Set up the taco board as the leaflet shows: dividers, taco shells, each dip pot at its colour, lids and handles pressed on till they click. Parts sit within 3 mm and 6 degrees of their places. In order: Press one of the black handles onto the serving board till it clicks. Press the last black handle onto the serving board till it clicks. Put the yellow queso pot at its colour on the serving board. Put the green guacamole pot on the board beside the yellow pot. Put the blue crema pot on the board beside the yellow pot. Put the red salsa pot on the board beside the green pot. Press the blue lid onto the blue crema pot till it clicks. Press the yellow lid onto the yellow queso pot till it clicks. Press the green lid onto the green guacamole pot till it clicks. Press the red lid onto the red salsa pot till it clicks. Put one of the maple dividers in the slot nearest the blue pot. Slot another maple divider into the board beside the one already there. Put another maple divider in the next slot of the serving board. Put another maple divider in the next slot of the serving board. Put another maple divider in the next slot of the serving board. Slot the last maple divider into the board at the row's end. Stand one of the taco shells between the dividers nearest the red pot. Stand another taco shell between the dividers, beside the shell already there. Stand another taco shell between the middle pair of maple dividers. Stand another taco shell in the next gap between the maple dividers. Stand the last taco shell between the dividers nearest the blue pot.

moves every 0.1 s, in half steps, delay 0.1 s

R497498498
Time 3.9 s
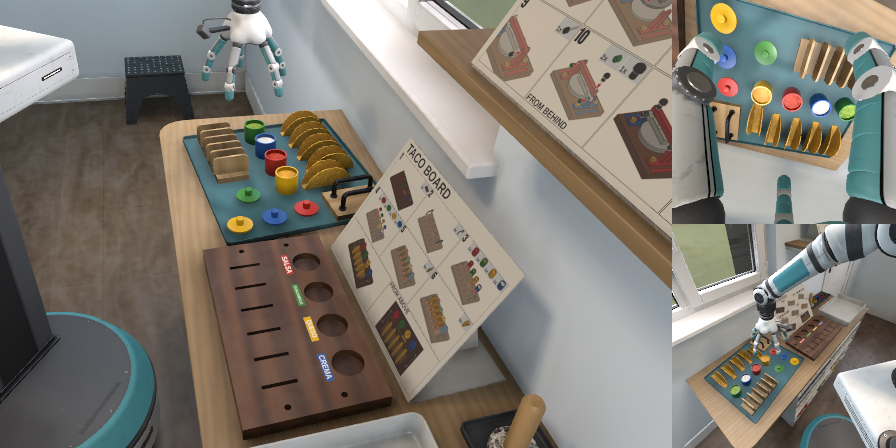C538 R465641558500600500530500595158t500410647i585472647m553573647r447573647l415472647e390521518

B501499504
B504496514
B509493527
B514490540
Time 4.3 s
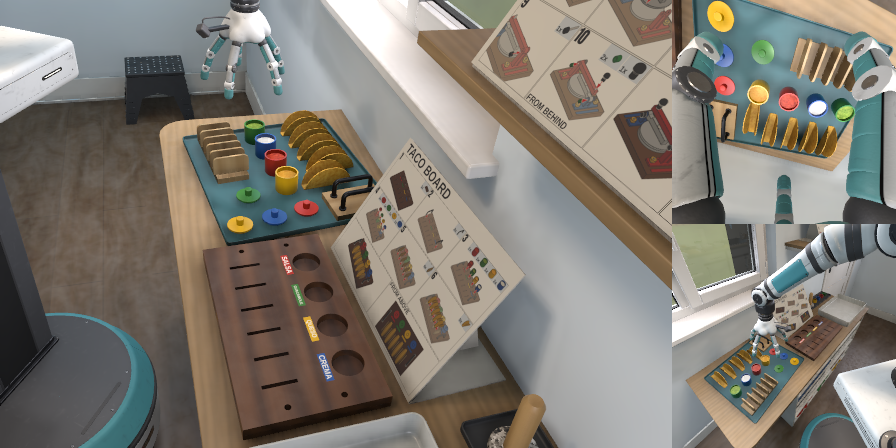C538 R463641561500600500528500596158t500410647i585472647m553573647r447573647l415472647e390521519

B518487551
B520484560
R498498499 B522483567
B524482572
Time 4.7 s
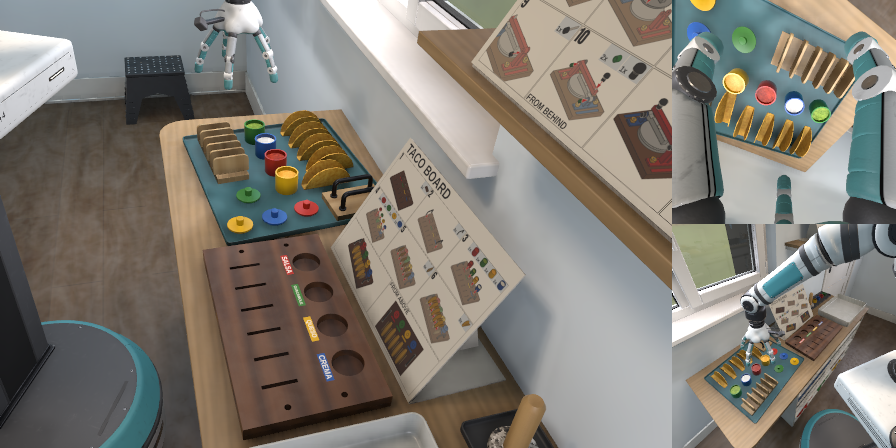C538 R457641574500600500512500599158t500410647i585472647m553573647r447573647l415472647e392521520

B526482574
B525482574
B524483570
B521484564
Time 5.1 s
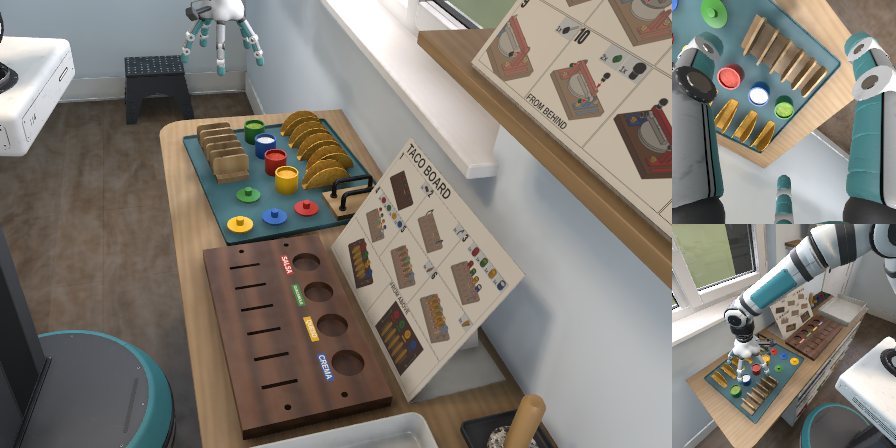C538 R446641591500600500489500599158t500410647i585472647m553573647r447573647l415472647e393521524

B518486555
B515489545
B511492533
B506495520
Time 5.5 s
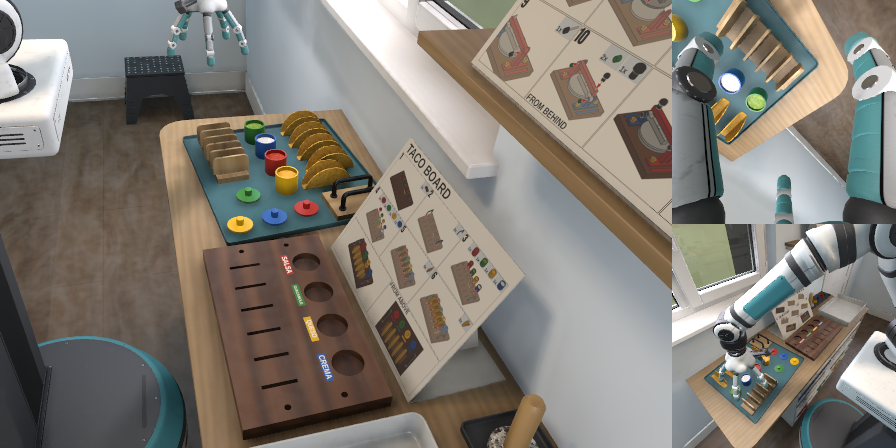C538 R435641601500600500474500596158t500410647i585472647m553573647r447573647l415472647e394521526

hold
hold
hold
hold
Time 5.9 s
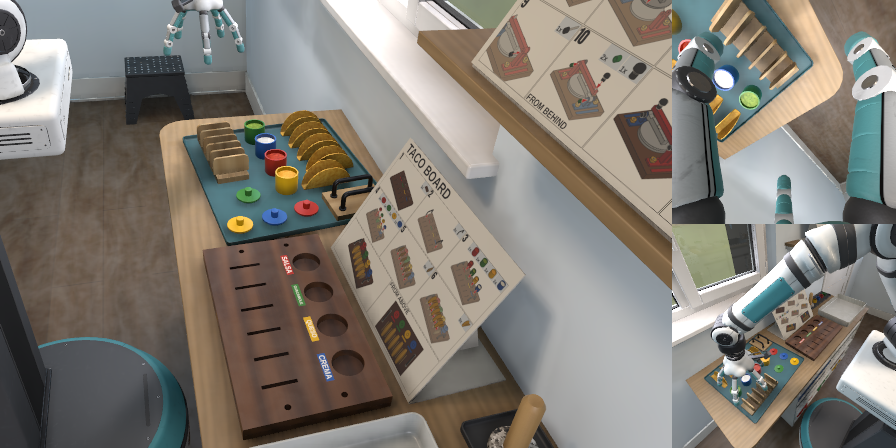C538 R433641602500600500471500596158t500410647i585472647m553573647r447573647l415472647e394521527

hold
Ri503499499l497499499
Ri511497495l489497495
Ri514496493l486496493
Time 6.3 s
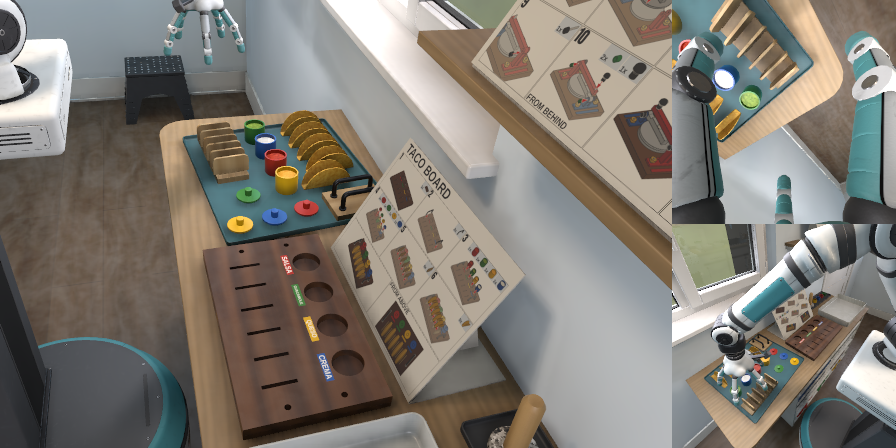C538 R433641602500600500471500596158t500410647i587472646m553573647r447573647l413472646e394521527

Ri521493486l479493486
Ri517494488l483494488
hold
Ri507498494l493498494
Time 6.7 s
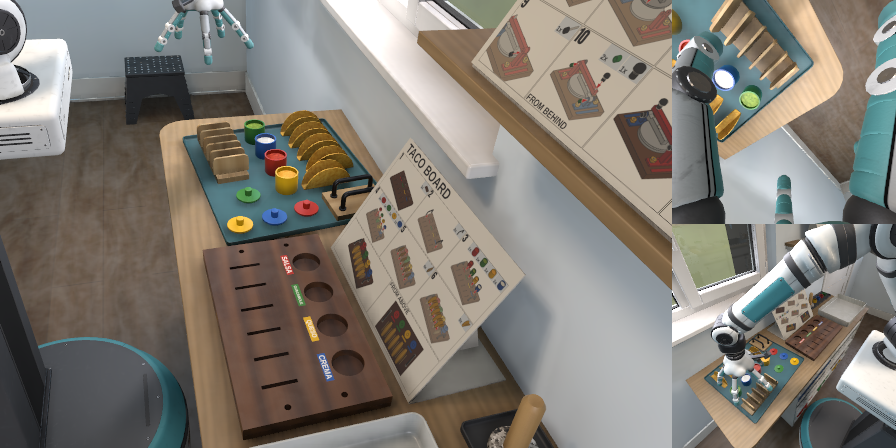C538 R433641602500600500471500596158t500410647i608465633m553573647r447573647l392465633e394521527

hold
Rt500501500
R502500494t500504500m498497500r502497500
R510504490t500507500m496494500r504494500
R520508485t500510500m494492500r506492500
R526512483500498500500t500511500m494491500r506491500
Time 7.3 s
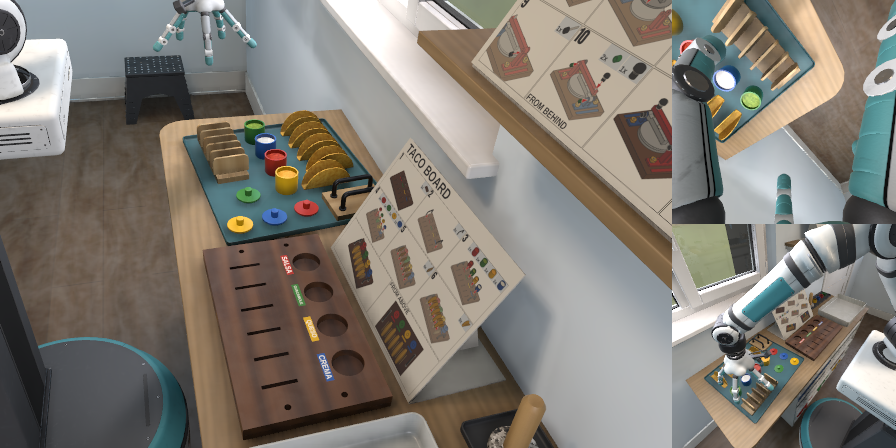C538 R434642601500600500471500596156t500414647i611464631m551570647r449570647l389464631e395521527

R535514479t500509500m494491500r506491500
R544518473t500506500m494491500r506491500
R546520470501498498500t500505500m493491500r507491500
R548522469t500505500m493491500r507491500
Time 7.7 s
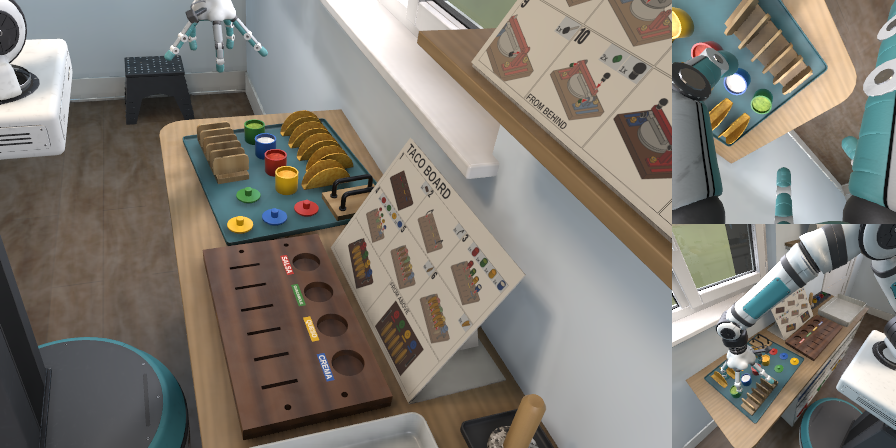C538 R444646596500600500470500596128t500427647i611464631m542557647r458557647l389464631e400523527

R549522470t500506500m493491500r507491500
R548522472500498500500t500507500m493491500r506491500
R546522470t500508500m493491500r507491500
R548522469t500509500m493491500r507491500
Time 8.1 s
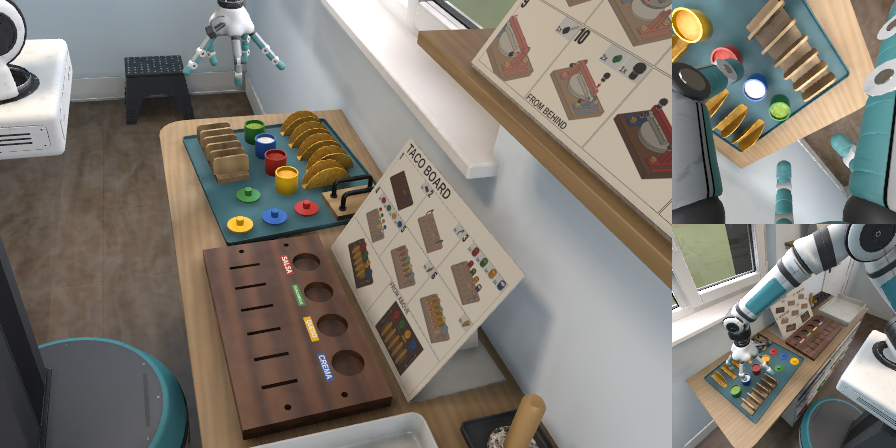C538 R453651591500600500469500595108t500433647i611464631m535548647r465548647l389464631e405525526

R549522470501498498500t500509500m493491500r507491500
R549522470t500508500m493490500r507490500
R549522470t500508500m493490500r507490500
R548522469498498499500t500509500m493490500r507490500
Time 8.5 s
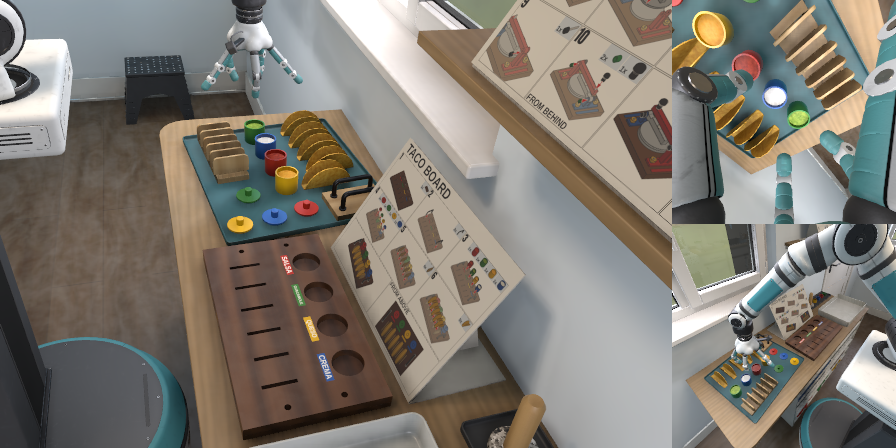C538 R464657585500600500468499595083t500444647i611464631m527538647r473538647l389464631e411529526

R549522470t500511500m493490500r507490500
R549522470500498500500t500511500m496495500r504495500
R546522470t500511499m496495499r504495499
R546520470t500511499m497496499r503496499
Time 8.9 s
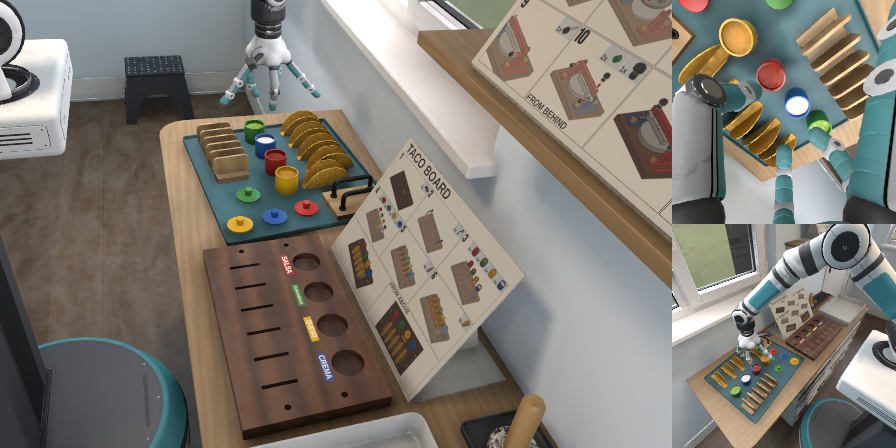C538 R476662578500600500467500594058t500456647i611464631m519527647r480527647l389464631e418534525

R549522470501498498500t500511500
R549522470t500504499i501499499m497496499r503496499l499499499
R549522470t500500501i502499498m501500500r500500501l498499498
R549522470500498500500t500501500m500500501r500500501
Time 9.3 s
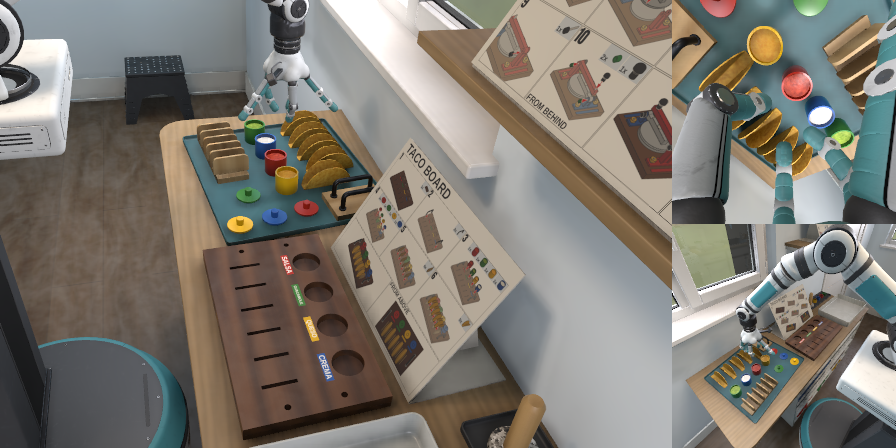C538 R488668571500600500465500594042t500468646i611464631m516523646r484523646l389464631e427540523

R546522470t500502499i501500499m499499499r501499499l499500499
R546522470t500514495i498501502m493491496r507490495l502501502
R549522470500498497500t500502500i500500499m501500500r499500500l500500499
R549522470t500501500i501500499m500499500r500499500l500500499
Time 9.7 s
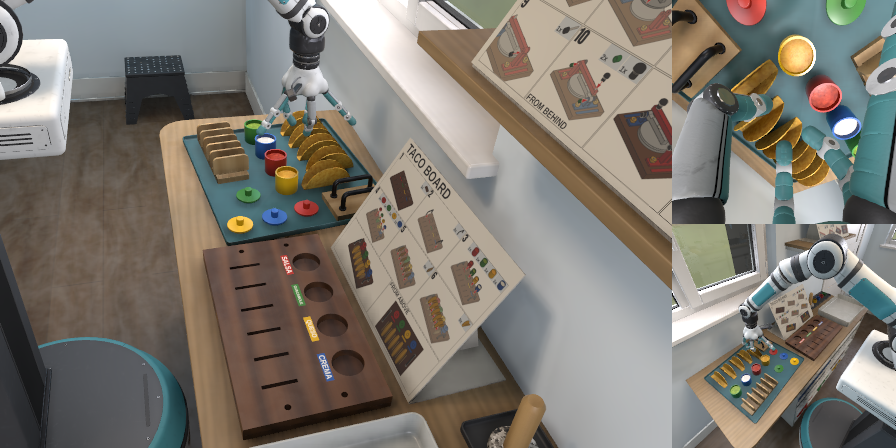C538 R497673566499600500465500594037t500471645i612464630m515521645r485521645l388464630e432546521

R549522470t500496502m504505502r496505502l498499498
R548522472500498500500t500499501i504499496r498503501
R549522470l499500500
R549522470501498498500t500500501i503499497
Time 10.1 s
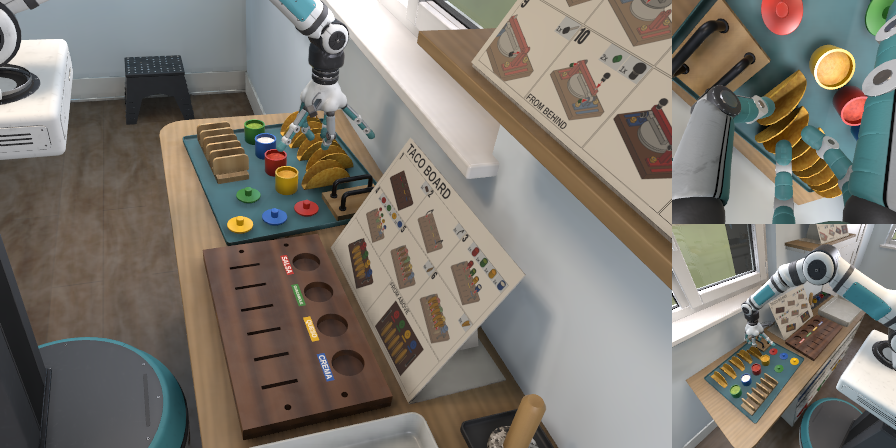C538 R509678560499600500463500593039t500472646i611464631m516522646r484522646l386463628e438554519

R546520470
R545520472
R540518475
R533516478500498500500
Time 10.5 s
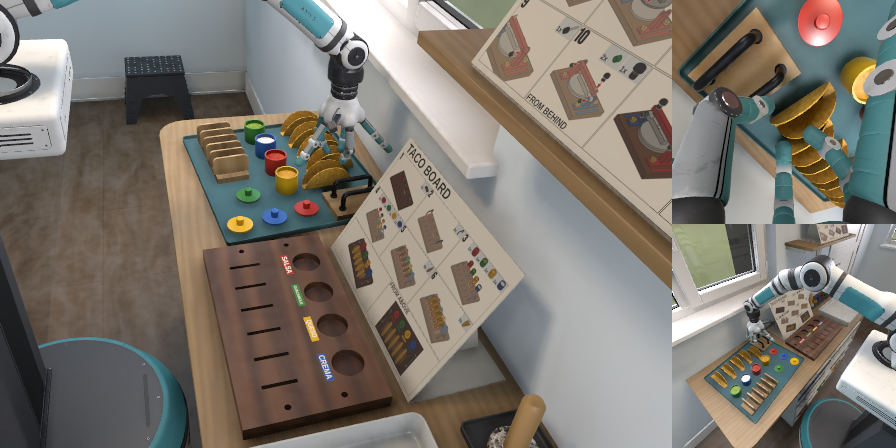C538 R521684553500600500462500593041t500472647i611464631m517523646r483523646l387464629e445565516

R524510483
R517506488
R509502492
hold
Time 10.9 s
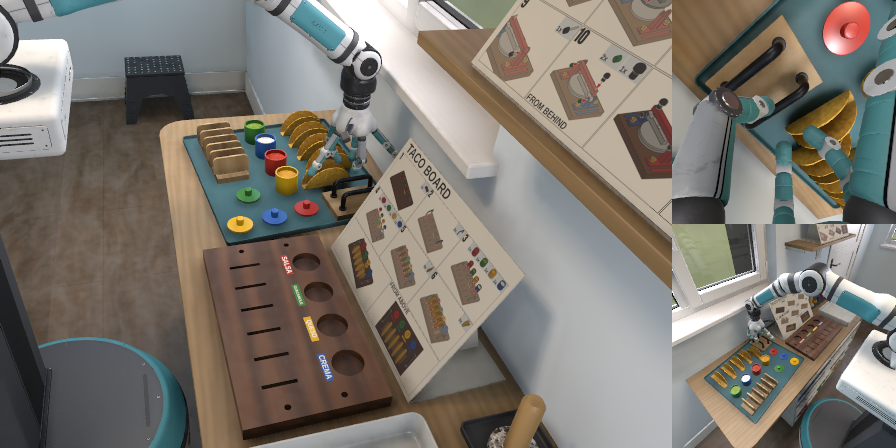C538 R525686551499600500461500592041t500472647i611464631m517523646r483523646l387464629e447569514

hold
hold
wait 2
R497496498
hold
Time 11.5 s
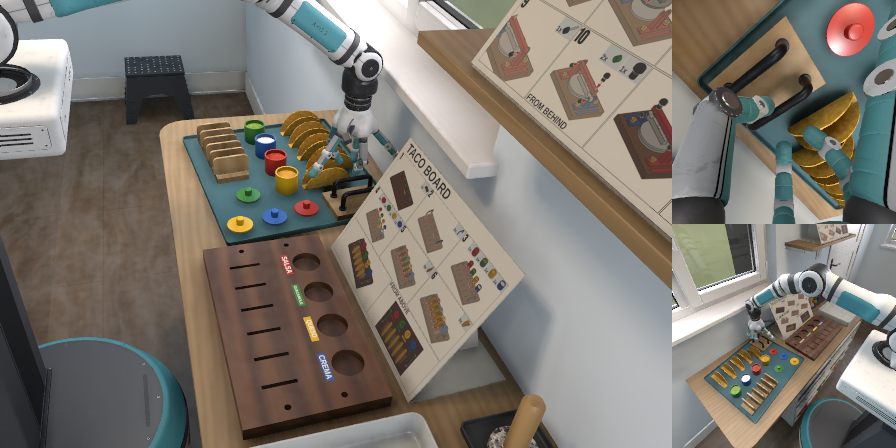C538 R526687550500600500461500592041t500472647i611464631m517523646r483523646l387464629e447569514

hold
hold
R497514498t500503500i501499498m499499500r501499500
R497530498501500498500t500505500m497497500r503497500
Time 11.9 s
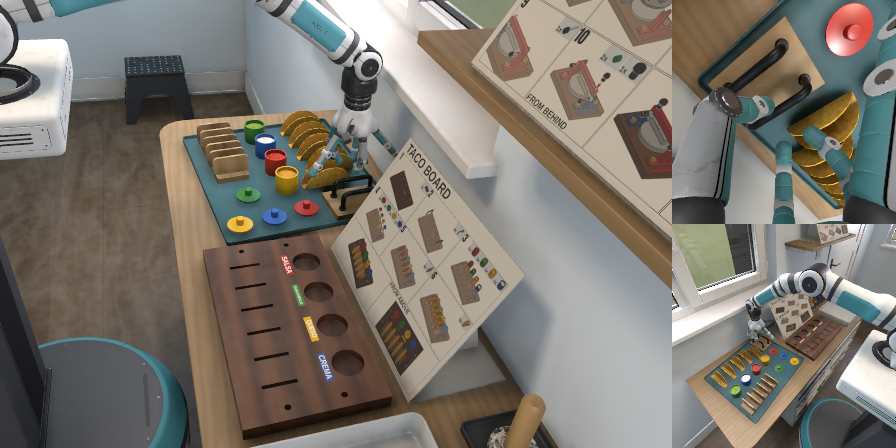C538 R526687550500600500461500592041t500472647i611464631m517523646r483523646l387464629e447569514

R498538499t500505500
R498534499t500505500m497497500r503496500
R497526498t500505500m498496500r503496500
R498514499t500505500m498496500r503496500
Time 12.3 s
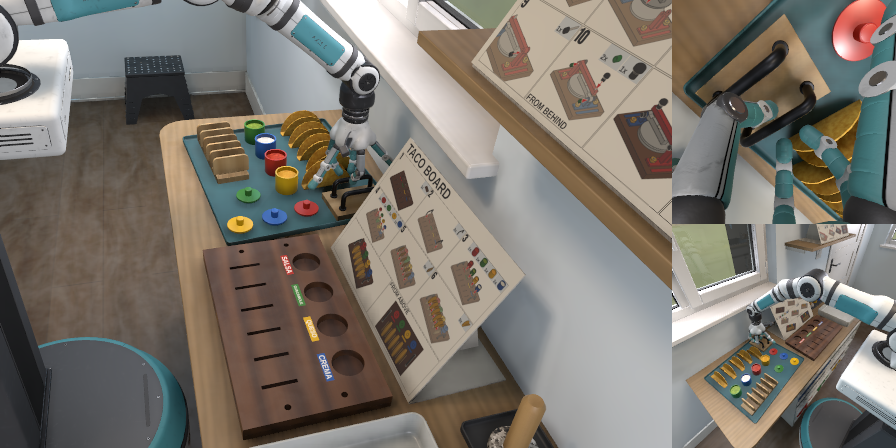C538 R525695550500600500461500592031t500478647i609464633m514520646r486519646l387464629e448574515

Rt500505500m498496500r503496500
Rt500505500m497496500r503496500
Rt500505500m497496500r503496500
R500498497t500505500m497496500r503496500
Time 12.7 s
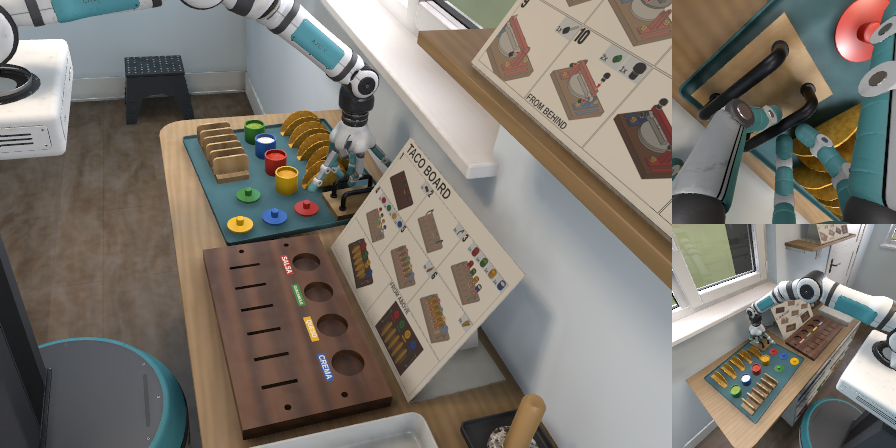C538 R525696550500600500461500592020t500484647i608464633m512515647r489515647l387464629e448576515

Rt500505500m497496500r503496500
Rt500506500m497496500r503496500
Rt500500499m497496500r500499500
R497498498t500512492i503499497m494492494r506491493l501500501
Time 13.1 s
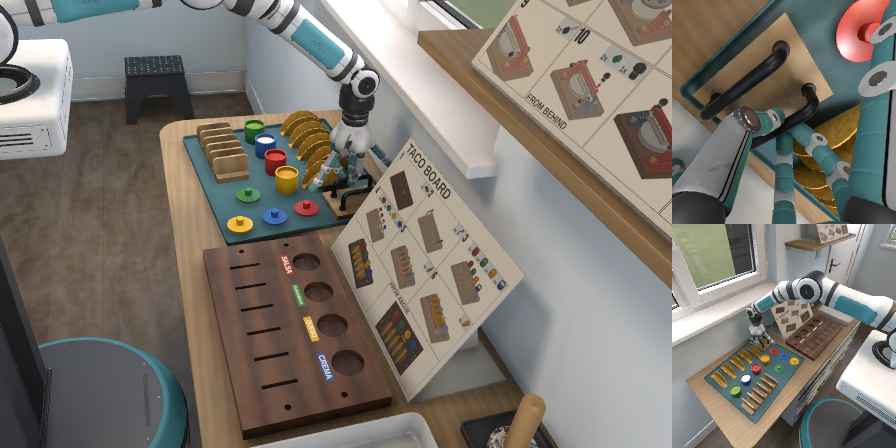C538 R526696550500600500461500592012t500488648i608464633m509512648r492512648l387464629e448576515

R497492498t500523483i501500500m488484486r512482486l504501503
R498482499t500531475i497501502m485478480r516477480l507502506
R500468497t500530477i495502504m486479482r514478482
R495458496t500529478i494502505l506502505
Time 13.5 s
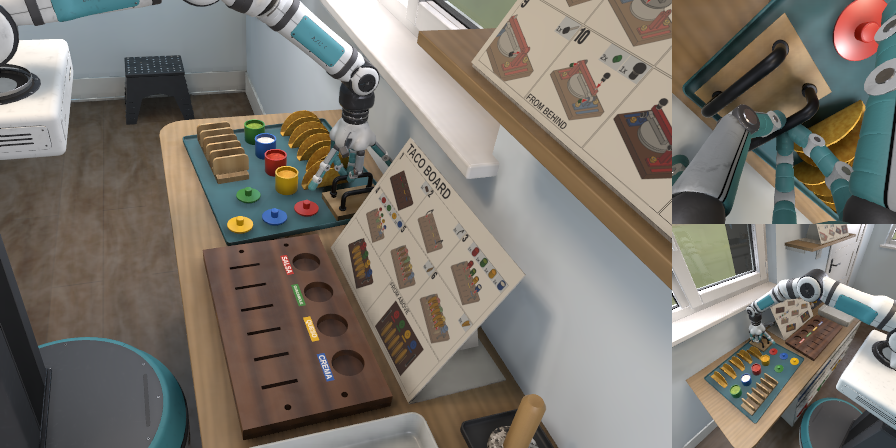C538 R525694550500600500461500592007t500490646i607465635m507511645r494510646l392465633e448574515

R485456493t500528478i494502504m487479483l506502505
R467462490i494502504m488479483l506502505
R442464480r513478482l506502504
R422464469i494502504l503501502
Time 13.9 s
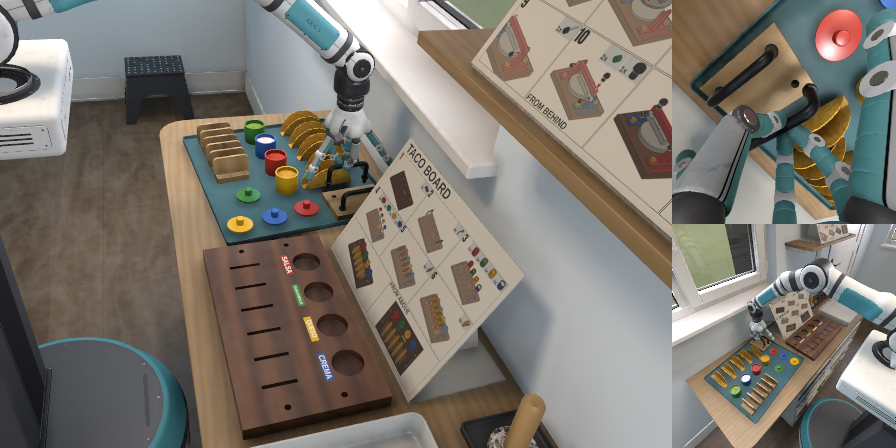C538 R520686549501600501461500592007t500490645i599467640m507511645r494510646l398467639e446565514

R421468445
R432474421i495502503l502501501
R448482401499502502500
R461490391
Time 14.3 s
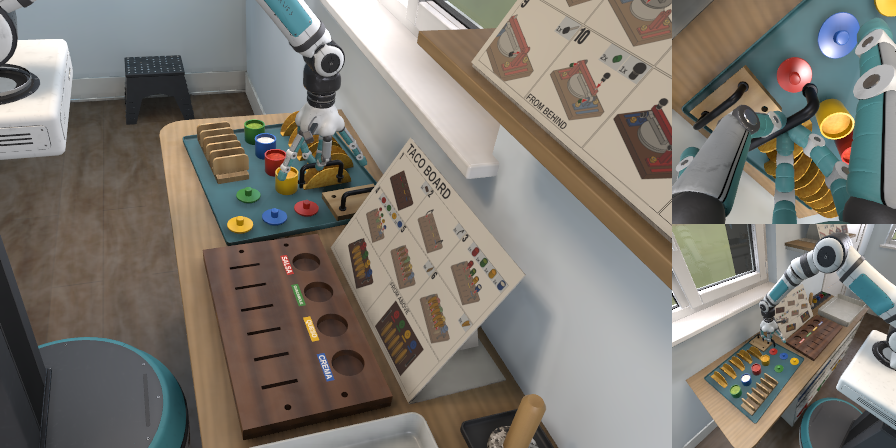C538 R505680536501600501462500592007t500490645i594469643m507511645r494510646l402468641e439545509

R471494385i499500500m488478483r512477482l504501502
R476496382500502500500i498500501m489478483
R479498381
R483498382499502502500i498501501l503501502
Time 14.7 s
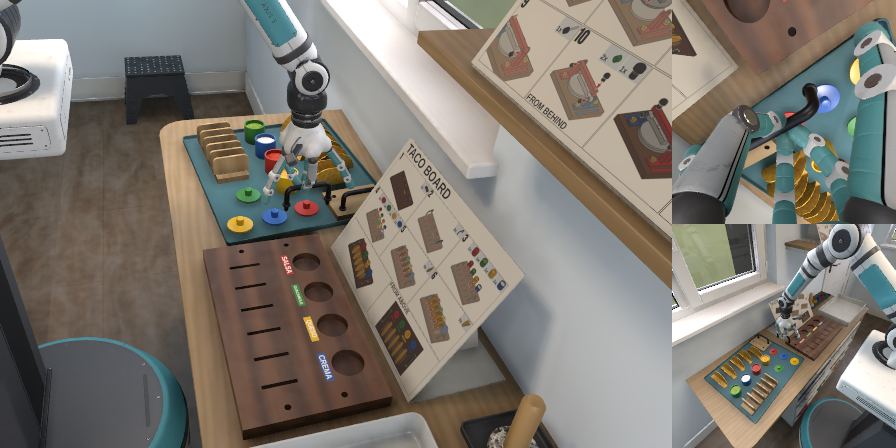C538 R499679510501600501463500593007t500490646i592470644m507510645r494510646l406470643e437537497

R489498382
R490498380
R492498381498502499500
R494498381498504499500i499500500r511477482l500500499
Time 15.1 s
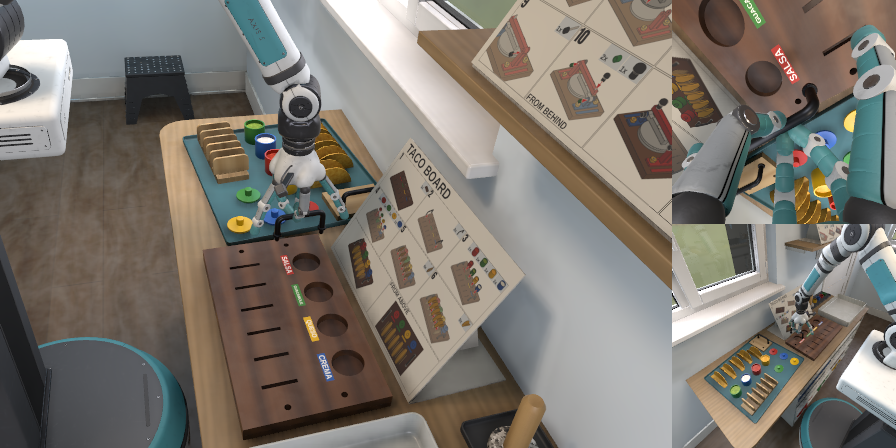C538 R496679484500600501464499593007t500490646i590471645m507510645r494510646l408470645e436534483

R499498382
R503498383
R506498383500502500500m489477483l502501501
R508498384
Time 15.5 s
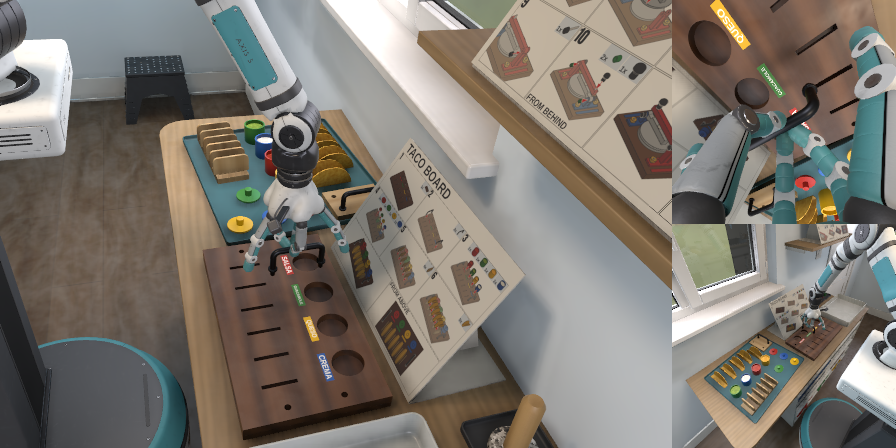C538 R496679455501600501466499594007t500490646i589471645m507510645r494510646l409470644e436535466

R512498385497502500500
R516498383497502500500
R520498384498502499500
R522498385498504499500
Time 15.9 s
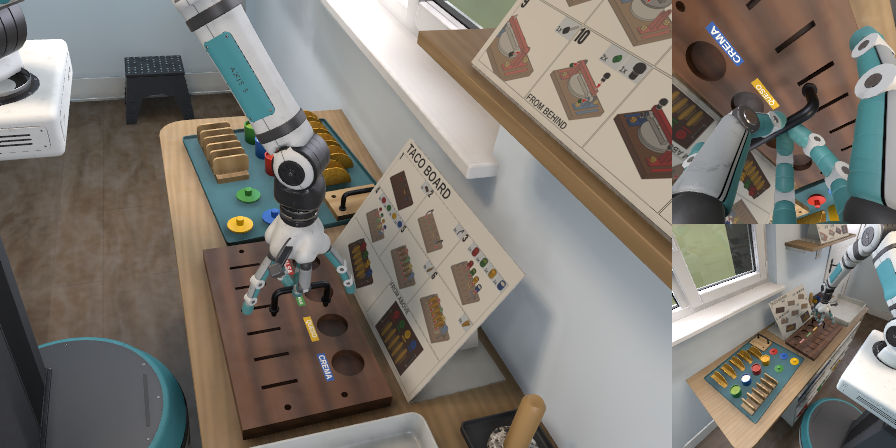C538 R499679432500600501467499594007t500490646i589471645m507510645r494510646l411471645e436538456

R524500386t500528479m490477482r510476482
R524506389
R523516396500502500500
R521526409
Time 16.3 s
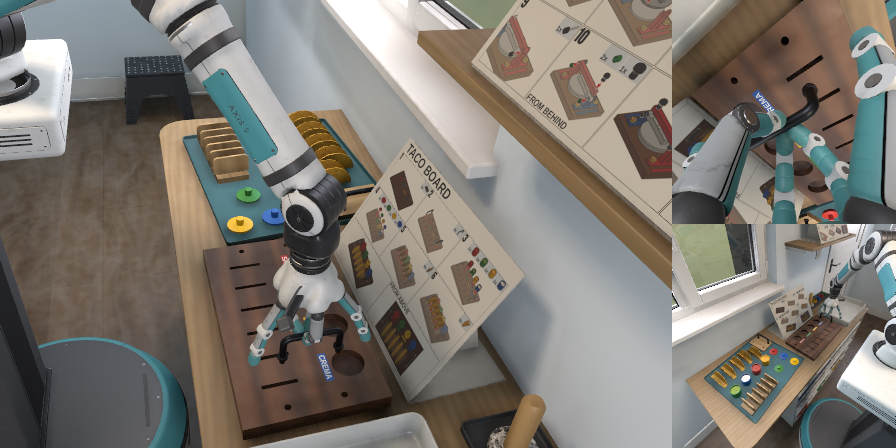C538 R505680407500600501468500595007t500489646i589471645m507510645r494510645l411471645e438547444

R513534441
R504536475
R498522496
hold
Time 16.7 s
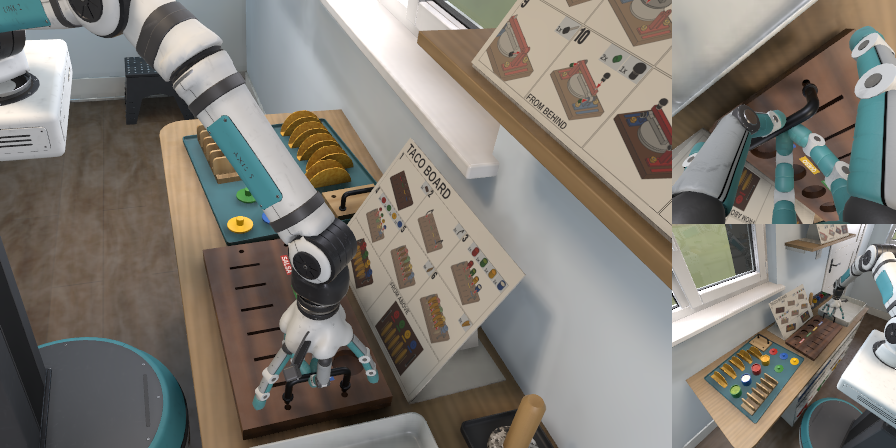C538 R508688396500600501469499595007t500489646i589471645m507510645r494510645l411471645e440559436

hold
R499496502
R499498502498500499500t500529477m491477483r509476482
R498500506497502495500
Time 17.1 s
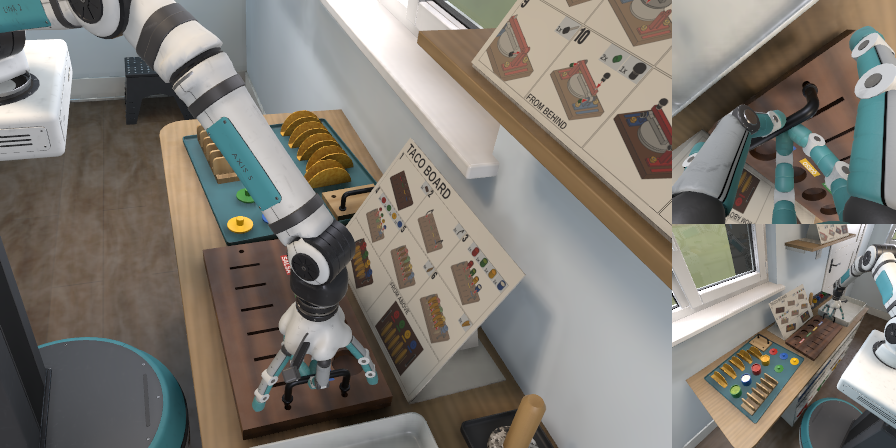C538 R507688396500600500469500595007t500489646i589471645m507510645r494510645l411471645e440560436

R497500508496502492500
R496506505
R498514503500500497500
R499518502
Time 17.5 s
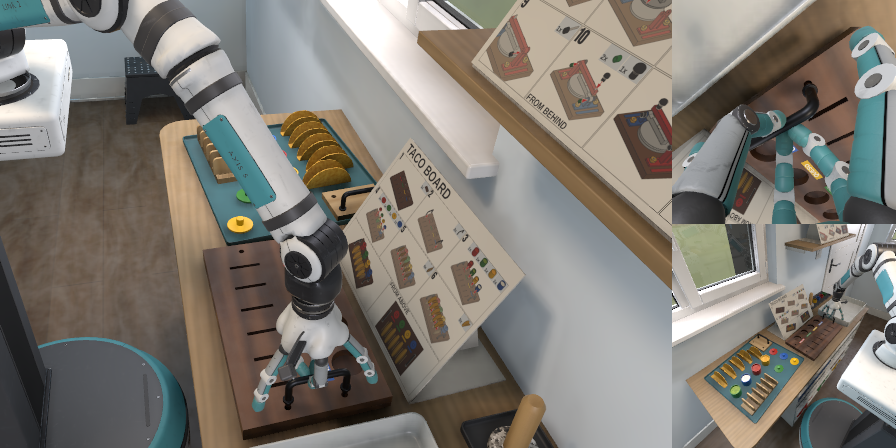C538 R507690397504600499470503595007t500489646i589471645m507510645r494510645l411471645e440558437

R497516500
R497514500
R499510502
R499504502
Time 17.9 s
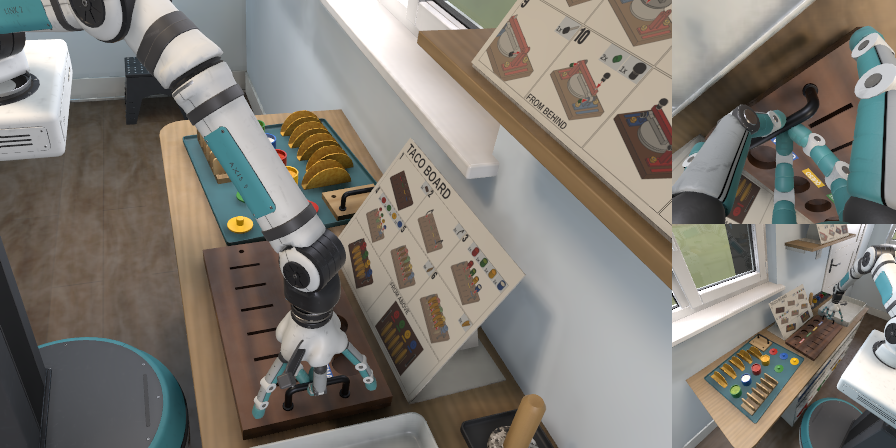C538 R507694397504600499470503595007t500489646i589471645m507510645r494510645l411471645e441561436

hold
Rm492477483r508476483
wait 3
R499506502
R499508502
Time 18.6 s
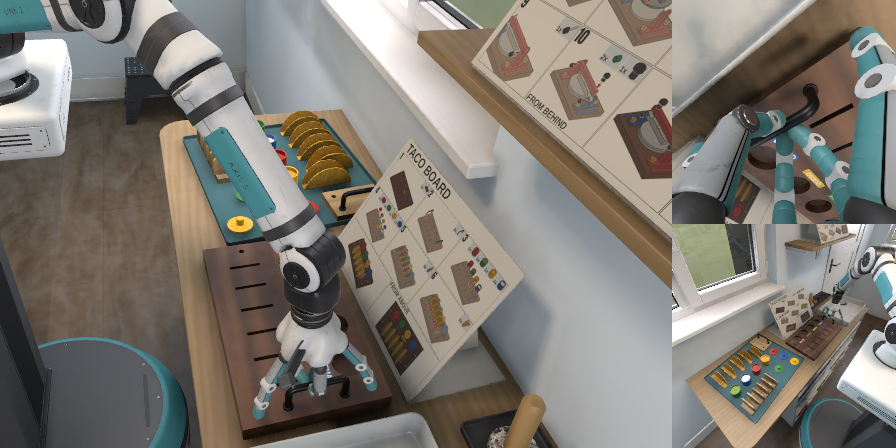C538 R508694397505600498470503595007t500489646i589471645m507510645r494510645l411471645e441561436

R498512503
R498514503m493477484r507476483
R498516503
hold
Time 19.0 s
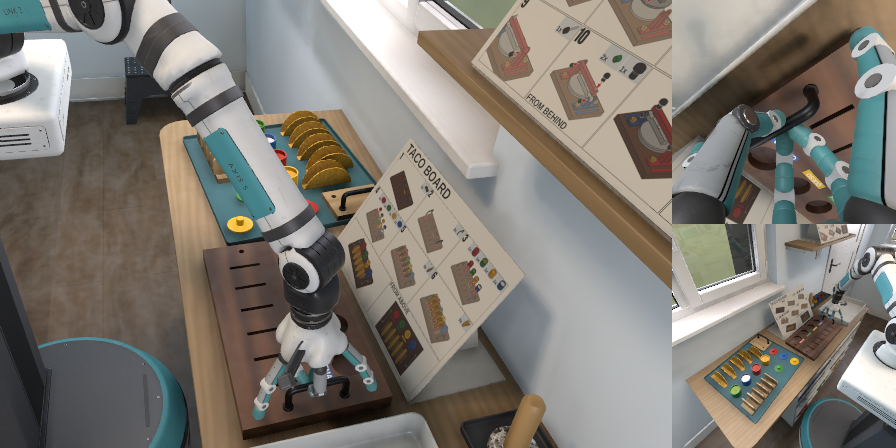C538 R507694397505600498470503595007t500489646i589471645m507510645r494510645l411471645e441562436

Rm486481483r514479482
hold
hold
R498506503
R498496503
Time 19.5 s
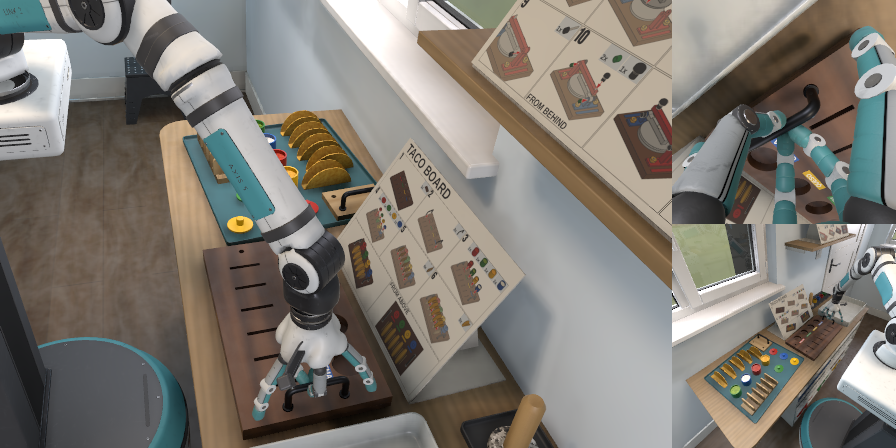C538 R507694397505600498470503595007t500490646i589471645m507510645r495510645l411471645e441562436

R498492503
R498490503
hold
hold
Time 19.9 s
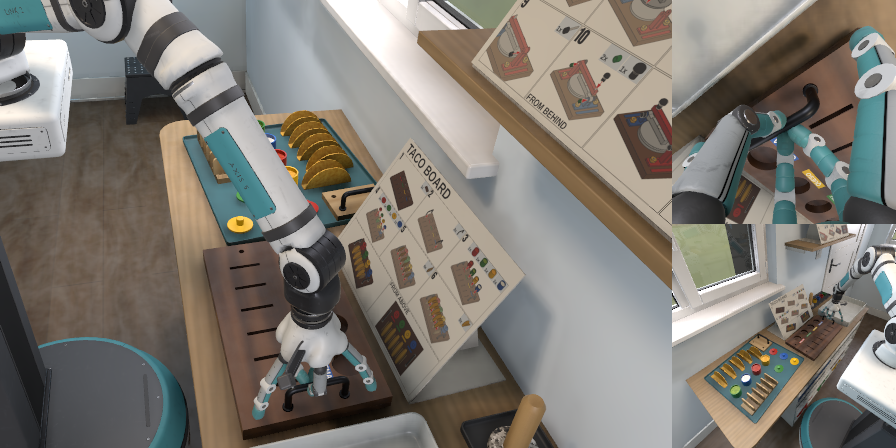C538 R507694397504600499470503595006t500490646i589471645m506510645r495510645l411471645e441561436

Rt500524481r513477481
R498496503t500521484m486479482r513476480
Rt500516489m489484487r510481486
R498500503t500506497m496494497r504493496
R498502503t500499500m500501500r500501500
Rm500501500
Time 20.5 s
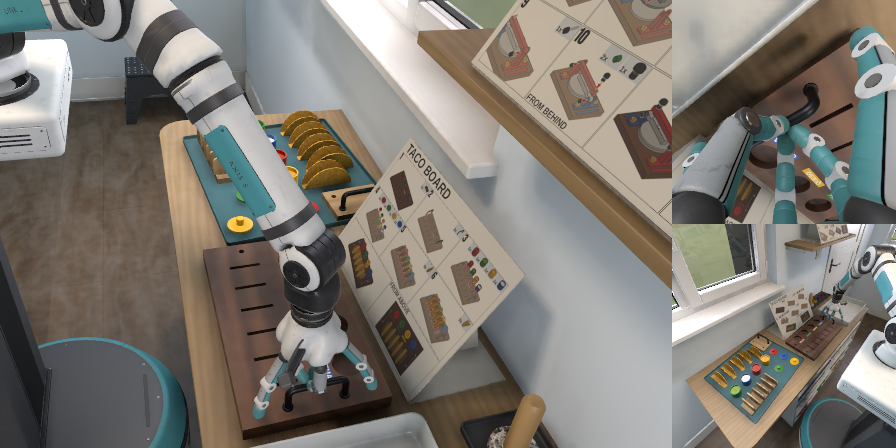C538 R508693397505600498470503595004t500494643i589471645m507510645r495510646l411471645e440561436

Rt500499499m500501499r499501499
R498504503t500499499m500501499r499501499
Rt500497500m501502500r498503500
R498500503t500490502i508498496m504506501r496505501l492497496
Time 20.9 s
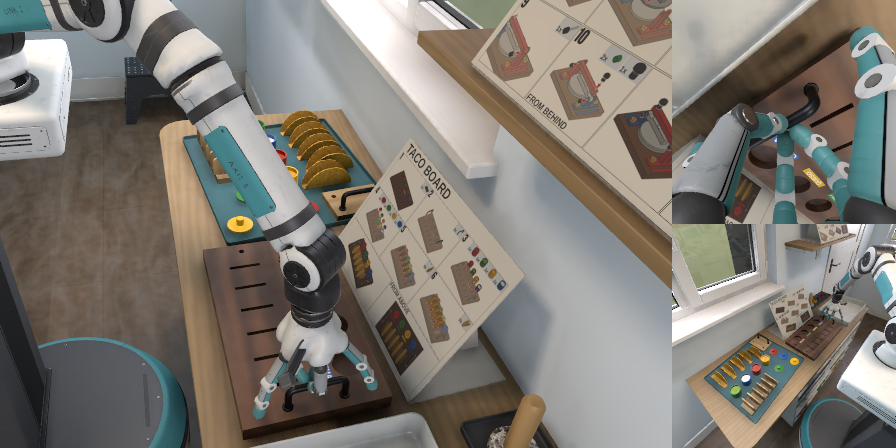C538 R508693397505600498470503595008t500492643i589471645m508512645r493512645l411471645e441561436

R498494503t500482503i513496492m507509501r493508501l485495491
R496478502t500476503i513496492m508510501r492509501l482494488
R496462505500502500500t500487502i513496491r493507501
R498462519500512500500t500496501i510497493m503504501l490497492
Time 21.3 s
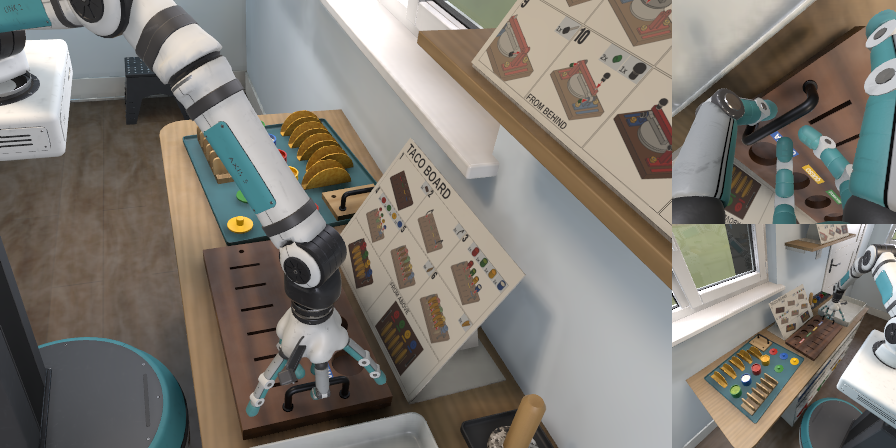C538 R508690397505600498470503595036t500472646i601467638m514521646r487520646l396466636e440560436

R496472540502524501500i508497494l494498495
R499480566502542501500i506498495r499501500l495498496
R500488587503556500500
R500492597503562500500
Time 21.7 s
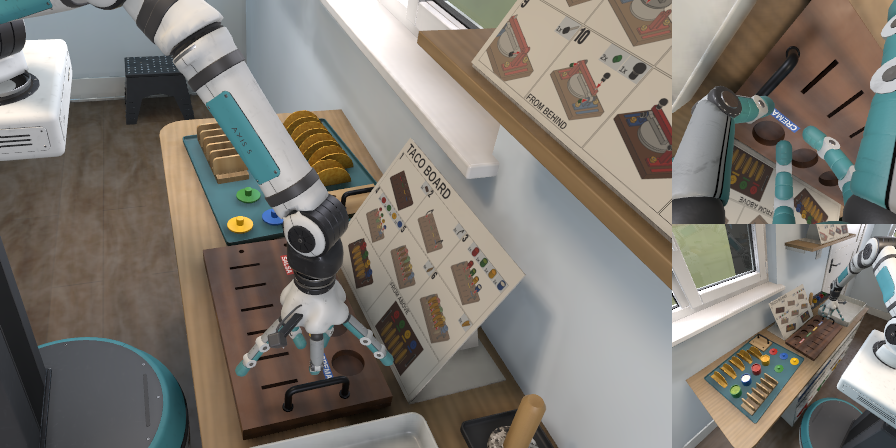C538 R508685408504600498494502600041t500471646i611464631m516523647r483523647l388464630e440553441

R499494598503564500500
R499498598503564500500i501500499
R499500598503564500500
R500498600503566500500
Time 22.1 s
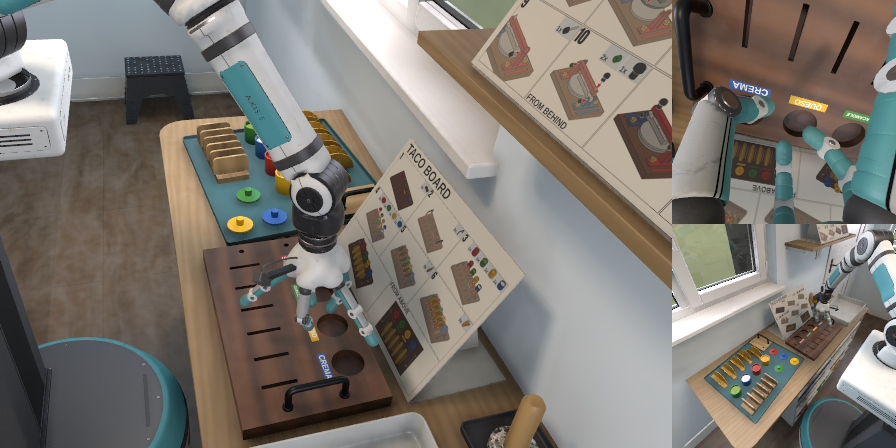C538 R508685429503600498542500591041t500471646i612464629m516523647r483523647l387463629e441547452

R499498598503566502500
R499500598503564502500
R499500598503564500500
R500498597503564500500
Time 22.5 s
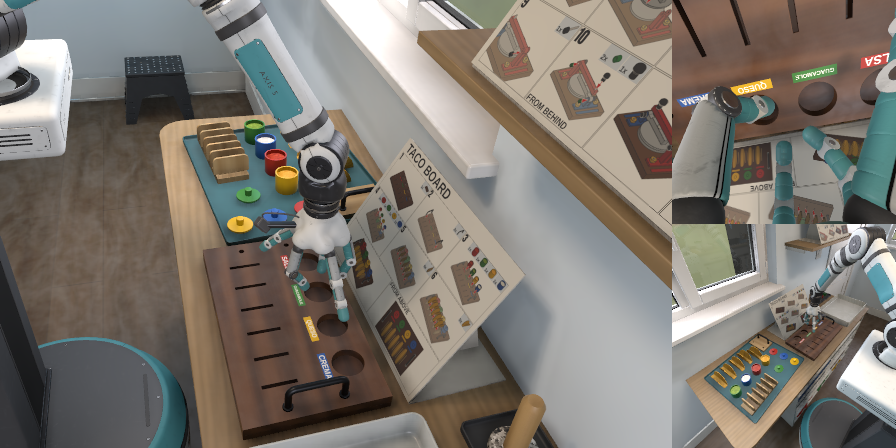C538 R508685451502600498580500560041t500471646i613464629m516523647r483523647l387463629e443544463

R500500597503564500500
R500500597503564500500
R499500598503566500500
R499500598503566500500
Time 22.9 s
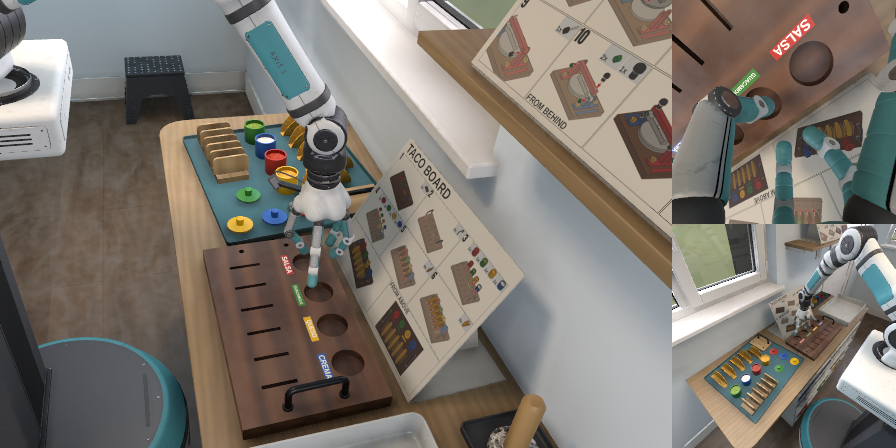C538 R509685476501600499600499509041t500471646i613464629m516523647r483523647l387463629e444543477

R500500597502564501500
R500500597502564501500
R500500597503564500500
R500498597503564500500
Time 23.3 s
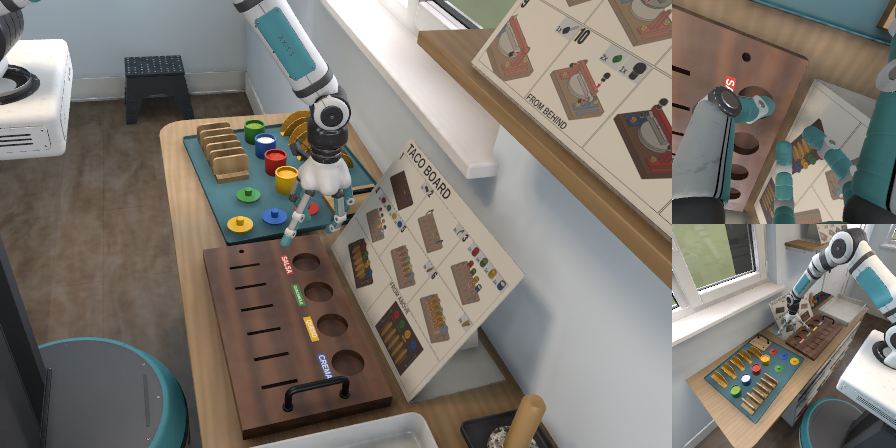C538 R509686495500600499594499466041t500471646i613464629m516523647r483523647l387463629e444544486

R503498596503564500500
R507500597502566501500
R513500600502564501500
R529500599501560498500
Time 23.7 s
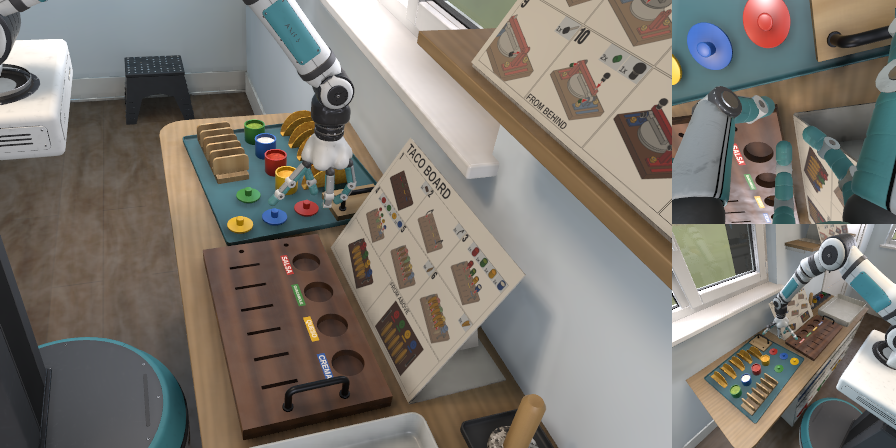C538 R511686517499600500567500425041t500471646i613464629m516523647r483523647l387463629e444548498

R542500592501554498500
R559500567502534501500
R573500540502514501500
R567500522
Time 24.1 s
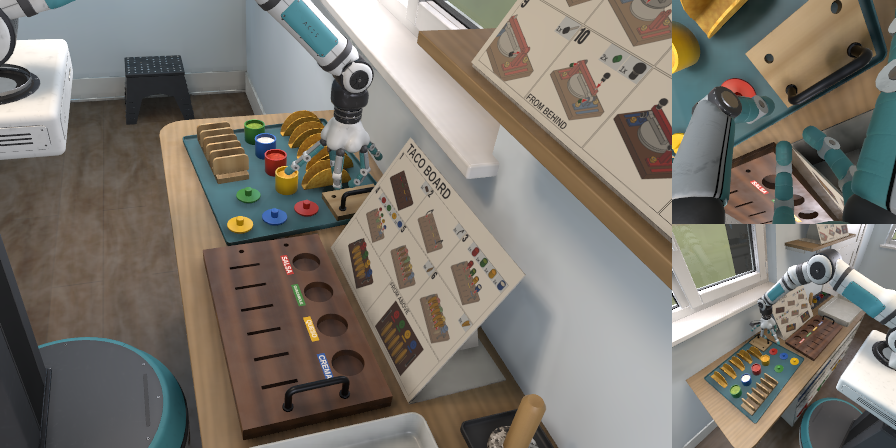C538 R524686535499600500539500408041t500471646i613464629m516523647r483523647l387463629e448563507

R550500514
R526498505
hold
hold
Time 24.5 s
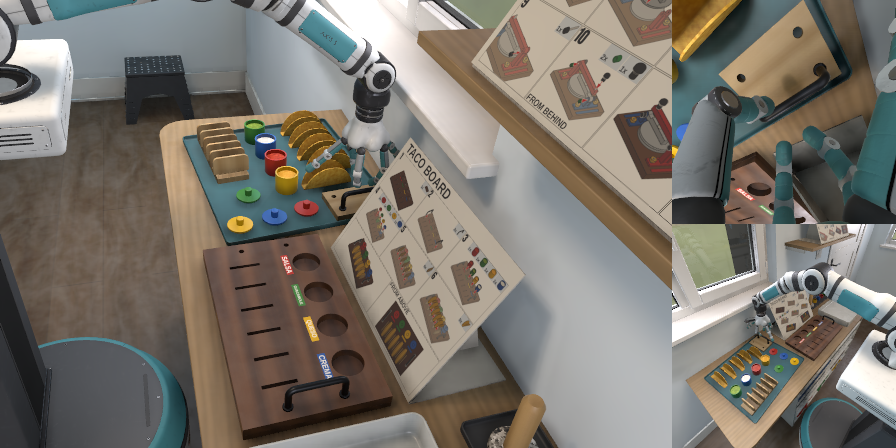C538 R531687538499600500539500408041t500471646i613464629m516523647r483523647l387463629e450570508

hold
R498514499500500497500t500501500m499498500r501498500
R498532499501500496500t500504500m497495500r503496500
R498538499t500504500r503496500
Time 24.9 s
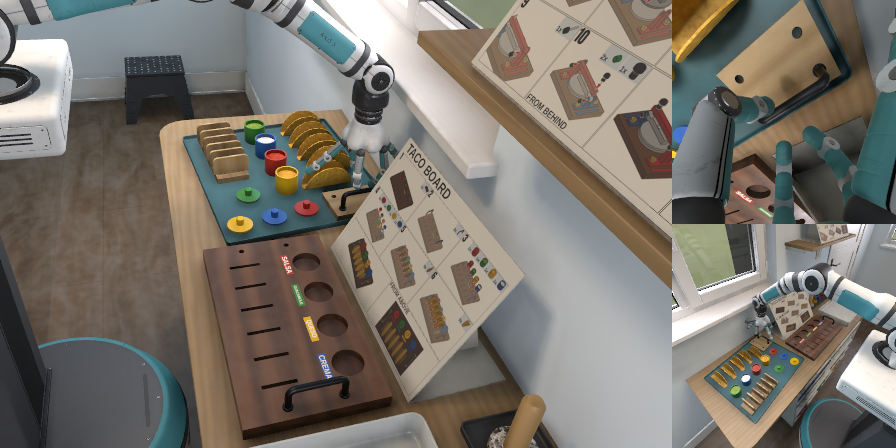C538 R531689538500600500539500408040t500472646i613464629m516523647r484522647l387463629e450570508

R498536496t500504500m497495500r503496500
R498526496t500504500m497495500r503496500
R497516498t500504500m497495500r503496500
Rt500504501m496495500r503495500
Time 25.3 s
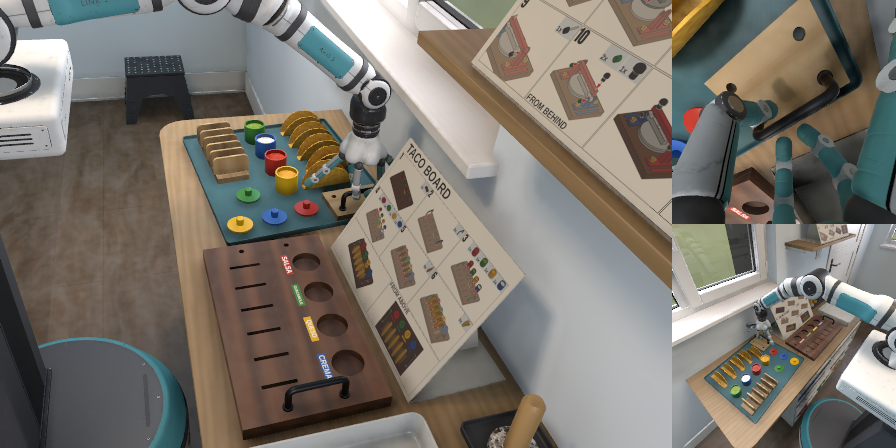C538 R531697537501600500539500408026t500478646i613464629m512516647r488517647l387463629e451576508

Rt500505500m496495499r504495499
Rt500505500m496495500r504495500
R500498497t500506500m496495500r504496500
Rt500505500m497496500r503496500
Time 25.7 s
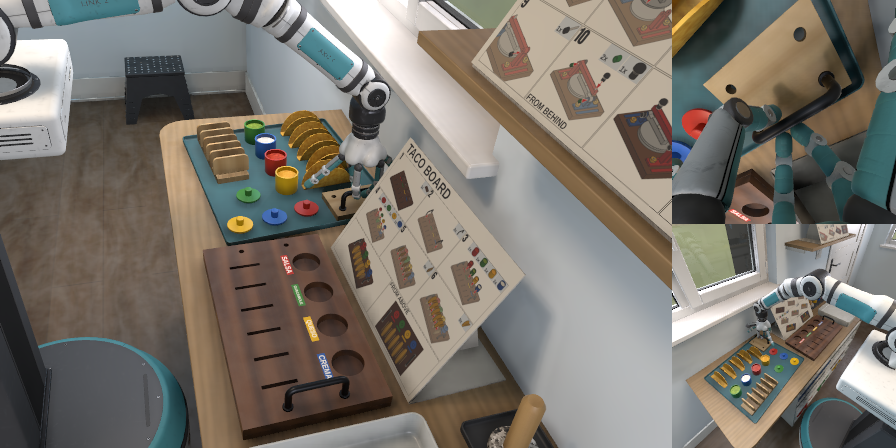C538 R531697538501600500539500408015t500483647i613464629m508511647r491512647l387463629e451576508

Rt500505500m496495500r503495500
Rt500500499m499499499
Rt500512492i498500502m493489492r507491493l502501501
R498492499t500524484i495501504m487481484r513483485l504501504
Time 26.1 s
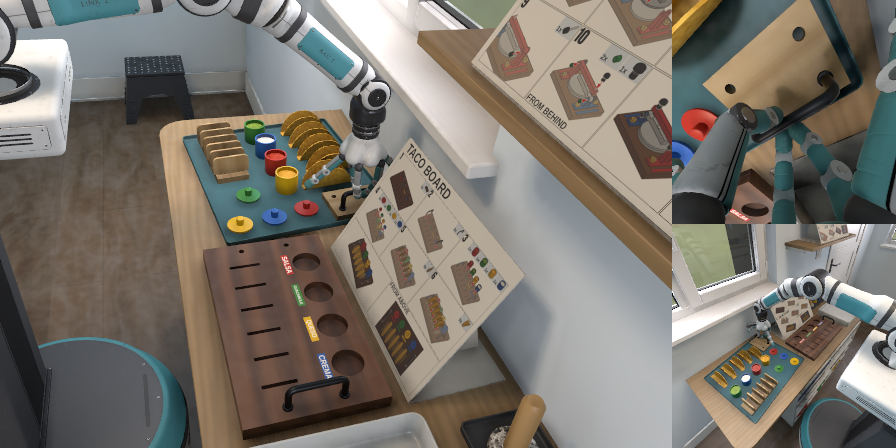C538 R531697537501600500539500408010t500485648i613464629m507510648r493510648l387463629e451576508

R498482499t500531476i494502505m483476478r516478478l506502505
R498466499t500530477i494502505m483477479r515479480l506502505
R498458496500498500500t500529478i494502505l506502505
R492460491500488500500i494502505l506502505
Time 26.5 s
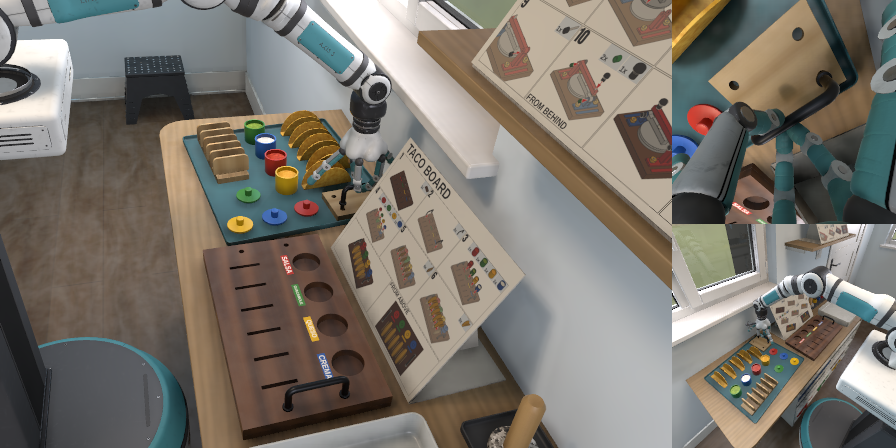C538 R531692538501600500539500408006t500487646i607465634m506509647r494509646l394465635e451573508

R482470484500474500500i494502504l506502504
R476478476500458500500i494502504l506502504
R471484469500446500500i494502504l506502504
R466488466502440501500i493502504l507502504
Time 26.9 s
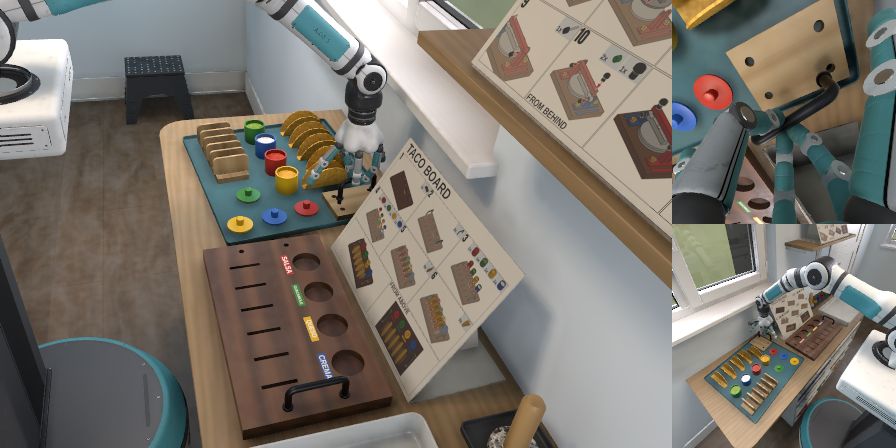C538 R526686533501600500565500424006t500487646i599468640m506509647r494509646l401468640e448562506

R464492464502438501500i493502504
R464492464500436500500i494502503
R463492466499436502500i495502503m485476479l504501502
R463494466499436502500
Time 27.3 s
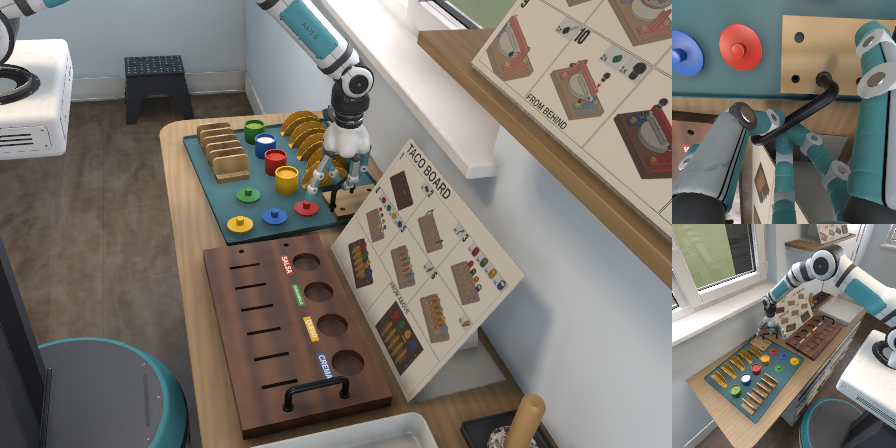C538 R520685527501600501590500457006t500487646i592470644m506509647r494509646l407469643e446556503

R464496464500436500500l503501502
R464494464500436500500
R464494464500436500500
R464496464500436500500
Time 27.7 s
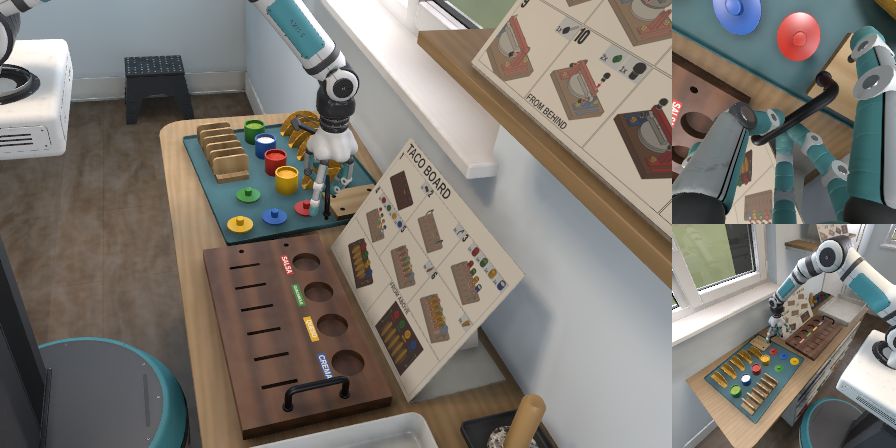C538 R512684519500600501600500505006t500487646i590471645m506509647r494509646l410470645e444549500

R463496466500436500500t500528479l499500499
R465496467500436500500
R465496467499436502500
R464498464499436502500r514478481l501501500
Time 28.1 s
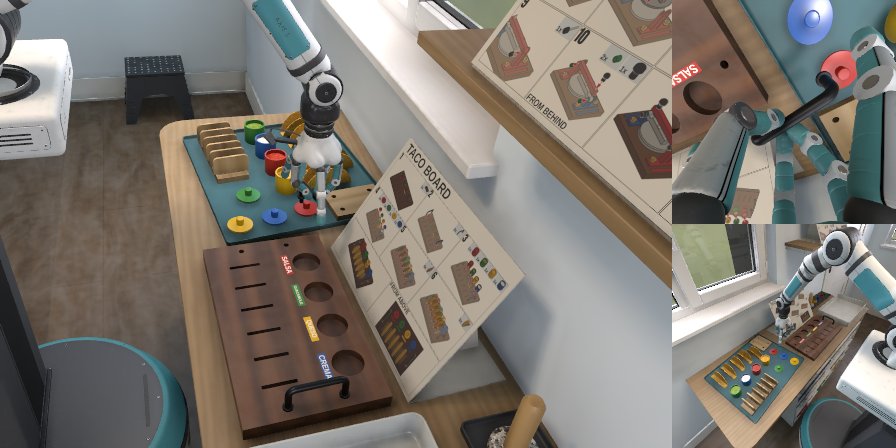C538 R504684512500600501586500551006t500487646i590471645m506508647r494509646l409470645e441543497

R464496464500436500500
R463498466500436500500
R463498466500436500500
R463498466499436502500
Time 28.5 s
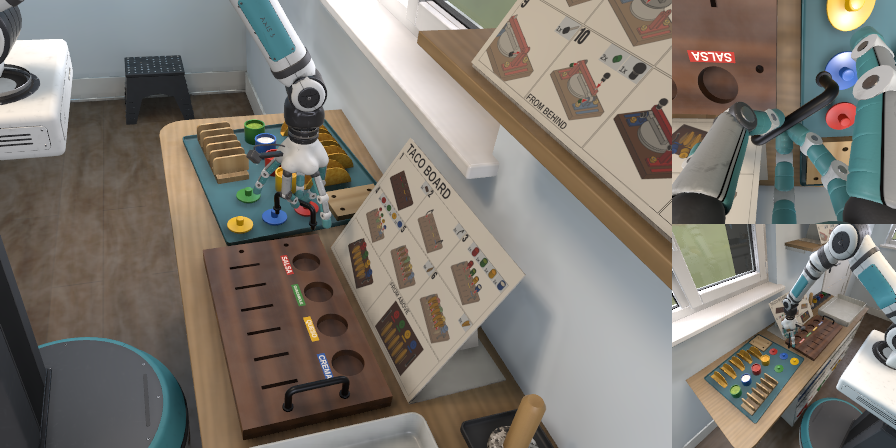C538 R495684504499600500546500589006t500487646i590471645m506508647r494509646l411471645e438537492

R463498466499436502500
R463500466500436500500
R464502464500438500500
R466506468500442500500t500521483m485482482r514483483
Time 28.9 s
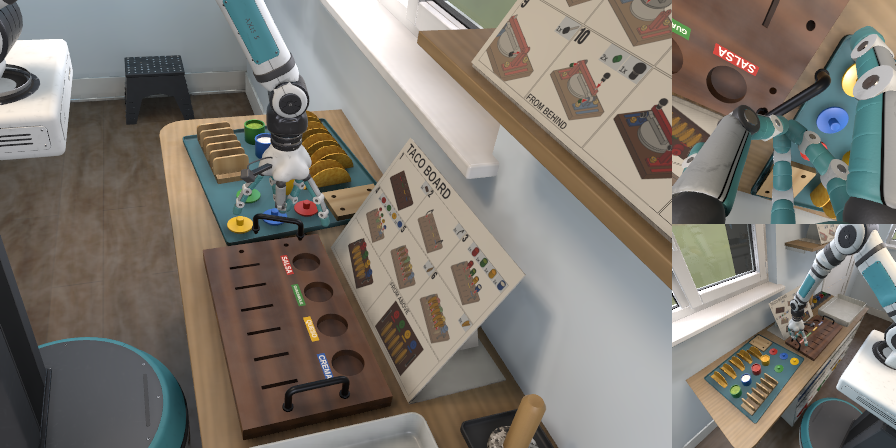C538 R489684498499600500505500600000t500495642i590471645m506503644r494504644l411471645e437535490

R471510472500448500500t500519485r515484484
R479516481500464500500t500492505i523492484m500504502r500505503l477492484
R490520490500480500500t500495505m497501504r502502503
R494516495t500497505m497500504
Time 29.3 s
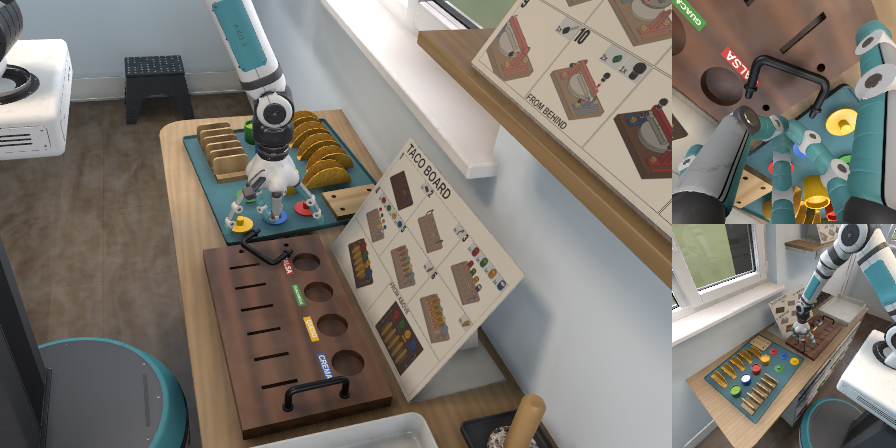C538 R483688493499600500470500596002t500491645i605466636m507506647r493506646l395466635e437535487

R497504498500498500500t500501502m495497502r504497503
Rt500505500r505496501l497499498
R498498499t500506497m493493496r507493498l499500500
Rt500517489i497501503m485483488r514485487l503501503
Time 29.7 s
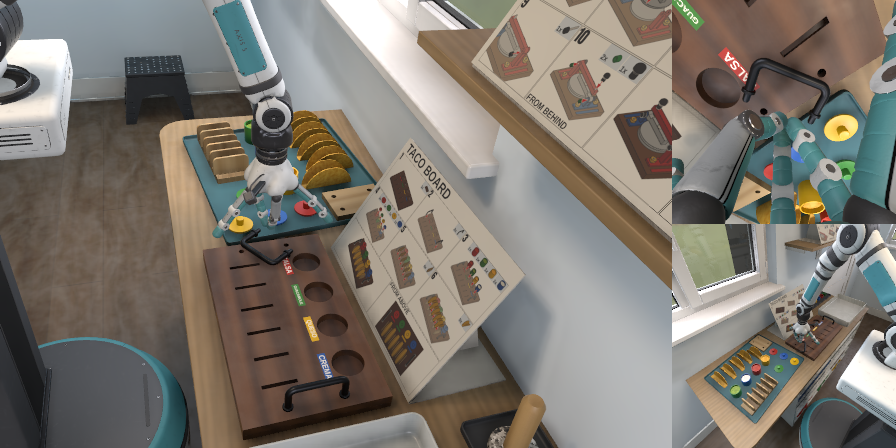C538 R483688492499600500470500595000t500493647i612463630m506505650r494505650l387463629e437535487

Rt500522484i494502505m482479484r517480483l506502505
Rt500516489m484483487r514485488l505502505
Rt500504497i497501502m492494495r507495495l502501502
Rt500476507i502500498m512521506r488521506l499500499
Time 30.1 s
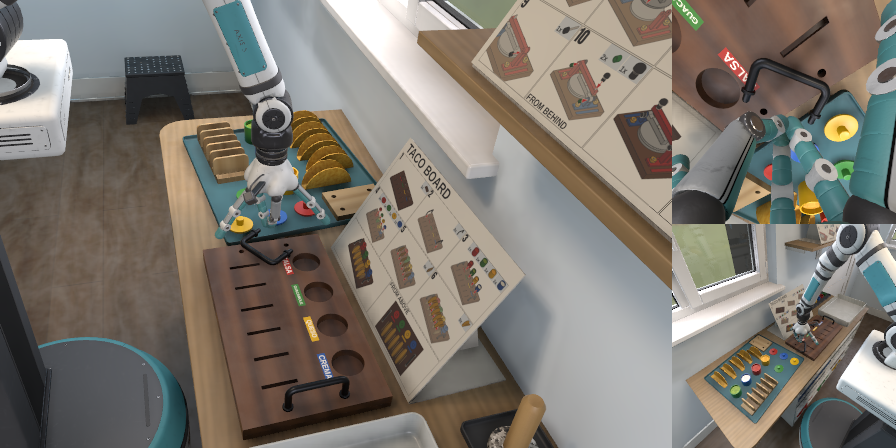C538 R483689492499600499470500595000t500495645i607465634m506503650r494503649l392465633e437535487

Rt500441508i505499496m534552505r466552505l497499497
Rt500422502i506498495m545567498r458562500l495498496
Rt500443496m536551493r462553492
Rt500469493
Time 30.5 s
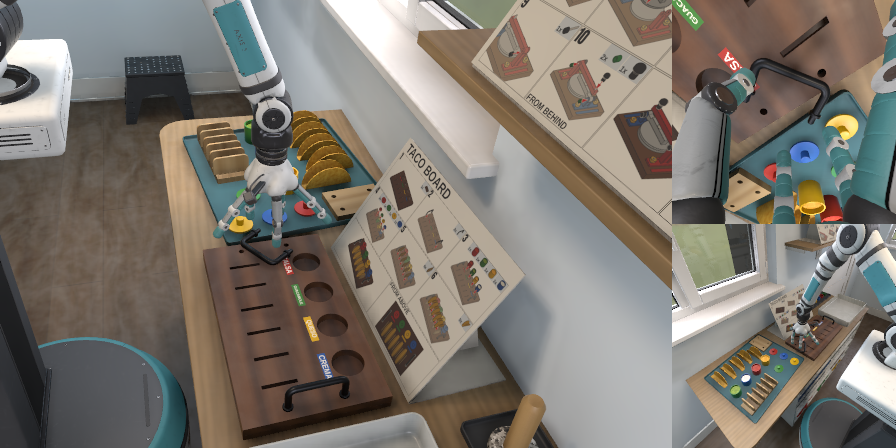C538 R483689492499600499470500595117t500431653i612464630m539553656r462552655l388464630e437535487

Rt500487496m508511495
Rm505506496r497505497
Rt500496498l498499498
Rt500510499m500499498r502498499
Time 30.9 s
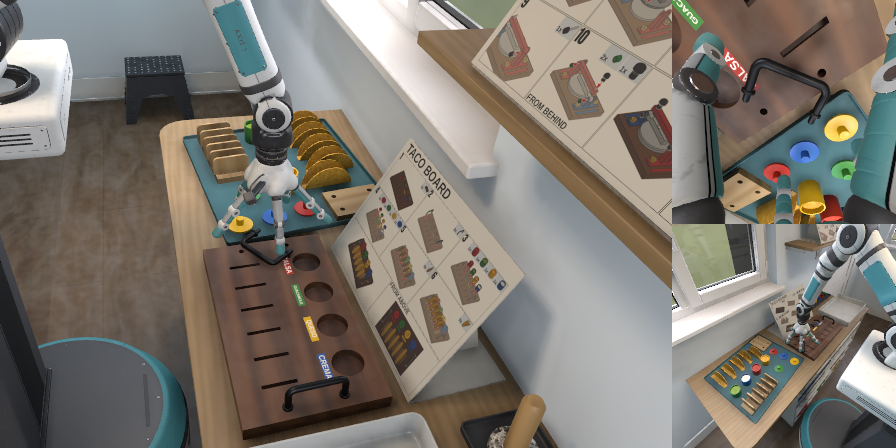C538 R483689492499600499470500595158t500410647i613463629m552571648r447573647l389464631e437535487

R497500498500502500500t500512499m497496499r504495500
R497500498500504500500t500512500m495493500r505492500
R497500498500506500500t500509500m494492500r506491500
R498500496500508500500t500507500m493492500r506491500
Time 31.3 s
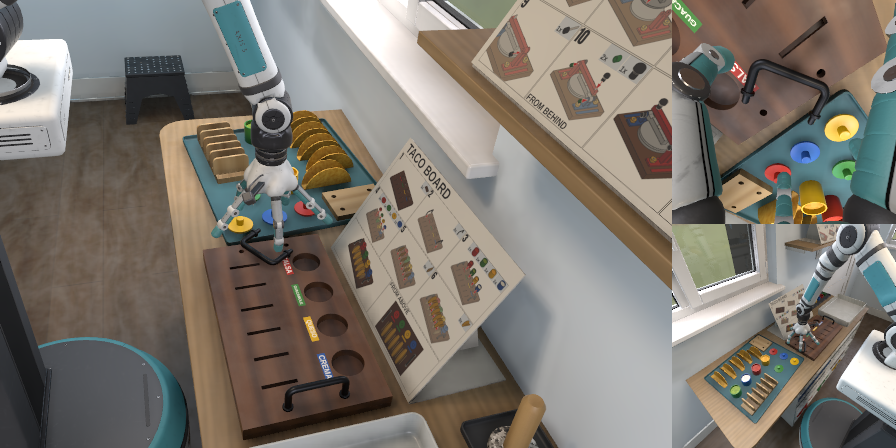C538 R483689492499600499472500596141t500424647i613463629m547565647r453564647l387463629e437535487

R498500496500508500500m493491500r506491500
R497502498500508500500t500504500m493491500r506491500
R495502496500510500500t500504500m493491500r507491500
R497502495501512498500t500506500m493491500r507491500
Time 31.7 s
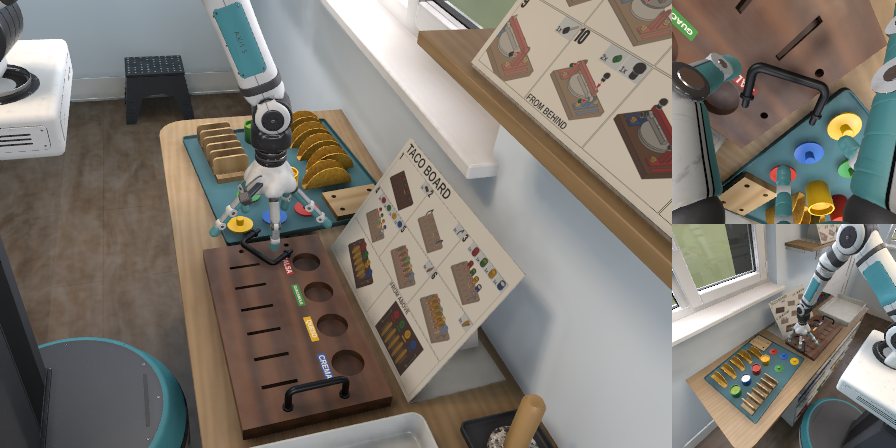C538 R483689492499600499479500598119t500430647i613463629m539554647r461554647l387463629e438536487

R497502495501514498500t500507500m493491500r507491500
R495502496500514500500t500508500m493490500r507491500
R495504496500514500500t500508500m493490500r507490500
R495504493500516500500t500508500m493490500r507490500
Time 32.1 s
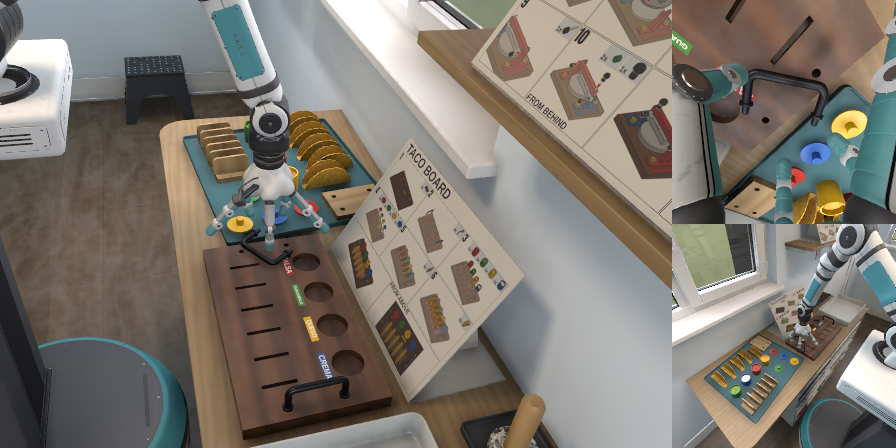C538 R482690491499600500488500599099t500438647i613463629m532544647r468545647l387463629e438536486

R495504493500516500500t500508500m493490497r507490497
R497502495500516500500t500508500m493490493r507490493
R495502496500516500500t500509500m493491489r507491489
R494504495500516500500t500511499m494491489r506491489
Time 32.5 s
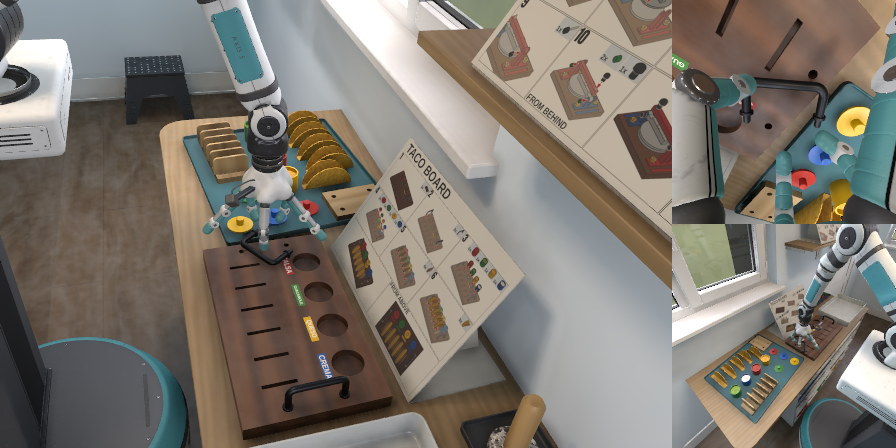C538 R481691490499600500501500600071t500448647i613463629m523532642r477532642l387463629e438536486

R494504495500516500500t500511494m494492492r506492492
R497504495500516500500t500512490m494491496r506492496
R497504495500516500500t500511488m495492499r506492499
R494504495500516497500t500511491m497495499r503496499
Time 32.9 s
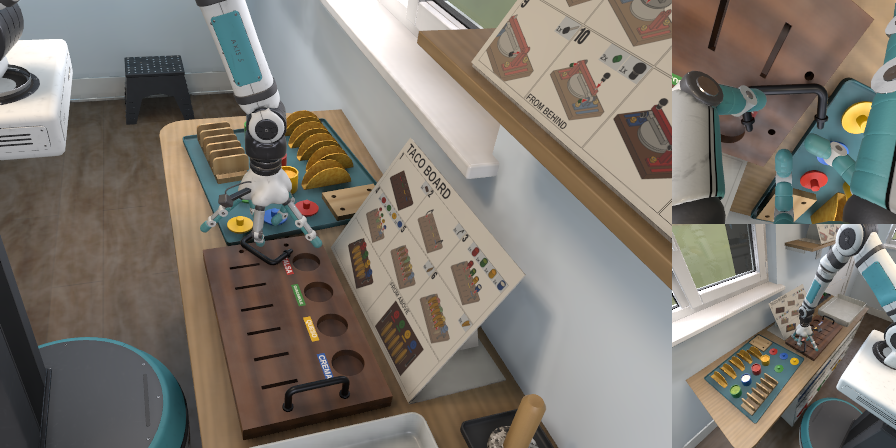C538 R481692489499600500513500599045t500463639i613463629m516522633r484522633l387463629e439537485

R494502495500516497500t500510495m498497500r502497500
R497502495500516500500t500508499
R497504495500516500500t500506500
R494504495500516500500t500500501
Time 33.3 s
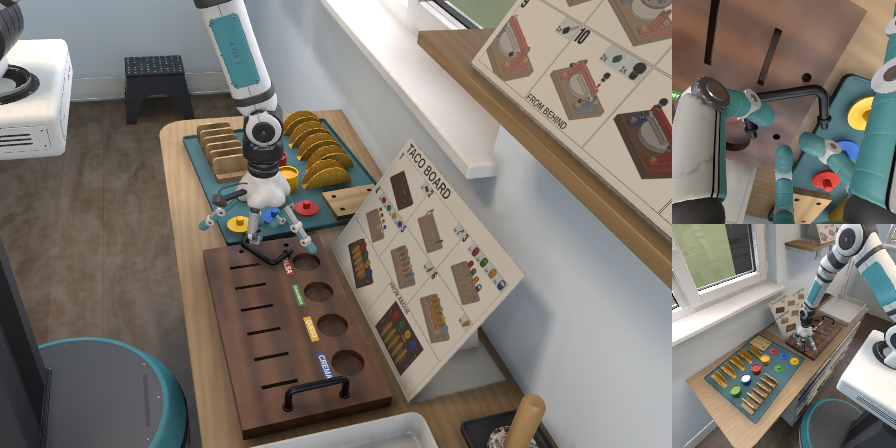C538 R480694489500600500525500597031t500474633i613463629m513518633r486518633l387463629e439537485

R494502495500516500500t500503500
R495504493500516500500
R495504493500516500500t500503499
R497504495500516500500
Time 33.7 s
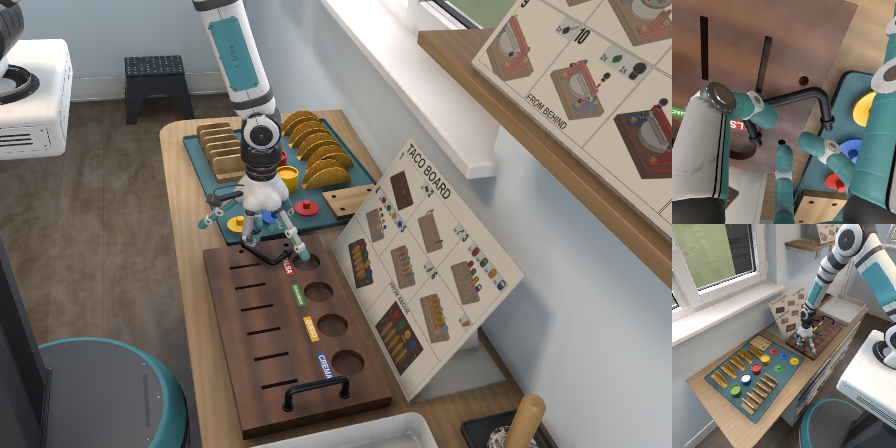C538 R479695488500600500537501593029t500477633i613463629m513518633r487518633l387463629e440538485

R495502496500516500500
R497502495501516498500
R495504493501516498500
R494504495500516500500
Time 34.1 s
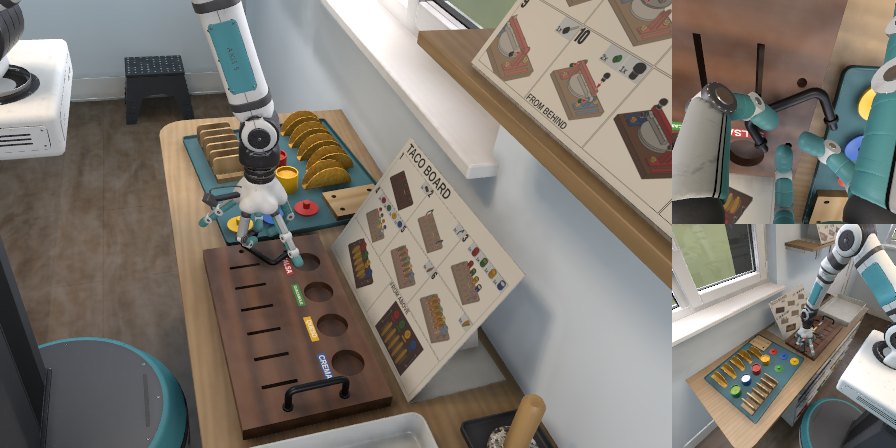C538 R478696487500600500550500587028t500478633i613463629m513518633r487518633l387463629e440539484

R495502496500514500500
R497502498500512500500
R495502496500512500500
R495502496500510500500
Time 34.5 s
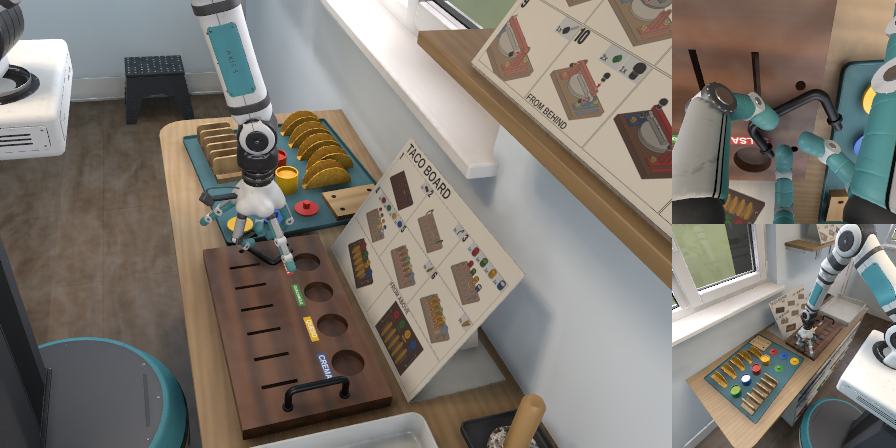C538 R478697486500600500557500582028t500478633i613463629m513518633r487518633l387463629e441539484

R498502496500508500500
R498502496500508500500
R497500498500506500500
R497500498500504500500
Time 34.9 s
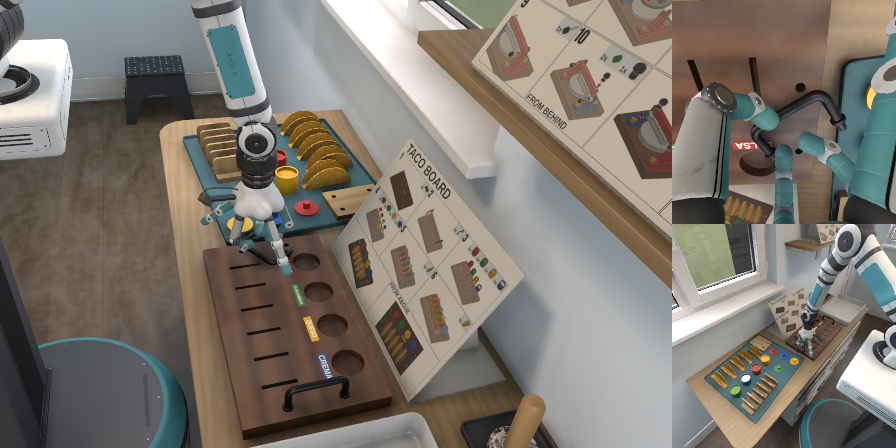C538 R477697485500600500563500578028t500478633i613463629m513518633r487518633l387463629e441539483

R498500499501504498500
hold
R498498499500502500500
hold
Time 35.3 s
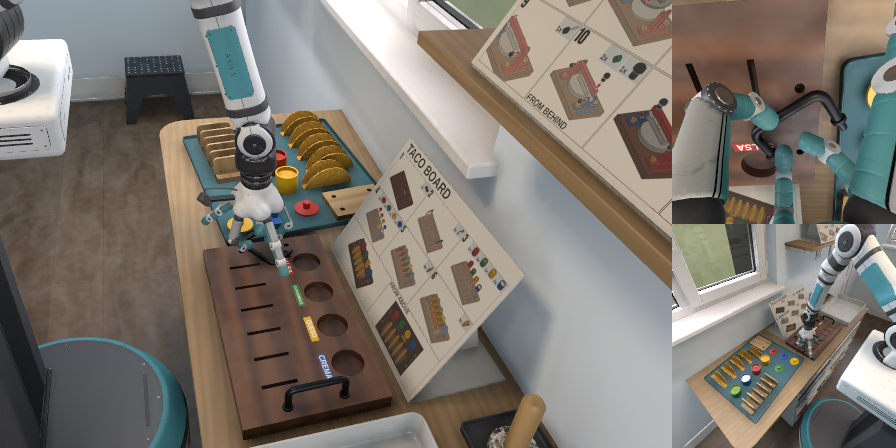C538 R477698485500600500564500576028t500478633i613463629m513518633r487518633l387463629e441540483

hold
R498512499
R500526500
R500530500
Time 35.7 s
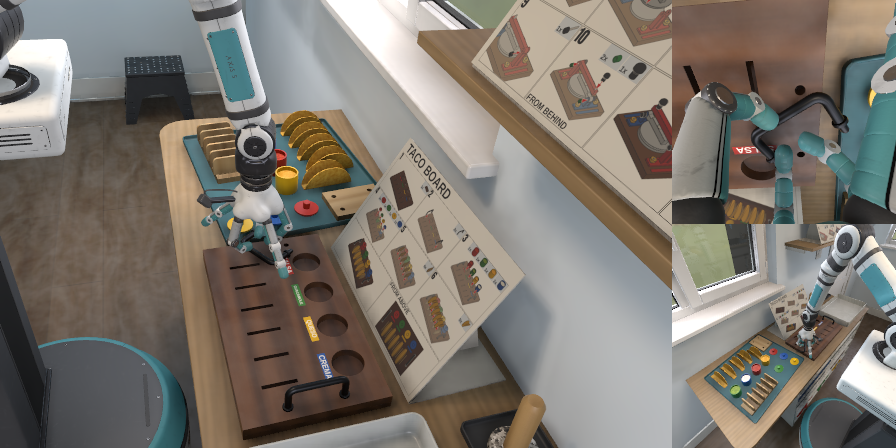C538 R477700485500600500565500576028t500478633i613463629m513518633r487518633l387463629e442540483

R498526499
R497520498
R498516499
R498510499
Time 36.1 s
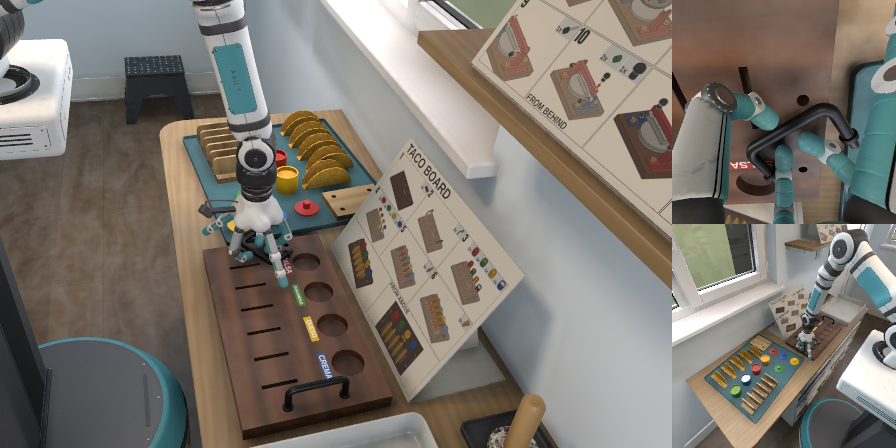C538 R477705485500600500565500576028t500478633i613463629m513518633r487518633l387463629e445545483

R498506499
R498502499
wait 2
Rt500503500m498498500r502497500
R498498499t500505500m497496500r503496500
hold
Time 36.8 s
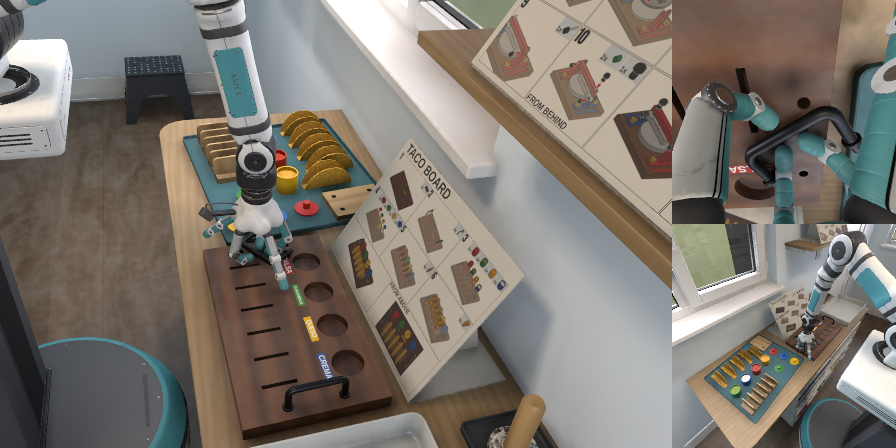C538 R477706485500600500565500576025t500480632i613463629m512516632r488517632l387463629e446547483

Rt500505500m497496500r503496500
Rt500504500m497496500r503496500
Rt500505500m497496500r503496500
Rt500505500m497496500r503496500
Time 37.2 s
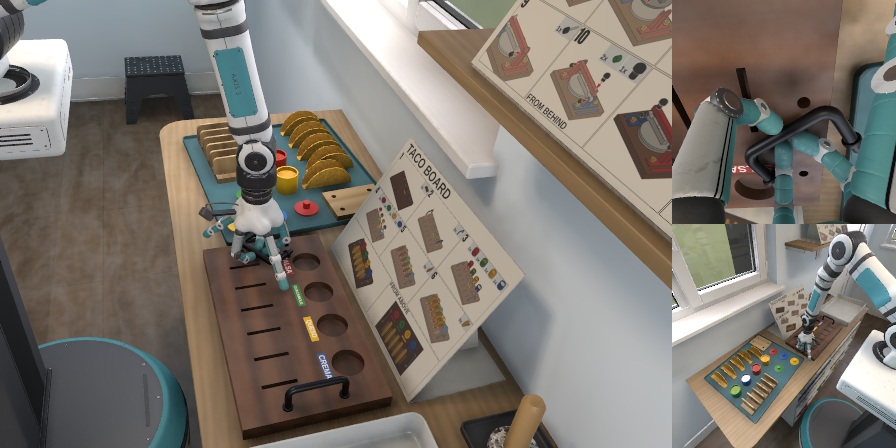C538 R477706485500600500565500576014t500485632i613463629m509512633r491512633l387463629e446547483

Rt500501500m499500500r501500500
Rt500502498i499501501m499498498r501498498l501501501
Rt500504496i495502505m498497496r502497496l504502504
R498496499i494502505l507502506
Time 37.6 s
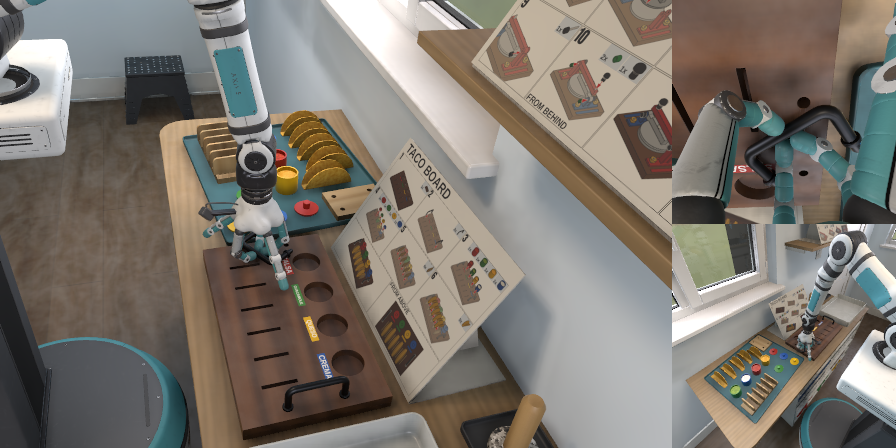C538 R477706485500600500565500576011t500487633i612464630m508511633r492511633l388463629e446547483

R498490499i494502505m497496497l506502505
R498486499i494502505r502497498l506502505
R498486499i494502505m498496498l506502505
R498482499i494502505l506502505
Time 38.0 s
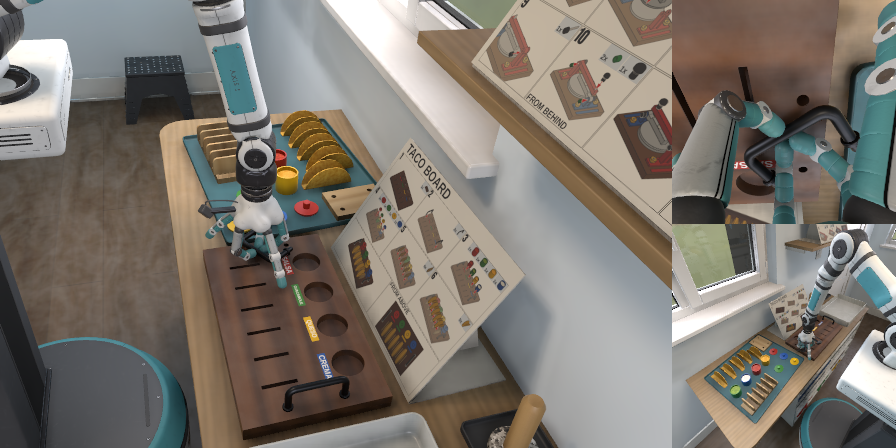C538 R477704485500600500565500576010t500487632i605466636m507511632r492511632l394466635e445545483

R500480500i494502504l506502504
R500478500i497501502l503501502
R498484499
Ri497501502l503501502
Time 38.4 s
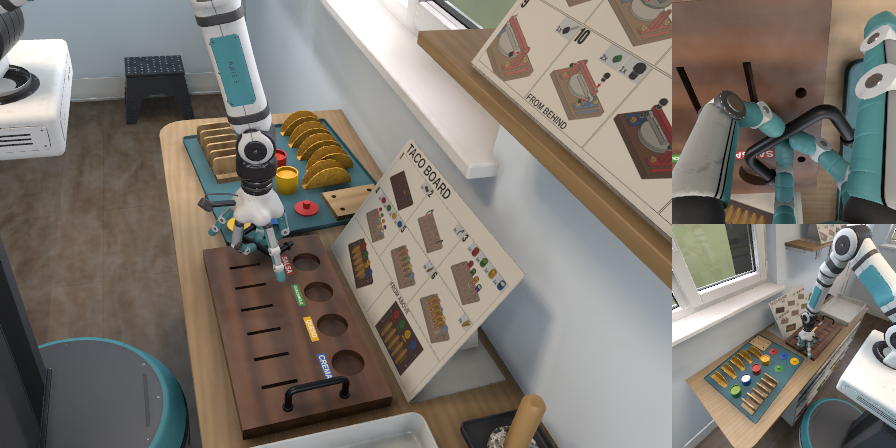C538 R477700486500600500565500576010t500487632i599468640m508511633r493511632l400468640e443542483

hold
R498498499
hold
R498488499500504500500
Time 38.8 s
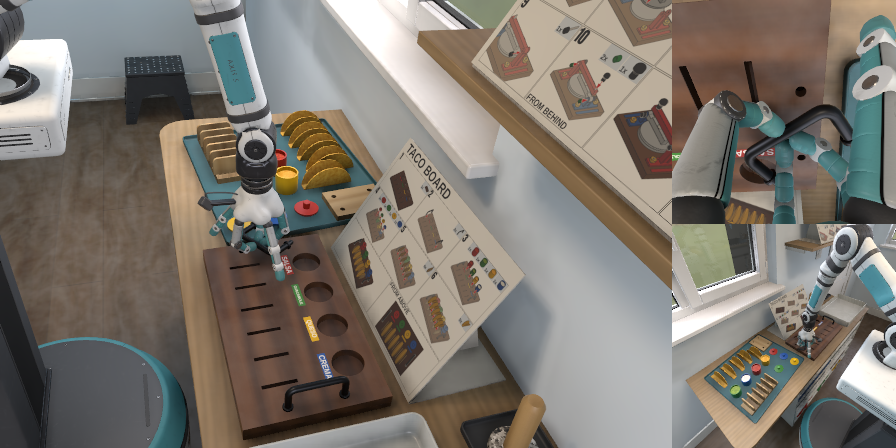C538 R477700485500600500565500576010t500487632i596469642m508511633r493511632l403469642e443542483

R501474498500510500500
R504468498500520500500
R510470497500534500500
R511476496500542500500r501496498l501500500
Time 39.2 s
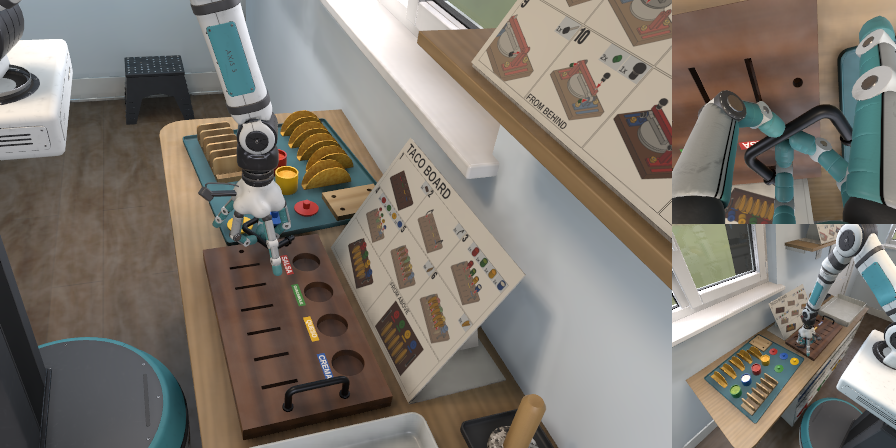C538 R478695485500600500573500568010t500487632i596469642m508511633r493511632l403469642e440538483

R512482497501544498500
R511486499500544500500
R510488497500544500500m499496497l503501502
R511490496500544500500
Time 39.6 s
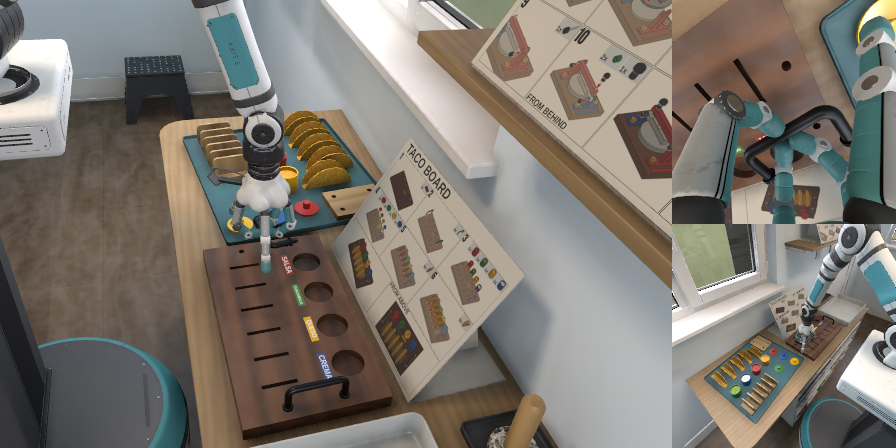C538 R481691485500600500593500536010t500487632i596469642m508511632r492511632l405469642e438536483

R511492496500546500500
R512492497500546500500
R512494497501544498500l500500499
R510494497501544498500
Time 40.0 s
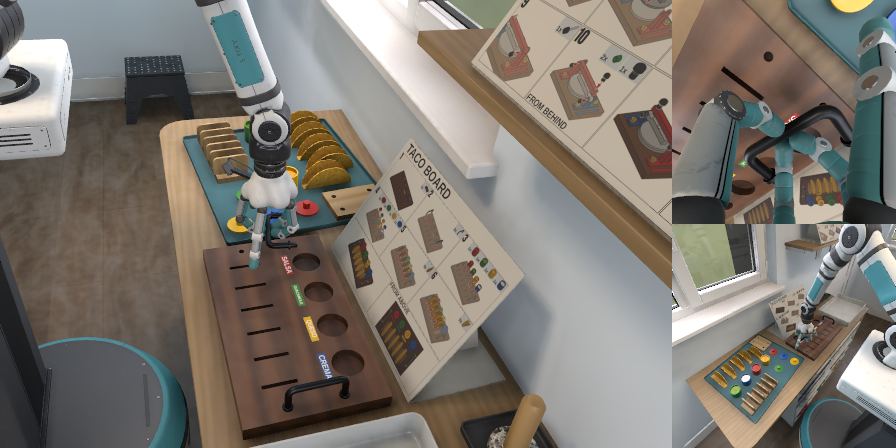C538 R484690485500600500600500506010t500487632i596469642m508510632r492511632l407470644e439536482

R510496497500544500500
R512496497500544500500m499496498l503501501
R511496496500544500500
R510496497500544500500
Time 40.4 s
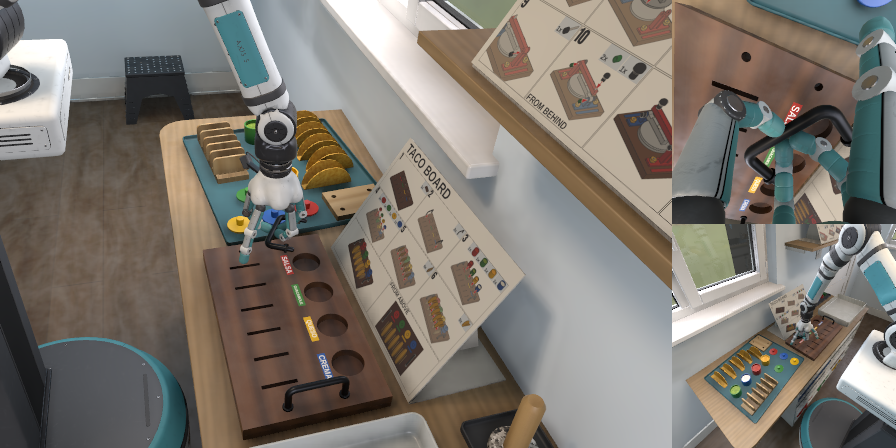C538 R487690484500600500595500468010t500487632i596469642m508510633r492511632l409470644e439537482

R510496497500544500500
R511498499500546500500
R512498497500546500500
R511498496498544499500
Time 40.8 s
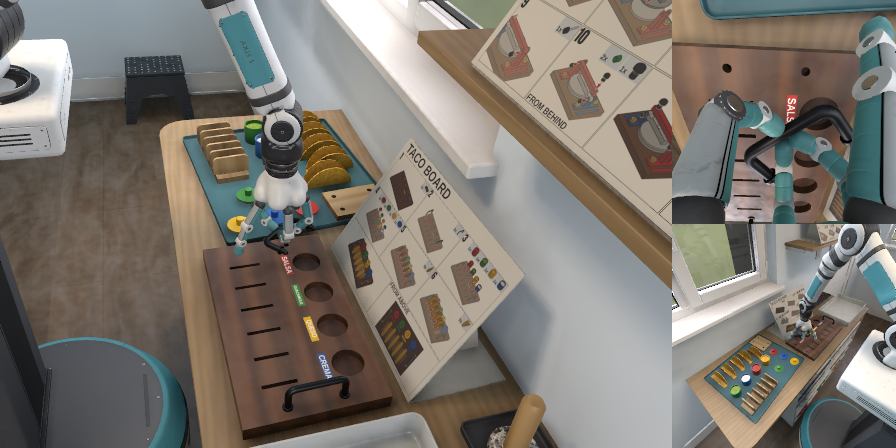C538 R489689484500600500581500441010t500487632i596469642m508510633r492511632l410471645e440537482

R511498496500544497500
R511498499501544498500
R511498499500544500500
R510500497500544500500
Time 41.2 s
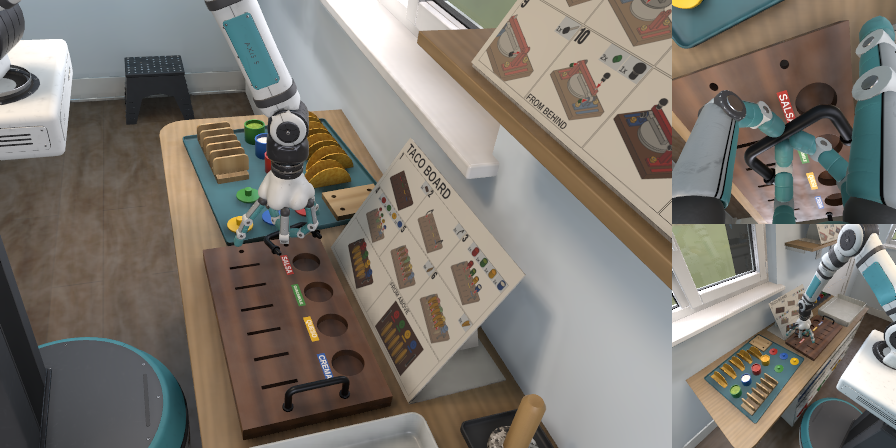C538 R492689483500600500556500417010t500487632i596469642m508510633r492511632l411471645e440538481

R510500497500544500500
R511500496500544500500
R511500496500546500500
R512502497500546500500
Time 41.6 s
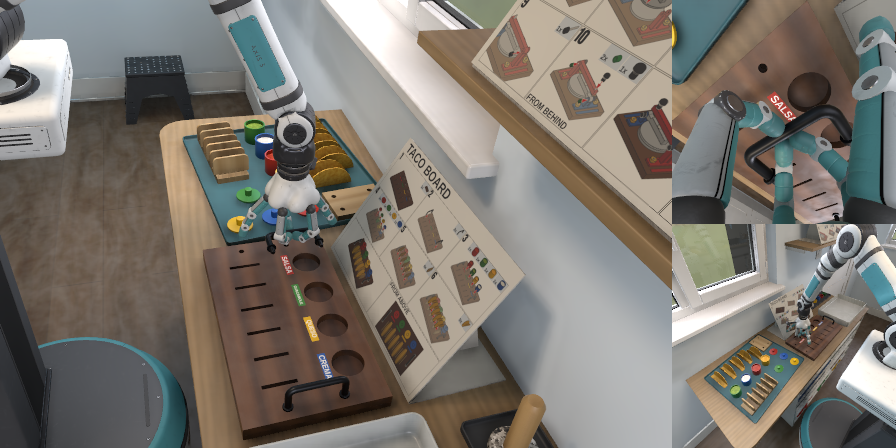C538 R495690483500600500525500403010t500487632i596469642m508510633r492511632l411471645e441540481

R511502499500544500500
R510504497500544500500
R510504497500544497500
R510506497500544497500
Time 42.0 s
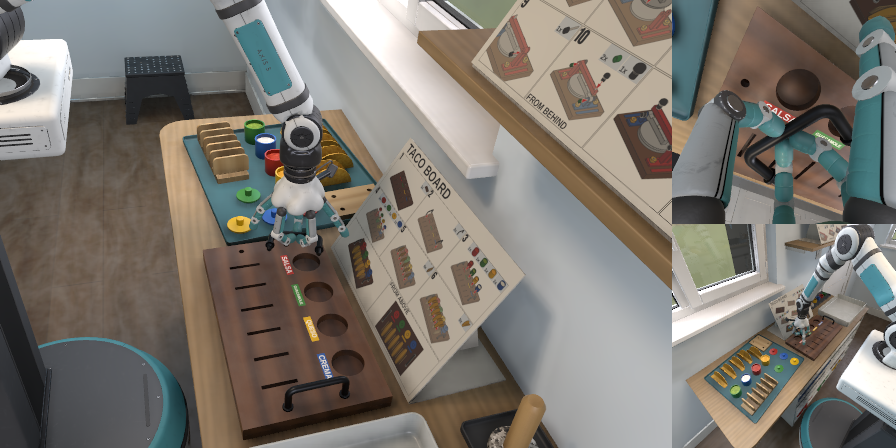C538 R498691482500600500490500401010t500487632i596469642m508510633r492511632l411471645e443542481

R511506499500544500500
R512510497500544500500
R511514496500544500500
R510520497500544500500m499496497r500497499
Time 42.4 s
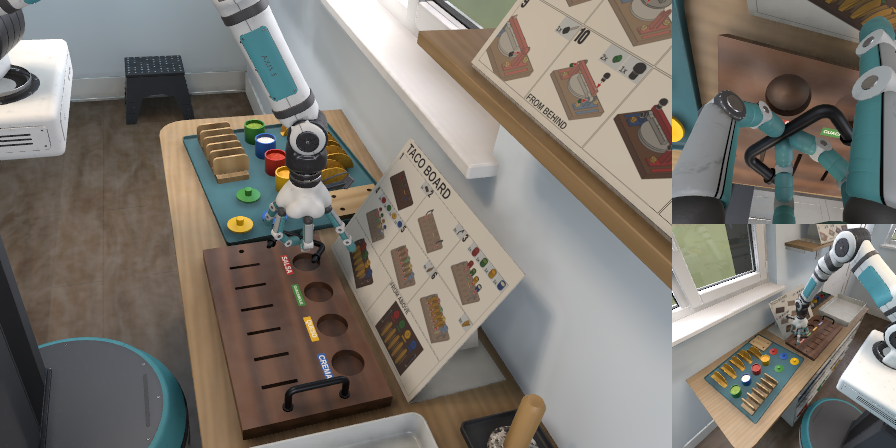C538 R500693482500600499457499410010t500487632i596469642m508510633r492511632l411471645e444545481

R510526497500542500500
R507532498500532500500
R504532498501518498500
R501528498
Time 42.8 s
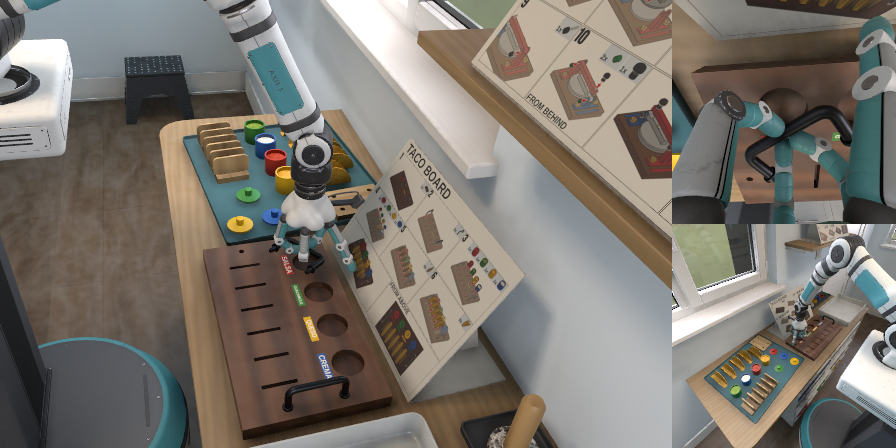C538 R502700482499600500434499425010t500487632i596469642m508510632r492511633l411471645e448550481

R498522499
R498516499498500499500
R498514499
R498508499
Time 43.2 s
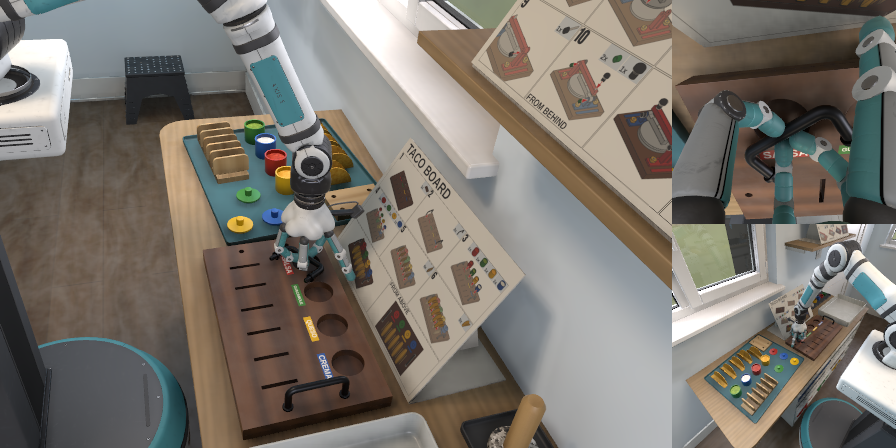C538 R503705482500600500433500426010t500487632i596469642m508510632r492511633l409470644e450555481

R498502499
R498500499500500500500
Rr501496498
R498498499
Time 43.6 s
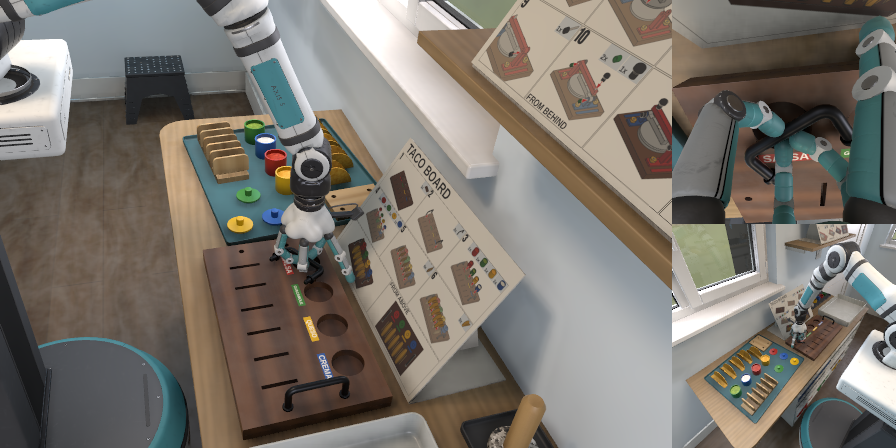C538 R503706482500600500433500426010t500487632i596469642m508510632r492510633l409470644e450556481

Rt500502499m500498499r500498499l501501501
Rt500500499m500501500r500501500l500501500
Rt500499500r499501500l501500500
Rm501501500r499501500l501500500
Rt500499500r499501500
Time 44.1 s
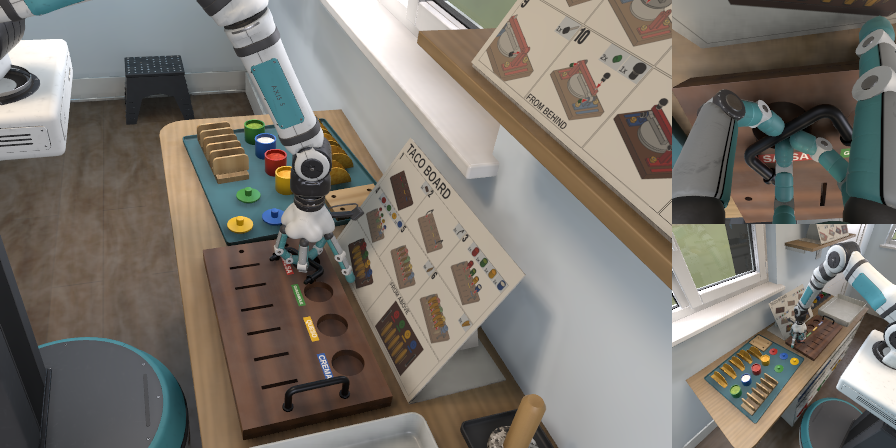C538 R503706482500600500433500426012t500486633i596469642m508511633r492511633l408470643e450556481

Rt500498500m502501500r498501500
R498494499t500495500i502499499m503504500r496504500l498500499
R498490499t500493500i509497494m504506500r496506500l492498496
R498482499i512496491l484495490
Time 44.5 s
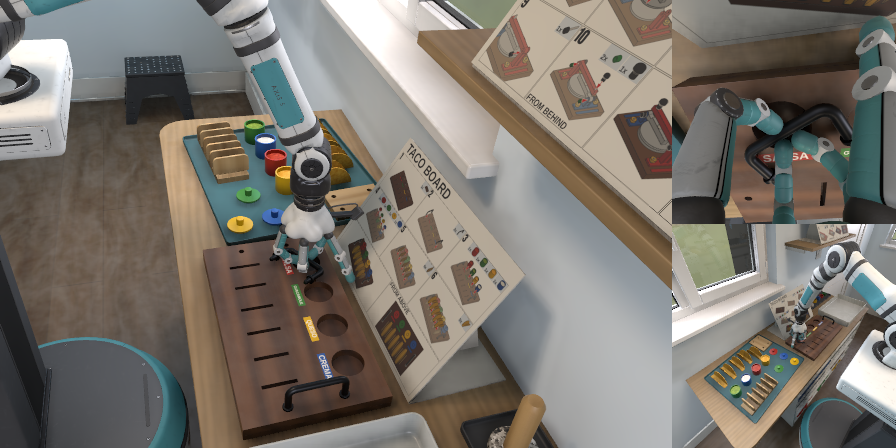C538 R503706482500600500433500426017t500483633i597469642m510513633r490513633l408470643e450555481

R498472499l487496492
R498464499i505498496l489497492
R498464499i504499497l492498494
R500468500i504499497l494498495
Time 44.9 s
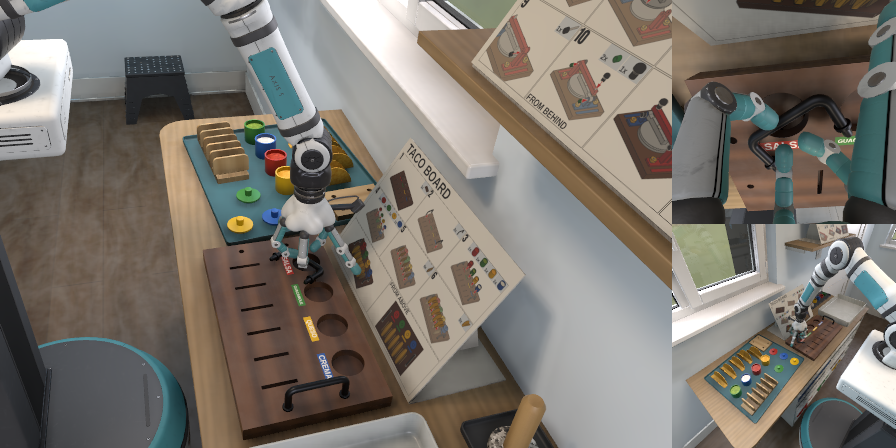C538 R502700482500600500433500426028t500478633i607465635m513517633r487518633l394465634e448551481

R498474499i504499496
R498482499i504499496
Ri504499497l499500499
hold
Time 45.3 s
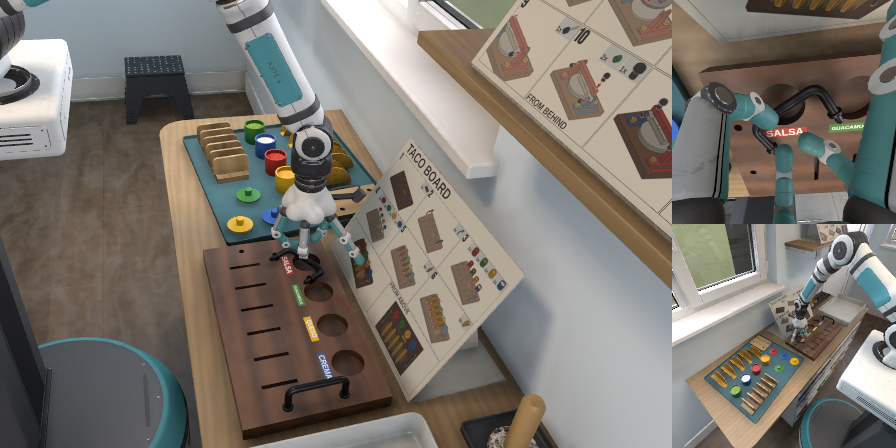C538 R503695482500600500433500426028t500478633i610464631m513518633r487518633l388464630e446547480

hold
Rl498499498
Rt500491507i501499499m506508507r494508507
Rt500471515m518526516r481525516
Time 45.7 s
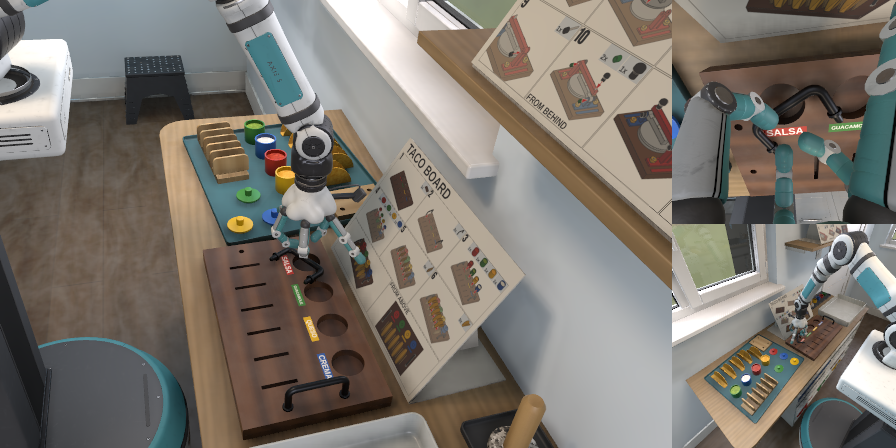C538 R503695482500600500433500426028t500478633i612464630m513518633r487518633l388464630e446547480

Rt500451515m532544515r468544515
Rt500445507m533545507r467545507
Rt500462500m522530499r478530499
Rt500478497m512517496r488517496
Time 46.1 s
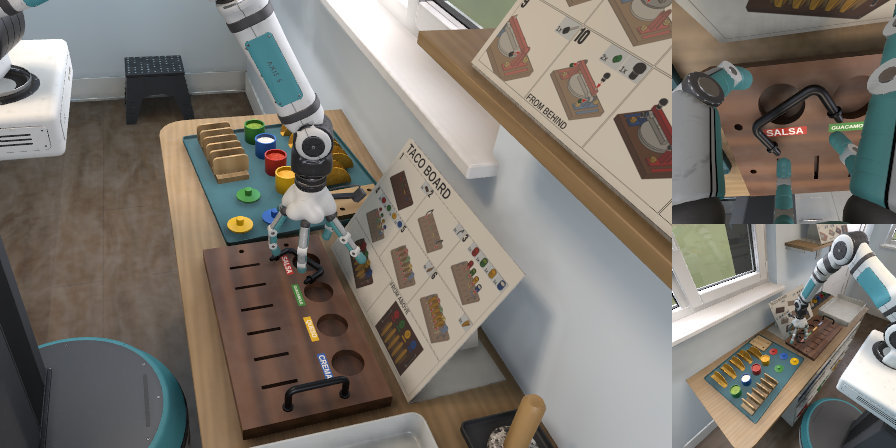C538 R503695482500600500433500426137t500424649i613463629m545562650r455562650l387463629e446547480

hold
hold
Rt500503500m500499500r500500499
Rt500512500m497496500r503496500
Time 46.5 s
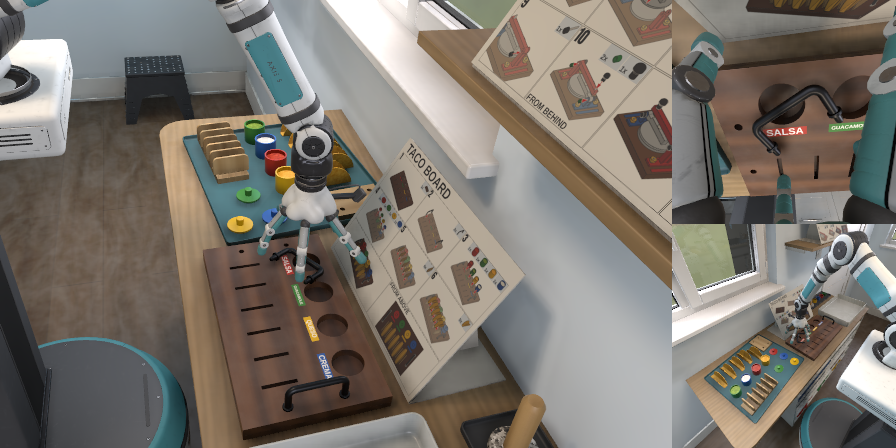C538 R503695482500600500433500426158t500410647i613463629m553572647r447573647l387463629e446547480

Rt500513500m495493500r505494500
Rt500511500m494492500r506492500
Rt500507500m494492500r506492500
Rt500505500m494492500r506491500
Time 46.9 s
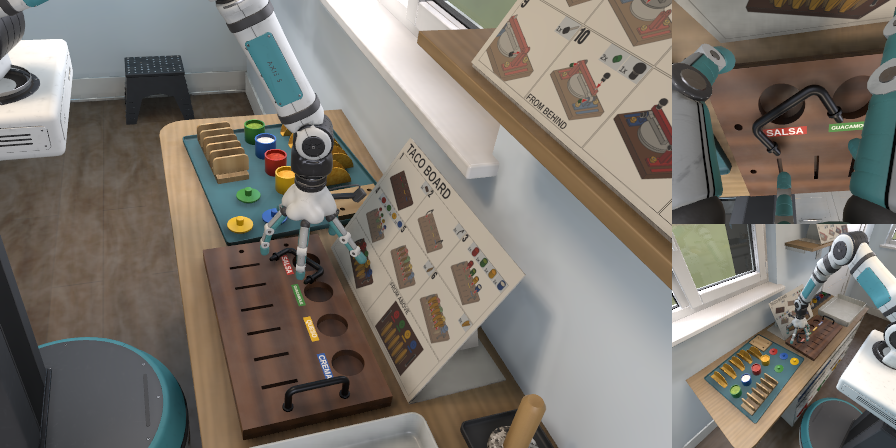C538 R503695482500600500433500426144t500423647i613463629m548565647r452566647l387463629e446547480

Rt500504500m493491500r506491500
Rt500504500m493491500r506491500
Rt500505500m494491500r506491500
Rt500506500m494491500r507491500
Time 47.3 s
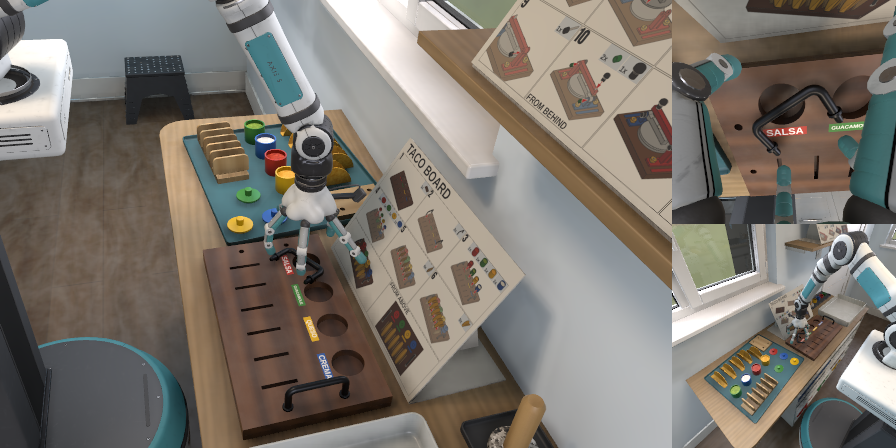C538 R503695482500600500433500426122t500429647i613463629m540555647r460556647l387463629e446547480

Rt500507500m493491500r507491500
Rt500508500m493491500r507491500
Rt500508500m493491500r507491500
Rt500508500m493490500r507490500
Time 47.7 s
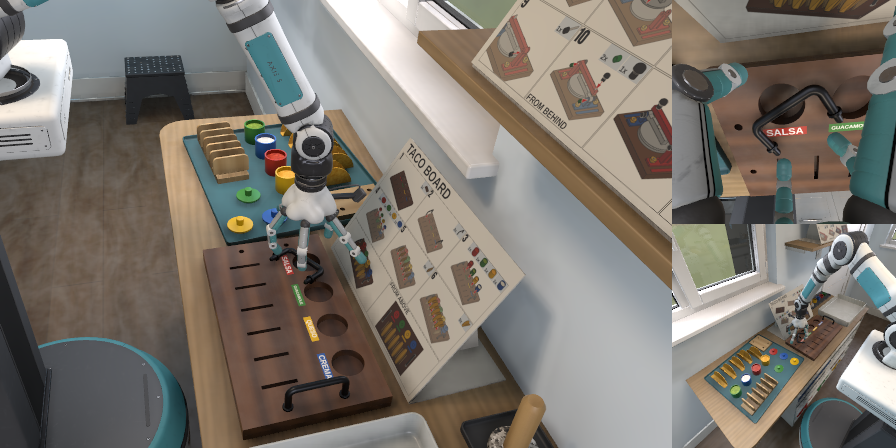C538 R503695482500600500433500426097t500439647i613463629m531544647r468544647l387463629e446547480

Rt500508500m493490500r507490500
Rt500509500m493490500r507490500
Rt500510500m493490500r507490500
Rt500511500m493490500r507490500
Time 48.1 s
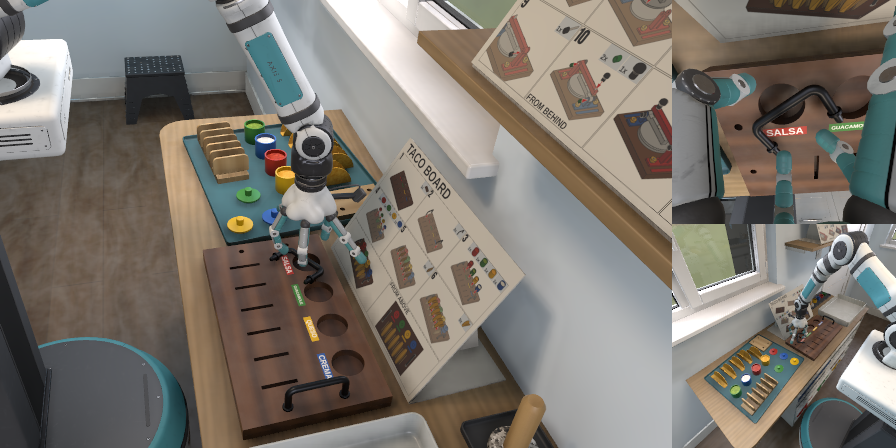C538 R503695482500600500433500426075t500447647i613463629m524534647r475534647l387463629e446547480

Rt500511499m493490499r507490499
Rt500511499m493490499r507490499
Rt500511500m493490500r507490500
Rt500511500m494492500r506492500
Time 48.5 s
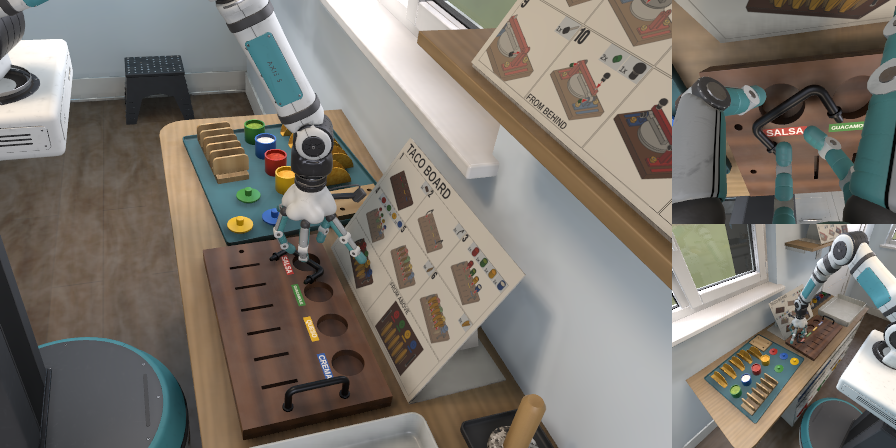C538 R503695482500600500433500426044t500463646i613463629m515521647r484521647l387463629e446547480

Rt500511500m497496500r503496500
Rt500511500m498497500r503497500
Rt500511500
Rt500505497i499500501m496494497r504494497l501500501
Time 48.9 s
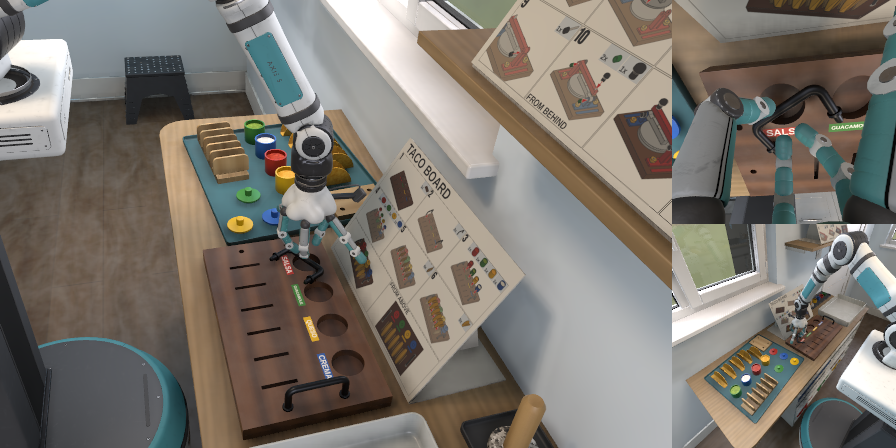C538 R503695482500600500433500426027t500474647i613463629m511515647r489516647l387463629e446547480

Rt500501500i500501500m499499500r500499500l501500500
Rt500502500i500501500
Rt500505498i499500500m498497498r502497498l501500500
Rt500500501i502499498m501501500r499501500l498499498
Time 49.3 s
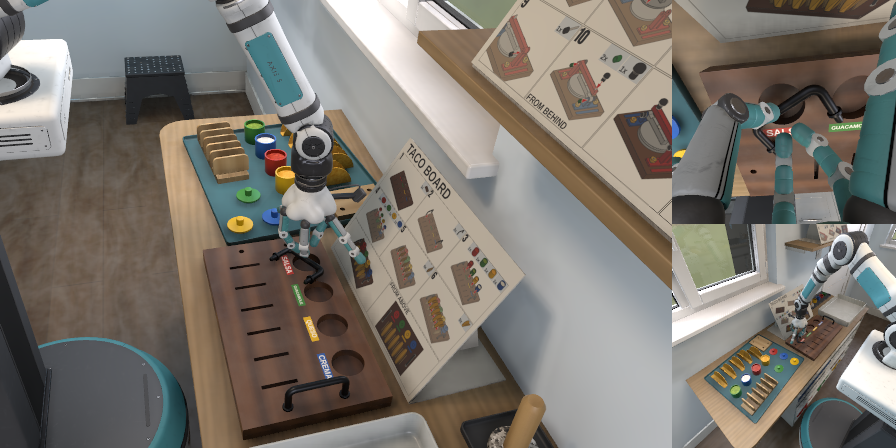C538 R503695482500600500433500426019t500481646i611465631m510513647r490513647l390464632e446547480

Rt500501501
Rt500504499i502499498m498498499r502497499l497499497
Rt500501500i502499497m501502501r499502501l496499496
Rr499501501
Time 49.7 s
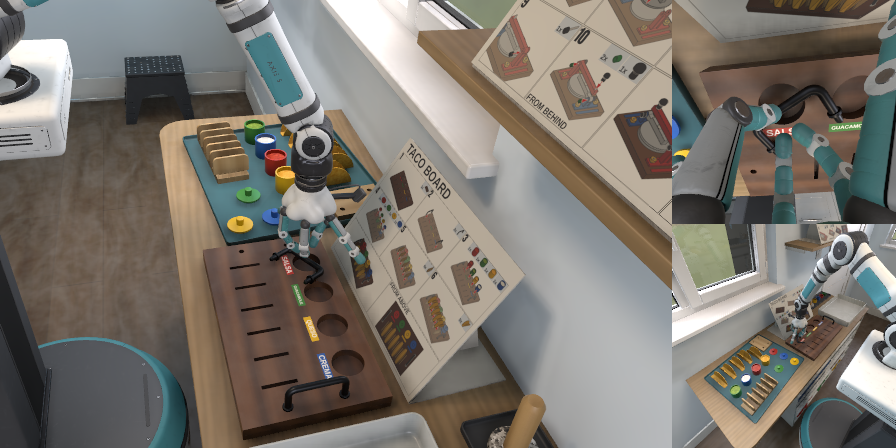C538 R503695482500600500433500426017t500483646i611464631m509513646r490513646l390464632e446547480

Ri503499497l497500498
Ri502499498
R497506500500498500500l496499497
R499518502503496500500i504499496l498499498
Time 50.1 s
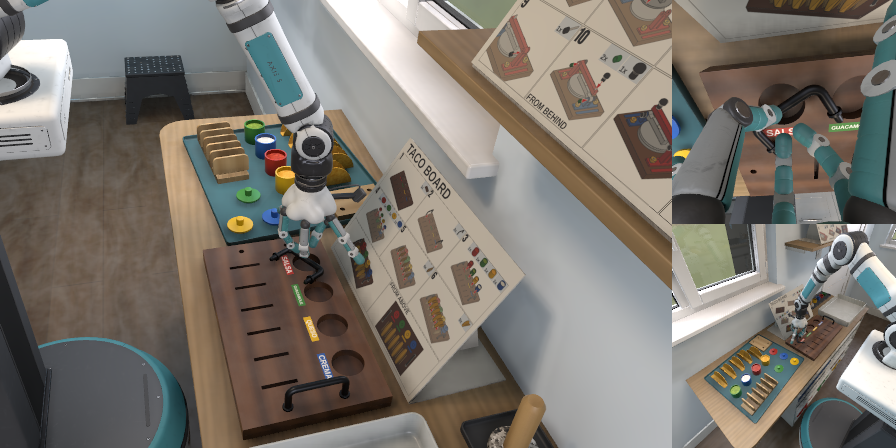C538 R503695482500600500433500426019t500483646i610464632m510514647r490514647l389464631e446548481

R500526500
R498526499
R498522499
R498520499
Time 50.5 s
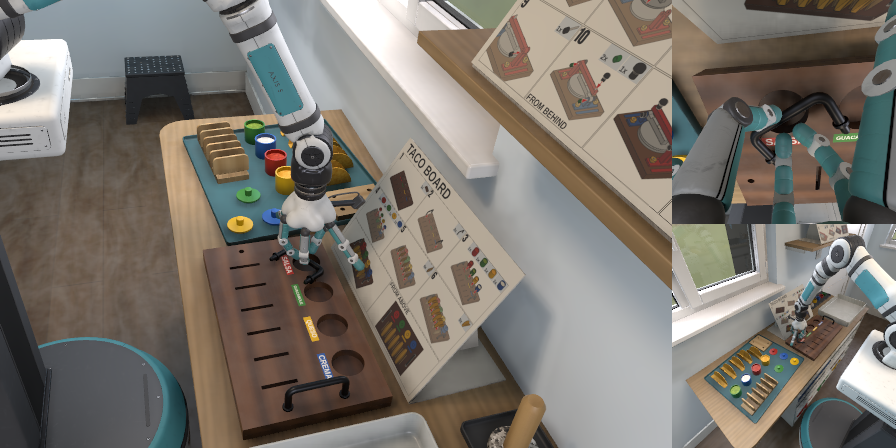C538 R503700482500600501434500425019t500483646i610464631m510514647r490514647l387463629e448551480

R498516499
R498512499
hold
hold
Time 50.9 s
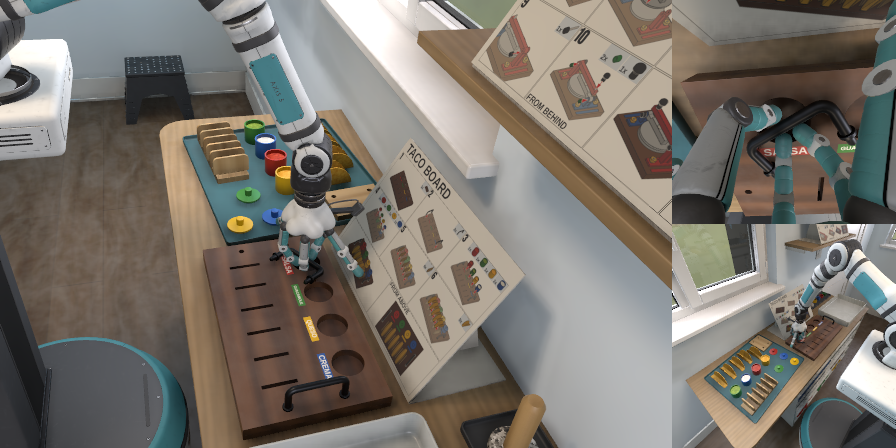C538 R503704482500600501434500425019t500483646i610464631m510514647r490514647l387463629e450554480

hold
hold
R498500499t500502500i502499498m498498500r502498500
Rt500504500m497496500r503496500
R498500499t500504500
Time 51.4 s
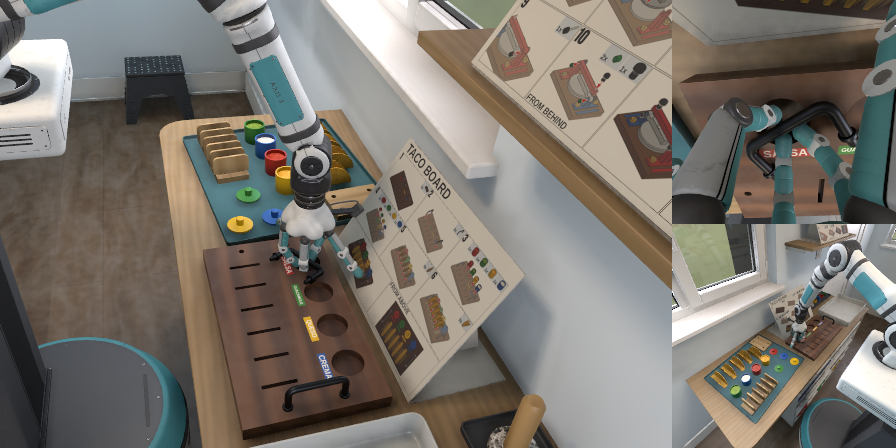C538 R503704482500600501434500425017t500483646i611464631m510514647r490513647l387463629e450554480

R500500500t500505500m497495500r503496500
R500502500t500505500m497495500r504495500
R497504500t500501500m499499499r501499499
Rt500502498i500500499m498497497r502497497l501500501
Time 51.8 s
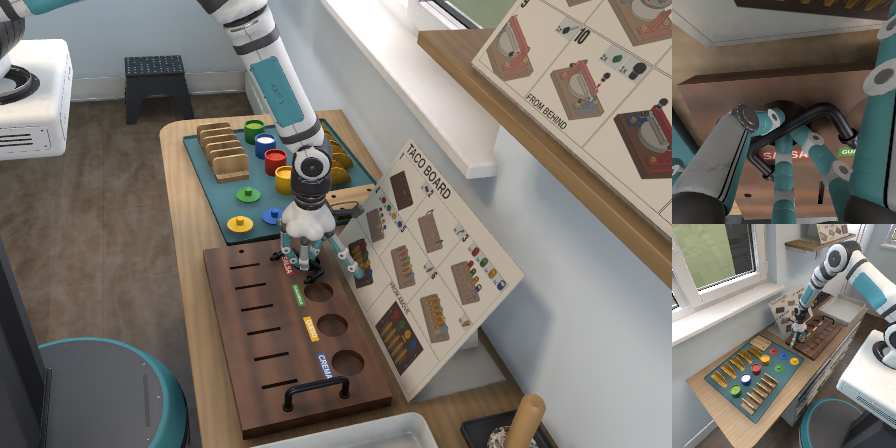C538 R503705482500600501434500425008t500488647i611464631m507510648r493509648l387463629e450555480

R498502499i498501501l503501503
R498502499t500504498i498501502m497497498r503496498l504501504
R498504499i499501501r503497499l504502504
Rl503501503
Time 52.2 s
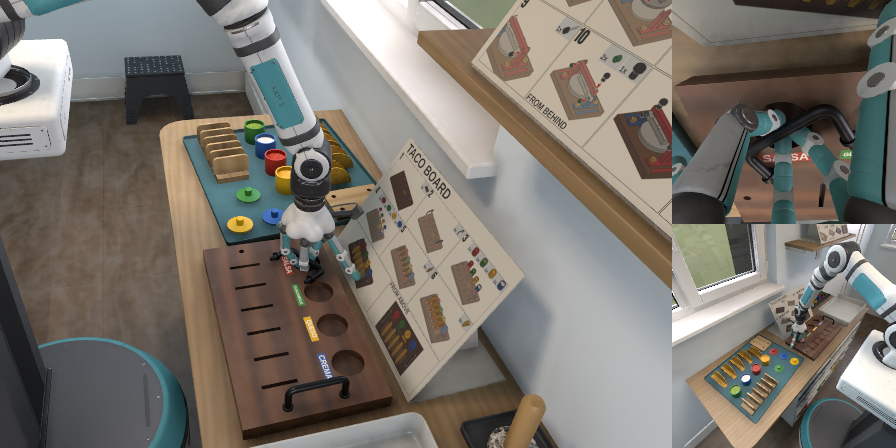C538 R503706482500600501434500425005t500489646i607465635m507508646r493508646l390464632e450555480

hold
R498500499i499500501l502500501
Rt500501500i498500502
Rl501500501
Ri499499500l504501503
hold
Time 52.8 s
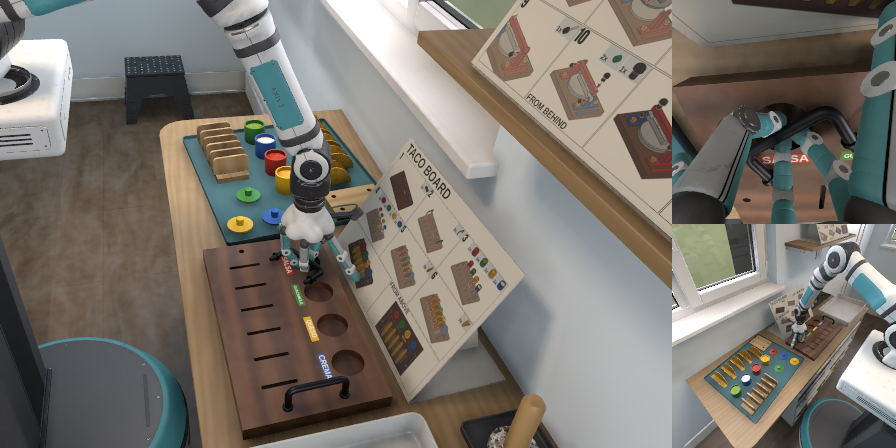C538 R503706482500600501434501425003t500491646i606466635m507507646r494507646l393465635e450556480

Ri499500500l501501501
Ri497501502l501501500
Ri496501503
Rt500504498m496497498r504497498
R498488499t500513492m491490493r509490492l501500501
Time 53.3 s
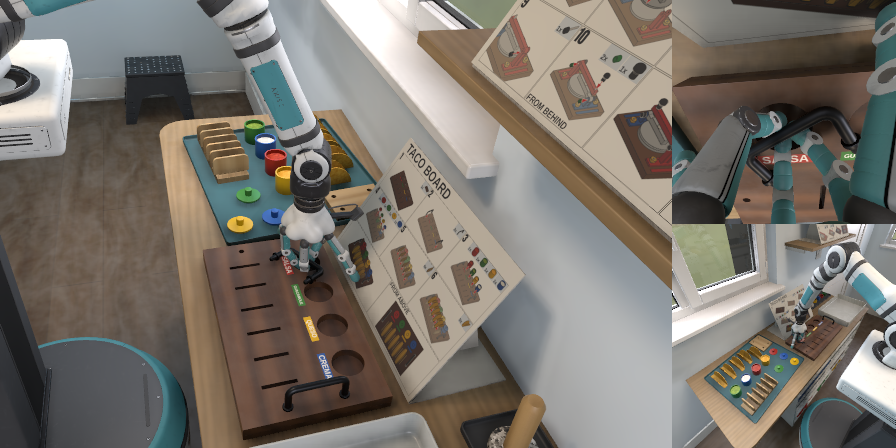C538 R503706482500600501434500425003t500491646i604467637m507507646r494506646l397467637e450556480

R498480499t500522484i497501502m486483485r514483485l503501502
R498476499t500524480i495502503m484480481r516480480l505502503
R500474500i493502504r516481481l507502504
R500474500t500497502i512496490m498502500r502501500l487496490
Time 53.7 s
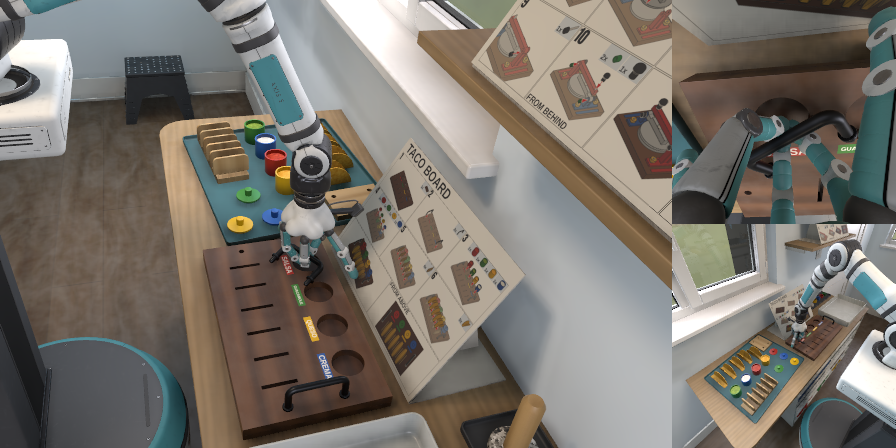C538 R503703482500600501434501425000t500496643i600468639m506504645r494504645l400468639e449553480

R497476500t500508495i511496492m492493494r508493494l489496493
R497476500t500518486i505498497m487485486r514485485l496498497
R498476499t500524480i495502504m484481481r517481480l506502505
R498476499t500522481i494502505r517481481l506502505
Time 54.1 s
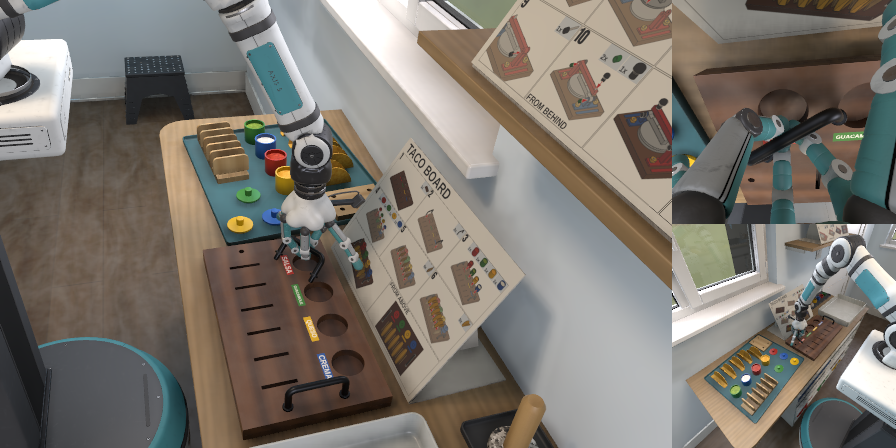C538 R503698482500600501434501425000t500496643i607465634m506504645r494504645l394465635e447549480

R498476499i494502504m484482482l506502504
R498476499i494502504l506502504
R500474500i493502504
R498476499t500521483i493502504l505502503
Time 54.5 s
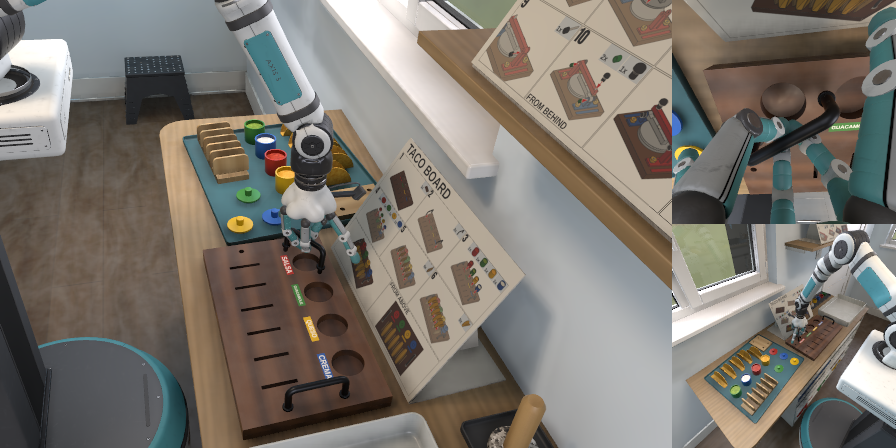C538 R503693482500600501434501425000t500496642i600468639m506504645r494504645l401468640e445546480

R498478499i493502504l505502503
R498486499i494502503
Ri495502502l504501502
R498498499
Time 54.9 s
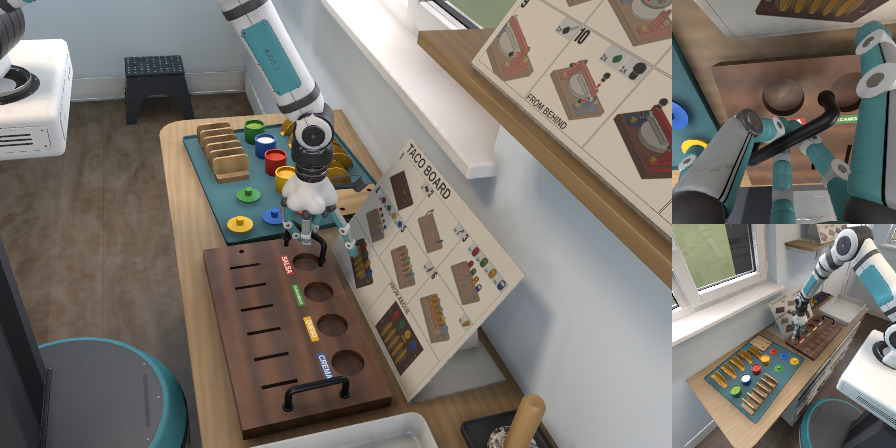C538 R503689482500600501434501425000t500496642i591470644m506504645r494504645l406470643e444543480

hold
R497498500500498500500l502501501
R493498502500492500500l502501501
R486498504502486501500
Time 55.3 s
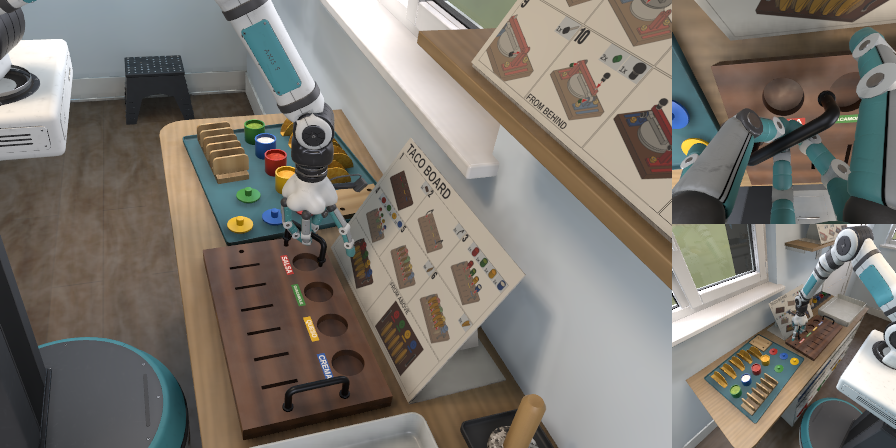C538 R502689482500600501435500424000t500496642i589471645m506504645r494504645l409470644e443543480

R481498505503478500500l502501501
R478498508504472501500
R477496510504470501500
R475498509504470501500
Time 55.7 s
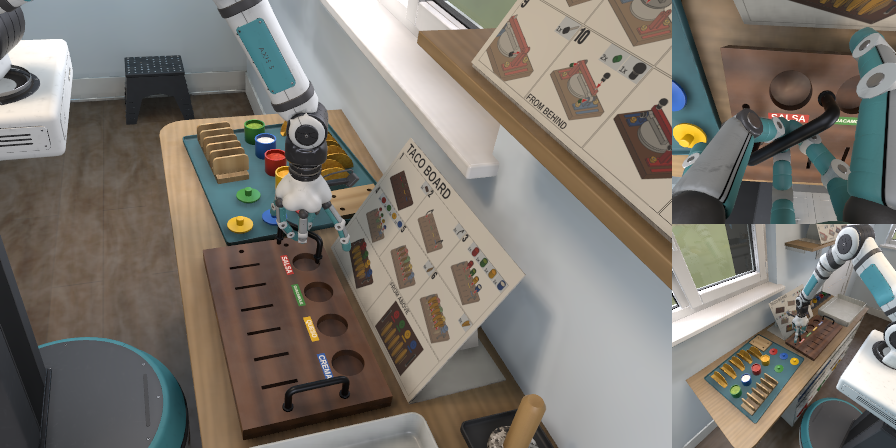C538 R499689484499600502447502415000t500496642i589471645m506504645r494504645l410471645e443542480

R475498509506470499500
R475500509506470499500
R475498509506470499500
R475498509504470501500
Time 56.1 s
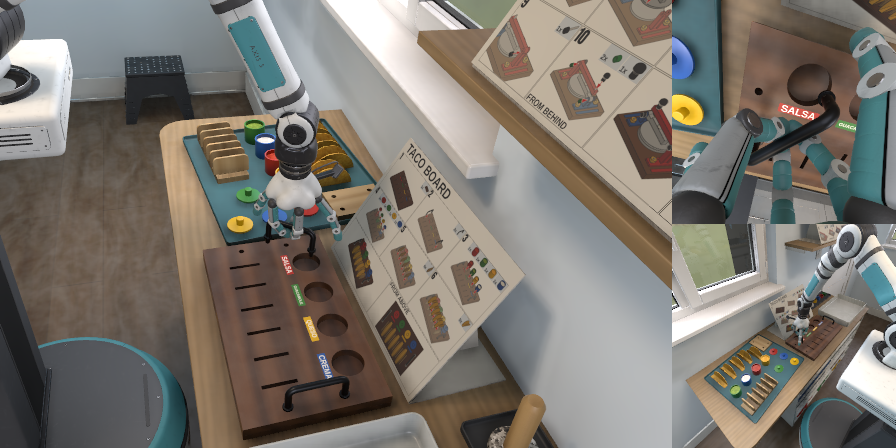C538 R494689486498600506469505405000t500496642i589471645m506504645r494504645l411471645e441540481

R475500509504470501500
R474502510506470499500
R475500509506470499500
R475500509506470499500
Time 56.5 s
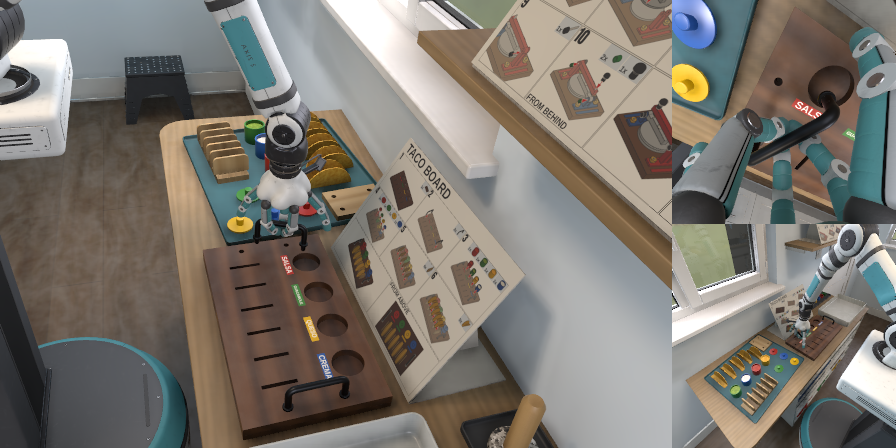C538 R489690488497600509491508401000t500496642i589471645m506504645r494504645l411471645e440538481

R477502510507470498500
R475502509507470498500
R475504509506472499500
R477506507506474499500
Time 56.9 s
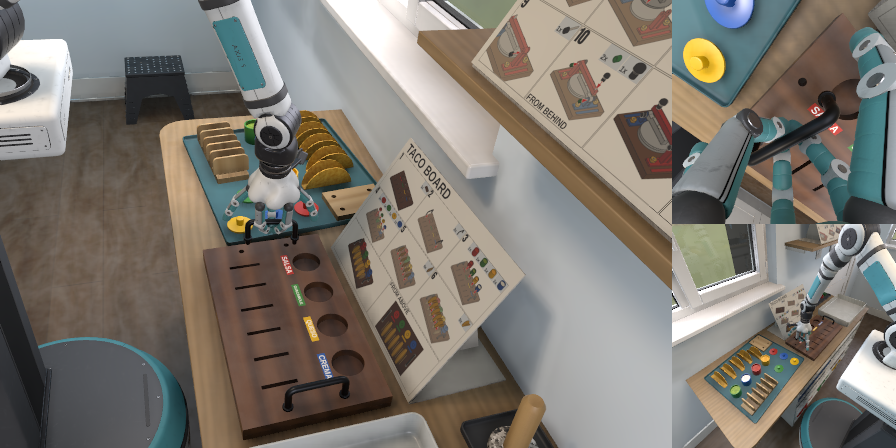C538 R484690491496599512515513402000t500496642i589471645m506504645r494504645l411471645e440537481

R483512505504480498500
R490514503501488498500
R494510501
hold
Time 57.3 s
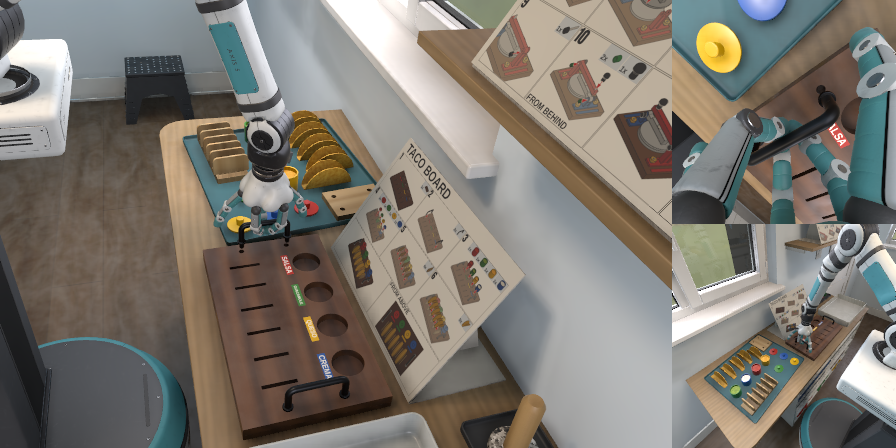C538 R480693492494599514529515406000t500496642i589471645m506504645r494504645l411471645e440539481

hold
R498498499
R498498499503500500500
R499500502
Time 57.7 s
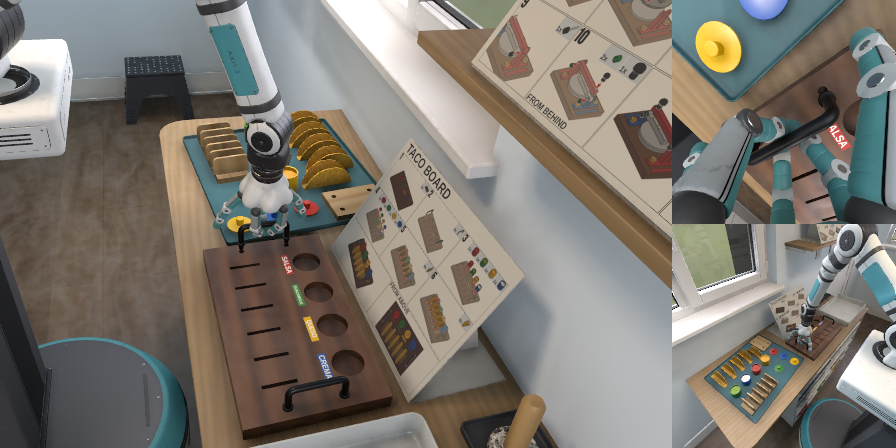C538 R480693492494599514530515406000t500496642i589471645m506504645r494504645l411471645e441539482

R499502502504500501500
R500504500
R498506499
R498506499
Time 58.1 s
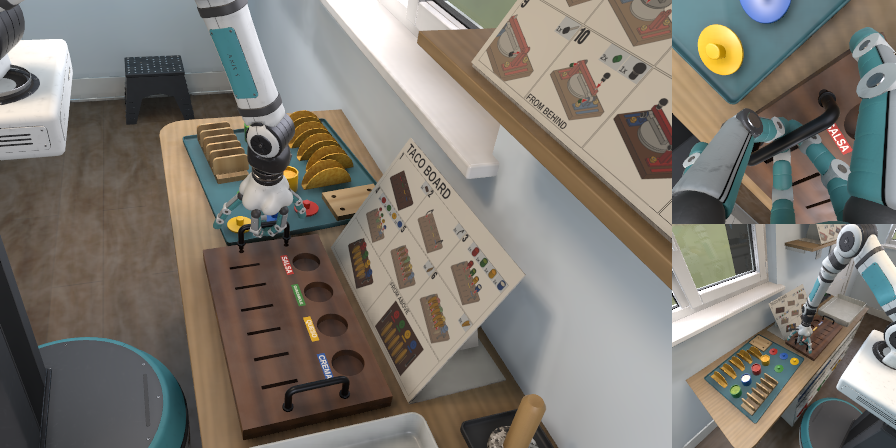C538 R480694492494598516530517406000t500496642i589471645m506504645r494504645l411471645e441540481

R498506499
R498506499
R498508499
R498508499
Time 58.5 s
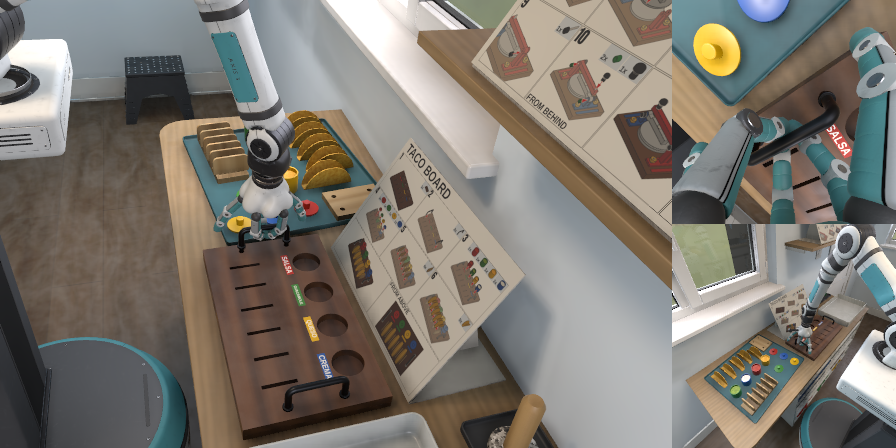C538 R480696492494598516530517406000t500496642i589471645m506504645r494504645l411471645e442541481

R498506499
R498506499
R498508499
hold
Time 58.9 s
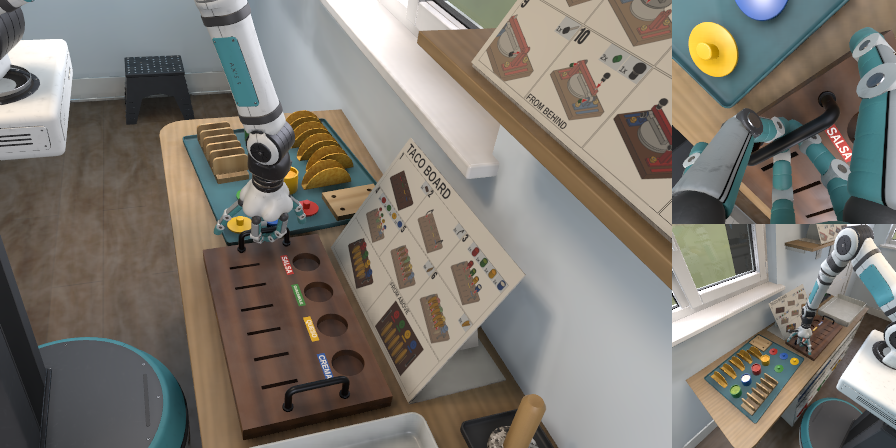C538 R480698492494598516530517406000t500496642i589471645m506504645r494504645l411471645e443543481

hold
hold
Rt500517486i502499499m486485485r514484485l498499499
Rt500502496i510497495m496498494r505497494l489496494
Rt500482503i517494490m507513501r493513501l485495491
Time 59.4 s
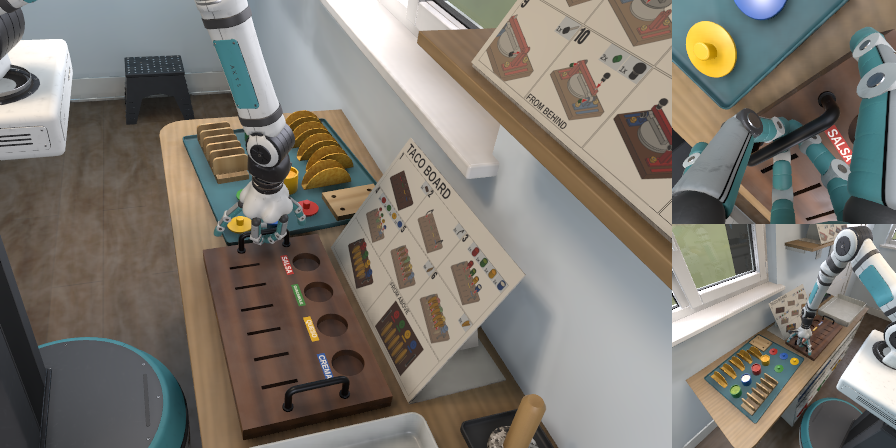C538 R480699492494598516530517406000t500496642i590471644m506505645r494504645l410471645e444543481

Rt500476504i517494489m509516502r489519502l480493486
Ri512496491m510517504
Ri509497492
Ri506498495l496499496
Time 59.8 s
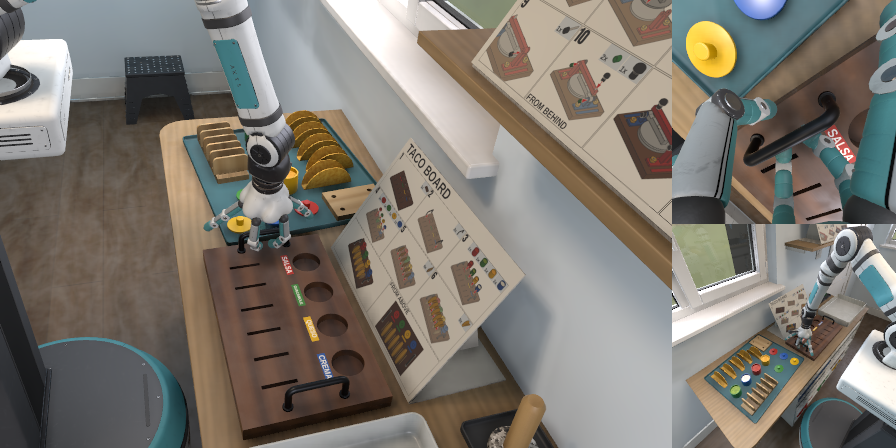C538 R480699492494598516530517406035t500473646i607465633m515520646r485521646l390464632e444543481

Rm501502500
hold
Rl497499497
Rl497499498
hold
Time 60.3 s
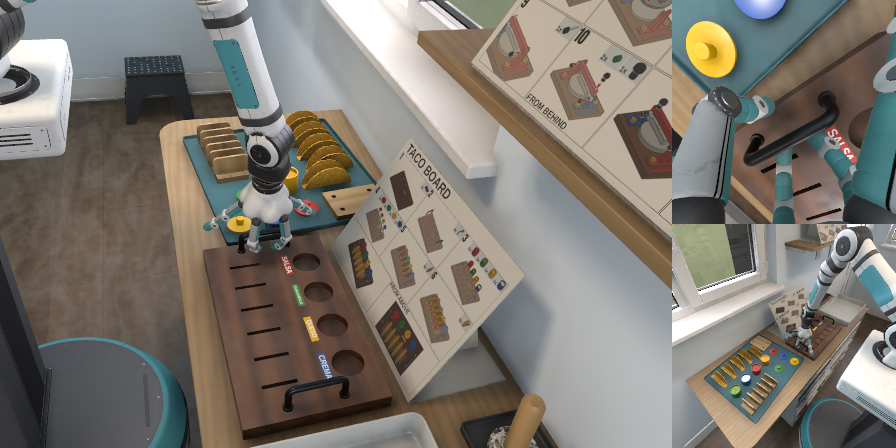C538 R480699492494598516530517406041t500472646i613463629m517523647r483523647l390464632e444543481

hold
R498496499
R497482500494500498500
R497466500488500496500
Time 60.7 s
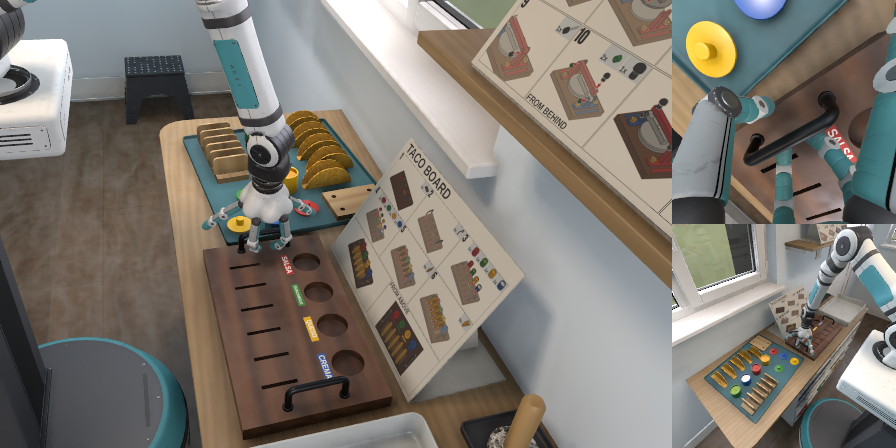C538 R480699492494598516530517406041t500472646i613463629m517523647r483523647l388464629e444543481

R499456502487500494500
R497456500485500493500
R497458500485500493500
R500462500488500496500
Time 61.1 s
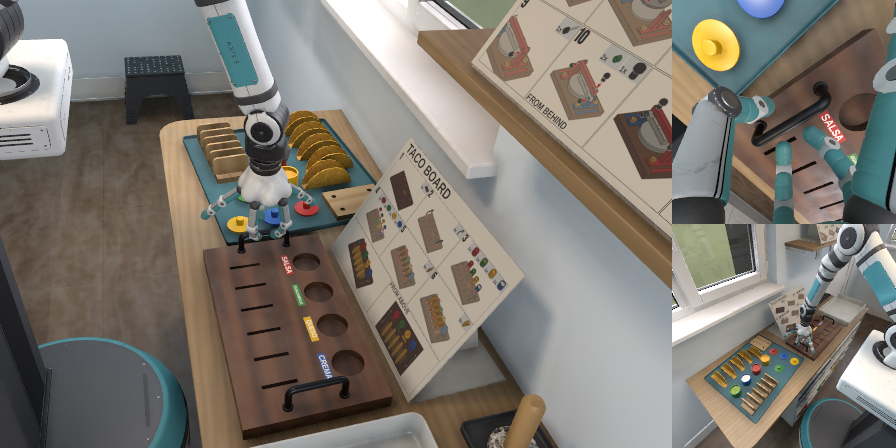C538 R480690492498600507530507405041t500472646i613463629m517523647r483523647l388464629e438536485

R500476500492500497500
hold
hold
hold
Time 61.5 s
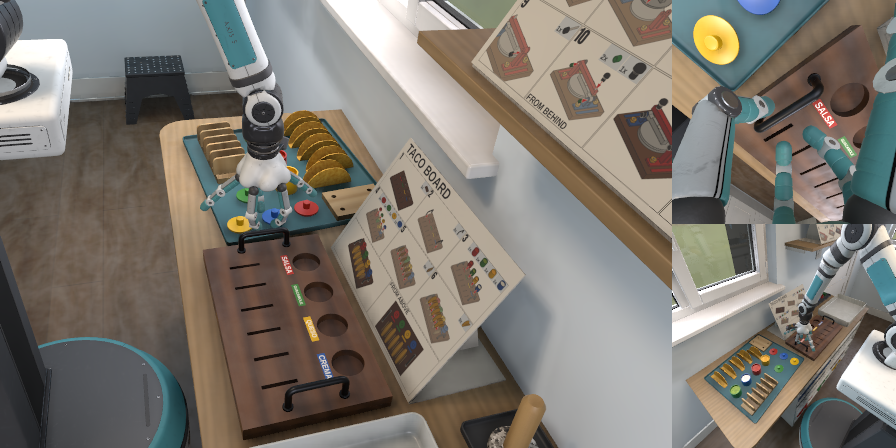C538 R480685492501600500530500405041t500472646i613463629m517523647r483523647l388463629e434532487

hold
R499512494500500503500t500501500m499498500r502498500
R500526490t500504500m497496500r503496500
R500532490m497496500r503496500
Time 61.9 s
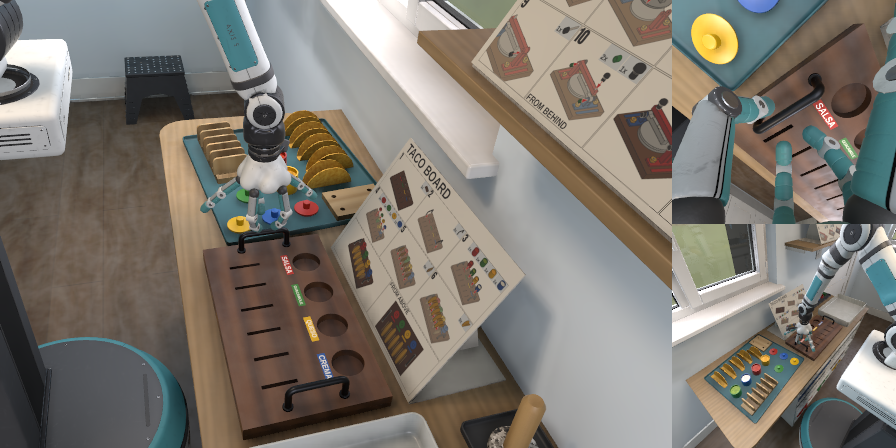C538 R480687492500600500530501405040t500472646i613463629m516522647r483522647l388463629e435533486

R501528493t500504501m497496500r503495500
R498520496t500504501m497496500r503495500
R498512499t500505500m497496500r504495500
Rt500506500m497495500r504495500
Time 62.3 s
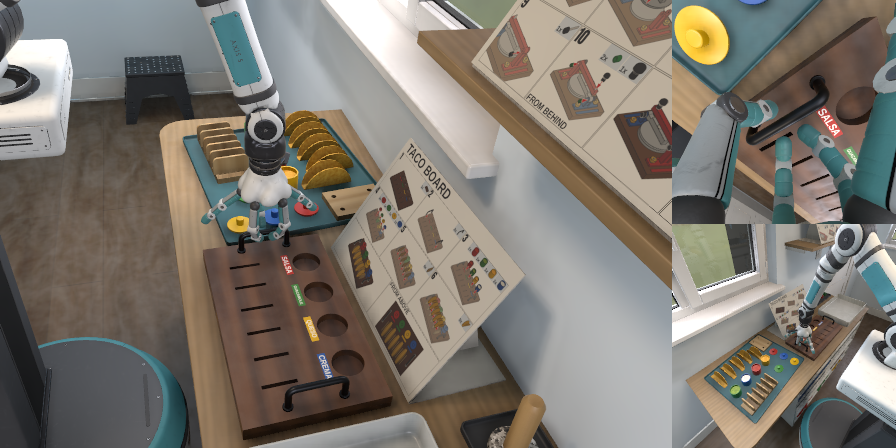C538 R480693491499600500530501405028t500477647i613463629m513518647r487517647l388463629e439537486

Rt500506500m497495500r504495500
R498498499t500505500m497495500r504495500
Rt500506499m496495499r504495499
Rt500506499m496495499r504495499
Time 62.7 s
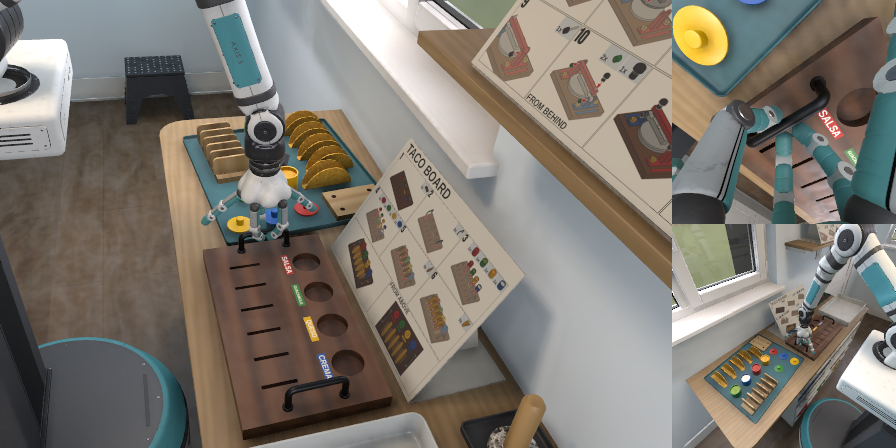C538 R480694491499600500530501405015t500484647i613463629m509512647r491512647l388463629e439538486

Rt500502500m496495500r501499499
Rt500506496m497496497r504494496
Rt500517488i495502504m491487489r510486489l504501504
Rt500528479i494502505m486480481r515479482l506502505
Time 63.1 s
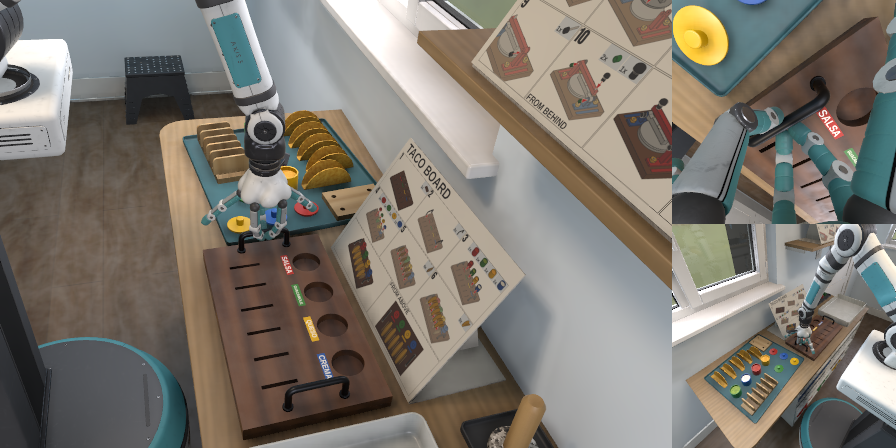C538 R480694491500600500530501405010t500486647i612463629m507510647r493510647l388464629e439538486

Rt500529477i494502505m485478480r516477480l506502505
Rt500528478i494502505m485479481r515478481l506502505
Rt500527479i494502505l506502505
Ri494502504l506502504
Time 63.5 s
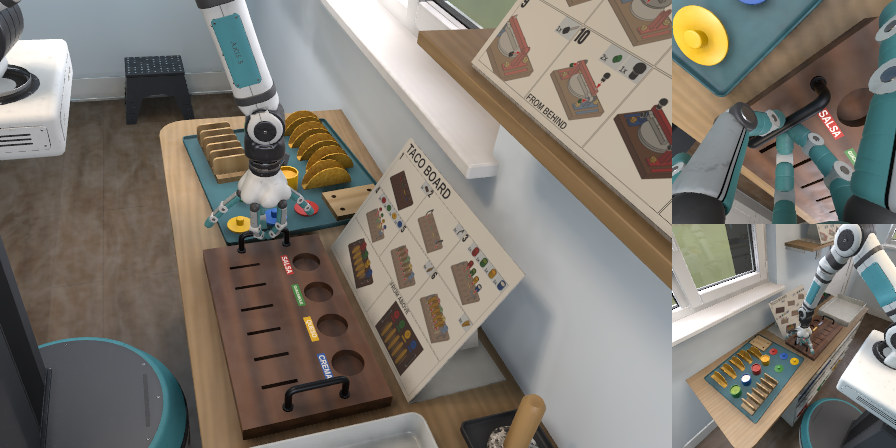C538 R480694491499600500530501405007t500488645i605466635m506509646r494509646l394466635e439538486

R498502499i494502504l506502504
R498506499i494502504l506502504
R498508499i493502504m486479482r514477482l507502504
R498512499i493502504l507502504
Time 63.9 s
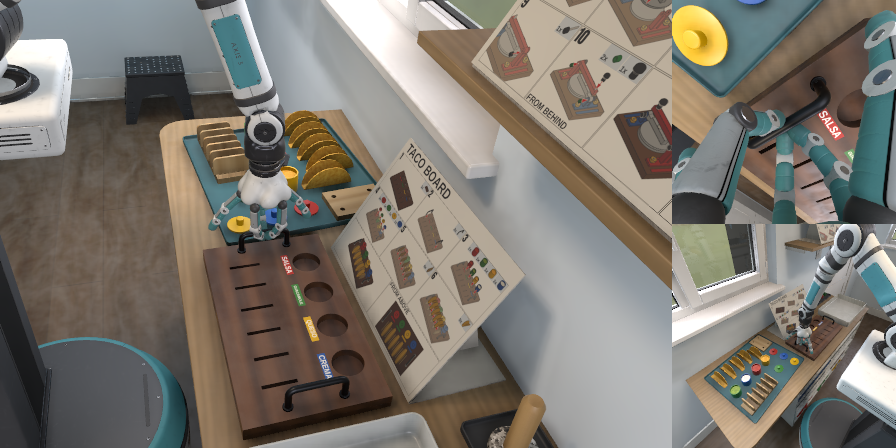C538 R480694491500600500530501405007t500488645i597468641m506509646r494509646l403468641e440538486

R498514499i493502504l506502503
R498514499i494502503l505502503
R498514499m486479482r515478481l504501502
hold
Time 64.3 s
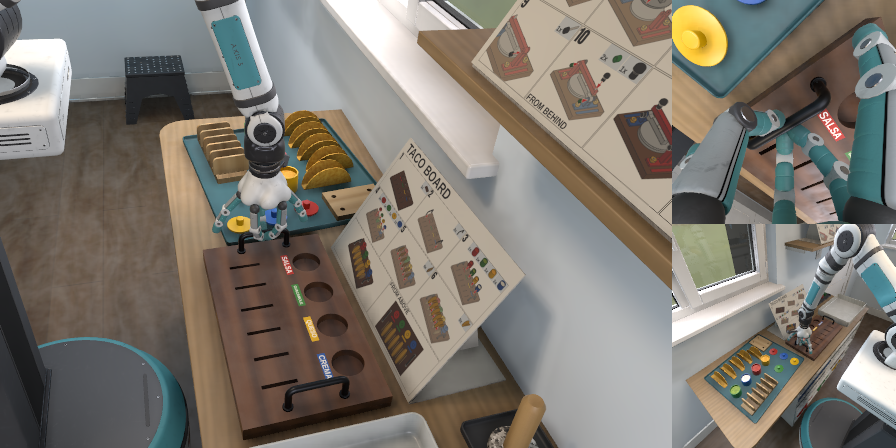C538 R480695491500600500530501405007t500488645i590471645m506509645r494509646l409470644e440539486

hold
R498506499
R498498499
R498494499
R498492499
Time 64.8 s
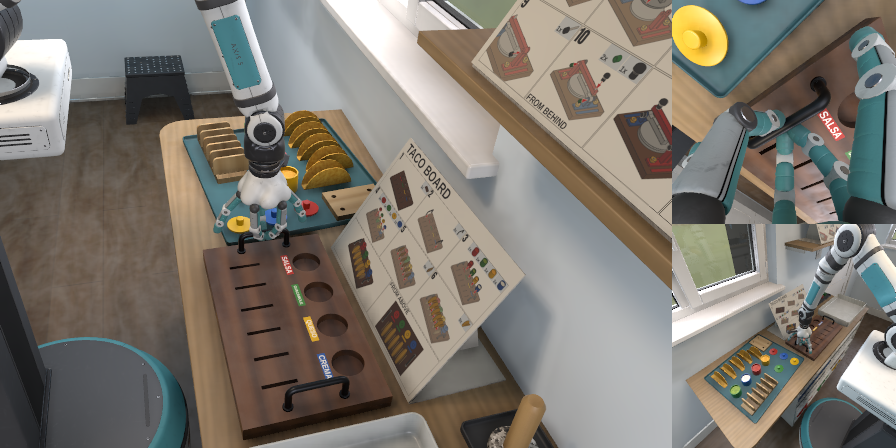C538 R480694491500600500530501405006t500488645i589471645m506509645r494509646l411471645e440538486

hold
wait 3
R501492498
R501490498
hold
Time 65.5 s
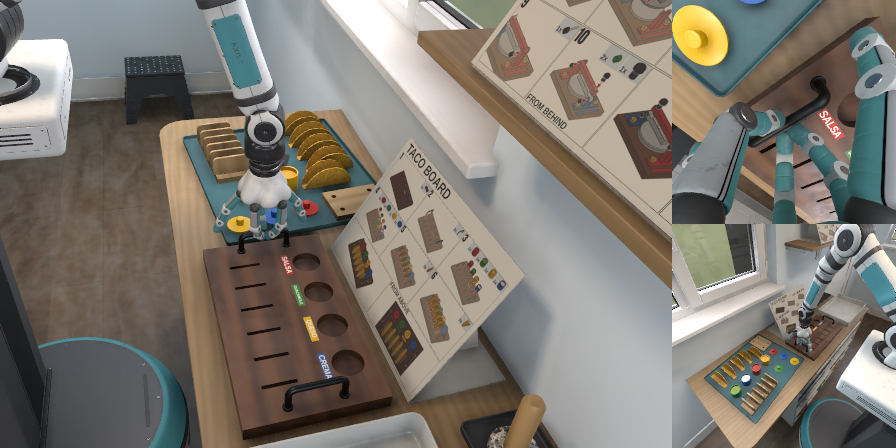C538 R480694491499600500530501405006t500488645i589471645m506509645r494509646l411471645e440538486

hold
Rt500521484m487481483r514480482
hold
Rt500518486i503499499m488483485r513482484l498500499
R498502499t500505495i511496494m496493493r505493493l489497494
R498504499t500489502i517495490m505506499r495506499l484495490
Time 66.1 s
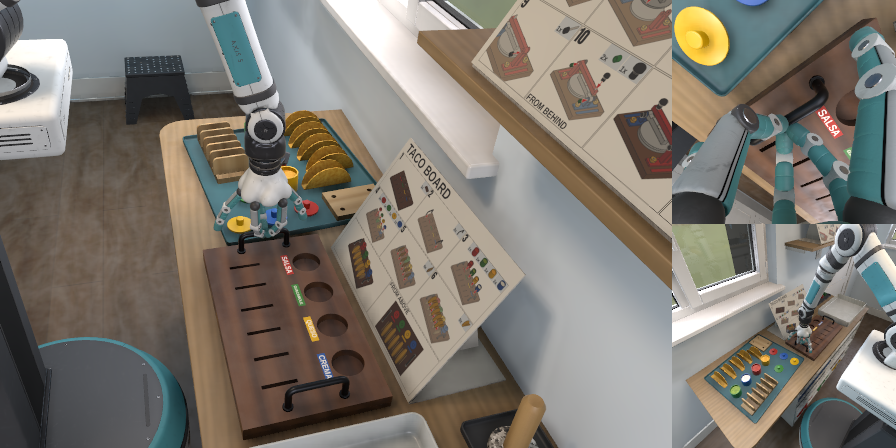C538 R480693491499600500530501405002t500493642i590471645m506508645r495508646l410471645e439537486

Rt500483504i519494487m509511501r491511501l483495489
Rt500481506i512496491r492511502l486495490
Ri508497493m505508503l491497492
Rt500497501
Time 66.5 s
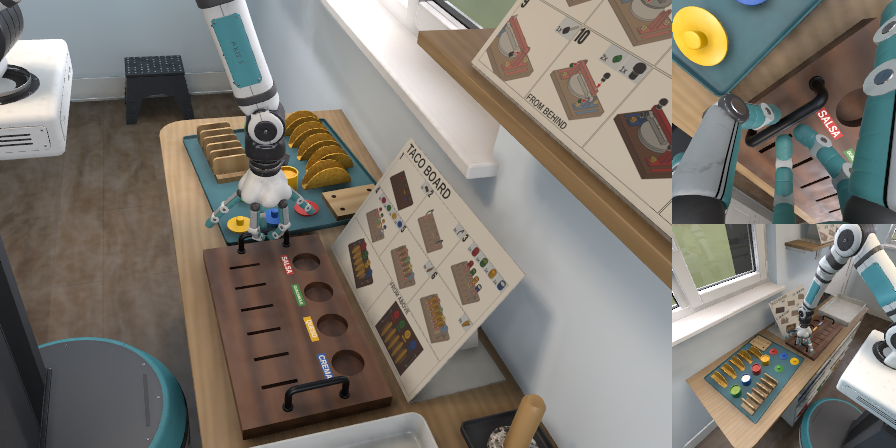C538 R481694491500600500530501405026t500478646i609465633m512516645r488516646l392465634e440538486

R497494498l497499497
R498482499
R498462499l496499496
R497448498t500501500
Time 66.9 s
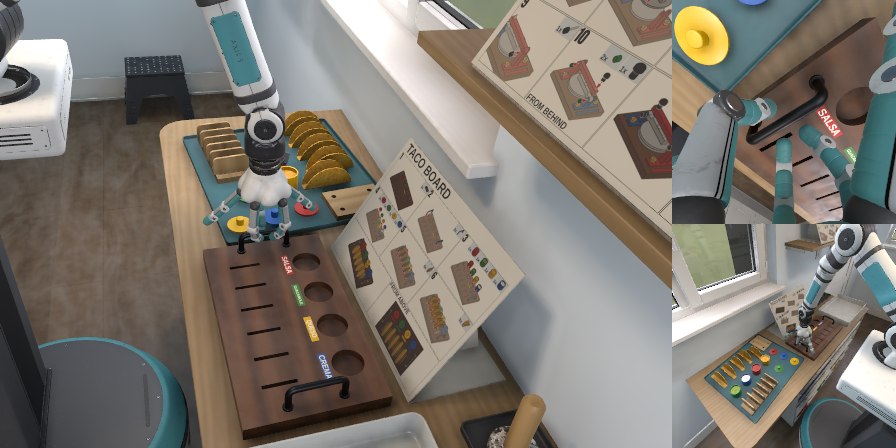C538 R481692491500600500530501405033t500475647i612463630m514520647r486520646l390464632e439537486

R497444498l497499497
R498458499l498499498
R498482499
Rl497499497
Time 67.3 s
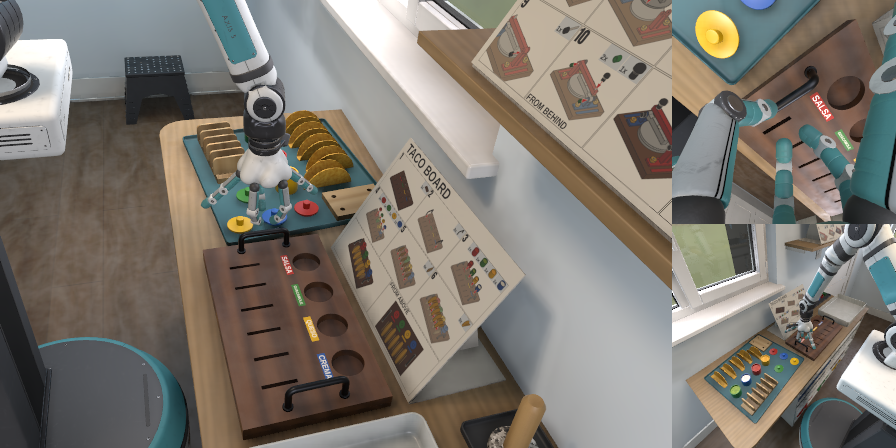C538 R480681491500600500530501405032t500476647i612463630m514520647r486520646l389464631e432529485

hold
R498498499
hold
hold
R498502499
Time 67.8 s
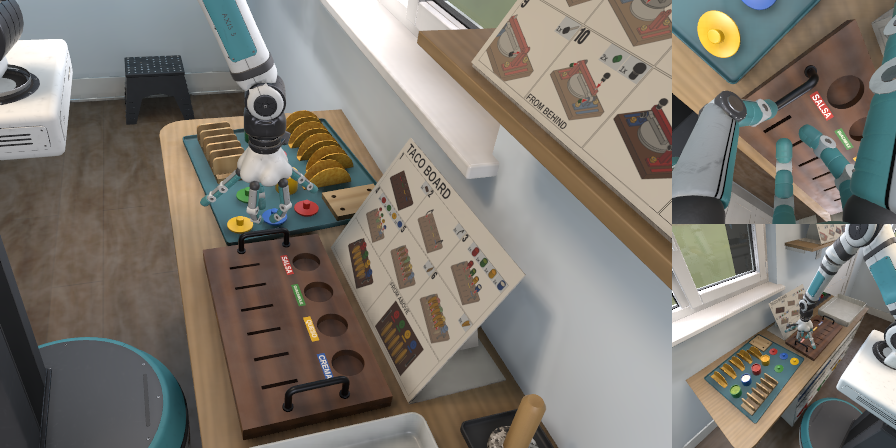C538 R480681491500600500530501405032t500476647i612463630m514520647r486520646l388464630e432529485

hold
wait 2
Rt500499500m501501500
Rt500490503i497501503m506508503r494508503l502501501
Rt500469506i488504509m518525506r482525506l511503508
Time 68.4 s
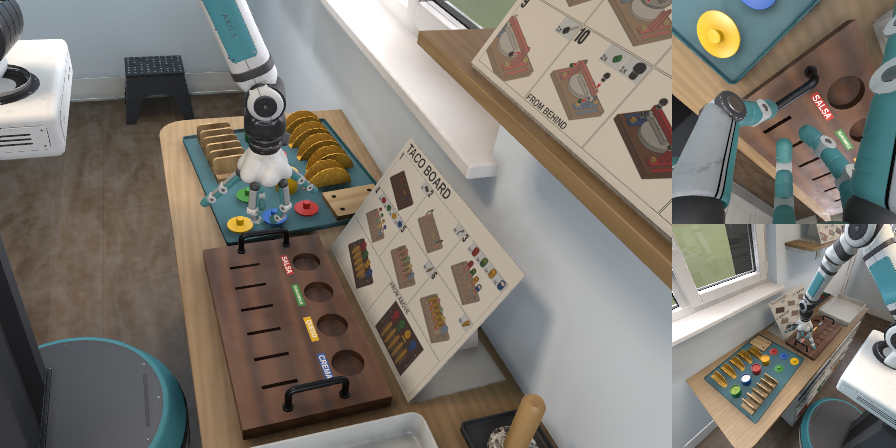C538 R480682491500600500530501405033t500476647i612463630m514520647r486520646l388464630e432529485

Rt500451503i479507514m530542503r469542503l520506513
Rt500450498i477508514m532544497r467545497l521507512
Rt500463494m523532494
Rt500480495i491503504r488517495
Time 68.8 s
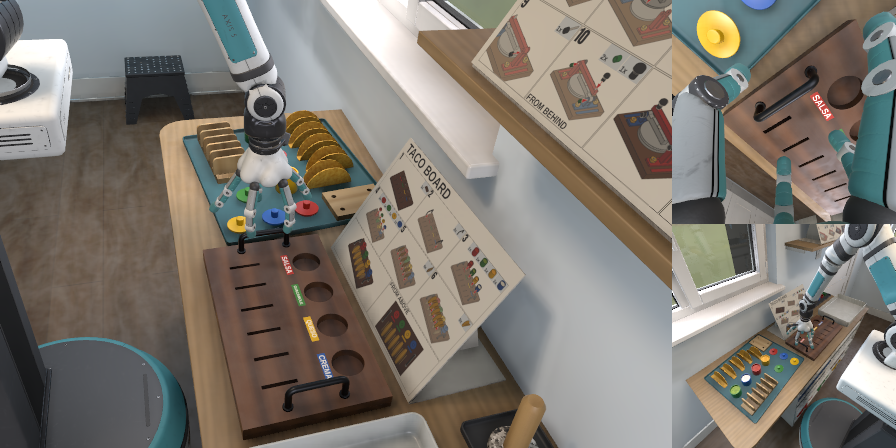C538 R480682491500600500530501405138t500423650i592470644m545562651r455562650l411471646e432529485

hold
Rm502502499
hold
R499500502500496500500t500507500i497501501m499499500r501498500l502501500
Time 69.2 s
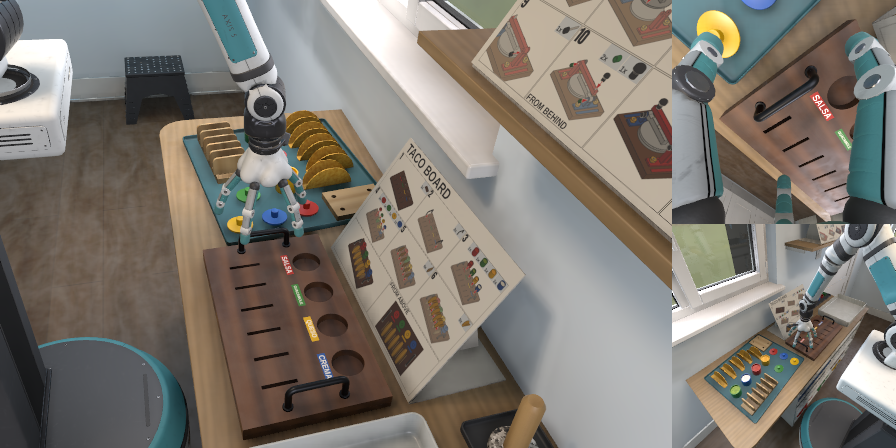C538 R480682491500600500530501405158t500410647i585472646m552572647r447573647l414472647e432529485

R501500511500490500500t500511500i494502500m497496500r504495500l506502500
R501502524500480500500t500512500i491503500m495493500r505493500l508503500
R502504540500468500500t500509500i490503500m494492500r506492500l510503500
R503506551500460500500t500506500i490503500m494492500r506492500l510503500
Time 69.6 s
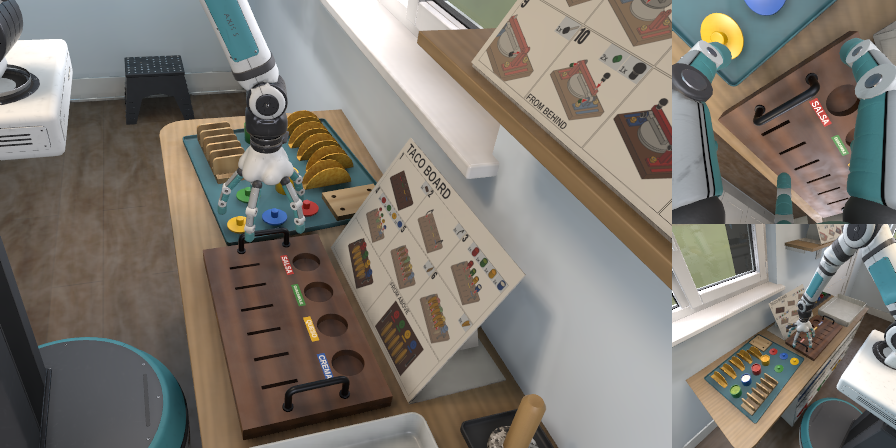C538 R481682494499600500538500408149t500420647i579474647m549568647r451568647l420474647e433530487

R505506558500454500500t500505500i490503500m494492500r506492500l510503500
R506506561501450498500t500504499i489503499m494492499r506492499l510503499
R507506562501450498500t500505500i489504500m494492500r506492500l510503500
R506506561500452500500t500506500i489504500m494492500r506492500l510503500
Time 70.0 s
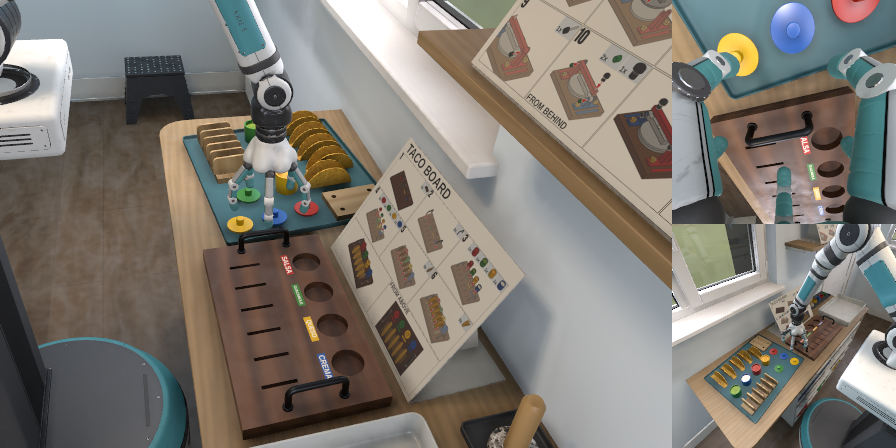C538 R482684506500600500567500426128t500428647i567478647m542558647r458558647l432478647e434532494

R506506561502450501500t500507500i489504500m494492500r506491500l511503500
R506508561503450500500t500507500i489504500m494491500r506491500l511504500
R506508561501450498500t500508500i489503500m494491500r506491500l511504500
R506506561501452498500t500508500i495501500m494491500r506492500l505502500
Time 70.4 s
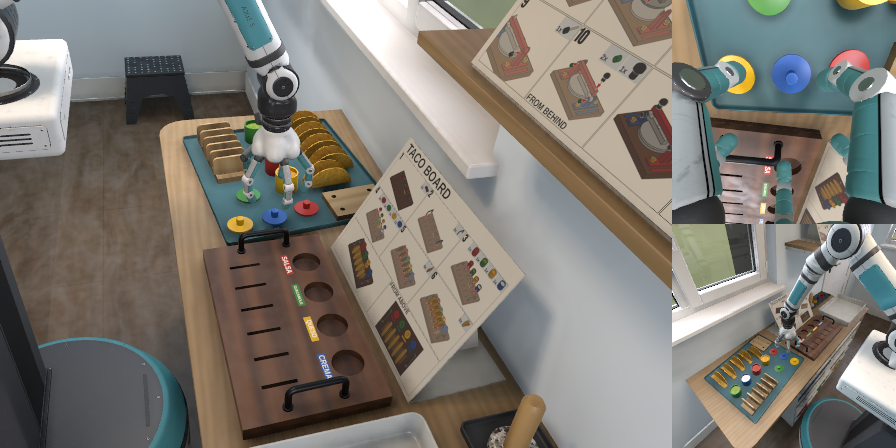C538 R484686520499600500590500456107t500435647i554483646m535549647r465548647l445482647e434536502

R504506559500452500500t500509500i496501500m497496500r503496500l505501500
R506506561500450500500t500509500i498501500m497496500r503496500l504501500
R506506561503450500500t500505500l503501500
R506506561503450500500t500505500
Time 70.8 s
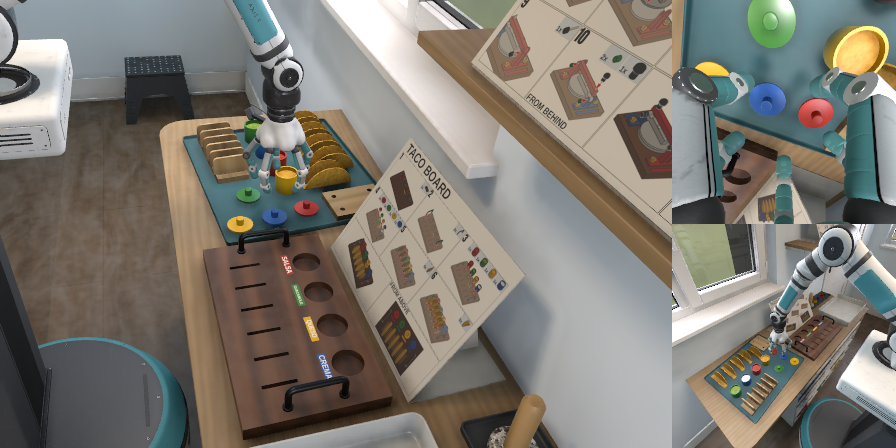C538 R485688534500600499600500493088t500446647i548484647m530541647r470541647l452484647e434540510

R506506561500450500500i495502499m497495499r503496499l505502499
R506506561500452500500t500501500i499500500m500500499r500500499l501500500
R505506555501456498500t500501500r500501500
R504504547503460500500m501502500
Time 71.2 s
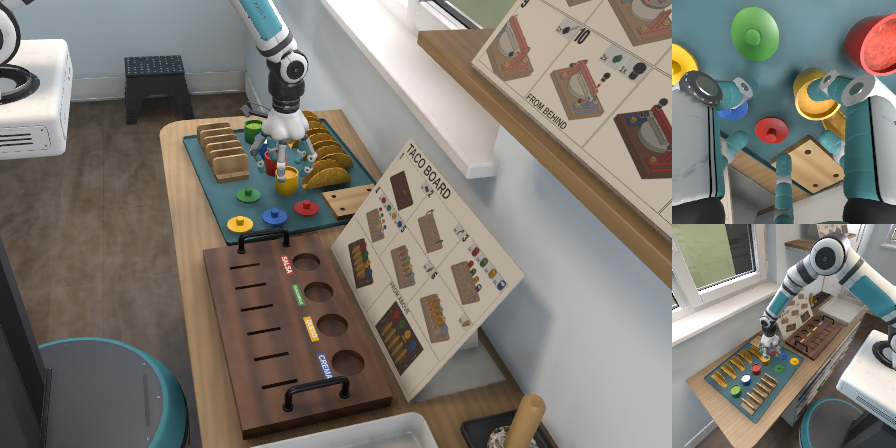C538 R487689548500600499595501531080t500450647i545486646m528538646r472538646l455485646e434545517

R501502534502470501500
R501500521500482500500i501500500l499500500
R501500508
hold
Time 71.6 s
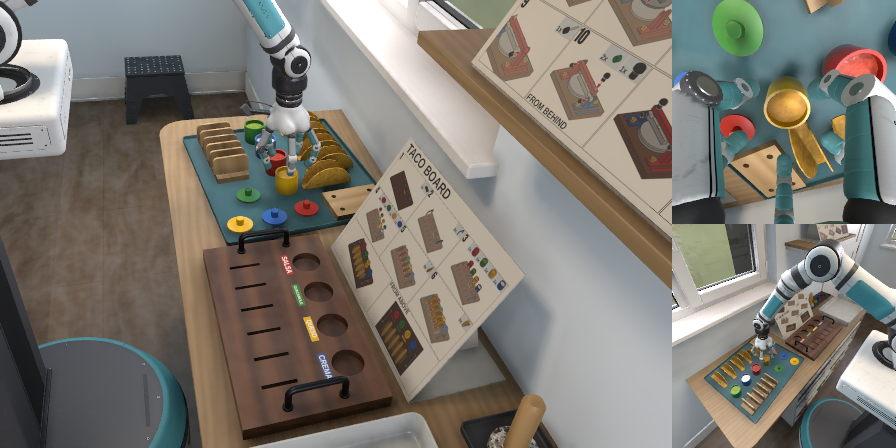C538 R488690557500600500585500552082t500451647i546485647m529540646r471540647l454485647e434548521

R500498497
hold
R498502499t500503500i498501500m499498500r501498500l503501500
R498516499t500505500i495501500m497496500r503496500l505502500
R498530499501500498500t500505500r503496500
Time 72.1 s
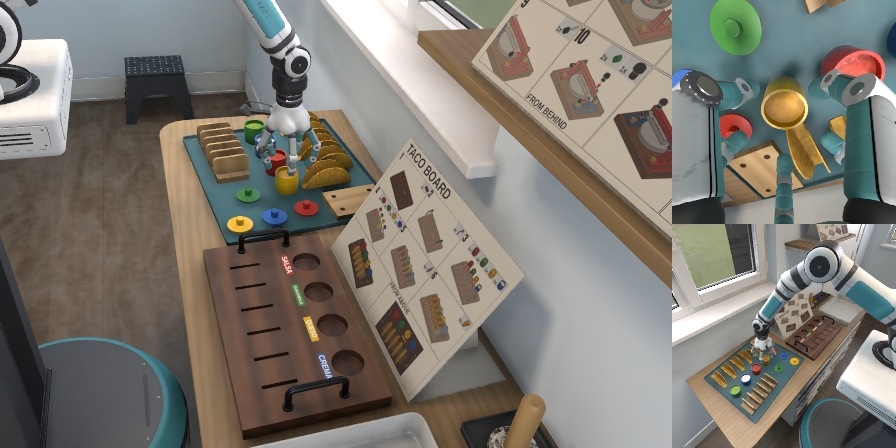C538 R488691557500600500585500552082t500451647i546485647m529539646r472540647l454485647e434549522

R500536497t500505500i495501500m497496500r503496500l505502500
R500534497t500505500i495502500m497496500r503495500l505502500
R500524497t500505500i495502500m497496500l505501500
R498512499t500505500i496502500m497496500r503495500l505501500
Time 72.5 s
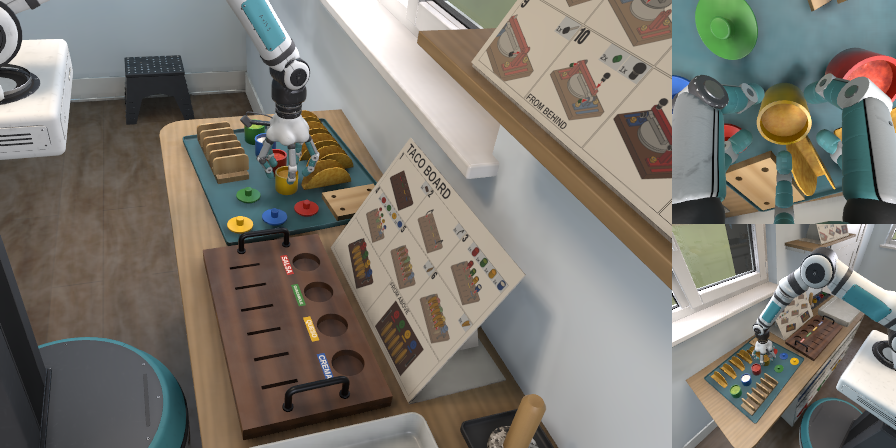C538 R488699557500600500585500553070t500458647i541487647m525535646r475535647l460487647e436554523

Rt500505500i495502500m497496500r503496500l505501500
Rt500505500i495501500m497496500r503496500l505502500
R498498496t500505500i495501500m497496500r503496500l505502500
Rt500505500i495501500m497496500r503496500l505502500
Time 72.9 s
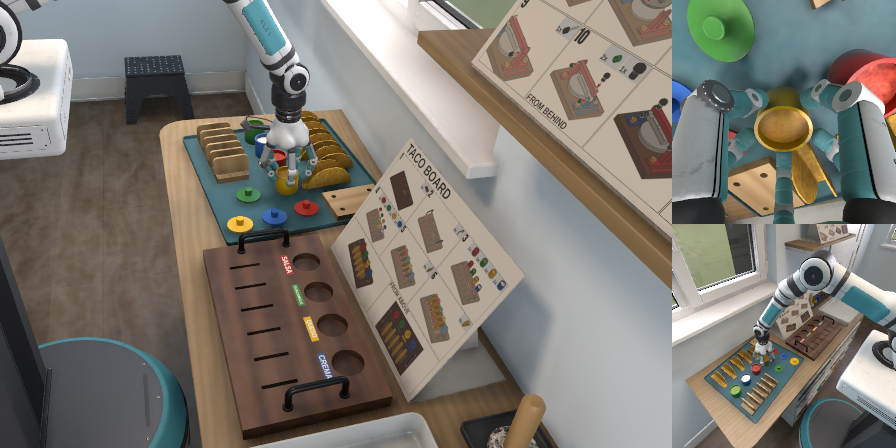C538 R488700557500600500585500552058t500464647i535489647m522530646r478530647l465489647e437556523

Rt500505500i495502500m497496500r503496500l505502500
Rt500503499i497501499m498498499r502497499l503501499
Rt500511495i486505494m491488494r509487493l515505493
Rt500519491i475508487m484478487r516478486l526508486
R498494499t500523488i470510483m481474483r519474482l531510482
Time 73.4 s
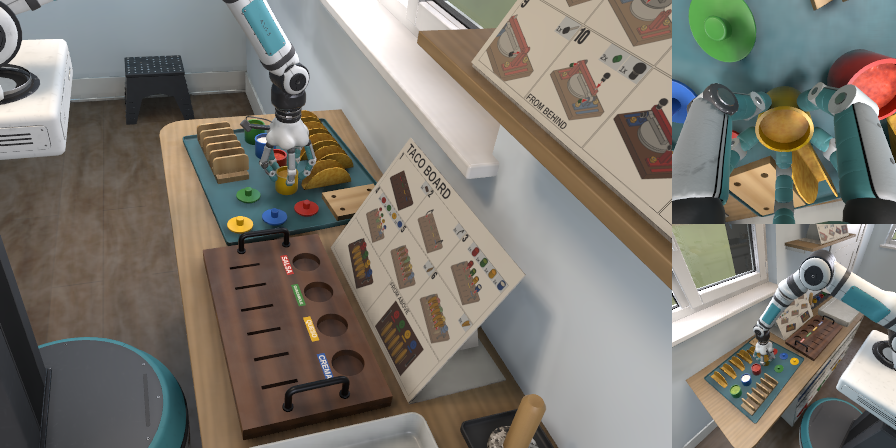C538 R488700557500600500585500552051t500467647i532489647m520528647r480527647l469490647e437556523

R498484499t500522489r518475484l530509484
R498462499l529509484
R502442491502498501500
R507422472502494501500
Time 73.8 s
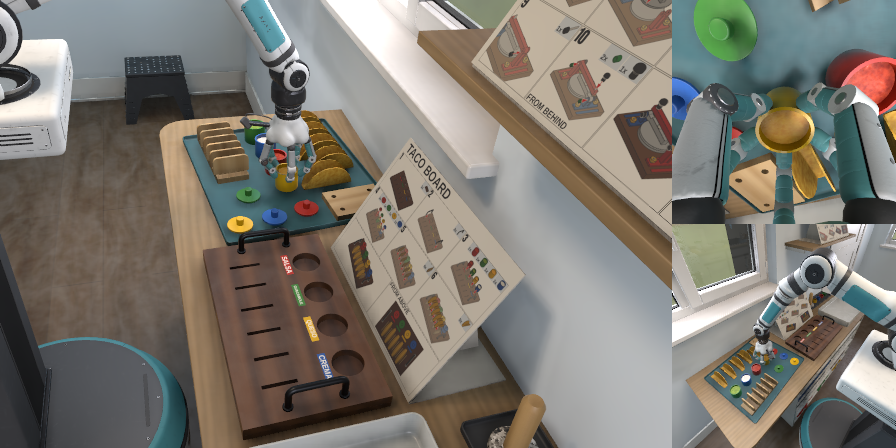C538 R488697557500600500585500552049t500468646i531490646m520527646r481526646l470491646e436553523

R511416447500488500500
R519432418500482500500
R523456396500478500500
R526474386500476500500
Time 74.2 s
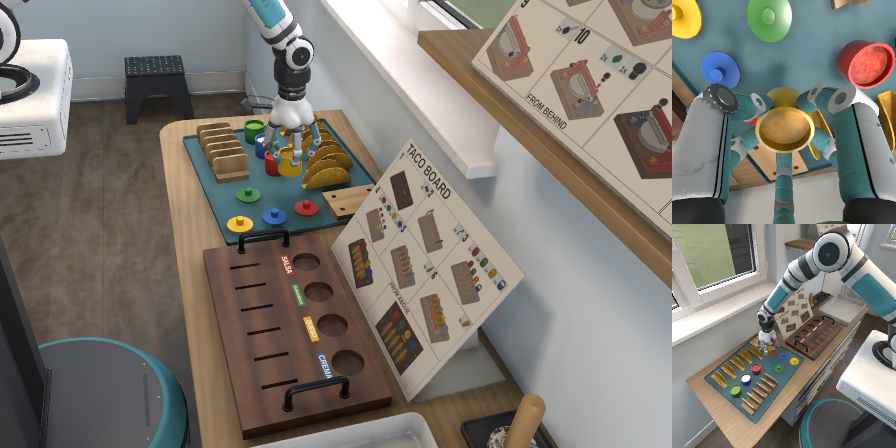C538 R491680543500600501579499561049t500468646i531490646m520527646r481526646l470491646e433538510

R528486384499474502500
R529494383497474500500
R527498381498474499500
R526498383500474500500
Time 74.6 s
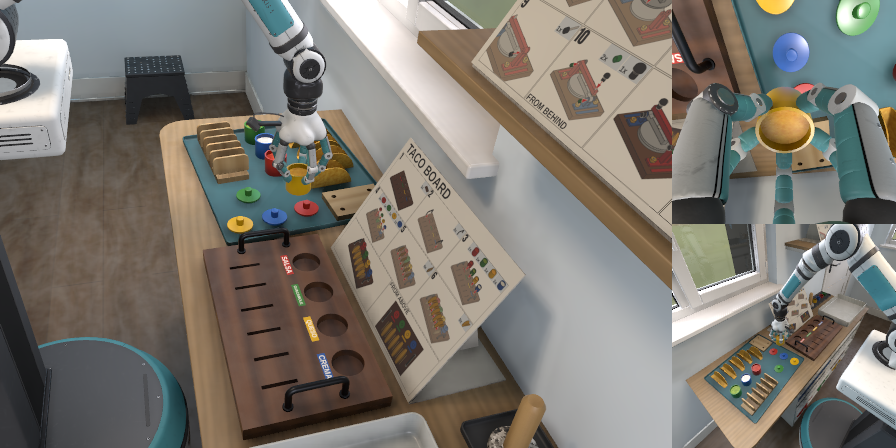C538 R497678521500600501567500574049t500468646i531490646m520527646r481526646l470491646e435536500

R526496383500476500500
R529498383498476499500
R529498383498474499500
R528498384498474499500
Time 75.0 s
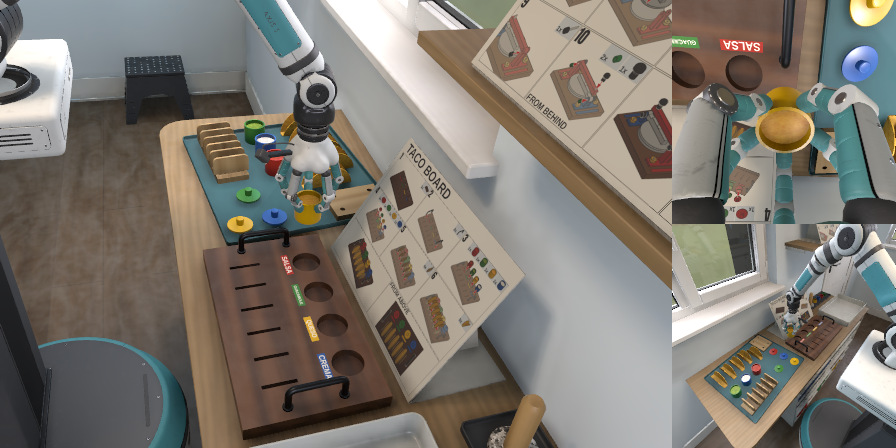C538 R503678495500600501552499586049t500468646i531490646m520527646r481526646l470491646e438536487

R526498383498474499500
R528498384500474500500
R528502384500474500500
R526508386498476499500i471511484m483474484
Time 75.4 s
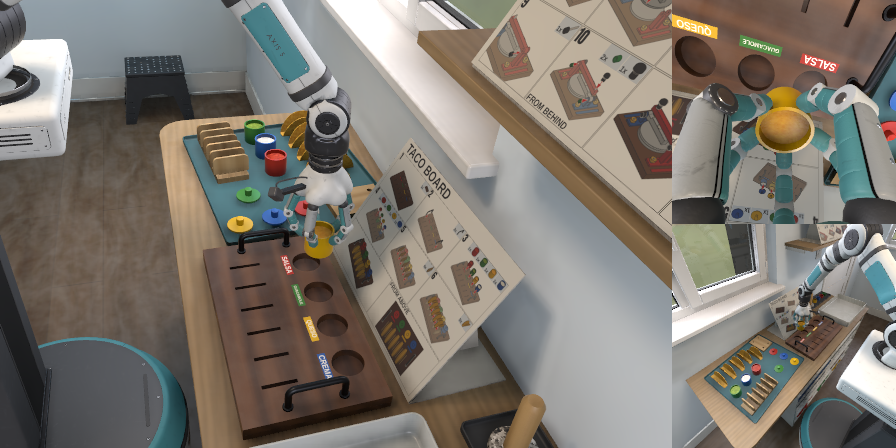C538 R509678470500600501533499594049t500468646i531490646m520527646r481526646l470491646e441540473

R525518390498476499500
R524536399498478499500
R518550420498482499500
R510552455498490499500
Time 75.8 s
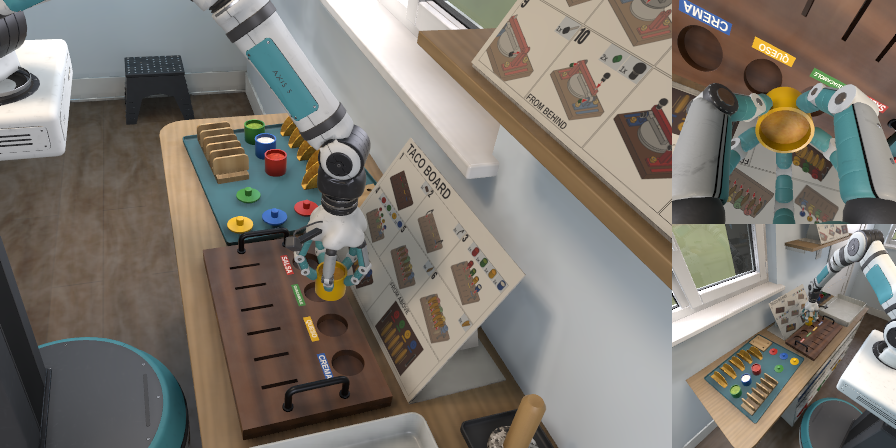C538 R515683445500600501516499599049t500468646i531490646m520527646r481526646l470491646e445548461

R502542484
R498522499
hold
hold
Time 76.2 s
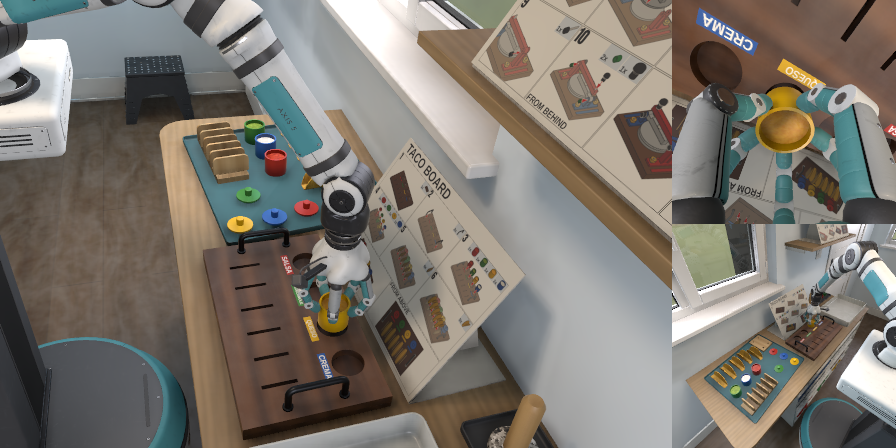C538 R517692439500600501511499599049t500468646i531490646m520527646r481526646l470491646e448557457

hold
hold
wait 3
R499502502
R498506503
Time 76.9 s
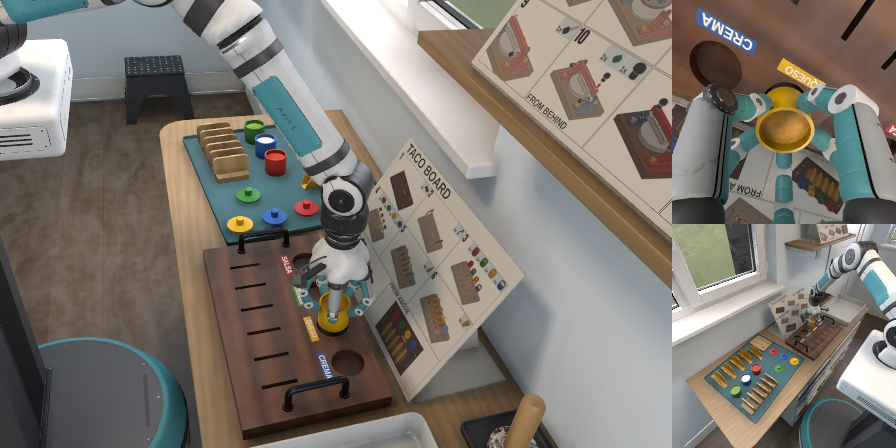C538 R517692439500600501511499599049t500468646i531490646m520527646r481526646l470491646e448556457

R498512503
R497514500
R498516499
R497516500m477477483r522478484l527510485
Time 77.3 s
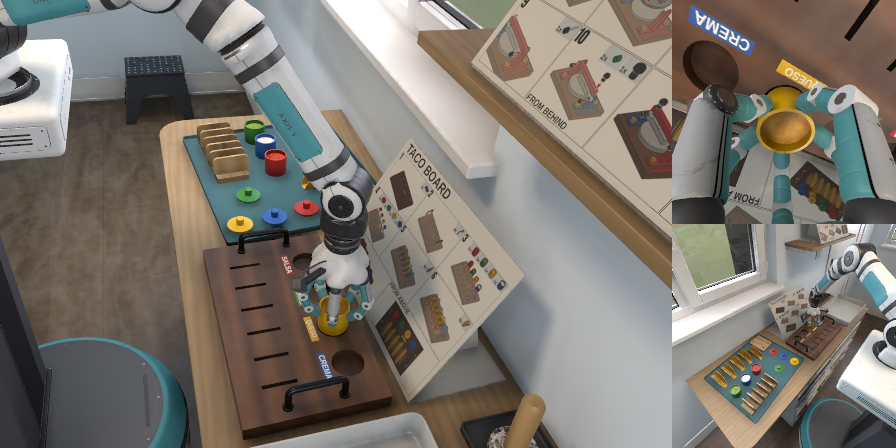C538 R517695439500600501511499599049t500470645i531490646m524525646r478525646l471489646e449558457

R497514500t500519491m475479484r524479485
R496522502i474509486m480481486r519480486l524510486
R496524502500500503500
hold
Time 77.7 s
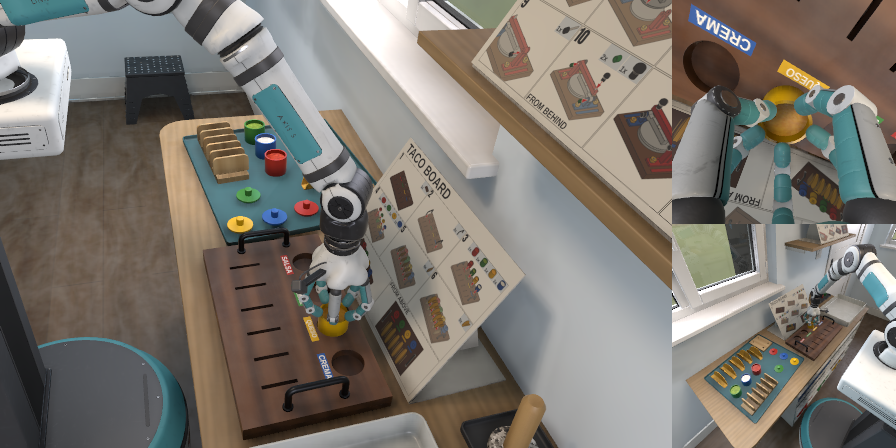C538 R517695439500600501511499599041t500475643i528490645m520523645r481522645l474490645e449559457

hold
R496510502
R496494502
R496480502
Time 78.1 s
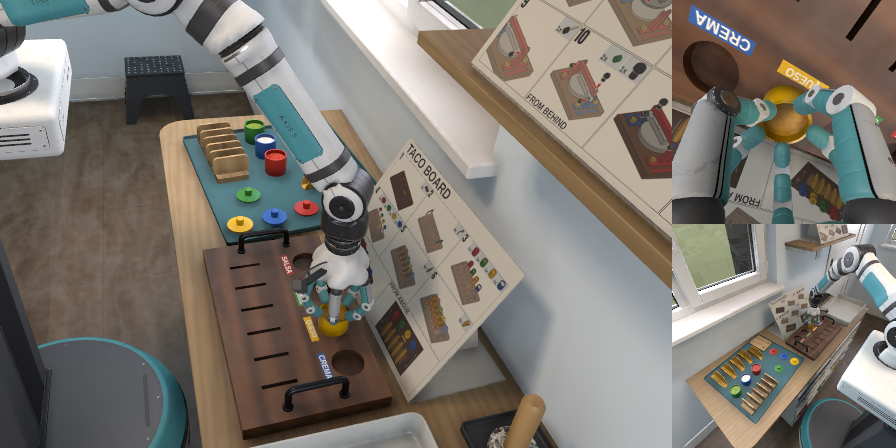C538 R517695439499600501511499599041t500475644i528490645m520523645r481522645l474490645e449559457

R496470502
R496476499t500502499i473511484m483483487l526512484
Rt500499501
hold
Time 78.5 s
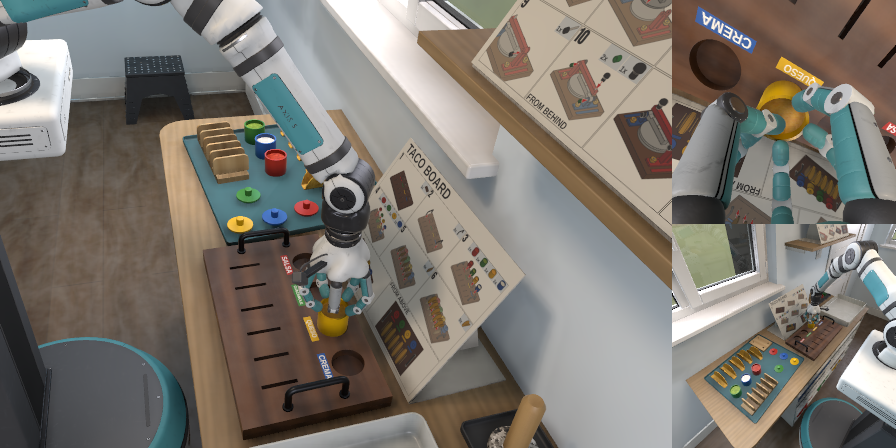C538 R517691440499600501511499599027t500488637i528487646m519519644r482518644l473488646e448556458

hold
hold
hold
hold
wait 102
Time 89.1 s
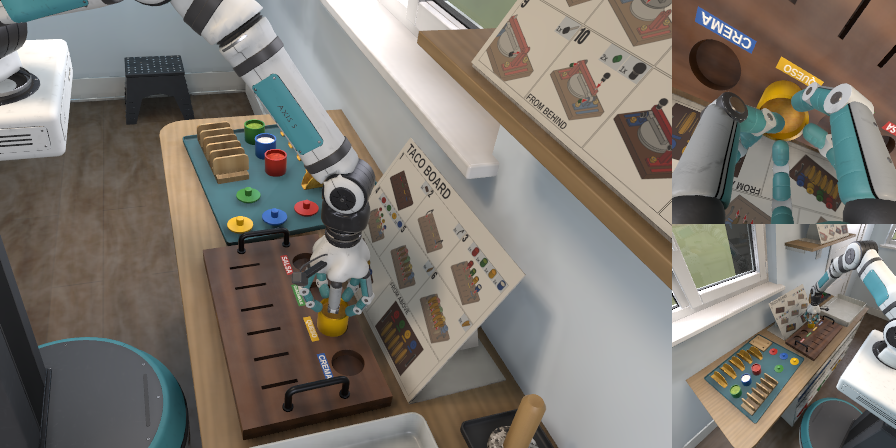C538 R517691440499600501511499599028t500487638i528486646m519519644r482518644l473487646e448556458

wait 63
R497502500
R497504500
R499508502
R499508502
R499508502
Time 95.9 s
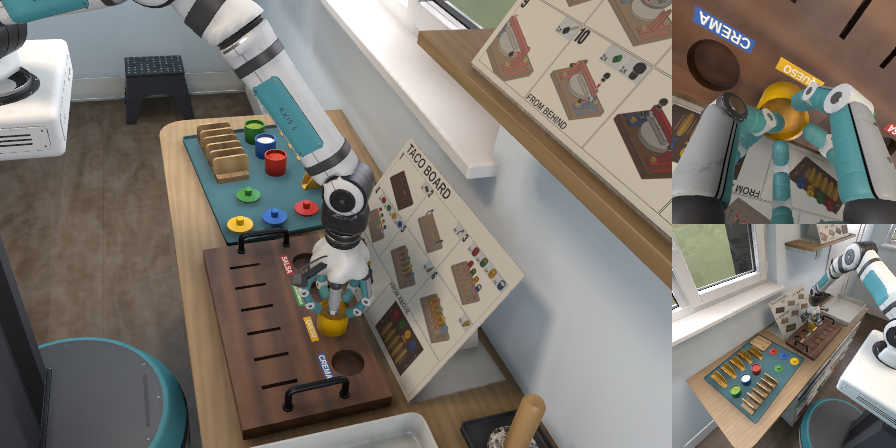C538 R517693440499600501511499599028t500487638i528486646m519519644r482518644l473487646e448557458

R497506500
R497502500
hold
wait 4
Rt500498501i476512486m486486489r515485488l524512485
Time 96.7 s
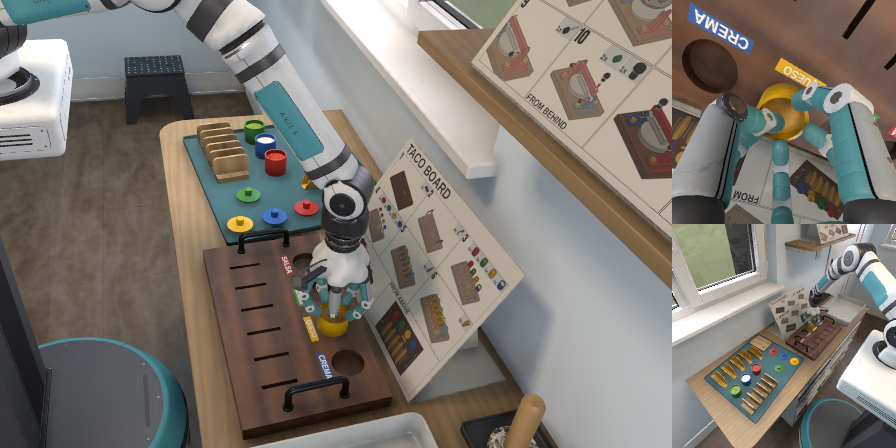C538 R517694440499600501511499599028t500487638i528486646m519518644r482518644l473487646e449558458

R497498500498500499500t500487505i489507493m494497496r506497495l510507493
R497496500t500473508i508501499m505512502r495512501l491501499
Rt500469507i516498500m510519503r490519502l483498500
Ri519498502m510520503r489520503l481496502
Ri513498502m506512502r493512502l487496502
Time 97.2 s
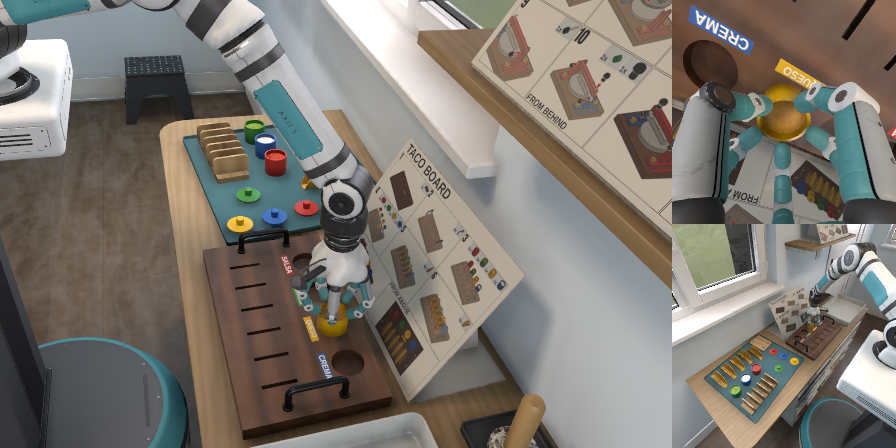C538 R517694440500600500511500599054t500463645i533487645m522527645r479527645l467489645e448558458

R499496502i505500501l495499501
Rm500501500
R500494500
R498490499m500499500r500499500
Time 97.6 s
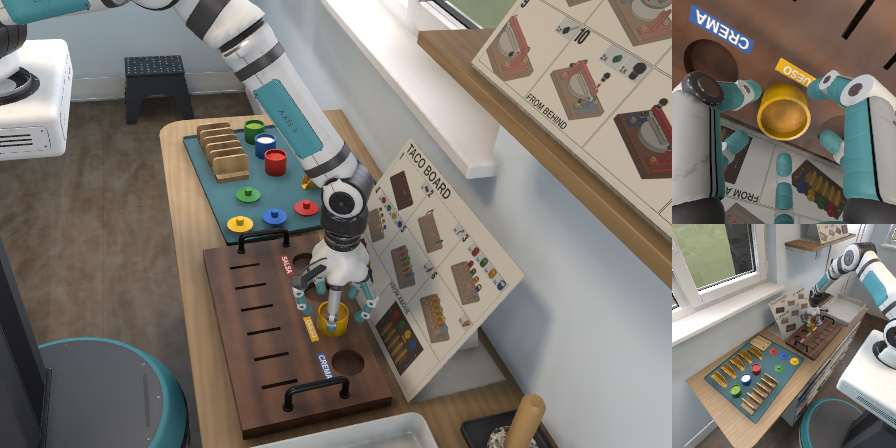C538 R517694440500600500511500599079t500453646i545486647m528539647r472538647l455486647e448558458

R497484500
R497478500
R499470502
R497468500
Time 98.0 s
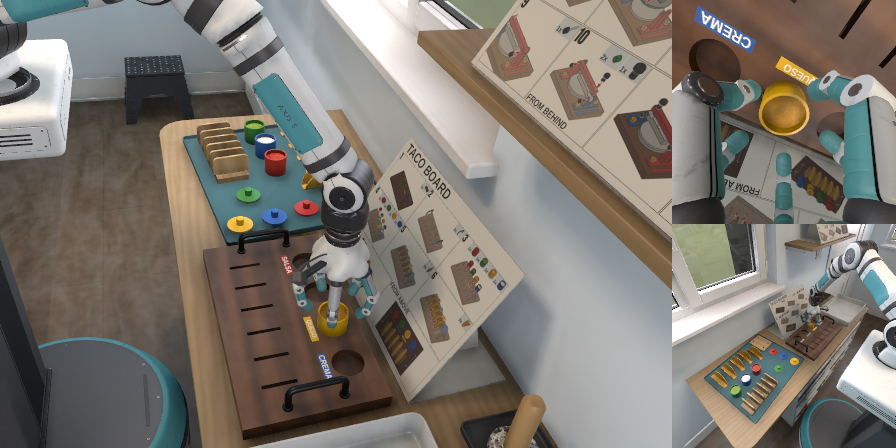C538 R517690440500600500511500599078t500453646i545486647m528538647r472538647l455486647e447554458

R497478500
hold
hold
hold
R492486519t500498500i501499500m501502500r499502500l499499500
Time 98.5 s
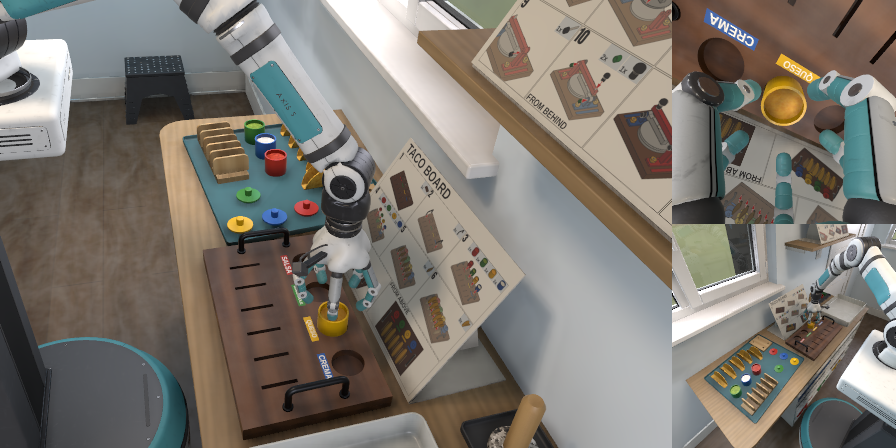C538 R517687440500600500511500599078t500453646i545486647m528538647r472538647l455486647e446553458

R485476544500502500500
R475476577
R465484602500504500500
R461490614
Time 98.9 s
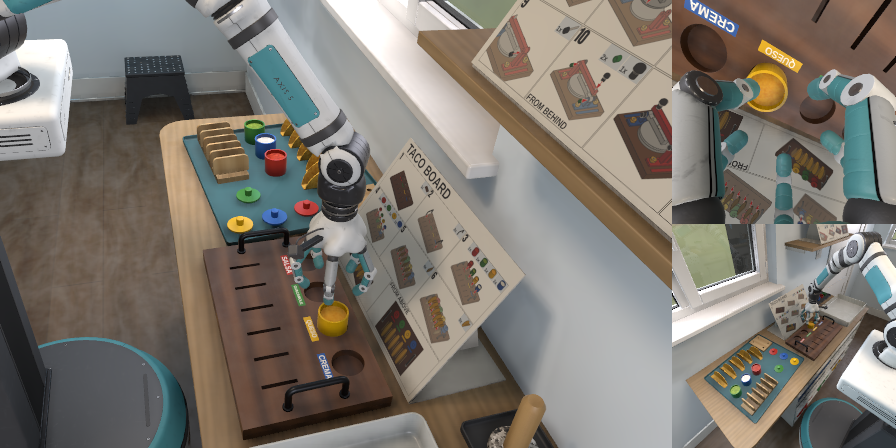C538 R513683452500600500513500599082t500451646i546485647m529539647r471539647l454485647e444545467

R460494616500504500500
R461496617500504500500
R462498616501504498500
R461498614503504500500
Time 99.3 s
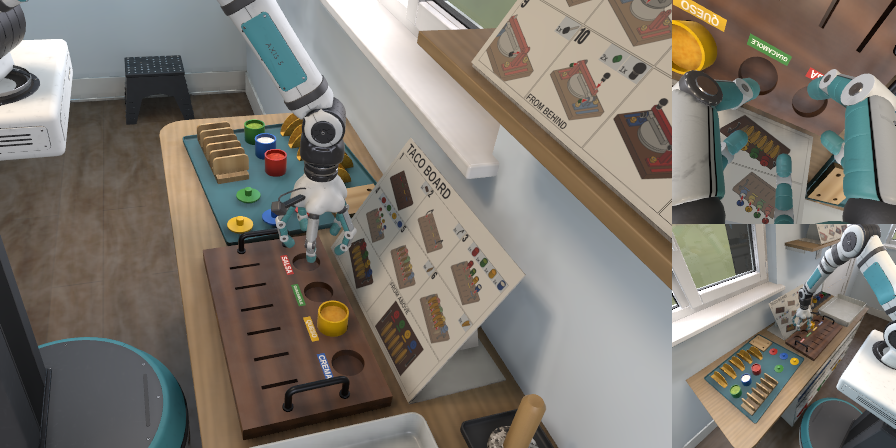C538 R506682475500600499515501599082t500451646i546485647m529540647r471539647l454485647e442540477

R461498614502504501500
R462498616
R462498616500504500500
R461498614
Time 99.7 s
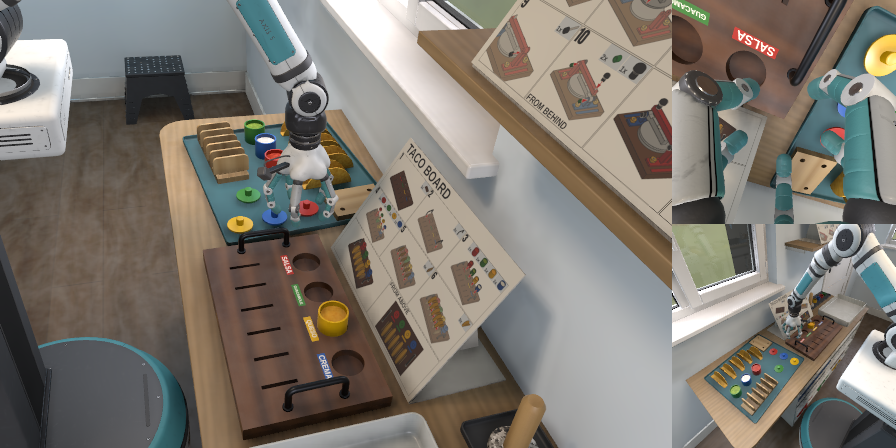C538 R498682501500600499518501598082t500451646i546485647m529540647r471539647l454485647e438537491

R461498614503504500500
R464498614503504500500
R464500614502504501500
R462500613502504501500
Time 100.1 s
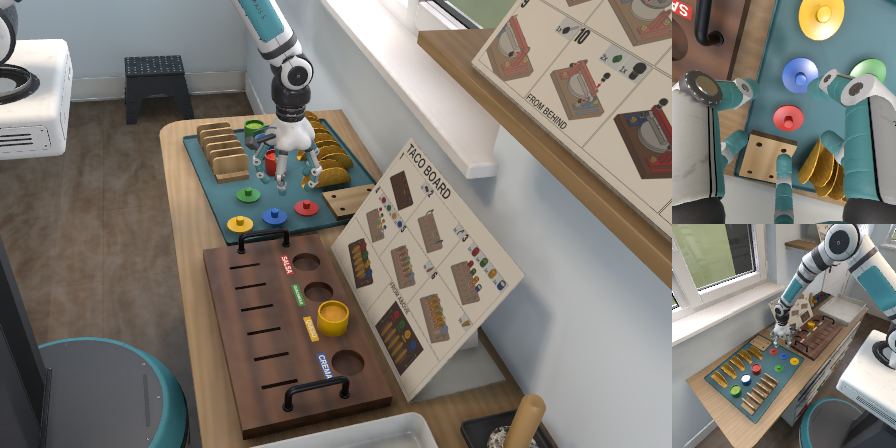C538 R490682527501600499521501598082t500451646i546485647m529540647r471539647l454485647e434537505

R461498614
R462496613503504500500
R462498613
R462498613500504500500
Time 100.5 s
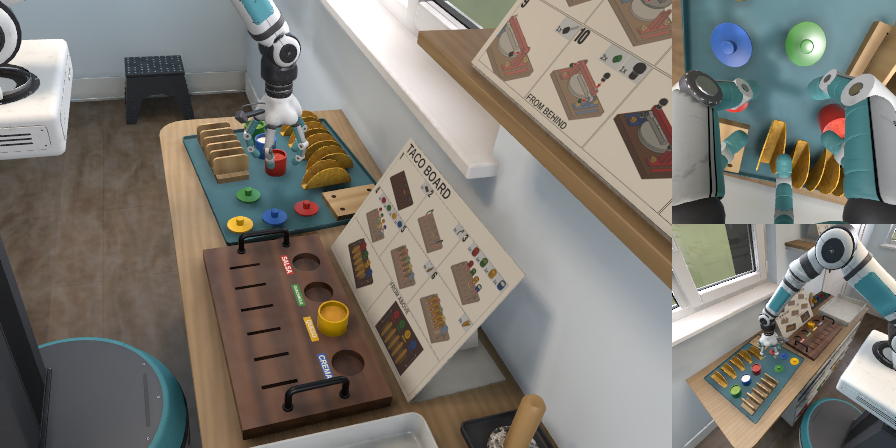C538 R482682553500600499524500597082t500451646i546485647m529540647r471539647l454485647e429539518

R464498614500504500500
R464498614503504500500
R462498613503504500500
R462502613
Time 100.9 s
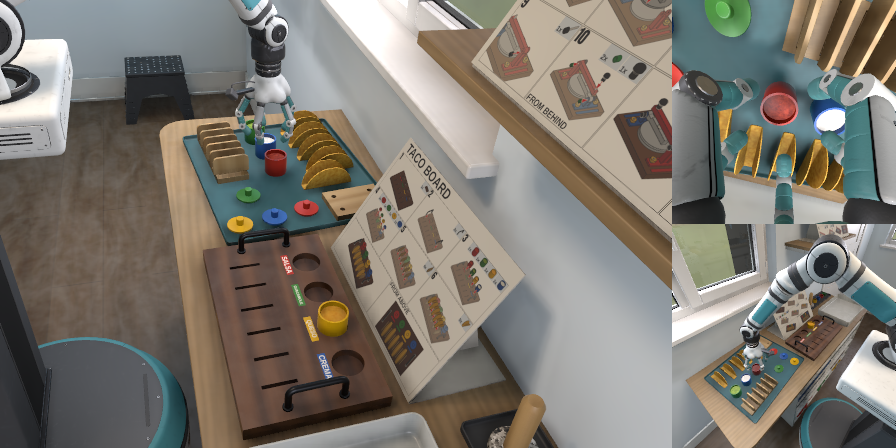C538 R474682578501600499527501596082t500451646i546485647m529540647r471539647l454485647e423544531

R462506613502504501500
R463514611
R466524601503504500500
R476534570
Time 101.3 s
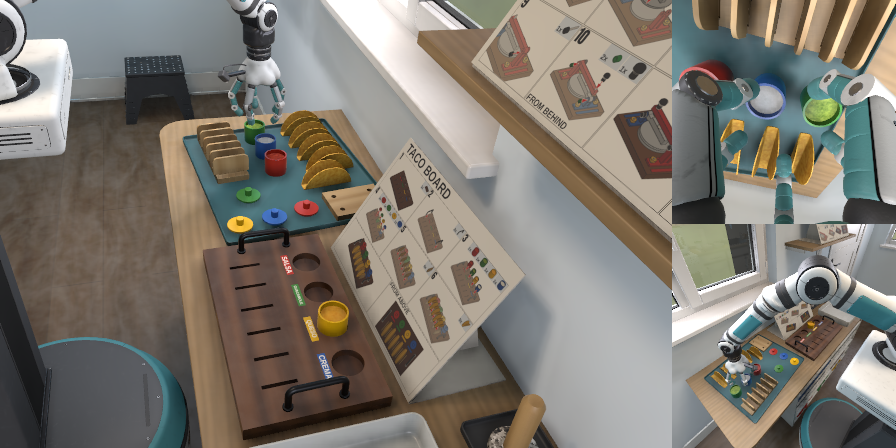C538 R466684604500600499530501595082t500451646i546485647m529540647r471539647l454485647e418555543

R486536537
R494522513
hold
hold
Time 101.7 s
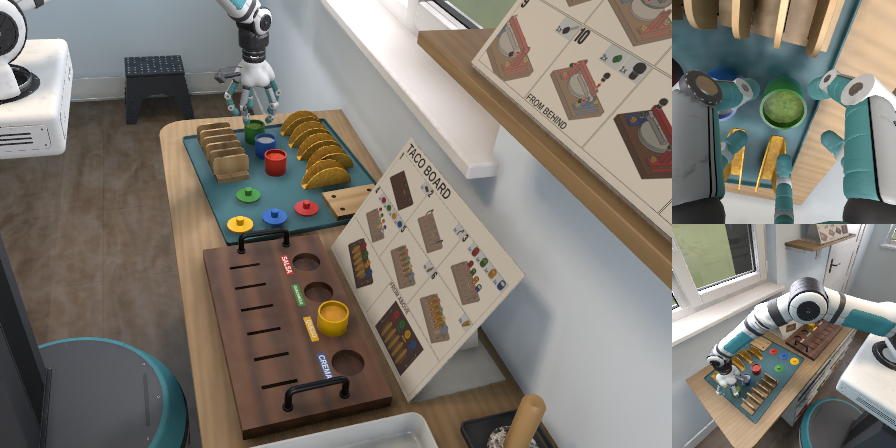C538 R462691615500600500531500595082t500451646i546485647m529540647r471539647l454485647e417565549

hold
R500498497
hold
R499498494
hold
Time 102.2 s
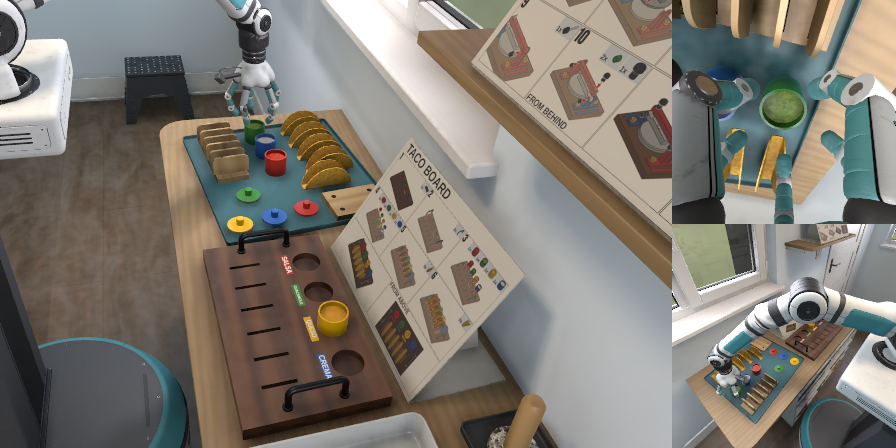C538 R462691615500600500531500595082t500451646i546485647m529540647r471539647l454485647e417565548

hold
hold
R500514497t500501500i498501500m499499500r501499500l502501500
R498530496t500504500i495502500m497496500r503496500l505502500
R498536496500502500500
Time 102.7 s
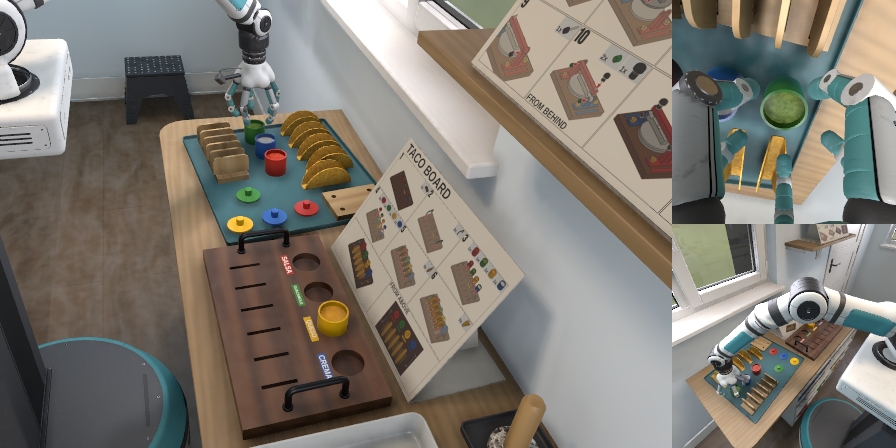C538 R463693614500600500531500595082t500451646i546485647m529539647r471539647l454485647e417565549

R497534498t500505500i495502500m497496500r503496500l505502500
R498524499500500500500t500504500i495502500m497496500r503496500l505502500
R498514499t500504500i495502500m497496500r503496500l505502500
Rt500504500i495502500m497496500r503496500l505502500
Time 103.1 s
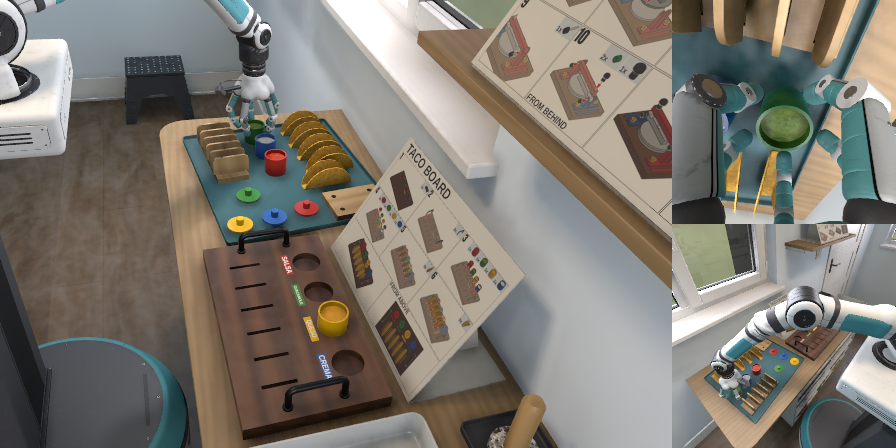C538 R463700614500600500532500595069t500457646i539487647m525534647r475534647l461488647e418572550

R498500496t500504500i495502500m497496500r503496500l505501500
Rt500504500i495501500m497496500r503496500l505501500
Rt500504500i495501500m497496500r503496500l505501500
Rt500504500i495501500m497496500r503496500l505502500
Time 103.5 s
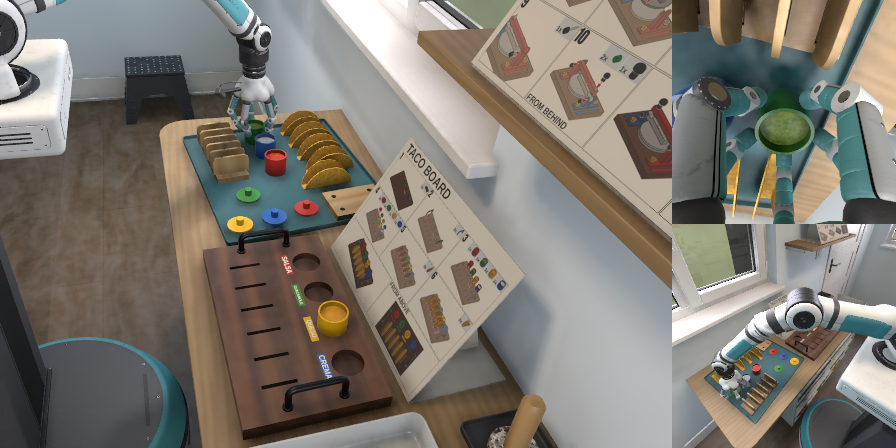C538 R462701614500600500532500595060t500461646i534489647m522530647r478530647l466489647e418572550

Rt500504500i499500500m497496500r503496500l505502500
Rt500504501m500500499r500500499l501500500
Rt500504500m500500499r500500499l500500499
R498494499t500502499i494502498m497496498r503496499l506502498
R498488499t500506497i487505495m491488496r508489496l514505495
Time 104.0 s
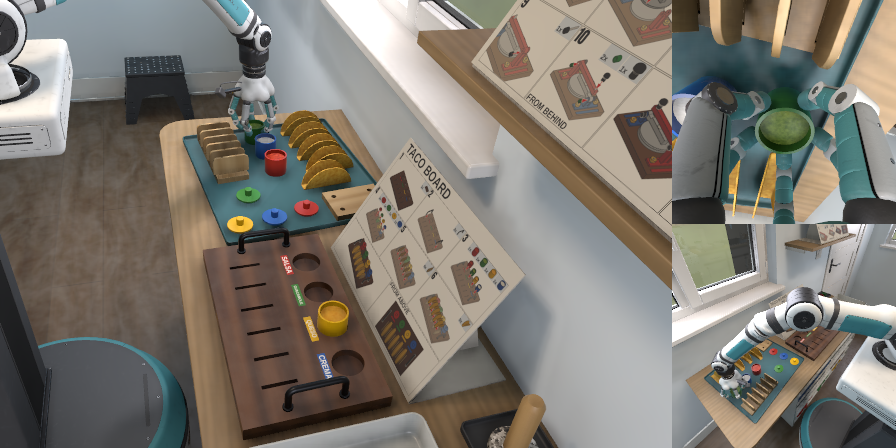C538 R462701614500600500532500595054t500466647i533489647m521529647r479528646l468489647e418572550

R498468499t500511495i480507491m487482492r512483492l521507491
R501446493t500513494i478507490m486481491r513482491l522508490
R506422477m487482491
R513414454500498500500i479508491
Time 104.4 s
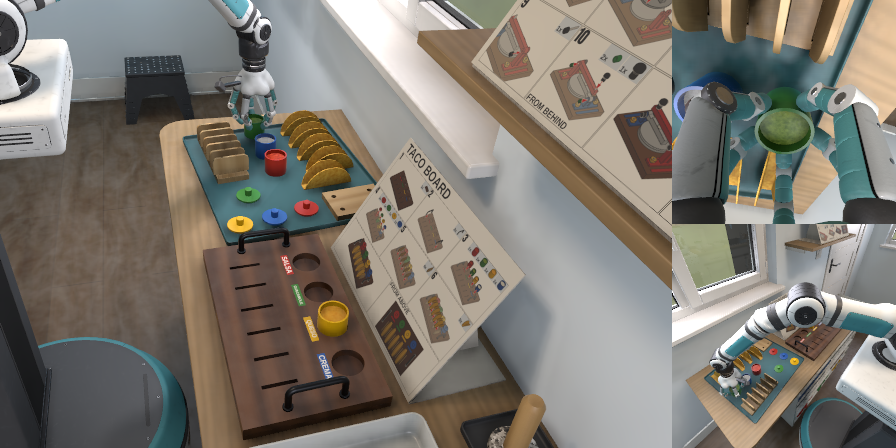C538 R463695614500600500532500595050t500467646i532489647m520527647r481526646l470490647e417567549

R524426425500496500500
R530450401
R534470389499496502500
R534484386
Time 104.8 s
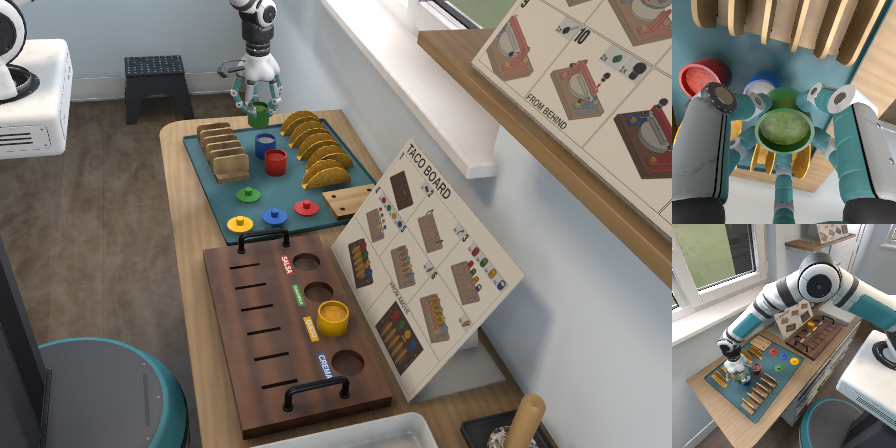C538 R468679596500600500530499596050t500468646i531489647m520527647r481526646l470490647e420546536

R533492384498496499500
R533496384498494499500
R535496385
R535498385500496500500
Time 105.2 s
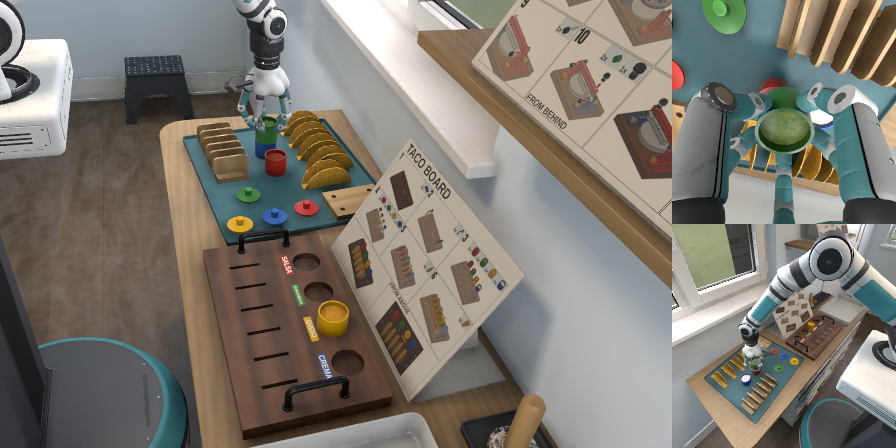C538 R476678571500600500526500597050t500468646i531489647m520527647r481526646l470490647e425539524

R535498385500494500500
R533498384
R533496384498496499500
R535496385498496499500
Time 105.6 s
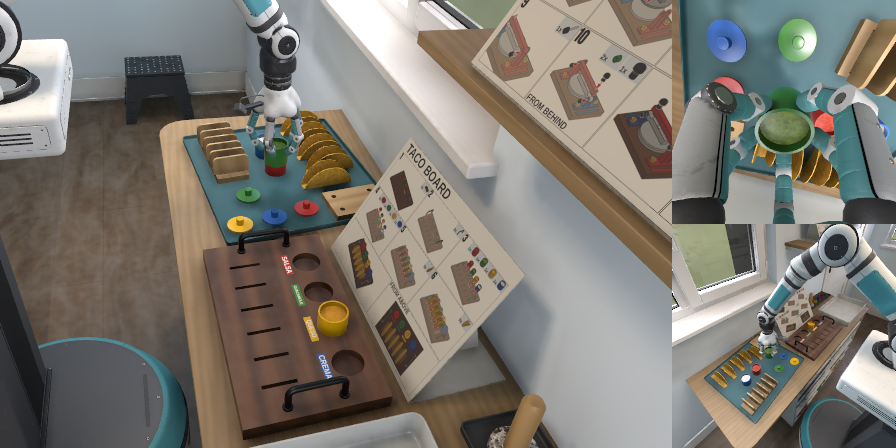C538 R483678549500600501523499597050t500468646i531489647m520527647r481526646l470490647e428536515

R535496385497496500500
R535498385497496500500
R534498386500496500500
R534498386500496500500
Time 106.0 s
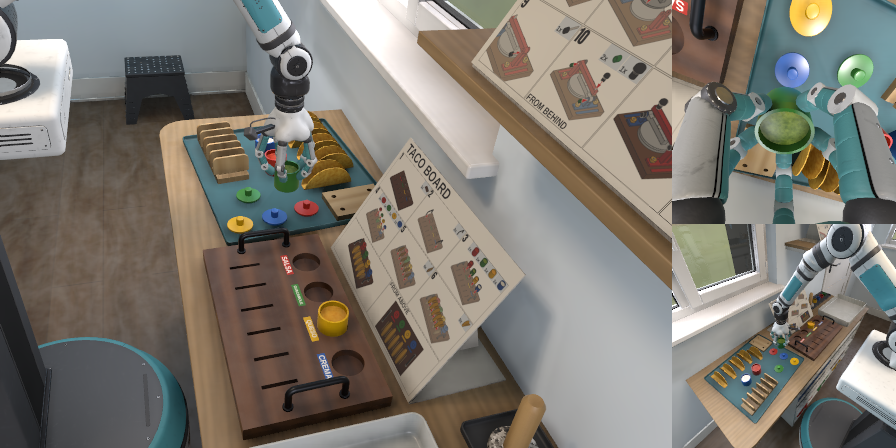C538 R491678523500600500520500598050t500468646i531489647m520527647r481526646l470490647e433534502

R535498385498494499500
R535498385
R533498384500496500500
R535500385500496500500
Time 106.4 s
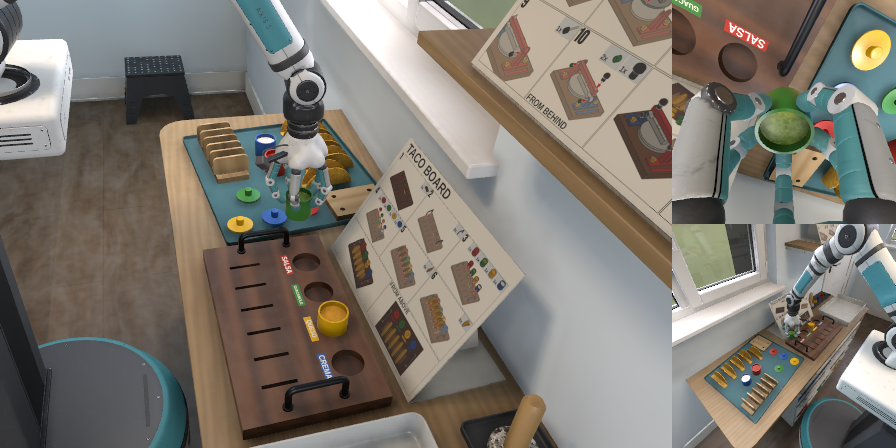C538 R498678498500600500516500599050t500468646i531489647m520527647r481526646l470490647e437535489

R534508386498496499500
R534516389498496499500
R529532398498496499500
R525546413498496499500i480509491r513484491l521509490
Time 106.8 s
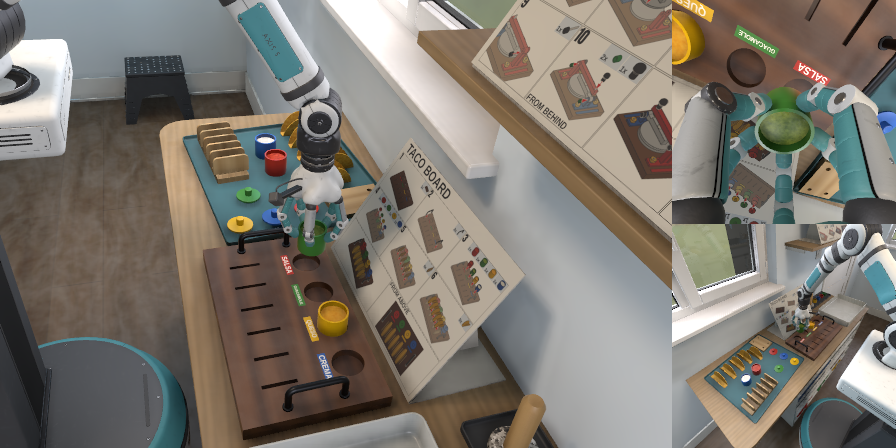C538 R506680473500600500513500599050t500468646i531489647m520527647r481526646l470490647e441539476

R514552447
R505548481m490480491l520507491
R500526497
R497506500
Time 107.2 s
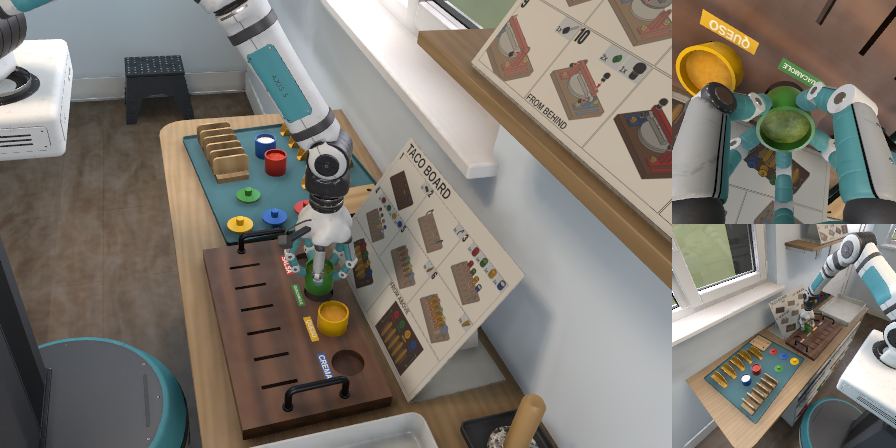C538 R510691460500600500511500599049t500468645i532488647m519528647r481526646l470491647e446549469

hold
hold
Ri480511490r513485491
hold
R499498502
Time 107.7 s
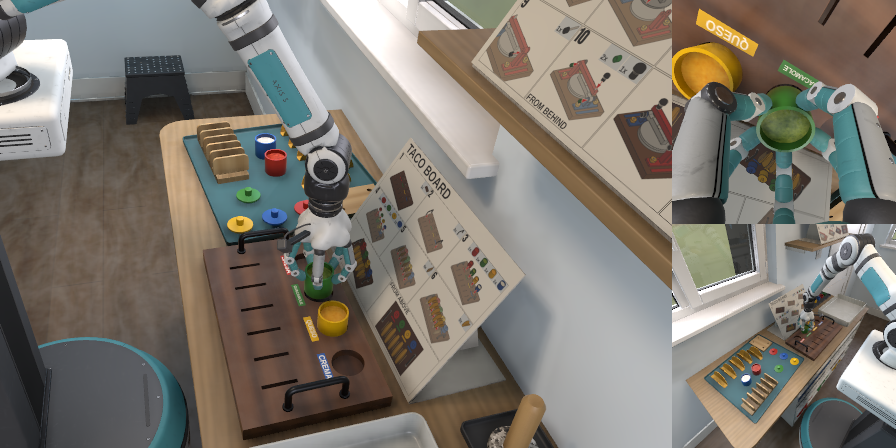C538 R510693460500600500511500599049t500468645i532488647m519528647r481526646l470491647e447550469

R498498503
Ri480512491m490479491l520506491
hold
hold
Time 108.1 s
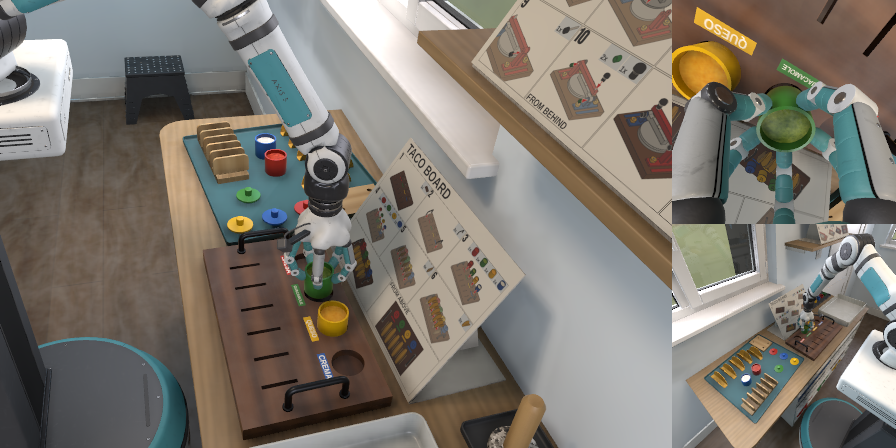C538 R510693461501600500511500599050t500468645i532489647m520528647r481526646l471491647e447550469

R500496500502500501500
R501498498503500502500i480513490m490479490r512485492l519505491
R501508498
R498516499
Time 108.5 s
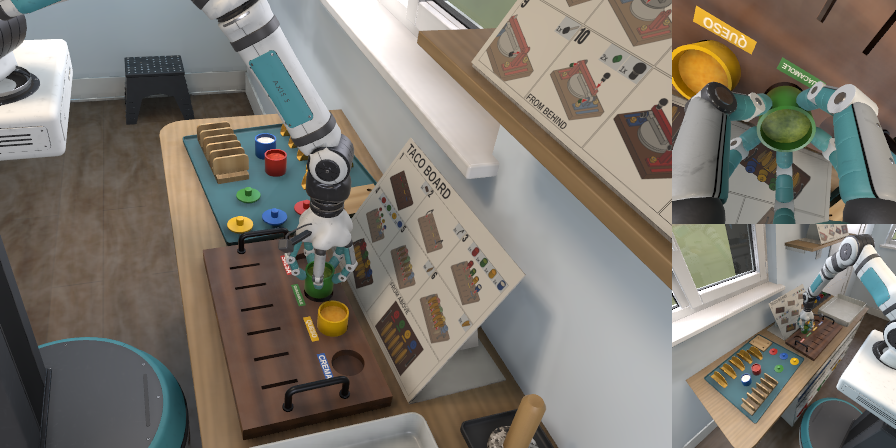C538 R510693461499600501511499599050t500468645i533489647m520528647r482526646l471491646e447551468

R497518500
R498516499
R498512499
R498510499
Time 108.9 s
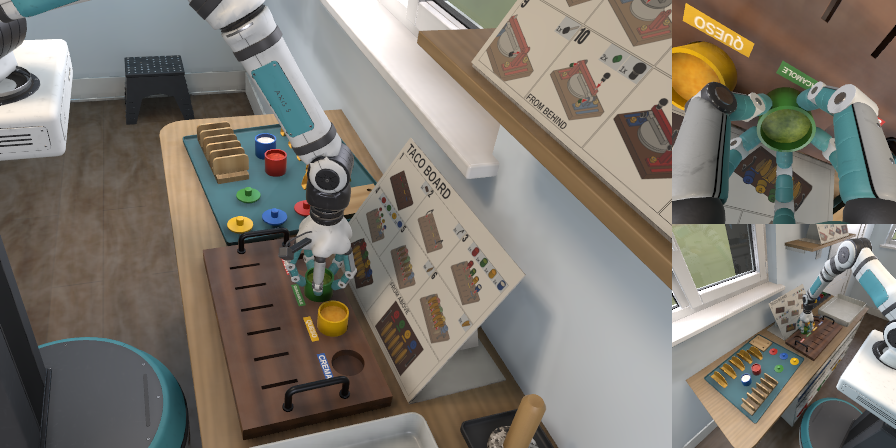C538 R510697461499600501511499599050t500468645i533489647m520528647r482526646l471491646e449554468

hold
R497500500t500512496i480514490m490478490l518504492
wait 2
Rt500506498i489507496m495488496r506492497l510502497
R497498500t500500499i499500500m500499500r501500500l500501500
Rt500499500i501500500m500501500r500501500l499500500
hold
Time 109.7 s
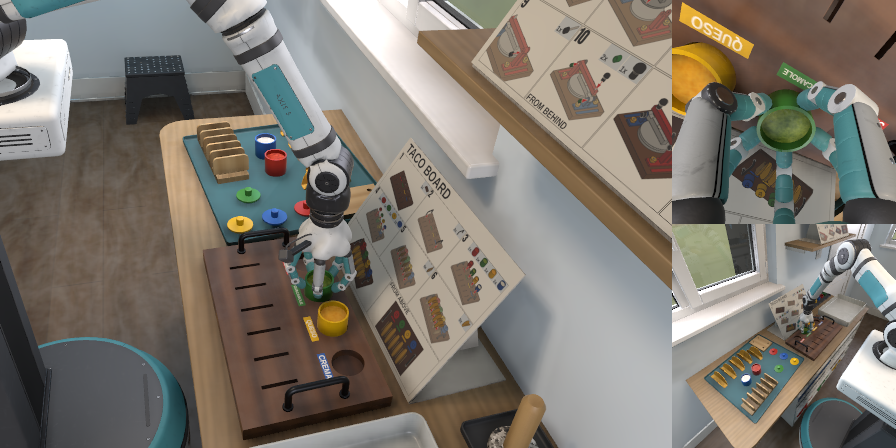C538 R510698461499600501511499599052t500467646i533488648m520529647r481527647l470491647e449554468

Rt500499500i501501500m501500500r500500499
Ri501500500m501500500r500501500l499500500
R500496500t500495500i505499500m504504500r497504500l495498500
R500490500t500491500i509498499m506507499r494508500l488496499
R500472500t500488500i510498499m507508499r492510500l487495499
R496452505t500489500i509498499m505507499r493509500l488496499
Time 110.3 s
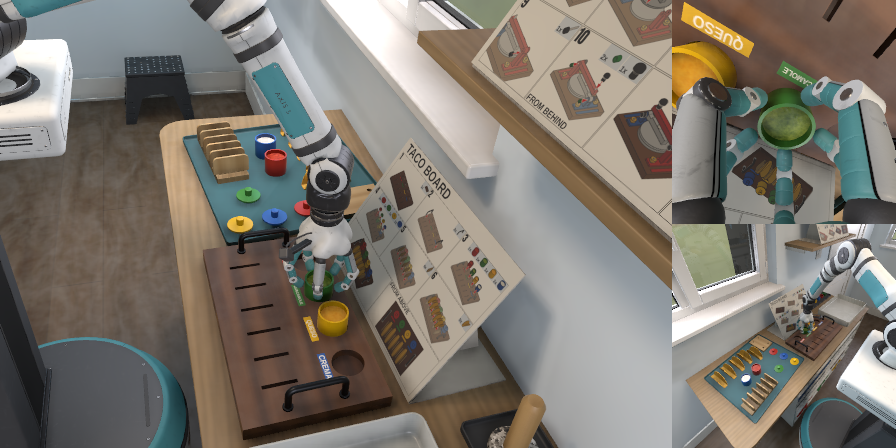C538 R510697461499600501511499599066t500459646i540487647m525534647r477533646l462488647e449554468

R489440530t500494500l493497500
R480440558
R473454586500498500500r499501500
R468470605
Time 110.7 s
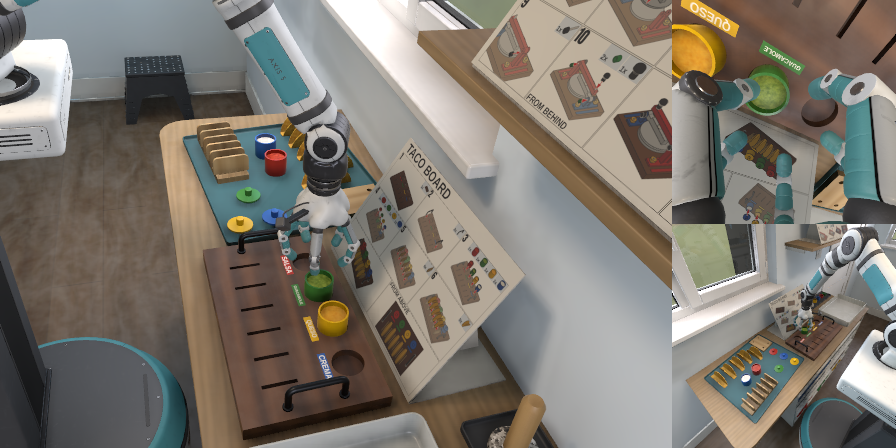C538 R507684472500600501511499599081t500451646i547485646m529539646r472540646l453485646e443542475

R466484614500498500500
R465492612
R465498612502498501500
R465498612502498501500
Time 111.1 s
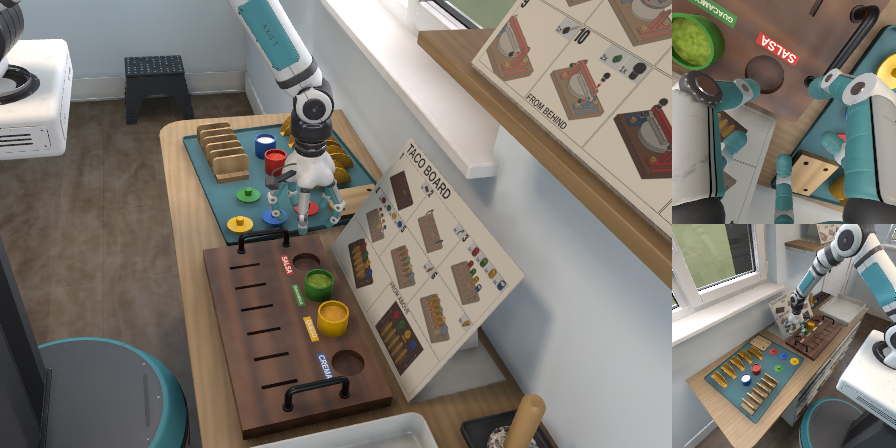C538 R501682495500600500510500600081t500451646i547485646m529540646r471540646l453485646e440538485

R465498612
R465498612500498500500
R465498612
R465498612503498500500
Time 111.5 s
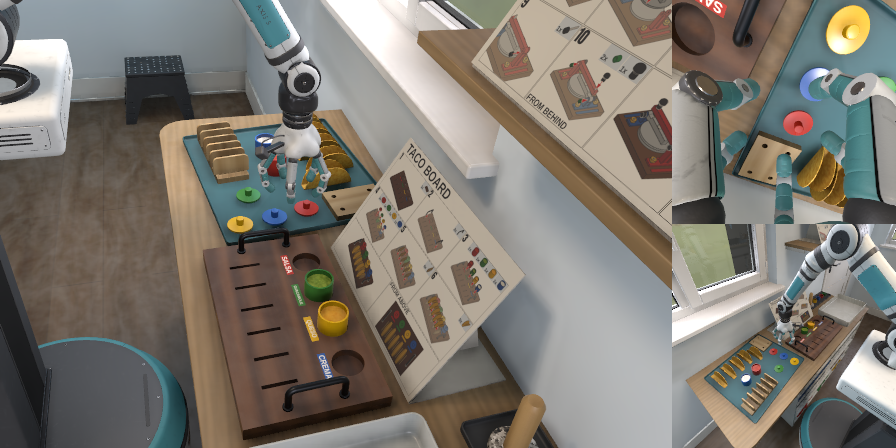C538 R493682520500600500508500600081t500451646i547485646m529540646r471540646l453485646e436537499

R466498611503496500500
R466498611
R468498612
R466498611502498501500
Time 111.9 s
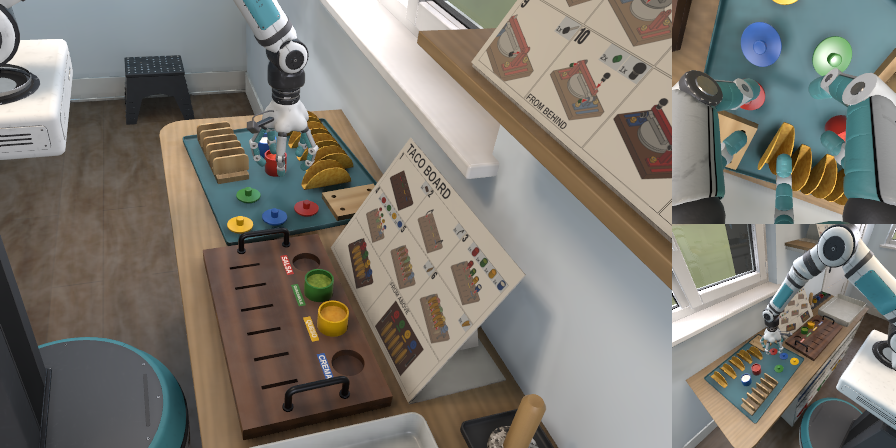C538 R486682545500600500507500600081t500451646i547485646m529540646r471540646l453485646e432538512

R466498611
R465498612500498500500
R465502612
R466506611503498500500
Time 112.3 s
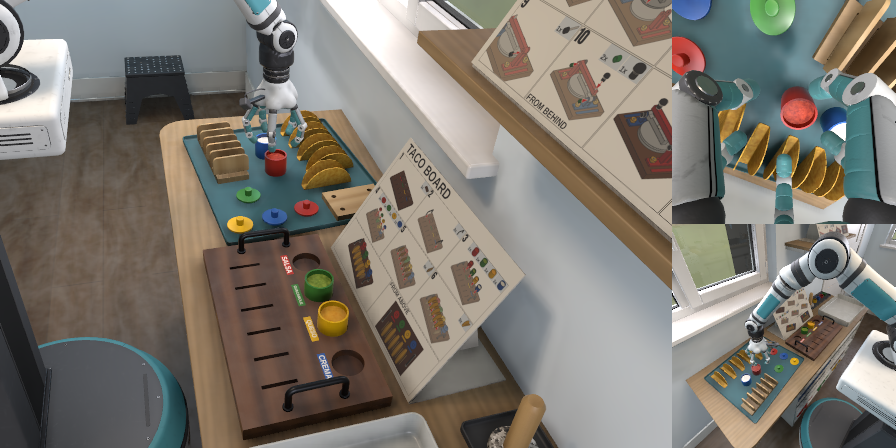C538 R478682574500600499505501600081t500451646i547485646m529540646r471540646l453485646e426544528

R468516605503498500500
R470526596
R478534567500498500500
R487536536
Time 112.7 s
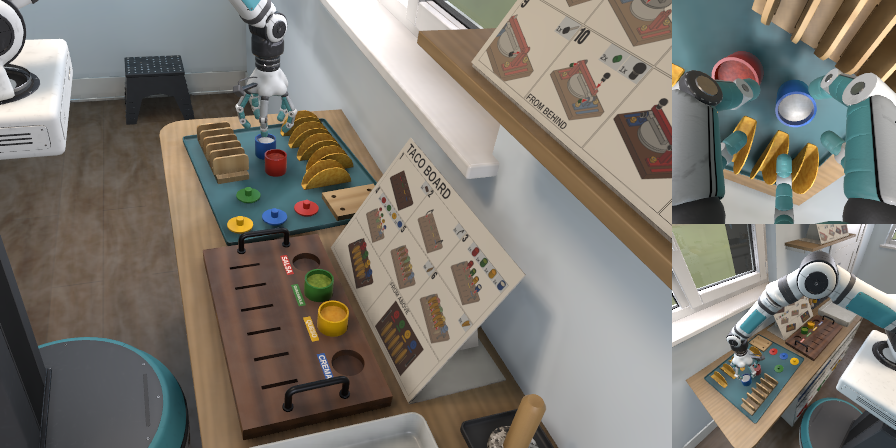C538 R472687593500600500504500600082t500451646i547485646m529540646r471540646l453485646e423552537

R494522511
hold
hold
hold
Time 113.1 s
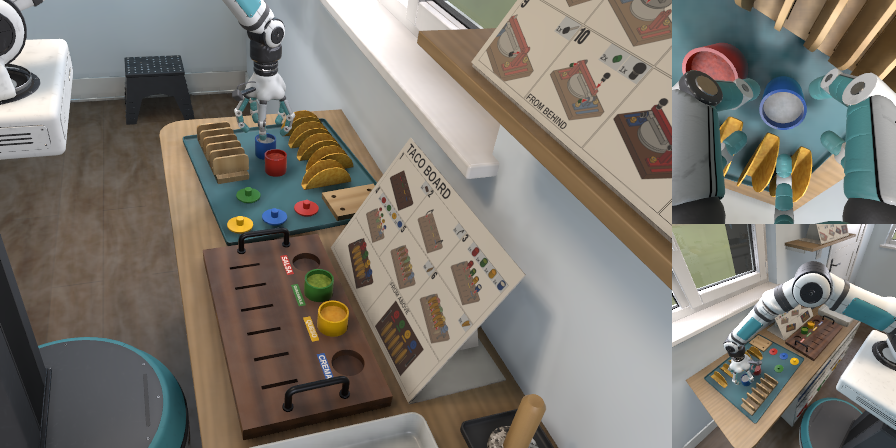C538 R471691596500600500504500600082t500451646i547485646m529540646r471540646l453485646e423558541

hold
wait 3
R501514496t500503500i497501500m498497500r502497500l503501500
R501530496t500504500i495501500m497496500r503496500l504502500
R500538497
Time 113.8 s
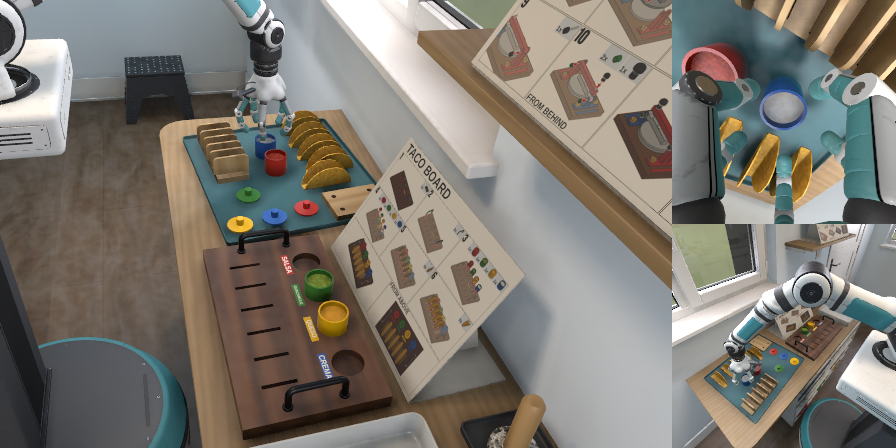C538 R472692596500600500504500600081t500452646i547485646m528539646r472539646l454485646e423558541

R500534497503500500500t500504500i495501500m497496500r503496500l504501500
R498526496t500504500i495502500m497496500r503496500l504501500
R498514496t500504500m497496500r503496500l504501500
R498506499t500504500i495502500m497496500r503496500l504501500
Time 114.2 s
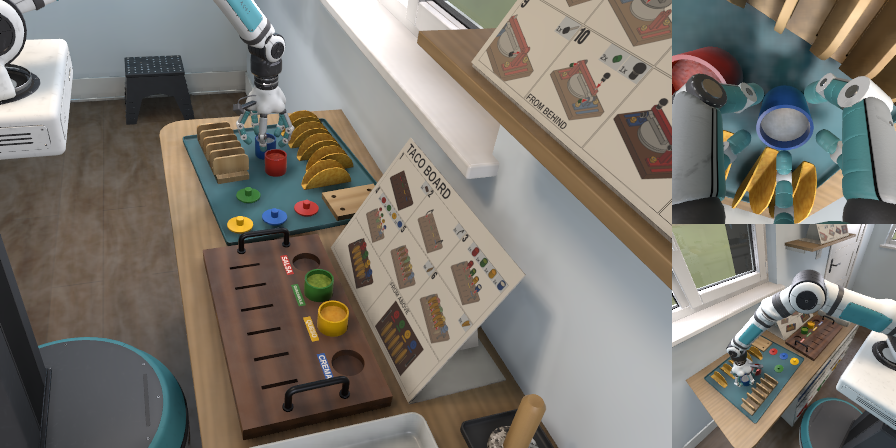C538 R472700596500600501504499600069t500457646i541486647m525534646r475534646l458486646e425564542

Rt500504500i495501500m497496500r503496500l504501500
Rt500504500i495501500m497496500r503496500l504501500
Rt500504500i495501500m497496500r503496500l504501500
Rt500504500i496502500m497496500r503496500l504501500
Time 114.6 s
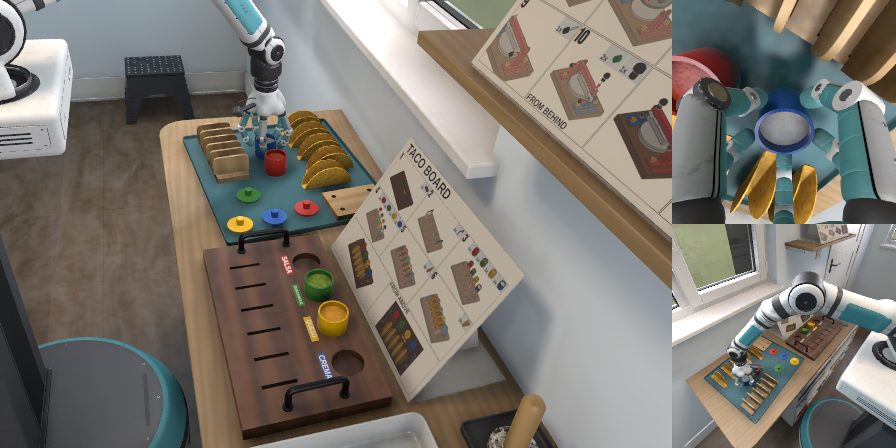C538 R472701596500600501504499600057t500463646i535488647m521529646r479529646l463488646e425565542

Rt500504500i496502500m497496500r503496500l504502500
Rt500504500i500501500m501500500r499500500l504502500
Rt500499501m501501500l504502501
R500494497t500502499i496502498m497496498r503496498l502501499
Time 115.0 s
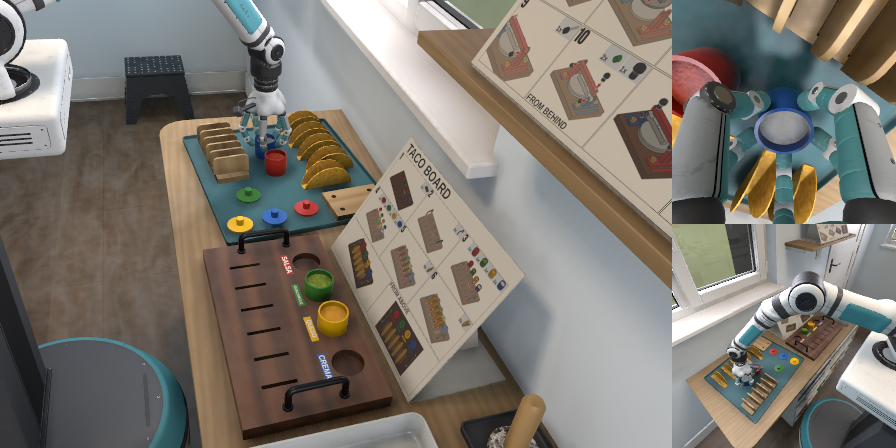C538 R472701596500600501504499600053t500466647i533489647m521528647r480528647l467489647e425565542

R500486497t500507497i488504495m492489495r508489495l509503496
R497468498t500513495i481506492m488483492r512483492l517505492
R499448494t500514494i479507491m487482491r513482491l519506491
R505424478i480507492m488483492r513483492
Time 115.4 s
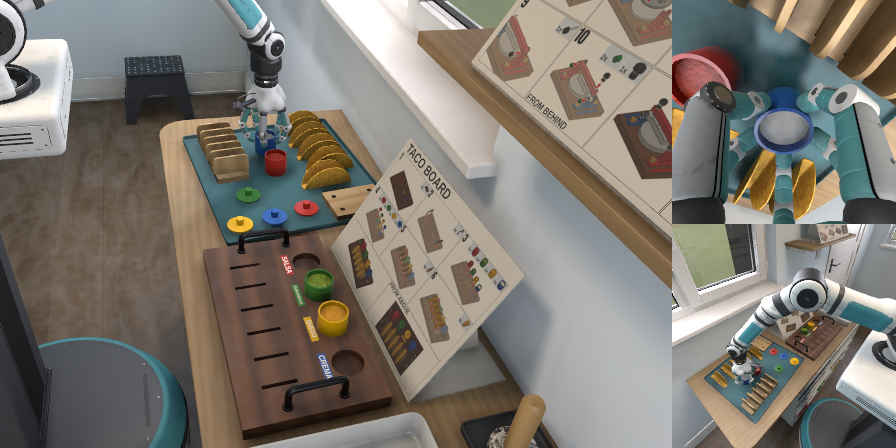C538 R472695596500600501504499600050t500466646i531489646m519526646r480526646l468490646e424560541

R512414453500498500500i481507492m488484492
R521428425500496500500t500513495
R528450403499494502500
R531470390499494502500
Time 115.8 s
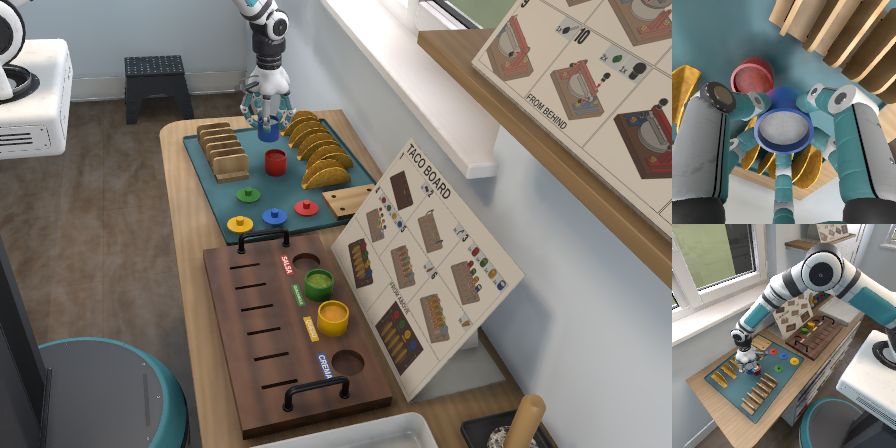C538 R476680581500600501501499600050t500467646i531490646m519526646r480526646l468490646e424545531

R532484385498494499500
R532492385498494499500
R532496385500494500500
R533498384500494500500
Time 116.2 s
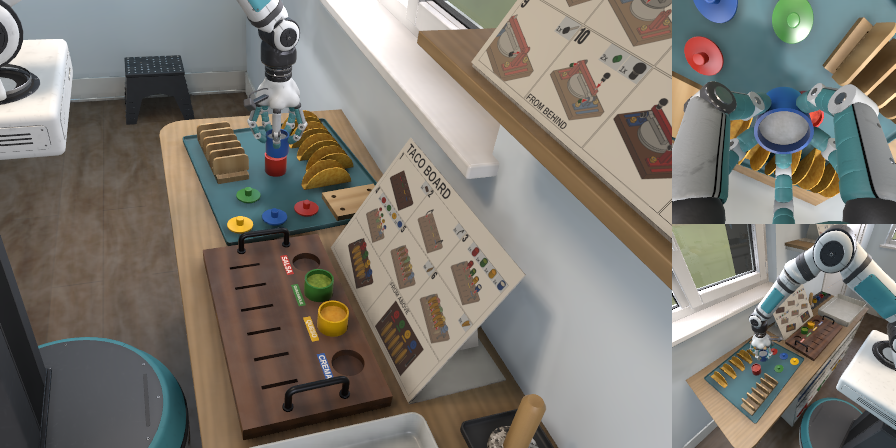C538 R482678559500600501497499600050t500467646i531490646m519526646r480526646l468490646e427539521

R533498384498494499500
R532496385497494500500
R532498385499492502500
R532498385500492500500
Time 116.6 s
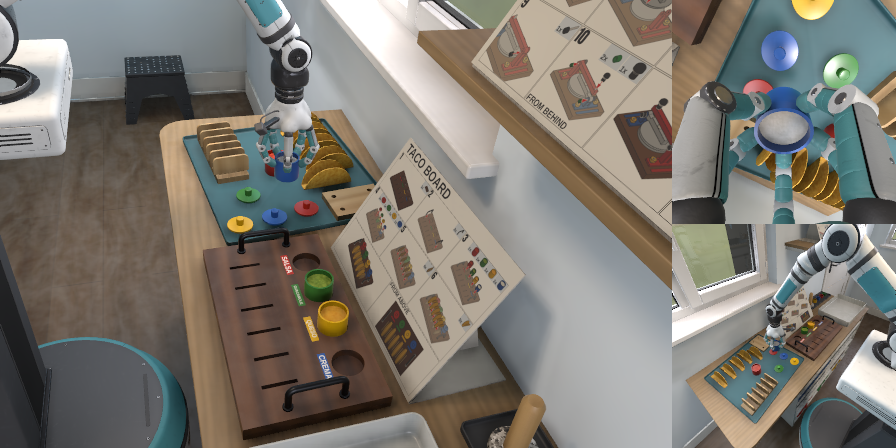C538 R490678534500600501492499600050t500467646i531490646m519526646r480526646l468490646e431536509

R532496385498494499500i481506492r512483491l518505493
R532496385498494499500
R532498385500494500500
R532498385500494500500
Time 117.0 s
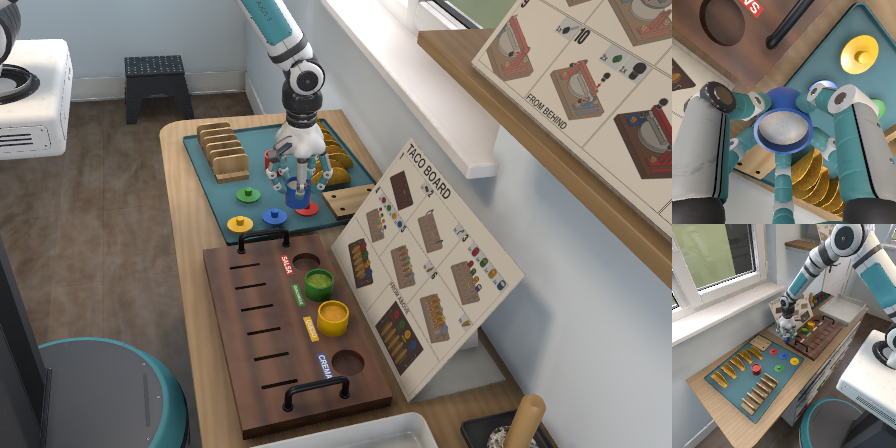C538 R497678509500600501486499599049t500467646i531490646m519526646r480526646l468490646e436535496

R532498385498494499500
R532498385498494499500
R532498385498494499500
R532498385498494499500
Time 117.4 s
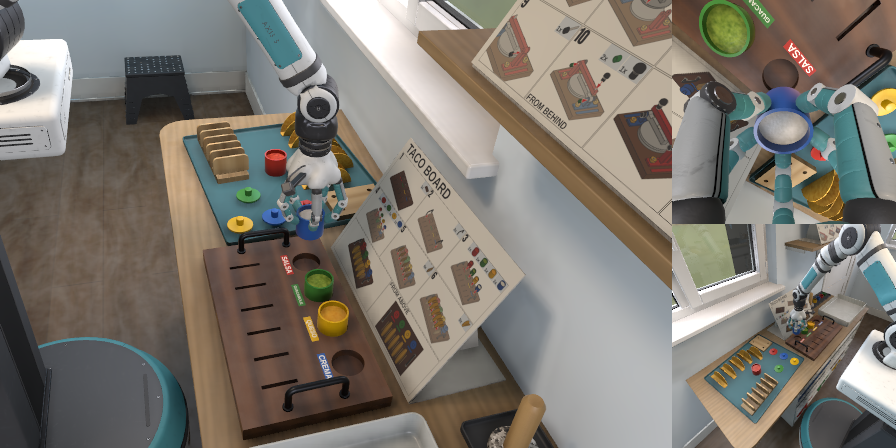C538 R504678483500600501482499598049t500467646i531490646m519526646r480526646l468490646e439537482

R534498386500494500500
R534498386500494500500
R531498387498494499500
R531498387498494499500
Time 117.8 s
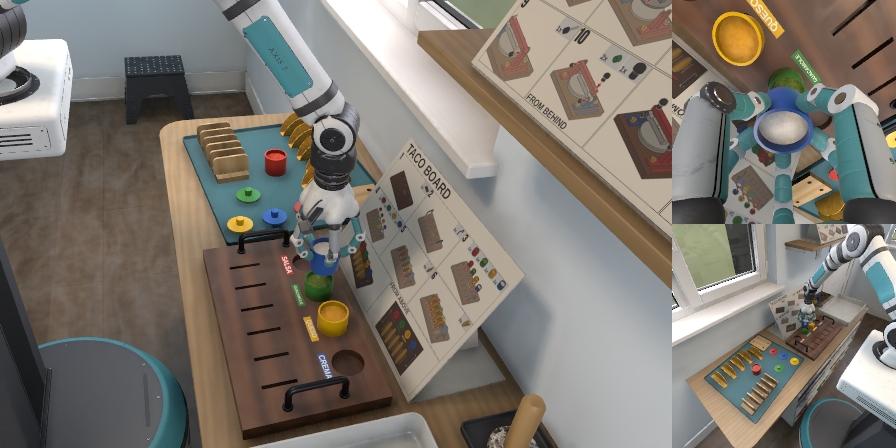C538 R512678458500600501477499597049t500467646i531490646m519526646r480526646l468490646e442541469

R532500388498494499500
R532506388498494499500
R531516390498494499500
R526534399498494499500
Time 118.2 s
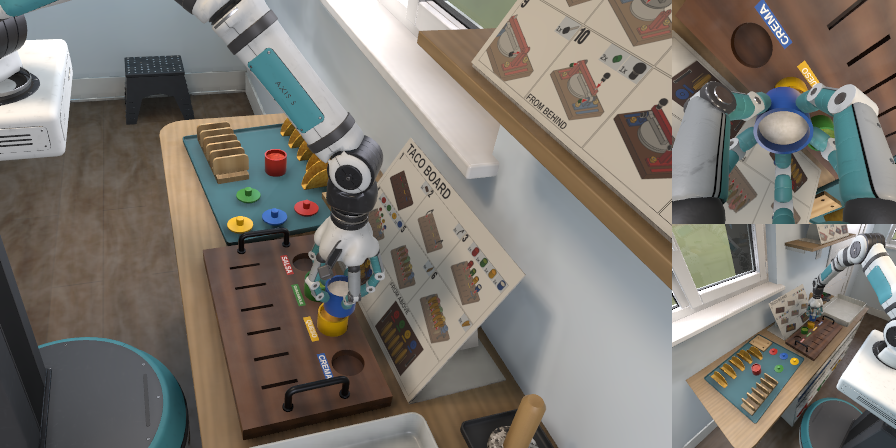C538 R519680433500600501472499596049t500467646i531490646m519526646r480526646l468490646e444550457

R523548416500496500500
R514552450
R505546481498498499500
R498524499
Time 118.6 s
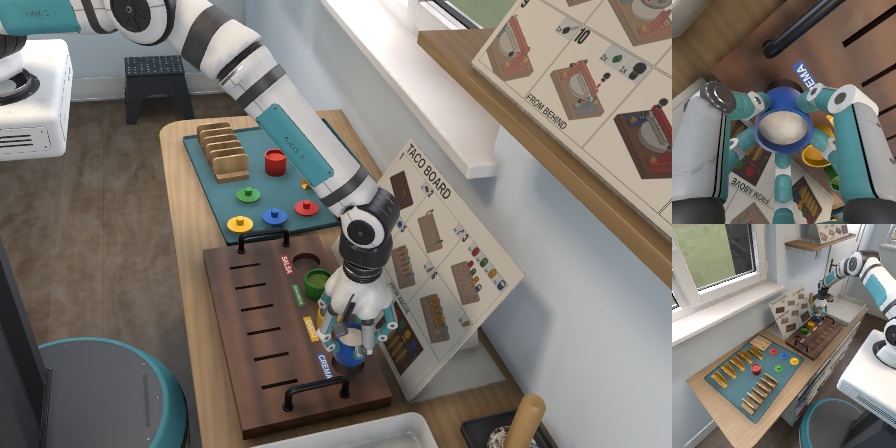C538 R524691417499600502470498595049t500467646i531489646m519526646r480526646l468489646e448565447

hold
R499496502
hold
hold
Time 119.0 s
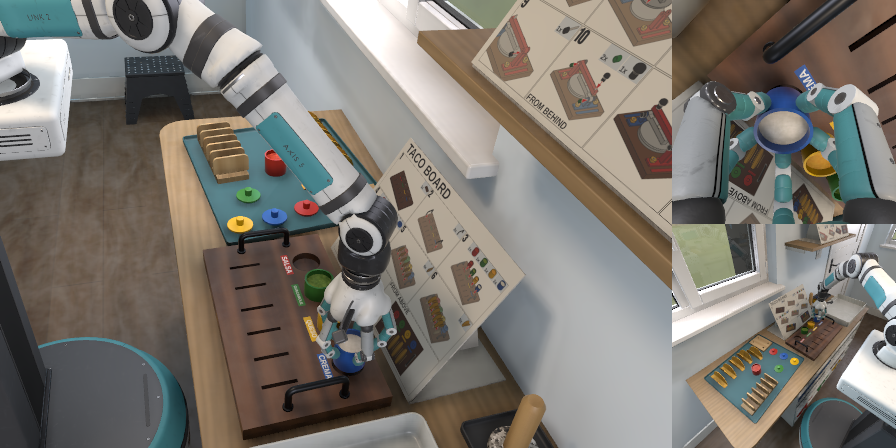C538 R524693417500600501469499595049t500467646i531489646m519526646r480526646l468489646e448568447

R496498505i481505492m490483492r513483490
R495500506
R496508505500500497500
R498516503
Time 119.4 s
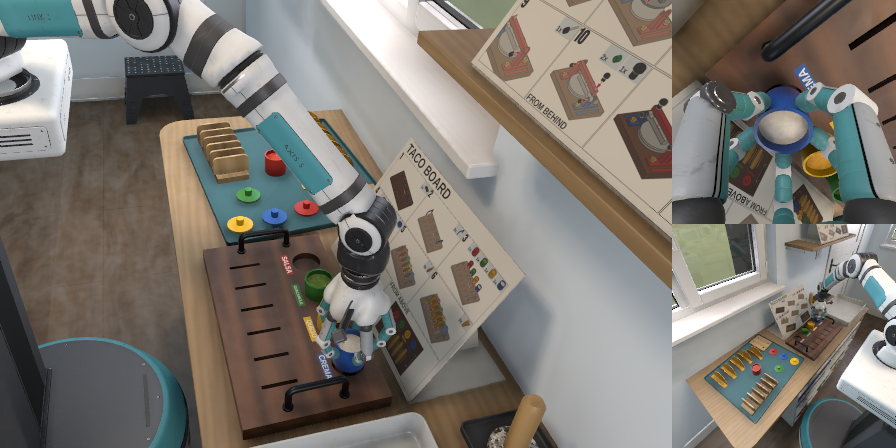C538 R524693418500600501469499595049t500466646i531489646m519525646r481525646l468490646e448568447

R496518502
R499516502
R499514502i481507492m488485492r512483491l518504493
R497510500
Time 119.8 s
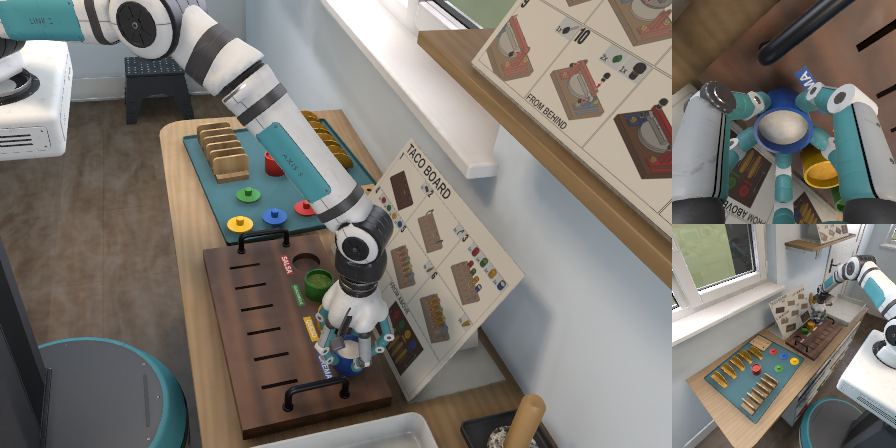C538 R524698418501600501469499595049t500466646i531489646m519525646r481525646l468489646e449571447

R497504500
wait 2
Rt500507498i490503497m494492497r506491496l509503497
Rt500501500i499500500m500499500r501500500l501500500
Rt500499500i501500500m500501500r500501500l499500500
Rm500501500
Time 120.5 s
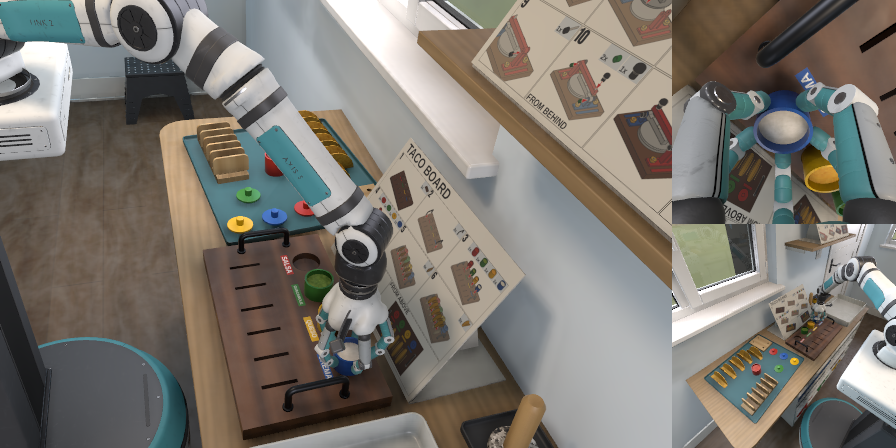C538 R524699418501600501469500595052t500465647i532489647m520527647r479527647l467489647e449572447

Rt500499500i501500500m500500499r500500499
R497498500m501501500l499499500
R497496500t500495500i505498500m503504500r497504500l495498500
R497490500t500490500i510497500m507509500r494509500l491497500
R499472502t500488500i512497500m508510500r492512500l489497500
R497450508500502500500t500491500i510497500m506509500l491497500
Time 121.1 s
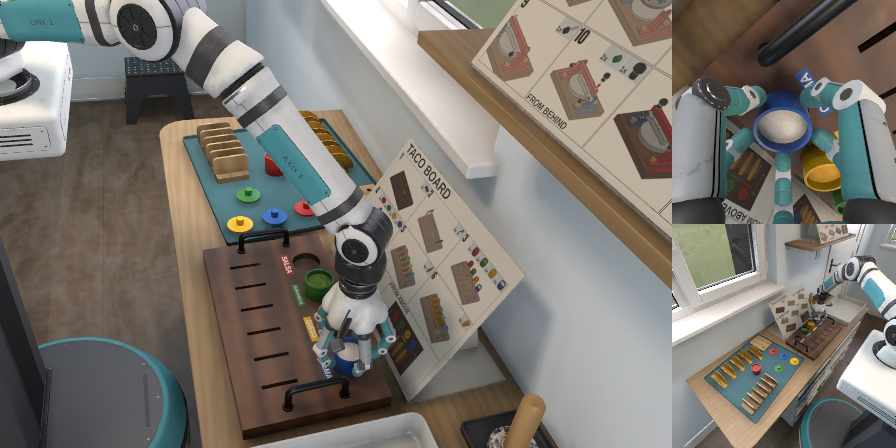C538 R523698418501600501469499595066t500457647i539487647m524533646r475532646l461487647e449571447

R491438528500504500500t500496500r497506500l494499500
R482438555500506500500i503499500
R476450585500510500500i501500500m501501500l499500500
R468468605499512502500
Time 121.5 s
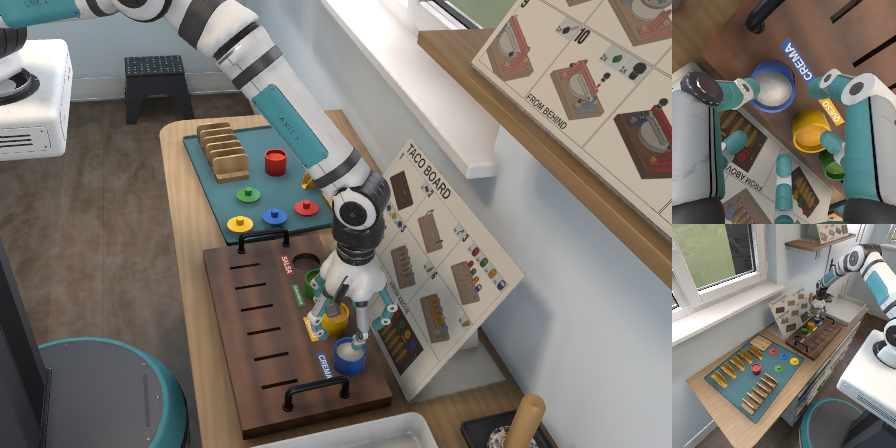C538 R520684429501600501474500597082t500451647i546485647m528539646r471540646l454485647e446555453

R466482611499512502500
R468490612502512501500
R466496614502512501500
R466498614502512501500
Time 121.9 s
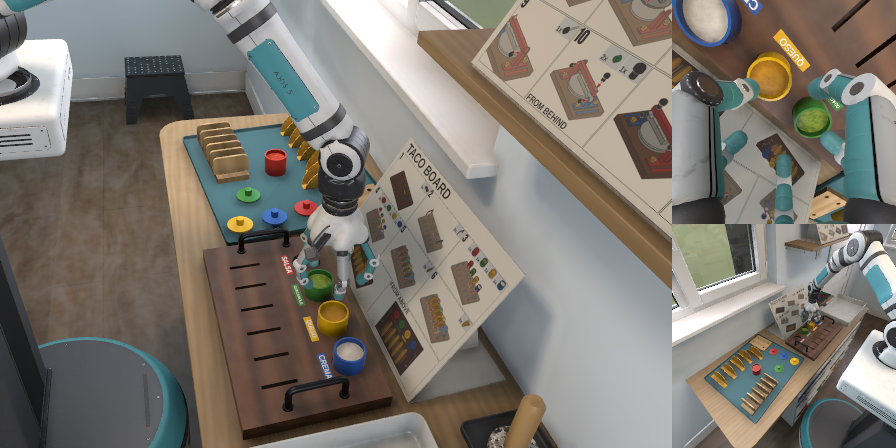C538 R514682451500600500482500598082t500451647i546485647m529539646r471540646l454485647e444547463

R466498614500514500500
R466498611500514500500
R465498612502512501500
R468498612502512501500
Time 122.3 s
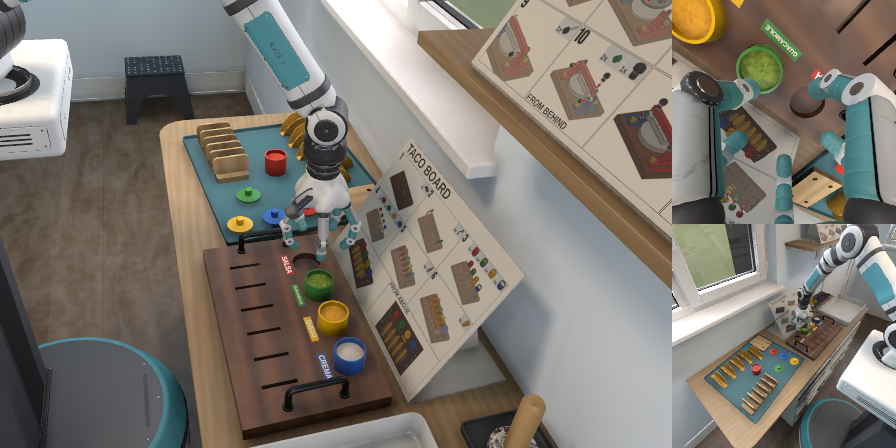C538 R507682476500600499492501600082t500451647i546485647m529539646r471540646l454485647e442541476

R468498612500512500500
R468498612501512498500
R465498612503514500500
R466498611502514501500
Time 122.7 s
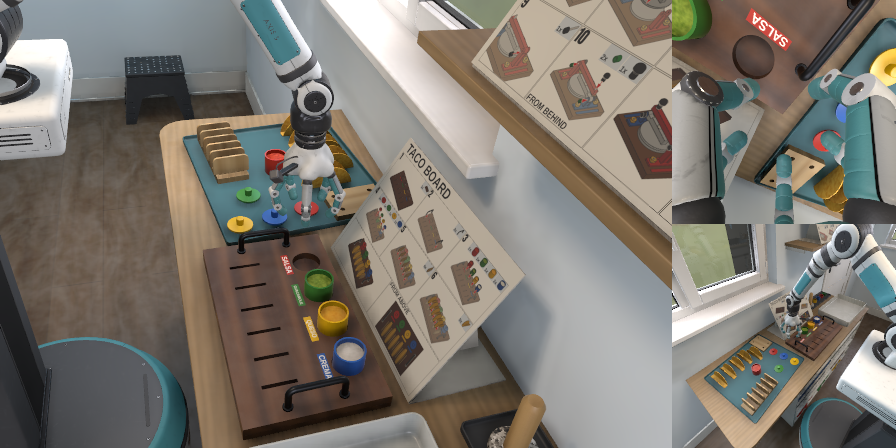C538 R501682502501600499502501600082t500451647i547485647m529539646r471540646l454485647e440538489

R467498609502512501500
R469498610502512501500
R466498611500512500500
R466498611500512500500
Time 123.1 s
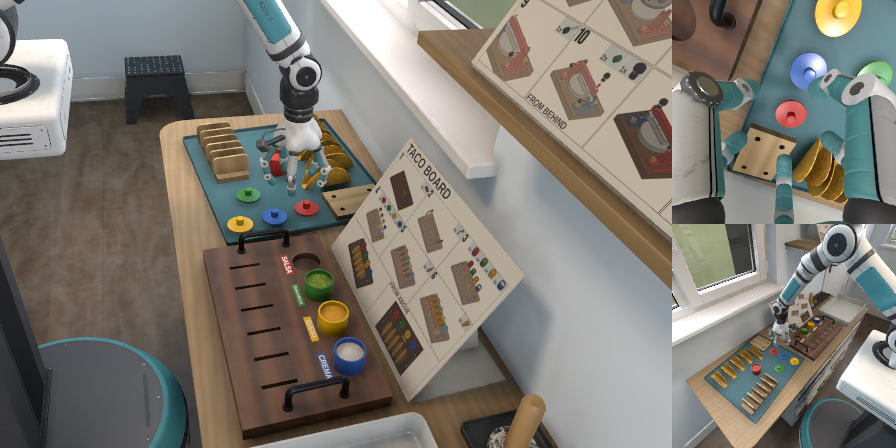C538 R493682530500600499513501599082t500451647i547485647m529539646r471540646l454485647e435538506

R466498611503512500500
R467500609503514500500
R467502609502514501500
R467506609500512500500
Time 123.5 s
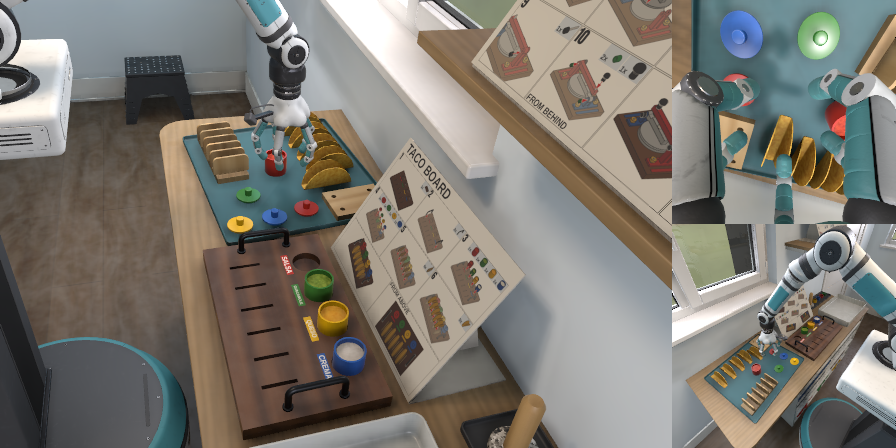C538 R487682552500600499522501597082t500451647i547485647m529539646r471540646l454485647e432540516

R468518605500512500500
R473526596503510500500
R481534566503508500500
R488534534
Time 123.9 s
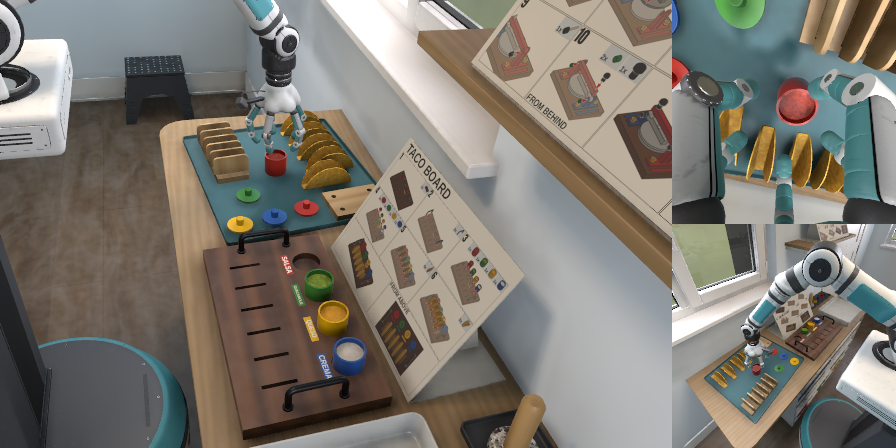C538 R481687574500600499530501595082t500451647i547485647m529539646r471540646l454485647e428548528

R494520511
hold
R500498497
R500498497
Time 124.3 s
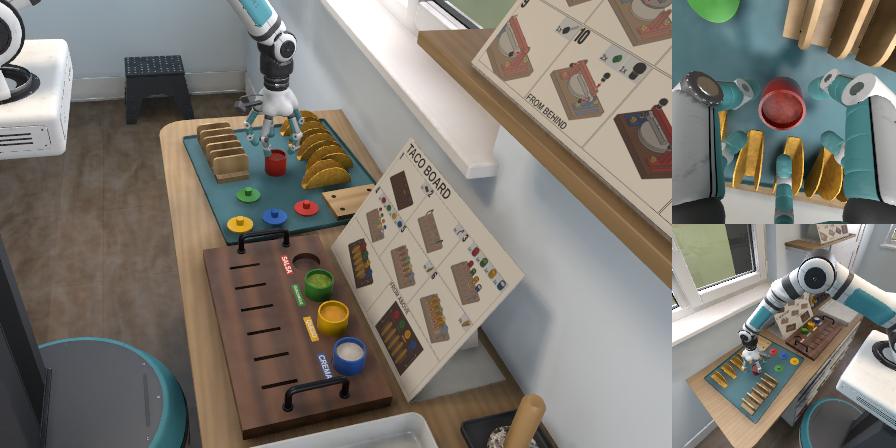C538 R479691577500600499532501595082t500451647i547485647m529539646r471540646l454485647e428552532

R500500497t500502500i498501500m499499500r500499500l502500500
R501514496t500505500i495502500m497496500r502496500l505501500
R501528496t500505500
R501536496502500501500t500505500i495502500m497496500r503497500l505502500
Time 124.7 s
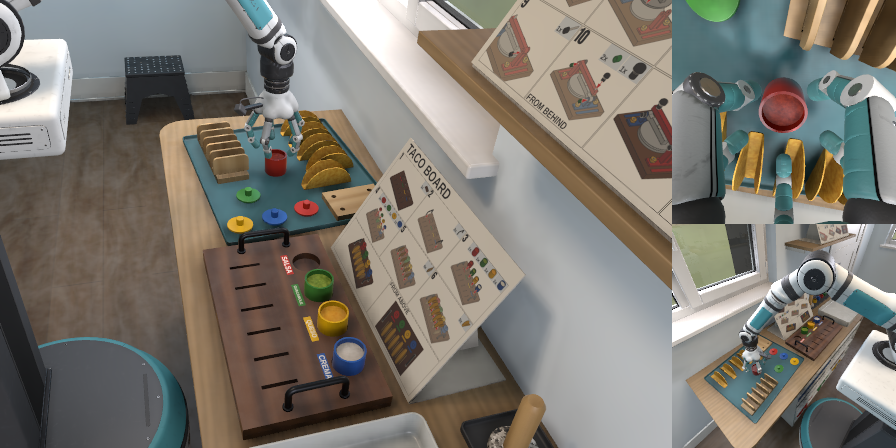C538 R480695577500600499531500595075t500455647i543486647m527537646r472537646l457486647e430555532

R500534497t500505500i495501500m497496500r503497500l505502500
R498526496t500505500i495501500m497496500r503497500l505502500
R500514497t500505500i495501500m497496500r502497500l505502500
R498506496t500505500i495502500m497496500r502497500l505502500
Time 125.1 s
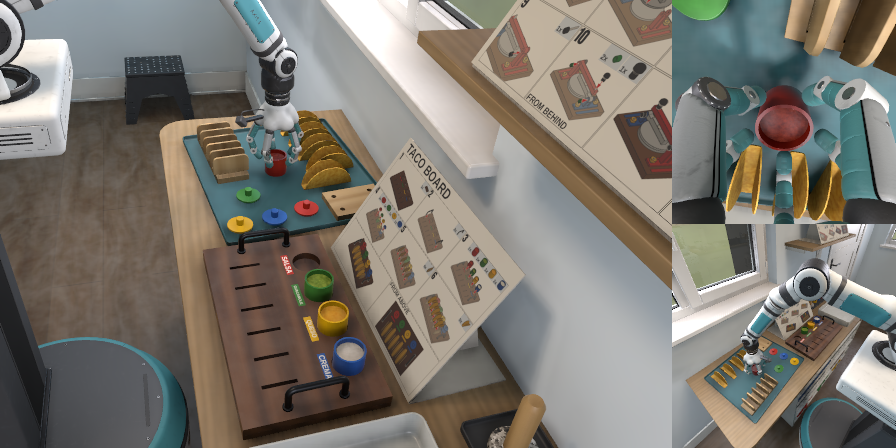C538 R480701577500600500531500595066t500460647i538487647m524533646r475534646l462487647e431559533

Rt500505500i495502500m497496500r502497500l505502500
Rt500505500i495502500m497496500r502497500l505502500
Rt500505500i495502500m497496500r502497500l505502500
Rt500503500i499500500m497496500r502497501l505501500
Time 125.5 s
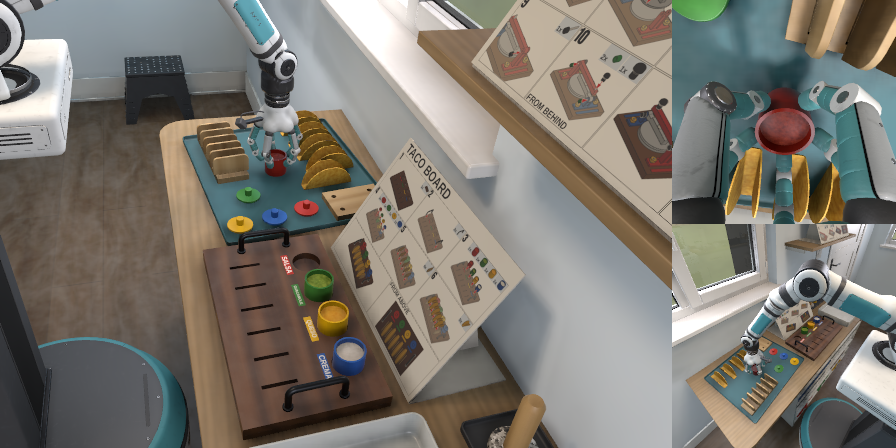C538 R480701576500600500531500595056t500466647i534489647m521529647r477531646l467490647e431560533

Rt500500499m501500500r502497501l501500500
Rr502496500
Rr503495499
R498494499r503495499
R498486499t500503499i494502498m496496498r503496498l506502498
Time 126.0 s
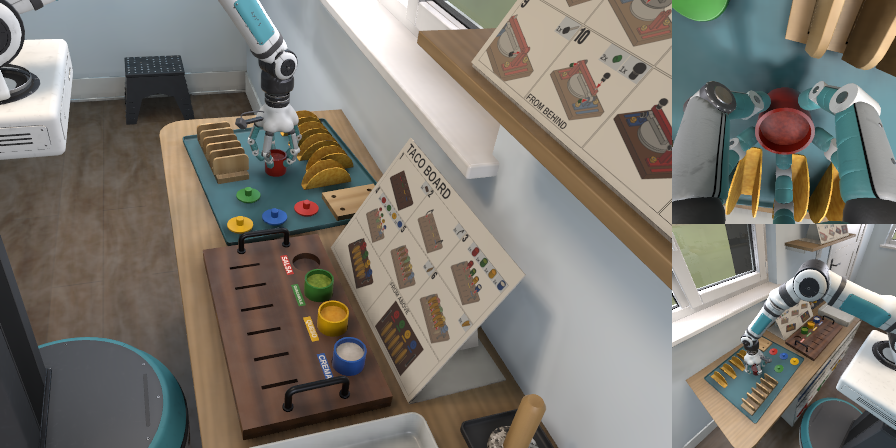C538 R480701576500600500532500595054t500465646i534489647m522529647r480527647l468489647e431559533

R498466499t500509498i486505495m492489496r507491496l513505495
R500444497t500514495i479507491m488484492r511485492l520507491
R501422493t500514495i479507491m488483492r512484492l520507491
R504412482l520506491
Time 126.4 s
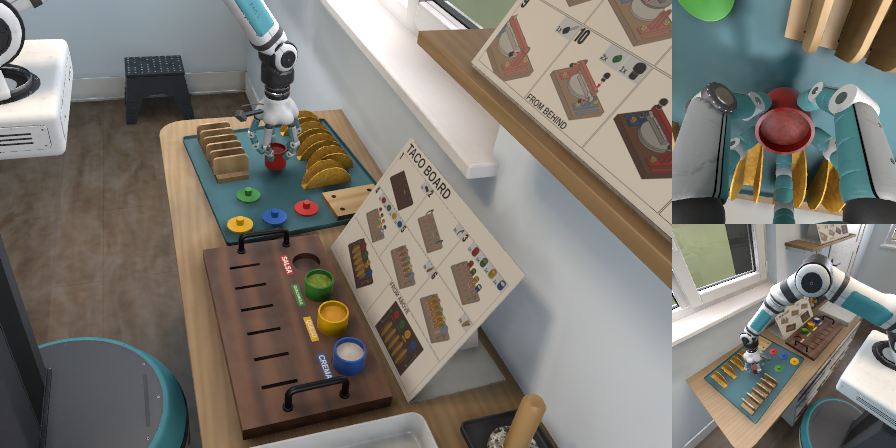C538 R480693576500600500531500595050t500468646i532489647m520528646r481526646l470490647e429551531

R511426450
R520450416
R525474395m489484492
R528488384
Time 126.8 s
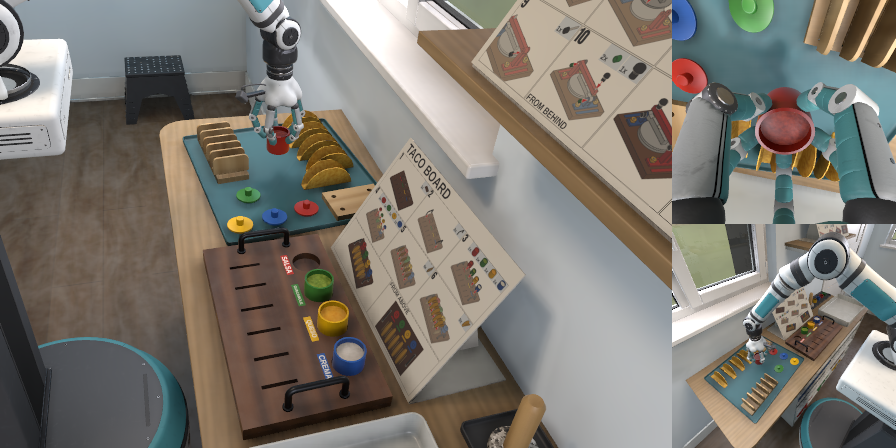C538 R483679563500600500532500595050t500468646i532489647m520527646r481526646l470490646e428540520

R529496380
R529498380
R529498380
R529496380m490483492
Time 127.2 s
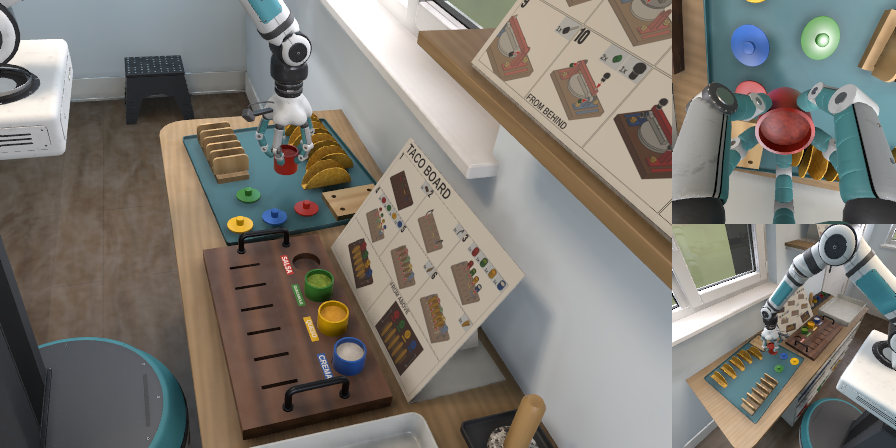C538 R490678537500600501531499595050t500468646i532489647m520527646r481526646l470490646e432536507

R527496381
R527498381
R529498380
R529498380
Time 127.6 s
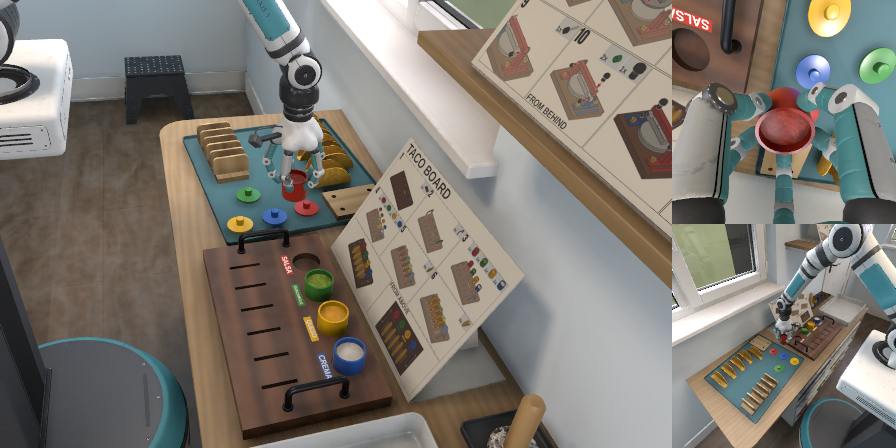C538 R496678511500600501531499595050t500468646i532489647m520527646r481526646l470490646e436535494

R527504381
R525514390
R520532416
R512550449
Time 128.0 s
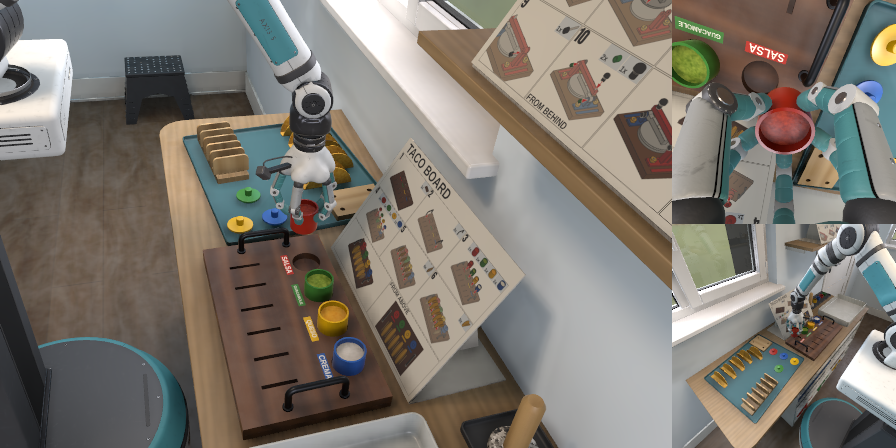C538 R501680489499600501531499595050t500468646i532489647m520527646r481526646l470490646e439537484

R505554478
R499548494
R497528500
hold
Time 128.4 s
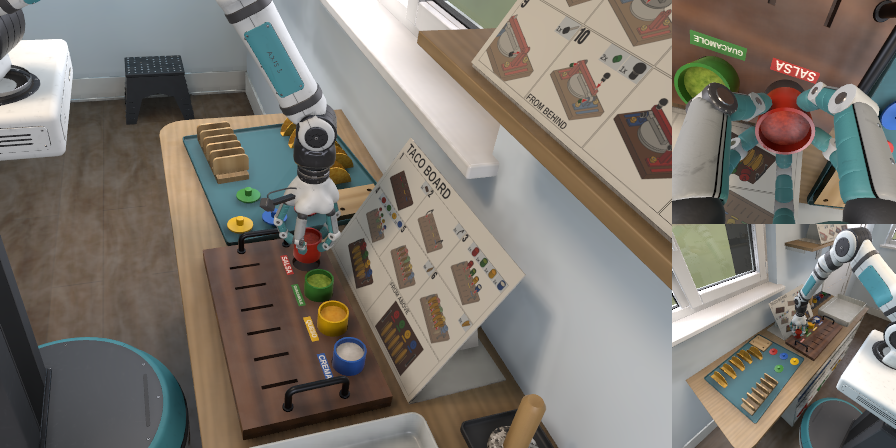C538 R503692482499600500531500595050t500468646i532489647m520527646r481526646l470490646e445546480

hold
hold
R498498499
hold
R498500499
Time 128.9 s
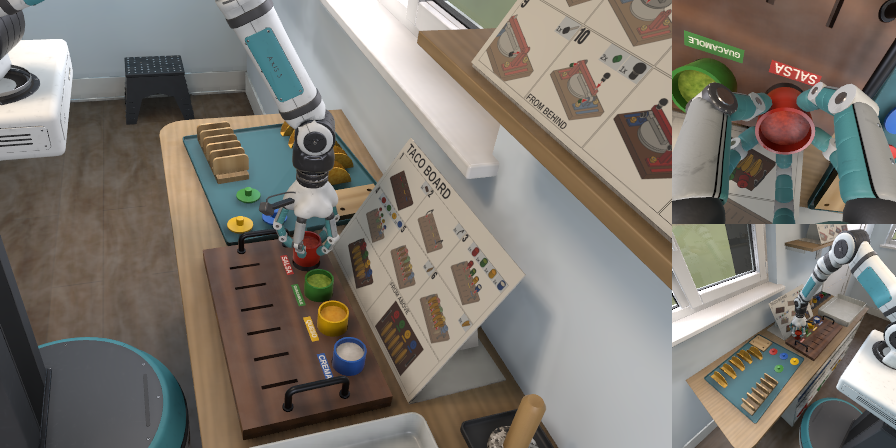C538 R503693482500600500531500595050t500468646i532489647m520527646r481526646l470490646e445546481

R498504499t500513494i480508491m491483492r511484492l519505491
R498510499498500499500
R498514499
R498516499
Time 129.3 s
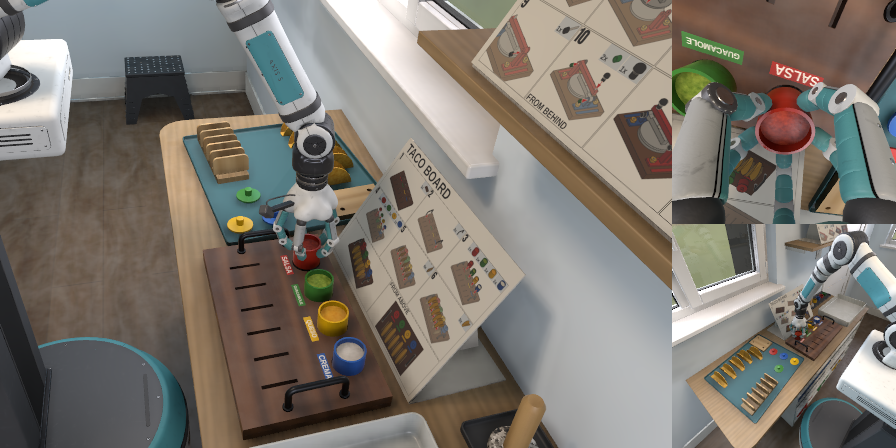C538 R503695482500600499532501595050t500468646i532489647m520527646r481526646l470490646e446547481

R498514499
R498514499
R500510500
R500506500
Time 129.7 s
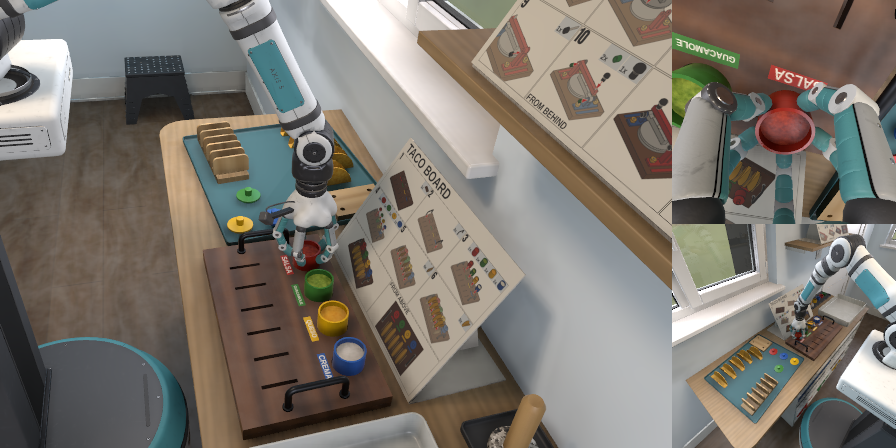C538 R503698482500600499531501595050t500468646i532489647m520527646r481526646l470490646e447550481

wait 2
Rt500510496i484505493m493487494r508488494l515504494
Rt500503499i495502499m498495499r503496499l505501499
Rt500499500i501500500m500501500r500501500l499500500
hold
Rm500501500r500501500
Rt500499500i501500500m501500500r500501500l500500499
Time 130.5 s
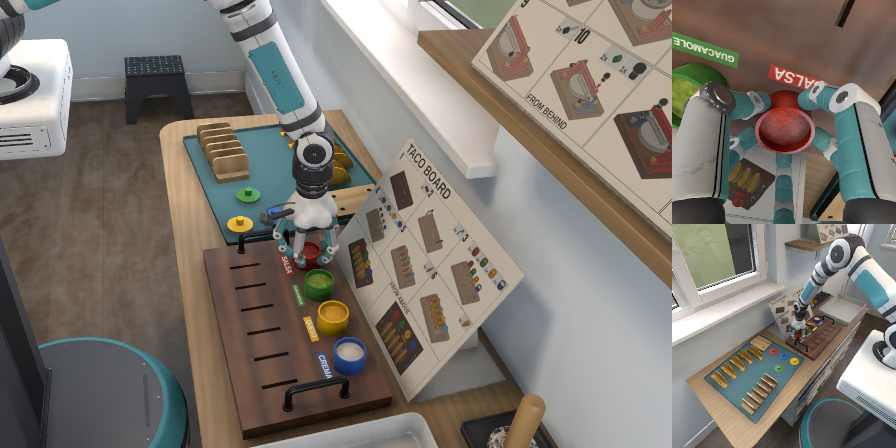C538 R503699482500600499531500595054t500466646i534489647m521529646r480528647l468490647e448550481

R498496499t500497500i503499500m502502500r498502500l498499500
R498492499t500492500i507498500m505506500r495506500l491497500
R498478499t500490500i509497500m506508500r493509500l488496500
R498462499t500493500i506498500m504506500r495507500l491497500
R498444499
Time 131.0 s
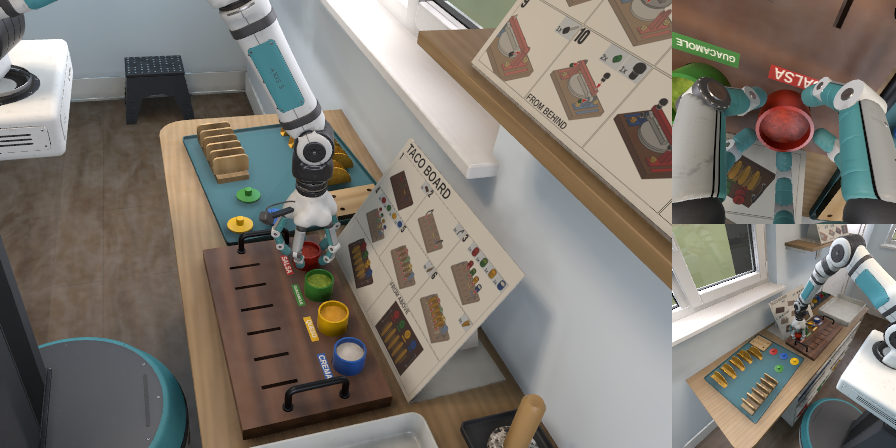C538 R503697482500600499531501595066t500459646i540487647m525533646r476533647l462487647e447549481

R497436500l499500500
R498442499
R498460499
R498480499
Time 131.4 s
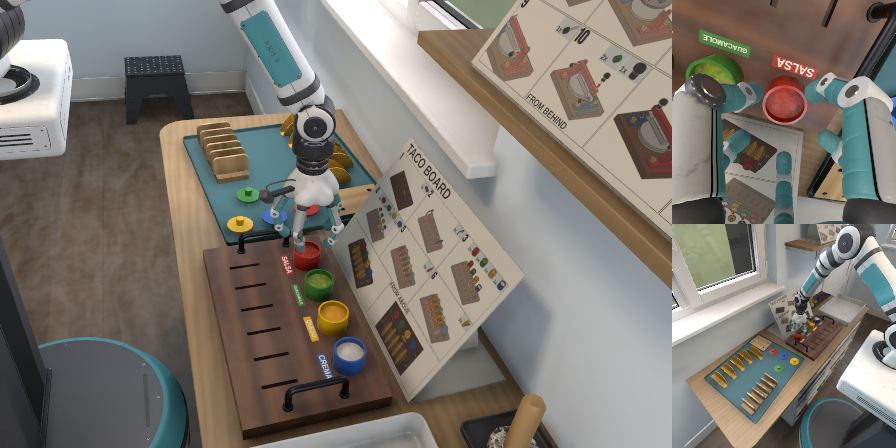C538 R503684482500600499531500595074t500455646i543486647m527536646r473537647l457486647e441539481

R500492500
hold
hold
hold
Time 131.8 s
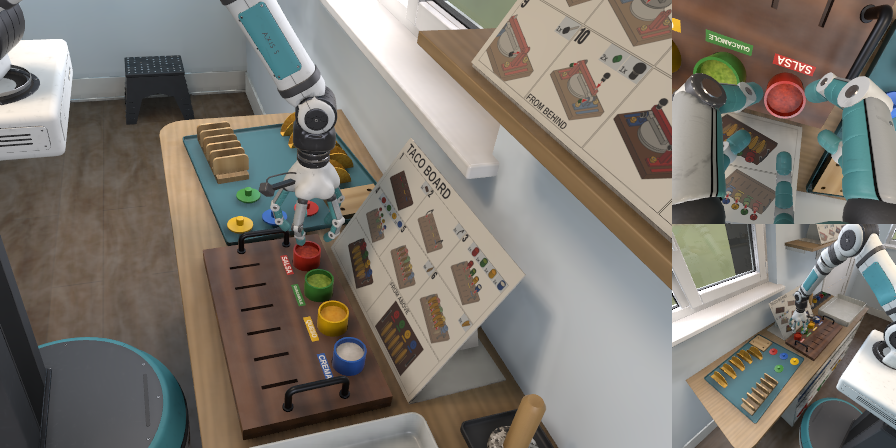C538 R503682482500600499531501595074t500455646i543486647m527536646r473537647l457486647e441539481

hold
hold
R497500500
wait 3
B500496500
B500483500
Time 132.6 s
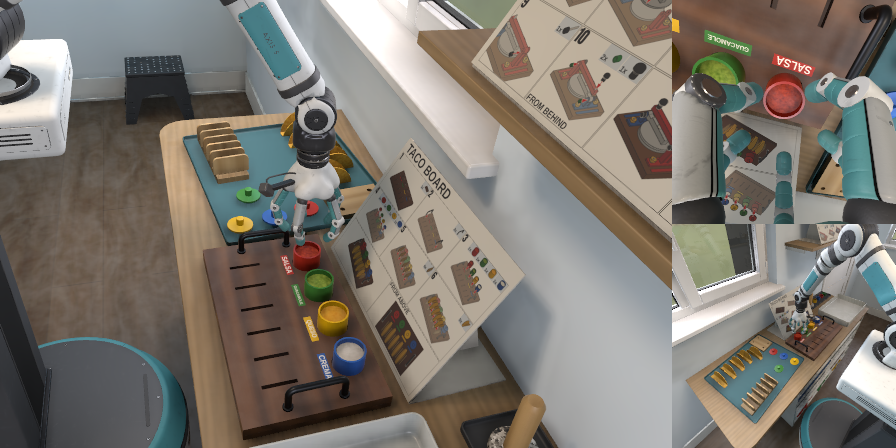C538 R503682482500600499531501595074t500455646i543486647m527536646r473537647l457486647e441539481

B501467500
B501456500
B501453500
B501458500
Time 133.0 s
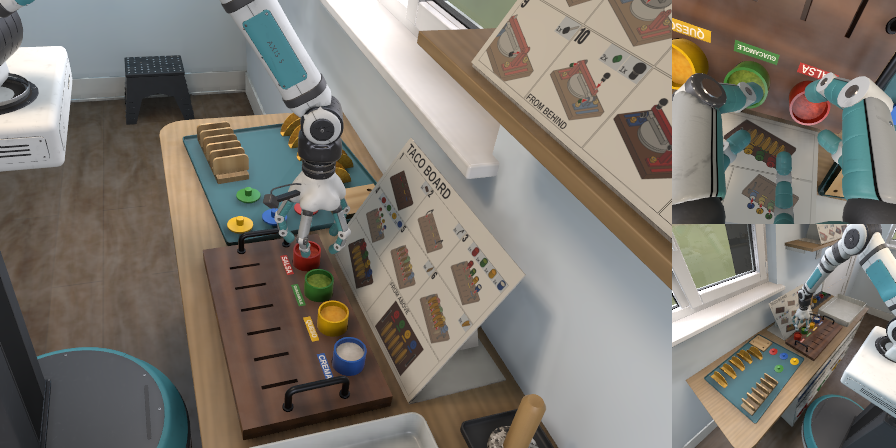C538 R507682470500600499531501595074t500455646i543486647m527536646r473537647l457486647e444539469

B501471500
B500488499
hold
hold
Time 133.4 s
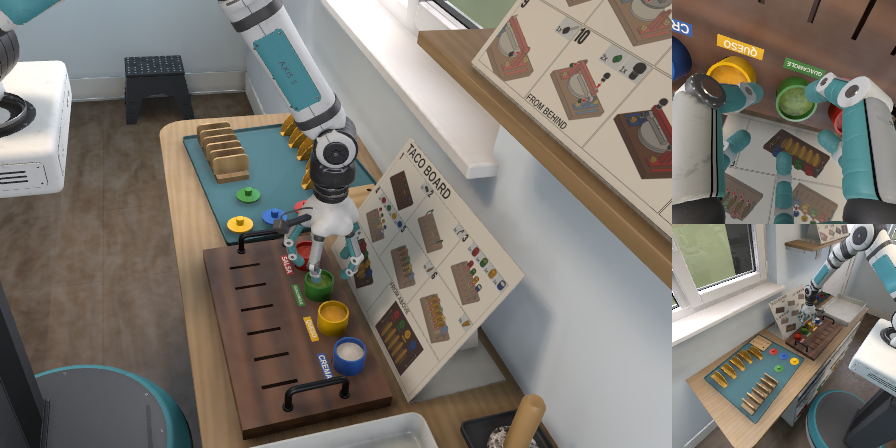C538 R511683457500600500532500595074t500455646i543486647m527536646r473537647l457486647e448539456

hold
hold
hold
hold
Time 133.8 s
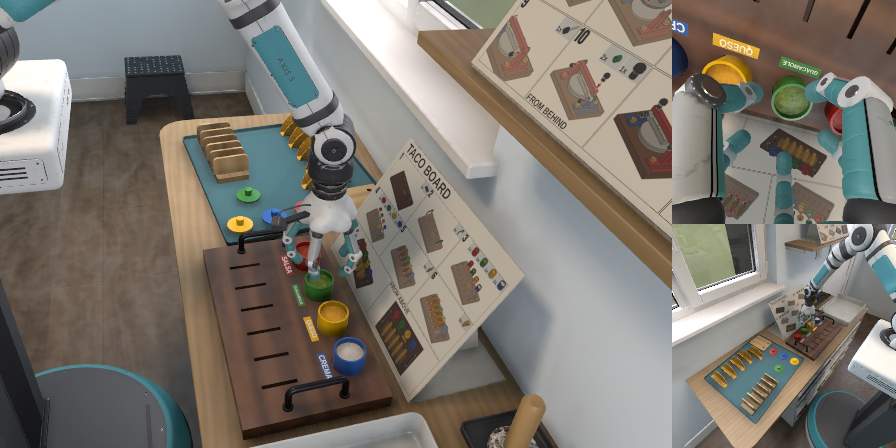C538 R511682458500600499532501595074t500455646i543486647m527536646r473537647l457486647e448539457

hold
R488500521500498500500t500501500i497501499m499499500r501498500l502500500
R478502547t500504500i494502499m497496500r503496500l505502500
R468502576500496500500t500508500i491503500m495493500r505493500l508503500
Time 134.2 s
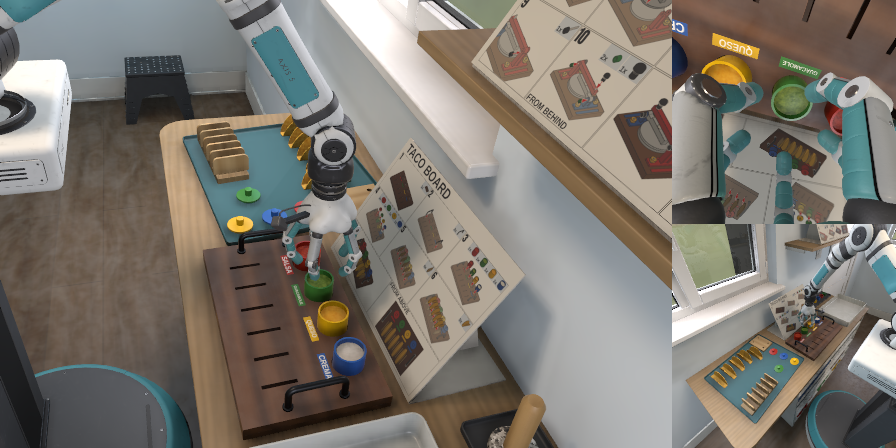C538 R510682460500600499531501595074t500455646i542486647m527536646r473536647l457486647e448539458

R457502596500494500500t500510500i490503500m494491500r507491500l510503500
R453504605500492500500t500511500i490503500m493491500r507490500l511503500
R453506608501492498500t500503499i495502498m497496498r504495498l506502498
R453506608503494500500t500513495i481506492m488484492r512484492l519506492
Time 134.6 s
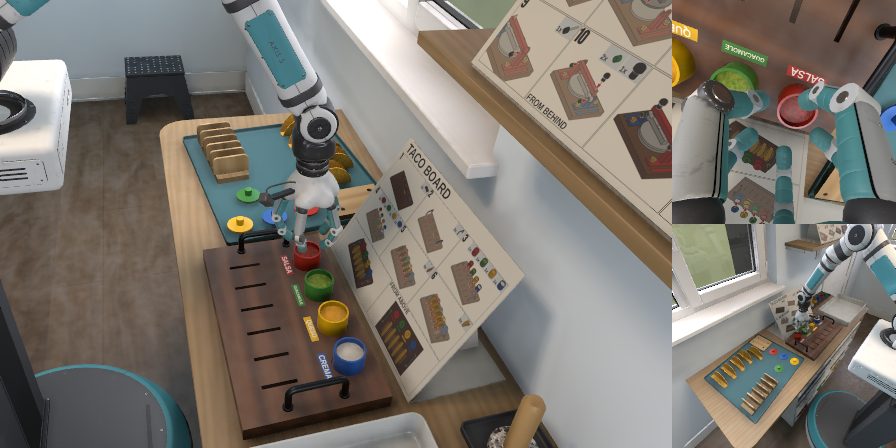C538 R502684480500600499527501596053t500466646i532489647m521528647r480528647l467489647e445537469

R453506608502494501500t500501500i499501500m499499500r501498500l501501500
R454508607502494501500t500501502i501500502m500500502l500500502
R453514605502492501500t500500501i499500501m499499501r501499501l502501501
R455526599503494500500t500514494i481506490m488484491r512484490l520506490
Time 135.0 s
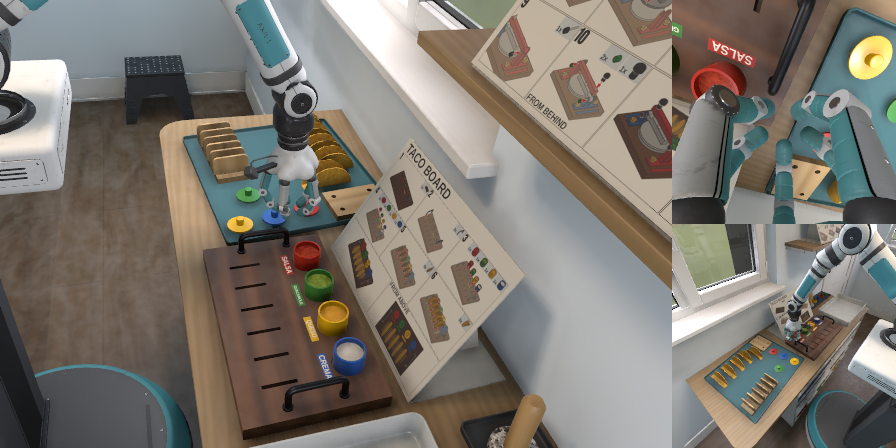C538 R491686507500600499522501598040t500471646i526492645m517523645r484522646l474492646e440538486

R459536590503494500500t500500501i501500501m501501501r500501501l499500501
R472540562t500496502i507498503r495506503l492497503
R485538532r492511506
R494522511
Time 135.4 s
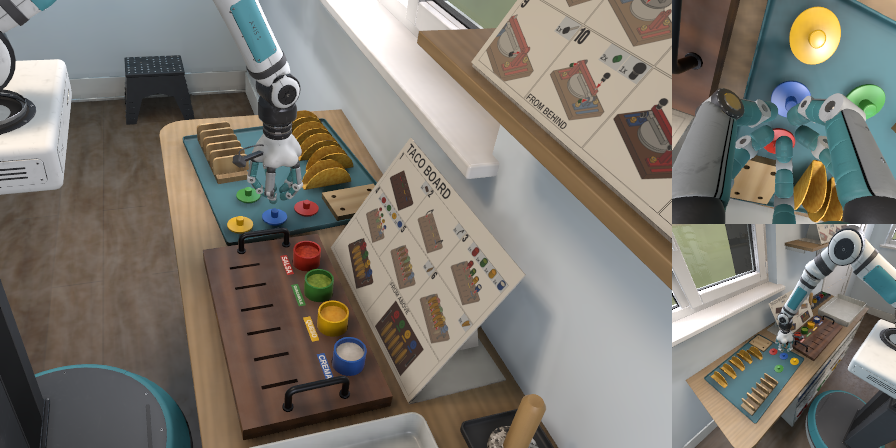C538 R484693523500600499518501598031t500474645i521493644m514519644r487518644l479493644e439543495

hold
R500498497
hold
hold
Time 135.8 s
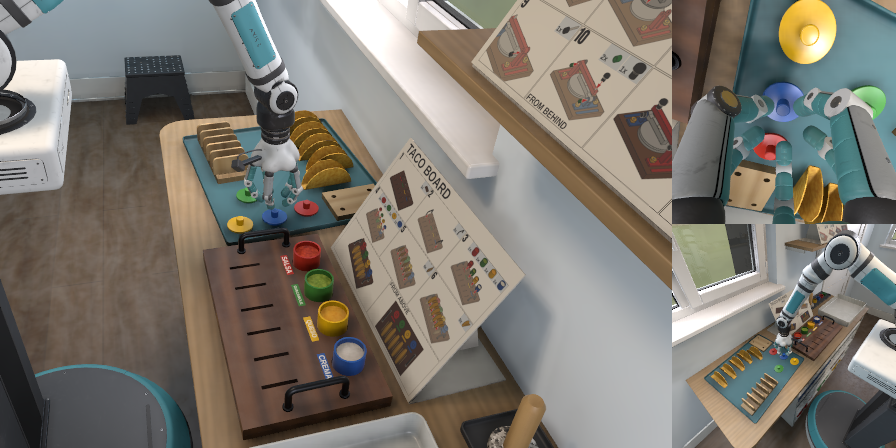C538 R483696525500600500518500598041t500471646i527491646m517523646r483523647l472491646e440545497

hold
hold
R501496496
hold
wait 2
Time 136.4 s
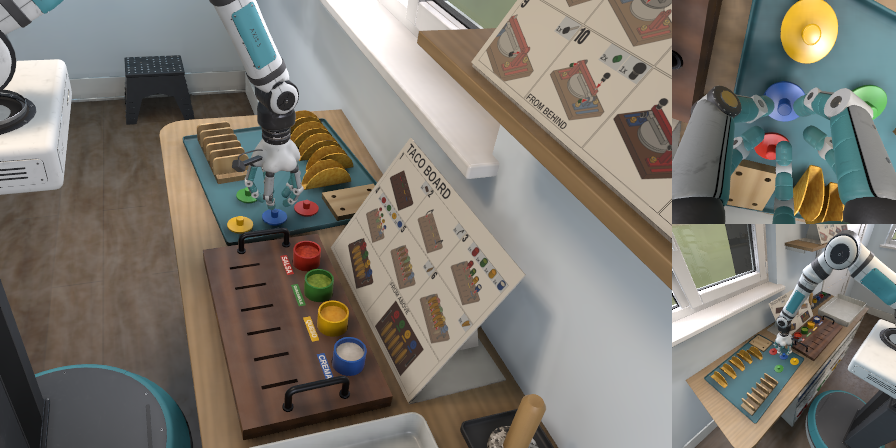C538 R483696525500600500518500598042t500471646i527491646m517523646r483523647l472491646e440545496

R498516499500498500500t500503500i498501500m498498500r502497500l503501500
R496532499t500504500i496501500m497497500r503496500l504501500
R497538498t500504500m497496500r503496500
R498534499t500504500i496501500m497496500r503496500l504502500
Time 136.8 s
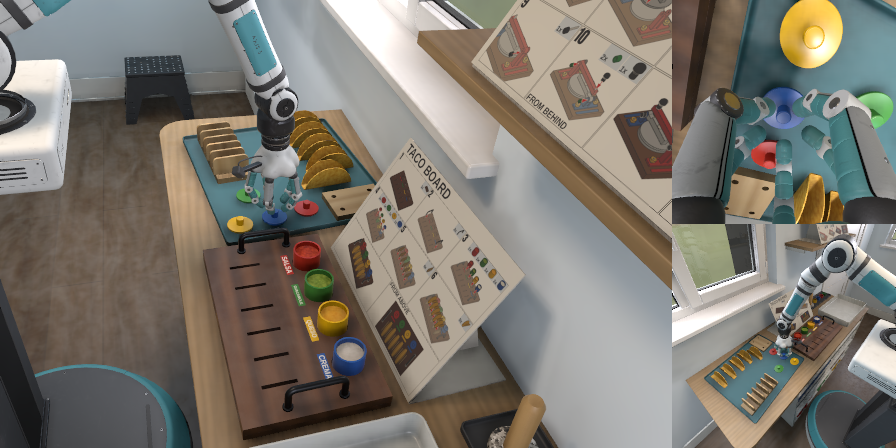C538 R483701525500600500517500598036t500474646i525492646m515521646r485521647l475492646e441548497

R498526499t500504500i496501500m497496500r503496500l504502500
R498516499t500504500i496501500m497496500r503496500l504502500
Rt500504500i496501500m497496500r503495500l504501500
Rt500504500i496501500m497496500r503495500l505501500
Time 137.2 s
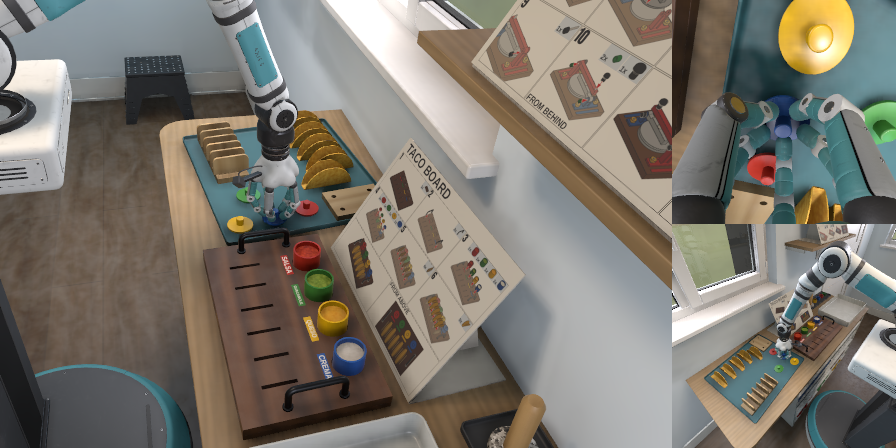C538 R483706525500600500517500598024t500479646i520493646m512516647r489516647l479494646e444553499

Rt500504500i496501500m497496500r503495499l505501500
R500498497t500504500i496502500m497496500r504495499l505501500
Rt500504500i496502500m497496500r504495500l505502500
Rt500505500i496502500m497495500r501500500l505502500
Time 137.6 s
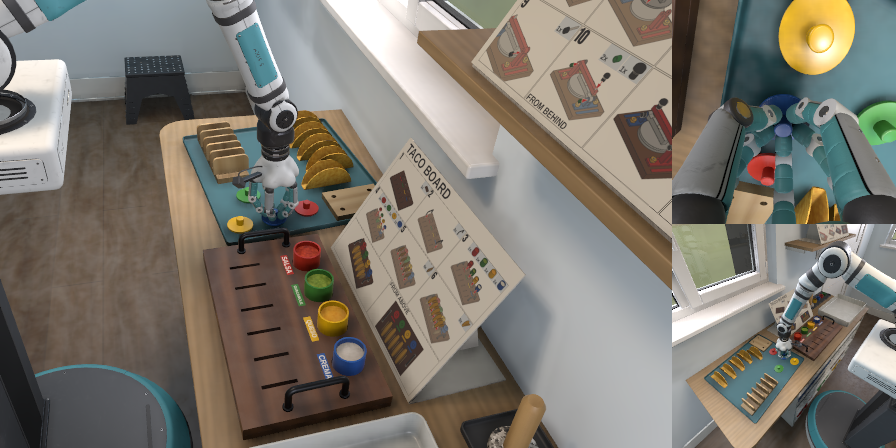C538 R483706525500600500517500598014t500483647i516495647m509512647r492511647l485495647e444553499

Rt500499500i495501500m499499500l505502500
Rt500506496i492502495m494492494r506491494l508503495
R498496499t500518489i477507484m485479482r516477482l523507483
R498488499t500528481i465511469m478469468r523468468l535511468
R500470497t500529478i463512465m477468464r524467463l537512464
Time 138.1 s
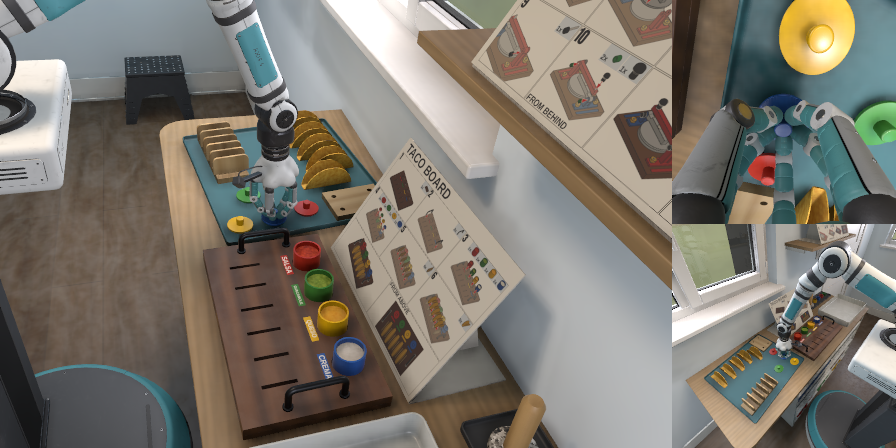C538 R483706525500600500517500598011t500485646i514495646m507510646r493510646l487496647e443553499

R501450496i463512466m477468465r523468465l536512466
R504424485
R509406469t500528479
R520414442500498500500
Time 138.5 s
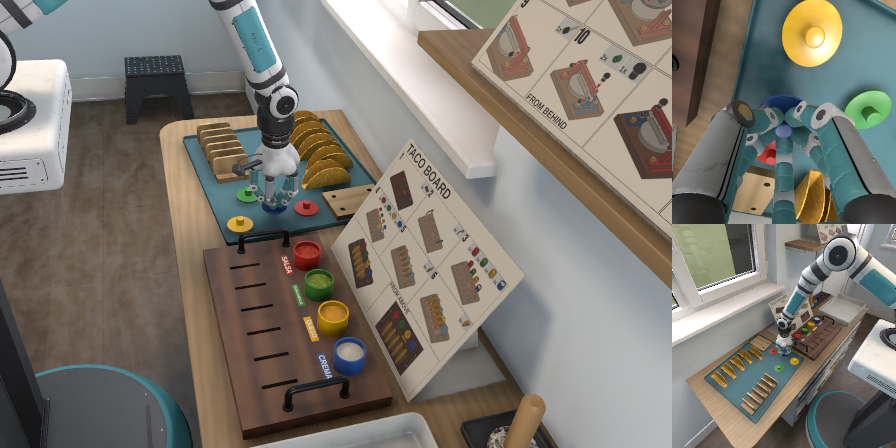C538 R484696524500600500517500598009t500486646i514496646m507510646r494509646l488496646e440545496

R530434417
R537458402499498502500
R539474396
R539486393
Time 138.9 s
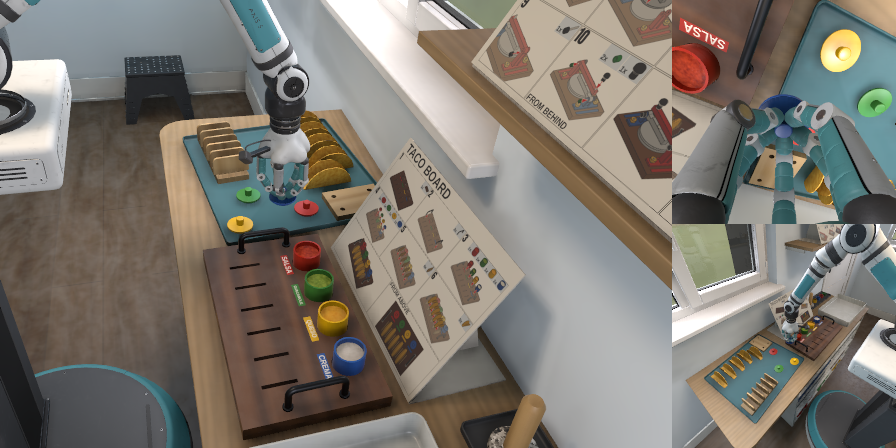C538 R491680505500600500516500599009t500486646i514496646m507510646r494509646l488496646e439533480

R540494391498498499500
R538498390498496499500
R538498390
R540498391
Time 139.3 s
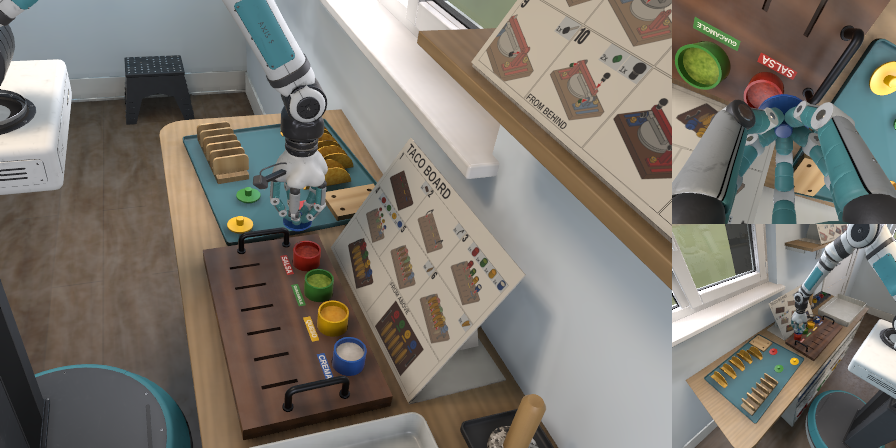C538 R499679484500600500514500599009t500486646i514496646m507510646r494509646l488496646e442533470

R541498393500498500500
R539498393
R540500391498498499500
R540500391498498499500
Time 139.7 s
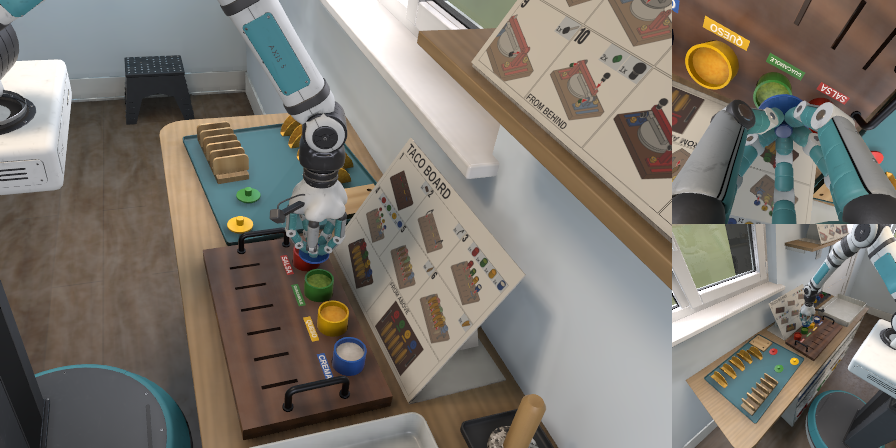C538 R508679460500600501513499599009t500486646i514496646m507510646r494509646l488496646e446535457

R539500393
R539502393498498499500
R537508394
R536520403498498499500
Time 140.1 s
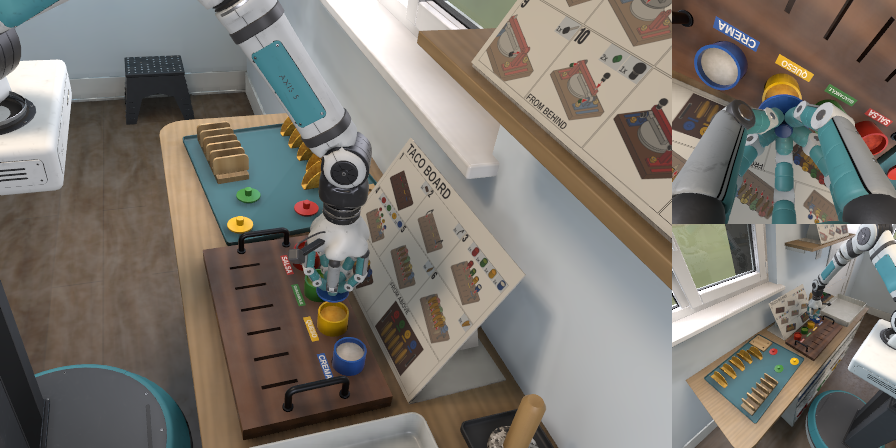C538 R517680436500600500512500599009t500486646i514496646m507510646r494509646l488496646e449541445

R531530415
R519536446
R507536478
R501522496
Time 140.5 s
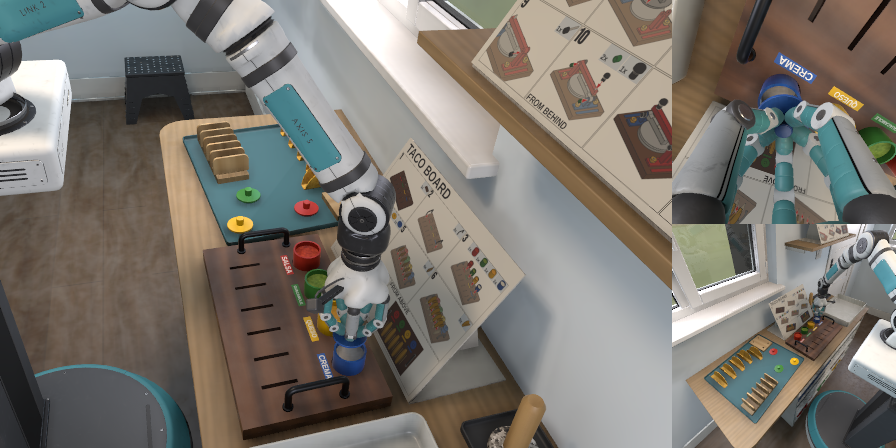C538 R523686418500600500511500599009t500486646i514496646m507510646r494509646l488496646e453551436

hold
hold
hold
Ri463510466m478468465r522468466l536511467
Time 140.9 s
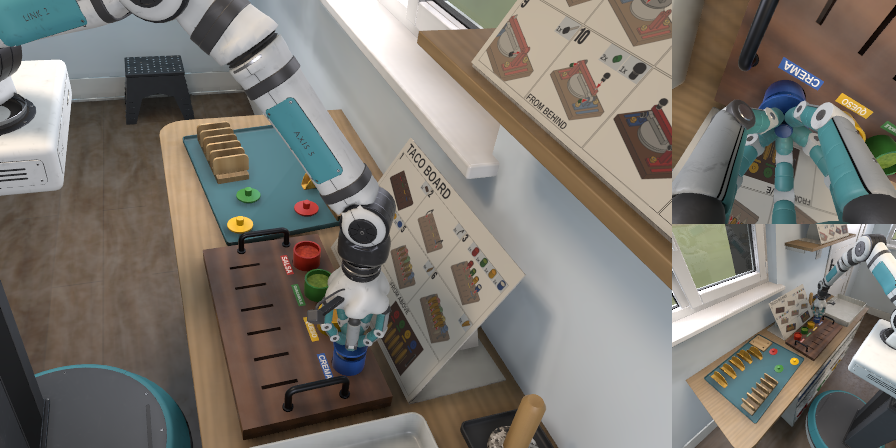C538 R524689418500600500511500599009t500486646i514496646m507510646r494509646l488496646e454553435

R498498503
R496498505
hold
R497498500
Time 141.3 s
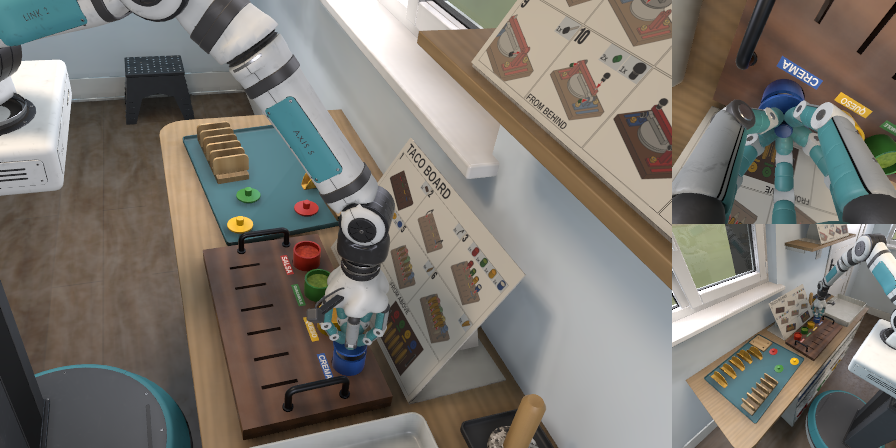C538 R523689418500600500511500599009t500486646i513496646m507510646r494509646l488496646e454553435

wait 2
R498502499502500501500
R500506500
R500510500
R499510502
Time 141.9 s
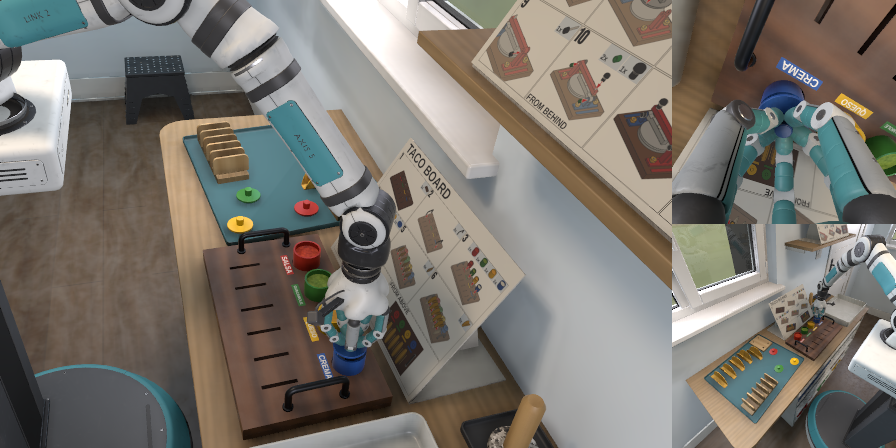C538 R524691418500600500511500599009t500486646i513496646m507510646r494509646l488496646e455554435

R497508500
R497508500
hold
hold
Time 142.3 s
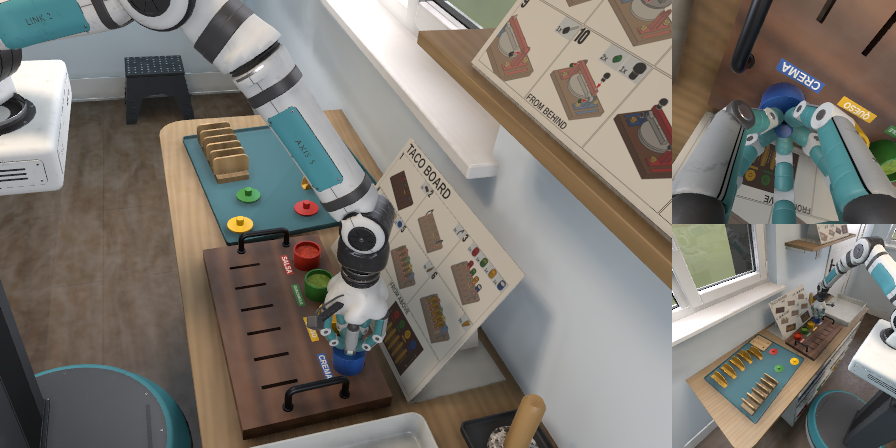C538 R523693418500600500511500599009t500486646i513496646m507510646r493509646l488496646e456556435

hold
R498502499
R498508499
R497512500
R497516500
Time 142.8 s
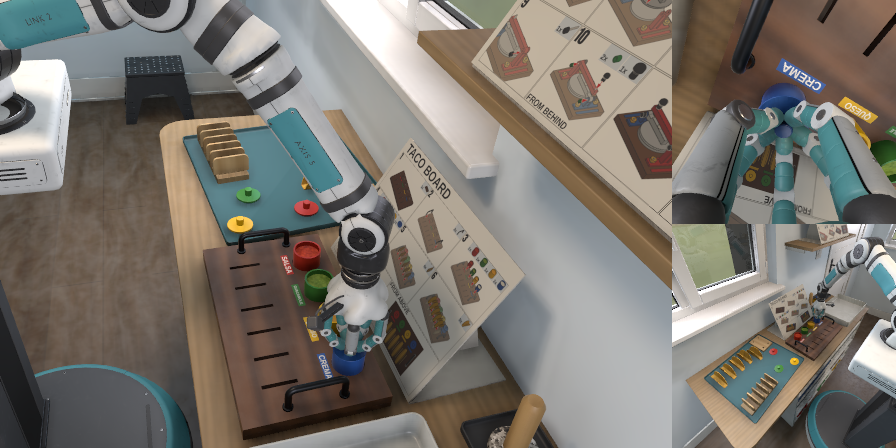C538 R524693418500600500511500599009t500486646i513496646m507510646r494509646l488496646e456556435

R497518500
R497520500i463511466m477468465r523468464l536512466
hold
hold
hold
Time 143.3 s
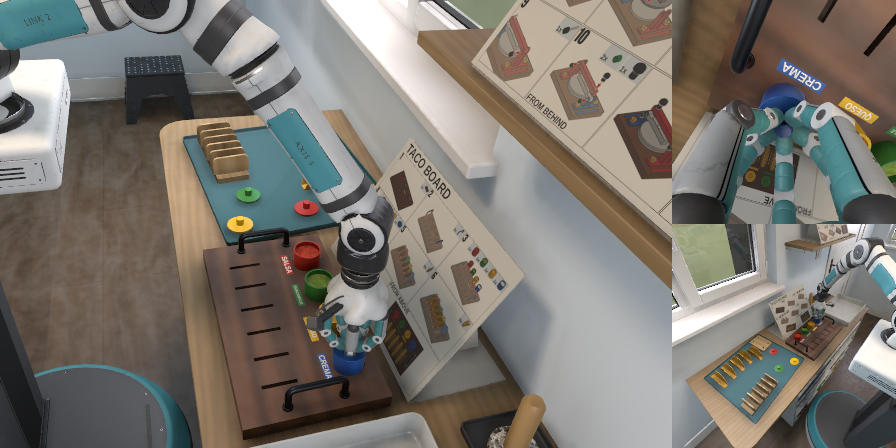C538 R524693418500600500511500599009t500486645i513496645m507510646r494509646l488496645e456557435

R497510500
R497502500
R497496500
R497492500
hold
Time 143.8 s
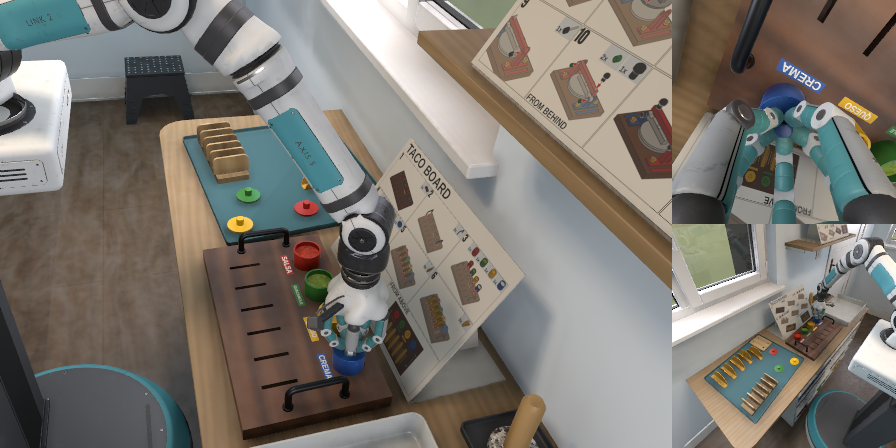C538 R524693418500600500511500599009t500486646i513496646m507510646r494509646l488496645e456556435

hold
hold
hold
R498500499t500515491i479507486m487482485r513481485l521507486
R498502499t500501500i499500500m500499500r500499500l501500500
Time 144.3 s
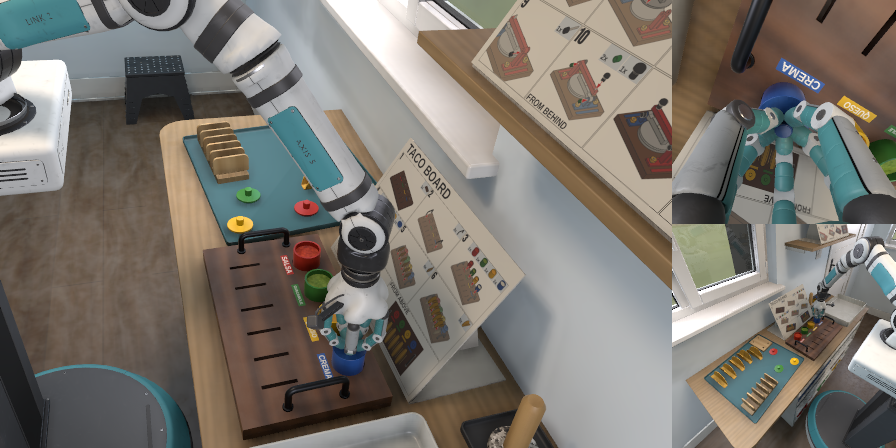C538 R524693418500600500511500599009t500486646i514496646m507510646r494509646l488496646e456556435

R497502500t500499500i501500500m500501500r500501500l499500500
hold
Rt500500499i500500499m500500499r500500499l500500499
Rt500500499i500500499r500500499l500500499
R497498500t500496499i504498499m503503499r497504499l496499499
R497492500t500490500i509497500m507509500r493510500l490497500
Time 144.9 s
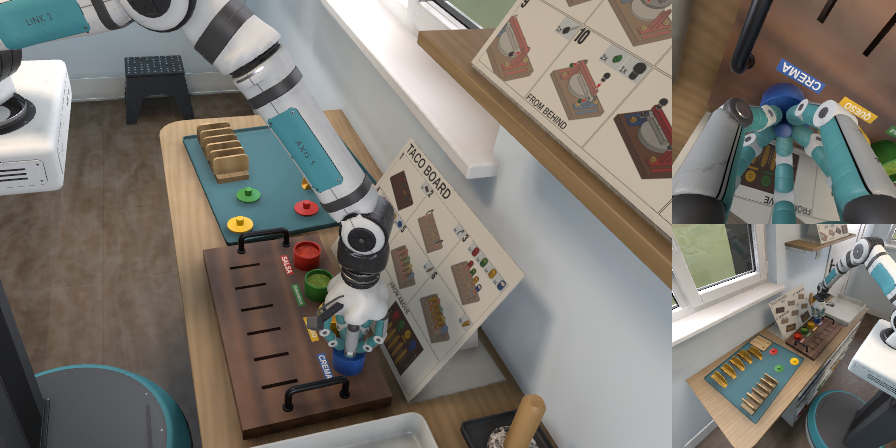C538 R524693418500600500511500599014t500483646i516496646m508512646r492511646l485495646e456556435

R499474502t500486500i512495500m510513500r490513500l486495500
R499458502t500491501i509497501m507509501r493510501l490496501
R493460509t500497501r496505501
R483472522l498500501
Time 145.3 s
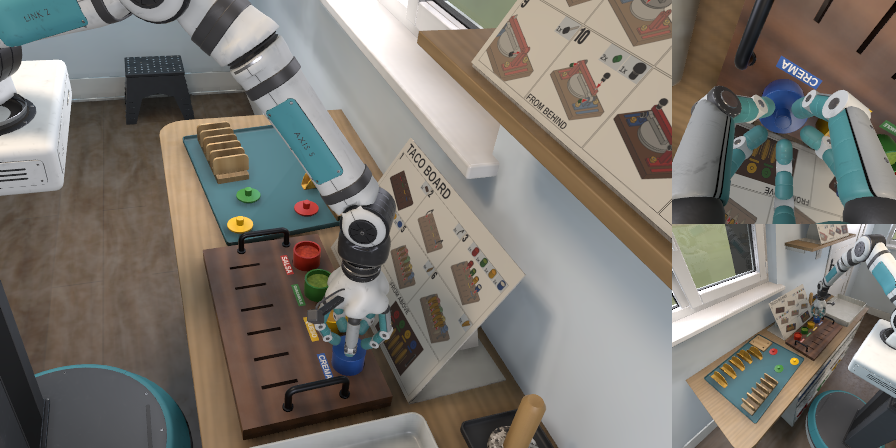C538 R524688418500600500511500599040t500471646i526492646m516522646r484522646l474491646e454553435

R469482549500498500500
R452490577
R441496594500498500500
R436500600
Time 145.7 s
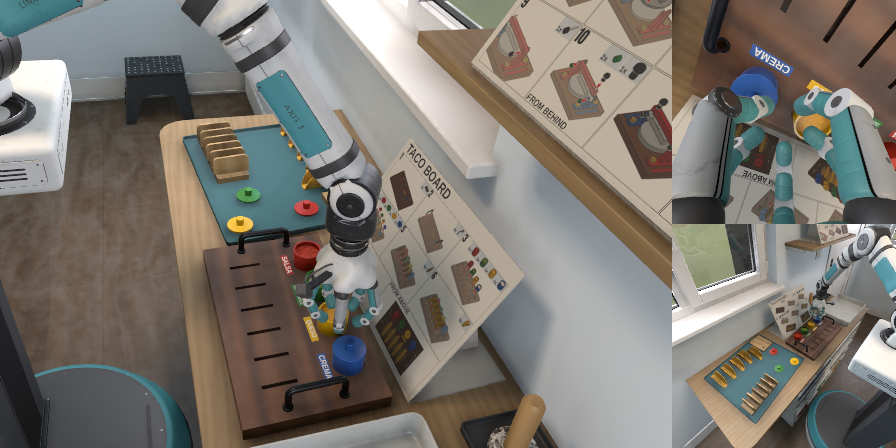C538 R517684429500600500510500600042t500471647i527491646m517523646r483524647l472491647e451545441

R437502603502498501500
R438500601502496501500
R436500600
R436500600
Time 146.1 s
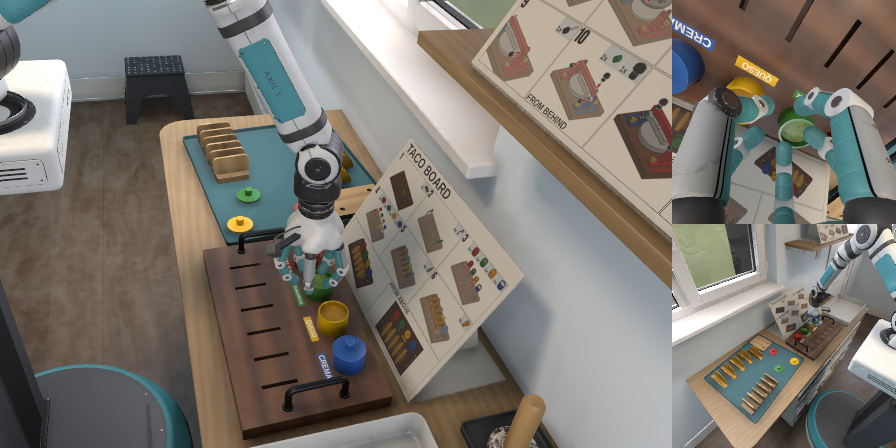C538 R504685451500600500508500600042t500471647i527491646m517523646r483524647l472491647e447537453

R436502600502498501500
R436502600
R436502600500498500500
R436500600
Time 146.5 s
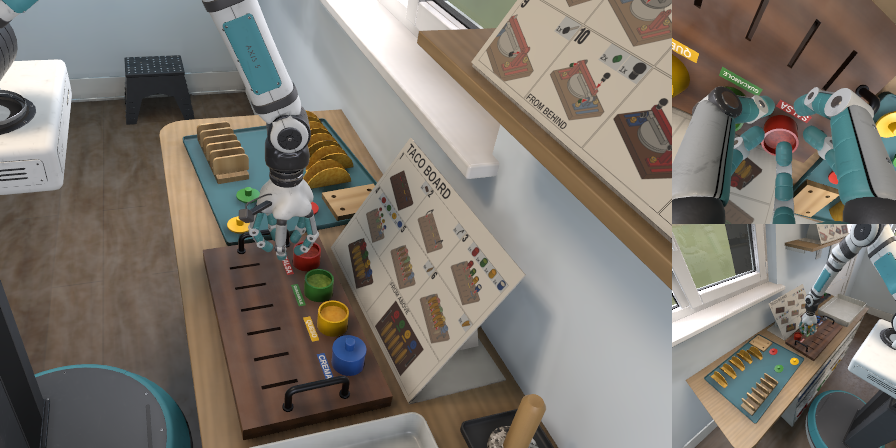C538 R488685477500600500507500600042t500471647i527491646m517523646r483524647l472491647e441532469

R436500600502498501500
R438502599502496501500
R438504599
R437508596503498500500
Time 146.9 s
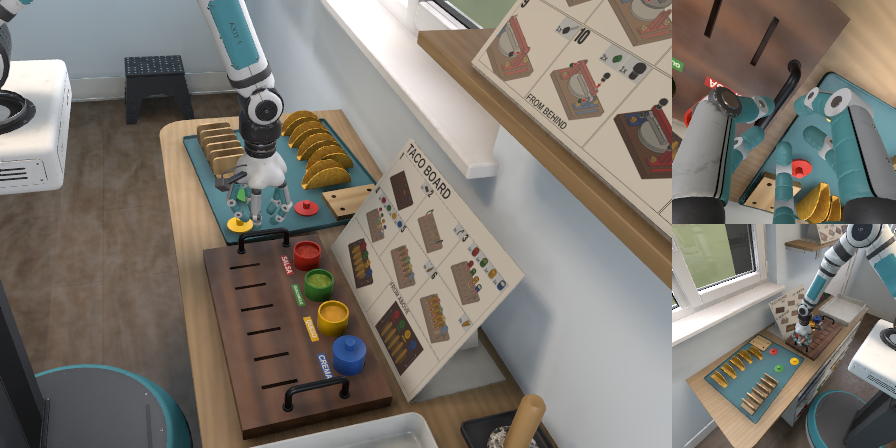C538 R476686496500600499505501600042t500471647i527491646m517523646r483524647l472491647e437531480

R448518582
R463530560502498501500
R480540532
R493542509
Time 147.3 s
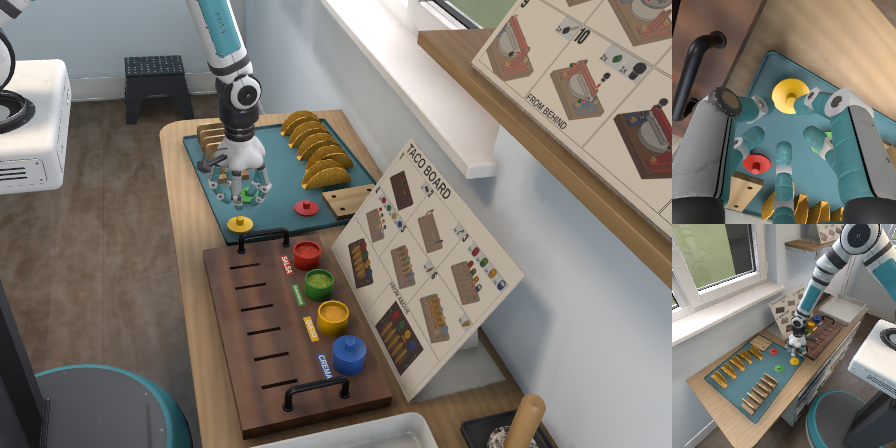C538 R465690515500600500504500600042t500471647i527491646m517523646r483524647l472491647e433534493

R497526498
hold
hold
hold
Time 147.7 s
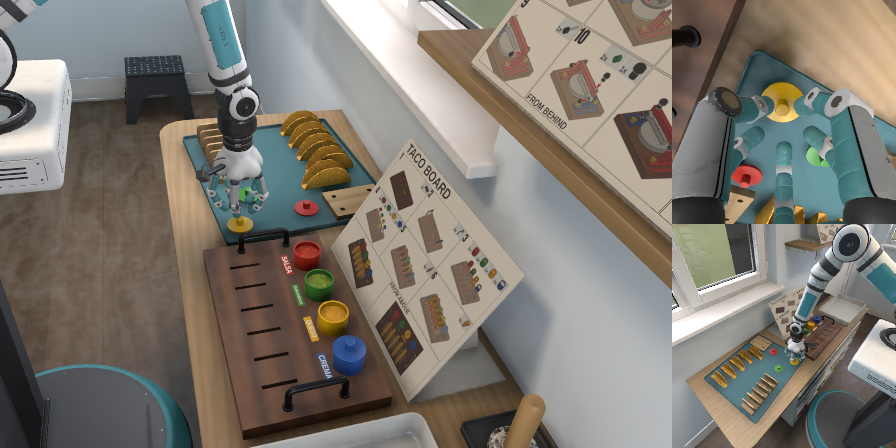C538 R464696516499600500503500600042t500471647i527491646m517523646r483524647l472491647e435538495

R501498498
hold
R500506497t500504500i497501500m498498500r502497500l504501500
R501522496t500505500i496501500m497496500r503496500l505501500
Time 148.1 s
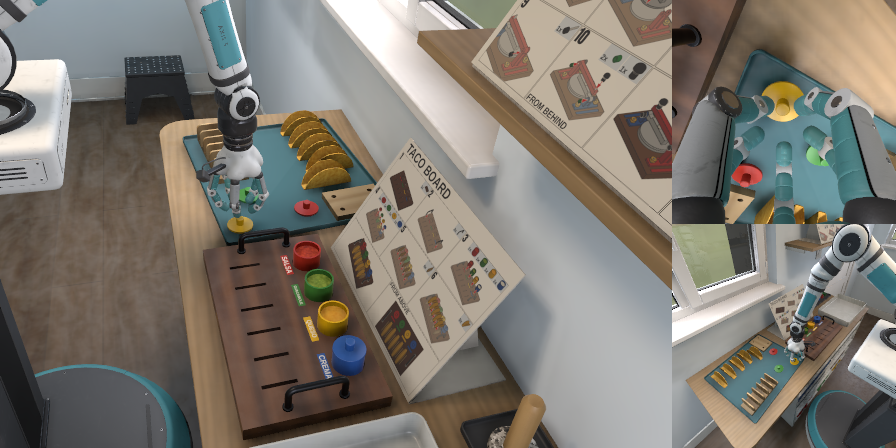C538 R465696516500600500503500600042t500471647i527491646m517523646r483524647l472491647e435538495

R501534496501502498500t500505500r503496500l505501500
R500538497t500505500i496501500m497496500r503496500l505502500
R500530497t500505500i496501500m497496500r503496500l505502500
R500520497t500505500i496501500m497496500r503496500l505502500
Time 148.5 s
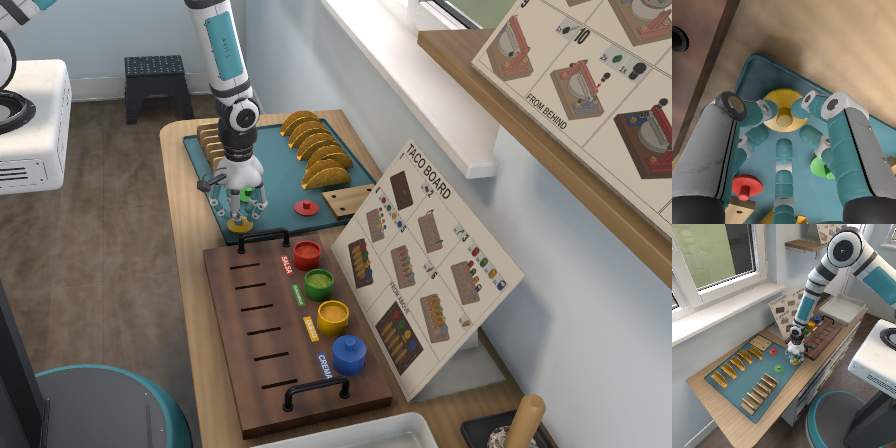C538 R465703516500600501504499600032t500477647i524492646m514520647r486520647l477493647e438544497

R498510499t500505500i496501500m497496500r503495500l506502500
Rt500505500i496501500m497496500r503495500l506502500
Rt500505500i496501500m497496500r503495500l506502500
Rt500505500i496502500m497496500r504495500l506502499
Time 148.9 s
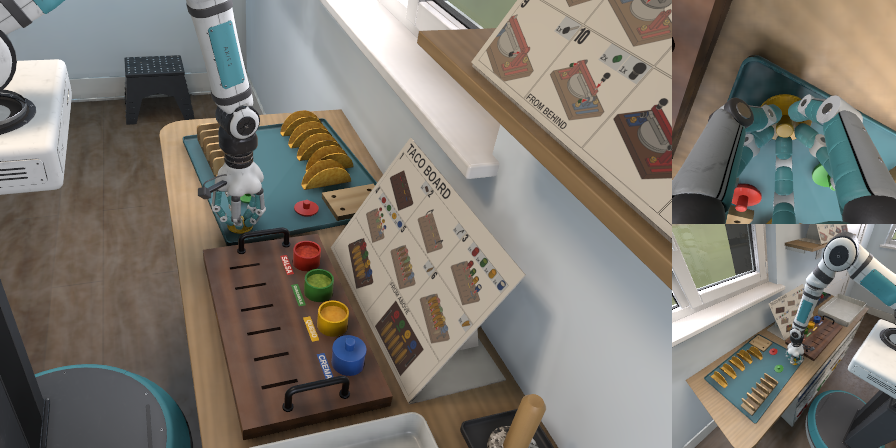C538 R465706516500600501504499600020t500483647i519494646m511515647r489515647l483495647e440546498

Rt500506499i495502500m497495499r504495499l506502499
Rt500500499i495502500m500499499r501499499l502500499
Rt500500499i497501500
Rt500514492i485505490m489485489r511485489l517505489
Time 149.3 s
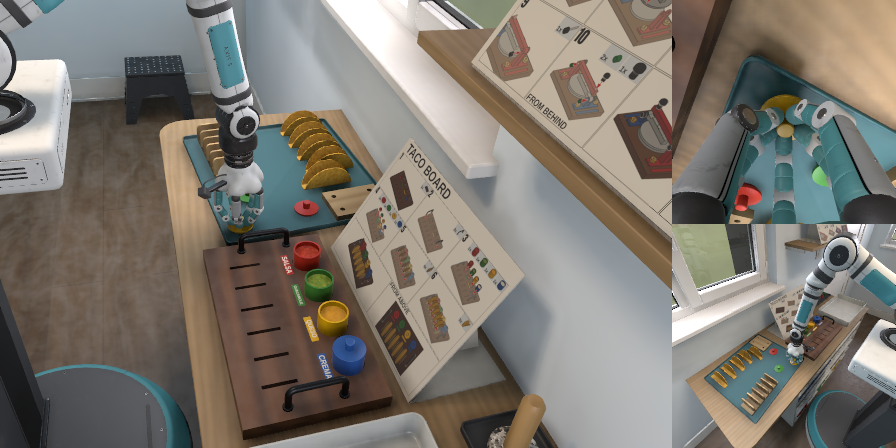C538 R465706516500600501504499600015t500485647i515495647m510513647r491512648l487496648e440546498

R500496497t500524485i472509478m481474478r520473477l531510477
R500492497t500524485i472509478m481474478r520473477l531510477
R497480498r519474477
R497460498l529509477
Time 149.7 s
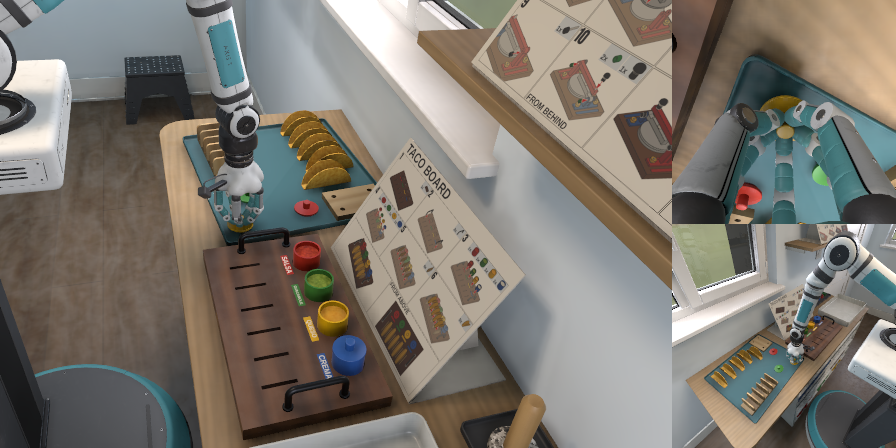C538 R465705516500600501504499600011t500488646i514496646m509512646r492511647l489497646e439546498

R505434491
R515410478m481475478
R526408457t500524484i471509477m480474476r519472475l531510475
R543424432500502500500t500526481i468510472m478471471r521470470l534511470
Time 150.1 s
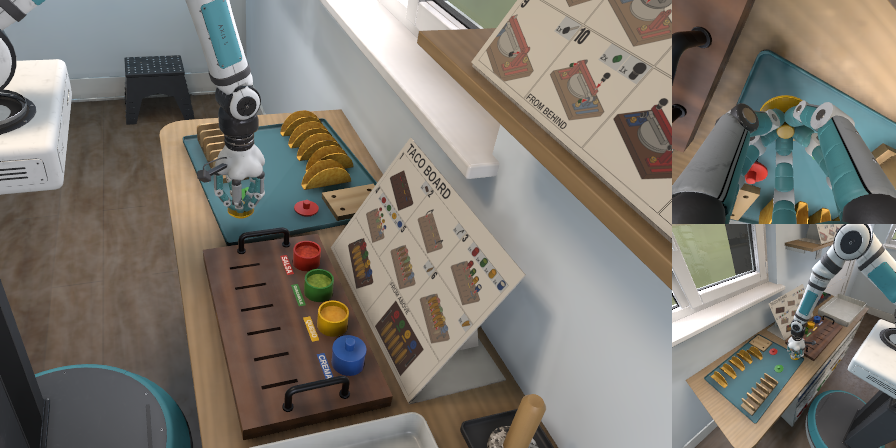C538 R466692514500600501504499600011t500488646i514496646m509512646r493511647l489497646e434535492

R557448415t500529479i465511469m476469468r523467466l537512466
R563468407499502502500t500530477i464512466m476467465r524466463l538512463
R564484403497502500500
R565492401498504499500l538512464
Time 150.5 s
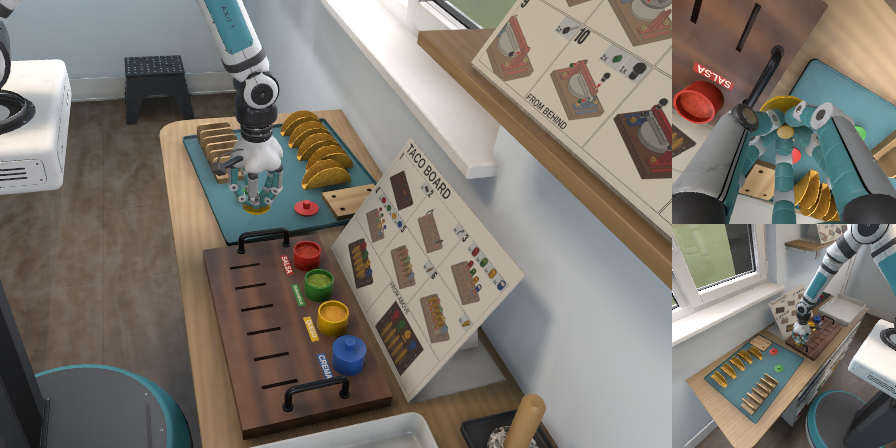C538 R478680497500600501506499600010t500488646i513496646m509512646r493511647l489497646e434527478

R565498401
R565498401498502499500
R565500401498502499500
R565500401498504499500
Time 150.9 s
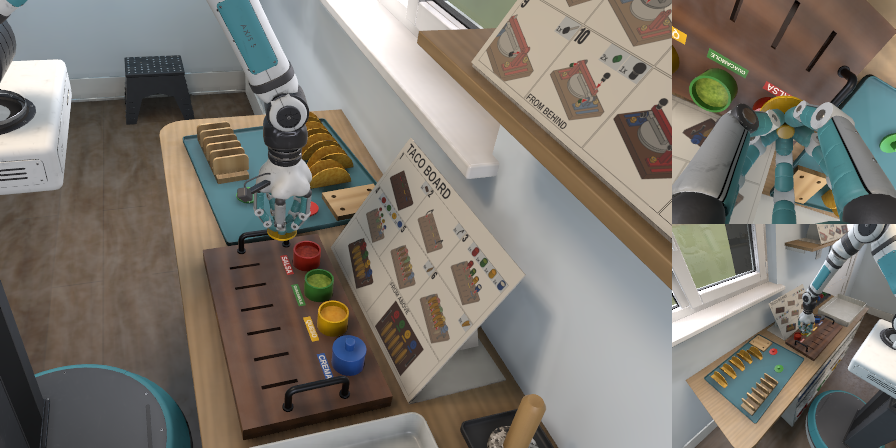C538 R494679473500600501508499600010t500488646i513496646m509512646r493511647l489497646e441531463

R565502401
R567504402500502500500
R563514407500502500500
R557526412498502499500
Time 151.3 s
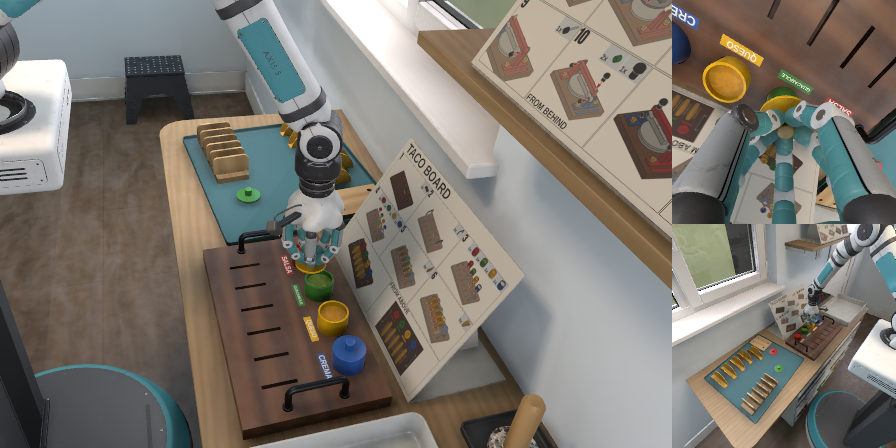C538 R507680454500600501510499600010t500488646i513496646m509512646r493511647l489497646e446536454

R542534434m475468466r523466464
R523538465t500529478r526470464l537514464
R506530489i464510467m476467465r529473465l535518465
R498514499
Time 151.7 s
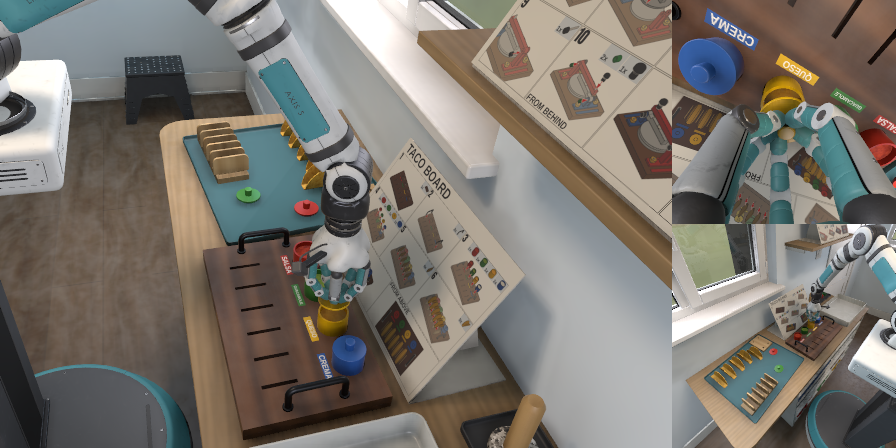C538 R517687439500600501510499599010t500489646i513497645m508513647r488506646l491494646e452546446

Ri464509467m476466465r530473464l535518464
hold
Rt500527479r531474464
R498500499
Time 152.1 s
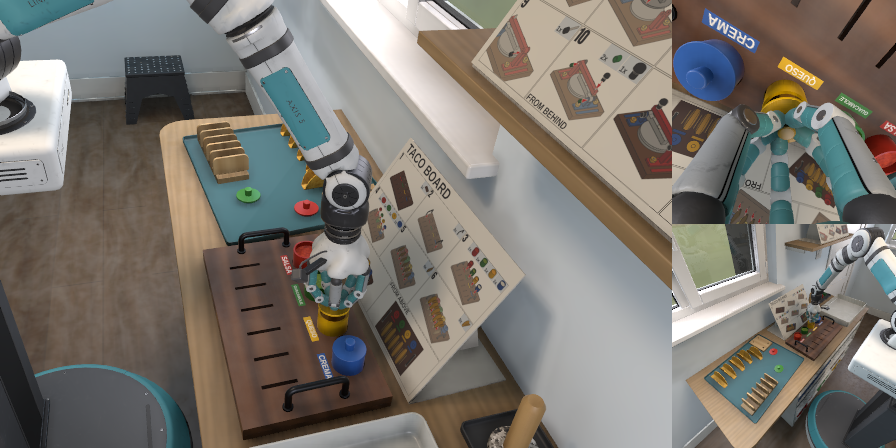C538 R517689439500600500510500599010t500490646i513497645m509513647r489507646l490495646e453547446

R500504497m476466464r532474464l534519464
R500508497
R498510499
R498510499i463508467r533475464l534519465
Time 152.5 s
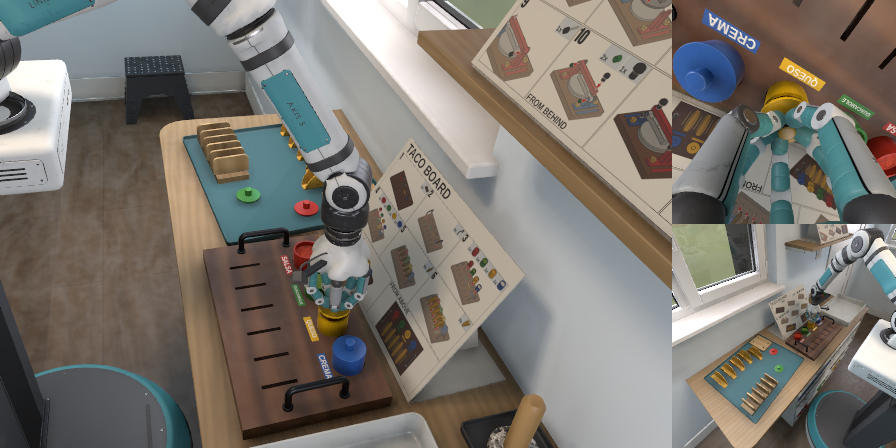C538 R517690439500600500511500599010t500490646i513497645m509513647r489507646l490495646e454548446

R498510499
R497506500
hold
Rt499526480i463508466r534475463l533520465
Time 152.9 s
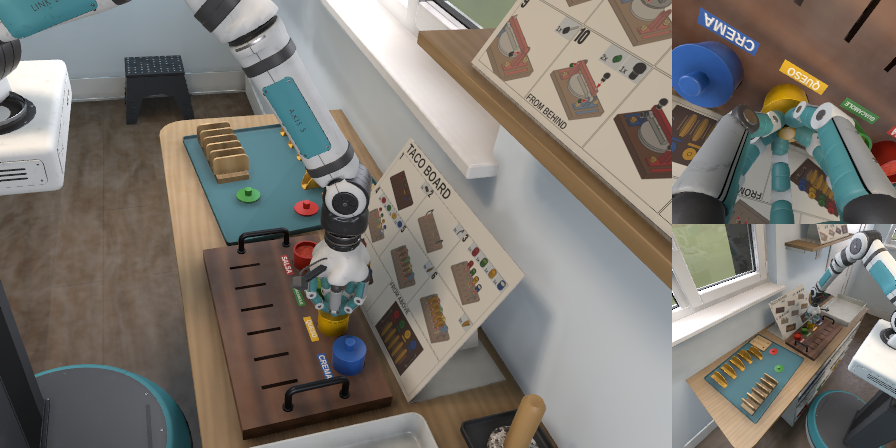C538 R517693439500600500511500599010t500490646i513496645m509513647r489507646l490496646e454549446

hold
R498500499
R498502499m475466463r535476463
R498504499
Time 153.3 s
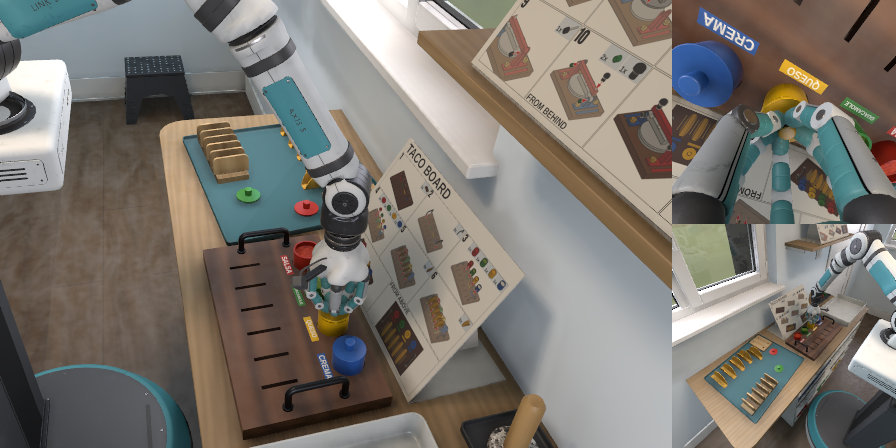C538 R517693439500600500511500599010t500490645i513496645m510513647r490507646l490496646e455550446

R497508500
R496512499t499526481m474466463r535476463l533520466
R496514499
R496516499
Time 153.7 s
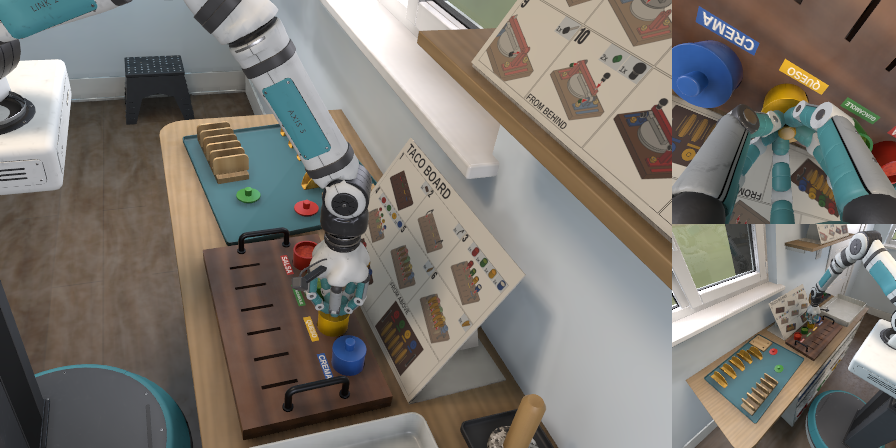C538 R517693439501600501511499599010t500489646i513495645m510512646r490508646l490496646e455550446

R496518499t499526481r536477463l532520466
Rt500528478i464512467m475467464r526470464l536513464
hold
hold
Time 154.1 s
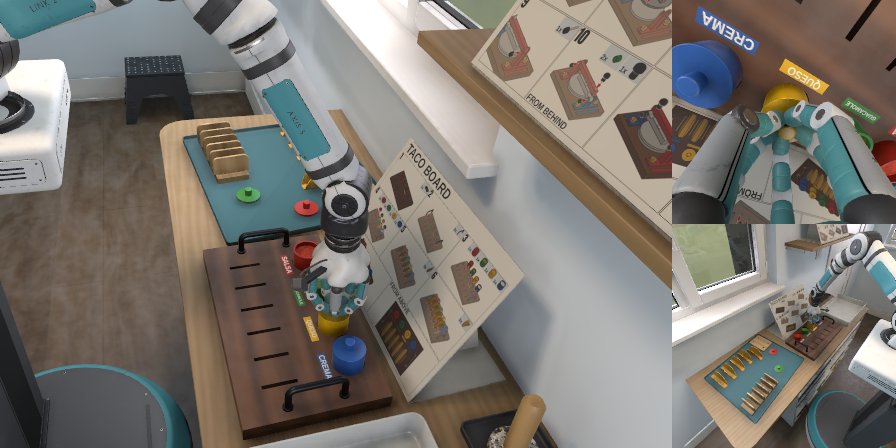C538 R517693439500600501511499599010t500489646i513495645m510512646r490508646l490496646e455550445

R496508499
R496500499
R496496499
R497492500
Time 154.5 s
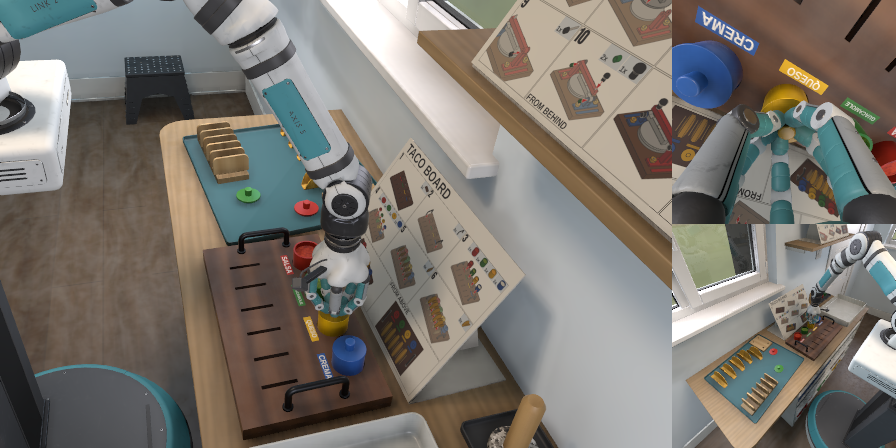C538 R517693439500600501511499599010t500489646i513496645m509512646r489507646l490495646e455550446

R498490499
hold
hold
R498498499
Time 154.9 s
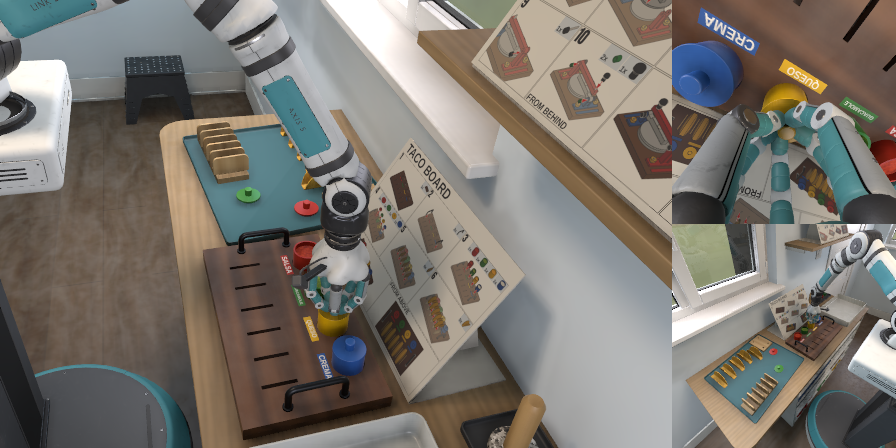C538 R517692439500600500511500599010t500489646i513496645m509512646r489507646l490495646e454549446

Rt500522484i471509477m480473475r522476475l529512475
R498502499t500508495i489503493m492490493r509491493l511504493
R498504499t500499500i500500501m500500501r500500501l500500501
Ri501500500m501500500r500501500l499500500
Rt500500499
Rt500500499i500500499m500500499r500500499
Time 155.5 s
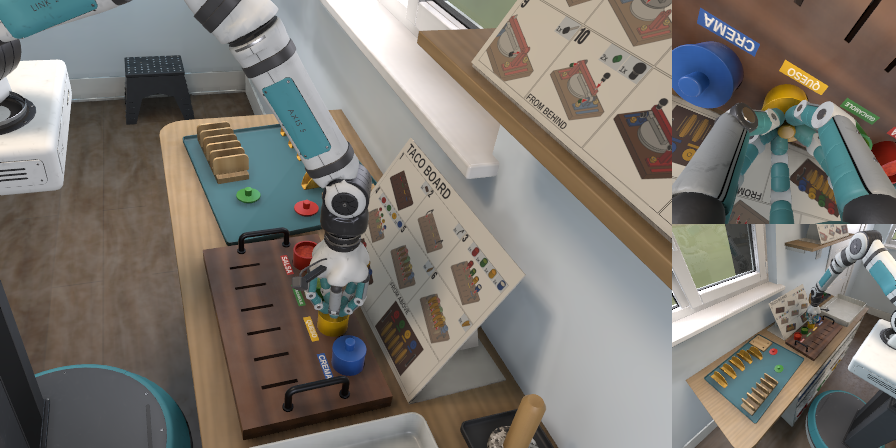C538 R517693439500600500511500599015t500487647i515496647m511514647r488508647l488494647e454550446

Rt500498499i502499499m501502499r499502499l498500499
R497498500t500494500i506498499m503505499r497507499l493499499
R497492500t500490501i511496500m506509499r496512499l489498500
R497476500t500488501i512496501m507510500r496513500l487497501
R498464503t500490500m505507501l490497501
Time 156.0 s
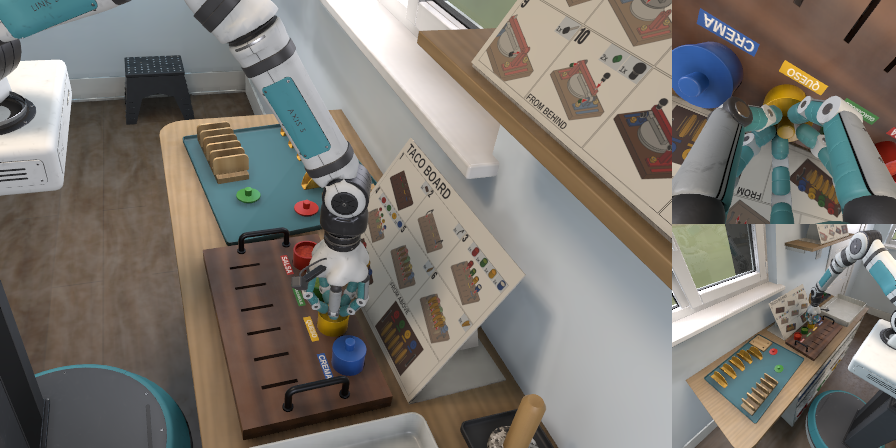C538 R517692439500600500511500599029t500479646i522493645m514520646r485516645l481493646e454548446

R490466515t500494500i504498501m502503501r498505501
R483472535i500499500m500500501
R468482564i499500500m499499500l498500500
R458488586r500501500
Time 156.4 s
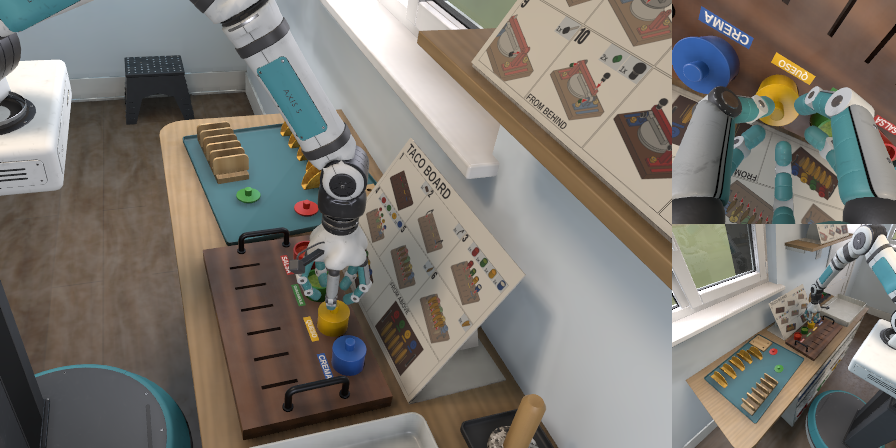C538 R515686443500600500511500599042t500471647i528491646m518524647r483523646l474491647e451543448

R450494598500498500500
R448498602
R448500602502498501500
R451500601
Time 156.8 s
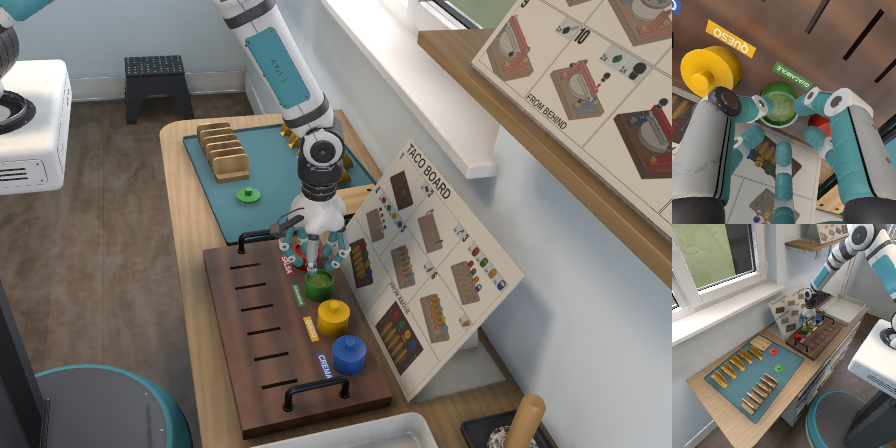C538 R504684466501600500510500600042t500471647i527491646m517524647r483523646l472491647e446537463

R451500601500498500500
R448500602
R448500602503498500500
R449502600503498500500
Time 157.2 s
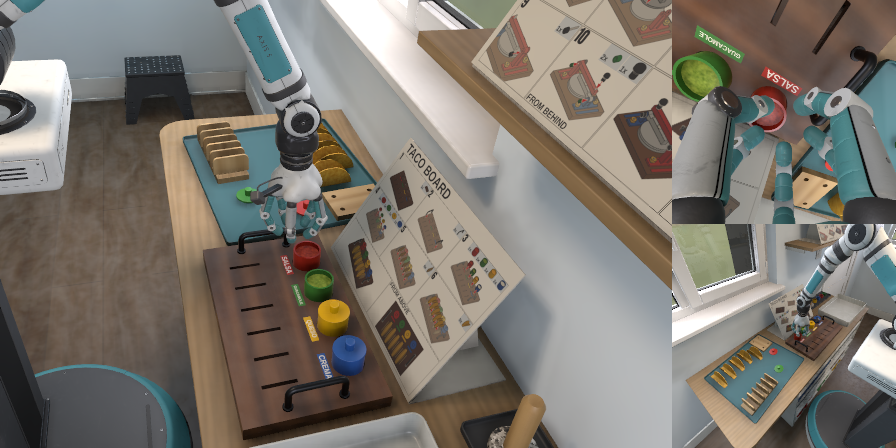C538 R494685486500600499509501600042t500471647i527491646m517524647r483524646l472491647e443535473

R449502597502498501500
R449500600
R449500600502498501500
R449502600
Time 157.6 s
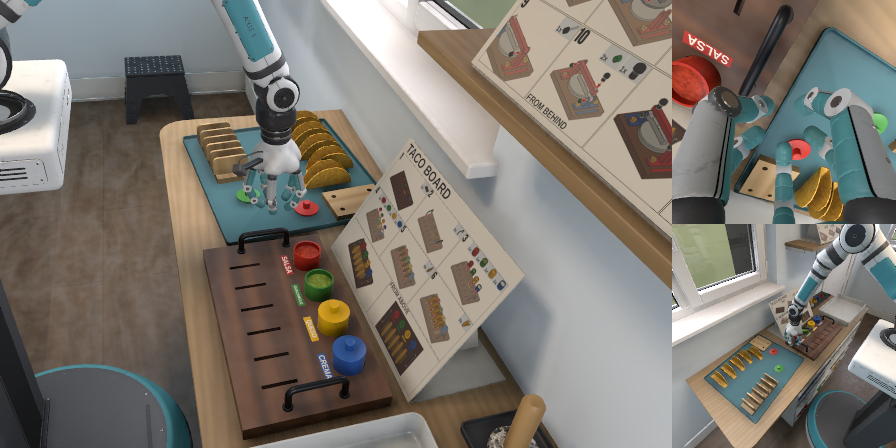C538 R483685509500600500507500600042t500471647i527491646m517524647r483524646l472491647e437534486

R450506598500498500500
R450512598
R453522592503498500500
R457532583
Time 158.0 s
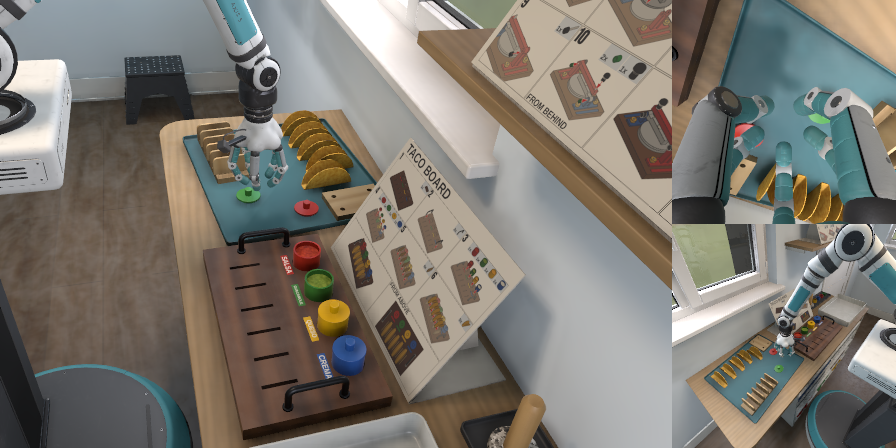C538 R473687532501600499506501600042t500471647i527491646m517524647r483524646l472491647e431537499

R471538556502498501500
R483536528
R494522508
hold
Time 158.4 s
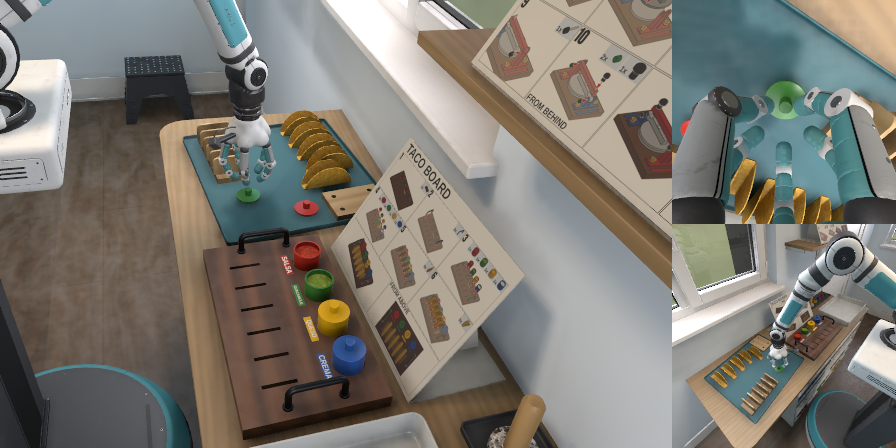C538 R466695545500600499505501600042t500471647i527491646m517524647r483524646l472491647e430544508

hold
hold
hold
hold
R501498496
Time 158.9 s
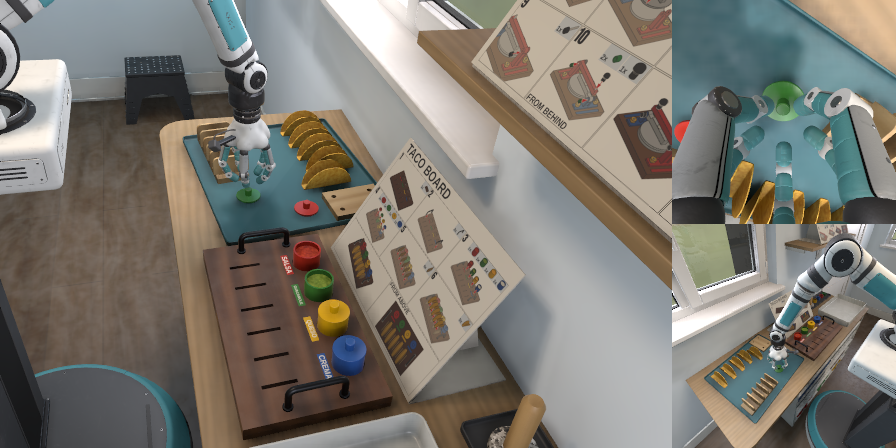C538 R466696545500600500505500600042t500471647i527491646m517524647r483524646l472491647e430545509

hold
hold
hold
R498514496t500504500i497501500m498497500r502498500l504501500
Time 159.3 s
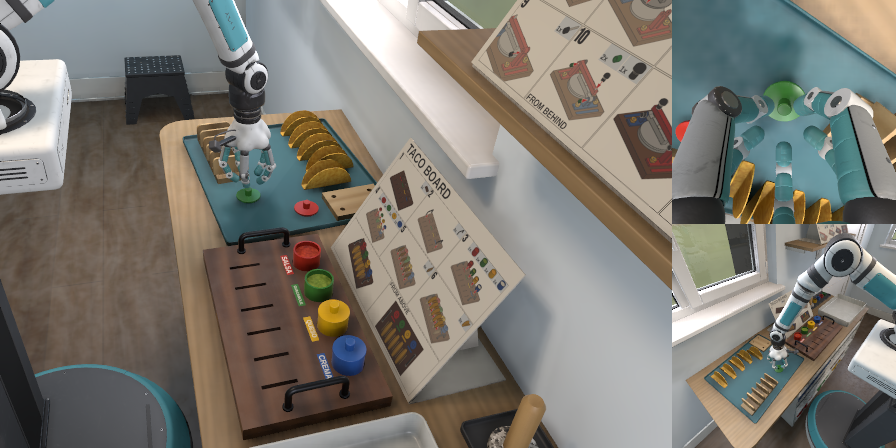C538 R466696545500600500505500600042t500471647i527491646m517524647r483524646l472491647e430545509

R498530496500498500500t500505500i496501500m497496500r503497500l505502500
R497536498t500505500i496501500m497496500r503497500l505502500
R498534499t500505500i496501500m497496500r503496500l505502500
R498526499t500505500i496502500m497496500r502496500l505502500
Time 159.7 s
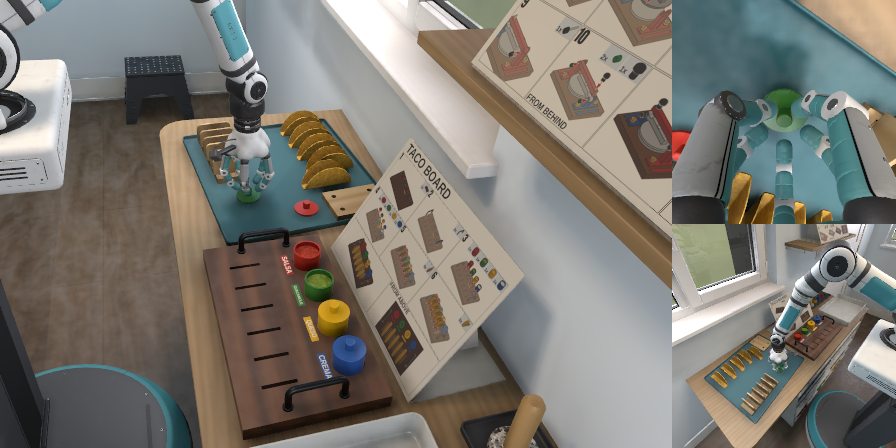C538 R466704545500600500504500600032t500477647i523492646m514520647r486520646l477493647e432551511

R500514497t500505500i496502500m497496500r502496500l505502500
R500504497t500505500i495502500m497495500r503496500l506502500
Rt500505500i495501500m497495500r503496500l506502500
Rt500505500i495501500m496495500r503496500l506502500
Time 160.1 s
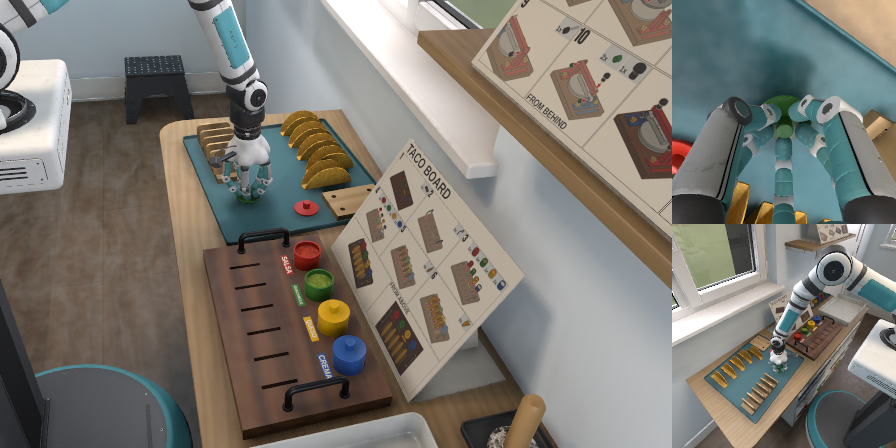C538 R466706545500600500504500600022t500482647i519494647m511515647r488517647l482495647e433553511

Rt500505500i495501500m496495500r503496500l506502500
Rt500505500i495502500m496495499r503496500l506502499
Rt500500499i495502500m499499499r503496500l501500499
Rt500503499i498501499m497496498r501498499l505501498
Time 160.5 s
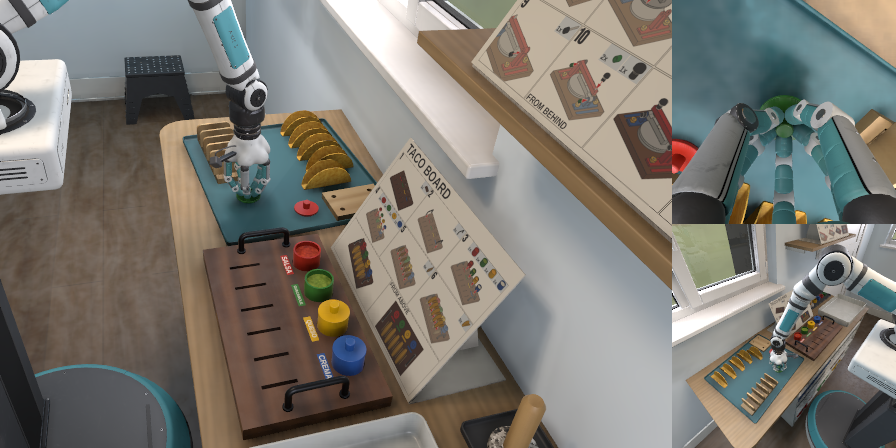C538 R466706545500600500504500600014t500486648i515495647m509513648r491513647l486496648e433553511

Rt500514492i483505489m487483487r510486489l520506487
R498496499t500525483i470510475m479471473r519474475l534511473
R498488499t500531476i462512464m474465461r524468465l541513461
R498468499i463512465m475466462r523469466l540513462
R501446496i464512466
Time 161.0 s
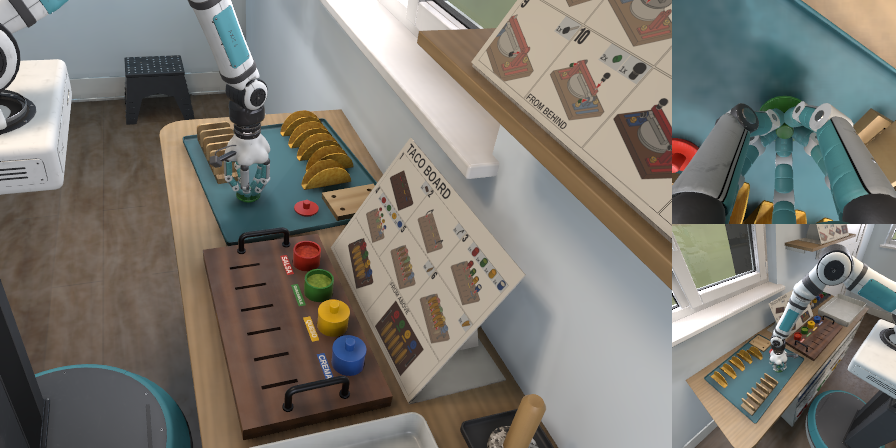C538 R466705545500600500504500600011t500488646i513496646m508511647r492511646l488496647e433552511

R506420482t500529478m475466463l539512463
R516402464
R531412438500502500500
R542436414
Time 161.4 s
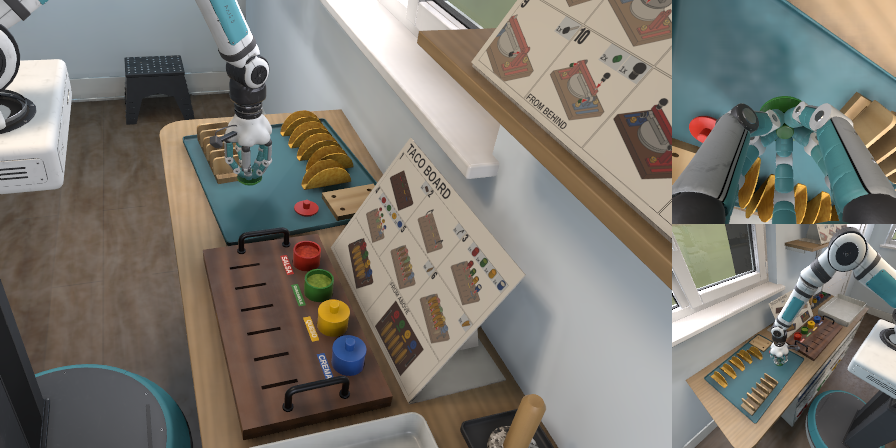C538 R468689541500600500504500600010t500488646i512496646m508511647r492511646l488497647e429539504

R551462400500502500500
R555478395500502500500
R554490392500504500500
R554494392
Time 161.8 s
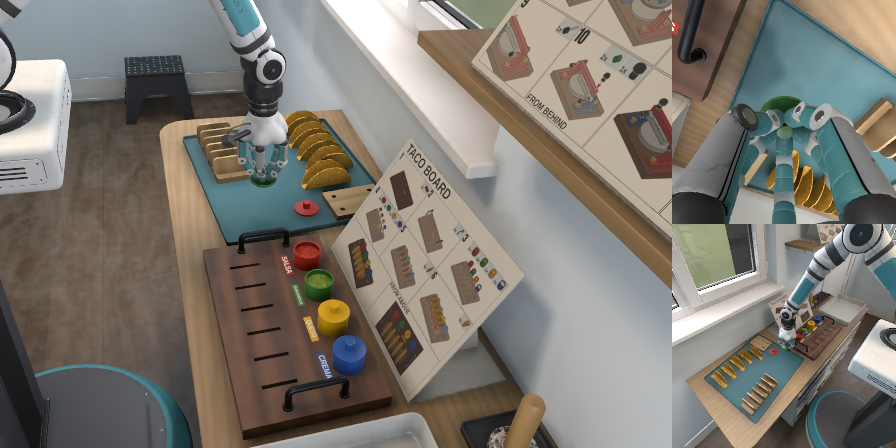C538 R479680521500600501505499600010t500488646i512496646m508511647r492511646l488497647e432531490

R554498392498502499500
R554498392498502499500
R554500392
R554500392498504499500
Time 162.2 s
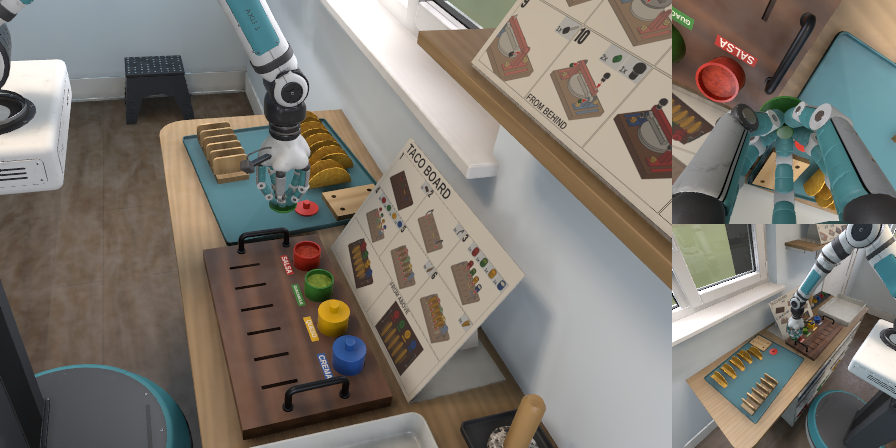C538 R492679494500600501508499600010t500488646i512496646m508511647r492511646l488497647e439532474

R554502392
R554508392500502500500
R551520400499502502500
R545530413498502499500
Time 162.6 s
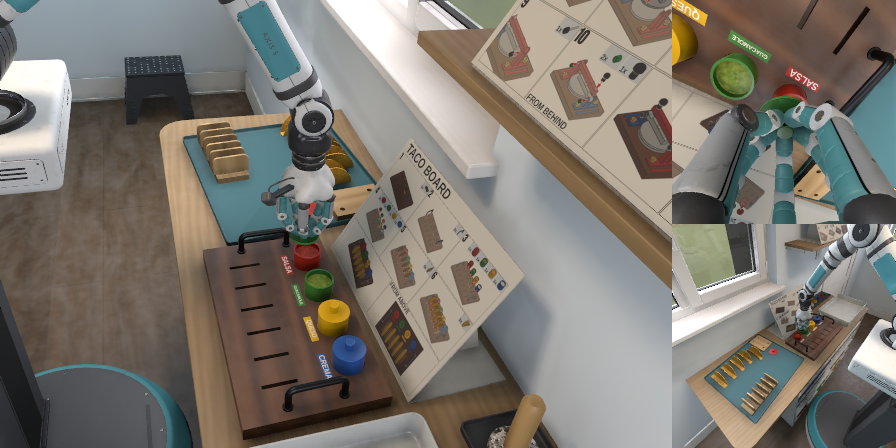C538 R503680474500600501509499600010t500488646i512496646m508511647r492511646l488497647e444534464

R527536443498502499500
R511536473
R501524493
hold
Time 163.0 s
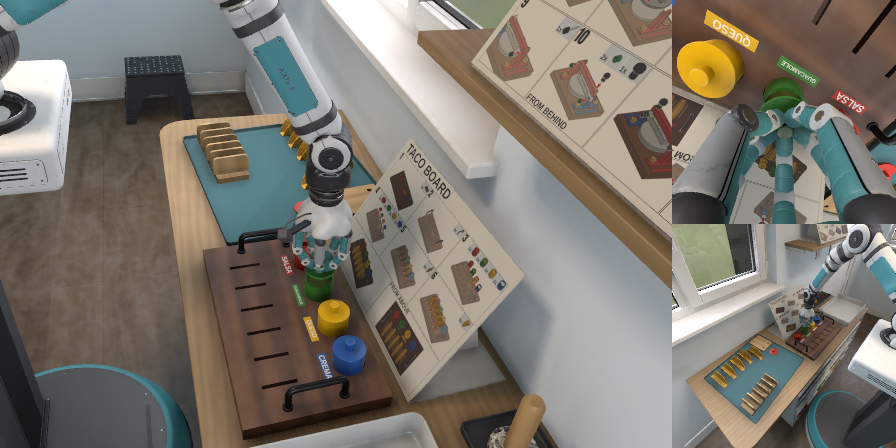C538 R510688461500600501511499599010t500488646i512496646m508511647r492511646l488497647e451542458

R499498502
hold
hold
hold
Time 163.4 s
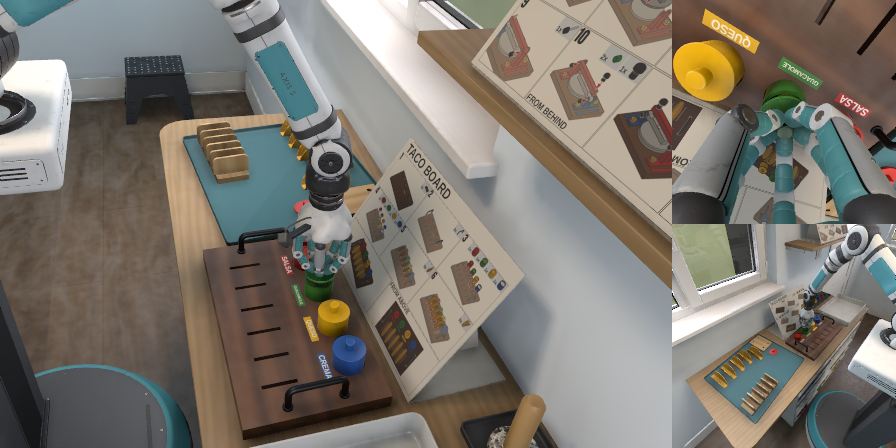C538 R510689461500600500511500599010t500488646i512496646m508511647r492511646l488497647e451543458

hold
R497498500
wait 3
R500502497
R500508497
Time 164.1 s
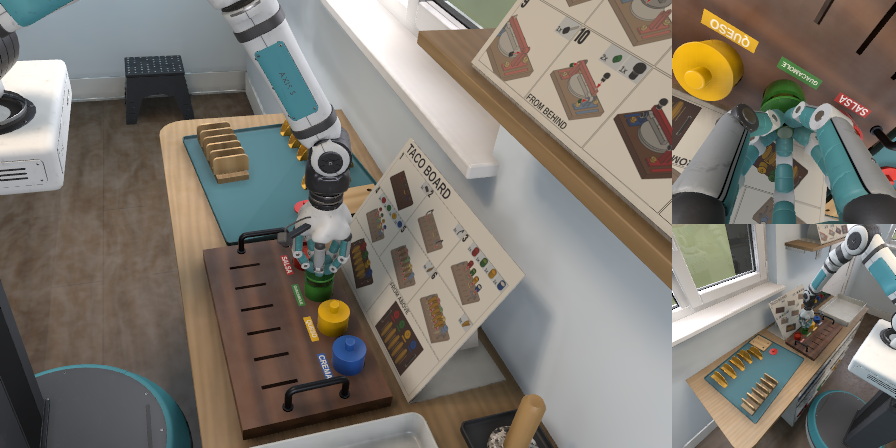C538 R510689461500600500511500599010t500488646i512496646m508511647r492511646l488497647e451543458

R500512497i463511466r522468466l539512464
R498512499
R498510499
R498508499
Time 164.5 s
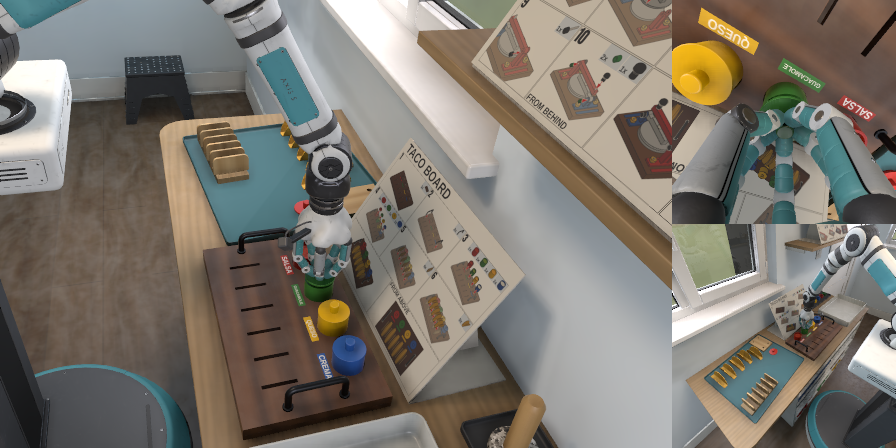C538 R510692461500600500511500599010t500488646i512496646m508511647r492511646l488497647e452545458

hold
hold
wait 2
R498504499
R498508499
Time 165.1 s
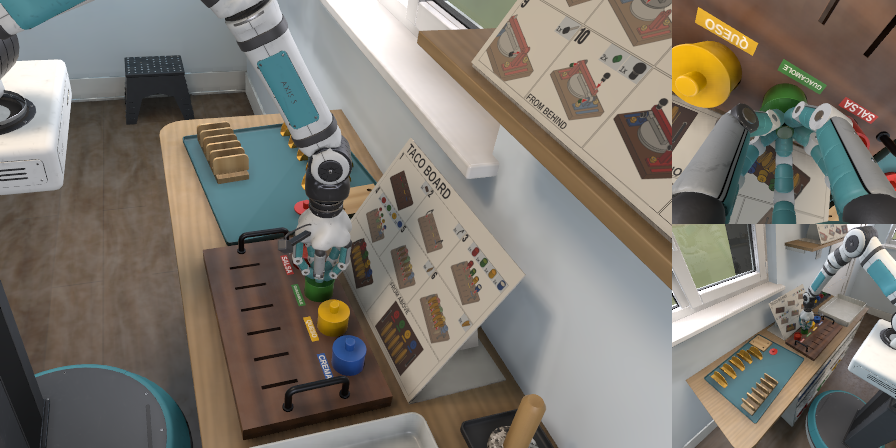C538 R510693461500600500511500599010t500488646i512496646m508511647r492511646l488497647e453545458

R498512499
R498516499
R498518499
R498520499t500529477r522469466l539513463
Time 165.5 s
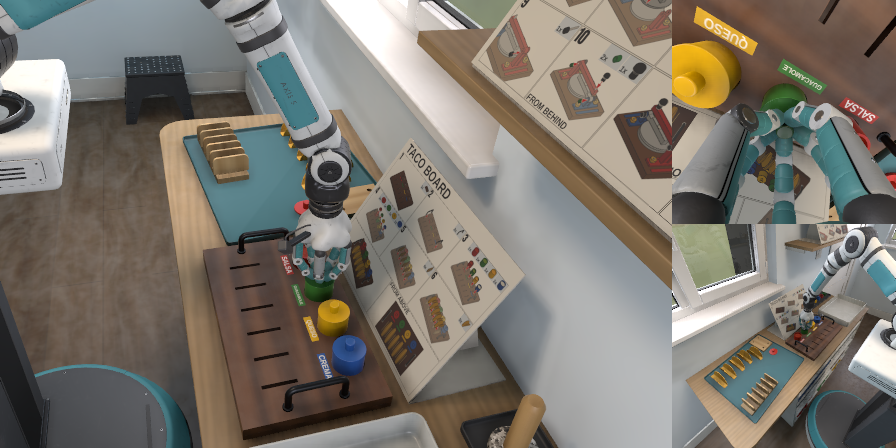C538 R510693461500600501511499599010t500488646i512496646m509511647r492511646l488496647e453546458

hold
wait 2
R497510498
R497502498
R498496499
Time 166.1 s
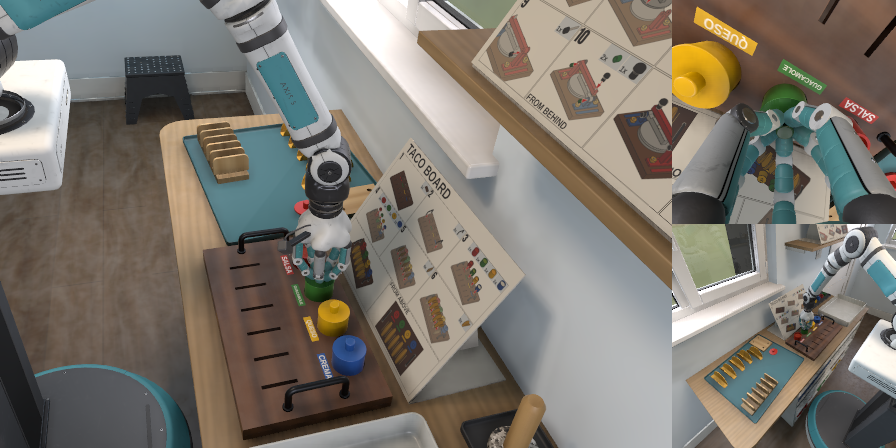C538 R510693461500600501511499599010t500488646i512496646m508511647r492511646l488497647e453546458

R498494499
R498492499
hold
hold
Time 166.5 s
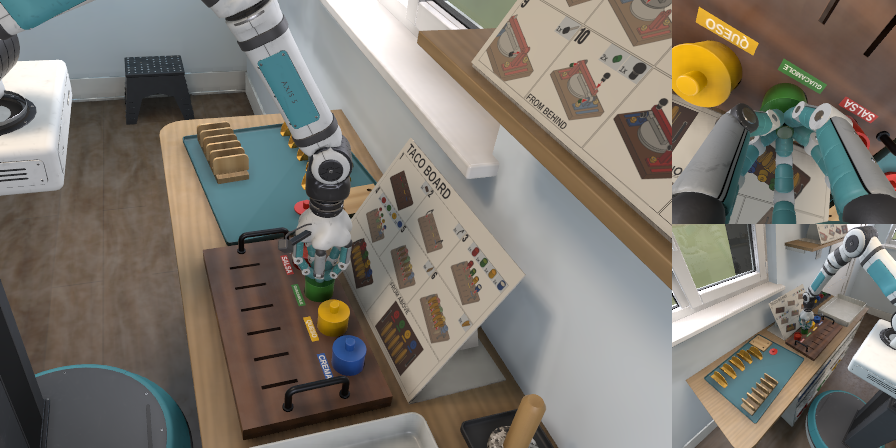C538 R510692461500600500511500599010t500488646i512496646m508511647r492511646l488497647e453545458

hold
R498502499t500523484i471510476m480473474r518475476l532510474
R497504500t500508495i489504493m492489493r507490493l512504493
R498502499t500499500i500500501m500500501r500500501l500500501
R498500499i501500500m500501500r500501500l499500500
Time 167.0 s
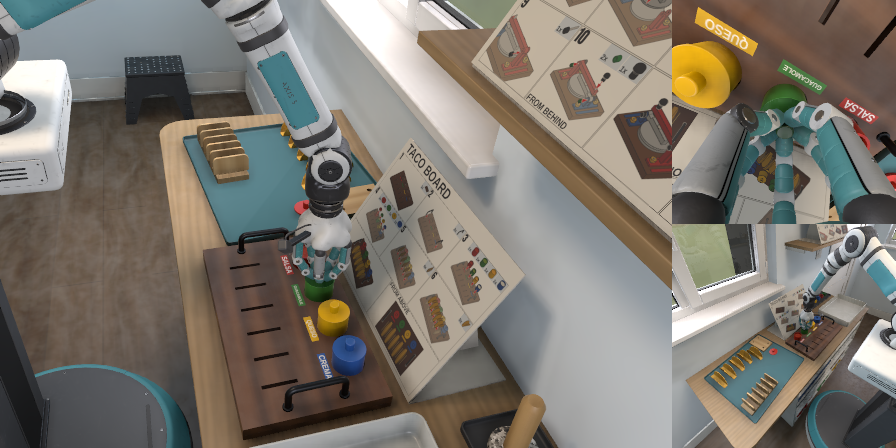C538 R510693461500600500511500599012t500487646i513495646m509511647r492512646l488496647e453546458

Rt500500499r500500499
Rt500500499i500500499m500500499r500500499l500500499
R498500499t500498499i502499499m501502499r499502499l498499499
R498494499t500493499i506498499m504506499r496505499l492497499
R498474499t500489500i511497499m506509499r493509500l488496499
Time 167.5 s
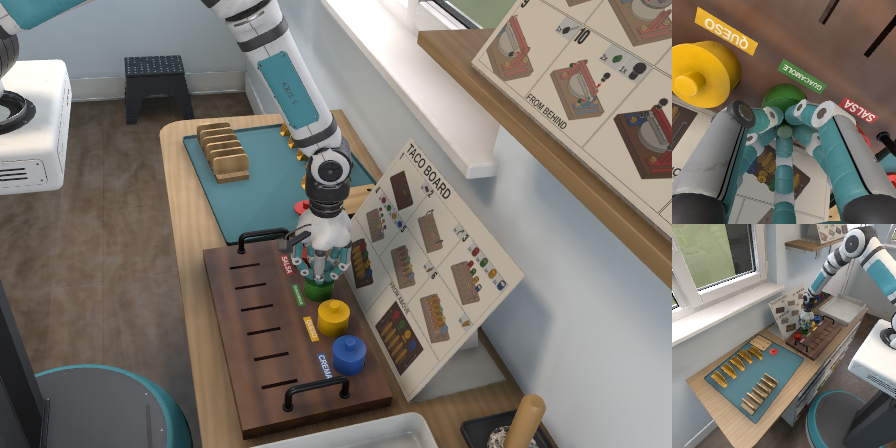C538 R510693461500600500511500599016t500485646i515495646m510513647r491513646l486496647e453546458

R497458500t500488501i512496501m507510500r492510501l487496500
R495460509i508497501
R495472526i504499501m502504501r498503501l496499501
R491486559500498500500
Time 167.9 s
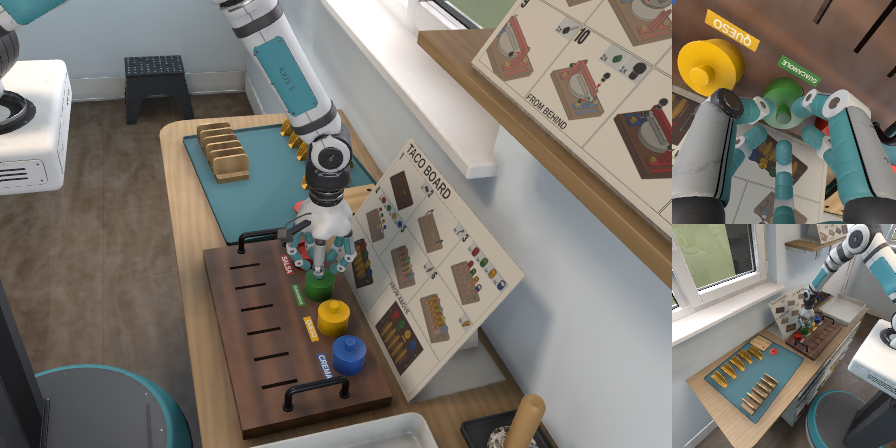C538 R510686461500600500511500599040t500472647i526491646m517522646r483523646l474492646e450541458

R488494590
R486498608500498500500
R485500616500496500500
R484502617
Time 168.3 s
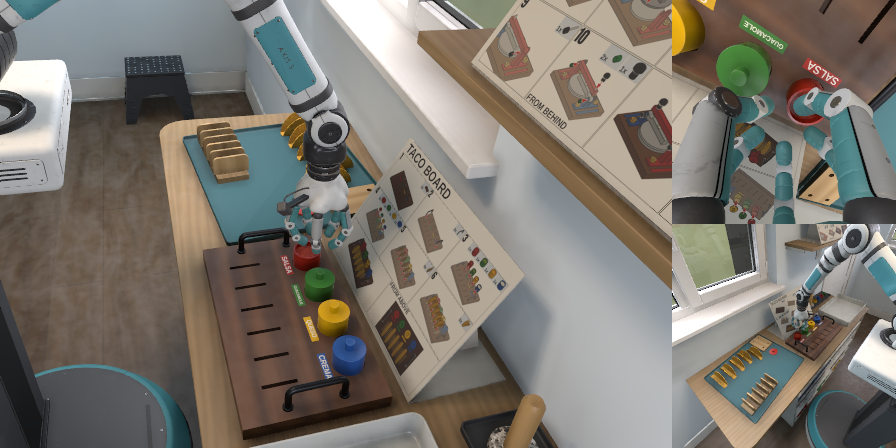C538 R508684479500600500509500600042t500471647i527491646m517524647r483523647l472491647e448540468

R484502617503496500500
R484504614
R485504616500496500500
R484504617
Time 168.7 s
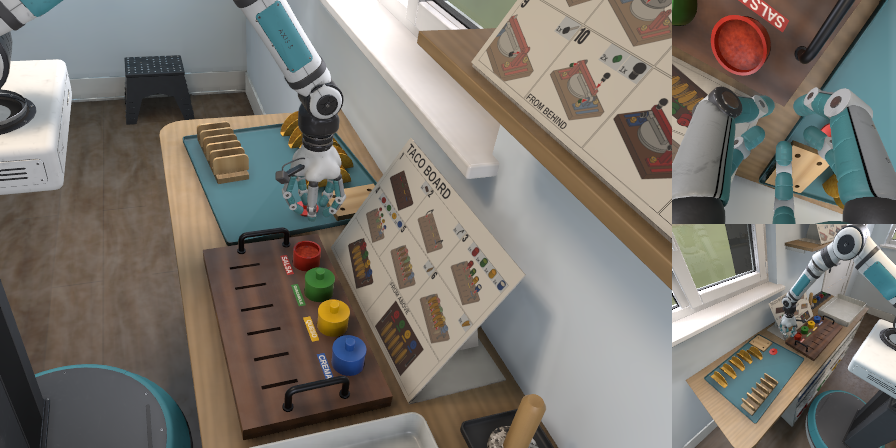C538 R505685506500600500507500600042t500471647i527491646m517524647r483523647l472491647e446543482

R485508613503498500500
R487520594503498500500
R490532571
R493540538502498501500
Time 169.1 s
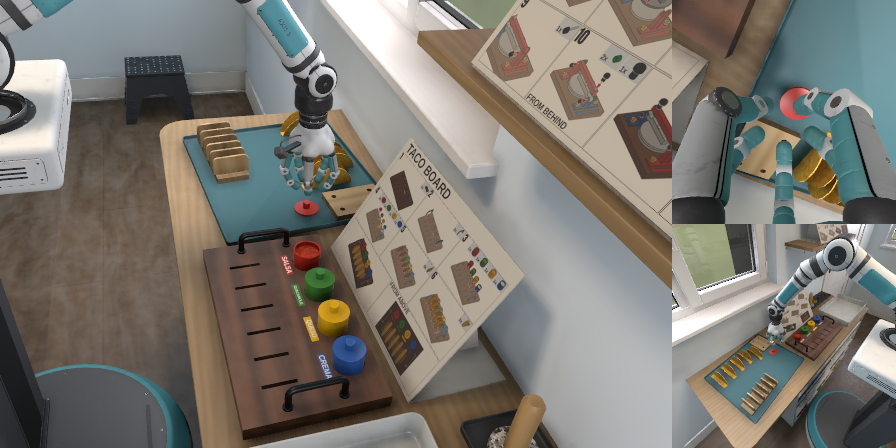C538 R502688530500600500505500600042t500471647i527491646m517524647r483523647l472491647e444549495

R497540510
R500524497
R500506497501500498500
hold
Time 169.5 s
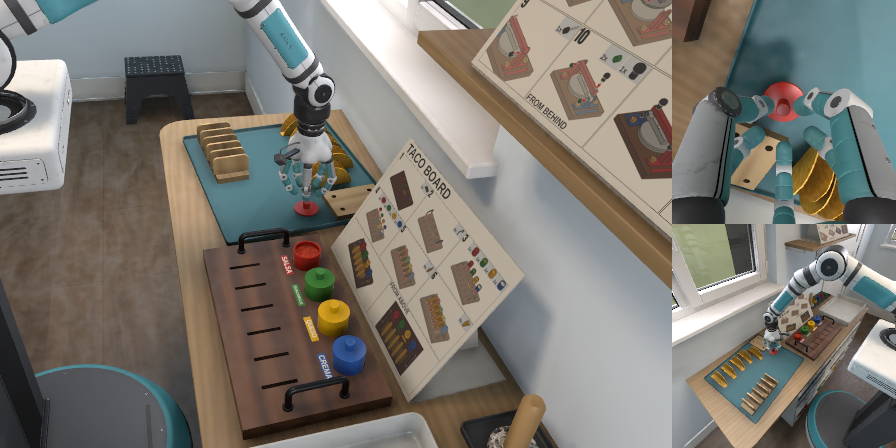C538 R501696535500600500504500600042t500471647i527491646m517524647r483523647l472491647e445556499

hold
R500498497
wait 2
R499498494
hold
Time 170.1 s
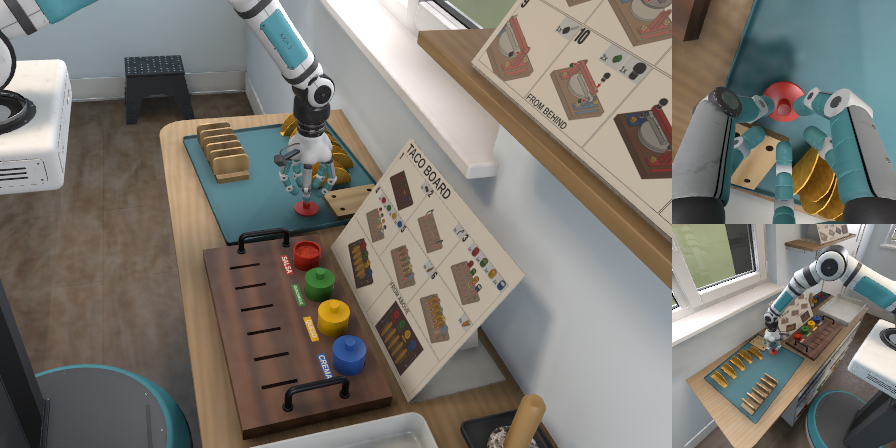C538 R501696535500600500504500600042t500471647i527491646m517524647r483523647l472491647e445556499

hold
hold
R498514499t500504500i497501500m498496500r502497500l504501500
R497530500t500506500i496501500m497495500r503496500l506501500
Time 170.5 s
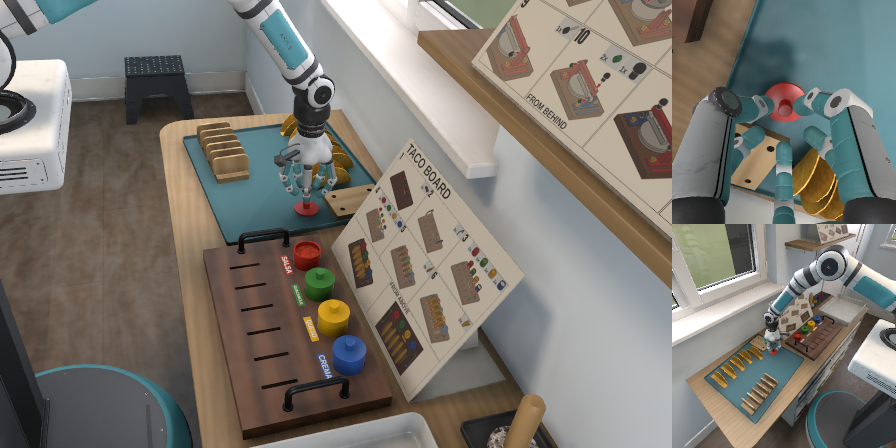C538 R501696535500600500504500600042t500471647i527491646m517524647r483523647l472491647e445556499

R497536500i495501500m497495500r503495500l506502500
R498534499t500506500i495501500m496495500r503495500l506502500
R498524499t500505500i495501500m496495500r503495500l506502500
R500514497t500505500i495502500m496495500r504495500l506502500
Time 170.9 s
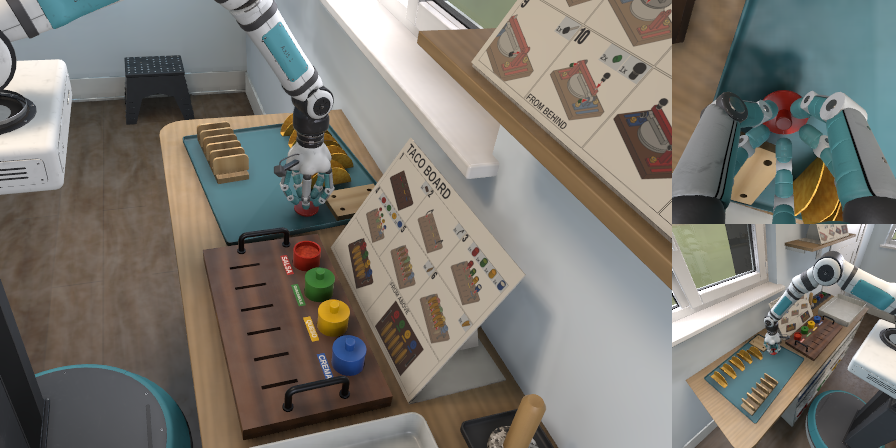C538 R501705535500600500504500600028t500478647i522493647m513518647r487518647l479493647e447563500

R500504497t500506500i495502500m496495500r504495500l506502500
Rt500506500i495502500m496495499r504495499l506502499
R498498499t500506500i495502500m496494499r504495499l506502499
Rt500506499i495502499m496494499r504495499l506502499
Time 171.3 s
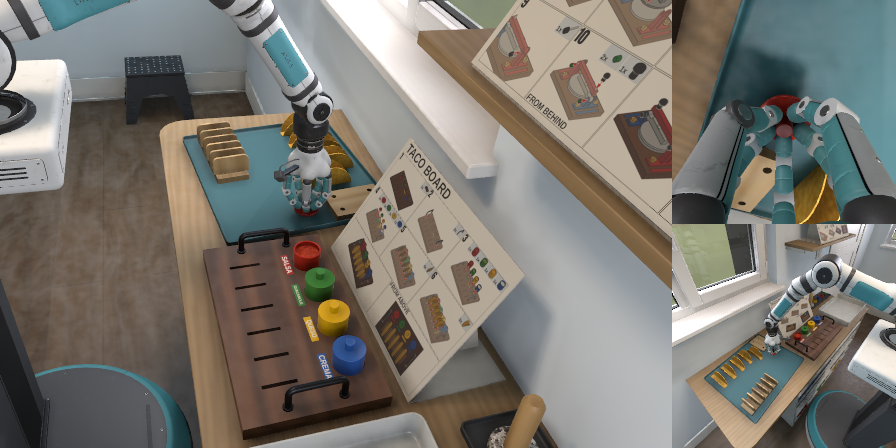C538 R501706535500600500504500600016t500484647i517494647m509513647r490513647l485495647e447563500

Rt500501499i495502499m499499499r500500499l501500499
Rt500508496i492503496m494491494r505493495l509503495
Rt500520488i477508484m484478481r515479483l525508482
Rt500529479i465511470m477468468r522469469l537512468
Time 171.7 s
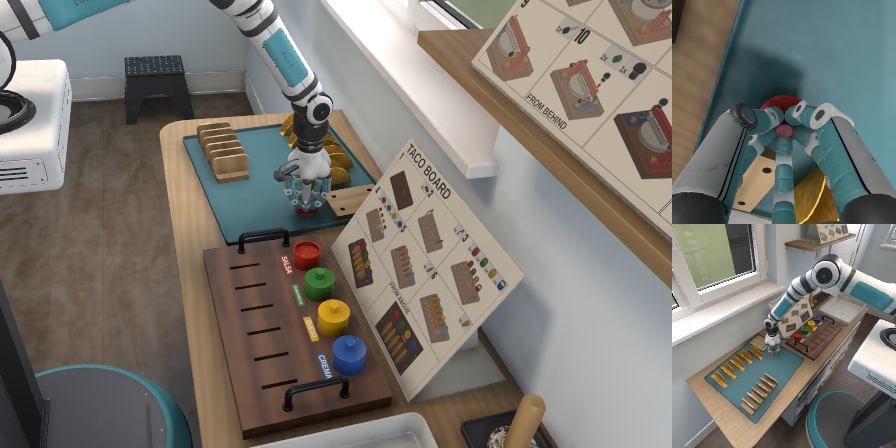C538 R501706535500600500504500600013t500486647i514496647m509512647r491512647l487496647e447564500

R500494497t500531476i463512465m475466462r524467464l539512463
R500488497i463511466m476466463r523468465l538512464
R498470499
R498456496t500529477i464511467
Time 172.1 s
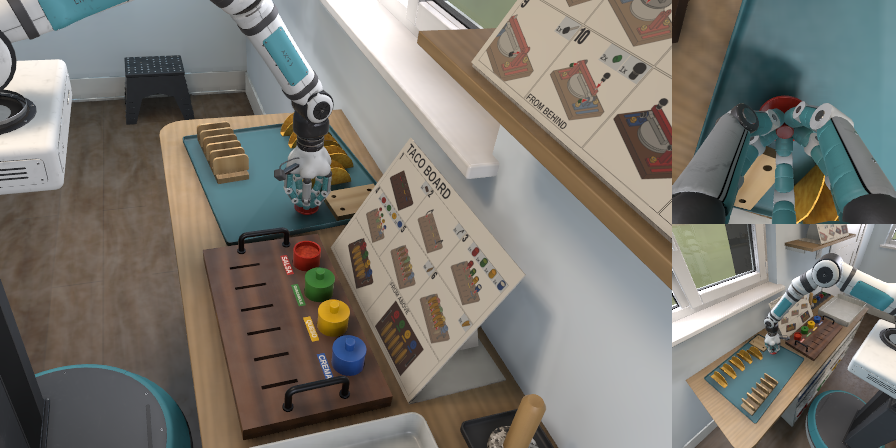C538 R501705535500600500504500600010t500488646i513496646m508511647r492511646l488496646e447563500

R500450480
R499454456500502500500
R503458426
R502464400500504500500
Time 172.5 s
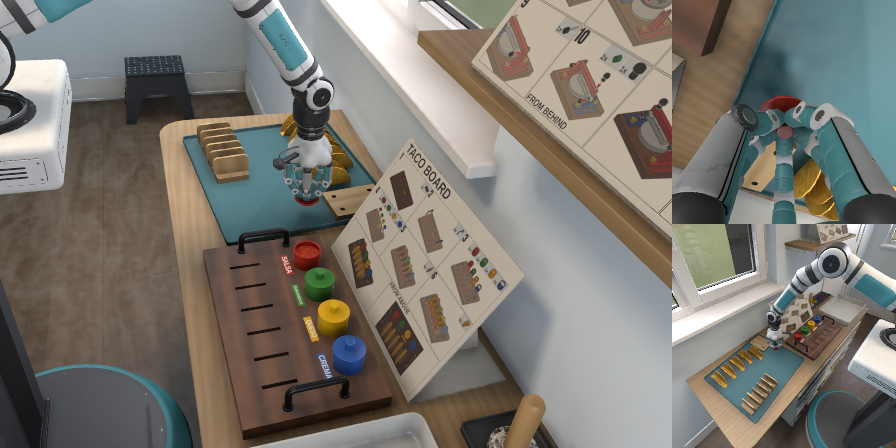C538 R501695529501600500505500600010t500488646i513496646m508511647r492511646l488497646e445554497

R502468387500504500500
R502470384499504502500
R505474384499504502500
R504478386500504500500
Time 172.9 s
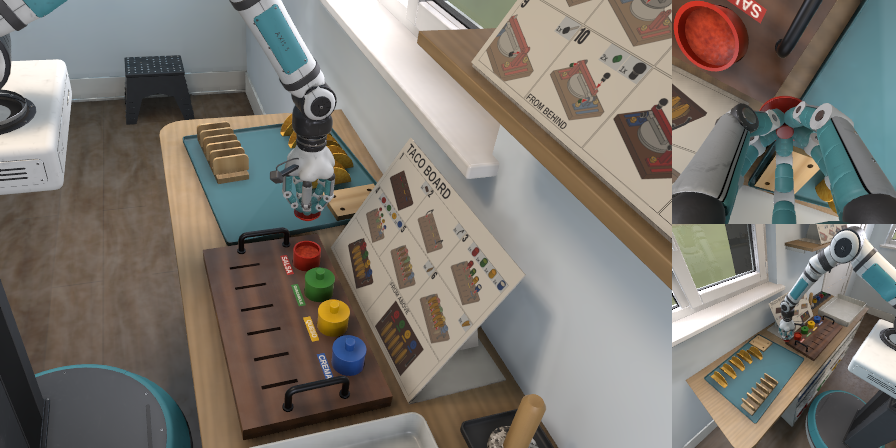C538 R502688505500600500508499600010t500488646i513496646m508511647r492511646l488497646e446544484

R502486394500504500500
R501496412499504502500
R502510446
R499520476
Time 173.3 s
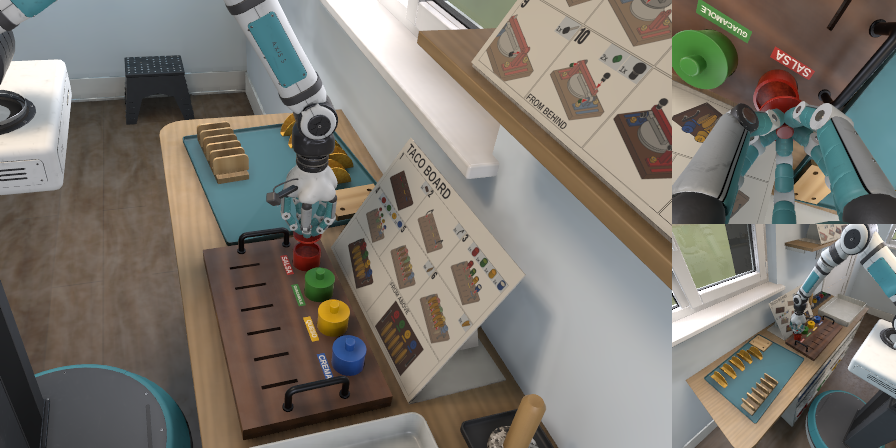C538 R503687483500600501511499599010t500488646i513496646m508511647r492511646l488497646e447540470

R498514493498500499500
hold
R498498499
hold
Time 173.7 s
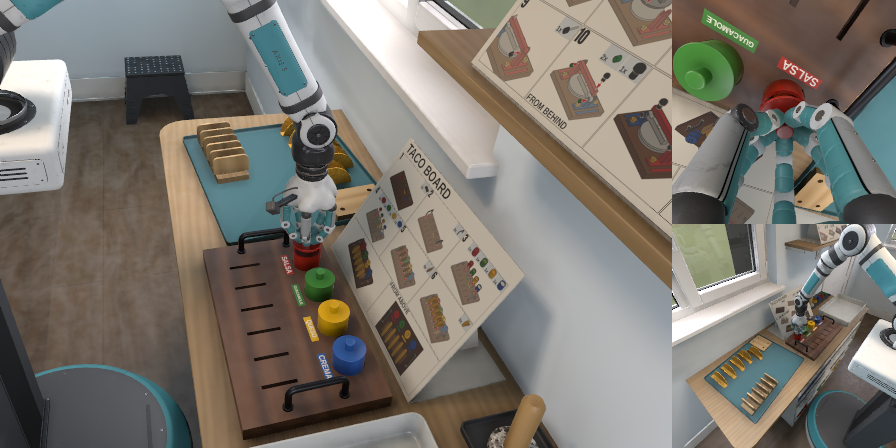C538 R503689482500600500511500599010t500488646i513496646m508511647r492511646l488497646e448541470

hold
hold
hold
R497500500
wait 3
R500498497t500529478m475467463
R501500496
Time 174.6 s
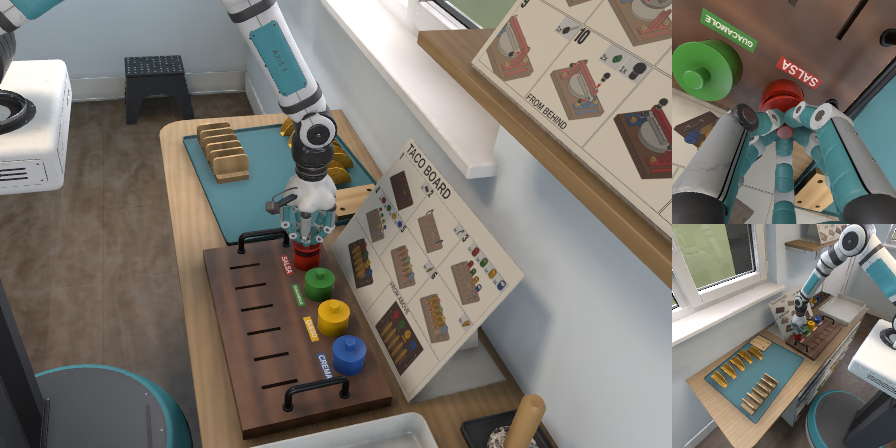C538 R503689483500600500511500599010t500488646i513496646m508511647r492511646l488497646e448541470

R499508494
R498514496
R498514499
R500510500
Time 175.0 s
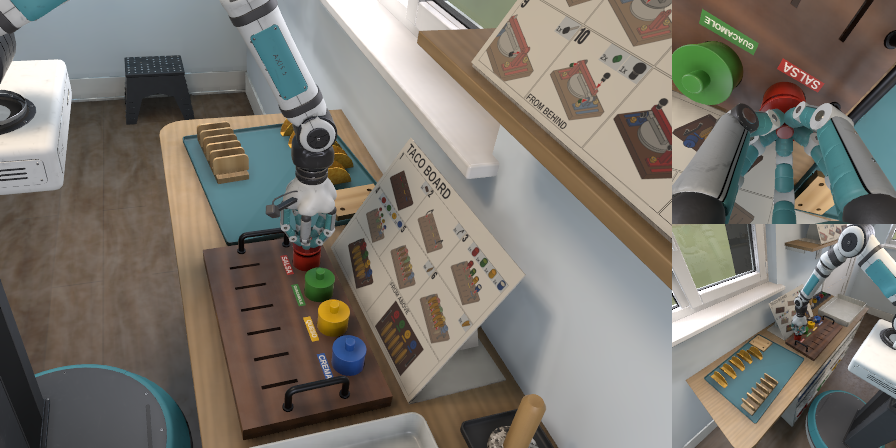C538 R503691482500600500511500599010t500488646i513496646m508511647r492511646l488497646e449542470

hold
hold
hold
R498502499
R498506499
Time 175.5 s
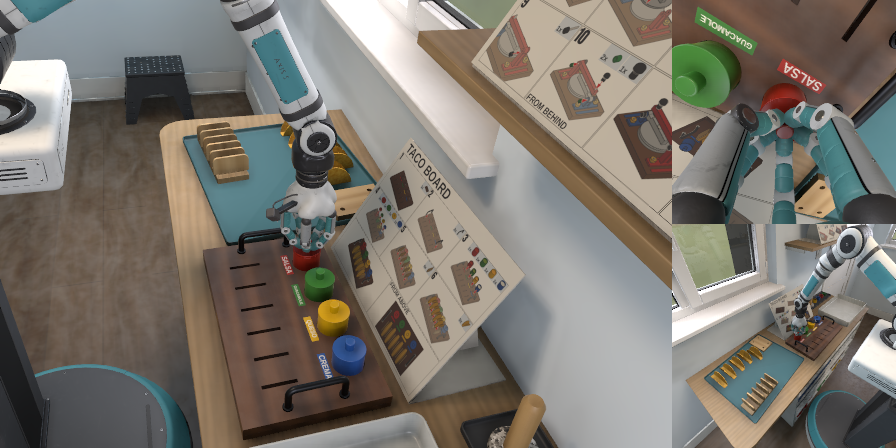C538 R503693482500600500511500599010t500488646i513496646m508511647r492511646l488497646e450544471

R497510498
R497514498
R498516499
R498518499
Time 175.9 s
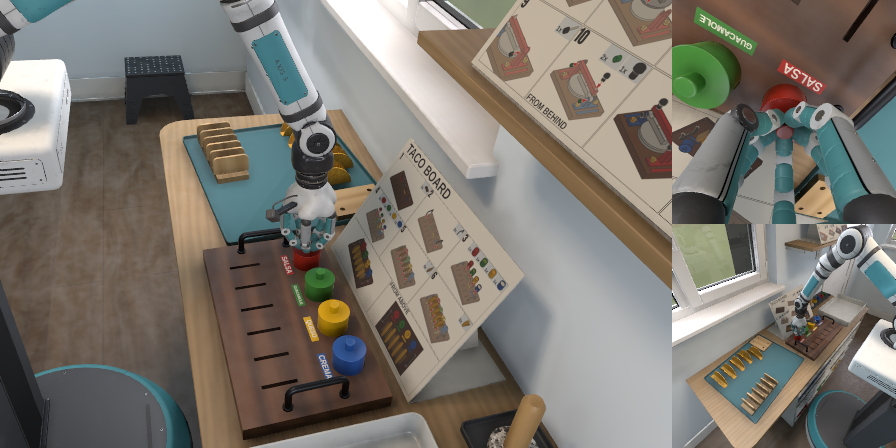C538 R503693482500600500511500599010t500488646i513496646m508511646r492511646l488496646e450544471

hold
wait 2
R498508499
R497500498
R498496499
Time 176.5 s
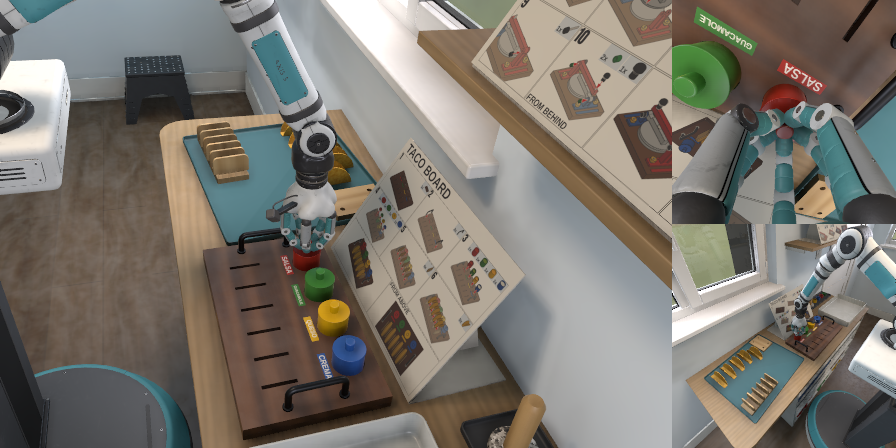C538 R503693482500600500511500599010t500488646i513496646m508511646r492511646l488496646e450544470

R498492499
hold
R497494498
hold
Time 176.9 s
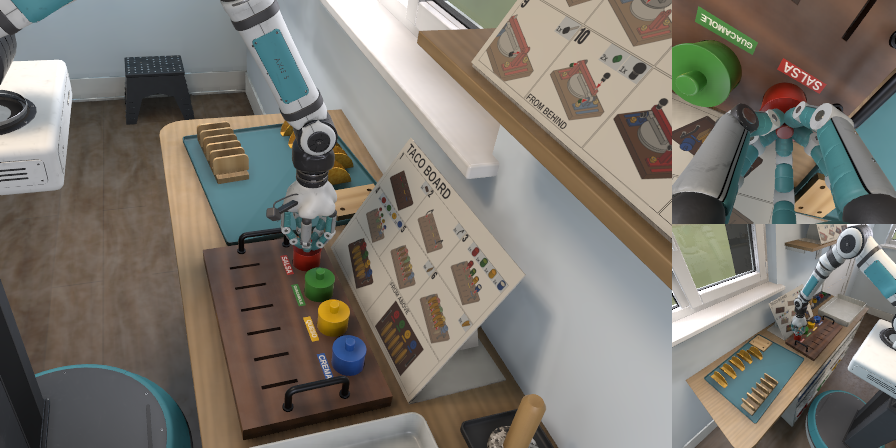C538 R503692482500600500511500599010t500488646i513496646m508511646r492511646l488496646e450543470

hold
R498500499t500523484i471509476m481473475r519474476l531510475
R498504499t500508495i489504493m493490493r507490493l512504493
Rt500499500i500500501m500500501r500500501l500500501
Ri501500500m500501500r499500500l499500500
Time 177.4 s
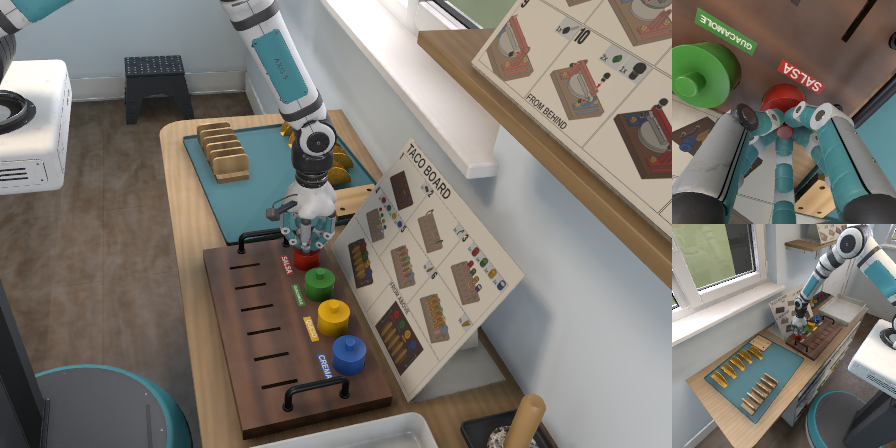C538 R503693482500600500511500599011t500487646i513496646m508511647r492511646l488496646e450544470

Rt500500499r500500499
Rt500500499i500500499m500500499r500500499l500500499
R500498497t500498499i502499499m501502499r499502499l498499499
R500492497t500493499i506498499m504505499r496506499l493498499
R498474499t500489500i511496500m506509499r493510500l489496499
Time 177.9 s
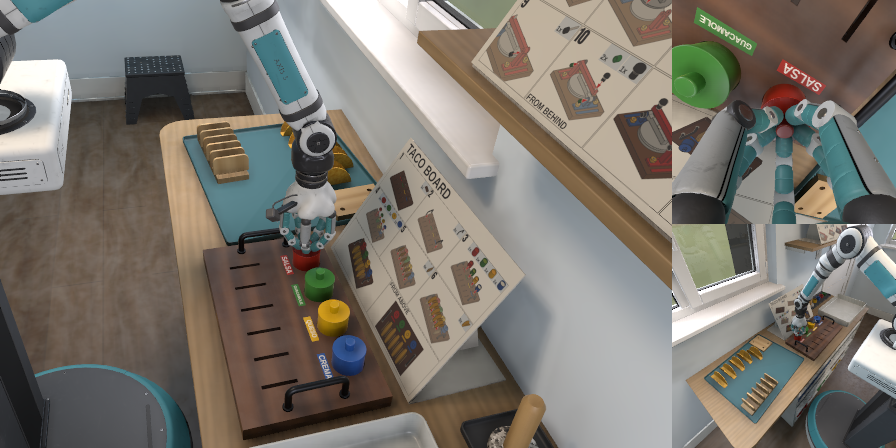C538 R503693482500600500511500599016t500484646i516495646m510514647r491513646l486496647e450544470

R498456499t500492500i508497500m505506500r495507500l491497500
R498450499t500496501i504498501r497503501l495498501
R498456499i500500501m501501501
R498472499
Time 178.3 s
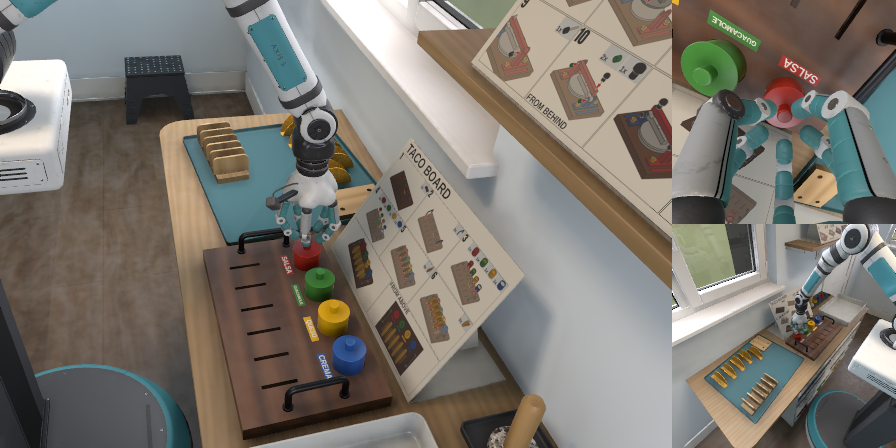C538 R503685482500600500511500599034t500475646i524492646m515520646r485521646l476492646e446538470

hold
hold
hold
Ri501500500
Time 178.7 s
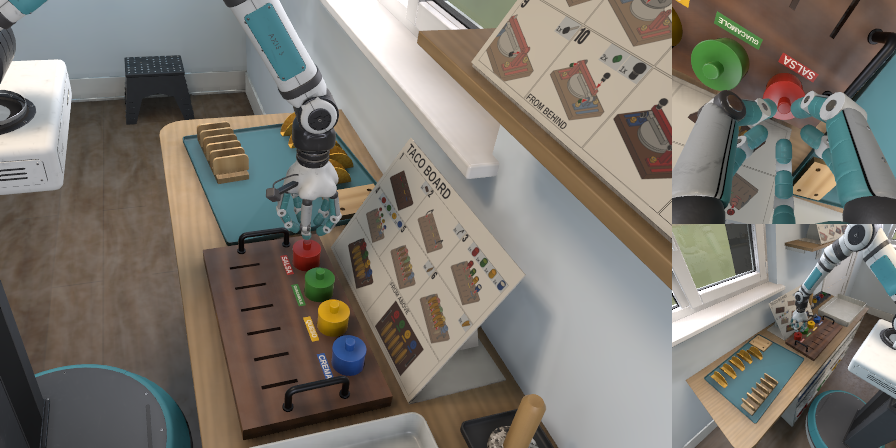C538 R503682482500600500511500599035t500475647i523492647m515521647r485520646l476492647e445536469

Rt500491503i514496504m505507503r495507503l487496504
Rt500470506i544486505m517524506r483524506l458486505
Rt500450504i567478496m530541503r471541504l437479498
Rt500449497i567478485m530542497r470542498l432478484
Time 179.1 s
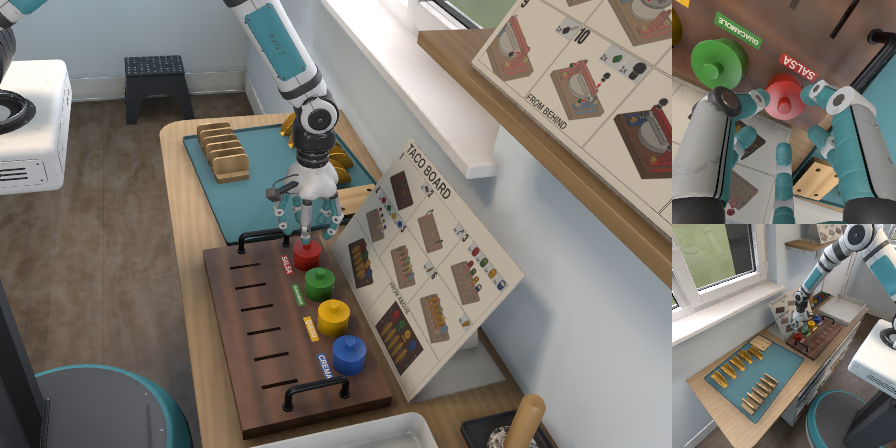C538 R503682482500600500511500599068t500457652i548485653m525534652r476533651l453485653e445536469

Rt500463494i550483478m523532494r476532494l453485482
Rt500481494i527491483
Ri514495489r494508497l487496491
Rt500498499i507498494l490497492
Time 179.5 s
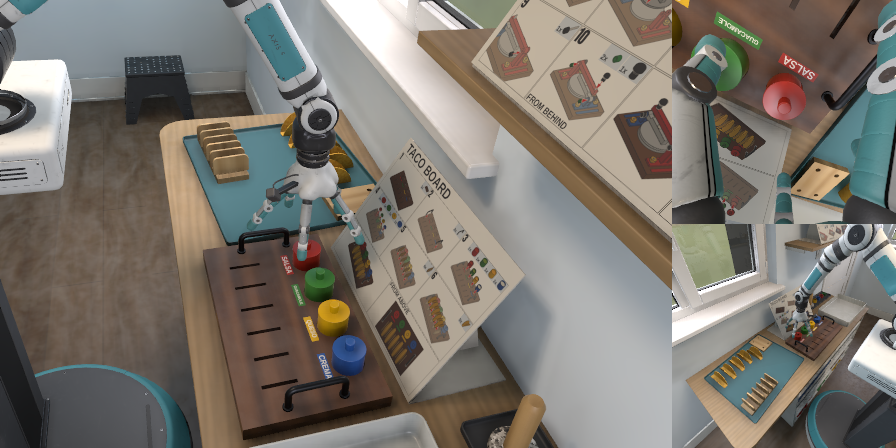C538 R503682482500600500511500599158t500411647i608465633m552571648r448571647l396466636e445536469

hold
R497498500t500508500m499498499r501498499
R493498505t500511500m497495499r504495499
R490500513501498498500t500512500m495493500r505493500
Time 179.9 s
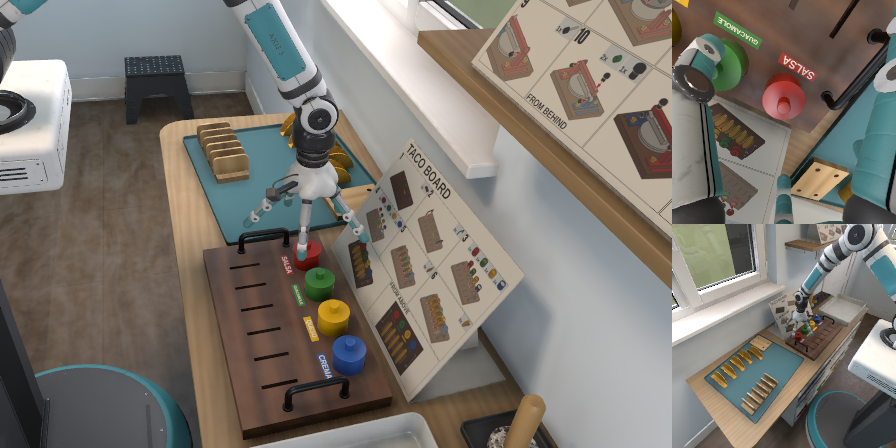C538 R503682482500600500511500599158t500414647i612463629m552571647r448571647l388464630e445536469

R487500520501496498500t500509500m494492500r506492500
R482500526500494500500t500507500m494492500r506492500
R477500533500494500500m493491500r507491500
R475500539501494498500t500504500m493491500r507491500
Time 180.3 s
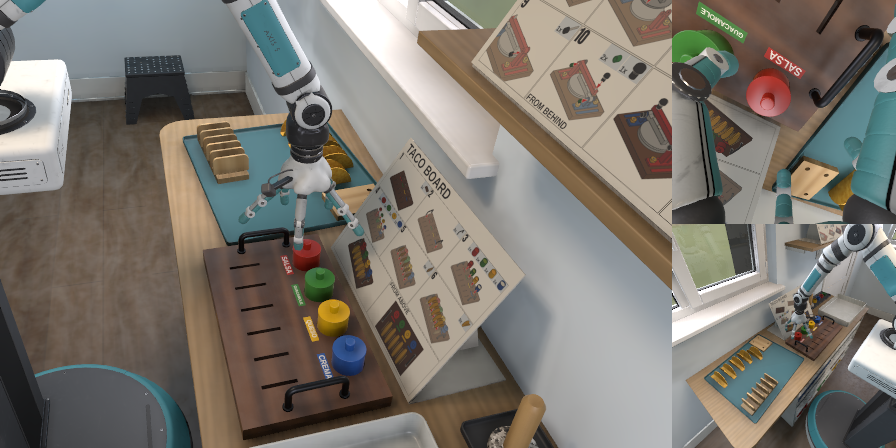C538 R499682489501600500507500600131t500427647i613463629m544560647r456560647l388464629e443535473

R472502542501492498500t500505500m493491500r507491500
R471502543501492498500t500506500m493491500r507491500
R470502545501492498500t500507500m494491500r507491500
R470502545501492498500t500507500m493491500r507491500
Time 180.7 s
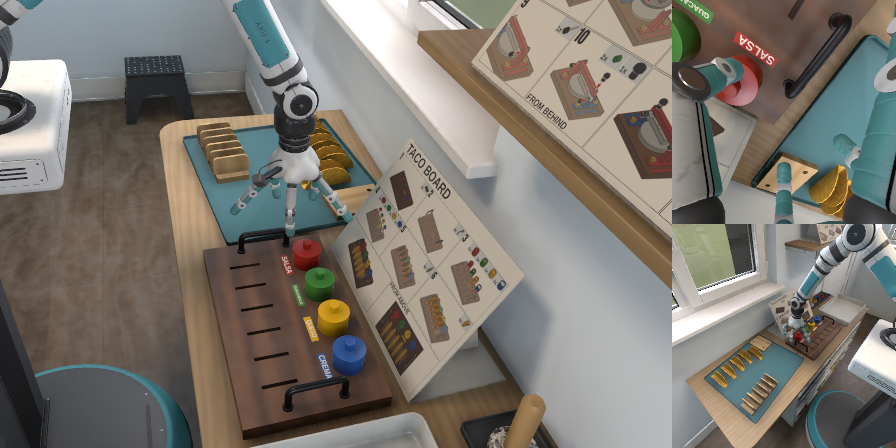C538 R494683498502600501502499600112t500433647i613463629m536550647r464550647l388464629e441535477

R471502543501492498500t500508500m493491500r507490500
R471502543500492500500t500508500m493490500r507490500
R471502543500492500500t500508500m493490500r507490500
R471502543501492498500t500508500m493490500r507490500
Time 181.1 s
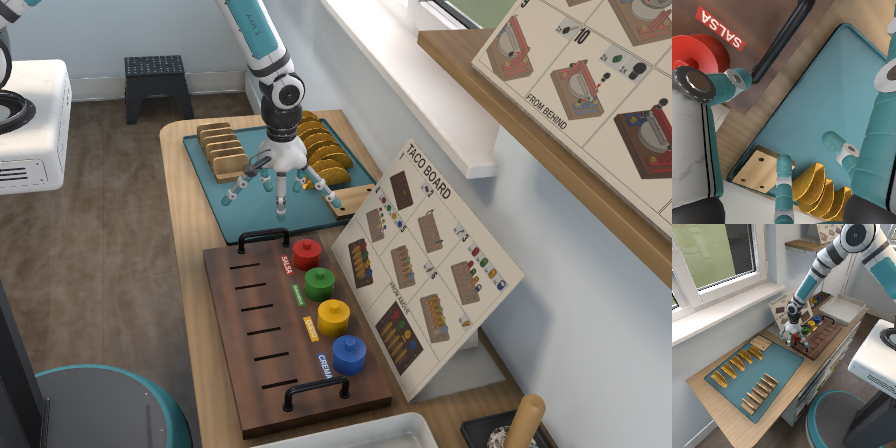C538 R488684508502600501496500600088t500442647i613463629m529540647r472539647l388464629e438534483

R471500543501492498500t500509500m493490500r507490500
R470500545501492498500t500510500m493490500r507490500
R470502545503492500500t500511500m493490500r507490500
R471502543503492500500t500512500m493490500r507491500
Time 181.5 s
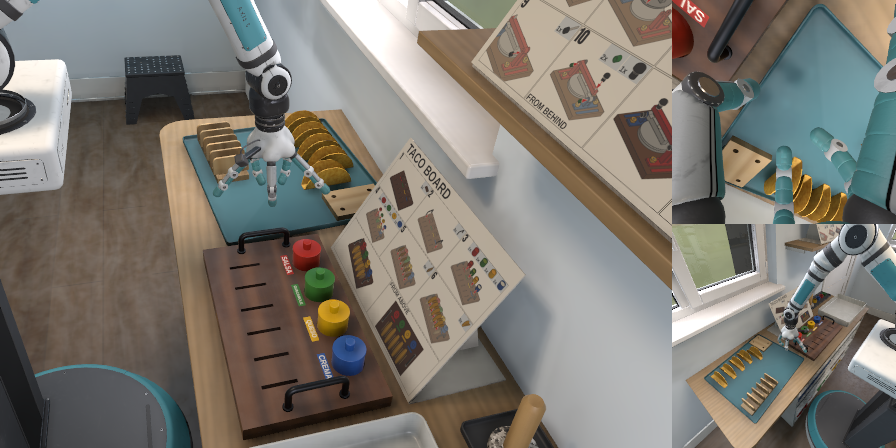C538 R481684518504600501489499599062t500453647i613463629m521528647r480528647l388464629e435534489

R472502542501492498500t500512500m496495500r503495500
R471502543500492500500t500511500m497496500r503496500
R470500545500492500500t500511500
R470500545501492498500t500503499m498497499r502497499
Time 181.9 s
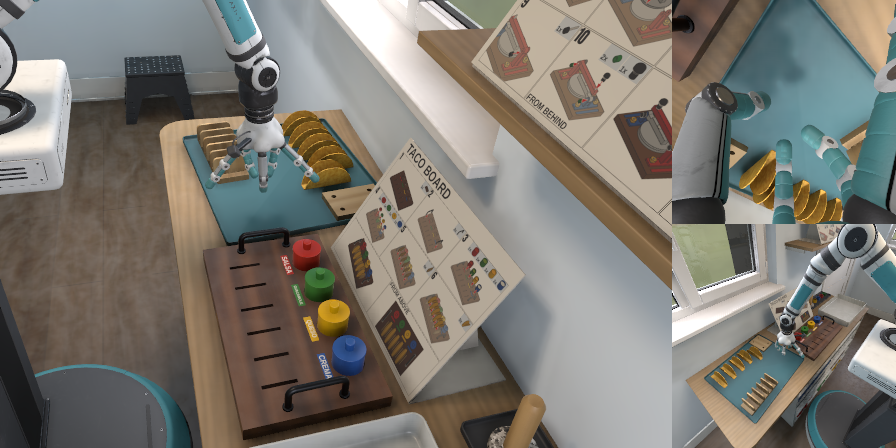C538 R475685528504600502483499599040t500468647i613463629m515521647r485521647l388464629e432535495

R471502543501492498500t500509496i497501503m494492496r506492496l503501503
R471502543501492498500t500503500i501500500m500500499r500500499l500500499
R471502543501492498500t500503499i500500501m499499499r501499499l501500500
R471500543501492498500t500507498i497501503m497496498r503496498l502501502
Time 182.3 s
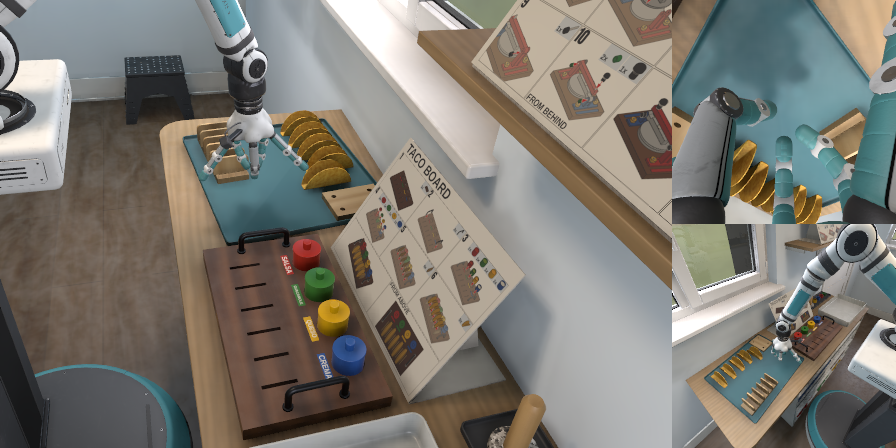C538 R469686539505600502477499597029t500475645i612464630m512517645r488517645l389464631e428536501

R471500543501492498500t500500501i500500499m502502501r498503501l496499496
R471502543501492498500l496499496
R471502543500492500500
R471502543500492500500i504499496l496499496
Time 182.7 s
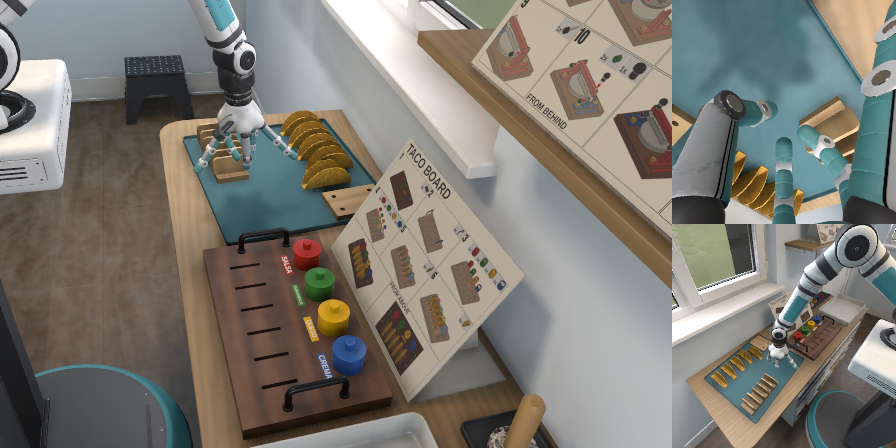C538 R463687549506600503471499596031t500476646i610464632m514518646r486519646l390465632e424537507

R471500543501492498500i504499496l496499496
R471500543501492498500
R473500540501492498500l496498496
R477502535501494498500
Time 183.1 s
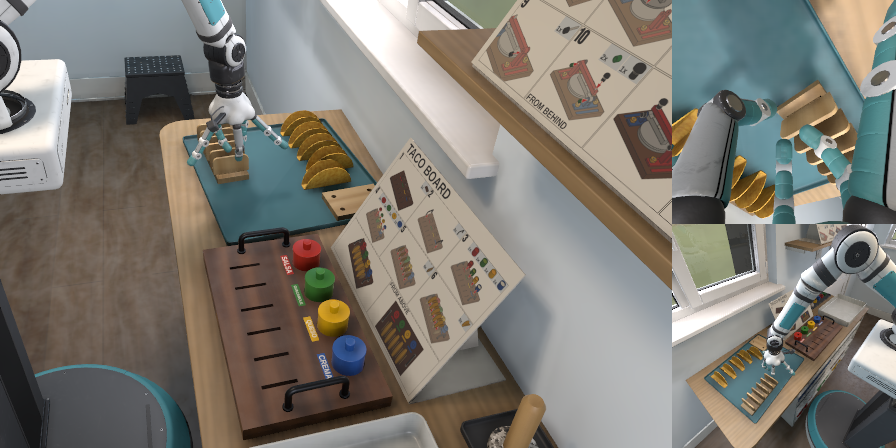C538 R456687560507600503465500594034t500475647i610465632m515520646r485520646l390465632e419539513

R479500530500494500500
R484498523500496500500l498499498
R488498516501498498500l499500499
R491500508501498498500
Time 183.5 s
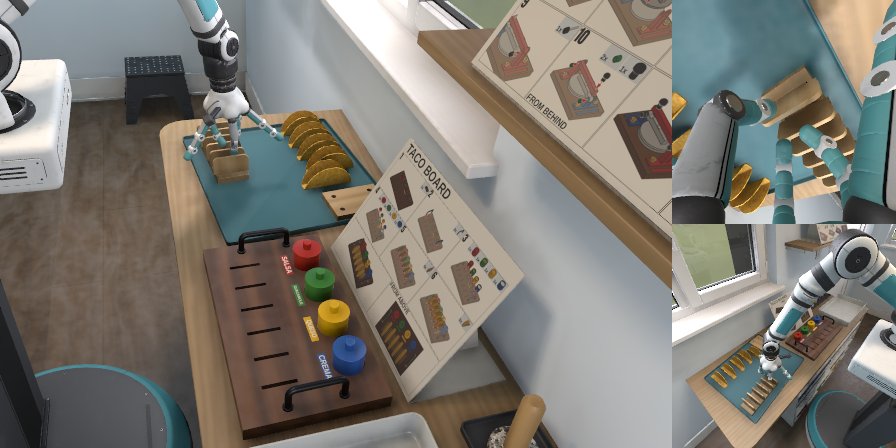C538 R453688566507600503462500593034t500475647i610465632m515520646r485520646l387463629e417541515

hold
R498498499
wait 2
R500514497t500503500i503499497m499498500r501499500
R501530498t500506500m497496500r503496500
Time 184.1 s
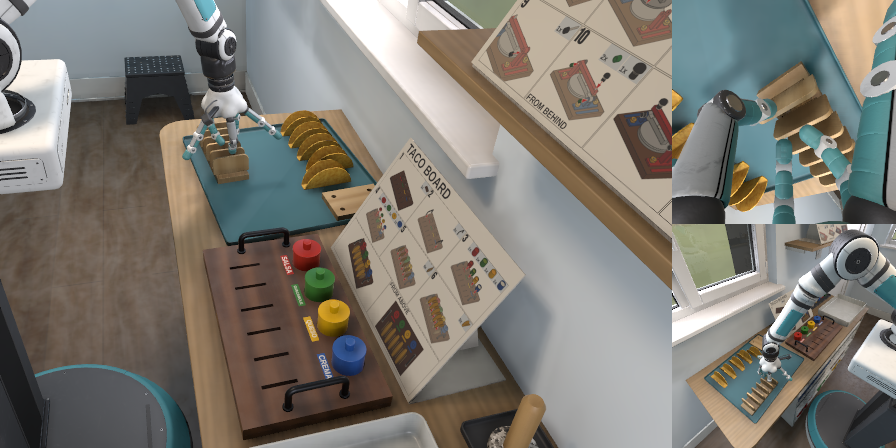C538 R452688567508600503461500592034t500475647i610465632m515520646r485520646l387463629e417542517

R501538498t500510500m495493500r505493500
R500536497t500511500m493491500r506491500
R498526496500500500500t500505500m494492500r507491500
R498514499t500505500m497496500r503496500
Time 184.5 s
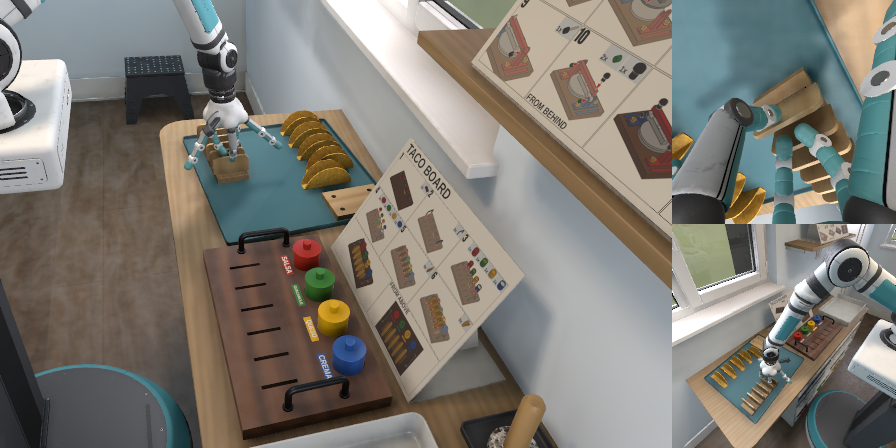C538 R453696567508600503461500592019t500484647i609465632m511514647r489515647l387463629e418547519

R498504499t500503500m497497500r503496500
Rt500507497i503499497m497496497r502497497l502501502
Rt500502500m499499500r501499500l501500500
Rt500503499m498498499r502498499l501500501
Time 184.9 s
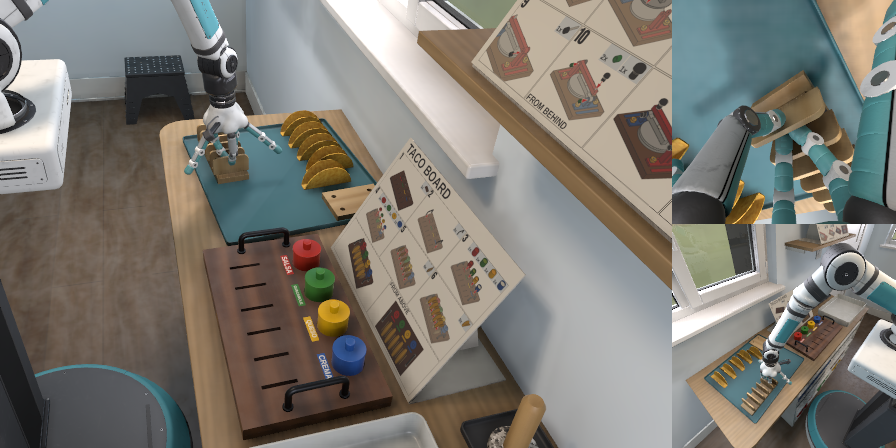C538 R452698567508600503461500592007t500489647i609465632m507509647r493510647l387463629e419548520

Rt500505497i501499499m496496497r503496498l503501503
Rt500508495i497501502m495493495r505494496l506502505
Rt500505497i495501504m496495497r504495497l506502505
Ri495502504l506502505
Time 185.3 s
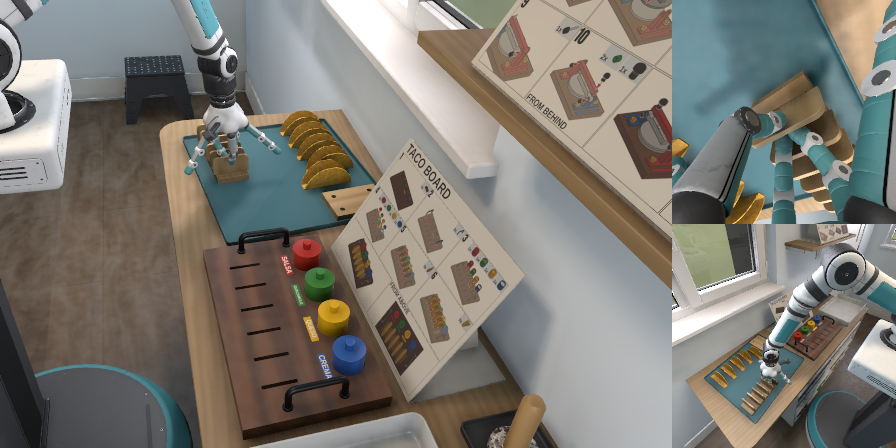C538 R452698567508600503461500592005t500491646i609465633m506509646r493509646l390464632e419548520

R500492497i497501502l506502505
R500482497l506502505
R498464499r503497498l506502504
R500446497t500504498m497497498l503501502
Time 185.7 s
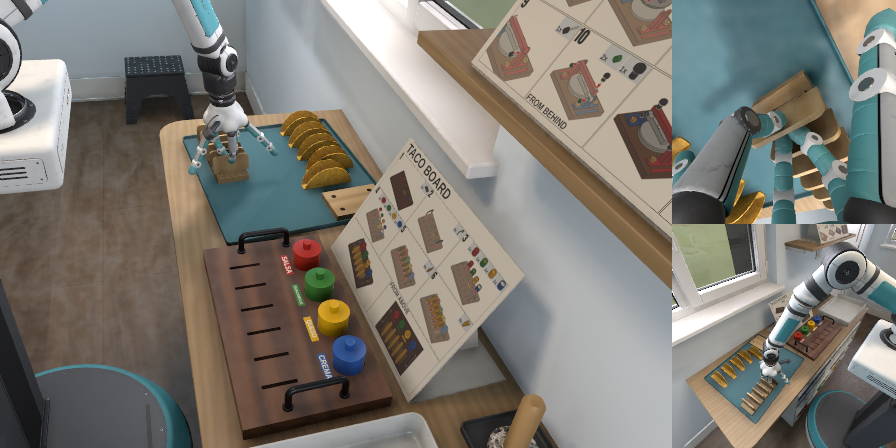C538 R453697566507600503461500592005t500490646i599468640m507508647r493509646l397467638e419547519

R504422482i505498496l501500500
R508406461t500503498i506498496r503498498l501500500
R518414432i507498495r502498498l500500499
R523438409m498497498
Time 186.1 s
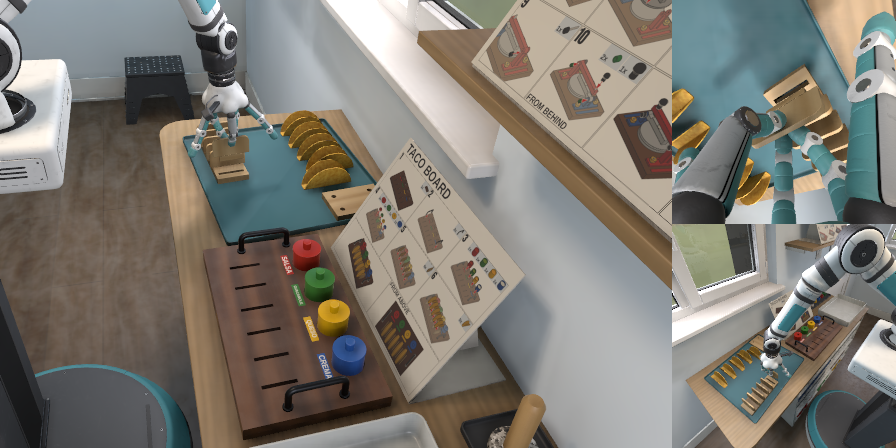C538 R454679561508600504461500592005t500490646i600467640m507508647r493509647l401468640e415531508

R527462394499502502500i505498496l498499499
R528478387t500505498i502499498m497496497r503496498l499500500
R528488384t500506497i500500499m496495496r504496497l503501502
R529494385500502500500i498501501r504495497l506502504
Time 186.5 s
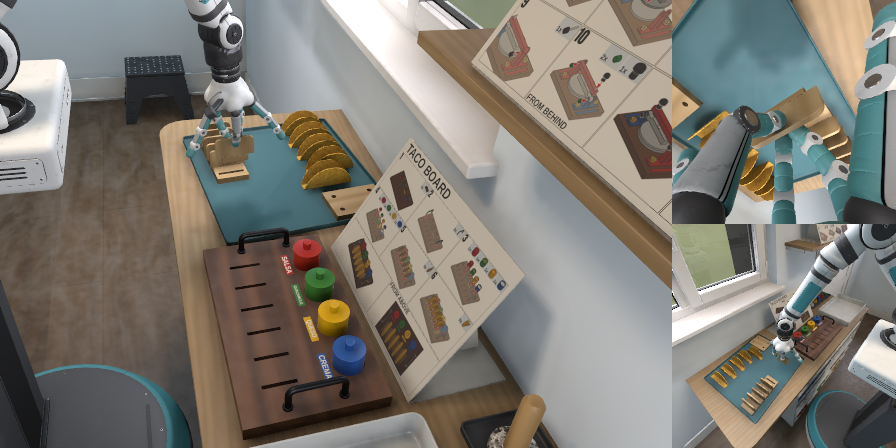C538 R460671538507600503462499593005t500490646i603466637m507508647r493509646l400467639e417522494

R529498385i499500501m496496497l506502504
R529498385498502499500r503496498l505502503
R528498384t500505498
R529498383498502499500l501500500
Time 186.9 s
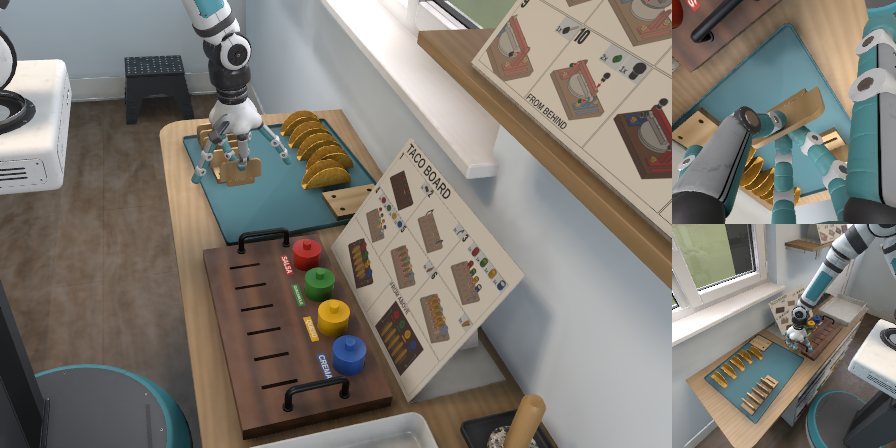C538 R467671513507600504463499593005t500490646i600467640m506508646r493509646l406470643e421519481

R530498384t500504498i502500499m497496498
R529498385497504500500i502500498m497497498r503497498l498499499
R529498385t500503498i503499498m498498498r502498498l496499498
R529500383500502500500t500502499i504499497m498498499l494498496
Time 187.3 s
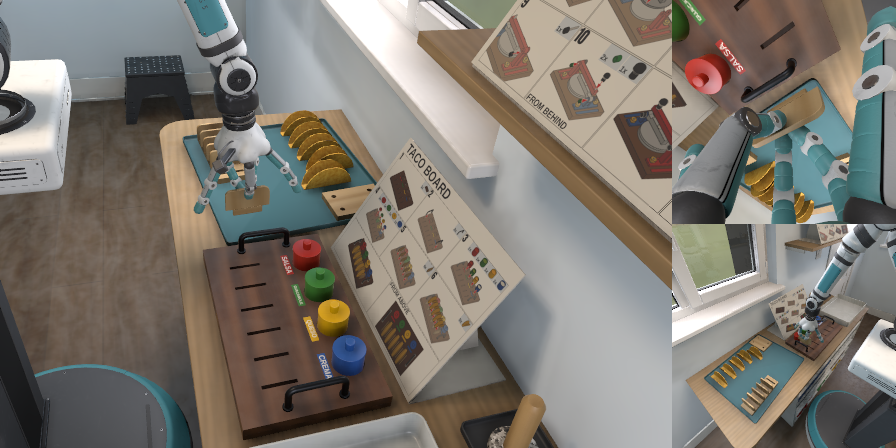C538 R472671490507600503465499594005t500490647i601467639m507508647r493509647l407469643e424518472

R529500383t500501499i502499498r502498499l493498495
R530498384498502499500t500502499i503499498r502498499l493498496
R530498384i501500499
R530498384i499500500
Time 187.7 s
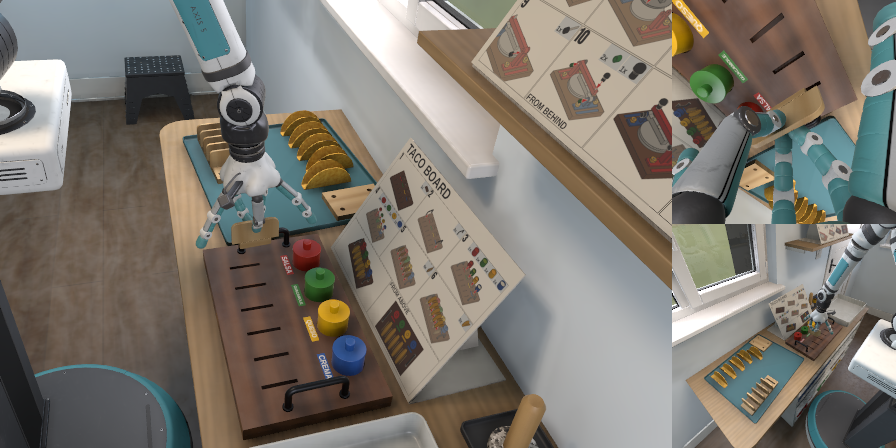C538 R479671465507600504466499594006t500489647i604466637m507509647r493509647l399467638e427518459

R530498384498502499500i499500500l500500499
R529500385l498499498
R529502385497502500500t500502499i502500499r501499499
R531506387497502500500i503499498m499499499l497499498
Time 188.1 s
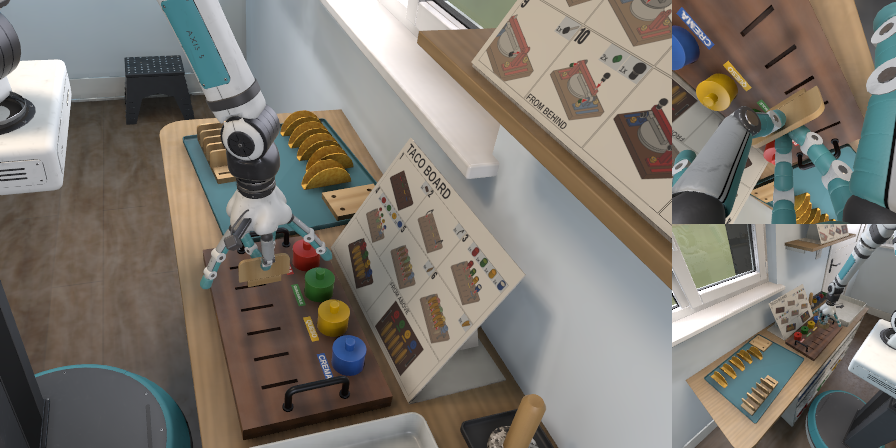C538 R486671440508600504467499594006t500489647i604466636m507509647r493509647l397467637e430521446

R530516388i503499498l497499498
R527528391500502500500l497499498
R522548408m498498499
R517566430498502499500r502498499
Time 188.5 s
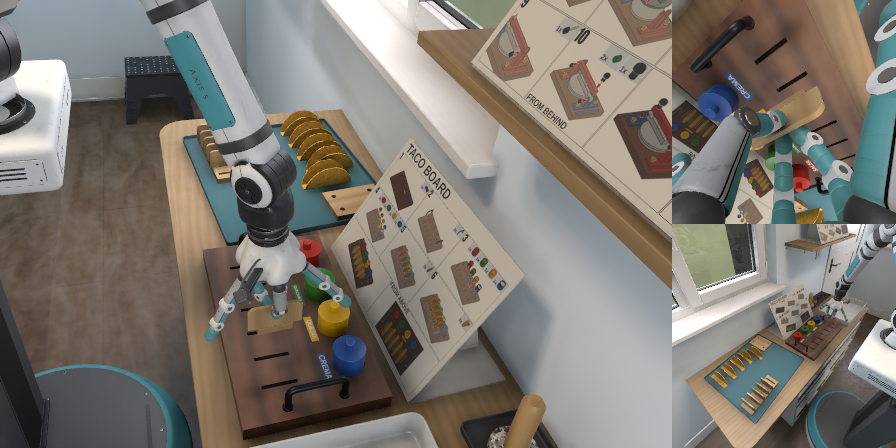C538 R493676412507600504468499595006t500489647i607465634m507509647r493509647l392465634e437531430

R509566459i499500501l499500499
R501552486i498501501
R498526499
Ri499500500
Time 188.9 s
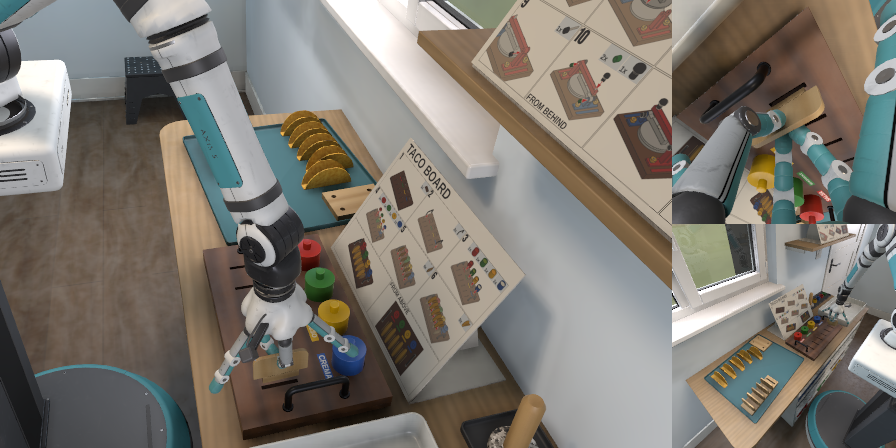C538 R495689405507600503469499595006t500489647i606465635m507509647r493509647l392465634e442539425

Ri502499499r501499499
R499498502i503499498m499499499l497499497
Rt500501499
Ri503499498l496499496
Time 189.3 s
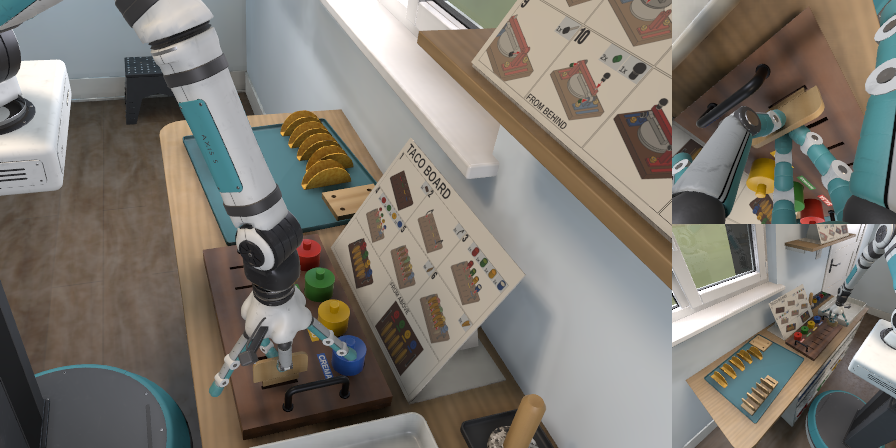C538 R495689405507600503469500595006t500489647i608465634m507509647r493509647l393465635e442540425

Rt500502499
R498498503t500504498i504499497m498497498r502498498l496499497
Rt500505498i499501501m497496498r503497498l498499498
Ri495502504l500499500
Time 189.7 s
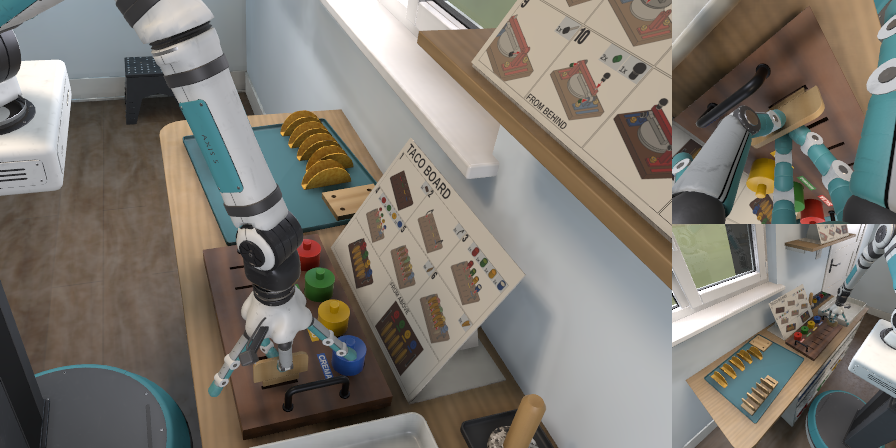C538 R495690405507600503469500595006t500489647i609464632m507509647r493509647l394466635e442540425

Rr503496498l502500501
Ri495501504r503497498
R497500500499502502500t500502499i496501503m498498498r502498499
R497502500499506504500i498501502l501501501
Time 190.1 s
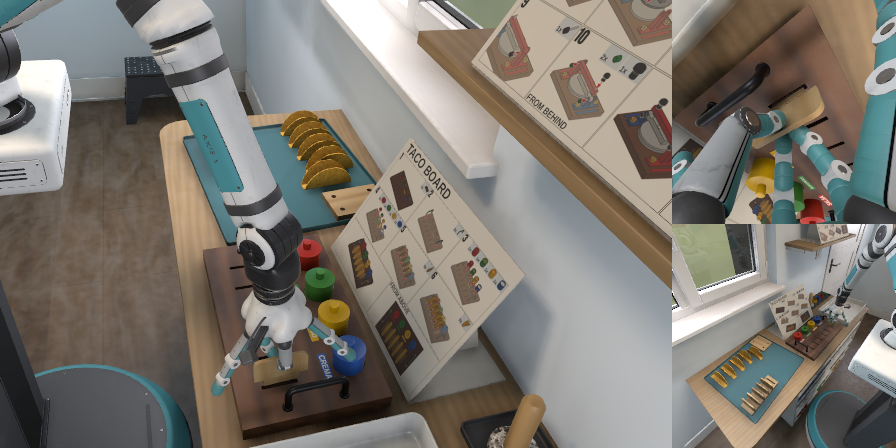C538 R495690405507600503469500595005t500490647i605466636m507508647r493509647l395466636e442540425

R497508500500506503500i501500499m498499499r501499499
R498514499t500501499i503499497l499500500
R498516499i505498496r501499499l498499498
R497516500m499499499l497499497
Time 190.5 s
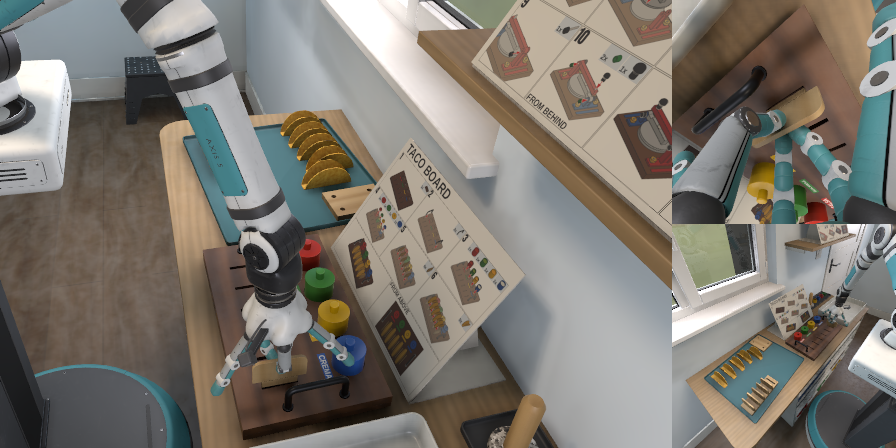C538 R495692405506600502472499596006t500489647i604466636m507509647r493509647l395466636e444542424

R499514502t500502499i502499498m498498499r502498499
R499512502t500504498i501500499m498497498l499500500
R497508500i499500500m497497498r503497498l503501502
Ri496501503l505502504
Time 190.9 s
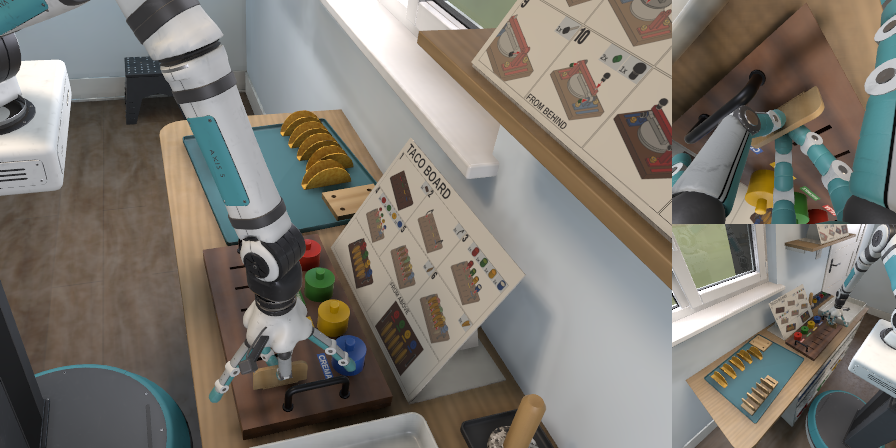C538 R495696405506600502472499596006t500490647i608465634m507509647r493509647l393465634e445544424

Ri494502504l504501503
Ri495502504m498497498l503501502
hold
Rt500501499i501500500m499499499r501499499l501500500
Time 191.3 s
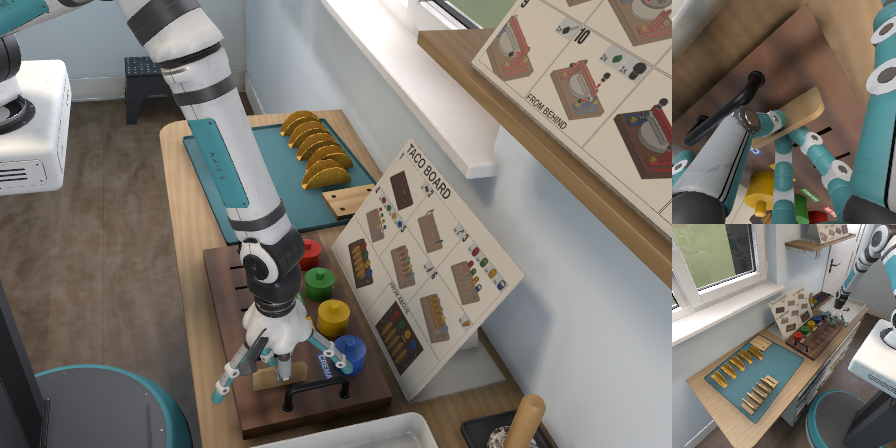C538 R495696405506600502472499596005t500490646i603467637m506508647r493509647l397467637e445544424

Rt500501500i502499498m500501500r500500501l498500499
Rt500499500r500501500
Rm500501500r499501500
Rt500498500m501501500
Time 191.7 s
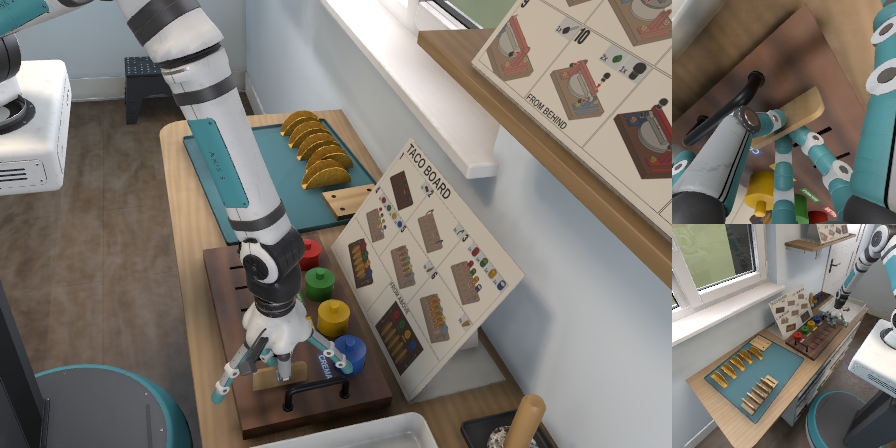C538 R495696405506600502472499596008t500489647i604466636m507510647r492510647l396467637e445544424

Rr499501500
R499496502t500495500i501500500m503504500r497504500l500499500
R499492502t500492500i505499497m505507500r496507500l496498496
R497480500t500489500i506498496m506509500r494509500l493497494
R497462500t500491500i505498495m505508500l493498494
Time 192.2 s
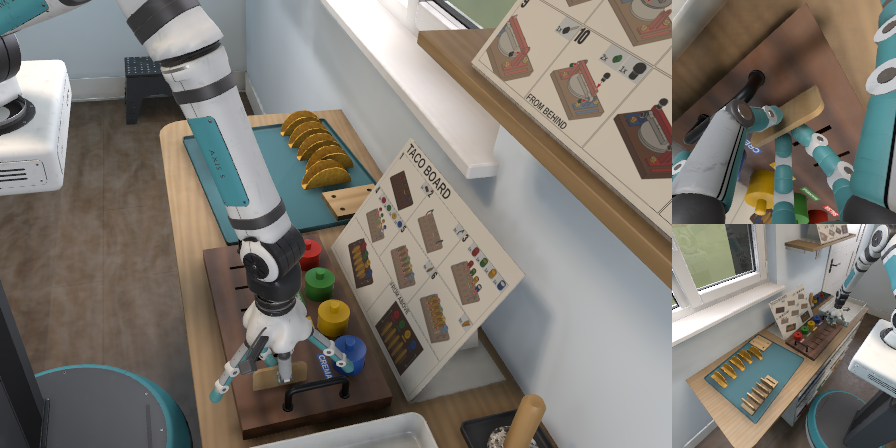C538 R495695405506600502472499596019t500482647i607465634m510514647r489514647l395466636e445544424

R494450518i503499497l494498495
R487446549i503499497
R477456581m501501500
R469470603500498500500
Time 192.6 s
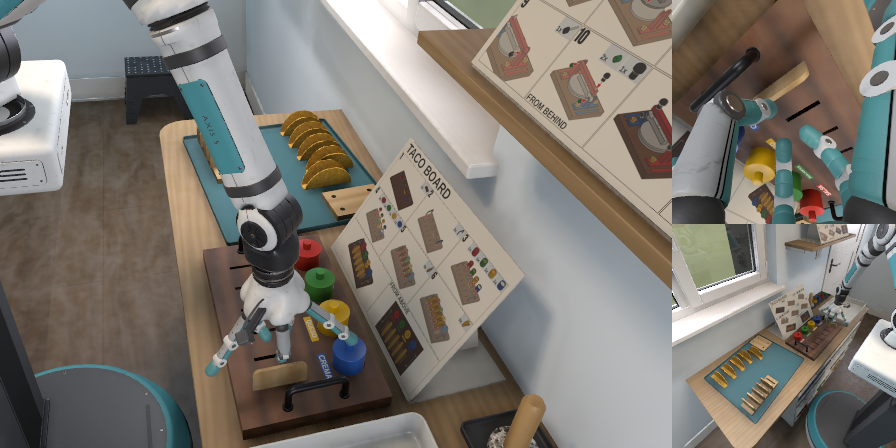C538 R493685412506600502472500596033t500475647i609464632m514520647r486520647l388463630e441536428

R465484615501496498500
R464492620i503499497
R466496618501498498500
R466498618501498498500
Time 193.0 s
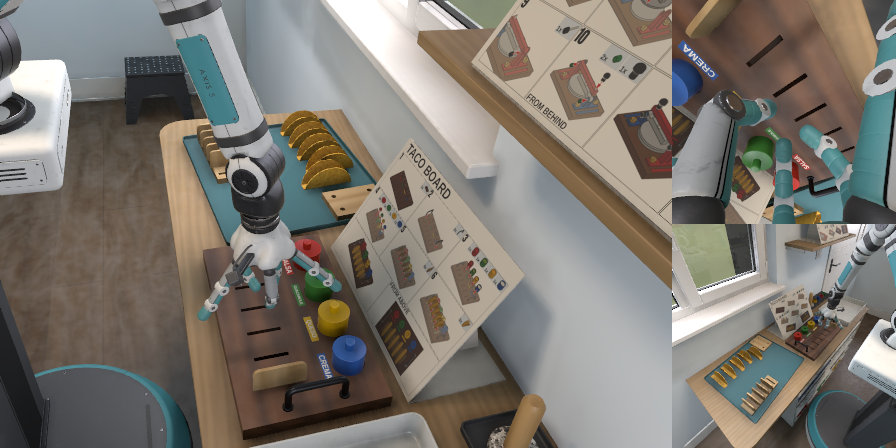C538 R486682438507600502470500596034t500475647i611464631m515520647r485520647l387463629e438528442

R466498618501498498500
R466498618501498498500
R466498618503498500500
R466498618504496498500
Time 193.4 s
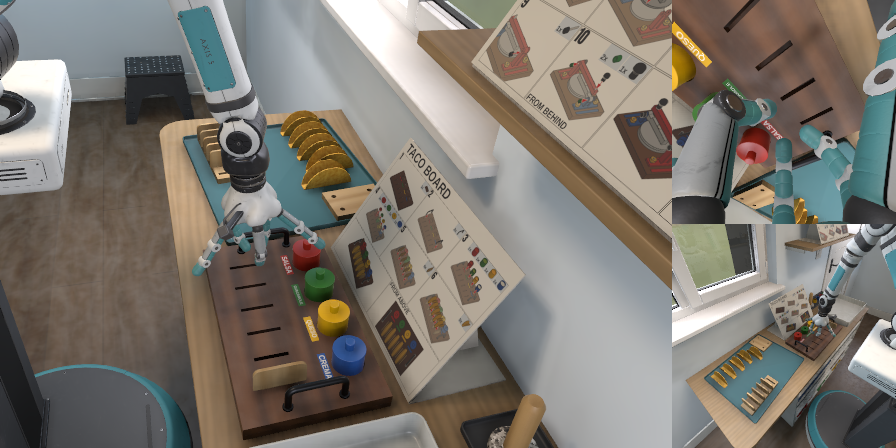C538 R478681467508600502469500595034t500475647i611464631m515520647r485520647l387463629e435524461

R467498616
R467498616501498498500
R466498618501498498500
R467500619
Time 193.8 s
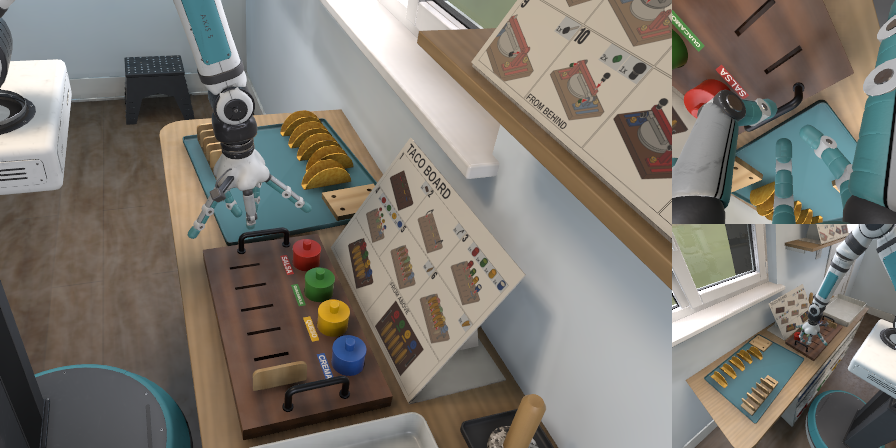C538 R472681490509600503467501594034t500475647i611464631m515520647r485520647l387463629e432524473

R468500618503498500500
R467498616503496500500
R465498615
R467498616501498498500
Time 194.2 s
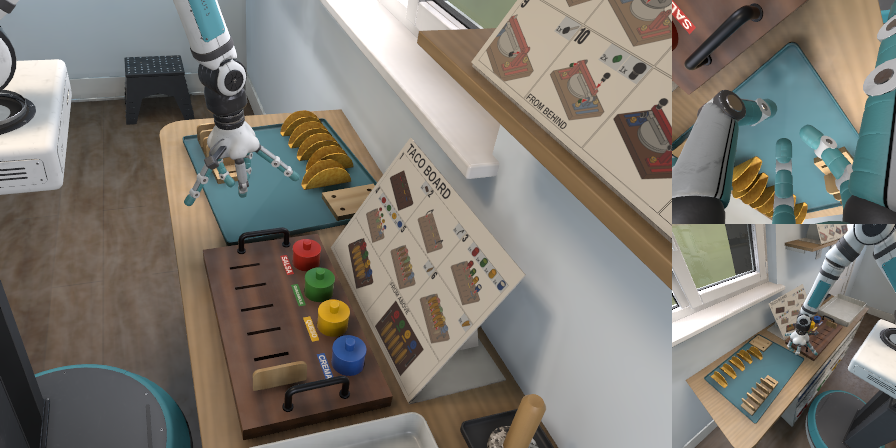C538 R464681516510599503465500594034t500475647i611464631m515520647r485520647l387463629e426525488

R468500618502498497500
R467500616504496498500
R467498616
R467500616501498498500
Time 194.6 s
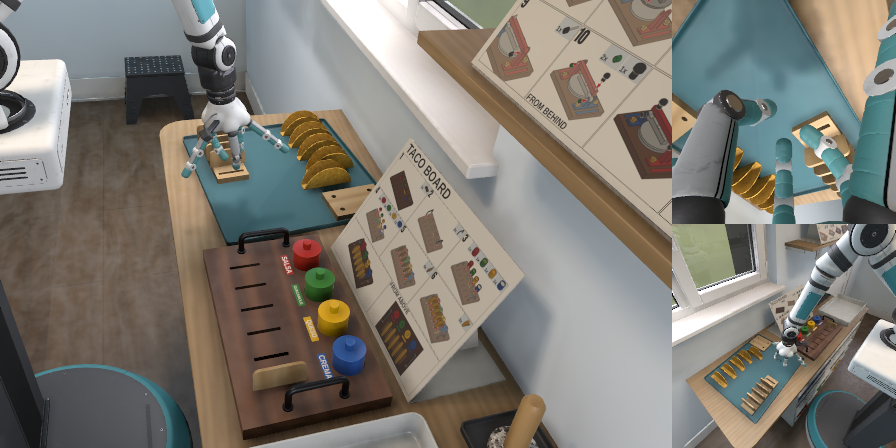C538 R457682543512599504464500593034t500475647i611464631m515520647r485520647l387463629e419529502

R468506615501498498500
R468512612503498500500
R473520593503498500500
R480526561501498498500
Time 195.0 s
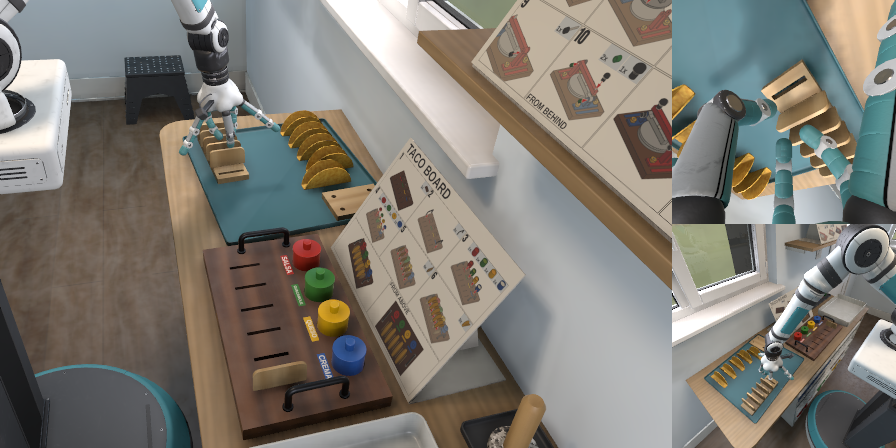C538 R451684568513599505463500593034t500475647i611464631m515520647r485520647l387463629e414536514

R489522530
R495510509
hold
hold
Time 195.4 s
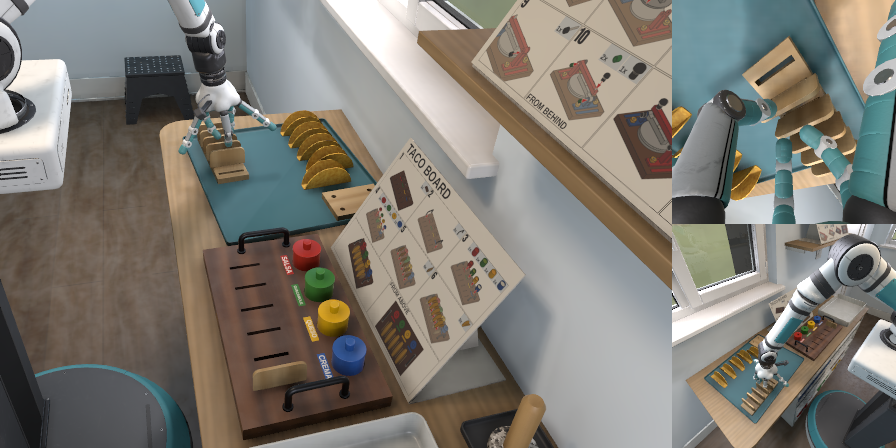C538 R449688575513599505462501593034t500475647i611464631m515520647r485520647l387463629e412542520

hold
hold
R500496497
R501496496
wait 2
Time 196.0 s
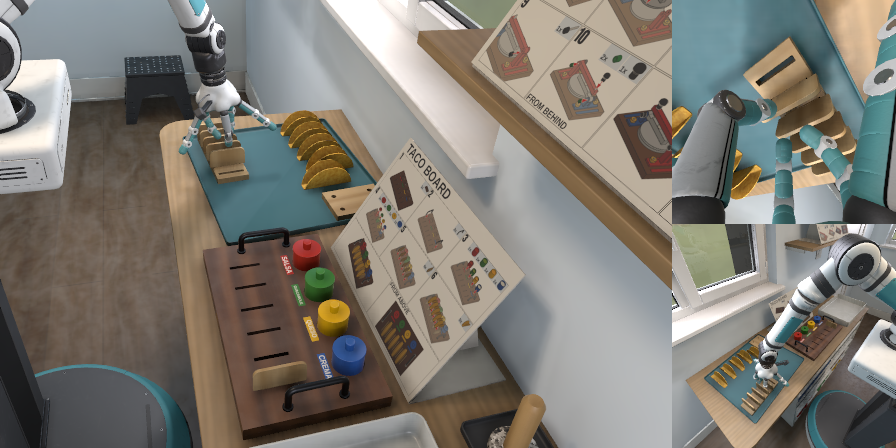C538 R449688574513599505462500592034t500475647i611464631m515520647r485520647l387463629e412542520

hold
R498514499t500504500i502500498m498497500r503497500
R500530500502498501500t500507500m496494500r505494500
R500538500t500510500m494492500r506491500
R500536497t500511500i502499498m493490500r507490500
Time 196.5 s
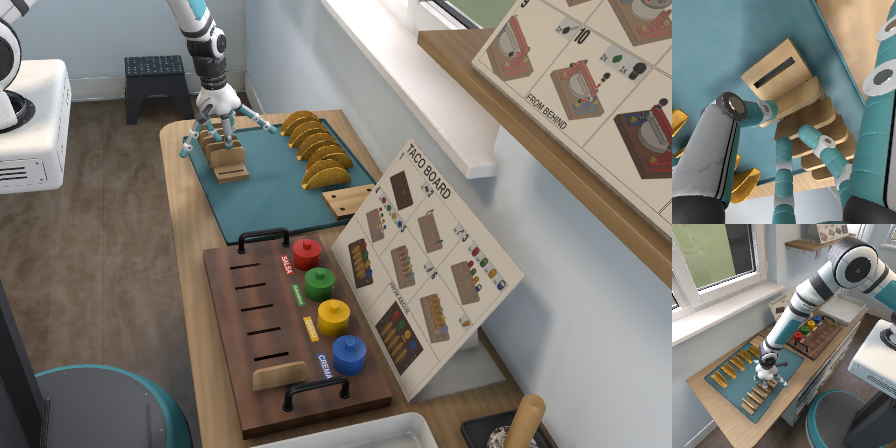C538 R449691575513599505461500592028t500478647i611464631m513518647r487518647l387463629e413545521

R498526496t500505500m496495500r504494499
R498514496t500505500m496495499r503496499
R500506497t500505497m497495497r504495497l501500501
R498500499t500502500m499498500r501499500l500500499
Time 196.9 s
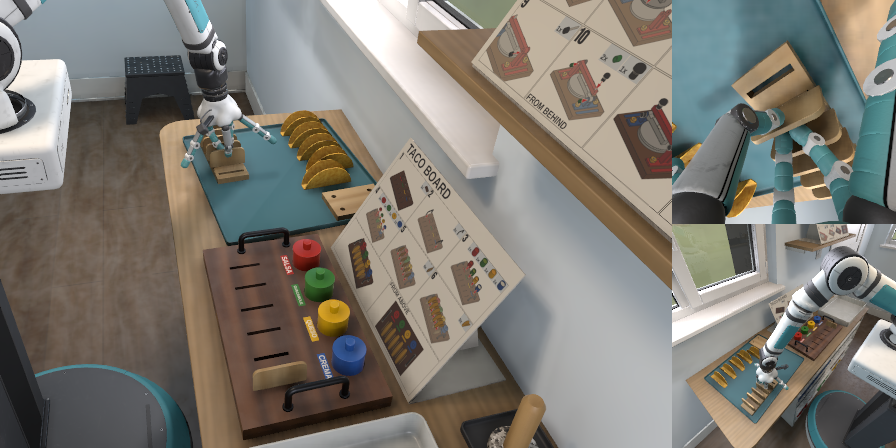C538 R449698575512599506461500592009t500487647i611464631m508511647r493510647l387463629e415549523

Rt500503498m498498498r502498498l501500500
Rt500506497i499500501m496495497r504495497l503501502
R500498497t500508495i495502504m494493495r505493495l505502504
Rt500507496i493502506m495494496r505494496l506502505
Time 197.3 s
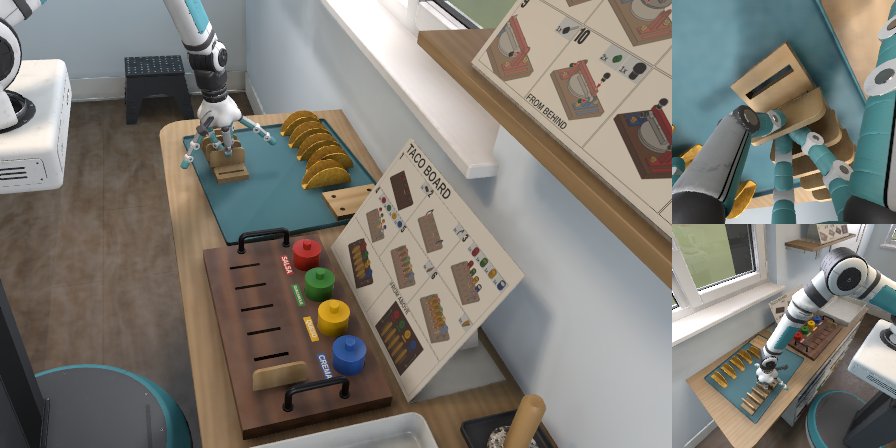C538 R449698575512599506461500592005t500490646i611464631m507509646r494508646l390464631e415550523

Ri493502505l506502505
R498496499i494502505l506502505
R498490499i494502505l506502504
R498482499i494502504l506502504
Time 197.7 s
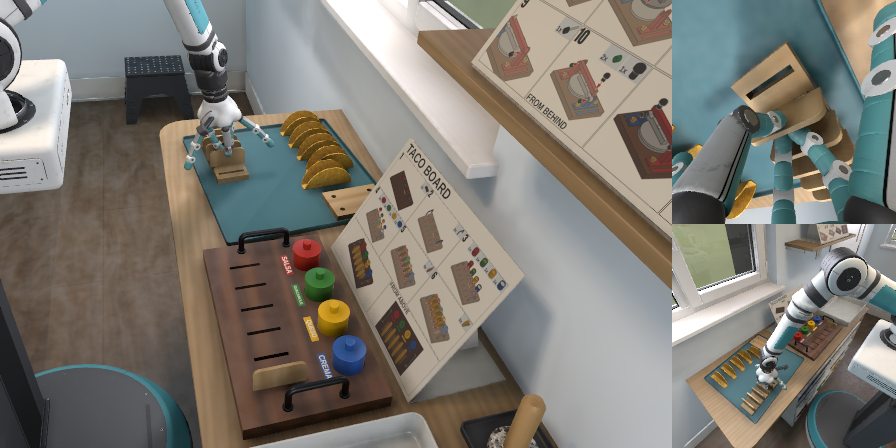C538 R449698575512599506461500592004t500490646i603466637m507508646r494508646l396466636e415550523

R500464497i497501502l506502504
R499444494i498501501l506502504
R505418478i497501501l506502503
R509404456l506502503
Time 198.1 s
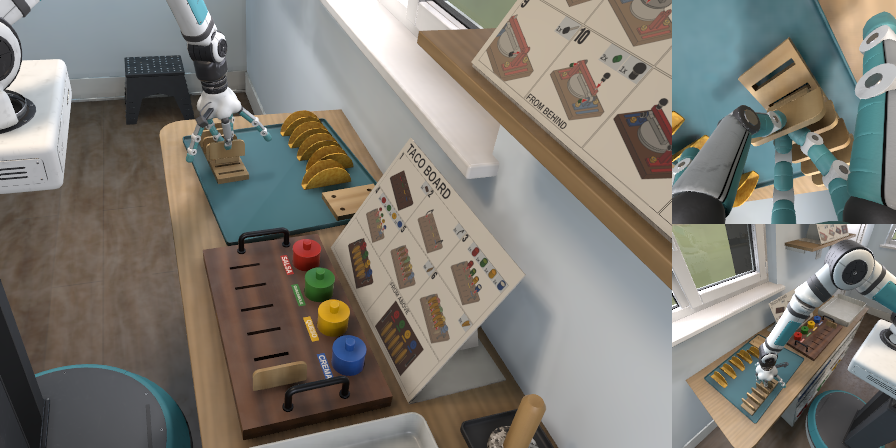C538 R449691575513599506461500592004t500490646i598468641m507508646r494508646l403468640e413544520

R519416428500502500500i496501502l505502503
R526440403i495502503
R530464388i494502503l503501502
R529480383498502499500
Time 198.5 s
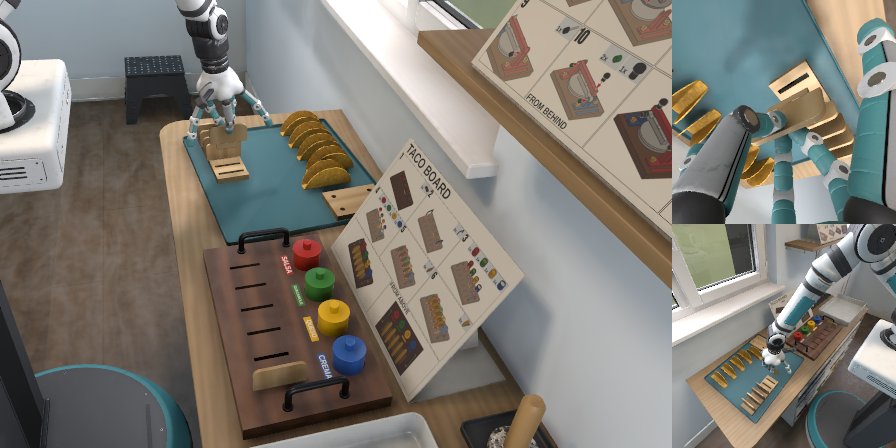C538 R454673557513599506462499592004t500490646i593470644m507508646r494508646l409471644e412526503

R530490381
R530496381500502500500
R530498381
R530498381497502500500
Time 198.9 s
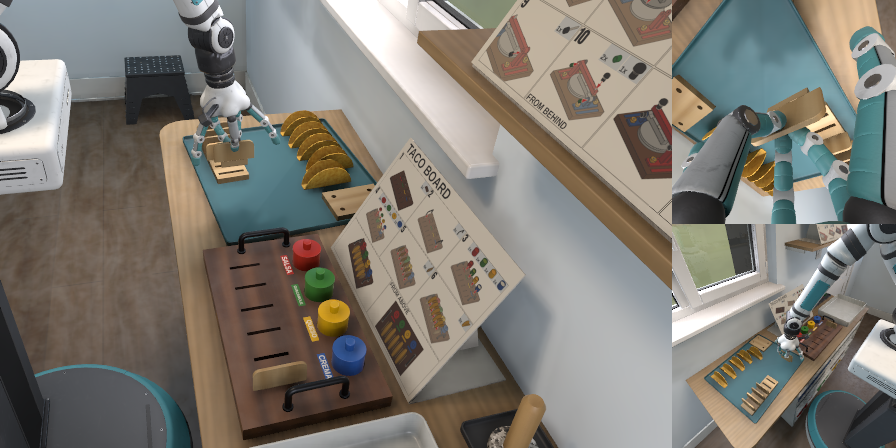C538 R461671531513599506463499593004t500490646i589471645m507508646r494508646l410471645e416520490

R530498381497502500500
R530498381
R531498380498502499500
R531498380498504499500
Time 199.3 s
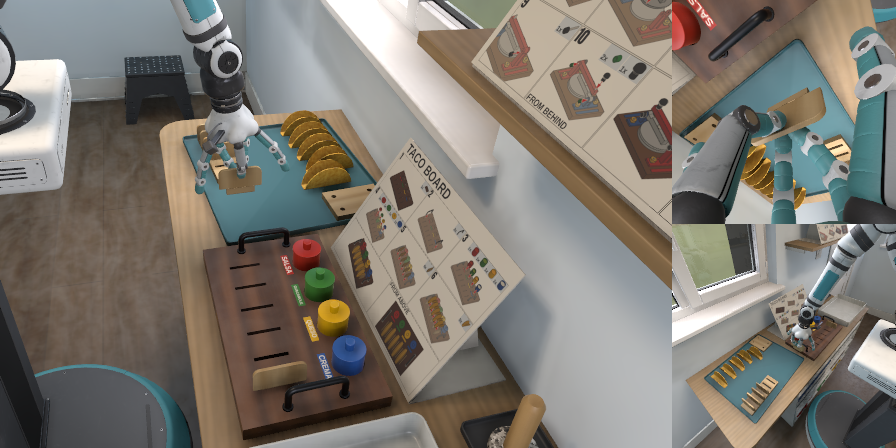C538 R467671505512599506464499593004t500490646i589471645m507508646r494508646l410471645e421517477

R531498380
R531498380500502500500
R531498380
R531498380498502499500
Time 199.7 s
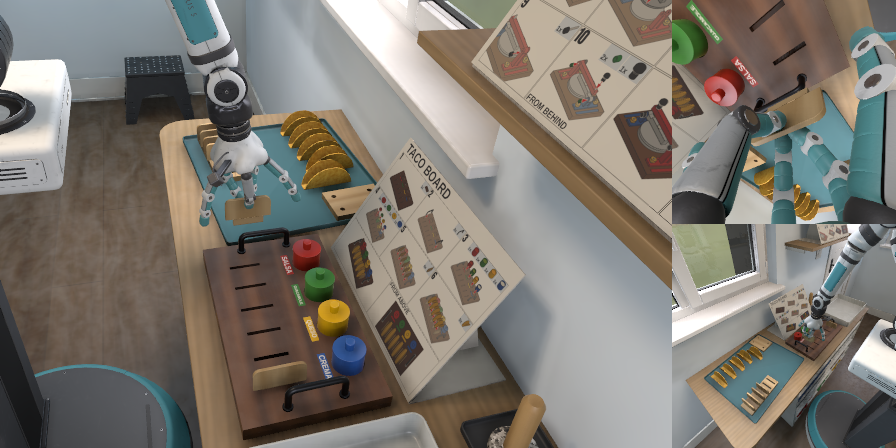C538 R474671482513599506466499594004t500490646i589471645m507508646r494508646l410471645e424517467

R530500381
R530500381498502499500
R533500381498504499500
R531504380
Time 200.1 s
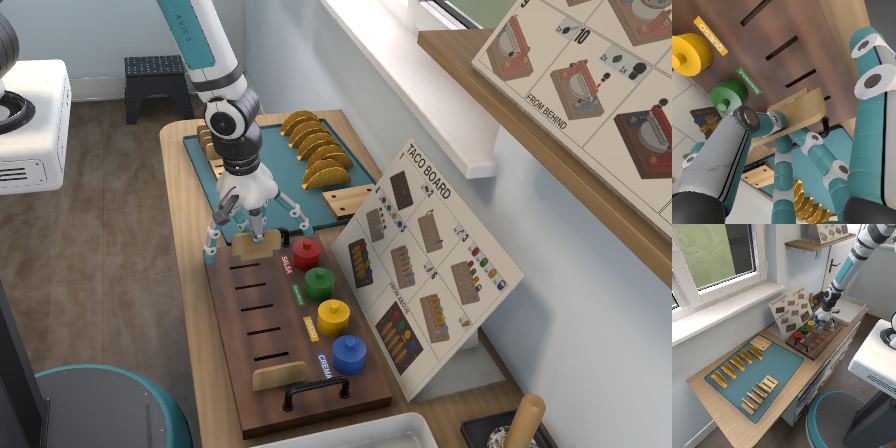C538 R480671456513599506467499594004t500490646i589471645m507508646r494508646l410471645e427518453

R532514382
R530528388499502502500
R524550402t500506497m494494496r506495496
R519568421498502499500
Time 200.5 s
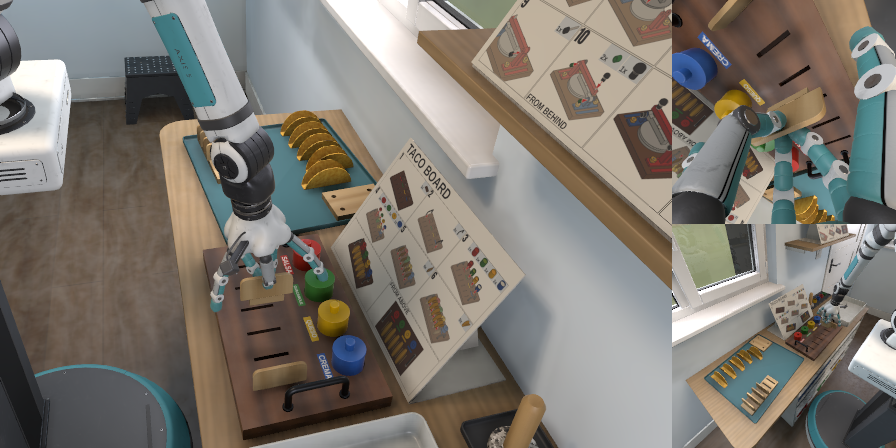C538 R487674430513599506468499595004t500490646i589471645m507508646r494508646l410471645e432523440

R510566455
R502554484
R498530499t500505498m495495496r505496497
Rt500504498
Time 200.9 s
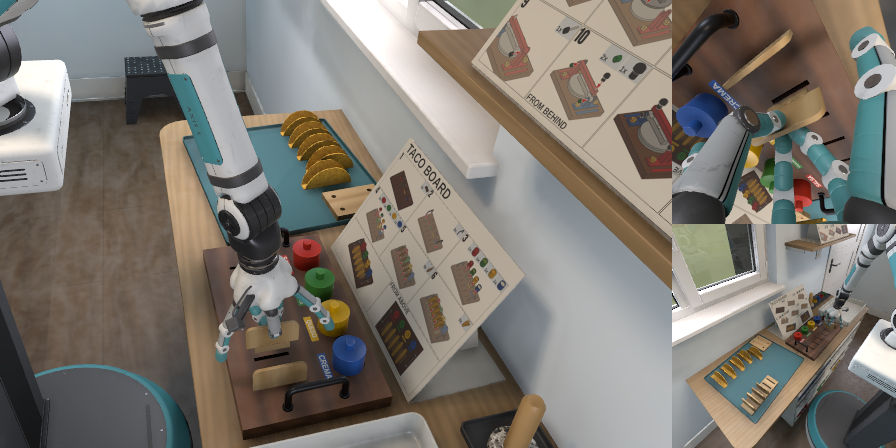C538 R490688419513599505469499595004t500490646i589471645m506508646r494508646l410471645e441534431

Rm496496496
Ri501500499m497497498r503497498l499500500
Rt500503498i503499499l497499499
Ri505498498l496499498
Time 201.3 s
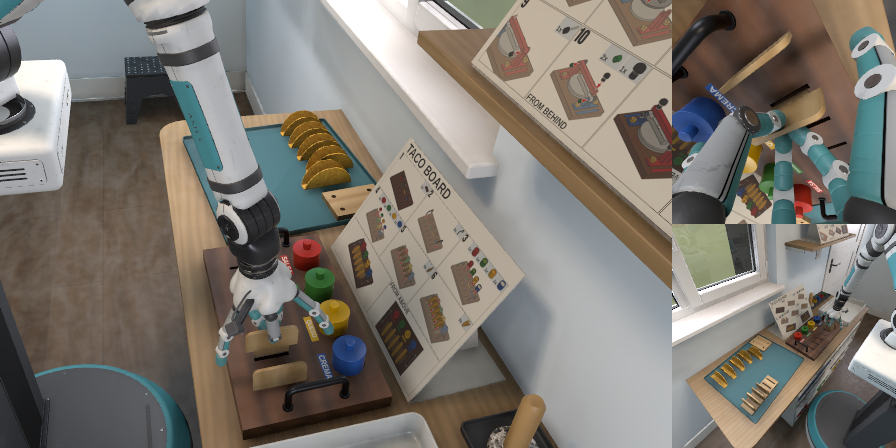C538 R490690419513599505469499595005t500489646i589471645m507508646r494508646l410471645e441535431

R499498502i505498498m497497498l496499498
R498498503i503499498l497499498
Rt500504498
hold
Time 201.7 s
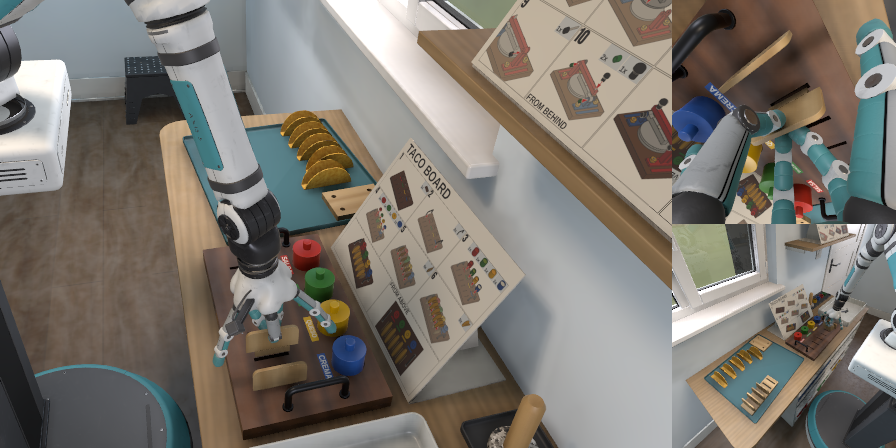C538 R490690419513599505469500595005t500489646i594469643m507508647r494508646l406470643e441535431

hold
R498502499498498499500i499500500r504496497
R498506499497498500500l501500500
R497512500
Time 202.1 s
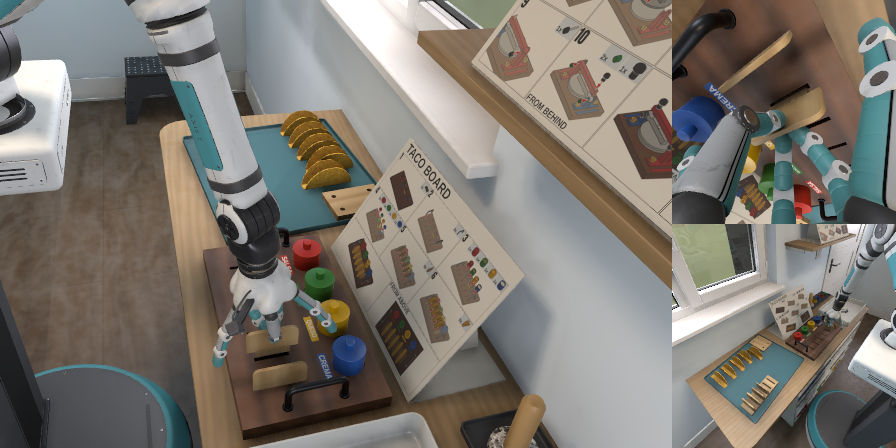C538 R490690419513599504468500595005t500489646i594469642m507508647r494508646l405469642e441535431

R498516499
R497518500
R497516500
R499512502
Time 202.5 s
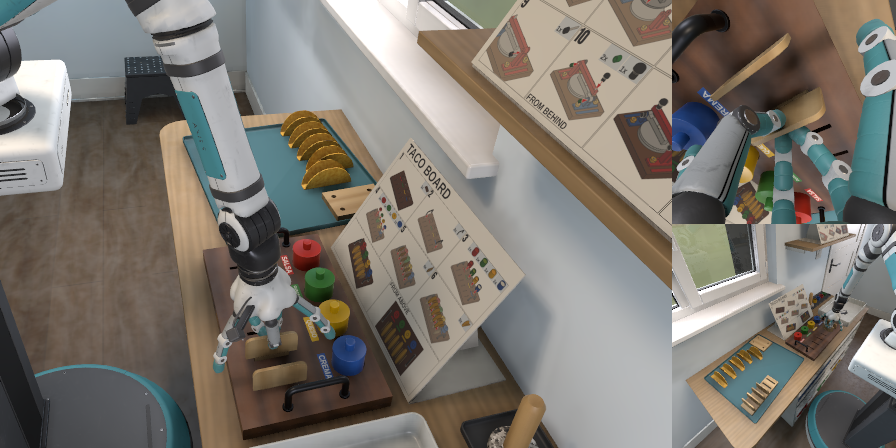C538 R490694419513599504468501595005t500489646i594469642m507508647r494508646l406470642e443538431

R498510499
hold
hold
hold
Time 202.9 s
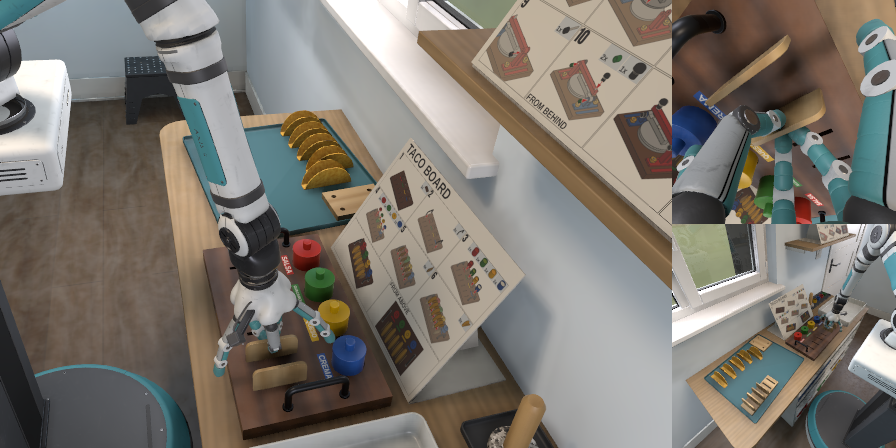C538 R490696419513599504468501595005t500489646i594469642m507508646r494508646l406470642e445540430

Rt500503499r503497498
R499498502t500501499m499499499r501499499
Rt500499500m500501500r500501500
hold
Rt500499500m501501500r499501500
Rt500499500m501501500
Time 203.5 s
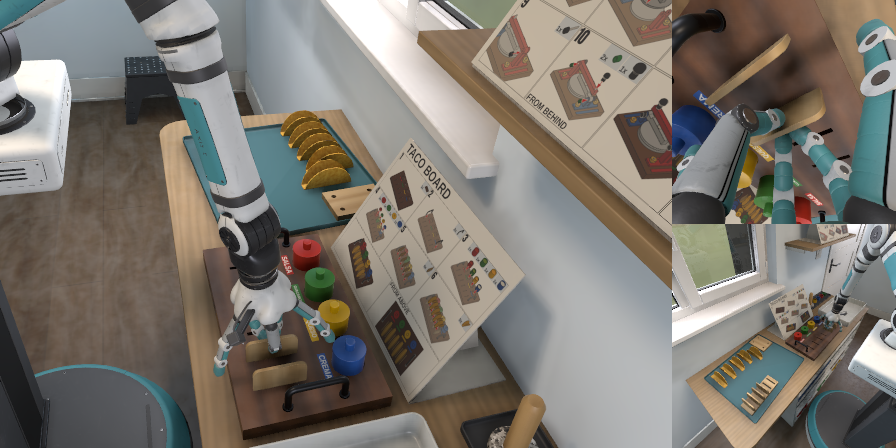C538 R490696419513599504468501595008t500488647i594469642m508509647r493509647l406470642e445540430

R498496499t500497500m502502500r498502500
R497490500t500494500i506498497m504505500r496506500l494498497
R497470500t500491500i512496492m505508500r494509500l488496492
R496448505t500490500i514496491m506509500r494509500l486495491
R489430530i512496491m504507500r496507500l488496491
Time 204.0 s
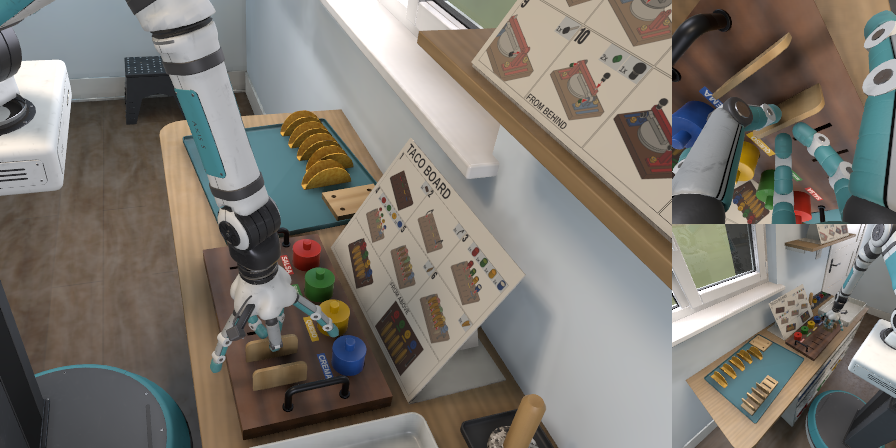C538 R490691419513599504468501595022t500480647i601467638m511515646r489515646l399467638e443537431

R483424558500498500500i508497494l492498494
R475440587i505498496l495499496
R470462606499498502500
R466480614i501500499
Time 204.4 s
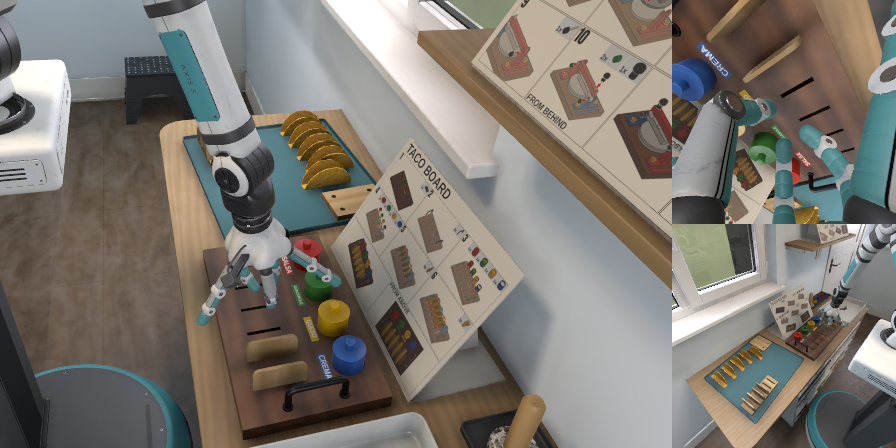C538 R486678434513599503467501595033t500475647i612463630m515520646r486520646l388464630e434525440

R467490616502498501500
R467496616502498501500
R465498615i502500498
R464498617502498501500i503499497
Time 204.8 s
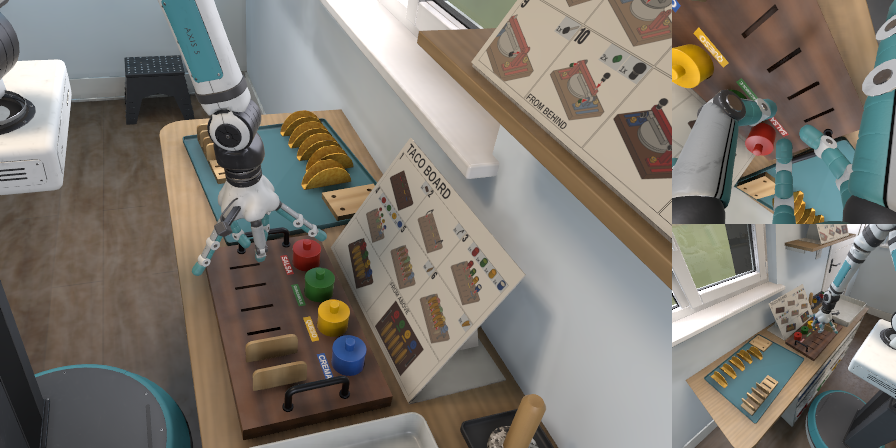C538 R479676460512599503466502594034t500475647i610464631m515520646r486520646l387464629e431521455

R467498616
R467498616500500503500
R467498616
R468500618502498501500
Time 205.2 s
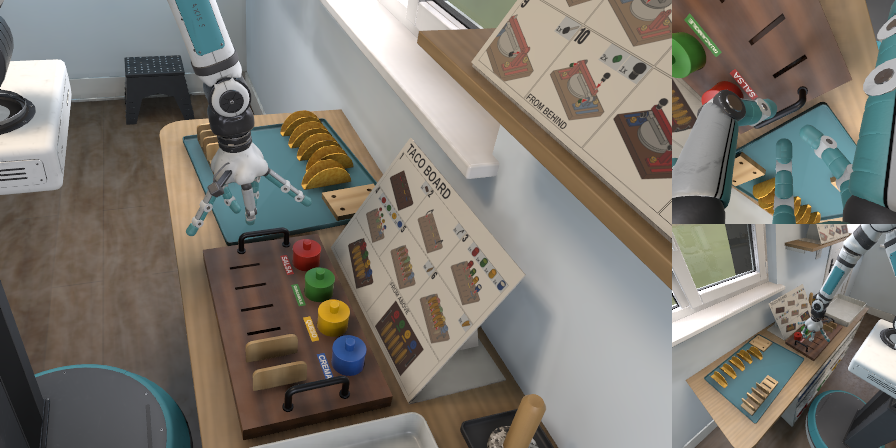C538 R472676486511599502466502594034t500475647i611464631m515520646r486520646l387464629e427520470

R467500616
R467498616503498502500
R467498616
R467500616
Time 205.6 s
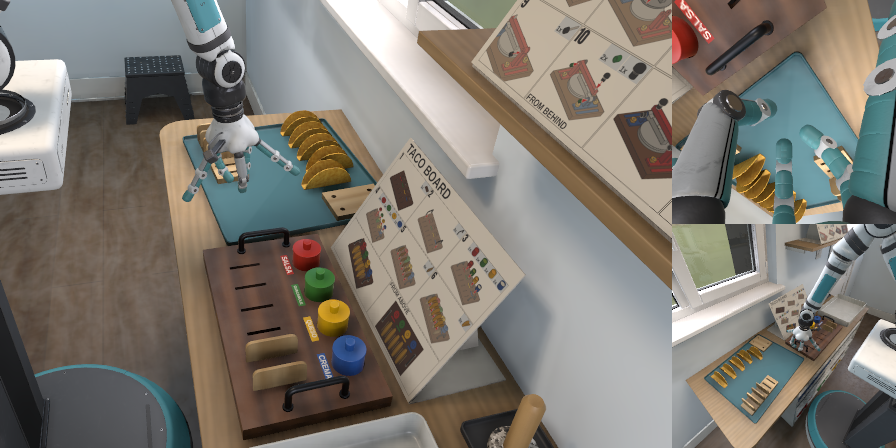C538 R465676512510599503464501593034t500475647i611464630m515520646r486520646l387464629e423521484

R467500616502498501500
R467498616500498503500
R468498615
R468500615503498502500
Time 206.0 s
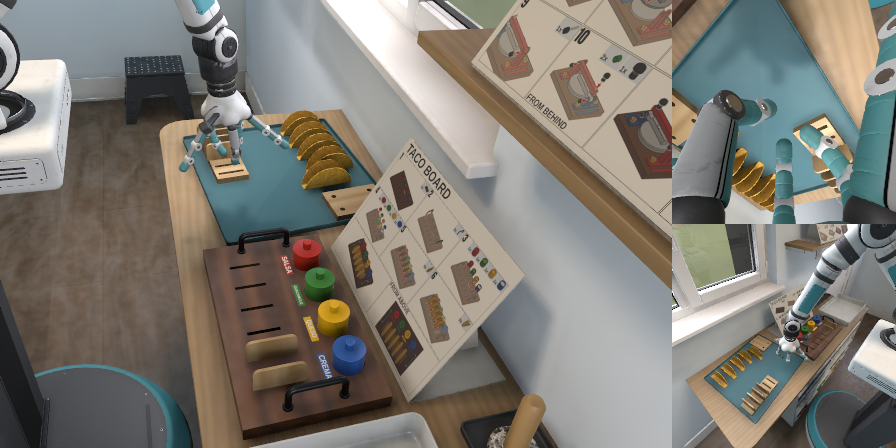C538 R457676542509600502463502593034t500475647i611464630m515520646r486520646l387464629e416526500

R468500615
R468504615502498501500
R466510614
R469526608502498501500
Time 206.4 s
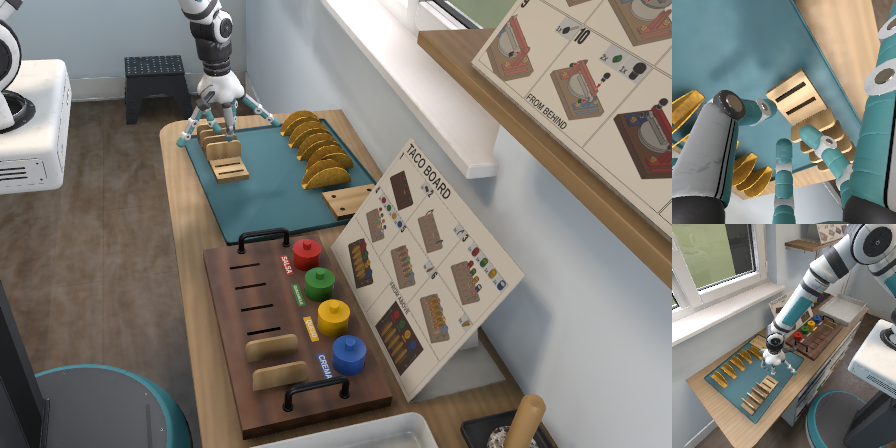C538 R451677564508600502462501593034t500475647i611464630m515520646r486520646l387464629e413531509

R471540595
R480546564502498501500
R489542530
R497526508
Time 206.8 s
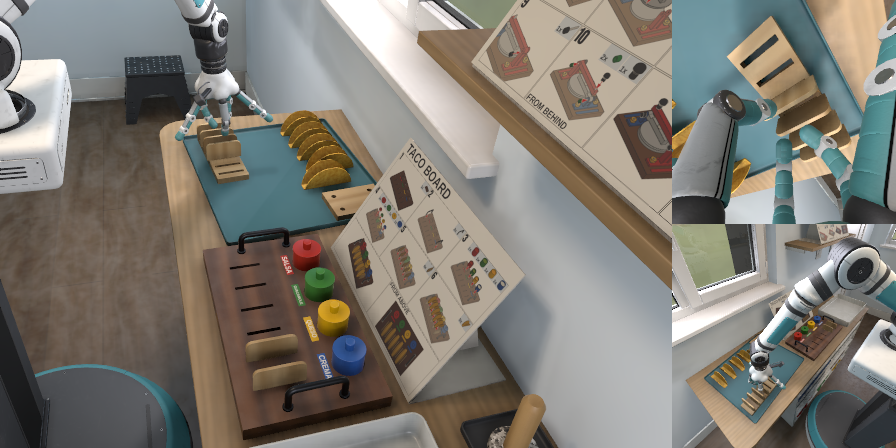C538 R446686582508600502461501592034t500475647i611464630m515520646r486520646l387464629e411544521

hold
hold
hold
hold
hold
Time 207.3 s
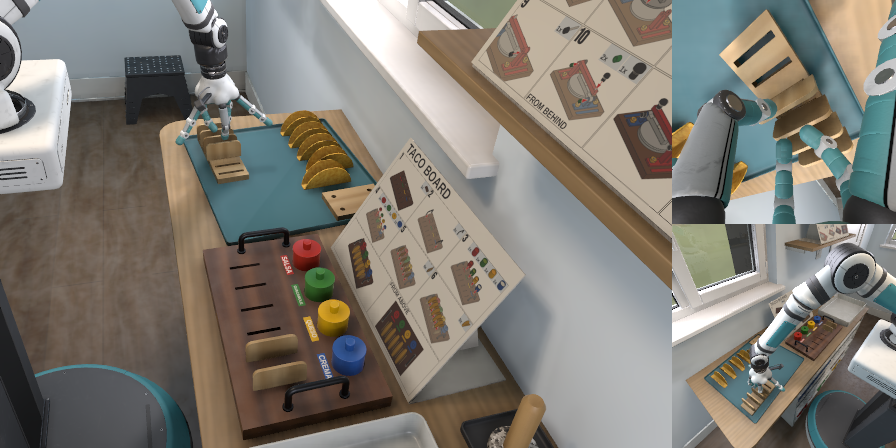C538 R445688583508600503461500592034t500475647i611464630m515520646r486520646l387464629e411547523

R501496496
hold
hold
hold
R500514497t500503500i501500499m498498500r502498500
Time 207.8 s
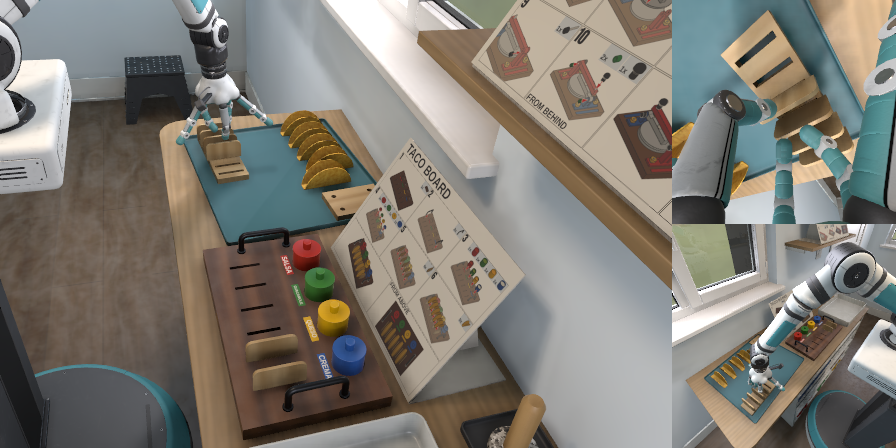C538 R446688583508600503461500592034t500475647i611464630m515520646r486520646l387464629e412546523

R500530497t500507500m496495500r504495500
R500538497t500510500m494492500r505492500
R500536497t500511500m493490500r506491500
R500524497t500503499m498497499r502497499
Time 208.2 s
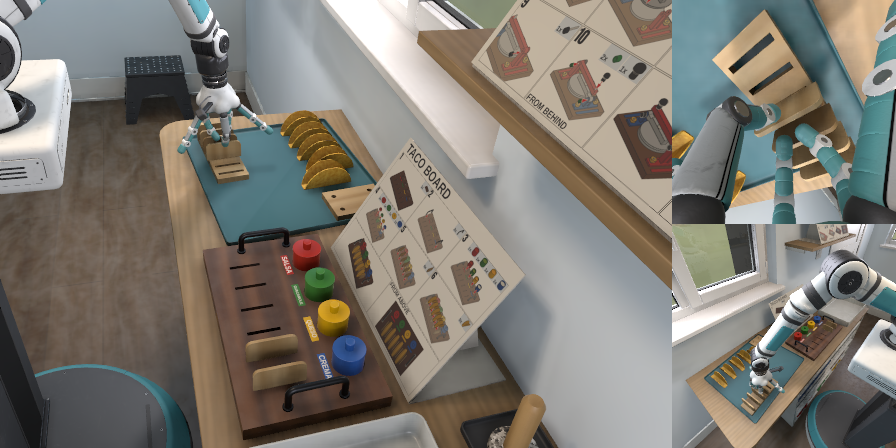C538 R446695583507600503461500592020t500483647i610464632m511515647r489515647l387464629e413550525

R498514499t500513493i500500499m493490494r507490494l502500502
Rt500502500i503499497m499498500r501498500l500500499
Rt500502501i503499497m499498501r501498501
R498498496t500502498i503499497m498497498r502498498l500500499
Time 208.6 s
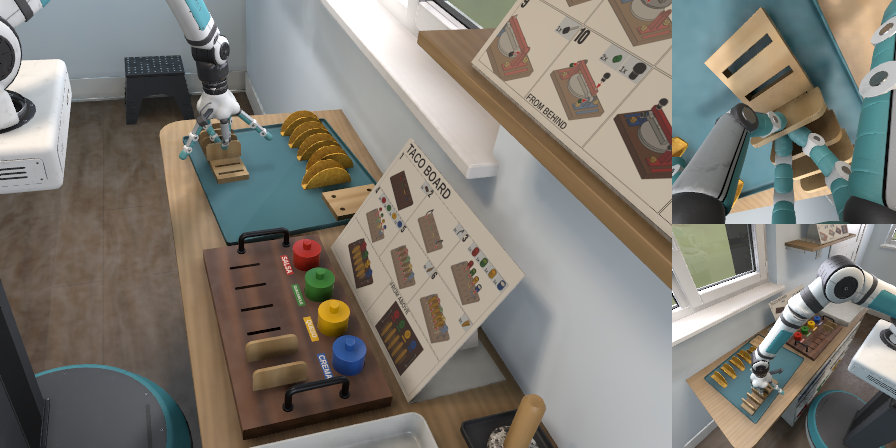C538 R446698583508600503461500592007t500490645i609465633m507510646r493510645l389464631e413553526

Rt500515489i499500500m491488490r509489491l503501503
Rt500521483i496501503m488484485r512485486
Rt500519486i495502504m489486488r510487489l506502505
Rt500520484i496501503m488484486r511485487l506502505
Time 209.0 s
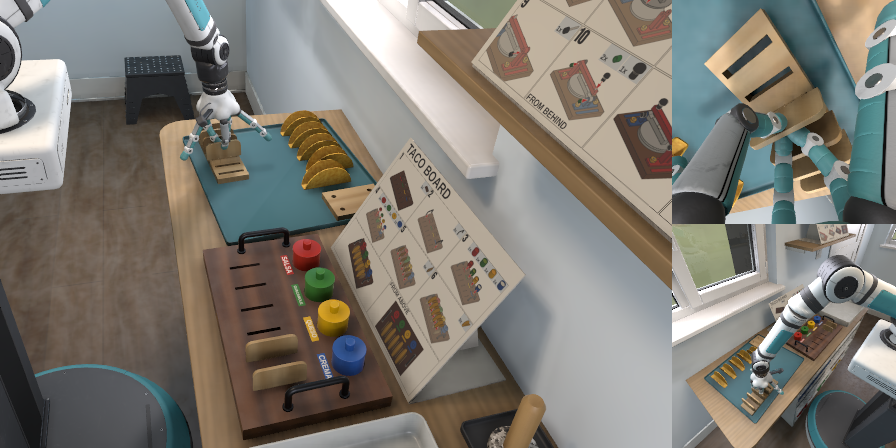C538 R446698583508600503461500592003t500492643i603466638m506508644r494508644l392465633e413553526

Rt500521483i498501501m488483485r512484486l506502505
R498490499t500522482i499500500m487482484l506502504
R498482499l506502504
R500464497t500522483l506502504
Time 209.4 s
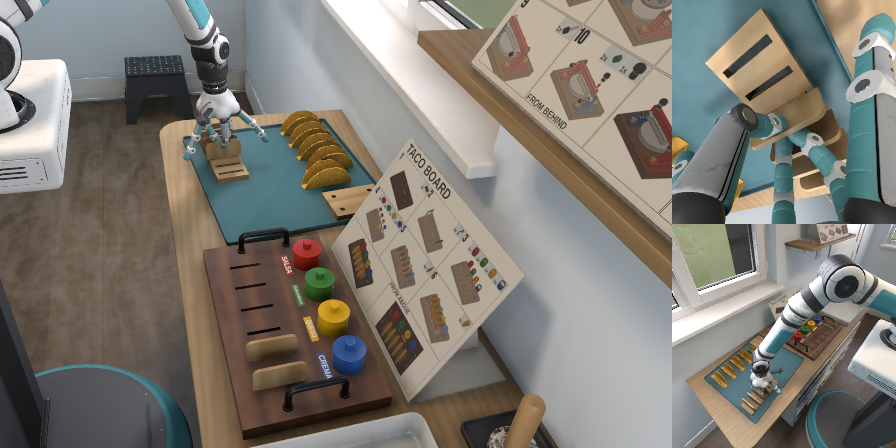C538 R446697583508600503461500592002t500492643i597468642m506508644r494508644l398467638e413553526

R501446496l507502504
R504420482500502500500
R508406461i504499497l507502504
R518416432l506502503
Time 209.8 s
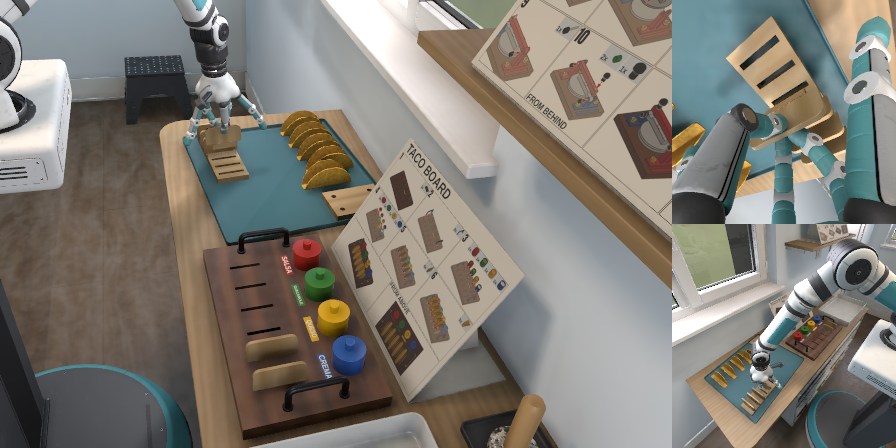C538 R446684580508600503462500592002t500492643i595469643m506508644r494508644l405469642e411544522

R525438407499502502500
R527460394
R530476388500502500500
R529490385
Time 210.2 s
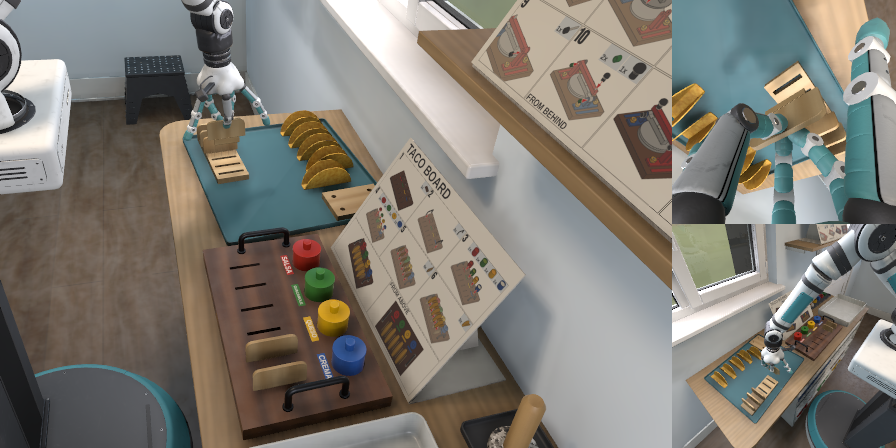C538 R452672560507600503463500593002t500492643i595469643m506508644r494508644l410471645e412529508

R529496383498502499500
R529498383m487481483r512484487
R530498384500502500500
R529498385
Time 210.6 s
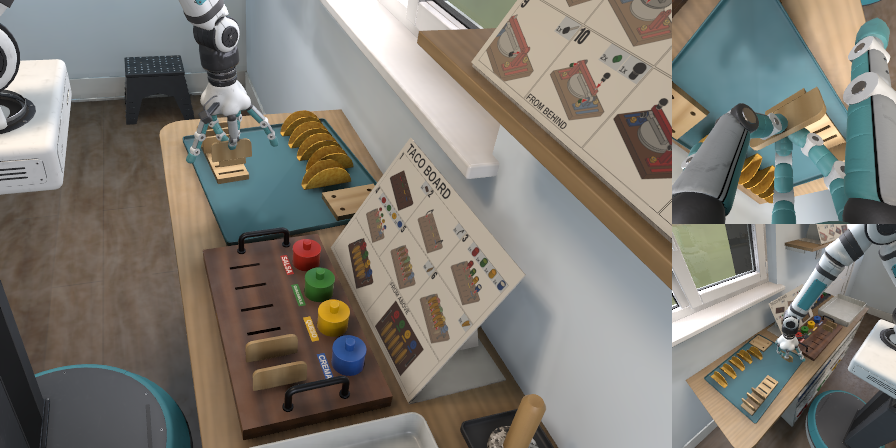C538 R459671535507600503464500593002t500492643i595469643m506508644r494508644l410471645e415522496

R529498385497502500500
R530498384497504500500
R530498384
R530498384
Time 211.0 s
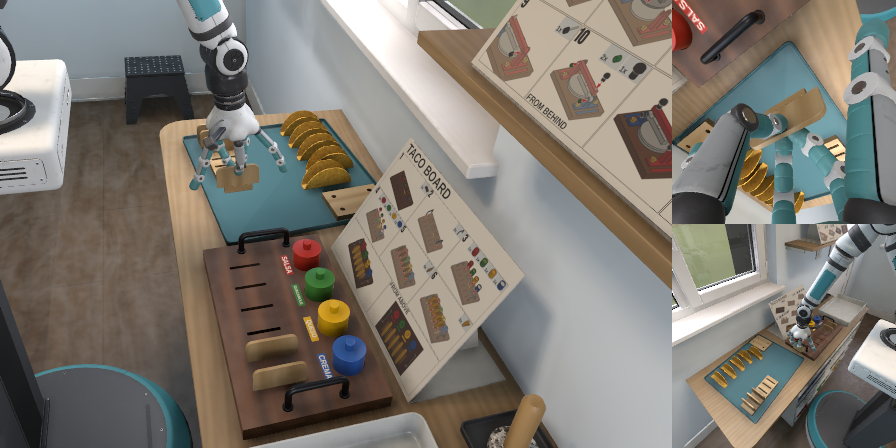C538 R465671509507600503466499594002t500492643i595469643m506508644r494508644l410471645e420519483

R529498385498502499500
R529498385
R530498384498502499500
R530498384
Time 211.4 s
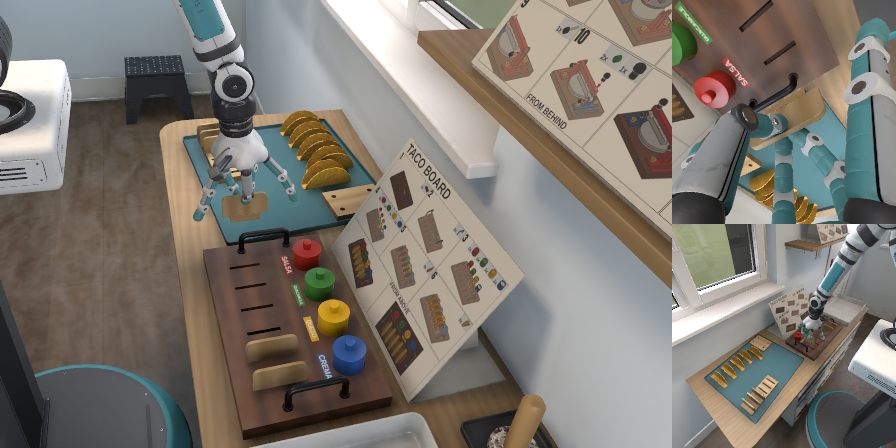C538 R472671484507600503466499594002t500492643i595469643m506508644r494508644l410471645e423517471

R530500384498502499500m486481482r511485488
R530502384
R532506385500502500500
R531514387500504500500
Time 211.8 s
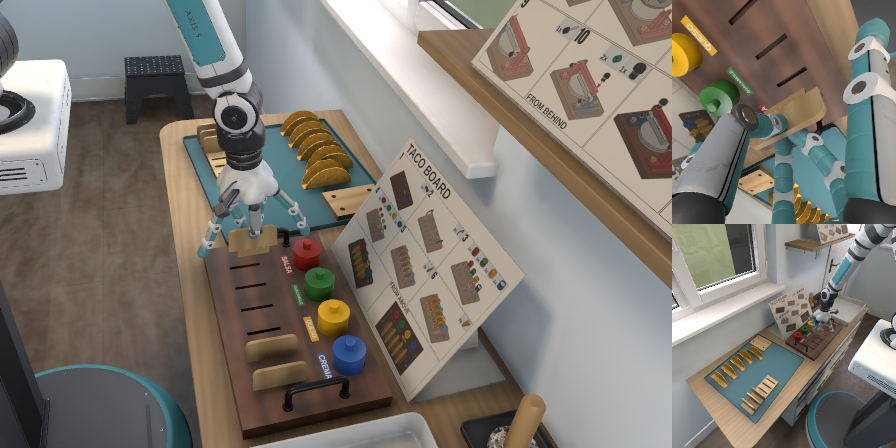C538 R479671459507600503468499595002t500492643i595469643m505508644r494508644l410471645e427518457

R530528391
R525550407
R520568426
R511566457497502500500
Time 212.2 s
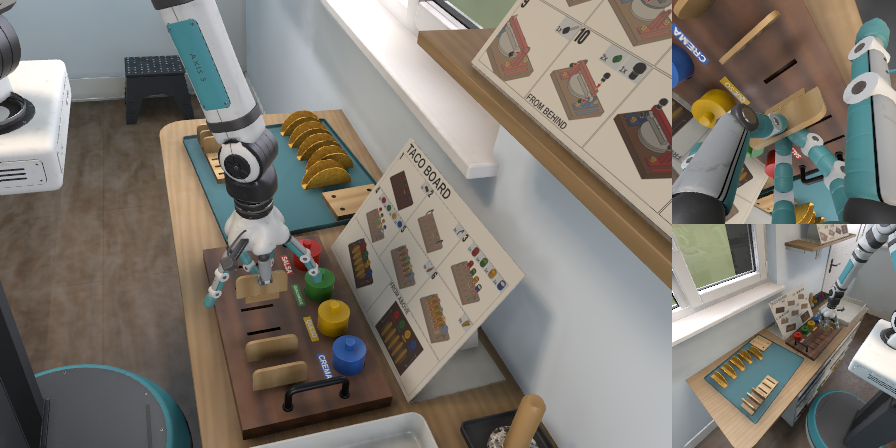C538 R485682435507600504469499595002t500492643i595469643m505508644r494508644l410471645e437528442

R502552484
R498528499
hold
hold
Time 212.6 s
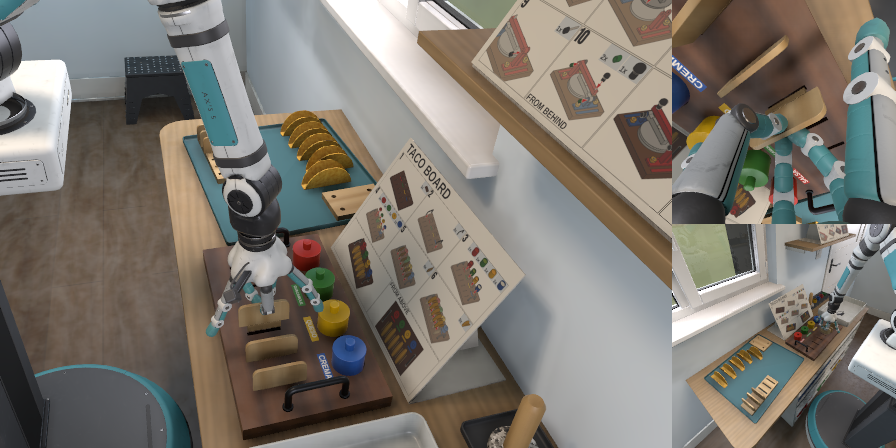C538 R486690433507600503470499595002t500492643i595469643m505508644r494508644l410471645e442533440

hold
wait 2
R499500502m486480481r510485488
hold
hold
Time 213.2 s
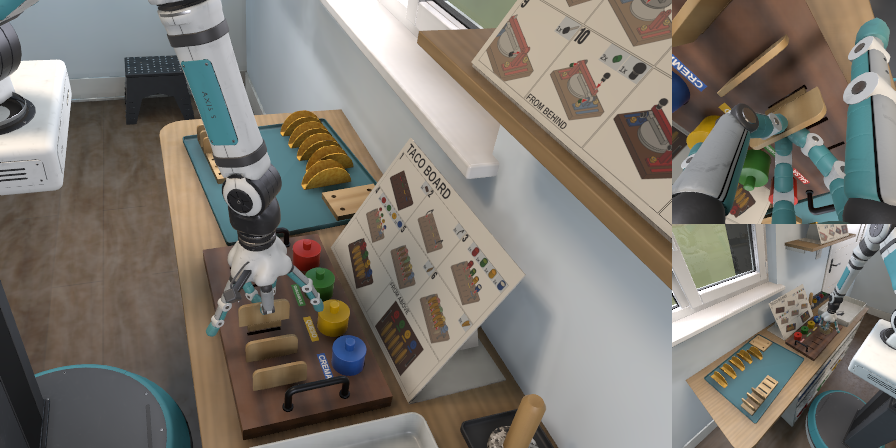C538 R486690433507600502470500595002t500492643i595469643m505508644r494508644l410471645e442533440

hold
R498504499504498501500
R498510499509498502500
R498514499
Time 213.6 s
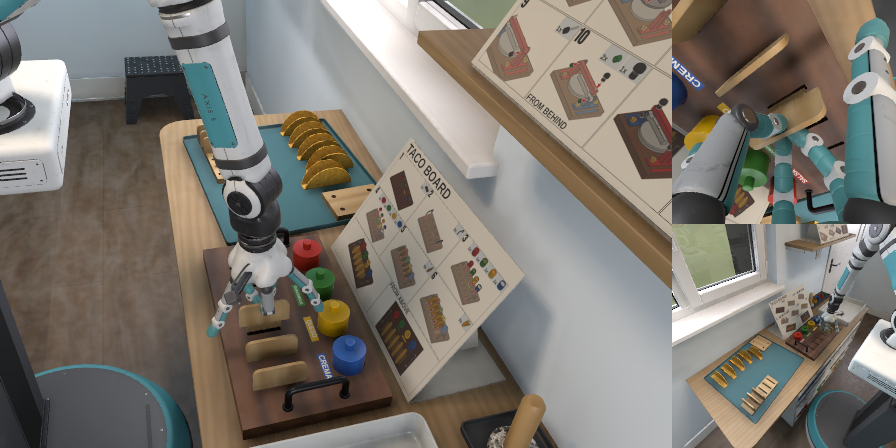C538 R486690434506600505469498595002t500492643i595469643m505508644r494508644l410471645e443534440

R498516499
R498516499
R498516499
R497514500
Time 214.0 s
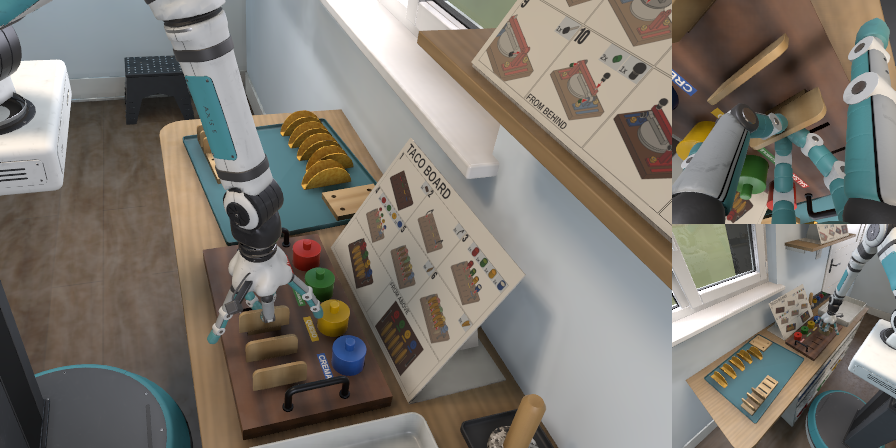C538 R486695433506600506469496595002t500492643i595469643m505508644r494508644l410471645e445538438

R497510500
Rr510486489
hold
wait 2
Rt500517488i504499497m489484486r508489492
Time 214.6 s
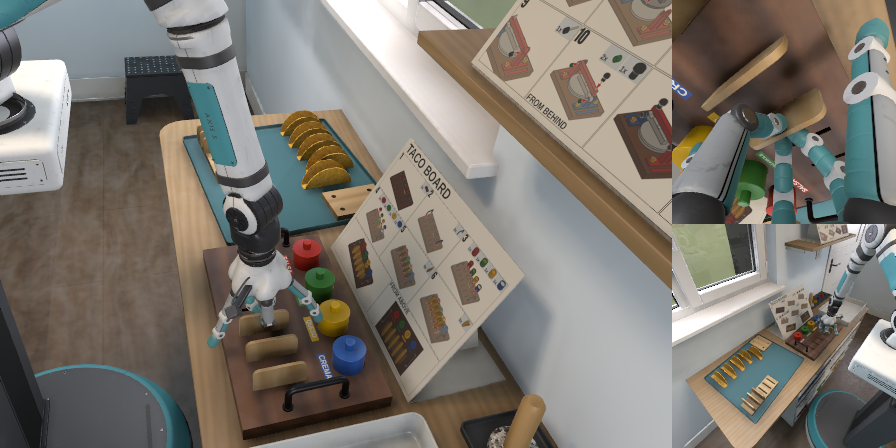C538 R486696434506600506469496595002t500492643i595469643m505508644r494508644l410471645e446539438

Rt500506496i501500499m496494496r503496498
Rt500499500i501500500m500501500r500501500
hold
Rm500500499r500501499
R498498499t500500499m500500499r500500499
R498496499t500496500i504499498m502503500r498503500l496499498
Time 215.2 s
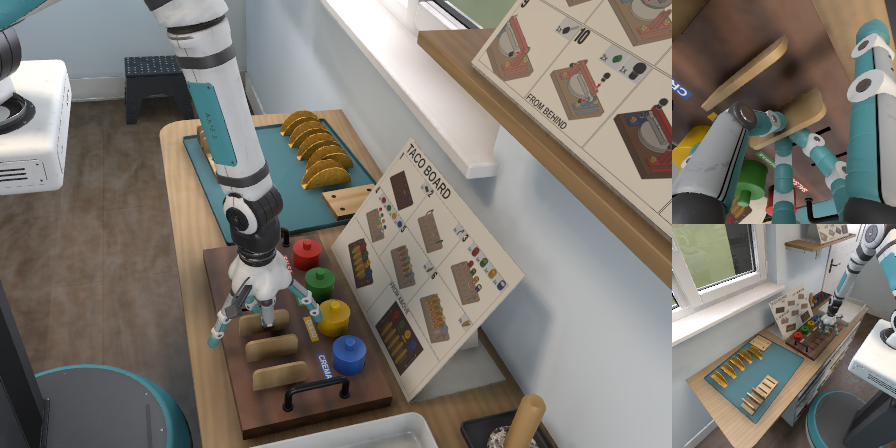C538 R486696434506600506469496595007t500490643i595469644m507510645r493510645l410471645e446539438

R497490500t500490502i508497495m505507501r495506501l490497494
R499472502t500486503i512496491m507509502r494509502l484495491
R499456504t500490503i508497494l485495490
R492448527i507498495m504505501r497505501l489496492
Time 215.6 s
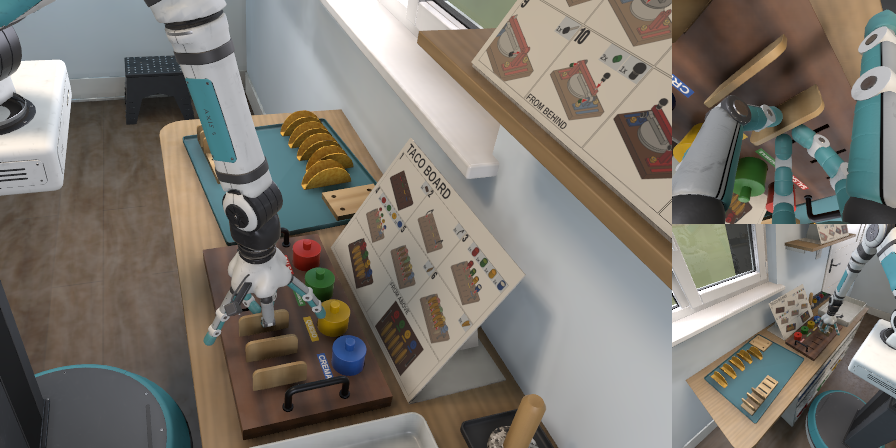C538 R486694434506600506469496595021t500481645i601467639m510515645r489515645l402468640e445536438

R484450553500498500500t500498501i506498494l492497493
R476462583499498502500t500499500
R471476602i506498494
R467486609499498502500i507498493l498499498
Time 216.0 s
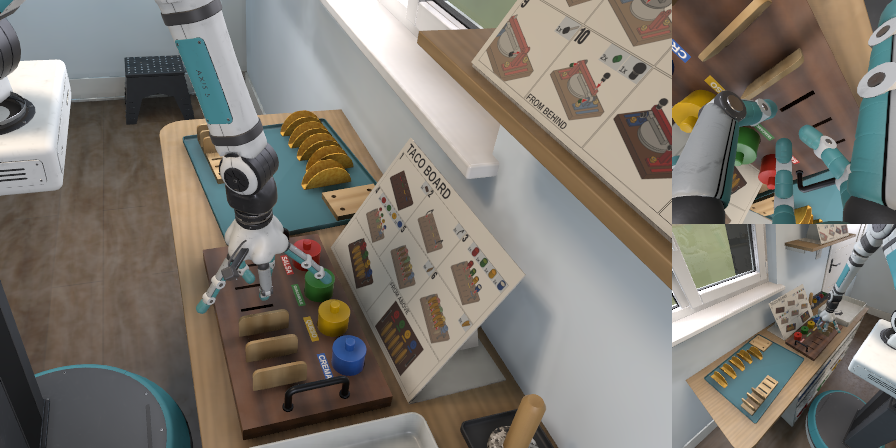C538 R482683448506600505468497595033t500475647i607465634m514520646r486519646l389464630e437527450

R467492609
R466496611500498503500i506498494l499500499
R467498609500498503500i504498496
R467498609
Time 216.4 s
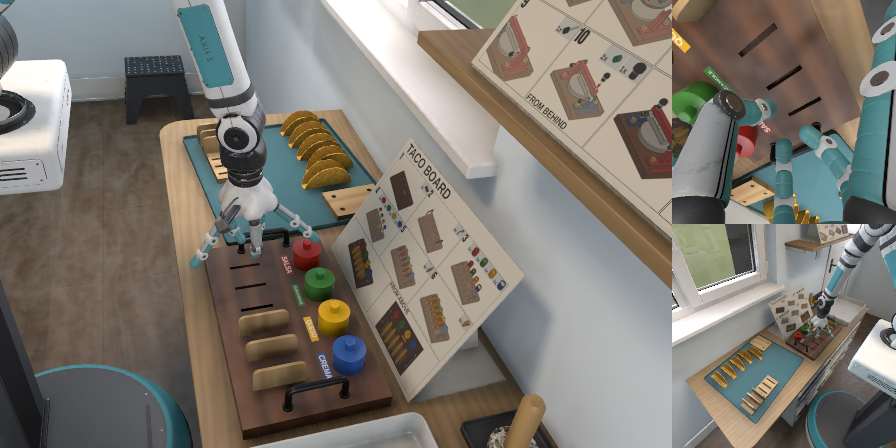C538 R476682469505600504467497594033t500475646i610465632m514520646r486519646l388463629e435525462

R469498610499498502500i504499496
R469498610
R467498609500498503500
R467498609i503499497
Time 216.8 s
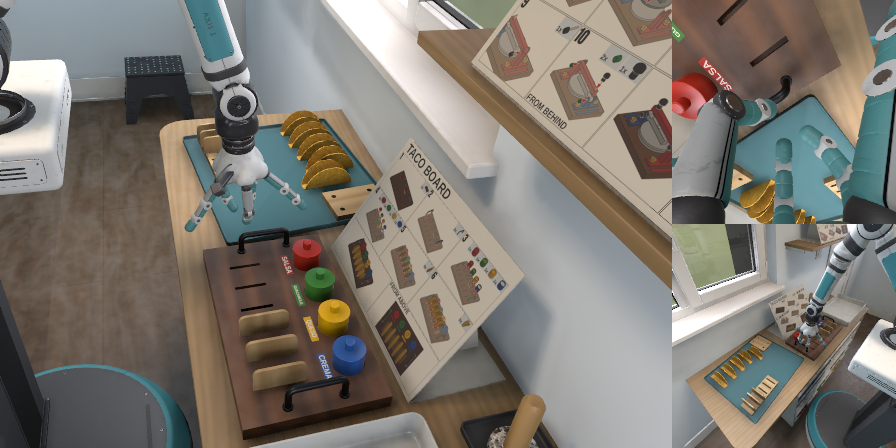C538 R469682494504600503466499594033t500475646i611464631m514520646r486519646l387463629e431525477

R469498610500498503500
R467500609
R469500608
R469498608500498503500
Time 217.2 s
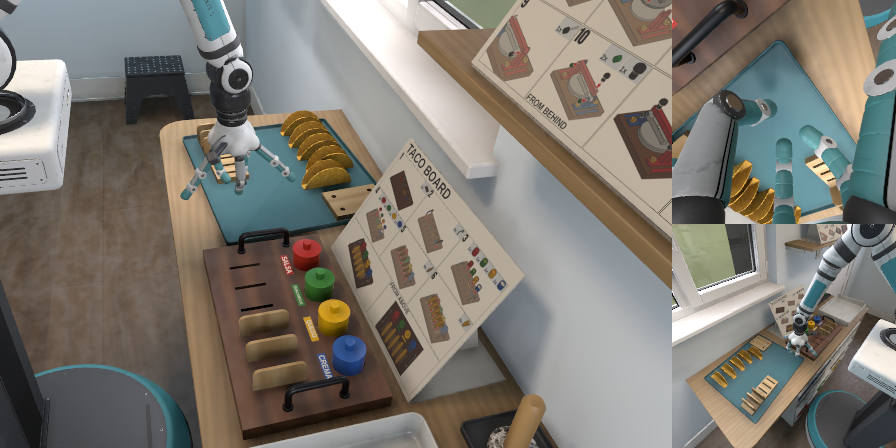C538 R462682519502600502465499594033t500475646i611464631m514520646r486520646l387463629e426527491

R470496609
R469498610500498503500
R467498609
R469498608500498503500
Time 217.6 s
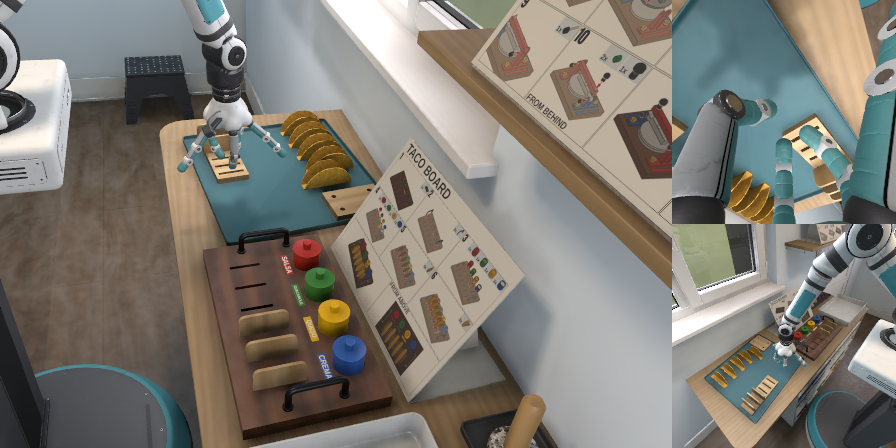C538 R455682546500600500464500593033t500475646i611464631m514520646r486520646l387463629e419533507

R469498608
R469500608
R469504608499498502500
R468510605
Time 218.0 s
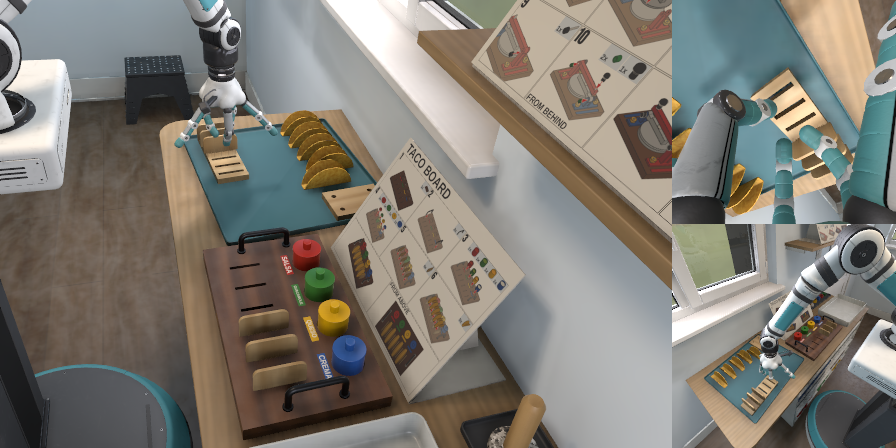C538 R448682571499600500463500593033t500475646i611464631m514520646r486520646l387463629e414541518

R472516597500498503500
R480522571
R488524541
R493514515
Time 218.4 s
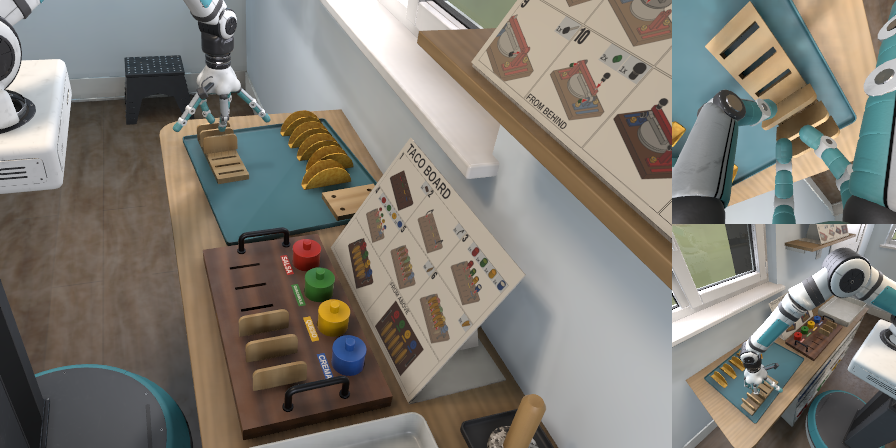C538 R443686589498600498462501592033t500475646i611464631m514520646r486520646l387464629e412550525

hold
R500498497
hold
R500502497t500501500i501499499
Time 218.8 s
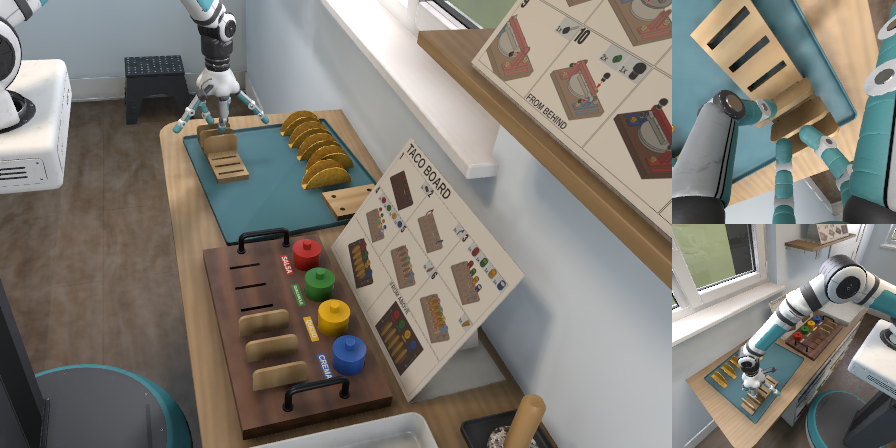C538 R442688591498600499462500592033t500475646i611464631m514520646r486520646l387464629e412553527

R500514497t500505500m498497500r502497500
R500528497t500508500m496494500r504494500
R501536498t500510500i501500499m494491500r506491500
R500534497t500510500m493491500r507491500
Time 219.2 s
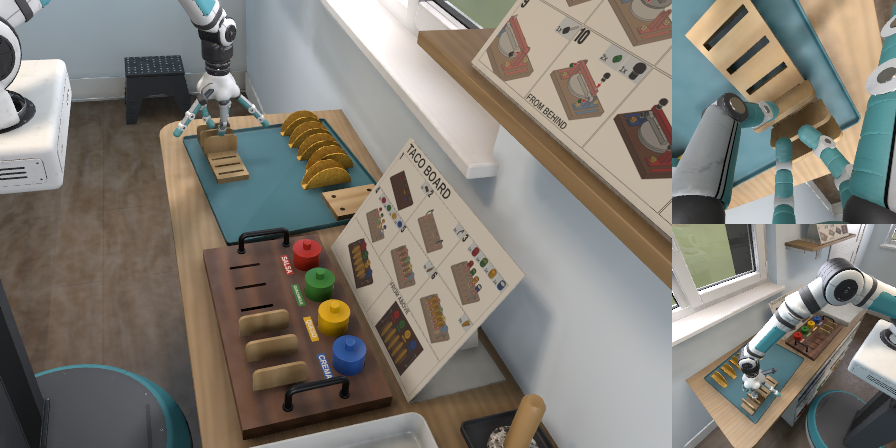C538 R442692591498600499462500592027t500479646i612463630m513518646r487518646l387464629e412555528

R498526496t500505500m497496500r503496500
R498514499t500504500m497496500r503496500
R498506499t500503499m498498499r502498499
Rt500508495i499500500m495494496r505494496l504501503
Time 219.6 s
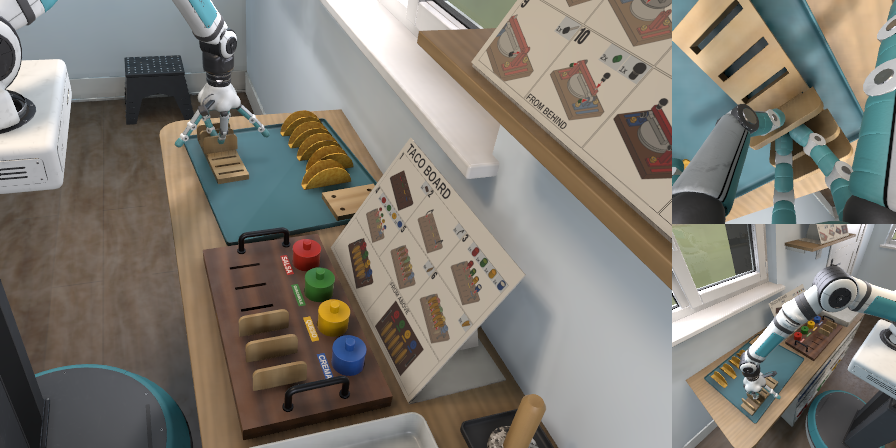C538 R443698591498600499462500592009t500489647i611464631m508510647r493510647l387464629e413560529

Rt500501500i502499498m499499500r501499500l500499500
Rt500504498i501500499m497496498r503496498l501500501
Rt500508495i499500500m494493495r506492495l503501503
Rt500511493i495502504m493491493r507491493l506502505
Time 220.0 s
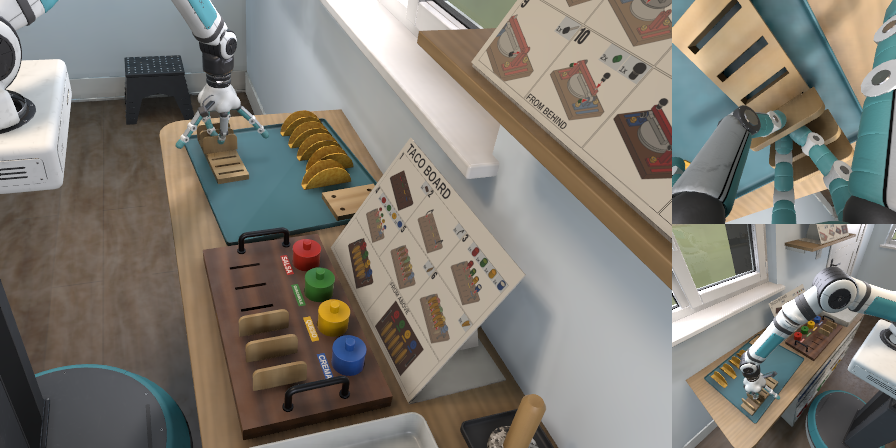C538 R442698591498600499462500592006t500490646i610464632m507509647r493509647l388463630e413560529

Rt500509495i494502505m494493495r506493495l506502505
R500496497i496501503m495494496l506502505
R500490497i498501501l506502505
R498480499l506502504
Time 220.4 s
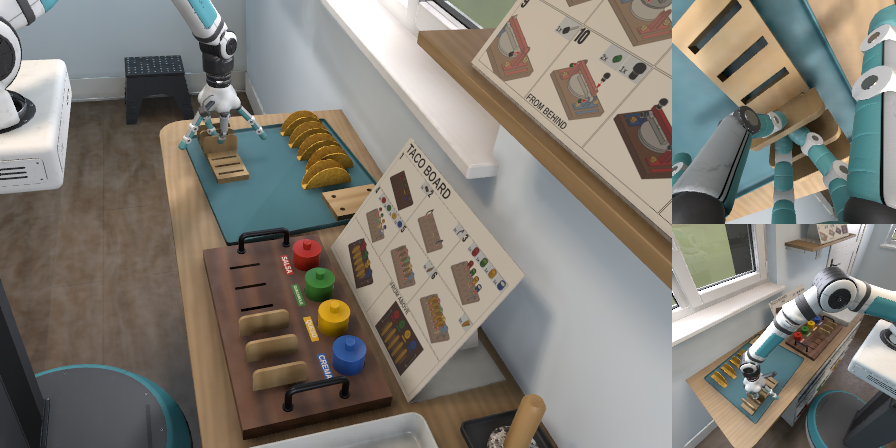C538 R442698591498600499462500592004t500491646i602467639m506508646r494508646l394465635e413560529

R498462499t500507496r505494496l506502504
R499442494i502499499l506502504
R505418478m496495496l506502504
R511404457t500506496r504495496l507502504
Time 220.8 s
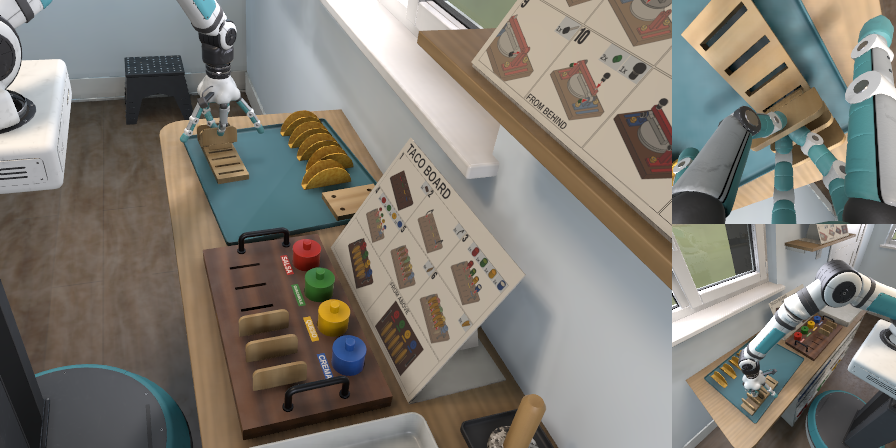C538 R443689590498600499462500592004t500491646i597468642m506509646r494508646l402468641e412550525

R519416428l504502502
R526440403499502502500t500506497m496495497l503501501
R531464387t500508496m495494496r505494496l503501501
R532480382500502500500t500509495m494493495r506492495l503501501
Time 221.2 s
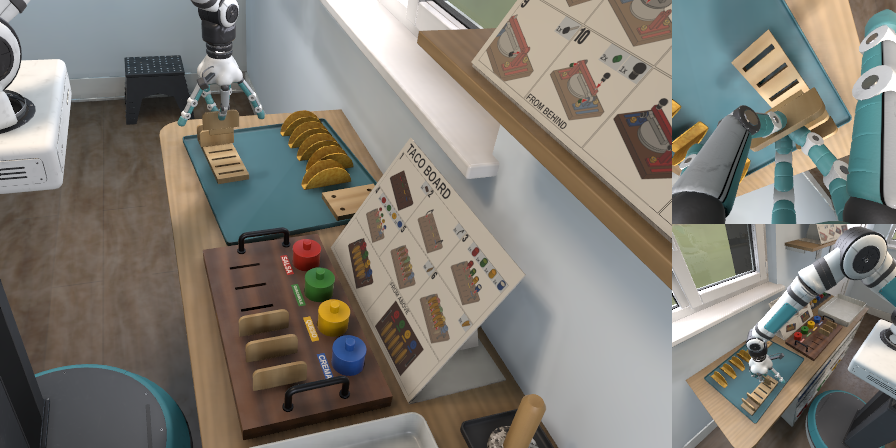C538 R447674576498600500462499593005t500491646i600467640m507509646r494508646l408470644e412537515

R530490381
R530496381498502499500t500508495m495493495r506493495
R531498380497502500500t500507496m495494496
R531498380497502500500r505494496
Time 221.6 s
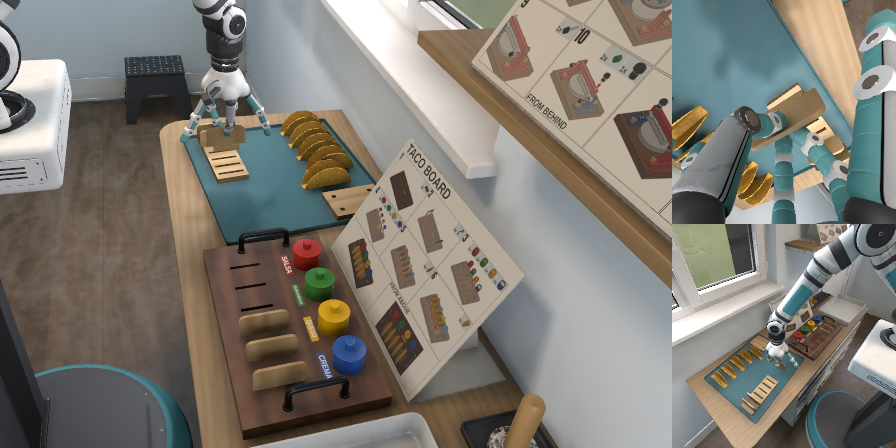C538 R454671550498600500463499593004t500491646i600467640m506509646r494508646l410471645e416527502

R531498380498502499500
R531498380498502499500t500506496m496494496
R531498380500502500500
R530498381500502500500t500506497m496495497
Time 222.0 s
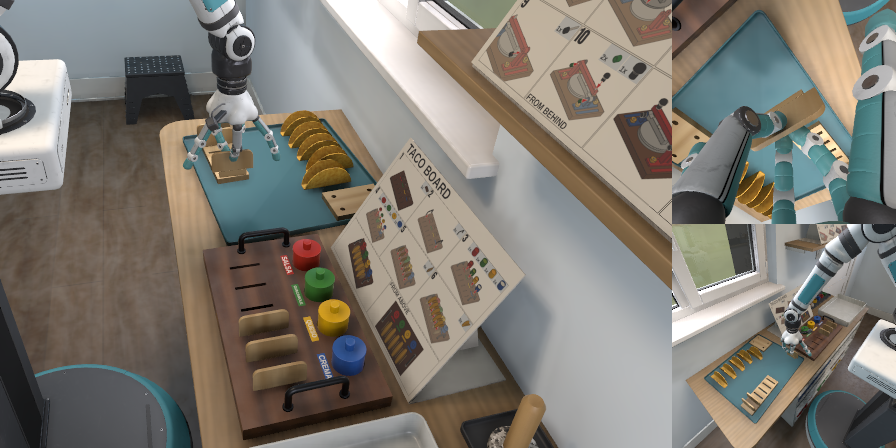C538 R461671524497600500465500594004t500491646i600467640m507509646r494508646l411471645e420522490

R532498382498502499500
R533498381498502499500t500508496m495494496
R533498381498502499500
R531498380497504500500t500507496m495495496
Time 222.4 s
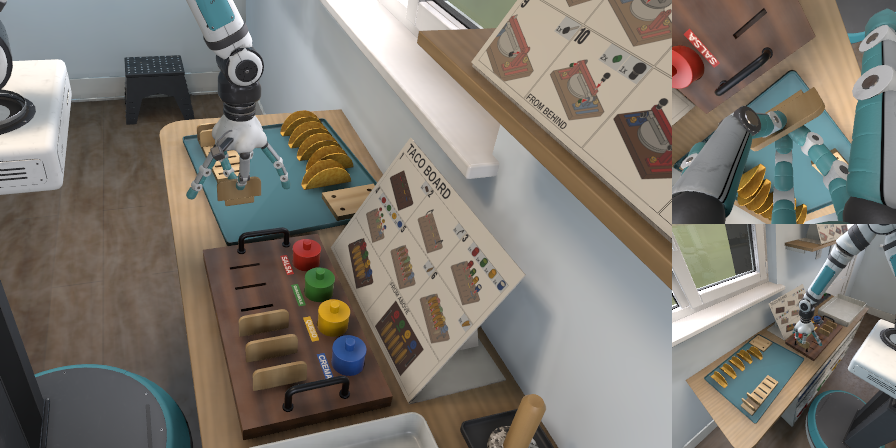C538 R468671498497600500466499594004t500490646i600467640m507508646r494508646l411471645e424519477

R531500380t500506497m496495497r504495497
R531504380t500505497m496496497
R532514382498502499500
R531526387m497496497r503496497
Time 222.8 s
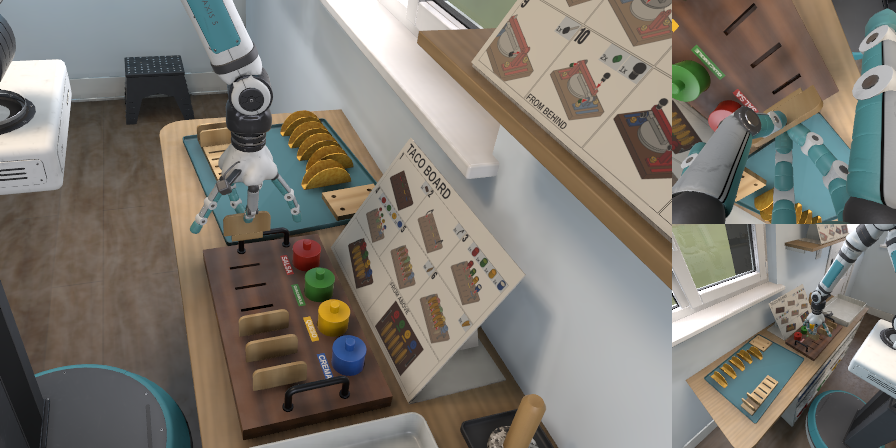C538 R475672472497600500468499595005t500490646i600467640m507509646r494508646l411471645e428519463

R528550400t500504498l499500500
R523568419
R513568454498502499500t500505497
R505554484t500506497
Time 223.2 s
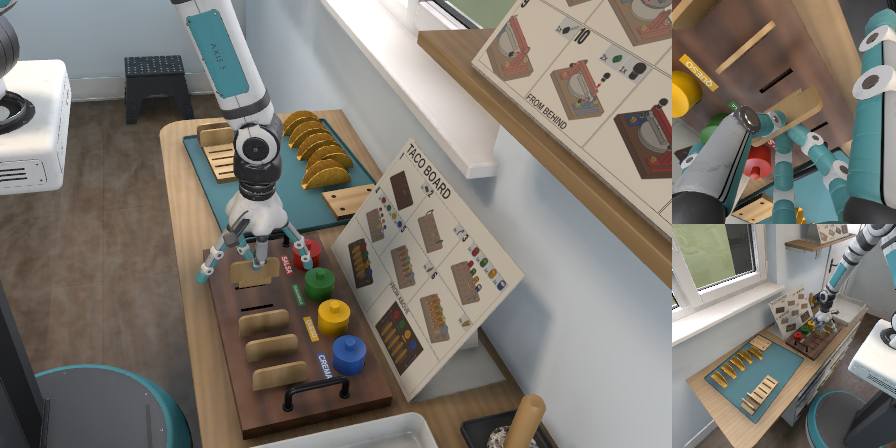C538 R480682450497600500469499595005t500490646i600467640m507508646r494508646l410471644e438527452

R500530497498500499500l501500500
hold
Rm496495497r504495497
hold
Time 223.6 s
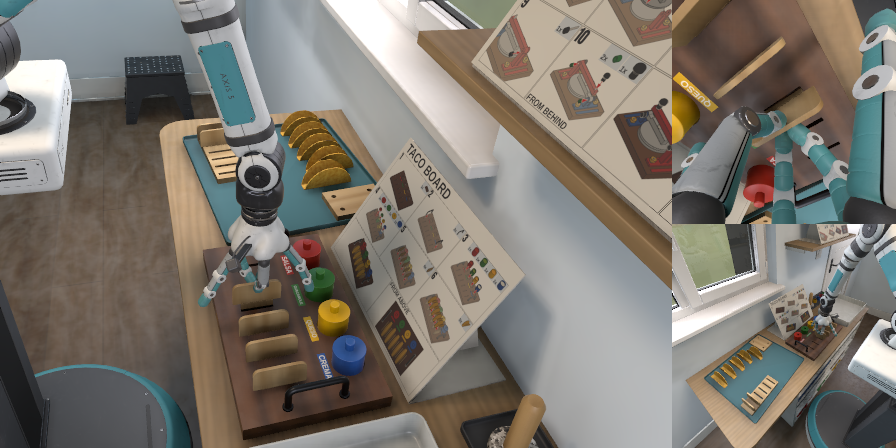C538 R481690448497600500469500595005t500490646i600467640m507508646r494508646l410471645e443533450

hold
R500494500498500499500t500505497m497496497r503496497
R499492502498500496500t500504498l499500500
R499492502i501500499m497496498r502497498l498499499
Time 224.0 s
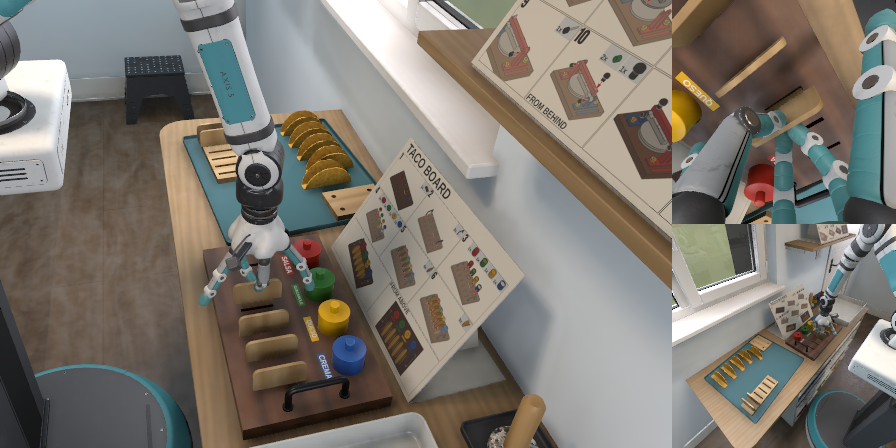C538 R481689448498600499469501595005t500490646i600467640m507508646r494508646l411471645e443533451

Ri502500499l497499499
Rt500505497i501500499m497497498r503497498
Ri499500501
Rt500504498i499500500m498497498l499500499
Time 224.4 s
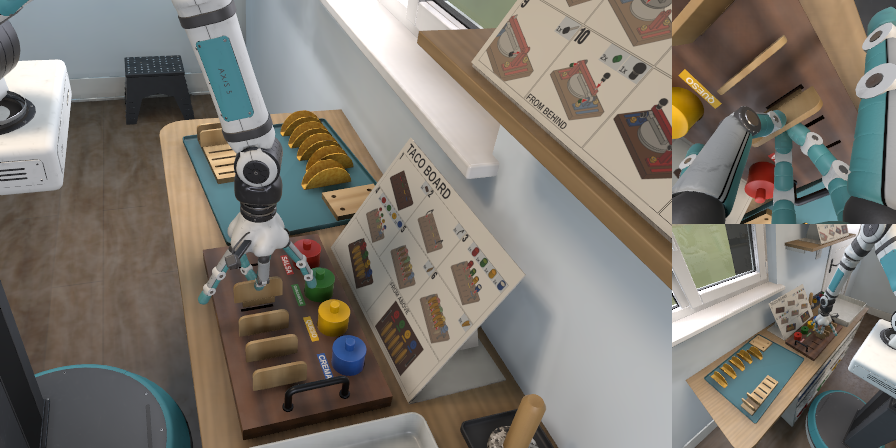C538 R481688448499600498469501595005t500490646i601467639m506508646r494508646l407470643e442532451

Rl498500499
R497500498i501500499
Ri498501501m497497498
Ri497501502
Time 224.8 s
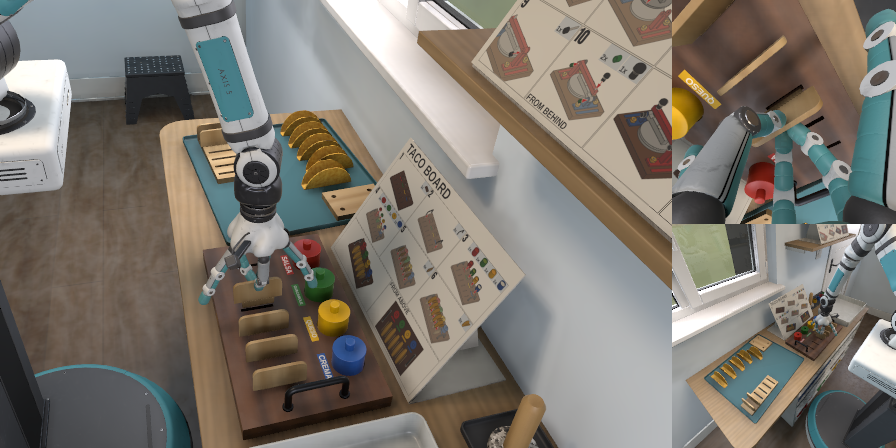C538 R481689448499600498469501595005t500490647i600468639m507508646r494508646l405470642e443532451

Rr502497498l499499499
Rt500503498m498497498
Rl498499499
R498500499499500502500i500500499
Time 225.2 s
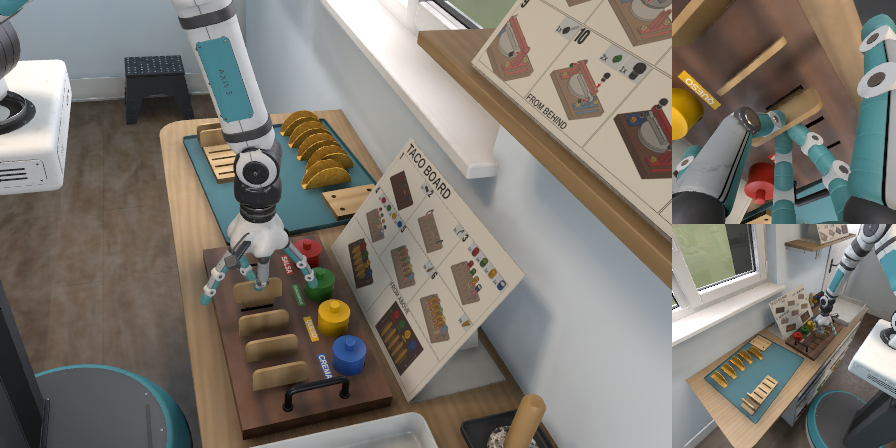C538 R481689448499600498469501595005t500490646i597469641m507508646r493508646l405469642e443532451

R497502500t500504498m497497498r503497498
R497508500499498502500t500505497i499500501m497496497r503496497l502501501
R497514500t500506497i497501502r504496497l504501502
R498516499i495502503l504502502
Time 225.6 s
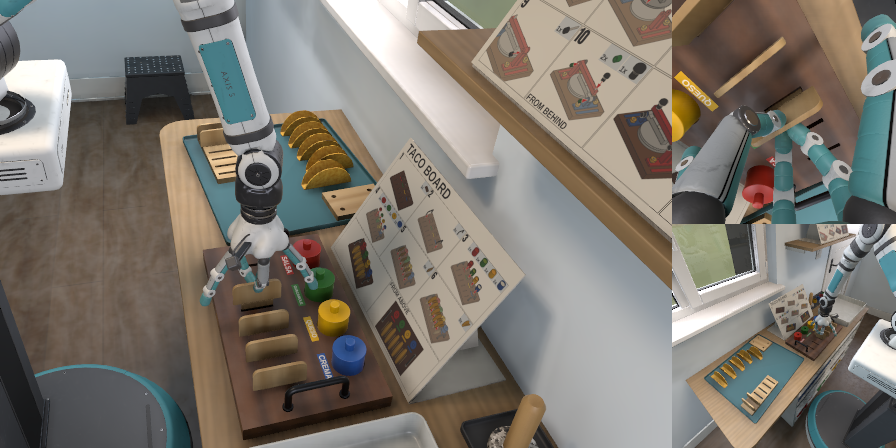C538 R481690448498600498469502595005t500490646i597469641m507508646r494508646l404469642e443533451

R500516497t500506497i496501502m496496497r504495497l505502502
R498514499i496501502m496495497l504501502
R498512499
R498508499i497501501
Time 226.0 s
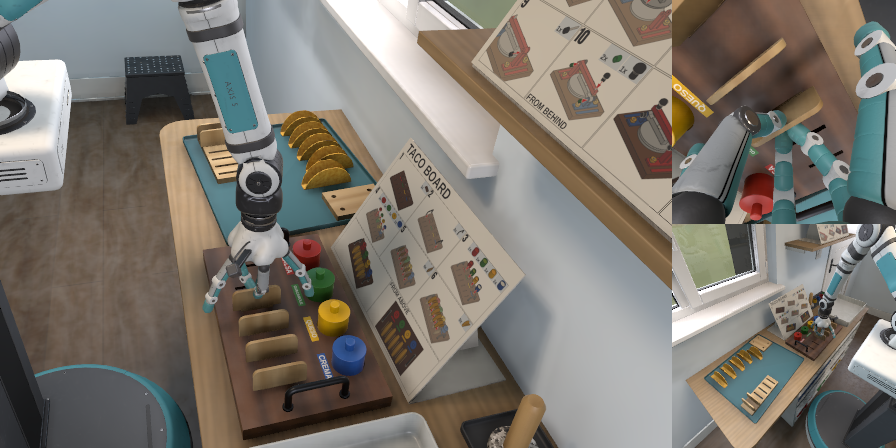C538 R481694448498600498469502595004t500490646i592470644m507508646r494508646l409471644e446536451

Rm496496497l501501501
Rt500505497r503496497
Rm497497497
Ri501500500
Rt500502499m498498499r502498499
R498498499t500500501i499500500m500500501r500500501
Rt500499500i499500500r500501500
R498498499m500501500
Rt500499499m500501499r499501499
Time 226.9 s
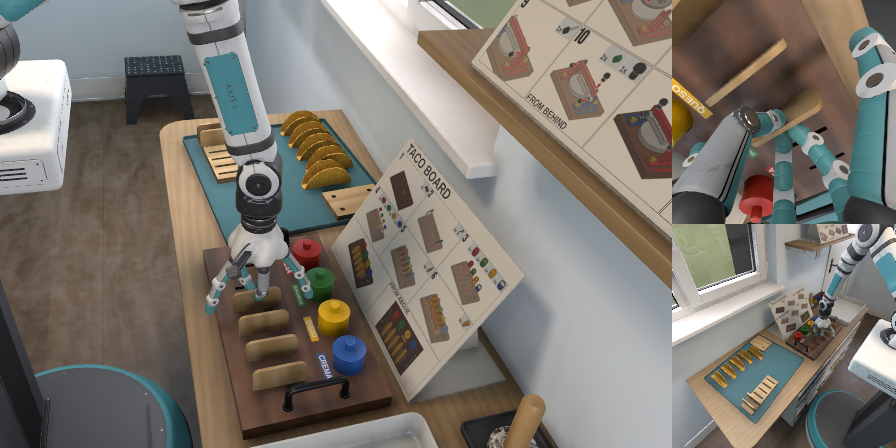C538 R481694448498600497469502595007t500489647i589471645m507509647r493509647l410471645e446536451

Rt500499499m501501499
R497496500t500495500i502500499m503504500r497504500l498499499
R497494500t500492500i512496493m505507500r496507500l488496493
R498484499t500489500i516495491m506509500r494509500l485495491
R500468500t500491500i514495492m505508500r495508500l485495491
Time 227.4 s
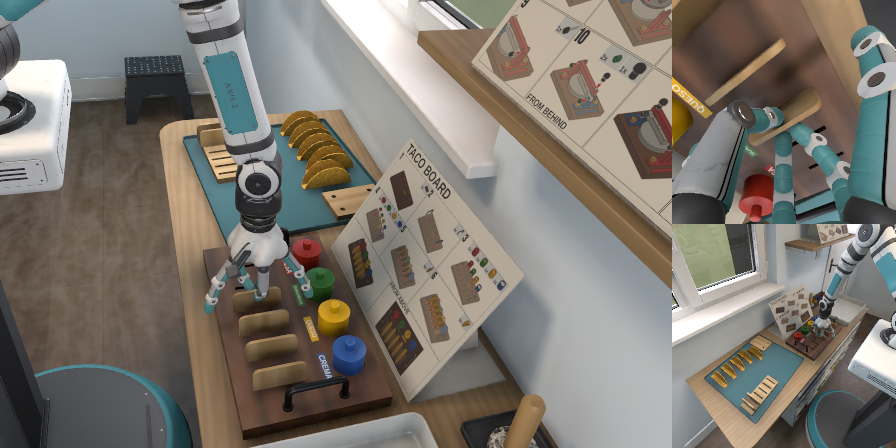C538 R481694448498600497469502595015t500484646i592470643m510512646r491512646l408470644e446536451

R497462510i513496491l488496491
R489468530i509497493r498503501l492497493
R479478559l496499497
R472486590500498500500i503499497l496499496
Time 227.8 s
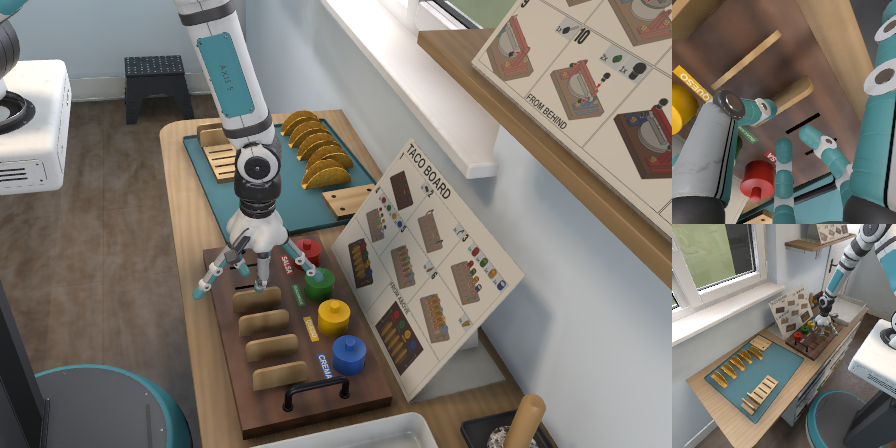C538 R480687453498600497469502595033t500475646i610464631m514520646r486520646l392465634e441530456

R466494608l496499496
R466496614l497499497
R464498614502498501500i503499497l498499498
R464500614
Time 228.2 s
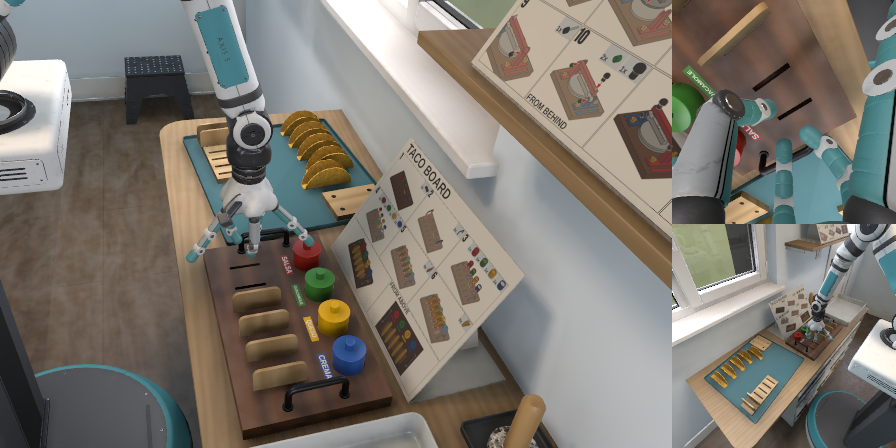C538 R474686473498600497468502595034t500475646i610464631m515520646r485520647l388464630e438528468

R465502612502498501500
R465502612i502499498
R465502612503498500500
R465502612
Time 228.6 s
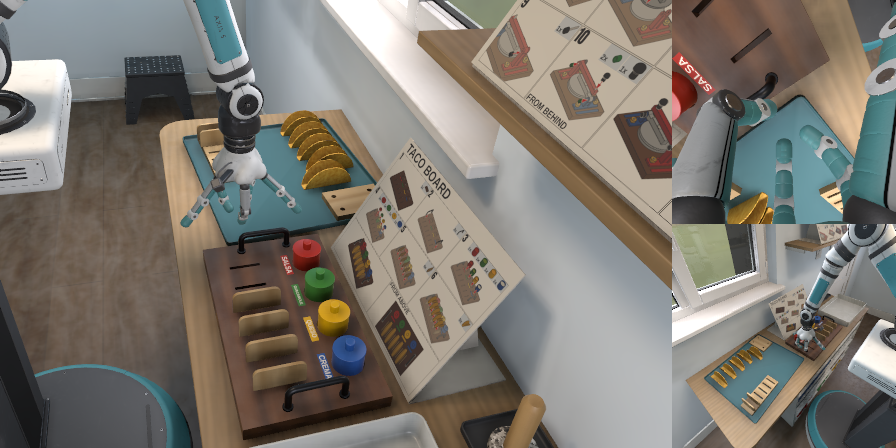C538 R466686499498600496466503594034t500475646i612464630m515520646r485520647l388464629e433529483

R466500614504498501500
R464500614503498502500
R464502614502498501500
R466502614
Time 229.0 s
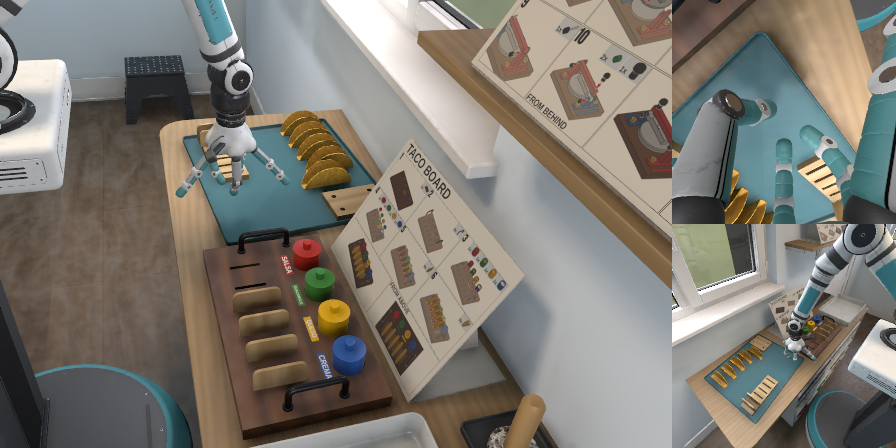C538 R459686524498600497465502594034t500475646i613463629m515520646r485520647l388464629e427532497

R465500612502498501500
R465500612
R465500612503498500500
R466500611
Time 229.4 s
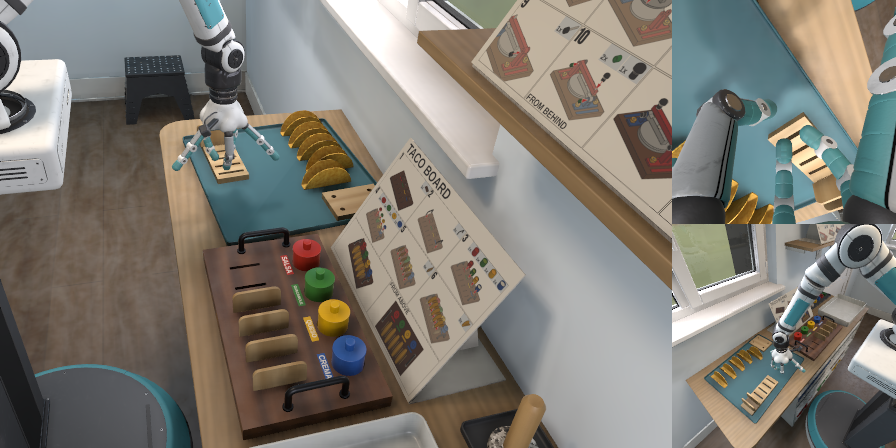C538 R451687550497600497464502593034t500475646i613463629m515520646r485520647l388464629e420537510

R466500611503498500500
R465500612
R465500612502498501500
R466500608
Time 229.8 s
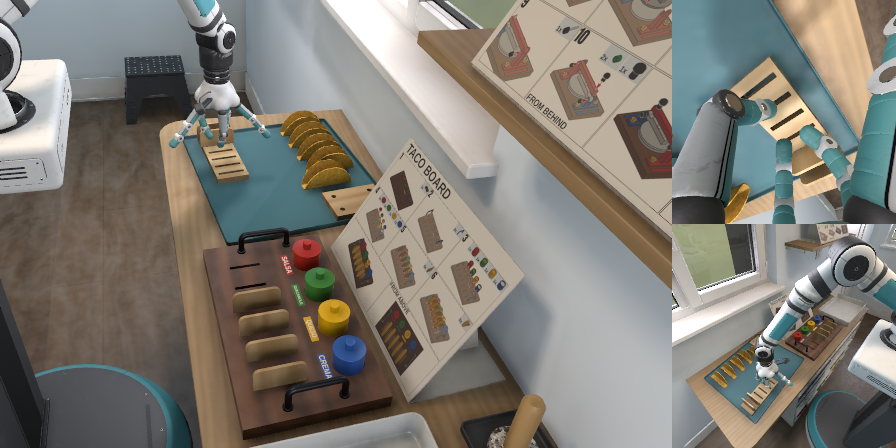C538 R443688578498600498462501593034t500475646i613463629m515520646r485520647l388464629e412548523

R470500593503498500500
R478498569
R486498540
R494498513502500501500
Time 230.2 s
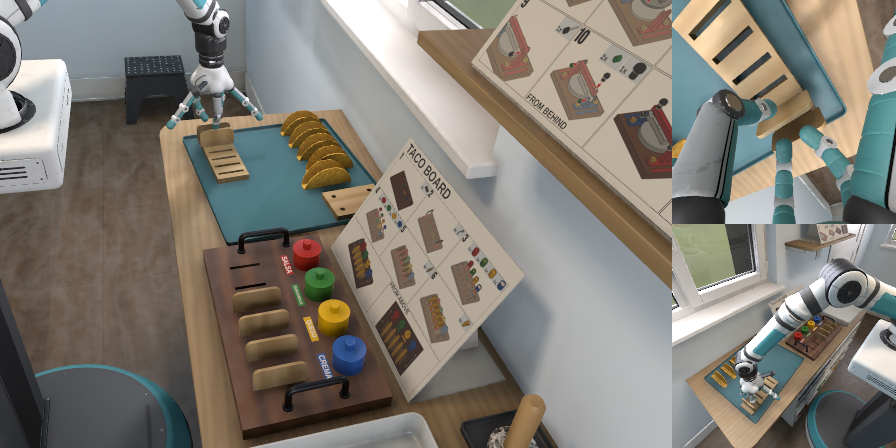C538 R438688596498600498461501592034t500475646i613463629m515520646r485520647l388464629e409555529

hold
hold
hold
hold
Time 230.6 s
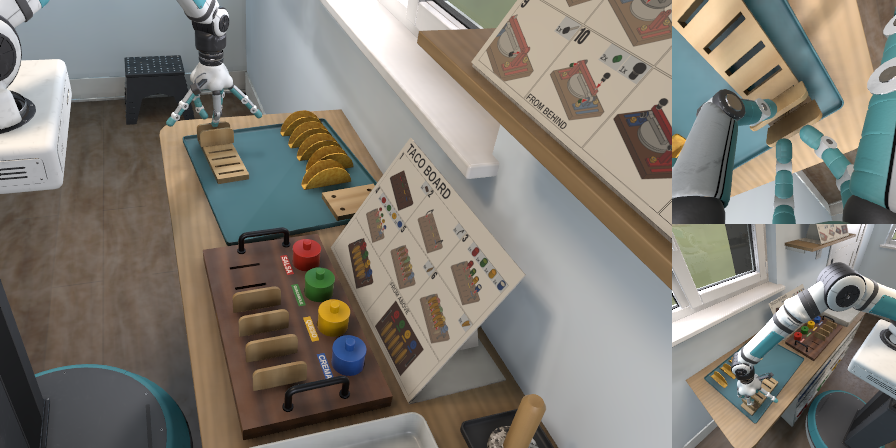C538 R437688598497600498461500592034t500475646i613463629m515520646r485520647l388464629e409556530

hold
R500496497
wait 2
R500498497
hold
R500500497t500501501m500499501r501498500
R498514499t500504501m497496501r503495500
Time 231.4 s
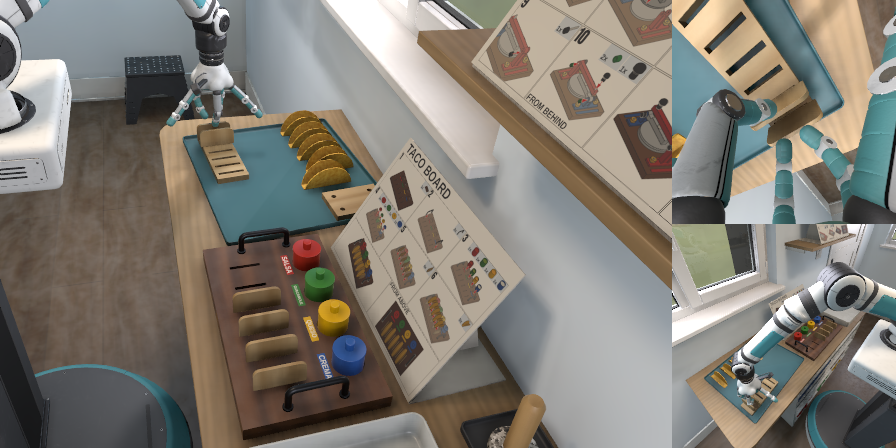C538 R437688598497600498461500592034t500475646i613463629m515520646r485520647l388464629e409556530

R497530498503500500500t500508500m495494500r505493500
R497536498t500510500m494491500r507491500
R500534497t500511499m495493499r504495499
R500526497t500505499r504495499
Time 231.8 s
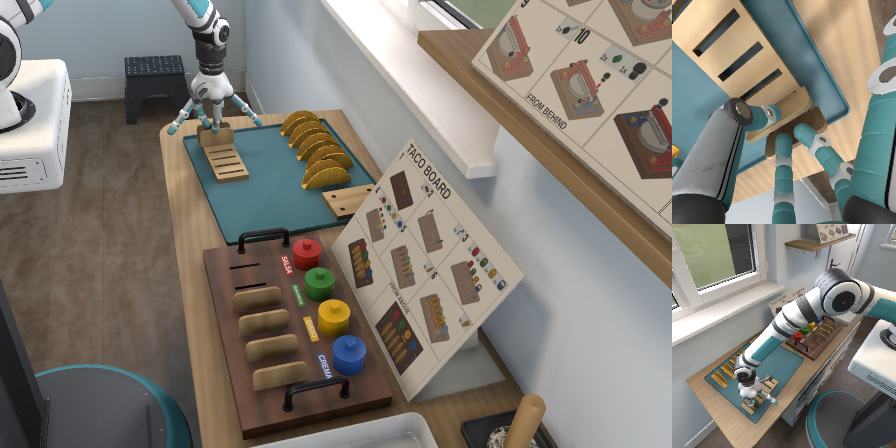C538 R437695598497600499461500592017t500484647i613463629m510514647r490513647l388464629e410560531

R500516497m499498499r501498499
R498504499t500505497i499501501m496495497r504494497l502500502
Rt500500501i500501500m499499500r501499500l499500500
Rt500501500m499499500r501499500
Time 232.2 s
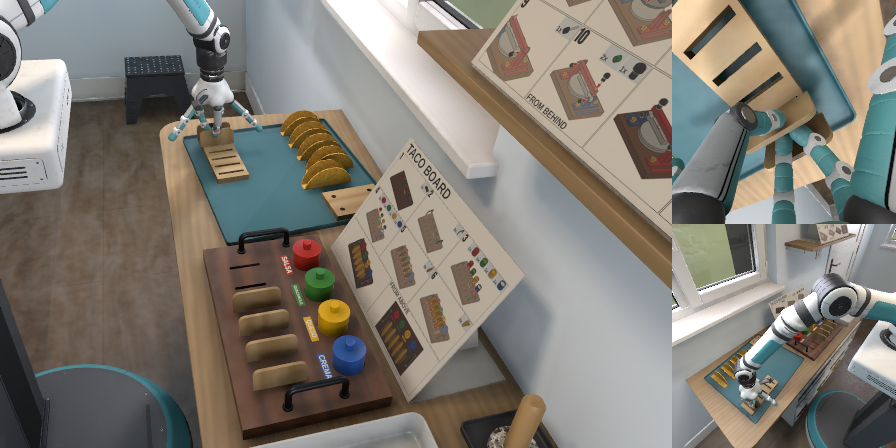C538 R437698598497600499461499592007t500489645i612464630m507510646r493509646l388463630e410563532

Rt500508495i497501502m495493495r506493495l502501501
Rt500519488i494501505m489486489r511485489l505501504
Rt500519487m489485488r511485488l507502506
Rt500516489i494502505m490487490r510487489l506502505
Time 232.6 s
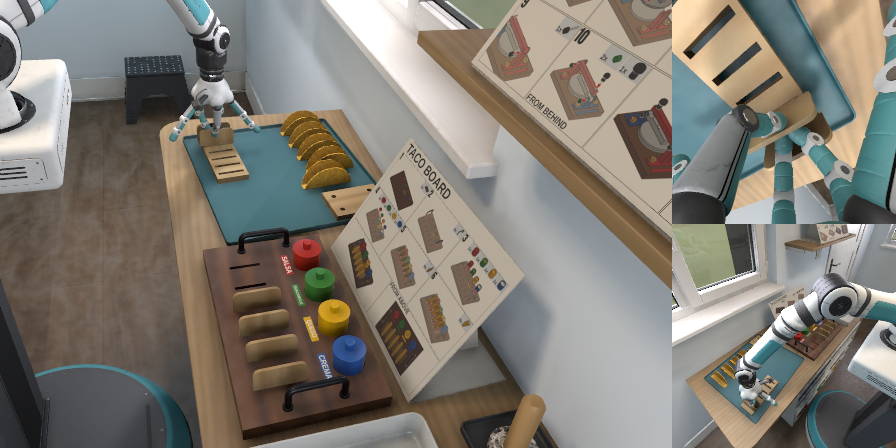C538 R437698598497600499461499592003t500491645i609465632m506508645r494508645l393465635e410563532

Rt500515490i494502505r510487490l504501503
R500492497i494502505m491488491l503501502
R500482497i494502504
R498464499t500514490i494502504r509488490l502501501
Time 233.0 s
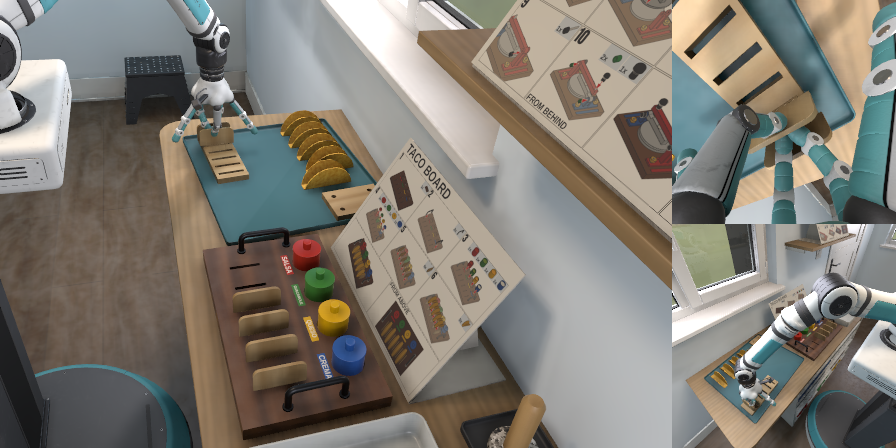C538 R437697598497600499461499592003t500491645i603467638m506508645r494508645l399467639e410563532

R499444494t500514491i494502504r509488491l503501502
R503422480i493502504m491489491l504501502
R508406461l504501503
R516414434
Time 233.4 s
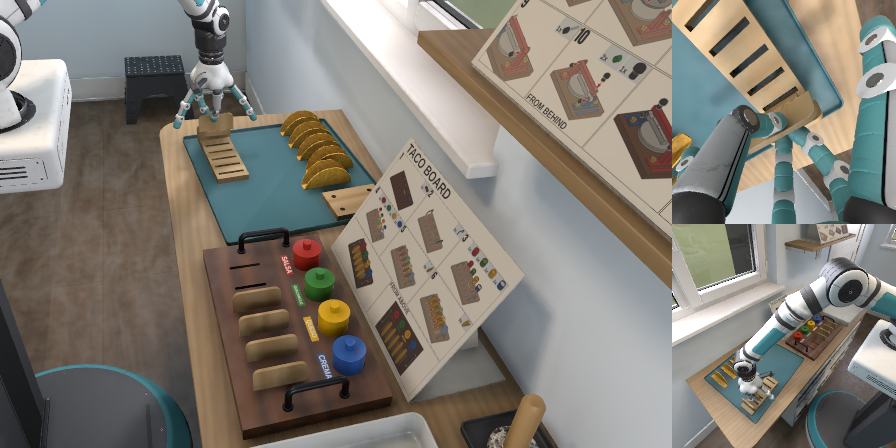C538 R438681594497600500461499592003t500491645i594469643m506508645r494508645l403468642e409548526

R525436407499502502500i497501501m491489492l503501501
R529462393t500513491i497501501l498499498
R531478387498502499500
R532490385498502499500t500513492i498501501l502501501
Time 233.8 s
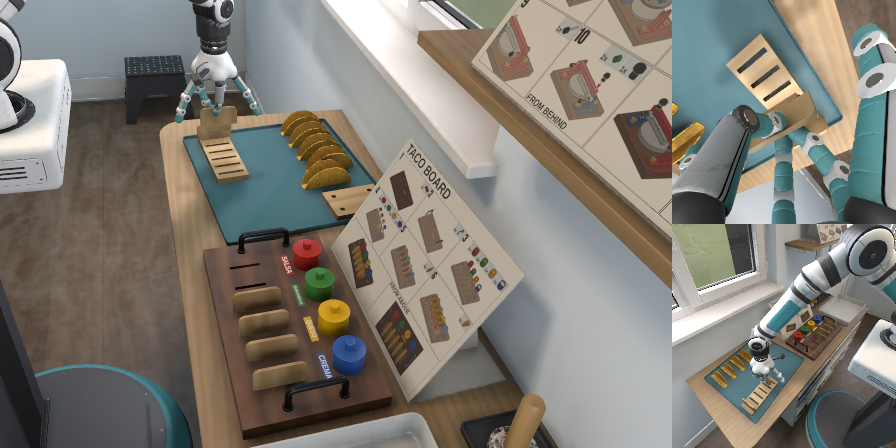C538 R443672575497600500462499593003t500491645i590470644m506508645r494508645l404469642e410536516

R530494384r508489492
R530498384497504500500
R530498384t500513492m491490492l503501501
R530498384500502500500t500512492m492490492r508490492l502501501
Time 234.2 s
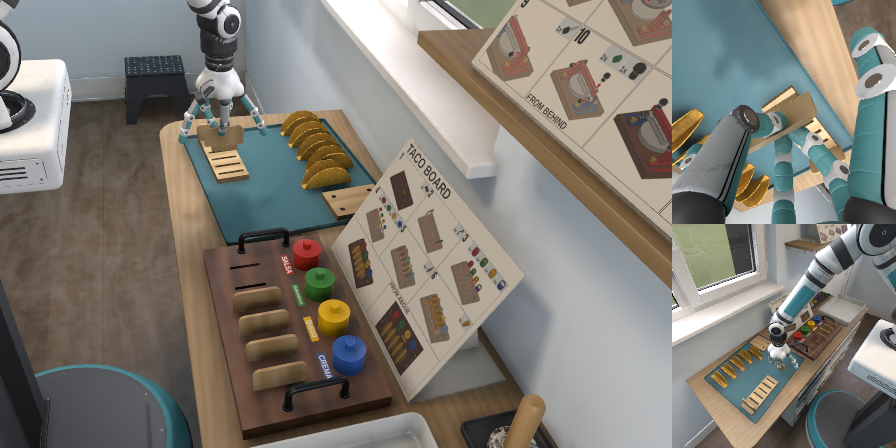C538 R450671550497600499464500593003t500491645i589471645m506508645r494507645l407470644e414527504

R529498385500502500500
R529498385t500511493m492491493l503501501
R532498385498502499500
R530498384
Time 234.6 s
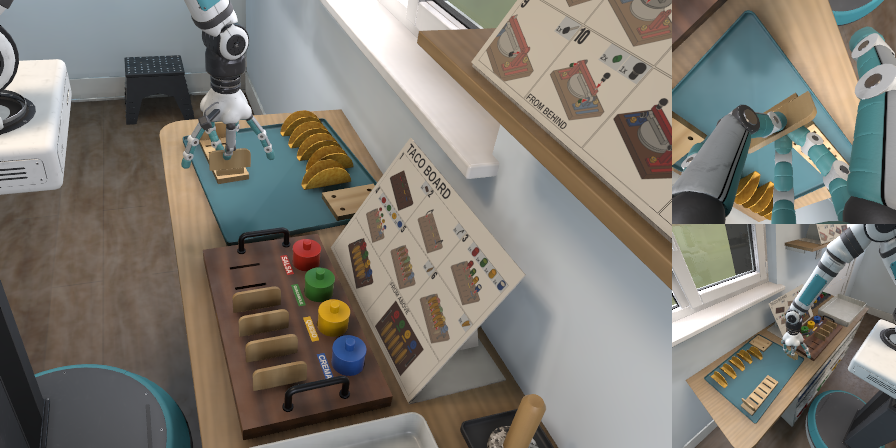C538 R458671522497600500466499594003t500491645i589471645m506508645r494507645l411471645e419521489

R530498384498502499500
R532498385
R532498385498502499500
R530500384
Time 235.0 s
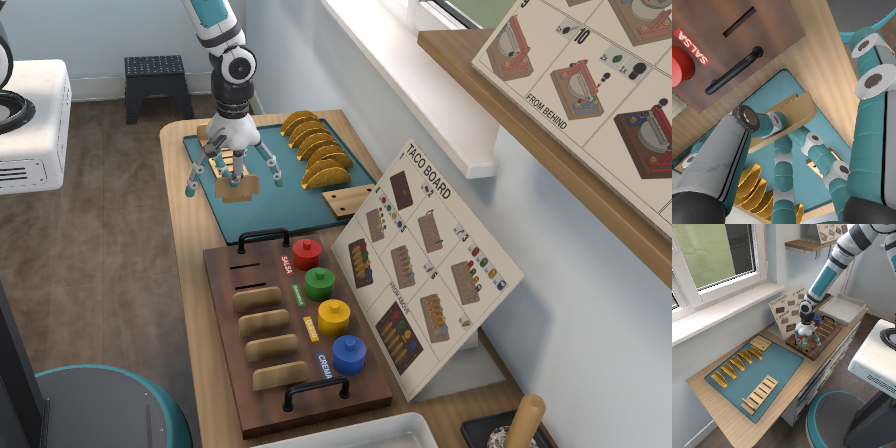C538 R464671500497600500467499594003t500491645i589471645m506508645r494507645l412471645e422519479

R530506384498502499500
R532514388498504499500
R530528391
R526550406
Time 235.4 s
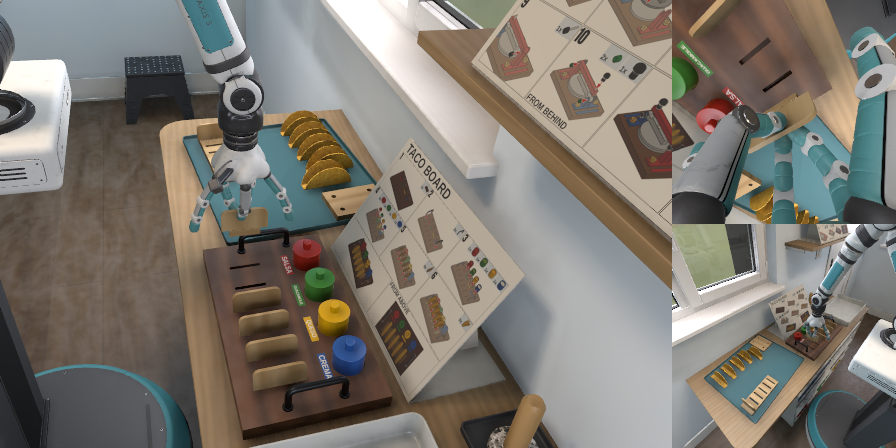C538 R471674475497600500469499595003t500491645i589471645m506508645r494507645l412471645e427519467

R520568426
R511566457497502500500
R505552484
R500528497
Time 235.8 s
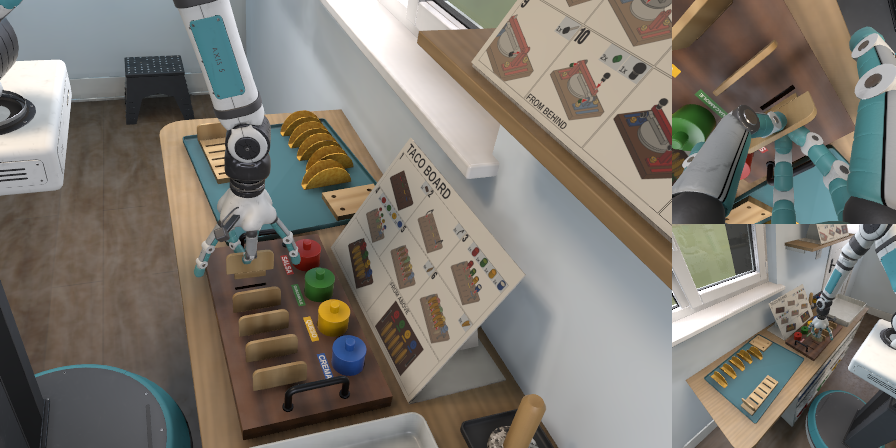C538 R475688462497600499470499595003t500491645i589471645m506508645r494507645l412471645e441530459

R498508499
hold
hold
R499504502504496498500
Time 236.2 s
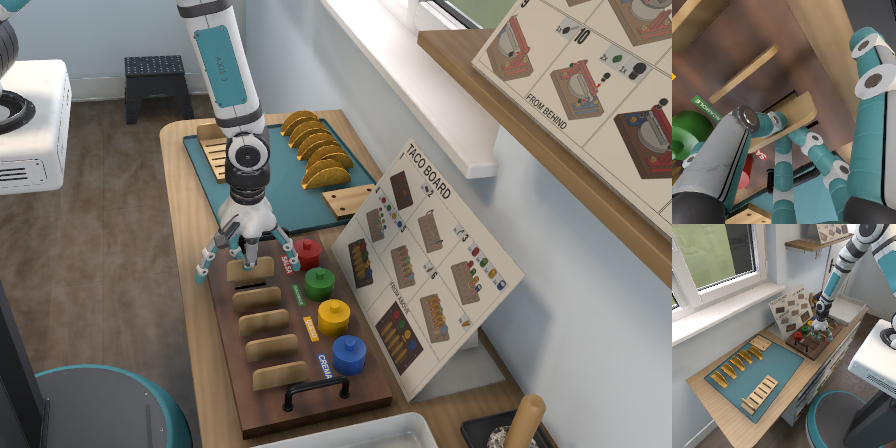C538 R475689461497600499470500595003t500491645i589471645m506508645r494507645l412471645e442531459

R499508502507496495500
R498512499
R498516496501498498500
R500518497
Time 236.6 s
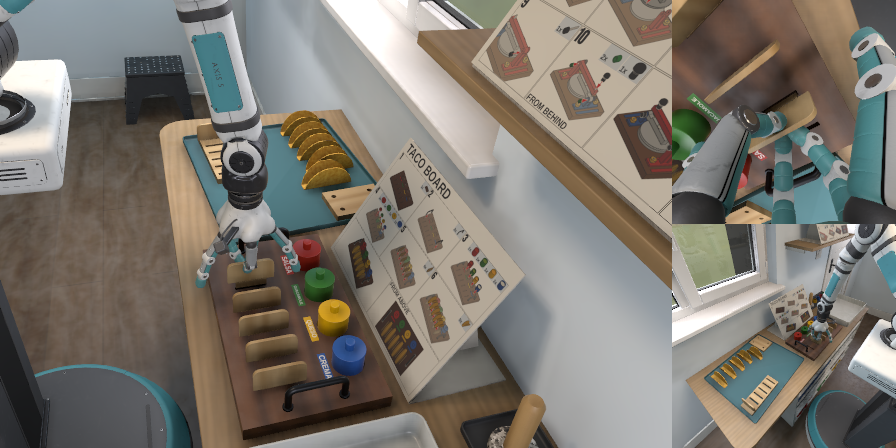C538 R475692462499600502467498594003t500491645i589471645m506508645r494507645l412471645e444533459

R498516499
R497512500
R498510499
hold
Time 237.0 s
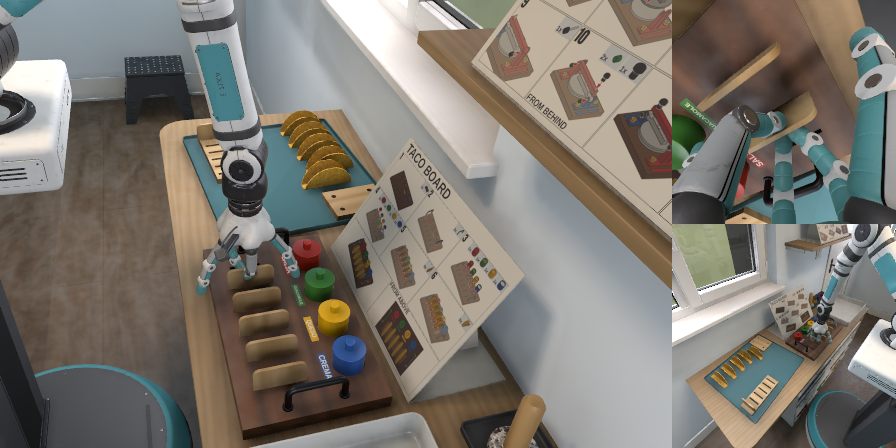C538 R475696462499600502467498594003t500491645i589471645m506508645r494507645l412471645e446536459

R498500499
Rm492490492
hold
Rt500508495m494492494r506493494
Rt500503498m498497498r502498498
R498498499t500499500m500501500r500501500
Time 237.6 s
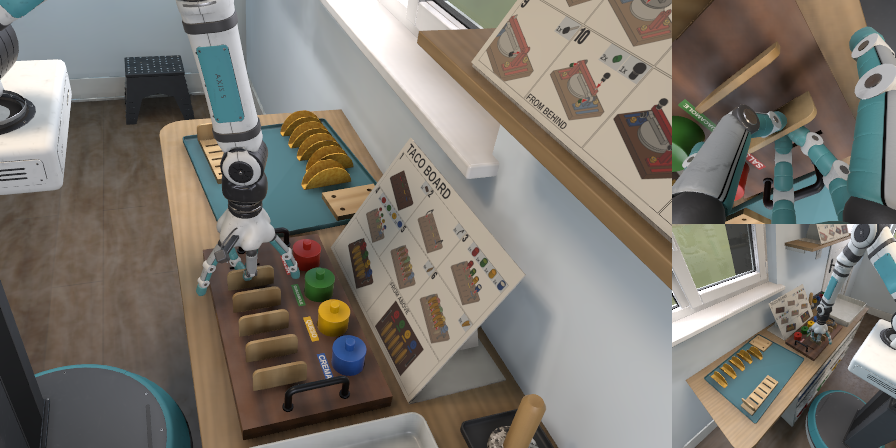C538 R475696462499600502467498594003t500490645i589471645m506508645r494507645l412471645e446536459

Rm500501500
Rm500501500r500501500
Rt500499500m501501500r500501500
Rt500497500m502502500r498502500
R500496500t500492500i508497496m504505500r496506500l492497496
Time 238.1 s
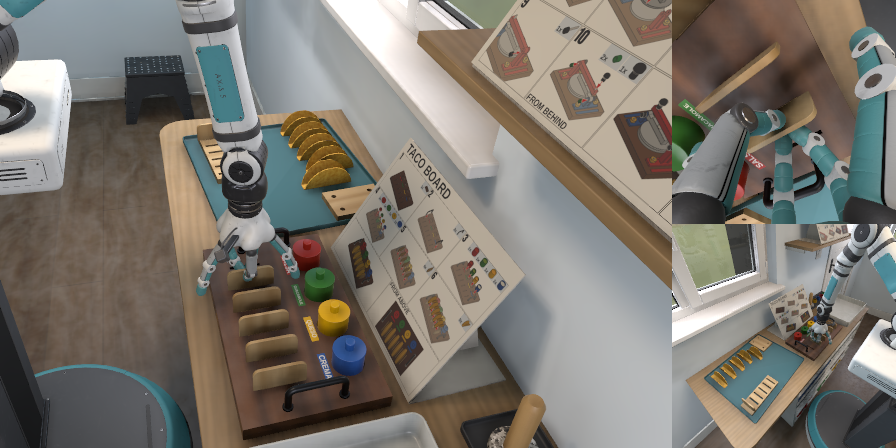C538 R475696462499600502467498594008t500489645i589471645m507510646r493509646l412471645e446536459

R500490500t500489500i515495491m506508500r494509500l487496493
R498472499t500490501i518494489m506509501r494509501l487496492
R496456502500504500500i514495490l487496491
R489450530500520500500t500497501i510497492l489496492
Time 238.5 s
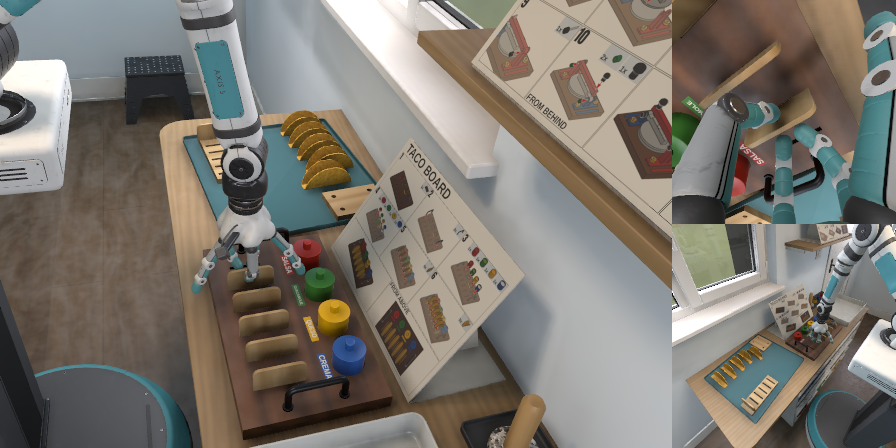C538 R475692462499600502467498595029t500477646i605466636m513518646r487518646l400468639e442531459

R483452560499536502500
R476464585499552502500l494498495
R471478602499562502500l496499497
R467490606500566503500
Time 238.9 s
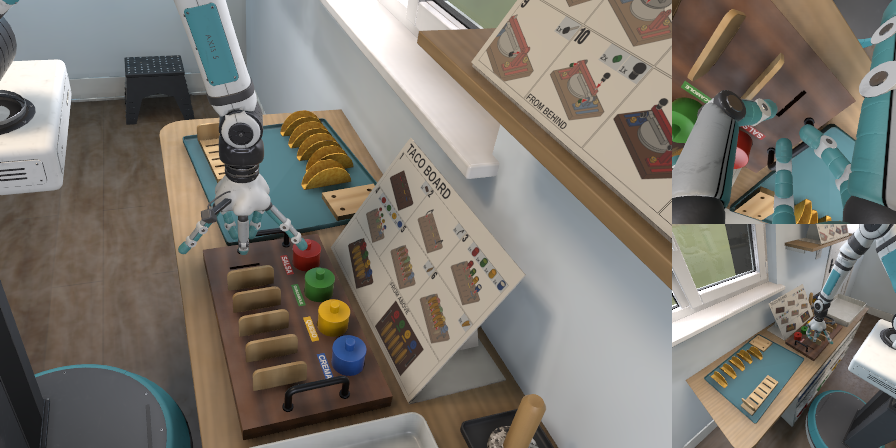C538 R472683474500600501492499600033t500475646i608465633m515520647r486520647l390464632e436526466

R469494608502568501500
R470496609500568500500
R470498609499568502500
R469500608500568503500
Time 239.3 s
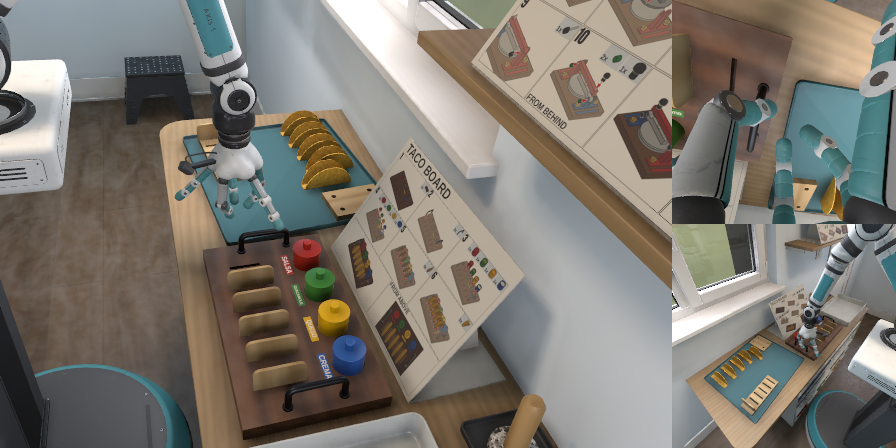C538 R464682501499600500547500588033t500475647i609465633m515520647r486520647l387464629e429526484

R469500608502568501500i504499496
R470498609500568500500
R469498608500568500500
R469500608500568500500i502499498
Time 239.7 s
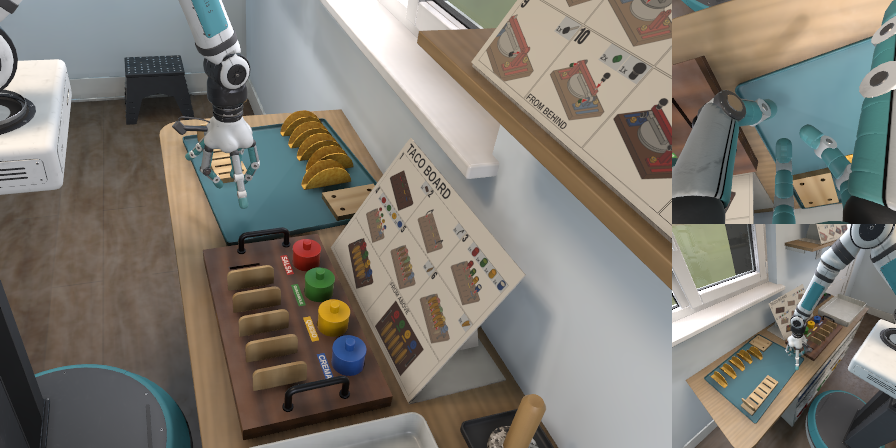C538 R458682522499600499581501558033t500475647i609465633m515520647r486520647l387464629e424528494

R471500607502568501500
R471498607502568501500
R470498606500568500500i504499496
R469498608500566500500
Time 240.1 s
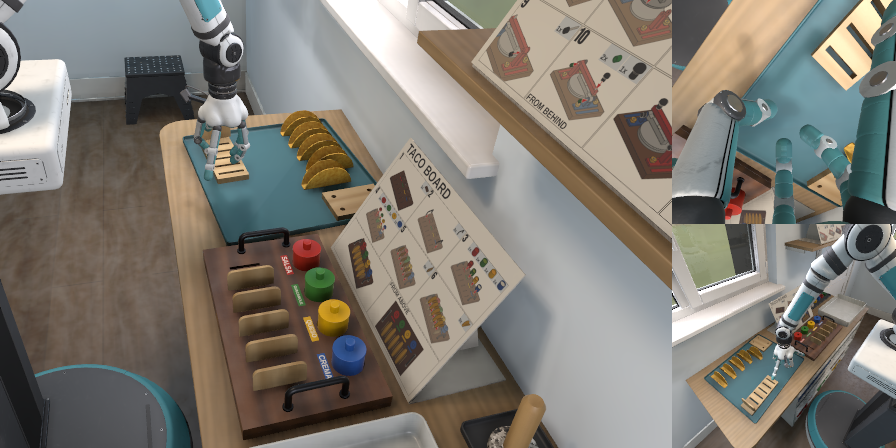C538 R452682546499600499599502510033t500475647i608465633m515520647r486520647l387464629e419532506

R469498608500566500500
R470498606499568502500
R470498606500568500500
R470500606500568500500
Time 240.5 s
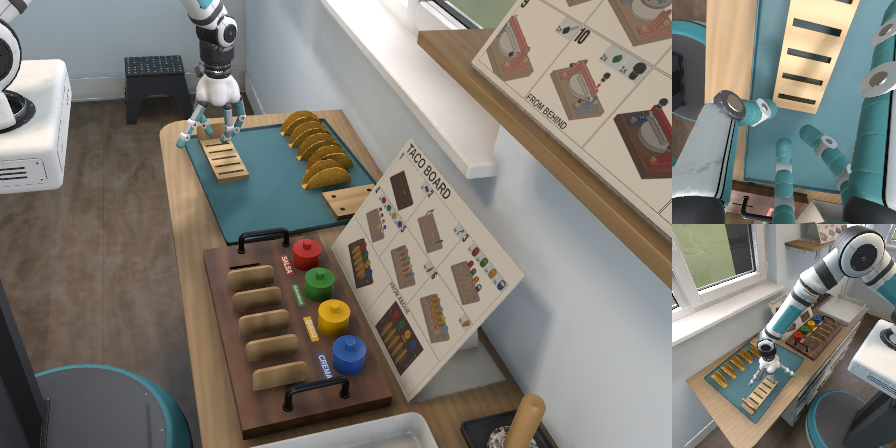C538 R445682571498600498592501460033t500475647i609465633m515520647r486520647l387464629e414540517

R470504606500566500500
R470508606500566500500
R470514599500562500500
R479522572500546500500
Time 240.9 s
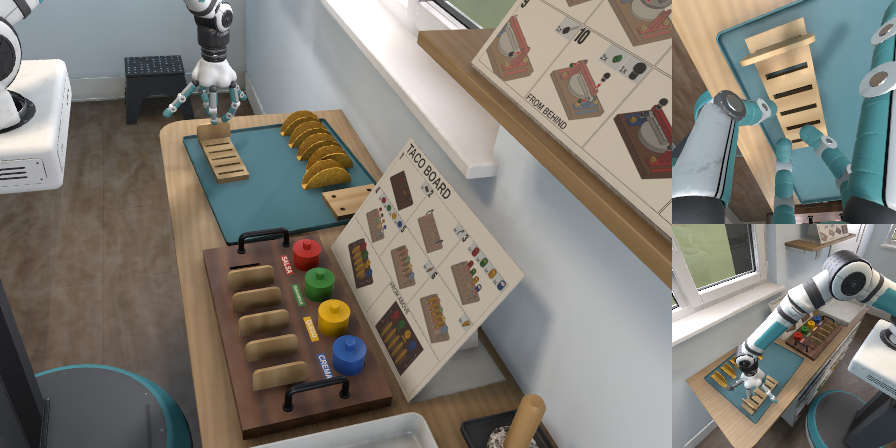C538 R439683595497600498560500420033t500475647i609465633m515520647r486520647l387464629e410552527

R487526543501530498500
R494516518501514498500
hold
hold
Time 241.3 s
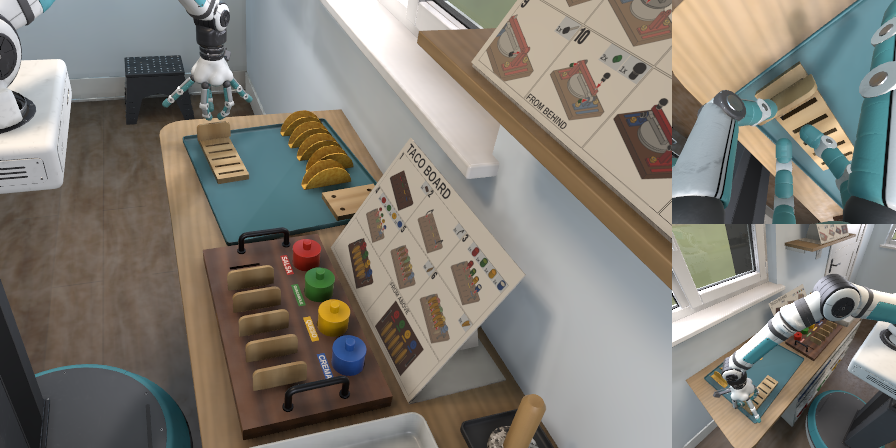C538 R436688607497600498539499408033t500475647i609465633m515520647r486520647l387464629e408563533

hold
R498514499503500500500t500502500i504498496m499499500r501499500
R498530499t500505500m497496500r503496500
R500536497t500508500m495493500r505493500
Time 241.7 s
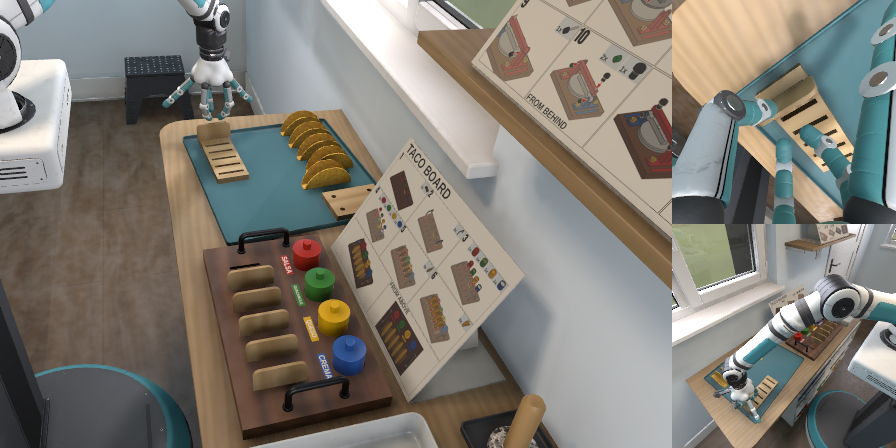C538 R436691607497600499539500408032t500476647i609465633m514520647r486519647l387464629e408565533

R500534497t500510500m493491500r507491500
R500524497t500507500m496494500r504495500
R500514497t500508496i502500498m495493496r505493496l501500501
Rt500501500i503499497m499498499r501498499l500499500
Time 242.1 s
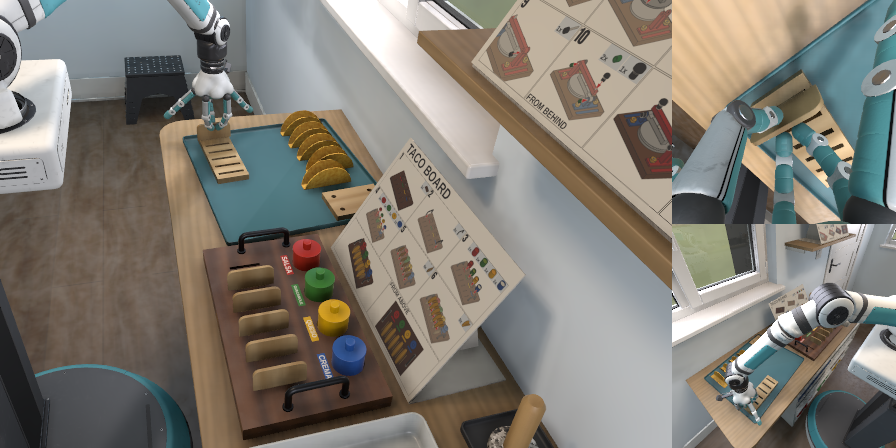C538 R436697607497600499539500408013t500486647i610464632m509512647r492512647l387464629e409569534

Rt500502501m498497500r502497500
R498498499t500508496i502499498m495494496r505493496l501500501
Rt500521486i499500501m488485488r512484488l504502504
Rt500524482i495502504m486482484r514482484l507503506
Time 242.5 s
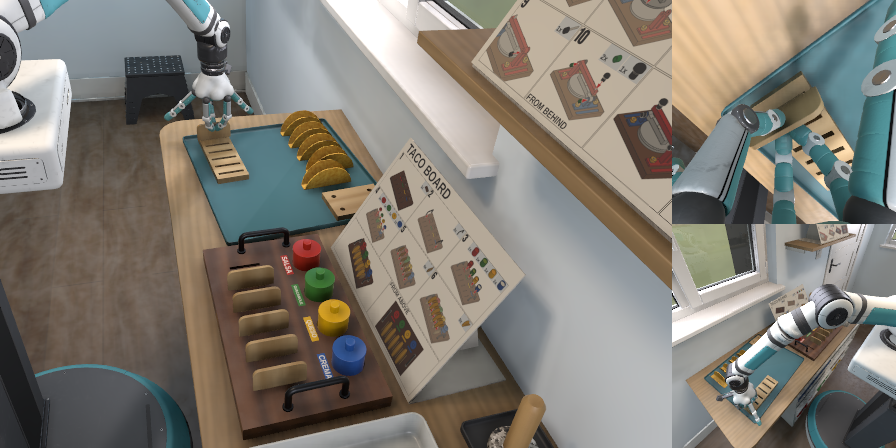C538 R436698607497600499539500408005t500490645i610464632m507508645r493508646l388463630e409570535

Rt500519486i494502505m489485488r512485487l508503506
Rt500517488i493502505m490486489r510486489l507502505
R500496497t500516489i494502505m490487490r510487490l506502505
R500490497i494502504l506502504
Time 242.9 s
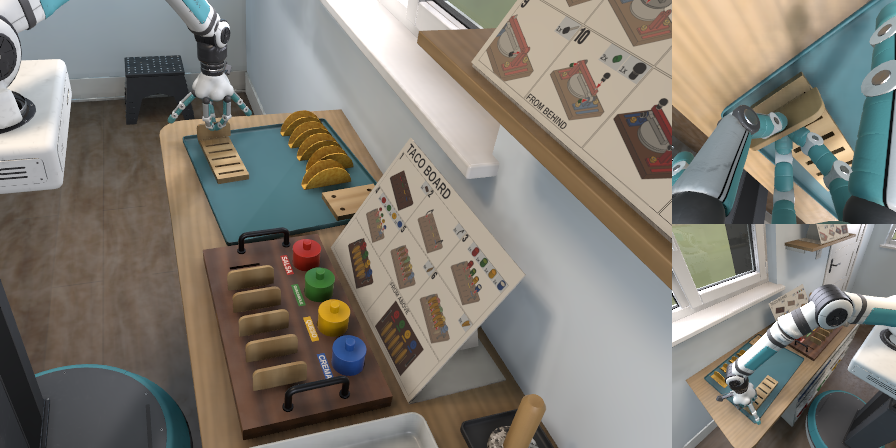C538 R436698607497600499539500408003t500491645i603466637m506508645r494508645l397466637e409569535

R500480497t500515490i494502504m490488491l506502504
R498462496i497501502m491488491r509488490
R499442494i497501502l505502503
R503418480t500514491i497501501r509488491l505502503
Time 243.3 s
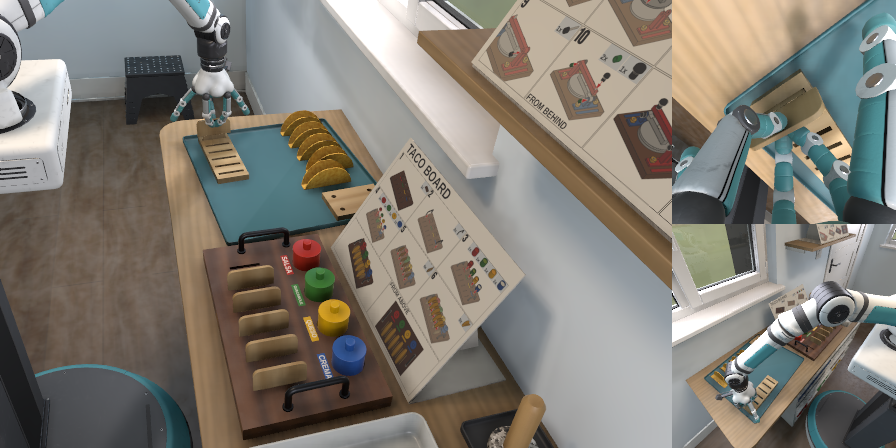C538 R436693607497600499539500408003t500491645i597468641m506508645r494508645l403468641e408563533

R510404455i498501501m491489491r509489491l505502503
R519414424500502500500i498501501
R527438401i496501502m491489492l502501501
R531464387500502500500t500513492i497501502r509489492
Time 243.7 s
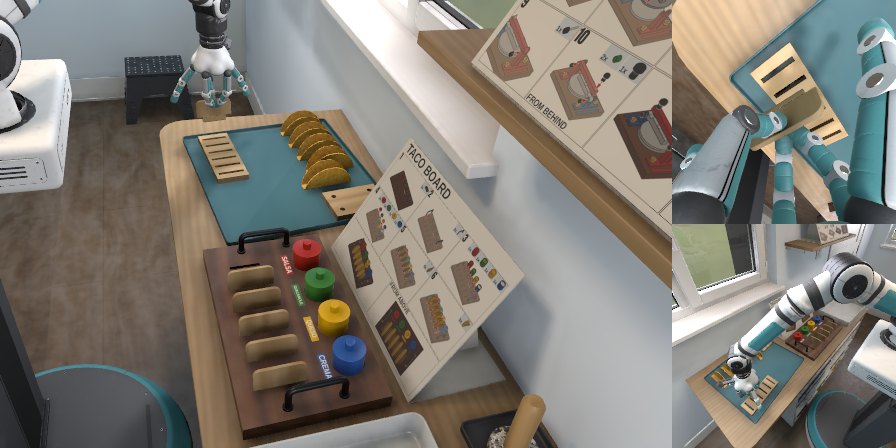C538 R439676597497600500538501408003t500491645i595469643m506508645r494508645l407470644e408548525

R532480382i497501501m492490492l502500500
R531490380499502502500r508490492l502500500
R531496380497504500500
R534498379t500512492i498501501m492491493r508491492l501500501
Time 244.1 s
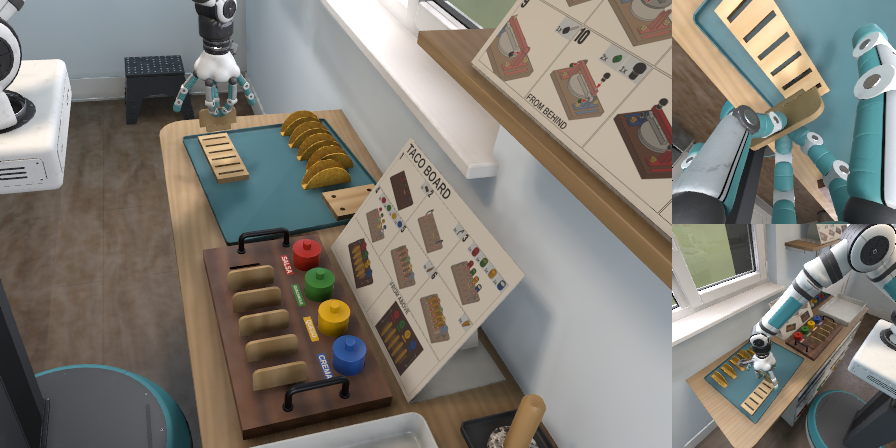C538 R446671572497600500537502407003t500491645i591470644m506507645r494507645l410471645e412533512

R533498381498502499500t500511493m493491493r508491493
R531498380500502500500
R531498380500502500500
R533498378498502499500
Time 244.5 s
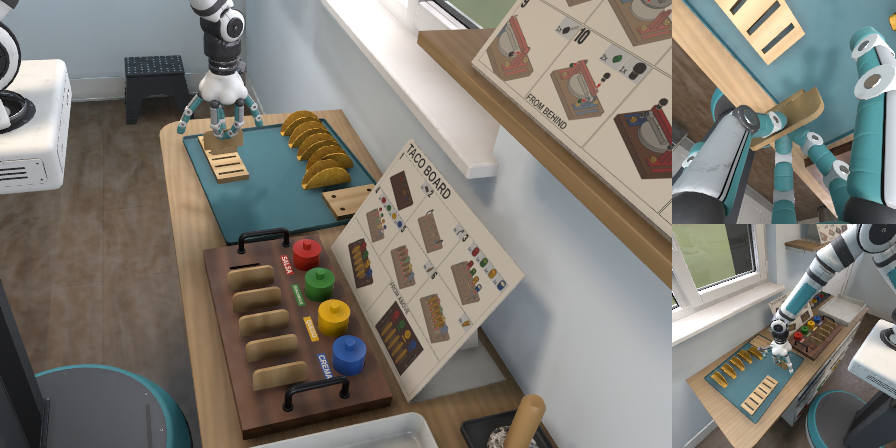C538 R453671546497600500535501406003t500491645i589471645m506507645r494508645l411471645e416526500

R531498380498502499500
R533498381498504499500
R533500381
R531500380497502500500
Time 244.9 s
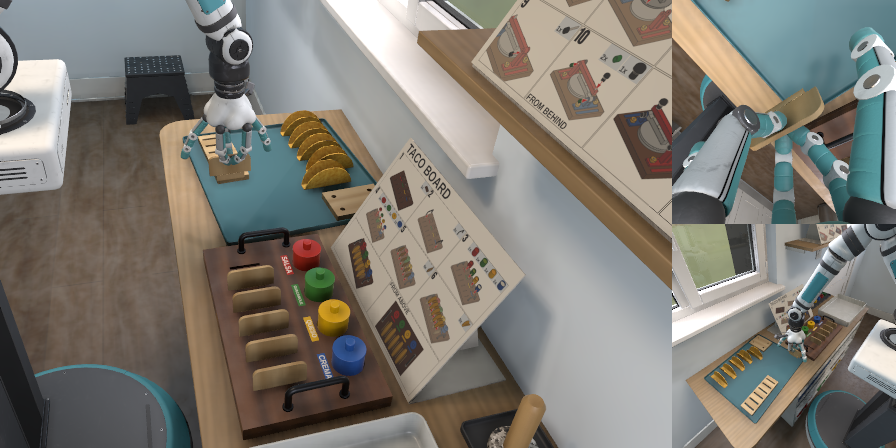C538 R460671520497600500533501406003t500491645i589471645m506507645r494508645l411471645e420521487

R533502381
R533512381500502500500
R530526384500504500500
R528550400
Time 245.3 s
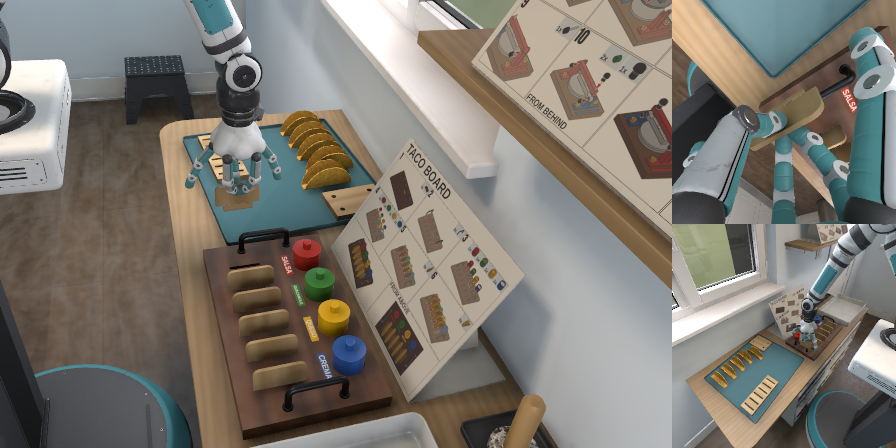C538 R467672494497600501532501405003t500491645i589471645m506507645r494508645l411471645e425520475

R522568421
R513568451
R505556481
R500530497
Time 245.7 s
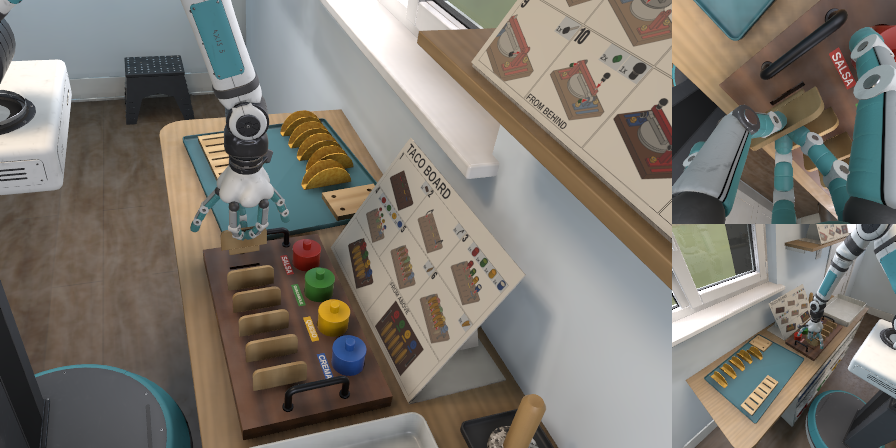C538 R472685476496600501531502405003t500491645i589471645m506507645r494508645l411471645e438528468

R498508499
hold
R498498499
hold
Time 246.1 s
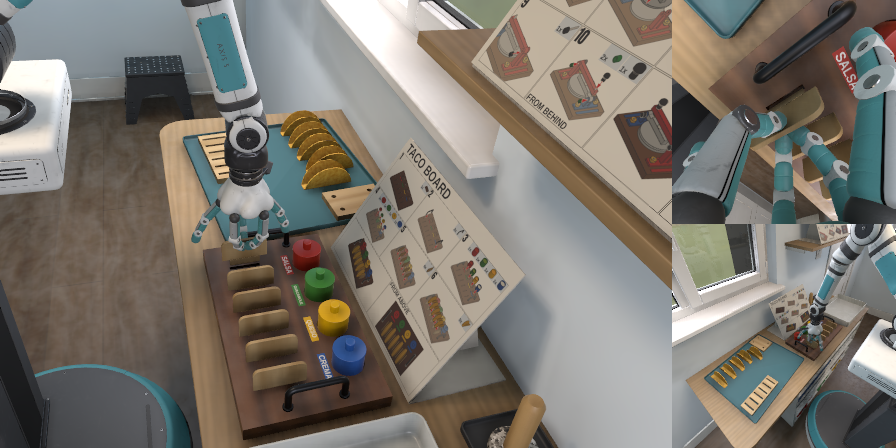C538 R472690476497600500531501405003t500491645i589471645m506507645r494508645l411471645e440531468

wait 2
R500498500
hold
R498500499
hold
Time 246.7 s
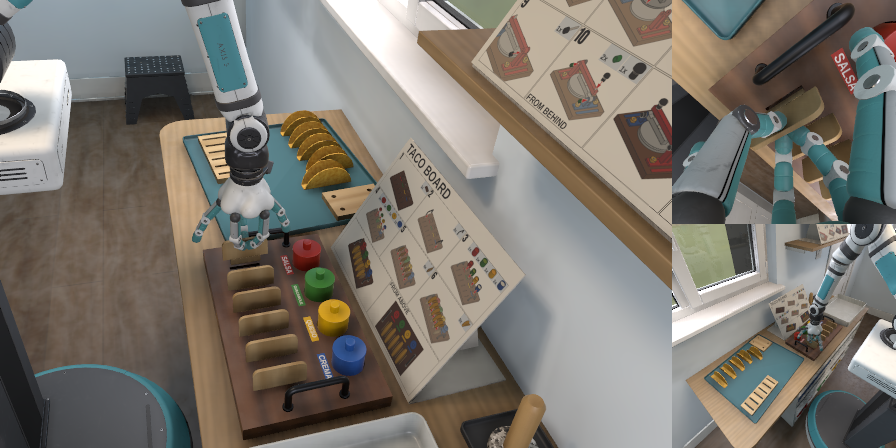C538 R473689476497600500531501405003t500491645i589471645m506507645r494508645l411471645e440531469

hold
R498502499497502500500
R497508498497504500500
R496514499
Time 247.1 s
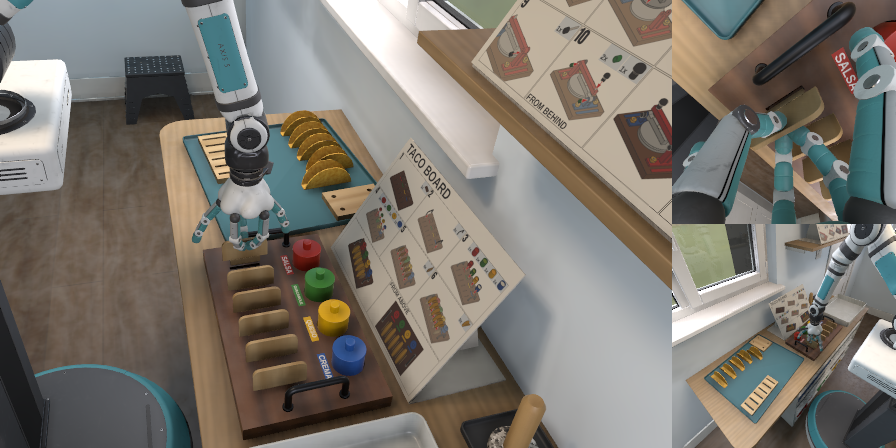C538 R472690476497600499530500405003t500491645i589471645m506507645r494508645l411471645e441531469

R498516499
R498516499
R500516497
R500514497
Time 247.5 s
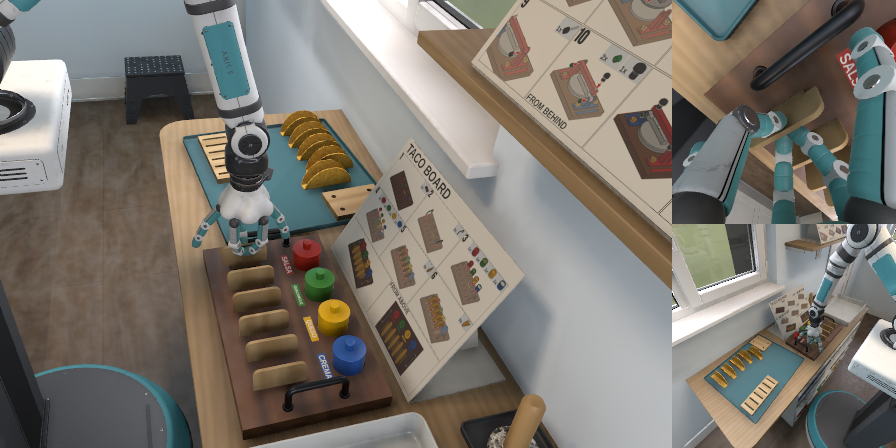C538 R472694476497600499529500404003t500491645i589471645m506507645r494508645l411471645e444535470

R498510499
hold
R498500499
hold
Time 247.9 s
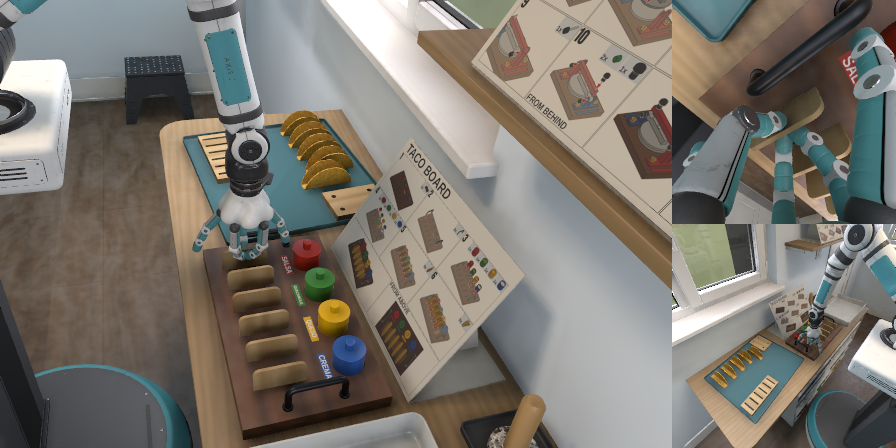C538 R472696476497600499529500404003t500491645i589471645m506507645r494508645l411471645e444536470

hold
Rt500505497m496496497r504495496
R498498499t500501500m500499500r500499500
Rt500499500m500501500r500501500
Rm500501500r500501500
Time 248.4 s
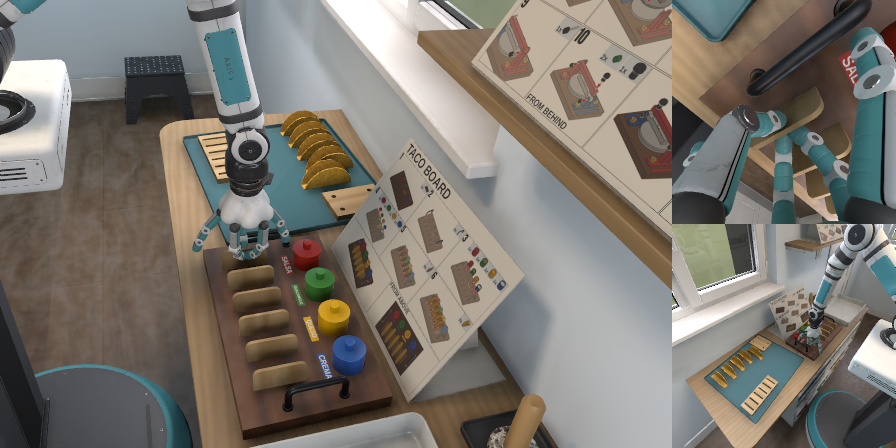C538 R472696476497600499529500404005t500489646i589471645m507508646r493508646l411471645e444536470

Rt500499499m501501499r500501499
Rr499501499
R498496499t500495500i502499499m503503500r497504500l498500499
R498490499t500491501i512496493m504506501r496506501l488496493
R498468499i518494489m504507501r496506501l487496492
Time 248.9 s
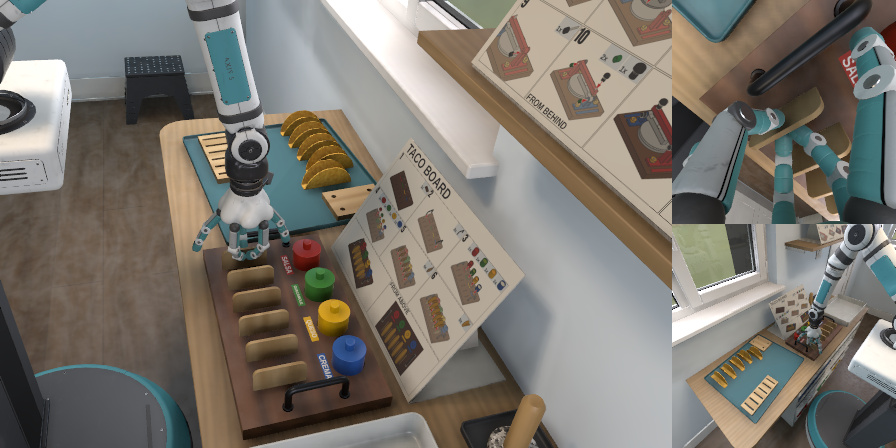C538 R472695476497600499529500404015t500484646i592470644m509511645r491512645l408470644e444535470

R500446497i518494488m503505501r497505501l486495491
R500438497i512496491l488496491
R497444498i507497494l489497492
R498466499i505498496l492498494
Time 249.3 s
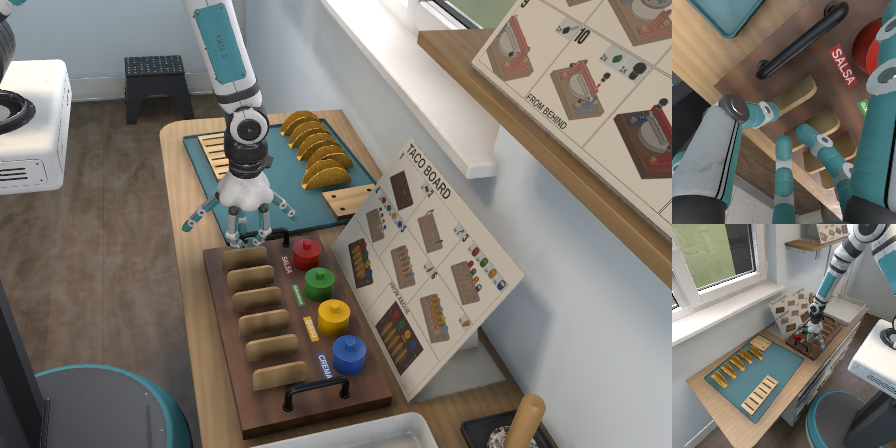C538 R472685476497600499529500404025t500479646i609465633m512516646r488516646l394465635e438528469

Rm500501500
hold
Ri501500499l499499499
Rl498499498
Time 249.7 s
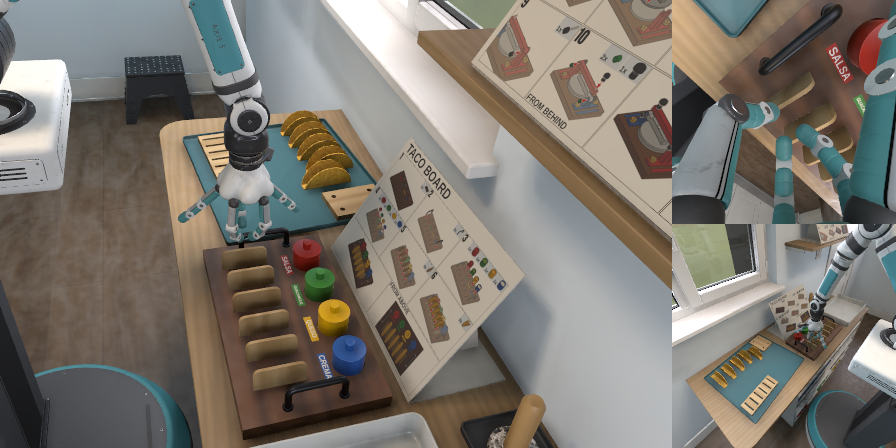C538 R472682476497600499529500404026t500479646i611464631m512517646r488517646l389464631e435526468

hold
Rl499500499
R498498496
hold
hold
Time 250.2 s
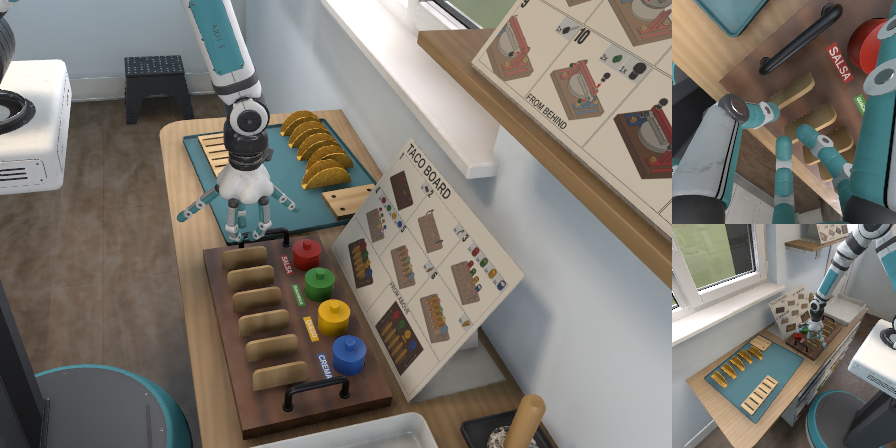C538 R472682476497600499529500404026t500479646i611464631m512517646r488517646l387464629e435526468

hold
B500503500
B500510500
B500521500
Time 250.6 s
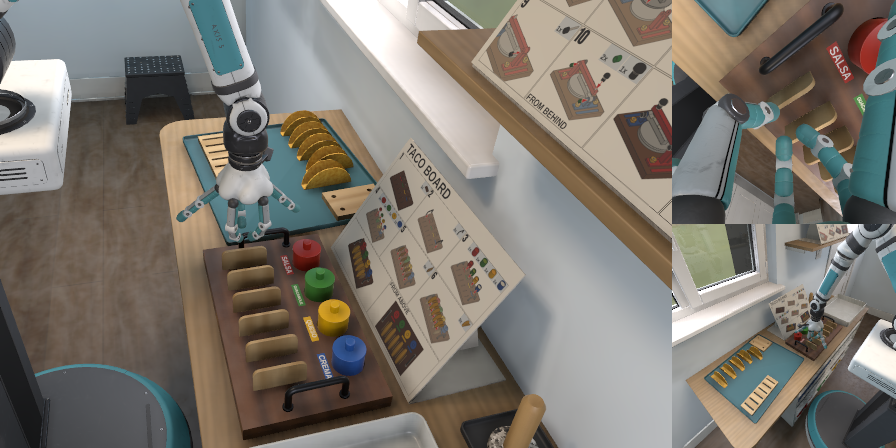C538 R472682476497600499529500404026t500479646i611464631m512517646r488517646l387464629e435526468

B500533500
B500542500
B500550500
B500556500
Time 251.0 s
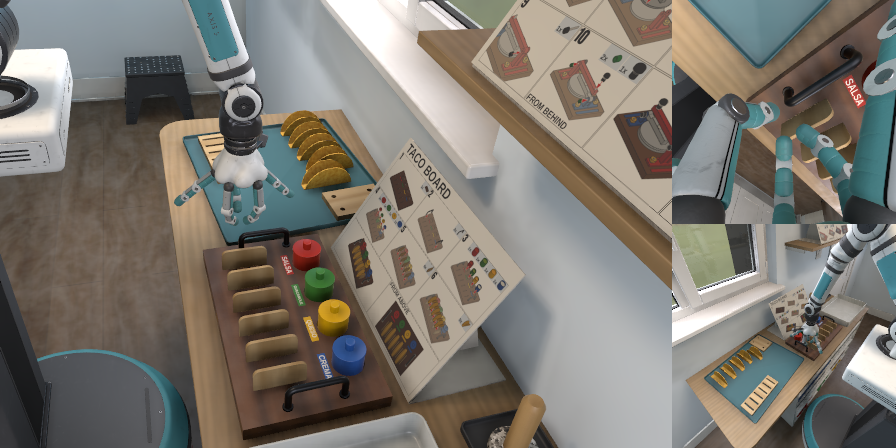C538 R467682491497600499529500404026t500479646i611464631m512517646r488517646l387464629e431526481

B500559500
B500560500
B500560500
B500558500
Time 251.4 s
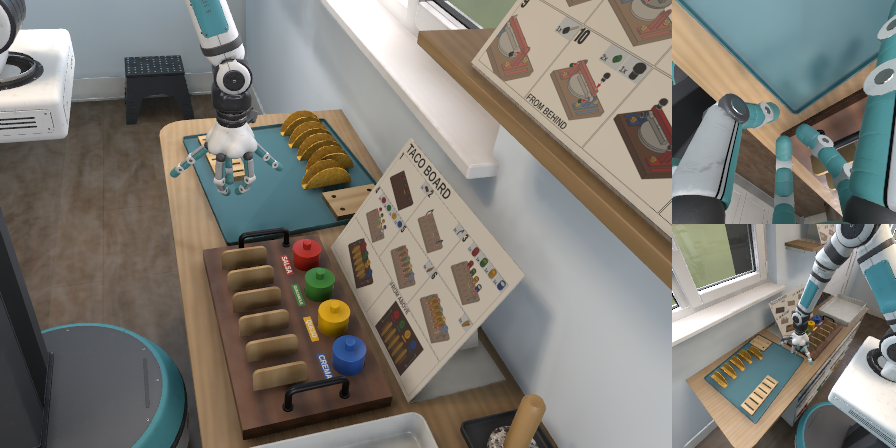C538 R459682520497600499529500404026t500479646i611464631m512517646r488517646l387464629e422526512

B500553500
B500545500
R498498496500500500500 B500537500
B500527500
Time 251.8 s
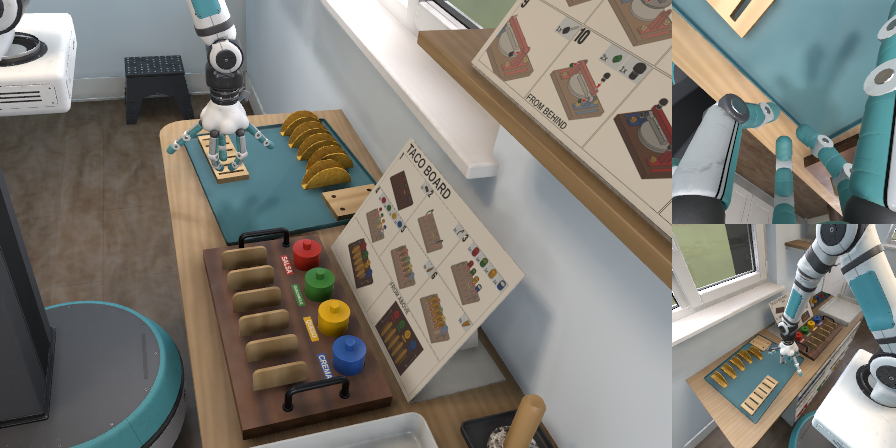C538 R454682538497600498529499404026t500479646i611464631m512517646r488517646l387464629e417526528

B500516500
hold
R501500496
hold
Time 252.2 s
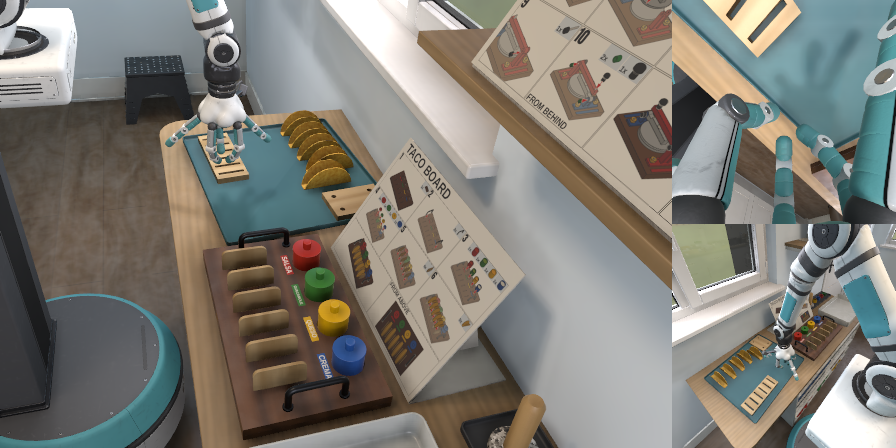C538 R452682543497600498529499404026t500479646i611464631m512517646r488517646l387464629e415525535

hold
hold
hold
hold
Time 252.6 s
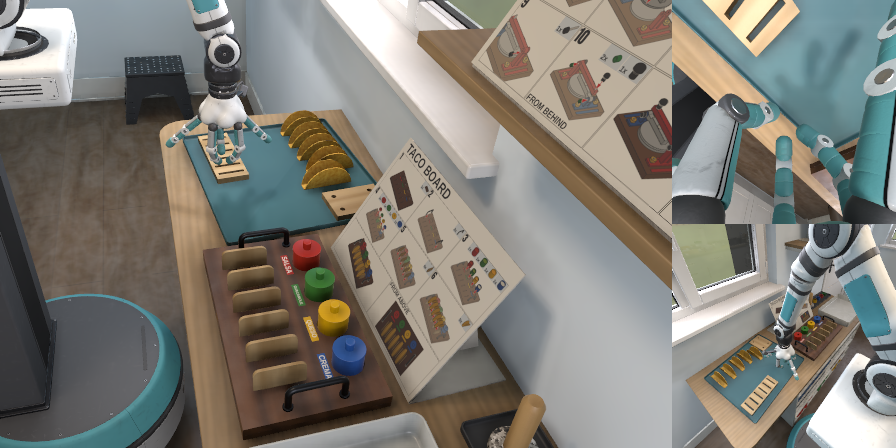C538 R452682543497600498529499404026t500479646i611464631m512517646r488517646l387464629e415526535

hold
R509500517t500497500m502502500r498502500
R521502542500498500500t500493500m504505500r496505500
R532504566t500490500m506508500r494508500
R542504586501496498500t500489500m507509500r493509500
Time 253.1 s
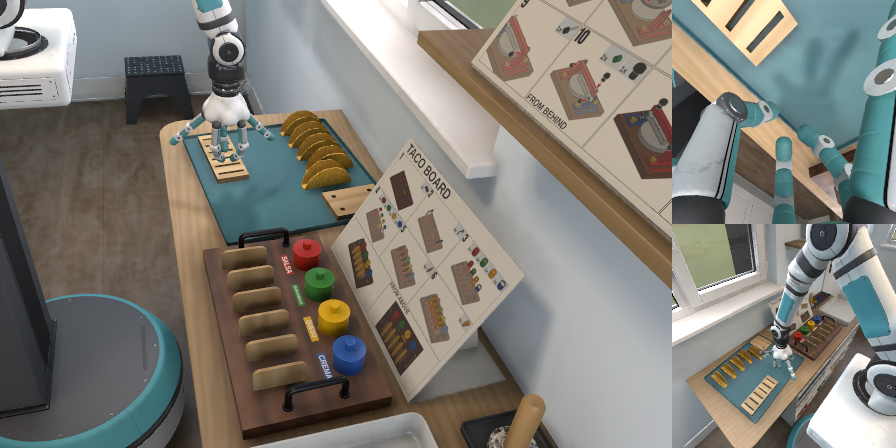C538 R454682548497600498529499404030t500476646i611464631m514518646r486518646l387464629e416527538

R547504596m505508500r495508500
R547504598501496498500r497505500
R547504598501496498500
R547504598504496498500
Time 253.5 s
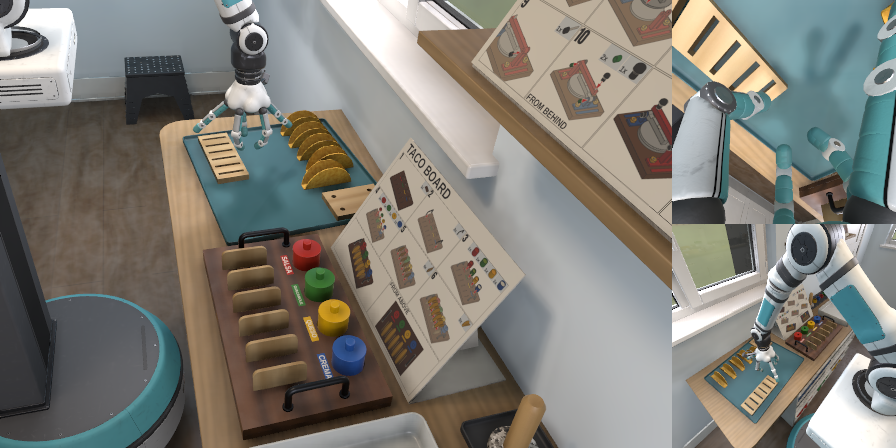C538 R465684568497600498532499405052t500466646i611464631m520528646r480528646l387464629e418533549

R548504597504496498500
R548504597501496498500
R548504597501496498500
R547504598
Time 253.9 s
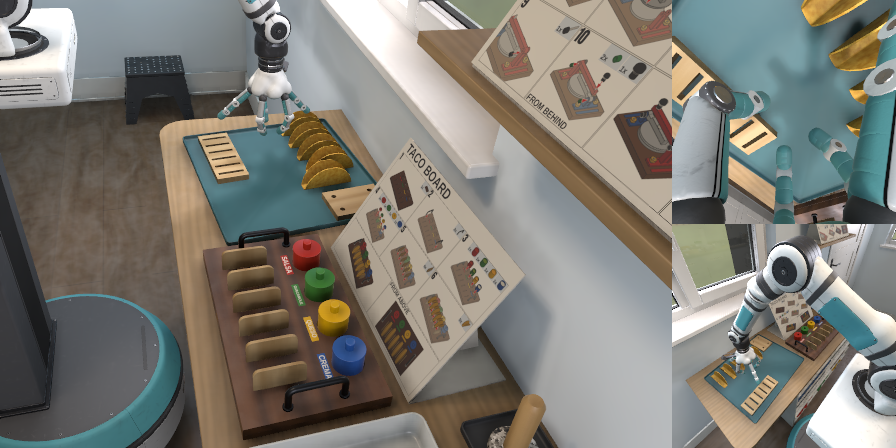C538 R476685591498600499535499406054t500466646i611464631m520529646r480528646l387464629e421543559

R549504600502496497500
R548504597
R548504594502496497500
R545504589
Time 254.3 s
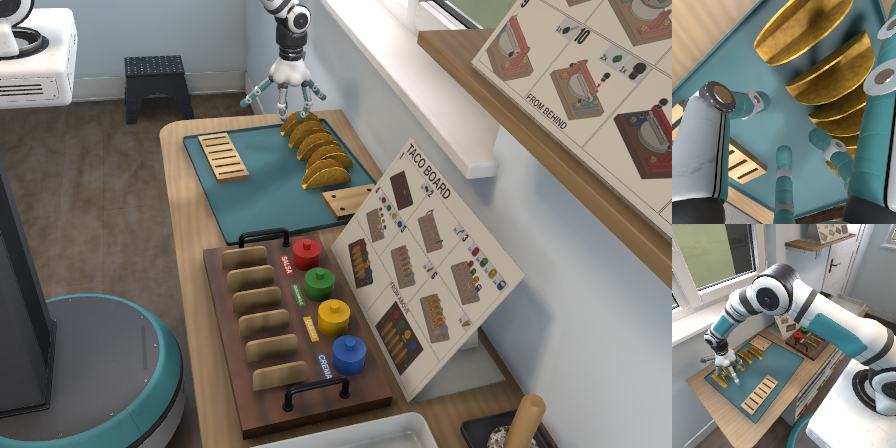C538 R487686613499600499537499407054t500466646i611464631m520529646r480528646l387464629e424557569

R534502570503498500500
R523500546503498500500
R511498521
hold
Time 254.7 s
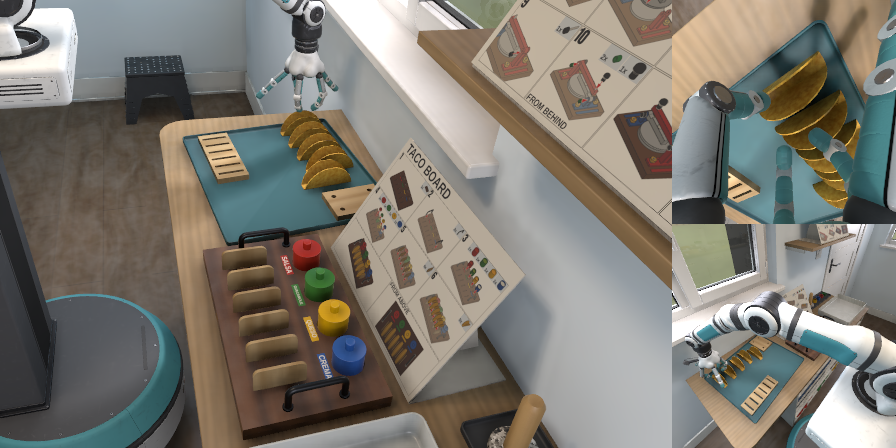C538 R495688629499600500539500408054t500466646i611464631m520529646r480528646l387464629e425573575

hold
hold
R500514497501500498500
R500530497
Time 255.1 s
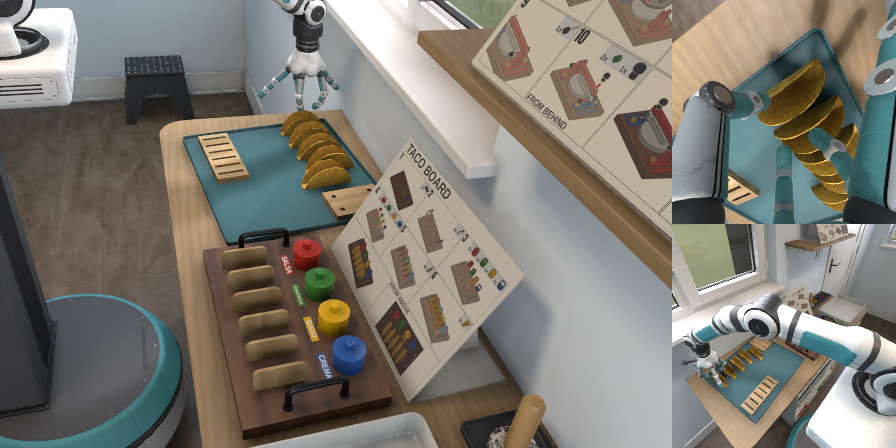C538 R495688630500600500539500408054t500466646i611464631m520529646r480528646l387464629e425573575

R500538497
R500534497
R498524496
R498514496
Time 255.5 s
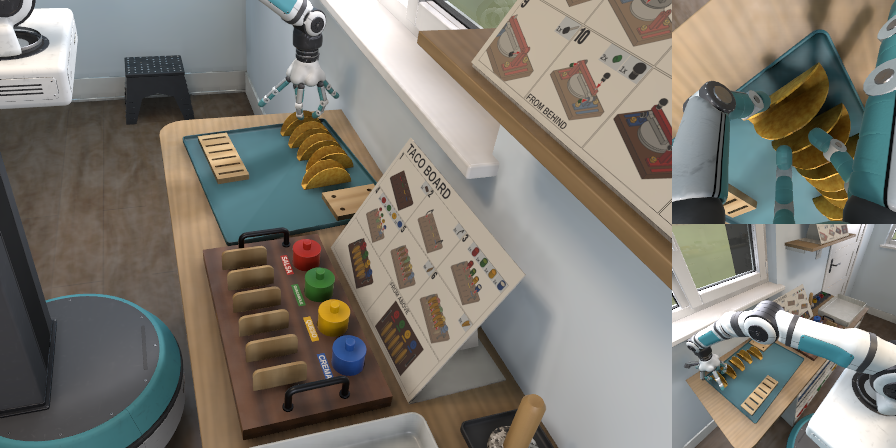C538 R495695630500600500539500408054t500466646i611464631m520529646r480528646l387464629e426579576

R498506499
hold
hold
hold
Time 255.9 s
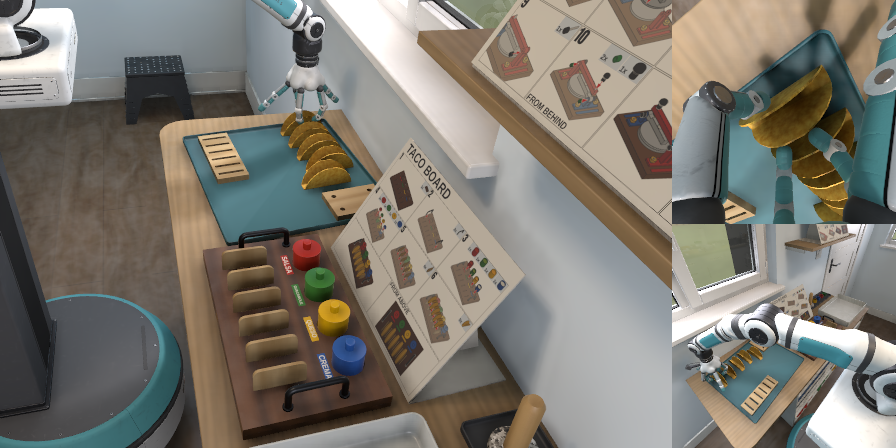C538 R495698630500600500539500408054t500466646i611464631m520529646r480528646l387464629e426581576

hold
Rt500501500m500499500r501499500
Rt500504500m498497500r502496500
hold
Rt500504500m498497500r503496500
Rt500504500m498497500r503496500
Rt500502500m498497500r503496500
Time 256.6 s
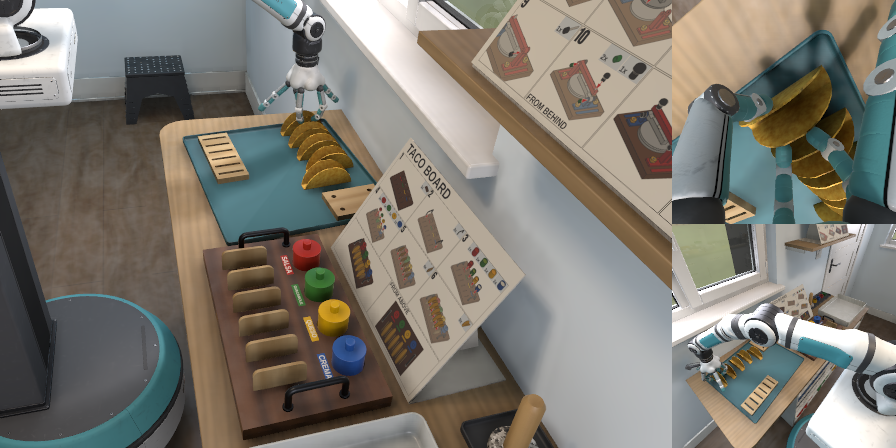C538 R495698630500600500539500408047t500469646i611464631m519526646r481525647l387464629e426581576

Rt500499500m498496500r500501500
R498494496t500503499i501500499m500499500r501498499l501500501
R498472496i499500500l503501503
R500444497i499500501r502497499l504501503
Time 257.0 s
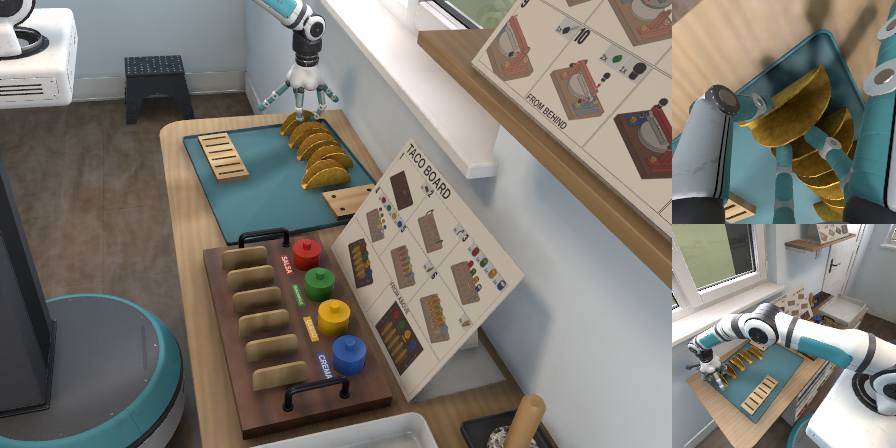C538 R495697630500600500539500408044t500469647i611464631m518524647r483524647l387464629e426581576

R498414496r501498499
R497396488500496500500i501500499m499498499
R494404459500480500500l503501502
R489430427500462500500
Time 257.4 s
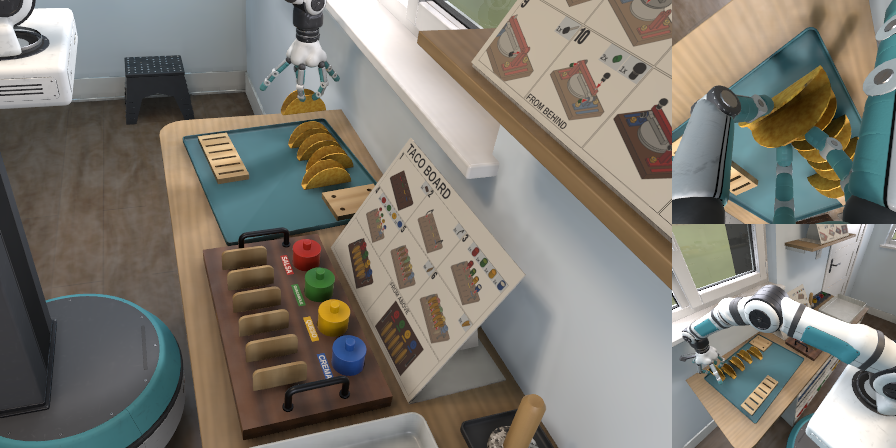C538 R495678628501600501542500409044t500470647i609465633m518525647r483524647l391465633e424567574

R487458400500446500500i498501501
R485480384499438502500i497501502l501500502
R483494377499434502500
R483498377500434500500
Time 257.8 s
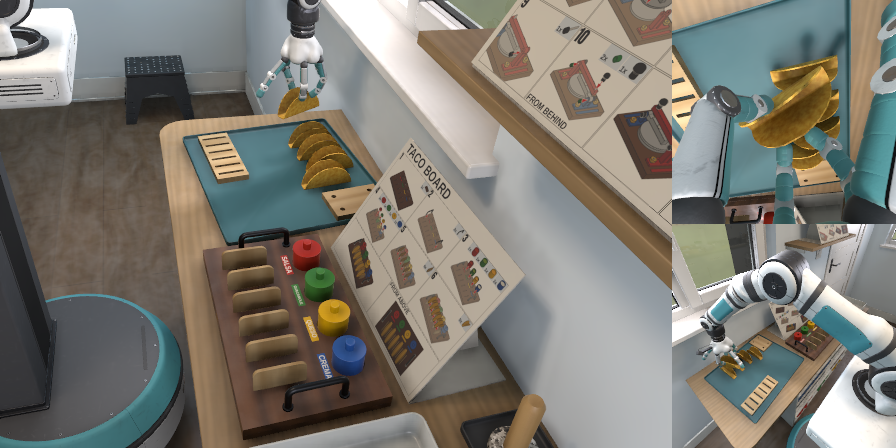C538 R492670606500600501576500435044t500470647i607466634m518525646r483524647l393465634e422548564

R483498377498434499500
R484496378497434500500i499500501l499500499
R484496378499434502500
R484498378499432502500
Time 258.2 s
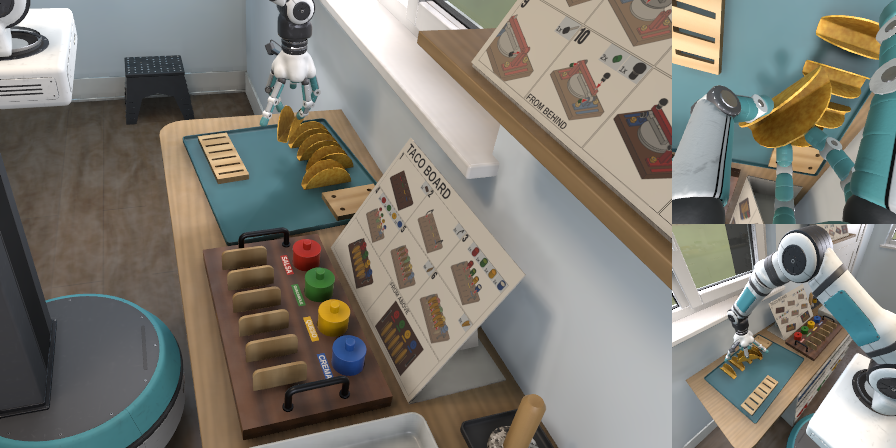C538 R489670579500600501598500480044t500470647i606466635m518525646r483524647l394465635e421537551

R483500377500432500500l501500500
R483498377500434500500
R483498377498434499500
R484498378497434500500
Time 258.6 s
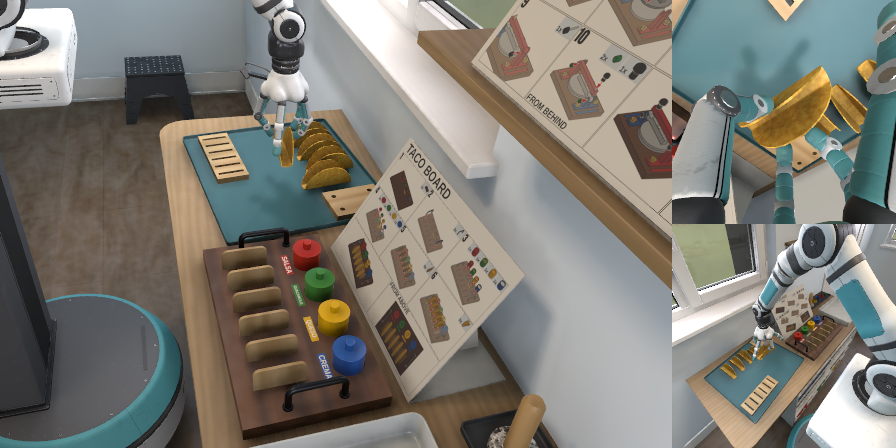C538 R485670552500600502595500530044t500470647i606466635m518525646r483524647l395465635e420531538

R484498378497434500500
R484498378500432500500
R484498378500432500500
R483498380497434500500
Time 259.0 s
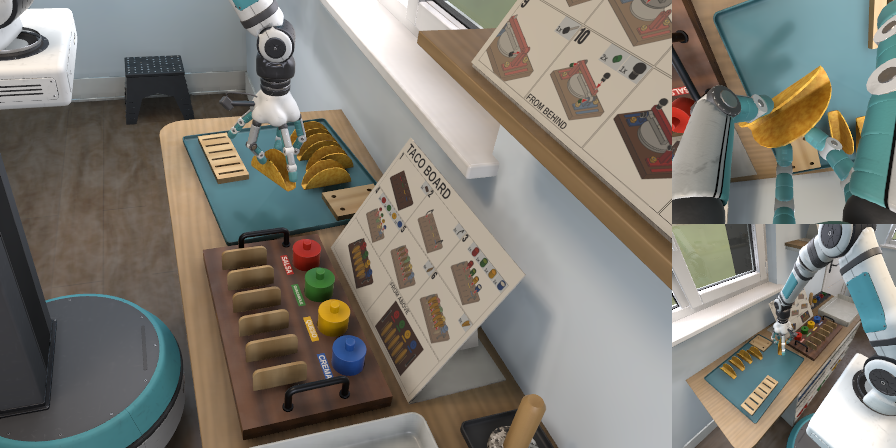C538 R482670525499600502568499573044t500470647i605466635m518525646r483524647l395465635e419528525

R483498380497434500500
R484498378498434499500
R484498378498434499500
R483500380498432499500
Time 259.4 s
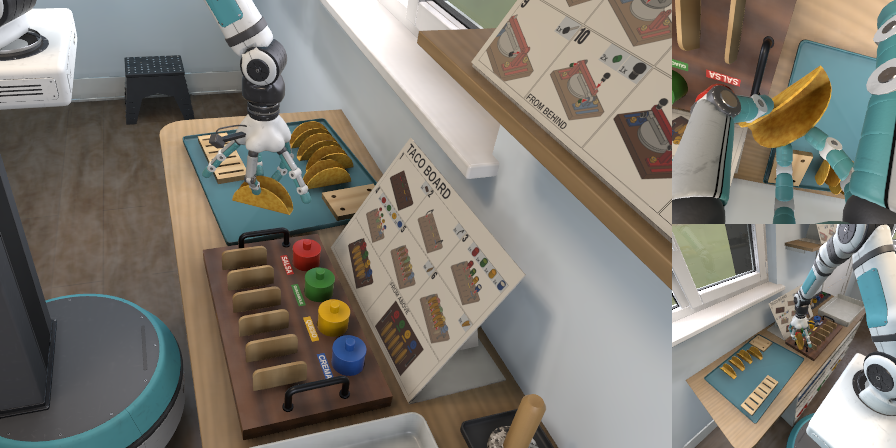C538 R478670495499600501518499598044t500470647i605466635m518525646r483524647l395465635e417527508

R483508382499434502500
R484516388499438502500
R488538419498454499500
R492556453498474499500
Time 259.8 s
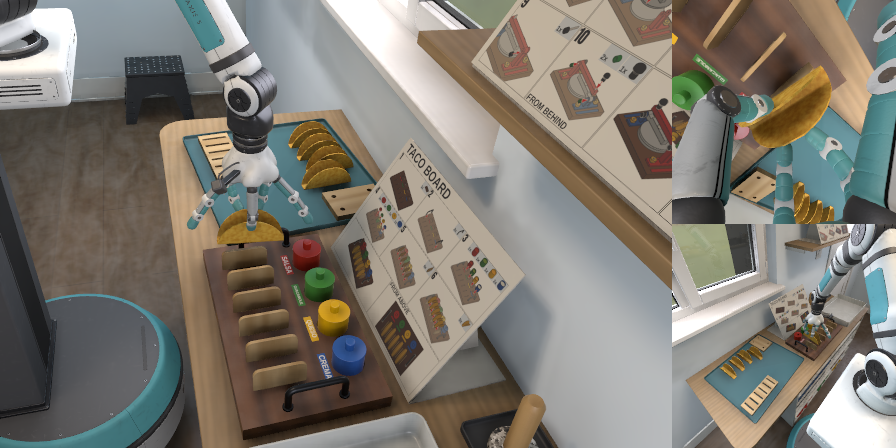C538 R475673473499600501477499597044t500470647i606466635m518525646r483524647l395465635e417530499

R495560481497488500500
R498550496
R499528502
hold
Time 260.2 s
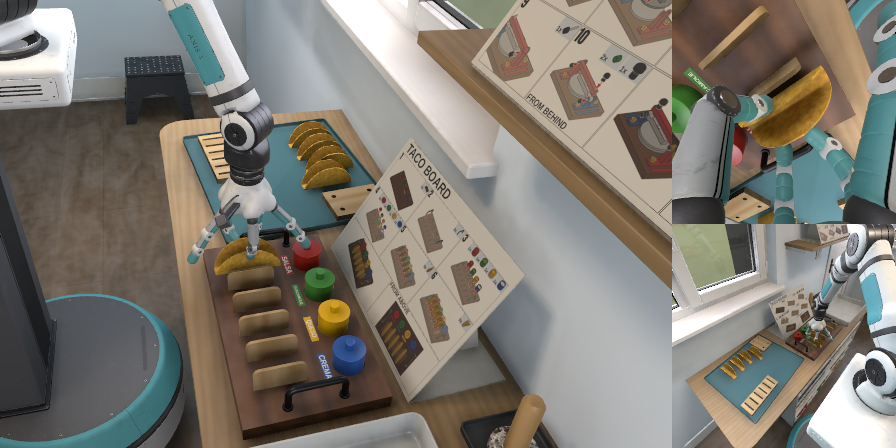C538 R474686469498600500469500595044t500470647i605466635m518525646r483524647l395465635e422538493

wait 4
R499498502
hold
R499498502
hold
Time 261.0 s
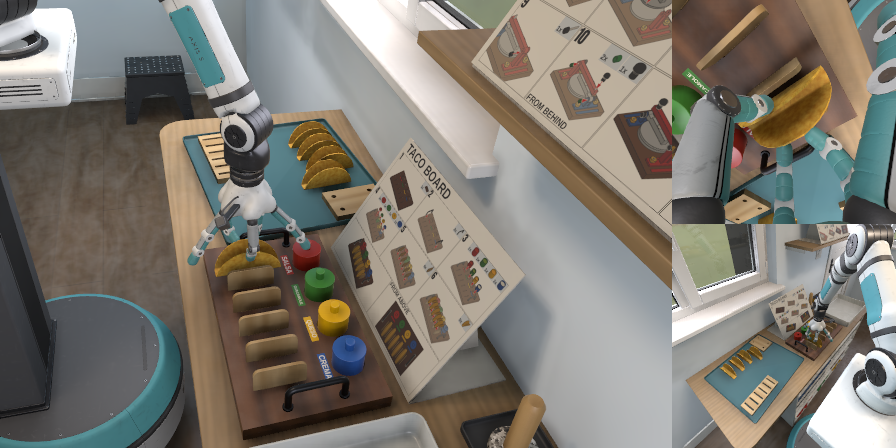C538 R474686470499600499470500595044t500470647i605466635m518525646r483524647l395465635e422539493

hold
R496500502
R495504503500498497500
R496508502
R497512500
R499514502
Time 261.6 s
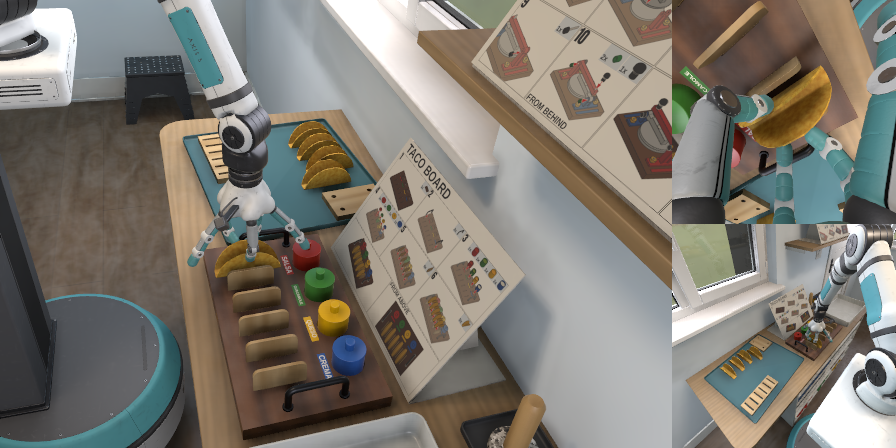C538 R474687470500600499469501595044t500470647i605466635m518525646r483524647l395465635e422539493

R499514502
R497512500
R497508500
hold
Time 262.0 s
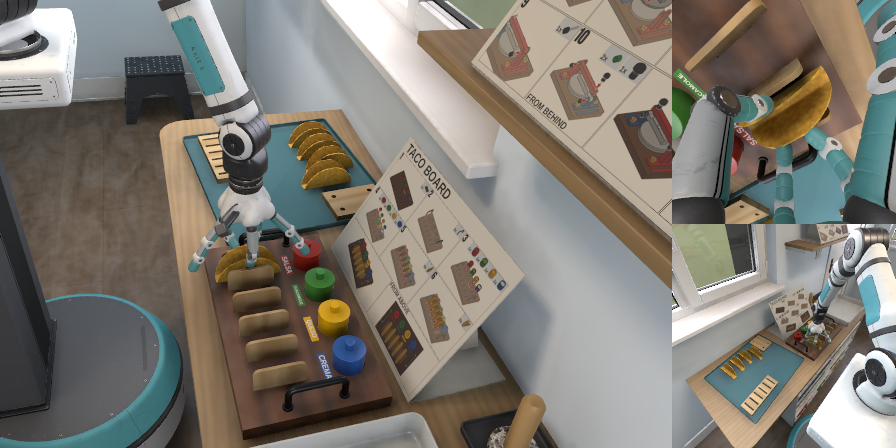C538 R474691470500600499469501595044t500470647i605466635m518525646r483524647l395465635e424542492

hold
R497500500t500502499r500498500
Rt500501500m500499500r500499500
Rt500499500m500501500r500501500
Rm501501500
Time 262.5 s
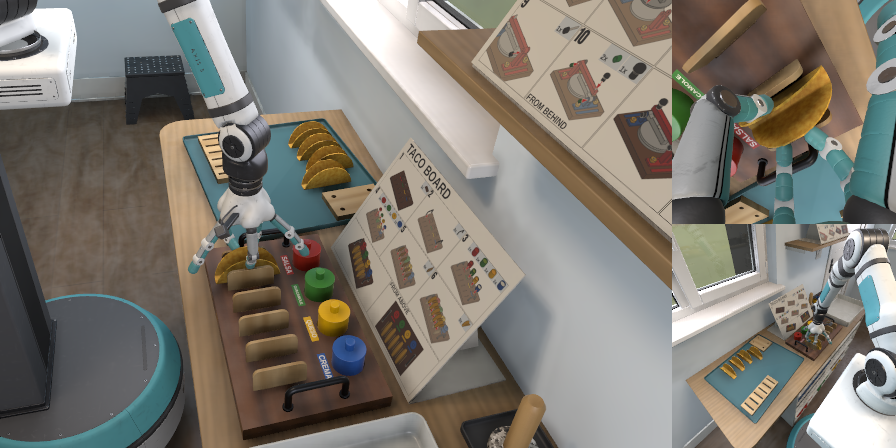C538 R474691470500600499469501595044t500470647i605466635m518525646r483524646l395465635e424542492

Rt500499500m501501500r499501500
Rt500499500m501501500r499501500
R500498500t500496500m503503500r497503500
R500494500t500495500m503504500r497504500
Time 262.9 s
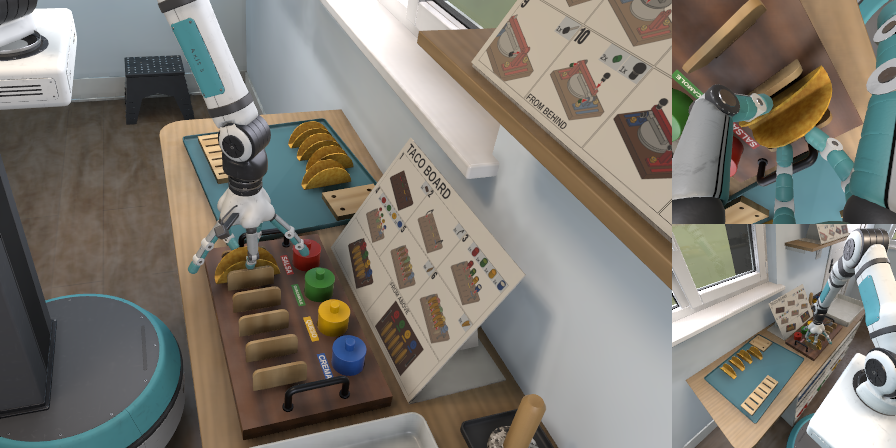C538 R474691470500600499469501595046t500469647i605466635m518526646r483525646l395465635e424542492

R497478500m502503500
R496462505500504500500t500499500i504499497m501501500l496499497
R501464521500514500500i505498496r499500500l495498496
R507474546500526500500i506498495l494498496
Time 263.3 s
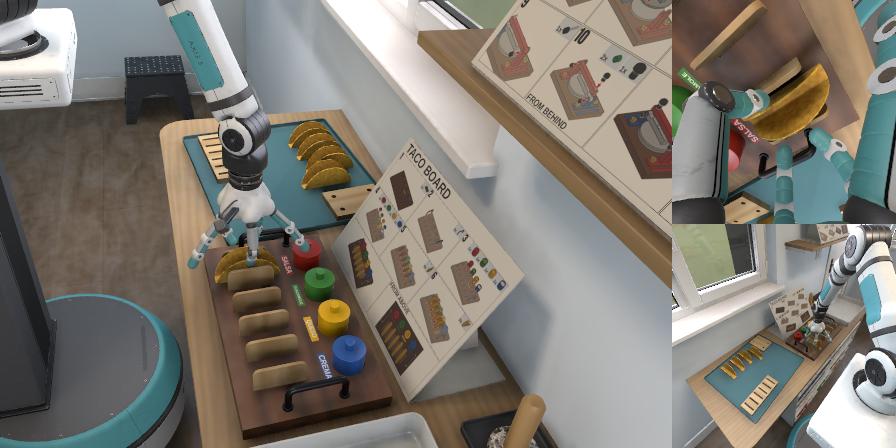C538 R474687470500600499470501595055t500464647i606465635m521529646r480529646l394465634e422539493

R513484577500544500500l496499497
R517490598498560499500
R519496609498566499500l499500499
R519498612501568498500i501500499
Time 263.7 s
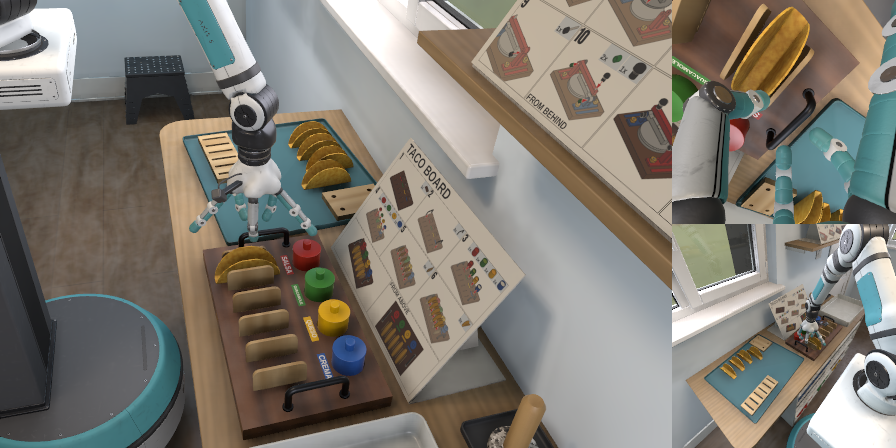C538 R478683489500600498508502600055t500465647i612464630m521529646r479528646l388463630e424535506

R519500609501568498500
R519502609501568498500
R520504610501568498500
R520502610501568498500
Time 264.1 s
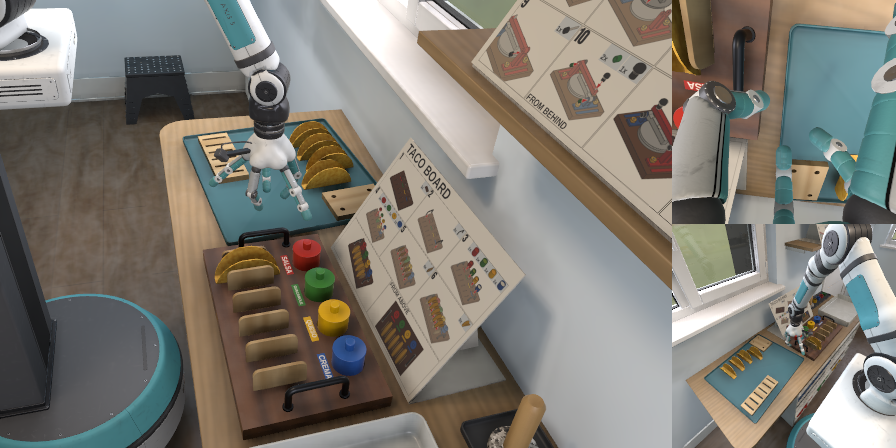C538 R482684513500600498556502583055t500465647i612464629m521529646r479528646l388463629e426536519

R519502609501566498500
R519502609503566500500
R519504609503568500500
R519502609501568498500
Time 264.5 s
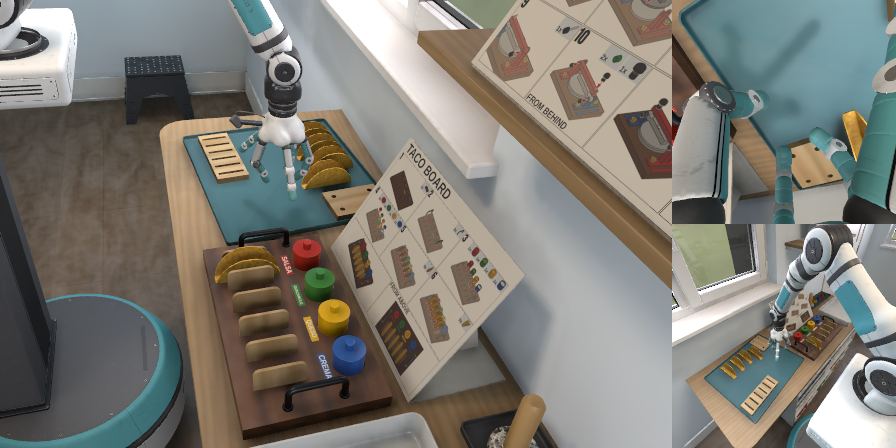C538 R486684535500600498586501550055t500465647i613464629m521529646r479528646l388463629e428539529

R519502609501568498500
R520502607501568498500
R520504607501568498500
R520502607501566498500
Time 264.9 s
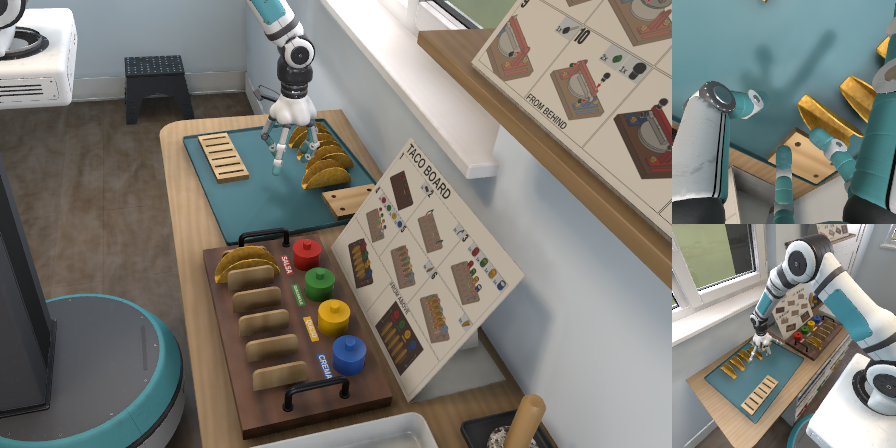C538 R492685562500600498600500494055t500465647i613464629m521529646r479528646l388463629e429546546

R520502607501566498500
R520502607502568497500
R518502606502568497500
R518502606503566500500
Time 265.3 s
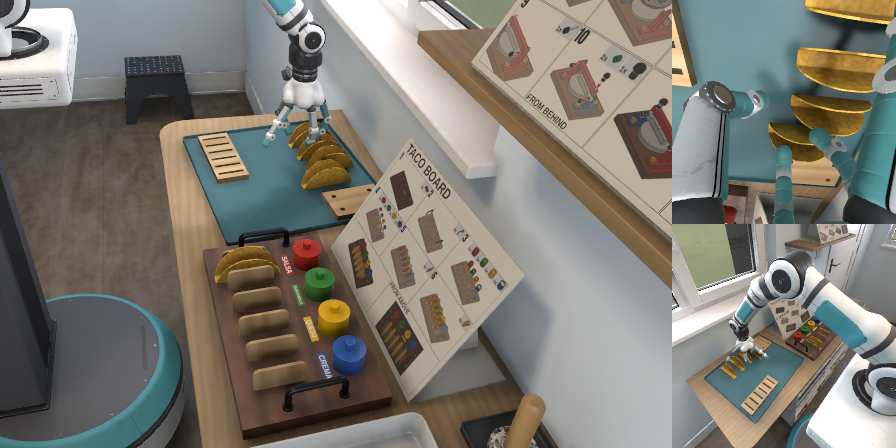C538 R497686586500600498584499446055t500465647i613464629m521529646r479528646l388463629e429555557

R518502606503566500500
R518502600501562498500
R514500580501550498500
R509500553501534498500
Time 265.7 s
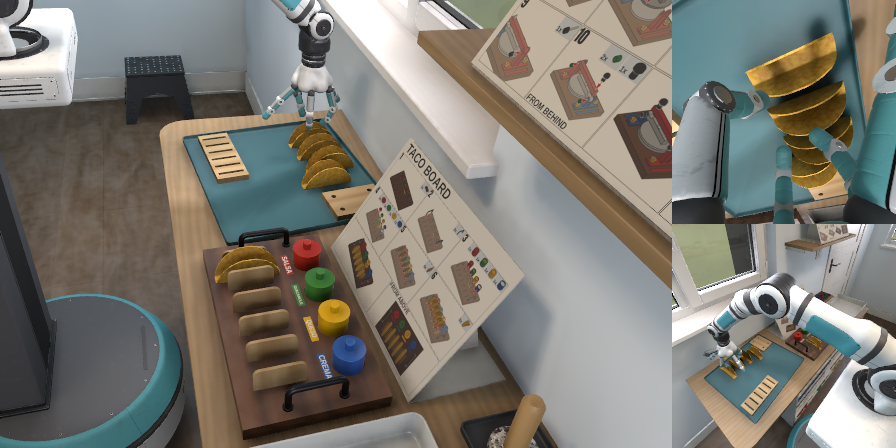C538 R500687607499600499553499416055t500465647i613464629m521529646r479528646l388463629e429565565

R504498524501518498500
R501498506
hold
hold
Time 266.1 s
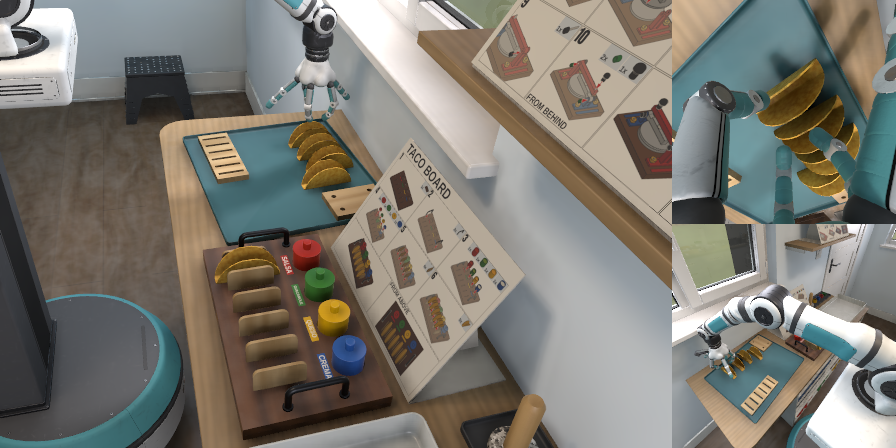C538 R502688615500600499539499408055t500465647i613464629m521529646r479528646l388463629e429570568

hold
hold
R498496496
R499496494
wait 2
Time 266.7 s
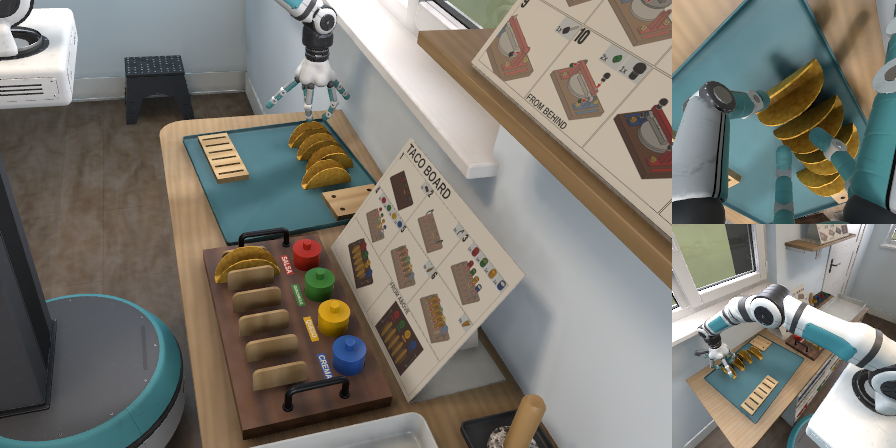C538 R502687614500600499539499408055t500465647i613464629m521529646r479528646l388463629e429570568

hold
R497514498502500501500
R497530495503500500500
R498538496
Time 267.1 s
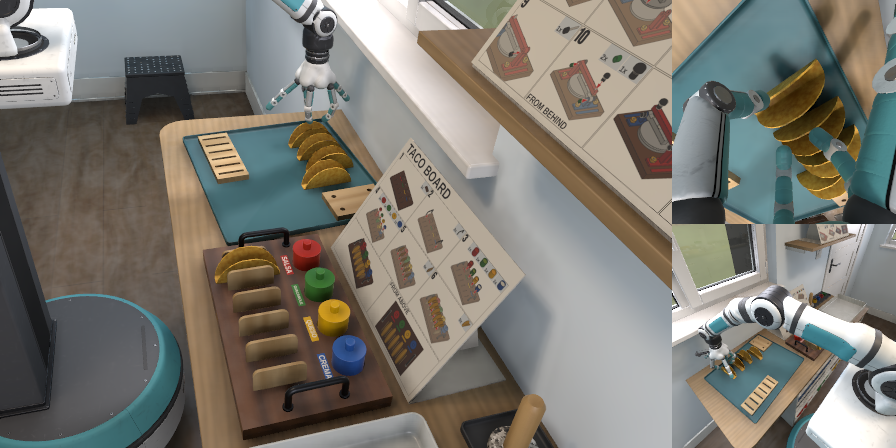C538 R502691614500600500539500408055t500465647i613464629m521529646r479528646l388463629e430572568

R500536497
R498526499
R497514498
R497504498
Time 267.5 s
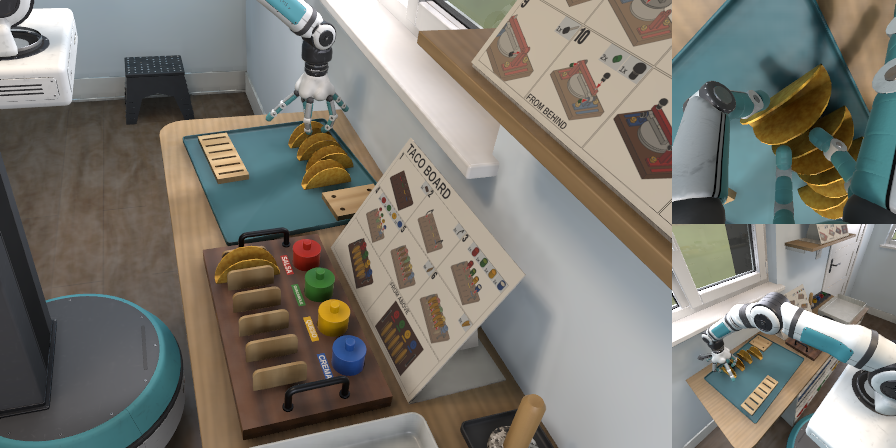C538 R502697614500600500539500408055t500465647i613464629m521529646r479528646l388463629e431576569

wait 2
Rt500502500m499499500r501499500
Rt500505500m497497500r503497500
Rt500505500
Rt500505500m497496500r503497500
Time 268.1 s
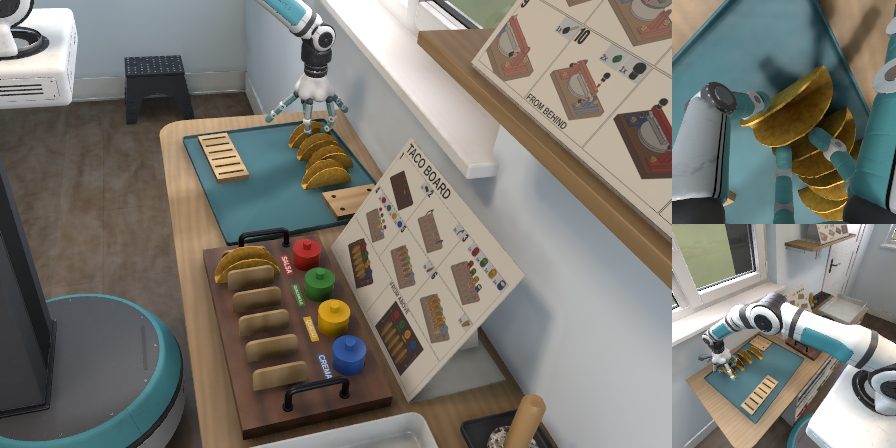C538 R502698614500600500539500408050t500468647i613464629m519527646r481527646l388463629e431576569

Rt500505500m498496500r502496500
Rt500501500m498496500r502496500
Rt500502499m500499500r500499500
R500494497t500503498i497501503m499499499r501499499l503501503
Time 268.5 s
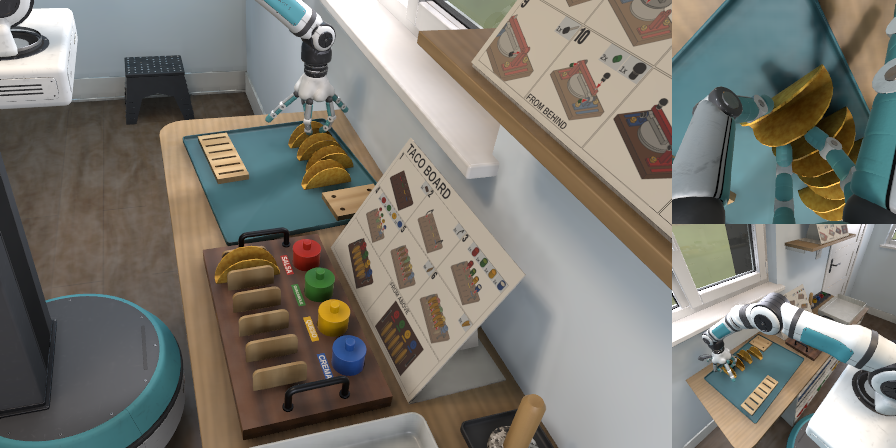C538 R502697614500600500539500408044t500470647i613464629m518525647r482524647l388463629e431576569

R500474497i495501504r500500499l504502504
R500446497r501499499l505502505
R498414496
R496396489500494500500i498501502l502500501
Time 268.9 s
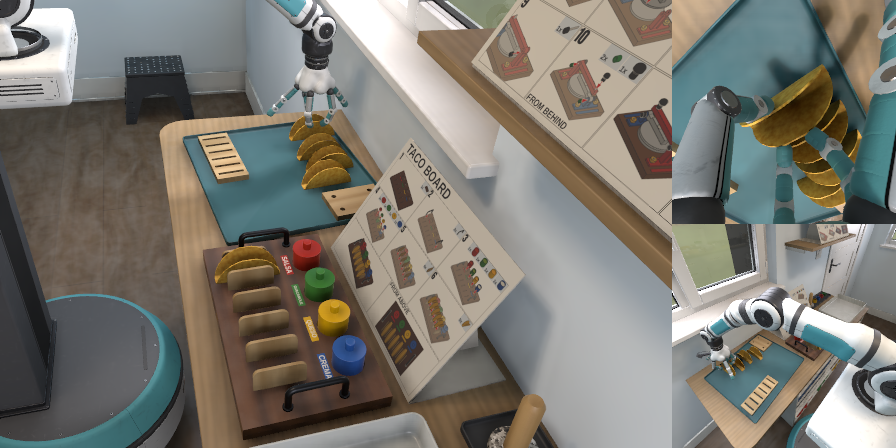C538 R502690614500600500539500408045t500471646i608465633m518525647r482525646l391465633e430572568

R493404461500480500500l500500499
R489428427502462501500
R487458400500448503500
R484480385499438502500
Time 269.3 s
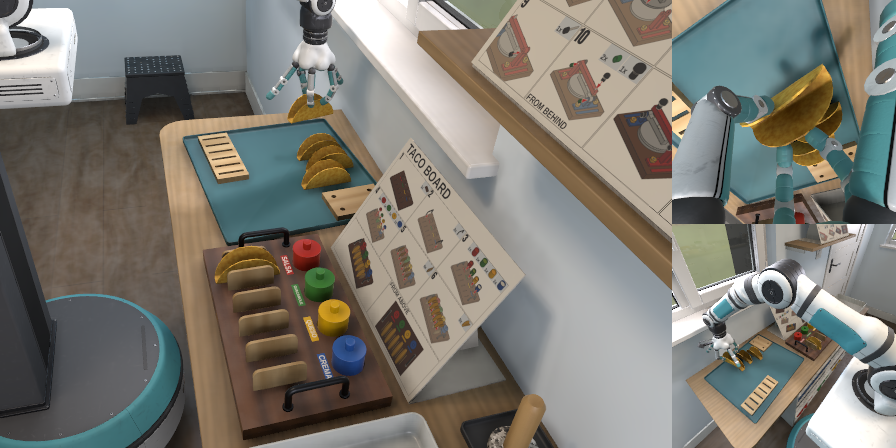C538 R500672603500600501557501418045t500471646i607465635m518525647r482525646l396466636e426554562

R483494380500434500500
R481496378500434500500
R481498378497434500500
R481498378497434500500
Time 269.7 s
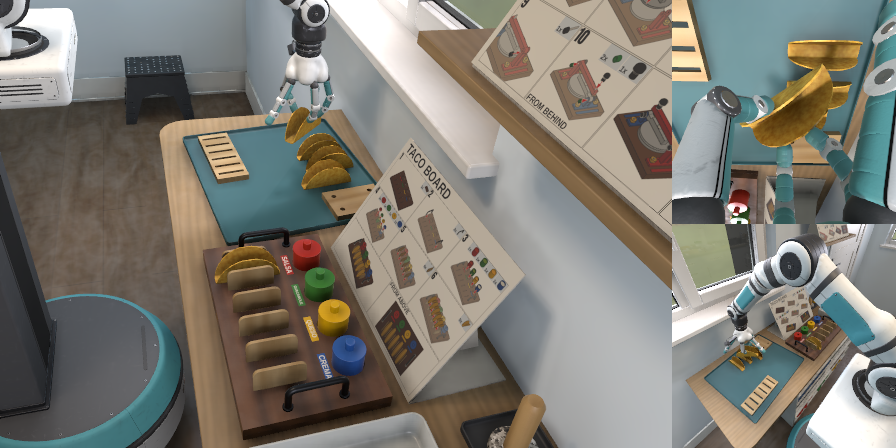C538 R496670577500600501589501455045t500471646i606465635m518525647r482526646l396466637e425542550

R481498378499432502500
R483498377500432500500
R481498378500434500500
R481498378499434502500
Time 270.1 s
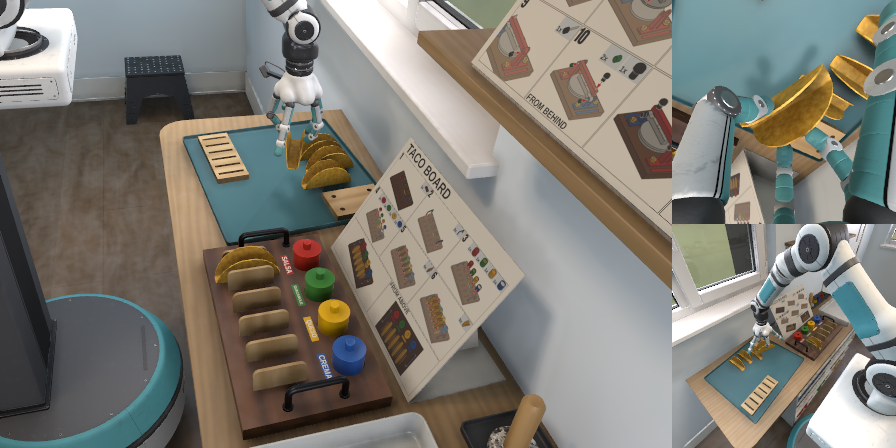C538 R493670550500600501600500505045t500471646i606465635m518525647r482525646l396466637e423535537

R483498380497434500500
R481498378498434499500
R480498380500432500500
R481498378499432502500
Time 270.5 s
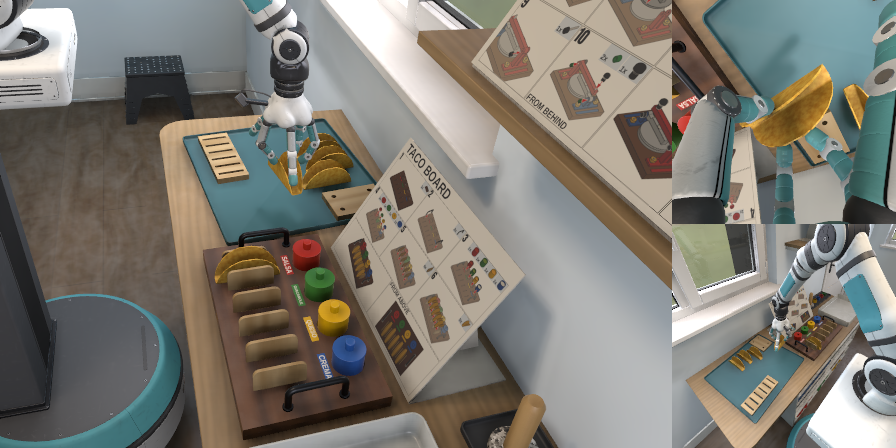C538 R489670524500600500585500553045t500471646i606465635m518525647r482525646l396466637e422531524

R483498380497434500500
R482500381498434499500
R482500381500434500500
R480498380499434502500
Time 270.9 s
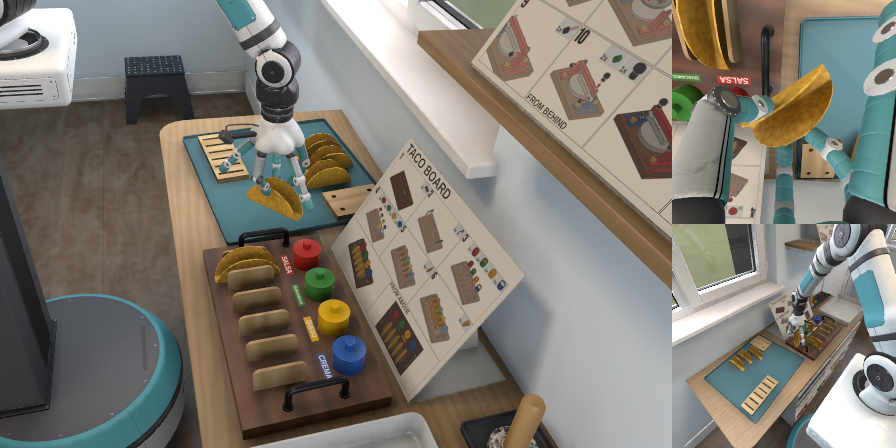C538 R484670494500600500543500590045t500471646i606466635m518525647r482526646l396466637e420530508

R480498380497432500500
R482500381498432499500
R483506382498434499500
R483516390498440499500
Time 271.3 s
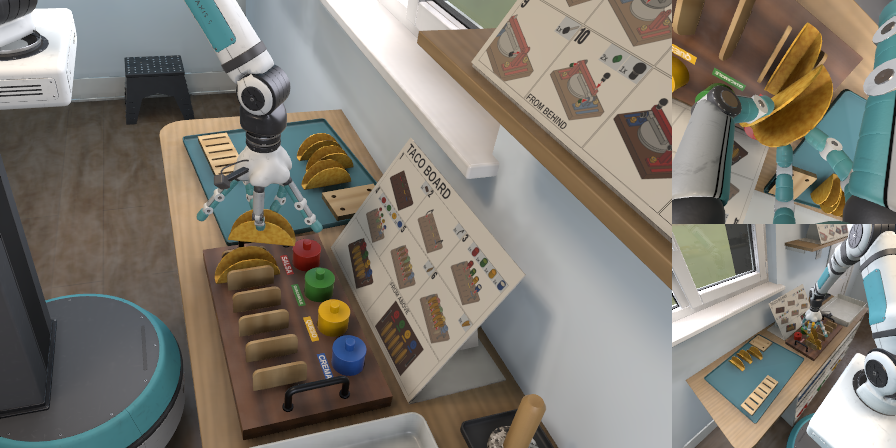C538 R481671471500600500499500600045t500471646i606466635m518525647r482526646l396466637e418532498

R486538420500456500500
R493556454498472499500
R496560482
R497550498497496500500
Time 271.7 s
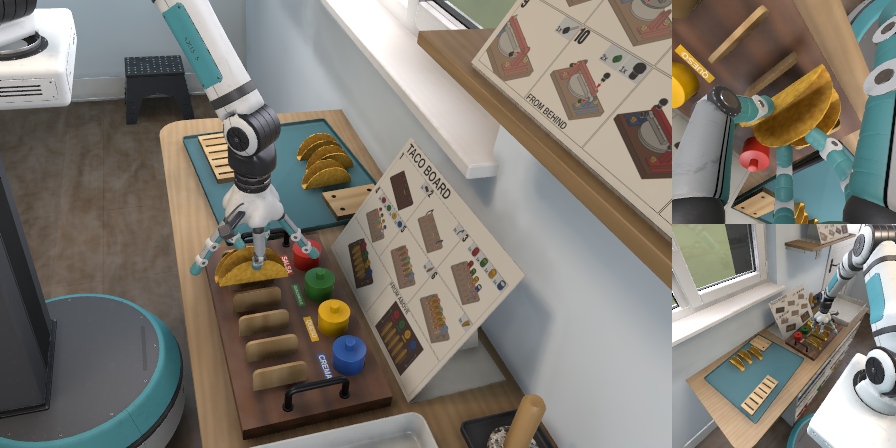C538 R479681455500600500470500595045t500471646i606465635m518525647r482525646l396466637e420539488

R498528503
hold
hold
R497496500
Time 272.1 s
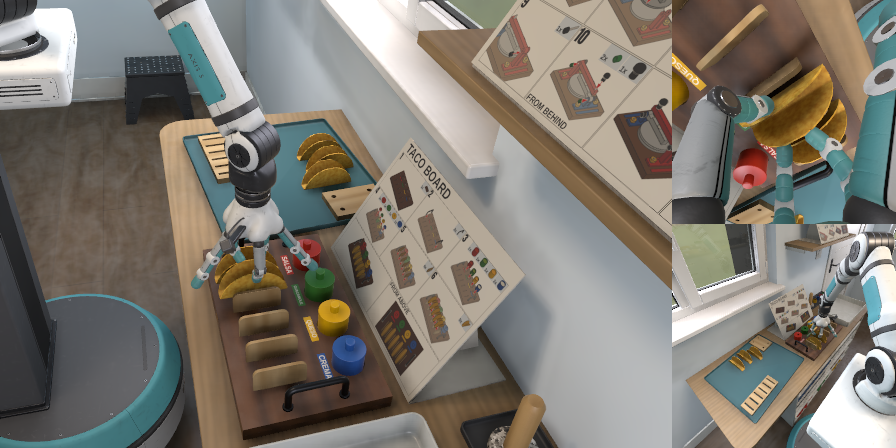C538 R479686455500600499469501595045t500471646i606465635m518525647r482526646l396466637e423544486

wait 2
R498498503
hold
R498498503
hold
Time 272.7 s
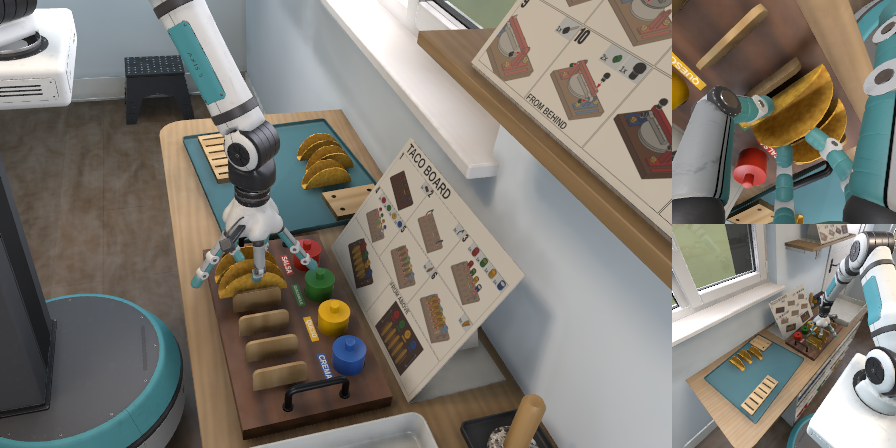C538 R479686455500600499469501595045t500471646i606465635m518525647r482526646l396466637e422544486

hold
hold
R500500500503502500500
R500502500506502499500
R498506499
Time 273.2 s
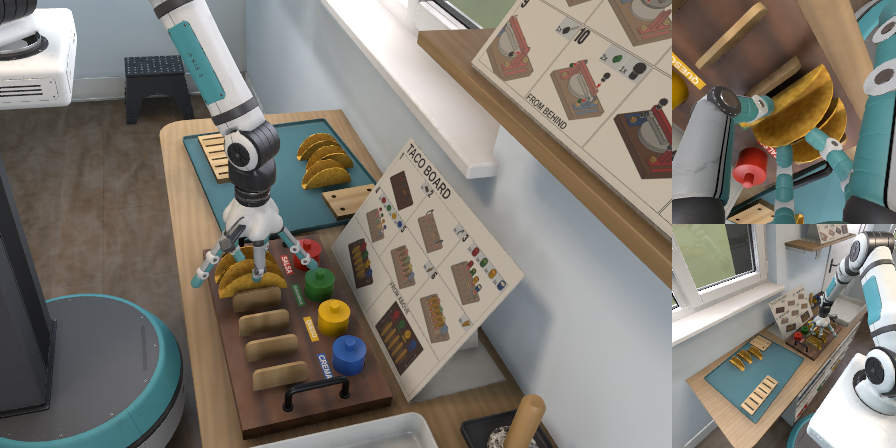C538 R479686456500600500470500595045t500471646i606465635m518525647r482526646l396466637e423544486

R498510499
R499514502
R499514502
R497510500
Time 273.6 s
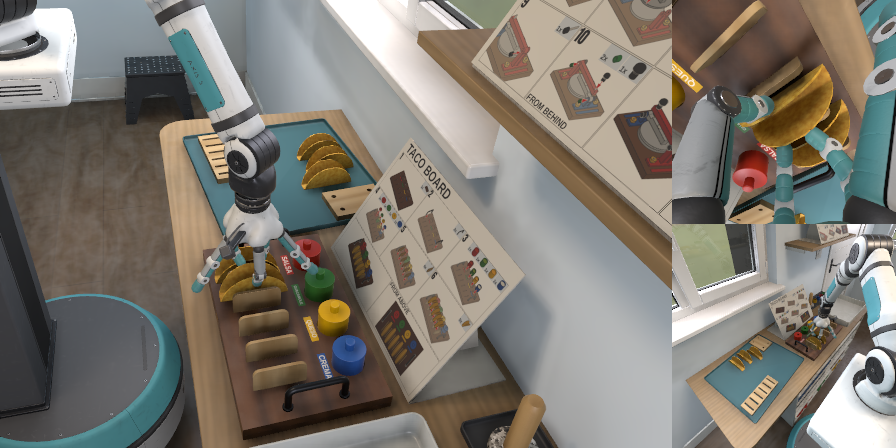C538 R479689455500600502470498595045t500471646i606465635m518525647r482526646l396466637e423546485

R497508500
hold
hold
hold
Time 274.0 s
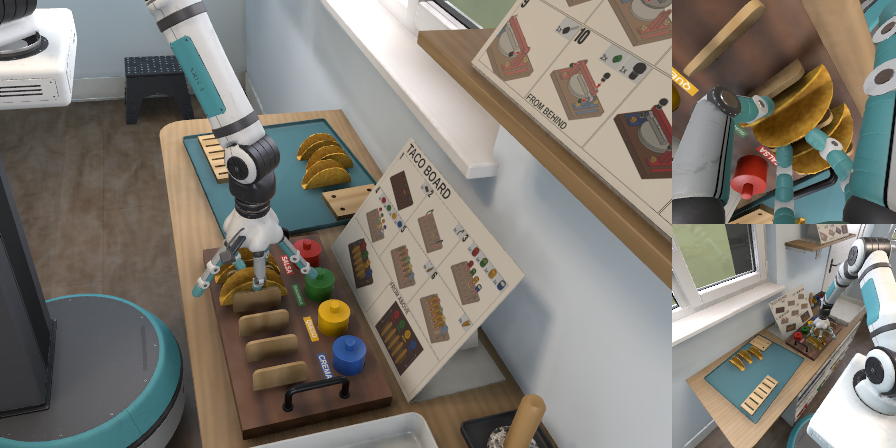C538 R479691455500600502470499595045t500471646i606465635m518526647r482526646l396466637e424547485

Rt500501500l498499498
R499498502500498500500t500500501m500499500r500499500l499500500
Rt500499500m500501500r500501500
Rm501501500r499501500
Rt500499499m501501500r499501500
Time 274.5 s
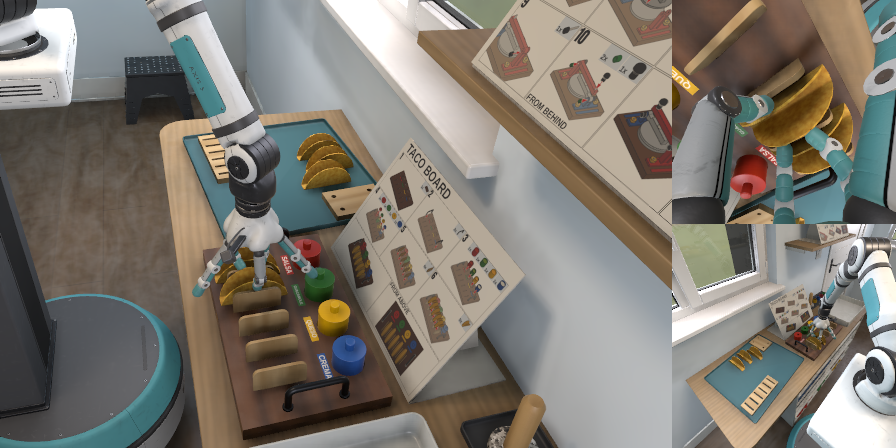C538 R479691455500600501469499595046t500470647i606465635m518526647r482526647l396467637e424547485

Rt500498500m501501500r499501500l501500501
R497498500t500496500m502502500r498503500l502500502
R497494500t500496500r499502500l502500501
R497478500t500496500l499500500
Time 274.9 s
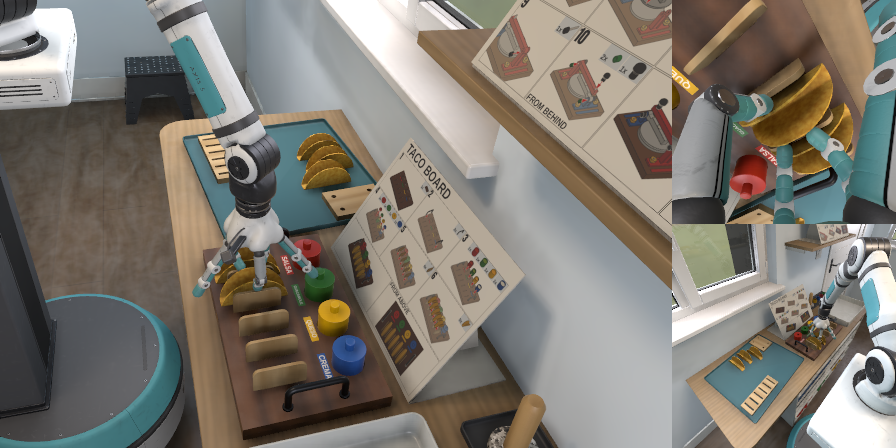C538 R479691455500600502469499595049t500469646i606465635m519527647r481527647l396466637e424547485

R499462504500504500500t500498500i502499498l495499496
R503462522500514500500i504499496r499500500l493498494
R507472546500528500500i505498495
R513484577502544501500i505499496l496498497
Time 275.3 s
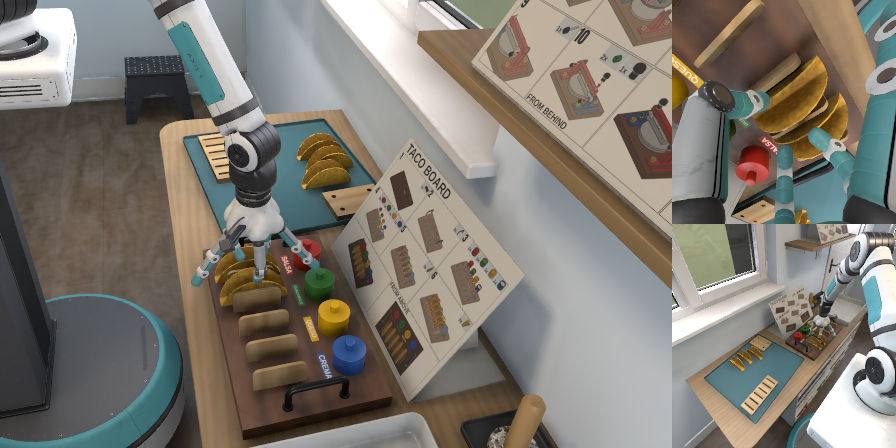C538 R479685457500600502474499597054t500465646i608465634m520529647r480529647l394466636e422543487

R517490598502558501500i503499497
R519496609499566502500l496499497
R520498610499568502500l495499495
R520500610500568500500i502499498l496499496
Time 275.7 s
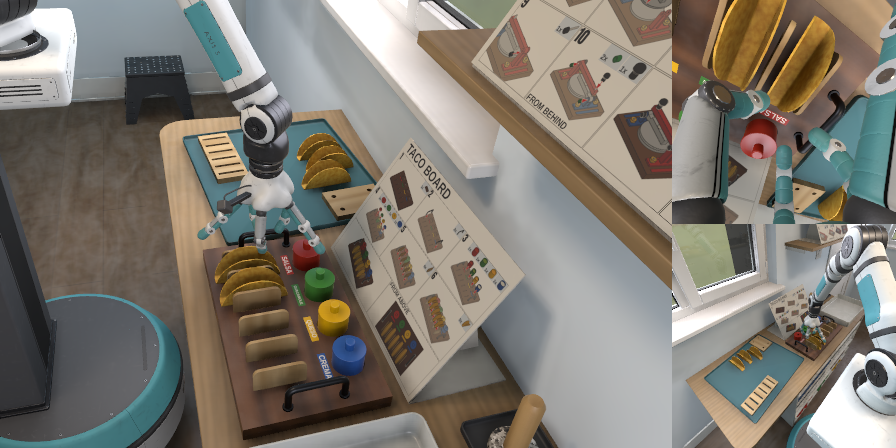C538 R484683480500600501521499598054t500465646i610464632m520529647r480529647l390464632e425539501

R520502607500568500500i502499498
R519504609500568500500l498499498
R520504610500566500500i504499496
R521502609501566498500i504499496
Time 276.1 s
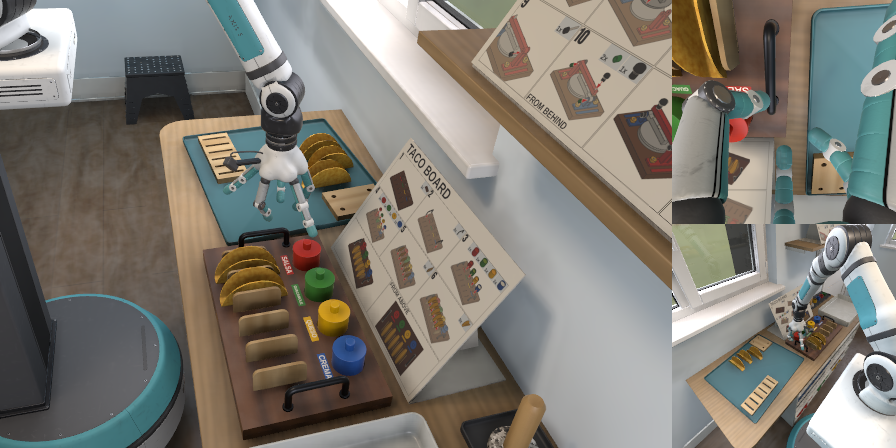C538 R488684501500600500562500578054t500465646i609464632m520529647r480529647l391465632e428539511

R521500609501568498500l496499496
R520502607502568501500
R520502607502568501500
R521502609501568498500
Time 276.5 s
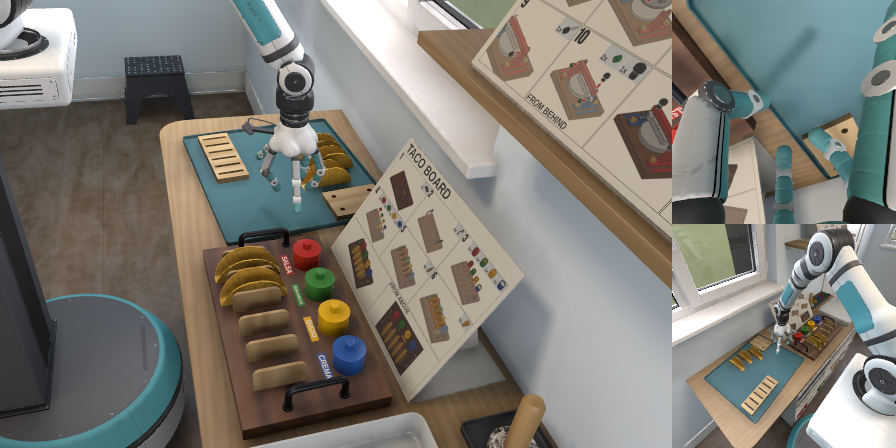C538 R493684525500600500592500538054t500465646i610464632m520529647r480529647l390465632e430542524

R521502609501568498500
R520504607500568500500
R520502607500566500500
R520502607501566498500
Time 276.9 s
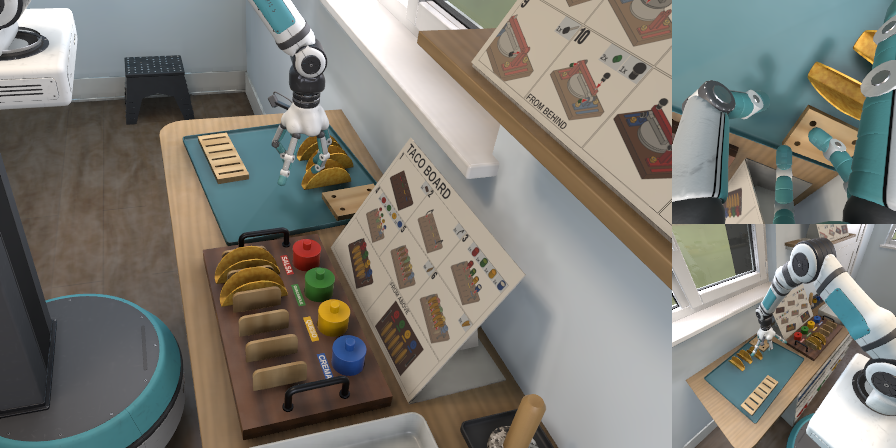C538 R498685550500600499599500487054t500465646i610464632m520529647r480529647l390465632e432546537

R520502607501568498500
R521502606503568500500
R521502606503566500500
R521502606500566500500
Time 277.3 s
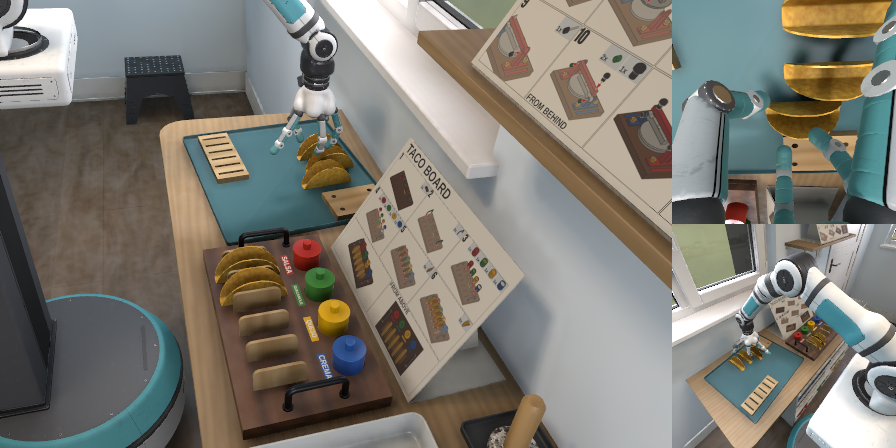C538 R504686577500600500576500435054t500465646i610464632m520529647r480529647l390465632e433557552

R519502599500564500500
R515502578501550498500
R509500553501534498500
R503498525501518498500
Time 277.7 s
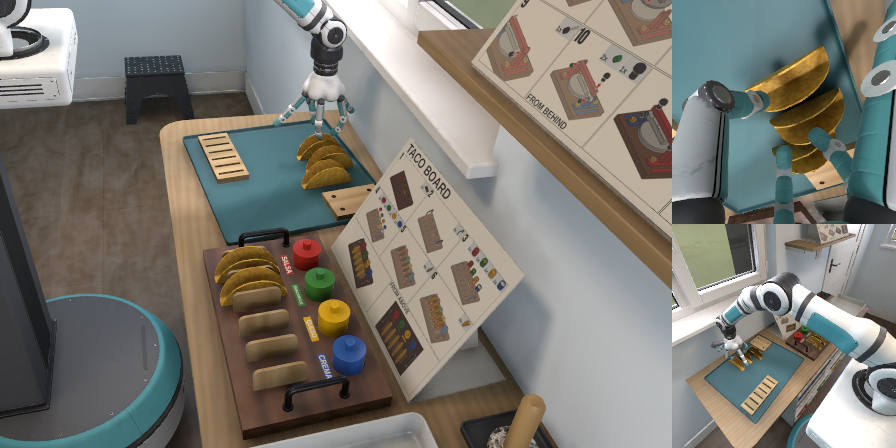C538 R508687595499600499545499411054t500465646i610464632m520529647r480529647l390465632e433565559

hold
R500496497
hold
hold
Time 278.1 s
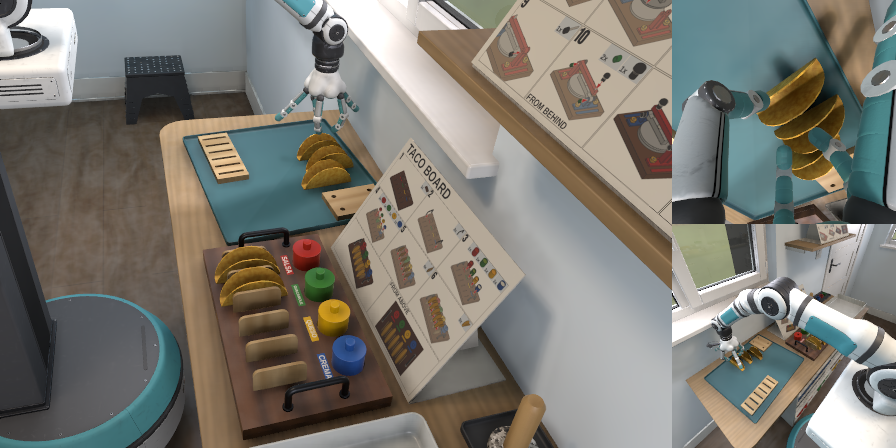C538 R508687599500600499538499408054t500465646i610464632m520529647r480529647l390465632e433567561

hold
R500498497
R501498496
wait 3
R497514498
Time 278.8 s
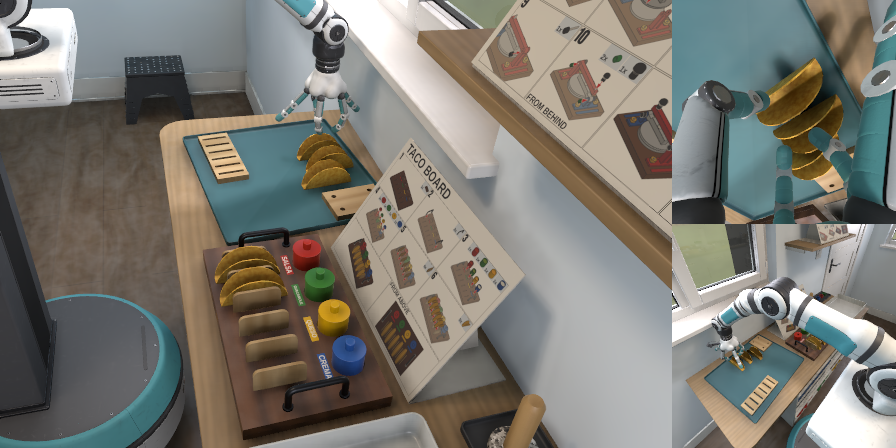C538 R509687599500600499538500408054t500465646i610464632m520529647r480529647l390465632e433568561

R495530496503498500500
R498538496
R498536496
R500526497
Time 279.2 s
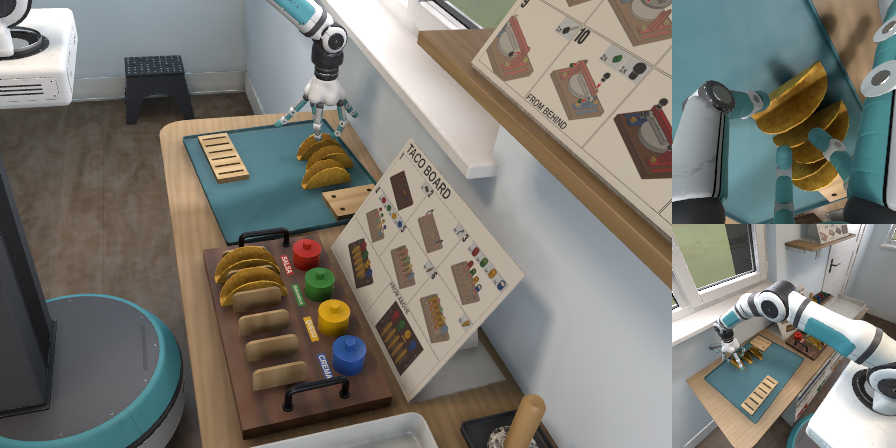C538 R508693598500600500539501408054t500465646i610464632m520529647r480529647l390465632e434571561

R497514498
R498504499
hold
hold
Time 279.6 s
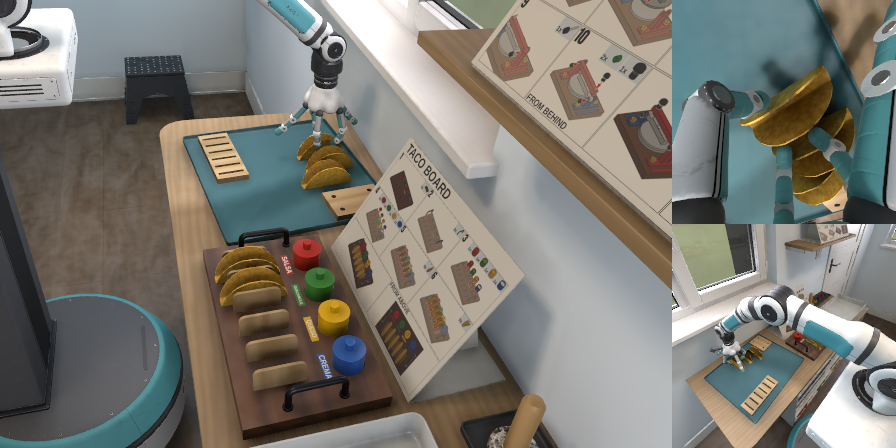C538 R508697598500600501539501408054t500465646i610464632m520529647r480529647l390465632e435574561

hold
Rt500503500i503499497m498497500r502497500
Rt500504500m497495500r503496500
Rt500504500r503496500
Rt500504500m497495500r503496500
Rt500504500m497495500r503496500
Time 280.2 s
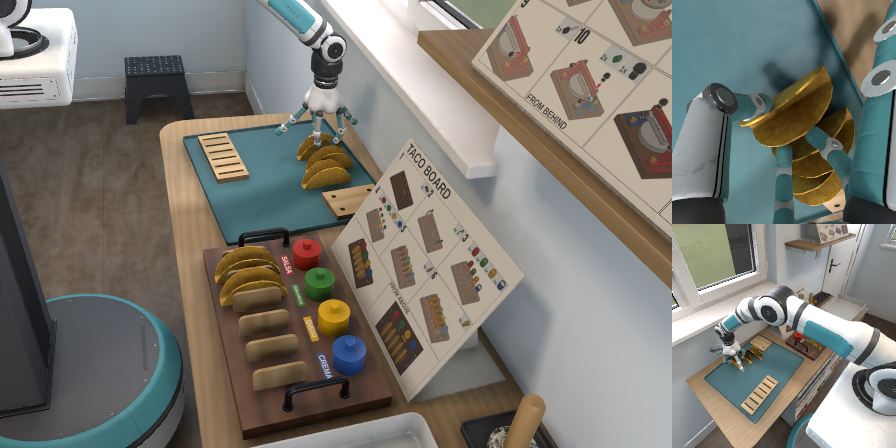C538 R508697598500600501539501408045t500469646i610464632m518524647r482525647l390465632e435574561

Rt500499500m500499500r503495500
Rt500502499m498497499r501498499l497499497
R498494496i501500499l499499499
R498474496t500505499i500500499l500499500
R500446497i499500500r501498499
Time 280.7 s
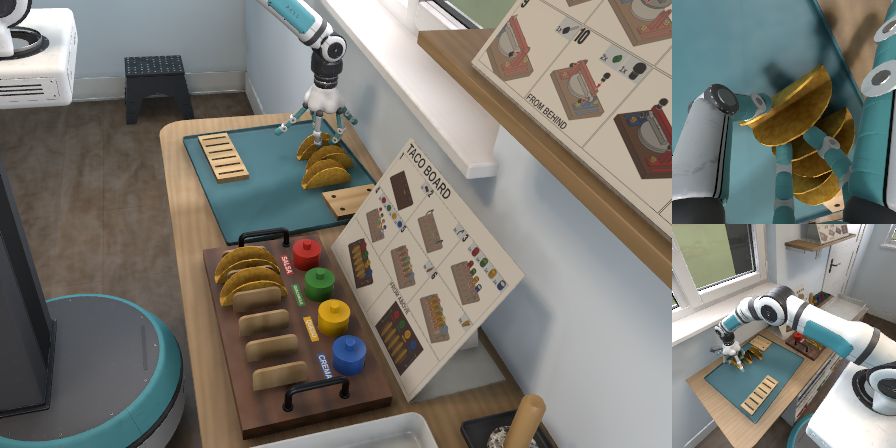C538 R508697598500600500539501408043t500468647i610464632m517523647r483523647l390465632e434574561

R498414496
R496396489500496500500
R494406462500480500500i503499497l501501501
R489428430499462502500
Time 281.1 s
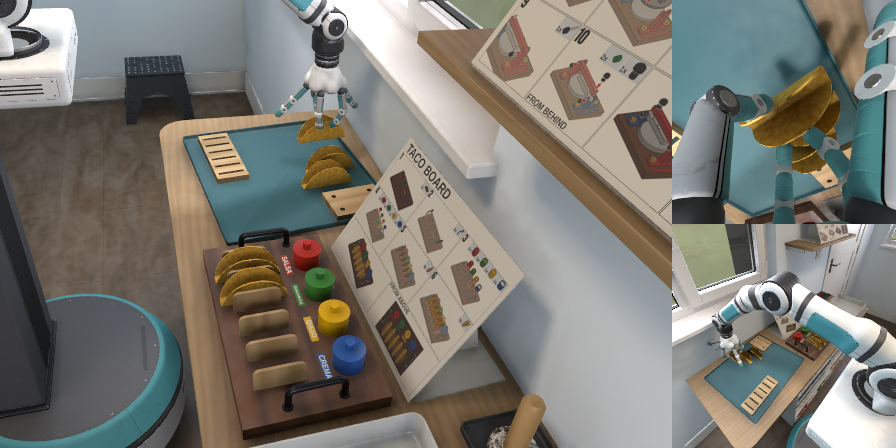C538 R508681598500600501540500408043t500469647i605466636m516523647r483524647l391464632e432561559

R486458402499448502500
R482480387500438500500
R480494380500434500500m500497499
R479496379499434502500
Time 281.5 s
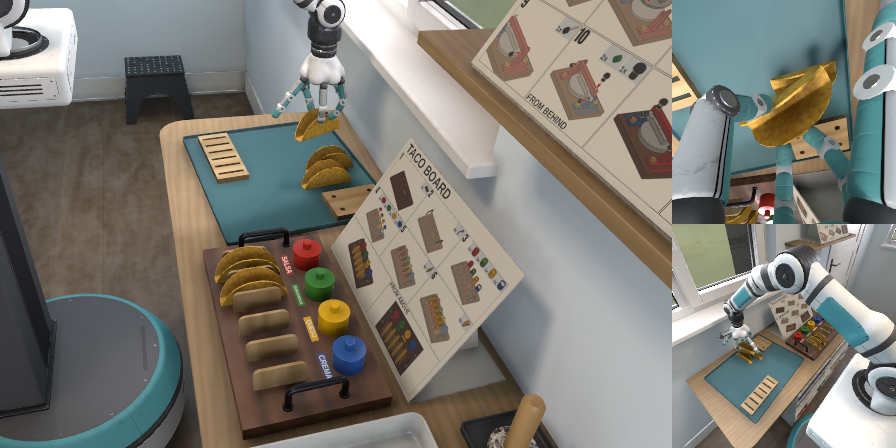C538 R505670575500600501575500434043t500469647i604466637m516523647r483524647l392465633e428544546

R479498379499432502500
R480498380500432500500
R480498380500434500500
R481498378499434502500r500497500
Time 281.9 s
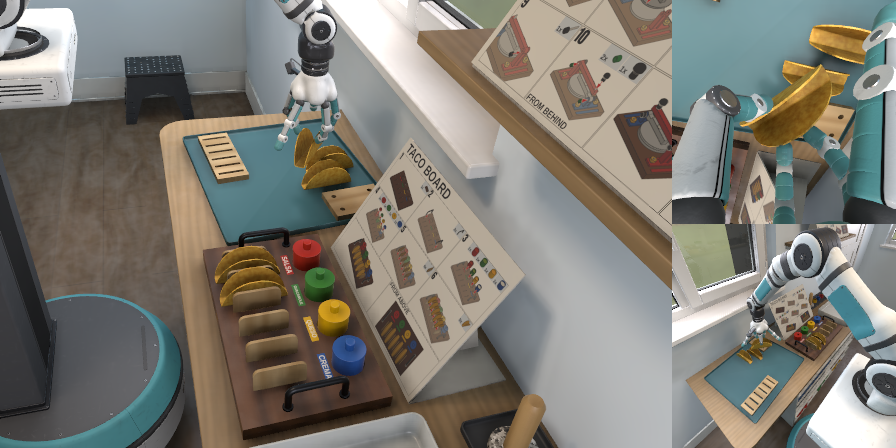C538 R501670552500600501596500473043t500469647i604466637m517523647r483524647l392465633e427539536

R481498378497432500500
R480498380498432499500
R479498381500434500500
R479498381499434502500
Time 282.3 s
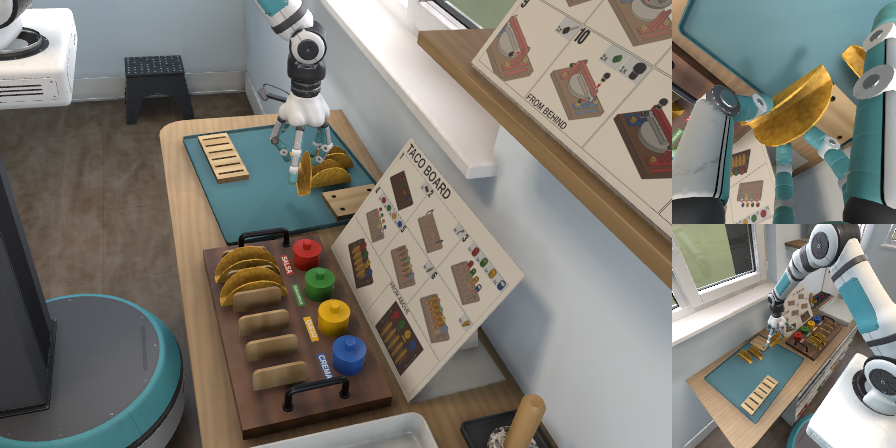C538 R497670525500600500597500524043t500469647i604466637m517523647r483523647l392465633e425535523

R480500380497432500500
R480498380498432499500
R480498380500434500500
R479498381500434500500
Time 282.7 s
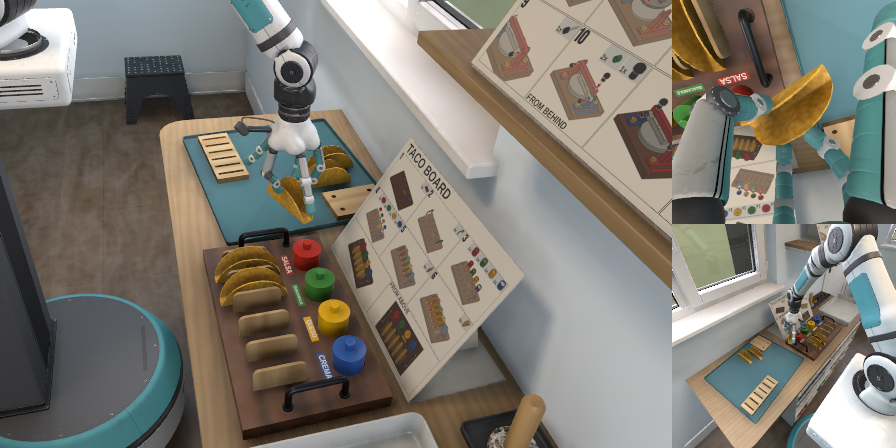C538 R492670499500600500573500569043t500469647i604466637m517523647r483523647l392465633e423534511

R480498383498434499500
R480498383497432500500
R479498381497432500500
R479500381500434500500
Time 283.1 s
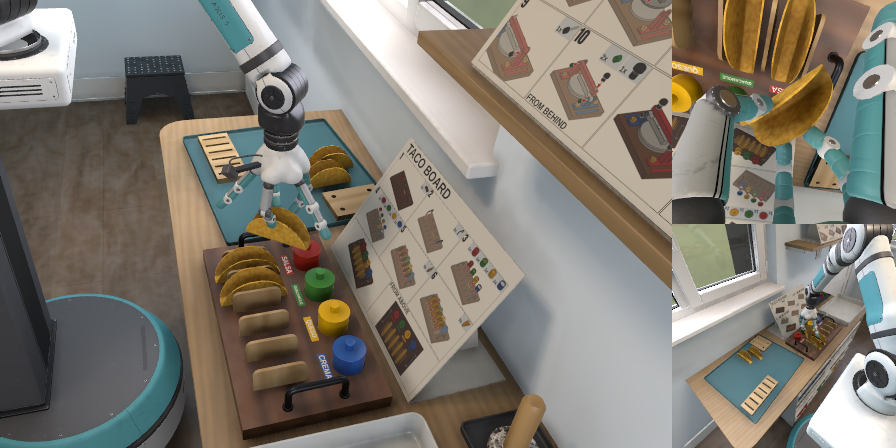C538 R488670469500600500524500597043t500469647i604466637m517523647r483523647l392465633e421536495

R480506383500436500500
R481518391498438499500
R485538422498454499500
R490556454498474499500
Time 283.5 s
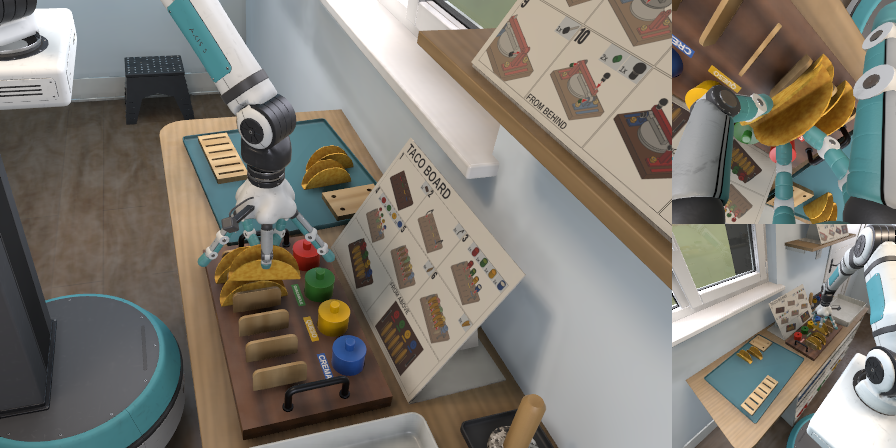C538 R484672447500600501481499598043t500469647i604466637m517523647r483523647l392465633e420541485

R496558482497488500500
R497548498
R498528503498500499500
hold
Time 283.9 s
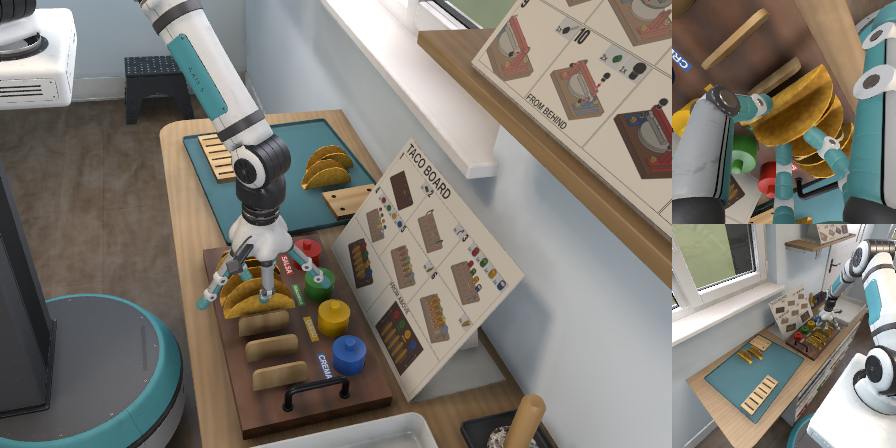C538 R483685441499600500469500595043t500469647i604466637m517523647r483523647l392465633e423550480

hold
hold
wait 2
R498498503
R496498505
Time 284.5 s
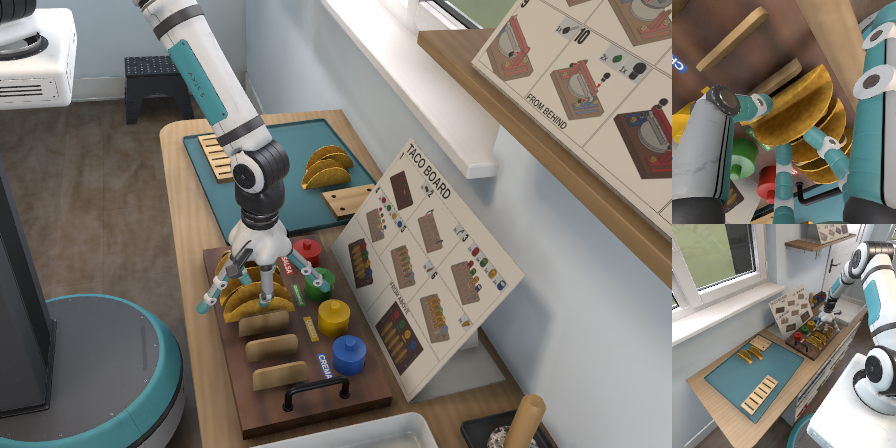C538 R483686441500600500469500595043t500469647i604466637m517523647r483523647l392465633e423550479

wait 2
R499496502
hold
R499498502498500499500
R499498504497502498500
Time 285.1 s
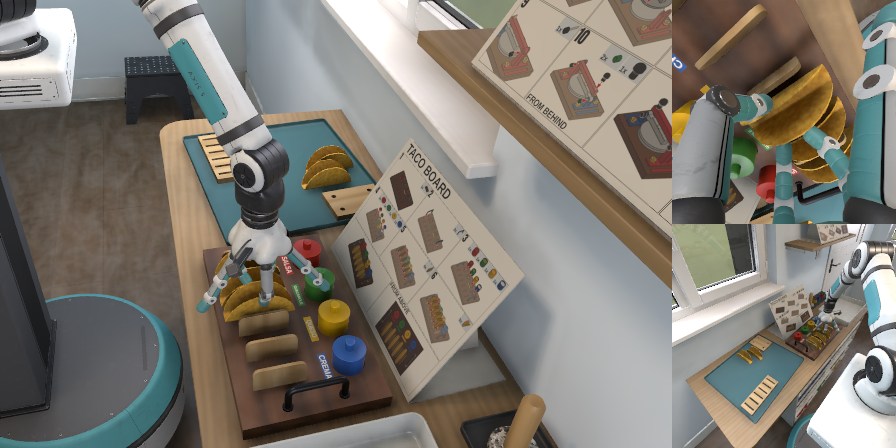C538 R483686441500600500469500595043t500469647i604466637m517523647r483523647l392465633e423550480

R499502504497502498500
R499508504
R499514502
R498514499
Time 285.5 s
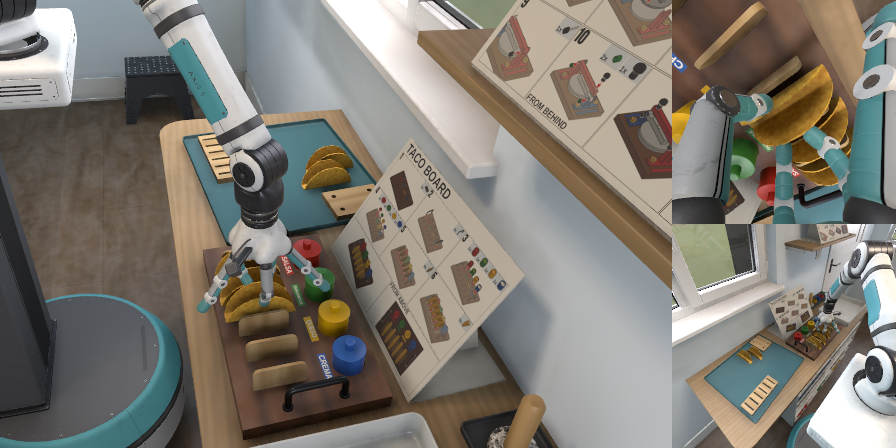C538 R483687442501600498470502595043t500469647i604466637m517523647r483523647l392465633e423550480

R497512500
R499508502
R499504502
R496502502
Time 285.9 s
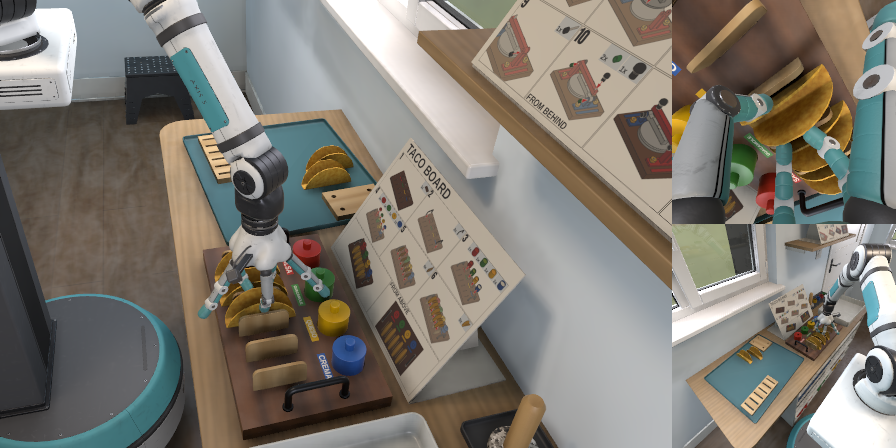C538 R483690442501600498470502595043t500469647i604466637m517523647r483523647l392465633e424552480

hold
hold
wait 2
Rt500503499i504499497m500498500
Rt500501500i501500499m500499500r500499500
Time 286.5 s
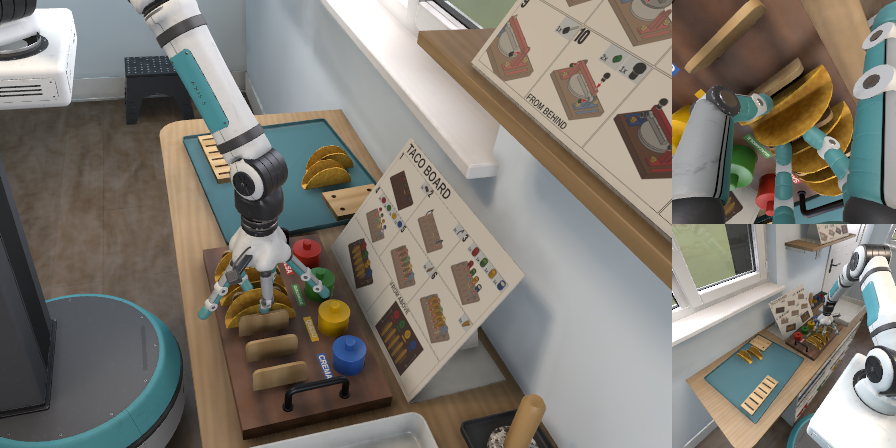C538 R483691442501600498470502595043t500469647i604466637m517523647r483523647l392465633e424553479

Rt500499500i500500501m500501500r500501500
Rm501501500r499501500
Rt500499500
Rm502502500r499502500
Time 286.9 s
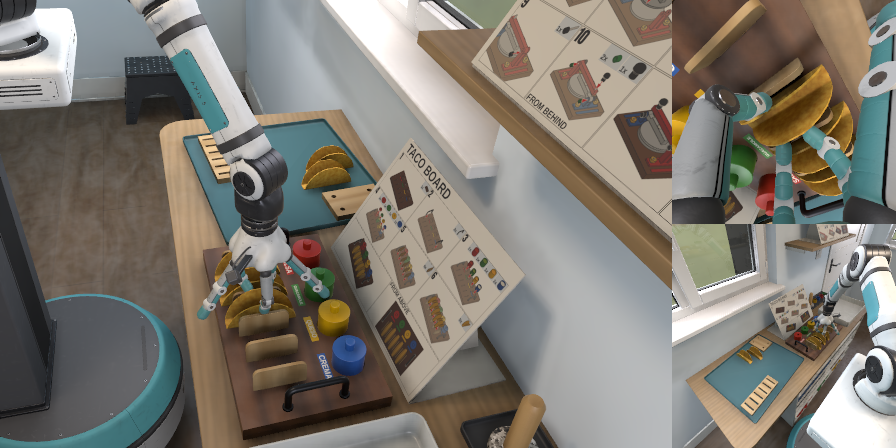C538 R483691442501600498470502595044t500467647i605466636m517523647r483523647l392465633e424553479

R499498502t500497499m503503500r497503500
R499494502t500495499i504499497m505506500r495507500l499499499
R499476502t500497500i506498495m505506500l497499497
R499460504t500500499i505498496m502503500r498503500l497499497
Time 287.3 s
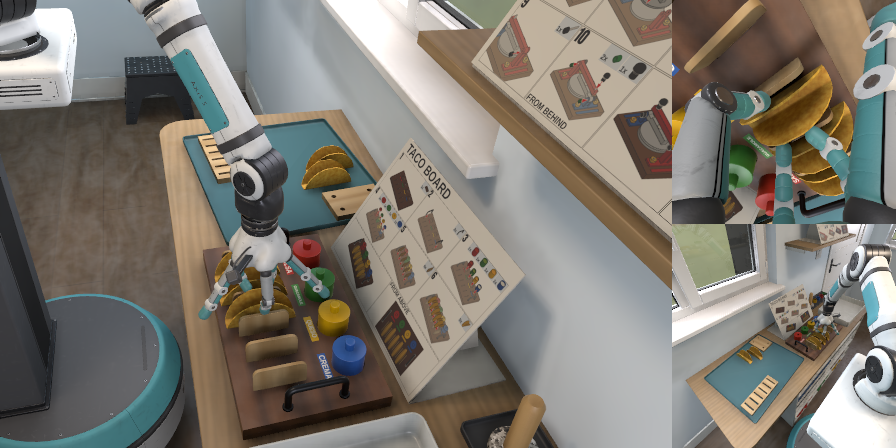C538 R483690442501600498470502595051t500465647i603466637m519526647r481526647l391465633e424552480

R501462524t500502500i504498496l497499497
R503472551500498500500i504499496m499499500r501499500
R508482583i505499495
R511490608500498500500i504499496l499500499
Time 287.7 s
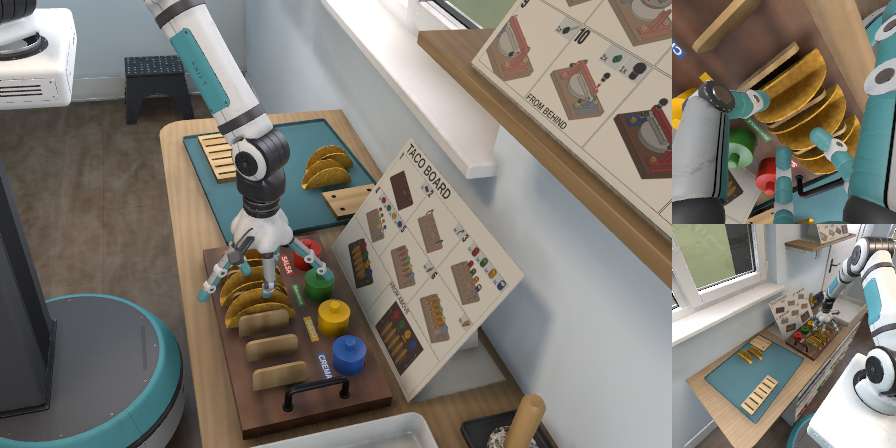C538 R484684447501600498470502595056t500465647i608464633m521529647r478529647l388464630e423546484

R511498621500498500500
R513500622500498500500
R513502622502498501500
R514502621503496500500
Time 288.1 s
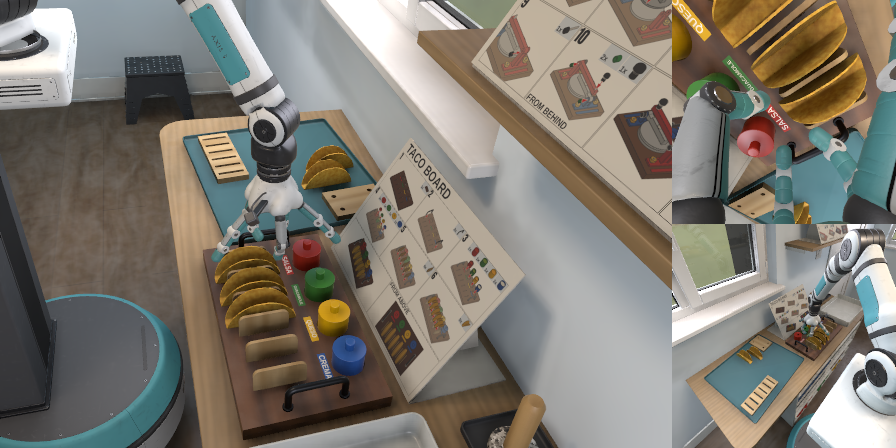C538 R487683472501600497468503595054t500465647i612464629m521529647r479529647l388464629e426542496

R517504620
R518504619503498500500
R521502619
R522502617502498501500
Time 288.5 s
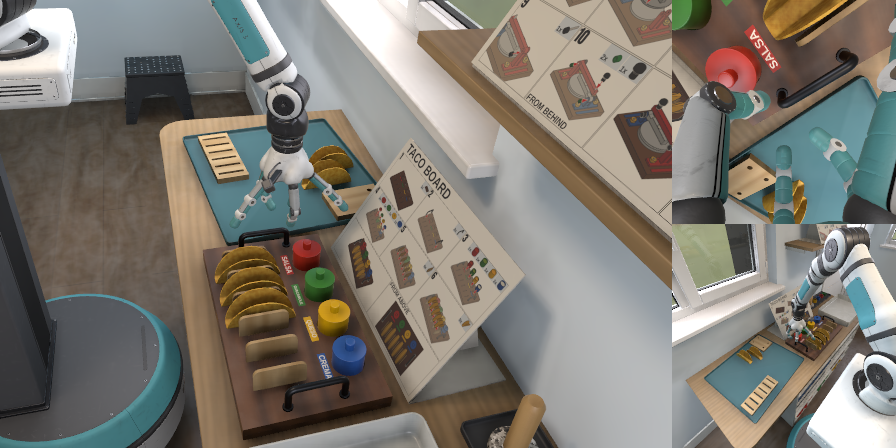C538 R492684499501600498466502594054t500465647i612464629m521529647r479529647l387464629e429541510

R524504618502496501500
R527504618
R527502618501498498500
R528502616503498500500
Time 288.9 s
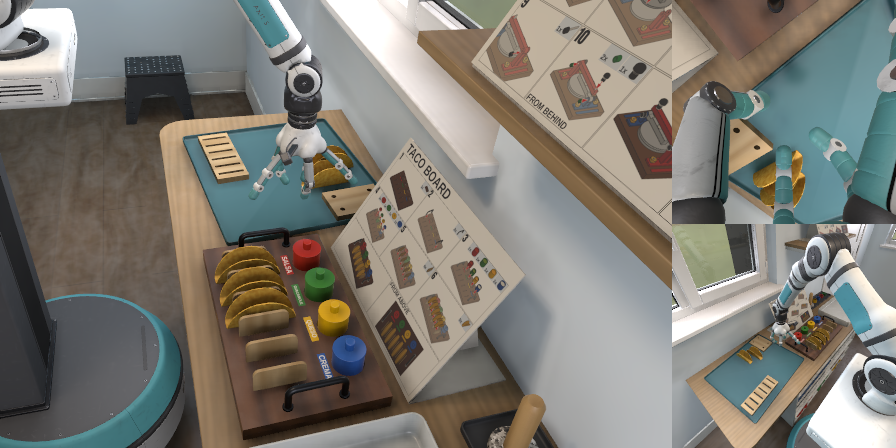C538 R498685525500600498464502593054t500465647i612464629m521528647r479529647l387464629e432544524

R531502616503496500500
R532502614
R532502614
R532502614501498498500
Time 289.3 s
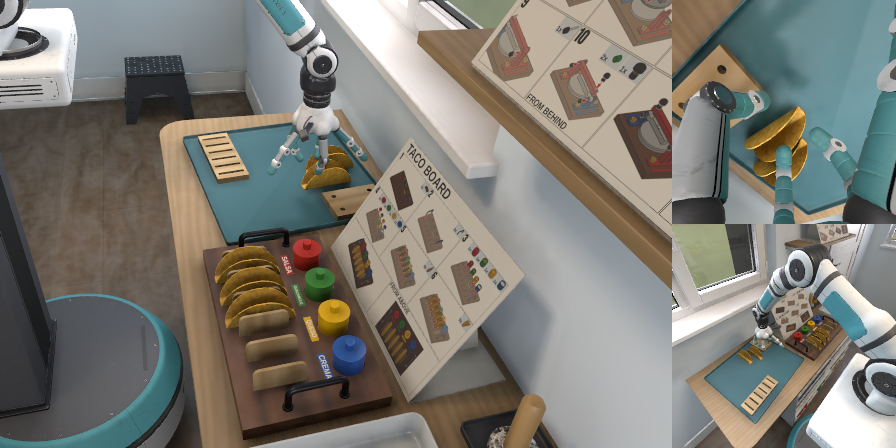C538 R505686551500600499463501593054t500465647i612464629m521528647r479529647l387464629e434551538

R533502613503496500500
R534502606
R526502584
R515500558
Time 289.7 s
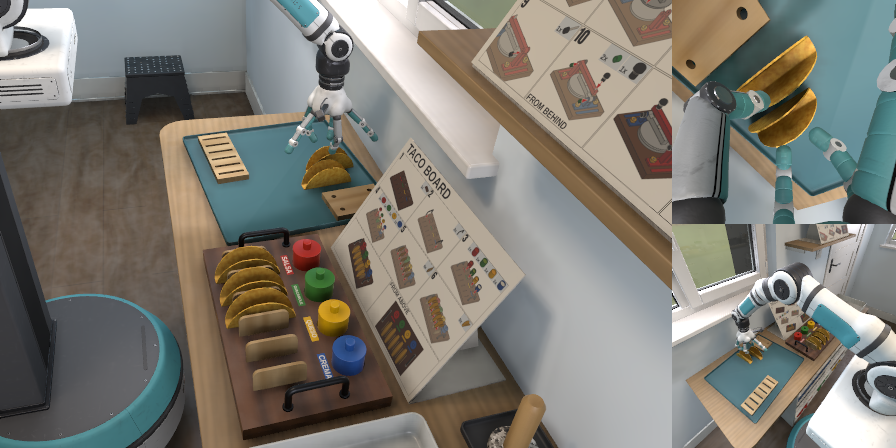C538 R512687576500600499461500592054t500465647i612464629m521528647r479529647l387464629e436562550

R507498526
hold
hold
hold
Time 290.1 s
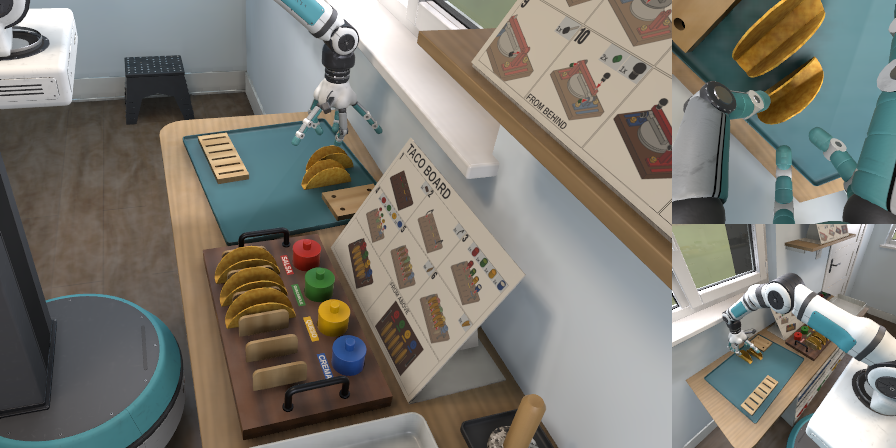C538 R515687584500600500461500592054t500465647i612464629m521529647r479529647l387464629e436567553

R498498499
hold
R498498496
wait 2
R500498497
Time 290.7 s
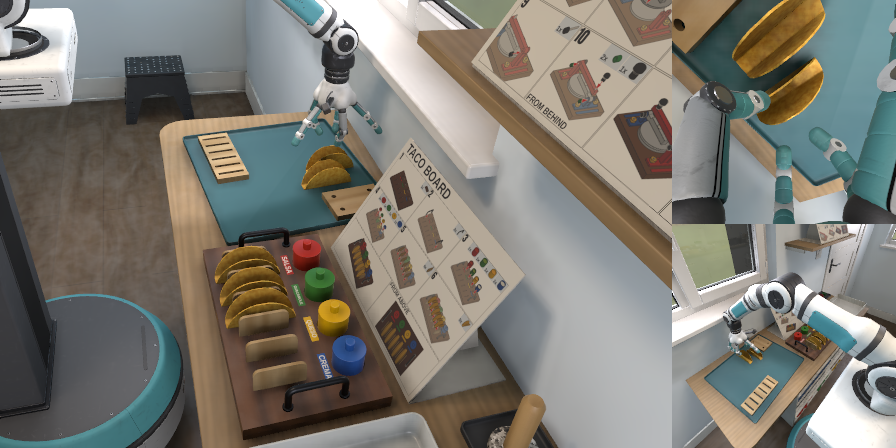C538 R515687584500600500461500592054t500465647i612464629m521529647r479529647l387464629e436567553

hold
R500508497
R498522496
R497534498500498500500
R498538499
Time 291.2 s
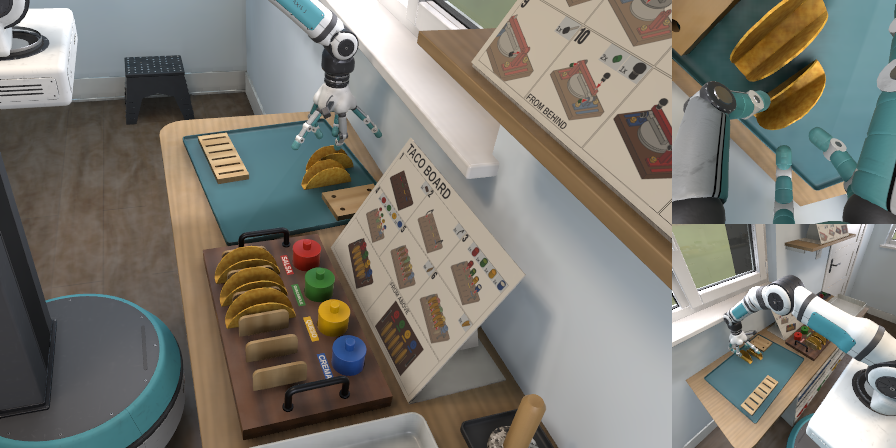C538 R515691584500600500461500592054t500465647i612464629m521528647r479529647l387464629e437569553

R498532499
R498520496
R498508496
R498502499
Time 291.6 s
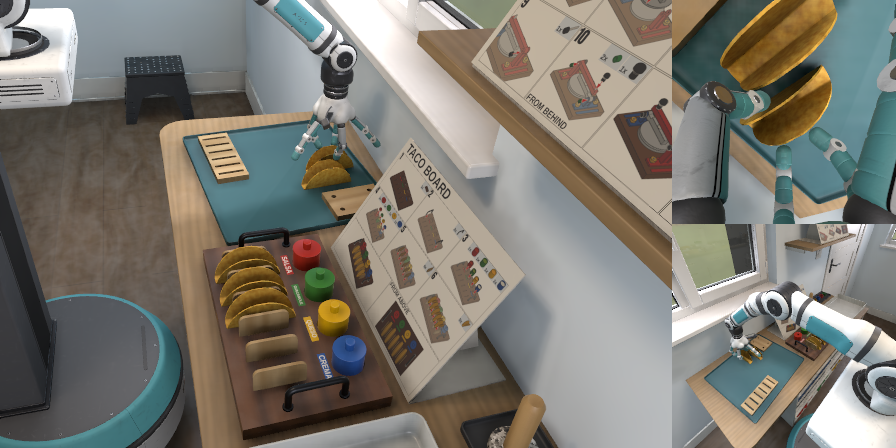C538 R515697584500600500460500592054t500465647i612464629m521529647r479529647l387464629e438574554

hold
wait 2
Rt500504500m498497500r503496500
Rt500505500m497495500r504495500
Rt500505500m497495500
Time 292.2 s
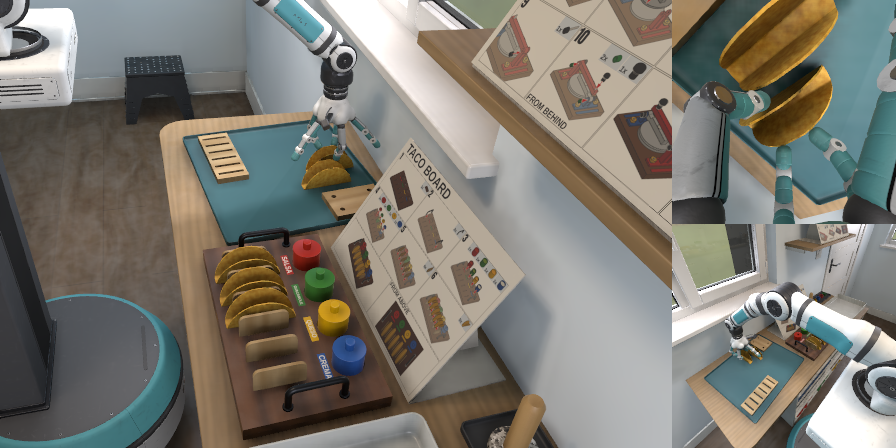C538 R515697584500600500460500592053t500466647i612464629m520528647r479528647l387464629e438574554

Rt500505500m496495500r504495500
Rt500501500m499499500r504495500
Rt500503499i500500501m498498499r502497499
Ri498501502r501498498l503501503
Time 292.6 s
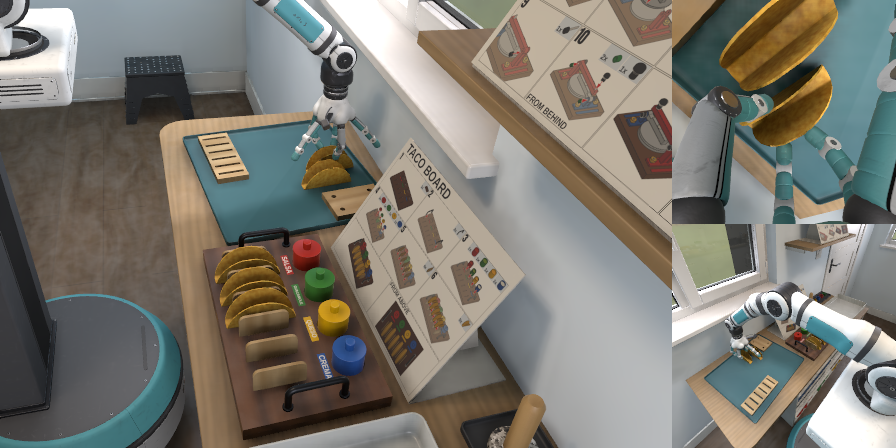C538 R515697584500600500460500592044t500469647i612463629m518524648r483524648l387464629e438574554

R498494496i497501503l504501504
R500472497i495502505l505501504
R500446497i495501504m500498499l504501503
R498416496
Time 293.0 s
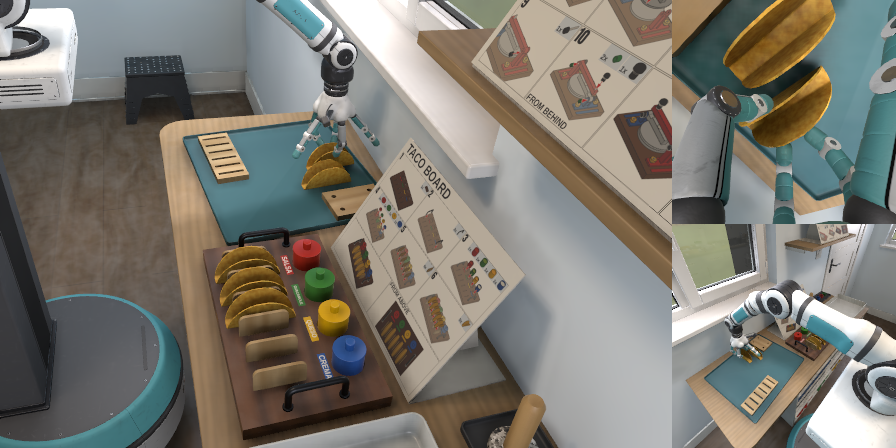C538 R515692584500600500460500592044t500470647i609465633m517524647r483524647l393465634e437570553

R496398489i499500501l502501501
R493404461500502500500i499500501r500498499
R487428429
R486458402i500500499
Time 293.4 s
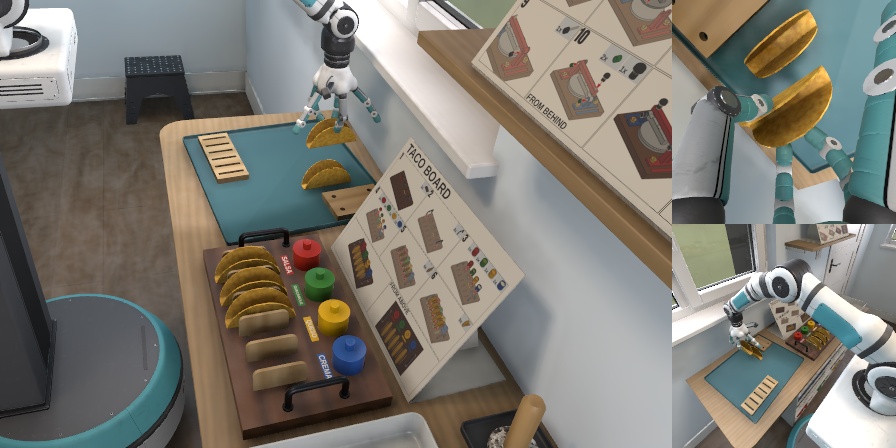C538 R514674578501600500461500592044t500470647i607465634m518524647r483524646l395466635e433557551

R482480387
R479494381500502500500i500501500r500498500
R477496380500504500500
R479498379
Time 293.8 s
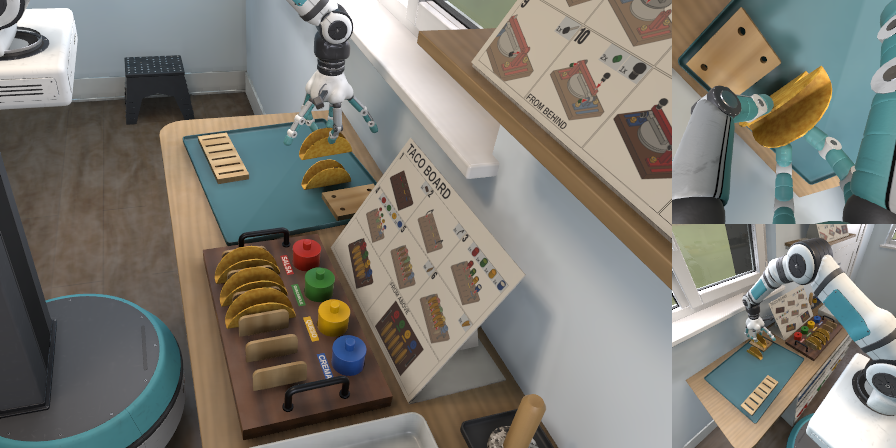C538 R510670554501600500462500593044t500470647i607465634m518524647r483524647l395466635e431545539

R479498379499502502500
R479498379
R479498379499502502500
R477498380
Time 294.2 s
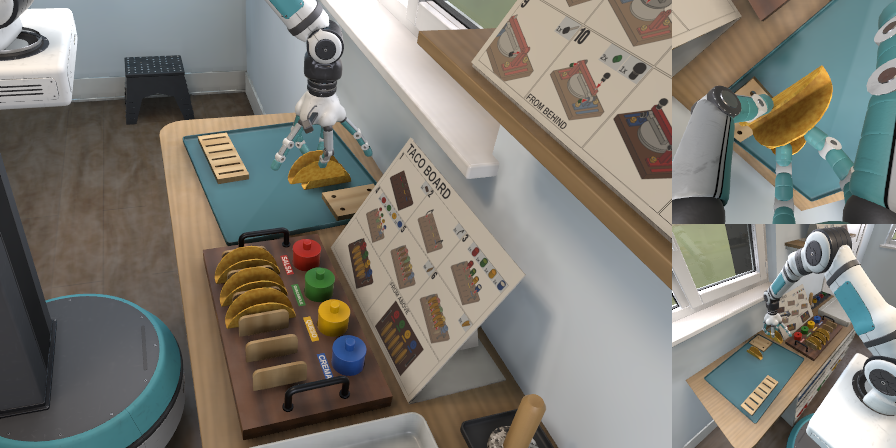C538 R505670527500600501463500593044t500470647i606466635m518524647r483524647l395466635e429540526

R479498381498502499500
R479498381498502499500
R479498381500502500500
R479498381500502500500
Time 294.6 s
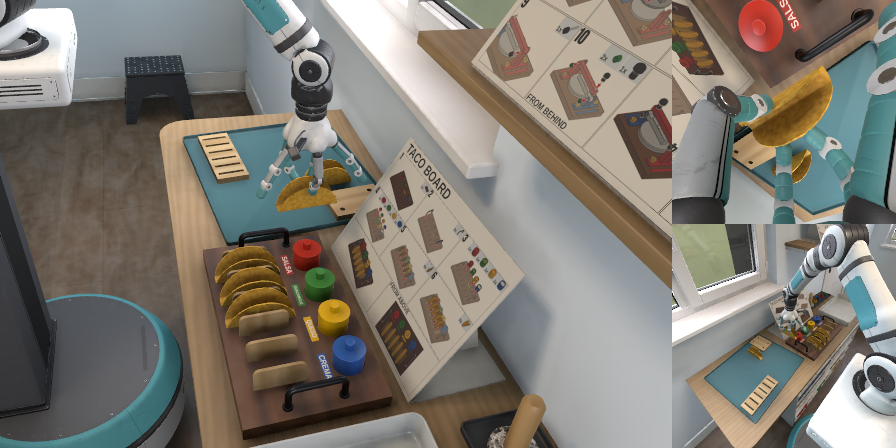C538 R501670501500600500465500594044t500470647i606466635m518524647r483524647l395466635e427538513

R479498381
R477498380497502500500
R477498380497504500500
R479498381t500504499m500498500l500500501
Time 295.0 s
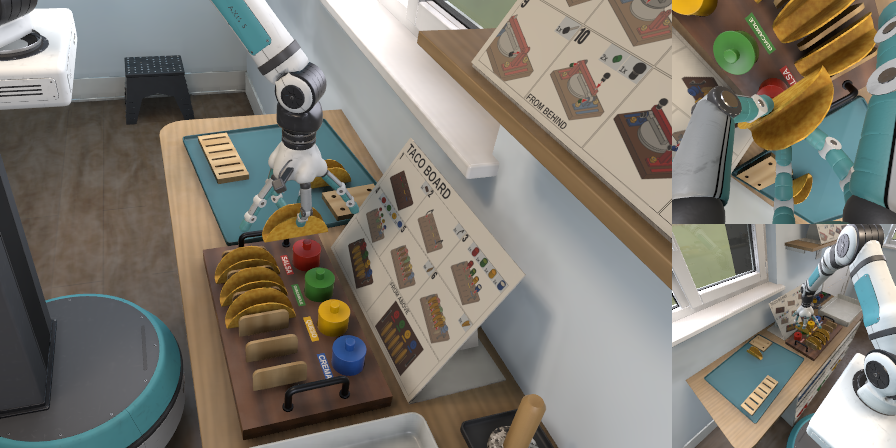C538 R496670475500600500466500594043t500470647i606466635m517524647r483523647l395466635e425538500

R479500381500502500500
R479498381
R478500383498502499500
R478506386
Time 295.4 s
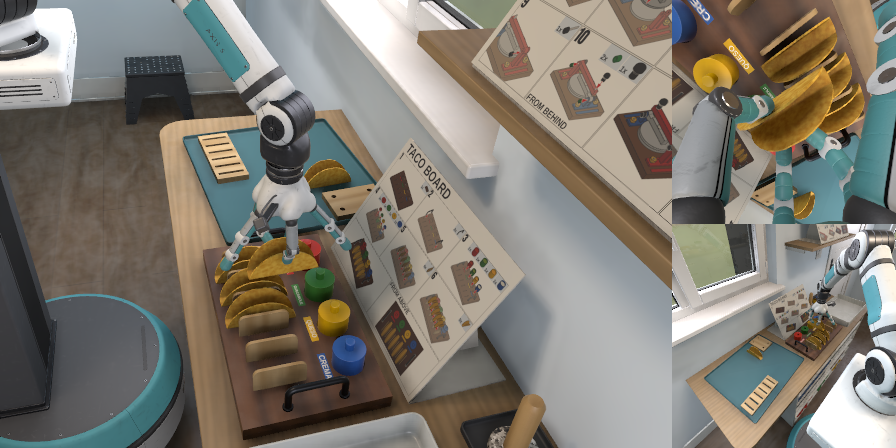C538 R491671445500600501468499595042t500471647i606466635m518524647r483523647l394466636e422544484

R480516393499502502500l499500499
R485536422499502502500
R490556454
R495560483l501500500
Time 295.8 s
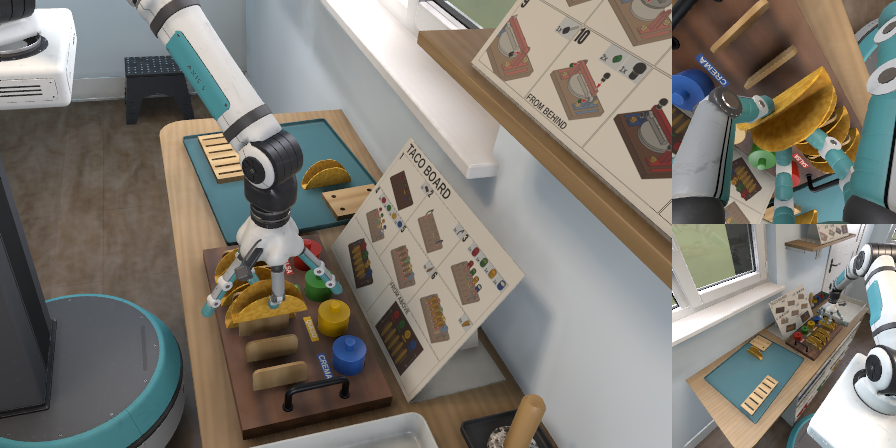C538 R488677428500600501469499595042t500471647i606466635m518524647r483523647l394466635e421552476

R497550498
R498526503
R499506502
hold
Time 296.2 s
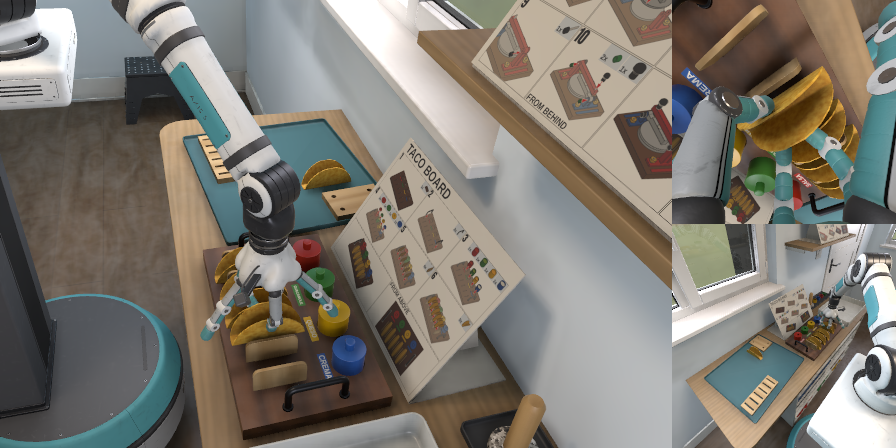C538 R488686426500600500469500595042t500471647i606466635m518524647r483523647l395466635e424559473

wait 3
R498496503
hold
R498496503
hold
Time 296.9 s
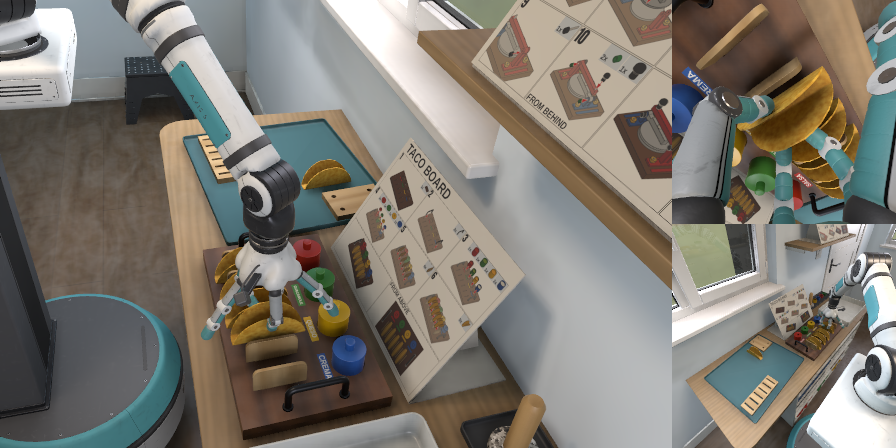C538 R488686427500600500469500595042t500471647i606466635m518524647r483523647l395466635e424559473

hold
hold
R496510502
R498520503499500502500
R499518502
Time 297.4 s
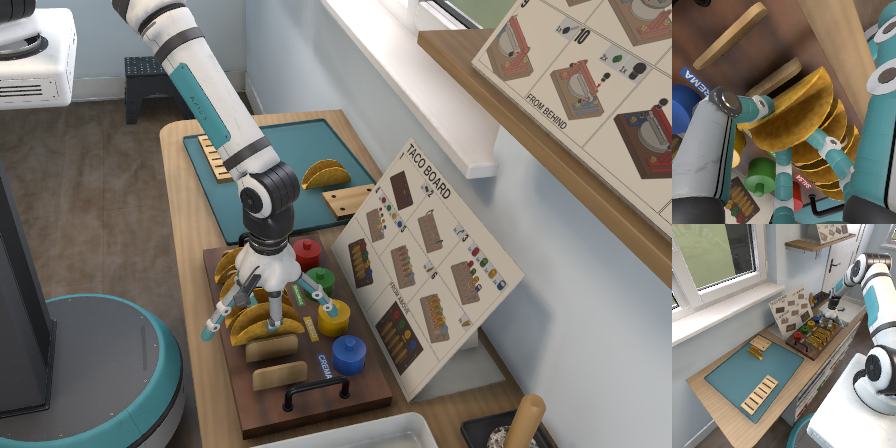C538 R488688427500600500469500595042t500471647i606466635m518524647r483523647l395466635e424560473

R499512502
R497510500m499497499r501499500
R497506500
R497502500
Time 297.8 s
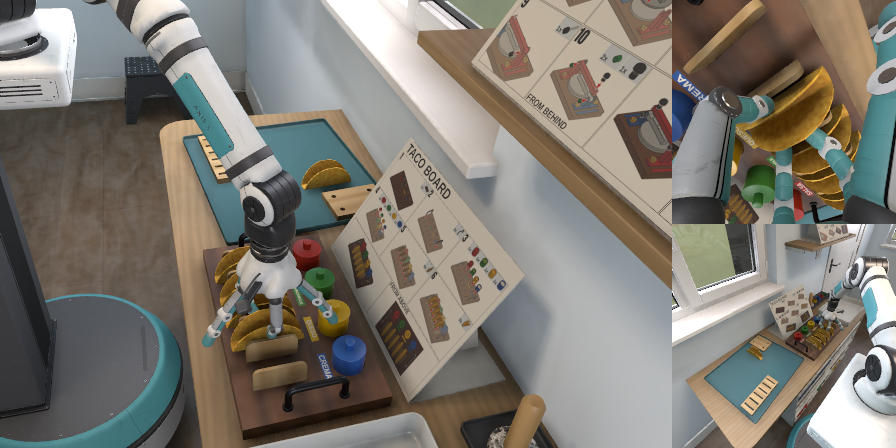C538 R488691427499600500469500595042t500471647i606466635m518524647r483524647l395466635e425562473

hold
hold
R496488502
R496476502
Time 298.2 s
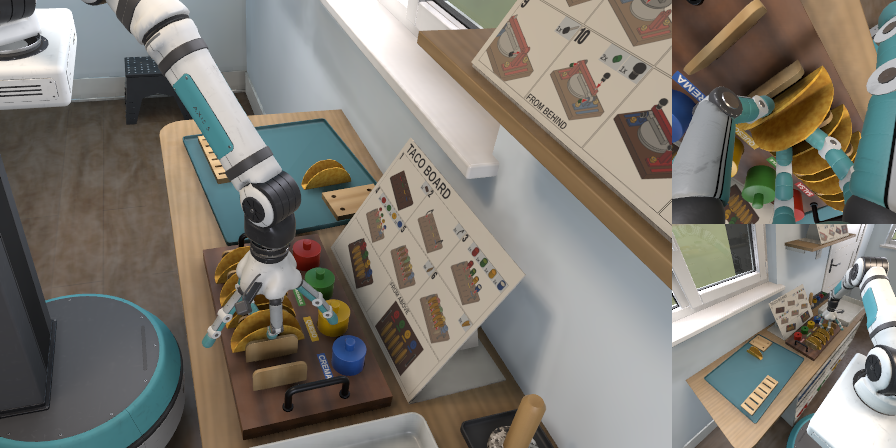C538 R488690427499600500469500595042t500471647i606466635m518524647r483524647l395466635e425562473

R499470502
R499472502
R499482502
hold
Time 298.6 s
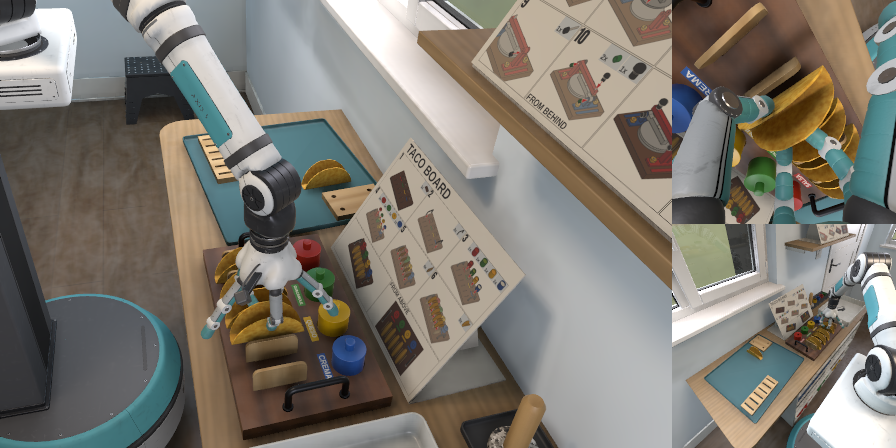C538 R488685427499600500469500595042t500471647i606466635m518524647r483524647l395466635e424559474

hold
hold
R497510500500502500500
R499522502
R499520502501502498500
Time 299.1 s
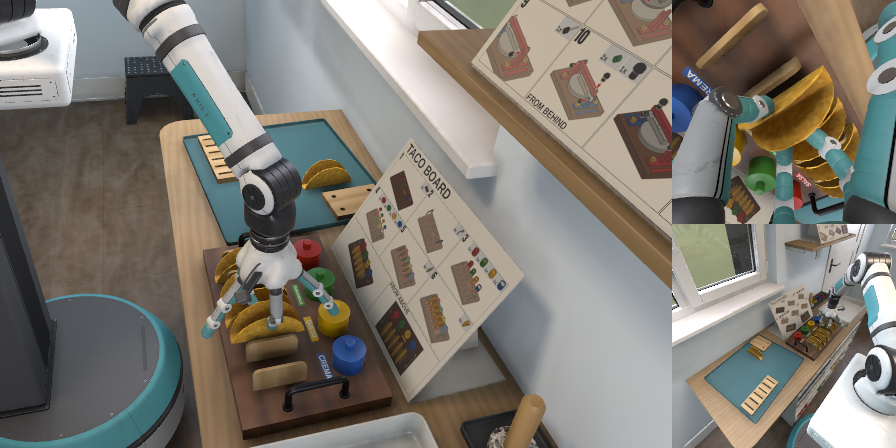C538 R488686427499600500469500595042t500471647i606466635m518524647r483524647l395466635e424560474

R499512502
R497510500
R497508500
hold
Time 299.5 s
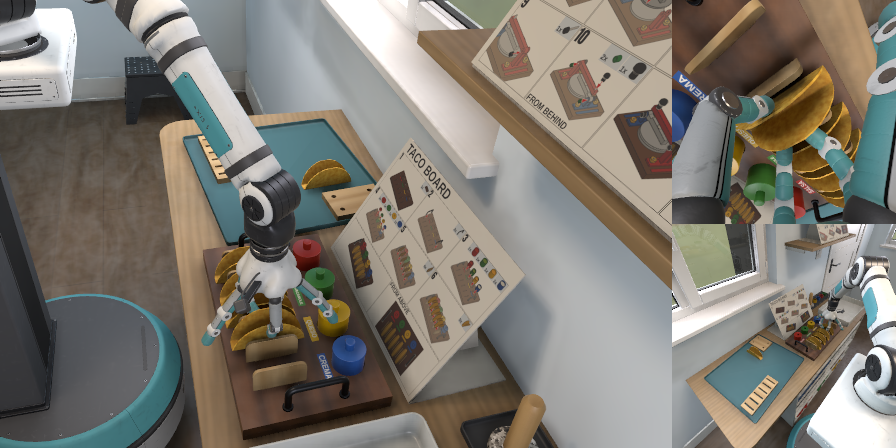C538 R488690427499600500470500595042t500471647i606466635m518524647r483524647l395466635e425562473

hold
R498488503
R498476503
R499468502m499498499r501497499
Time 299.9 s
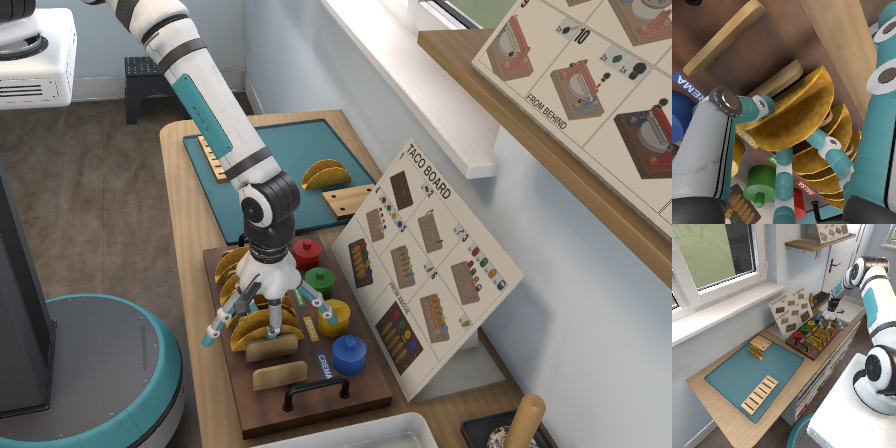C538 R488690427499600500470499595042t500471647i606466635m518524647r483524647l395466635e425562473

R497472500
R497482500
hold
hold
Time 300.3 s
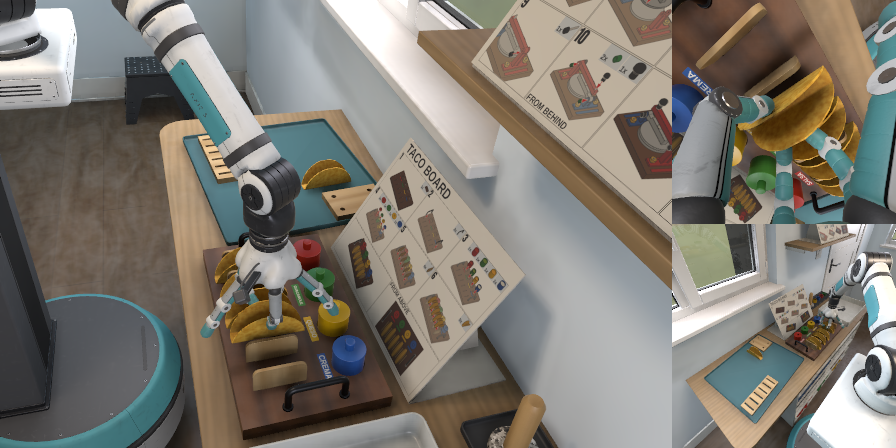C538 R488685427500600500470500595042t500471647i606466635m517524647r483524647l395466635e423559474

R499498502
R499500502
R499510502
R499522502498498499500
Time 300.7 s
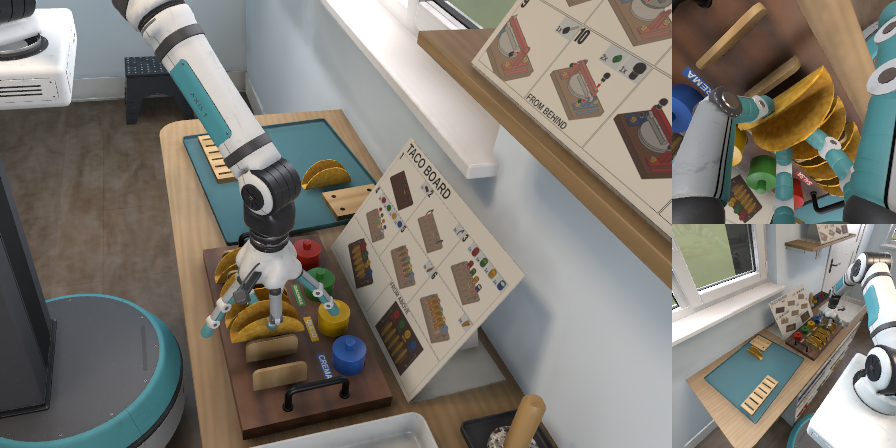C538 R488686427499600500470499595042t500471647i606466635m517524647r483524647l395466635e424560473

R500520500
R499514502
R496510502
R497506500
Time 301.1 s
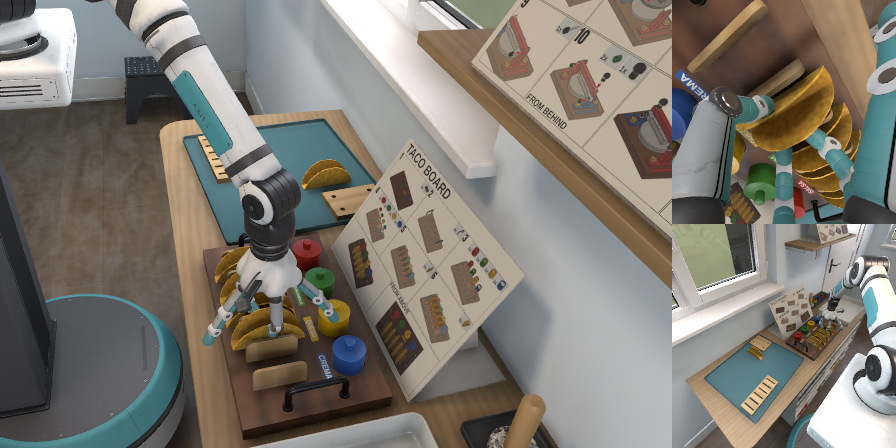C538 R488690427500600500469500595042t500471647i606466635m517524647r483524647l395466635e425562473

R497502500
hold
hold
hold
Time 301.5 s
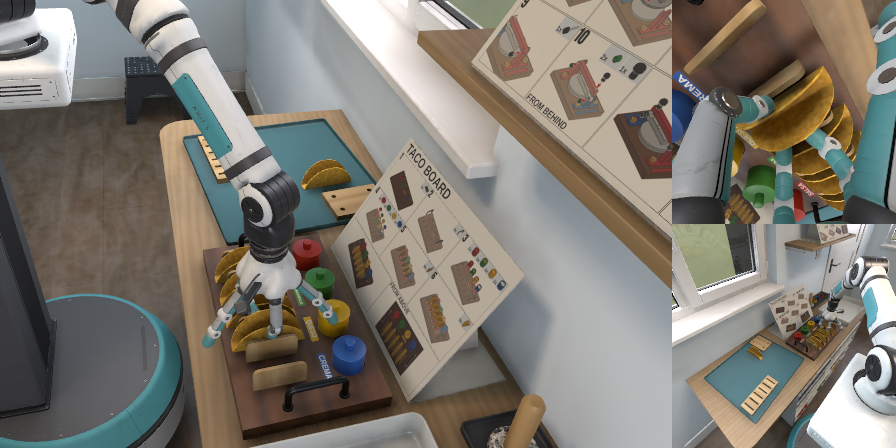C538 R488691427500600500469500595042t500471647i606466635m517524647r483523647l395466635e425562473

R499488502
R499476502
R499468502
R497470500
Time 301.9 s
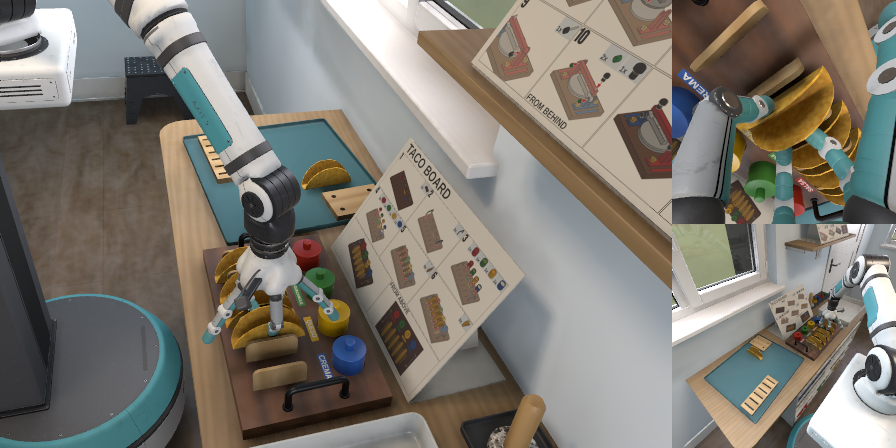C538 R488687427500600500469500595042t500471647i606466635m517524647r483523647l395466635e424560473

R497482500
hold
hold
hold
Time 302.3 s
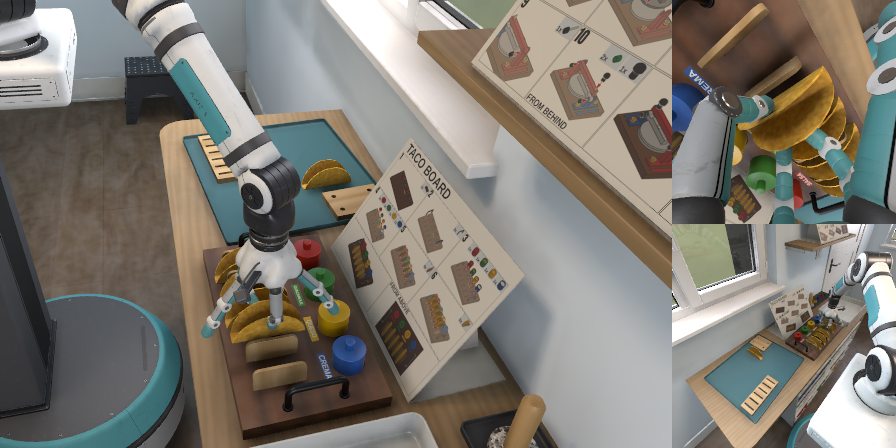C538 R488685427500600500469500595042t500471647i606466635m517524647r483523647l395466635e423558474

R499510502
R498522503
R496522502
R497512500
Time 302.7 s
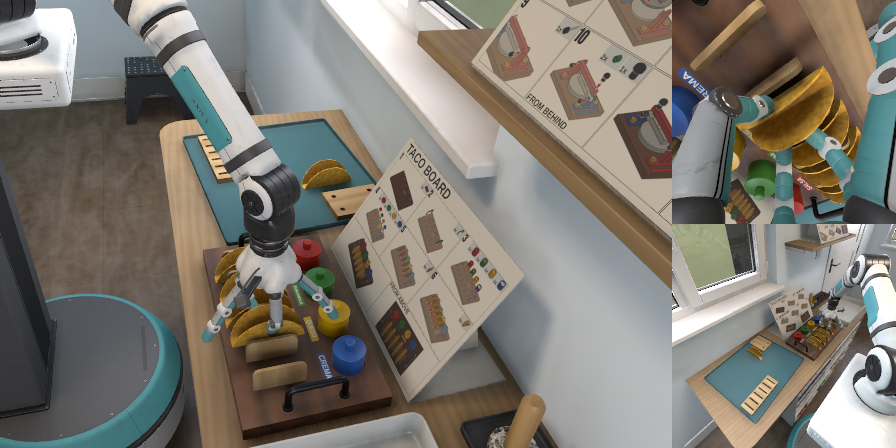C538 R488689427500600500469500595042t500471647i606466635m517524647r483523647l395466635e424560473

R497508500
R499506502
R499504502
hold
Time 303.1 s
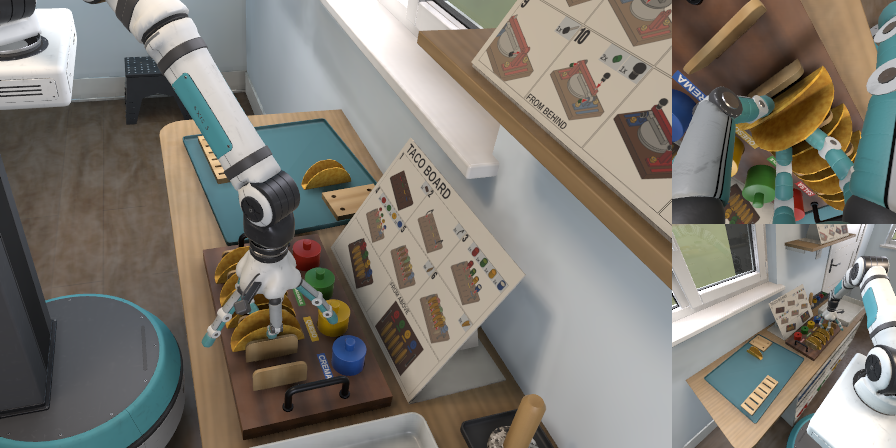C538 R488691427500600500469500595042t500471647i606466635m517524647r483523647l395466635e425562473

hold
Rt500501499m500499500r500499500
R497498500500498500500t500501500m500499500r501500500
Rt500499500m500501500r500501500
Rm501501500r499501500
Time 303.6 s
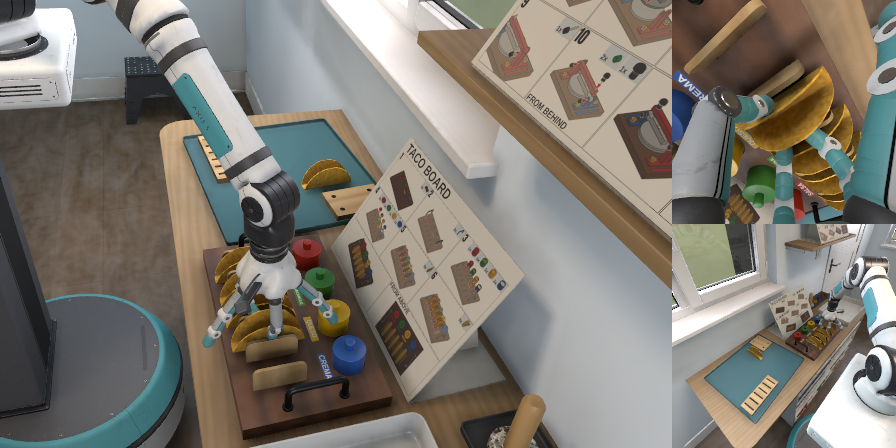C538 R488691427500600500469500595042t500471647i606466635m518524647r483523647l395466635e425562473

Rt500499500m501501500r499501500
Rt500499500m501501500
Rt500499500r499501500
Rt500499500m501501500
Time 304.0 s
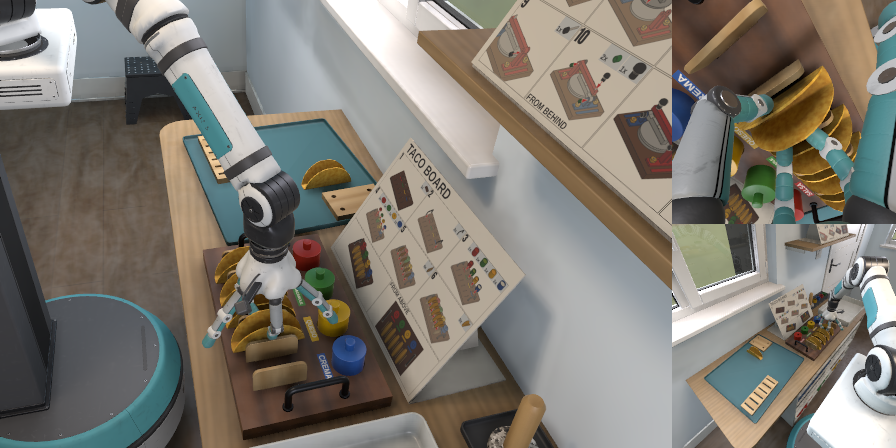C538 R488691427500600500469500595044t500470647i606466635m518525647r483524647l395466635e425562473

hold
Rt500499500r499501500
hold
Rr499500500
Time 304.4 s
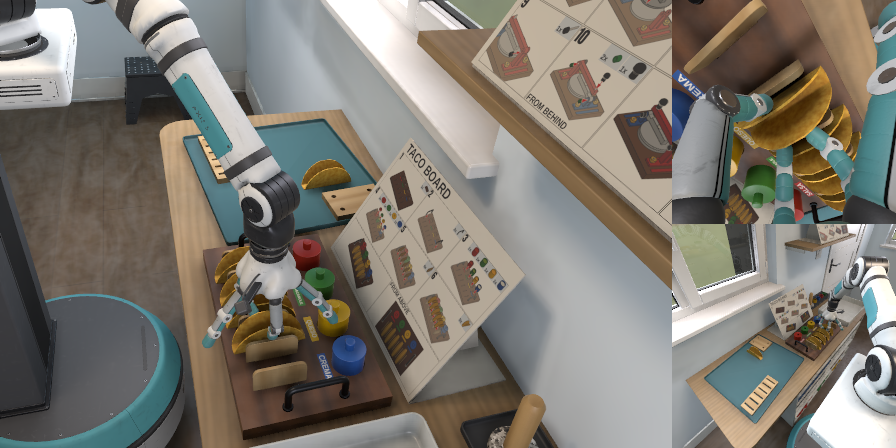C538 R488691427500600500469500595046t500469647i606466635m519525647r483525647l395466635e425562473

hold
R496500502
hold
hold
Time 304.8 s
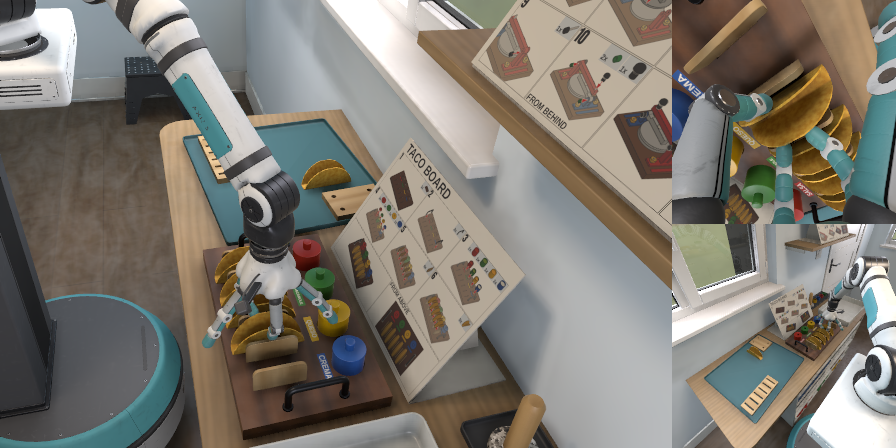C538 R488691427500600500469500595046t500469647i606466635m519525647r482525647l395466635e425562473

Rr501500500
hold
Rt500495500m503504500r498504500
Rt500494500i503499497m504505500r497505500l496499497
Ri505498496m504505500r496505500l494498496
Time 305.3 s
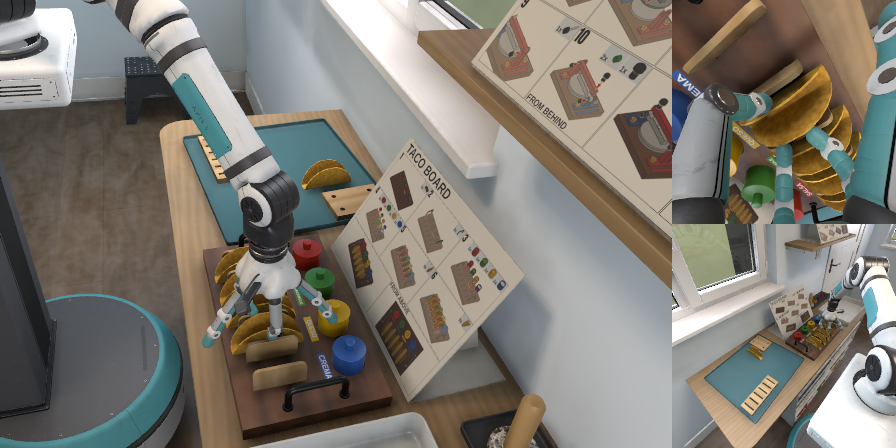C538 R488691427500600500469500595049t500467647i606466635m519527646r482526646l395466635e425562473

Rt500497500i506498495m503504500
Rr497503501l496499497
Ri502499498r498502501l498499498
R499498502t500501500m501501501
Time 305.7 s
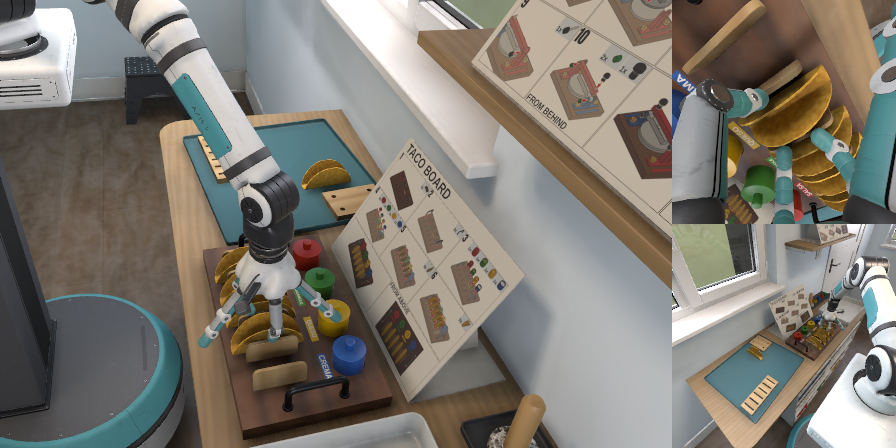C538 R488691427500600500469500595058t500463647i612464630m522530646r479529646l388464630e425562473

Rt500502500
R499488502m500500501
R498470503m499499500r499501501
R497458513m498498500r500499500
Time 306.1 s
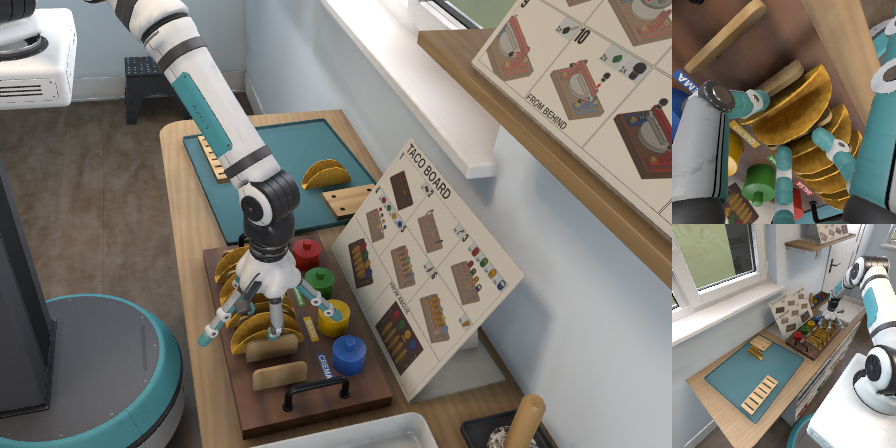C538 R488688427500600500469500595058t500465647i612464630m523531647r478530647l388464630e424560473

R496464535m498498500r501498500
R496478566
R496488596500498500500m499499500
R494494615
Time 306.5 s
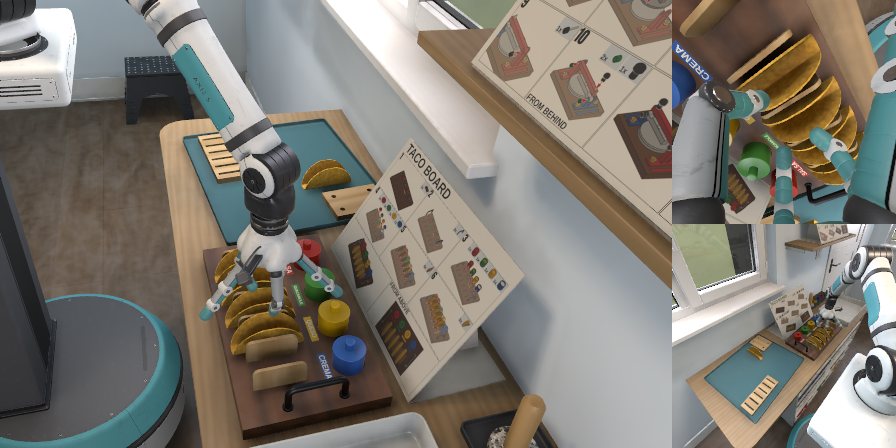C538 R488683437500600500468500595055t500465647i612464630m521529647r479529647l388463630e424554478

R494498620500498500500
R497500620500498500500
R500502620500498500500
R503504619502498501500
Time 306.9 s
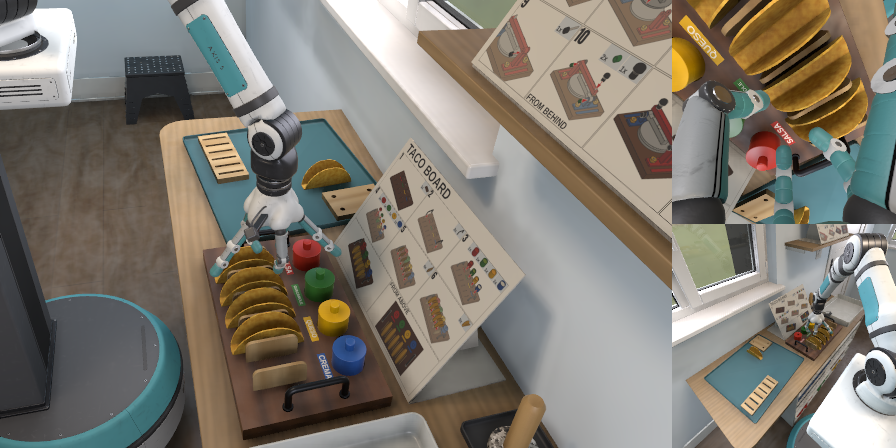C538 R487684464500600499467501594055t500465647i612464630m521529647r479529647l388463630e425545490

R507502617502496501500
R511502618
R516502619501498498500
R520502617501498498500
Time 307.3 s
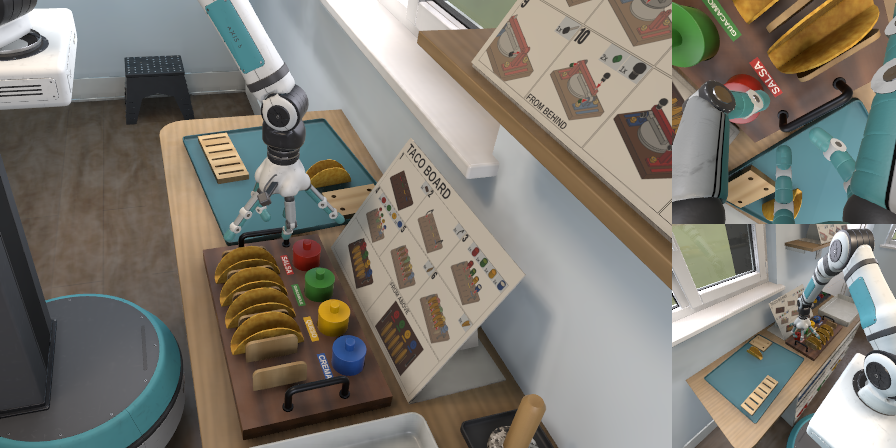C538 R490685490500600499465501594055t500465647i612464630m521529647r479529647l388463630e428542503

R521502616
R524504615503498500500
R528504616503496500500
R532502614
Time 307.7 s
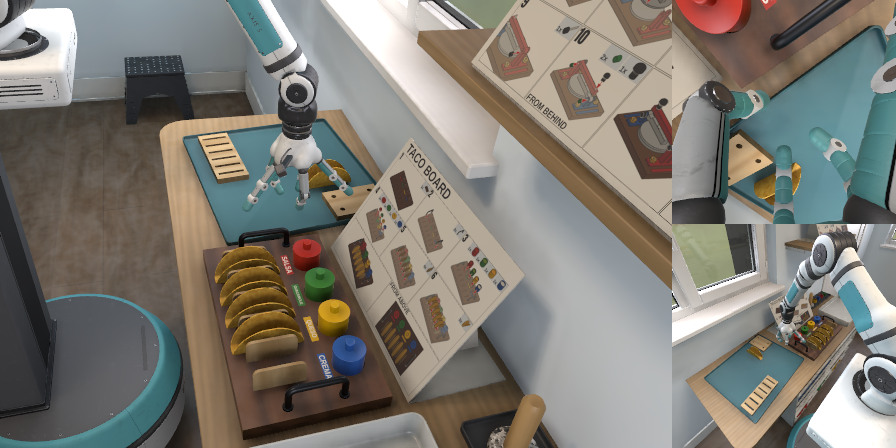C538 R495686516500600499463501593055t500465647i612464630m521529647r479529647l388463630e431543517

R533502613
R535502611501498498500
R537502611
R539502609500498500500
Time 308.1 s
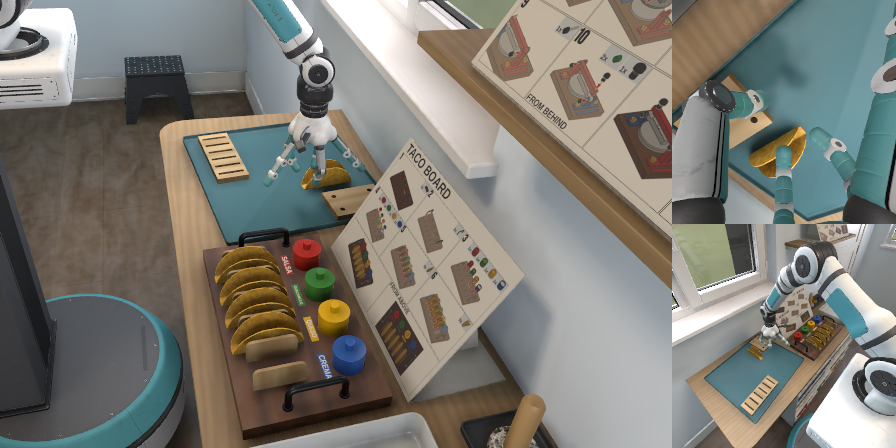C538 R503686541500600499462501592055t500465647i612464630m521529647r479529647l388463630e434548531

R537502608502498501500
R531502593503498500500
R522500569
R513498538501498498500
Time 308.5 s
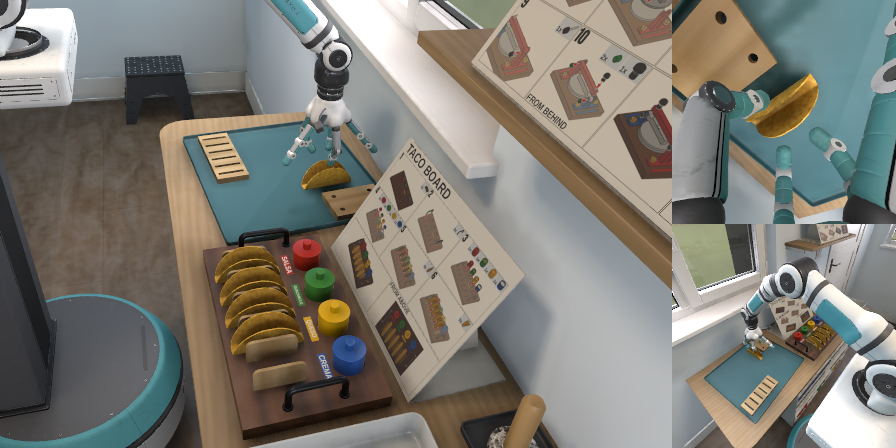C538 R511687563499600499461500592055t500465647i612464630m521529647r479529647l388463630e436557542

R504498514
hold
hold
hold
hold
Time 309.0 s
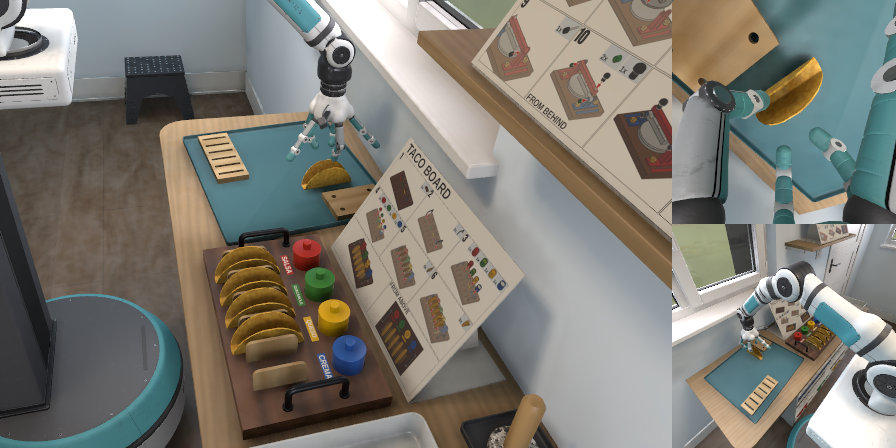C538 R512687567500600500460500592055t500465647i612464630m521529647r479529647l388463630e436560545

R500498497
R501498496
hold
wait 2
R497514498
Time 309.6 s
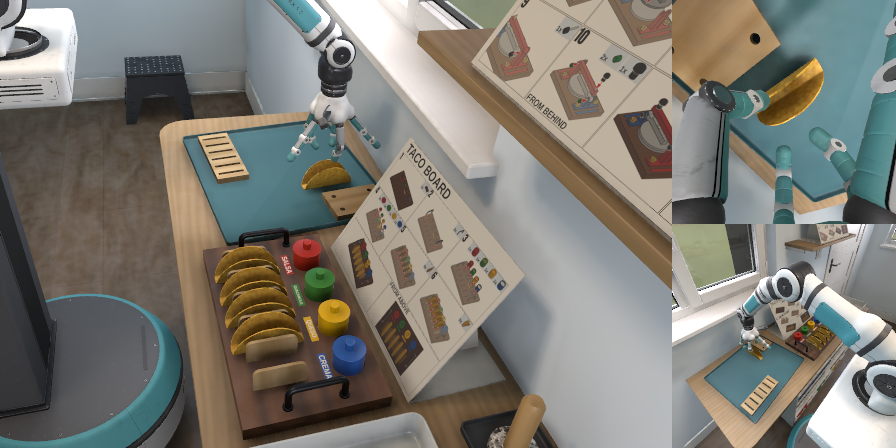C538 R513687566500600500460500592055t500465647i612464630m521529647r479529647l388463630e437560545

R498530496
R498538496
R498536499501502498500
R497526498
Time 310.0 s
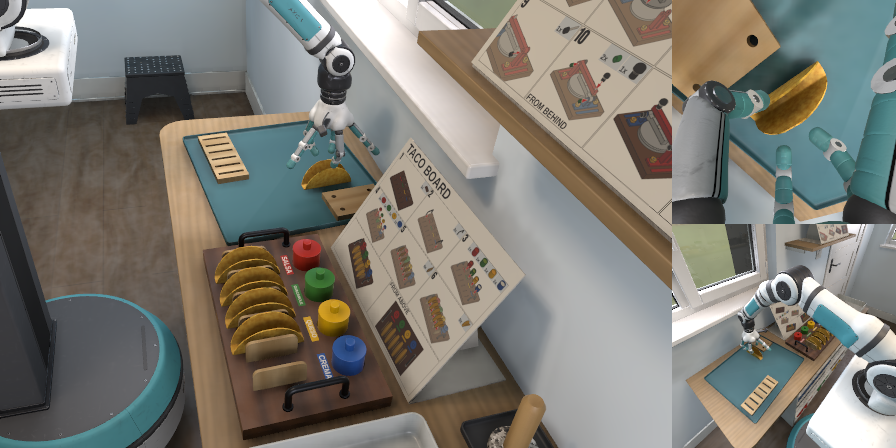C538 R513693566500600500460500592055t500465647i612464630m521529647r479529647l388463630e438564545

R498514499
hold
hold
hold
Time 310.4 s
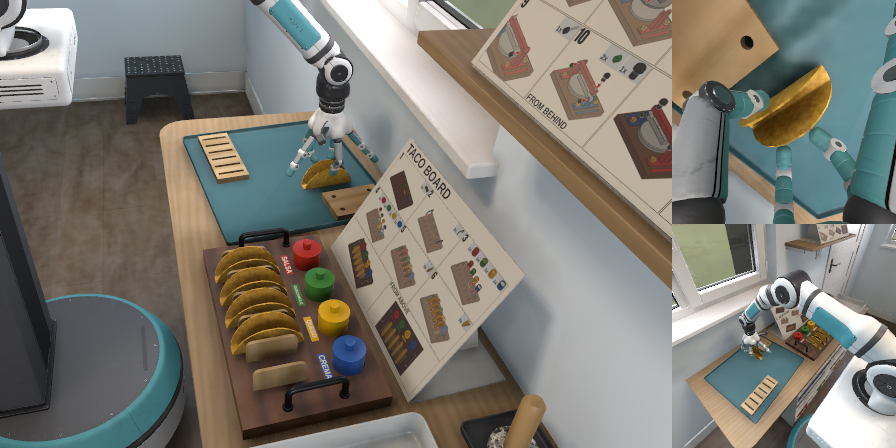C538 R513697566500600500461500592055t500465647i612464630m521529647r479529647l388463630e439567545

R500498497500498500500t500503500m498497500r503497500
Rt500505500m497495500r504495500
Rt500505500m497495500
R497498498t500505500m496495500r503495500
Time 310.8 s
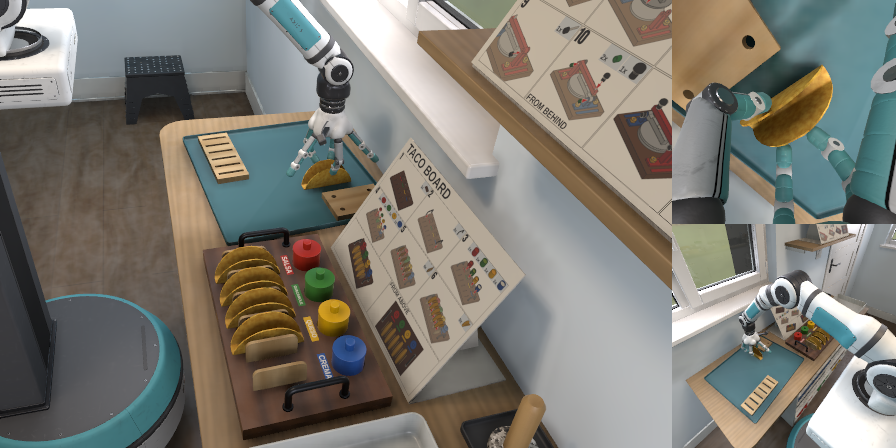C538 R513697566500600500460500592048t500468647i612464630m519526647r482526647l388463630e439567545

Rt500503500m496495500r504495500
Rt500502499m498498499r502498499
Ri497501502r501498498l501500500
R498496499t500503498i496501503l502501501
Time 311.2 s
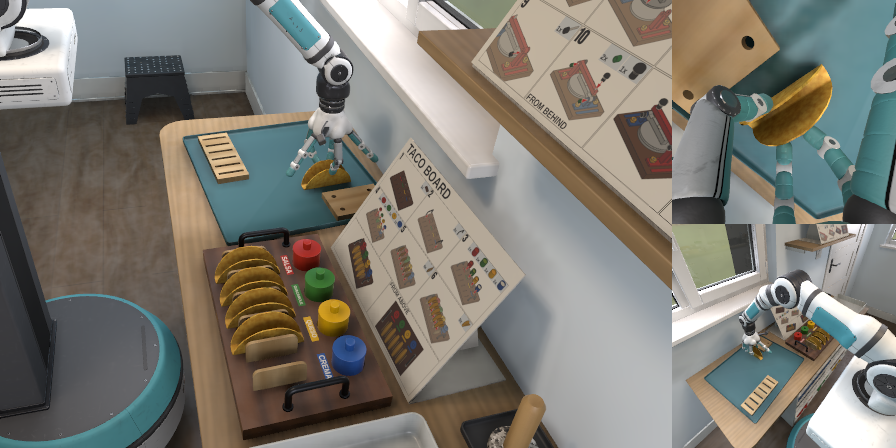C538 R513697566500600500460500592043t500469647i612464630m517524647r483523647l388464630e439567545

R498474499t500503499i495501504m500498499
R498448499i497501503l499500500
R498418496
R497400490
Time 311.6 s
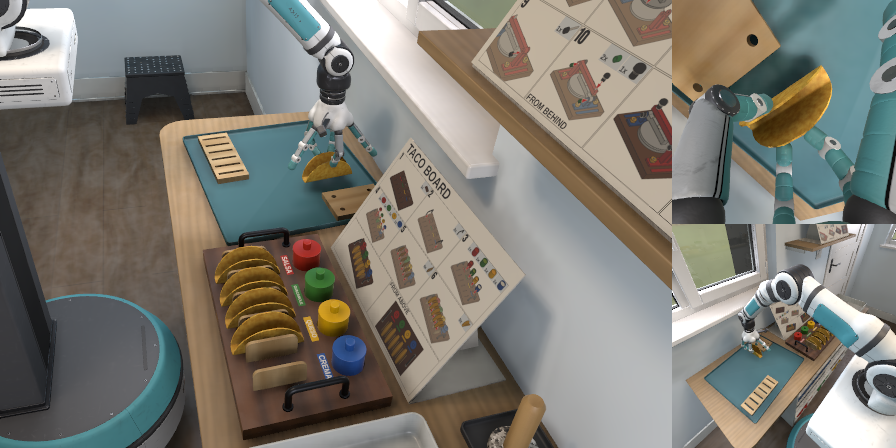C538 R512687566501600500460500592043t500469647i608465634m517524647r483524646l392465634e436559544

R494404465500502500500i498501501r500498500l500500499
R491426434l503501502
R487456406
R485480389500502503500
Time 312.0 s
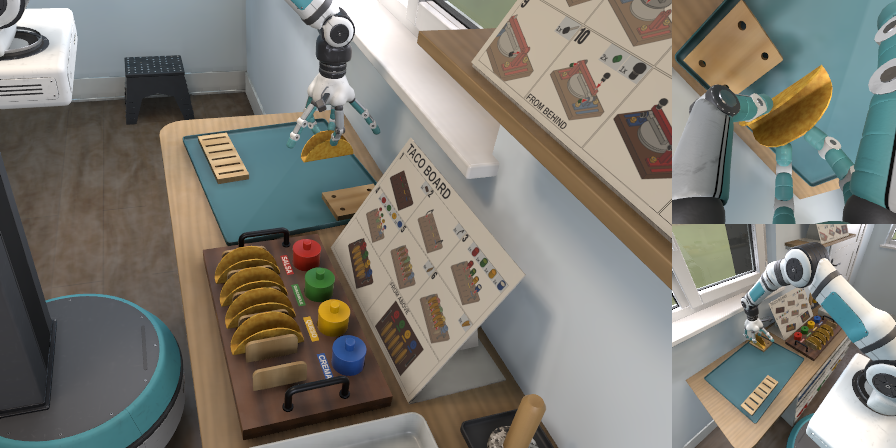C538 R511672556501600500461500592044t500469647i605466635m517524647r483524647l393465634e432548540

R486492382
R484496381500502500500
R482498381
R483498382498502499500
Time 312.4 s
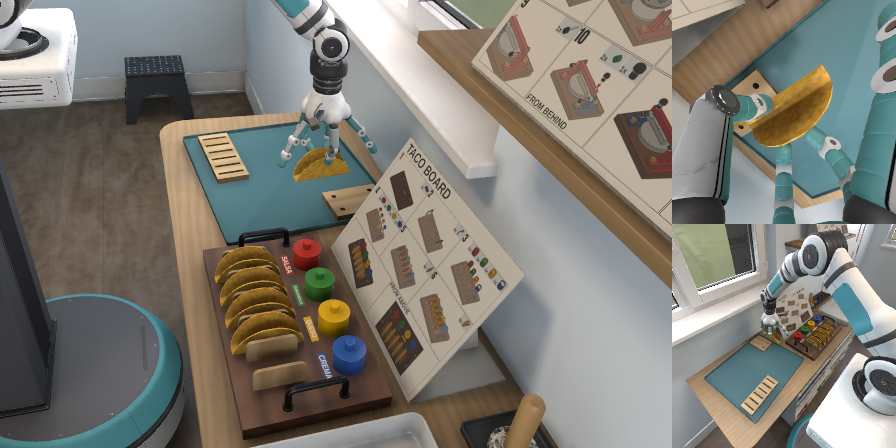C538 R507670528500600501462499593044t500469647i605466635m517524647r483524647l394466635e430541524

R484498381497504500500
R484498381
R483498382500502500500
R482498384500502500500
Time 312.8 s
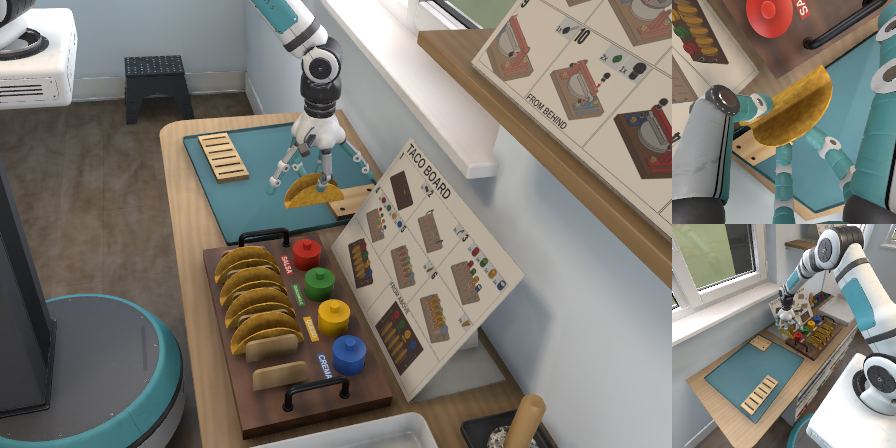C538 R504670501500600501464500593044t500469647i605466635m517524647r483524647l394466635e428540512

R483498382
R483498382500502500500
R485498384500504500500
R485498384
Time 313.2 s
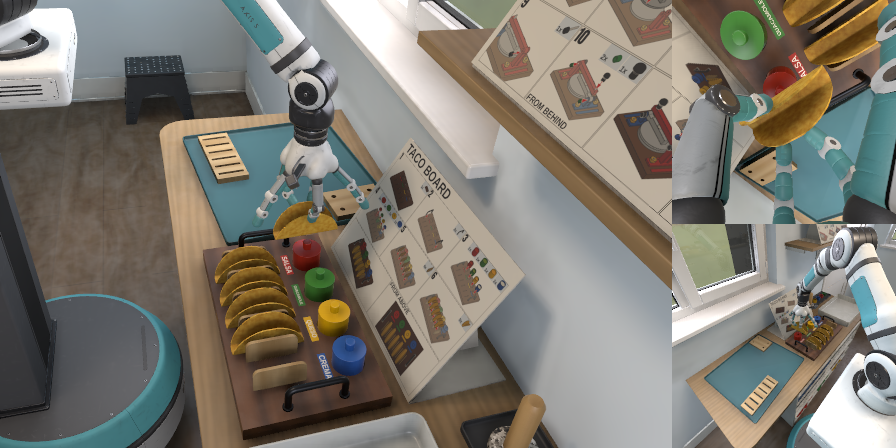C538 R501670475500600501466499594044t500469647i605466635m517524647r483524647l394466635e427542499

R482500384497502500500
R482498384
R485498384498502499500
R485498384
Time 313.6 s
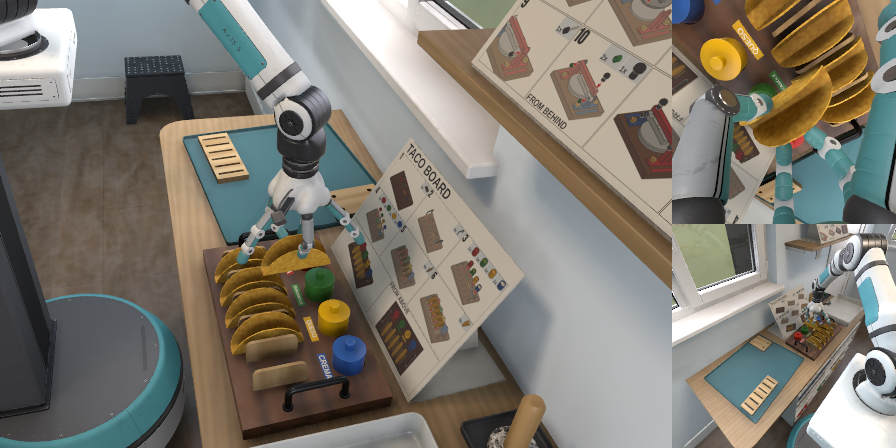C538 R498670453500600501467499594044t500469647i605466635m517524647r483524647l394466635e425545490

R482498384500502500500
R482498384
R484506388497504500500
R485518396
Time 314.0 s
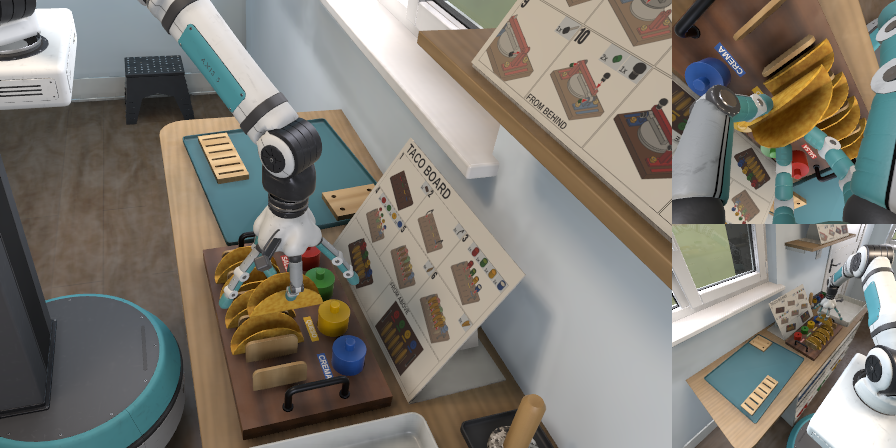C538 R494671424500600501469499595043t500469647i605466635m517523647r483523647l394466635e423556474

R487540426
R492556458
R497558485
R497548498
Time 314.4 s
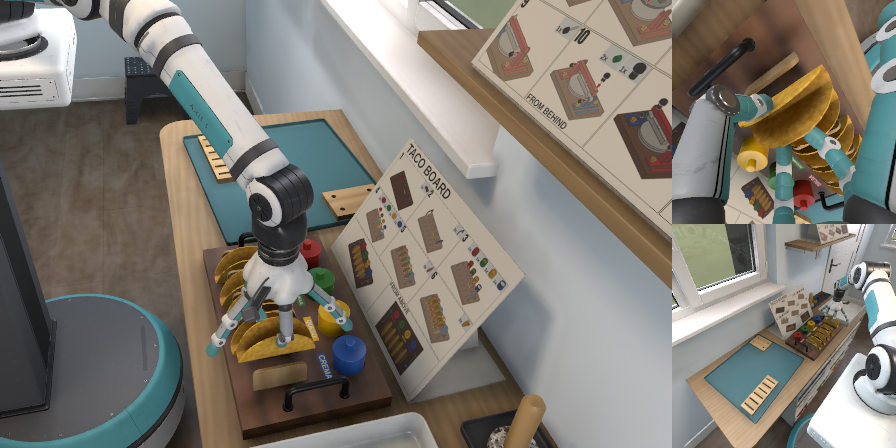C538 R493682412500600500469499595043t500469647i605466635m517523647r483523647l394466635e423569468

R498526503
R499506502
hold
hold
hold
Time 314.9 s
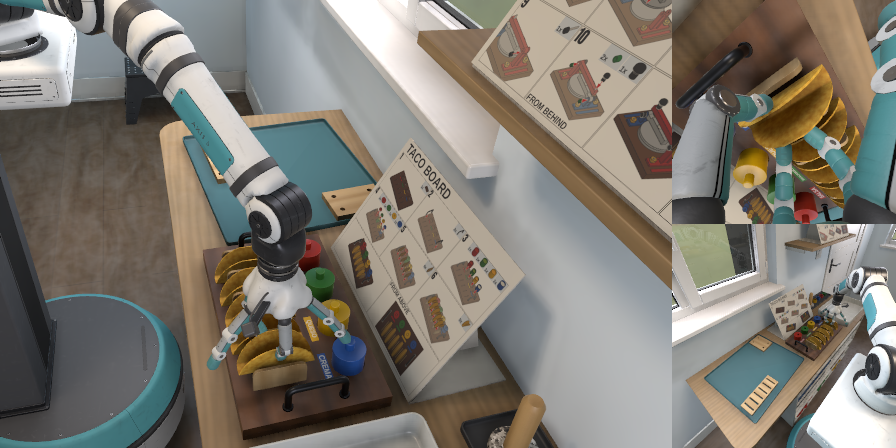C538 R492686412500600500469500595043t500469647i605466635m517523647r483523647l394466635e424572468

hold
R498496503
R496496505
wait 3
R499502502498502499500
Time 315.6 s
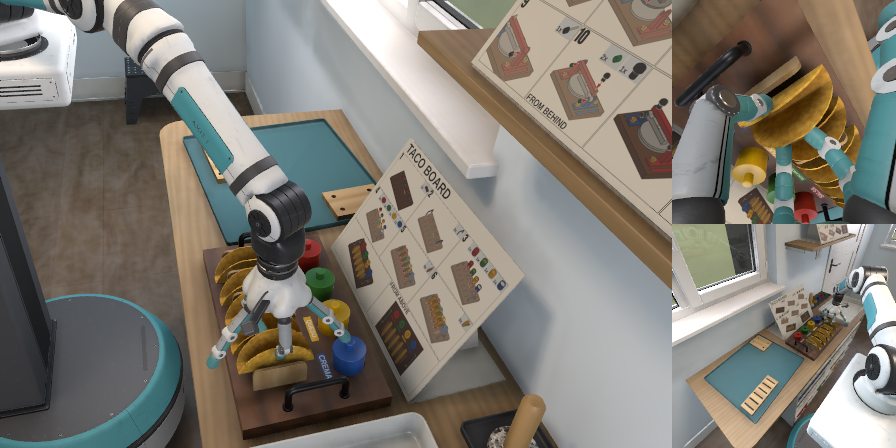C538 R492686413500600500469500595043t500469647i605466635m517523647r483523647l394466635e424571468

R499506502
R499512502
R499516502
R499516502
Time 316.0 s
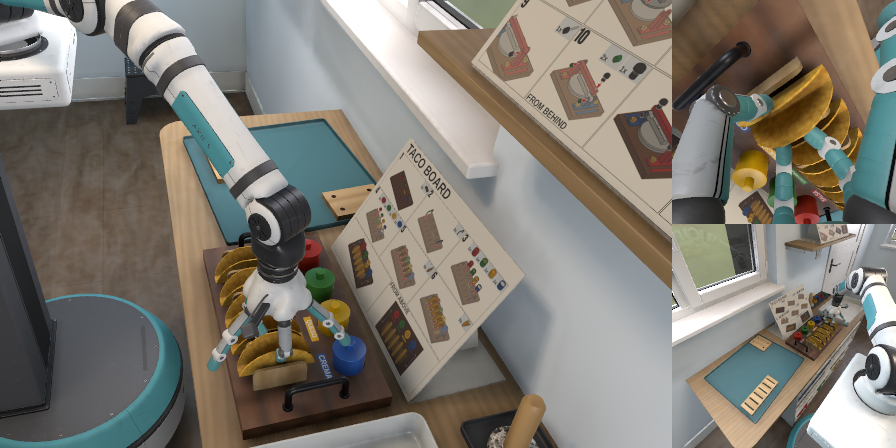C538 R493688413500600499470501595043t500469647i605466635m517523647r483523647l394466635e424572468

R499512502498500499500
R497506500
hold
hold
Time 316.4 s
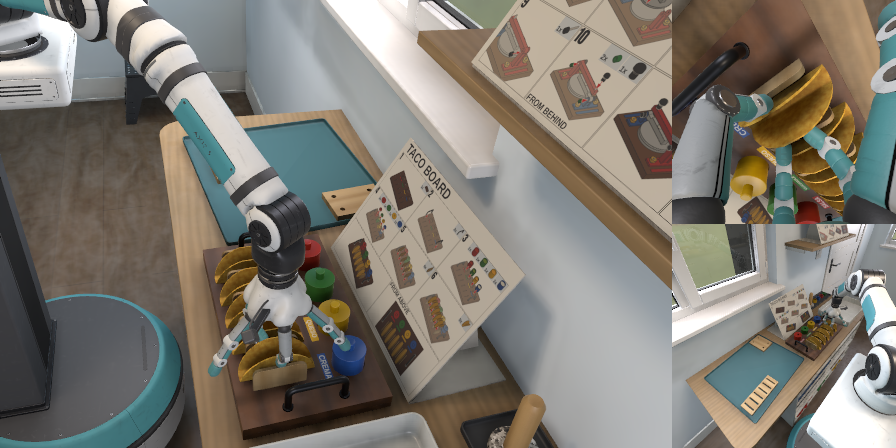C538 R493691413501600499470501595043t500469647i605466635m517523647r483523647l394466635e425574468

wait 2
Rm501499500r500499500
Rt500501500m500499500
Rt500499500m500501500r500501500
Rr499501500
Rt500499500m501501500
Rt500499500m501501500r499501500
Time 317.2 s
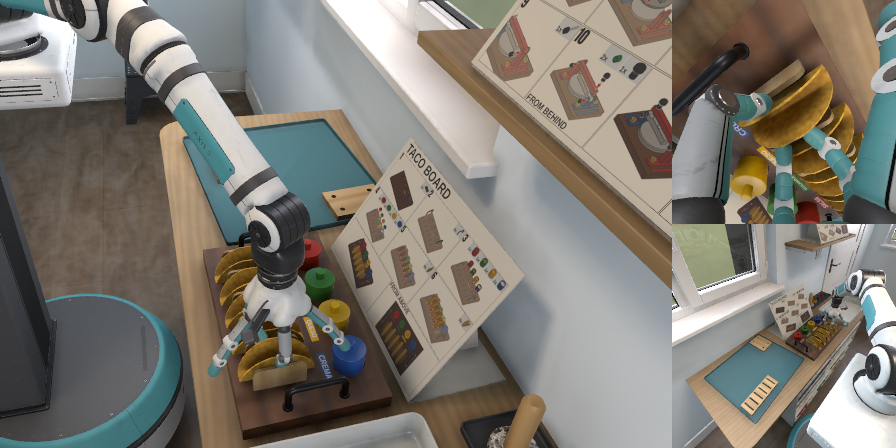C538 R493691413501600499470501595044t500468647i605466635m517524647r483524647l394466635e425574468

Rt500497500m503503500r497503500
R498494503t500496500m504505500r496505500
R498478503m504505500r496505500
R499462502t500499499i502499499l498499499
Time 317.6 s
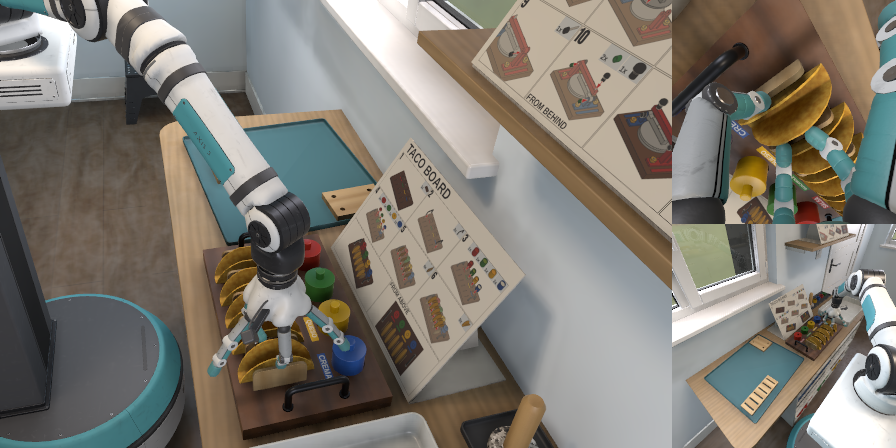C538 R492691413501600499470501595050t500465647i605466635m519526646r481526646l394466635e424574468

R498458499i505498497m501501500r500501500l496499497
R497464500t500501500i505498496l495498496
R497476500i504499496m499499500l496499496
R499490502l497499497
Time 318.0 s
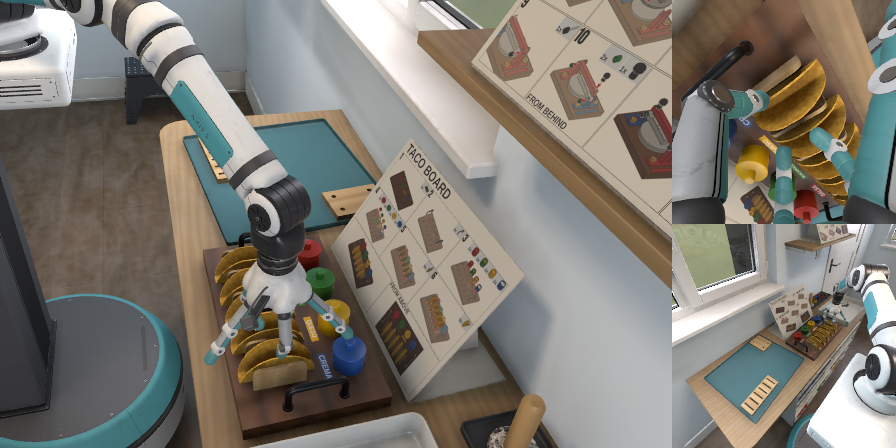C538 R493683413501600499470501595055t500464646i610464632m521529646r479529646l391465633e424568468

Ri502499498l498499498
hold
R496494502t500498500m501502500r499501500l499500499
R496480502t500495500m503505500r497504500
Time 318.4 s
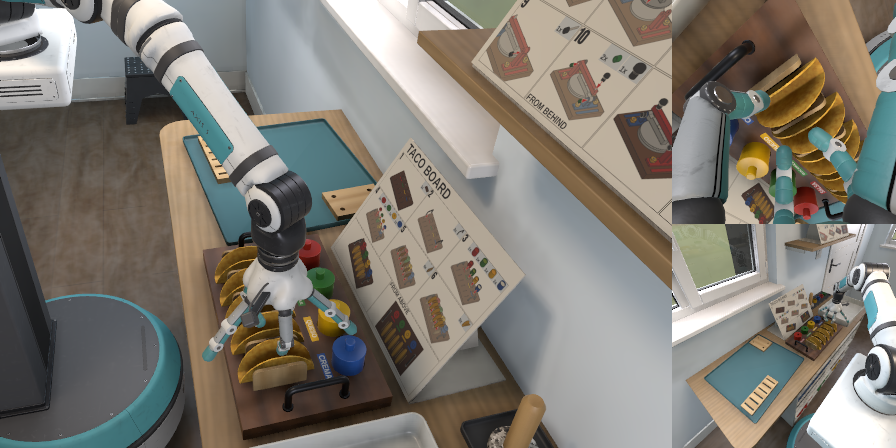C538 R493682413501600499470501595054t500465647i612463629m520528646r479529646l388463629e423568469

R499464502t500492500m505507500r495507500
R503458512t500490500m507509500r494509500
R509458530t500489500m507509500r493509500
R521454555t500489500m507510500r493509500
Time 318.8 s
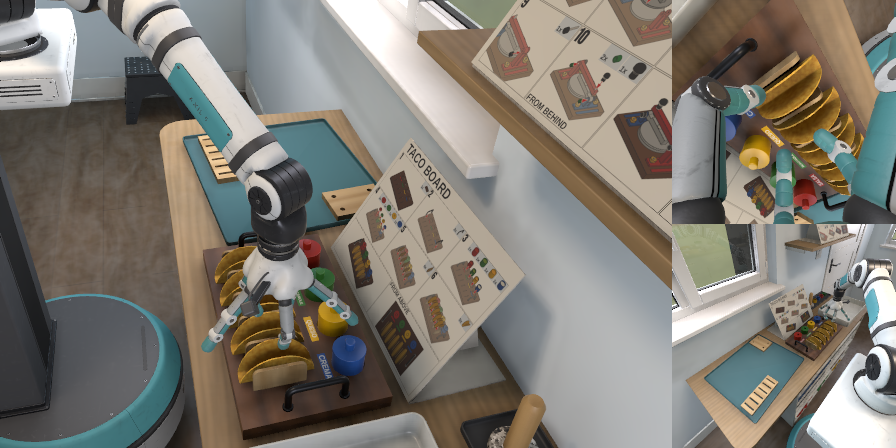C538 R493676414501600499470501596069t500457647i612463629m525534646r475534647l388464629e423563470

R527448575502500501500t500488500m507510500r493510500
R532448586t500488500m507510500r493510500
R535450588t500488500m507510500r493510500
R533454587503500500500t500489500m507510500r493510500
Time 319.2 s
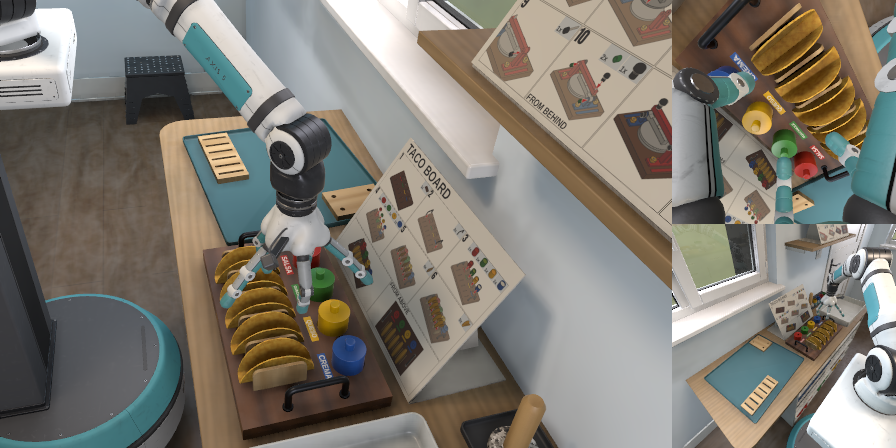C538 R499666428500600499470501596097t500443647i612463629m533546647r467546647l388464629e424554478

R530458582t500489500m507510500r493510500
R523468564t500489500m507509500r493510500
R517476544t500489500m507509500r493509500
R505488522t500489500m507509500r493509500
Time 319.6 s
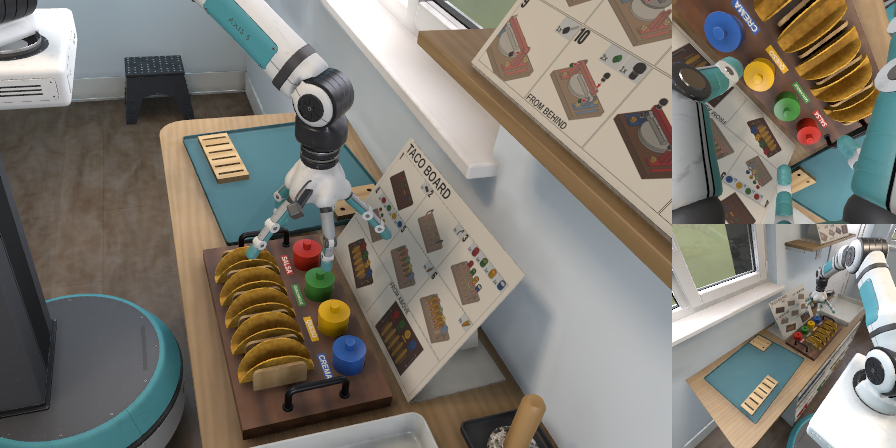C538 R506657445500600500470500596126t500429647i612463629m541557647r459557647l387464629e425547487

Rt500488500m507509500r493509500
Rt500489500m507509500r493509500
Rm505507500r495507500
Rt500496500
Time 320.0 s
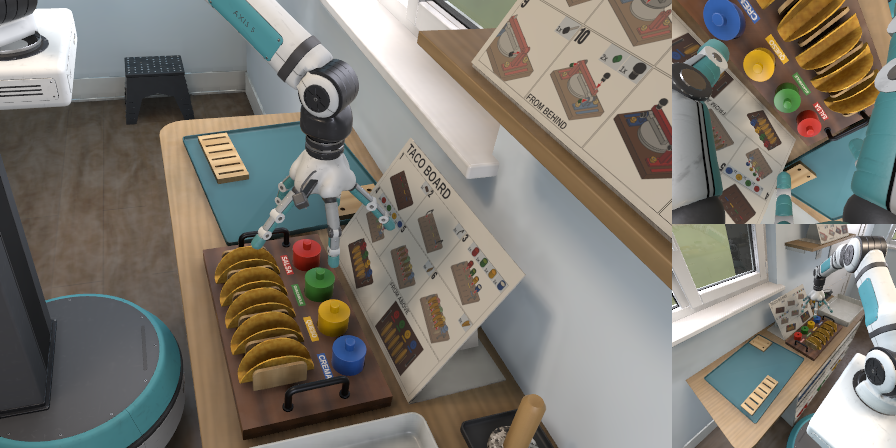C538 R507656448500600500470500596155t500414647i612463629m550569647r450569647l387464629e426547488

R499496502
R497498500t500508500m497497500r503497500
R497500498t500512500m495494500r505494500
R495502493m494492499r506492499
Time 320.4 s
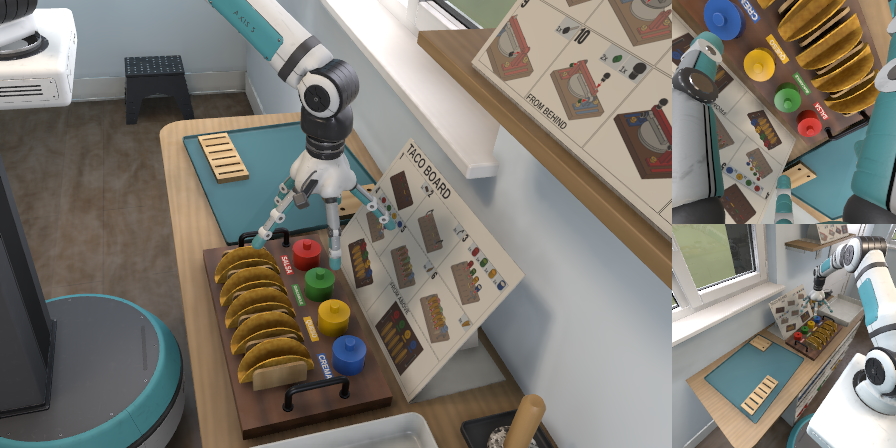C538 R507656448500600500470500596158t500412647i612463629m552572647r448572647l387464629e426547488

R492504491t500508499m494491499r506491499
R491506488t500506499m494491499r506491499
R493508487t500505499m494491500r506491500
R491510485t500505500m494491500r506492500
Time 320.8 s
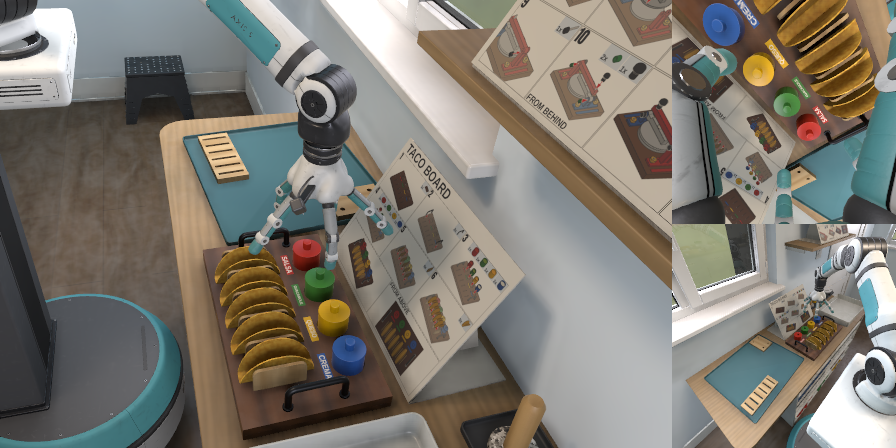C538 R506658446500600500470500596135t500425647i612463629m544561646r456561646l387464629e425548487

R489512481t500506500m494491500r506491500
R487514477t500507500m493491500r507491500
R487514474t500508500m493491500r507490500
R489514476t500508500m493490500r507490500
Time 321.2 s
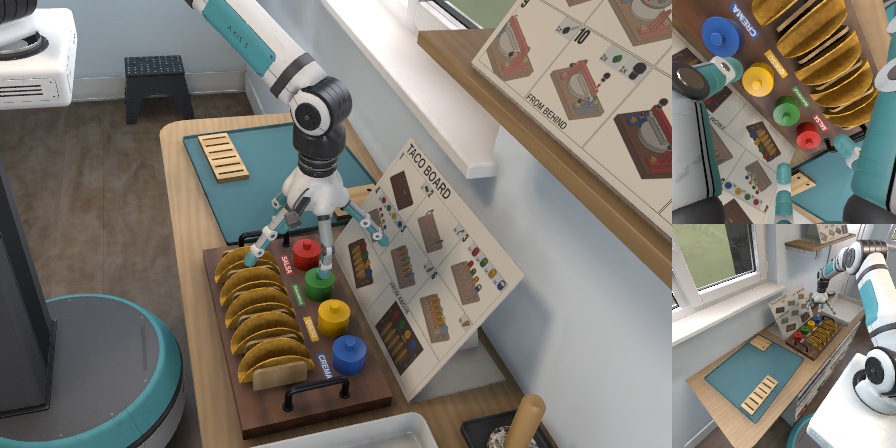C538 R504661441500600500470500596110t500433647i612463629m536549646r464549646l387464629e425550484

R487516474t500508500m493490500r507490500
R487516474t500508500m493490500r507490500
R487516474t500508500m493491500r507490500
R487516474t500509500m493491500r507491500
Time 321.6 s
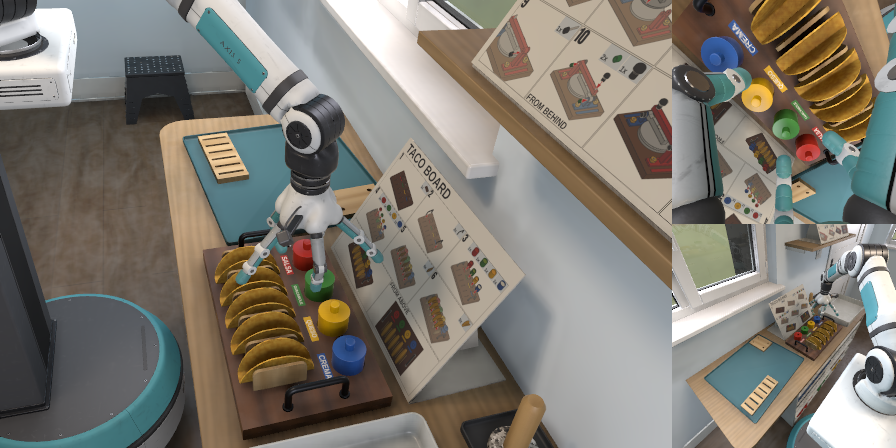C538 R502665436500600500470500596088t500442647i612463629m529539646r471539646l387464629e425553481

R485516473t500510500m494492500r506492500
R487514474t500511500m497496500r503496500
R486516476t500511500m498497500r502497500
R487516474t500511500
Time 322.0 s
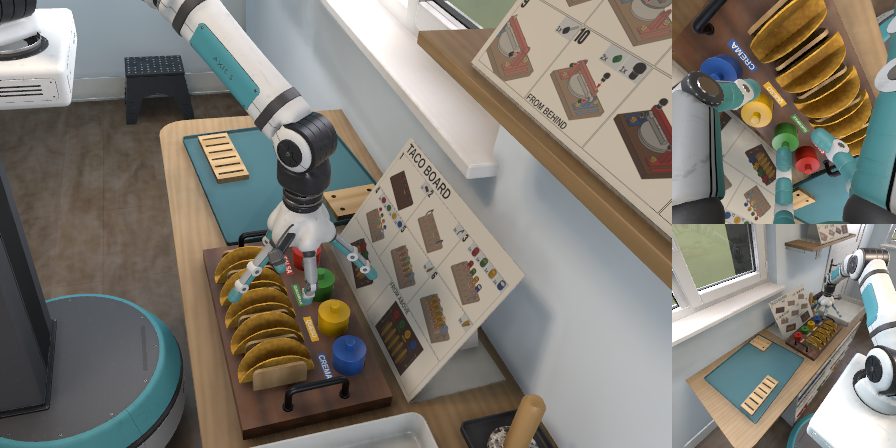C538 R500669429500600500470500595063t500455647i612463629m522530646r478530646l387464629e425557477

R488516473t500503499m497496499r503496499l500500501
R487516474t500511496i496502504m492489496r508489496l503501503
R486516476t500502500i501500500m500499500r500500501l499500500
R487514474t500505499i500500501m499498499r501498499l501500501
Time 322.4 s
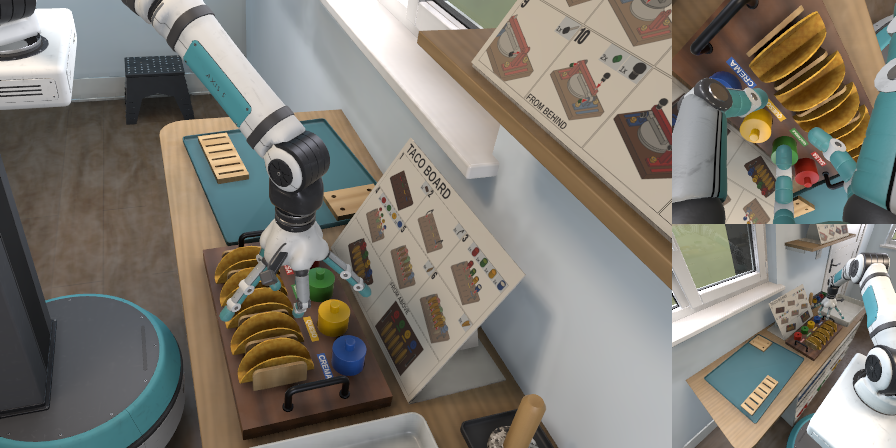C538 R497673424500600501470500595051t500463645i612463630m519526645r481526645l388464630e425560474

R487516474t500498502i502499498m504505502r496505502l499499499
R487514477
R489512479i501500499l499500499
R489512481
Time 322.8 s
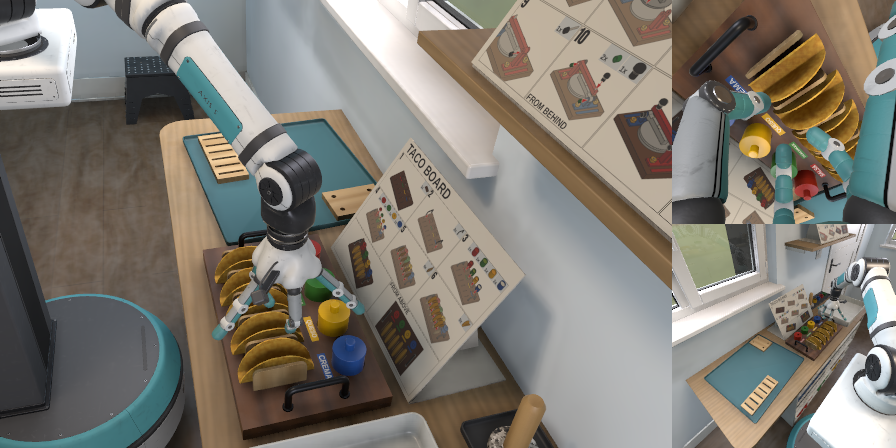C538 R495677418500600500470500595051t500466646i611464631m520527646r480527646l388463630e424564471

R491510483i503499497
R493506487
R493506489
R493504492
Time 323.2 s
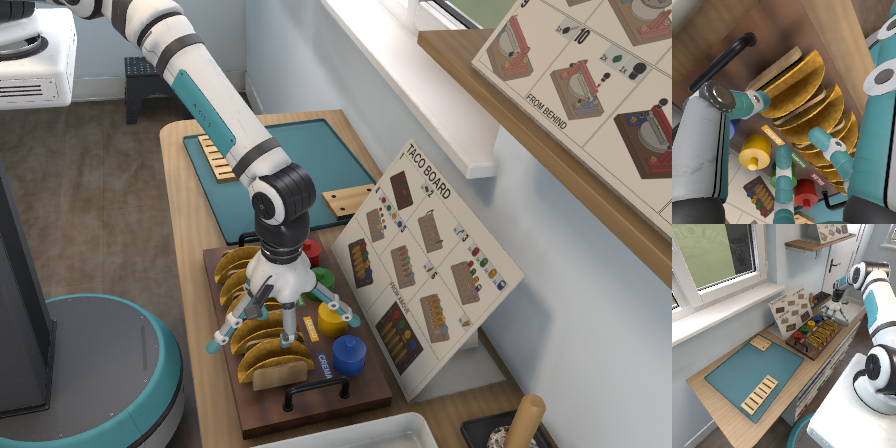C538 R494680414500600500470500596053t500465646i611464631m520528646r480528647l387464629e424567469

R492502494
R495500496
hold
hold
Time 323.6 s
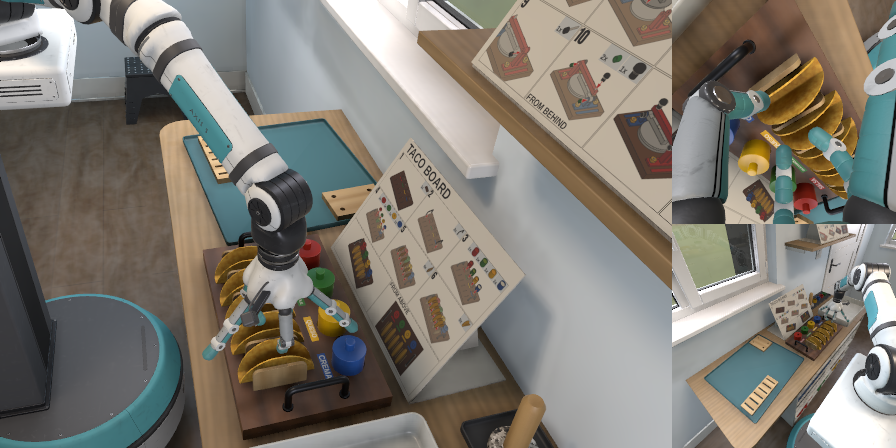C538 R493681412500600500470500596053t500465646i612464630m521528646r480528647l387463629e423568468

hold
R497514500
R497530500
R496538502
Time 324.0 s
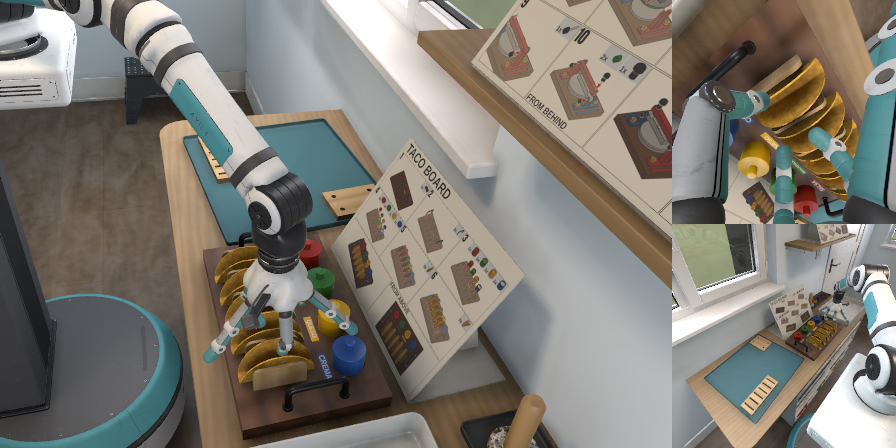C538 R493683412500600500470500596053t500465646i612464630m521528646r480528647l387463629e423569468

R499534502
R496526502
R497514500
hold
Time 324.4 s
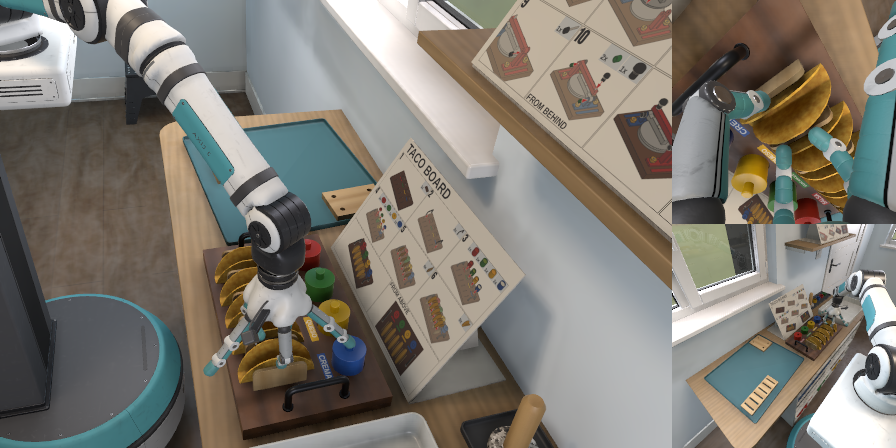C538 R493690412500600500470500596053t500465646i612464630m521528646r480528647l387463629e424575467

hold
R499496502
hold
Rt500501500i501500499m499499500r501499500
Rt500504500m497497500r503496500
Rt500504500
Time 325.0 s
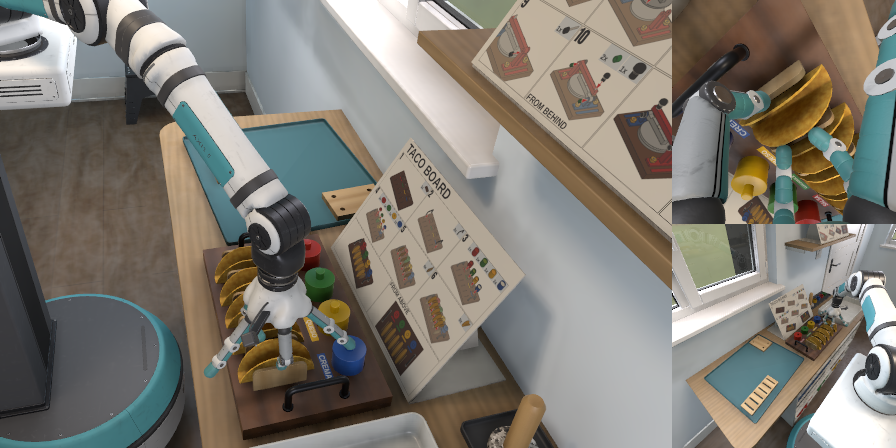C538 R493691412500600500470500596052t500466646i611464631m520528646r480527647l387463629e424575467

Rt500504500m497496500r503496500
Rt500504500m498496500r503496500
Rt500499500m498496500r501500500
Rt500502499m499499499r501498499l501500501
Ri501500499l503501503
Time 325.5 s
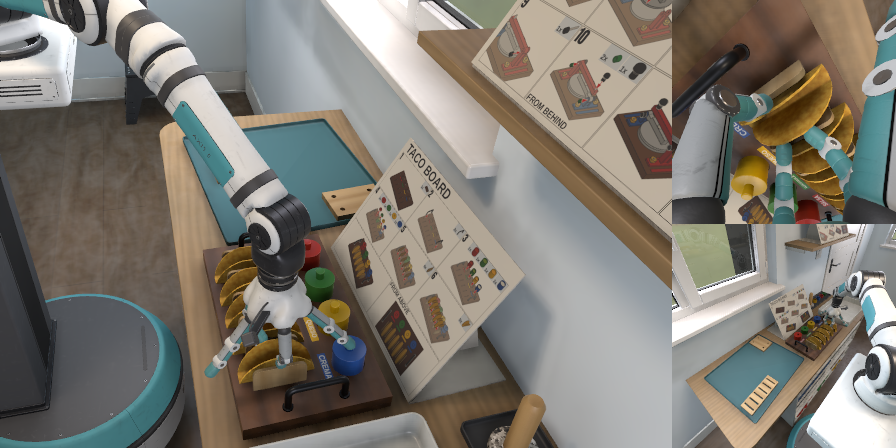C538 R493691412500600500470500596045t500468647i610464632m517524647r483524647l387463629e424575467

Rt500504499i499500500r502498499l505501504
Rm500499500r501498499
R499494502l503501503
R498494503i502499498l502501502
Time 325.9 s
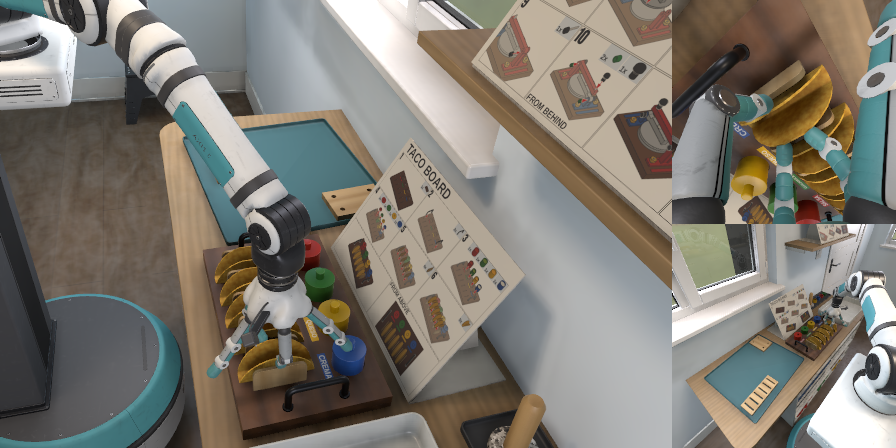C538 R493691412500600500470500596044t500469647i606465635m517525646r483524647l392465633e424575467

R496494505
R495496503m499498499l501500500
R496498502500498500500i503499497l501500500
R498500503
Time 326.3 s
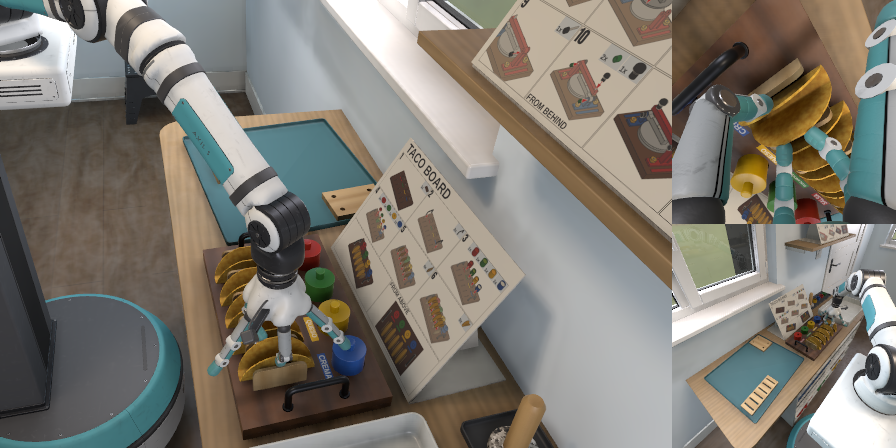C538 R492690413500600500470500595044t500469647i606465636m517524647r483524646l394465635e424574467

R498502503
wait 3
Rt500501500i502499498m500499500r500499500
Rt500501500i501500500m500499500r501500500
Rt500499500m500501500r500501500
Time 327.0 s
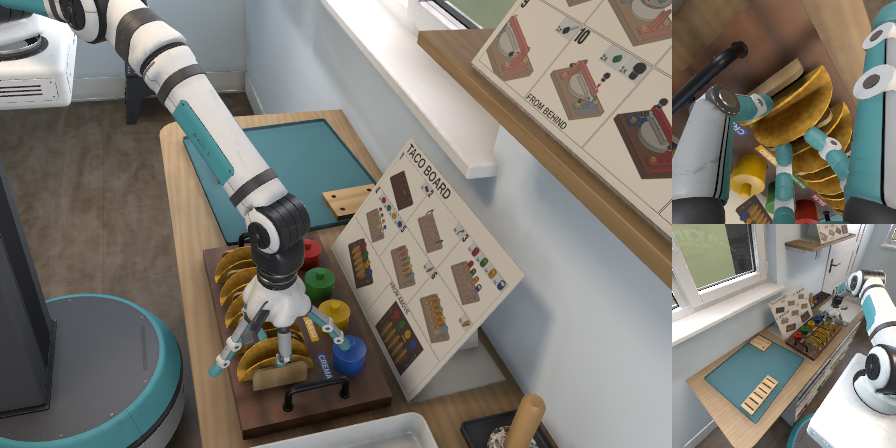C538 R492691413500600500470500595044t500469647i604466637m517524646r483524646l394465634e424575467

Rm501501500r499501500
Rt500499500m501501500
Rt500498500i499500501m501501500r499501500
R497496500i498500502m501502500r499501500
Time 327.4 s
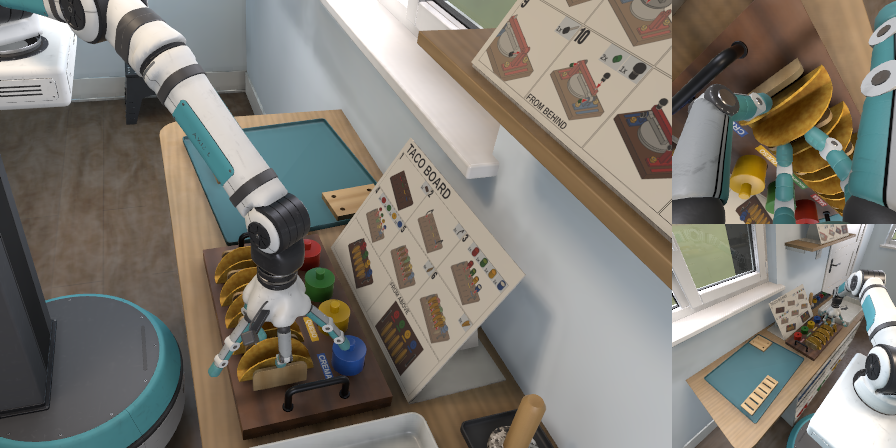C538 R492691413500600500470500595046t500468647i605466636m518525646r483525647l394465634e424575467

R497492500i498500501r499501500
R499478502i503499497m501501500r499502500l498499498
R499464502i507498494r499501500l496499497
R498458503i508498493r499501500l495499496
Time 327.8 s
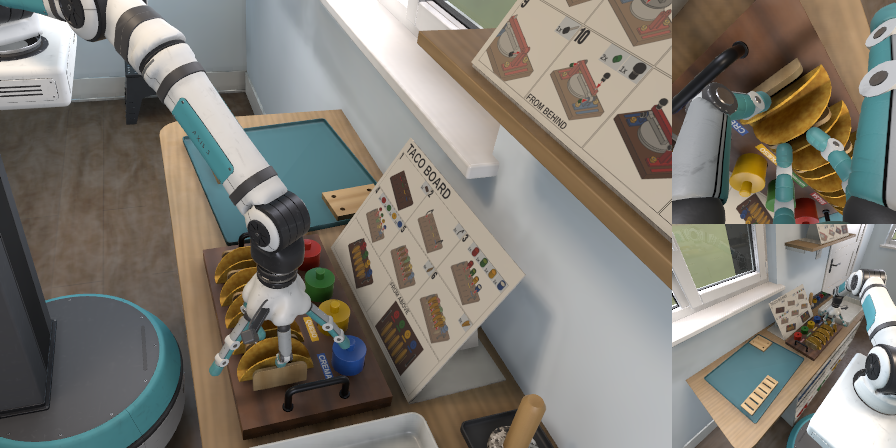C538 R492689413500600500470500595050t500466647i603466637m519527647r482526647l394465634e424573467

R496462502i506498495l496499497
R497476500i504499496l497499497
Ri503499498l498499498
hold
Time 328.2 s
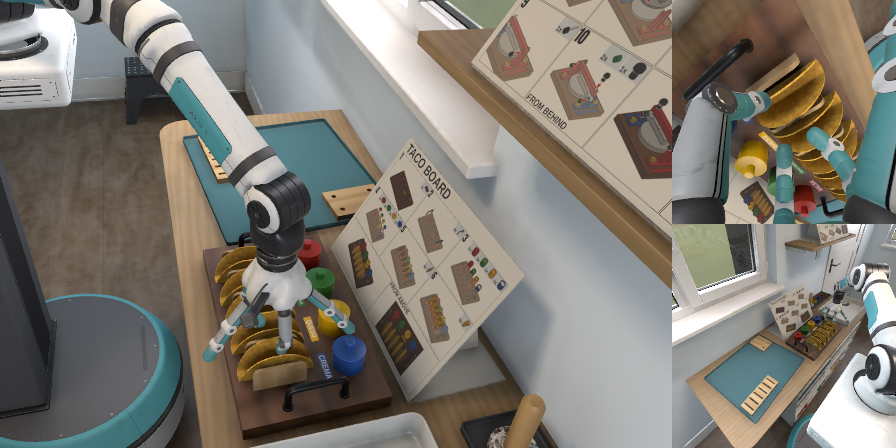C538 R492682413500600500470500595051t500466647i611464630m519527647r481527647l389464630e423568468

hold
R498480503t500499500m501501500r499501500
R499462504t500496500m503504500r497504500l499500500
R504456514t500492500m505507500r495507500
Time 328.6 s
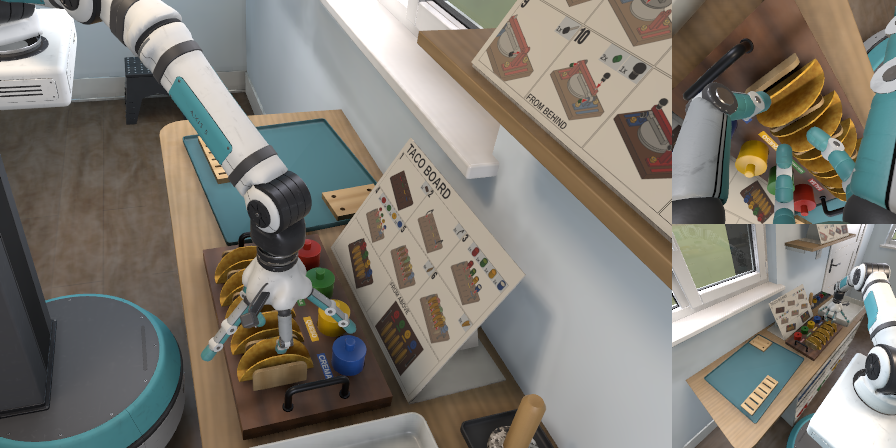C538 R492681413500600500470500595051t500466647i613463629m519527647r481527647l388463629e423567468

R508460529t500490500m507509500r494508500
R519454553t500489500m507509500r493509500
R527448575t500489500m507510500r493509500
R533448587t500489500m507510500r493510500
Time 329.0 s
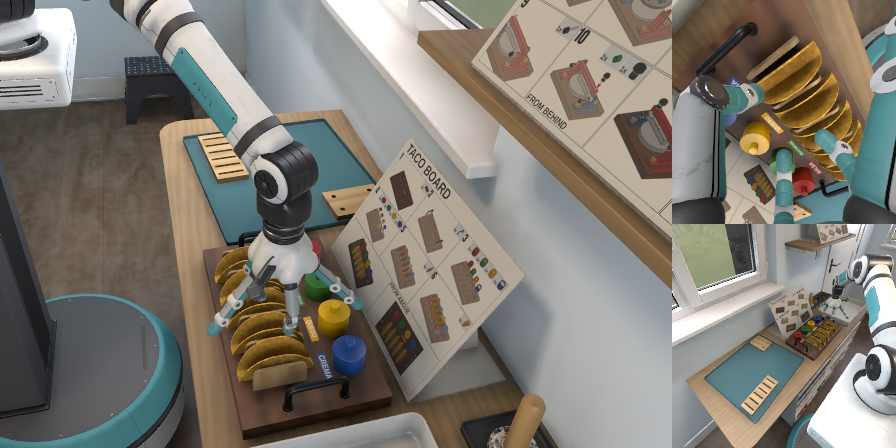C538 R496670421501600500470500595075t500454647i613463629m527537647r474536647l387463629e423556475

R533452590t500489500m507510500r493510500
R533454587t500489500m507510500r493510500
R532458582t500488500m507510500r493510500
R523468564t500488500m507510500r493510500
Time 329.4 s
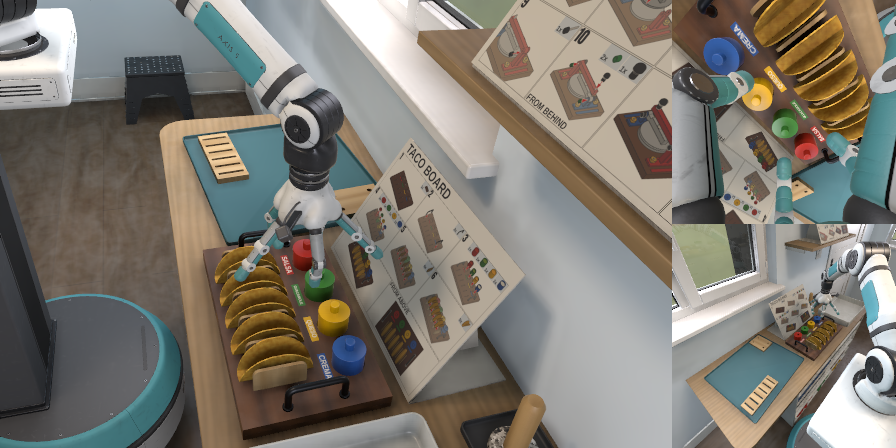C538 R504660440500600500470500595103t500440647i613463629m535548647r465548647l387463629e425548485

R514476544t500488500m507509500r493510500
R505488522t500489500m507509500r493510500
Rt500489499m507509499r493510499
Rt500488499m507510499r493509499
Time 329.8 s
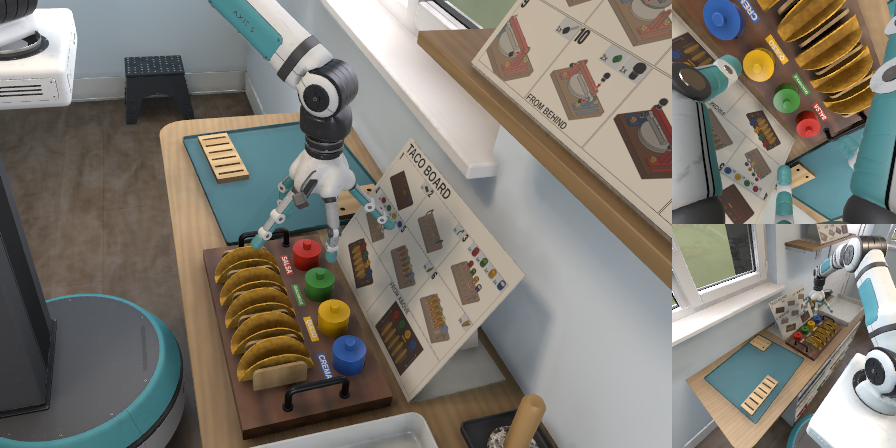C538 R507656448500600500470500595128t500427647i613463629m542558647r458558647l387463629e426547488

Rt500489500m507510500r493509500
R497496500t500492500m507509500r493509500
Rt500494500
hold
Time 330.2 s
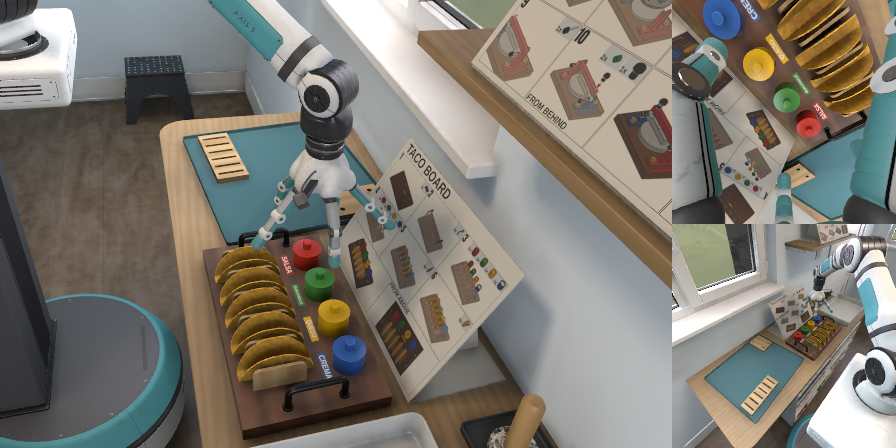C538 R507656448500600500470500595158t500413647i613463629m551571647r449570647l387463629e426547488

hold
hold
hold
hold
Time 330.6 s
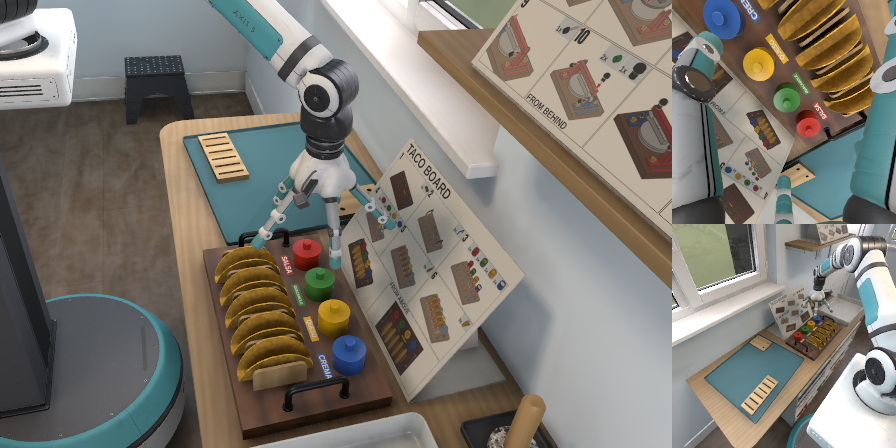C538 R507656448500600500470500595158t500410647i613463629m553573646r447573647l387463629e426547488

hold
hold
hold
hold
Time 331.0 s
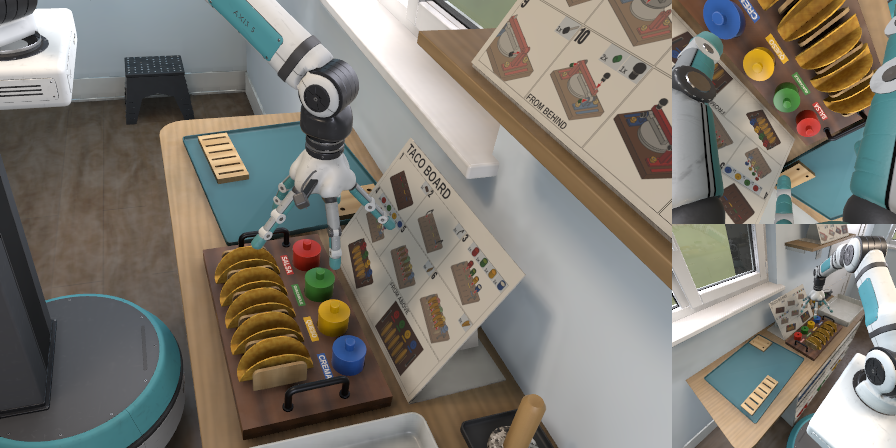C538 R507656448500600500470500595158t500410647i613463629m553573646r447573647l387463629e426547488

hold
hold
hold
hold
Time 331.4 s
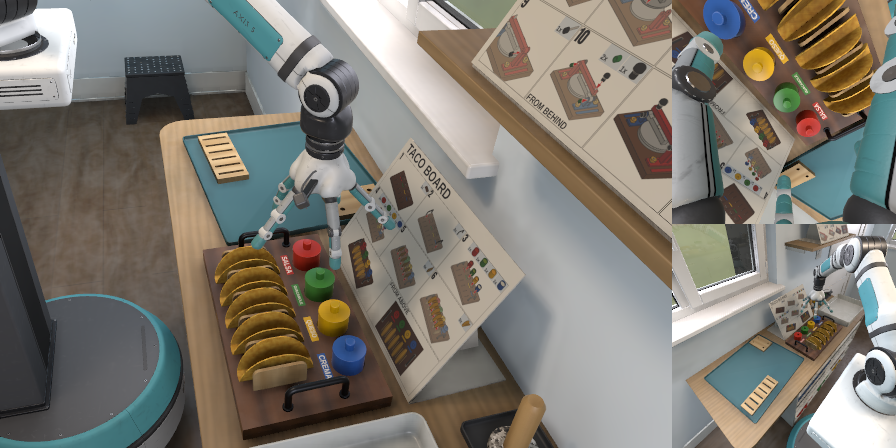C538 R507656448500600500470500595158t500410647i613463629m553573646r447573647l387463629e426547488

done
